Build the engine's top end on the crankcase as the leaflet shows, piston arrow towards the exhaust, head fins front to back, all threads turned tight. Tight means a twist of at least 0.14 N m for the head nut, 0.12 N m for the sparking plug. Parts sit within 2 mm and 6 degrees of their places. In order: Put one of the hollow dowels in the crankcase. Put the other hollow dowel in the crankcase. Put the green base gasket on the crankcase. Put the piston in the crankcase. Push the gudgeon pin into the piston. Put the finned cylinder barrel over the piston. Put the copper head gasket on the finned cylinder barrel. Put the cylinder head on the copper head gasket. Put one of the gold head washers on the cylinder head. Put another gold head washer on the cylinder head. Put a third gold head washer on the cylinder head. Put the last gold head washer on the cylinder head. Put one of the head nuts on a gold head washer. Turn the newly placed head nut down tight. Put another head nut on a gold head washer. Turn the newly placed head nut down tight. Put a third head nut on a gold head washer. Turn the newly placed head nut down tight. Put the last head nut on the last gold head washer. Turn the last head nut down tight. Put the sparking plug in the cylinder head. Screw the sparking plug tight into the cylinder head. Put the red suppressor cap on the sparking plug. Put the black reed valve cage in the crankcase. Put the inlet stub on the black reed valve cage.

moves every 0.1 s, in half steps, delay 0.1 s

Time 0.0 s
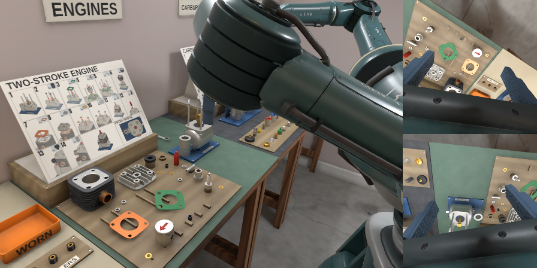C527 R550568473499600500472500404110e625512486 L513560393500600500472500404110e512514318

hold
R500494500 L500494500
R500482500e500482500 L500482500e500482500
R500470500e500468500 L500468500e500468500
R500468500e500464500 L500468500e500466500
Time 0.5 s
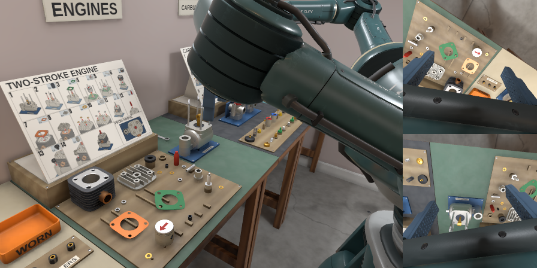C527 R550565473499600500472499404110e625511486 L513557393500600500472500404110e512513318

R500478500e500476500 L500480500e500476500
R500492500
hold
hold
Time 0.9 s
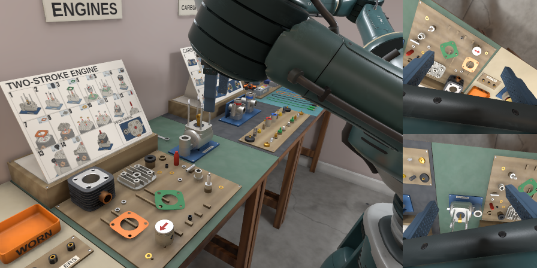C527 R550561473499600500472500404110e625505486 L513553393500600500472500404110e512507318

L500498500
hold
B501499498
B505495492
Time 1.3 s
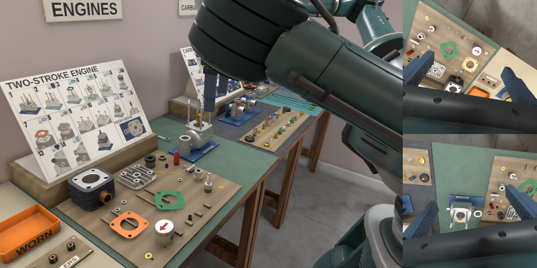C527 R550561473499600500472500404110e625506486 L513553393500600500472500404110e512508318

B511489481
B517483469
B523477459
B528472452
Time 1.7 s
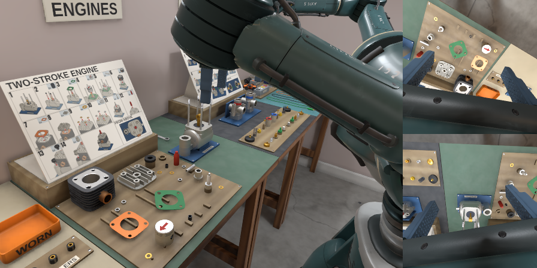C527 R555561484499600500466500406110e629506491 L512553407500600500465500406110e507508329

B531468445
B533466441
B535464438
B534464438
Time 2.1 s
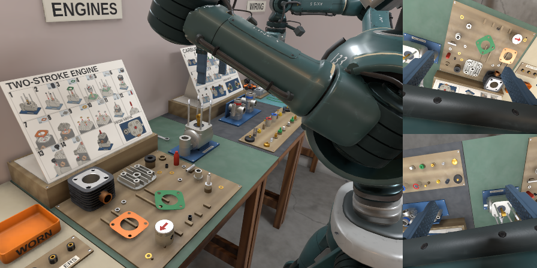C527 R569561510499600500450499413110e642506503 L513553442500600500450500414110e496508364

B533465439
B531467444
B528471450
B524476457
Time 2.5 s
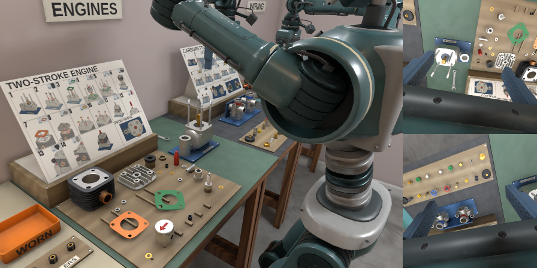C527 R589561535499600500435499424110e660506514 L521553478500600500435500424110e490508405

B519481466
B513487476
B507493487
hold
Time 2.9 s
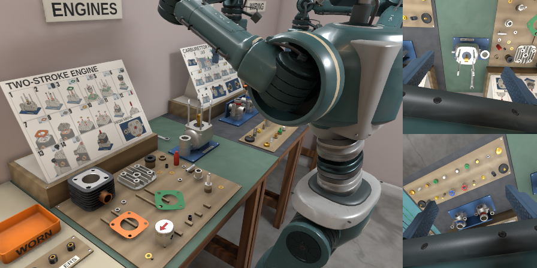C527 R600561546499600500428499431110e671506519 L528553495500600500428500431110e490508429

hold
hold
hold
hold
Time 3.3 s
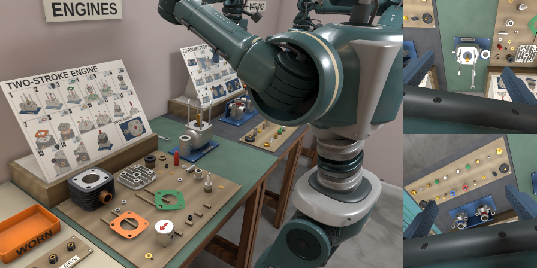C527 R600561545499600500428500431110e671506519 L528553495500600500428500431110e490508430

hold
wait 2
L502500502500500498500
L508502503501500496500
L519504503503498490500
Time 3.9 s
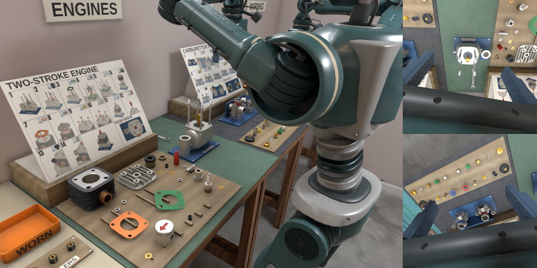C527 R601561546499600500428500431110e671506519 L528553495500600500428500431110e490508431

L529504504504498485500e497500496
L539504504505498479500e497498496
L548502507504496475500e495504497
L556500508506492469500e494508499
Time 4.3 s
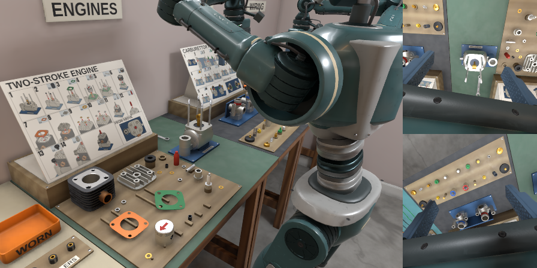C527 R601561546499600500428500431110e671506519 L534554496511599503429510430110e489508430

L564496509505490463500e493508497
L572488510504488457500e493510497
L576482511505486453500e492512497
L579472515503482449500e489512494
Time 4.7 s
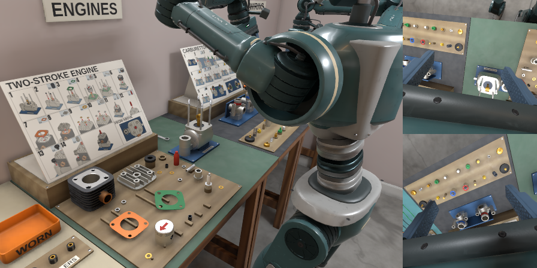C527 R601561546499600500428499431110e671506519 L548553498537592508440531426110e488510430

L577460517500478445500e491512495
L571452518498474444500e489514494
L566442523495470438500e487516492
L557434528493466436500e489516494
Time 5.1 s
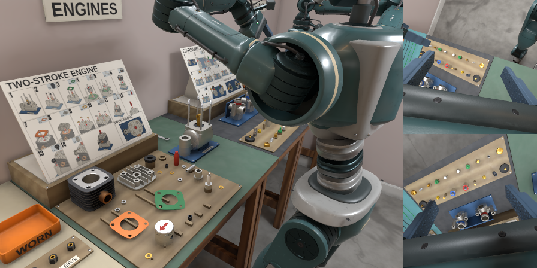C527 R601561546499600500428499431110e671506519 L565545502569570518471550419110e486512429

L542428536488462435500e489516494
L524426543484460432500e487518492
L505430548480456432500e487520492
L486438555474452433500e486520490
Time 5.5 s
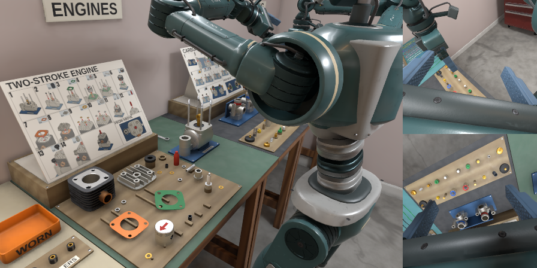C527 R601561546499600500428500431110e671506519 L575529510587532537520545413110e484515427

L466448559470448434500e489518492
L448466560466448436500
L432486558461446439500
L417510557457444442500
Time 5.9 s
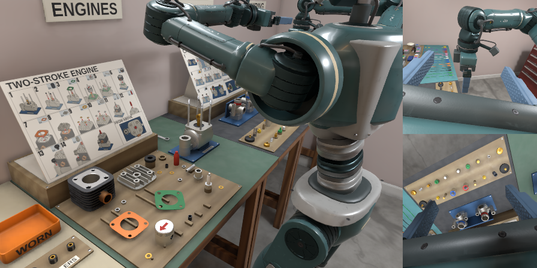C527 R601561546499600500428499431110e671506519 L568518522575502566566503425110e481520426

L392536560453438438500e489524492
L363562558448432435500e484540490
L349590544444430435500e484540486
L352612522445430439500e486538486
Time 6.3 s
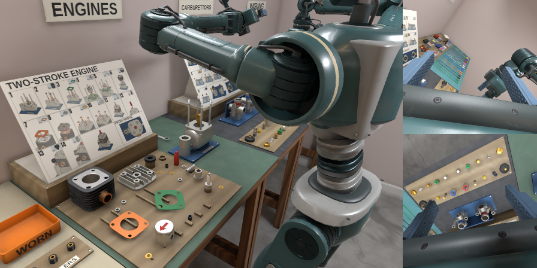C527 R601561546499600500428499431110e671505519 L544525535537504593579446471110e479525423

L360628496443432444500e488538486
L377636472442434448500e490538487
L394640451443436454500
L407636433445438457500
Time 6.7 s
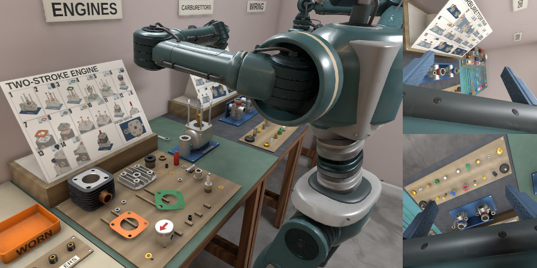C527 R601561546499600500428499431110e671506519 L513553535496539592545419536110e476534420

L409636416446436461500e491532483
L409632402446436465500e491540477
L417624391447438469500e493542477
L437606388452444475500e492536473
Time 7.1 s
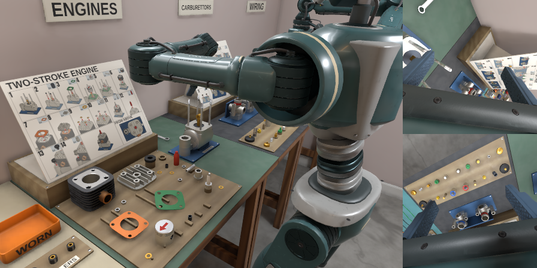C527 R601561546499600500428499431110e671506519 L493583516475576560493437577110e473542415

L454592390454448478500e495532479
L467576396457454482500e497530482
L478560402461462483500e497524480
L487548411466468487500e497520482
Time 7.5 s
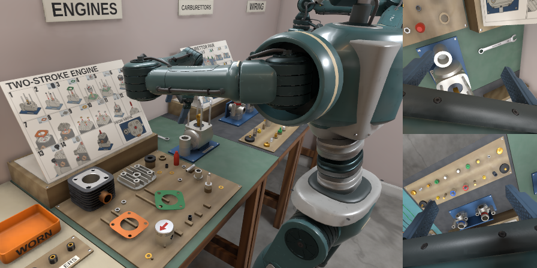C527 R601561546499600500428499431110e671506519 L483602495474594524455466583110e472549409

L491536425470474490500e498516484
L495528440475478492500e501516492
L497518454481484493500
L497512468487490496500
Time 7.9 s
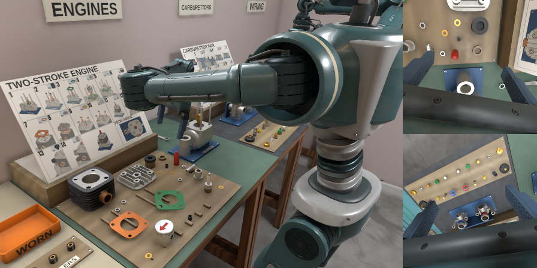C527 R601561546499600500428499431110e671506519 L480613474482598492433494574110e472553406

L499506482492494499500
L501502494
hold
hold
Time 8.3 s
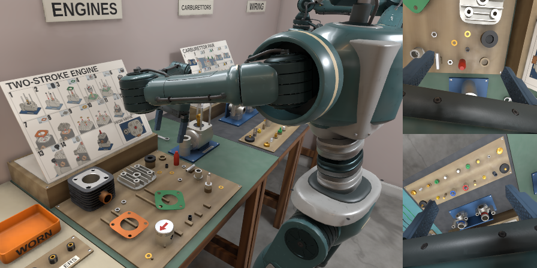C527 R601561546499600500428500431110e671505519 L480614470485598485429500570110e472554405

L500498500500500500460
L500504500496500503460
L498538498491500509460
L496578499484500514460
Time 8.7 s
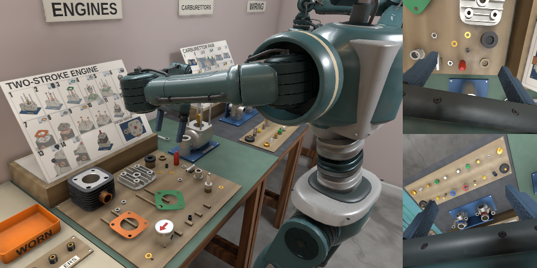C527 R601561545499600500428500431110e671505519 L480616470483597483429500570095e472554405

L495594497482500517460
L497586496484500516460
L497564496490500512460
L500540498497500505465
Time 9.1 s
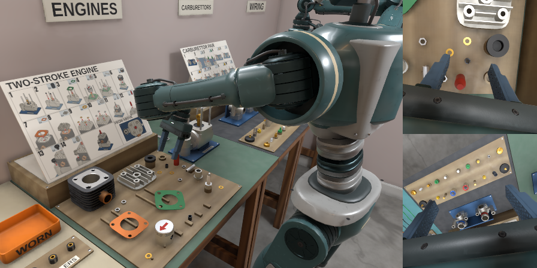C527 R601561546499600500428500431110e671505519 L479635469472591471429501570059e477562414

L500520500
L500512500500500500500
hold
hold
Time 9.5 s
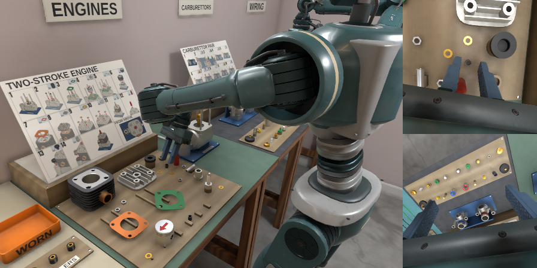C527 R601561546499600500428500431110e671505519 L479639469471591470429500570028e479565415

hold
L500518498
L499534496
L499530496
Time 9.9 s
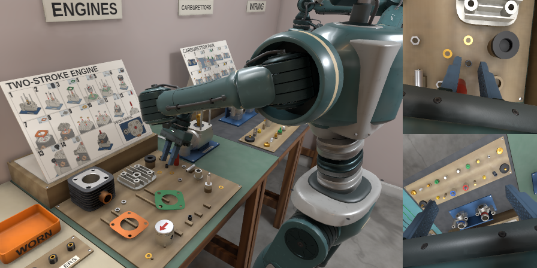C527 R601561546499600500428500431110e671505519 L479642468471591470429500570028e479566415

L500518500
L500508500
hold
L502508500500500500472
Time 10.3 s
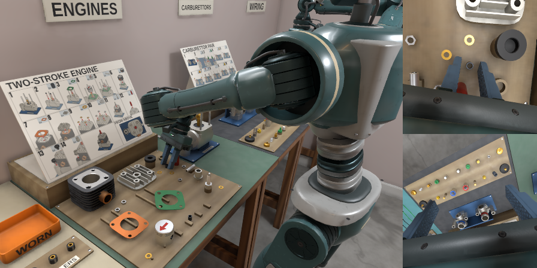C527 R601561545499600500428500431110e671505519 L479644468470591470429500570028e480568416

hold
hold
hold
hold
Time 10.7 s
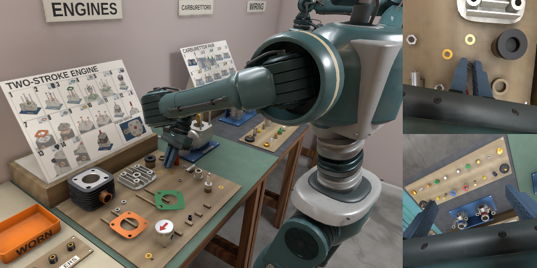C527 R601561545499600500428499431110e671505519 L479644468470590470429500570011e480568416

hold
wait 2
L498482500
L498452500502504500500
L501412506500518500500e476450491
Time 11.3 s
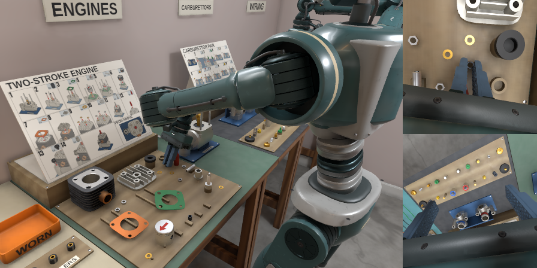C527 R600561546499600500428499431110e671506519 L479641468470591470429500570010e480567415

L508386513500532500500e475436496
L518374526500552500500e480432499
L528380536498572500500e486434504
L537394547498584500500e494440511
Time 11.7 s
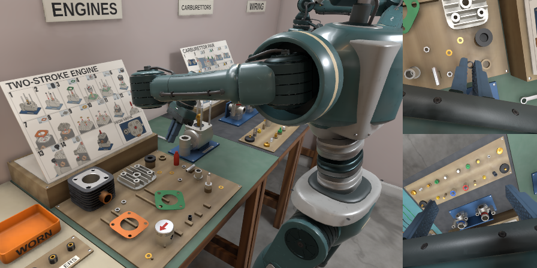C527 R601561546499600500428500431110e671506519 L482616473462591482455499589010e475555414

L547408556500590500500e498444512
L558416568502590500500e505450521
L566424575502586500500e513454532
L570436575500570502500
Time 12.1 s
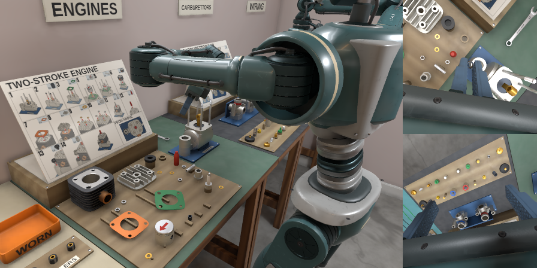C527 R601561546499600500428500431110e671505519 L493596486459591509521500598010e474542417

L569450571500552500500
L555476557500534500500
L538500539502518500500
L521516521502510500500
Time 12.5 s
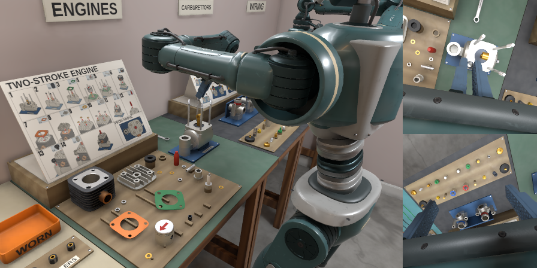C527 R601561546499600500428500431110e671506519 L506588500464591522554500584010e479536427

L507522509500506500500
L500518502
L500510500
hold
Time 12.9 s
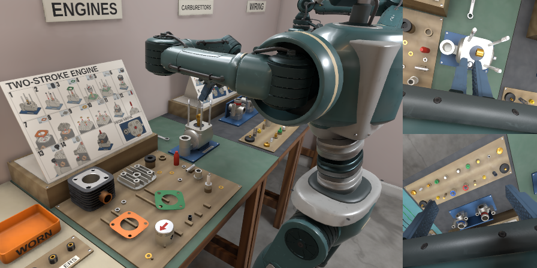C527 R601561546499600500428500431110e671506519 L508591502465591524557500582010e481538429

L500502500
hold
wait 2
L500500498
L499502496
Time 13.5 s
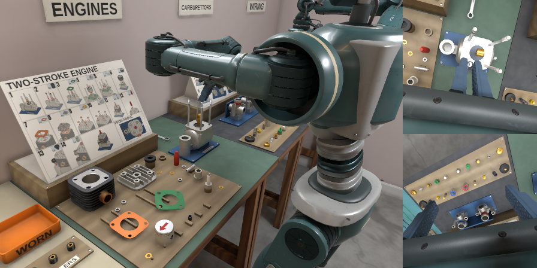C527 R601561546499600500428499431110e671506519 L508592502465591524557500582010e481538429

L499504494
L499508496
L500510500
L500510502
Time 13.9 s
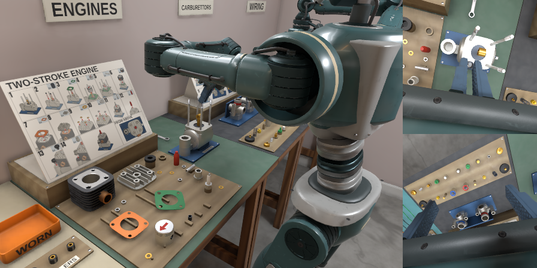C527 R601561546499600500428500431110e671506519 L508593501465591524557500582010e480539428

L500510502
L500512500
L500510500
L500510498
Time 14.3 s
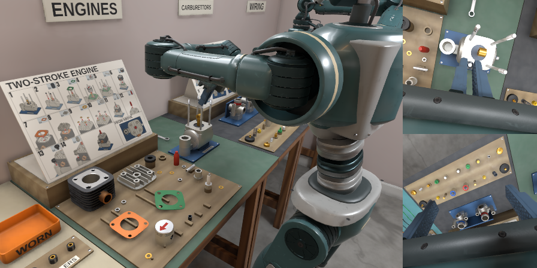C527 R601561546499600500428500431110e671506519 L508595501465591524557500582010e481540429

L500510498
L500512500
L500512500
L500510500
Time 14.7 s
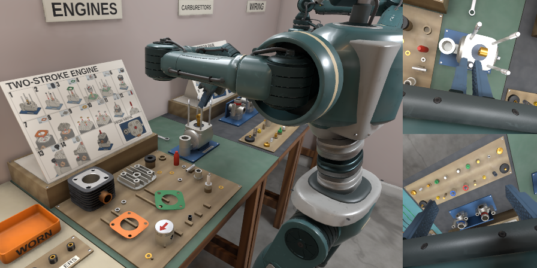C527 R601561546499600500428499431110e671506519 L508598501465591524557500582010e481541429

L500510500
L500510500
L500510500
L500510500
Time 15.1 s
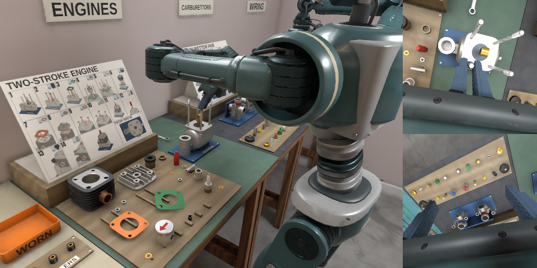C527 R601561546499600500428500431110e671506519 L508600501465591524557500582010e481543429

L500510500
L500508500
L500506500
hold
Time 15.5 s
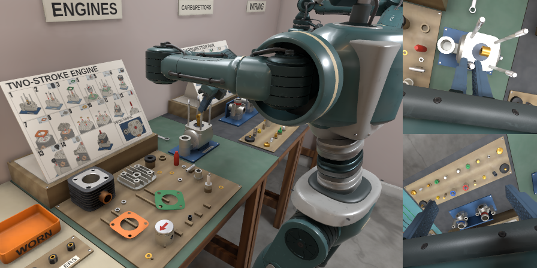C527 R601561546499600500428500431110e671506519 L508602501465591524557500582010e481544429

hold
hold
L500522500
L500546500
L500562500
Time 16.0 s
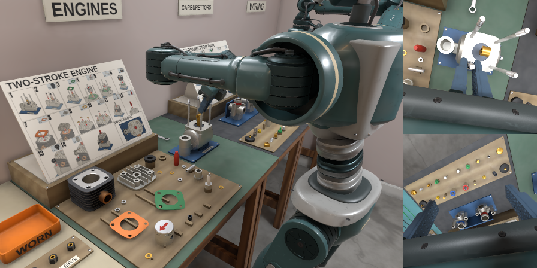C527 R601561546499600500428500431110e671506519 L508603501465591524557500582010e481545429

L500564500
L500552500
L500536500
L500524500
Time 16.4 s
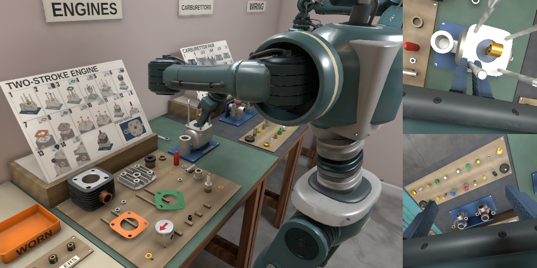C527 R601561546499600500428500431110e671506519 L508617501465591524557500582010e482552429

L500518500
L500520500
hold
hold
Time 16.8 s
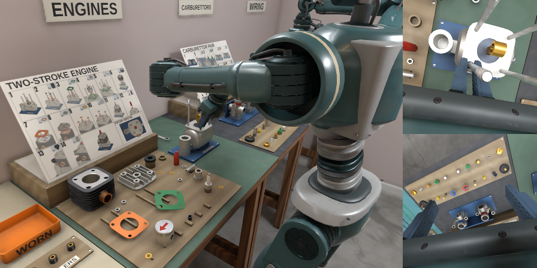C527 R601561545499600500428500431110e671506519 L508618501464590525557500582010e483553429

hold
L498514500497492496500
L496510501497484496500
L498510498498482498500
L497512496500488498500
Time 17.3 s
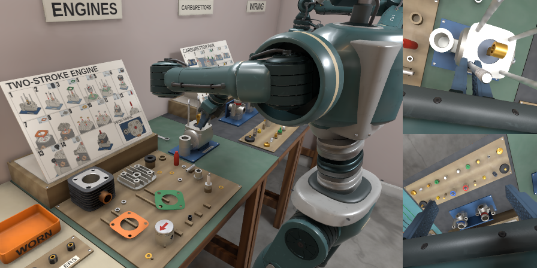C527 R601561545499600500428500431110e671506519 L508619501464590523553500585010e483553430

L500506498500506500500e498494498
L502502500500524500500
L502500502500532500500
L501498504500528500500
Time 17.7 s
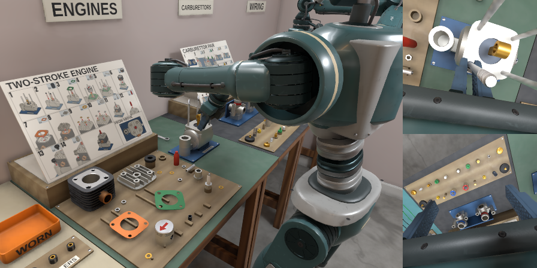C527 R601561546499600500428500431110e671505519 L508620501465591524555500584010e483553430

L498498502500504500500
L498500500500482500500
L500500498500482500500
hold
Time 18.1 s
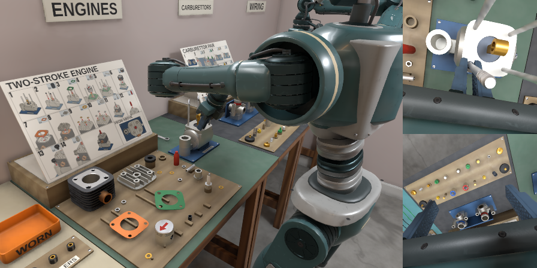C527 R601561546499600500428500431110e671505519 L508620501466591525559500581010e482553429

L500500500
hold
hold
L500494500
L500490500
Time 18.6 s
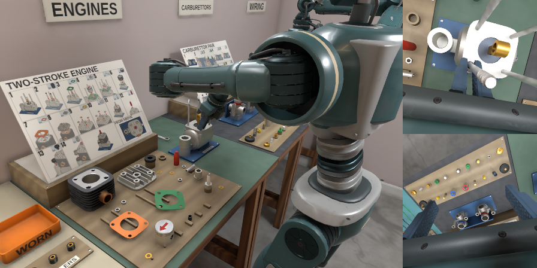C527 R601561546499600500428500431110e671506519 L508620501465591524556500583010e483553429

hold
L500494500
L500498500
L500504500
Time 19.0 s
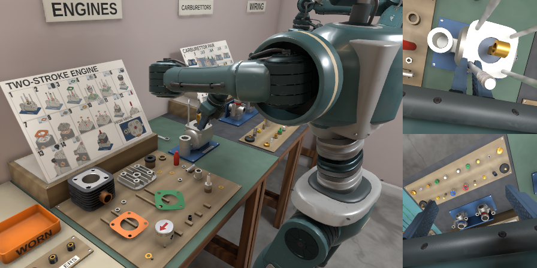C527 R601561546499600500428499431110e671506519 L508620501466591524557500582010e483553429

hold
hold
hold
L498506500500492500500
L496508501500486500500
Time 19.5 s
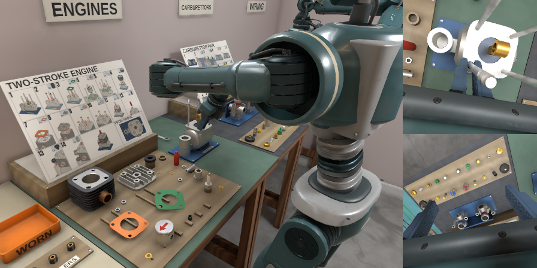C527 R601561546499600500428500431110e671505519 L508620501465591524556500583010e483553429

L498510498500482500500
L499512496498486500500
L502510498498506500500
L504510499500524500500
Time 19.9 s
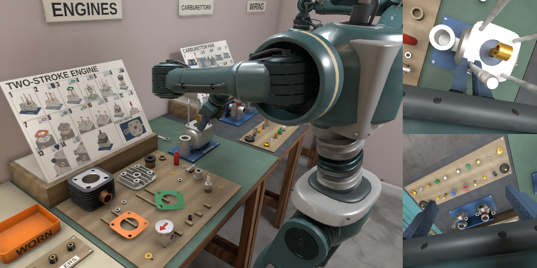C527 R601561546499600500428499431110e671505519 L508621501463590520547500588010e484554431

L502510500500532498500
L500510502500530498500
L498510500498506498500
L498510498498484500500
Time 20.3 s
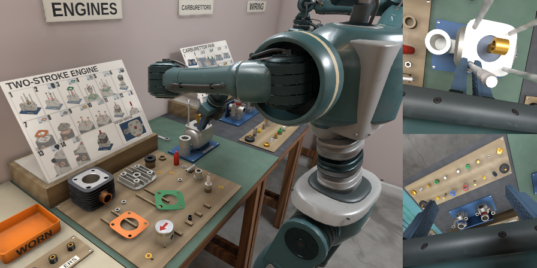C527 R601561545499600500428500431110e671506519 L508621501467590527564500577010e482553428

L500510498500482500500
hold
hold
L500506500
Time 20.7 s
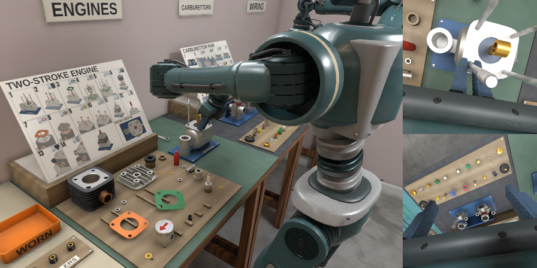C527 R601561545499600500428499431110e671506519 L508621501464590524556500583010e483554429

L500502500
hold
hold
L500500498500500500510
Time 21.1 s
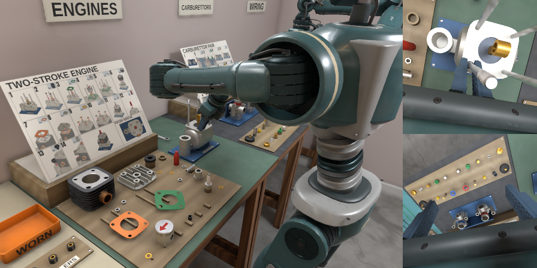C527 R601561546499600500428499431110e671506519 L508621501465590524556500583010e483554429

hold
L500500500
hold
hold
hold
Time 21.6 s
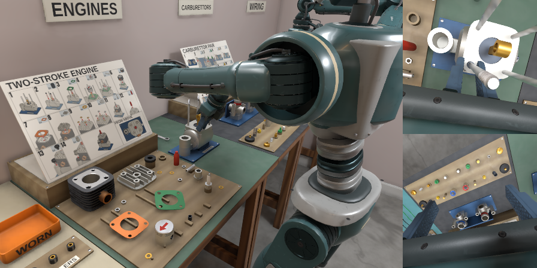C527 R601561546499600500428500431110e671505519 L508621501465590524556500583020e483554429

L518490487
L535478475
L527466474500496500500
L510462474500492500508
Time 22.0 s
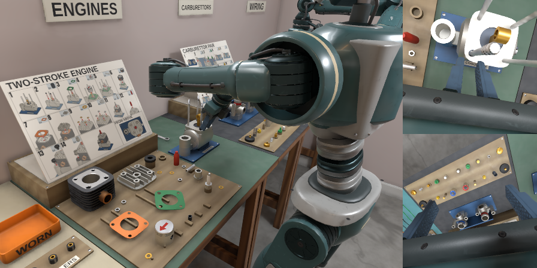C527 R601561546499600500428500431110e671505519 L512618498465590524556500583020e483553429

L489480451500486498500
L468504420498476498500e469494452
L458524393498458500500e467510438
L456532375500440500500e469524428
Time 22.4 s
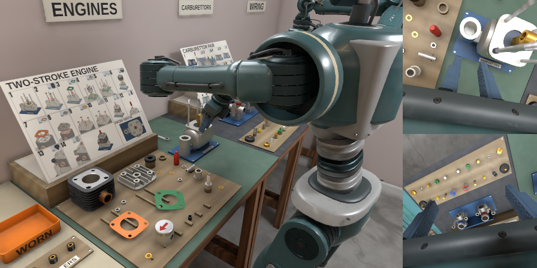C527 R601561546499600500428499431110e671506519 L509615484462591518543500590028e478551423

L461534368500424500500
L469532369498410500500
L477532372498404498500
L484532373498404498500e488514431
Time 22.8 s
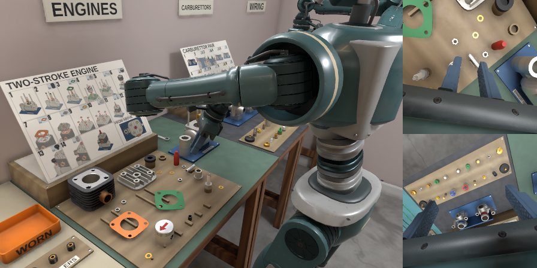C527 R601561546499600500428499431110e671506519 L501622455458591494484499599028e473557407

L491532368498406500500e486504421
L499532367498412500500e492510404
L505534366498424498500e498508391
L508532374498442500500
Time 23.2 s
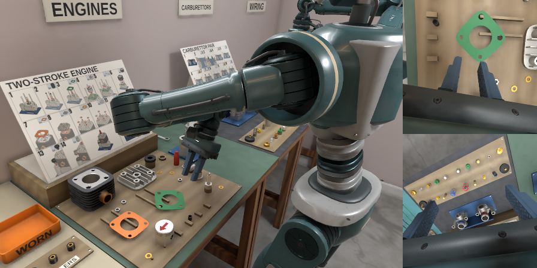C527 R601561546499600500428499431110e671506519 L499628430470591471429500571028e471561388

L511528393498462500500
L510524418500476500500
L507524452500486500500
L503524479
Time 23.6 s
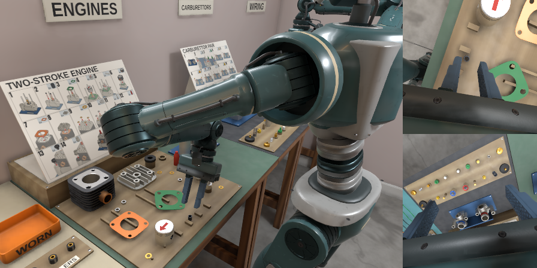C527 R601561546499600500428499431110e671506519 L502635404482591462410500543028e472560367

L499518496500498500500
L500512500
hold
hold
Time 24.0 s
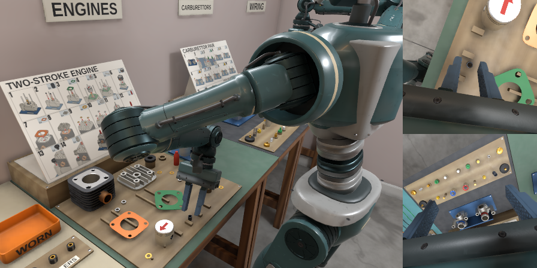C527 R601561546499600500428499431110e671506519 L502639403483591462409500541028e473561365

hold
L498516502
L498532502
L498530500
L500518500
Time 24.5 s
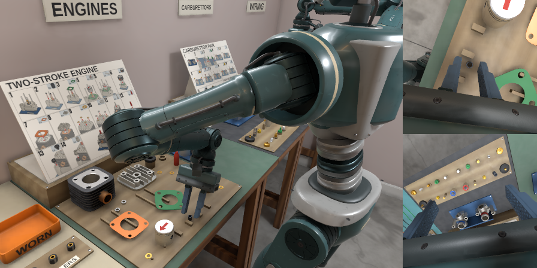C527 R601561546499600500428500431110e671506519 L502641403482591462409500542028e474563366

hold
L500502500
L500502500500500500472
hold
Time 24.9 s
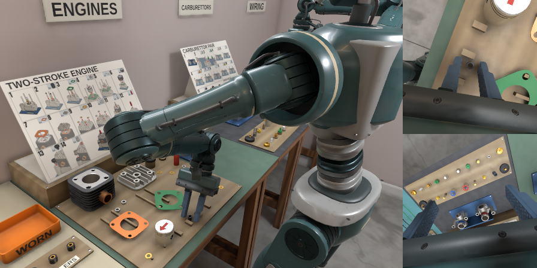C527 R601561546499600500428500431110e671506519 L502644403482591462409500542028e474564367

hold
hold
hold
hold
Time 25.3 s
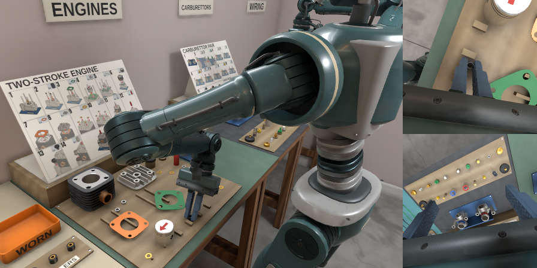C527 R601561546499600500428499431110e671506519 L502644403482591462409500542010e474564367

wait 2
L498476500500502500500
L501448506500504500500
L513428531500512500500
L524418557498520500500
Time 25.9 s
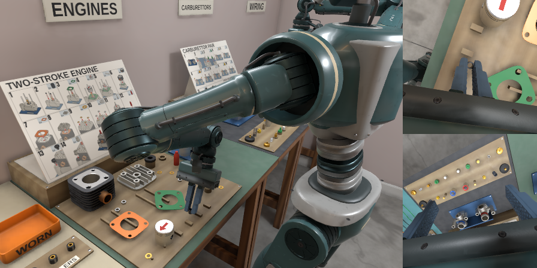C527 R600561545499600500428500431110e671506519 L502637405482591462410500544010e473562366

L535426588498530500500e482494612
L542440609500538500500e486474654
L540446620500550500500e497438672
L534446622500560500500e513414662
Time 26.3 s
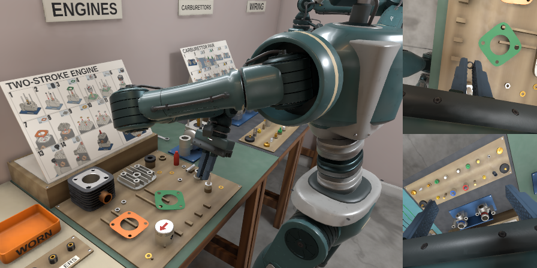C527 R600561546499600500428500431110e671506519 L510622426472591468425500566010e470559389

L530446623500570498500e533404641
L526446626500578498500e538414610
L521446628502582500500e537438575
L517448631502582500500e532452554
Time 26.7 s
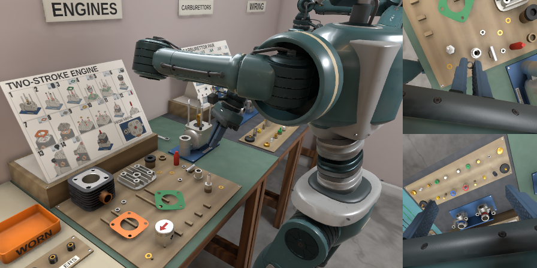C527 R601561546499600500428500431110e671506519 L516609453460591487471501596010e476539420

L511446632502578500500e528454538
L507444632502574500500
L503446633502564500500
L499448630502552500500e522488527
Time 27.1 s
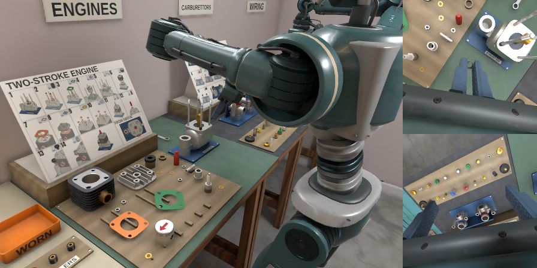C527 R601561546499600500428500431110e671506519 L518597483460591511528501596010e483529430

L493452618502538500500
L489460607502528500500
L490480584502520500500
L493500560502512502500
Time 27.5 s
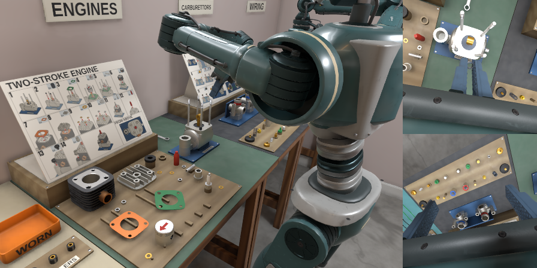C527 R601561546499600500428500431110e671505519 L517587508464591521552501585010e489526437

L494518531502506500500
L496524511502504500500
L498518502
L500510500
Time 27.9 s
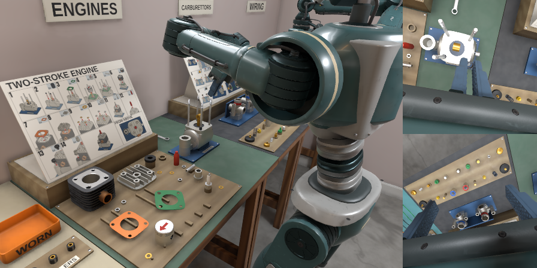C527 R601561546499600500428500431110e671506519 L516591514465591524557500582010e491529440

L500506500
hold
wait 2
L500502498
L500506498
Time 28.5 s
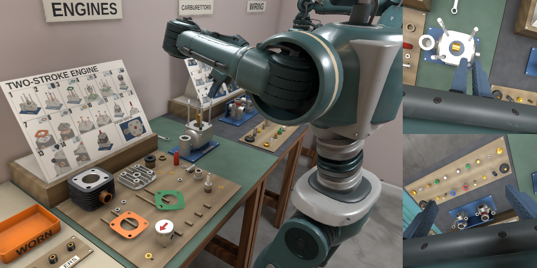C527 R601561546499600500428500431110e671506519 L516592514465591524557500582010e491530440

L500508500
L500508500
L500510500
L500510500
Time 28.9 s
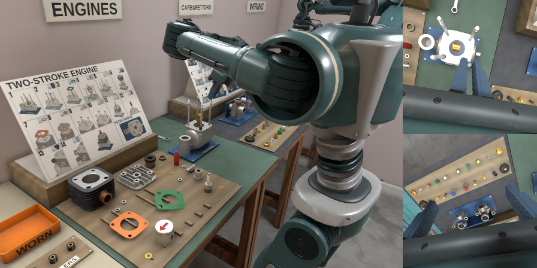C527 R601561546499600500428500431110e671506519 L516593514465591524557500582010e491530440

L500510500
L500510500
L500510500
L500510500
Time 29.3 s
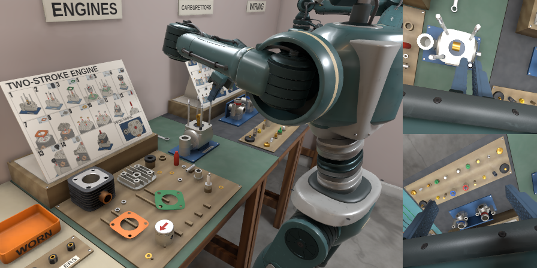C527 R601561546499600500428500431110e671506519 L516595514465591524557500582010e491532441

L500510500
L500510500
L500510500
L500510500
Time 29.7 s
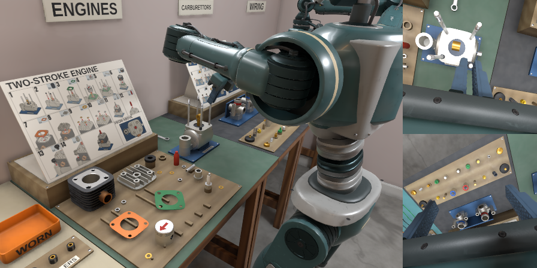C527 R601561546499600500428500431110e671506519 L516598514465591524557500582010e491533441

L500510500
L500510500
L500510500
L500510500
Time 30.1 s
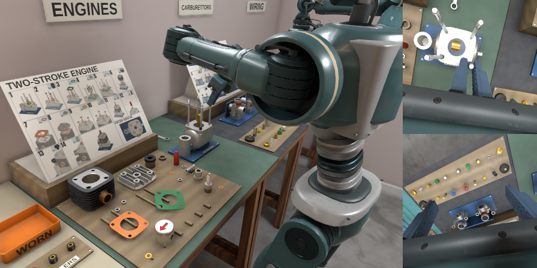C527 R601561546499600500428500431110e671506519 L516600514465591524557500582010e491534441

L500508500
L500508500
L500506500
hold
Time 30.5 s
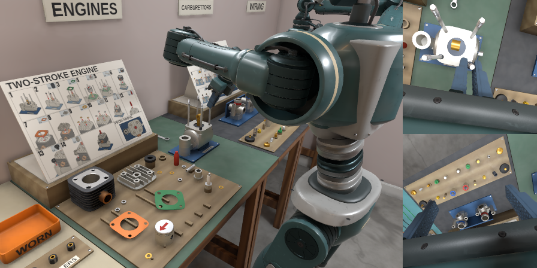C527 R601561546499600500428500431110e671506519 L516602514465591524557500582010e491535441

hold
L500522498
L500546498
L500562500
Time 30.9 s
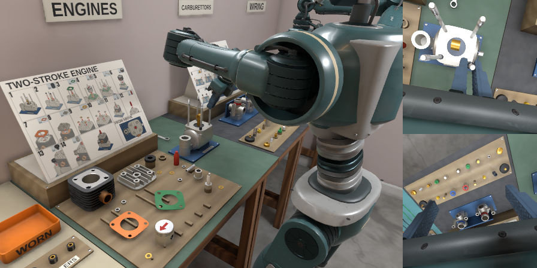C527 R601561546499600500428500431110e671506519 L516603514465591524557500582010e491536441

L500564500e512530510
L500552500
L500536500
L502526498
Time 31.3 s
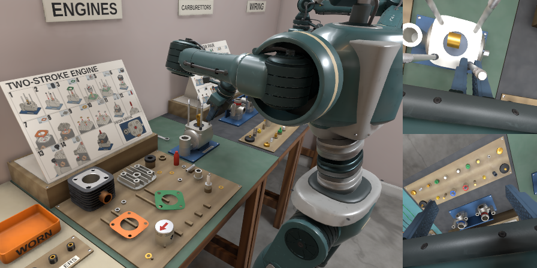C527 R601561546499600500428500431110e671506519 L516616514465591524557500582010e493543443

L502518498
L502514498498500498500
hold
hold
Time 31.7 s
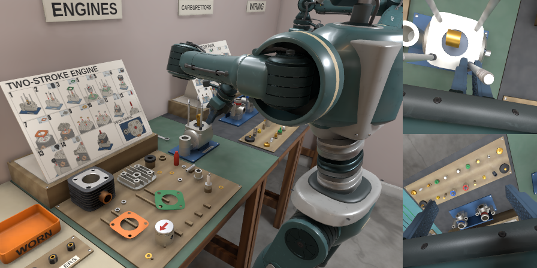C527 R601561545499600500428500431110e671506519 L516619514465590525557500582010e493544443

hold
L498512500498492498500
L498510498498484498500
L498512498498482498500
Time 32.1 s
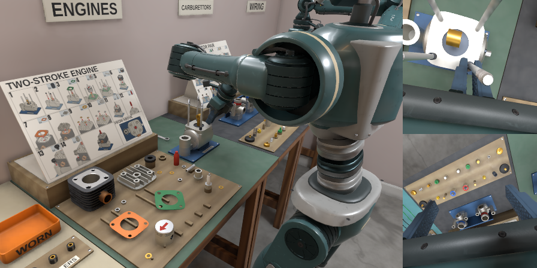C527 R601561545499600500428500431110e671506519 L516619514464590523554500584010e494545443

L499514496498486498500
L502510498500504500500
L504502499500524500500
L502502502500534498500
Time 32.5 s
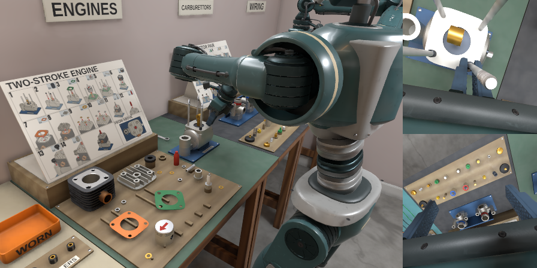C527 R601561546499600500428499431110e671506519 L516621514463590522552500585010e495546444

L500502502500530498500
L500502500500506500500
L500502498500482500500
L500502498500482500500
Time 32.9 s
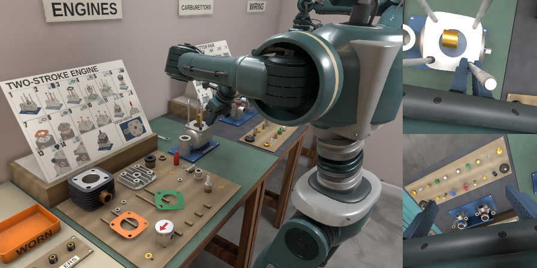C527 R601561545499600500428500431110e671506519 L516621514466591526561500579010e492545442

hold
hold
L500502500500500500510
hold
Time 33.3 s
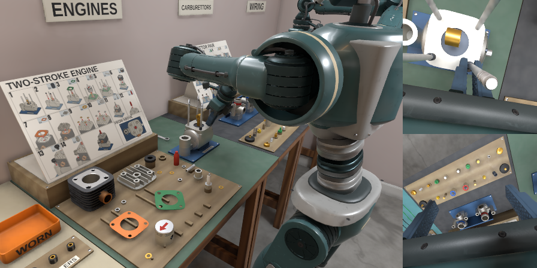C527 R601561546499600500428500431110e671506519 L516621514465591524557500582010e494546443

hold
hold
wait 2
L514494484
L529486465498498498500e496484499
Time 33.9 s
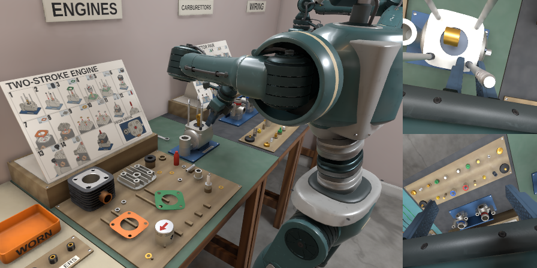C527 R601561546499600500428499431110e671506519 L517621514465590524557500582020e494546443

L522482442500488500500
L504488417500472500540
L482494393500450500540
L471496381498432500540
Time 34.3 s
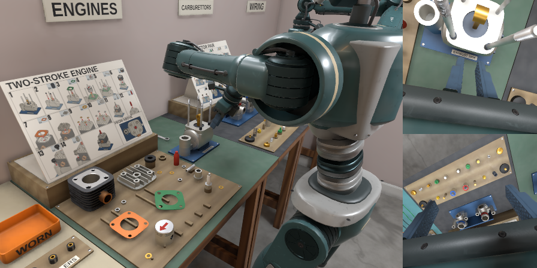C527 R601561546499600500428499431110e671506519 L521618501463591520548500588022e490543440

L469498385498420500540
L469498395498410500540e472514464
L471498409498408500540
L474498421498408500540
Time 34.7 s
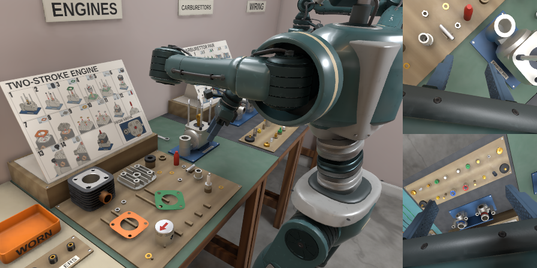C527 R601561546499600500428499431110e671506519 L515617479458591500500500600053e483546431

L479500428498408500540e477500465
L480498434498408500500e476490463
L481498440498408500500e473498451
L481500442498408500500
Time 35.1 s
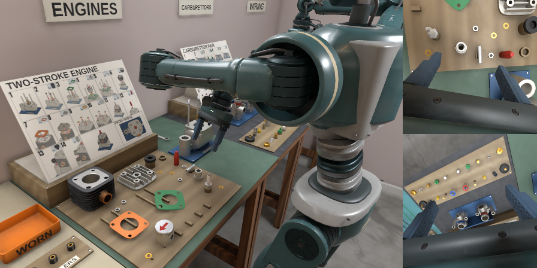C527 R601561546499600500428499431110e671506519 L510617462467590473436500577089e477546423

L480498446498408500500
L480498448498408500500
L481498452500408500500
L479498455500410500500e479498410
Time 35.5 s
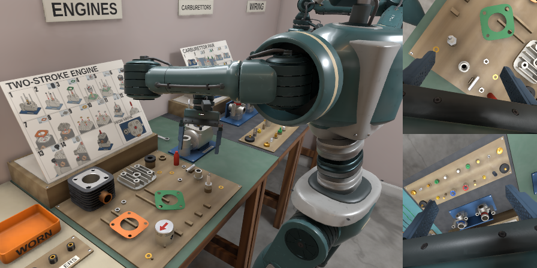C527 R601561546499600500428499431110e671506519 L505617448497590457400500508107e471549408

L475500455498410500500e484494405
L471498456498410500500e491498396
L465498455500410498500e500502387
L459500453500410500500
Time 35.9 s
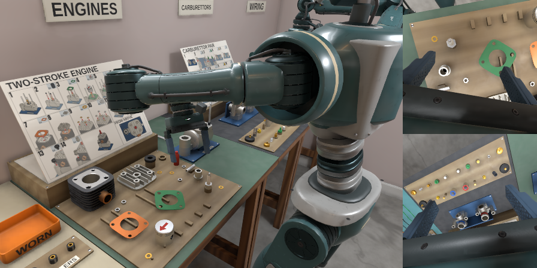C527 R601561546499600500428499431110e671506519 L500616438525590465419500442107e468549386

L452504450498410500500
L446514449500414500500
L447542455500422500500
L456570464500432500500
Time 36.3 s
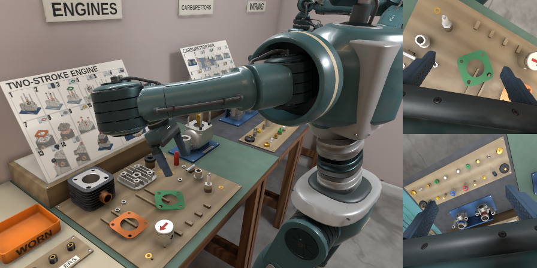C527 R601561546499600500428499431110e671506519 L491617428541590485467500406107e472547361

L472576478500450500500
L486568490500466500500
L496550499500480500500
L498532500500490500500
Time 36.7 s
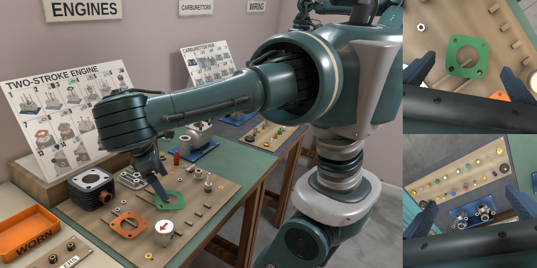C527 R601561546499600500428499431110e671506519 L483633421544590507516500401107e475549352

L500518500
L500508500
L500504502
hold
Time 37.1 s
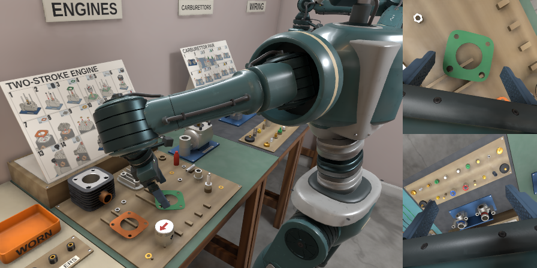C527 R601561546499600500428500431110e671506519 L483638421543590509520500402107e475551353

L500500500
hold
hold
L500514500500500502500
L500528502
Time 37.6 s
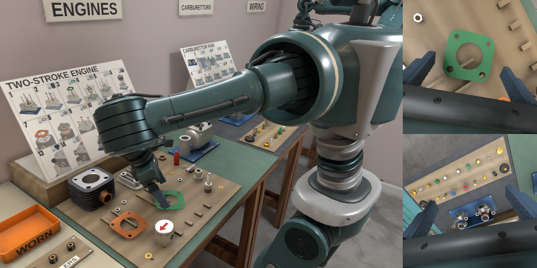C527 R601561546499600500428500431110e671506519 L483638421543590509520500402107e475551353

L500526502498500502500
L500518500e496500511
hold
hold
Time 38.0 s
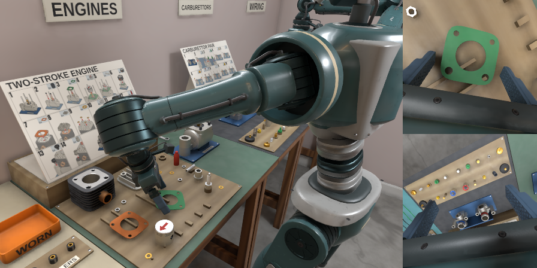C527 R601561546499600500428500431110e671506519 L483643422542591508520499402107e475552355

L500500500
L500500500500500500497
hold
L500500500500500500497
hold
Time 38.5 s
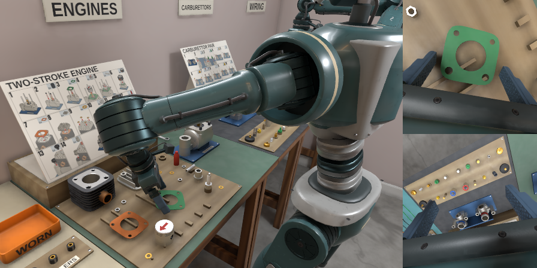C527 R601561546499600500428500431110e671506519 L483643422542591508520499402104e474552355

L500500500500500500497
hold
L500500500500500500497
hold
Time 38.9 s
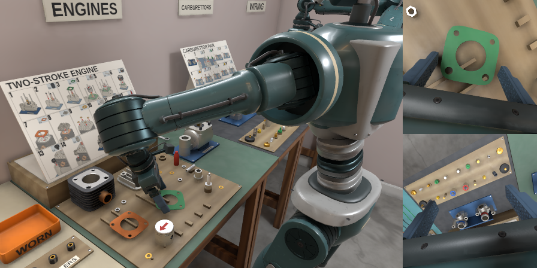C527 R601561546499600500428500431110e671506519 L483643421542591508520499402098e474552355

L500500500500500500497
hold
L500500500500500500497
hold
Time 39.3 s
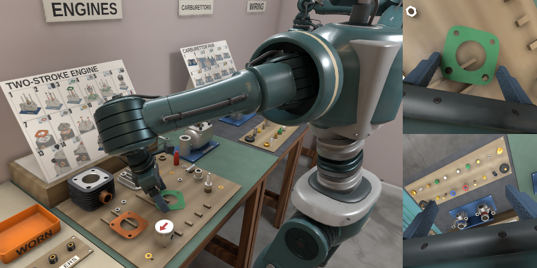C527 R601561546499600500428499431110e671506519 L483643421542591508520499402092e474552355

L500500500500500500497
hold
L500500500500500500497
hold
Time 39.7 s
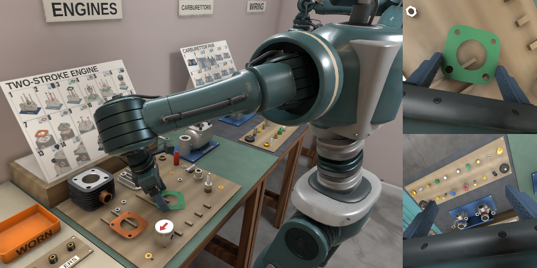C527 R601561546499600500428500431110e671506519 L483643421542591508520499402088e474552355

L500500500500500500497
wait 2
L500474500500506500497
L502442502502516500500
L506410511502534498497
L512390525500554498500
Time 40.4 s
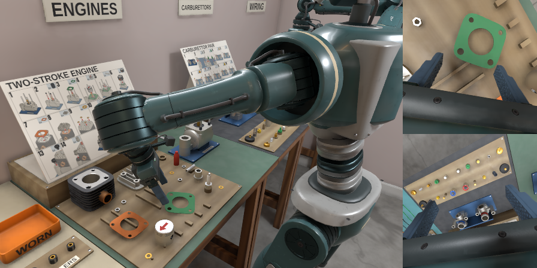C527 R601561546499600500428500431110e671506519 L483635422543590505511500401081e475550354

L515410530498556498497
L509460517498532498500
L503492504500510498497
hold
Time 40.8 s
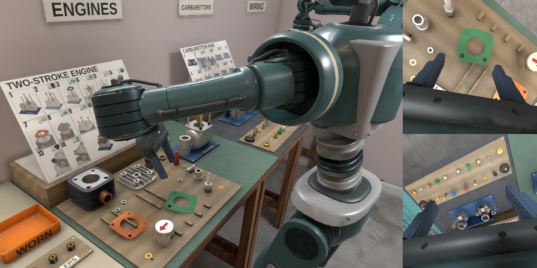C527 R601561546499600500428499431110e671506519 L485620427543590491481500402078e472548360

L500500500500500500497
hold
L500500500500500500497
hold
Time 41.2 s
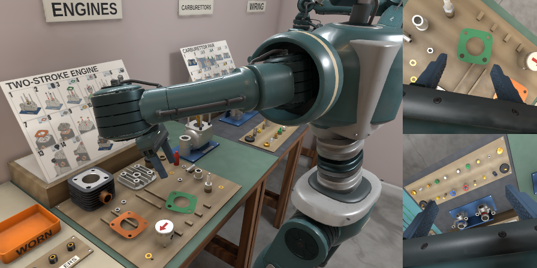C527 R601561546499600500428500431110e671506519 L485620426543590491481500402069e472548360

L500500500500500500497
hold
L500500500500500500497
hold
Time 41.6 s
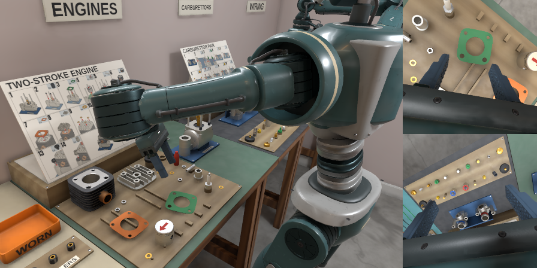C527 R601561546499600500428500431110e671506519 L485620426543590491481500402063e472548360

L500500500500500500497
hold
L500500500500500500497
hold
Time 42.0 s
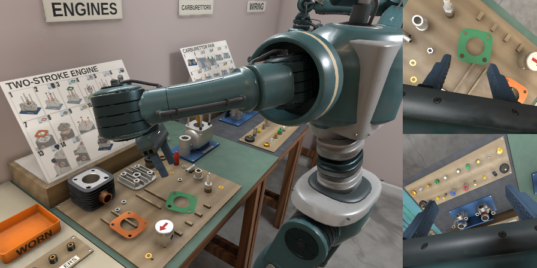C527 R601561546499600500428500431110e671506519 L485620426543590491481500402060e472548360

L500500500500500500497
hold
L500500500500500500497
hold
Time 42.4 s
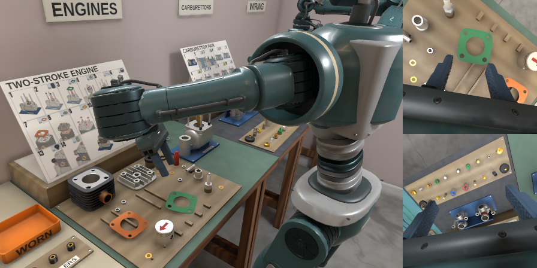C527 R601561546499600500428499431110e671506519 L485620426543590491481500402054e472548360

L500500500500500500497
hold
L500500500500500500497
hold
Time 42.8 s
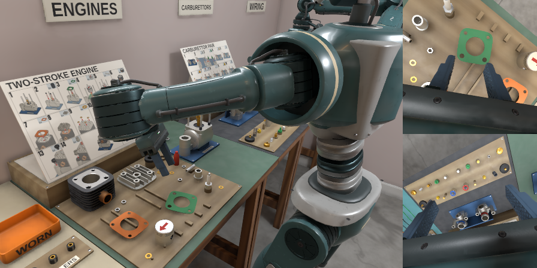C527 R601561546499600500428500431110e671506519 L485620426543590491481500402048e472548360

L500500500500500500497
hold
L500500500500500500497
hold
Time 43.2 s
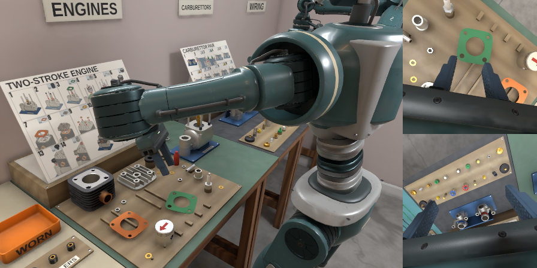C527 R601561546499600500428500431110e671506519 L485620426543590491481500402039e472548360

L500500500500500500497
hold
L500500500500500500497
hold
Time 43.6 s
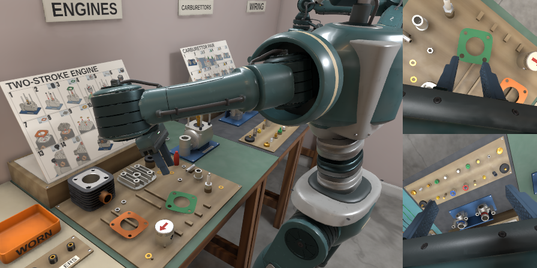C527 R601561546499600500428500431110e671506519 L485620426543590491481500402033e472548360

L500500500500500500497
hold
L500500500500500500497
hold
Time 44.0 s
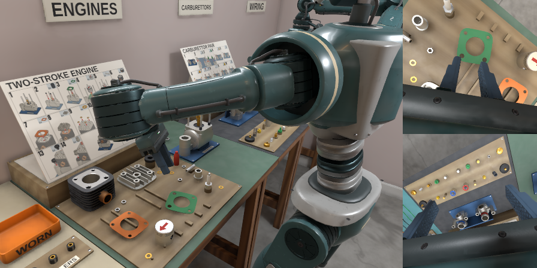C527 R601561546499600500428500431110e671506519 L485620426543590491481500402027e472548360

L500500500500500500497
hold
L500500500500500500497
hold
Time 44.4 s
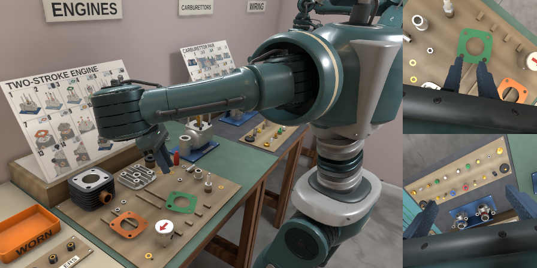C527 R601561546499600500428500431110e671506519 L485620426543590491481500402024e472548360

L500500500500500500497
hold
L500500500500500500497
hold
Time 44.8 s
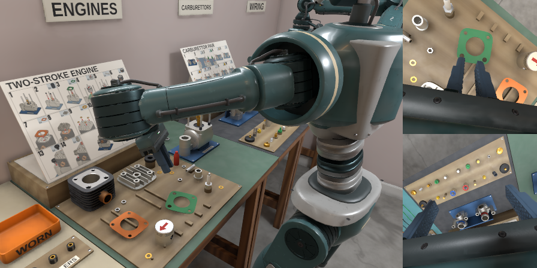C527 R601561546499600500428500431110e671506519 L485620426543590491481500402015e472548360

L500500500500500500497
hold
L500500500500500500497
hold
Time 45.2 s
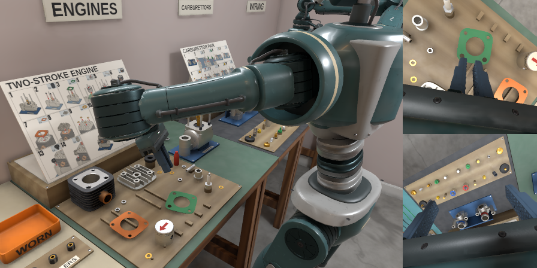C527 R601561546499600500428500431110e671506519 L485620426543590491481500402008e472548360

L500500500500500500497
hold
L507506495500500500540
L522522483500498500540
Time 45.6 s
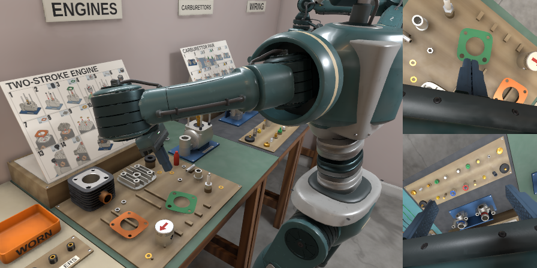C527 R601561546499600500428500431110e671506519 L485620426543590491481500402001e472548360

L530542473500496500540
L529564478500496500540
L518572485500496500540
L509556495500496500540
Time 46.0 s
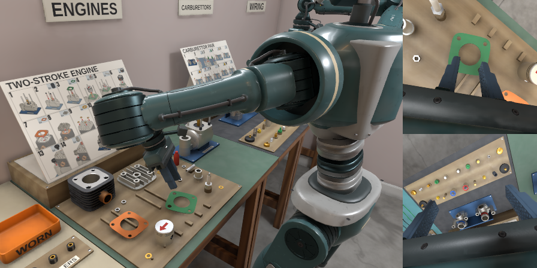C527 R601561545499600500428500431110e671506519 L491631422544590492483500401037e473550357

L502534498500498500540
L500518500500500502540
L500508500500500502540
L500502500500500500538
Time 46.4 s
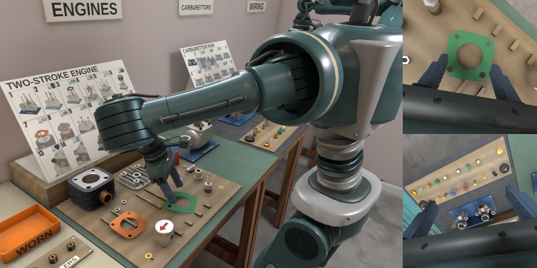C527 R601561546499600500428500431110e671506519 L492638421543590493484500401069e473553358

hold
hold
hold
hold
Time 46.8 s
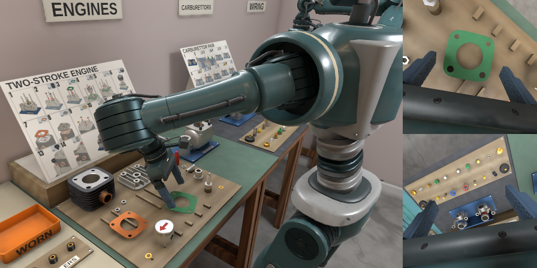C527 R601561546499600500428500431110e671506519 L492638421543590493484500401107e473553358

L498516500
L498532502
L500530500
L500518500
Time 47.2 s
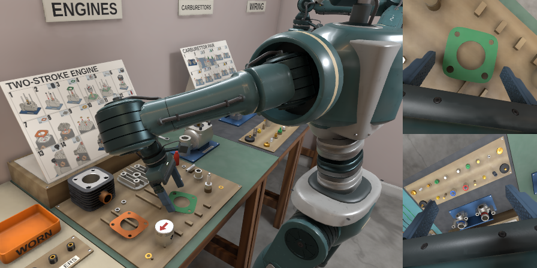C527 R601561546499600500428500431110e671506519 L492642421543590493484499401107e473555360

L500508500
hold
hold
L500500500502500500497
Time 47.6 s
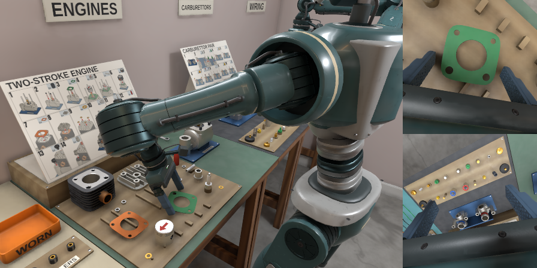C527 R601561546499600500428500431110e671506519 L492644421543590493484500401107e473556361

hold
L500500500500500500497
L500500500500500500497
hold
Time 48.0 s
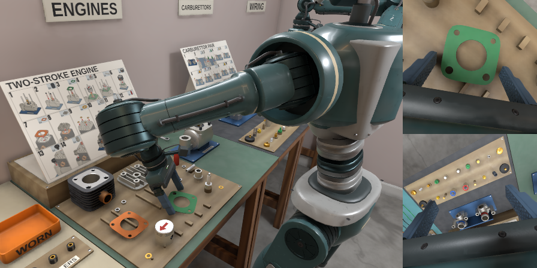C527 R601561546499600500428500431110e671506519 L492644421543590493484500401103e473556360

L500500500500500500497
hold
L500500500500500500497
hold
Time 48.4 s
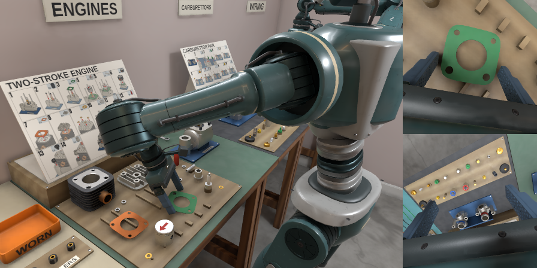C527 R601561546499600500428500431110e671506519 L492644421543590493484500401095e473556360

L500500500500500500497
hold
L500500500500500500497
hold
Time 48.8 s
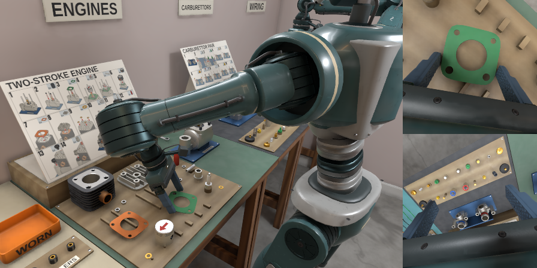C527 R601561546499600500428500431110e671506519 L492644421543590493484500401089e473556360

L500500500500500500497
hold
L500500500500500500497
hold
L500500500500500500497
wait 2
L500476500498504500500
L500446500498510500500
L501414506500526498500e494468499
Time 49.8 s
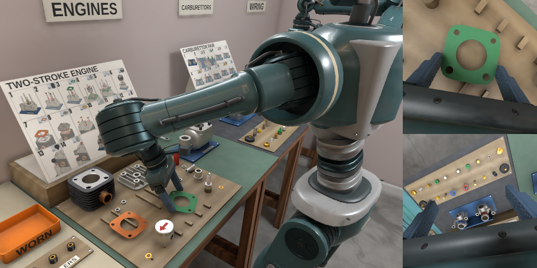C527 R600561546499600500428500431110e671506519 L492642421543590492483500401087e473555360

L500392514500544498500e488466516
L498386531500562498500e481472549
L497394549498578498500
L495420563498588498500
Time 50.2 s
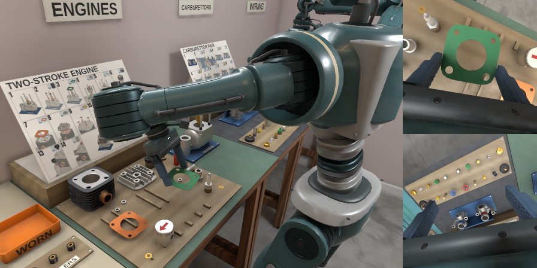C527 R601561545499600500428500431110e671506519 L491620425539590479453500412087e471548364

L494448570498590498500
L494464572498592498500e496484624
L496472569496592499500e506456622
Re500492500 L496476567496592501500e514434613
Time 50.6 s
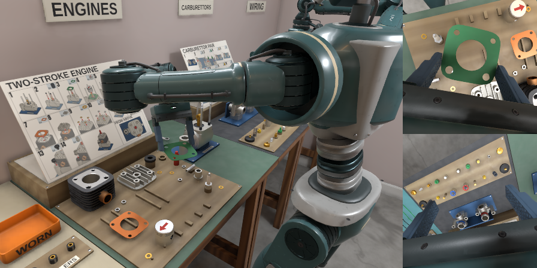C527 R601561546499600500428500431110e671506519 L490607437522589459412500453087e468545389

L497478565498590500500e522436598
L499478565498590500500e528440583
L502476566498592500500e530450570
L506476566498592500500e526468553
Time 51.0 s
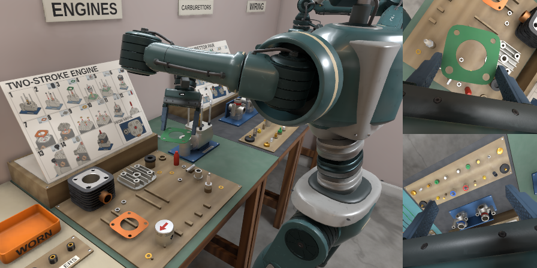C527 R601561546499600500428500431110e671505519 L489601454486587453404500529087e472532412

L510478567500590500500e525480545
L515476573500590502500e524476537
L517476576500592502500e523474531
L524472581500592502500e520474523
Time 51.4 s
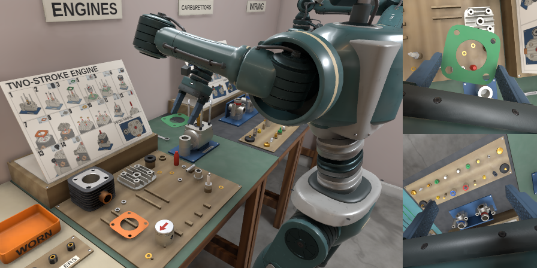C527 R600561546499600500428500431110e671505519 L491596469458586473446500584087e478525422

L531470588500590502500e519476521
L543466599501588504500e522484527
L550462604501582504500e522492529
L550468596500566502500
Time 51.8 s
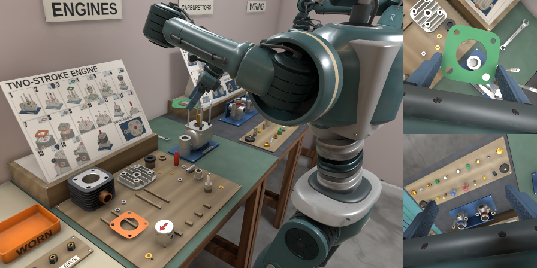C527 R601561546499600500428500431110e671505519 L498589489448585506512500599087e483521428

L546482580502548500500
L535510558502534500500
L521534535502524500500
L509536517500514500500
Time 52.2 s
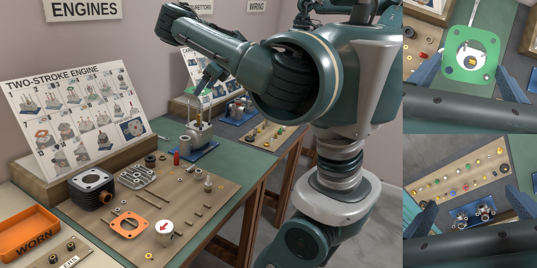C527 R601561546499600500428500431110e671505519 L508586507454585526550501586087e488521435

L503528506500508500500
L500518500
L500510498
L500504500
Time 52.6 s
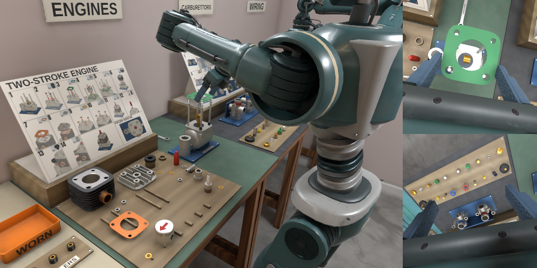C527 R601561546499600500428500431110e671505519 L509592510456585530557501582087e488525436

L500502500
hold
hold
L500502500
L500504500502500502500
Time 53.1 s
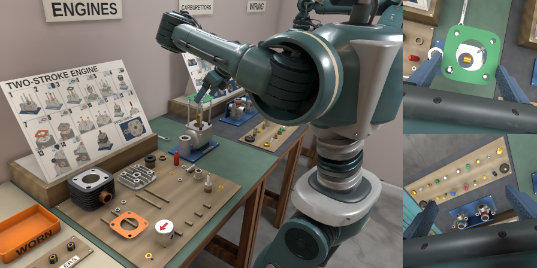C527 R601561546499600500428500431110e671505519 L509593509456585530557500582087e488525436

L500506500
L500508498502500502500
L500510500
L500510500
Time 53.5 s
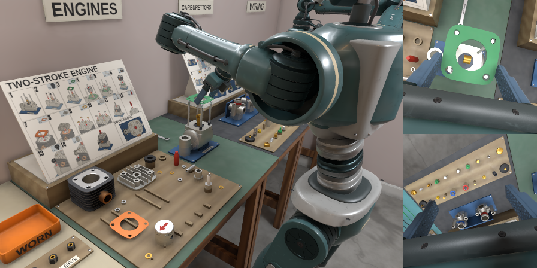C527 R601561546499600500428499431110e671505519 L509594509455584531557500582087e488526436

L500508500
hold
hold
hold
L500518500
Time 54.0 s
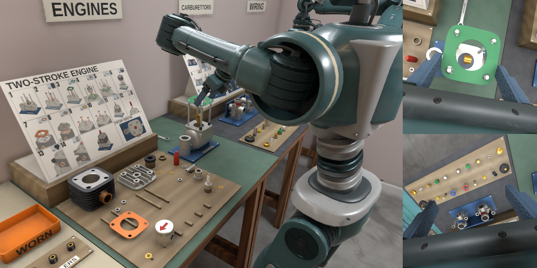C527 R601561546499600500428500431110e671505519 L509596509455584531557500582087e488527437

L500538500
L500550500e505522509
L500554500
L502556500
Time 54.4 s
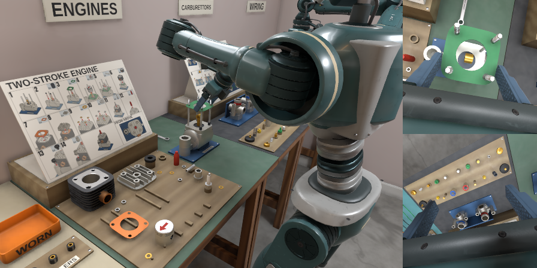C527 R601561546499600500428500431110e671505519 L509603509455584531557500582087e488530438

L500554500
L500548500
L500540498
L500526500
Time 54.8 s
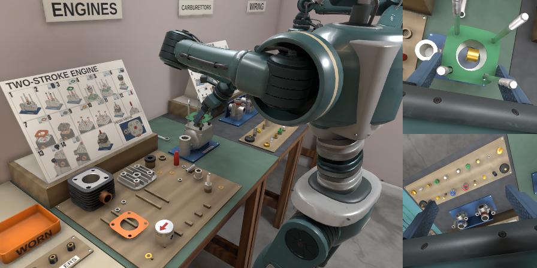C527 R601561546499600500428500431110e671505519 L509615509455584531557500582087e490537440

L500518500
L500516500
L500514500
L500508500
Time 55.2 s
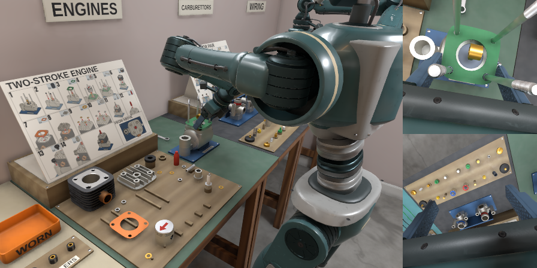C527 R601561546499600500428500431110e671505519 L509620509455584531557500582087e490540440

hold
hold
L500500500498500500513
hold
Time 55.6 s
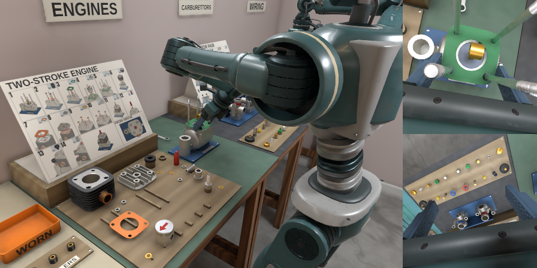C527 R601561546499600500428500431110e671505519 L509621509455584531557500582087e490541440

L500500500500500500500
hold
hold
hold
L518490487
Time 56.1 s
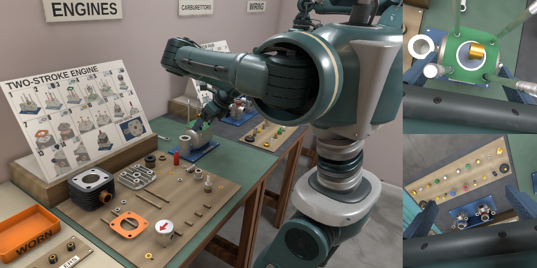C527 R601561546499600500428500431110e671505519 L509621509455584531557500582100e490541440

L538480472
L549474461
Re502500500 L543476451e498478498
L505486441498500498500e476478475
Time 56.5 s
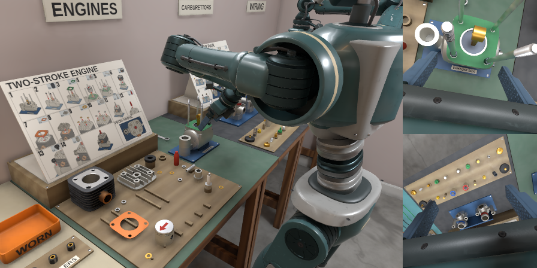C527 R601561546499600500428499431110e671505519 L516617504455584531557500582100e490539440

L463498429497498496497e454484450
Re500498502 L432506411495498493500
L421512398495498491497
L421514388492498489500
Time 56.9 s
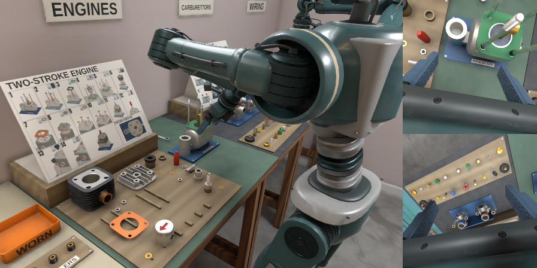C527 R600561546499600500428500431110e671505519 L511615488457586529556500583097e481535430

L429510385490498487497e447482372
L436512380488498484500e460484362
L445514375485496480497e472502348
L453514371485496478500e488518334
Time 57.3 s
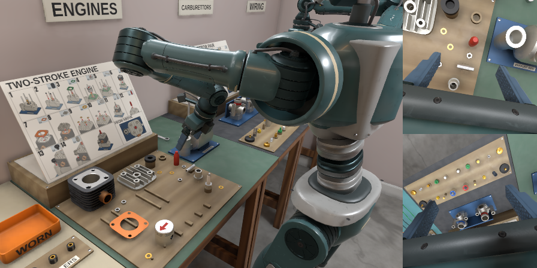C527 R601561546499600500428499431110e671506519 L495618462466591523555500583091e469532400

L460514366484494476497e509530327
L470512365484494476500e530532330
L478510362485496480497e549522339
L488512360487496482500e569516348
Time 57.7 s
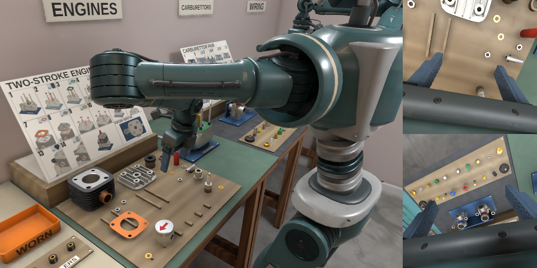C527 R600561545499600500428499431110e671506519 L487621437481597512552499585085e471538362

L496512361489498483497
L500510365490498487500
L504512372493498491497
L505522398493498495500
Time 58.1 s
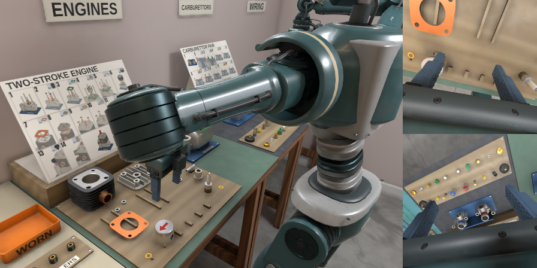C527 R601561546499600500428499431110e671506519 L485623406495600504551499586079e490541330

L506530428495500497497
L502532459
L500528484498500498497
L500518498
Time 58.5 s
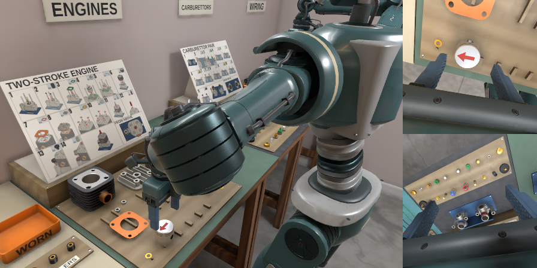C527 R601561546499600500428499431110e671506519 L487629385500600501550500587073e503541320

L498510502500498500496e487494508
Le491492505
L500500500
hold
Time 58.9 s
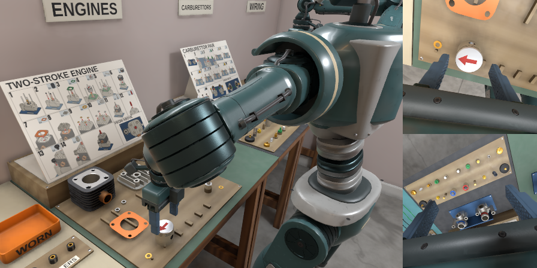C527 R601561546499600500428500431110e671506519 L486632385500600500549500587066e501540321

hold
hold
L498518498
L498536498e471496520
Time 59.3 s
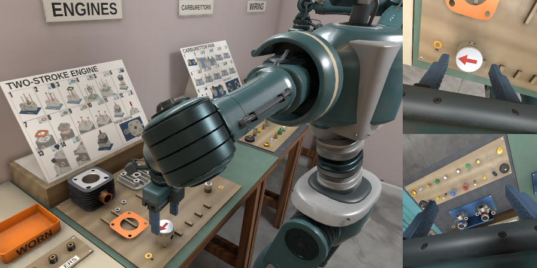C527 R601561546499600500428500431110e671506519 L486632385500600500549500587066e501540321

L498532500
L500520500
hold
L500502500
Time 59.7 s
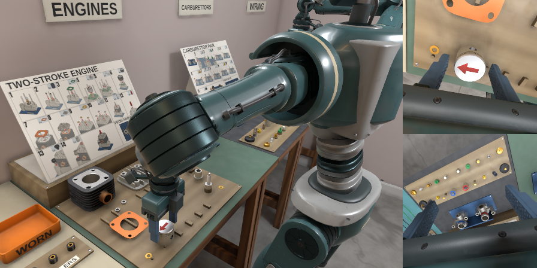C527 R601561546499600500428500431110e671505519 L486639385500600500549500587066e496539325

L500500500
L500500500500500500495
hold
L500500500500500500495
L500500500500500500495
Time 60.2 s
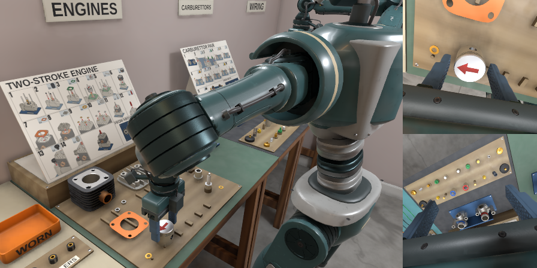C527 R601561546499600500428500431110e671506519 L486639385500600500549500587061e496539325

L500500500500500500495
L500500500500500500495
L500500500500500500495
L500500500500500500495
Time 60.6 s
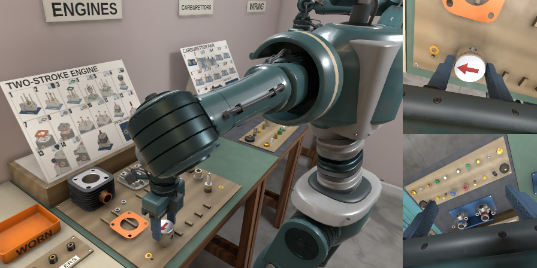C527 R601561546499600500428499431110e671506519 L486639385500600500549500587051e496539325

L500500500500500500495
hold
hold
L500500500500500500495
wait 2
L500476500500498500500
L499452506
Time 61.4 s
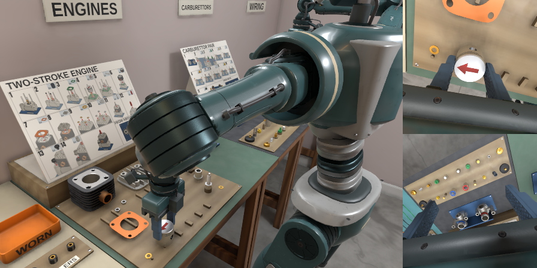C527 R601561546499600500428500431110e671506519 L486638385500600500549500587047e496539325

L493438533500494500500
L487434565498490500500
L479438592498486500500
L476444611500482500500
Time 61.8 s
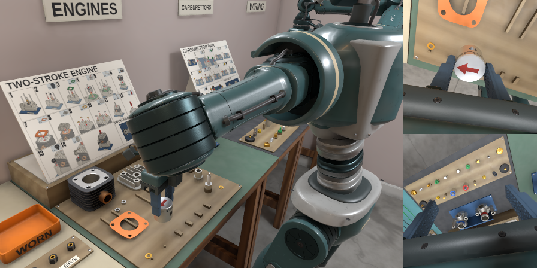C527 R601561545499600500428500431110e671505519 L484624395500600499544501590047e495539325

L477444619502478500500
L481446618500472500500
L485444617500466500500e435486609
Re500500500 L489442619502462500500e448476613
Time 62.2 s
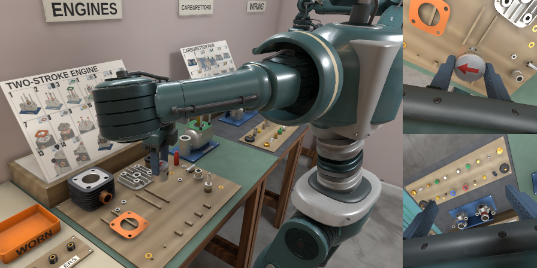C527 R601561546499600500428500431110e671505519 L479612421500600499526501597047e478540345

L495442620502456500500
L503444617500452500500
L511442618500450500500
L517442617502448500500
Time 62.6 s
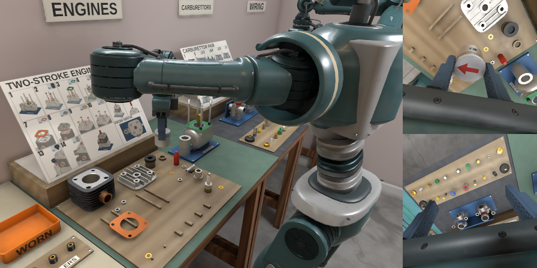C527 R600561546499600500428500431110e671505519 L479599447500600499491501600047e469535370

L525442616502446500500e503466617
L535442614500446500500
L542442611500450500500
L548444608500454500500
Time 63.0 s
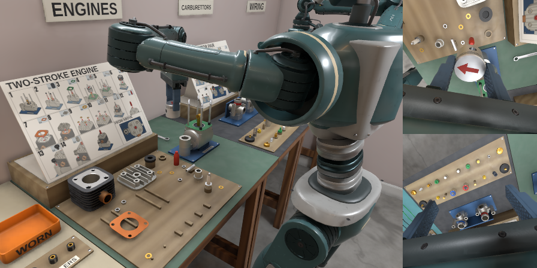C527 R601561546499600500428500431110e671506519 L485586473500600499453501588047e469528396

L554448607502460500500
L560458606502466500500e551474604
L559486602500470500500e559484601
L554518593500476502500
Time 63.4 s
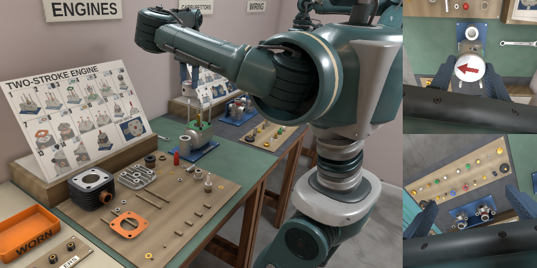C527 R600561546499600500428500431110e671505519 L495577494501600499431501572047e478523421

L543562571502482500500
L527590547502484500500
L512592525500488500500
L503576510500494500500
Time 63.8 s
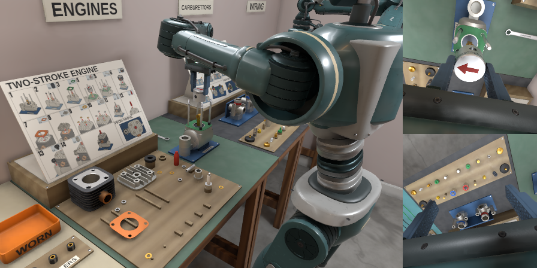C527 R601561546499600500428500431110e671505519 L505588510500600499420501560047e488529437

L502554502502496500500e500520502
L500536500e500512502
L500518500
L500510498
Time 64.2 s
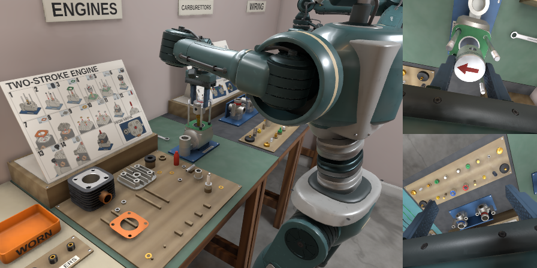C527 R601561546499600500428500431110e671505519 L506601512500600500418500557047e489535439

hold
hold
hold
L500500500498498500500
L502504500498498502500
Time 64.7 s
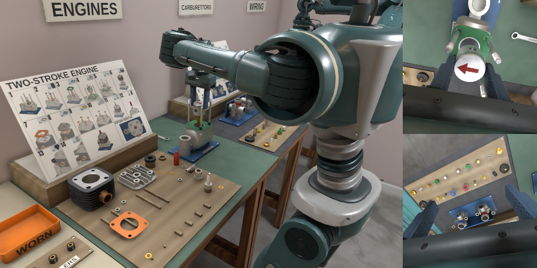C527 R601561546499600500428500431110e671505519 L506602512500600500418500557047e489536439

L504508499
L502508500
L500508500
L500508500
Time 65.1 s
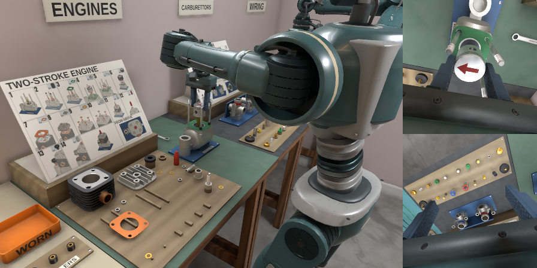C527 R601561546499600500428499431110e671505519 L506604512499600499417500556047e489536439

L500508500
L500508500
L500508500
L500510500
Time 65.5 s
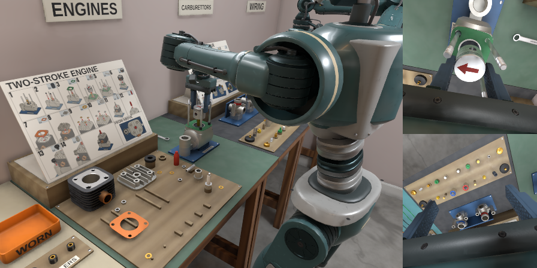C527 R601561546499600500428500431110e671505519 L506606512499600499417500557047e490538440

L500510500
L500508500
L500508500
L500510500
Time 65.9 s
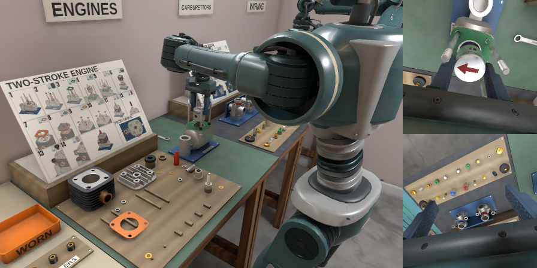C527 R601561546499600500428500431110e671505519 L506608512499600499417500556047e490539440

L500508500
L500506500
L500504500
L500502500
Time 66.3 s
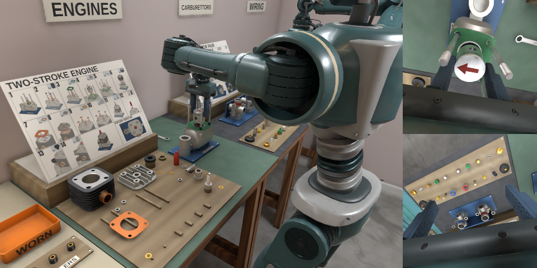C527 R601561546499600500428500431110e671505519 L506610512499600499417500556047e490540440

hold
hold
L500502500500500500513
hold
hold
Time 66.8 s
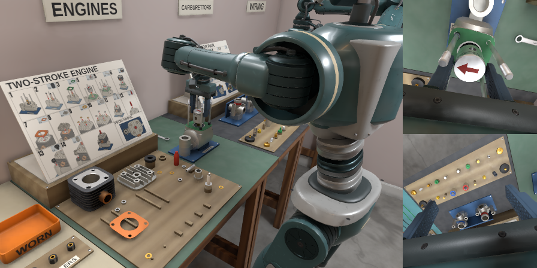C527 R601561546499600500428500431110e671505519 L506610512499600499417500556051e490540440

hold
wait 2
L500474500
L500444498500500500495
L497414494e493450493
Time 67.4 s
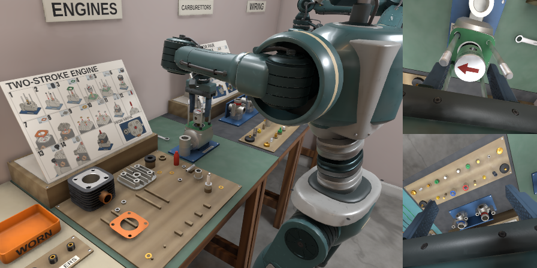C527 R601561546499600500428500431110e671505519 L506610512499600499418500557060e490539440

L498400484500502500500e487440482
L493414467500502500495e477450469
L491450449500502498500
L485502427500502498495
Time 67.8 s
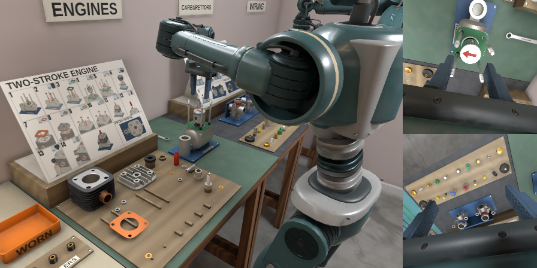C527 R601561546499600500428499431110e671505519 L505589508499600500418499557050e486528435

L481548412500504500500
L483582410498506500495
L483596413e462536433
L485604413500504498495e468536434
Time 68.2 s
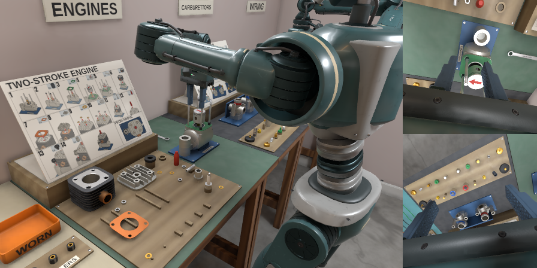C527 R600561545499600500428499431110e671506519 L502597490499600500420500560040e476531420

L485602413500506498500
L484598417500504500495
L485594423500502500500
L488582435500502500500
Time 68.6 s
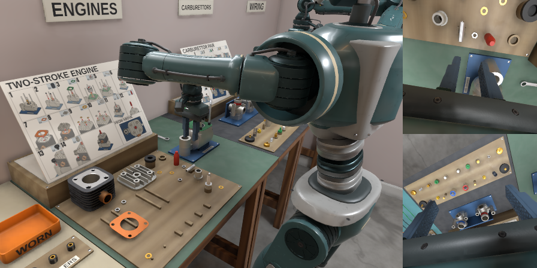C527 R601561546499600500428499431110e671506519 L499617473500600500422500562031e470540406

L491566451
L494548471
L499530490
L500516498e501500504
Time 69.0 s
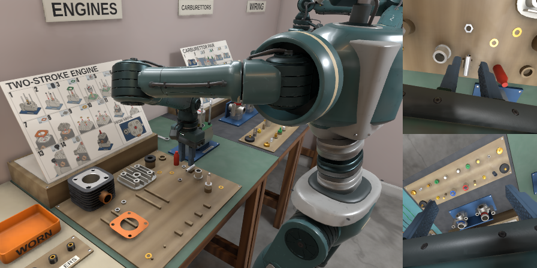C527 R601561546499600500428499431110e671506519 L496635460500600500422500563030e469547397

L500510500
hold
hold
hold
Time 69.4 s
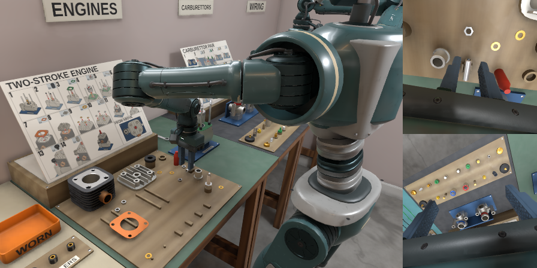C527 R601561546499600500428500431110e671505519 L496638459500600500422500563030e469548398

L500504500500492500500
L502512498500486500500
L502520498500488500500
L502524500
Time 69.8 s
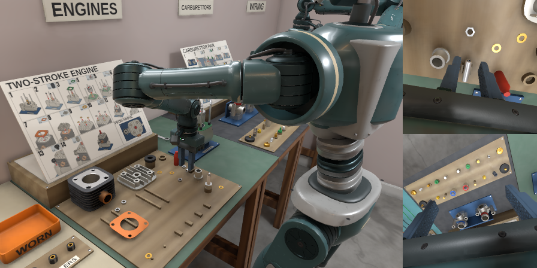C527 R601561546499600500428500431110e671505519 L496638459500600500420500560030e469549398

L500520500
L498512500
L500506500
hold
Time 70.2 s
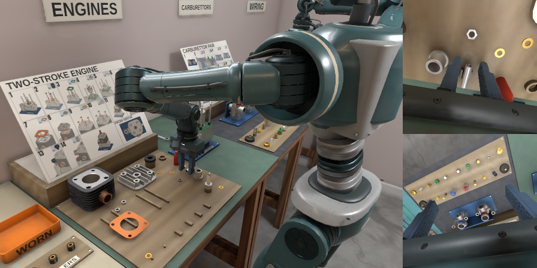C527 R601561546499600500428500431110e671505519 L496643459500600500418500557030e470551399

hold
L500500500500500500494
hold
L500500500500500500494
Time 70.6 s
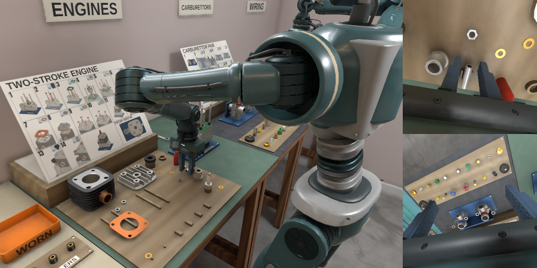C527 R601561546499600500428500431110e671505519 L497643459500600500418500557024e470551399

hold
L500500500500500500494
hold
L500500500500500500496
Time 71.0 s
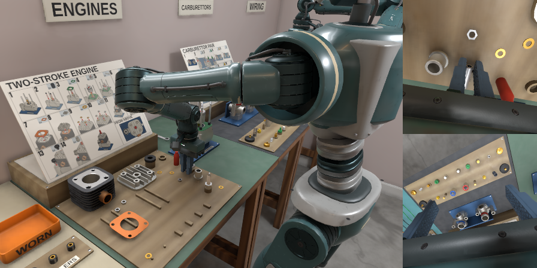C527 R601561546499600500428500431110e671505519 L497643459500600500418500557012e470551399

hold
L500500500500500500497
L500500500500500500497
L500500500500500500497
L500500500500500500497
L500500500500500500497
L500500500500500500497
hold
L500500500500500500497
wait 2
L500474500
L499446504
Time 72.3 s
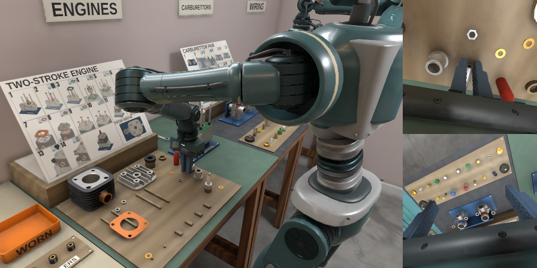C527 R601561546499600500428500431110e671505519 L497643459500600500418500557011e470551399

L499416520
L500396540e499448518
L498400571e507450547
L496418596
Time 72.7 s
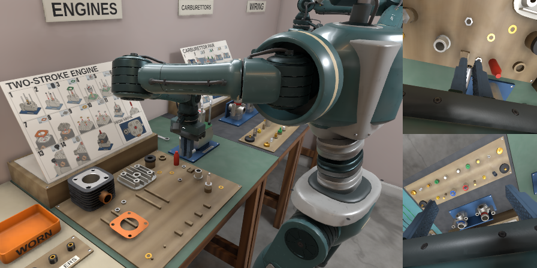C527 R601561545499600500428500431110e671506519 L496629462500600500418500557011e469543399

L496442610
L497462607
L499476589
L498488567502500500500
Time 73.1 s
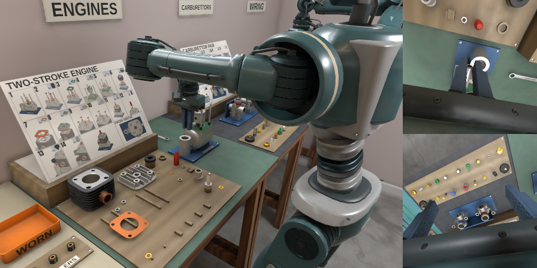C527 R601561546499600500428500431110e671505519 L496612486500600499418500557011e474538417

L498504539
L498516516
L499516504
L500510500
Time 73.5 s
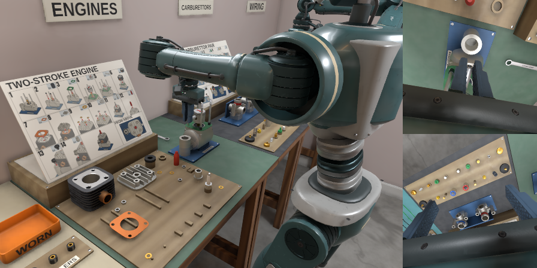C527 R601561546499600500428500431110e671505519 L495612496500600500418500557011e478540424

hold
hold
hold
L500500502
L503500506
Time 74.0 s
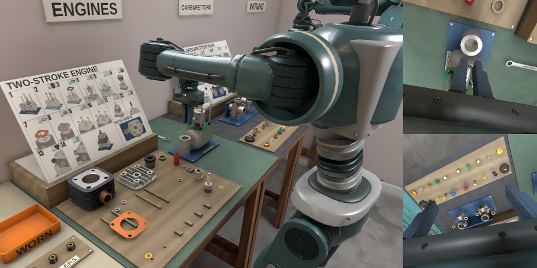C527 R601561546499600500428500431110e671505519 L495613496500600500418500557011e478541425

L505500507
L505500507
L505500507
L505500507e505494509
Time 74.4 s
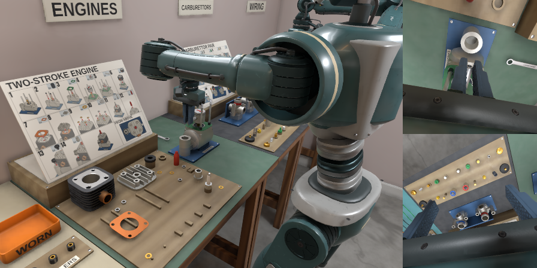C527 R601561546499600500428499431110e671505519 L496613497500600500418500557011e479541426

L505500507
L505498509
L505498509
L507500509
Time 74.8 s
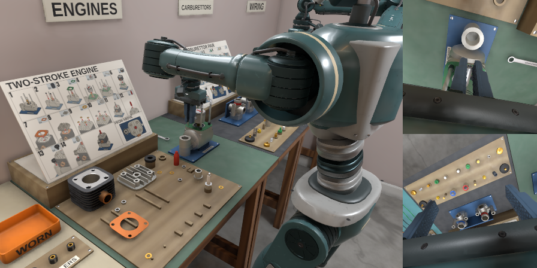C527 R601561546499600500428499431110e671506519 L497613499500600500418500557011e480540428

L507500507
L505500507
L503500508
L505500509
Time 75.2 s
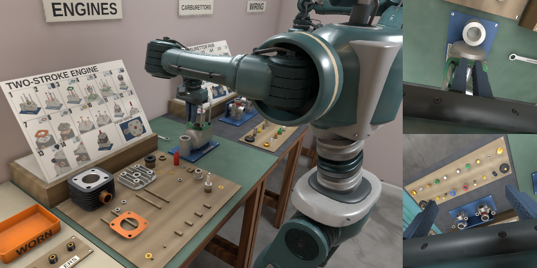C527 R601561546499600500428500431110e671506519 L499613501500600500418500557011e481541429

L505500509
L505500509
L505500507
L505500507
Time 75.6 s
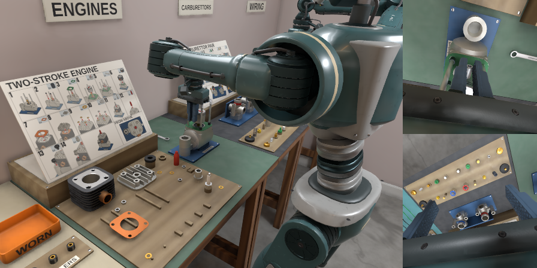C527 R601561546499600500428500431110e671506519 L500613503500600500418500557011e483541431

L505500507
L505500507
L503500506
hold
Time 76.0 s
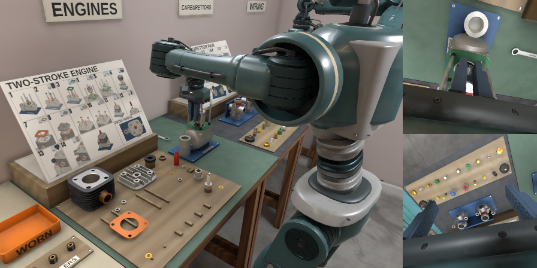C527 R601561546499600500428500431110e671506519 L501613504500600500418500557011e484541433

hold
L500500500500498500505
hold
hold
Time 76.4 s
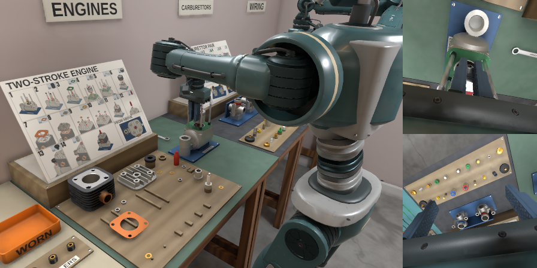C527 R601561546499600500428500431110e671506519 L501613505500600500418500557011e484541433

hold
L500500498
L495500493
L490500489502500498500
L493498491511500492500
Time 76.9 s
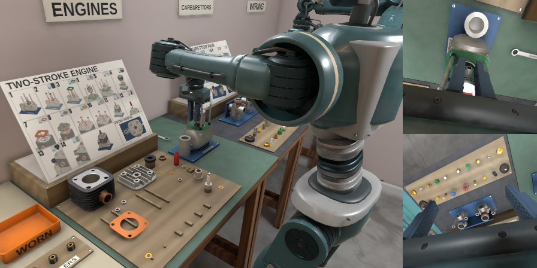C527 R601561546499600500428499431110e671506519 L501613504500600500417500556016e483541432

L497496492518500487500
L497496494518500487500
L498498498513500492500
L498500500507500495500
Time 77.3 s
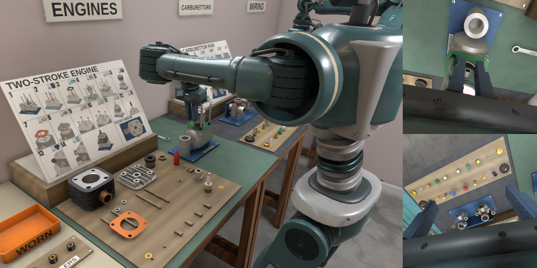C527 R600561545499600500428499431110e671506519 L499613502508599512417500556016e478543424

L500500500
hold
L502500500500500500494
L500500500
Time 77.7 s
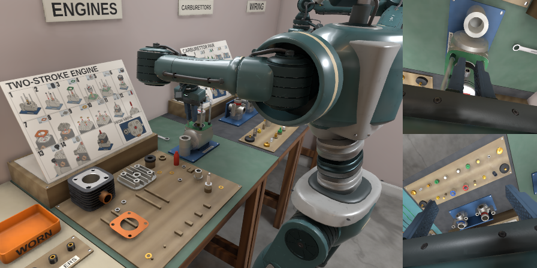C527 R601561546499600500428499431110e671506519 L499613502510598514417500556015e477543422

L500500500500500500497
hold
L500500500500500500497
hold
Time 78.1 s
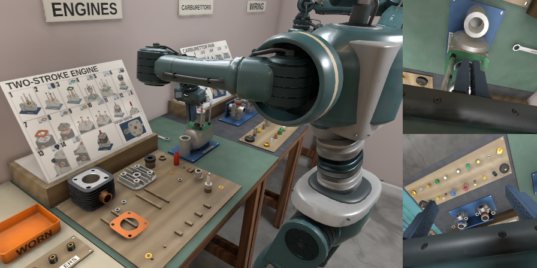C527 R601561546499600500428500431110e671506519 L499613502510598514417500556005e477543422

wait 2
L502500502
L503500504
L505500507
L505502507e506494511
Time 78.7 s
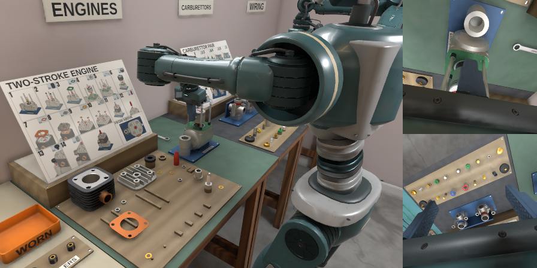C527 R601561546499600500428500431110e671506519 L500613503510598514417500556000e477543423

L505502507
L505500507
L505500505
L505500505
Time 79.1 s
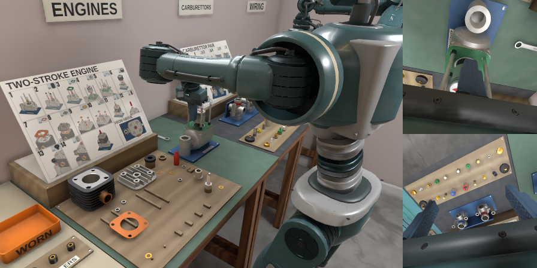C527 R601561546499600500428500431110e671505519 L501613504510598514417500556000e478543425

L503500506
hold
hold
L489498481
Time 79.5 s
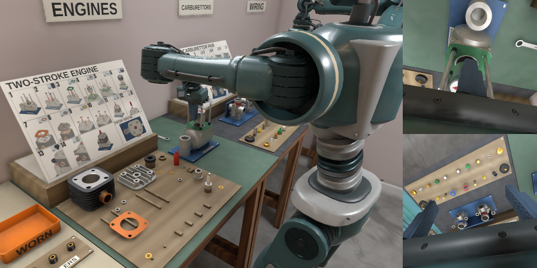C527 R601561546499600500428500431110e671505519 L501613505510599514417500556000e479543426

L474494457
L457496427498492500500
L446502407498484500540e461486413
L438506394496472503540
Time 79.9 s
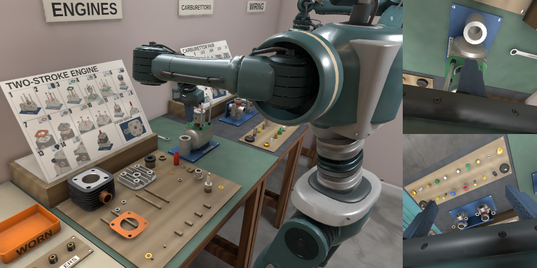C527 R601561546499600500428499431110e671505519 L496612496509599514416500554000e474542417

L433506388496462503540
L429508389494450501540
L424508392492436501540
L418510397490426499540e497492409
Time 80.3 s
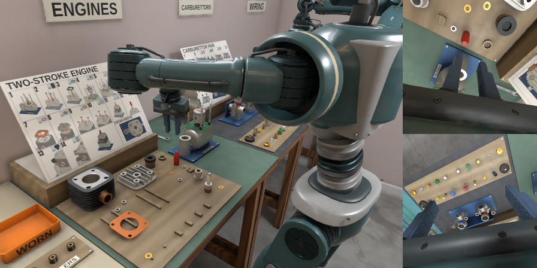C527 R601561546499600500428499431110e671506519 L481614472504599514404500528030e468540392

L412510398490418499540e504494415
L407508402490414497540e507498424
L406510407490416497540e509498438
L402508413492426497540e509500452
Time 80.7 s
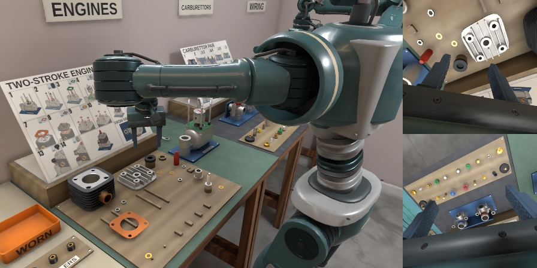C527 R601561546499600500428499431110e671505519 L462616449498600507406500467066e468539373

L399508418493438497535e508500460
L400508426495452497500
L406508437497464496500
L426520452498476498500
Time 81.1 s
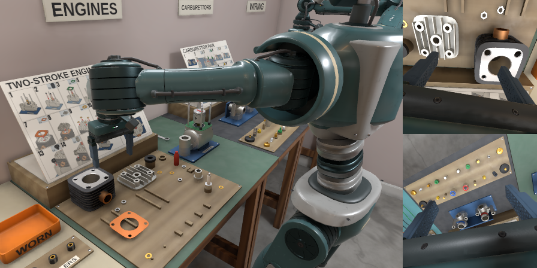C527 R601561546499600500428499431110e671506519 L441617431499600501432500427102e470539364

L449532467498486500500
L474530486498492500500
L492524497
L500516502
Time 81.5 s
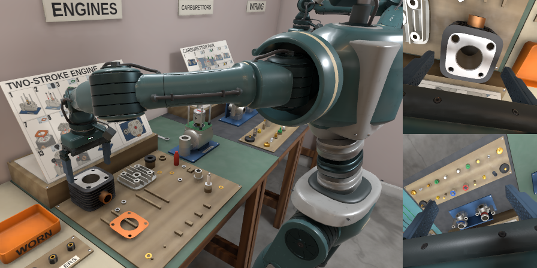C527 R600561546499600500428500431110e671506519 L429623423500600500443500418110e470542365

L500510500
hold
hold
hold
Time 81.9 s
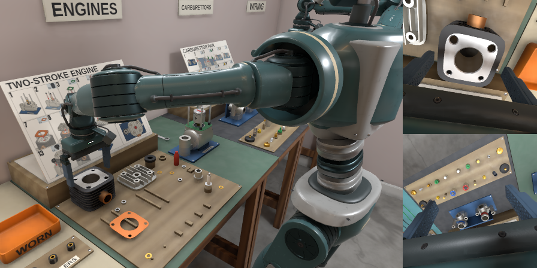C527 R601561546499600500428500431110e671506519 L428625423500600500443500418110e470543366

L502516502500498500500
L503532504
L500538502
L498534502
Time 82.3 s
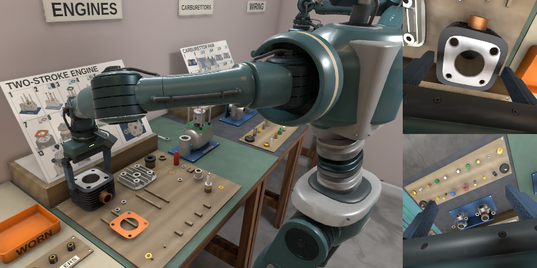C527 R601561546499600500428500431110e671506519 L429629423500600499443500418110e470544367

L500524500
L500512500
L500504500
hold
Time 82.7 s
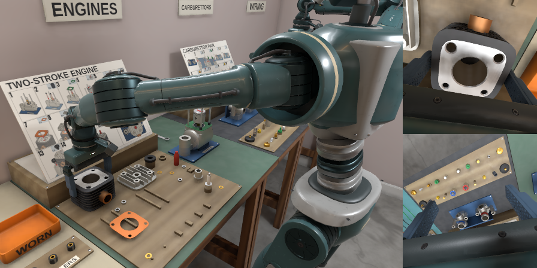C527 R601561546499600500428500431110e671506519 L429634423500600499443500418110e469547369

L500500500502500500460
L500500500502500500460
L502500500500500500460
L502500500500500500490
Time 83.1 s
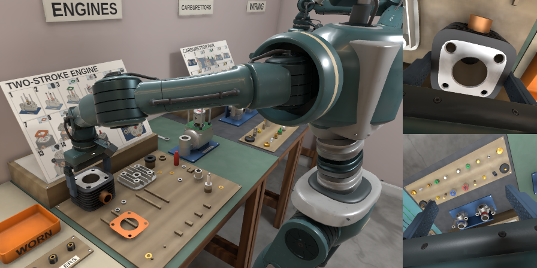C527 R601561546499600500428500431110e671506519 L429635423500600500443500418105e469547369

L502500500500500500490
L500500500500500500490
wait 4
L502476500e499486494
L502450500e499474490
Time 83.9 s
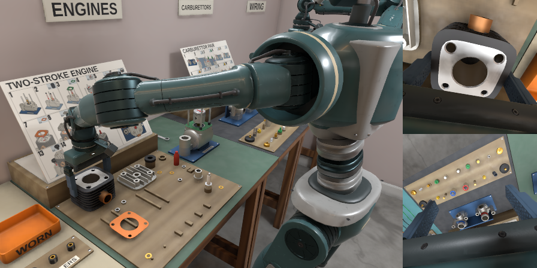C527 R600561546499600500428500431110e671506519 L429635423500600500443500418104e469547369

L499420504500500502500
L499396504
L501388508
L506388513
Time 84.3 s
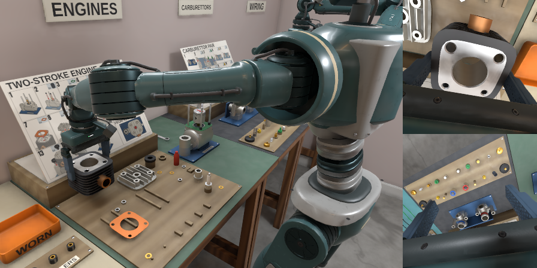C527 R600561546499600500428500431110e671505519 L429618423500600500443500418104e470541365

L516394528
L525402547
L538422569e491472538
L546444582e489474552
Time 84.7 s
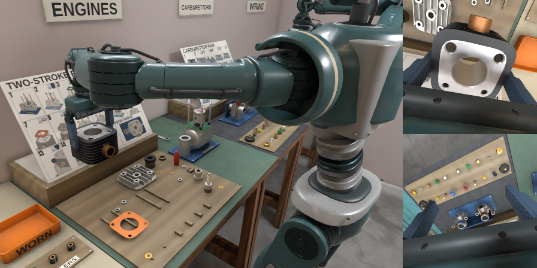C527 R600561545499600500428500431110e671505519 L433597431500600500443500417104e470535364

L553462589e490482558
L556470591e493484562
L559474588e495486565
L561472588e498486571
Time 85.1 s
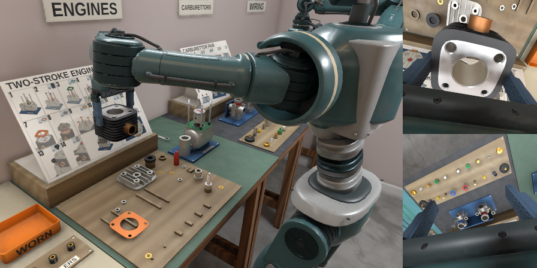C527 R600561546499600500428500431110e671505519 L445591451500600500443499418104e468531377

L565472586e502484570
L567472585e506482572
L570472581e510484571
L572472578e514484571
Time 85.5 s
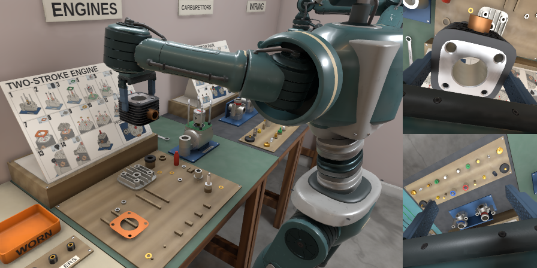C527 R600561546499600500428500431110e671505519 L459586470500600500443499418104e468528393

L574474576e518486570
L575474574e523486573
L577474572e527490573
L579472571e533488572
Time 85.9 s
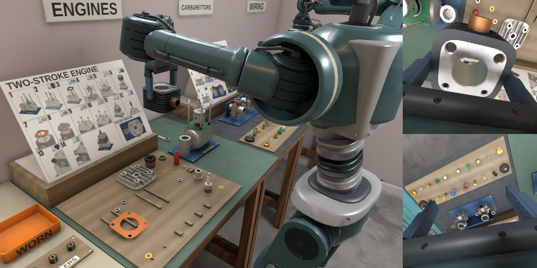C527 R600561546499600500428500431110e671505519 L475582487499600499443499418104e472525409

L583474567e537488571
L582474565e543484571
L582474565e549484570
L577478559500500500500e550490563
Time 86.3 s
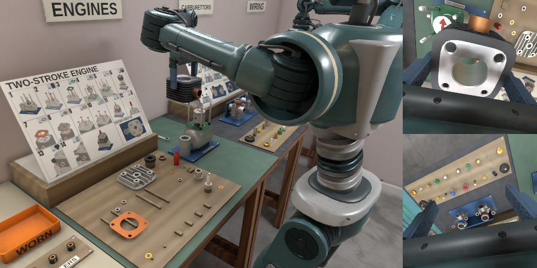C527 R600561546499600500428500431110e671505519 L493578502499600500443499418104e480523426

L565492547e542500551
L547510532e530510536
L525518517e515512518
L509516505e505504505
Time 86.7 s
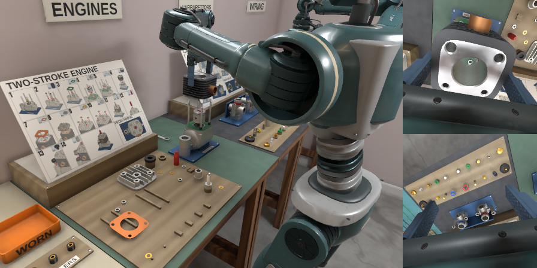C527 R601561546499600500428500431110e671505519 L506579512499600500443499418104e489524437

L500508500e500502500
L500500498e498504498
L500496498e500498500
Le500496498
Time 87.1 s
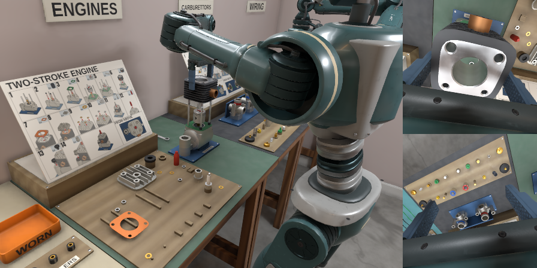C527 R600561546499600500428500431110e671505519 L506582512499600500443499418104e490525438

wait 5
L502492498
hold
hold
hold
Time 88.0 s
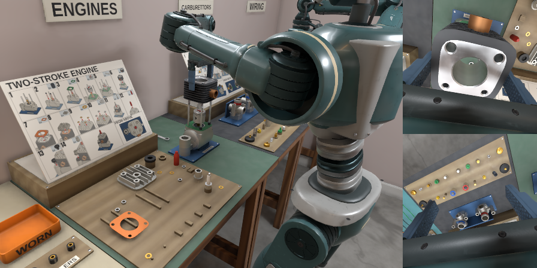C527 R600561546499600500428500431110e671505519 L506582512499600500443499418104e490525438

L502494500
L502496498
L502500498
L500504498
L502504500
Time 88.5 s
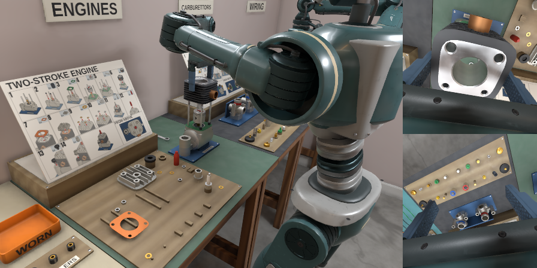C527 R600561546499600500428500431110e671505519 L506583512499600500443499418104e490526438

L502502500
L502502500
L500504498
L500504498
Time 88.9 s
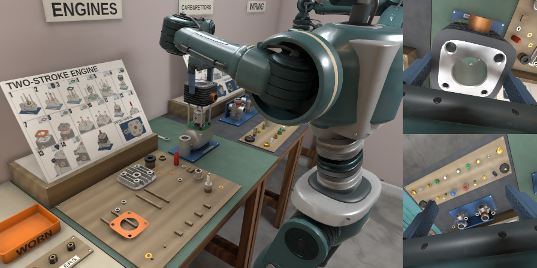C527 R600561546499600500428500431110e671505519 L506586512499600500443499418104e490527438

L500502500
L502502500
L502502500
L502502498
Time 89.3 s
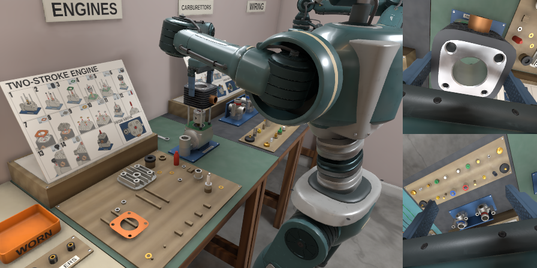C527 R600561546499600500428500431110e671505519 L506588512499600500443499418104e489528438

L500502498
L500504498
L500504500
L502502500
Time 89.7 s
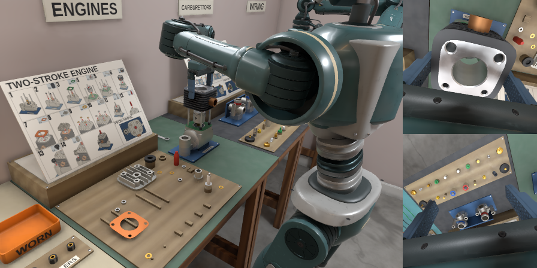C527 R600561546499600500428500431110e671505519 L506591512499600500443499418104e489530438

L502502500e500500498
L502502498e500498500
L502502498
L500502500
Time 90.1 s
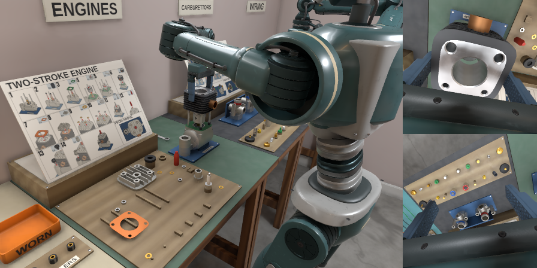C527 R600561546499600500428499431110e671506519 L506593512499600500443499418104e489530439

L500502500
L502502500
L502504498
L502504498
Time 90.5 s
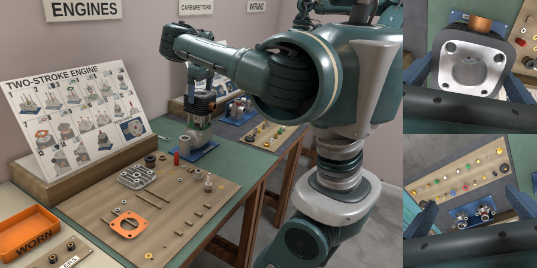C527 R600561546499600500428500431110e671505519 L506595512499600500443499418104e489532439

L500502500
L500502500500500498500
L502502500
L502502500
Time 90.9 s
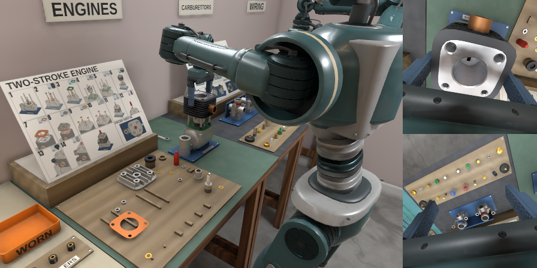C527 R600561546499600500428500431110e671505519 L506597512500600500443500418104e489533439

L502504498
L500504498
L500502498
L500502500
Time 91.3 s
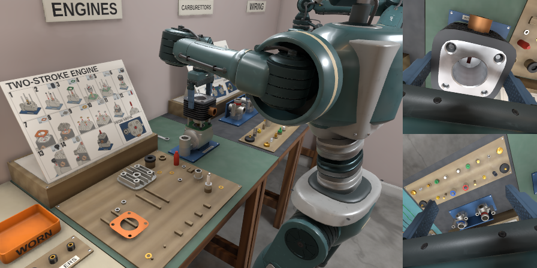C527 R600561546499600500428500431110e671505519 L506600512500600500443500418104e489534439

L502502500
L502502500e500500498
Re500500500 L502504500e500498500
L502504500e502496502
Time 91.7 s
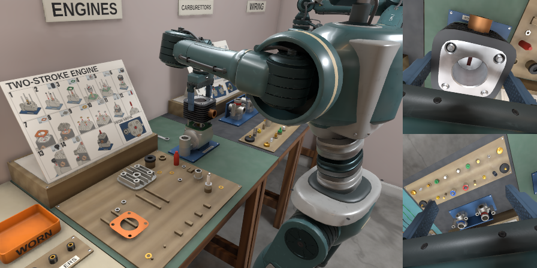C527 R600561546499600500428500431110e671505519 L506602512500600500443500418104e489536439

L500502498
L500500500
L502502498
L502504500
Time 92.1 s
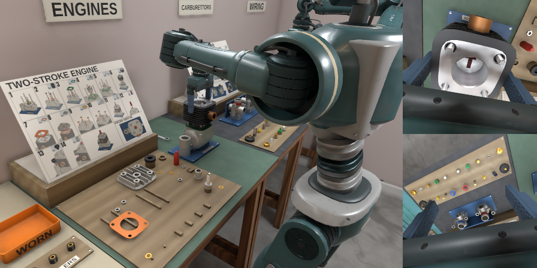C527 R600561546499600500428499431110e671506519 L506604512500600500443500418104e489536439

L500504500
L500502500
L500502498
L502502498
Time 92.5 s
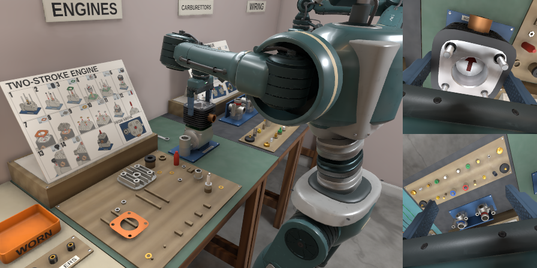C527 R600561546499600500428500431110e671506519 L506607512500600500443500418104e490537439

L502504498
L500502500
L502502500
L502502500
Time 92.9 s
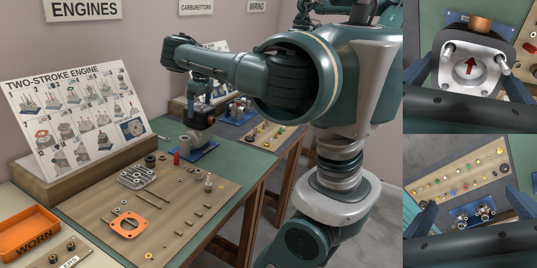C527 R600561546499600500428500431110e671506519 L506609512500600500443500418104e490539440

L502502500
L500500500
L500498500
L500500498
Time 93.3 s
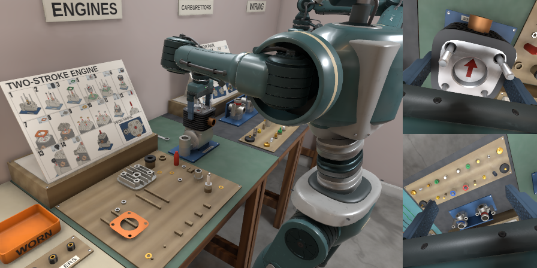C527 R600561546499600500428500431110e671506519 L506611512500600500443500418104e490540440

hold
hold
L500494500500500500500
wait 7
L500500500500500500510
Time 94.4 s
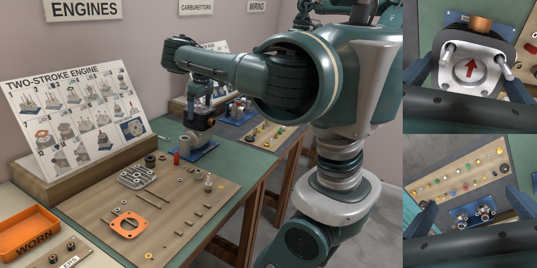C527 R600561546499600500428499431110e671506519 L506611512499600500443499418104e490540440

L500500500500500500505
L502500498
hold
hold
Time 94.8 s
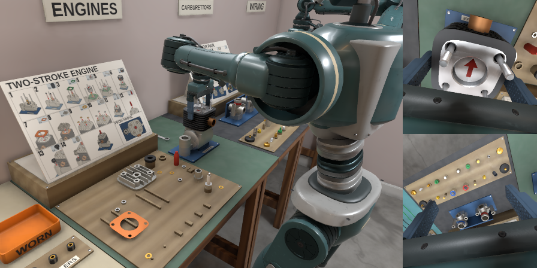C527 R601561546499600500428500431110e671505519 L506610512499600500443500418109e490540440

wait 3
L500502500
L500502502
hold
L500500500
hold
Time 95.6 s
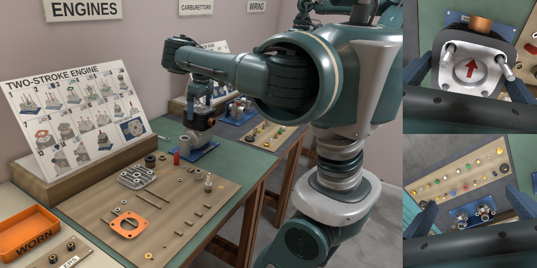C527 R601561546499600500428499431110e671506519 L506611512499600500443499418109e490540440

hold
L500486500
L500464500
L499432496
L499404490500500500493
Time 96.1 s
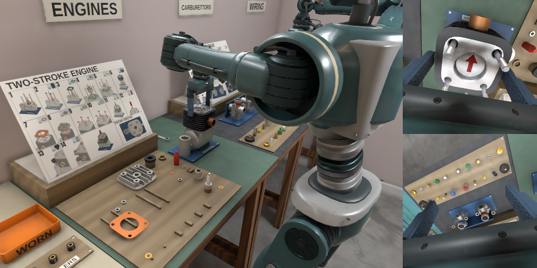C527 R601561546499600500428499431110e671506519 L506605512499600500443499418109e490538440

L496396472e480440471
L492410445e464444447
L488446415500498500500e448462423
L486494391e442484407
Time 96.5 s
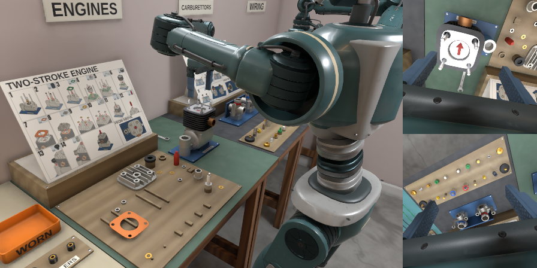C527 R601561546499600500428499431110e671506519 L505585503499600501444500417102e485527433

L482530377500498502500
L480550374
L478558376500498502500
L472560377500498502500
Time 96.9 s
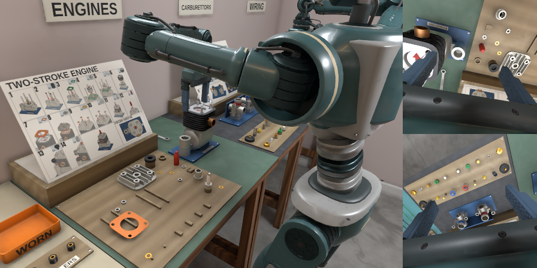C527 R601561546499600500428499431110e671506519 L501592476498600502445500417102e472526410

L466558380500498502500e479522382
L462558380500496502500e490522378
L457556385e502528374
L451556386501498504500e513528369
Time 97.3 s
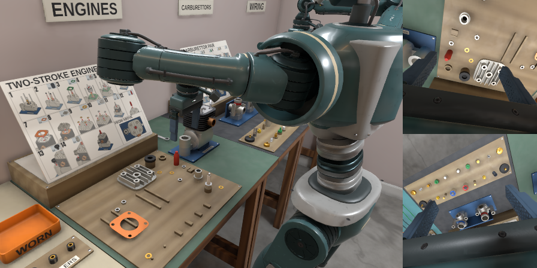C527 R601561546499600500428499431110e671506519 L493604450496600503447500415102e467532383

L445556387503498504500
L443556389500498502500
L440556392500498502500
L434556394501498504500
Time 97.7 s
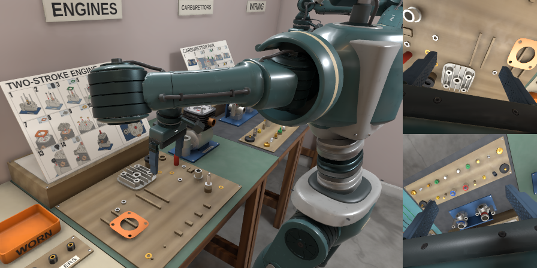C527 R601561545499600500428499431110e671506519 L483615427495600504447501415102e473538354

L432554397
L433552399500498502500
L441554416
L457556438
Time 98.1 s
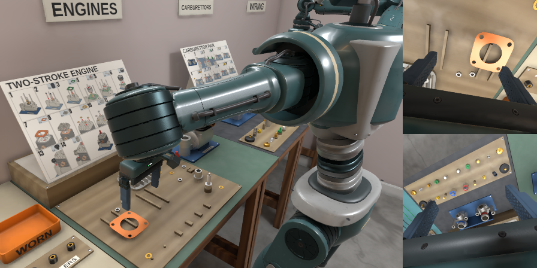C527 R601561546499600500428499431110e671506519 L467629402493600505449501414102e486541335

L474546463
L490534485
L498522498
L500512500
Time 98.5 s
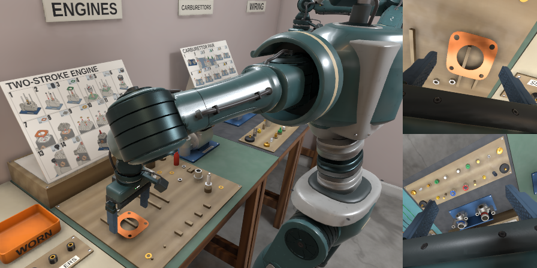C527 R601561546499600500428499431110e671506519 L462639395493600505448500414102e487541333

L500506500
hold
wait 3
L500500502
hold
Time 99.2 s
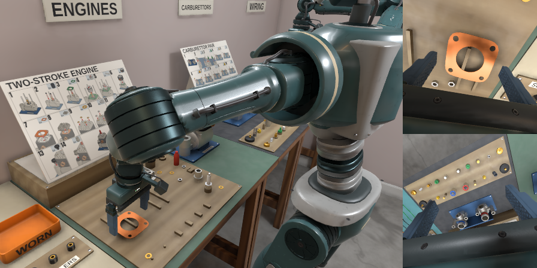C527 R601561546499600500428500431110e671506519 L462640395493600505449500414102e486541334

hold
L500502500
L498518500500500502500
L498532500
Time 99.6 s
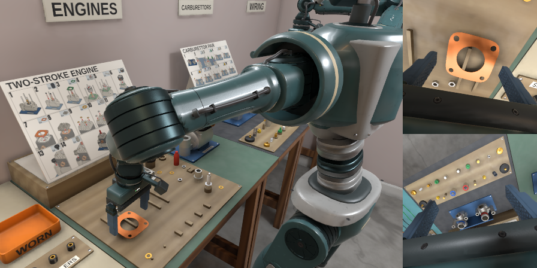C527 R601561546499600500428500431110e671506519 L462640395493600505449500414102e486541334

L498530500
L500520500
L500510498
hold
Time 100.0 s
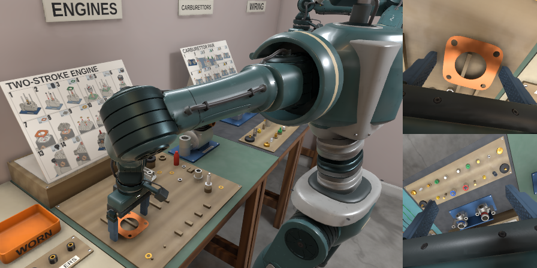C527 R601561546499600500428499431110e671505519 L462645395491600504449499414102e484542337

L500508498500500500496
hold
hold
L500508498500498500496
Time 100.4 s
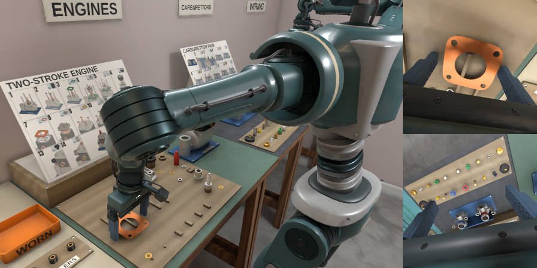C527 R601561546499600500428499431110e671506519 L462645395491600505449499414099e484542337

hold
L500508498500500500496
hold
L500508498500500500496
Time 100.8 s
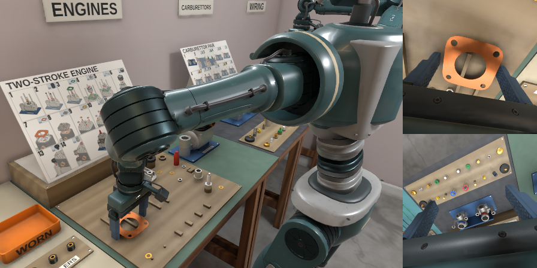C527 R601561546499600500428499431110e671506519 L462645395491599505449499414092e484542337

hold
L500508498500500498496
hold
L500508500500500500496
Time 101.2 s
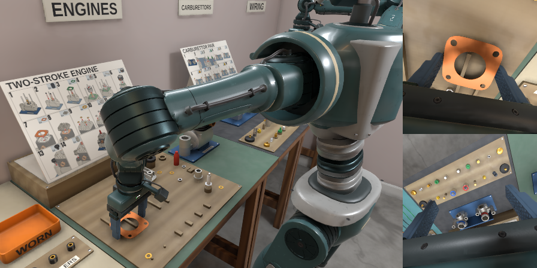C527 R601561546499600500428499431110e671506519 L462645395492600504449499414085e484542337

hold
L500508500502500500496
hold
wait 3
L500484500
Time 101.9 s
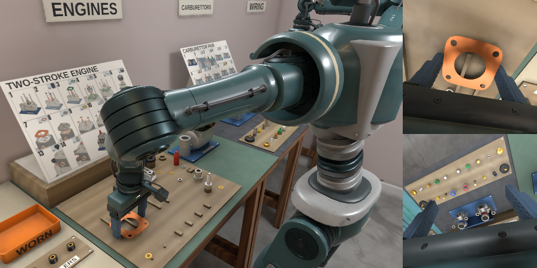C527 R601561546499600500428499431110e671506519 L462645395491600504449499414082e484542337

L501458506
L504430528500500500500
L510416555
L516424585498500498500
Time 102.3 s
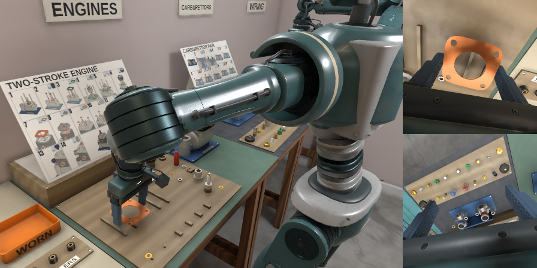C527 R601561545499600500428500431110e671506519 L462634399492600505449500414082e486541334

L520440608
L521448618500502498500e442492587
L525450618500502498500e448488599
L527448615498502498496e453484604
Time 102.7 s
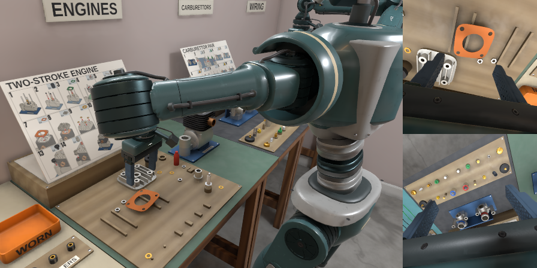C527 R600561546499600500428500431110e671505519 L467620423493600504448500415079e477540347

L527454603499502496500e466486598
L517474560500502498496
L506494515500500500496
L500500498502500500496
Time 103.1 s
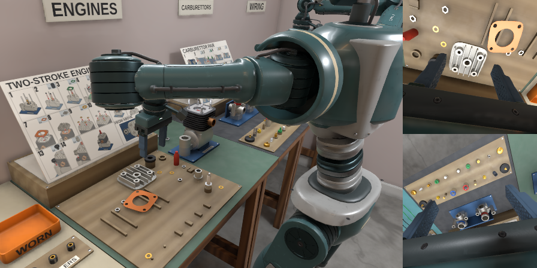C527 R601561546499600500428500431110e671505519 L471613441494600503447499415072e470537366

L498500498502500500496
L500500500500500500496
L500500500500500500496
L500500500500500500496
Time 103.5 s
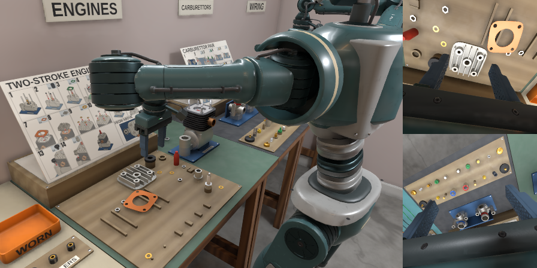C527 R601561546499600500428500431110e671505519 L471613440494600503447500415064e470537366

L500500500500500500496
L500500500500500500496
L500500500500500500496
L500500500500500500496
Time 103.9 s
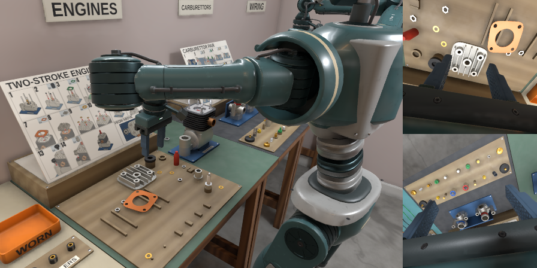C527 R601561546499600500428499431110e671505519 L471613440494600503447500415056e470537366

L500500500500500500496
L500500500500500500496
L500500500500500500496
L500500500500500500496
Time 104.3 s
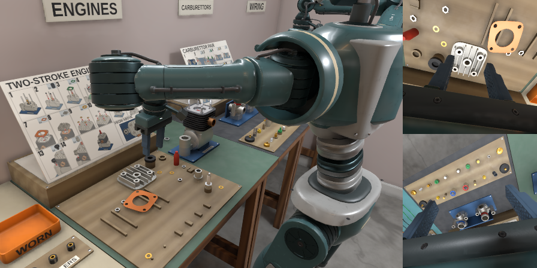C527 R601561546499600500428500431110e671505519 L471613440494600503447500415048e470537366

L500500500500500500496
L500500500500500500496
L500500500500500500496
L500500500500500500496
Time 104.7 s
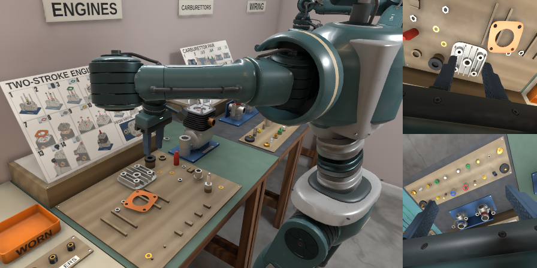C527 R601561546499600500428500431110e671505519 L471613440494600503447500415040e470537366

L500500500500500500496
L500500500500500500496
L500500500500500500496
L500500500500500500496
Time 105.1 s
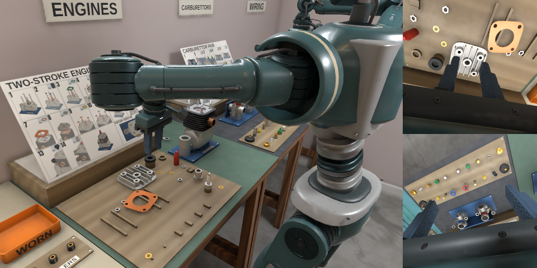C527 R601561546499600500428500431110e671505519 L471613440494600503447500415032e470537366

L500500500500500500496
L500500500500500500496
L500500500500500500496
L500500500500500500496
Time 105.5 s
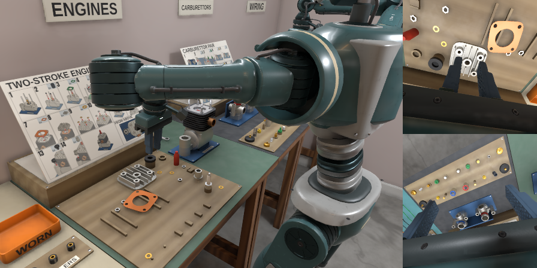C527 R601561546499600500428500431110e671505519 L471613440494600503447500415024e470537366

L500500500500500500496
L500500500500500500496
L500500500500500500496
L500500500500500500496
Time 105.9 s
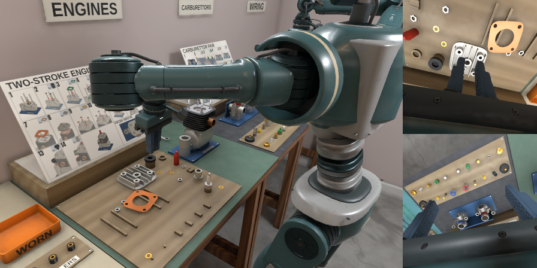C527 R601561546499600500428500431110e671505519 L471613440494600503447500415016e470537366

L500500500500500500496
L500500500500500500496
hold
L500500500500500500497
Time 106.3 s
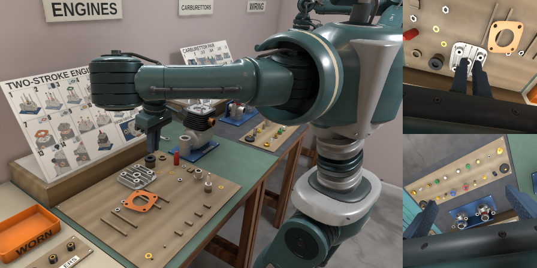C527 R601561546499600500428500431110e671505519 L471613440494600503447500415010e470537366

hold
L500502500500500500540
L496506486500510500540
L489512465500524500540
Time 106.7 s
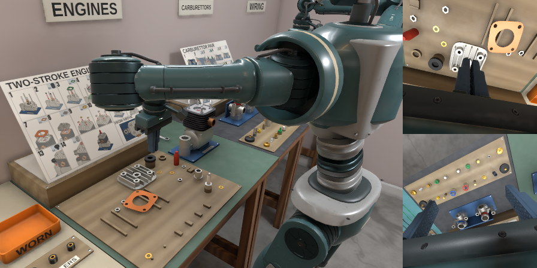C527 R601561546499600500428499431110e671505519 L471613440494600503446500416008e470537366

L485522454500544500540
L485532452498568498540
L488540457496584499540
L491540469498590498540
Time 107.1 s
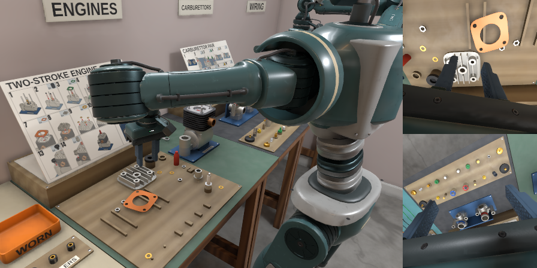C527 R601561545499600500428500431110e671505519 L468618430497600504417500444044e472539357

L495542477498590500540e503504492
L495546480498588500540e499502504
L496550484498576500536
L497554490498560500500
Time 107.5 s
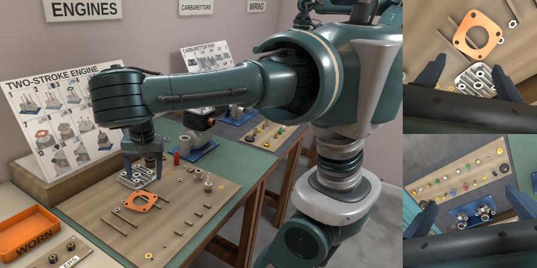C527 R601561546499600500428499431110e671505519 L467627425500600504400500501075e473541355

L497548494498542502500
L500534498498524502500
L502522500500512500500
L500512500
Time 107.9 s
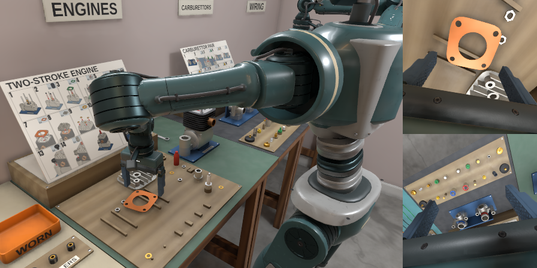C527 R601561546499600500428500431110e671505519 L466637424501600502406500534102e472543358

hold
L500502500
hold
hold
L500502500
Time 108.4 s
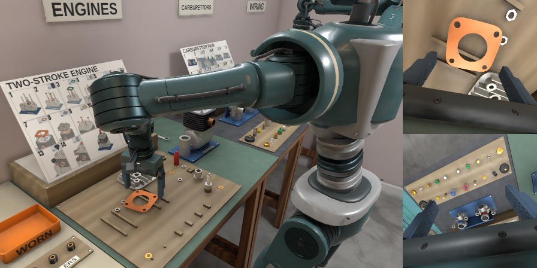C527 R601561546499600500428499431110e671505519 L466639424501600502407500536102e472544359

L500514500496500503500
L500526498494500503500
L500524500
L500516500
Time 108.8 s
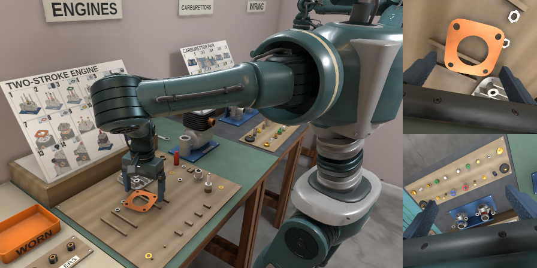C527 R601561546499600500428500431110e671505519 L466642424500600500407500536102e471545361

hold
L500502500
L500500500500500500496
L500500500
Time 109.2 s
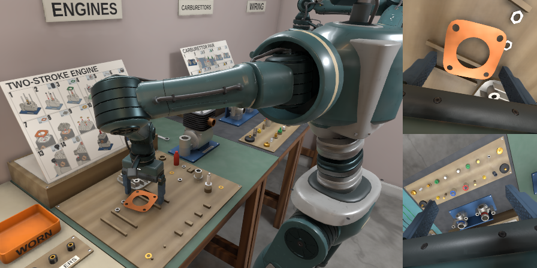C527 R601561546499600500428500431110e671505519 L466644424500600500406500535102e471546362

L500500500500500500496
hold
L500500500500500500496
hold
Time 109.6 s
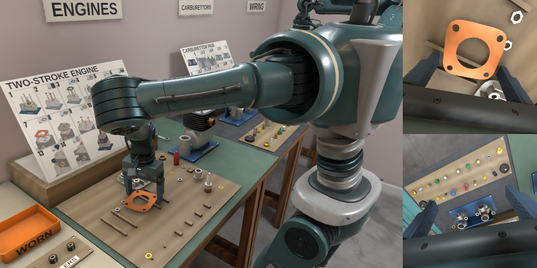C527 R601561546499600500428500431110e671505519 L466644424500600500407500535091e471546362

L500500500500500500496
hold
L500500500500500500496
hold
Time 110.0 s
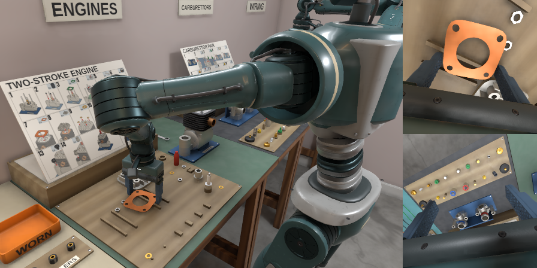C527 R601561546499600500428500431110e671505519 L467644424500600500407500535087e471546362

L500500500500500500496
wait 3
L500474500
L503444504
L511420523
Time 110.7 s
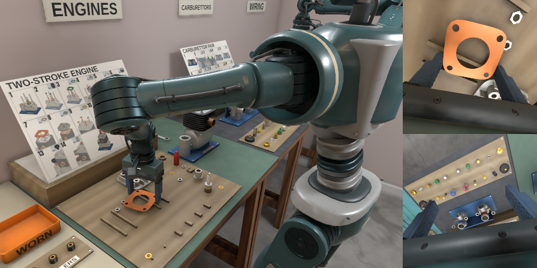C527 R600561546499600500428500431110e671505519 L466642424500600500406500535082e471545361

L521406547500502500500e494472513
L536412578500504500500e483470551
L547428600500506498500
L550438610500508498500
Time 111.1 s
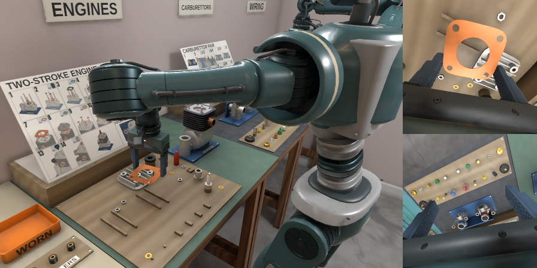C527 R601561545499600500428500431110e671505519 L471623434499600500407499537082e470539364

L550440610500508500500
L550438608500510500500e497472607
L552436610500512500500
L553436612500512500500
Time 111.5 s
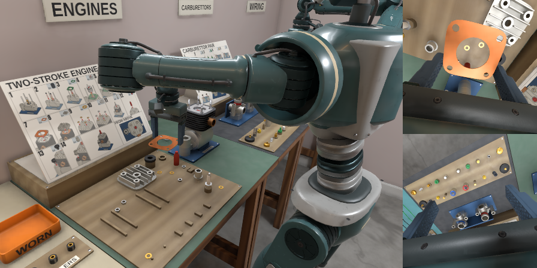C527 R600561546499600500428500431110e671506519 L482610458500600500410500543082e467535387

L550440610500512500500
L548440608502510500500
L550438610502510500500e544470605
L550438610502510500500
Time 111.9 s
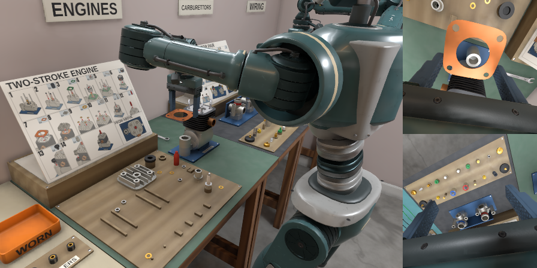C527 R600561546499600500428500431110e671506519 L494596483500600499414500550082e472530411

L550442608502508500500
L544462597
L538482583500502502500
L527518561500502502500
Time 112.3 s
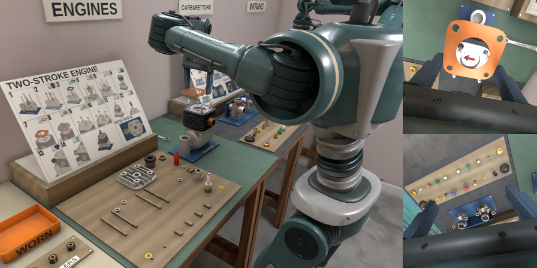C527 R601561546499600500428500431110e671505519 L503584504501600500417501555082e485525433

L515546536
L504548516502502500500e510520513
L499534504
L498520500
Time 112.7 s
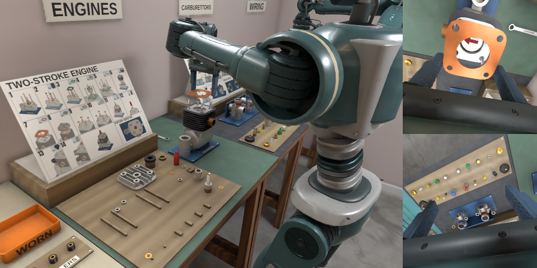C527 R601561546499600500428500431110e671505519 L509590516500600500418500557082e493530442

L500510500
L500504500
hold
hold
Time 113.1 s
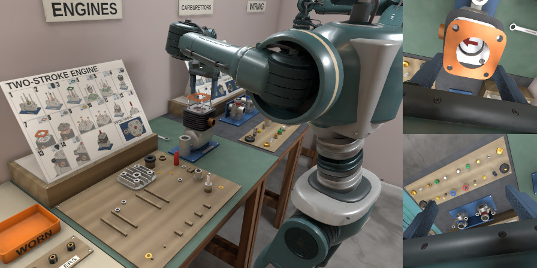C527 R601561546499600500428500431110e671505519 L509593516500600500418500557082e493531442

hold
L500500500498500500500
L502500498494500503500
L502504498493500505500
L502508500
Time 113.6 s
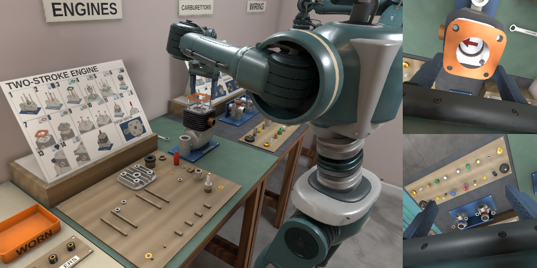C527 R600561546499600500428500431110e671505519 L509593515499600498418500557082e494531443

L500510500
L500510500
L500510500
L500510500
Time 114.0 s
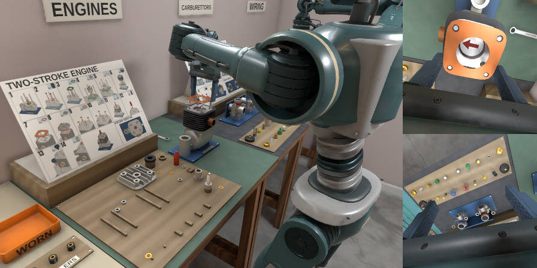C527 R600561546499600500428500431110e671505519 L509595515498600496418500557082e495532444

L500510500
L500510500
L500510500
L500510500
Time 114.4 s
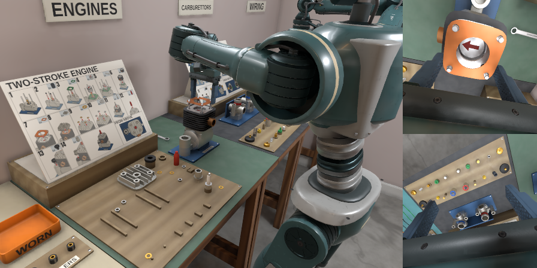C527 R601561546499600500428500431110e671505519 L509598515498600497418500557082e495533444

L500510500
L500510500
L500510500
L500510500
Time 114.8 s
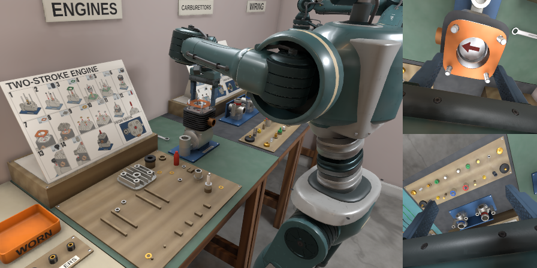C527 R601561546499600500428500431110e671505519 L509600515498600496418500557082e495535444

L500510500
L500510500
L500510500
L500510500
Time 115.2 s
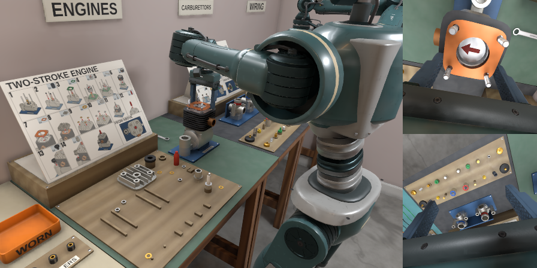C527 R601561546499600500428500431110e671505519 L509602515498600496418500557082e495536444

hold
hold
L500500500
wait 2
L500500500500500500514
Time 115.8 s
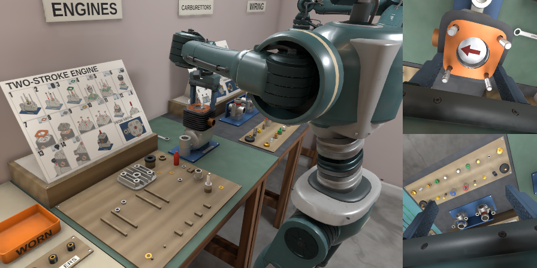C527 R601561546499600500428500431110e671505519 L509604515498600497418500557082e495537444

hold
hold
hold
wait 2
L500474498500496500500
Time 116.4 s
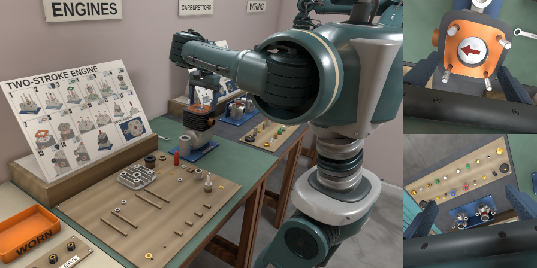C527 R601561546499600500428500431110e671505519 L509604515498600497418500557096e495537444

L497446494500492500503e493466491
L483426478500486500500e478450475
L465422457500480500500
L445454431502472498500
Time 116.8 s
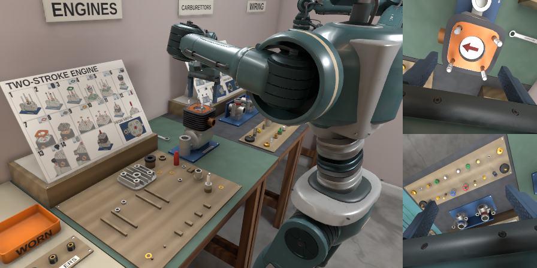C527 R601561546499600500428499431110e671505519 L508596514498600497415500553099e492530442

L428494407500460498500
L421522398500448500500e430500397
L418536397500436500500e440504394
L418542395500426498500e450510392
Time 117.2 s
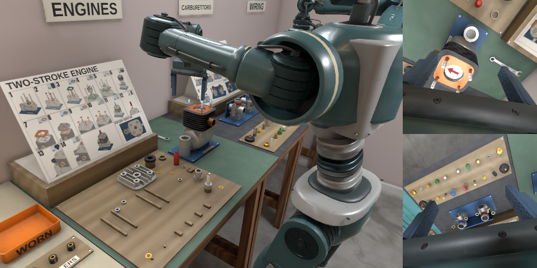C527 R600561546499600500428499431110e671505519 L495589498499600497404500530099e478527423

L420542396502422498500e460514393
L421542398502420500500e470514393
L421546400500422500500e481516398
L425560404500428500500e488524407
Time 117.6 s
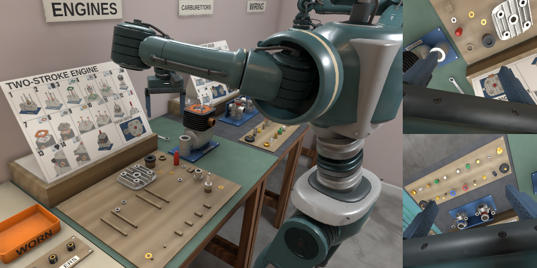C527 R600561546499600500428499431110e671505519 L475599472501600499406500466099e469529399

L431574413500440502500
L443594429500452502500
L460604449500464500500
L475598467500476500500
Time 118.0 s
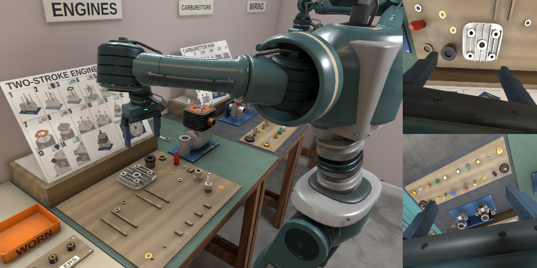C527 R601561545499600500428499431110e671506519 L460615453500600500432500427099e467536382

L488580486500486502500e501530508
L495558495500490502500e500518516
L498538498500494500500
L500520500
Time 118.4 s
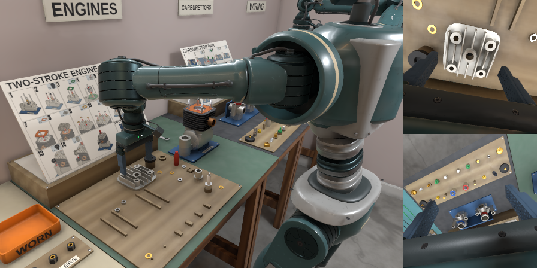C527 R601561546499600500428500431110e671505519 L456633448500600500443500418099e467543382

L500510502
hold
hold
hold
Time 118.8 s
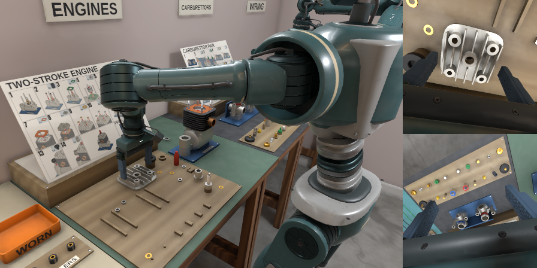C527 R601561546499600500428499431110e671505519 L456637448500600500443500417099e468545383

L500516500
L498530500
L498528500
L500516500
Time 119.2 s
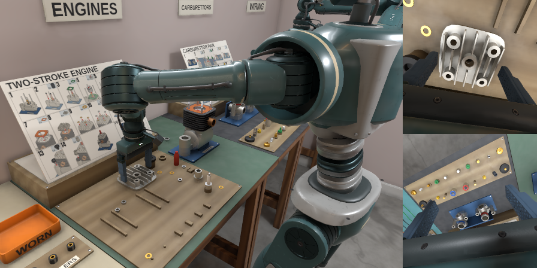C527 R601561546499600500428500431110e671505519 L456640448500600500443500418099e468546384

L500506500
L500502500
hold
L500500500500500500460
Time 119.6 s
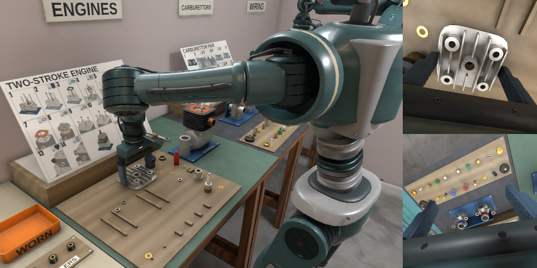C527 R601561546499600500428500431110e671505519 L456642448500600500443500418099e468548385

L500500500500500500460
L500500500500500500460
L500500500500500500460
L500500500500500500490
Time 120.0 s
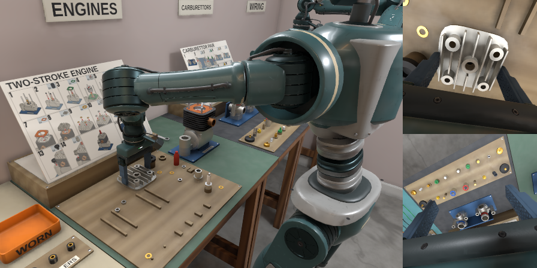C527 R601561546499600500428500431110e671505519 L456642448500600500443500418091e468548385

L500500500500500500490
L500500500500500500490
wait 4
L502474500
L502444502
L505408509
L512386516e496446488
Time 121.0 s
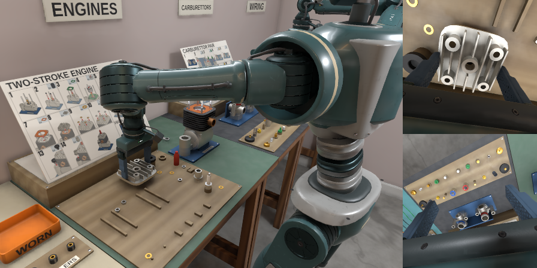C527 R600561546499600500428500431110e671505519 L456637448500600500443500418091e468545383

L522374529
L534378541
L547390558
L557402573
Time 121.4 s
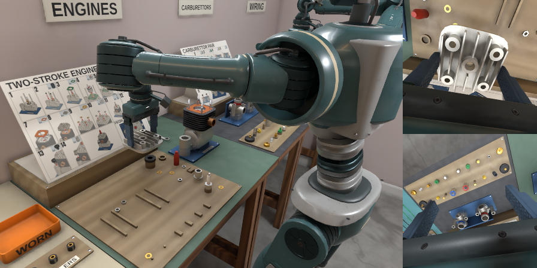C527 R600561546499600500428500431110e671505519 L462608456500600500444500417091e467534382

L565420584e509460575
L572434593e515462589
L579450598e522474598
L581462599e531480605
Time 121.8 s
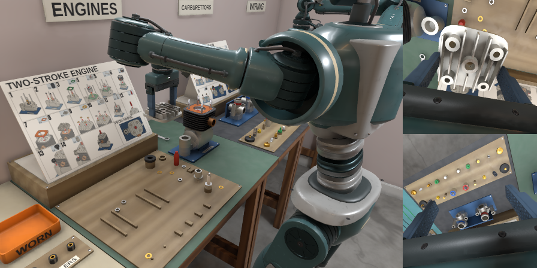C527 R600561546499600500428500431110e671505519 L477591475500600500444500417091e469526398

L581470601
L579474602
L577478598
L569482587e559496588
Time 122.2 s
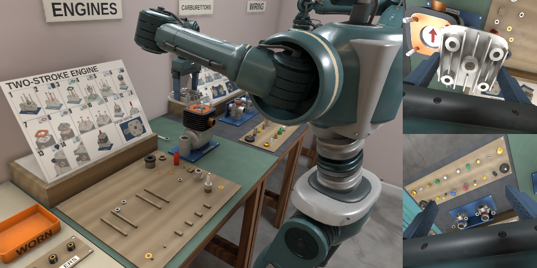C527 R600561546499600500428500431110e671505519 L495585498500600500444500417091e478523421

L556498569e553500569
L537512549
L518522526
L505522507
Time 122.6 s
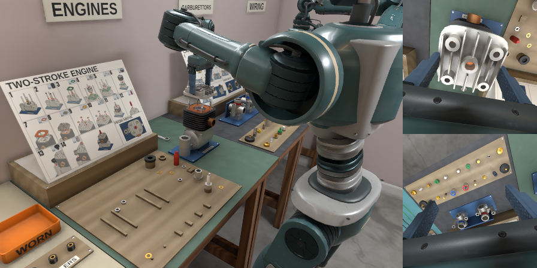C527 R601561546499600500428500431110e671505519 L506585511500600500444500417091e489524437

L500514500
L500508500
hold
hold
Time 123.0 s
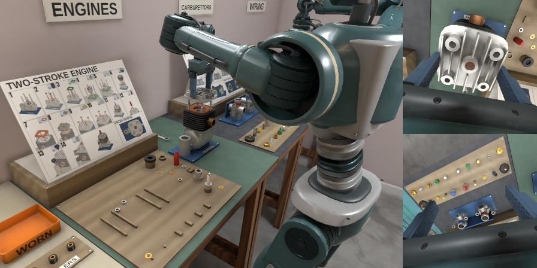C527 R601561546499600500428500431110e671505519 L506589512500600500444500417091e490526438

hold
L500500498
L500502498
L498506498
L498508500
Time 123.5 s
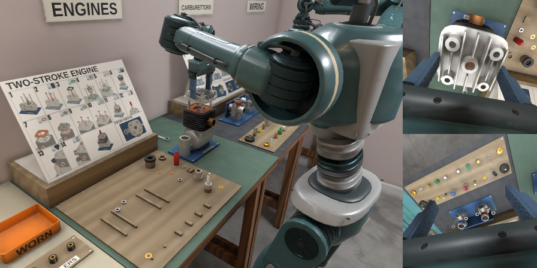C527 R601561546499600500428499431110e671505519 L506590512500600500444500417091e489527438

L500508500
L500508500
L500508498
L500506500
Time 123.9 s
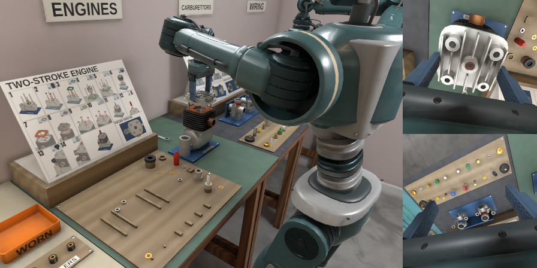C527 R601561546499600500428499431110e671505519 L506593512500600500444500417091e489528438

L500506500
L500508500
L500508500
L500508500
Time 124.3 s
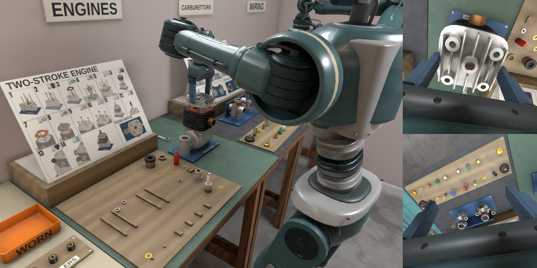C527 R601561546499600500428499431110e671505519 L506595512500600500444500417091e489529439

L502508500
L502508500
L500506500
L500506500
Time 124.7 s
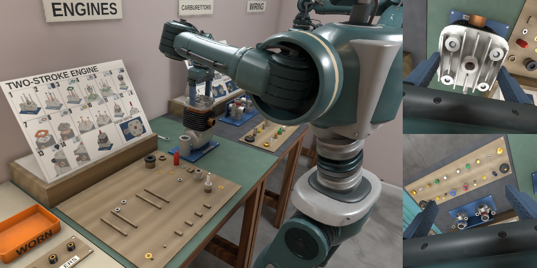C527 R601561546499600500428500431110e671505519 L506597512500600500444500417091e489530439

L500508500
L500508498
L500508498
L500508500
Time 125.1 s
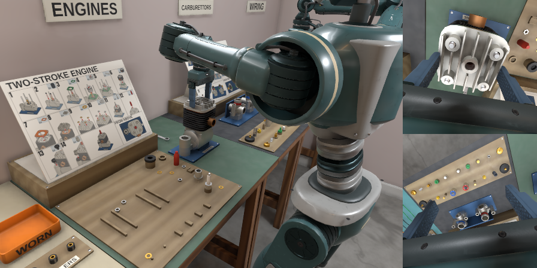C527 R601561546499600500428500431110e671505519 L506599511500600500443500418091e489532439

L500506500
L500506500
hold
hold
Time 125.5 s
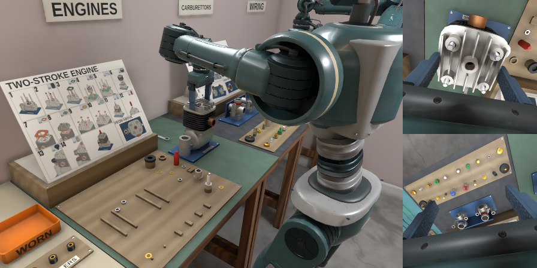C527 R601561546499600500428500431110e671505519 L506601511500600500443500418091e489533439

hold
L502504500498500500510
hold
hold
hold
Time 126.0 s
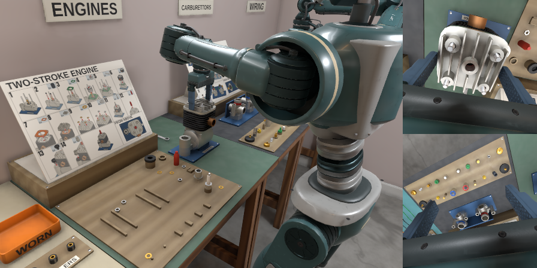C527 R601561546499600500428500431110e671505519 L506601511500600500443499418101e490533439

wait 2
L500476500e499482496
L498450498502500500460e497464492
L492424487500500500460
L487416469500500500460
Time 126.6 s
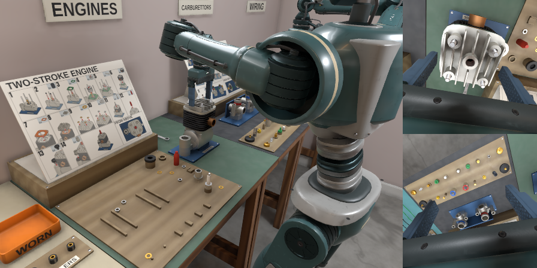C527 R601561546499600500428500431110e671505519 L506596511500600500443500418101e489529439

L475434441500500500460
L463466414500500500460
L454498395500500500460e441488403
L451522388500500500465e447496397
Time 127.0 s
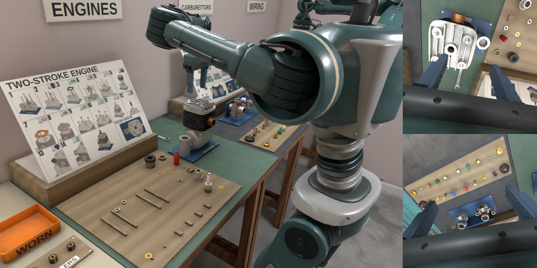C527 R601561546499600500428499431110e671505519 L501582499499600500443500418065e481522426

L454544392
L457564399
L461584413
L469598428
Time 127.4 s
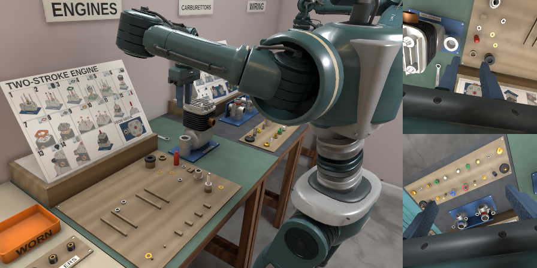C527 R601561546499600500428499431110e671505519 L491591475499600501443500418030e471524403

L476612443e488548459
L482616460e495546480
L488618473e498548498
L493612483e501552508
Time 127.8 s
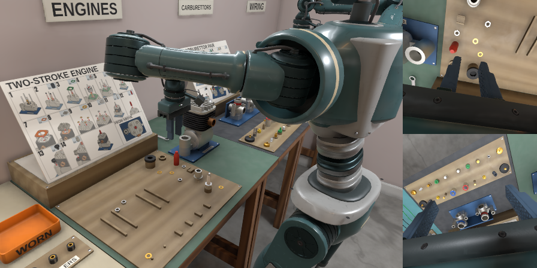C527 R600561546499600500428500431110e671506519 L486611463500600500443500418030e468534393

L497590492500500500500e504544514
L499572494e504536514
L498548498
L500532500
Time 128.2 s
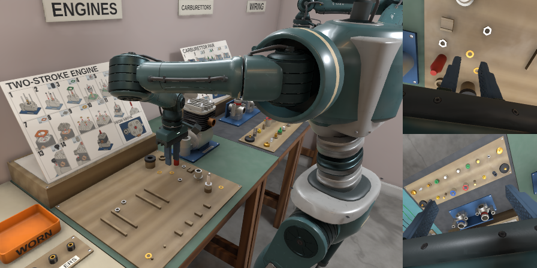C527 R600561546499600500428500431110e671505520 L484634460500600500443500418030e468544396

L500516500
L500510500
hold
L500500500
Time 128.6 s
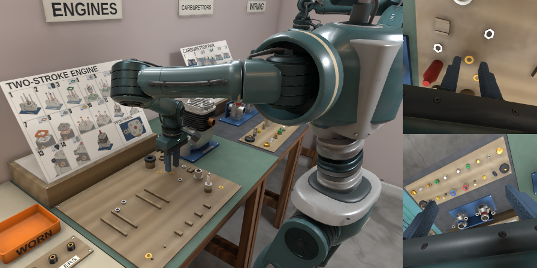C527 R601561546499600500428500431110e671505519 L484641460500600500443500418030e469547397

hold
hold
L498514500
L498528502
L500526500
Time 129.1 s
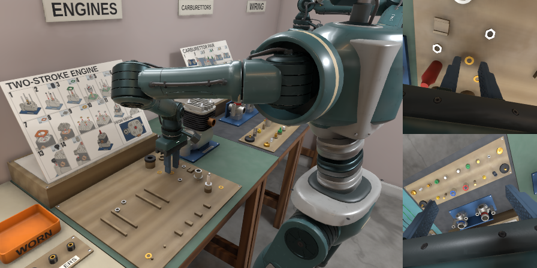C527 R601561546499600500428500431110e671505519 L484643460500600500443500418030e469548397

L500514500
L500506500
hold
L500502500500500500497
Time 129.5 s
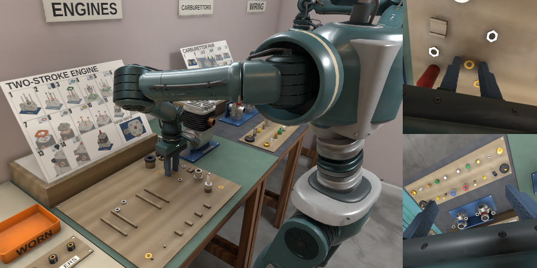C527 R601561546499600500428500431110e671505519 L484645460500600500443500418030e469550398

hold
L500502502500500498497
hold
L502502502502500500497
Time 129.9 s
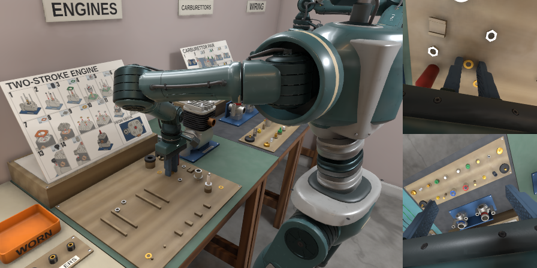C527 R601561545499600500428500431110e671505519 L484645459500600499443499418024e469550398

hold
L502502502500500500497
hold
L502502502502502500497
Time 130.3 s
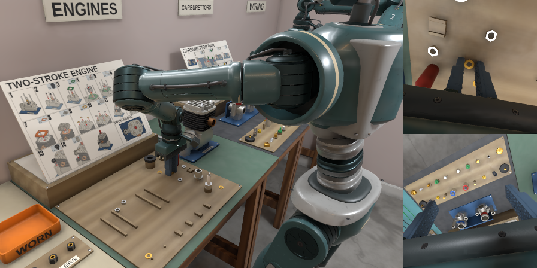C527 R601561545499600500428500431110e671505519 L484645460499600499444499417018e469550398

hold
L500502500500500500497
hold
hold
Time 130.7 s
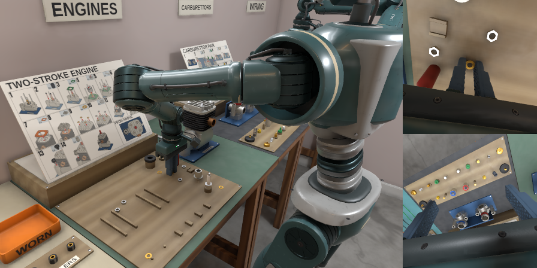C527 R601561546499600500428499431110e671505519 L484645460499600500443500418015e469550398

hold
L500474500
L500444502e495468491
L501412510e492448487
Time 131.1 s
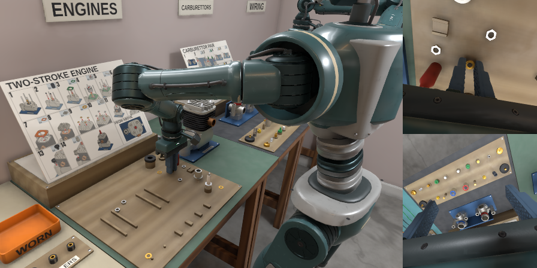C527 R600561546499600500428500431110e671505519 L484642460500600500443500418015e469549397

L504392516e494446489
Re500498500 L510378527e498444498
L514378540e502446514
L521388558e510450541
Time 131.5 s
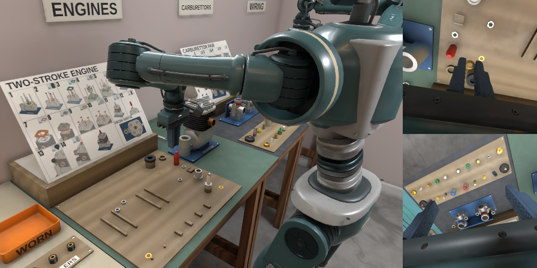C527 R601561545499600500428500431110e671505519 L485617465499600500443500418015e468537396

L525398573
L529414589
L534426606
L539450616
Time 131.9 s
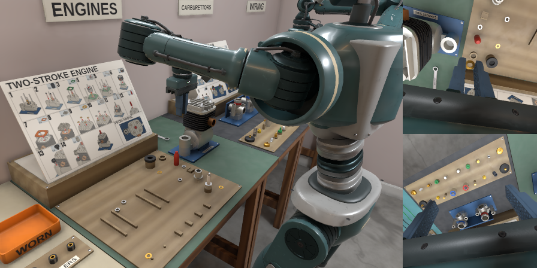C527 R601561546499600500428500431110e671505519 L491595482500600500443500418015e471528408

L540466620e561488610
L537482618
L537492614
L532504594
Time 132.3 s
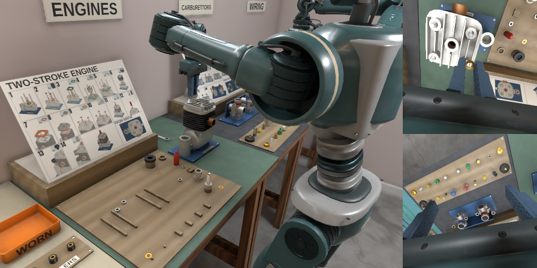C527 R601561546499600500428500431110e671505519 L500588508500600499443499418015e484525432

L523510571
L510516543502500500500
L503522518
L497518505
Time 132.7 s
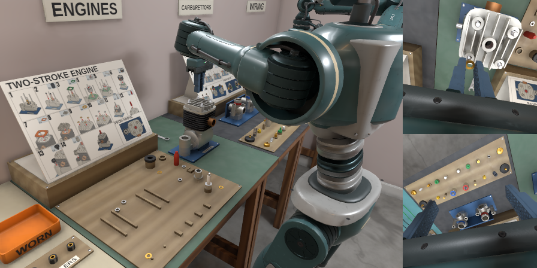C527 R601561546499600500428500431110e671505519 L505591522500600500443500418015e498530447

L498512500
hold
hold
hold
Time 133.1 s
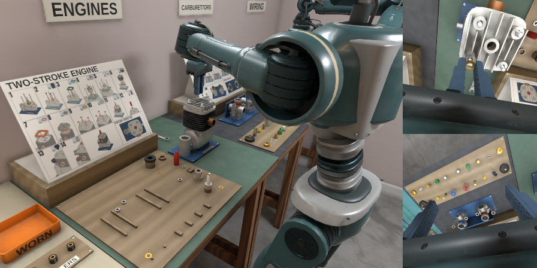C527 R601561546499600500428500431110e671505519 L504593522500600500443500418015e499532447

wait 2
L500504500
L500508500500500502500
L500512500
L500512500
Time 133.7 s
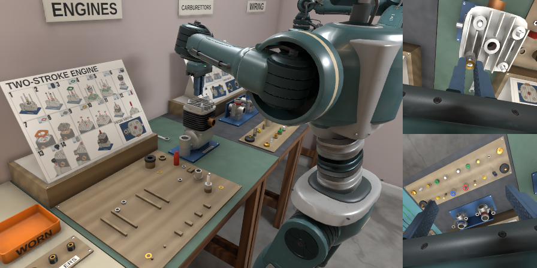C527 R601561546499600500428500431110e671505519 L504593522499600500443500418015e498532447

L500510500
L500510500
L500510500
L500510500
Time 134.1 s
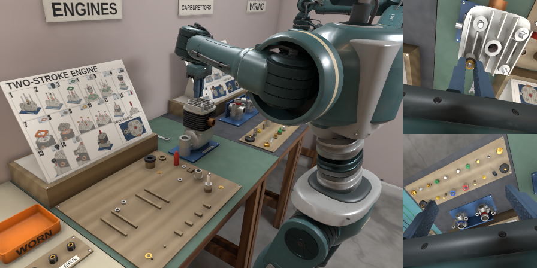C527 R601561546499600500428500431110e671505519 L504596522499600500443500418015e498533447

hold
hold
hold
L500500500500500500510
hold
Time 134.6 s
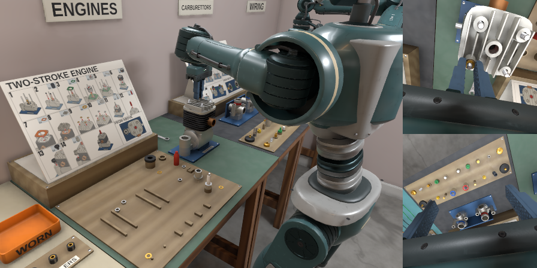C527 R601561546499600500428500431110e671505519 L504597522499600500443500418015e498534447

hold
hold
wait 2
L500476498e500478498
L497452492500500500506
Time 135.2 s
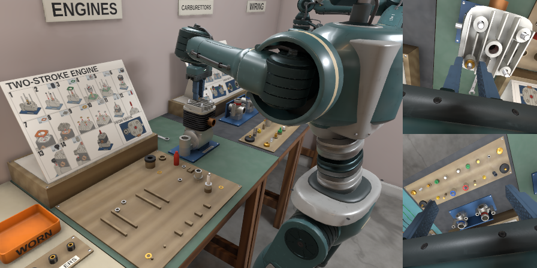C527 R601561546499600500428500431110e671505519 L504597522499600500443500418025e498534447

L486438474
L477440451
L460468423
L449500398
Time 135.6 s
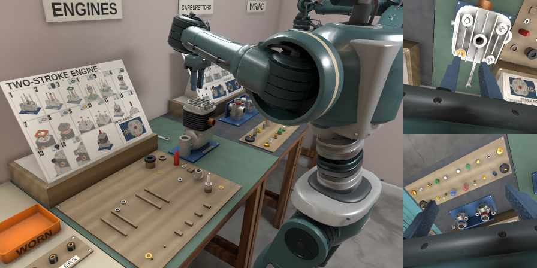C527 R601561546499600500428499431110e671505519 L502585516499600500443500418031e493526441

L443520387e424492398
L443530387
L446542391
L446554393
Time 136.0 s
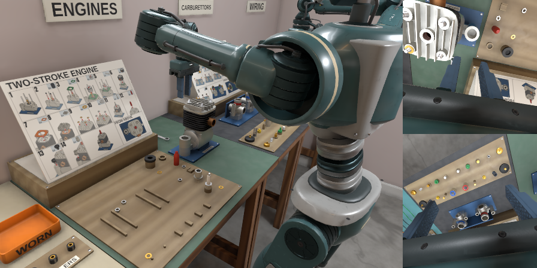C527 R600561546499600500428499431110e671505519 L491587496499600500443500418031e476524419

L449570402e469524410
L455584412
L463598427
L471608442
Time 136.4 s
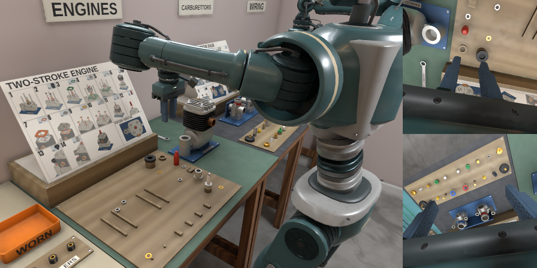C527 R601561546499600500428499431110e671506519 L479603471499600500443500418031e469530398

L480614457
L486608472e500542500
L492592485
L497570494
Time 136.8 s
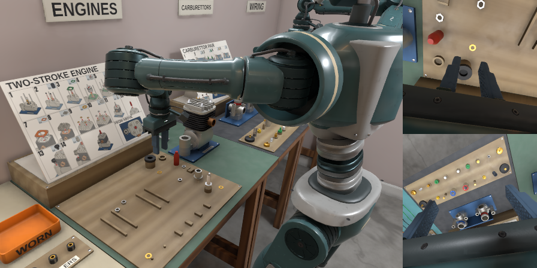C527 R601561546499600500428500431110e671506519 L474625461500600500443500418031e468541393

L499550496
L500532498
L498518500
L498508502
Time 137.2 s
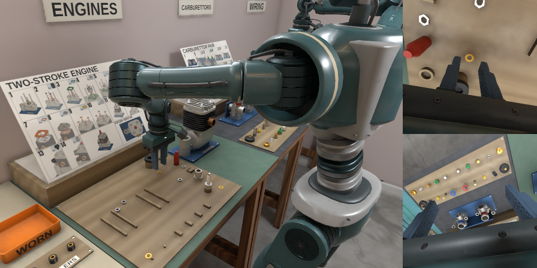C527 R601561546499600500428500431110e671506519 L473640460499600500443499418031e468547394

L500502502
hold
hold
L500516500
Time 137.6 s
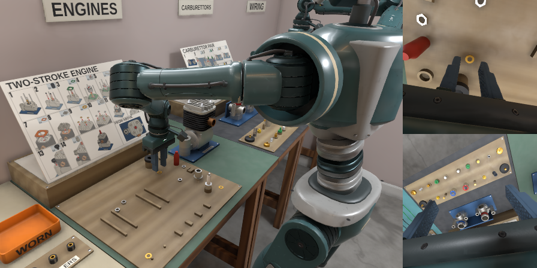C527 R601561546499600500428500431110e671506519 L473641460499600500443499418031e468547395

L500528500500500498500
L500526500
L500514500
L500508500
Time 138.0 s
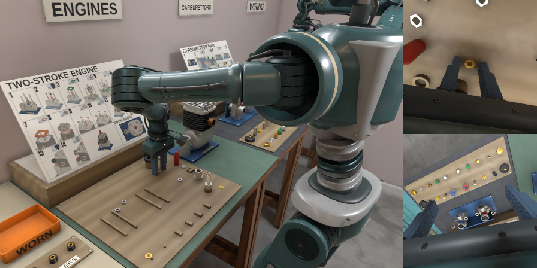C527 R600561546499600500428500431110e671506519 L473645460500600500443500418031e469550396

hold
hold
L500504500500500500497
hold
hold
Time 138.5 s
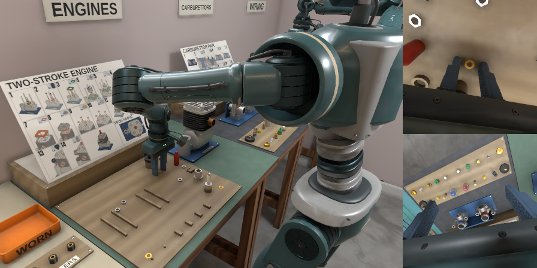C527 R601561546499600500428500431110e671506519 L473645460500600499443499418028e469550396

L500504500502500500497
hold
L502504500500500498497
hold
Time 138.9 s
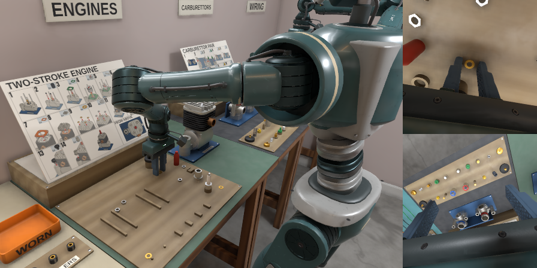C527 R601561545499600500428499431110e671506519 L473645460499600500443499418022e469550396

L502504502502500500497
hold
L502504502500500498497
hold
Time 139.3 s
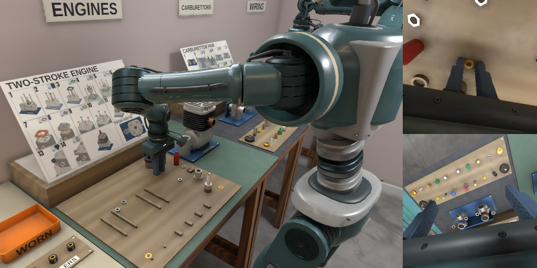C527 R601561545499600500428500431110e671506519 L473645459499600499443499418017e469550396

L502504502502500500497
L502504500
L502504498500500500497
hold
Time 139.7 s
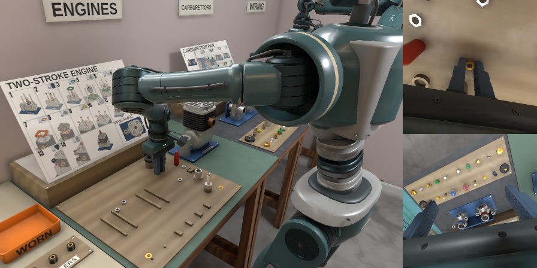C527 R601561546499600500428499431110e671506519 L473645460500600500443500418015e469550396

hold
L500504500
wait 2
L500476500
L502444502e494464489
L505408507
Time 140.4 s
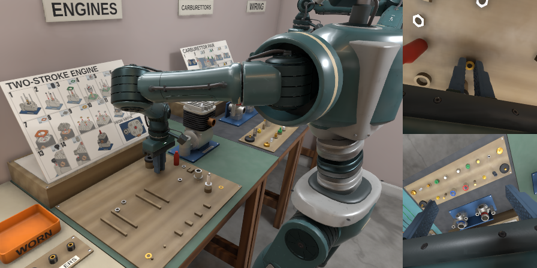C527 R600561546499600500428500431110e671506519 L473642460500600500443500418014e469550396

L512386514
L522376529
L535378543e503444522
L549388558e508448543
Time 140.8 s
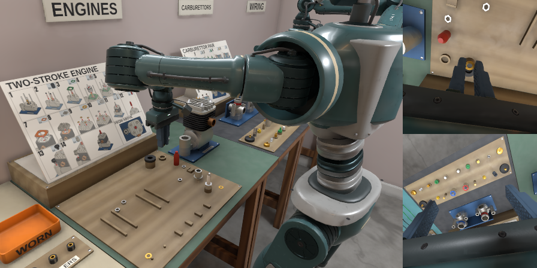C527 R601561545499600500428500431110e671505519 L477617465500600500444500417014e468538393

L559402570e515456562
L567420583e524466583
L572436593e534472594
L581450599e545478603
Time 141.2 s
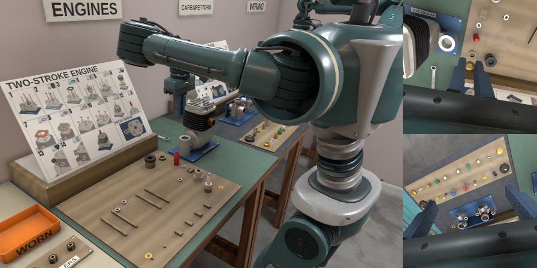C527 R601561546499600500428500431110e671505519 L491596482500600500444500417014e471528407

L583464601e555484603
L581472599e563492598
L574478592e568498589
L559494574e561504572
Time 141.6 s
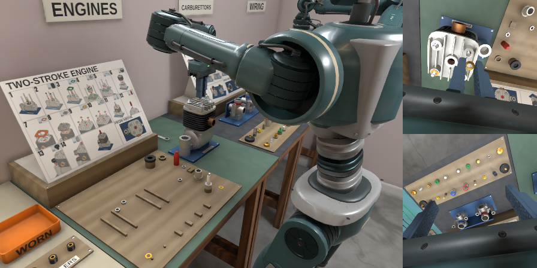C527 R601561546499600500428500431110e671505519 L509588504500600499444499417014e483524430

L542510552
L522522527
L508526511
L500520502
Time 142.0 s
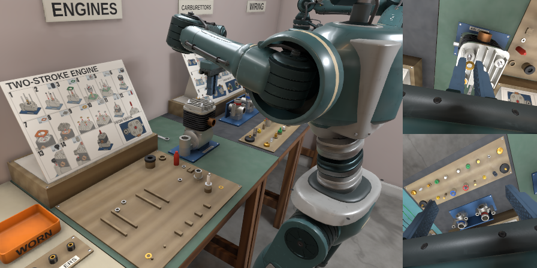C527 R601561546499600500428500431110e671505519 L517590513499600499444499417014e493527442

L500510500
L498504500
hold
L500502500500500498500
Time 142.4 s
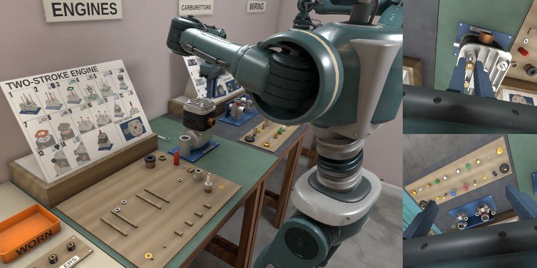C527 R601561546499600500428500431110e671505519 L517593514499600500444500417014e494528442

hold
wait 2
L500500498
L502502498500500502500
L502504498
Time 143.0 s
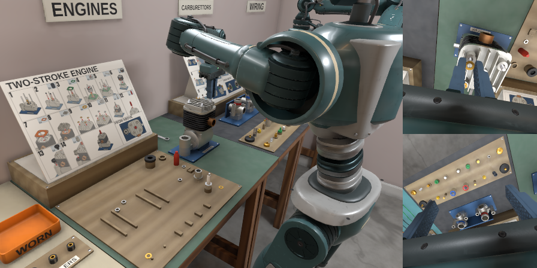C527 R601561546499600500428499431110e671505519 L517593514500600500444500417014e493529442

L502508500
L500510500
L500510500
L500508500
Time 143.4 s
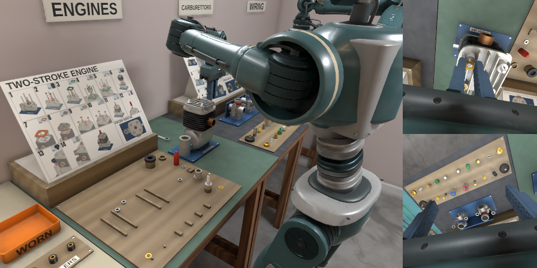C527 R601561546499600500428500431110e671505519 L517594513499600500444500417014e493529442

L500508500
L500508500
L500508500
L500506500
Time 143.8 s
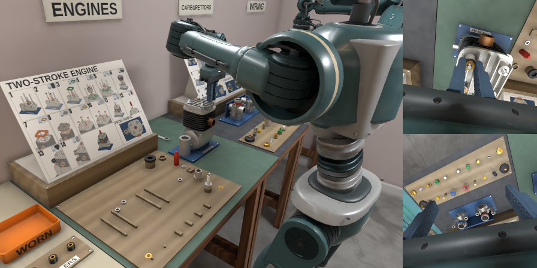C527 R601561546499600500428500431110e671505519 L517596513500600500444500417014e493530442

hold
hold
hold
L500500500500500500510
hold
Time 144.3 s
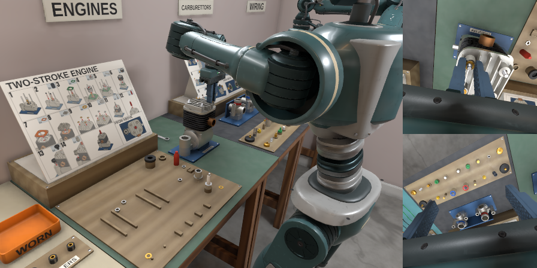C527 R601561546499600500428500431110e671505519 L517597513499600500444500417014e493531443

hold
hold
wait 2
L501476496
L502456488500500500506
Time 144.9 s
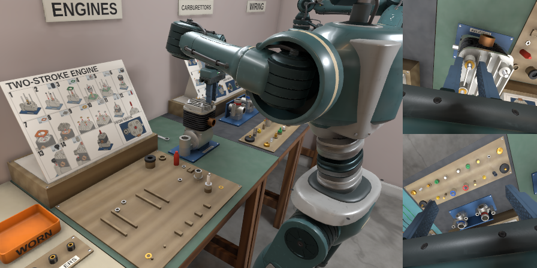C527 R601561546499600500428500431110e671505519 L517597513500600500444500417024e493531443

L505460463e478466473
L508482432500498500500
L510512404500496500500
L513536383500494500500
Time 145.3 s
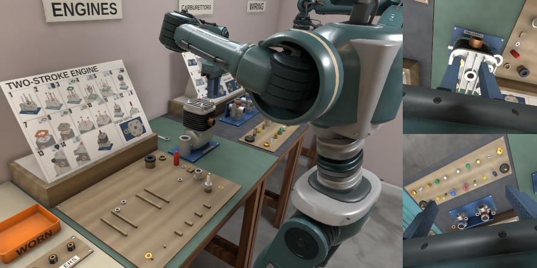C527 R601561546499600500428499431110e671505519 L518590505499600500444500417030e488525436

L516546374500492500500e449502427
L518548372498492498500e457504429
L517550370498490498500e461510429
L516554372498488498500e468518434
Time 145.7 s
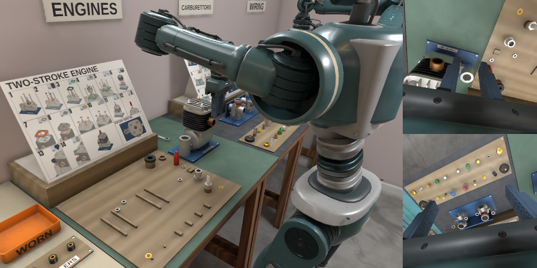C527 R601561546499600500428499431110e671505519 L521599478499600501448500414030e477525420

L515566383498490498500
L515580395500492498500
L514598413500492500500
L509606436498494500500
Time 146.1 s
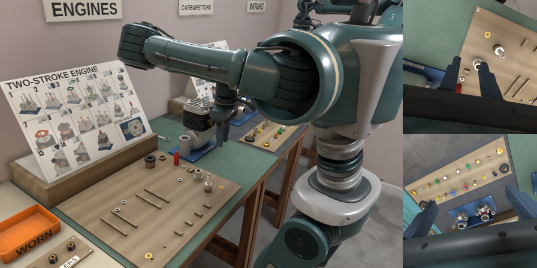C527 R601561546499600500428499431110e671505519 L525614452500600501455500411030e471532407

L504598461e499562496
L501582482500498500500e505548505
L501558494
L502538498
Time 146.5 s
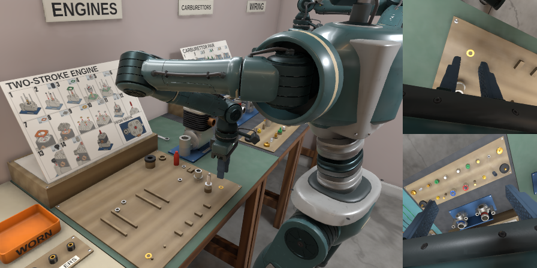C527 R600561546499600500428500431110e671505519 L526635442500600500458500409030e470545405

L500522500
L498510500
L500504500
hold
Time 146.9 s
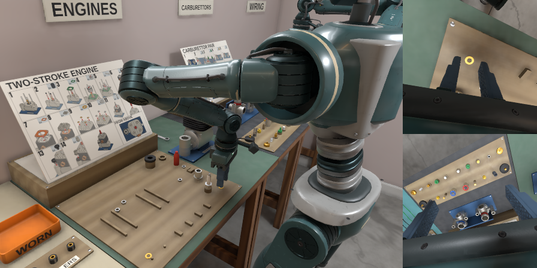C527 R601561546499600500428500431110e671505519 L526641442500600500458500409030e471549406

hold
hold
L496512503
L494526503
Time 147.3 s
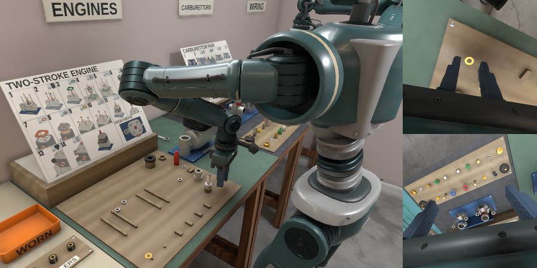C527 R601561546499600500428500431110e671505519 L526641442500600500458500409030e471549406

L496524501
L500516500
hold
hold
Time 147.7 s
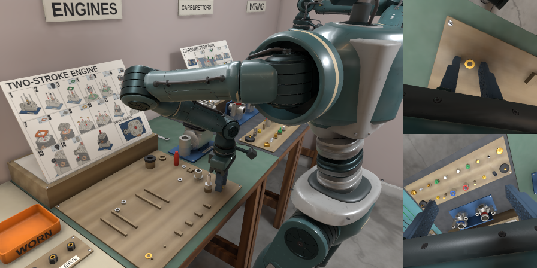C527 R601561546499600500428500431110e671505519 L525646442500600500458500409030e472552406

L500502500500500500497
hold
hold
L502502502500500498497
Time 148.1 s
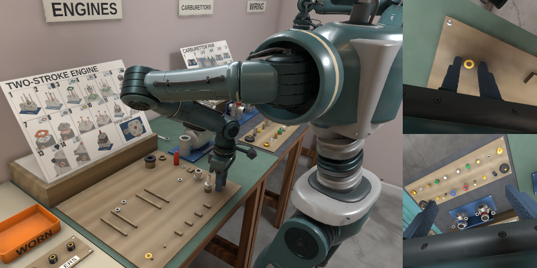C527 R601561545499600500428500431110e671505519 L525646442499600500458499409028e472552406

hold
L502502502502500500497
hold
L500502502500500498497
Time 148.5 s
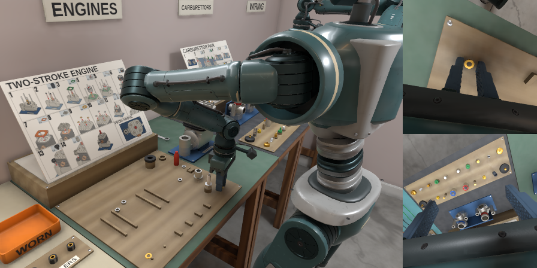C527 R601561545499600500428500431110e671505519 L525646442499600500458500409022e472552406

hold
L500502502502500500497
hold
L502502502500500500497
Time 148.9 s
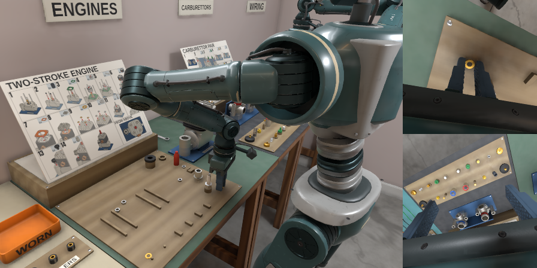C527 R601561546499600500428500431110e671505519 L525646442500600500458500409016e471552406

hold
L500502502500500500497
hold
hold
hold
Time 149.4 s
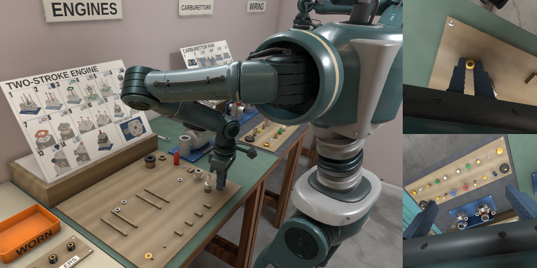C527 R601561546499600500428500431110e671505519 L526646442499600500458499409014e472552406

hold
L496480503e496480501
L487456510
L468438533
L447430554
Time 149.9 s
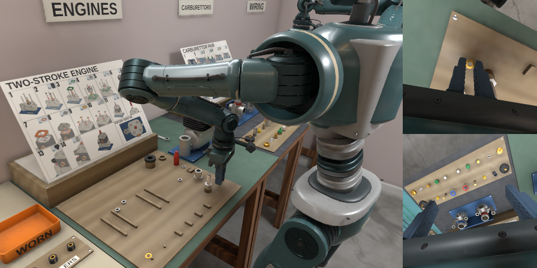C527 R601561546499600500428500431110e671505519 L524639444500600500458500409014e471548406

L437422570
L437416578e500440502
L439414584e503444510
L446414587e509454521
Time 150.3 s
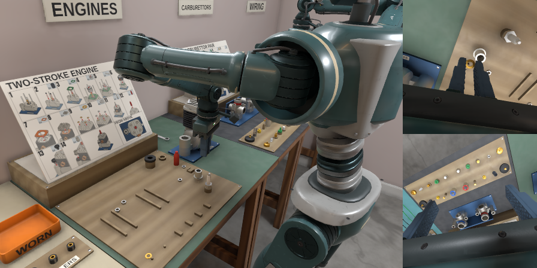C527 R600561546499600500428500431110e671505519 L510621460500600500459500409014e470535405

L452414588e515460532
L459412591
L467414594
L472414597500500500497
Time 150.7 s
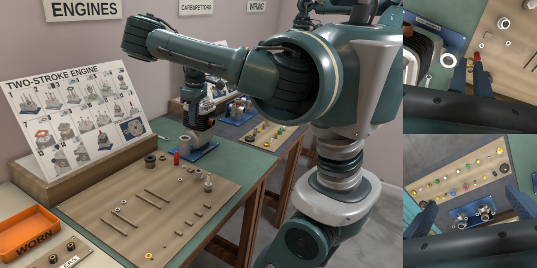C527 R601561546499600500428500431110e671505519 L500602480500600500459500409012e473526411

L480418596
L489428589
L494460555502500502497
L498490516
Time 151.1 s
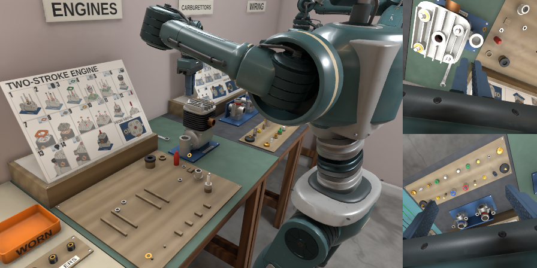C527 R601561546499600500428500431110e671505519 L496585500500600499458500409005e481522425

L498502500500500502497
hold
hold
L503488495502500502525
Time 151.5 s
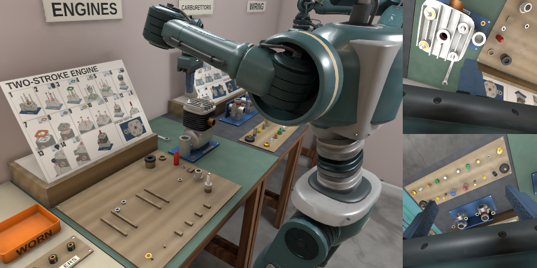C527 R600561545499600500428500431110e671505519 L496584500500600499458499409000e482521427

L506480487502502502500
L519496465503504506500
L531526447506506511500
L530568443514514524500
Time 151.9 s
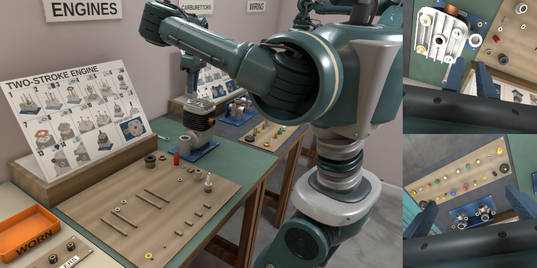C527 R601561546499600500428499431110e671505519 L499584495496600502456500410025e480519424

L523602450519520534500e487510482
L515618465524524539500
L507622481528526542500
L505622493530526538500
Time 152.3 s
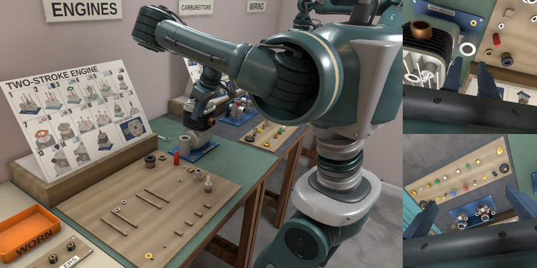C527 R601561546499600500428499431110e671505519 L503606486471594520443499418025e477522420

L504616499527522530500
L502602500519516521500
L500582502512510512500e505584503
L498558502507506507500e501572490
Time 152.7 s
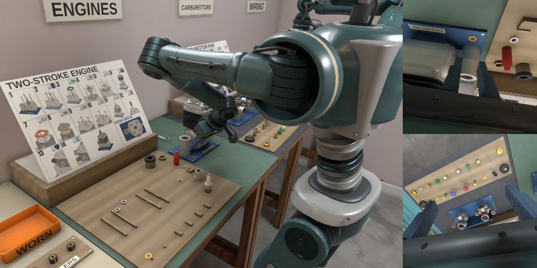C527 R601561546499600500428500431110e671505519 L504630485457581540431500428025e479539426

L496540501505502505500e500562484
L498524502
L500512502
L500504500
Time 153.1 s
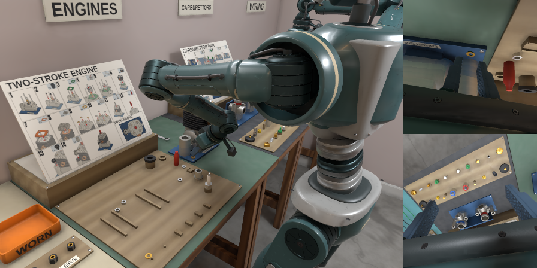C527 R600561545499600500428500431110e671505519 L504638485456579543430500429025e479552424

hold
hold
hold
L498500502
L495502505
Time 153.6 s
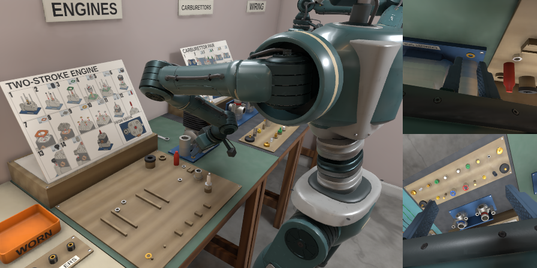C527 R601561546499600500428500431110e671505519 L504639485456579543430500429025e479553424

L495506505
L495508505
L495506505
L495504505
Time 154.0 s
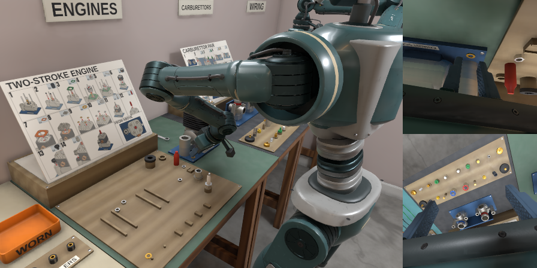C527 R601561546499600500428500431110e671505519 L503640486456579543430500429025e479553424

L495506505
L495506507
L495506507
L497506505
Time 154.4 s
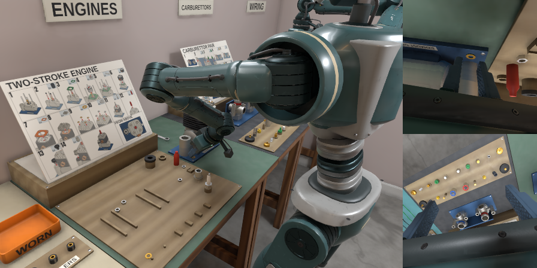C527 R601561546499600500428500431110e671505519 L502641487456579543430500429025e479554424

L498506502
L498504500
L498504500
L498504500
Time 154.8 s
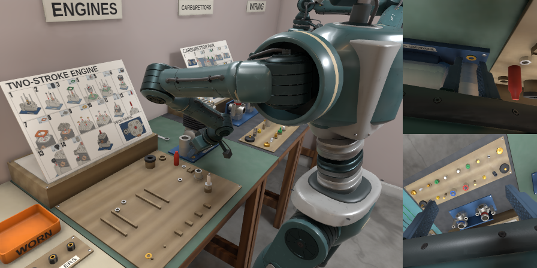C527 R601561546499600500428500431110e671505519 L501642488456579543430500429025e480555424

L500506500
L500506500
hold
L500500500
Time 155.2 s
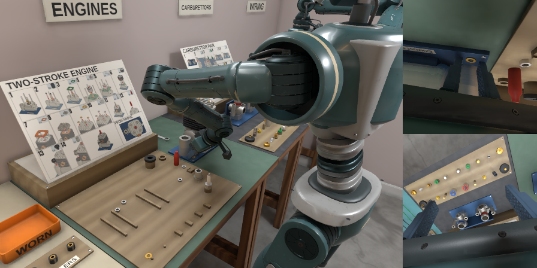C527 R601561546499600500428500431110e671505519 L501643488456579543430500429025e480555424

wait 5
L498500502
L498502502502500498497
L498502502502500498496
hold
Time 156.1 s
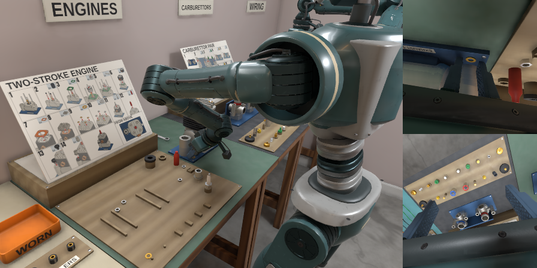C527 R601561545499600500428500431110e671505519 L500643488456579543430500429021e480555424

L500502502500500500497
hold
L500502502500500500497
hold
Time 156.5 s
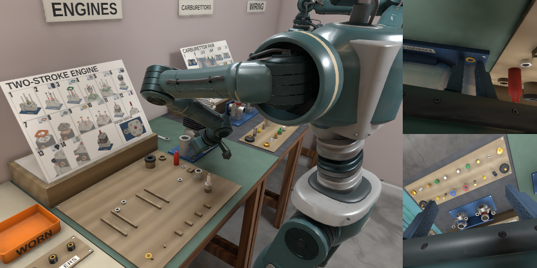C527 R601561546499600500428500431110e671505519 L500643488456579543430500428016e480555423

L500502502500502500497
hold
hold
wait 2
L511500490
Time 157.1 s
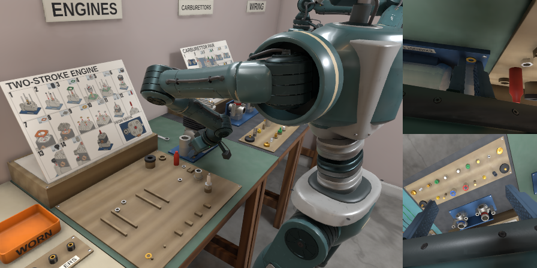C527 R601561546499600500428500431110e671505519 L501643489456579544430500429014e480555424

L523498480
L530498473
L536500470e505508503
L534504471
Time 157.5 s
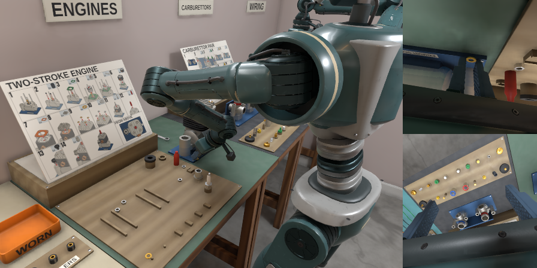C527 R601561546499600500428499431110e671505519 L505643485456579544429500429014e480557423

L527506478
L516508488
L507508495
hold
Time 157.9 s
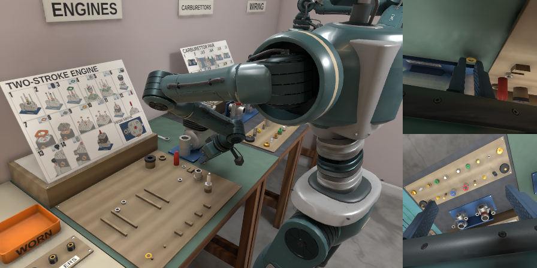C527 R601561546499600500428500431110e671505519 L511644480456579544429500429014e481559424

L500502500
hold
hold
L500500500500498500512
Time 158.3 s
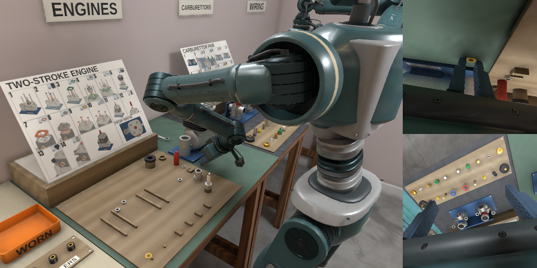C527 R601561546499600500428500431110e671505519 L511645480456579544430500429014e481560424

hold
hold
hold
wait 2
L502474500495506495500
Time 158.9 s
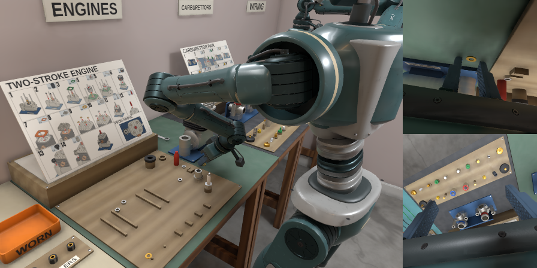C527 R601561546499600500428500431110e671505519 L511645480456579543430500428026e481560424

L502448500486510488504e476442489
L504442497472520476500e474416486
L505446495459528468500
L502462500461526469500
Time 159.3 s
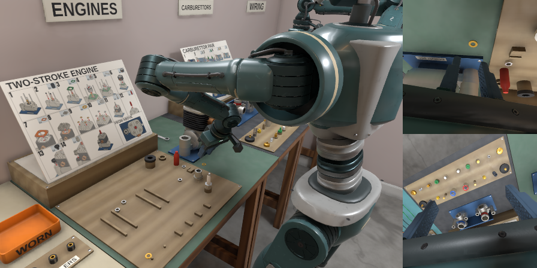C527 R601561546499600500428499431110e671505519 L512636479468587537424499435030e477549422

L499488504466522475500
L498524500464522477500
L501550496465522479500
L503548495474516486500
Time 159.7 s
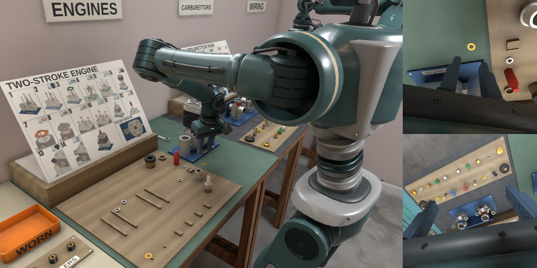C527 R601561546499600500428500431110e671505519 L511635479494599510413500451030e476540421

L504534497485510492500
L502520498
L500510498
L500504500
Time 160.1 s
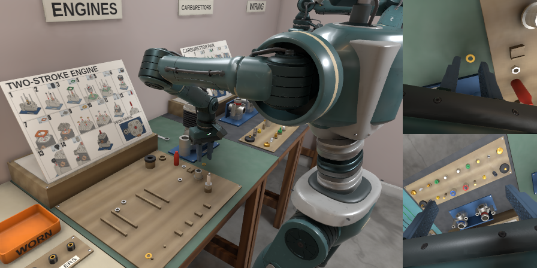C527 R601561546499600500428500431110e671505519 L512642479500600500410500457030e479546425

L500502500
hold
hold
L500514498
L500528498
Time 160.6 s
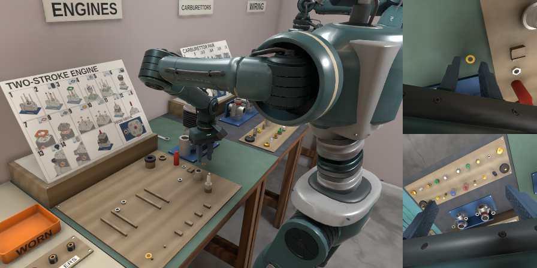C527 R601561546499600500428500431110e671505519 L512642479500600500410500457030e479546425

L500526500e507512509
L500516500
hold
L498504500500500500497
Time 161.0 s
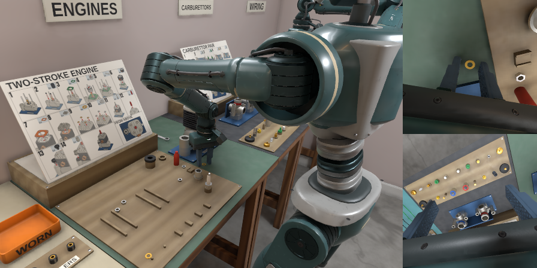C527 R601561546499600500428500431110e671505519 L512647478500600500410500457030e480548426

hold
hold
L500504502500500500497
hold
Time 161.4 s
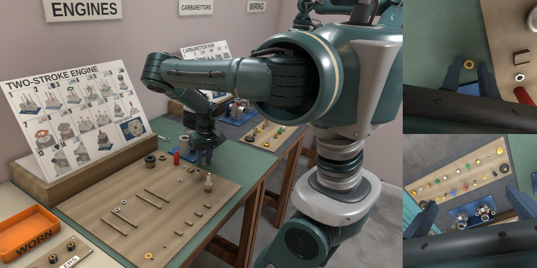C527 R601561545499600500428500431110e671505519 L512647478500600500410500457027e480548426

L502504502502500498497
hold
L502504502500500498497
hold
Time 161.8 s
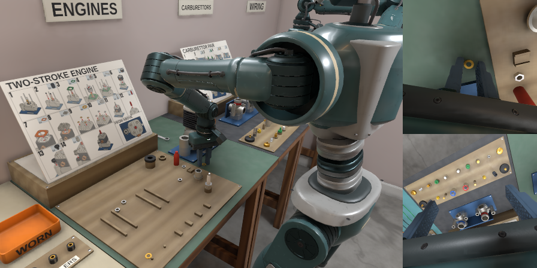C527 R601561545499600500428499431110e671505519 L512647478500600500410500457022e480548426

L504504501502500498497
hold
L504504501502502500497
L502504500500500500500
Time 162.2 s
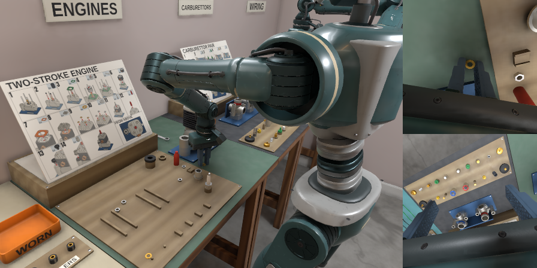C527 R601561546499600500428500431110e671505519 L512647478500600500410500457016e480548426

hold
L500504500500500498500
hold
hold
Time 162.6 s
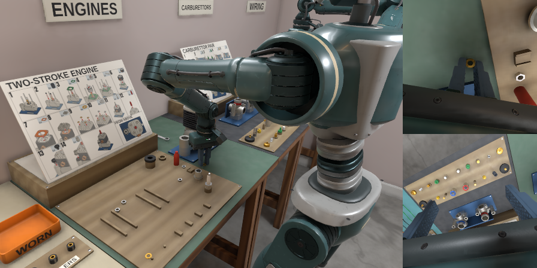C527 R601561546499600500428500431110e671505519 L512647479500600500410500457015e480548426

L500478500
L500448500
L494410503e486444484
Re500496498 L490382503e485424478
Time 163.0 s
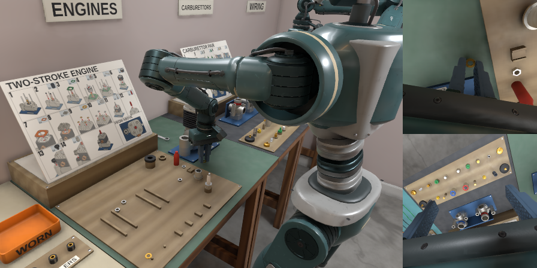C527 R600561546499600500428500431110e671505519 L512643479500600500410500457015e479545425

L477372509e486424472
L462374516e489432469
L444390528
L431402542
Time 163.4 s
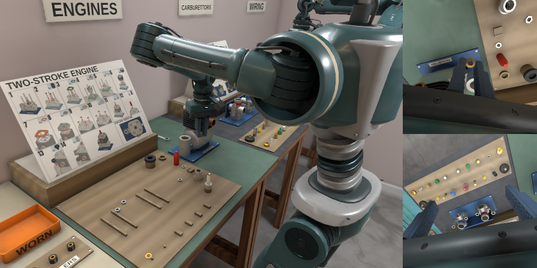C527 R601561546499600500428499431110e671505519 L507614481500600500410500457015e476529419

L438406562
L458406575
L481412580e538470553
L499428573500500502500
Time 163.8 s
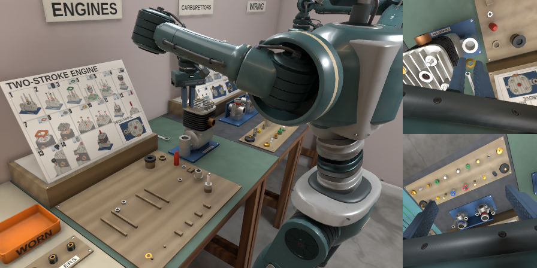C527 R600561546499600500428500431110e671505519 L494592493501600500410501457015e478522421

L505454562
L507482549
L507524531
L505554518
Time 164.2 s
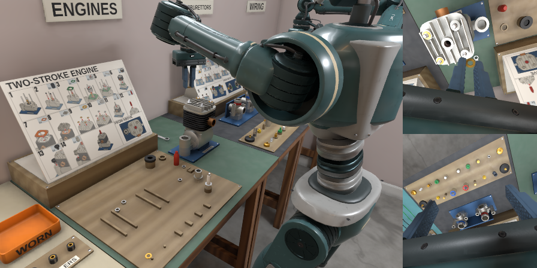C527 R601561546499600500428500431110e671505519 L495582506500600500410500457015e486520433

L501552508
L500534502
L500518500
L500510500
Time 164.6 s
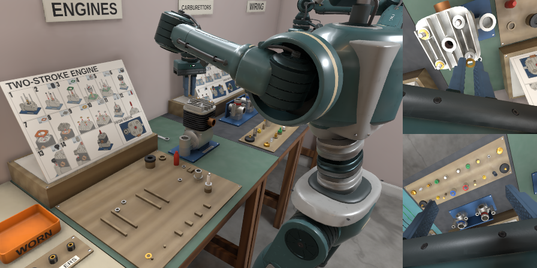C527 R600561546499600500428500431110e671505519 L495591510500600500410500457015e487525436

hold
L500502500
hold
hold
hold
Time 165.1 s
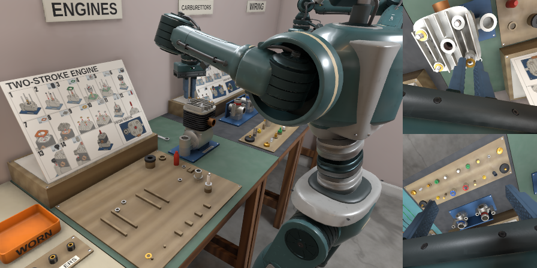C527 R601561546499600500428500431110e671505519 L496593510500600500410500457015e487526436

hold
L498502502
L499506504
L500508502
L500510500
L500510500e502496502
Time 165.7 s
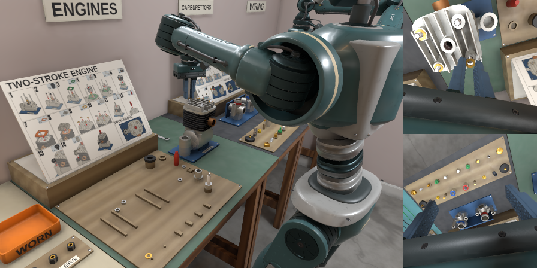C527 R601561546499600500428499431110e671505519 L495594510500600500410500457015e487527436

L500508500e503496504
L500508500
L500510500
L500508500
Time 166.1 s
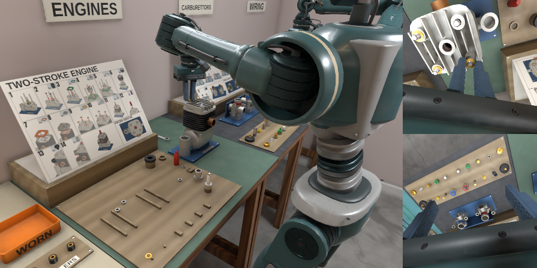C527 R601561546499600500428500431110e671505519 L495596510500600500410500457015e488527436

L500506500
hold
hold
hold
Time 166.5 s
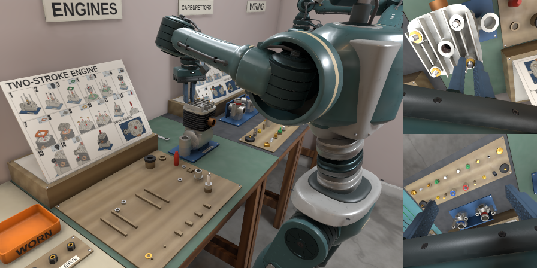C527 R601561546499600500428500431110e671505519 L495597510500600500410500457015e488528436

L500500500500500500509
hold
hold
hold
hold
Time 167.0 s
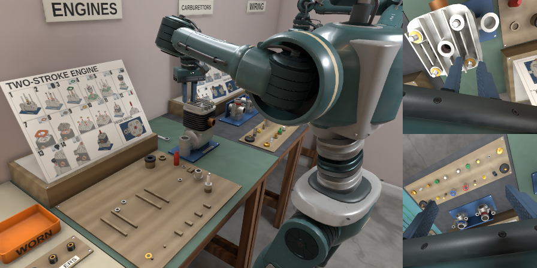C527 R601561546499600500428500431110e671505519 L495597510500600500410500457024e488528436

hold
L501476496
L500454488500500500507
L503458463500498500500
L507478434500496500500
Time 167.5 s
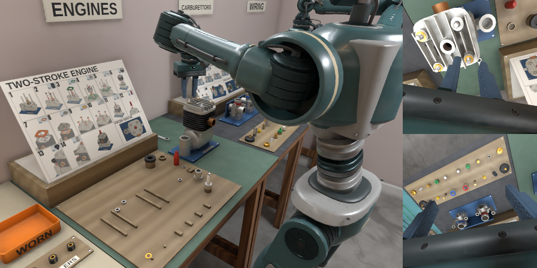C527 R601561546499600500428499431110e671505519 L496591508500600500410500457031e487525435

L508506404500494500500e452476422
L509528379500492500500e450482406
L509538369498490498500e453494400
L509542369498490498500e459504399
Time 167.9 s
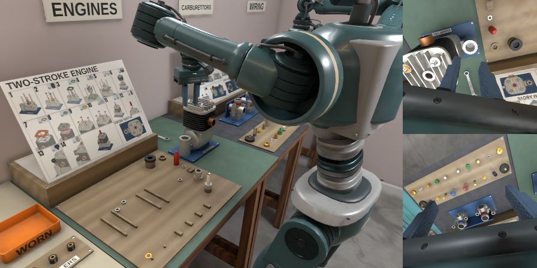C527 R601561546499600500428499431110e671505519 L497592489499600501412500453031e477520418

L503542370500488500500e467508396
L501542368500484500500e474514391
L495540371498482498500e484516391
L491540372498480498500
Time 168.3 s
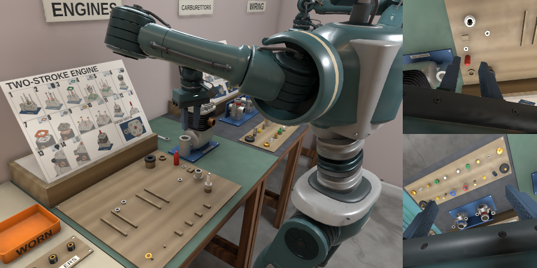C527 R601561546499600500428499431110e671505519 L498601460499600501417500444031e470522395

L487540372498480500500
L483542371500480500500e517562352
L477542372500480500500e537572341
L473540373498480500500e560556344
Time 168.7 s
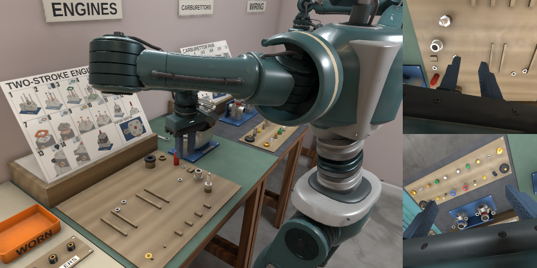C527 R601561546499600500428499431110e671505519 L495612428500600501428501431031e470530365

L470540375498482500500
L465540374498484500500
L460540377498488500500e608520383
L458540377498490500500
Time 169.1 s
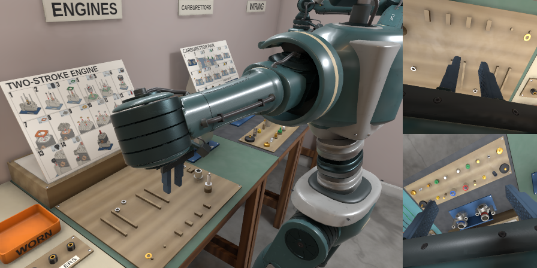C527 R601561546499600500428499431110e671505519 L489620400501600501437501422031e489541331

L456542381498490502500
L460546393498492502500
L470556419
L483560454500496500500e494490503
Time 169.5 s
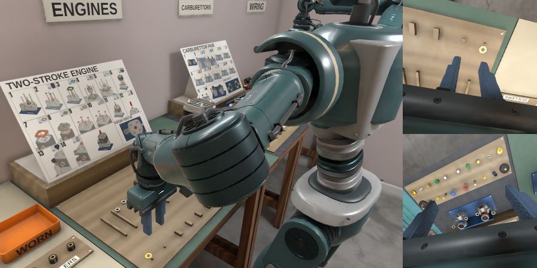C527 R601561546499600500428499431110e671505519 L480631375500600500442500419031e509541316

L493548479e476490514
L497532492e474490514
L498518500e479494511
L500510502e487496508
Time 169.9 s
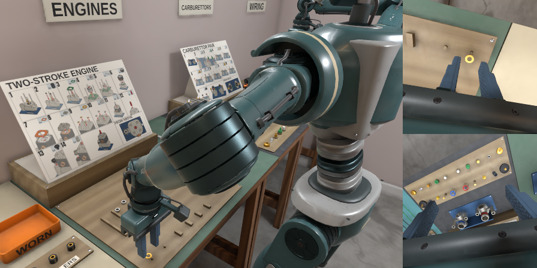C527 R601561546499600500428499431110e671505519 L478640371500600500443500418031e506539318

Le492496503
hold
hold
hold
L498514500
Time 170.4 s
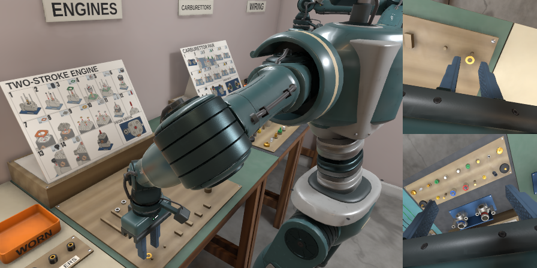C527 R601561546499600500428500431110e671505519 L478641371500600500443500418031e504538319

L498526500e470498516
L498524500e472496516
L500514500e481498511
Re500508502 L500506500e491498507
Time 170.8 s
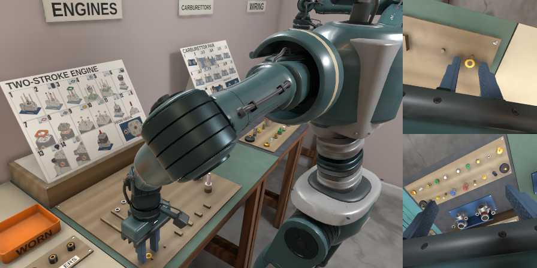C527 R600561546499600500428500431110e671504519 L478645371500600500443500418031e500538321

hold
hold
L500502500500500500497
L500502500500500500496
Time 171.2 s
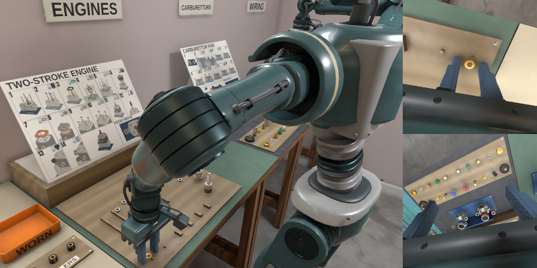C527 R601561546499600500428499431110e671506519 L478646371500600500443500418031e499537322

hold
L500502502500500500497
hold
L500502502502500500497
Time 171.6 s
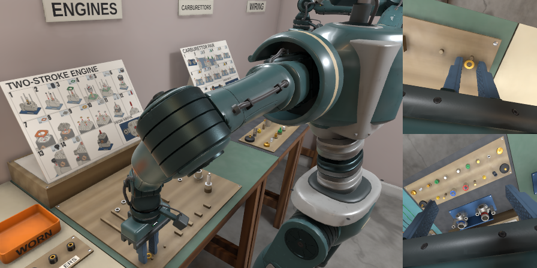C527 R601561546499600500428499431110e671506519 L478646371500600499443499418024e499537322

hold
L500502500500500500497
hold
L502502502500500500497
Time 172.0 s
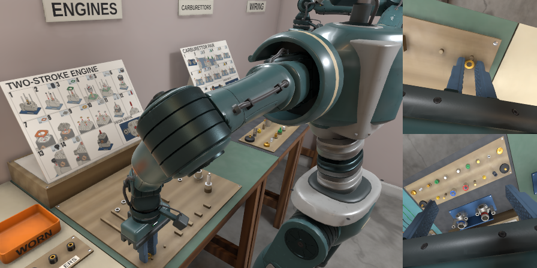C527 R601561546499600500428499431110e671505519 L478646371500600500443500418018e499537322

hold
L500502500502500500497
hold
hold
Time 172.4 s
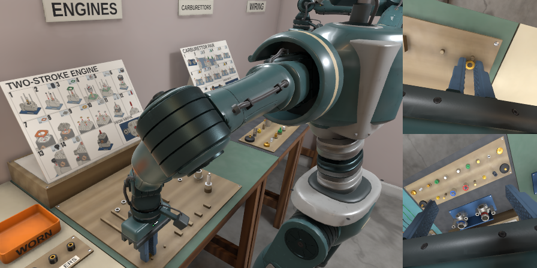C527 R601561546499600500428499431110e671505519 L478646371500600500443500418015e499537322

hold
hold
L500478500
L501452504
L501422520
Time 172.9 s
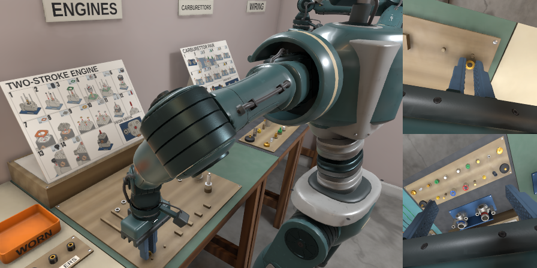C527 R600561546499600500428500431110e671506519 L478642371500600500443500418014e501537321

L502404542
L503414576498500500500e487514508
L505438604
L505454620
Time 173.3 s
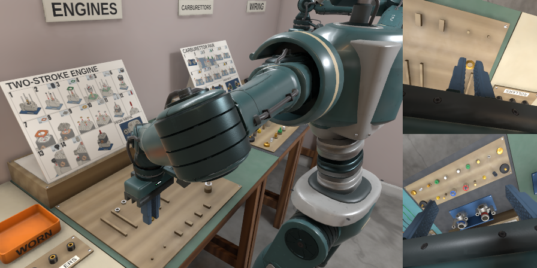C527 R601561545499600500428499431110e671506519 L479624384500600500443500418014e504536319

L508462626
L513466628
L514466625
L518466623
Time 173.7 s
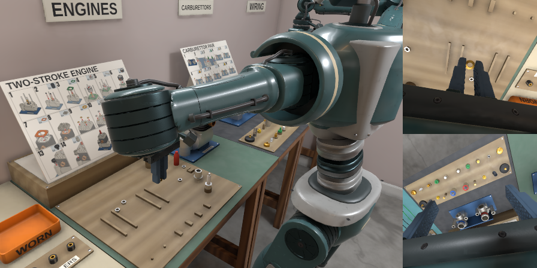C527 R601561546499600500428500431110e671506519 L481615412500600499443499418014e484540336

L522464622e437492622
L524464624e450486627
L526464624502500500500
L532466621
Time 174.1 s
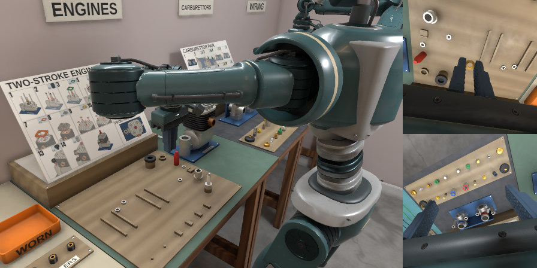C527 R601561546499600500428500431110e671506519 L485607439499600499443499418014e470540363

L536466620
L537466618
L542464619
L546464619e524484622
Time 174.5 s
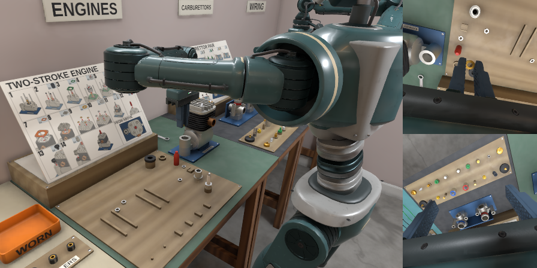C527 R601561546499600500428500431110e671506519 L493600466500600499444499417014e467538392

L547464616e536478620
L546468606
L542472597
L531480576
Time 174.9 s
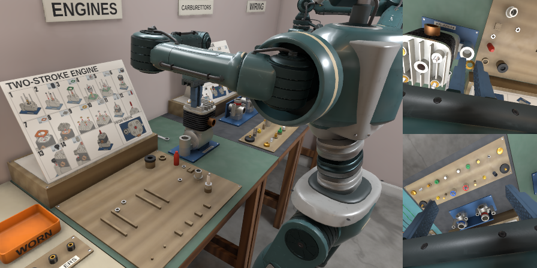C527 R601561546499600500428500431110e671506519 L503592491500600499444499417014e475534418

L524490557
L515504532
L506514513
L500514502
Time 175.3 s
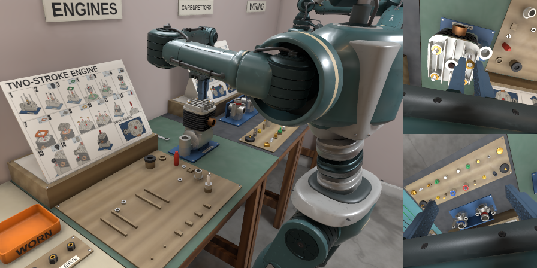C527 R601561546499600500428500431110e671506519 L508591501499600500444499417014e482534430

L498510500
hold
L500502500500500498500
hold
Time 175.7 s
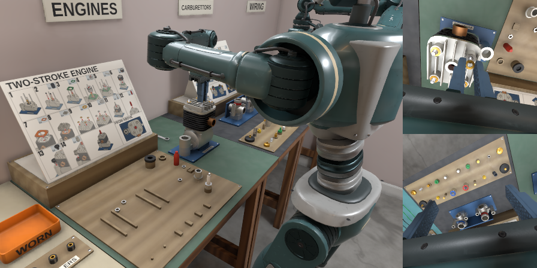C527 R601561546499600500428500431110e671506519 L508593501499600500443500418014e482535431

L500500500500500500500
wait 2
L500502500
L500506498
L502510498
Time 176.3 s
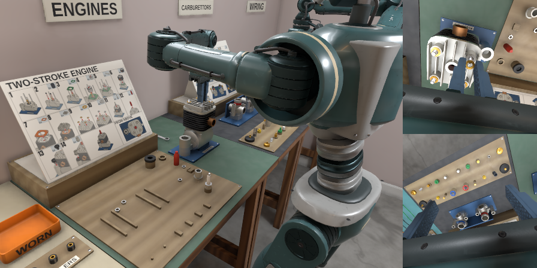C527 R601561546499600500428499431110e671506519 L508593501500600500443500418014e482535430

L500510500
L500510500
L500510500
L500512500
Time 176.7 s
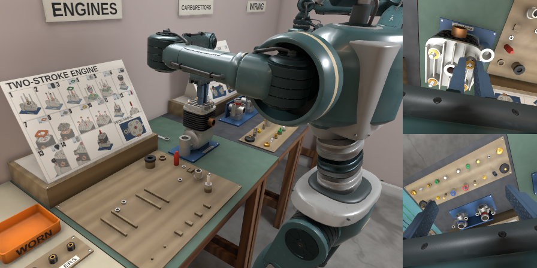C527 R601561546499600500428499431110e671506519 L508595501500600500443500418015e482536430

L500510500
L500508500
hold
hold
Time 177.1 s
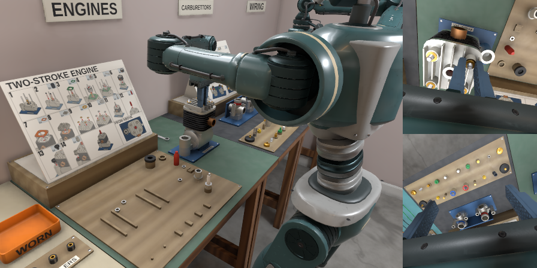C527 R601561546499600500428499431110e671506519 L508597501500600500443500418015e482538430

hold
L500500500500500500510
hold
hold
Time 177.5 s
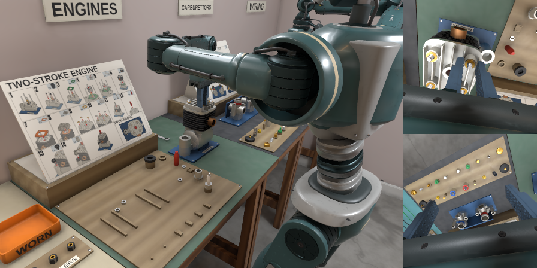C527 R601561546499600500428500431110e671506519 L508597501500600500443500418024e482538430

hold
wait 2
L500476498e500480500
L497450496500500500505
L494438487
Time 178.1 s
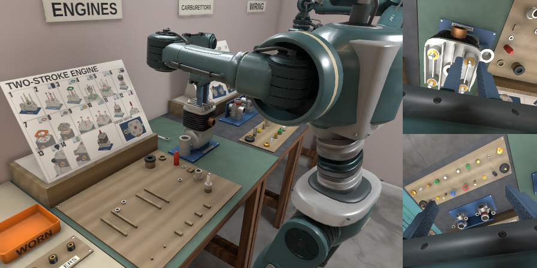C527 R600561546499600500428500431110e671506519 L508593501500600500443500418025e482536430

L488448473
L479490455
L473538437
L467576428
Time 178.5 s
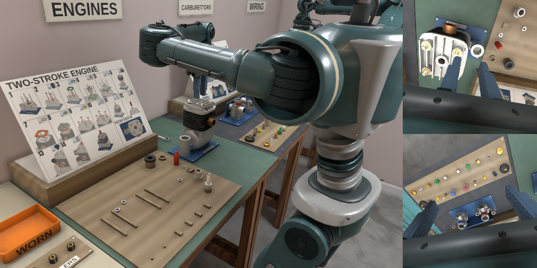C527 R601561546499600500428499431110e671505519 L505588493500600500443500418030e478532424

L467598424e466538430
L469610428
L472614435
L476616449
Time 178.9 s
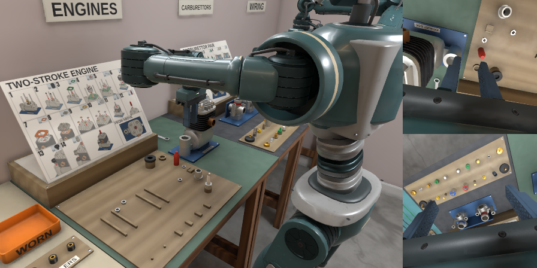C527 R601561546499600500428499431110e671506519 L498606479500600500443500418030e471540409

L482616462
L489600477e505544491
L496582486e506532501
L497556496
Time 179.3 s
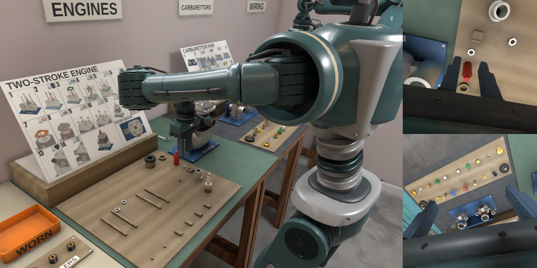C527 R600561546499600500428499431110e671506519 L494631470500600500443500418030e471552403

L500534500
L500518500
L500512500
hold
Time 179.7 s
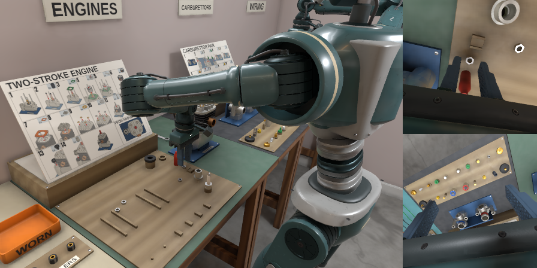C527 R601561546499600500428500431110e671506519 L494641469500600500443500418030e472556403

L500500500500502500500
hold
hold
L498512500500502500500
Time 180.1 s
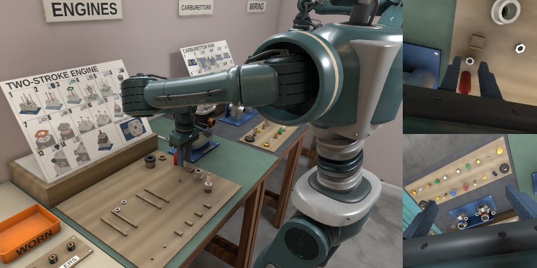C527 R601561546499600500428500431110e671506519 L494641469500600500443500418030e472556404

L498526500500506500500
L500526500
L500516500
L500506500
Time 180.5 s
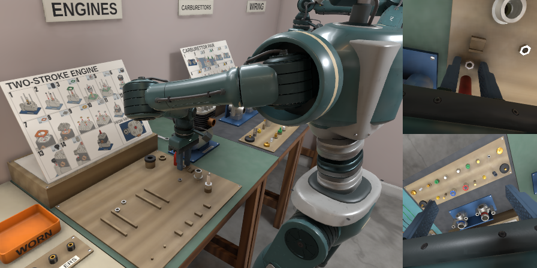C527 R601561546499600500428500431110e671506519 L494645469500600500440500420030e472559404

hold
L500504500500500500471
hold
L502502502
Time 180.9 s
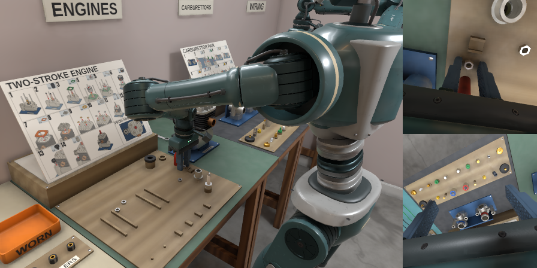C527 R601561545499600500428500431110e671506519 L494645469500600499441499420022e473559404

hold
hold
hold
hold
hold
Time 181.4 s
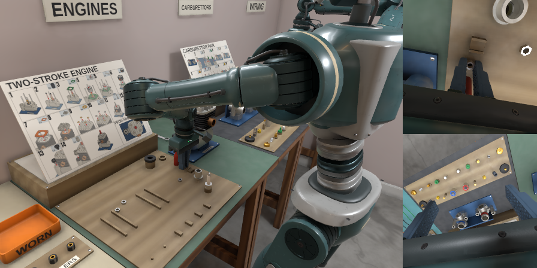C527 R601561546499600500428500431110e671506519 L494645469500600500440500420012e473559404

L500476500500496500500
L500446502500490500500
L499408510500474500500e490456497
L501384520500458500500e491446505
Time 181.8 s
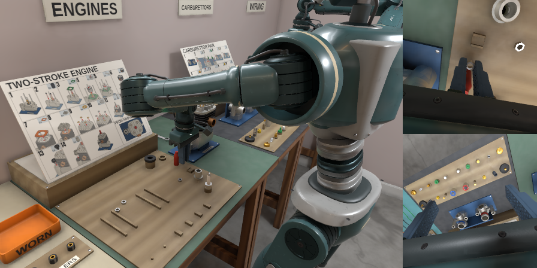C527 R601561546499600500428500431110e671506519 L494637470500600500445500416012e472556403

L501374534500436500500e494444513
L503380546498418498500e502452530
L504394556498410498500e511460545
L503406564500406500500e516464552
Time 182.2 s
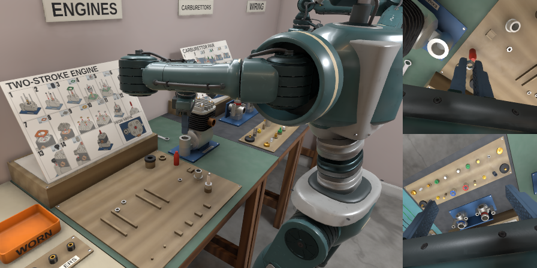C527 R601561546499600500428500431110e671506519 L494610478500600500495500400012e471545406

L503414578500408500500e524462565
L505418588500412500500e536460578
L505428590500430500500
L504444584502450502500
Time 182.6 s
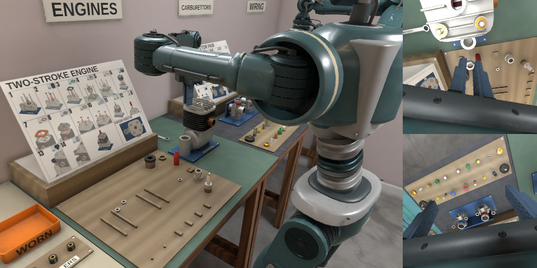C527 R601561546499600500428500431110e671505519 L495591496500600499559499419012e476536421

L502482566502468502500
L501514546502482500500
L500530524500490500500
L497528508500494502500
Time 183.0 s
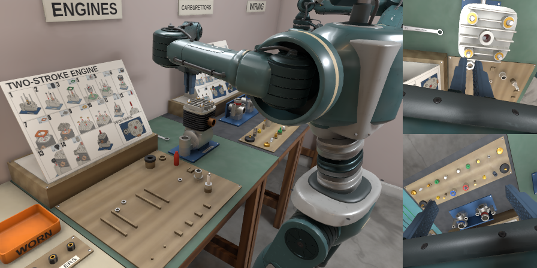C527 R601561546499600500428500431110e671505519 L496588508500600500575500434012e485534434

L498520502
L500512500
L500506500
hold
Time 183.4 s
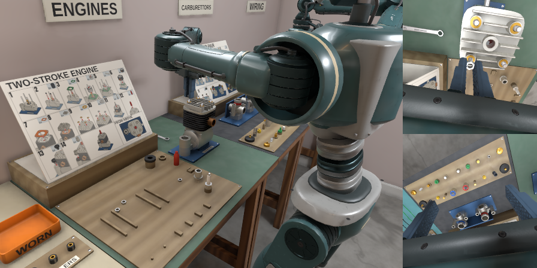C527 R601561546499600500428500431110e671505519 L496593510499600500577500436012e485536435

hold
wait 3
L500504498
L500508498500498498500
L500510500
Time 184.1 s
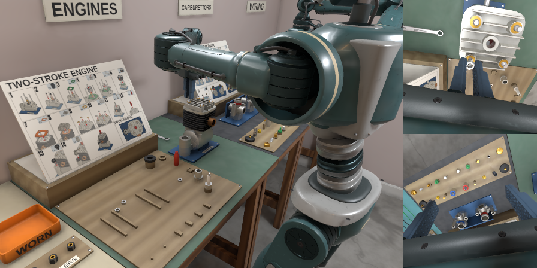C527 R601561546499600500428499431110e671505519 L496593509499600500577500436012e485537435

L500510500500500500500
L502510500
L502508500
L500506500
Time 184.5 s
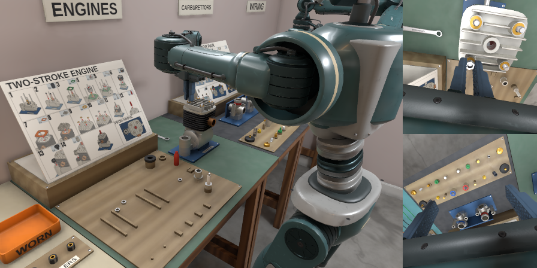C527 R601561546499600500428499431110e671505519 L496595509500600500577500436012e485538435

hold
hold
L500502500500546500500
L500502500500594500500e498498500
L500502500500608500500
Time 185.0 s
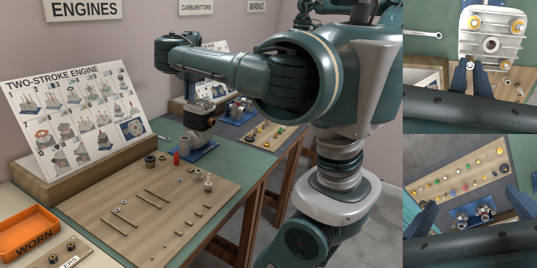C527 R601561546499600500428500431110e671505519 L496596510500600500567500426012e485539435

L500502500500610500500
L500502500500608500500e500500500
L500502500500608500500
L502502500500608500500
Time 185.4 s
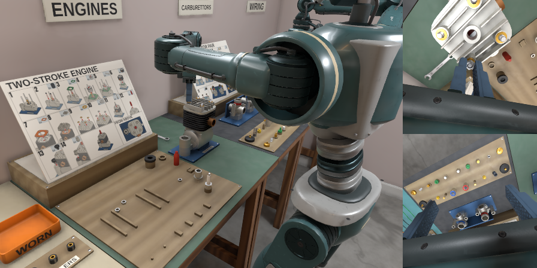C527 R601561546499600500428500431110e671505519 L496596510500600500490500400012e486538435

L502502500500610500500e498498498
L502502500500612500500
L502502498500610500500
L502502498500608500500
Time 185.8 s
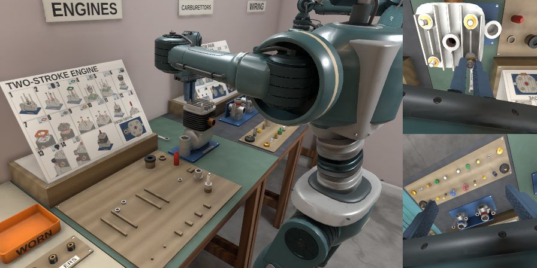C527 R601561546499600500428499431110e671506519 L496596510500600499419499441012e486538435

L502502498500610500500e498498498
L500502498500610500500
L500502498500608500500
L500502498500610500500
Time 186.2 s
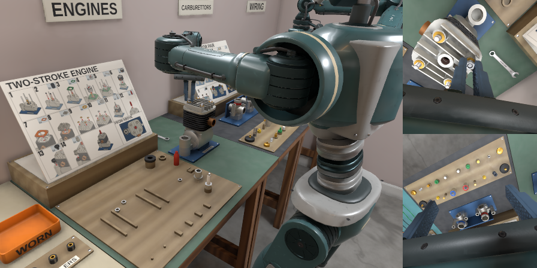C527 R601561546499600500428499431110e671506519 L496596510500600500402500519012e486538435

L500502498500610500500e498496498
L500502498500610500500
L500502498500610500500
L500502498500610500500
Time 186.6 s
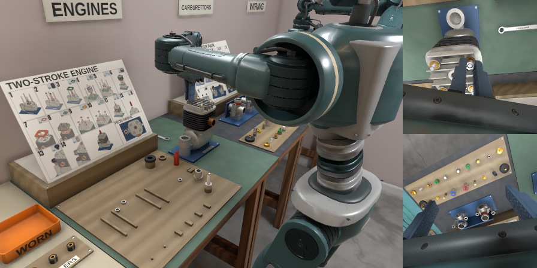C527 R601561546499600500428499431110e671506519 L496596510500600500449500586012e486539435

L498502498500610500500e497496494
L498502498500610500500
L498502498500608500500
L498502498502608500500
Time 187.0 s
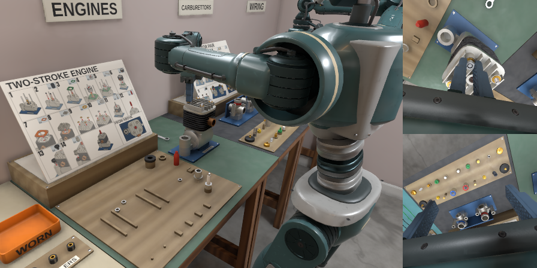C527 R601561546499600500428500431110e671506519 L496596510500600499530501595012e486539435

L498502498502608500500e495496497
L498502498500610500500
L498502500500604500500
L498500500500570500500
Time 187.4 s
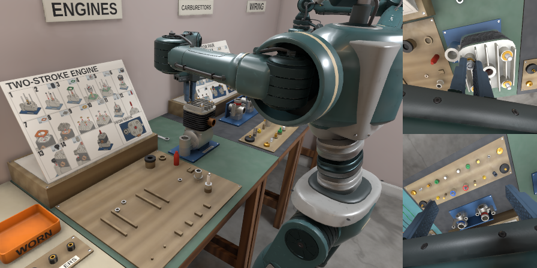C527 R601561546499600500428499431110e671506519 L496596509500600499591500542012e485539435

L498500500500532500500
L498500500500510500500
hold
hold
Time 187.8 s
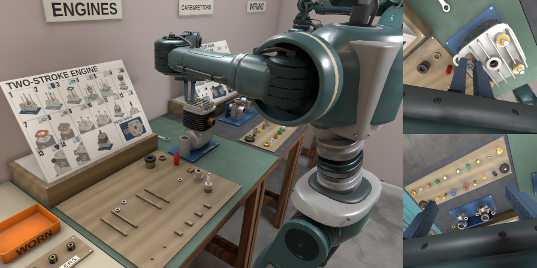C527 R601561546499600500428499431110e671506519 L496596509500600499599500510012e485539435

L500500500500500500510
hold
hold
L500500500
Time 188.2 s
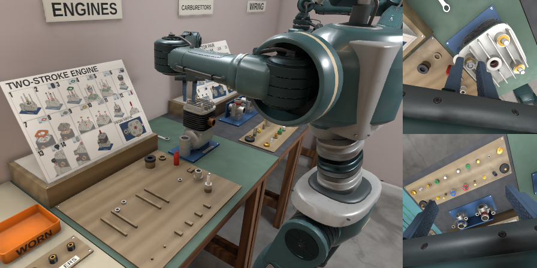C527 R600561546499600500428500431110e671506519 L496596509500600499600500510022e485539435

L500500500500476500500
L500500500500430500500e498494498
L500500500500400500500
L500500500500394500500
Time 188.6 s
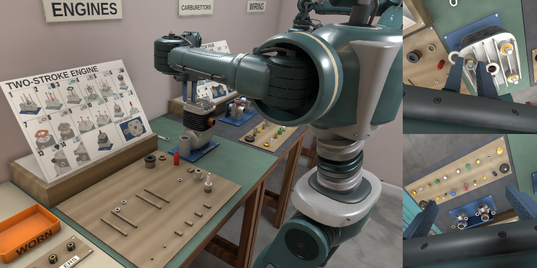C527 R601561546499600500428500431110e671506519 L496596509500600500590500543022e485539435

L500502500500392500500
L500500500500390500500e498494500
L500500500500390500500
L500498500500390500500
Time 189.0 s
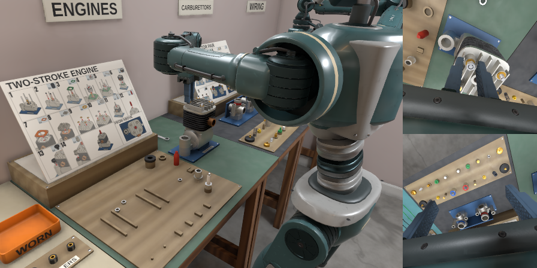C527 R601561546499600500428500431110e671506519 L496596509500600500529500596022e485539435

L500500500498390498500
L500500500498392498500
L502500500500390500500e501498504
L502500500500392500500
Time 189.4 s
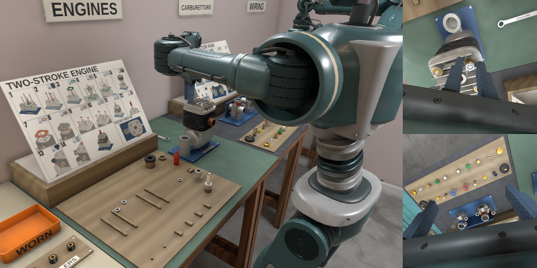C527 R601561546499600500428500431110e671506519 L496596509500600500448501586022e485539435

L500500500500392500500e498492500
L498500500500390500500
L500500502500390500500
L500502500500390498500
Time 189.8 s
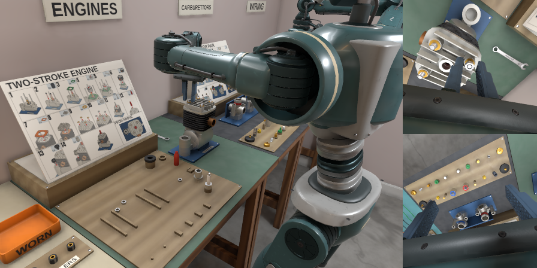C527 R601561546499600500428499431110e671506519 L496596510500600500402500519022e485538435

L500500500500392498500e498496500
L500498500500390500500
L500498500498390500500
L500500500498392498500
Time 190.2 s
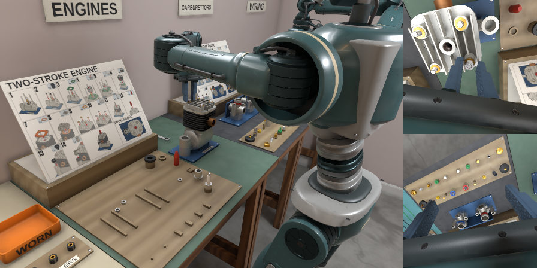C527 R601561546499600500428500431110e671506519 L496596510500600500420500440022e485538435

L500502500500390500500e498498500
L500500500500390500500
L500498500500390500500
L500500500500392500500e498498500
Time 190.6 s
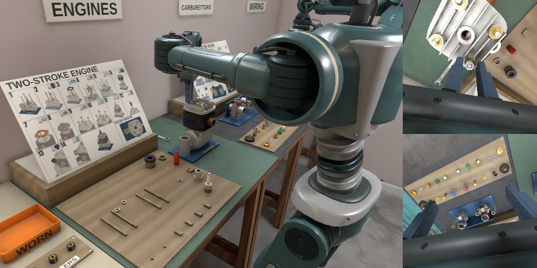C527 R601561546499600500428500431110e671506519 L496596510500600500481500402022e485538435

L500502500500402500500
L500500500500424500500
L500500500500450500500
L500500500500478500500
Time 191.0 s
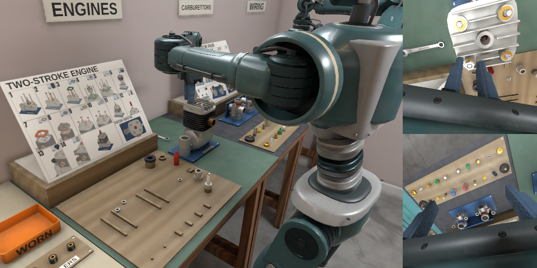C527 R601561546499600500428500431110e671505519 L496596510500600500554500416022e485538435

hold
hold
L500500500500502500478
hold
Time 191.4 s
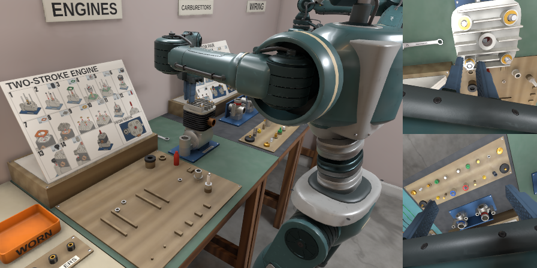C527 R601561546499600500428500431110e671506519 L496596510500600500558500419022e485539435

hold
hold
L500500500500524500500
L500500500500568500500e498496500
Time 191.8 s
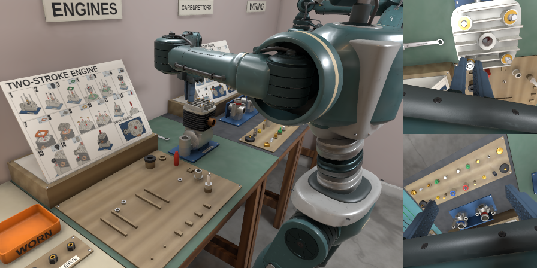C527 R601561546499600500428500431110e671506519 L496596510500600500558500419012e485539435

L500500500500600500500
L500500500500608500500
L500500500500610500500e498498498
L500500498500608500500
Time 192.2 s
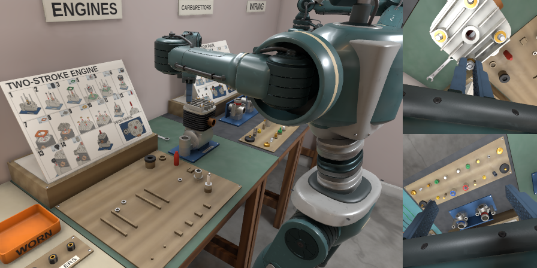C527 R601561546499600500428499431110e671506519 L496596510500600500486500401012e486539435

L500500498500610500500
L500500498500610500500
L500500498500610500500e498494498
L500500498500610500500
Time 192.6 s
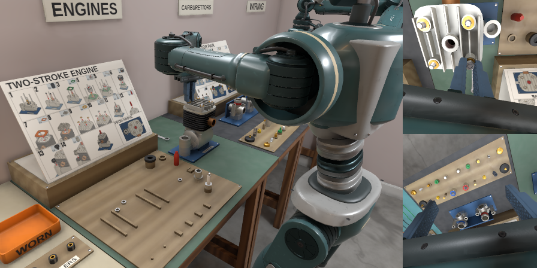C527 R601561546499600500428499431110e671506519 L496596510500600500417500444012e486539435

L500500498500608500500
L500500498500608500500
L500500498500608500500
L500500498502610500500e496494499
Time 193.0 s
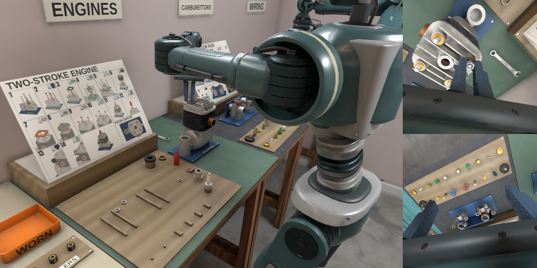C527 R601561546499600500428500431110e671505519 L496596510500600499403500524012e486539435

L500500498502610500500
L500500498500610502500
L500500498500608502500
L500500498500610500500
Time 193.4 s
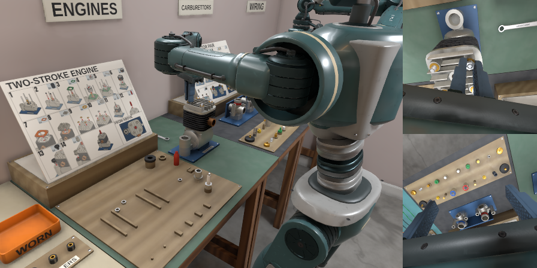C527 R601561546499600500428499431110e671506519 L496596510500600500453500588012e485539435

L500500498500610500500e500498502
L498500498500608502500
L498500498500610500500
L498500498500608500500e498494498
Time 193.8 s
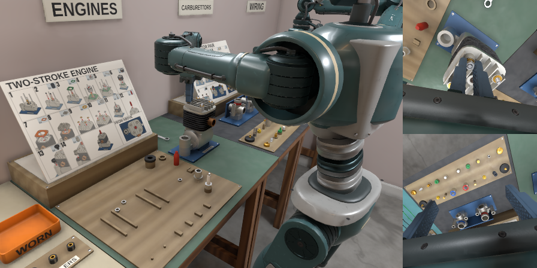C527 R601561546499600500428500431110e671505519 L496596510500600499534501594012e486539435

L500500500502610500500
L500500500502610500500
L500500500502598500500
L500500500500576500500
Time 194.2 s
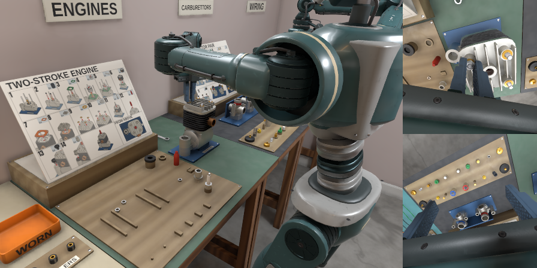C527 R601561546499600500428499431110e671506519 L496596510500600500592500539012e485539435

L500500500500548500500
L500500500500520500500
hold
hold
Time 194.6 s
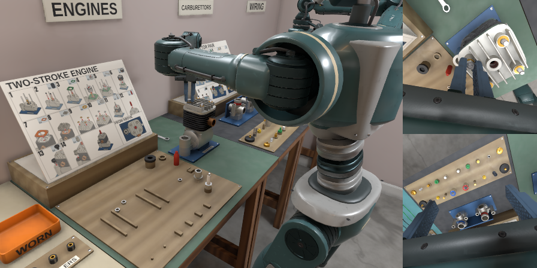C527 R601561546499600500428500431110e671506519 L496596510500600499599500510012e486540435

L500500500500500500510
hold
hold
hold
L500500500500476500500e498490498
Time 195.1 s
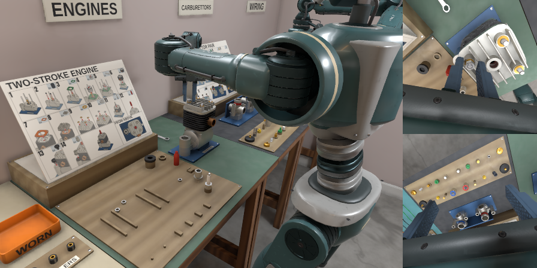C527 R601561546499600500428500431110e671506519 L496596510500600499600500510022e486540435

L500500500500430500500
L500498500500400500500
L500500500500392500500
L500500500500390500500
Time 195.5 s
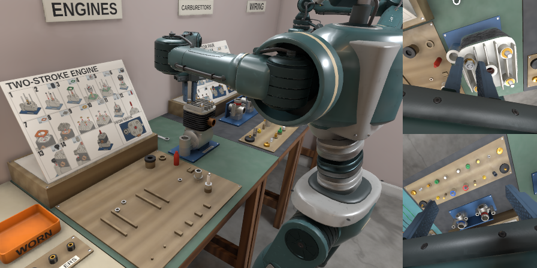C527 R601561546499600500428499431110e671506519 L496596510500600499585500552022e485539435

L500500500500390500500e500498502
L500500500500392500500
L500500500500392500500e500496502
L500500500500390498500
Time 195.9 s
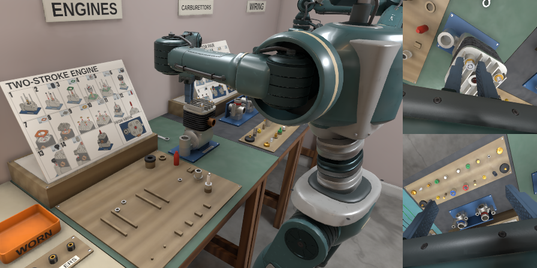C527 R601561546499600500428500431110e671505519 L496596510500600500519500598022e485539435

L500498500500390500500
L500500500498390500500e500496502
L500500500500390500500
L500500500500390500500
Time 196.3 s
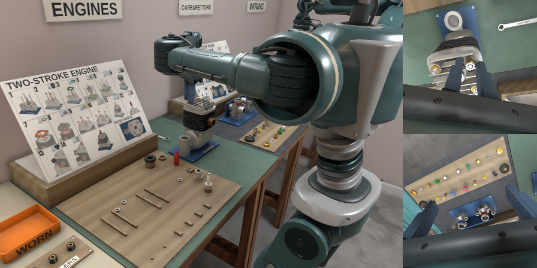C527 R601561546499600500428500431110e671506519 L496596509500600500449500586022e485539435

L500500500500390498500e500498502
L500500500500390498500
L500500500500390500500
L500502500500392500500
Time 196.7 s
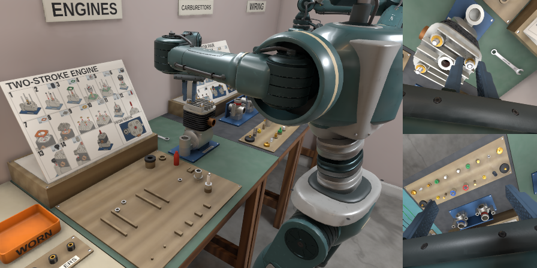C527 R600561546499600500428500431110e671505519 L496596510500600500402500518022e485539435

L500500500500392500500e500496502
L500500500500390500500
L500498500500390498500
L500500500500392498500e498496500
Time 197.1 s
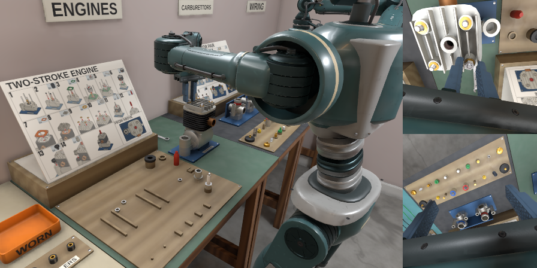C527 R601561546499600500428500431110e671505519 L496596510499600500427499432022e485539435

L500500500500390500500
L500500500500390500500
L500500500500390500500
L500500500500402500500e498496500
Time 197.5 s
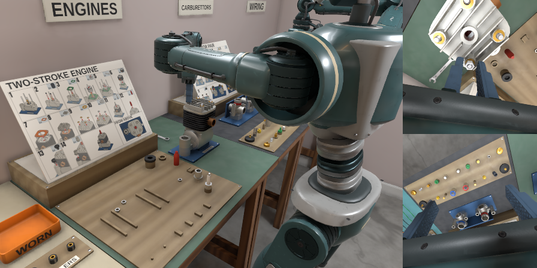C527 R601561546499600500428499431110e671506519 L496596510500600500491500400022e485539435

L500500500500422498500
L500500500500450498500
L500500498500480500500
hold
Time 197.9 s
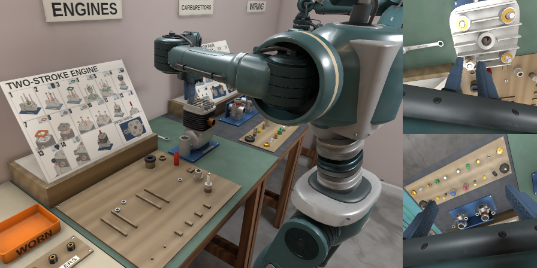C527 R601561546499600500428500431110e671505519 L496596510500600500557500418022e485538435

hold
L500500502500500500478
hold
L500500500
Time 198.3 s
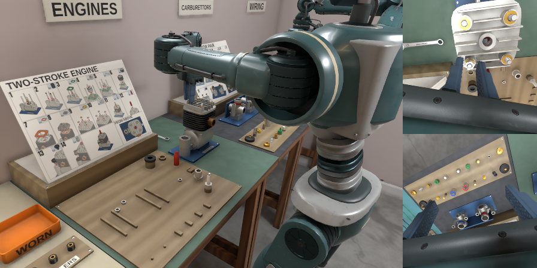C527 R601561546499600500428500431110e671506519 L496596510500600500559500419018e485538435

hold
hold
hold
L500500498500526500500
L500500498500570500500
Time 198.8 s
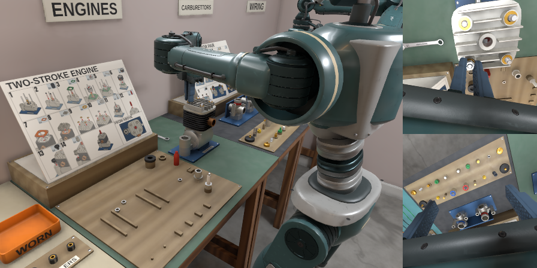C527 R601561546499600500428499431110e671506519 L496596510500600500556500417012e485538435

L500500498500598500500e501498504
L500500500500608502500
L500500500500610502500
L500500498500610500500e498496500
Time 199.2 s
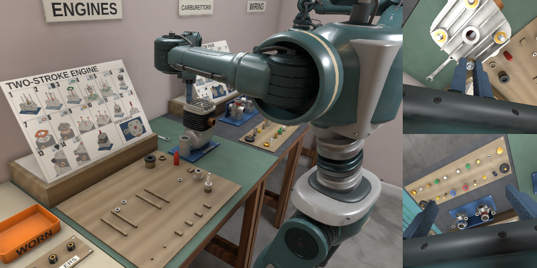C527 R601561546499600500428500431110e671505519 L496596510500600500487500401012e485538435

L500500498500610500500
L500500498500610500500
L500500498500610500500
L500500498500608502500e498496500
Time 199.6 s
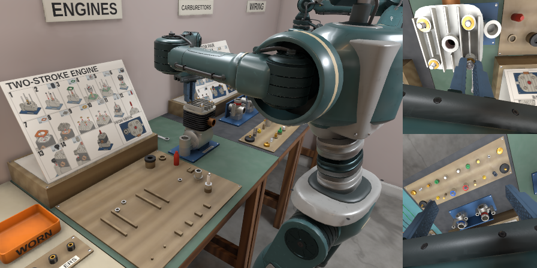C527 R601561546499600500428499431110e671505519 L496596510500600500423500436012e485539435

L500500498500608502500
L500500498500610500500
L500500498500610500500
L500500498500610500500e500498502
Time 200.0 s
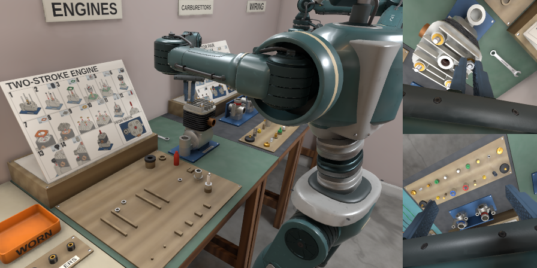C527 R601561546499600500428499431110e671506519 L496596510500600500403500524012e485539435

L500500498500608500500
L500500498500610502500
L500500498500610502500e500500502
L500500498500610500500
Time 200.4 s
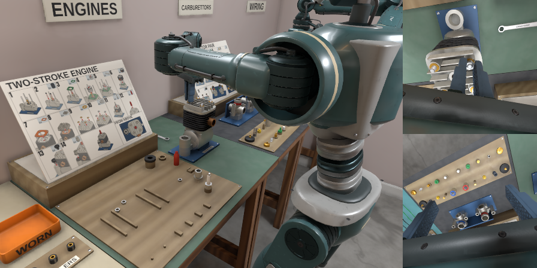C527 R601561546499600500428500431110e671506519 L496596510500600500452500588012e485539435

L500500498500610500500
L500500498500610500500e498494498
L500500498500610500500
L500500498500608500500
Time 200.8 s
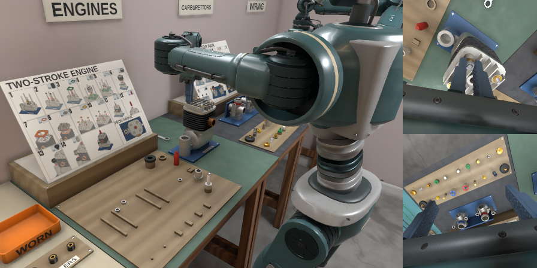C527 R601561546499600500428499431110e671506519 L496596510500600499534500594012e486539435

L500500498502608500500
L500500498502610500500e498498500
L500500498500598500500
L500500498500576500500
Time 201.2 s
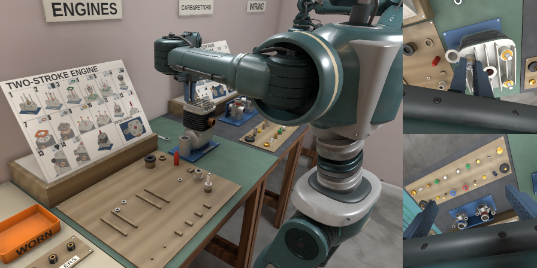C527 R601561546499600500428500431110e671506519 L496596510500600500592500540012e485539435

L500500498500548500500
L500500498500520500500
L500500498500506500500
hold
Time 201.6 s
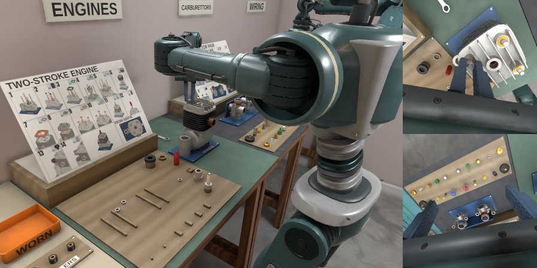C527 R601561546499600500428499431110e671506519 L496596510500600500600500510012e485539435

hold
L500500498500498500510
hold
L500500500
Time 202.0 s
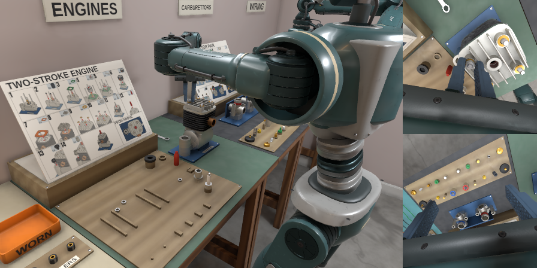C527 R601561546499600500428499431110e671506519 L496596509500600500600500510021e485539435

hold
L500500502500474500500
L500500500500430500500e500498502
L500500500500402500500
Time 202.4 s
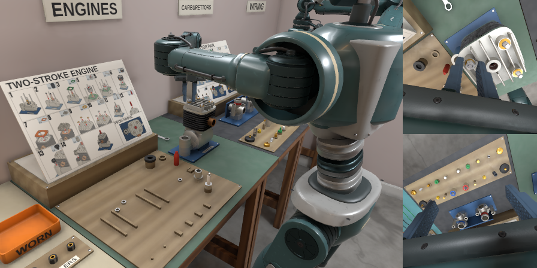C527 R601561546499600500428500431110e671506519 L496596510500600500597500525022e485540435

L500500500500392500500e500498502
L500502500500390500500
Re500500498 L500500500500390500500e500496500
L500500500500390498500
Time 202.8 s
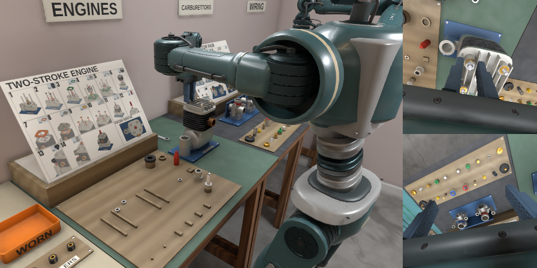C527 R601561546499600500428499431110e671505520 L496596510500600500548500588022e485539435

L500498500500390498500
L500500500498390500500e503498504
L500502500498390500500
L500500500500390500500
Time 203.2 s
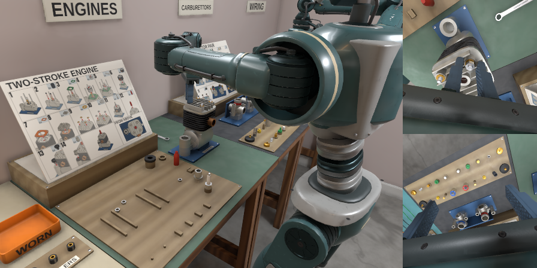C527 R601561546499600500428500431110e671505519 L496596510500600500467500594022e485539435

L500500500500390500500e498496500
L500500500500390500500
L500498500500390498500
L500500500500392498500
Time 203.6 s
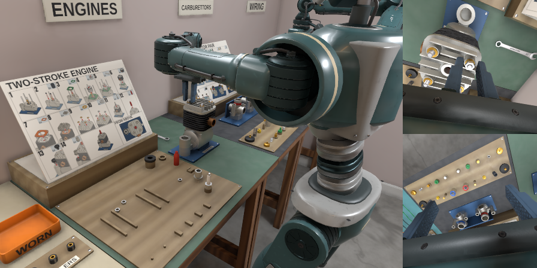C527 R601561546499600500428499431110e671506519 L496596510500600500408500538022e485539435

L500502500500392500500e500496502
L500500500500390500500
L500498500500390500500
L500502498498390498500e500498500
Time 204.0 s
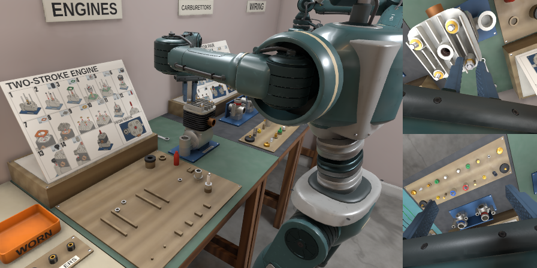C527 R601561546499600500428500431110e671505519 L496596510500600500409500458022e485539435

L500500500500390498500
L500500500500390500500
L500500500500390500500
L500500500500390500500e498494500
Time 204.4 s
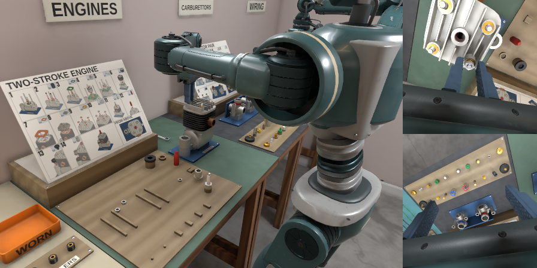C527 R601561546499600500428499431110e671505519 L496597509500600500471500404022e485539435

L500500500500390500500
L500500500500402500500
L500500500500424498500
L500500500500452500500
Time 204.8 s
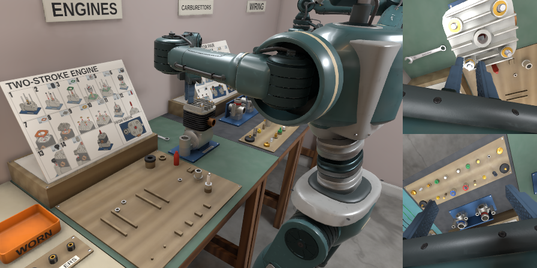C527 R601561546499600500428500431110e671505519 L496596510500600500545500411022e485539435

L500500500500478500500
hold
hold
L500500500500502500478
hold
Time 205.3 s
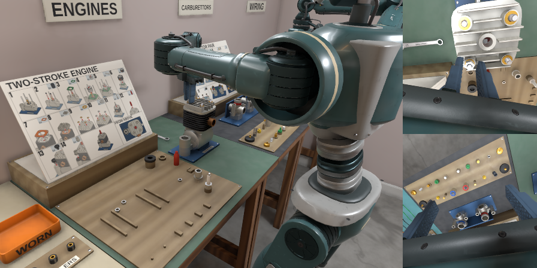C527 R601561546499600500428500431110e671505519 L496596510500600500559500419022e485539435

hold
hold
hold
hold
L500500500500524500500
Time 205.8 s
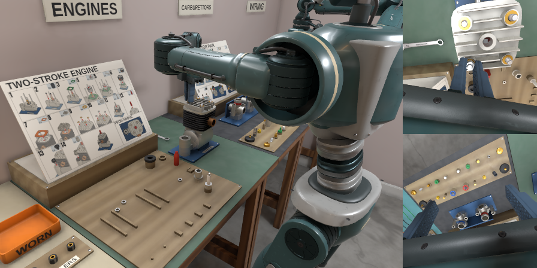C527 R601561546499600500428500431110e671505519 L496596510500600500558500419012e485539435

L500500500500568500500e500496500
L500500500500598500500
L500500500500608500500
L500500500500610502500e500498500
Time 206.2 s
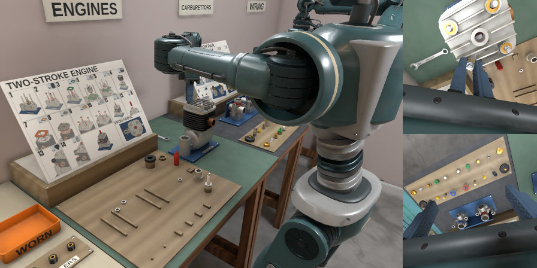C527 R601561546499600500428500431110e671505519 L496596510500600500518500402012e485539435

L500500498500610502500
L500500498500610500500
L500500498500608500500e498496500
L500500498500610500500
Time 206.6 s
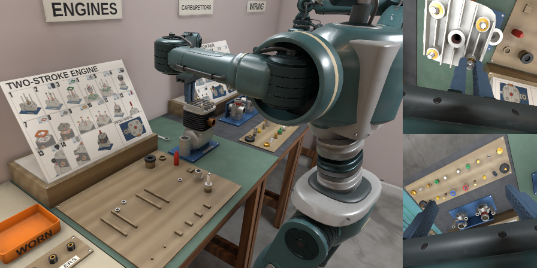C527 R601561546499600500428499431110e671505519 L496596510500600500438500421012e485539435

L500500498500610500500
L500500498500608500500
L500500498500608500500e500498502
L500500498500610500500
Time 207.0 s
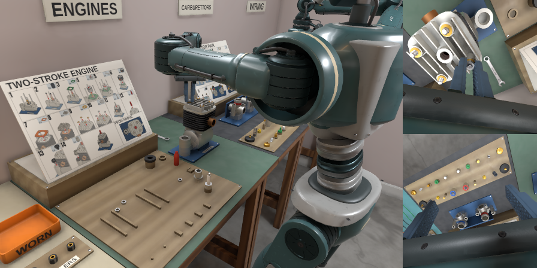C527 R601561546499600500428499431110e671505519 L496597510500600500400500493012e486539435

L500500498500610500500
L500500498500608502500
L500500498502610502500e496494499
L500500498500610500500
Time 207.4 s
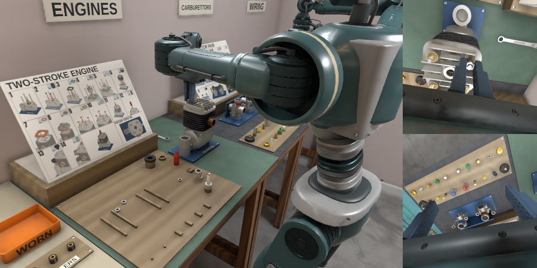C527 R601561546499600500428500431110e671505519 L496597510500600499428500569012e486540435

L500500498500608500500
L498500498500608500500
L498500498500608500500e500498500
L498500498500608500500
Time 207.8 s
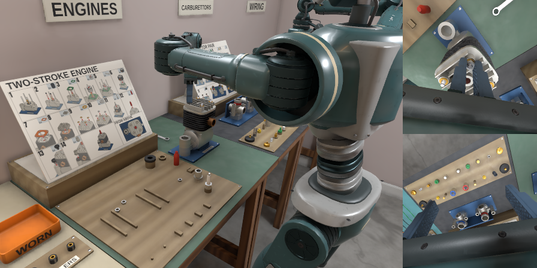C527 R601561546499600500428499431110e671505519 L496597510500600500503500600012e485540435

L498500498500610502500
L498500500502608502500e498496498
L500500500500610500500
L500500500500598500500
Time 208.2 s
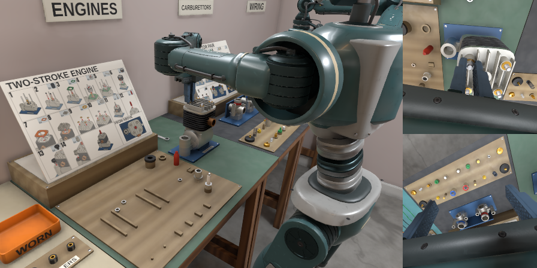C527 R601561546499600500428499431110e671505519 L496597510500600500576500565012e485539435

L500500500500574500500
L500500500500548500500
L500500500500522500500
hold
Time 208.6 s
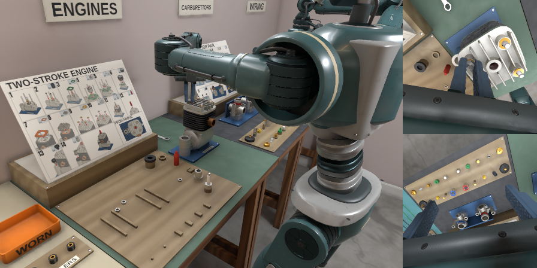C527 R601561546499600500428499431110e671505519 L496597510500600499599500512012e486540435

hold
L500500500500498500510
hold
hold
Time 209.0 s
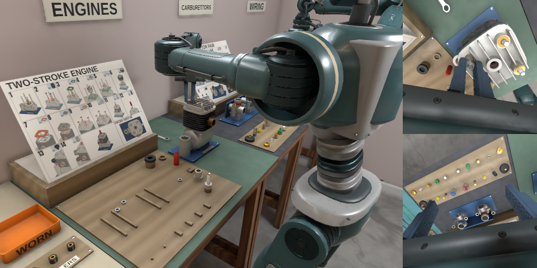C527 R601561546499600500428500431110e671505519 L496597510500600499599500510017e486540435

hold
L500500500500492500500
L500500500500454500500e498492498
L500500500500414500500
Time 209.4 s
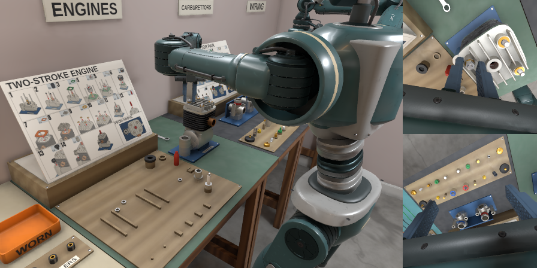C527 R601561546499600500428500431110e671505519 L496597510500600499599500513022e486540435

L500500500500394500500
L500500500500390500500
L500500500500392500500e500500500
L500500500500390500500
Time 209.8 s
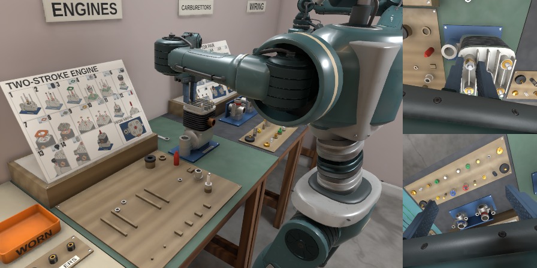C527 R601561546499600500428499431110e671506519 L496597510500600500565500576022e485540435

L500500500500390500500e500498502
L500500500500390500500
L500500500500392500500
L500500500500390498500e500498502
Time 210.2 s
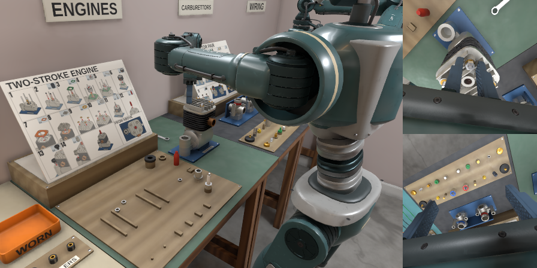C527 R601561546499600500428499431110e671505519 L496597510499600500487500599022e485539435

L500500500500390498500
L500500500500392500500
L500500498500392500500e498496498
L500500500500390500500
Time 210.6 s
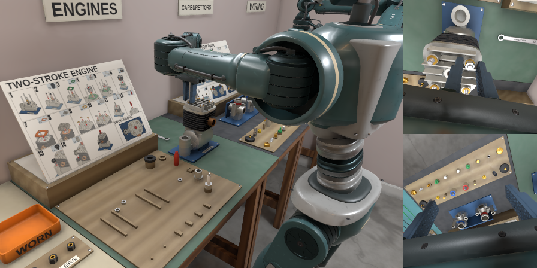C527 R601561546499600500428500431110e671505519 L496597510500600500424500565022e485540435

L500500500500390498500
L500500500500390498500e500498502
L498500500498390500500
L500500500498392500500
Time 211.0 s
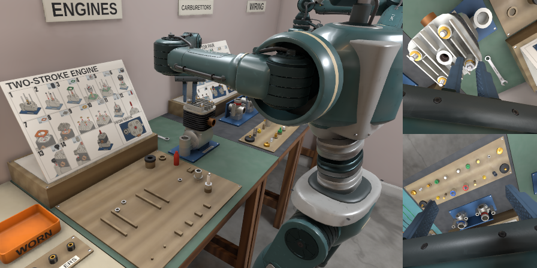C527 R601561546499600500428500431110e671505519 L496597509500600500403500477022e485539435

L502500500500390500500e498496500
L500500500500398500500
L500498500500438500500
L500500500500478500500
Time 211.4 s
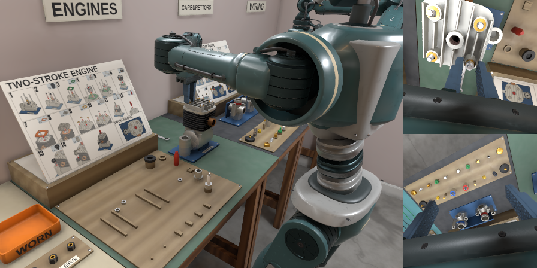C527 R601561546499600500428499431110e671505519 L496597510499600500443499418022e486539435

hold
hold
L500500500500500500478
hold
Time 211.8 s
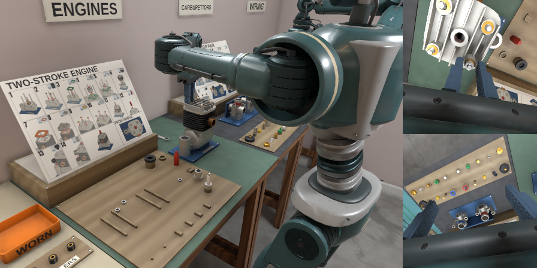C527 R601561546499600500428500431110e671505519 L496597510500600499459499409022e486539435

hold
hold
L500500498500508500500
L500500498500546500500
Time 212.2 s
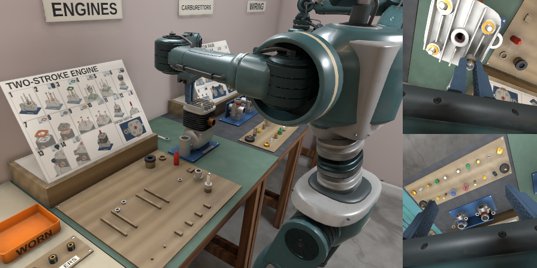C527 R601561546499600500428500431110e671505519 L496597510500600499459499409012e486539435

L500500498500588500500
L500500498500606500500e498496498
L500500498500610500500
L500500498500610500500
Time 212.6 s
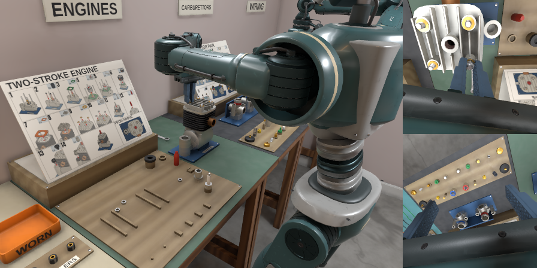C527 R601561546499600500428499431110e671505519 L496597510500600500417500444012e485539435

L500500498500610500500
L500500498500608500500e500500502
L500500498500608500500
L500500498500610500500
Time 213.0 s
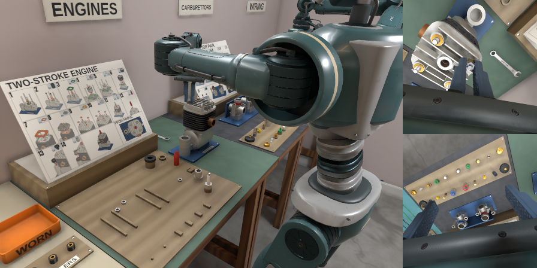C527 R601561546499600500428499431110e671505519 L496597510500600500401500513012e485539435

Re500500498 L500500498500610500500e500496500
L500500498500610500500
L500500498500610500500
L500500498500610500500
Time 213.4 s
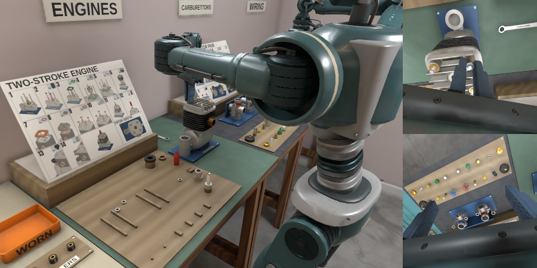C527 R601561546499600500428499431110e671505519 L496597510500600500443500582012e485539435

L500500498500610500500e500498500
L500500498502610500500
L500500498502608500500
L500500498500596500500e500496500
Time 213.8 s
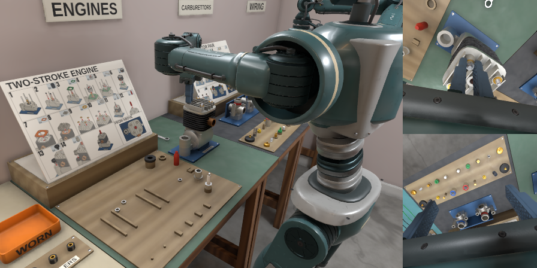C527 R601561546499600500428500431110e671504519 L496597510500600500533500594012e485540435

Re500508502 L500500498500584502500
L500500498500568502500
L500500498500558500500
L500500498500554500500
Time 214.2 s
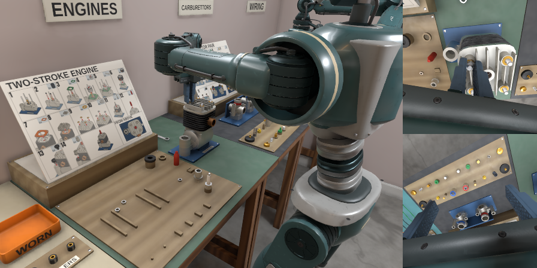C527 R601561546499600500428499431110e671506519 L496597510500600500583500555012e485539435

L500500498500548500500
L500500498500530500500
hold
hold
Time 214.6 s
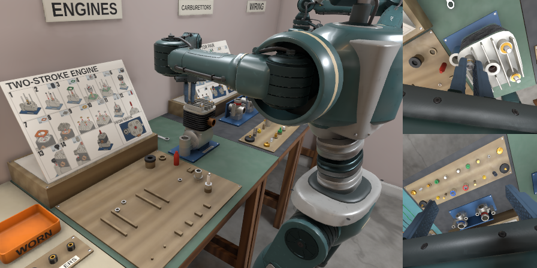C527 R601561546499600500428499431110e671506519 L496597510500600500597500526012e485540435

L500500498500502500510
hold
hold
hold
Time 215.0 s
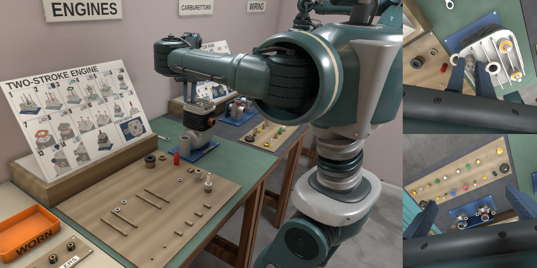C527 R601561546499600500428500431110e671505519 L496597509500600500597500524022e485540435

hold
hold
L500476500500496500500
L500452498500492500507e500468500
L494446489500486500500
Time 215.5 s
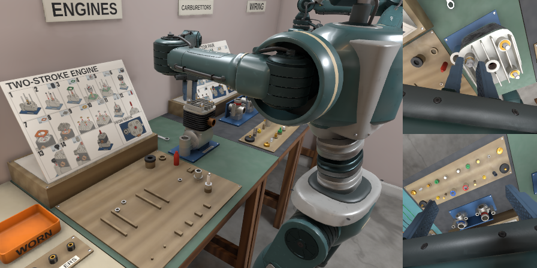C527 R600561546499600500428500431110e671506519 L496593509500600500597500526024e485539435

L486458474500478500500
L476492449500462500500
L467528428498446500500
L468546420498430498500
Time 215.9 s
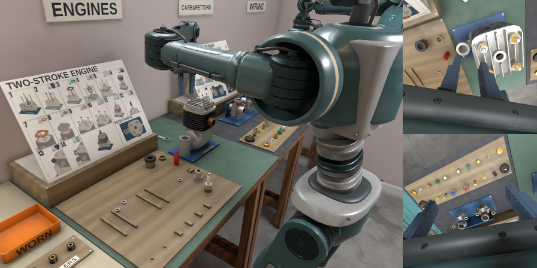C527 R601561546499600500428499431110e671506519 L492588501499600500588500548029e481534428

L472548419500416498500e460518423
L479544426500408500500e470516430
L488538433500408500500e477516439
L493536438498408500500e481512442
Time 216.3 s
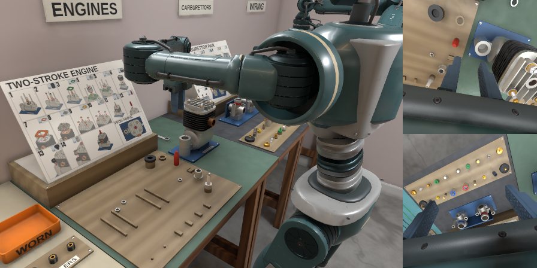C527 R601561546499600500428500431110e671505519 L487598484500600500542500591029e472539412

L496534442498406498500
L500530443500406498500
L504532443500408500500
L507534440498408500500
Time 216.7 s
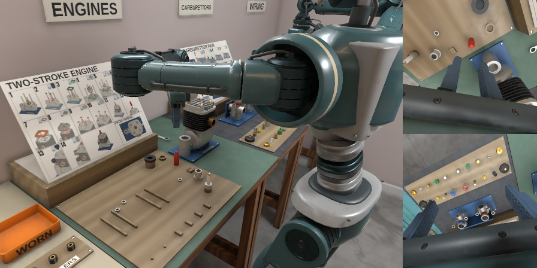C527 R600561546499600500428499431110e671506519 L486606471500600500472500596029e469542399

L511536440498408498500e497514450
L515542435500408500500e498514446
L519552435500408500500e500520445
L518576443500414498500e504534457
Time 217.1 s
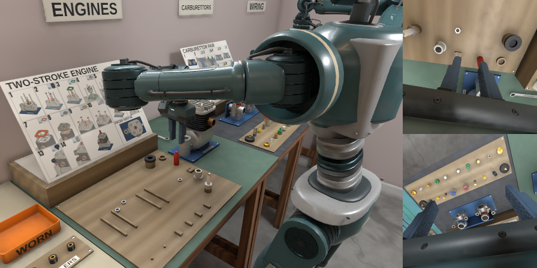C527 R601561546499600500428499431110e671505519 L489615457500600500417500556029e468546387

L514592458500424500500
L508590475500446500500
L504574489500466500500
L501554496500478500500
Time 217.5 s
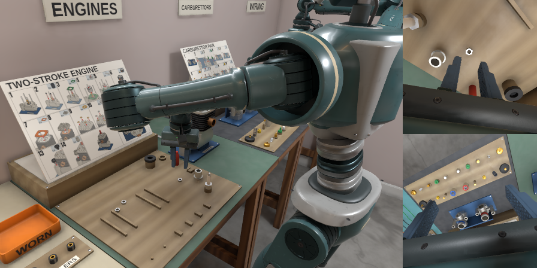C527 R601561546499600500428499431110e671506519 L492634449500600500400500509029e469554381

L500532498500488500500
L500516500
L500510500
hold
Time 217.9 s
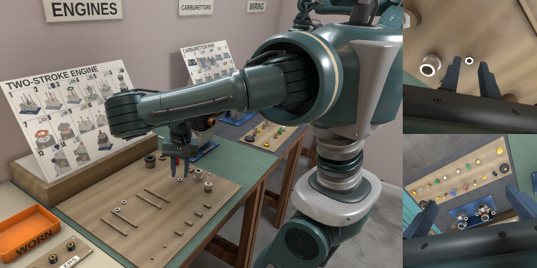C527 R601561546499600500428500431110e671506519 L492640448500600500400500501029e470558381

hold
hold
L500512502500494500500
L501526504500490500500
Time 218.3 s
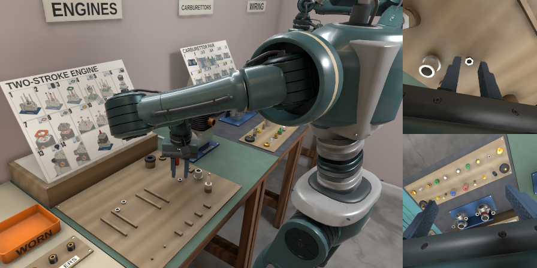C527 R601561546499600500428500431110e671506519 L492641448500600500400500501029e470559381

L501526504500492500500
L500516500
L500508500
L500502500
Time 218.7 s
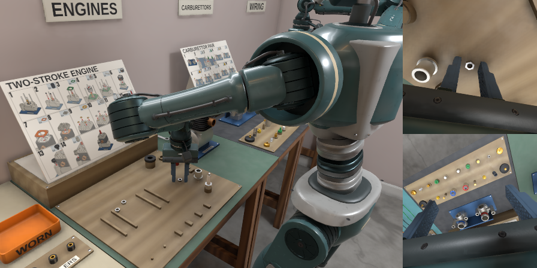C527 R601561546499600500428500431110e671506519 L492646449500600499400500496029e471561383

hold
L500502500500500500471
hold
hold
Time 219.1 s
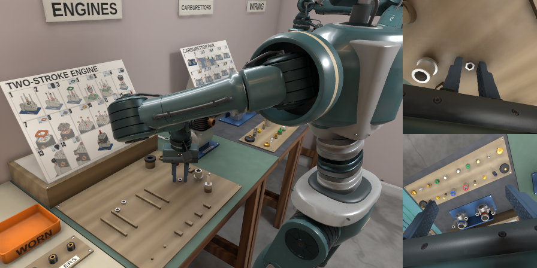C527 R601561546499600500428500431110e671506519 L492646449500600499400500496020e471561383

hold
hold
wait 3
L498474500500496500500
L500444502500488500500e493472491
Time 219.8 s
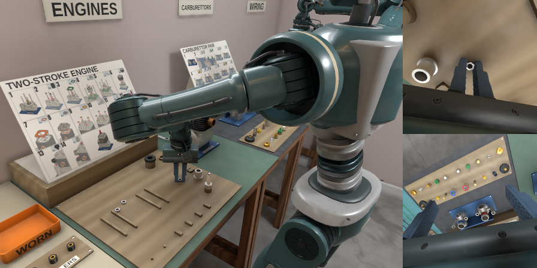C527 R601561546499600500428499431110e671506519 L492646449500600499400500496012e471561383

L503410510500476500500e489458496
L507388517500462500500
L513380532500444498500
L519382546500426498500
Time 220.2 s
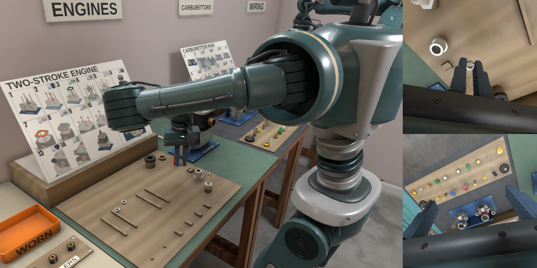C527 R601561546499600500428500431110e671506519 L493627451499600500403500478012e469554382

L523398557498414498500
L526414565498408498500e500470571
L528430571500406500500
L529444575500406500500
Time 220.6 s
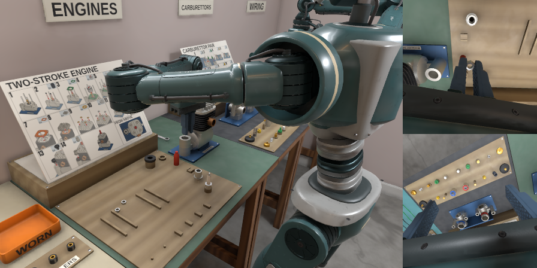C527 R601561546499600500428500431110e671506519 L497604463500600499434500425012e468547394

L530454583500406500500
L533460588500406500500
L539466599502408500500
L542470611502412500500e551480604
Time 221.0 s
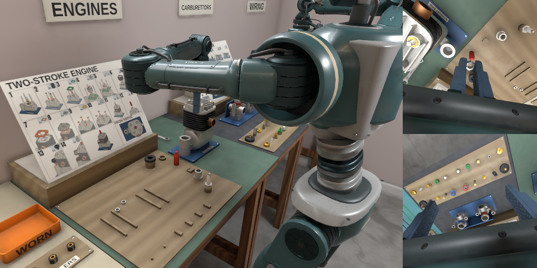C527 R600561546499600500428500431110e671506519 L504593481500600499500499400012e473544413

L543474613500428500500e561476600
L540480605500446500500
L532498584502464502500
L523514561502478502500
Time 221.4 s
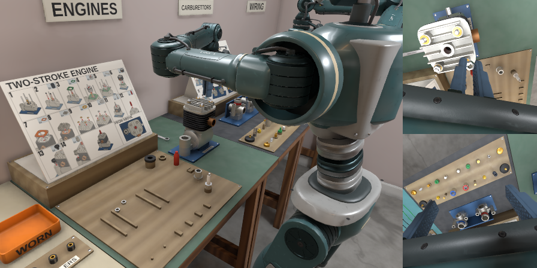C527 R601561546499600500428500431110e671505519 L513587505501600498553498415012e486540436

L511524533502488500500
L502526512502494500500
L498520502
L500510500500498500500
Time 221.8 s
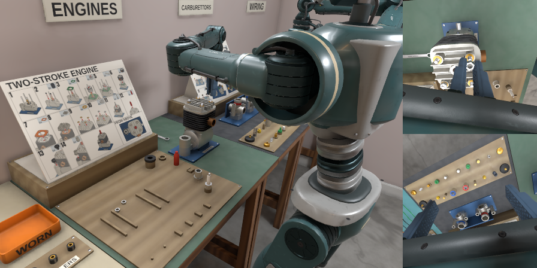C527 R601561546499600500428500431110e671505519 L517591514500600500562500422012e493542442

L500504500
hold
hold
hold
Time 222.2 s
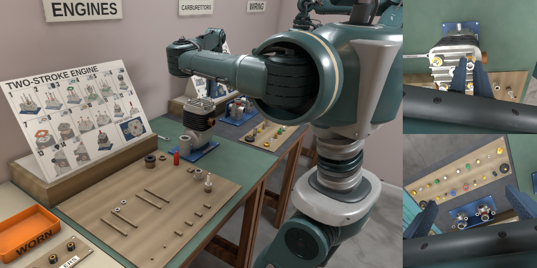C527 R601561546499600500428500431110e671505519 L517593514500600500563500422012e493542442

L500502500
L500506498
L502508498
L500510500
L500510500
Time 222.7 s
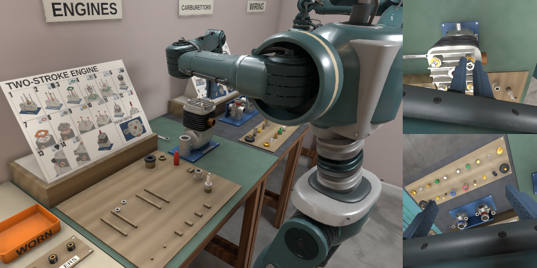C527 R601561546499600500428500431110e671505519 L517594513500600500563500423012e493543442

L500510500
L500508500
hold
hold
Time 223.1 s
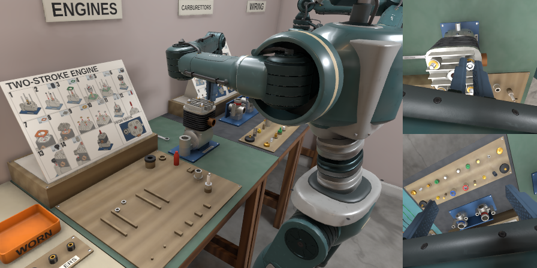C527 R601561546499600500428500431110e671505519 L517596513500600500563500422012e493544442

L500500500500546500500
L500500500502594500500e498494500
L500500500502608500500
L500500500502608502500
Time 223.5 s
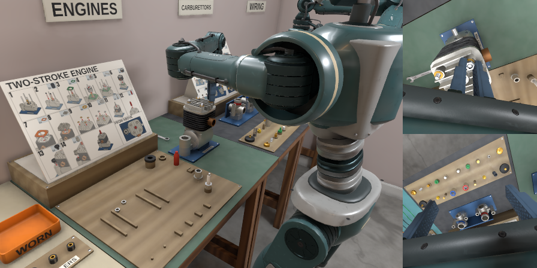C527 R601561546499600500428500431110e671505519 L517596513500600500523500403012e492544442

L500500500502608502500e498496498
L500500500500610500500
L500500500500610500500
L500500498500610500500e497496496
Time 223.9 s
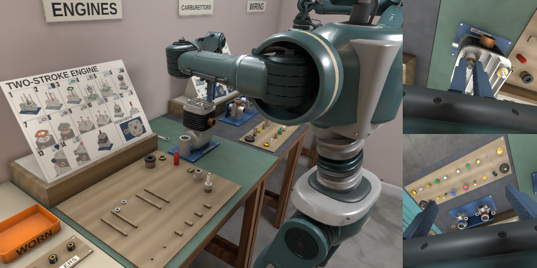C527 R601561546499600500428500431110e671505519 L517596513500600500444500417012e492543442

L500500498500610500500
L500500498500610502500
L500500498502610502500e498494500
L500500498500610500500
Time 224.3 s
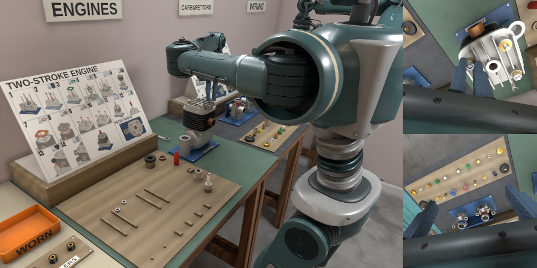C527 R601561546499600500428499431110e671505519 L517596513500600500401500487012e492543442

L500500498500610500500
L500500498500610500500
L500502498500608502500e500496500
L500502498500608502500
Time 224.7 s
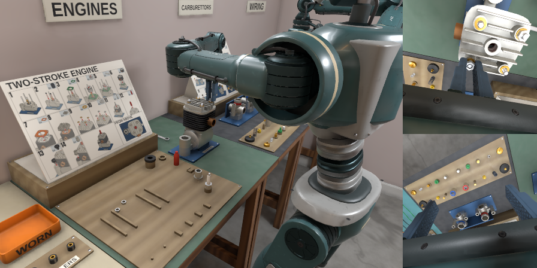C527 R601561546499600500428499431110e671506519 L517596513500600500424500565012e492542442

L498500498500610502500
L498500498500610500500e500498502
L498500498500608500500
L498500498502608502500
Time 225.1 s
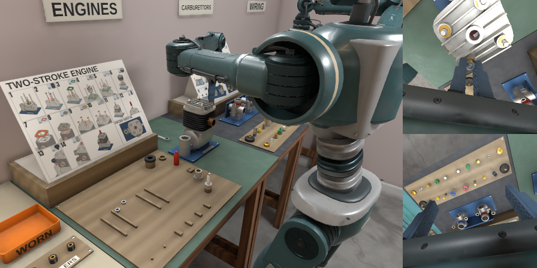C527 R601561546499600500428499431110e671505519 L517596513500600500497500600012e492542442

L498500500502610502500e498494498
L498500500500610502500
L498500500500610502500
L498500500500608500500
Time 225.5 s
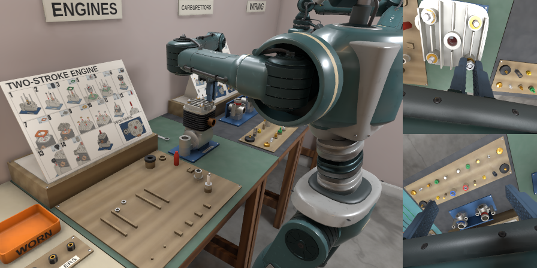C527 R601561546499600500428499431110e671506519 L517596513500600500572500569012e492541442

L498500500500610500500e500496498
L500500500502604502500
L500500500502568500500
L500500500500530500500
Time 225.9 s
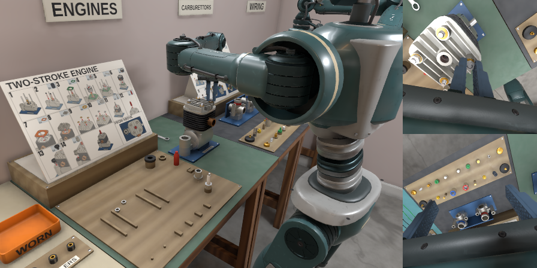C527 R601561546499600500428500431110e671505519 L517596513500600500600500499012e492541442

L500500500500510500500
hold
hold
L500500500500500500510
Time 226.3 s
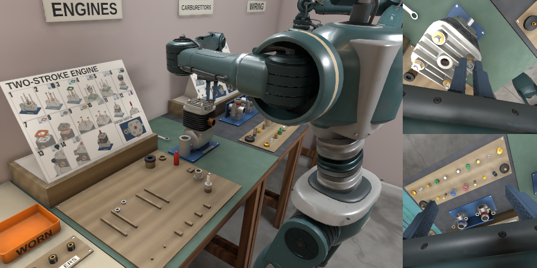C527 R601561546499600500428499431110e671505519 L517596513500600500600500491012e492541442

hold
hold
hold
L500500500500492500500
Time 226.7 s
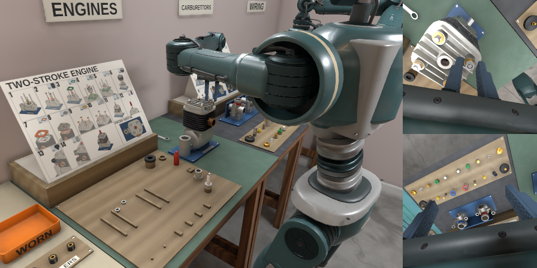C527 R601561546499600500428499431110e671505519 L517596513500600500600500491022e492541442

L500500500500452500500
L500500500500412500500e500494502
L500502500500396500500
L500500500500390500500
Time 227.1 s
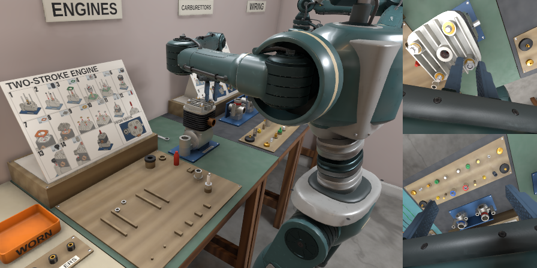C527 R601561546499600500428500431110e671505519 L517596513500600500597500525022e492541442

L500500500500390498500
L498500500500392498500e500500502
L500500500498390500500
L500500500498390500500
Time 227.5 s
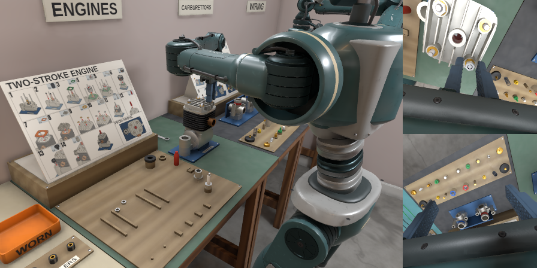C527 R601561546499600500428500431110e671505519 L517596513500600500537500593022e492541442

L500500500500390500500e500502500
L500500500500390500500
L500500500500390498500e500500502
L502500500500390498500
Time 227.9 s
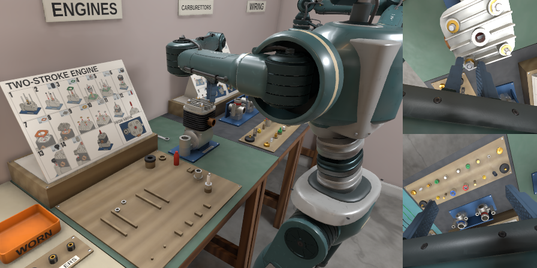C527 R601561546499600500428500431110e671505519 L517596513500600500455500589022e492542442

L500500500500392500500
L500500498498392500500e500500498
L500500498498390498500
L500500500500390500500
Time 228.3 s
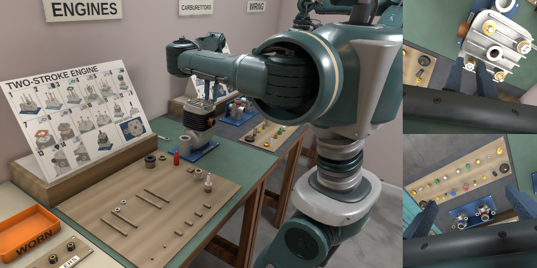C527 R601561546499600500428500431110e671505519 L517596513500600500404500527022e492542442

L500500500500390500500e500498502
L500500500500392500500
L500500500500392500500
L500500500500390498500
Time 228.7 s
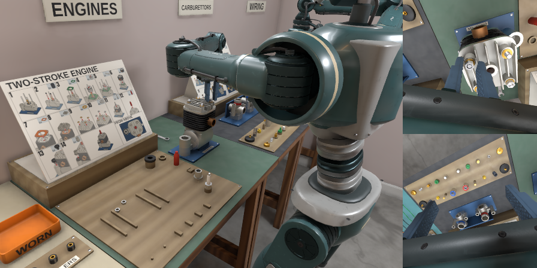C527 R601561546499600500428499431110e671506519 L517596513500600500415500447022e492542442

L500500500500390498500e500500502
L500500500500390500500
L500500500500390500500
L500500500500396500500e500502500
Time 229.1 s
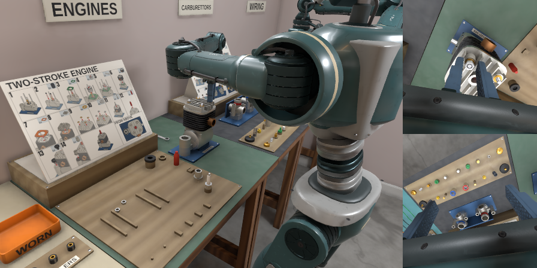C527 R601561546499600500428499431110e671506519 L517596513500600500483500401022e492543442

L500500500500412500500
L500500500500436498500
L500500500500466498500
L498500500500488500500
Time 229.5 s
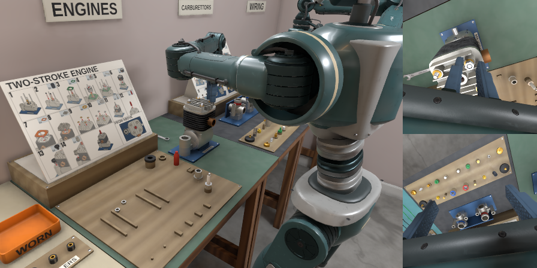C527 R601561546499600500428500431110e671505519 L517596513500600500540500408022e492544442

L500500500
L500500500500502500478
hold
L500500500500500500500
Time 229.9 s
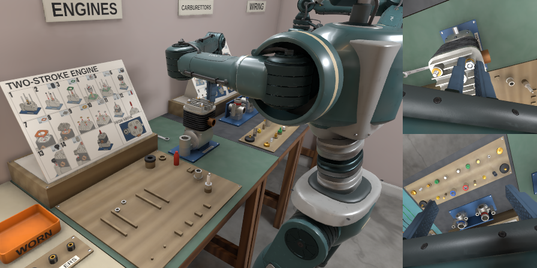C527 R601561546499600500428500431110e671506519 L517596513500600500542500409013e492544442

hold
L500500500500508500500
L500500500500546500500
L500500500500588502500e500494500
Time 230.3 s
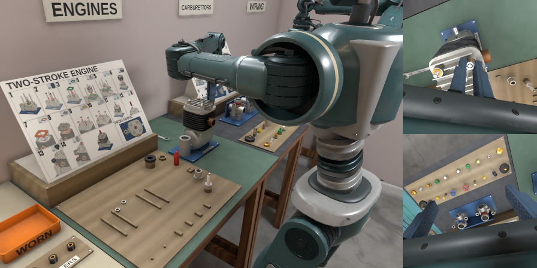C527 R601561546499600500428499431110e671506519 L517596513500600500535500406012e492544442

L500500500500606502500
L500500500500608500500
L502500500500610500500e500494500
L502500500500610500500
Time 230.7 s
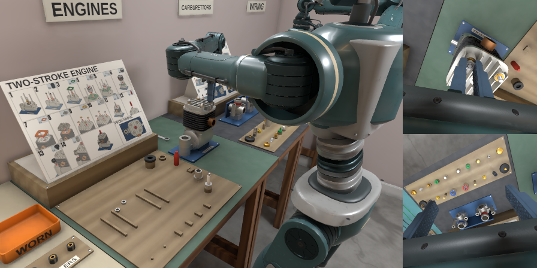C527 R601561546499600500428500431110e671505519 L517596513500600500468500405012e492543442

L500500498500608500500
L500500498502610500500e498498500
L500500498502610500500
L500500498500610500500
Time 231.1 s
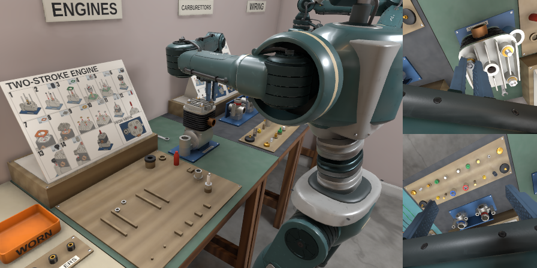C527 R601561546499600500428499431110e671506519 L517596514500600500404500471012e492543442

L500500498500608502500e500496500
L500500498500610502500
L500500498500610500500
L500500498500608500500e500494502
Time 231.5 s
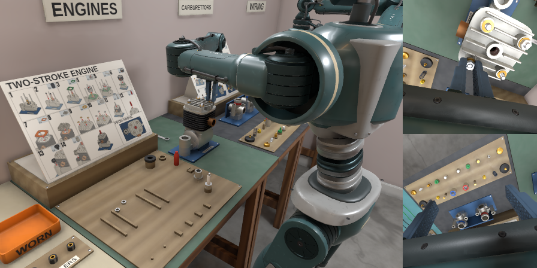C527 R601561546499600500428500431110e671505519 L517596514500600500414500552012e492542442

L498500498500608502500
L498500498500608502500
L498500498502610502500
L498500498502610500500e498496500
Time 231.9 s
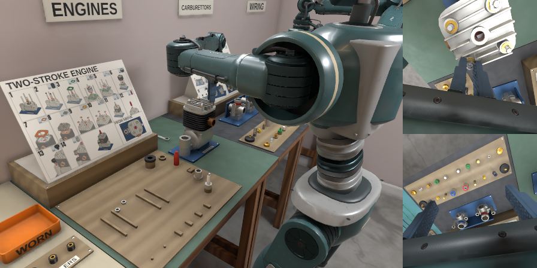C527 R601561546499600500428499431110e671506519 L517596513500600500480500598012e492542442

L498500498500608500500
L498500500500608502500
L498500500502608502500e500498502
L498500500502610502500
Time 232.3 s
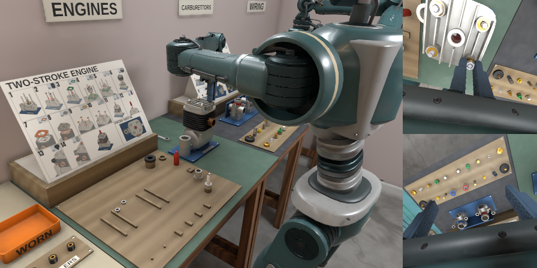C527 R601561546499600500428500431110e671506519 L517596513500600499559500581012e492541442

L498500500502610502500
L498500500500606500500e500498500
L498500500500588500500
L500500500502564500500
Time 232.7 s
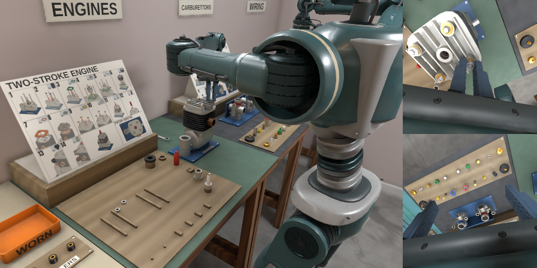C527 R601561546499600500428499431110e671505520 L517596513500600499598500521012e492541442

L500500500500534500500
hold
hold
L500500500500500500510
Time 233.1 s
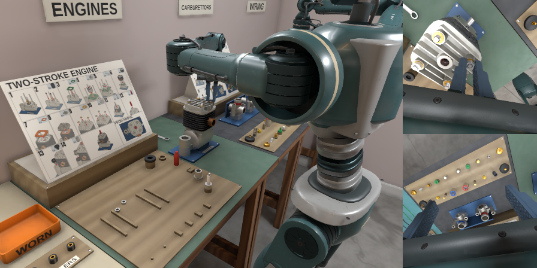C527 R601561546499600500428500431110e671505519 L517596513500600500600500491012e492541442

hold
hold
hold
L500500500500492500500
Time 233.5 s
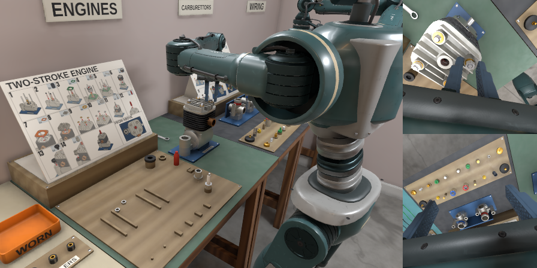C527 R601561546499600500428500431110e671505519 L517596513500600500600500491022e492541442

L500500500500454500500e500496502
L500500500500412500500
L500500500500394500500
L500500500500390500500e500500500
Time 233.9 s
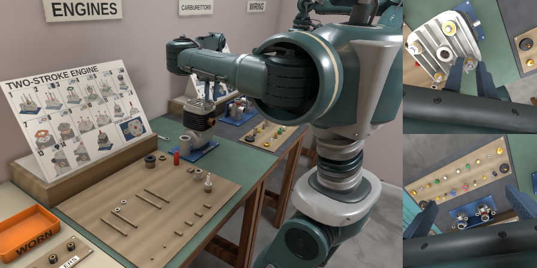C527 R601561546499600500428499431110e671506519 L517596513500600500594500535022e492541442

L500500500500390500500
L500500500500392498500
L500500500500390498500e500500502
L500500500498390500500
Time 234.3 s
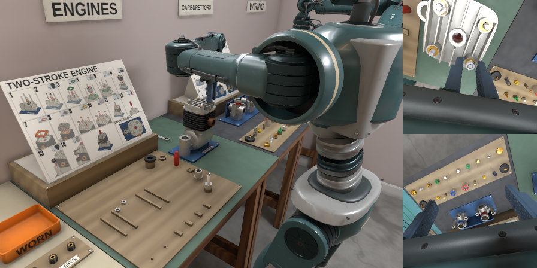C527 R601561546499600500428500431110e671505519 L517596513500600500536500593022e492542442

L500500500498392500500
L500500500500392500500e500496502
L500500500500392500500
L500500500500390498500
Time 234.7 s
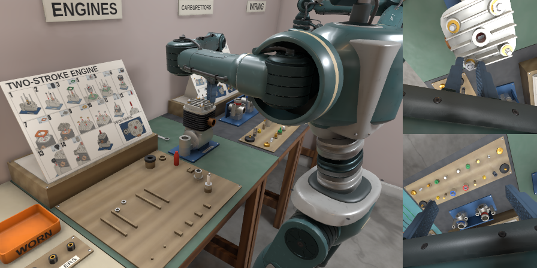C527 R601561546499600500428499431110e671505519 L517596513500600500455500589022e492541442

L500500500500392498500
L500500500500390500500e500502500
L500500500498390500500
L500500500498390500500e502498502
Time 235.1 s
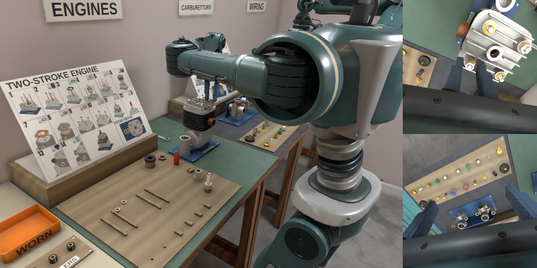C527 R600561546499600500428500431110e671505519 L517596513500600500407500537022e492542442

L500500500500390498500
L500498500500390500500
L500500500500390500500e500502500
L500500500500390500500
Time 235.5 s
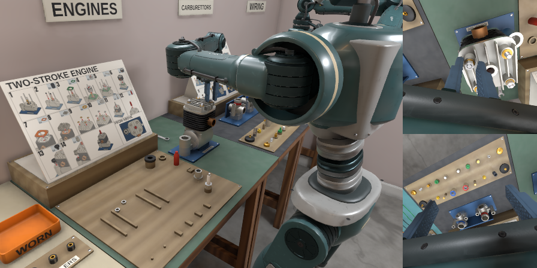C527 R601561546499600500428500431110e671505519 L517596513500600500410500456022e492543442

L500500500500390498500
L500500500500390498500e500500502
L500500500500390500500
L500500500500394500500
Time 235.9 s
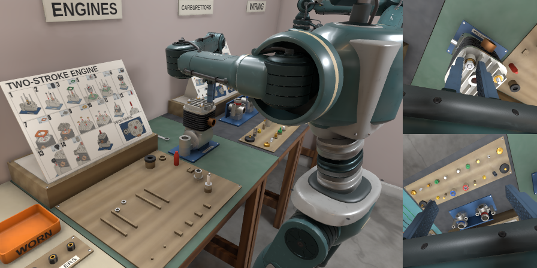C527 R601561546499600500428500431110e671505519 L517596513500600500483500401022e492543442

L500500500500414500500
L500500500500436500500
L500500500500466500500
L500500500500490500500
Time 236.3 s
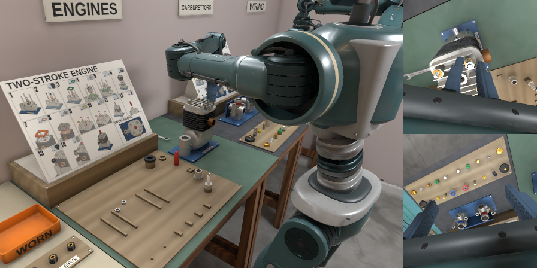C527 R601561546499600500428499431110e671505519 L517596513500600500541500409022e492544442

hold
L500502500500500500478
Le500494502
L500500500
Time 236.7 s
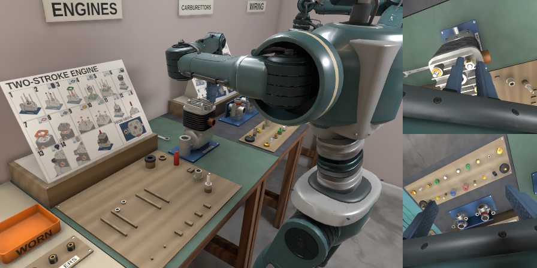C527 R601561546499600500428500431110e671505519 L517596513500600500542500409016e492544442

hold
L500498500500508500500
L500498500500546500500
L500498500500588500500
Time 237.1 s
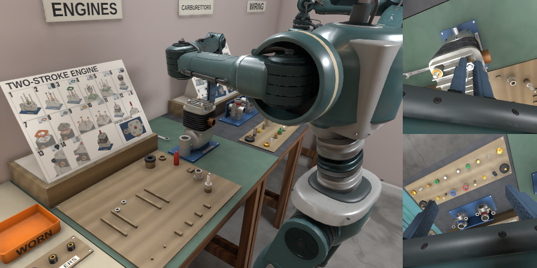C527 R601561546499600500428500431110e671505519 L517596513500600500535500406012e492544442

L500498500500606500500
L500498500500608500500e500494500
L500498500500610500500
L500498500500608500500
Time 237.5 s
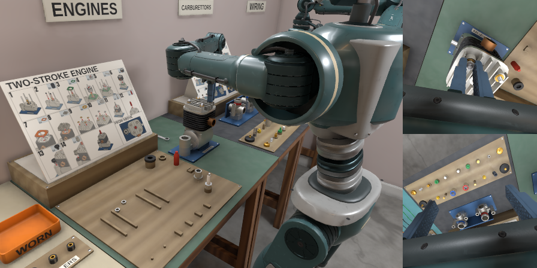C527 R601561546499600500428500431110e671505519 L517596513500600500458500409012e492543442

L500498500502608500500e498490500
L500498498502610500500
L500498498502610502500
L500498498500608502500
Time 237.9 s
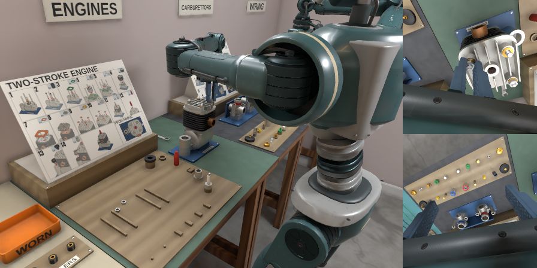C527 R601561546499600500428499431110e671506519 L517596513500600500405500470012e492542442

L500498498500610500500
L500498498500610500500e500490502
L500498498500610502500
L500498498500610502500
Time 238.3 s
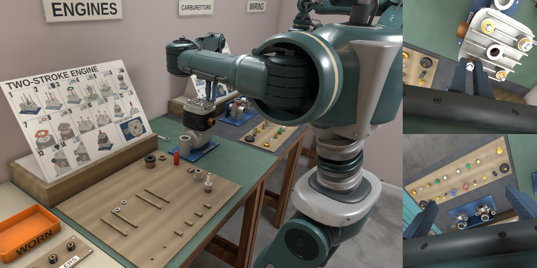C527 R601561546499600500428500431110e671506519 L517597513500600500414500551012e492542442

L500498498500610500500
L500498498500610500500
L500498498502610500500e498492500
L500498500502608502500
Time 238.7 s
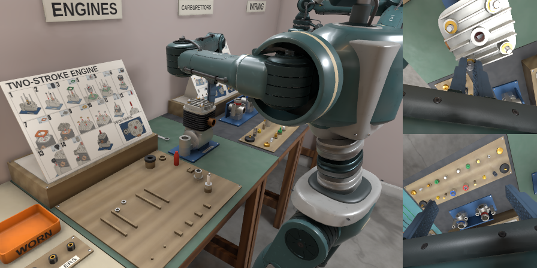C527 R601561546499600500428499431110e671506519 L517597513500600499480501598012e492542442

L500498500502610502500
L500498500500610500500
L500498500500610500500e500496498
L500498500502610500500
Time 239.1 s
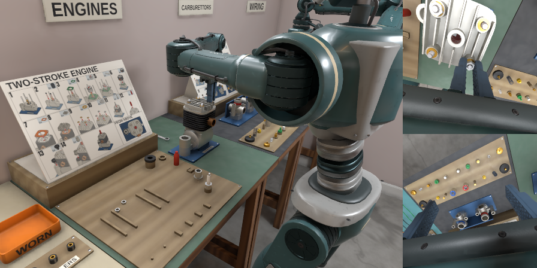C527 R600561546499600500428499431110e671506519 L517597513500600499559500581012e492542442

L500498500502610502500
L500498500502606502500
L500498500500588500500e500492500
L500498500500564500500
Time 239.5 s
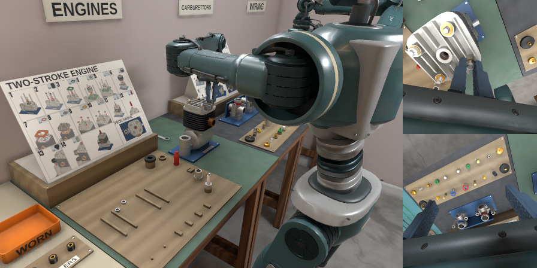C527 R600561546499600500428500431110e671506519 L517597513500600500599500513012e492542442

L500498500500534500500
L500498500500512500500
L500498500500502500500
hold
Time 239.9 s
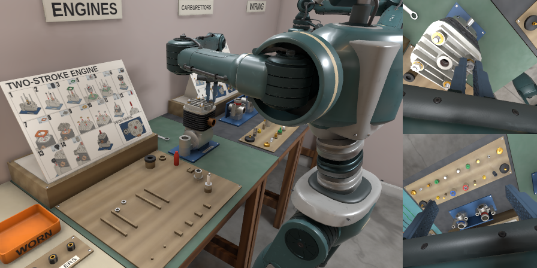C527 R601561546499600500428499431110e671506519 L517597513500600500600500491012e492541442

hold
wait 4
L500498498500500500510
hold
hold
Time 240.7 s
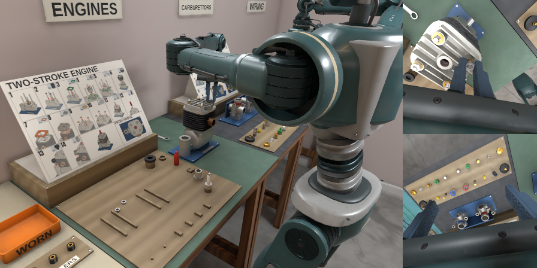C527 R601561546499600500428500431110e671506519 L517596513500600500600500491017e492541442

L500500500
L500500500500474500500
L500500500500430500500
L500500500500402500500
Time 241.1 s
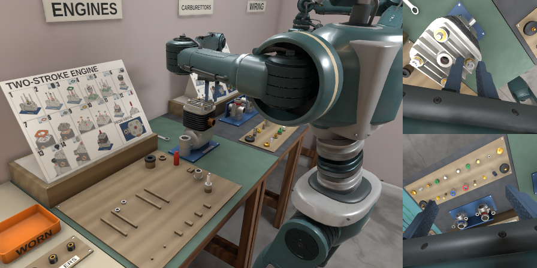C527 R601561546499600500428500431110e671506519 L517596513500600500600500507022e492541442

L500500500500392500500e500500500
L500500500500390500500
L500500500500392498500e500500502
L500500500500392498500
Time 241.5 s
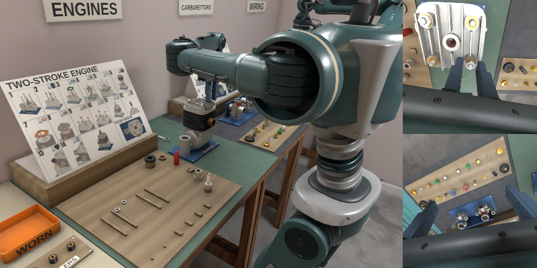C527 R601561546499600500428500431110e671505519 L517596513500600500571500570022e492541442

L498500500500392500500
L500500500498390500500e502500502
L500500500498390498500
L500500500500390500500e500496502
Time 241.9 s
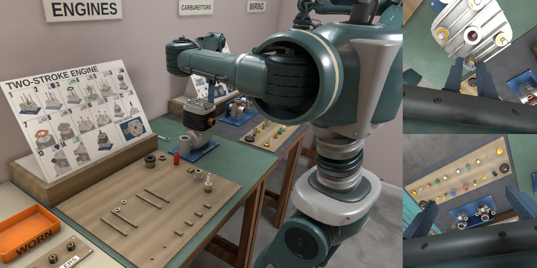C527 R601561546499600500428500431110e671505519 L517596513500600500485500599022e492542442

L500500500500392500500
L500498500500390500500
L500500500500390498500
L500502500500390498500e500498502
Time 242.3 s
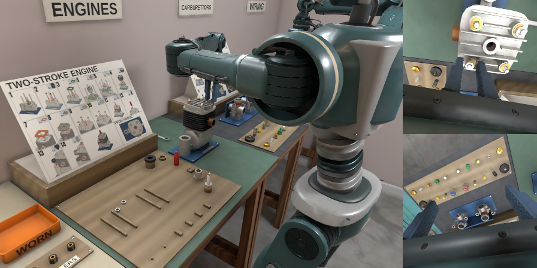C527 R601561546499600500428499431110e671506519 L517596513500600500417500556022e492542442

L500500500498390500500
L500498500498390500500
L500500500500392500500
L500500500500392498500e497498496
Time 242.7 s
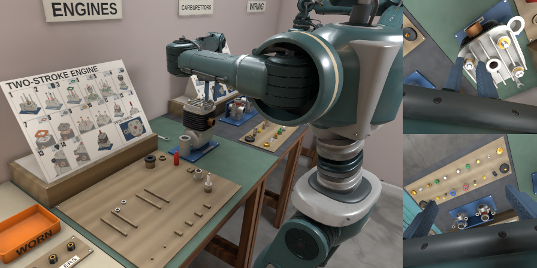C527 R601561546499600500428499431110e671506519 L517596513500600500403500475022e492542442

L500500500500390498500
L500500500500390500500
L502500500500390500500
L500500500500392500500
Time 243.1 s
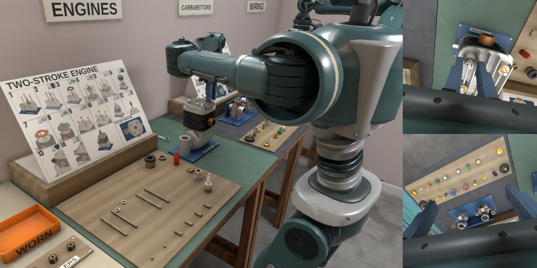C527 R601561546499600500428500431110e671505519 L517596513500600500454500411022e492542442

L500500500500392500500e500502500
L500500500500402498500
L500498500500424498500
L498500500500452500500
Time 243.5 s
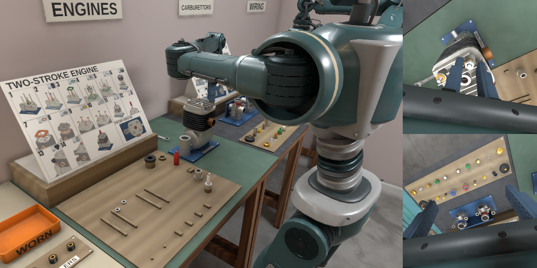C527 R601561546499600500428500431110e671505519 L517596513500600500528500404022e492544442

L500500500500478500500
hold
hold
L500500500500500500478
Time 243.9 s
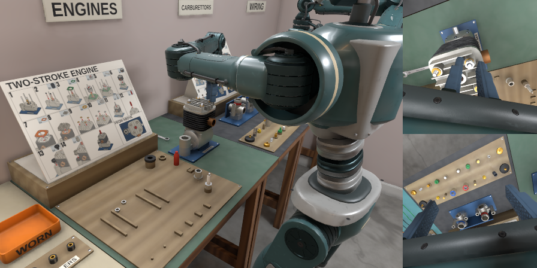C527 R601561546499600500428499431110e671505519 L517596513500600500542500409022e492544442

hold
hold
hold
L500500498500526500500e498492498
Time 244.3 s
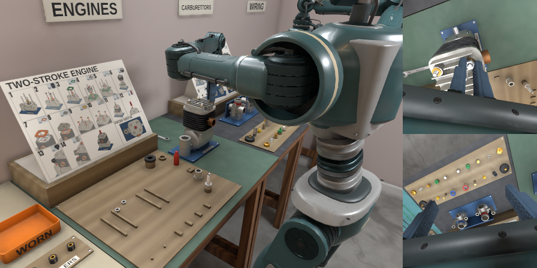C527 R601561546499600500428499431110e671505519 L517596513500600500543500410012e492544442

L500502498500570502500
L500502498500600502500
L500502498500610500500
L500502498500610500500e500496502
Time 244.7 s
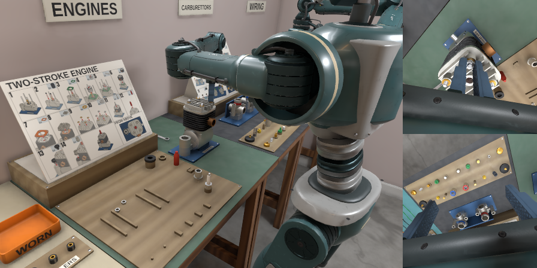C527 R601561546499600500428499431110e671505519 L517596513500600500488500401012e492543442

L500502498500610500500
L500502498500610502500
L500502498500610502500e500492502
L500502498500610500500
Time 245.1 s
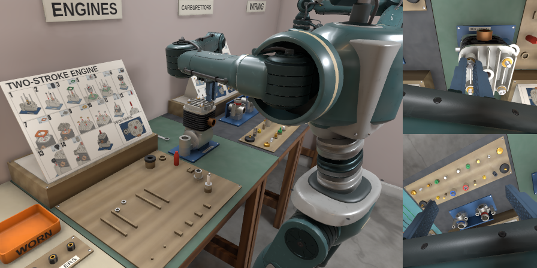C527 R601561546499600500428499431110e671505519 L517596514500600500425500434012e492543442

L500502498500612500500
L500502498500612500500
L500502498500610500500
L500502498500610502500e500494500
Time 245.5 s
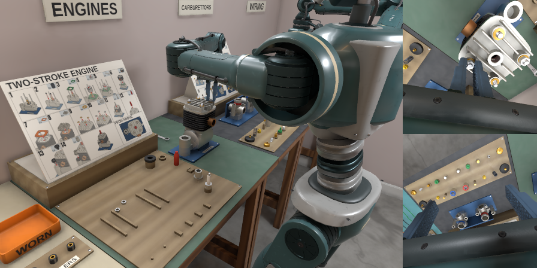C527 R601561546499600500428499431110e671506519 L517596514500600500401500512012e492542442

L500502498500610502500
L498502498500610500500
L498502498500610500500
L498502498500610500500e497496496
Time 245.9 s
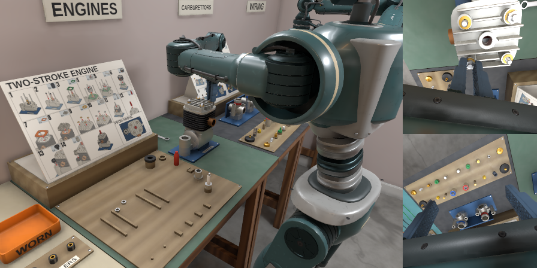C527 R601561546499600500428500431110e671505519 L517596513500600500451500587012e492542442

L498502498500608500500
L498502498502610502500
L498502498502610502500
L498502498500610500500e500494502
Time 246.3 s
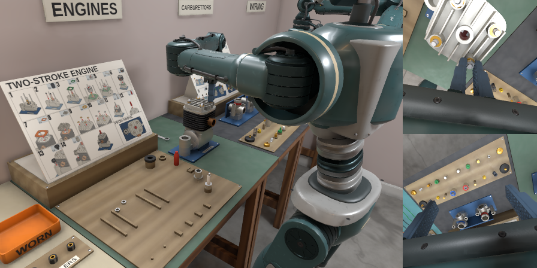C527 R601561546499600500428499431110e671505519 L517596513500600500531500595012e492541442

L498502498500610500500
L498502498500610502500
L498502500502610502500
L498502500502598500500e498494498
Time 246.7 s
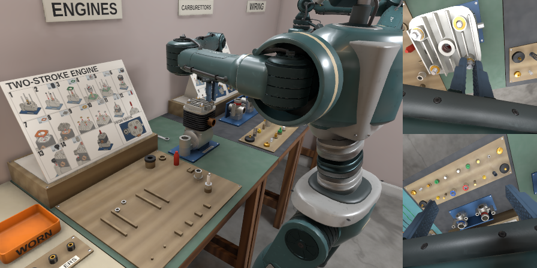C527 R601561546499600500428499431110e671506519 L517596513500600500592500540012e492541442

L498500500500576500500
L500500500500550500500
L500500500500522500500
hold
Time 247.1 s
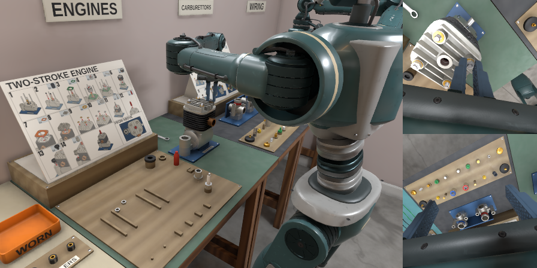C527 R601561546499600500428500431110e671506519 L517596513500600500600500491012e492540442

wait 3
L500502500
hold
hold
L500502500500500500510
hold
L500502500
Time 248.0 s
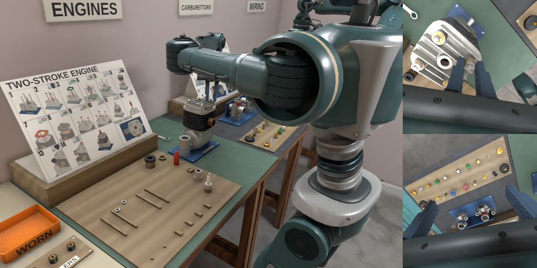C527 R601561546499600500428500431110e671506519 L517596513500600500600500491022e492540442

hold
L500500500500474500500
L500500500500430500500
L500500500500402500500
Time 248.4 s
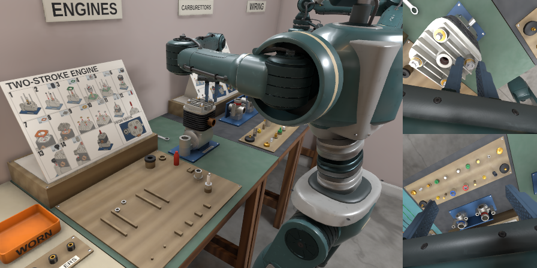C527 R601561546499600500428499431110e671506519 L517597513500600500600500506022e492541442

L500500500500392500500e500500500
L500500500500390500500
L500500500500390500500
L500500500498390498500e500498498
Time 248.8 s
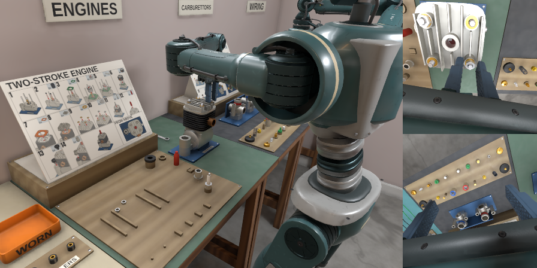C527 R601561546499600500428500431110e671505519 L517597513500600500564500577022e492541442

L500500500498390498500
L500500500500392500500
L500500500500390500500
L498500500500390500500e500500500
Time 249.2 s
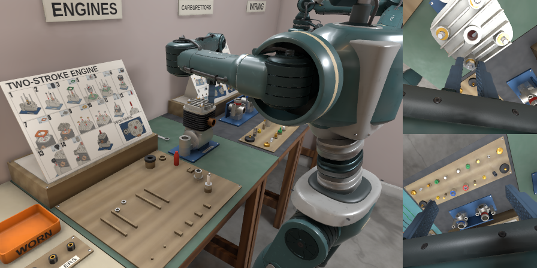C527 R601561546499600500428499431110e671506519 L517597513500600500486500599022e492542442

L500500500500390500500
L502500500500390498500
L500502500500390498500e500500502
L498500500498390500500
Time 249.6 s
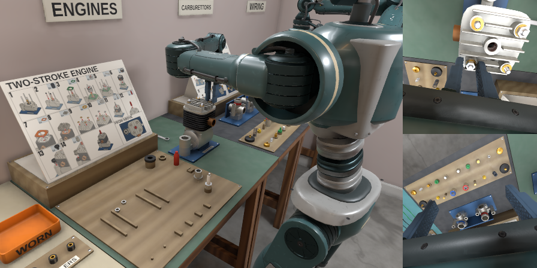C527 R601561546499600500428500431110e671505519 L517597513500600500417500556022e492543442

L500500500498390500500
L502500500500390498500e500504500
L500500500500392498500
L498500500500392500500e500498502
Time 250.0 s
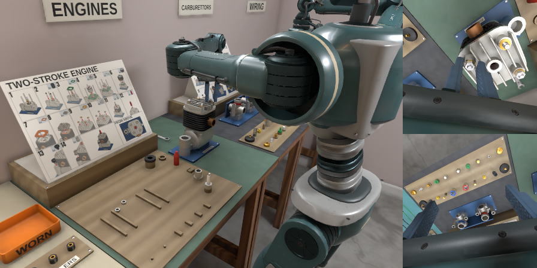C527 R601561546499600500428500431110e671505519 L517597513500600500403500475022e492543442

L500502500500390500500
L500500500500414500500
L500500500500458500500
hold
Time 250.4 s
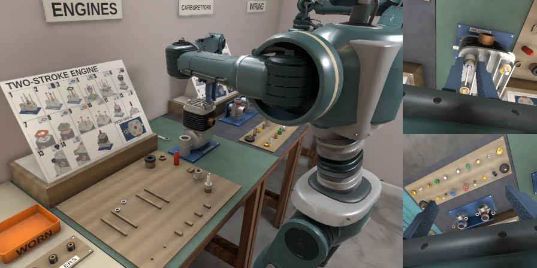C527 R601561546499600500428499431110e671506519 L517597513500600500441500419022e492543442

hold
L500500500500500500478
hold
hold
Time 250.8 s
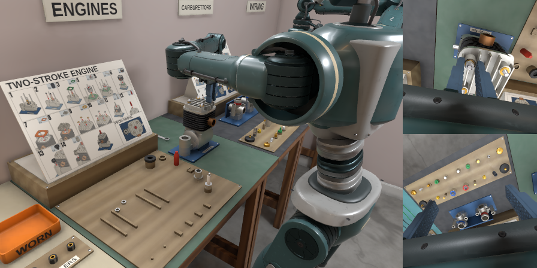C527 R601561546499600500428500431110e671506519 L517597513500600500443500418014e492543442

hold
L500500498500508500500
L500500498500546500500
L500500498500588500500
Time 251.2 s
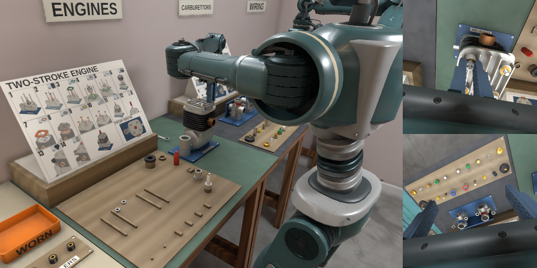C527 R601561546499600500428499431110e671506519 L517597513500600500441500420012e492543442

L500500498500606500500e500492502
L500500498500608500500
L500500498500610502500
L500500498500610502500
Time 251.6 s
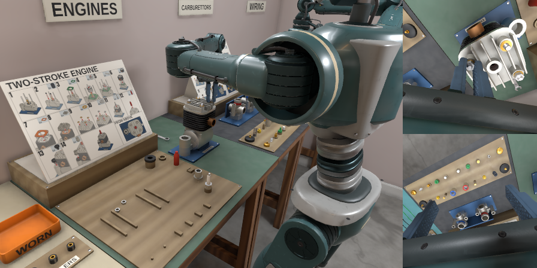C527 R601561546499600500428500431110e671505519 L517597513500600500402500480012e492542442

L500500498500612500500e500492502
L500500498500610500500
L500500498500610500500
L500500498500610500500
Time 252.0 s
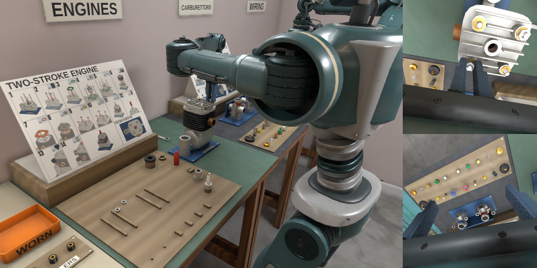C527 R601561546499600500428499431110e671506519 L517597513500600500426500567012e492542442

L500500498500612500500
L500500498500610500500e500496500
L500500498502610500500
L500500498502610500500
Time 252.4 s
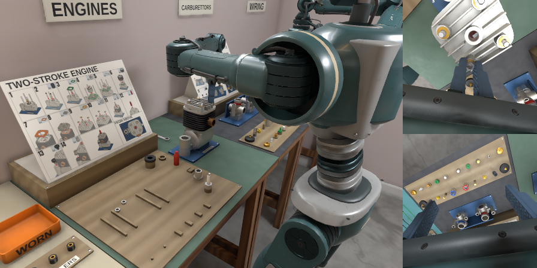C527 R601561546499600500428500431110e671505519 L517597513500600500501500600012e492542442

L500500498500612500500e500498500
L500500498500608500500
L500500498500596500500
L500500498502584500500e498496500
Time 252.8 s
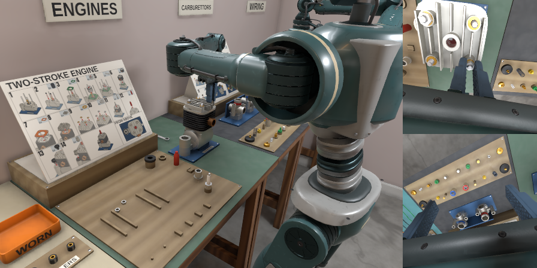C527 R601561546499600500428499431110e671505519 L517597513500600499573500568012e492542442

L500500498502570500500
L500500498500556502500
L500500498500540500500
L500500498500528500500
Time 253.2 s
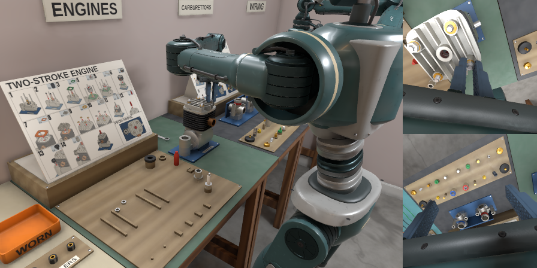C527 R601561546499600500428499431110e671505519 L517597513500600500595500531012e492541442

L500500498500520500500
L500500498500520500500
L500500498500520500500
L500500498500518500500
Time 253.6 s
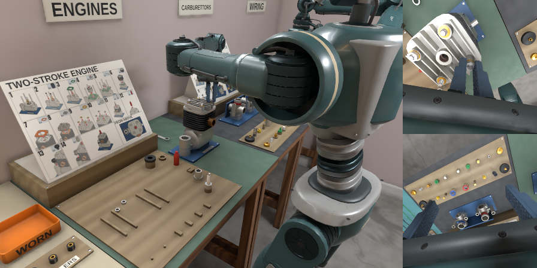C527 R601561546499600500428499431110e671505519 L517597513500600500599500512012e492541442

L500500498500512500500
L500500500500500500500
hold
hold
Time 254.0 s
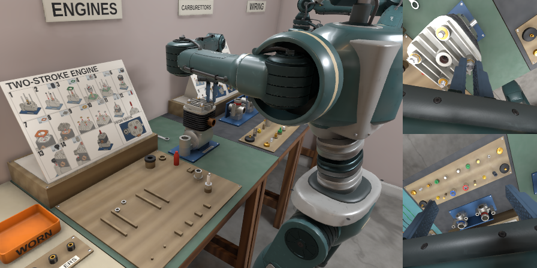C527 R601561546499600500428500431110e671505519 L517597513500600500600500508012e492542442

hold
hold
L500500500500500500510
hold
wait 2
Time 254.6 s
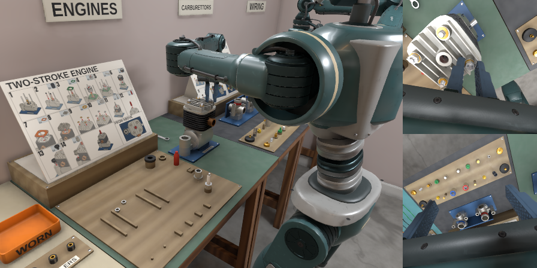C527 R601561546499600500428500431110e671505519 L517597513500600500600500509022e492542442

hold
hold
L498474498500498500500
L495450495500494500507
L481448483500488500500
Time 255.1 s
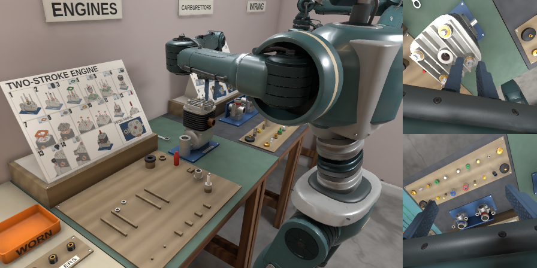C527 R601561546499600500428499431110e671505519 L516593513500600500600500510022e492541442

L462462463500482500500
L437490441500468500500
L420520421500456500500e433508417
L412536410500440500500e435514402
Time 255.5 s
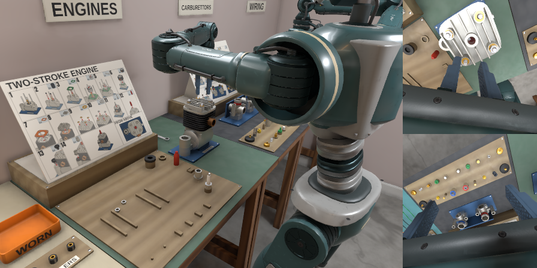C527 R601561546499600500428499431110e671506519 L506588503500600501596500529029e484538434

L413540406498426498500e445518401
L420538409498416498500e455516397
L426536412498410500500
L433532417498406500500
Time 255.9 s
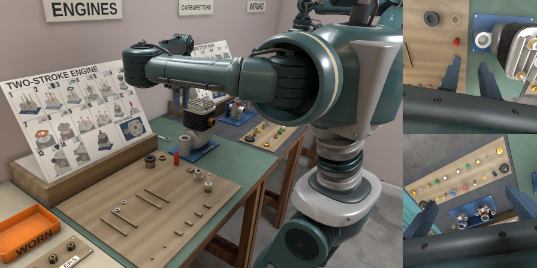C527 R601561546499600500428499431110e671506519 L487596482500600500564500577029e472541411

L440530420500406500500
L446530421500406500500
L451528424500406498500
L450528422498404498500e499504421
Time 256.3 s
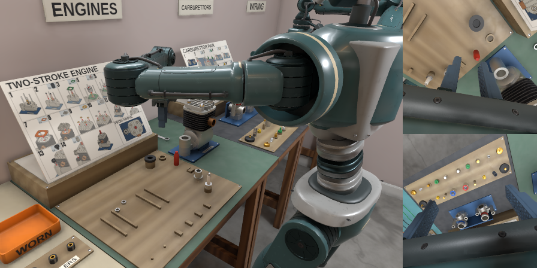C527 R601561546499600500428499431110e671506519 L475603464500600501496499600029e468545391

L451528416498404500500e503498423
L450530408500406500500
L451536400500406500500
L452540394500412500500
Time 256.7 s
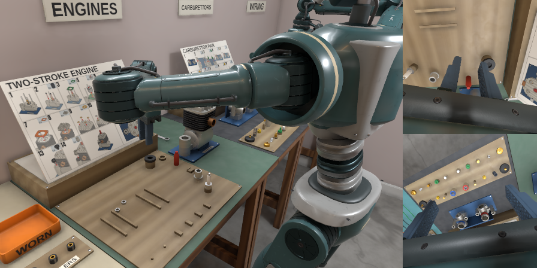C527 R601561546499600500428499431110e671506519 L464610445500600500430500572029e469545372

L454548392500422498500
L460570405500436498500
L469590426498450500500
L481592454498466500500
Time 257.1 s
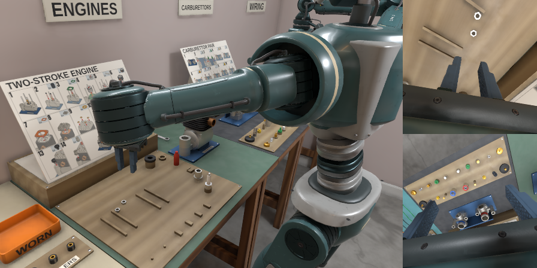C527 R601561545499600500428499431110e671506519 L455621425501600500404500529029e474546354

L491580479500478500500
L497556492500486500500e496508513
L500534498500492502500e496506513
L500518502
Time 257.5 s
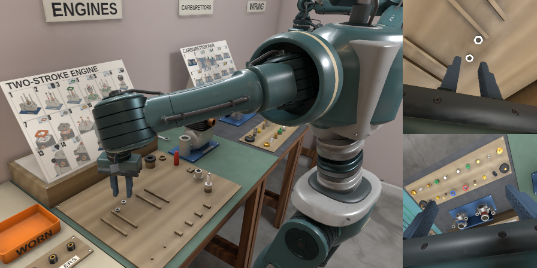C527 R600561546499600500428500431110e671506519 L452639418500600500400500508029e475550354

L502512500500500500500
hold
hold
hold
L500514500500502500500
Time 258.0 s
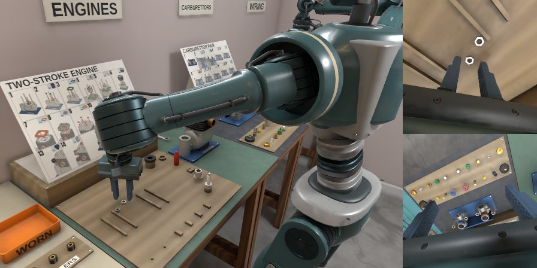C527 R601561546499600500428500431110e671506519 L453641418500600500400500507029e474551355

L500526500500504500500
L500524500500504500500
L500516500
hold
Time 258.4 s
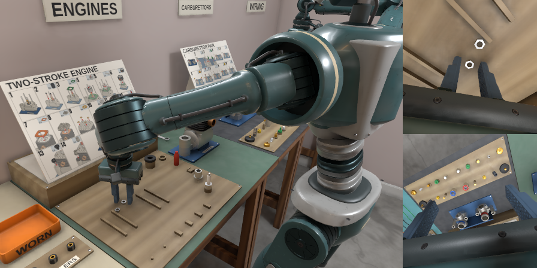C527 R601561546499600500428500431110e671506519 L453644418500600500400500509029e474552356

hold
L500502500500500500471
hold
hold
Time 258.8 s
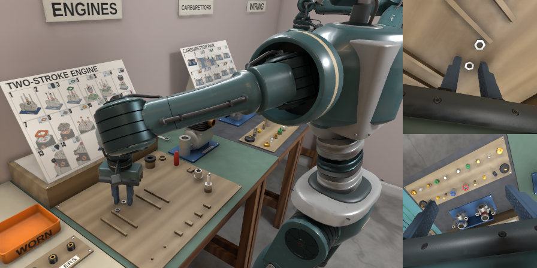C527 R601561546499600500428499431110e671505519 L453646418500600500400500510028e474553356

hold
hold
hold
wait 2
L500476500500496500500
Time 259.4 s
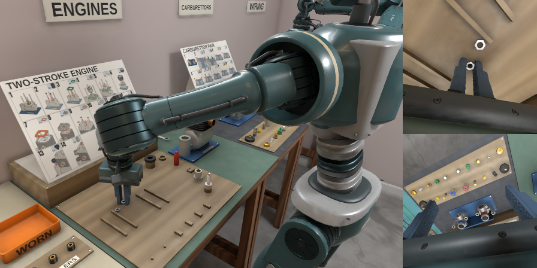C527 R601561546499600500428499431110e671506519 L453646418500600500400500510012e474553356

L503446506500490500500
L509418531500480500500
L515402559500470500500
L523412590500458498500
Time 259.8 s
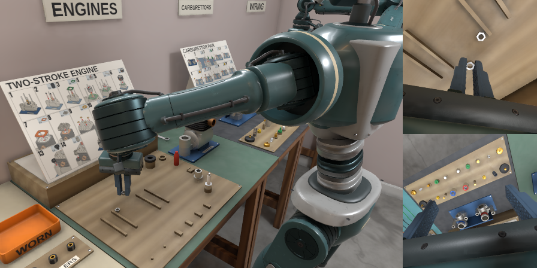C527 R601561545499600500428500431110e671506519 L453635421500600500400500501012e474550355

L531432613500446498500e473498581
L536446622500432500500e474498599
L538450620500418500500
L541452615500410498500
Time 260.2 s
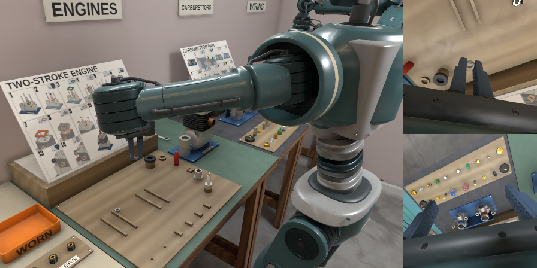C527 R601561546499600500428500431110e671506519 L459620440500600500405500469012e469549370

L544454607500406498500
L543454601500404500500
L544458595500404500500e509490592
L548458594502402500500e516488593
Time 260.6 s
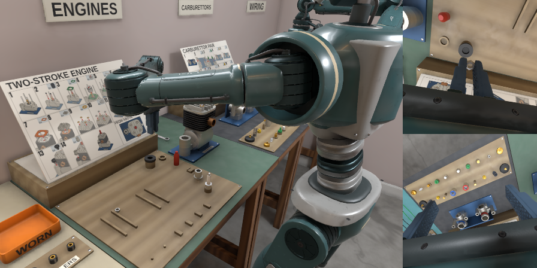C527 R601561546499600500428500431110e671505519 L469608468500600499454499411012e468549393

L552456595502402500500e522484596
L559452601500406500500
L566450604500412500500
L570450605502422500500
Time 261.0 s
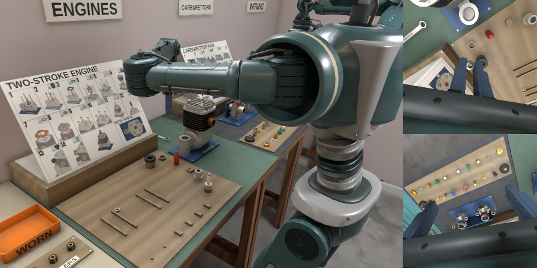C527 R601561545499600500428500431110e671506519 L480598489500600499525499403012e473546415

L571452601502434500500
L570456593500450500500
L564466582500464500500
L549496562502476500500e559486558
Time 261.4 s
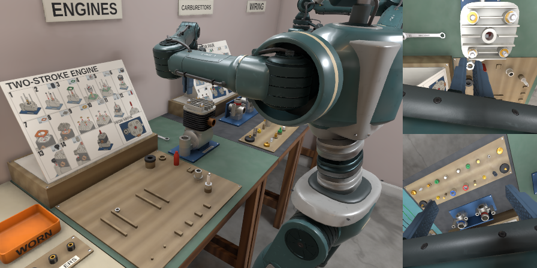C527 R601561546499600500428500431110e671506519 L496587512500600499569499428012e488541438

L532524542502484500500
L515534522500490500500
L505532507500494500500
L500520502
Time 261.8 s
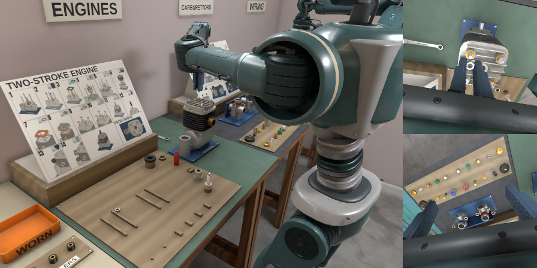C527 R601561546499600500428500431110e671505519 L504590522500600499579499439012e498540447

L500510500
L500504500
L500502500
hold
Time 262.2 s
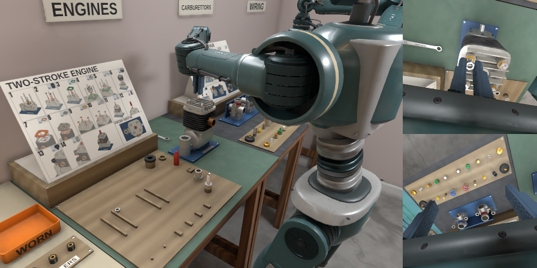C527 R601561546499600500428500431110e671505519 L504593522500600500580499440012e498542447

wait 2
L500504500
L502508498500500502500
L502508498
L500508500
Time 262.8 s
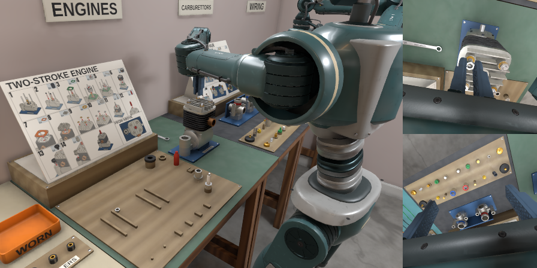C527 R601561546499600500428499431110e671505519 L504593522500600500580500439012e498543447

L498510500
L500510500
hold
hold
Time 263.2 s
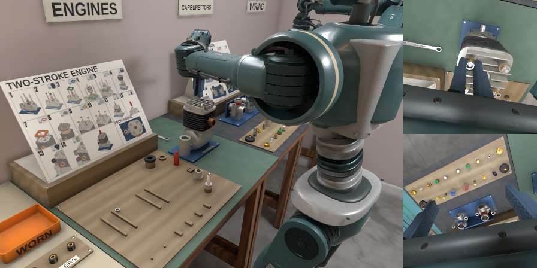C527 R601561546499600500428500431110e671505519 L504595522499600500580500439012e498544447

L500502500500546500500
L500502500500592500500
L500502500500606500500e500496502
L500502500500608500500
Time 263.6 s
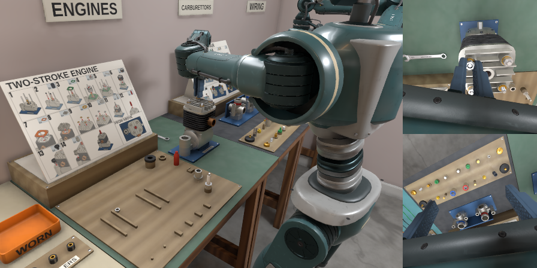C527 R601561546499600500428500431110e671505519 L504596522500600500563500422012e498544447

L500502500500610500500
L500502500500610500500
L500502500500610502500e498494498
L500502500500608502500
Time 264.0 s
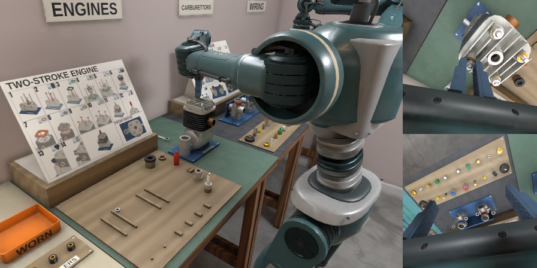C527 R601561546499600500428500431110e671505519 L504596522500600500474500403012e498543447

L500502500500610500500
L500502498500610500500
L500502498500608500500e498492500
L500502498498608500500
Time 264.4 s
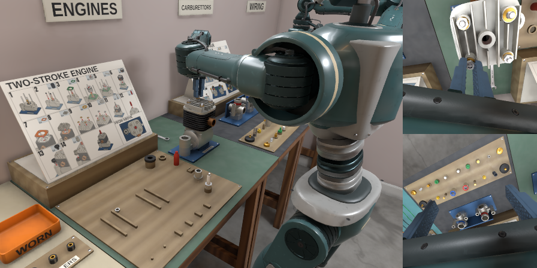C527 R601561546499600500428499431110e671506519 L504596522500600500411500455012e498543447

L500502498500610502500
L500502498500610502500
L500502498498610500500
L500502498498608500500
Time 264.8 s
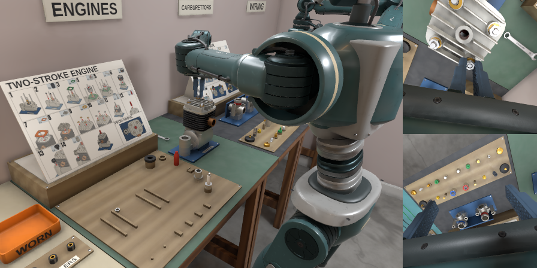C527 R601561546499600500428500431110e671506519 L505596522500600500406499535012e498542447

L500502498500608502500e498494502
L500502498500608502500
L500502498498608500500
L498502498498610500500
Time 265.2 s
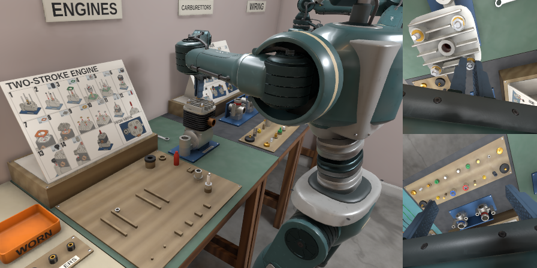C527 R601561546499600500428500431110e671505519 L505596522500600500454500589012e498541447

L498502498500610500500e497496496
L498502498500610500500
L498502498500608502500
L498502498500608502500
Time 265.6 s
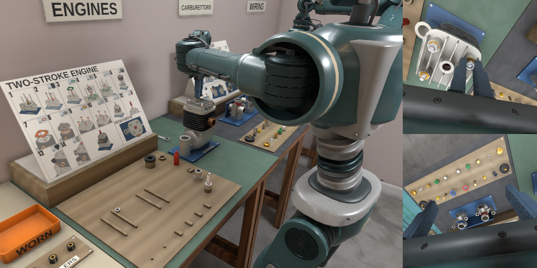C527 R601561546499600500428499431110e671506519 L505596522500600500545500589012e498541447

L498502500500610500500e500494498
L498502500500604500500
L498502500500568500500
L498502500500530500500
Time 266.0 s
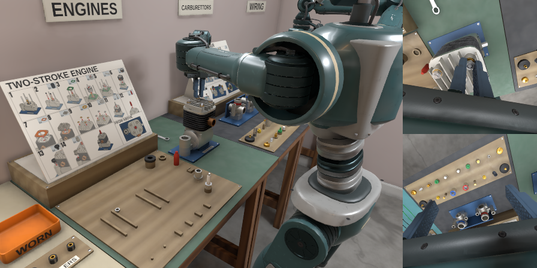C527 R601561546499600500428500431110e671505519 L505596522500600500596500529012e498541447

hold
hold
L500502500500500500510
hold
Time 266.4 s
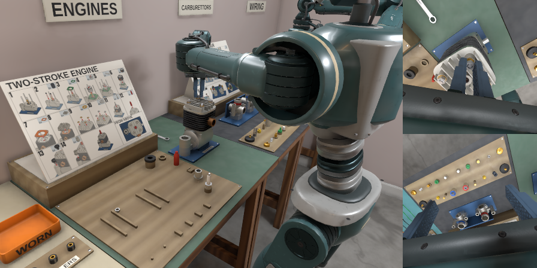C527 R601561546499600500428500431110e671505519 L505596522500600500599500515012e498541447

hold
hold
L500498500500492500500
L500498500500452500500
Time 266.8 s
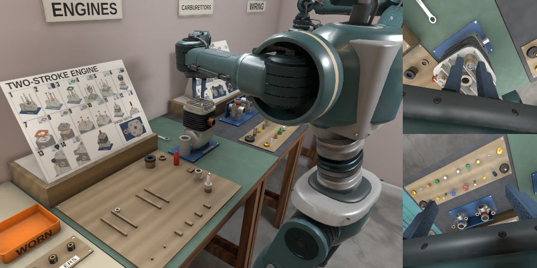C527 R601561546499600500428499431110e671505519 L505596522500600500599500515022e498541447

L498500500500412500500
L500500500500394500500
L500500500500392500500e500498502
L500500500500392500500
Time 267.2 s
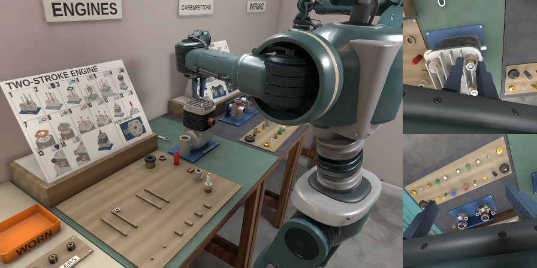C527 R601561546499600500428500431110e671505519 L504596522500600500575500566022e498542447

L500500500500392500500
L500500500500390500500e500496502
L500500500500390500500
L500498500500392500500
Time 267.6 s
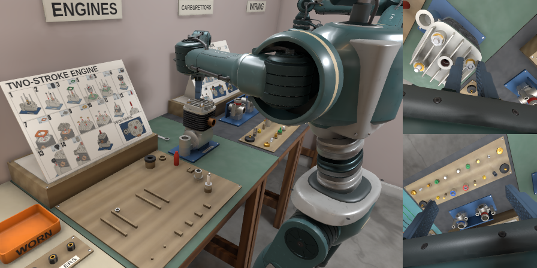C527 R601561546499600500428499431110e671505519 L504596522499600500502500600022e498541447

L500500500500390498500
L500500500500390500500
L500500500500392500500e500496502
L502500500500390500500
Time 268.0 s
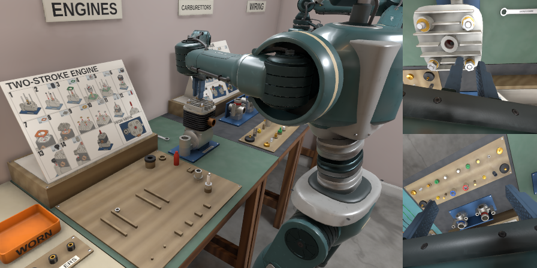C527 R601561546499600500428500431110e671506519 L504596522499600500427500569022e498542447

L500500500500390500500
L500500500500392498500
L500500500500392498500
L500500500500390500500e500496502
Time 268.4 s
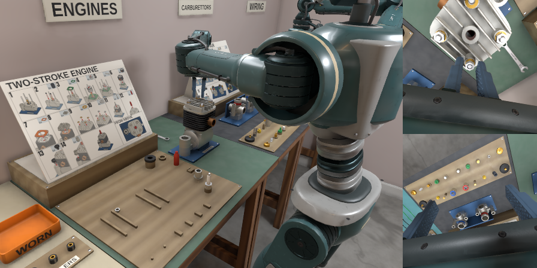C527 R601561546499600500428500431110e671505519 L505596522500600500400500492022e498542447

L500500500500392500500
L500498500500390500500
L500500500500390500500
L500500500500390500500
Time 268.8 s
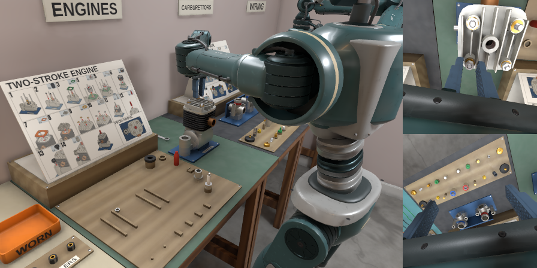C527 R601561546499600500428499431110e671505519 L504596522500600500431499428022e498542447

L500500500500390500500e500498500
L500500500500390500500
L500500500500394500500
L500500500500412500500
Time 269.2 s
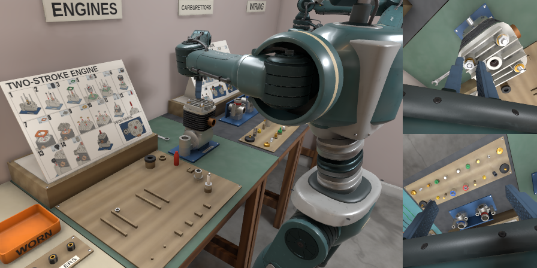C527 R601561546499600500428499431110e671506519 L504596522499600499518499402022e498543447

L500500500500436500500
L500500500500466500500
L500500500500490500500
hold
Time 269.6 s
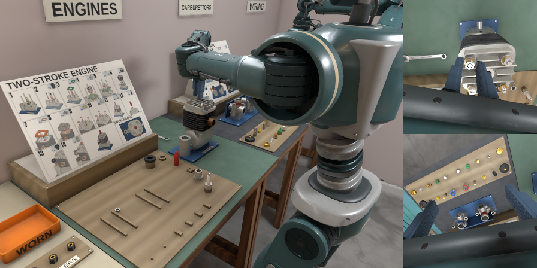C527 R601561546499600500428500431110e671505519 L504596522500600499562500422022e499544447

L502500500500500500478
hold
L500500500
hold
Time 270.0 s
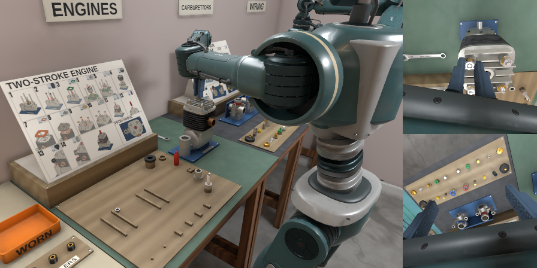C527 R601561546499600500428500431110e671505519 L505596522499600499563500423013e499544447

L500500500500508500500
L500500500500548500500e497490496
L500500500500588500500
L500500500500604500500
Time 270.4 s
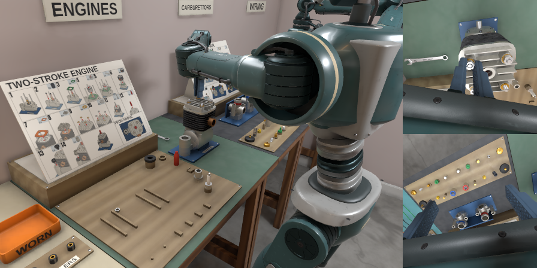C527 R601561546499600500428500431110e671506519 L504596522499600499550500413012e498543447

L500500500500608500500
L500500500500610500500
L500500498500610500500e498496500
L500500498500610500500
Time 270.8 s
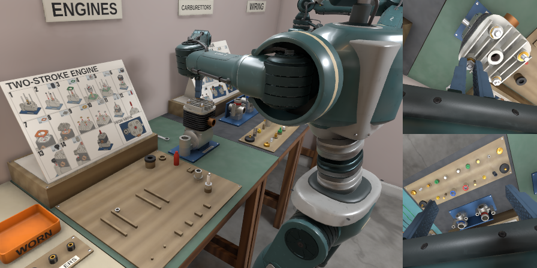C527 R601561546499600500428499431110e671506519 L504596522499600500471499404012e498543447

L500500498500610500500
L500500498500608500500e498496498
L500500498500608500500
L500500498500610500500
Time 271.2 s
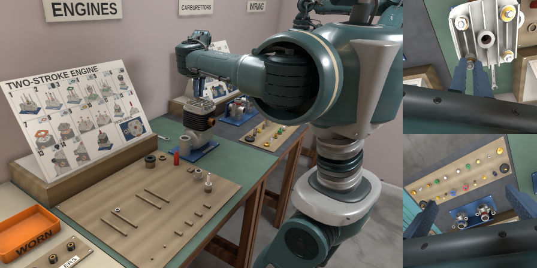C527 R601561546499600500428499431110e671506519 L505596522500600500410500457012e498542447

L500500498500610500500
L500500498500608500500e500496502
L500500498500608500500
L500500498500610502500
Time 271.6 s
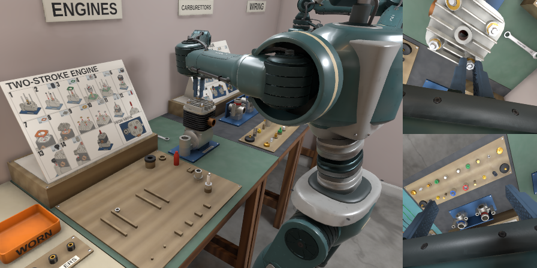C527 R601561546499600500428500431110e671505519 L505596522500600500408500538012e498542447

L500500498500610502500
L500500498500608500500e498492500
L500500498500610500500
L500500498500610500500
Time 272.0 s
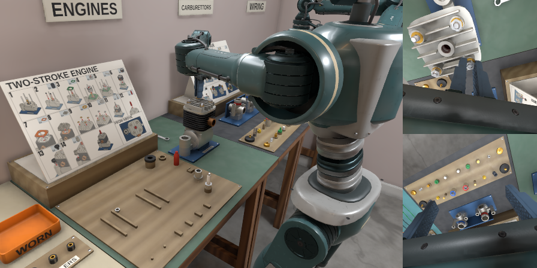C527 R601561546499600500428499431110e671505519 L505596522500600500466500594012e498541447

L500500498500610500500
L500500498500610502500
L500500498500610502500e498494498
L500500500500608500500
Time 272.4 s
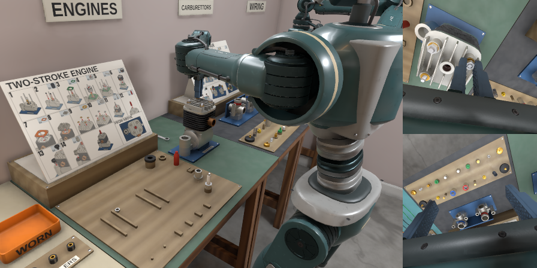C527 R601561546499600500428499431110e671506519 L505596522500600500548500588012e498542447

L500500500500604500500
L500500500500588500500
L500500500500566500500
L500500500500536500500
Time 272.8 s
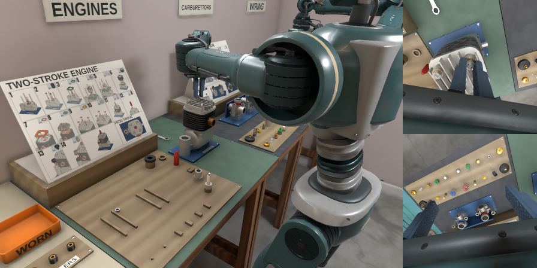C527 R601561546499600500428500431110e671506519 L505596522500600500593500537012e498541447

hold
hold
hold
L500500500500500500510
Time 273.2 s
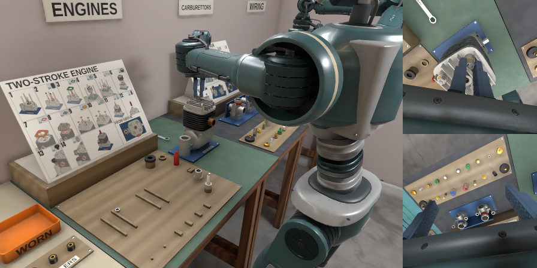C527 R601561546499600500428500431110e671506519 L505596522500600500599500515012e498542447

hold
hold
hold
L500500500500474500500
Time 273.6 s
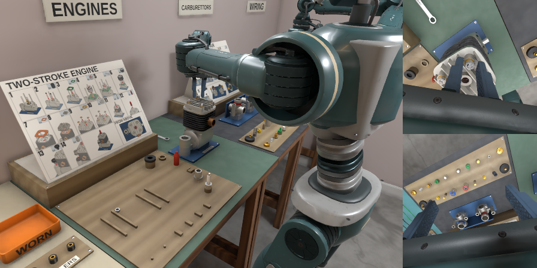C527 R601561546499600500428500431110e671506519 L505596522500600500599500515022e498542447

L500500500500430500500e500496502
L500502500500400500500
L500500500500392500500
L500500500500390500500e500498500
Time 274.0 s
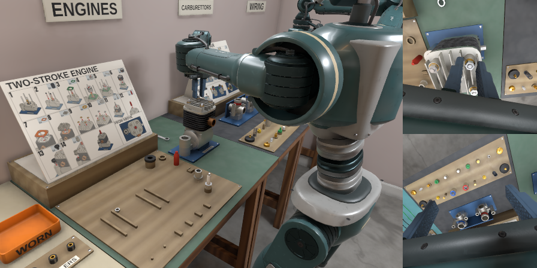C527 R601561546499600500428500431110e671505519 L505596522500600500576501565022e498541447

L500500500500390500500
L500500500500392500500
L500500500500390500500
L500500500500392500500e500498498
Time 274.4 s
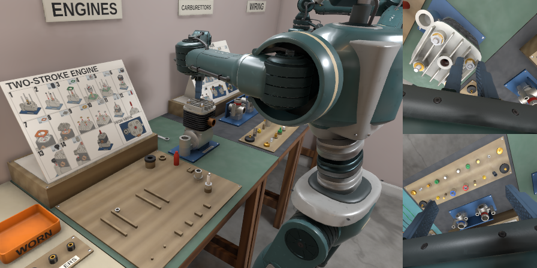C527 R601561546499600500428499431110e671506519 L505596522499600500503500600022e498542447

L500500498500390498500
L498500498500390500500
L500502500500390500500
L502500500500392500500e500498500
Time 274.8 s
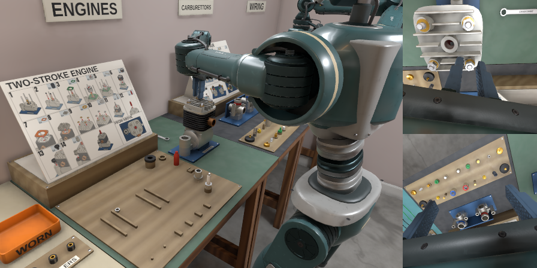C527 R601561546499600500428500431110e671505519 L504596522499600500428500569022e498542447

L500500500500390500500
L498498500500390498500
L500500500500390498500e502502502
L500500500500390500500
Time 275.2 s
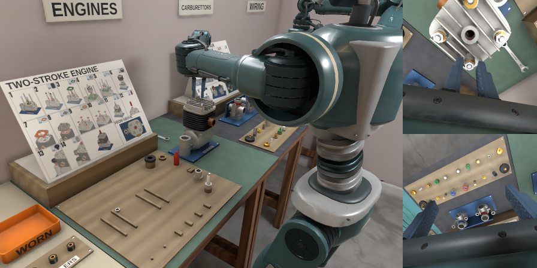C527 R601561546499600500428499431110e671506519 L504596522500600500400500493022e498542447

L500502500500390500500
L502502500500390500500e500502502
L500500500500390500500
L500498500500392500500
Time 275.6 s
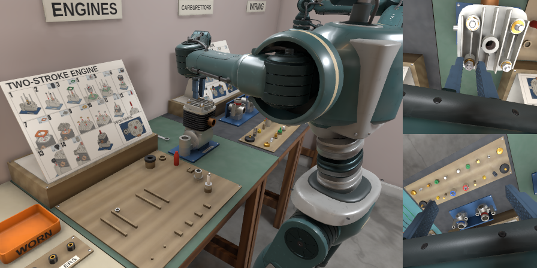C527 R601561546499600500428499431110e671505519 L504596522499600499439499421022e498543447

L500498500500392500500e500496500
L500500500500390500500
L500500502500388500500
L500502500500404500500
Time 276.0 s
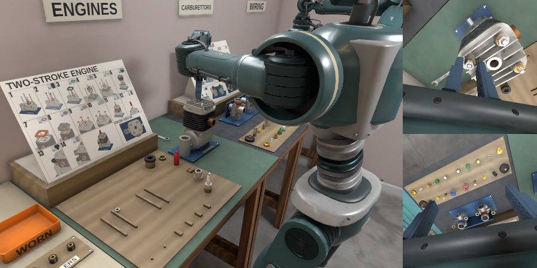C527 R601561546499600500428500431110e671505519 L504596522499600499507499400022e498543447

L500500500500424500500
L500500500500450500500
hold
L500500500500496500500
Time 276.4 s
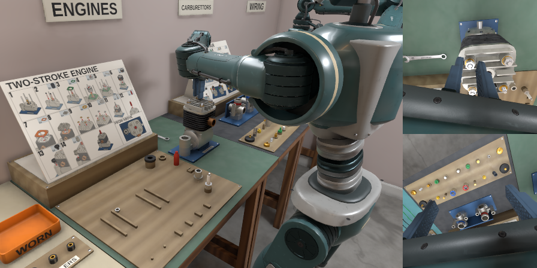C527 R601561546499600500428500431110e671505519 L504596522500600499561500421022e499544447

hold
L500500500500500500478
hold
hold
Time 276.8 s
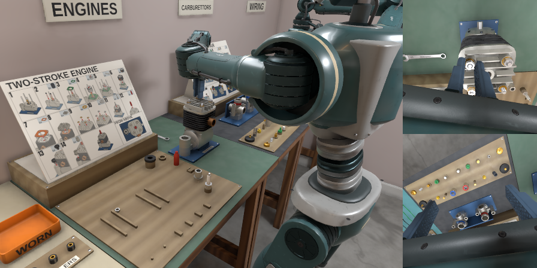C527 R601561546499600500428500431110e671505519 L504596522500600499563500422013e499544447

hold
L500500500500526500500e497492496
L500500500500570500500
L500500500500598500500
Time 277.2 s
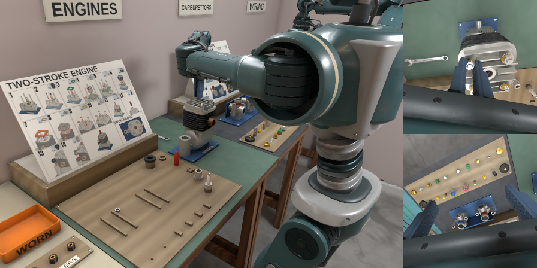C527 R601561546499600500428500431110e671506519 L504596522500600499556500417012e498543447

L500500500500608500500
L500500500500610500500e500494500
L500500500500610500500
L500500498500610500500
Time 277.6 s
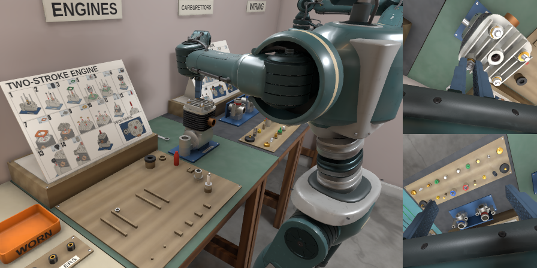C527 R601561546499600500428500431110e671505519 L504596522499600499471499404012e498543447

L500500498500610500500
L500500498500610500500
L500500498500610500500e498494500
L500500498500608500500
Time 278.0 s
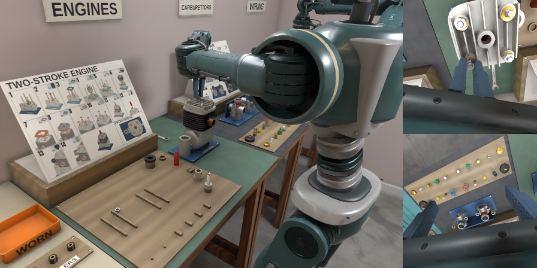C527 R601561546499600500428499431110e671505520 L504596522500600500409500458012e498543447

L500500498500610500500
L500500498500608500500
L500500498500610500500e500496502
L500500498500610500500
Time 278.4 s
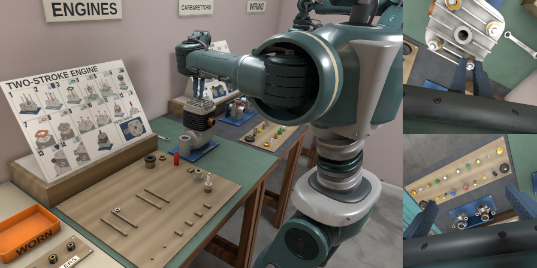C527 R601561546499600500428499431110e671506519 L505596522500600500408500538012e498543447

L500500498500610502500
L500500498500610502500
L498500498500608500500e498492498
L498500498500608500500
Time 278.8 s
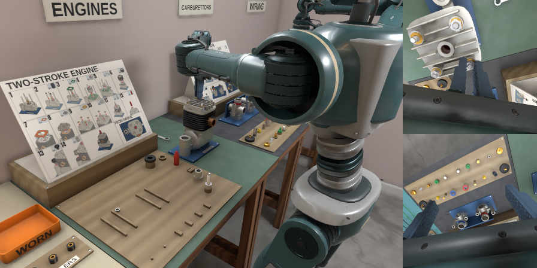C527 R601561546499600500428499431110e671505519 L505596522500600500467500594012e498542447

L498500498500608502500
L498500498500610502500
L498500498500610500500
L498500500500610500500e500492498
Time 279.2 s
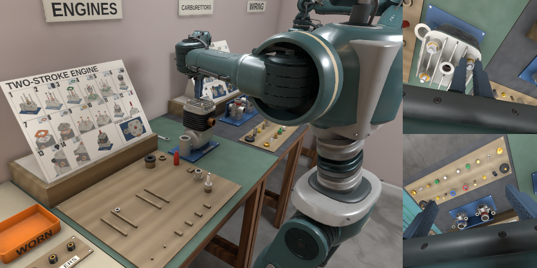C527 R601561546499600500428499431110e671506519 L505596522500600500547500588012e498542447

L498500500500610500500
L498500500500598502500
L500500500500576502500
L500500500500550500500
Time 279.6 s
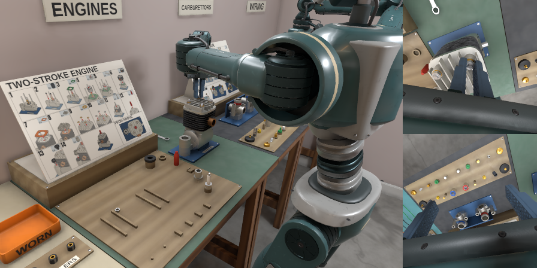C527 R601561546499600500428499431110e671506519 L505596522500600500595501531012e498541447

L500500500500522500500
hold
hold
L500500500500500500510
hold
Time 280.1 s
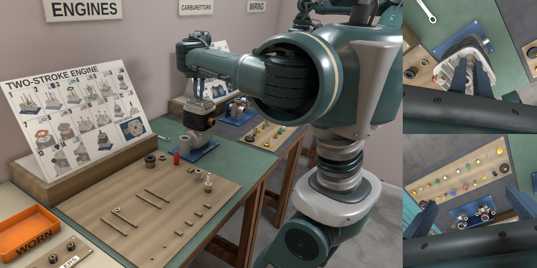C527 R601561546499600500428500431110e671506519 L505596522500600499599501515012e498541447

hold
hold
L500500500500474500500
L500500500500430500500
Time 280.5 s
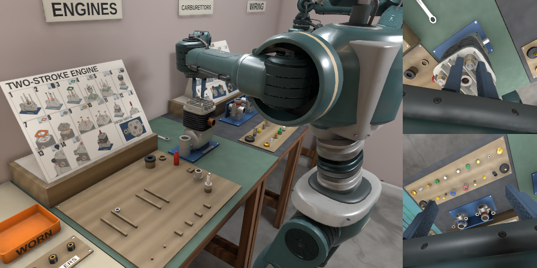C527 R601561546499600500428500431110e671506519 L505596522500600499599501515022e498541447

L500500500500400500500e500500500
L500500500500394500500
L500500500500390500500
L500502500500390500500e500496502
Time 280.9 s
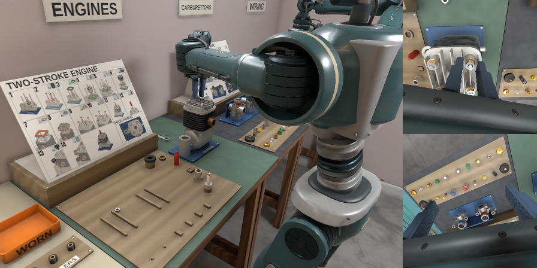C527 R601561546499600500428500431110e671505519 L504596522500600500569501572022e498542447

L500500500500390500500
L500498500500390500500
L500500500500390500500
L500500500500392500500
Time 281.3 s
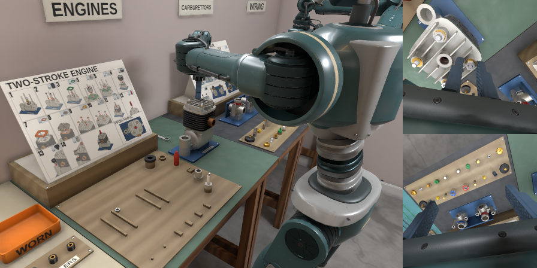C527 R601561546499600500428499431110e671506519 L505596522499600500491500600022e498542447

L500500500500392500500e500498500
L500500500500390500500
L500500500500390500500
L500502500500392498500
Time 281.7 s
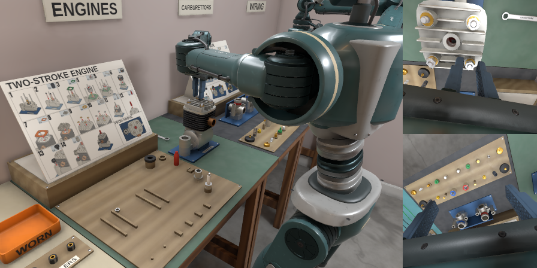C527 R601561546499600500428500431110e671505519 L504596522499600500420499561022e498542447

L500500500500390498500e500500498
L500500500500390500500
L500500500500390500500
L500500500500390500500e500498502
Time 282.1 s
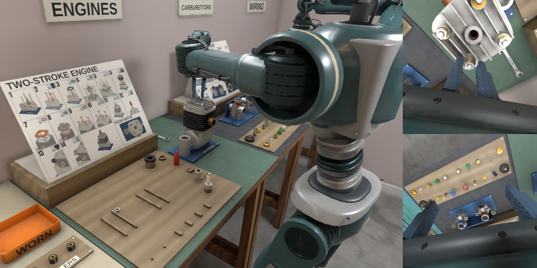C527 R601561546499600500428500431110e671505519 L504596522500600500400500492022e498542447

L500500500500392500500
L500500500500392500500
L500500498500390500500
L500500500500390500500e500498502
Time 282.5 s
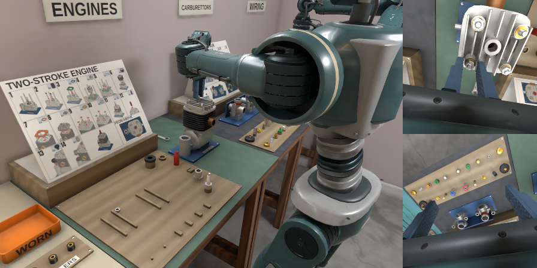C527 R601561546499600500428499431110e671505519 L504596522499600500447499415022e498543447

L500500500500390500500
L500498500500392500500
L500500500500404500500
L500500500500422500500
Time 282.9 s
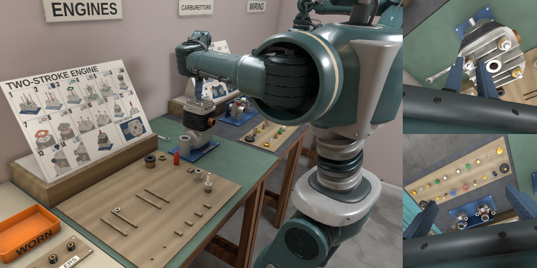C527 R601561546499600500428499431110e671505519 L504596522499600499518499402022e498543447

L500500500500452500500
L500500500500480500500
hold
L502500500500500500500
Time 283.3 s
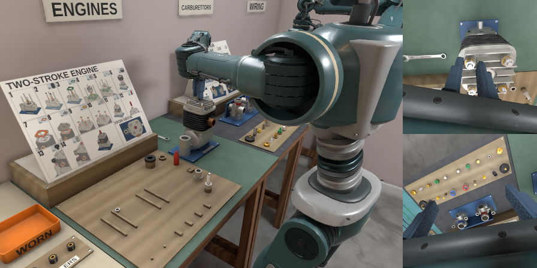C527 R601561546499600500428500431110e671505519 L504596522499600499563500422022e499544447

L502500500500500500478
hold
hold
hold
hold
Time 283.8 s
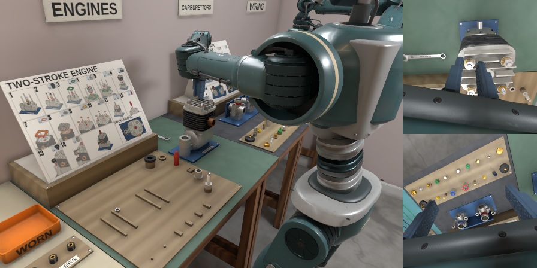C527 R601561546499600500428500431110e671505519 L505596522499600499563500422022e499544447

hold
hold
hold
L500500500500524500500e497490496
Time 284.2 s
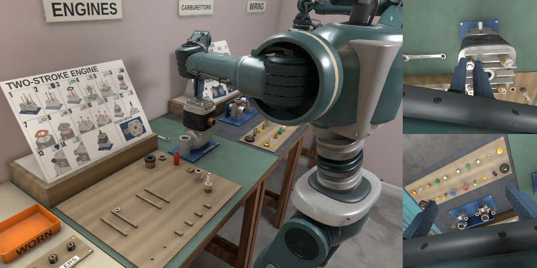C527 R601561546499600500428500431110e671505519 L505596522499600499563500422012e499544447

L500500500500570500500
L500500500500600500500
L500500500500608500500
L500500500500608500500
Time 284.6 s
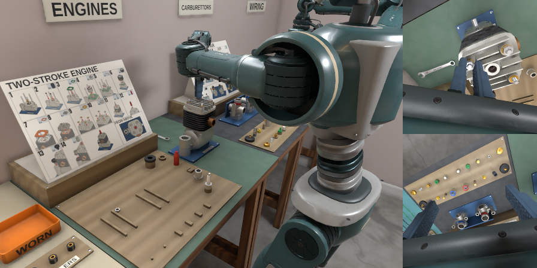C527 R601561546499600500428499431110e671506519 L504596522499600499523500403012e498543447

L500500498500608500500e498496500
L500500498500610500500
L500500498500610500500
L500500498500608500500
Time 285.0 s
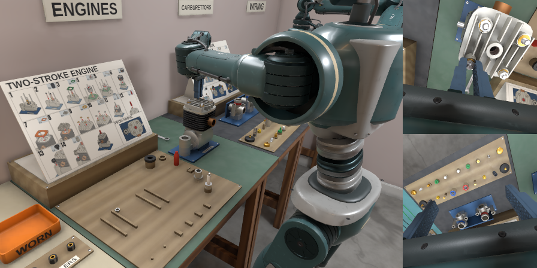C527 R601561546499600500428500431110e671505519 L504596522499600500443500418012e498543447

L500500498500610500500e498492500
L500500498500608500500
L500500498500610500500
L500500498500610502500
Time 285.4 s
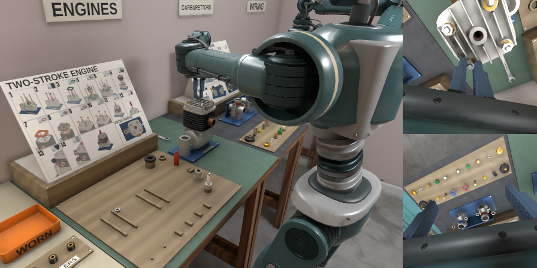C527 R601561546499600500428499431110e671506519 L505596522500600500403500477012e498542447

L500500498500608502500
L500500498498608500500e502494500
L500500498498610502500
L500500498500610502500
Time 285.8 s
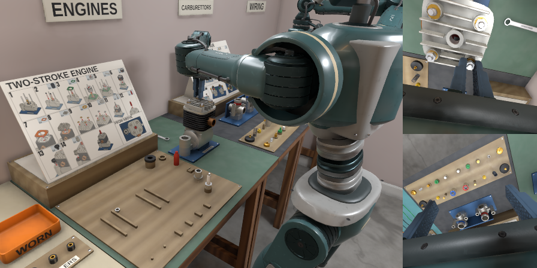C527 R601561546499600500428499431110e671506519 L505596522500600500424500565012e498542447

L500500498500610500500
L500500498500610500500e500496502
L500500498500610500500
L500500498500608500500
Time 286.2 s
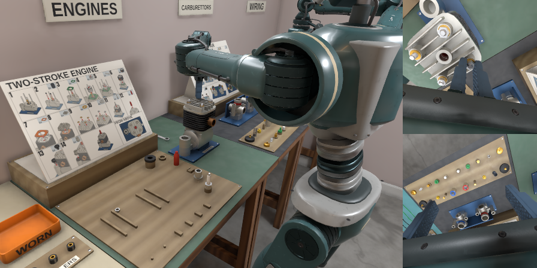C527 R600561546499600500428500431110e671505519 L505596522500600500487500599012e498542447

L500500498500610500500
L500500500500608500500e500494498
L500500500500610500500
L500500500500600500500
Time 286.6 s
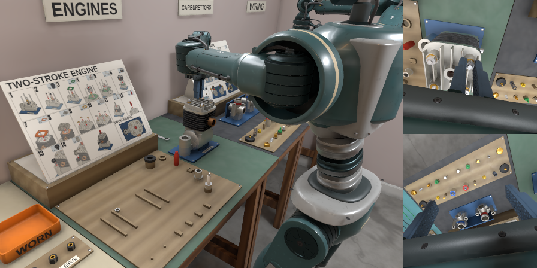C527 R601561546499600500428499431110e671505519 L505596522500600499572500570012e498541447

L500500500500578500500
L500500500500548500500
L500500500500520500500
hold
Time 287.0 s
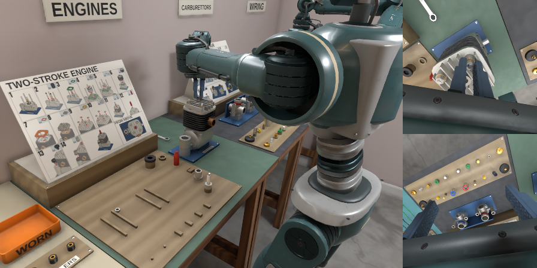C527 R601561546499600500428500431110e671505519 L505597522500600499598500518012e498542447

hold
L500500500500500500510
hold
hold
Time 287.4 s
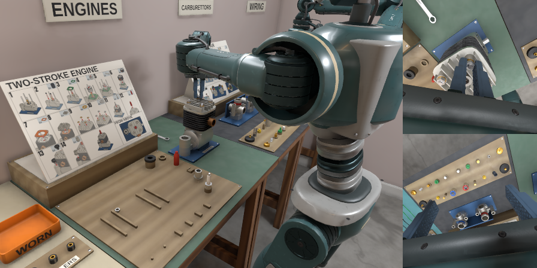C527 R601561546499600500428500431110e671505519 L505597522500600499599500515015e498542447

hold
L500500500500492500500
L500500500500454500500
L500500500500412500500e497494496
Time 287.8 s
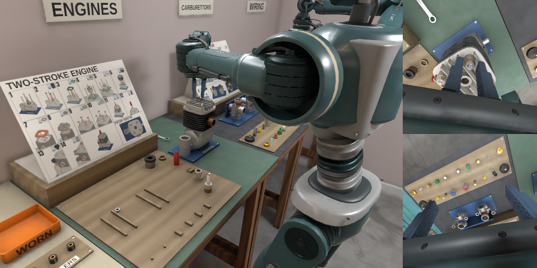C527 R601561546499600500428500431110e671505519 L505597522500600499599500516022e498542447

L500502500500394500500
L498500500500392500500
L500500500500390500500
L500500500500390500500
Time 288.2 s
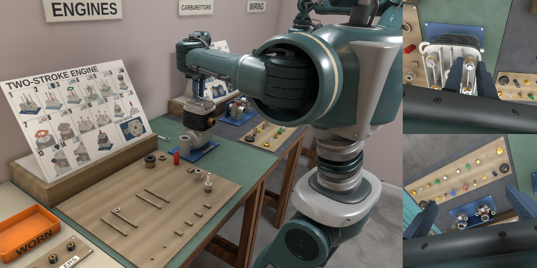C527 R601561546499600500428499431110e671506519 L505597522500600500561500579022e498541447

L500500500500392500500e500494502
L500500498500392500500
L500500500500392500500
L500500500500390500500
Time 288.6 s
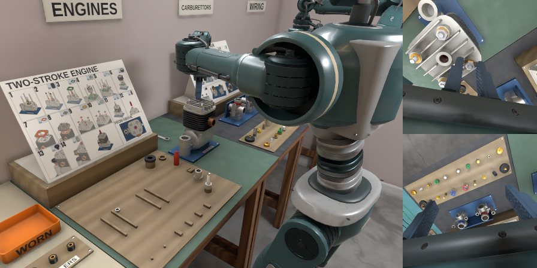C527 R601561546499600500428500431110e671505519 L505597522499600500483500598022e498541447

L500500500500390500500
L500500500500390500500e500498498
L500500500500390498500
L500500500500392498500
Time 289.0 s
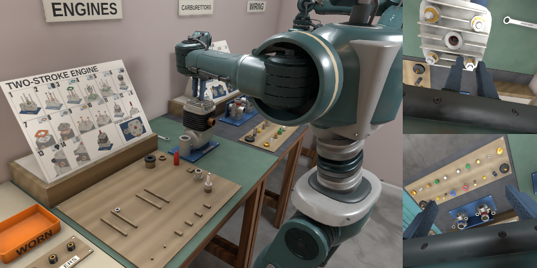C527 R601561546499600500428499431110e671506519 L505597522499600500415499552022e498542447

L500500500500390500500
L500500500500390500500e500500500
L500500500500390500500
L498500500500390500500
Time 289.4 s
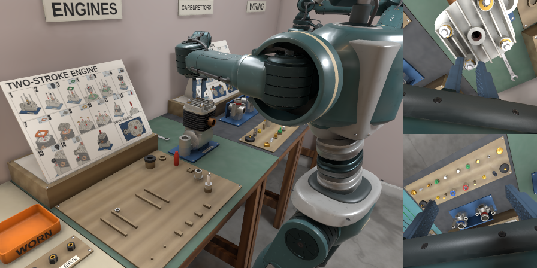C527 R601561546499600500428500431110e671505519 L505597522499600500402499483022e498543447

L500502500500392498500e500502500
L500500500500398500500
L500498500500436500500
L502500500500476500500
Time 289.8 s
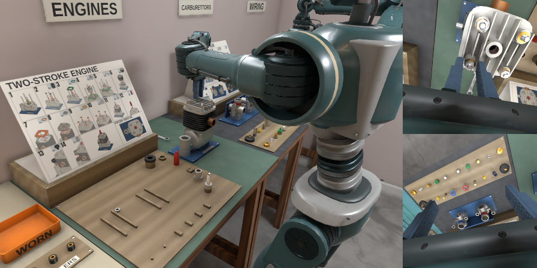C527 R601561546499600500428500431110e671505519 L504597522499600499454499411022e498543447

hold
L500500500
L500500500500500500478
hold
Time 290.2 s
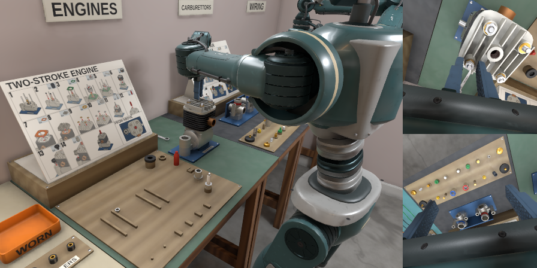C527 R601561546499600500428500431110e671505519 L504597522499600499464499407022e498543447

hold
hold
L500500498500508500500
L500500498500548500500
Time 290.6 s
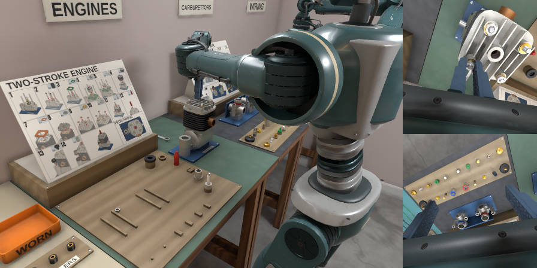C527 R601561546499600500428499431110e671505519 L505597522499600500464499407012e498543447

L500500498500588500500
L500500498500606500500e498494500
L500500498500610500500
L500500498500610500500
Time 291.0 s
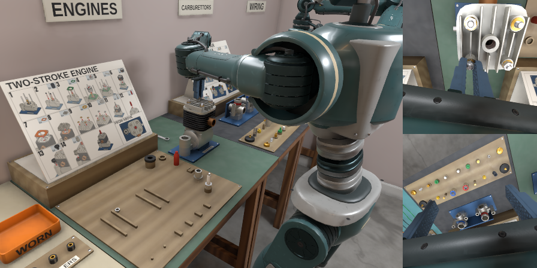C527 R601561546499600500428499431110e671505519 L505597522499600500420499440012e498543447

L500500498500612500500
L500500498500610500500e501496504
L500500498500610500500
L500500498500610500500
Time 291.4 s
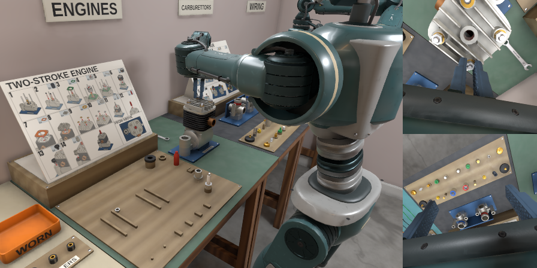C527 R601561546499600500428500431110e671505519 L505597522500600500402500519012e498543447

L500500498500610502500
L500500498500610502500e498494500
L500500498500610500500
L500500498498610500500
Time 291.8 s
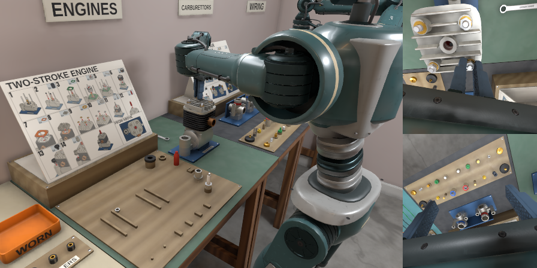C527 R601561546499600500428499431110e671505519 L505597522500600500448500585012e498542447

L500500498500610502500
L500500498500608502500e498494498
L500500498500608500500
L500500498500598500500
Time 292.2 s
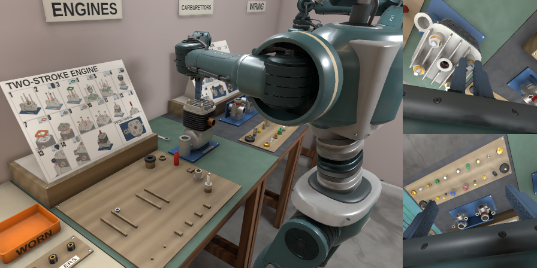C527 R601561546499600500428499431110e671506519 L505597522500600500528500596012e498542447

L500500498500584500500
L500500498500570500500
L500500498500558500500
L500500498500554500500e498494498
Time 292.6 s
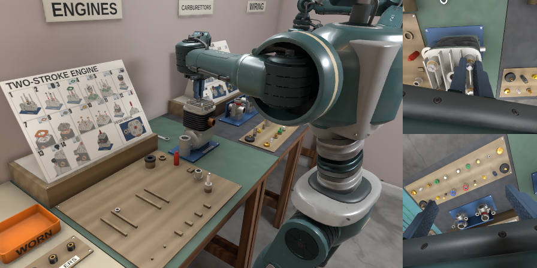C527 R601561546499600500428499431110e671506519 L505597522500600500577501563012e498542447

L500500498500550500500
L500500500500532500500
hold
hold
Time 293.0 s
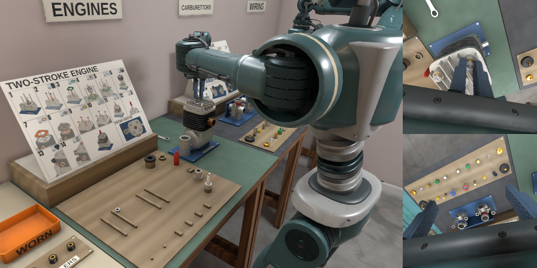C527 R601561546499600500428499431110e671506519 L505597522500600500595500530012e498541447

hold
L500500500500502500510
hold
hold
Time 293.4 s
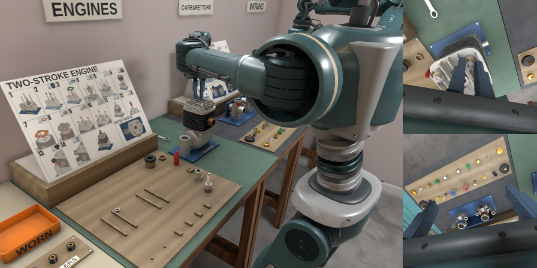C527 R601561546499600500428500431110e671506519 L505597522500600500596500529019e498541447

hold
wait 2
L500476498500498500500
L497450496500496500507
L491436483500490500500
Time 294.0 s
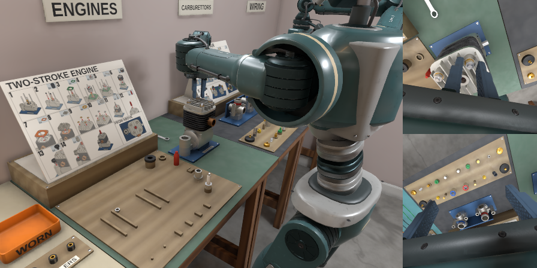C527 R601561546499600500428500431110e671506519 L505595522500600500596500529022e498540447

L482438462500484500500
L466468434500478500500
L454504410500472500500e421500418
L449532396500464498500
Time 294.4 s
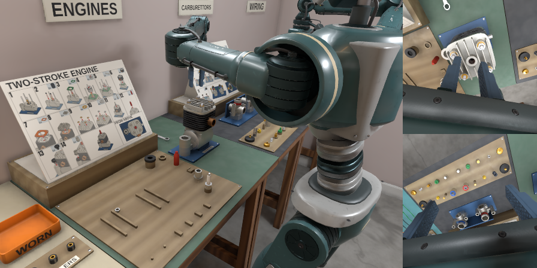C527 R601561546499600500428499431110e671506519 L500583513499600500592501540029e489535439

L448542390500454498500
L447548388498442498500
L445548389498432498500
L445548389498422500500e463516384
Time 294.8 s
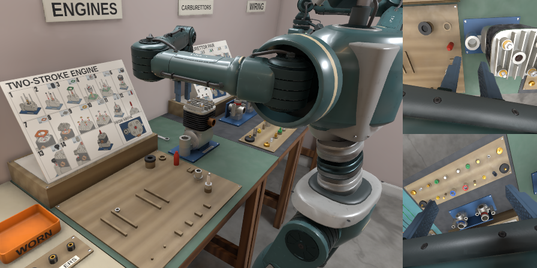C527 R601561546499600500428499431110e671506519 L489591490500600500573500569029e474540416

L448546390498416500500
L446546391500412500500
L446548391500410498500
L448544392500412498500
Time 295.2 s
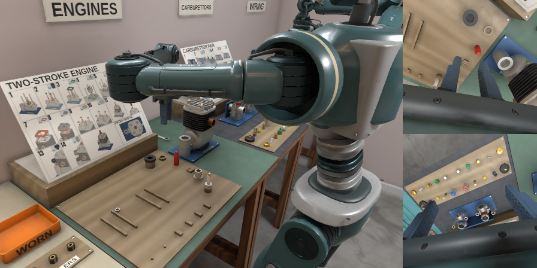C527 R601561546499600500428499431110e671506519 L478600468499600500526500597029e468544390

L446544391498414500500
L446544391498422500500
L445546389500430500500
L446546391500442500500
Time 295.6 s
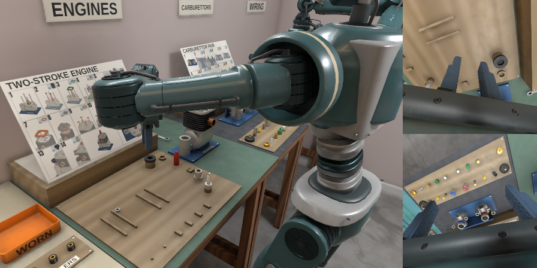C527 R601561546499600500428499431110e671506519 L465612441500600500454500589029e470547366

L448548394500450500500
L454560406500460500500
L460574423498470500500
L474576449498480500500e505502491
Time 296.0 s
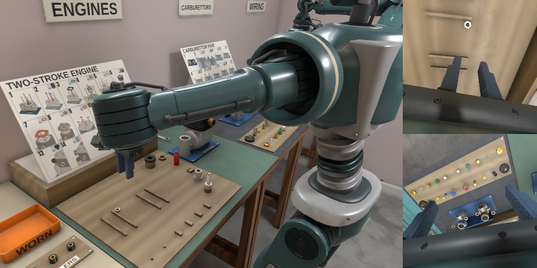C527 R601561546499600500428499431110e671506519 L454624418500600500424500565029e476546349

L488568475500486500500
L495548493500492500500
L500530498500496500500
L500516500
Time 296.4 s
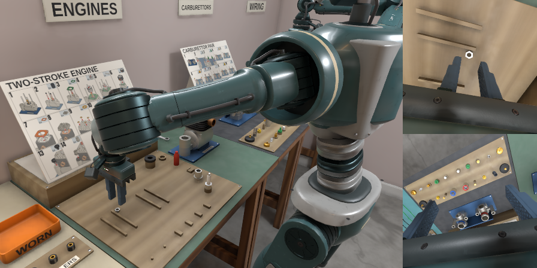C527 R601561546499600500428500431110e671505519 L450638410500600500416500555029e477548349

L500510500
hold
hold
hold
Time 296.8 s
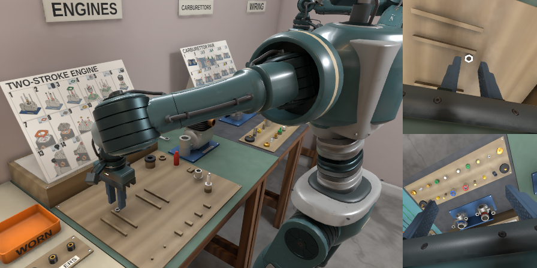C527 R601561546499600500428500431110e671505519 L450641410500600500416500554029e476549350

L502514502500498500500
L504528501500496500500
L504526499
L500516500
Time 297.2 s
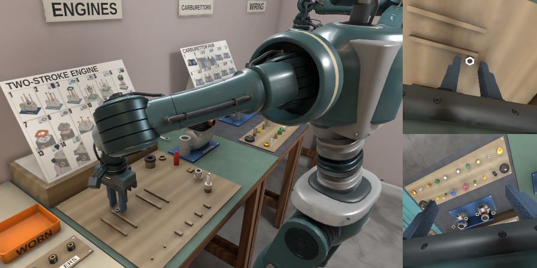C527 R601561546499600500428500431110e671505519 L451644410500600500415500553029e476550351

hold
L500502500
L500502500500500500471
hold
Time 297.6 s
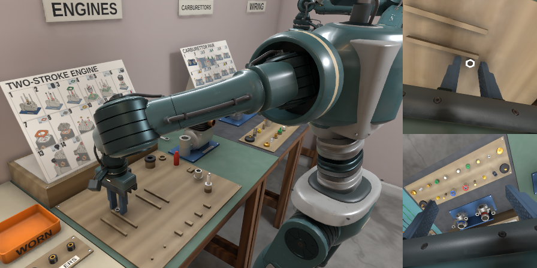C527 R601561546499600500428499431110e671505519 L451646410500600500415500553029e476551352

hold
hold
hold
hold
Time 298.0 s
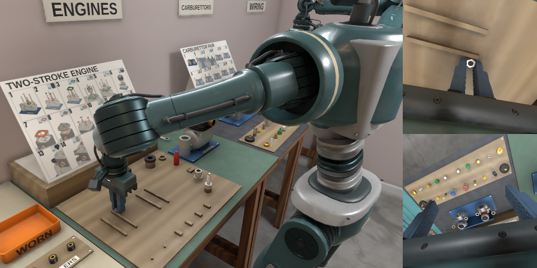C527 R601561546499600500428499431110e671505519 L451646410500600499415500553012e476551352

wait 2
L500476500500496500500
L501448506500492500500
L510426529500482500500
L520418556500470500500
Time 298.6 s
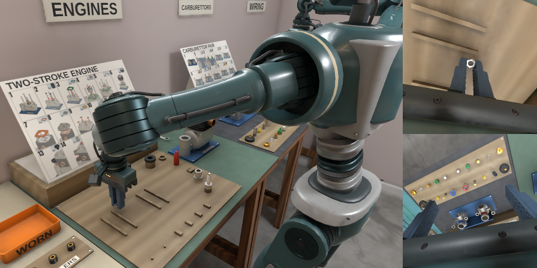C527 R600561546499600500428500431110e671505519 L451640411500600500414500550012e476549350

L533428586500452500500
L542442607500436500500
L544452611500424498500e471506581
L546456605502412498500e476502582
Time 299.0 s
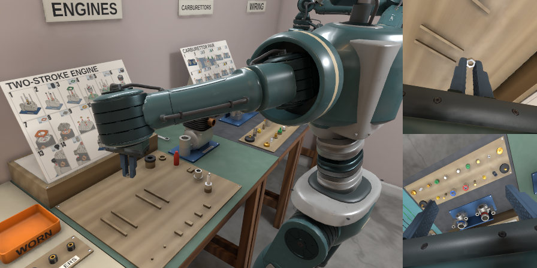C527 R601561546499600500428500431110e671505519 L458624428500600500402500518012e473549358

L544458593502406500500
L542462583500406500500
L543464577500404498500
L545468572502406498500
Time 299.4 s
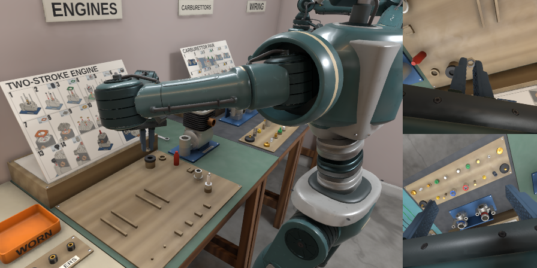C527 R601561546499600500428500431110e671506519 L467615450499600500413499451012e469549375

L545466572502404500500e499496573
L547466572500406500500
L553464573500406500500
L560460580502406498500
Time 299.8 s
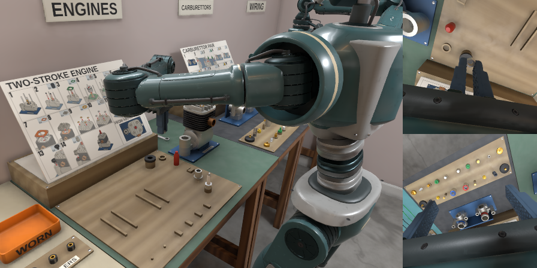C527 R601561546499600500428500431110e671506519 L477607466500600500467499406012e468549391

L567454587502410498500
L575454588500418500500e529484601
L579454585500434500500e537480602
L574458576500450500500e539478587
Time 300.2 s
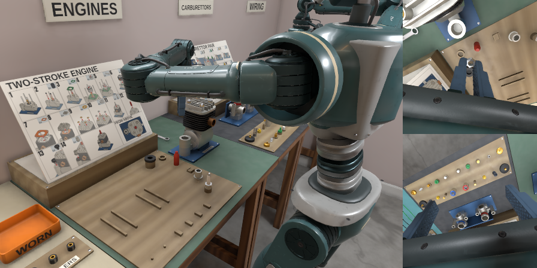C527 R600561546499600500428500431110e671505519 L492597485500600500533500406012e473548412

L562468562502466500500
L545480546502480500500
L526496527500488500500
L510512513500492500500
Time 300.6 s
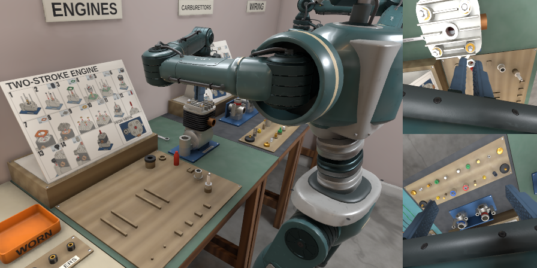C527 R601561546499600500428500431110e671505519 L506590499500600500558500419012e481544428

L503516504
L500512500
hold
hold
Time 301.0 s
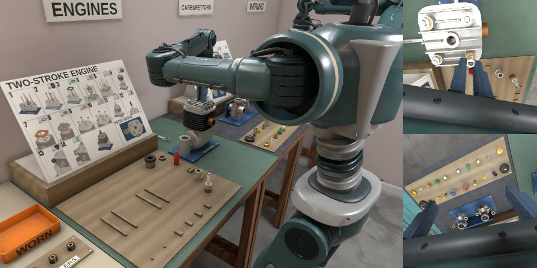C527 R601561546499600500428500431110e671505519 L507593500500600500561500421012e482545430

hold
L500502500
L500506500
L500508500
L500510500
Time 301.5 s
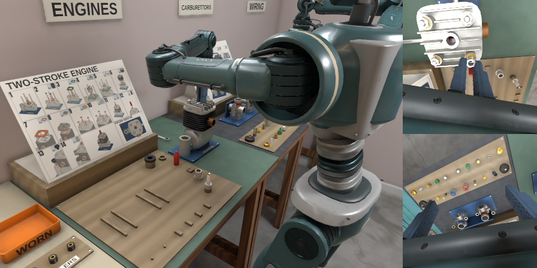C527 R601561546499600500428500431110e671505519 L507594500500600500561500421012e482546430

L500510500
L500510500
L500508500
hold
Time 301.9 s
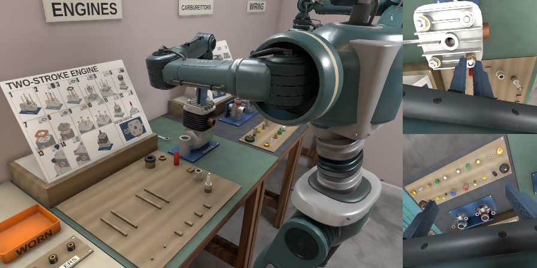C527 R601561546499600500428500431110e671505519 L507596500500600500561500421012e482547430

hold
L500502502500546500500
L499502504500592500500
L501502504500608500500e500490502
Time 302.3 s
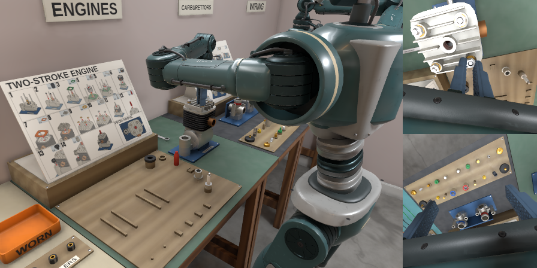C527 R601561546499600500428500431110e671505519 L507596501500600500540500408012e482547430

L501502504500610500500
L503502504500610500500
L503502504500610500500
L503502504500610500500
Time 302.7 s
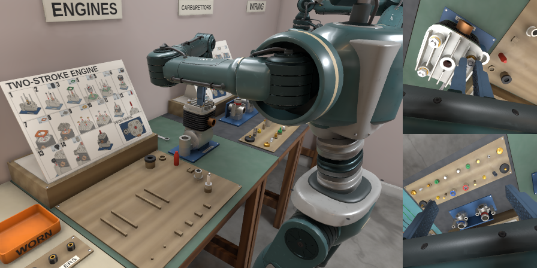C527 R601561546499600500428500431110e671505519 L507596502500600500459500409012e482546430

L505502503500610500500e503490506
L504502501500610500500
L506502501502608500500
L506502499500610500500
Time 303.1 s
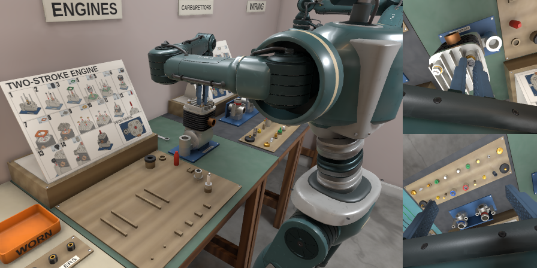C527 R601561546499600500428500431110e671505519 L508596502500600500405500469012e483544431

L506502499500610500500
L506502497500610500500e498490498
L504502497500610500500
L503502495500610500500
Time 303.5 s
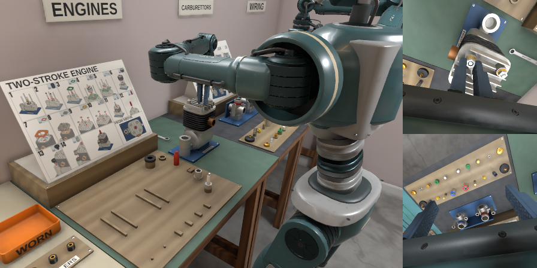C527 R601561546499600500428499431110e671506519 L509596502500600500408500540012e483543432

L503502495502610500500
L503502495500610500500
L501502496500610500500e497492496
L501502496500610500500
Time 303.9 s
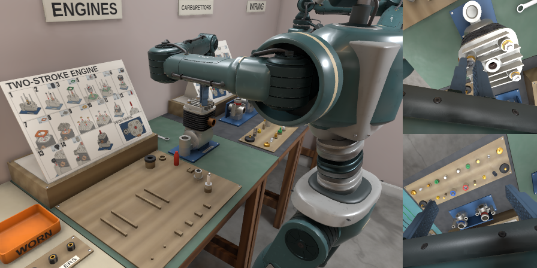C527 R601561546499600500428500431110e671506519 L509596501500600499479501598012e483543431

L499502494500610500500
L499502496502608500500
L497502496502610500500
L497502496500610500500e497496496
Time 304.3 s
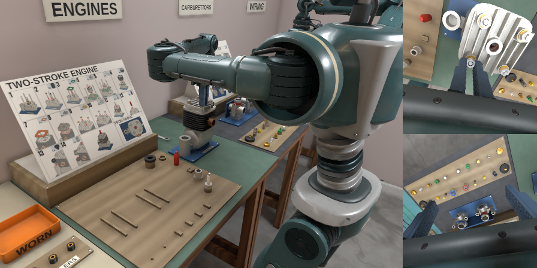C527 R601561546499600500428500431110e671505519 L509596500500600500558500581012e482543430

L496502499500610500500
L496502499500610500500
L496502499502602500500
L498502500502566500500e498494498
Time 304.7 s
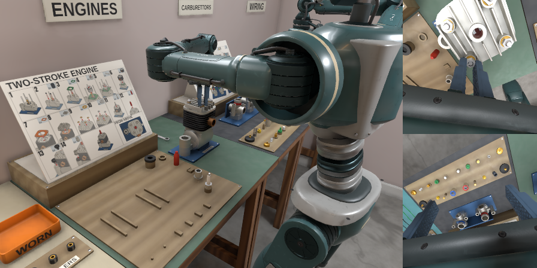C527 R601561546499600500428500431110e671505519 L508596500500600499599500512012e482542430

L500502500500530500500
L500502500500510500500
hold
hold
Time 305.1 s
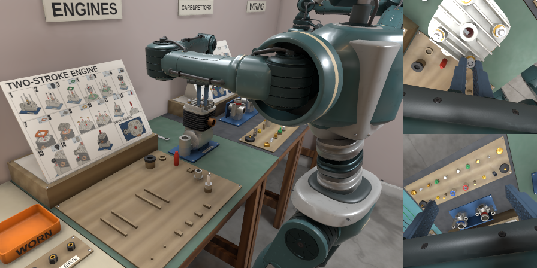C527 R601561546499600500428499431110e671506519 L508596500500600500599500489012e481541429

L500502500500498500510
hold
hold
hold
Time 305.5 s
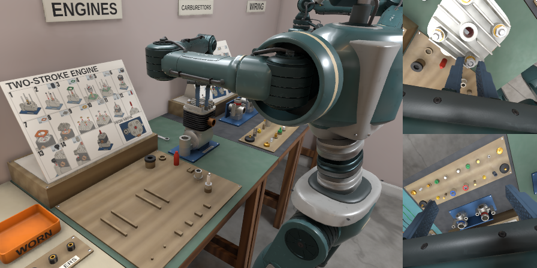C527 R601561546499600500428500431110e671506519 L508596500500600500599500489022e481541429

L500498502
L501498506
L501496508500492500500
L501498506500454500500
L500500502500412500500
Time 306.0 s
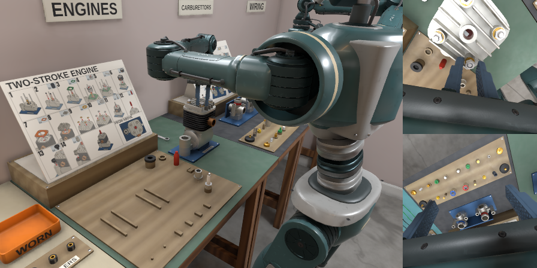C527 R601561546499600500428500431110e671506519 L508596501500600500600500492022e482541430

L500500500500394500500
L500500500500390500500e500500500
L500500500498392500500
L500500500498392500500
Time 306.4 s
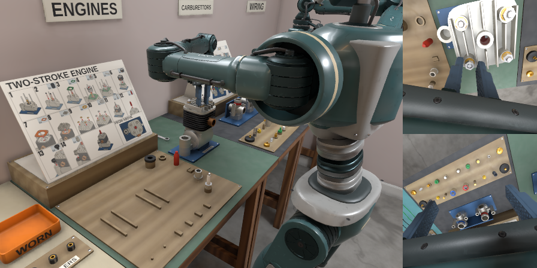C527 R601561546499600500428500431110e671505519 L508596501500600500585500553022e482542430

L500500500500390498500e500498502
L500500500500390500500
L500500500500392500500
L500500500500390500500
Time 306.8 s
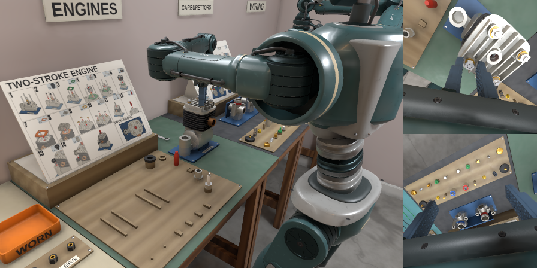C527 R601561546499600500428499431110e671505519 L508596501500600500508500600022e482542431

L500500500500390500500
L500500500500390500500e500502500
L500500500500390498500
L500500500500390498500e500502500
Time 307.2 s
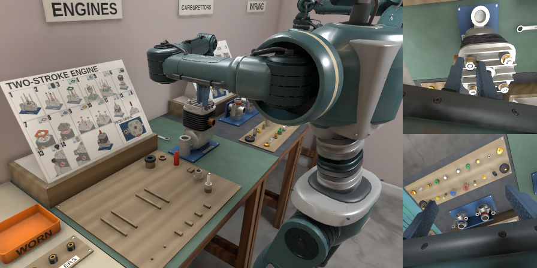C527 R601561546499600500428500431110e671505519 L508596501500600500431500573022e482543430

L500500500500390500500
L500500500500390500500
L500500500500392498500e500498502
L500502500498392498500
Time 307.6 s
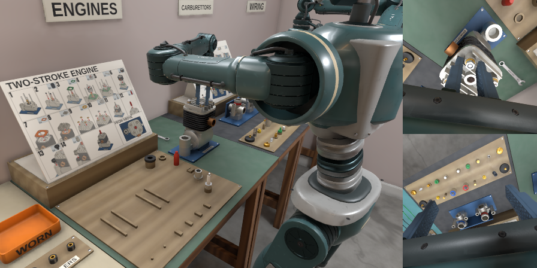C527 R601561546499600500428500431110e671505519 L508596501500600500400500497022e482544430

L500500500498390500500
L500500500500392500500
L500500498500390500500
L500500500500390500500e500502500
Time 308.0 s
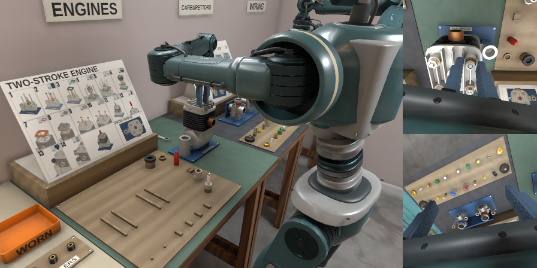C527 R601561546499600500428499431110e671505519 L508596501500600500435500424022e482545431

L500500500500390500500
L500500500500396500500
L500500500500412500500
L500500500500436500500e500500500
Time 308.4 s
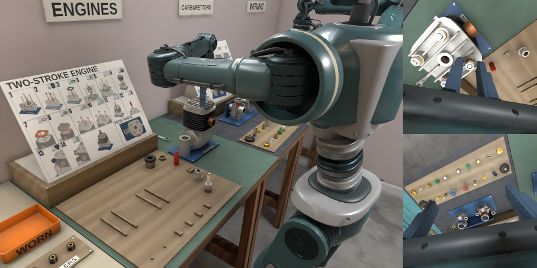C527 R601561546499600500428499431110e671505519 L508596501500600500511500401022e482546431

L500500500500466500500
hold
hold
L500500500500500500478
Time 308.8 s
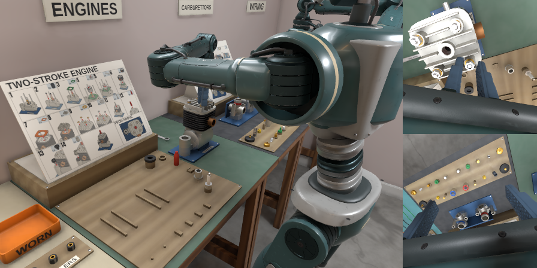C527 R601561546499600500428499431110e671505519 L508596501500600500540500409022e483546431

hold
hold
hold
L500500500500508500500
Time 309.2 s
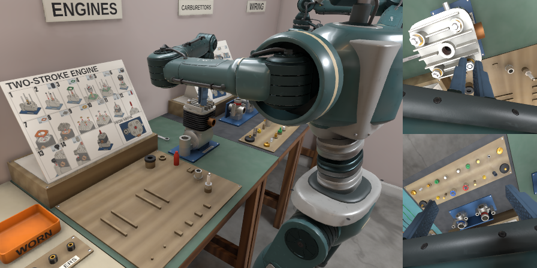C527 R601561546499600500428500431110e671505519 L508596501500600500541500409013e483546431

L500500500500546500500
L500500500500588500500
L500500500500606500500e497494496
L500500500500608500500
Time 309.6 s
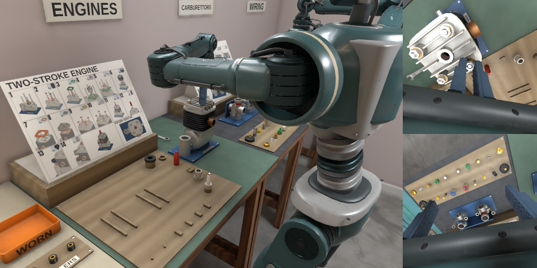C527 R601561546499600500428500431110e671505519 L508596501500600500506500400012e483546431

L500500500500608500500
L500500500500610500500e497490496
L500500500500610500500
L500500500500610500500
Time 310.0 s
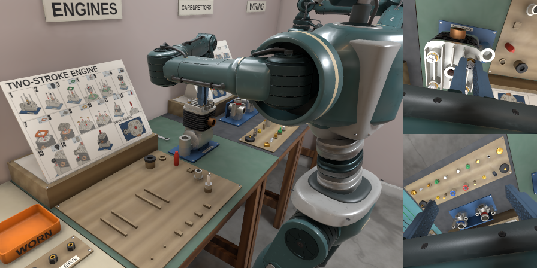C527 R601561546499600500428499431110e671505519 L508596501500600499439500421012e482545431

L500500500502610500500
L500500500502608500500
L500500500500610500500e500492502
L500500500500610500500
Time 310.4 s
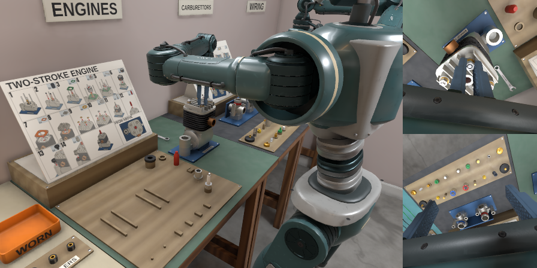C527 R601561546499600500428500431110e671505519 L508596501500600500400500503012e482544430

L500500500500608500500
L500500500500610500500
L502500500502610500500e500494502
L502500500502608502500
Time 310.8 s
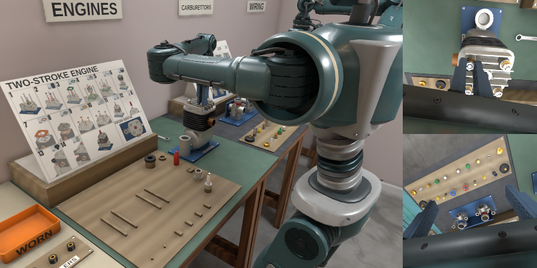C527 R601561546499600500428499431110e671505519 L508596501500600499435501576012e482544430

L502500500502610500500
L502500500500610500500
L502500500500610500500e500492502
L502500500500610500500
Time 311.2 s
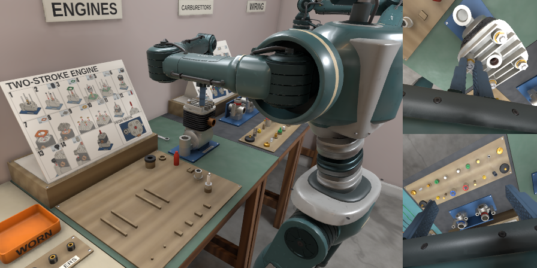C527 R600561546499600500428500431110e671505519 L508596501500600500513500599012e482543430

L502500500500608500500
L502500500502610500500
L502500500502610500500e497494496
L502500500500608500500
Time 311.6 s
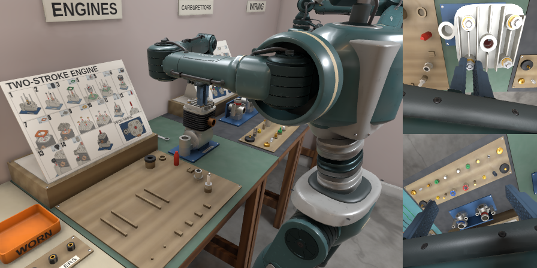C527 R600561546499600500428499431110e671505519 L508596501500600500582500557012e482542431

L502500500500588500500
L502500500500566500500
L500500500500536500500
L500500500500512500500
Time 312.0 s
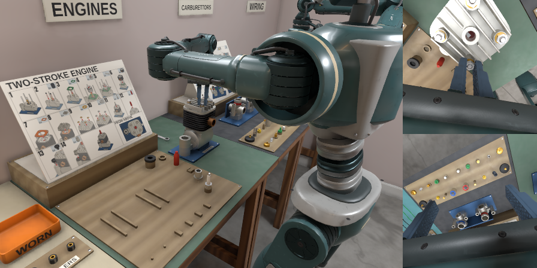C527 R600561546499600500428500431110e671505519 L508596501500600499600500494012e482542431

hold
hold
L500500500500500500510
hold
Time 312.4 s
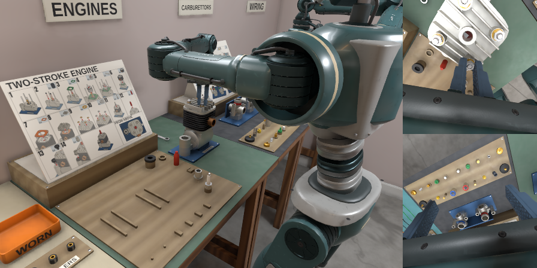C527 R601561546499600500428500431110e671505519 L508596501500600499599500488012e482542431

hold
hold
L500500500500474500500
L500500500500430500500
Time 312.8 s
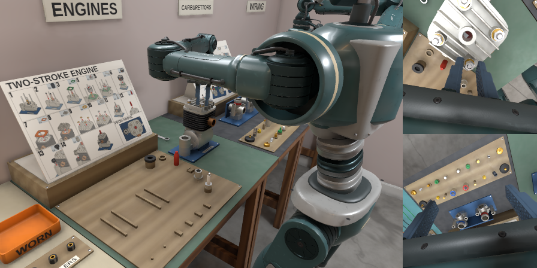C527 R601561546499600500428500431110e671505519 L508596501500600499599500488022e482542431

L500500498500402500500e497496496
L500500498500392500500
L500500500500390500500
L500500502500390500500
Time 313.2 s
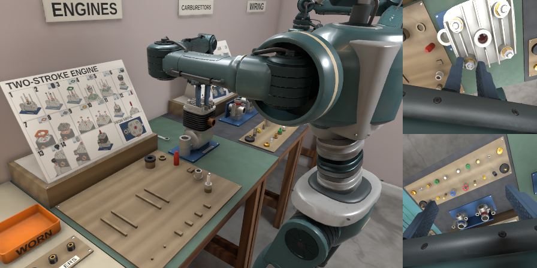C527 R601561546499600500428499431110e671506519 L508596501500600500586500551022e482542430

L500500500500392500500e500500500
L500500500500390498500
L500500500500390498500
L500502500498392500500
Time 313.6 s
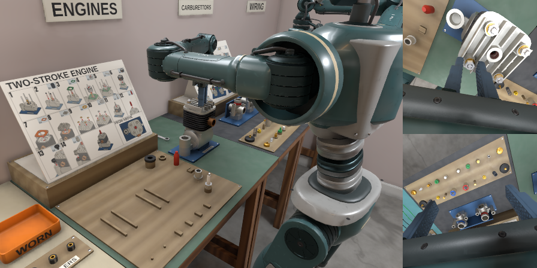C527 R601561546499600500428500431110e671505519 L508596501500600500519500598022e482542430

L500500500498390500500e500496500
L500500500500390500500
L500500500500392500500
L500500500500390500500
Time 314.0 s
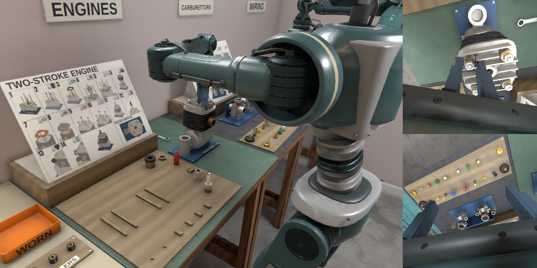C527 R601561546499600500428499431110e671506519 L508596501500600500441500580022e482543430

L500500500500392500500
L500500500500390500500e500500500
L500500500500390498500
L500500500500390498500
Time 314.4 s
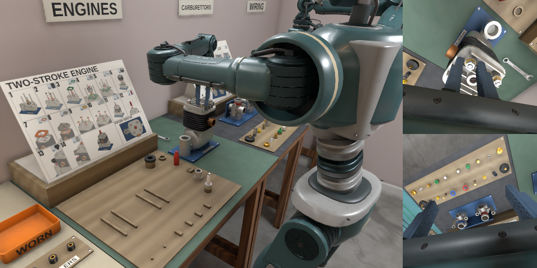C527 R601561546499600500428500431110e671506519 L508596501500600500400500510022e482544430

L500500500500390500500
L500500500498390500500e503500504
L500500500500390500500
L500500500500392500500
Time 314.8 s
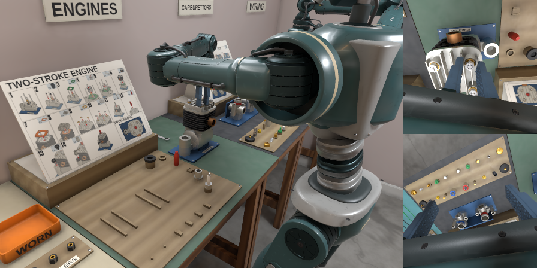C527 R601561546499600500428500431110e671505519 L508596501500600499427499432022e482545431

L500502500500392498500e500504500
L500500500500390500500
L500500500500402500500
L500500500500424500500
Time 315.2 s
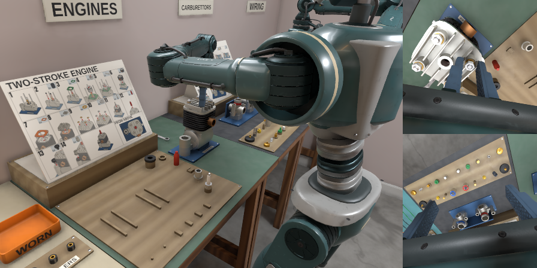C527 R601561546499600500428499431110e671506519 L508596501500600499490499400022e482546431

L500500500500450500500
L500500500500478500500
hold
hold
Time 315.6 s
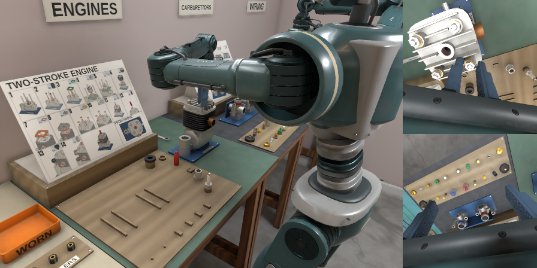C527 R601561546499600500428499431110e671506519 L508596501500600500540500408022e483547431

L500500500500502500478
hold
L500500500500500500500
hold
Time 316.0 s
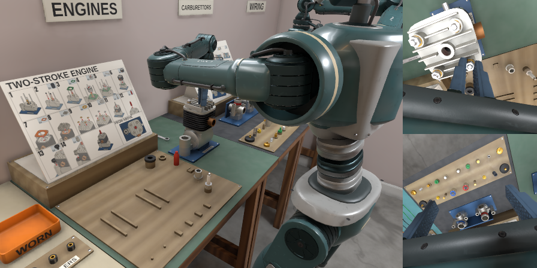C527 R601561546499600500428500431110e671506519 L508596501500600500539500408013e483547431

L500500500500524500500
L500500500500570500500e498488498
L500500500500600500500
L500500500500608500500
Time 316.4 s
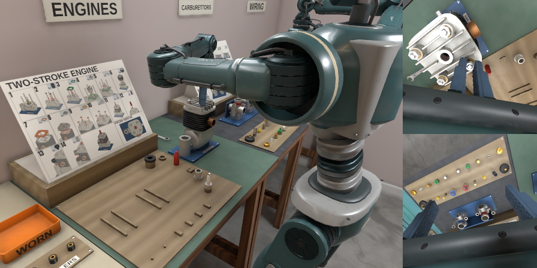C527 R601561546499600500428500431110e671505519 L508596501500600500505500400012e482546431

L500500500500608500500
L500500500500608500500
L500500500502610500500e498492498
L500500500502610500500
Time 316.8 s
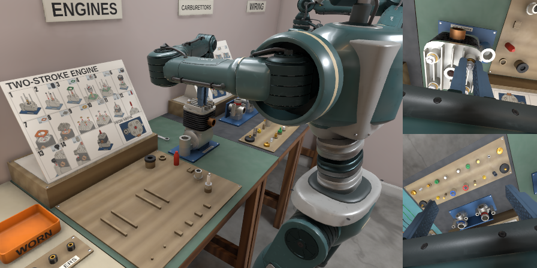C527 R601561546499600500428500431110e671505519 L508596501500600499438499421012e482546431

L500500500500608500500
L500500500500608500500
L500500500500610500500e500492502
L500500500500610500500
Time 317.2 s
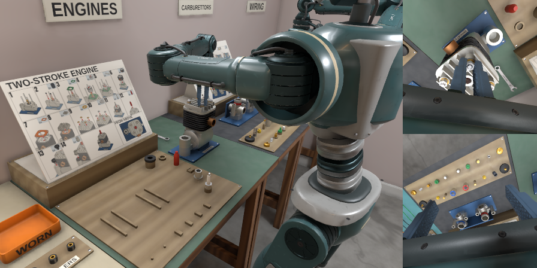C527 R601561546499600500428500431110e671505519 L508596501500600499400500504012e482545430

L500500500502610500500
L500500500502608500500
L500500500502608500500e498492498
L500500500500610502500
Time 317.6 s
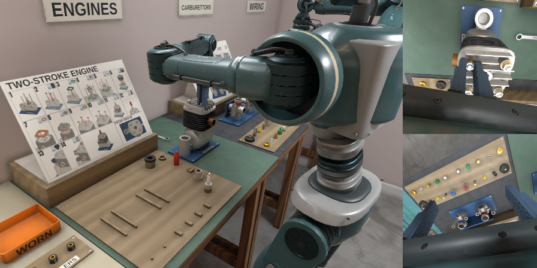C527 R601561546499600500428499431110e671505519 L508597501500600500436501577012e482544430

L500500500500610502500
L500500500500610500500
L502500500500610500500
L502500500502608500500e497494496
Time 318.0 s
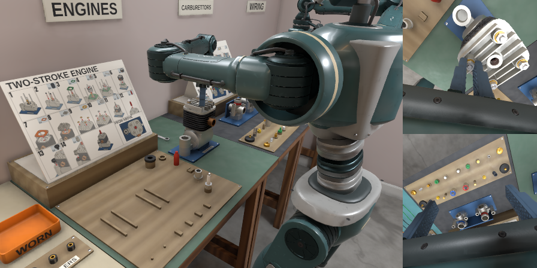C527 R601561546499600500428499431110e671506519 L508597501500600499514501599012e482543431

L502500500502610500500
L500500500500610500500
L500500500500610500500
L500500500500610500500e500496500
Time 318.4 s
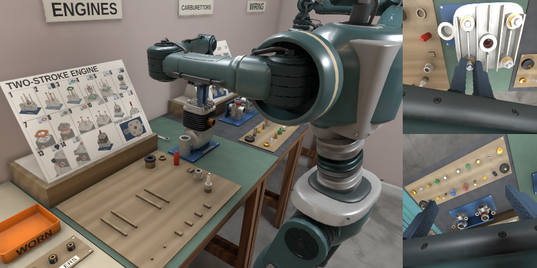C527 R601561546499600500428500431110e671505519 L508597501500600499583500556012e482542431

L502500500500598500500
L500500500502574500500
L500500500502550500500
L500500500500522500500
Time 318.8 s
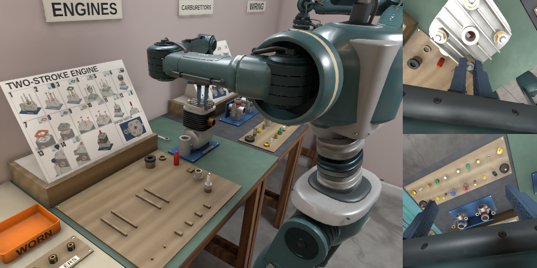C527 R601561546499600500428500431110e671505519 L508597501500600500600500493012e482542430

hold
hold
L500500500500500500510
hold
hold
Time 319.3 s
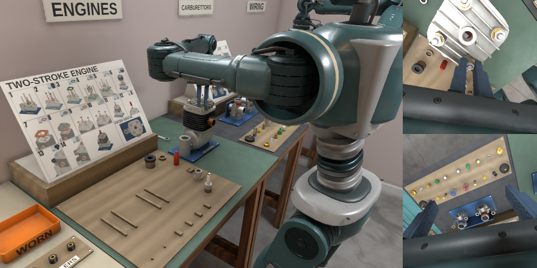C527 R601561546499600500428500431110e671505519 L508597501500600500599500488012e482542430

hold
L500500500500492500500
L500500500500452500500e500494502
L500500500500412500500
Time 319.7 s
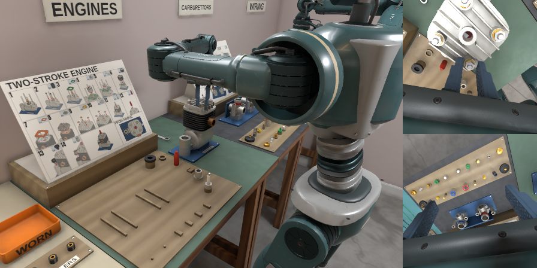C527 R601561546499600500428500431110e671505519 L508597501500600500600500490022e482542430

L500500500500394500500
L500500500500390500500
L500500500500390500500e500498500
L500500500500390498500
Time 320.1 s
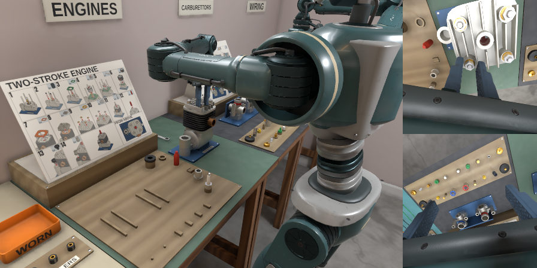C527 R601561546499600500428499431110e671506519 L508597501500600500580500560022e482542430

L500498500500390498500
L500500500498392500500
L500500500498392500500e503498504
L500500500500390500500
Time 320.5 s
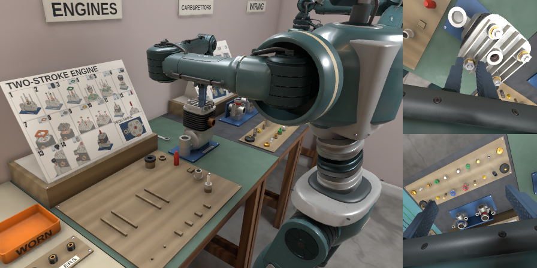C527 R601561546499600500428500431110e671505519 L508597501500600500509500600022e482543430

L500500500500390500500
L500500498500390500500
L500500500500392500500e500498502
L500500500500392498500
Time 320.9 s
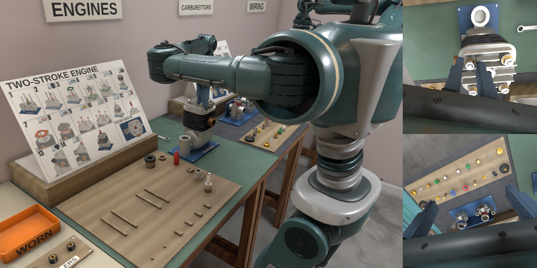C527 R601561546499600500428500431110e671505519 L508596501500600500432500573022e482544430

L500500500500392498500
L500500500500390500500
L500500500500390500500e500500500
L500500500500390498500
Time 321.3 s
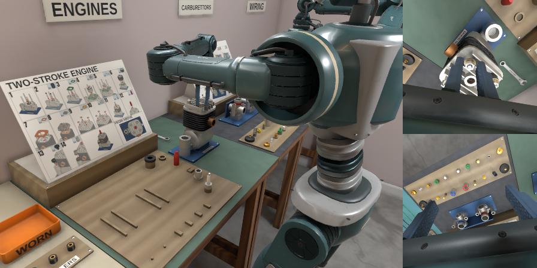C527 R601561546499600500428500431110e671505519 L508597501500600500400500499022e482544430

L500500500500390498500
L500500500498390500500
L500500500498392500500e503502504
L500500500500392500500
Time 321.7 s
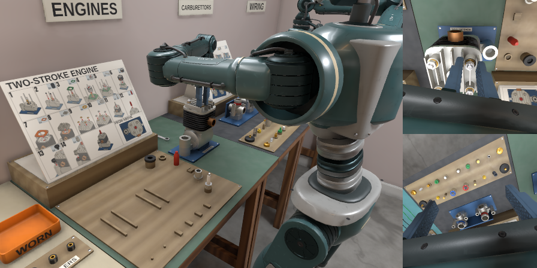C527 R601561546499600500428500431110e671505519 L508597501500600500427500432022e482545430

L500500500500390500500
L500500500500394500500e500502500
L500500500500412500500
L500500500500436500500
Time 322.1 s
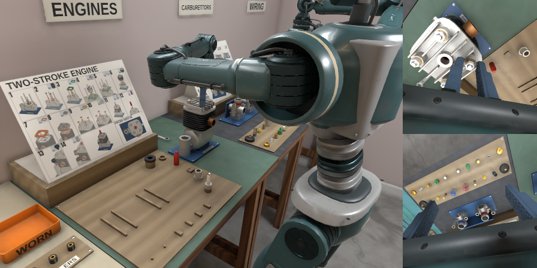C527 R601561546499600500428500431110e671506519 L508597501500600499510499401022e483546431

L500500500500466500500
L500500500500488500500
hold
L500500500500502500478
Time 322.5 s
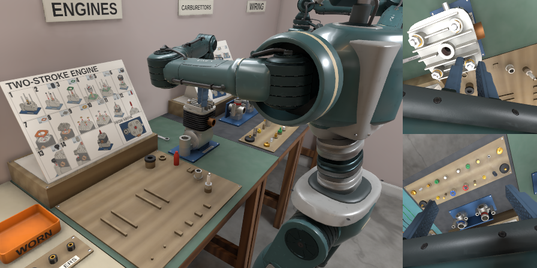C527 R601561546499600500428499431110e671506519 L508596501500600500540500408022e483547431

hold
hold
hold
L500500500500508500500
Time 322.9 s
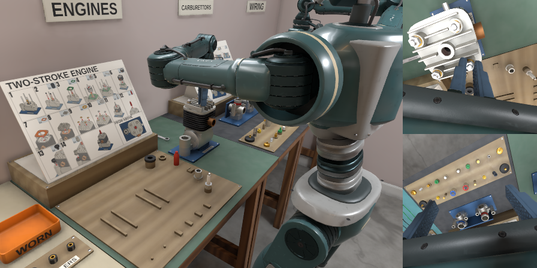C527 R601561546499600500428500431110e671506519 L508596501500600500539500408012e483547431

L500500500500546500500
L500500500500586500500
L500500500500604500500e497490496
L500500500500610500500
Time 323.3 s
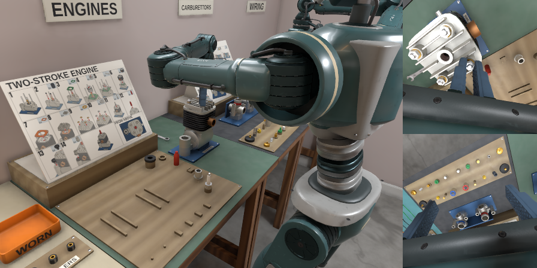C527 R601561546499600500428500431110e671506519 L508596501500600499506499400012e483547431

L500500500500610500500
L500500500500610500500
L500500500500610500500e500492502
L500500500502610500500
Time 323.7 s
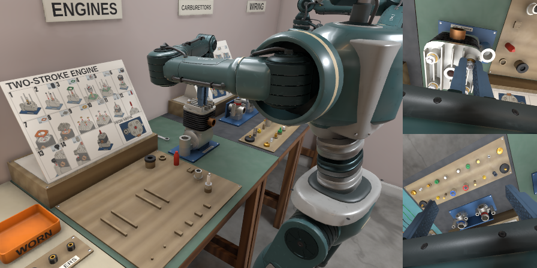C527 R601561546499600500428500431110e671505519 L508596501500600499430499428012e482545431

L500500500502610500500
L500500500500610500500
L500500500500608500500e500494502
L500500500500610502500
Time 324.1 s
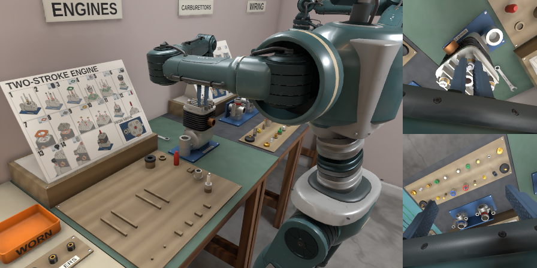C527 R601561546499600500428500431110e671505519 L508597501500600500400500504012e482545430

L500500500502610502500
L500500500502610500500e498492498
L500500500500610500500
L502500500500610502500
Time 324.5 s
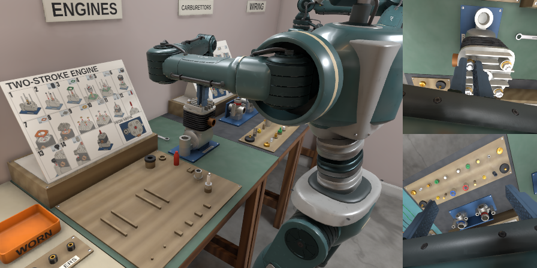C527 R601561546499600500428499431110e671506519 L508597501500600500436500577012e482543430

L502500500500608502500
L502500500500608500500e500494500
L502500500500610500500
L502500500500610500500
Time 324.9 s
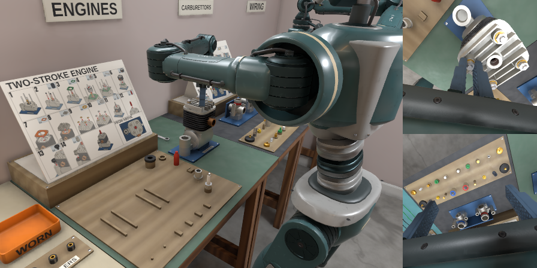C527 R600561546499600500428500431110e671506519 L508597501500600500503500600012e482542430

L502500500500608500500
L502500500500608500500e500496500
L502500500500612500500
L502500500500606500500
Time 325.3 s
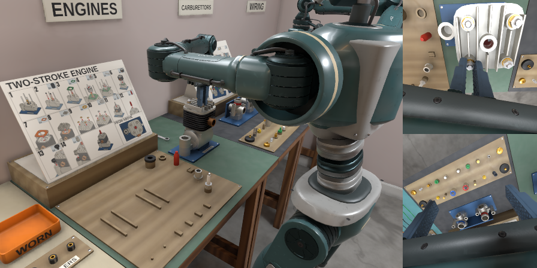C527 R600561546499600500428500431110e671505519 L508597501500600500583500556012e482542431

L502500500500588500500
L502500500500562500500e500494500
L500500500500534500500
hold
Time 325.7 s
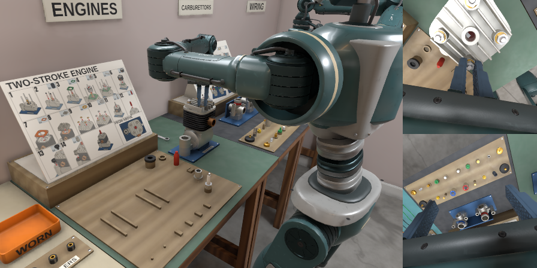C527 R600561546499600500428500431110e671505519 L508597501500600499600500494012e482542431

hold
hold
L500500500500500500510
hold
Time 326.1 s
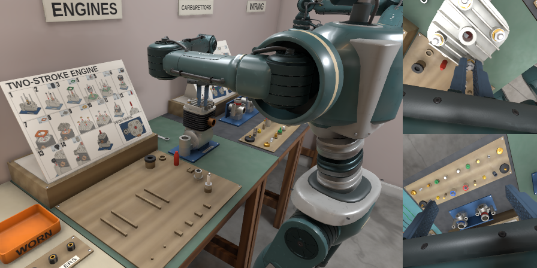C527 R601561546499600500428500431110e671505519 L508597501500600499599500488012e482541431

hold
hold
L500500500500474500500
L500500500500430500500
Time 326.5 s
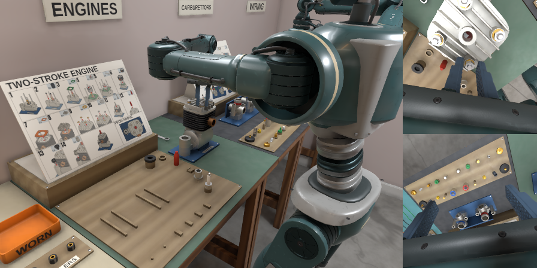C527 R601561546499600500428499431110e671505519 L508597501500600499600500491022e482541431

L500500500500402500500
L500502498500392500500e497498496
L500500498500390500500
L500498500500390500500
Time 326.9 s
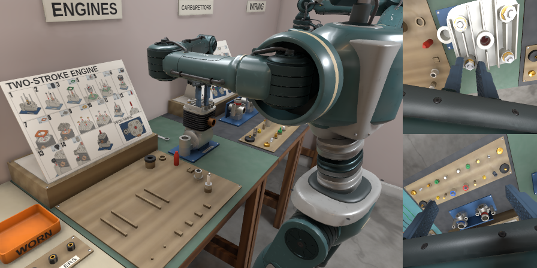C527 R601561546499600500428499431110e671505519 L508597501500600500580501560022e482542430

L500500502500390500500
L500502500500390498500e500502500
L500500500500392498500
L500500500500390500500
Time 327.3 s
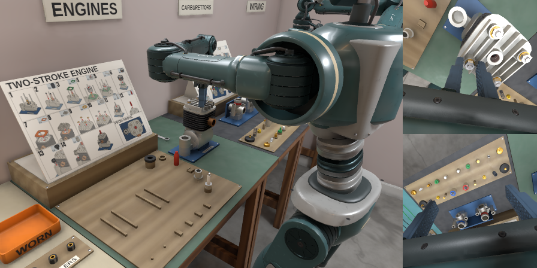C527 R601561546499600500428500431110e671505519 L508597501500600500509500600022e482543430

L500500500498390500500
L500500500498390500500e500496500
L500500500500392500500
L500500500500390500500
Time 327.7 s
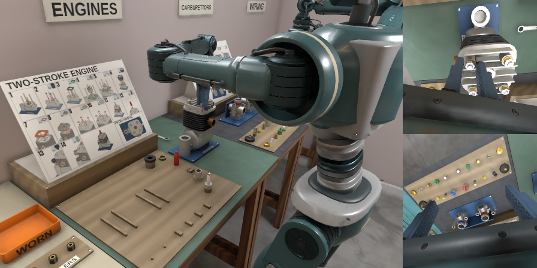C527 R601561546499600500428499431110e671506519 L508597501500600499440500580022e482543431

L500500500500390500500
L500500500500390500500
L500500500500390498500e500502500
L500500500500390498500
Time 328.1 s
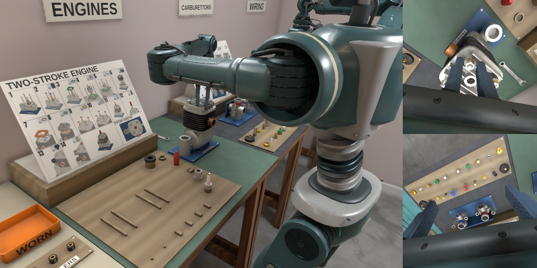C527 R601561546499600500428500431110e671506519 L508597501500600500400500499022e482544430

L500500500500390500500
L500500500500392500500
L500500500500416500500e500500500
L500500500500458500500
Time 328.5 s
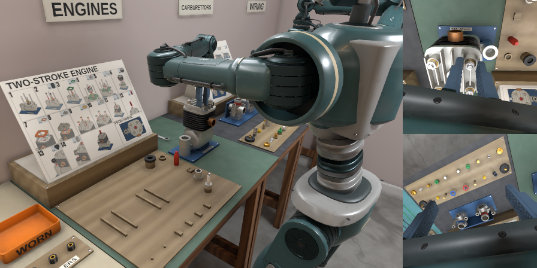C527 R601561546499600500428500431110e671506519 L508597501500600500426500432022e482546430

L500500500500488500500
hold
hold
L500500500500500500478
hold
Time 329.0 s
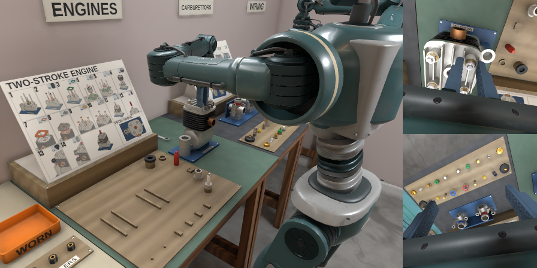C527 R601561546499600500428500431110e671505519 L508597501500600500440500420022e482545430

hold
hold
hold
hold
L500500500500526500500
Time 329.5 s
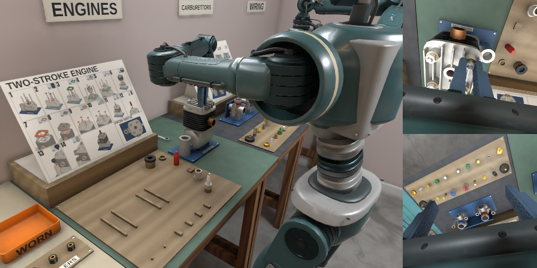C527 R601561546499600500428500431110e671505519 L508597501500600500441500420012e482545430

L500500500500570500500
L500500500500598500500
L500500500500608500500e500494502
L500500500500610500500
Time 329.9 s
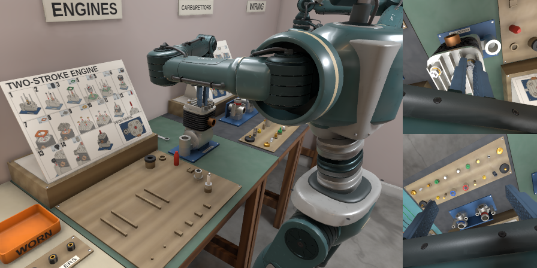C527 R601561546499600500428500431110e671505519 L508597501500600500407500463012e482545430

L500500500500608500500
L500500500500608500500e500492502
L500500500500610500500
L500500500502610500500
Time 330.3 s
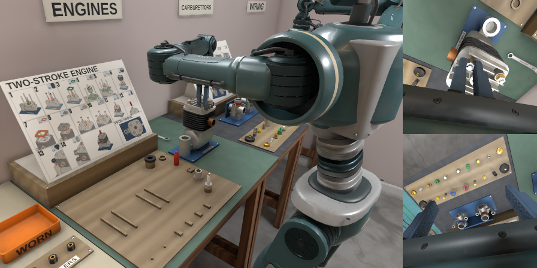C527 R601561546499600500428500431110e671505519 L508597501500600499410500544012e482544430

L500500500502608500500
L502500500500610500500e500494500
L502500500500610502500
L502500500500610502500
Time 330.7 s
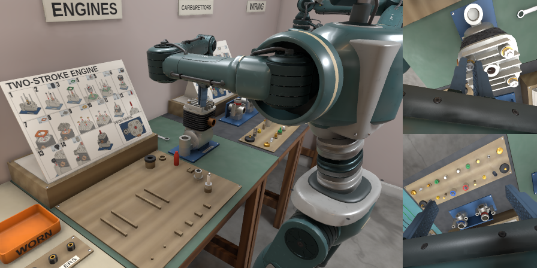C527 R600561546499600500428500431110e671505519 L508597501500600499472501596012e482543430

L502500500500610500500
L502500500500608500500e500492502
L502500500500610500500
L502500500500604500500
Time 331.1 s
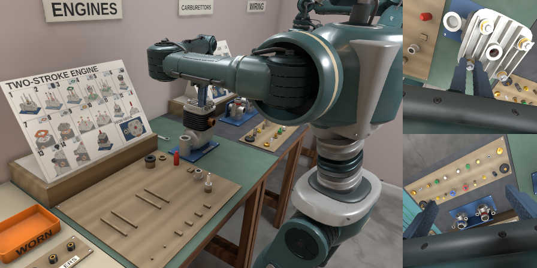C527 R600561546499600500428500431110e671506519 L508597501500600499543501590012e482542431

L502500500500590500500
L502500500500576500500
L502500500500564500500
L502500500500556500500e500494500
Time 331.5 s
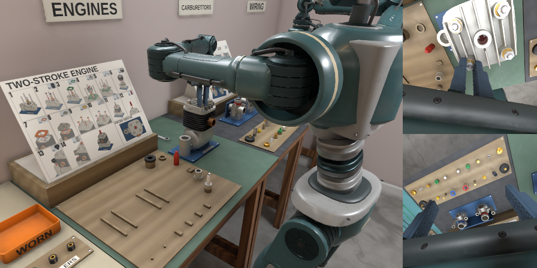C527 R600561546499600500428500431110e671506519 L508597501500600499593501536012e482542431

L500500500500554500500
L500500500500540500500
L500500500500520500500
hold
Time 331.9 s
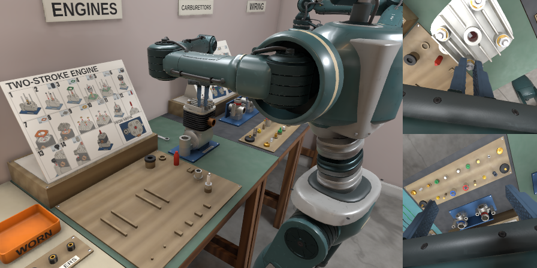C527 R601561546499600500428500431110e671505519 L508597501499600499600501504012e482542431

hold
L500500500500516500500
L500500500500528500500
L500500500500522500500
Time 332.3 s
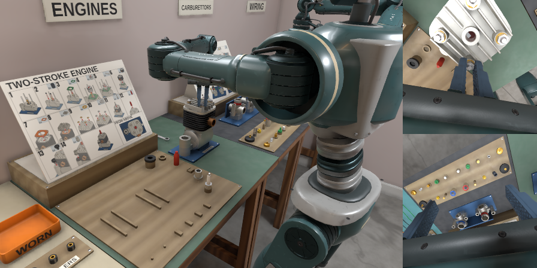C527 R601561546499600500428500431110e671505519 L508597501499600499600501499012e482542431

hold
hold
L500500500500502498510
hold
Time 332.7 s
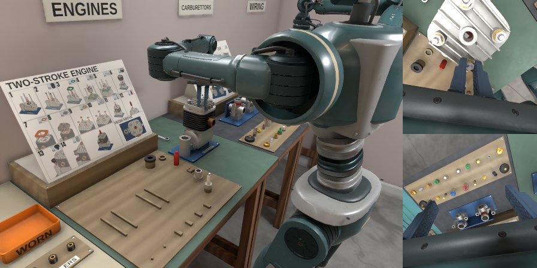C527 R601561546499600500428500431110e671505519 L508597501500600499600500490012e482542431

hold
hold
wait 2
L502476500500494500500
L502450502500484500503
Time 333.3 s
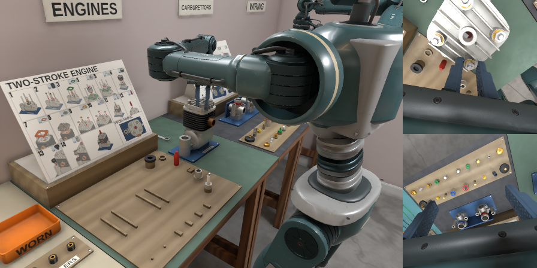C527 R601561546499600500428500431110e671505519 L508597501500600499599500489022e482542431

L505430509500458500500
L512424516500432500500e515454518
L520440527500418500500
L526464537500412500500
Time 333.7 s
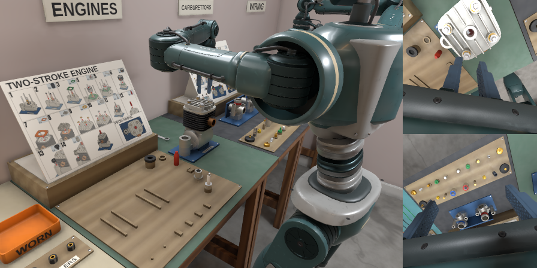C527 R601561546499600500428500431110e671506519 L510583503500600500598500521025e484535433

L528496540500410498500
L526526539500416498500
L518550528500432500500e522516523
L510560515500448500500
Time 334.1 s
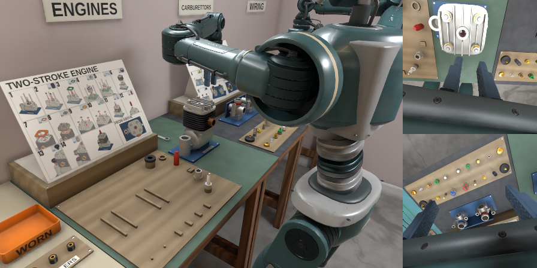C527 R601561546499600500428500431110e671506519 L515581511501600500564499577025e491534440

L505548505500468500500
L502532500500486500500
L500516500500496500500
L500510500
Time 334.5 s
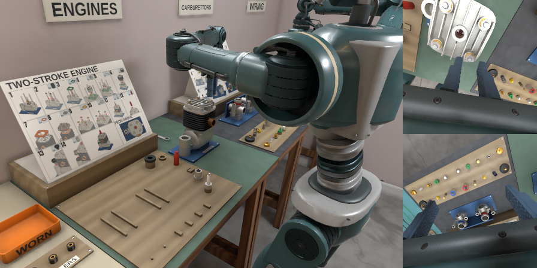C527 R601561546499600500428500431110e671506519 L517591513501600500542500591025e492538442

hold
hold
hold
L498510500500498500500
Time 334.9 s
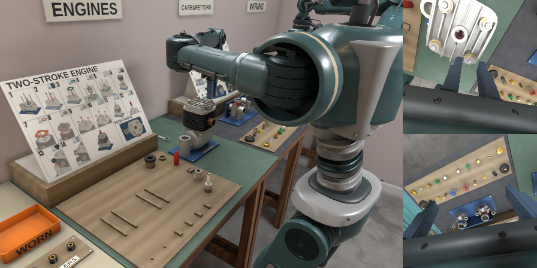C527 R601561546499600500428500431110e671506519 L517593513501600500541500591025e492539442

L498520500500496502500
L498518500
L500512500
hold
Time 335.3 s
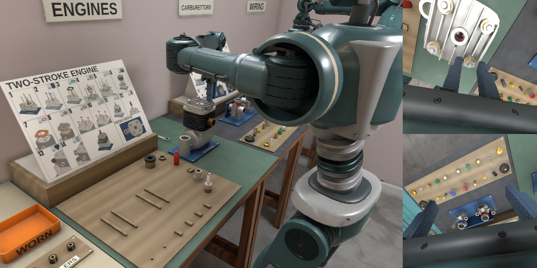C527 R601561546499600500428499431110e671506519 L517596513500600500540500592025e492540442

hold
L500500500500500500475
hold
hold
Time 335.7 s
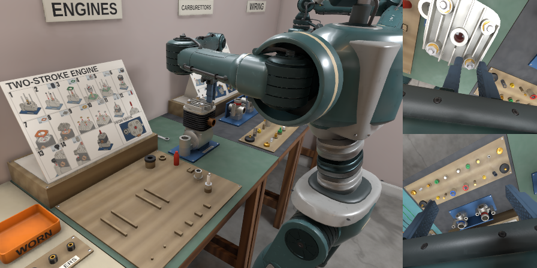C527 R601561546499600500428499431110e671506519 L517596513500600500540500592024e492541442

hold
hold
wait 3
L500500500500504498500
L500500500500510500500
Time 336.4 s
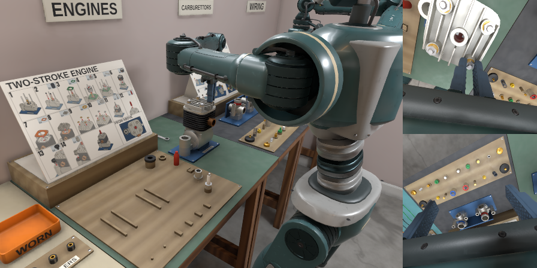C527 R601561546499600500428500431110e671506519 L517596513500600500540500592012e492541442

L500500500500514500500
L500500500500514500500
hold
hold
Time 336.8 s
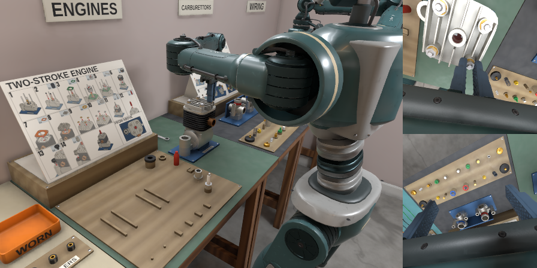C527 R601561546499600500428500431110e671506519 L517596513500600500546500589012e492541442

L500500500500502500510
hold
L500500500502502500500
hold
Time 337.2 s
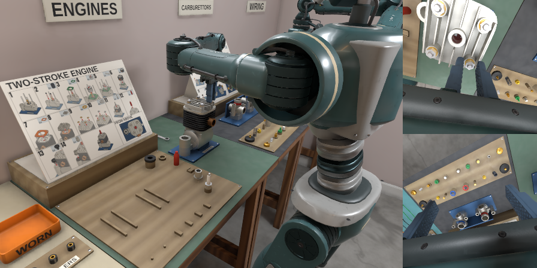C527 R601561546499600500428500431110e671506519 L517596513500600500548500588022e492541442

hold
hold
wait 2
L500476498500498500500
L499450494500494500514
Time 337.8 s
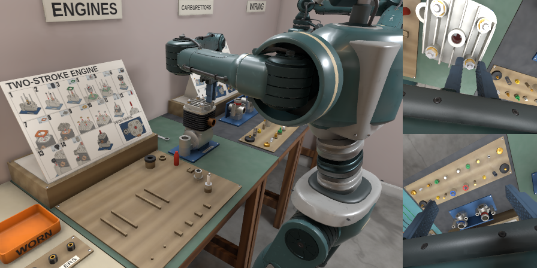C527 R601561546499600500428500431110e671506519 L517597513500600500548499588022e492541442

L499438480500486500500
L500444458498478500500
L498478428498466500500e454482448
L496516404500452500500
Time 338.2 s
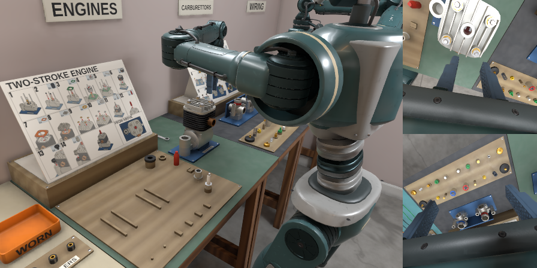C527 R601561546499600500428499431110e671506519 L517586510500600501541499591036e489535438

L496542391500432498500
L496550391498416498500
L497550399498410498500
L498548405498408498500
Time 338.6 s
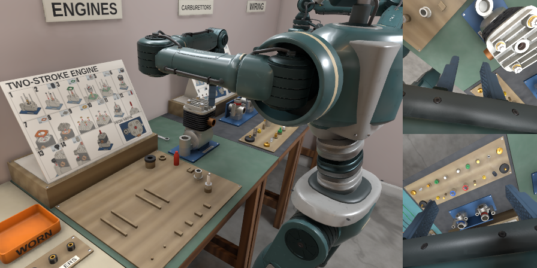C527 R600561546499600500428499431110e671506519 L516591486500600501491499600036e476538421

L497546409498408498500e471518425
L497546408498408498500
L497548399498410498500
L497552393500412500500
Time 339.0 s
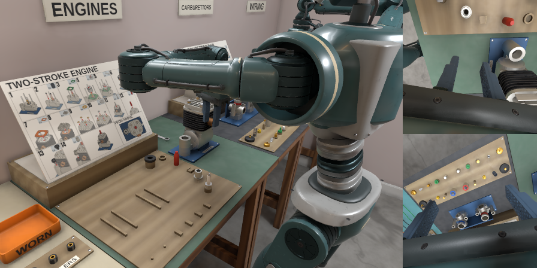C527 R601561546499600500428499431110e671505519 L515601465500600501428500570036e470543405

L497558393500426500500
L498562401498442498500
L498564432498462498500
L498564460498476500500
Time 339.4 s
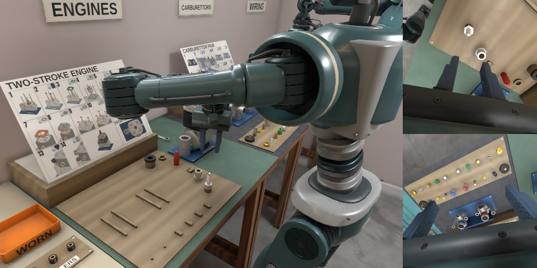C527 R601561545499600500428499431110e671506519 L515614442500600501402500521036e468550383

L499548482500486500500
L499530496500494500500
L500516500500498500500
L500508500
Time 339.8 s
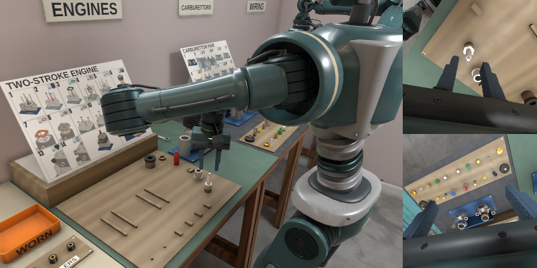C527 R601561546499600500428499431110e671506519 L514625437500600500400500508036e469555378

L500504500
hold
hold
L500522502500502500500e501504508
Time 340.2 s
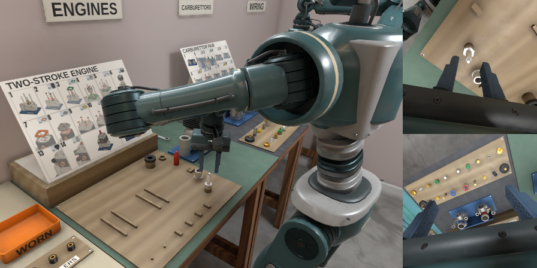C527 R601561546499600500428500431110e671505519 L515626437500600500400500508036e470556378

L502546502
L502556500
L502556500
L500540500
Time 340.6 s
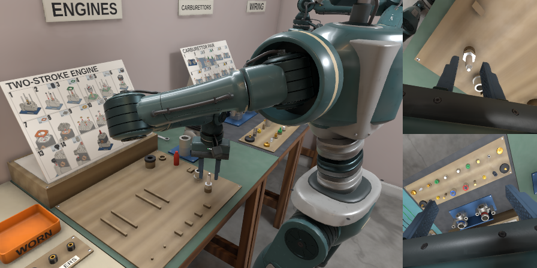C527 R601561546499600500428500431110e671505519 L515634437500600500400500509036e470559379

L500522500
L500510500
hold
hold
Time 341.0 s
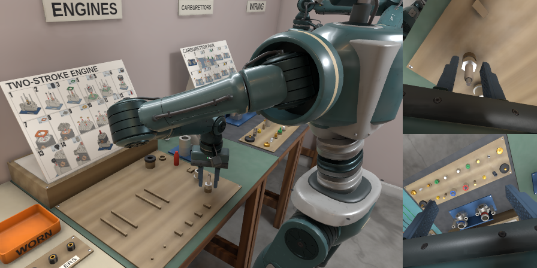C527 R601561546499600500428500431110e671505519 L515641437500600500400500509036e471562380

L500498500500500500495
hold
L500500500500500500495
L500500500500500500495
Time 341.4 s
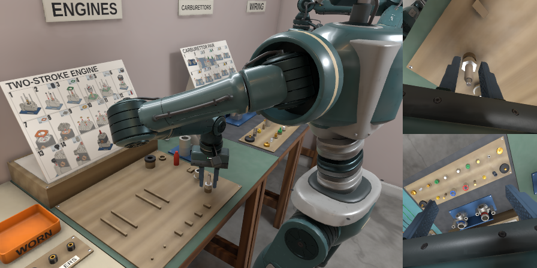C527 R601561546499600500428500431110e671505519 L515641437500600500400500509031e471562380

L500500500500500500495
L500500500500500500495
L500500500500500500495
L500500500500500500495
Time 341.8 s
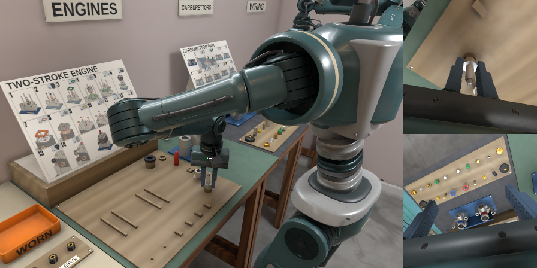C527 R601561546499600500428499431110e671505519 L515641437500600500400500509021e471562380

hold
L500500500500500500495
hold
L500500500500500500504
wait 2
L500474500500498500500
L498444502500494500500
L496410511498482500500
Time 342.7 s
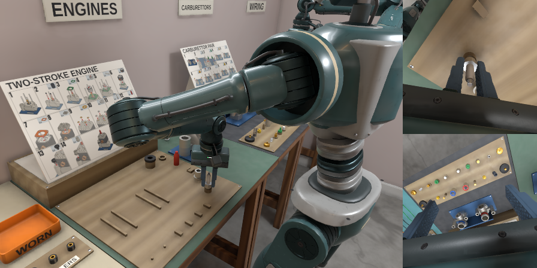C527 R600561546499600500428500431110e671505519 L515638437500600500400500508020e471561379

L489386522498466500500e487452510
L478388546500446500500e488450526
L468400571500430500500e490460544
L464422588498418498500e497474565
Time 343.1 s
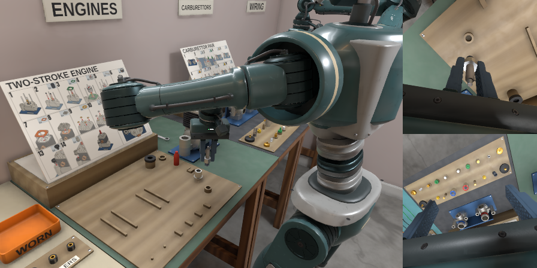C527 R601561546499600500428500431110e671505519 L512616442500600500402500482020e468552381

L465442594500410500500e500480567
L471452591500406500500e506484572
L478456586500404500500e508486566
L484456585502404500500e514486571
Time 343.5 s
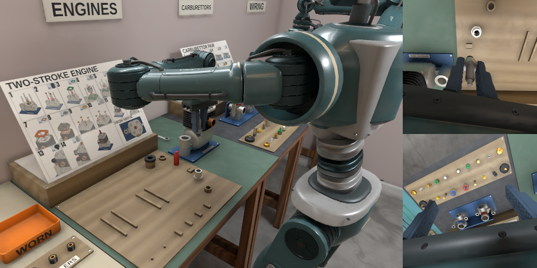C527 R601561546499600500428500431110e671505519 L506603460500600499427499431020e469547396

L490456586502406500500e519486572
L495456590500406500500e523480575
L500454595500406500500e530472581
L507448604500412500500e541468589
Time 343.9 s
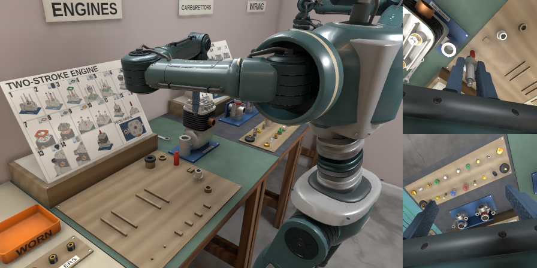C527 R601561546499600500428500431110e671505519 L502592481500600499501499400020e472543413

L513448605500424502500e552472591
L516464597500442502500e556478581
L515490577502462502500
L509526551502472500500
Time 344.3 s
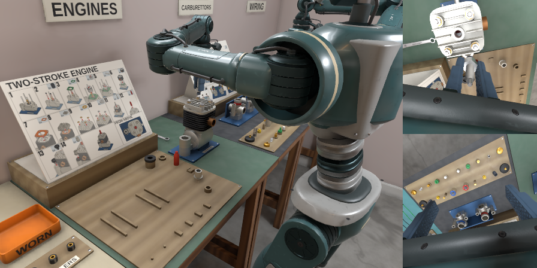C527 R601561546499600500428500431110e671505519 L505581504500600499555499417020e484537433

L504554530502480500500
L500552514502486500500
L501534504500492500500
L500520500
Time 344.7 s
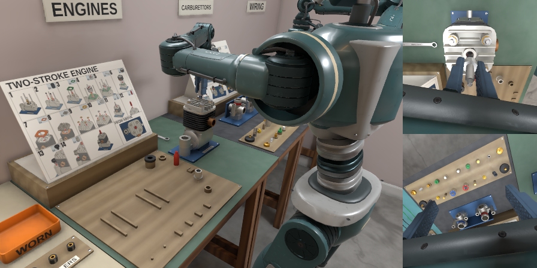C527 R600561546499600500428500431110e671506519 L506590512500600500568500427020e489541439

L500512498
hold
hold
hold
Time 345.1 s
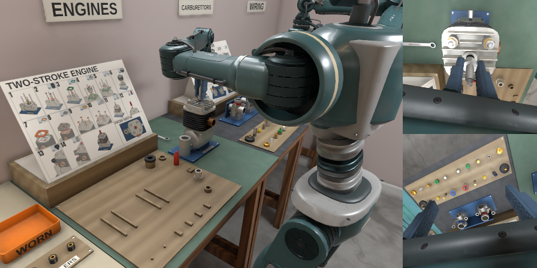C527 R601561546499600500428500431110e671506519 L506593512500600500569500428020e489543439

L500500500500500502500
L500502498499500504500
L500504498
L500508500
L500510500
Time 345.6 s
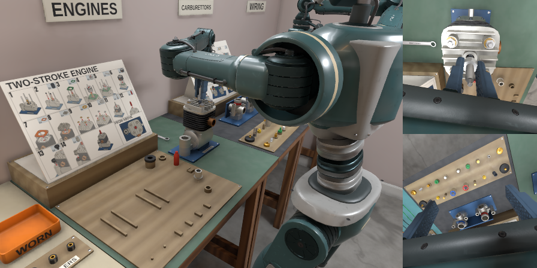C527 R601561546499600500428499431110e671506519 L506593511498600499569500428020e489543439

L500510500
L500510500
L498510500
L498506500
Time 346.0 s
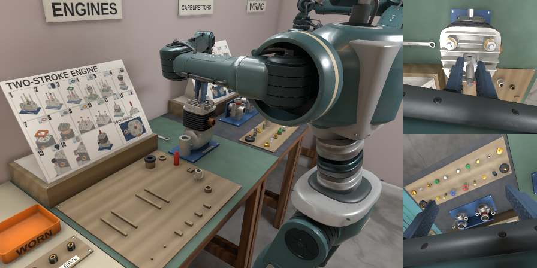C527 R601561546499600500428500431110e671506519 L506595511498600499569500428020e489544439

hold
L500502500
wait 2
L500502500500546500500
L500502502498592500500e503492504
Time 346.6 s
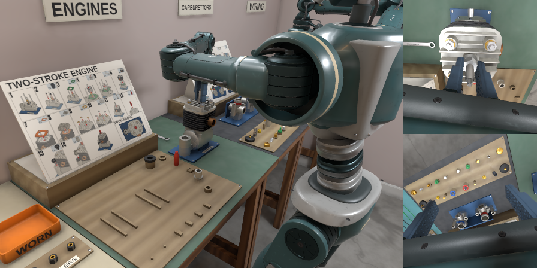C527 R601561546499600500428500431110e671506519 L506596511499600499569500428020e489544439

L500502502498608500500
L500502502498608498500
L500502502498610498500
L500502502498610500500e500492498
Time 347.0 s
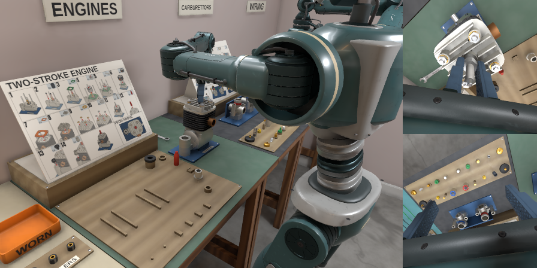C527 R601561545499600500428500431110e671505519 L506596511498600499501499400020e489543439

L500502502498610500500
L500502502498608498500
L500502502498610498500
L500502502498610500500e503496504
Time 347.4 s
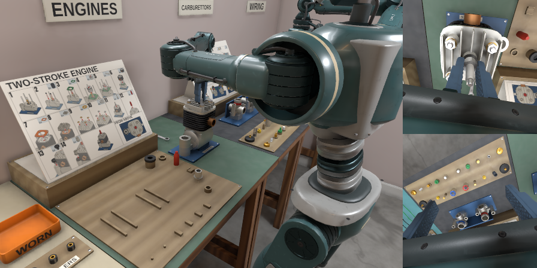C527 R601561545499600500428500431110e671505519 L506596511498600499426498432020e489543439

L500502502498608500500
L500502502498608500500
L500502502498610500500e503496504
L500502502498610498500
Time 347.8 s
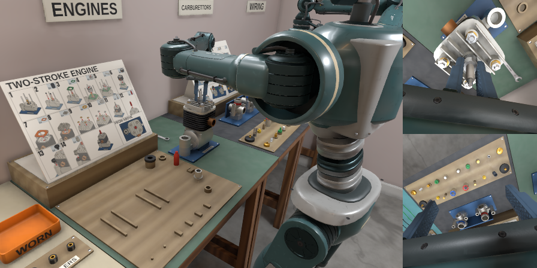C527 R601561545499600500428500431110e671505519 L506596511498600499400498509020e489542439

L500502502498610498500
L500502502498608500500
L500502502500608500500e498494498
L502502500500610498500
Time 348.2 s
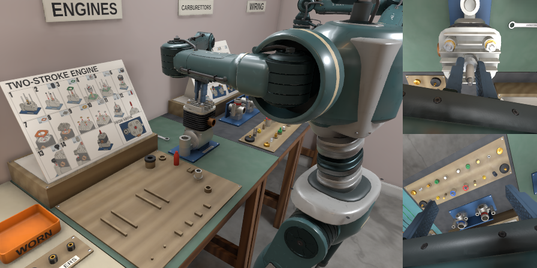C527 R601561545499600500428500431110e671505520 L506596511498600499440500580020e489542439

L500502500498610498500
L500502500498610498500
L500502500498608500500e503496504
L500502500498608500500
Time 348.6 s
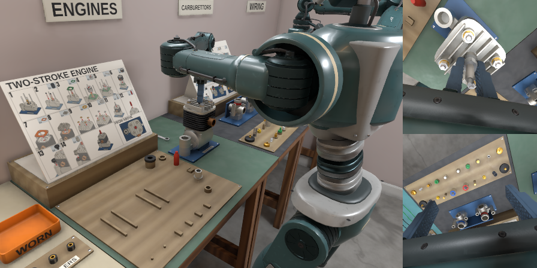C527 R601561545499600500428499431110e671506519 L506596511498600499520501598020e489542439

L500502500498610498500
L500502500498610498500e500496500
L500502500498608500500
L500502500498602500500
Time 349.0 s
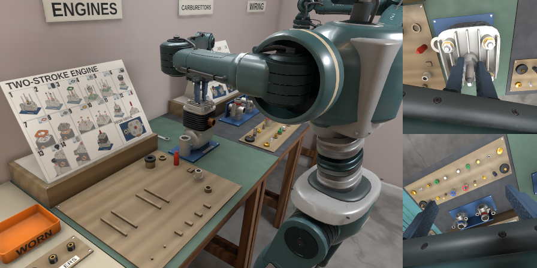C527 R601561545499600500428500431110e671505520 L506596511499600499586502551020e489541439

L500502500498568500500
L500502500498532500500
hold
hold
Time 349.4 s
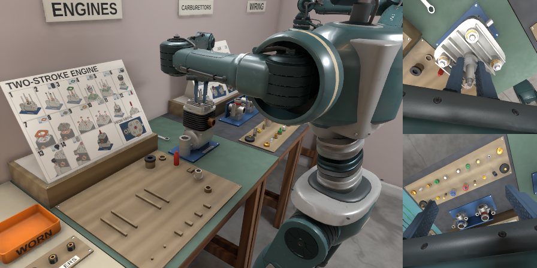C527 R601561546499600500428500431110e671505519 L506596511498600499600502502020e489541439

L500502500498500500511
hold
hold
hold
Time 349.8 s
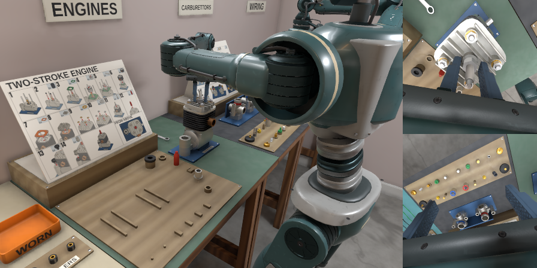C527 R601561546499600500428500431110e671505519 L506597511498600498600502499031e489541439

L500500500500492500500
L500500500502452500500
L500500500502412502500e498496498
L500500500500396502500
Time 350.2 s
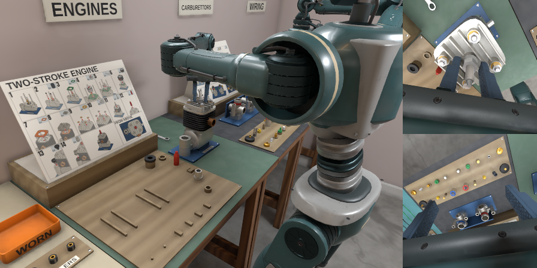C527 R601561546499600500428500431110e671505519 L506597511498600498600502507031e489541439

L500498502500390500500
L500498500502390500500
L500500500502390502500e500500500
L500500500500390502500
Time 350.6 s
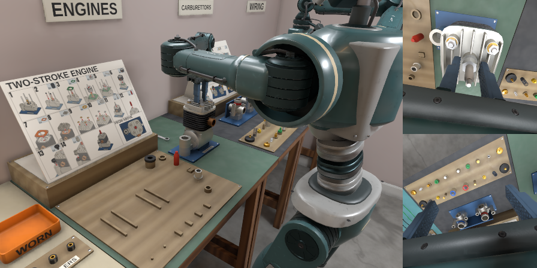C527 R601561546499600500428499431110e671506519 L506596511499600498565502576031e489541439

L500500500500390500500e500496498
L500502500502390500500
L500498500502392502500
L500498500500392502500
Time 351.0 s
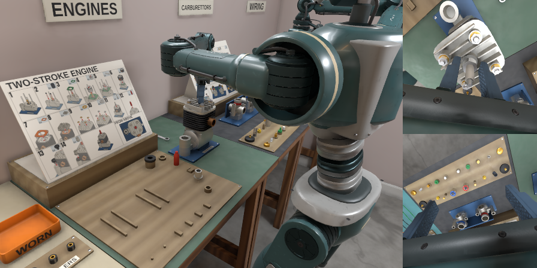C527 R601561546499600500428499431110e671506519 L506597511499600499476501597031e489541439

L500500500500392500500e503500504
L500502500502390500500
L500502500502390502500
L500500500500390500500e500498498
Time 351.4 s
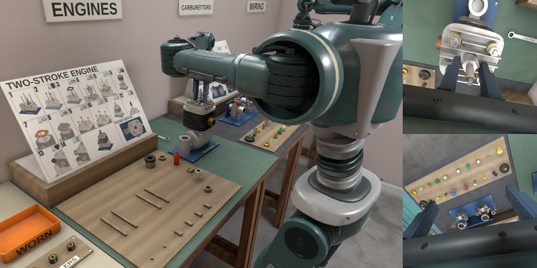C527 R601561546499600500428500431110e671505519 L506596512498600499418500557031e489542439

L500498500500392500500
L500498500500392502500
L500500500502390502500
L500500500502390500500e497502496
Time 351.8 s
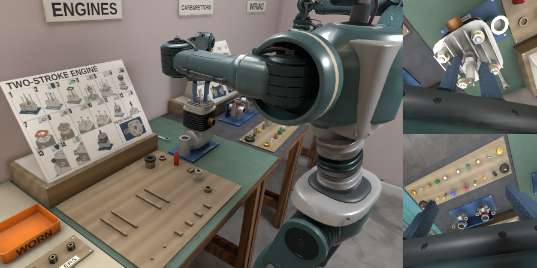C527 R601561546499600500428499431110e671505519 L506596511498600498406498467031e489542439

L500500500502392500500
L500500500500390502500
L500500500500390502500
L500500500502392500500e500502502
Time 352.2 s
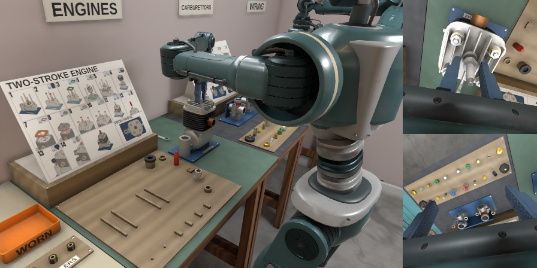C527 R601561546499600500428499431110e671506519 L506596511498600499452498412031e489543439

L500500500502396500500
L500500500502414502500
L500500500500436502500e500496500
L500500500500466500500
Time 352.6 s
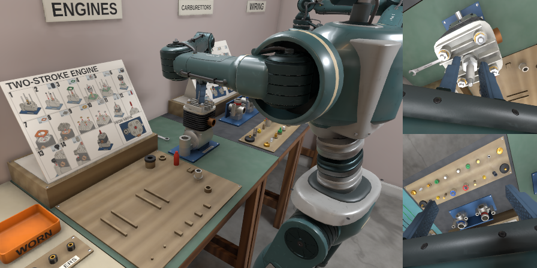C527 R601561546499600500428500431110e671505519 L506596511498600499536500407031e489544439

hold
L500500500500498500500
L500500500500500500495
hold
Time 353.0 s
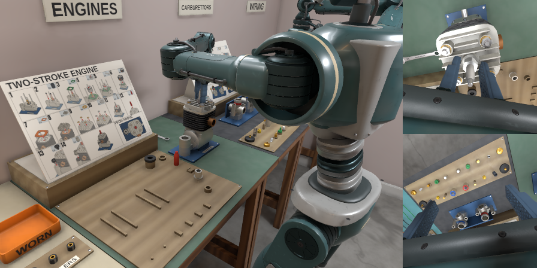C527 R601561546499600500428499431110e671505519 L506596511498600499550500413031e489543439

L500500500500500500495
L500500500500500500495
L500500500500500500495
L500500500500500500495
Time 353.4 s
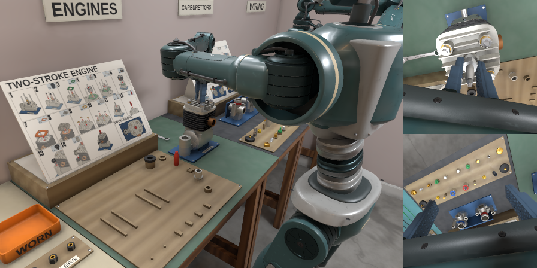C527 R601561546499600500428500431110e671505519 L506596511498600498550500413021e489543439

hold
L500500500500500500495
L500500500500508500500
L500500500500546500500
L500500500500588498504
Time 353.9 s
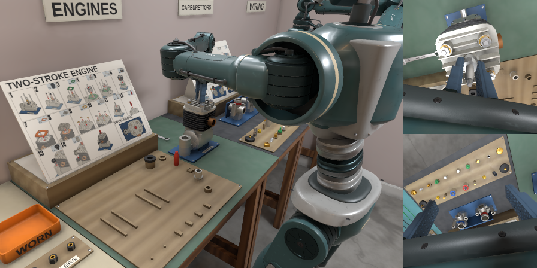C527 R601561546499600500428500431110e671505519 L506596511498600499544499410020e489543439

L500500500498606498500
L500500500498610500500e500492500
L500500500498608498500
L500500500498610498500
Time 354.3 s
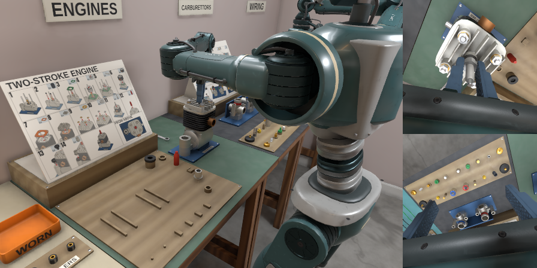C527 R601561546499600500428500431110e671505519 L506596511498600499466499406020e489543439

L500500502498608500500
L500500502498610500500e503494504
L500500502498610500500
L500500502498608500500
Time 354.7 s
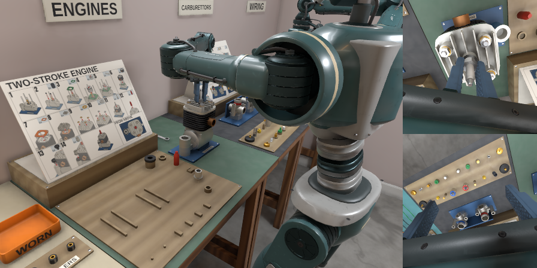C527 R601561545499600500428500431110e671505519 L506596511498600499407498462020e489542439

L500500502498610498500
L500500502498610498500e503492504
L500500502498610500500
L500500502500608500500
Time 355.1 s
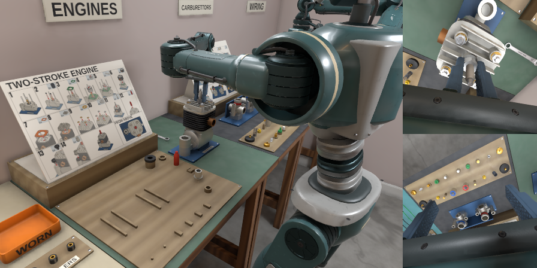C527 R601561546499600500428500431110e671505519 L506596511499600498410499543020e489542439

L500500502500608498500
L500500502498610500500e503494504
L500500502498610500500
L500500502498610498500
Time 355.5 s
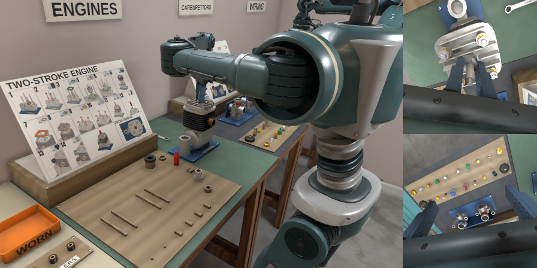C527 R601561545499600500428500431110e671505519 L506596511498600499472501596020e489541439

L500500500498610498500
L500500500498610498500e500494500
L500500500498610498500
L500500500498610498500
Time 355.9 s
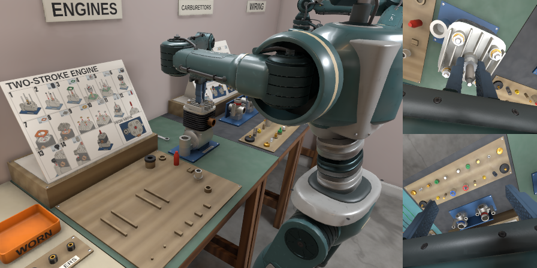C527 R601561546499600500428499431110e671505519 L506596511498600499552502585020e489541439

L500500500498610500500
L500500500500604500500e498494498
L500500500498588498500
L500500500498566500500
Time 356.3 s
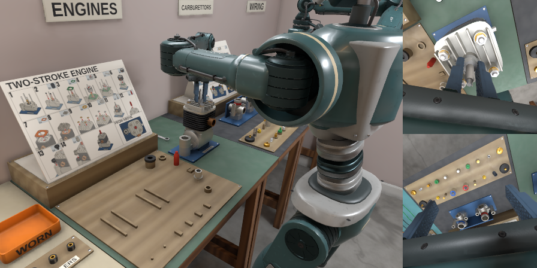C527 R601561546499600500428499431110e671506519 L506596511498600499598502522020e489540439

L500500500500536500500
hold
hold
L500500500500500500511
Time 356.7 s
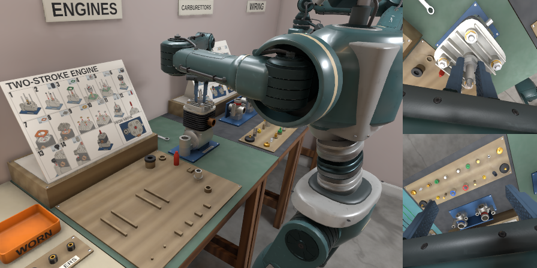C527 R601561546499600500428499431110e671506519 L506597511498600499600502499020e489541439

hold
hold
hold
L500500500500492500500
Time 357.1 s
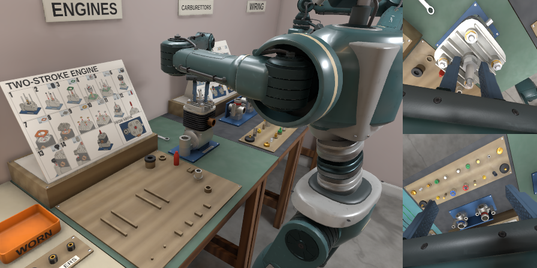C527 R601561546499600500428500431110e671506519 L506596511498600499600502499031e489541439

L500500500500454500500
L500500500500412500500
L500500500502394502500
L500500500502390502500e498496498
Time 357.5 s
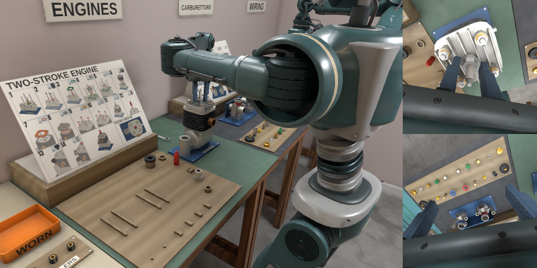C527 R601561546499600500428499431110e671506519 L506596511499600498590502543031e489541439

L500500500500390500500
L500498500500392500500
L500500500502392502500
L500500500502392502500e500498502
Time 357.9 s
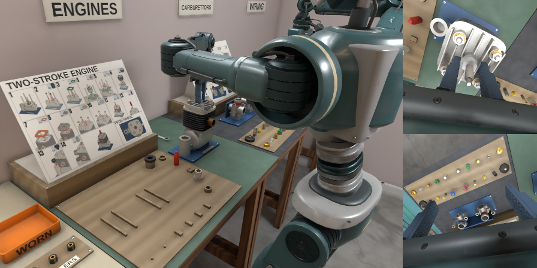C527 R601561546499600500428499431110e671507519 L506596511499600498539502592031e489541439

L500500500500390500500
L500502500500390500500
L500502500500390500500e500502498
L500498500502392502500
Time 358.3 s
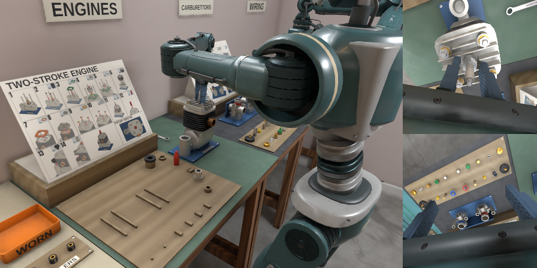C527 R601561546499600500428500431110e671506519 L506597511499600498449501586031e489542439

L500498500502390502500
L500500500500390500500e500496498
L500500500500390500500
L500500500500390502500
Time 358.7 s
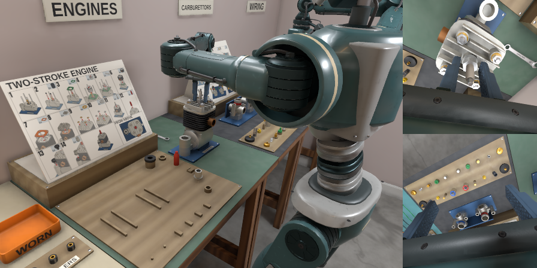C527 R601561546499600500428499431110e671506519 L506596511499600499402499519031e489542439

L502500500502392502500
L500500500502392500500
L500500500502390500500e500502502
L498500500500390500500
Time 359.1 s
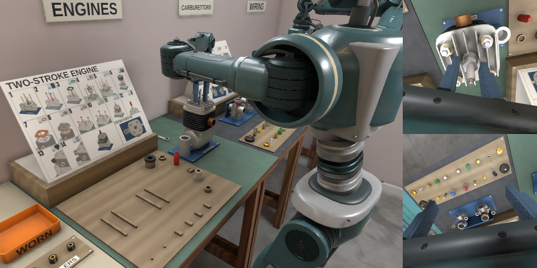C527 R601561546499600500428499431110e671506519 L506596511498600499414498449031e489543439

L500500500500390502500e502498502
L500500500502390502500
L500500500502392502500
L500502500502394500500e498500498
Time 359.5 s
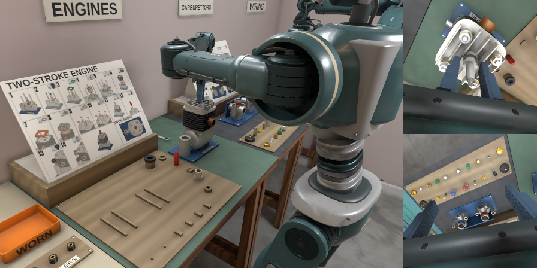C527 R601561546499600500428500431110e671505519 L506596512498600499481498402031e489543439

L500500500502412500500
L500498500500436500500
L500498500500466500500
L500502500500488500500
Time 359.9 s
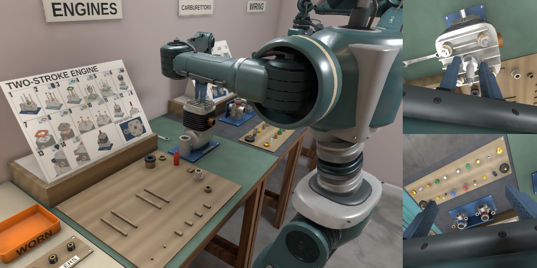C527 R601561546499600500428499431110e671507519 L506596511499600499545499411031e489543439

hold
L500500500500502500495
hold
L500500500500500500495
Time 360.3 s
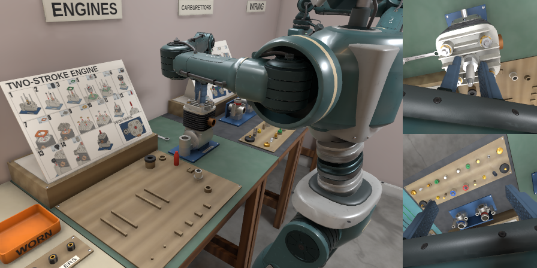C527 R601561546499600500428500431110e671507519 L506596511499600499549499413029e489543439

L500500500500500500495
L500500500500500500495
L500500500500500500495
hold
L500500502500500500495
L500500502500508500500
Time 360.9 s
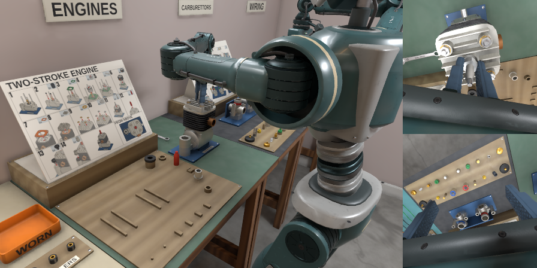C527 R601561546499600500428499431110e671507519 L506596511499600498549499413020e489543439

L500500500500546500504
L500500500500588500500
L500500500500604500500e498494498
L500500500498608498500
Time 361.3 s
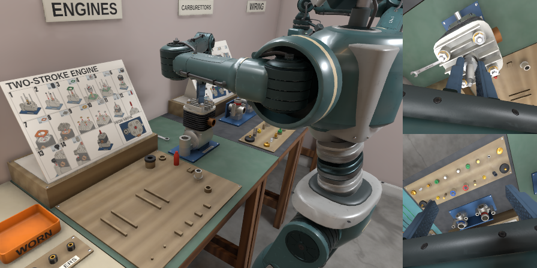C527 R601561546499600500428499431110e671507519 L506596511498600499527499404020e489543439

L500500502498608498500
L500500500498610500500e503498504
L500500500498610500500
L500500500498610498500
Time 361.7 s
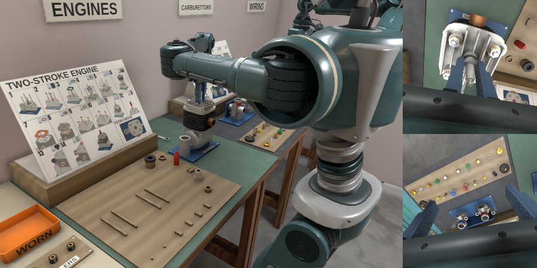C527 R601561546499600500428500431110e671506519 L506597511498600499438498421020e489543439

L500500500498610498500e500494500
L500500500498608500500
L500500500498610500500
L500500500498610500500
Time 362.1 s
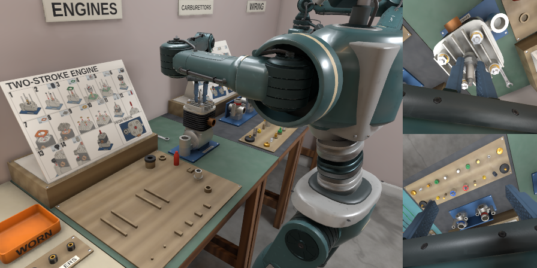C527 R601561545499600500428499431110e671506519 L506597511499600499400499493020e489542439

L500500500498610500500e503496504
L500500500498610500500
L500500500498608500500
L500500500498610500500
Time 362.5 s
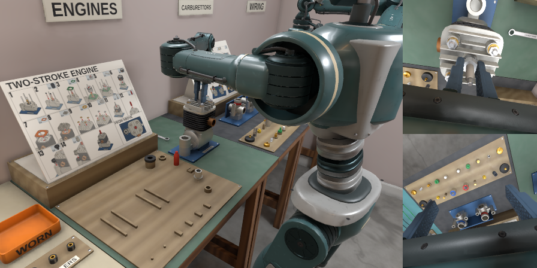C527 R601561546499600500428500431110e671505519 L506597511498600499428500569020e489542439

L500500500498610500500e500492502
L500500500498608498500
L500500500498610498500
L500500500498610500500
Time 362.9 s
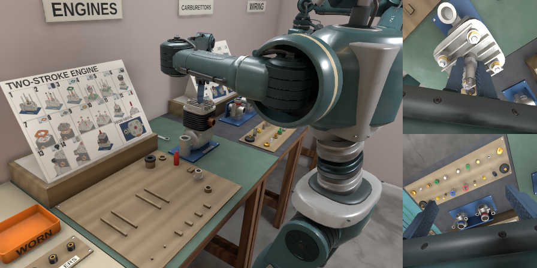C527 R601561545499600500428499431110e671506519 L506597511499600499503501600020e489541439

L500500500498610500500e503496504
L500500500498610500500
L500500500498608500500
L500500500498604500500
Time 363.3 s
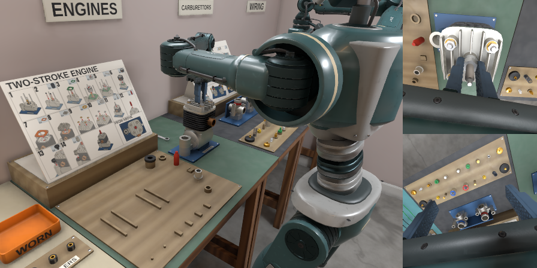C527 R601561546499600500428500431110e671506519 L506597511498600499577502564020e489541439

L500500502498588500500e502496502
L500500500498564500500
L500500500498534500500
hold
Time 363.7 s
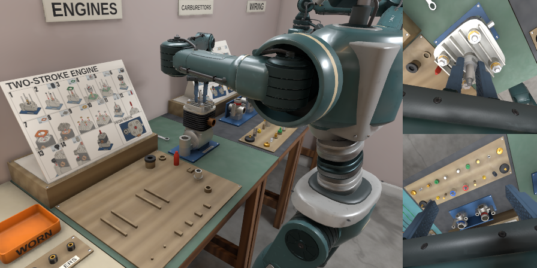C527 R601561545499600500428499431110e671506519 L506597511498600499600502504020e489541439

L500500502500502500500
hold
hold
L500500500500500500511
hold
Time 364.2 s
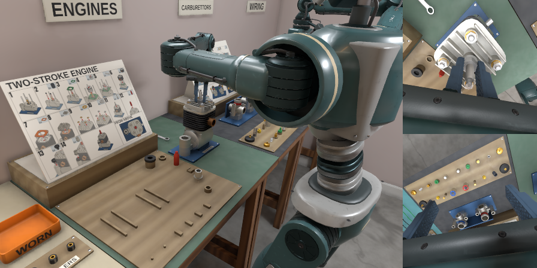C527 R601561545499600500428500431110e671506519 L506597511498600499600502499020e489541439

hold
hold
L500500500500492500500
L500500500500454500500
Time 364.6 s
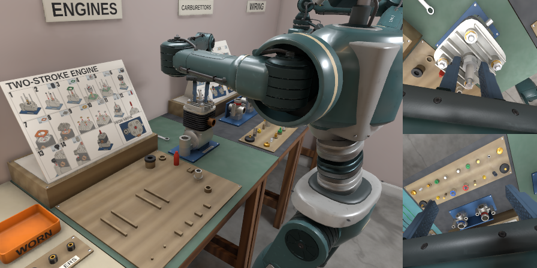C527 R601561546499600500428500431110e671506519 L506597511498600499600502499031e489541439

L500500500500412500500e500494500
L500500500500394502500
L500500500502392502500
L500500500502392500500
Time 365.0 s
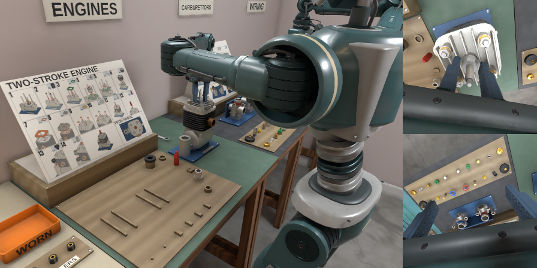C527 R601561546499600500428499431110e671506519 L506597511498600498585502552031e489541439

L500500500500390500500
L500500500500388502500e503496504
L500500500502390502500
L500500500502392500500
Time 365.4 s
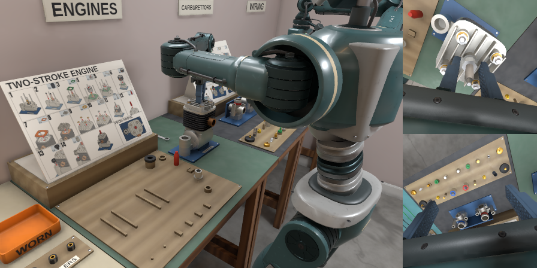C527 R600561546499600500428500431110e671506519 L506597511499600498529502596031e489541439

L500502500500392500500
L500500500500390502500e503498504
L500500500500390502500
L500498500502392500500
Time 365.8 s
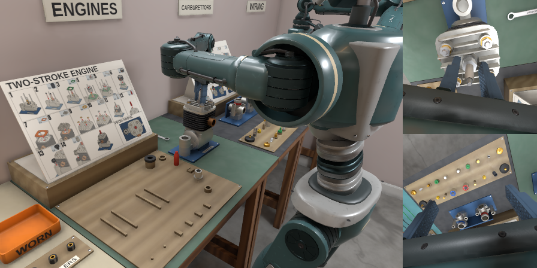C527 R600561546499600500428500431110e671506519 L506597512498600498439500579031e489542439

L500500500502390500500e497500496
L500500500500390502500
L500500500500390502500
L500500500502392500500e497500496
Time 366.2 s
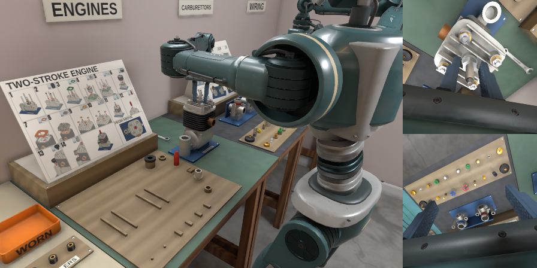C527 R600561546499600500428499431110e671506519 L506597511498600498400498508031e489542439

L500500500502390500500
L500500500502390502500
L502500500500392502500
L500500500502392500500e500500502
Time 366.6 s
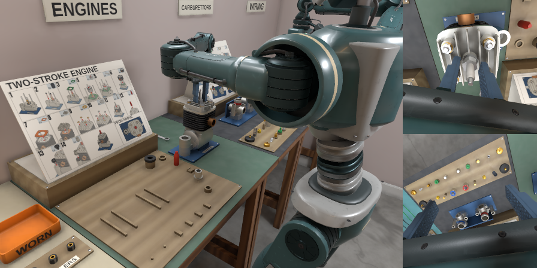C527 R601561546499600500428500431110e671506519 L506597512498600499427498432031e489543439

L500500500502390500500
L500502500502390500500
L500502500500394500500e500498500
L500500500500412502500
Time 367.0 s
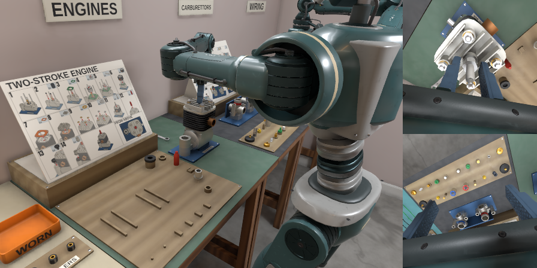C527 R601561546499600500428500431110e671506519 L506597511499600499501499400031e489543439

L500498500500436502500
L500498500502466500500
hold
L500500500
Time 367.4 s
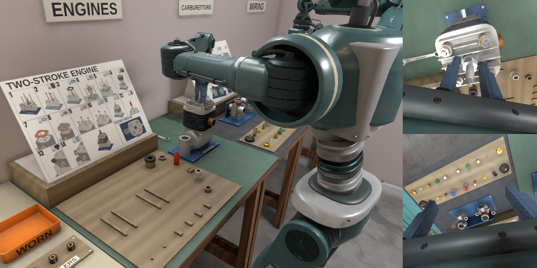C527 R601561546499600500428499431110e671506519 L506597511498600499549500413031e489543439

L500500500500500500495
hold
L500500500500500500495
L500500500500500500495
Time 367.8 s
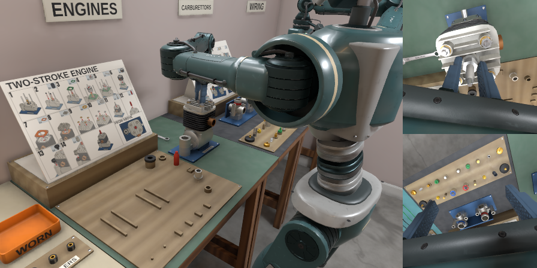C527 R601561546499600500428500431110e671506519 L506597511498600499550500413026e489543439

hold
L500500500500500500495
hold
L500500500500500500495
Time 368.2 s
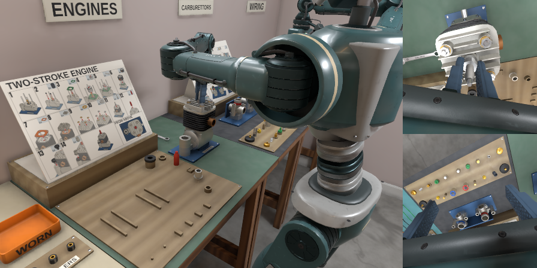C527 R601561546499600500428500431110e671506519 L506597511498600499550500413020e489543439

L500500500500508500504
L500500500498548500500
L500500500498588500500
L500500500498606498500
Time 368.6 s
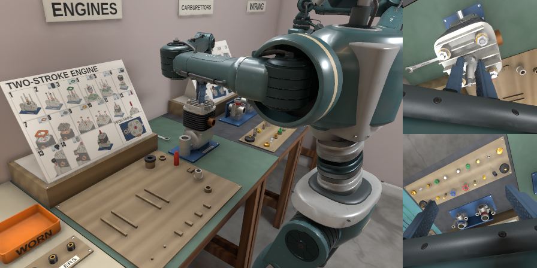C527 R601561546499600500428499431110e671506519 L506597511498600499526499404020e489543439

L500500500498608498500e500492500
L500500500498610498500
L500500500498610500500
L500500500498610500500
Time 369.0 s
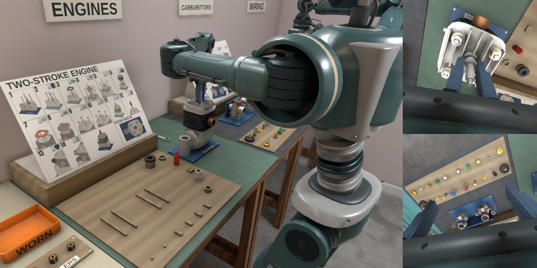C527 R601561546499600500428500431110e671506519 L506597511498600499447498415020e489542439

L500500502498608498500e502496502
L500500502498608500500
L500500502498610500500
L500500502498610500500e503496504
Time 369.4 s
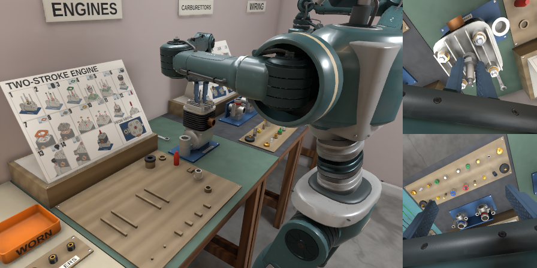C527 R601561545499600500428500431110e671506519 L506597511499600499402498482020e489542439

L500500502498610500500
L500500502498610500500
L500500502498610498500e500494498
L500500502498610498500
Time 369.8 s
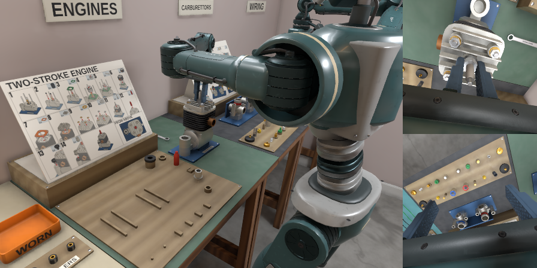C527 R601561545499600500428500431110e671506519 L506597511498600499421500562020e489542439

L500500502500608500500
L500500502500608498500
L500500502498610498500e502496502
L500500502500610500500
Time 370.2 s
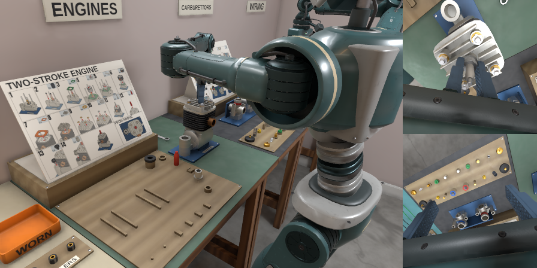C527 R601561545499600500428500431110e671507519 L506597511498600499482501598020e489542439

L500500500500610500500
L500500500498610498500e500494500
L500500500498610498500
L500500500498608500500
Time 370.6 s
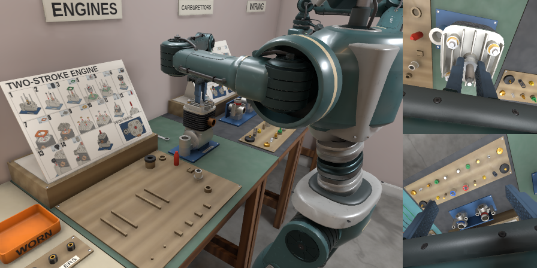C527 R601561546499600500428499431110e671507519 L506597511499600499569502572020e489541439

L500500500498606500500
L500500500498586500500
L500500500498564500500e503494504
L500500500500536500500
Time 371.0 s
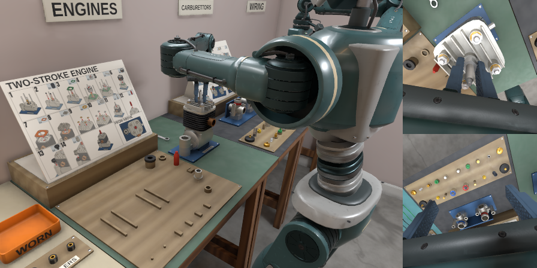C527 R601561546499600500428500431110e671507519 L506597511498600499600502509020e489542439

hold
hold
hold
L500500500500500500511
hold
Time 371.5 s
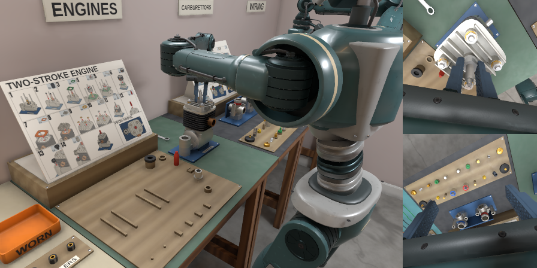C527 R601561546499600500428500431110e671506519 L506597511498600499600502499020e489541439

hold
hold
L500500500500492500500
L500500500500452500500
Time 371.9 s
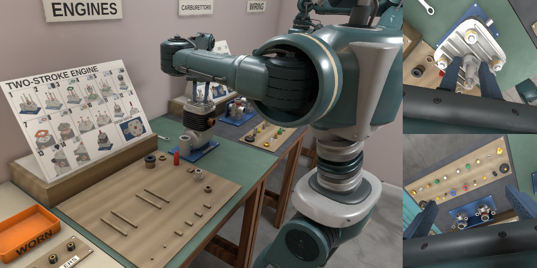C527 R601561546499600500428499431110e671506519 L506597511498600499600502499031e489541439

L500500500500412500500
L500502500500396500500e503500504
L500500500502392502500
L500500500502390502500
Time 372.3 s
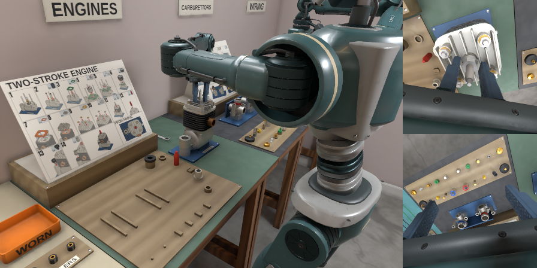C527 R601561546499600500428500431110e671506519 L506597511499600498586502552031e489541439

L500500500502390500500e498500498
L500500500500390500500
L500498500500390502500
L500500500502392502500
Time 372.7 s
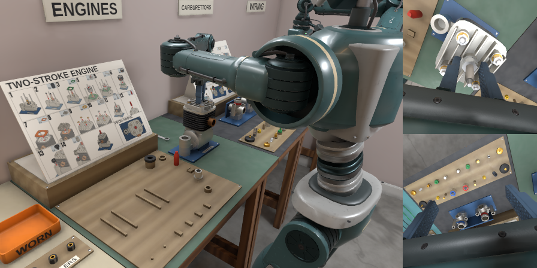C527 R601561546499600500428499431110e671507519 L506597511498600499518502598031e489541439

L500502500502390500500e500500502
L500500500500392500500
L500500500500392500500
L500502500502392502500e500502502
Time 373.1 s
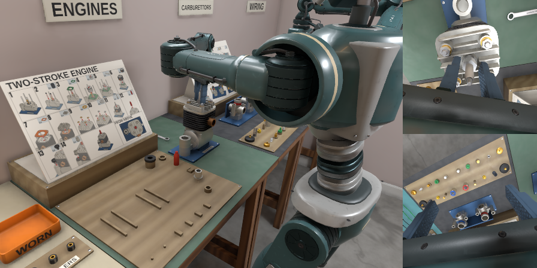C527 R601561546499600500428500431110e671506519 L506597511498600499448500585031e489542439

L500500500502390502500
L500500500500392500500e500496498
L500500500500390500500
L500498500502390502500
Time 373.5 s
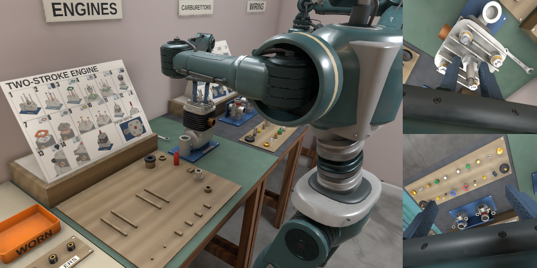C527 R601561545499600500428499431110e671506519 L506597511498600499400499508031e489542439

L500498500502392502500
L500500500502392500500
L500502500502398500500e500500502
L500502500500436500500
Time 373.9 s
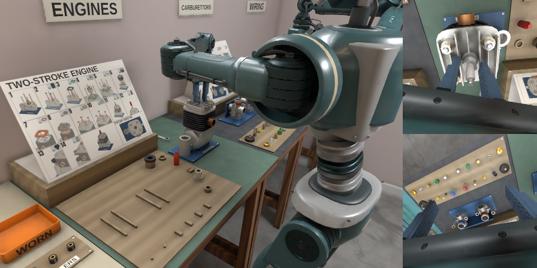C527 R601561546499600500428499431110e671506519 L506597512498600499427498432031e489543439

L500500500500478500500
L500500500500496500500
hold
hold
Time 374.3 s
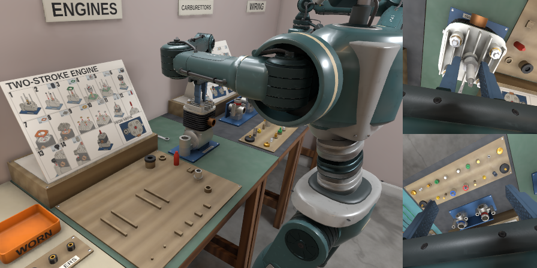C527 R601561546499600500428500431110e671506519 L506597512498600499450498414031e489543439

L500500500500500500495
hold
L502500500500500500495
hold
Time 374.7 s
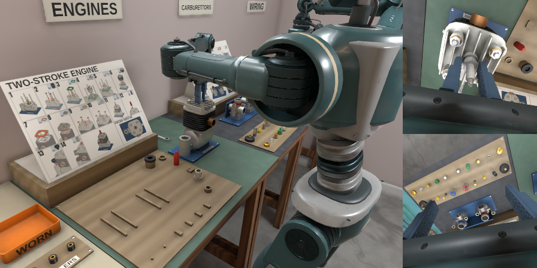C527 R601561546499600500428499431110e671506519 L506597512498600499450498413026e489543439

L500500500500500500495
hold
L500500500500508500495
L500500500500548500504
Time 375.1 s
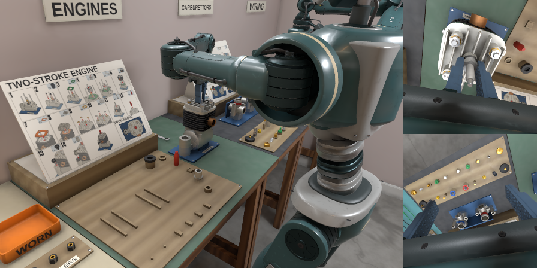C527 R601561546499600500428499431110e671506519 L506597511498600498449498414020e489543439

L500500500500588498500
L500500500498606498500e500492500
L500500500498608500500
L500500500498608500500
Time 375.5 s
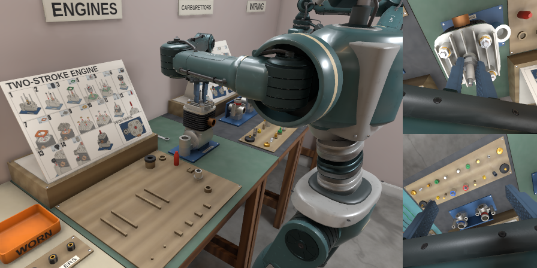C527 R601561546499600500428500431110e671506519 L506597511498600499411498454020e489542439

L500500500498608498500
L500500500498608498500
L500500500498610500500e503496504
L500500500498610500500
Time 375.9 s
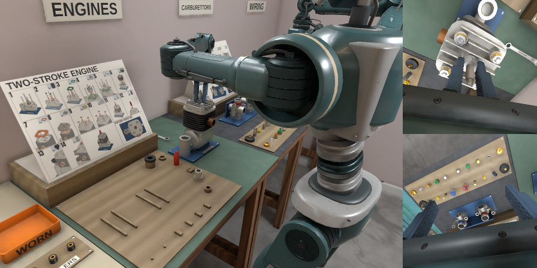C527 R601561546499600500428499431110e671506519 L506597511499600499406499534020e489543439

L500500500498610500500
L500500500498610500500e500492502
L500500500498610498500
L500500500498608498500
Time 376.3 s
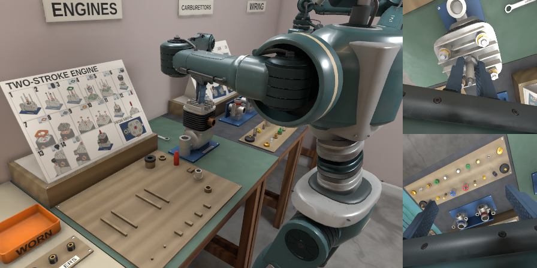C527 R601561545499600500428499431110e671506519 L506597511498600499472500596020e489541439

L500500500498610500500
L500500500498610500500
L500500500498606498500e503496504
L500500500498588500500
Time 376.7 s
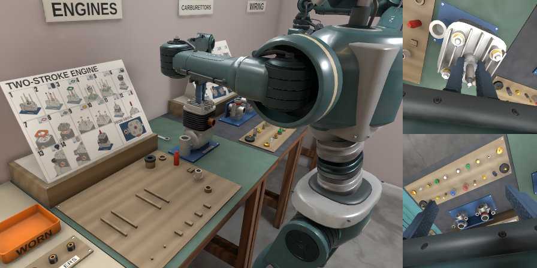C527 R601561546499600500428500431110e671506519 L506597511498600499552502585020e489542439

L500500500498568500500
L500500500498556500500
L500500500500552500500
L500500500500552500500
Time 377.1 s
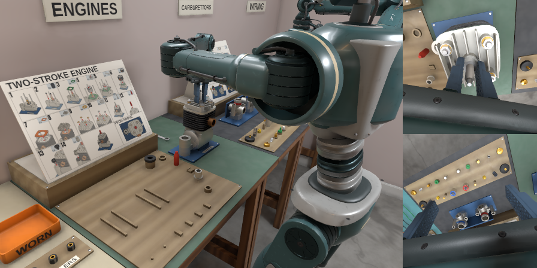C527 R601561546499600500428500431110e671505519 L506597511498600499587502549020e489542439

L500500500498550500500
L500500500498532500500
hold
hold
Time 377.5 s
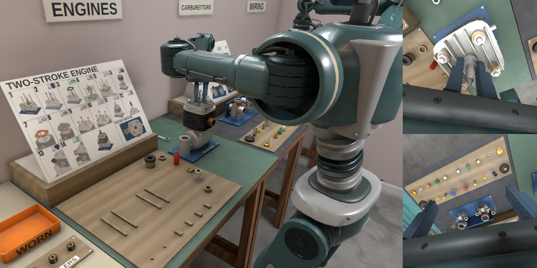C527 R601561546499600500428500431110e671505519 L506597511498600499597502523020e489542439

L500500502500502498511
L502500502501502496500
hold
hold
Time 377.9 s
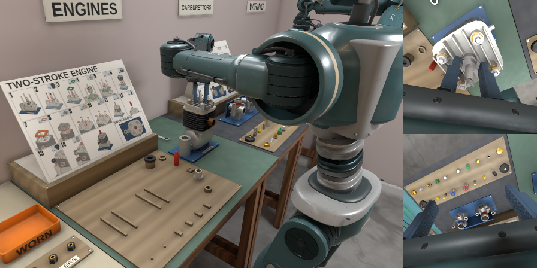C527 R601561546499600500428500431110e671505519 L507597512500600499598500522030e489542439

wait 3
L500480498
L499460494500500500505
L502464475500498500500
L503476451
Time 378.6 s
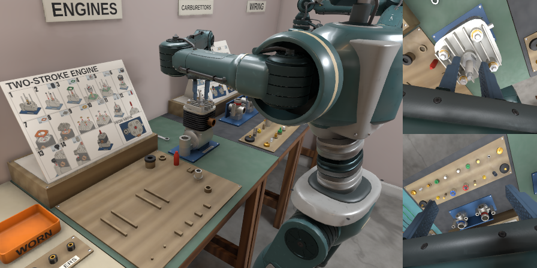C527 R601561546499600500428500431110e671505519 L507593511500600499598500522036e488540438

L500482415500496500500
L492480388500494500500
L469480387500492498500e441490401
L447484403498488498500
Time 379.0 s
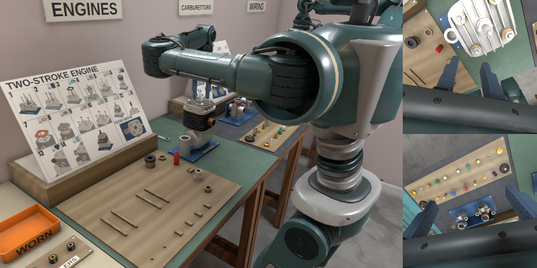C527 R601561546499600500428499431110e671505519 L506588494500600500597500525036e478539424

L435502431498488500500
L435528457498490500500
L448570473498490500500
L461608481500488500500
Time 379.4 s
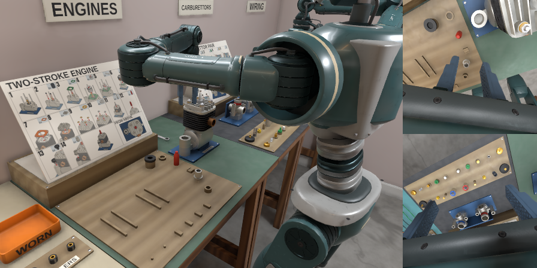C527 R601561546499600500428499431110e671505519 L494589478500600500595500533036e470540406

L476624487500488500500e499548480
L487624494500490500500
L493604497
L498580498500496500500
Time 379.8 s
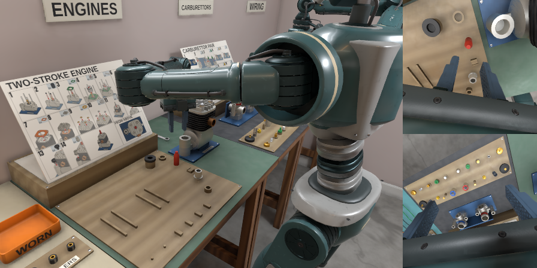C527 R601561546499600500428499431110e671506519 L488614475500600499591500541036e470550402

L498556500
L500538500
L500520500
L500510500
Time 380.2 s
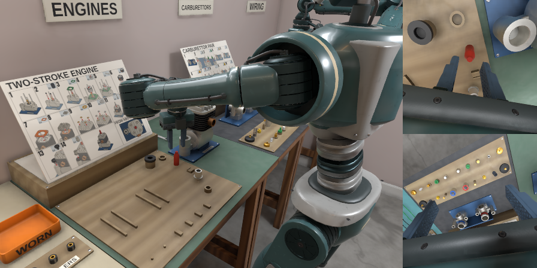C527 R601561546499600500428500431110e671506519 L487628474501600499591500542036e472557403

L500504500
hold
hold
L500518500
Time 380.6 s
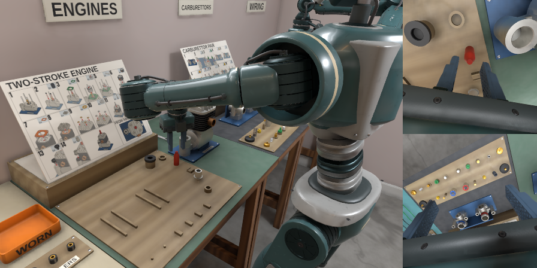C527 R601561546499600500428500431110e671506519 L487630474500600499591500542036e472558403

L500538500
L500546498502498500500
L500546498
L500534500500500502500
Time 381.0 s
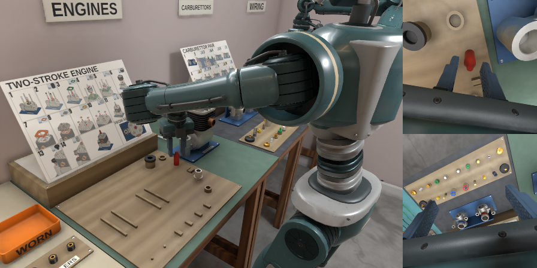C527 R601561546499600500428500431110e671506519 L487636474500600500590500543036e473561403

L500518502
L500506500500500500500
hold
L500500500
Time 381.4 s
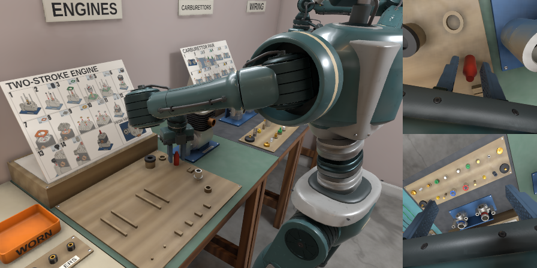C527 R601561546499600500428499431110e671506519 L487641474500600500590500543036e474563404

L500500500500500500464
hold
hold
hold
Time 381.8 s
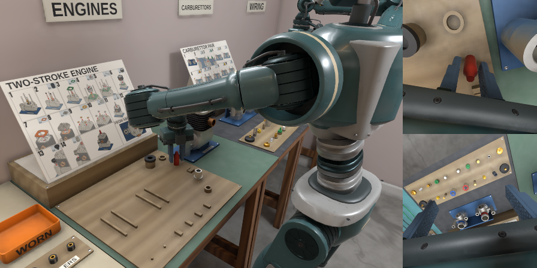C527 R601561546499600500428499431110e671506519 L487641474500600500590500543030e474563404

hold
hold
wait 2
L502472502
L502440502
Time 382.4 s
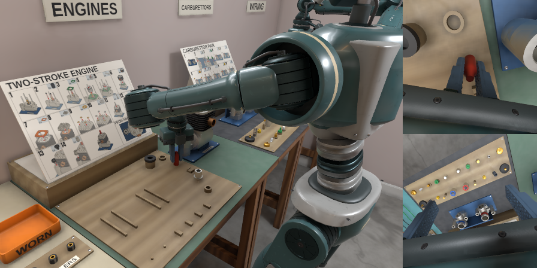C527 R601561546499600500428500431110e671506519 L487641474500600500590500543019e474563404

L503408508500498500500e488456500
L508386515500496500500e489446510
L512372527500496500500e493442519
L519374536498494498500e499442533
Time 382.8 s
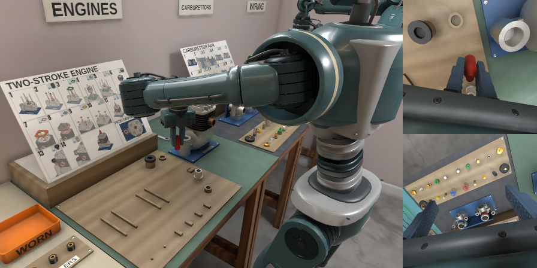C527 R600561546499600500428500431110e671505519 L488622476500600501590500544019e471554403

L526376551498492498500
L531384562500492500500
L539392575500492500500
L542404581500492500500
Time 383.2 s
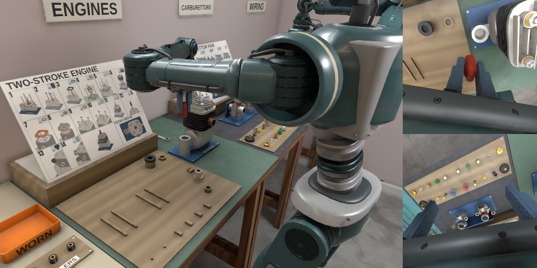C527 R601561546499600500428500431110e671506519 L493595487500600500587500549019e473542414

L545420584500494500500
L542438581
L534466566500498500500
L525492549
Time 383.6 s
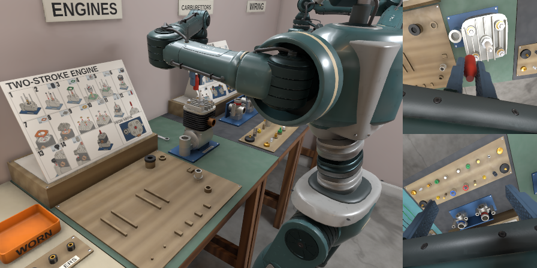C527 R601561546499600500428500431110e671506519 L503577505500600499585500553019e484533433

L512512527
L503522510
L500520502e497502496
L500512500e497496496
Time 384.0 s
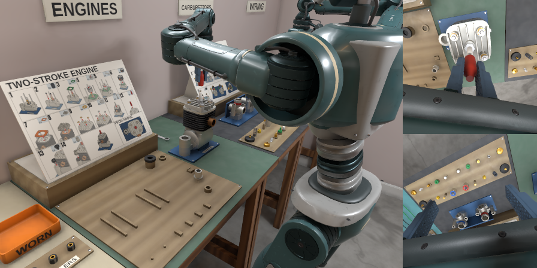C527 R601561546499600500428500431110e671506519 L506577512500600499584500553019e489534439

L500504500e497500496
hold
hold
hold
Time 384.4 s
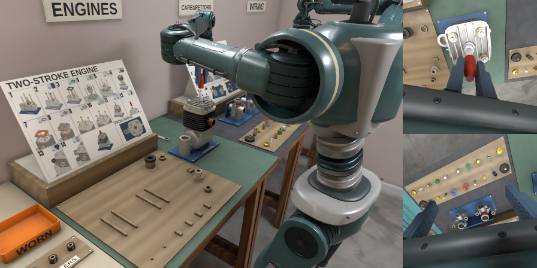C527 R601561546499600500428500431110e671505520 L506579512500600500585500553019e489533439

hold
L500500500
L500504500
L500508498
L500510498
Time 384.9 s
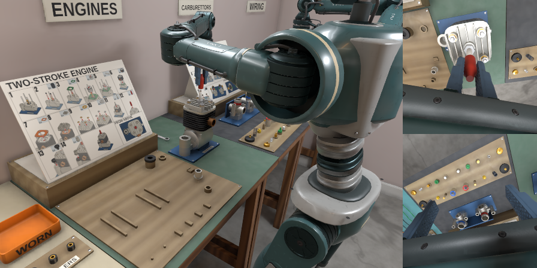C527 R601561546499600500428499431110e671505520 L506580512500600500585500553019e489533439

L500510500
L500510500
L500510500
L500510500
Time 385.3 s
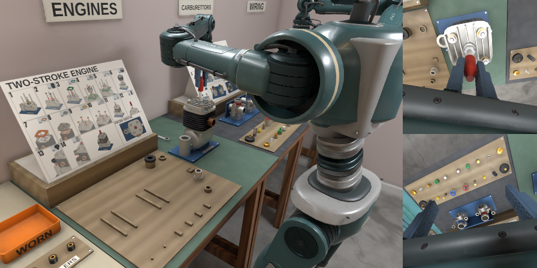C527 R601561546499600500428500431110e671505520 L506582511500600499585500553019e489535439

L500510500
L500510500
L500510500
L500510500
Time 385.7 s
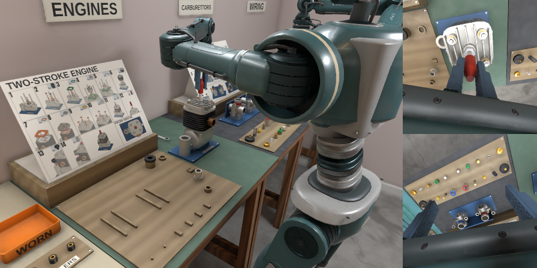C527 R601561546499600500428500431110e671505520 L506584511500600500585500553019e489536439

L500510500
L500510500
L500510500
L500510500
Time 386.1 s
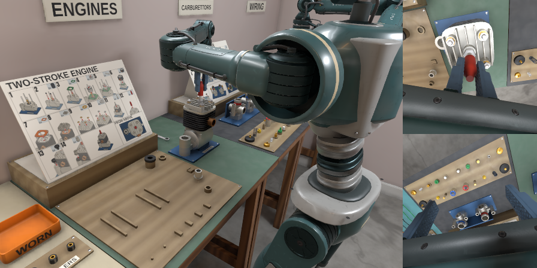C527 R601561546499600500428500431110e671505520 L506587511500600500585500553019e489537439

L500508500
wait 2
L500500500
hold
L500502500
L500506500
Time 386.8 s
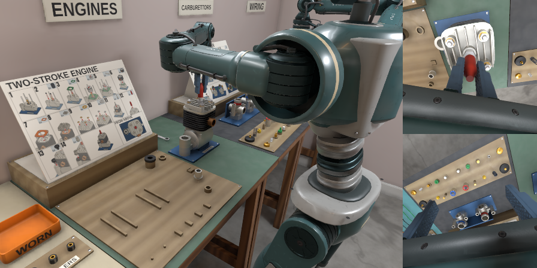C527 R601561546499600500428500431110e671505520 L506588511500600500585500553019e489538438

L500512500
L500516500
L500522500
L500528500
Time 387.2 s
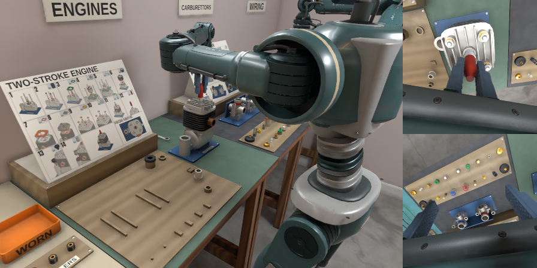C527 R601561545499600500428500431110e671505520 L506588511500600500585500553019e488538438

L500532500
hold
hold
L500522500
L500512500
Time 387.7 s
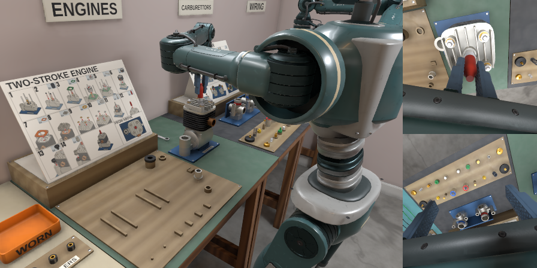C527 R601561545499600500428500431110e671505520 L506588511500600500585500553019e489539438

L500504500
L500498500
L500496500
hold
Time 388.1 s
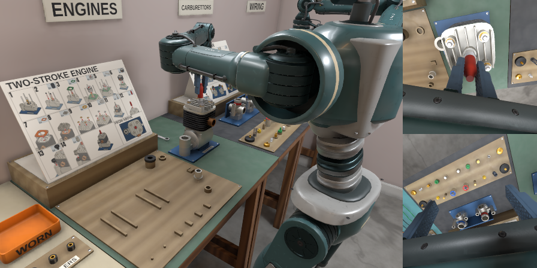C527 R601561546499600500428500431110e671505520 L506588511500600500585500553019e488539438

hold
L500500500500500500500
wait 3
L500500500500500500513
hold
hold
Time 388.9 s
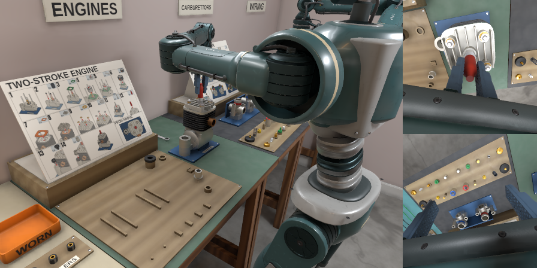C527 R601561546499600500428500431110e671505520 L506588511500600500585500553023e488539438

hold
hold
hold
L500476500
L500448500500498500500
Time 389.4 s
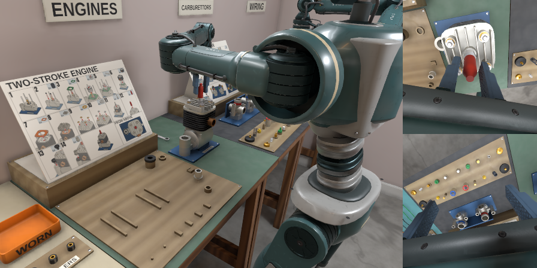C527 R601561546499600500428500431110e671505520 L506588511500600500584500553032e488539438

L500422500500494500500
L498406498498490498524
L489404496498484498500
L480416491498478498500
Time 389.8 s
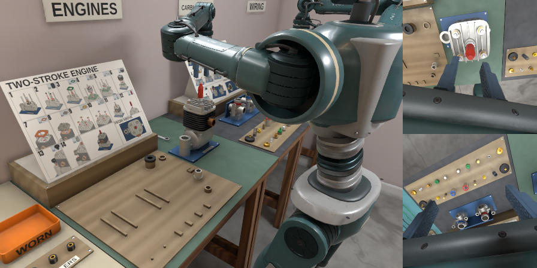C527 R601561546499600500428500431110e671505520 L506570511500600499581500558040e489531439

L467454485498476498500
L450494479497472496500e481490479
L437542471495458495500
L432576465495440495500
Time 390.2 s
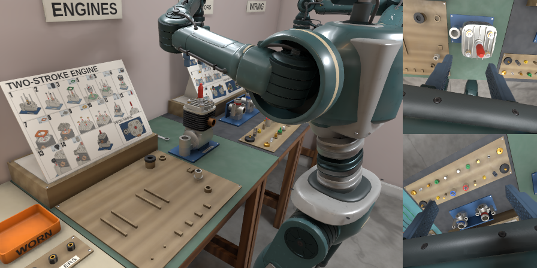C527 R601561546499600500428499431110e671505520 L497563507503600498567500575056e488525436

L436594461495426491500
L439594456496418488500
L447590453498412488500
L453586452498412488500e464546431
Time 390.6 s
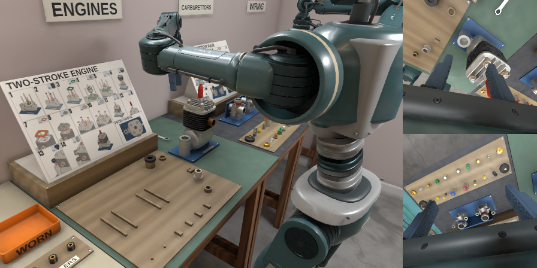C527 R601561546499600500428499431110e671505519 L483583498512599499514500599056e479537426

L454588448500412488500
L455594444503414490500
L457596438505422491500
L460596433505432491500
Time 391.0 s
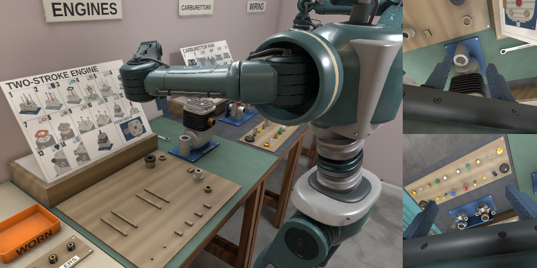C527 R601561546499600500428499431110e671505519 L473604486517598510450500587056e471548408

L464590433505448493500
L466588436503460495500
L477576455502472498500e504520455
L488566471502482500500
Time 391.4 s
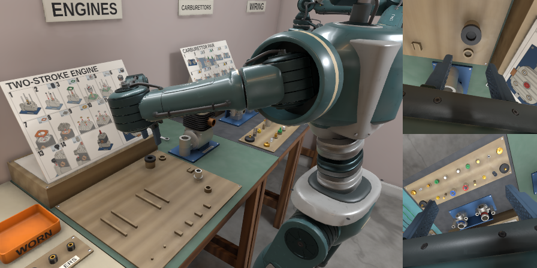C527 R601561546499600500428499431110e671505519 L465624472516597520422500562056e470558389

L494546487500492500500
L497528496500496500500
L500514502
L500508500
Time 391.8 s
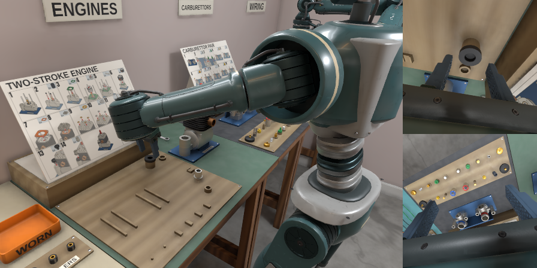C527 R601561546499600500428499431110e671505520 L464633469515597522418500557056e471561386

L500504500
hold
hold
hold
L500512502
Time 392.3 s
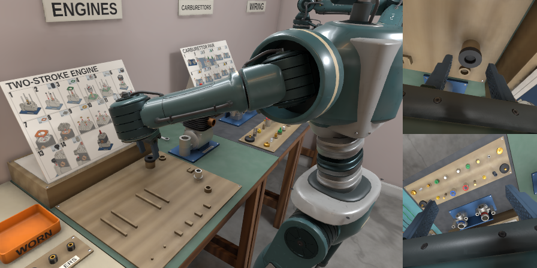C527 R601561546499600500428500431110e671505520 L464634469515597522418500557056e471561386

L502524502
L502522500
L500514498
hold
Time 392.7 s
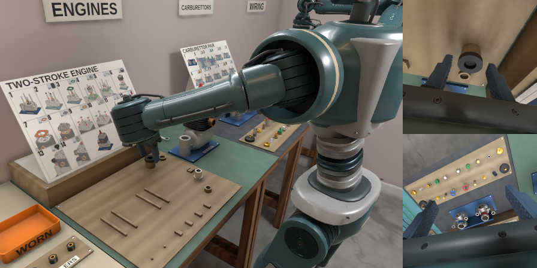C527 R601561546499600500428500431110e671505520 L464638469515597522418500557056e472563386

hold
L500500502500500500494
hold
hold
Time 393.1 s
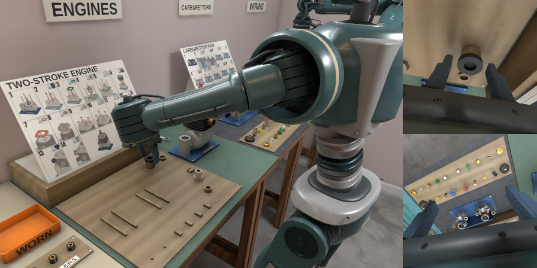C527 R601561546499600500428500431110e671505520 L465638469515597521418500557055e472563387

L500500500500500500494
hold
L500500500500500500494
hold
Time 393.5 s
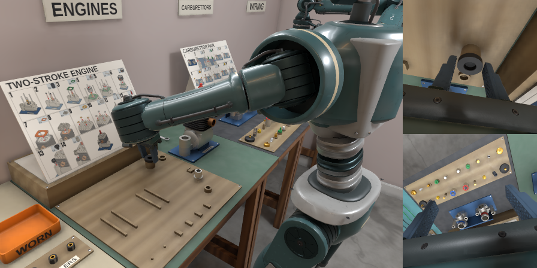C527 R601561546499600500428500431110e671505520 L465638469515597521418500557039e472563387

L500500500500500500494
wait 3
L500500500500500500494
hold
hold
L500474500
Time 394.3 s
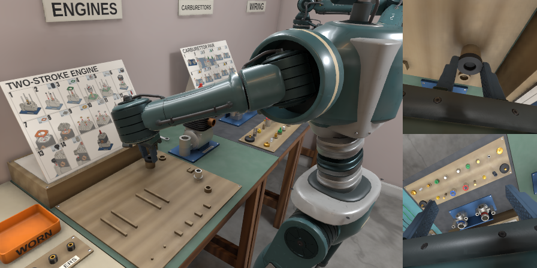C527 R601561546499600500428500431110e671505520 L465638469515597521418500557036e472563387

L500446500
L507414507
L523396517
L548410537e491466524
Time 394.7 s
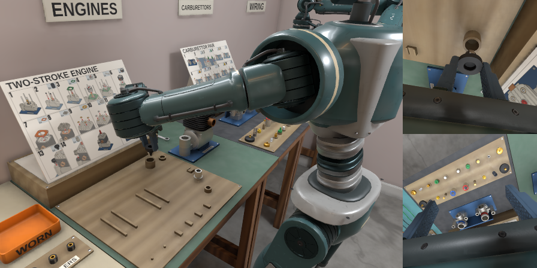C527 R600561546499600500428500431110e671505520 L466624471514597522418500557036e470559385

L571436558e497478547
L587474572e506498568
L592500578e514508579
L580512565
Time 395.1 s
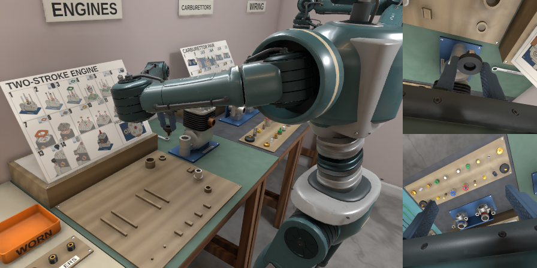C527 R601561546499600500428500431110e671505520 L479613482514597521418500557036e470555395

L562516552
L539520531
L516522512
L502516502
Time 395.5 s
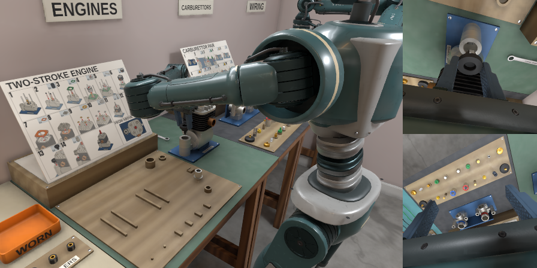C527 R601561546499600500428500431110e671505520 L494617494514597521418500557036e473558407

L498510500
hold
L500502500
hold
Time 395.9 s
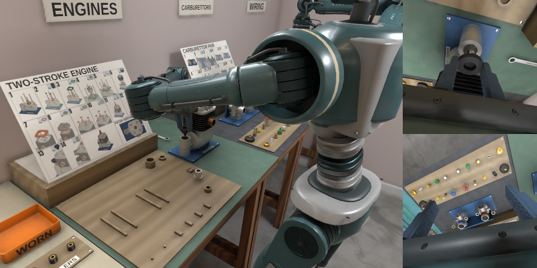C527 R601561546499600500428500431110e671505520 L494619494514597521418500557036e474559408

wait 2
L502502500
L502506500
L502510500500500498500
L502510500
L500508500
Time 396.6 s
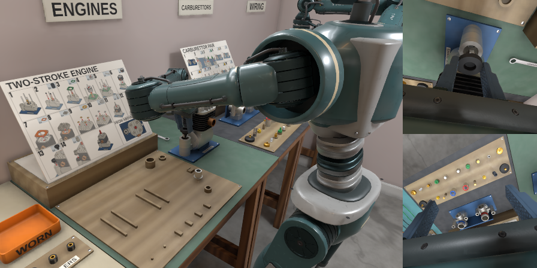C527 R601561546499600500428499431110e671505520 L494620494515597521418500557036e474560408

L500508500
L500510500
L500510500
L500510500
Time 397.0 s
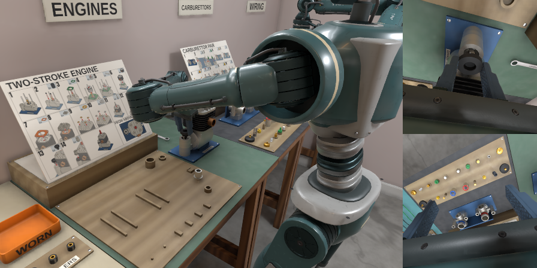C527 R601561546499600500428500431110e671505520 L494622494515597521418500557036e474561408

L500510500
L500510500
L500510500
L500510500
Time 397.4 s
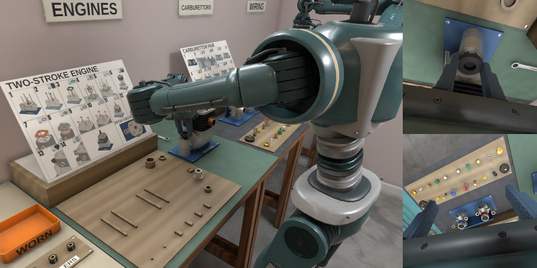C527 R601561546499600500428500431110e671505520 L494624494515597521418500557036e475562408

L500508500
L500508500
L500508500
hold
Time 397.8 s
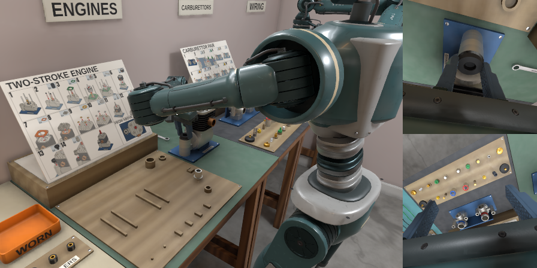C527 R601561546499600500428500431110e671505520 L494626494515597521418500557036e475563408

hold
L500500500500500500514
hold
hold
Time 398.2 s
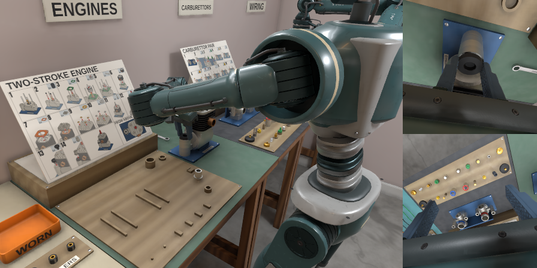C527 R601561546499600500428500431110e671505520 L494627494515597521418500557041e475563408

hold
hold
hold
L500474498
L503448493500500500494
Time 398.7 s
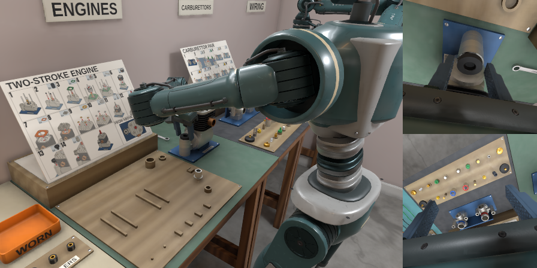C527 R601561546499600500428500431110e671505520 L494626493515597521418500557050e475563408

L510446470e482470474
L518460441
L529488409498500500496
L538516383
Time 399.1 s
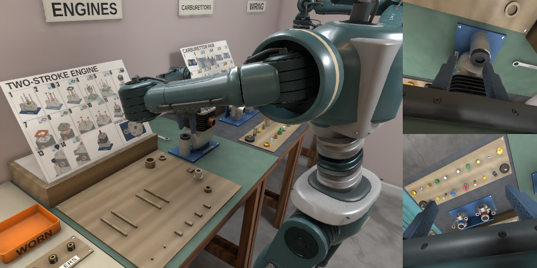C527 R601561546499600500428499431110e671505520 L497616484515597522418500557041e472558401

L540532373
L539536381
L529548411
L520560443
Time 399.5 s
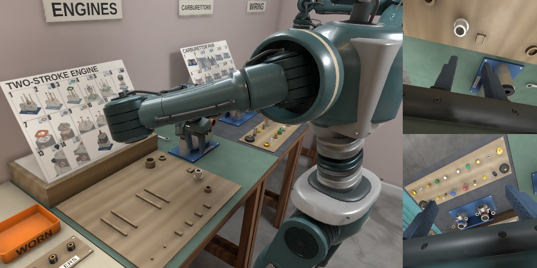C527 R601561545499600500428499431110e671505520 L506623458515597521418500557040e470559379

L510552472
L503536490
L500522498
L500510500e498498502
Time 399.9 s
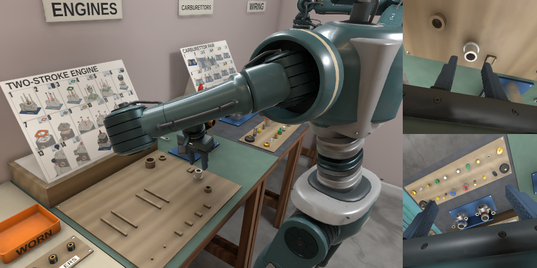C527 R601561546499600500428499431110e671505520 L507633453515597521418500557040e472562373

L500504500
hold
hold
L500520500
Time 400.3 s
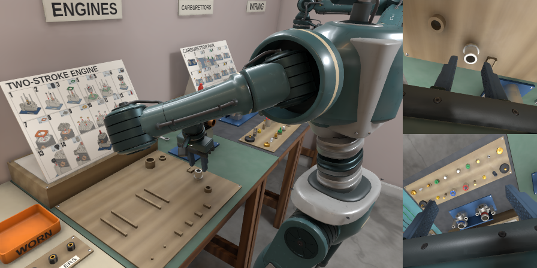C527 R601561546499600500428500431110e671505520 L507634453515597521418500557040e472562373

L500538500502500500500
L500536500
L500522500
L500510500
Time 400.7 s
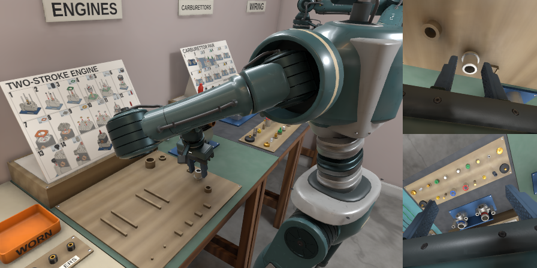C527 R601561546499600500428500431110e671505520 L507640453515597521418500557040e473565373

hold
hold
L500500500500500500460
hold
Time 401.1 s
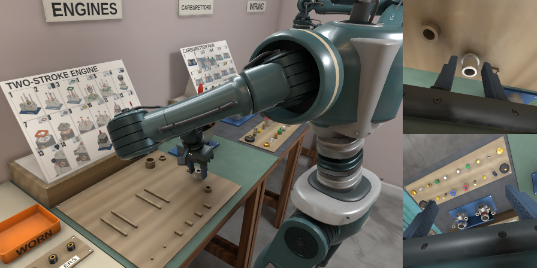C527 R601561546499600500428500431110e671505520 L507641453515597522418500557039e473565374

hold
hold
hold
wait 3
L500474502
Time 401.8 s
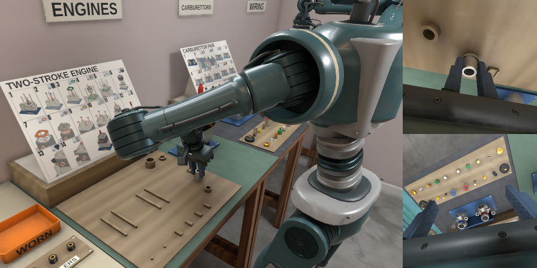C527 R601561546499600500428500431110e671505520 L507641453515597522418500557022e473565374

L497444508
L490418526
L483404549
L474418583e486472569
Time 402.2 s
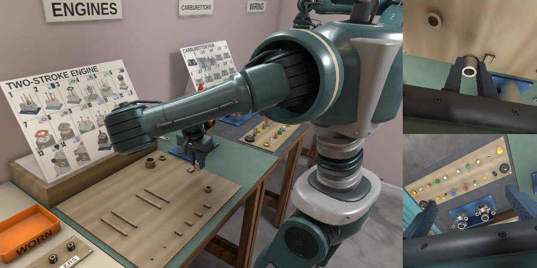C527 R601561546499600500428500431110e671505520 L507633454515596522418500557022e472561374

L465444608
L460466617
L462482613
L467492596
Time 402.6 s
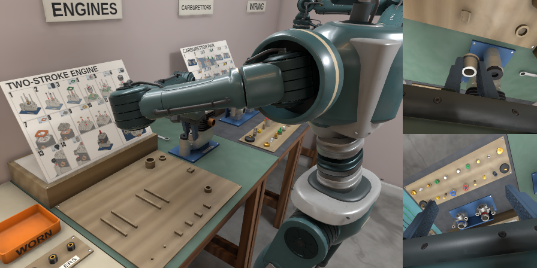C527 R601561546499600500428500431110e671505520 L499617477515597521418501557022e470557393

L476500570
L486510540
L492518517
L497518505
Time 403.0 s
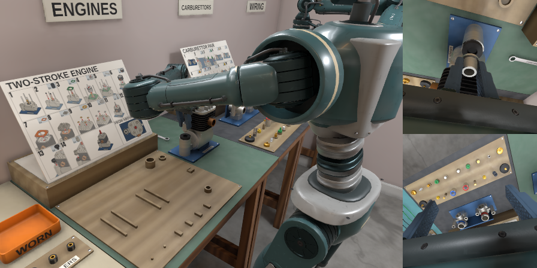C527 R601561546499600500428500431110e671505520 L494616493515597521418501557022e473558407

L500510500
L500506500
hold
hold
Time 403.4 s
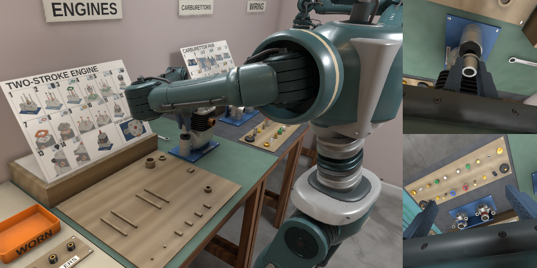C527 R601561546499600500428500431110e671505519 L494619494515597522418500557022e474559407

hold
L502500500
L504504497
L502506498
L500508500
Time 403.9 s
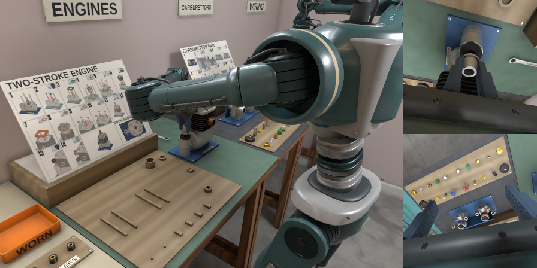C527 R601561546499600500428499431110e671505520 L494619493515597521418500557022e474560407

L500508500
L500508500
L500508500
L500508500
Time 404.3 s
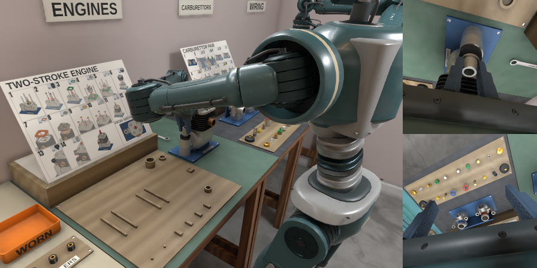C527 R601561546499600500428500431110e671505520 L494621493515597522418500557022e474560407

L500506500
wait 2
L500500500
hold
L500504500
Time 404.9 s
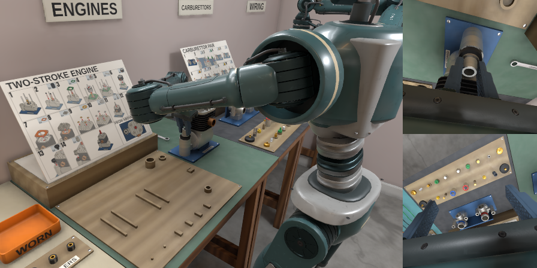C527 R601561546499600500428500431110e671505520 L494622493515597521418500557022e474561407

L500510500
L500516500
L500524500
L500530500
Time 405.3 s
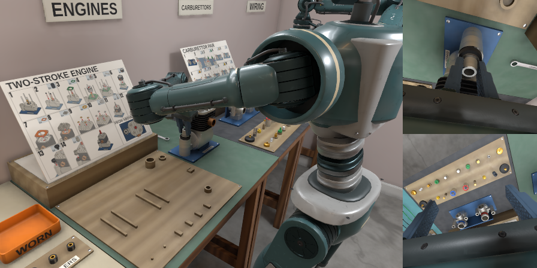C527 R601561545499600500428500431110e671505520 L494623493515596522418500557022e474561407

L500536498
L500540498
hold
hold
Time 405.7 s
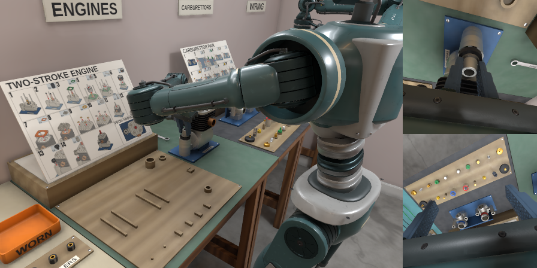C527 R601561545499600500428500431110e671505520 L494623494515596523418499557023e475562407

hold
L500526498e501498506
L500516498e501498506
L500508498e501500504
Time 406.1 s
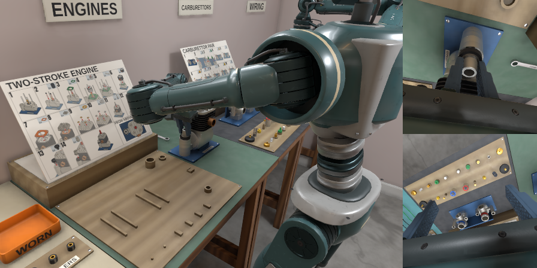C527 R601561545499600500428500431110e671505520 L494623493516596523418500557022e474561407

L500502498
L500500498
hold
hold
L500500500498500500514
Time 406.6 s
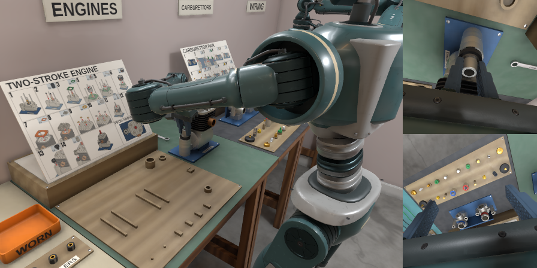C527 R601561546499600500428500431110e671505519 L494623493515596522418500557022e474561407

hold
L500500500
hold
hold
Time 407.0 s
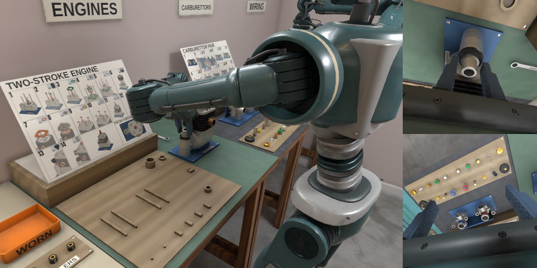C527 R601561546499600500428500431110e671505519 L494623493515597521418500557036e474561408

hold
L497478494
L494452485
L491432463
L491426439500500500524
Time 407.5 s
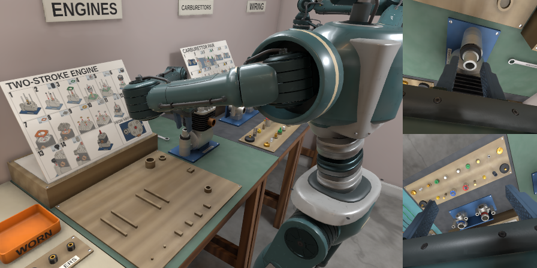C527 R601561546499600500428499431110e671505519 L493616491515597521418500557036e473559406

L495432412
L499444397
L500456403e490468406
L500464419
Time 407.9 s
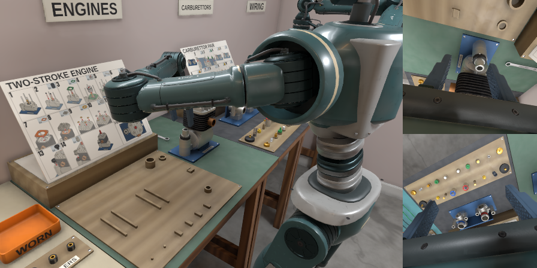C527 R601561546499600500428499431110e671505519 L492602471514597522417500556060e469552388

L500476445
L499486466
L500492484
hold
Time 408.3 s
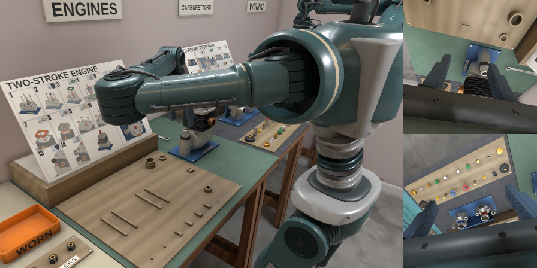C527 R601561546499600500428499431110e671505520 L492597460515597521418500557060e469547375

hold
L500502500
hold
hold
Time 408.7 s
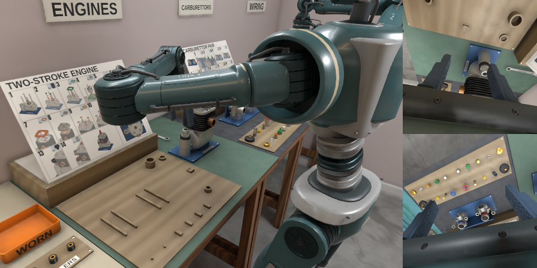C527 R601561546499600500428499431110e671505520 L492597460515597521418500557060e469547375

hold
hold
hold
hold
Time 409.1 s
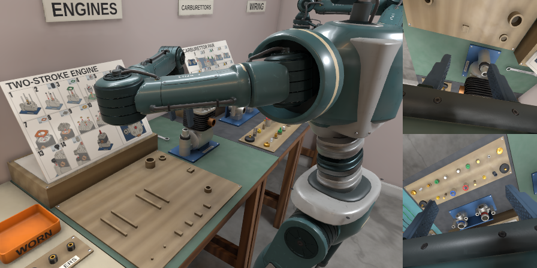C527 R601561546499600500428500431110e671505520 L492597460515597521418500557060e469547374

done
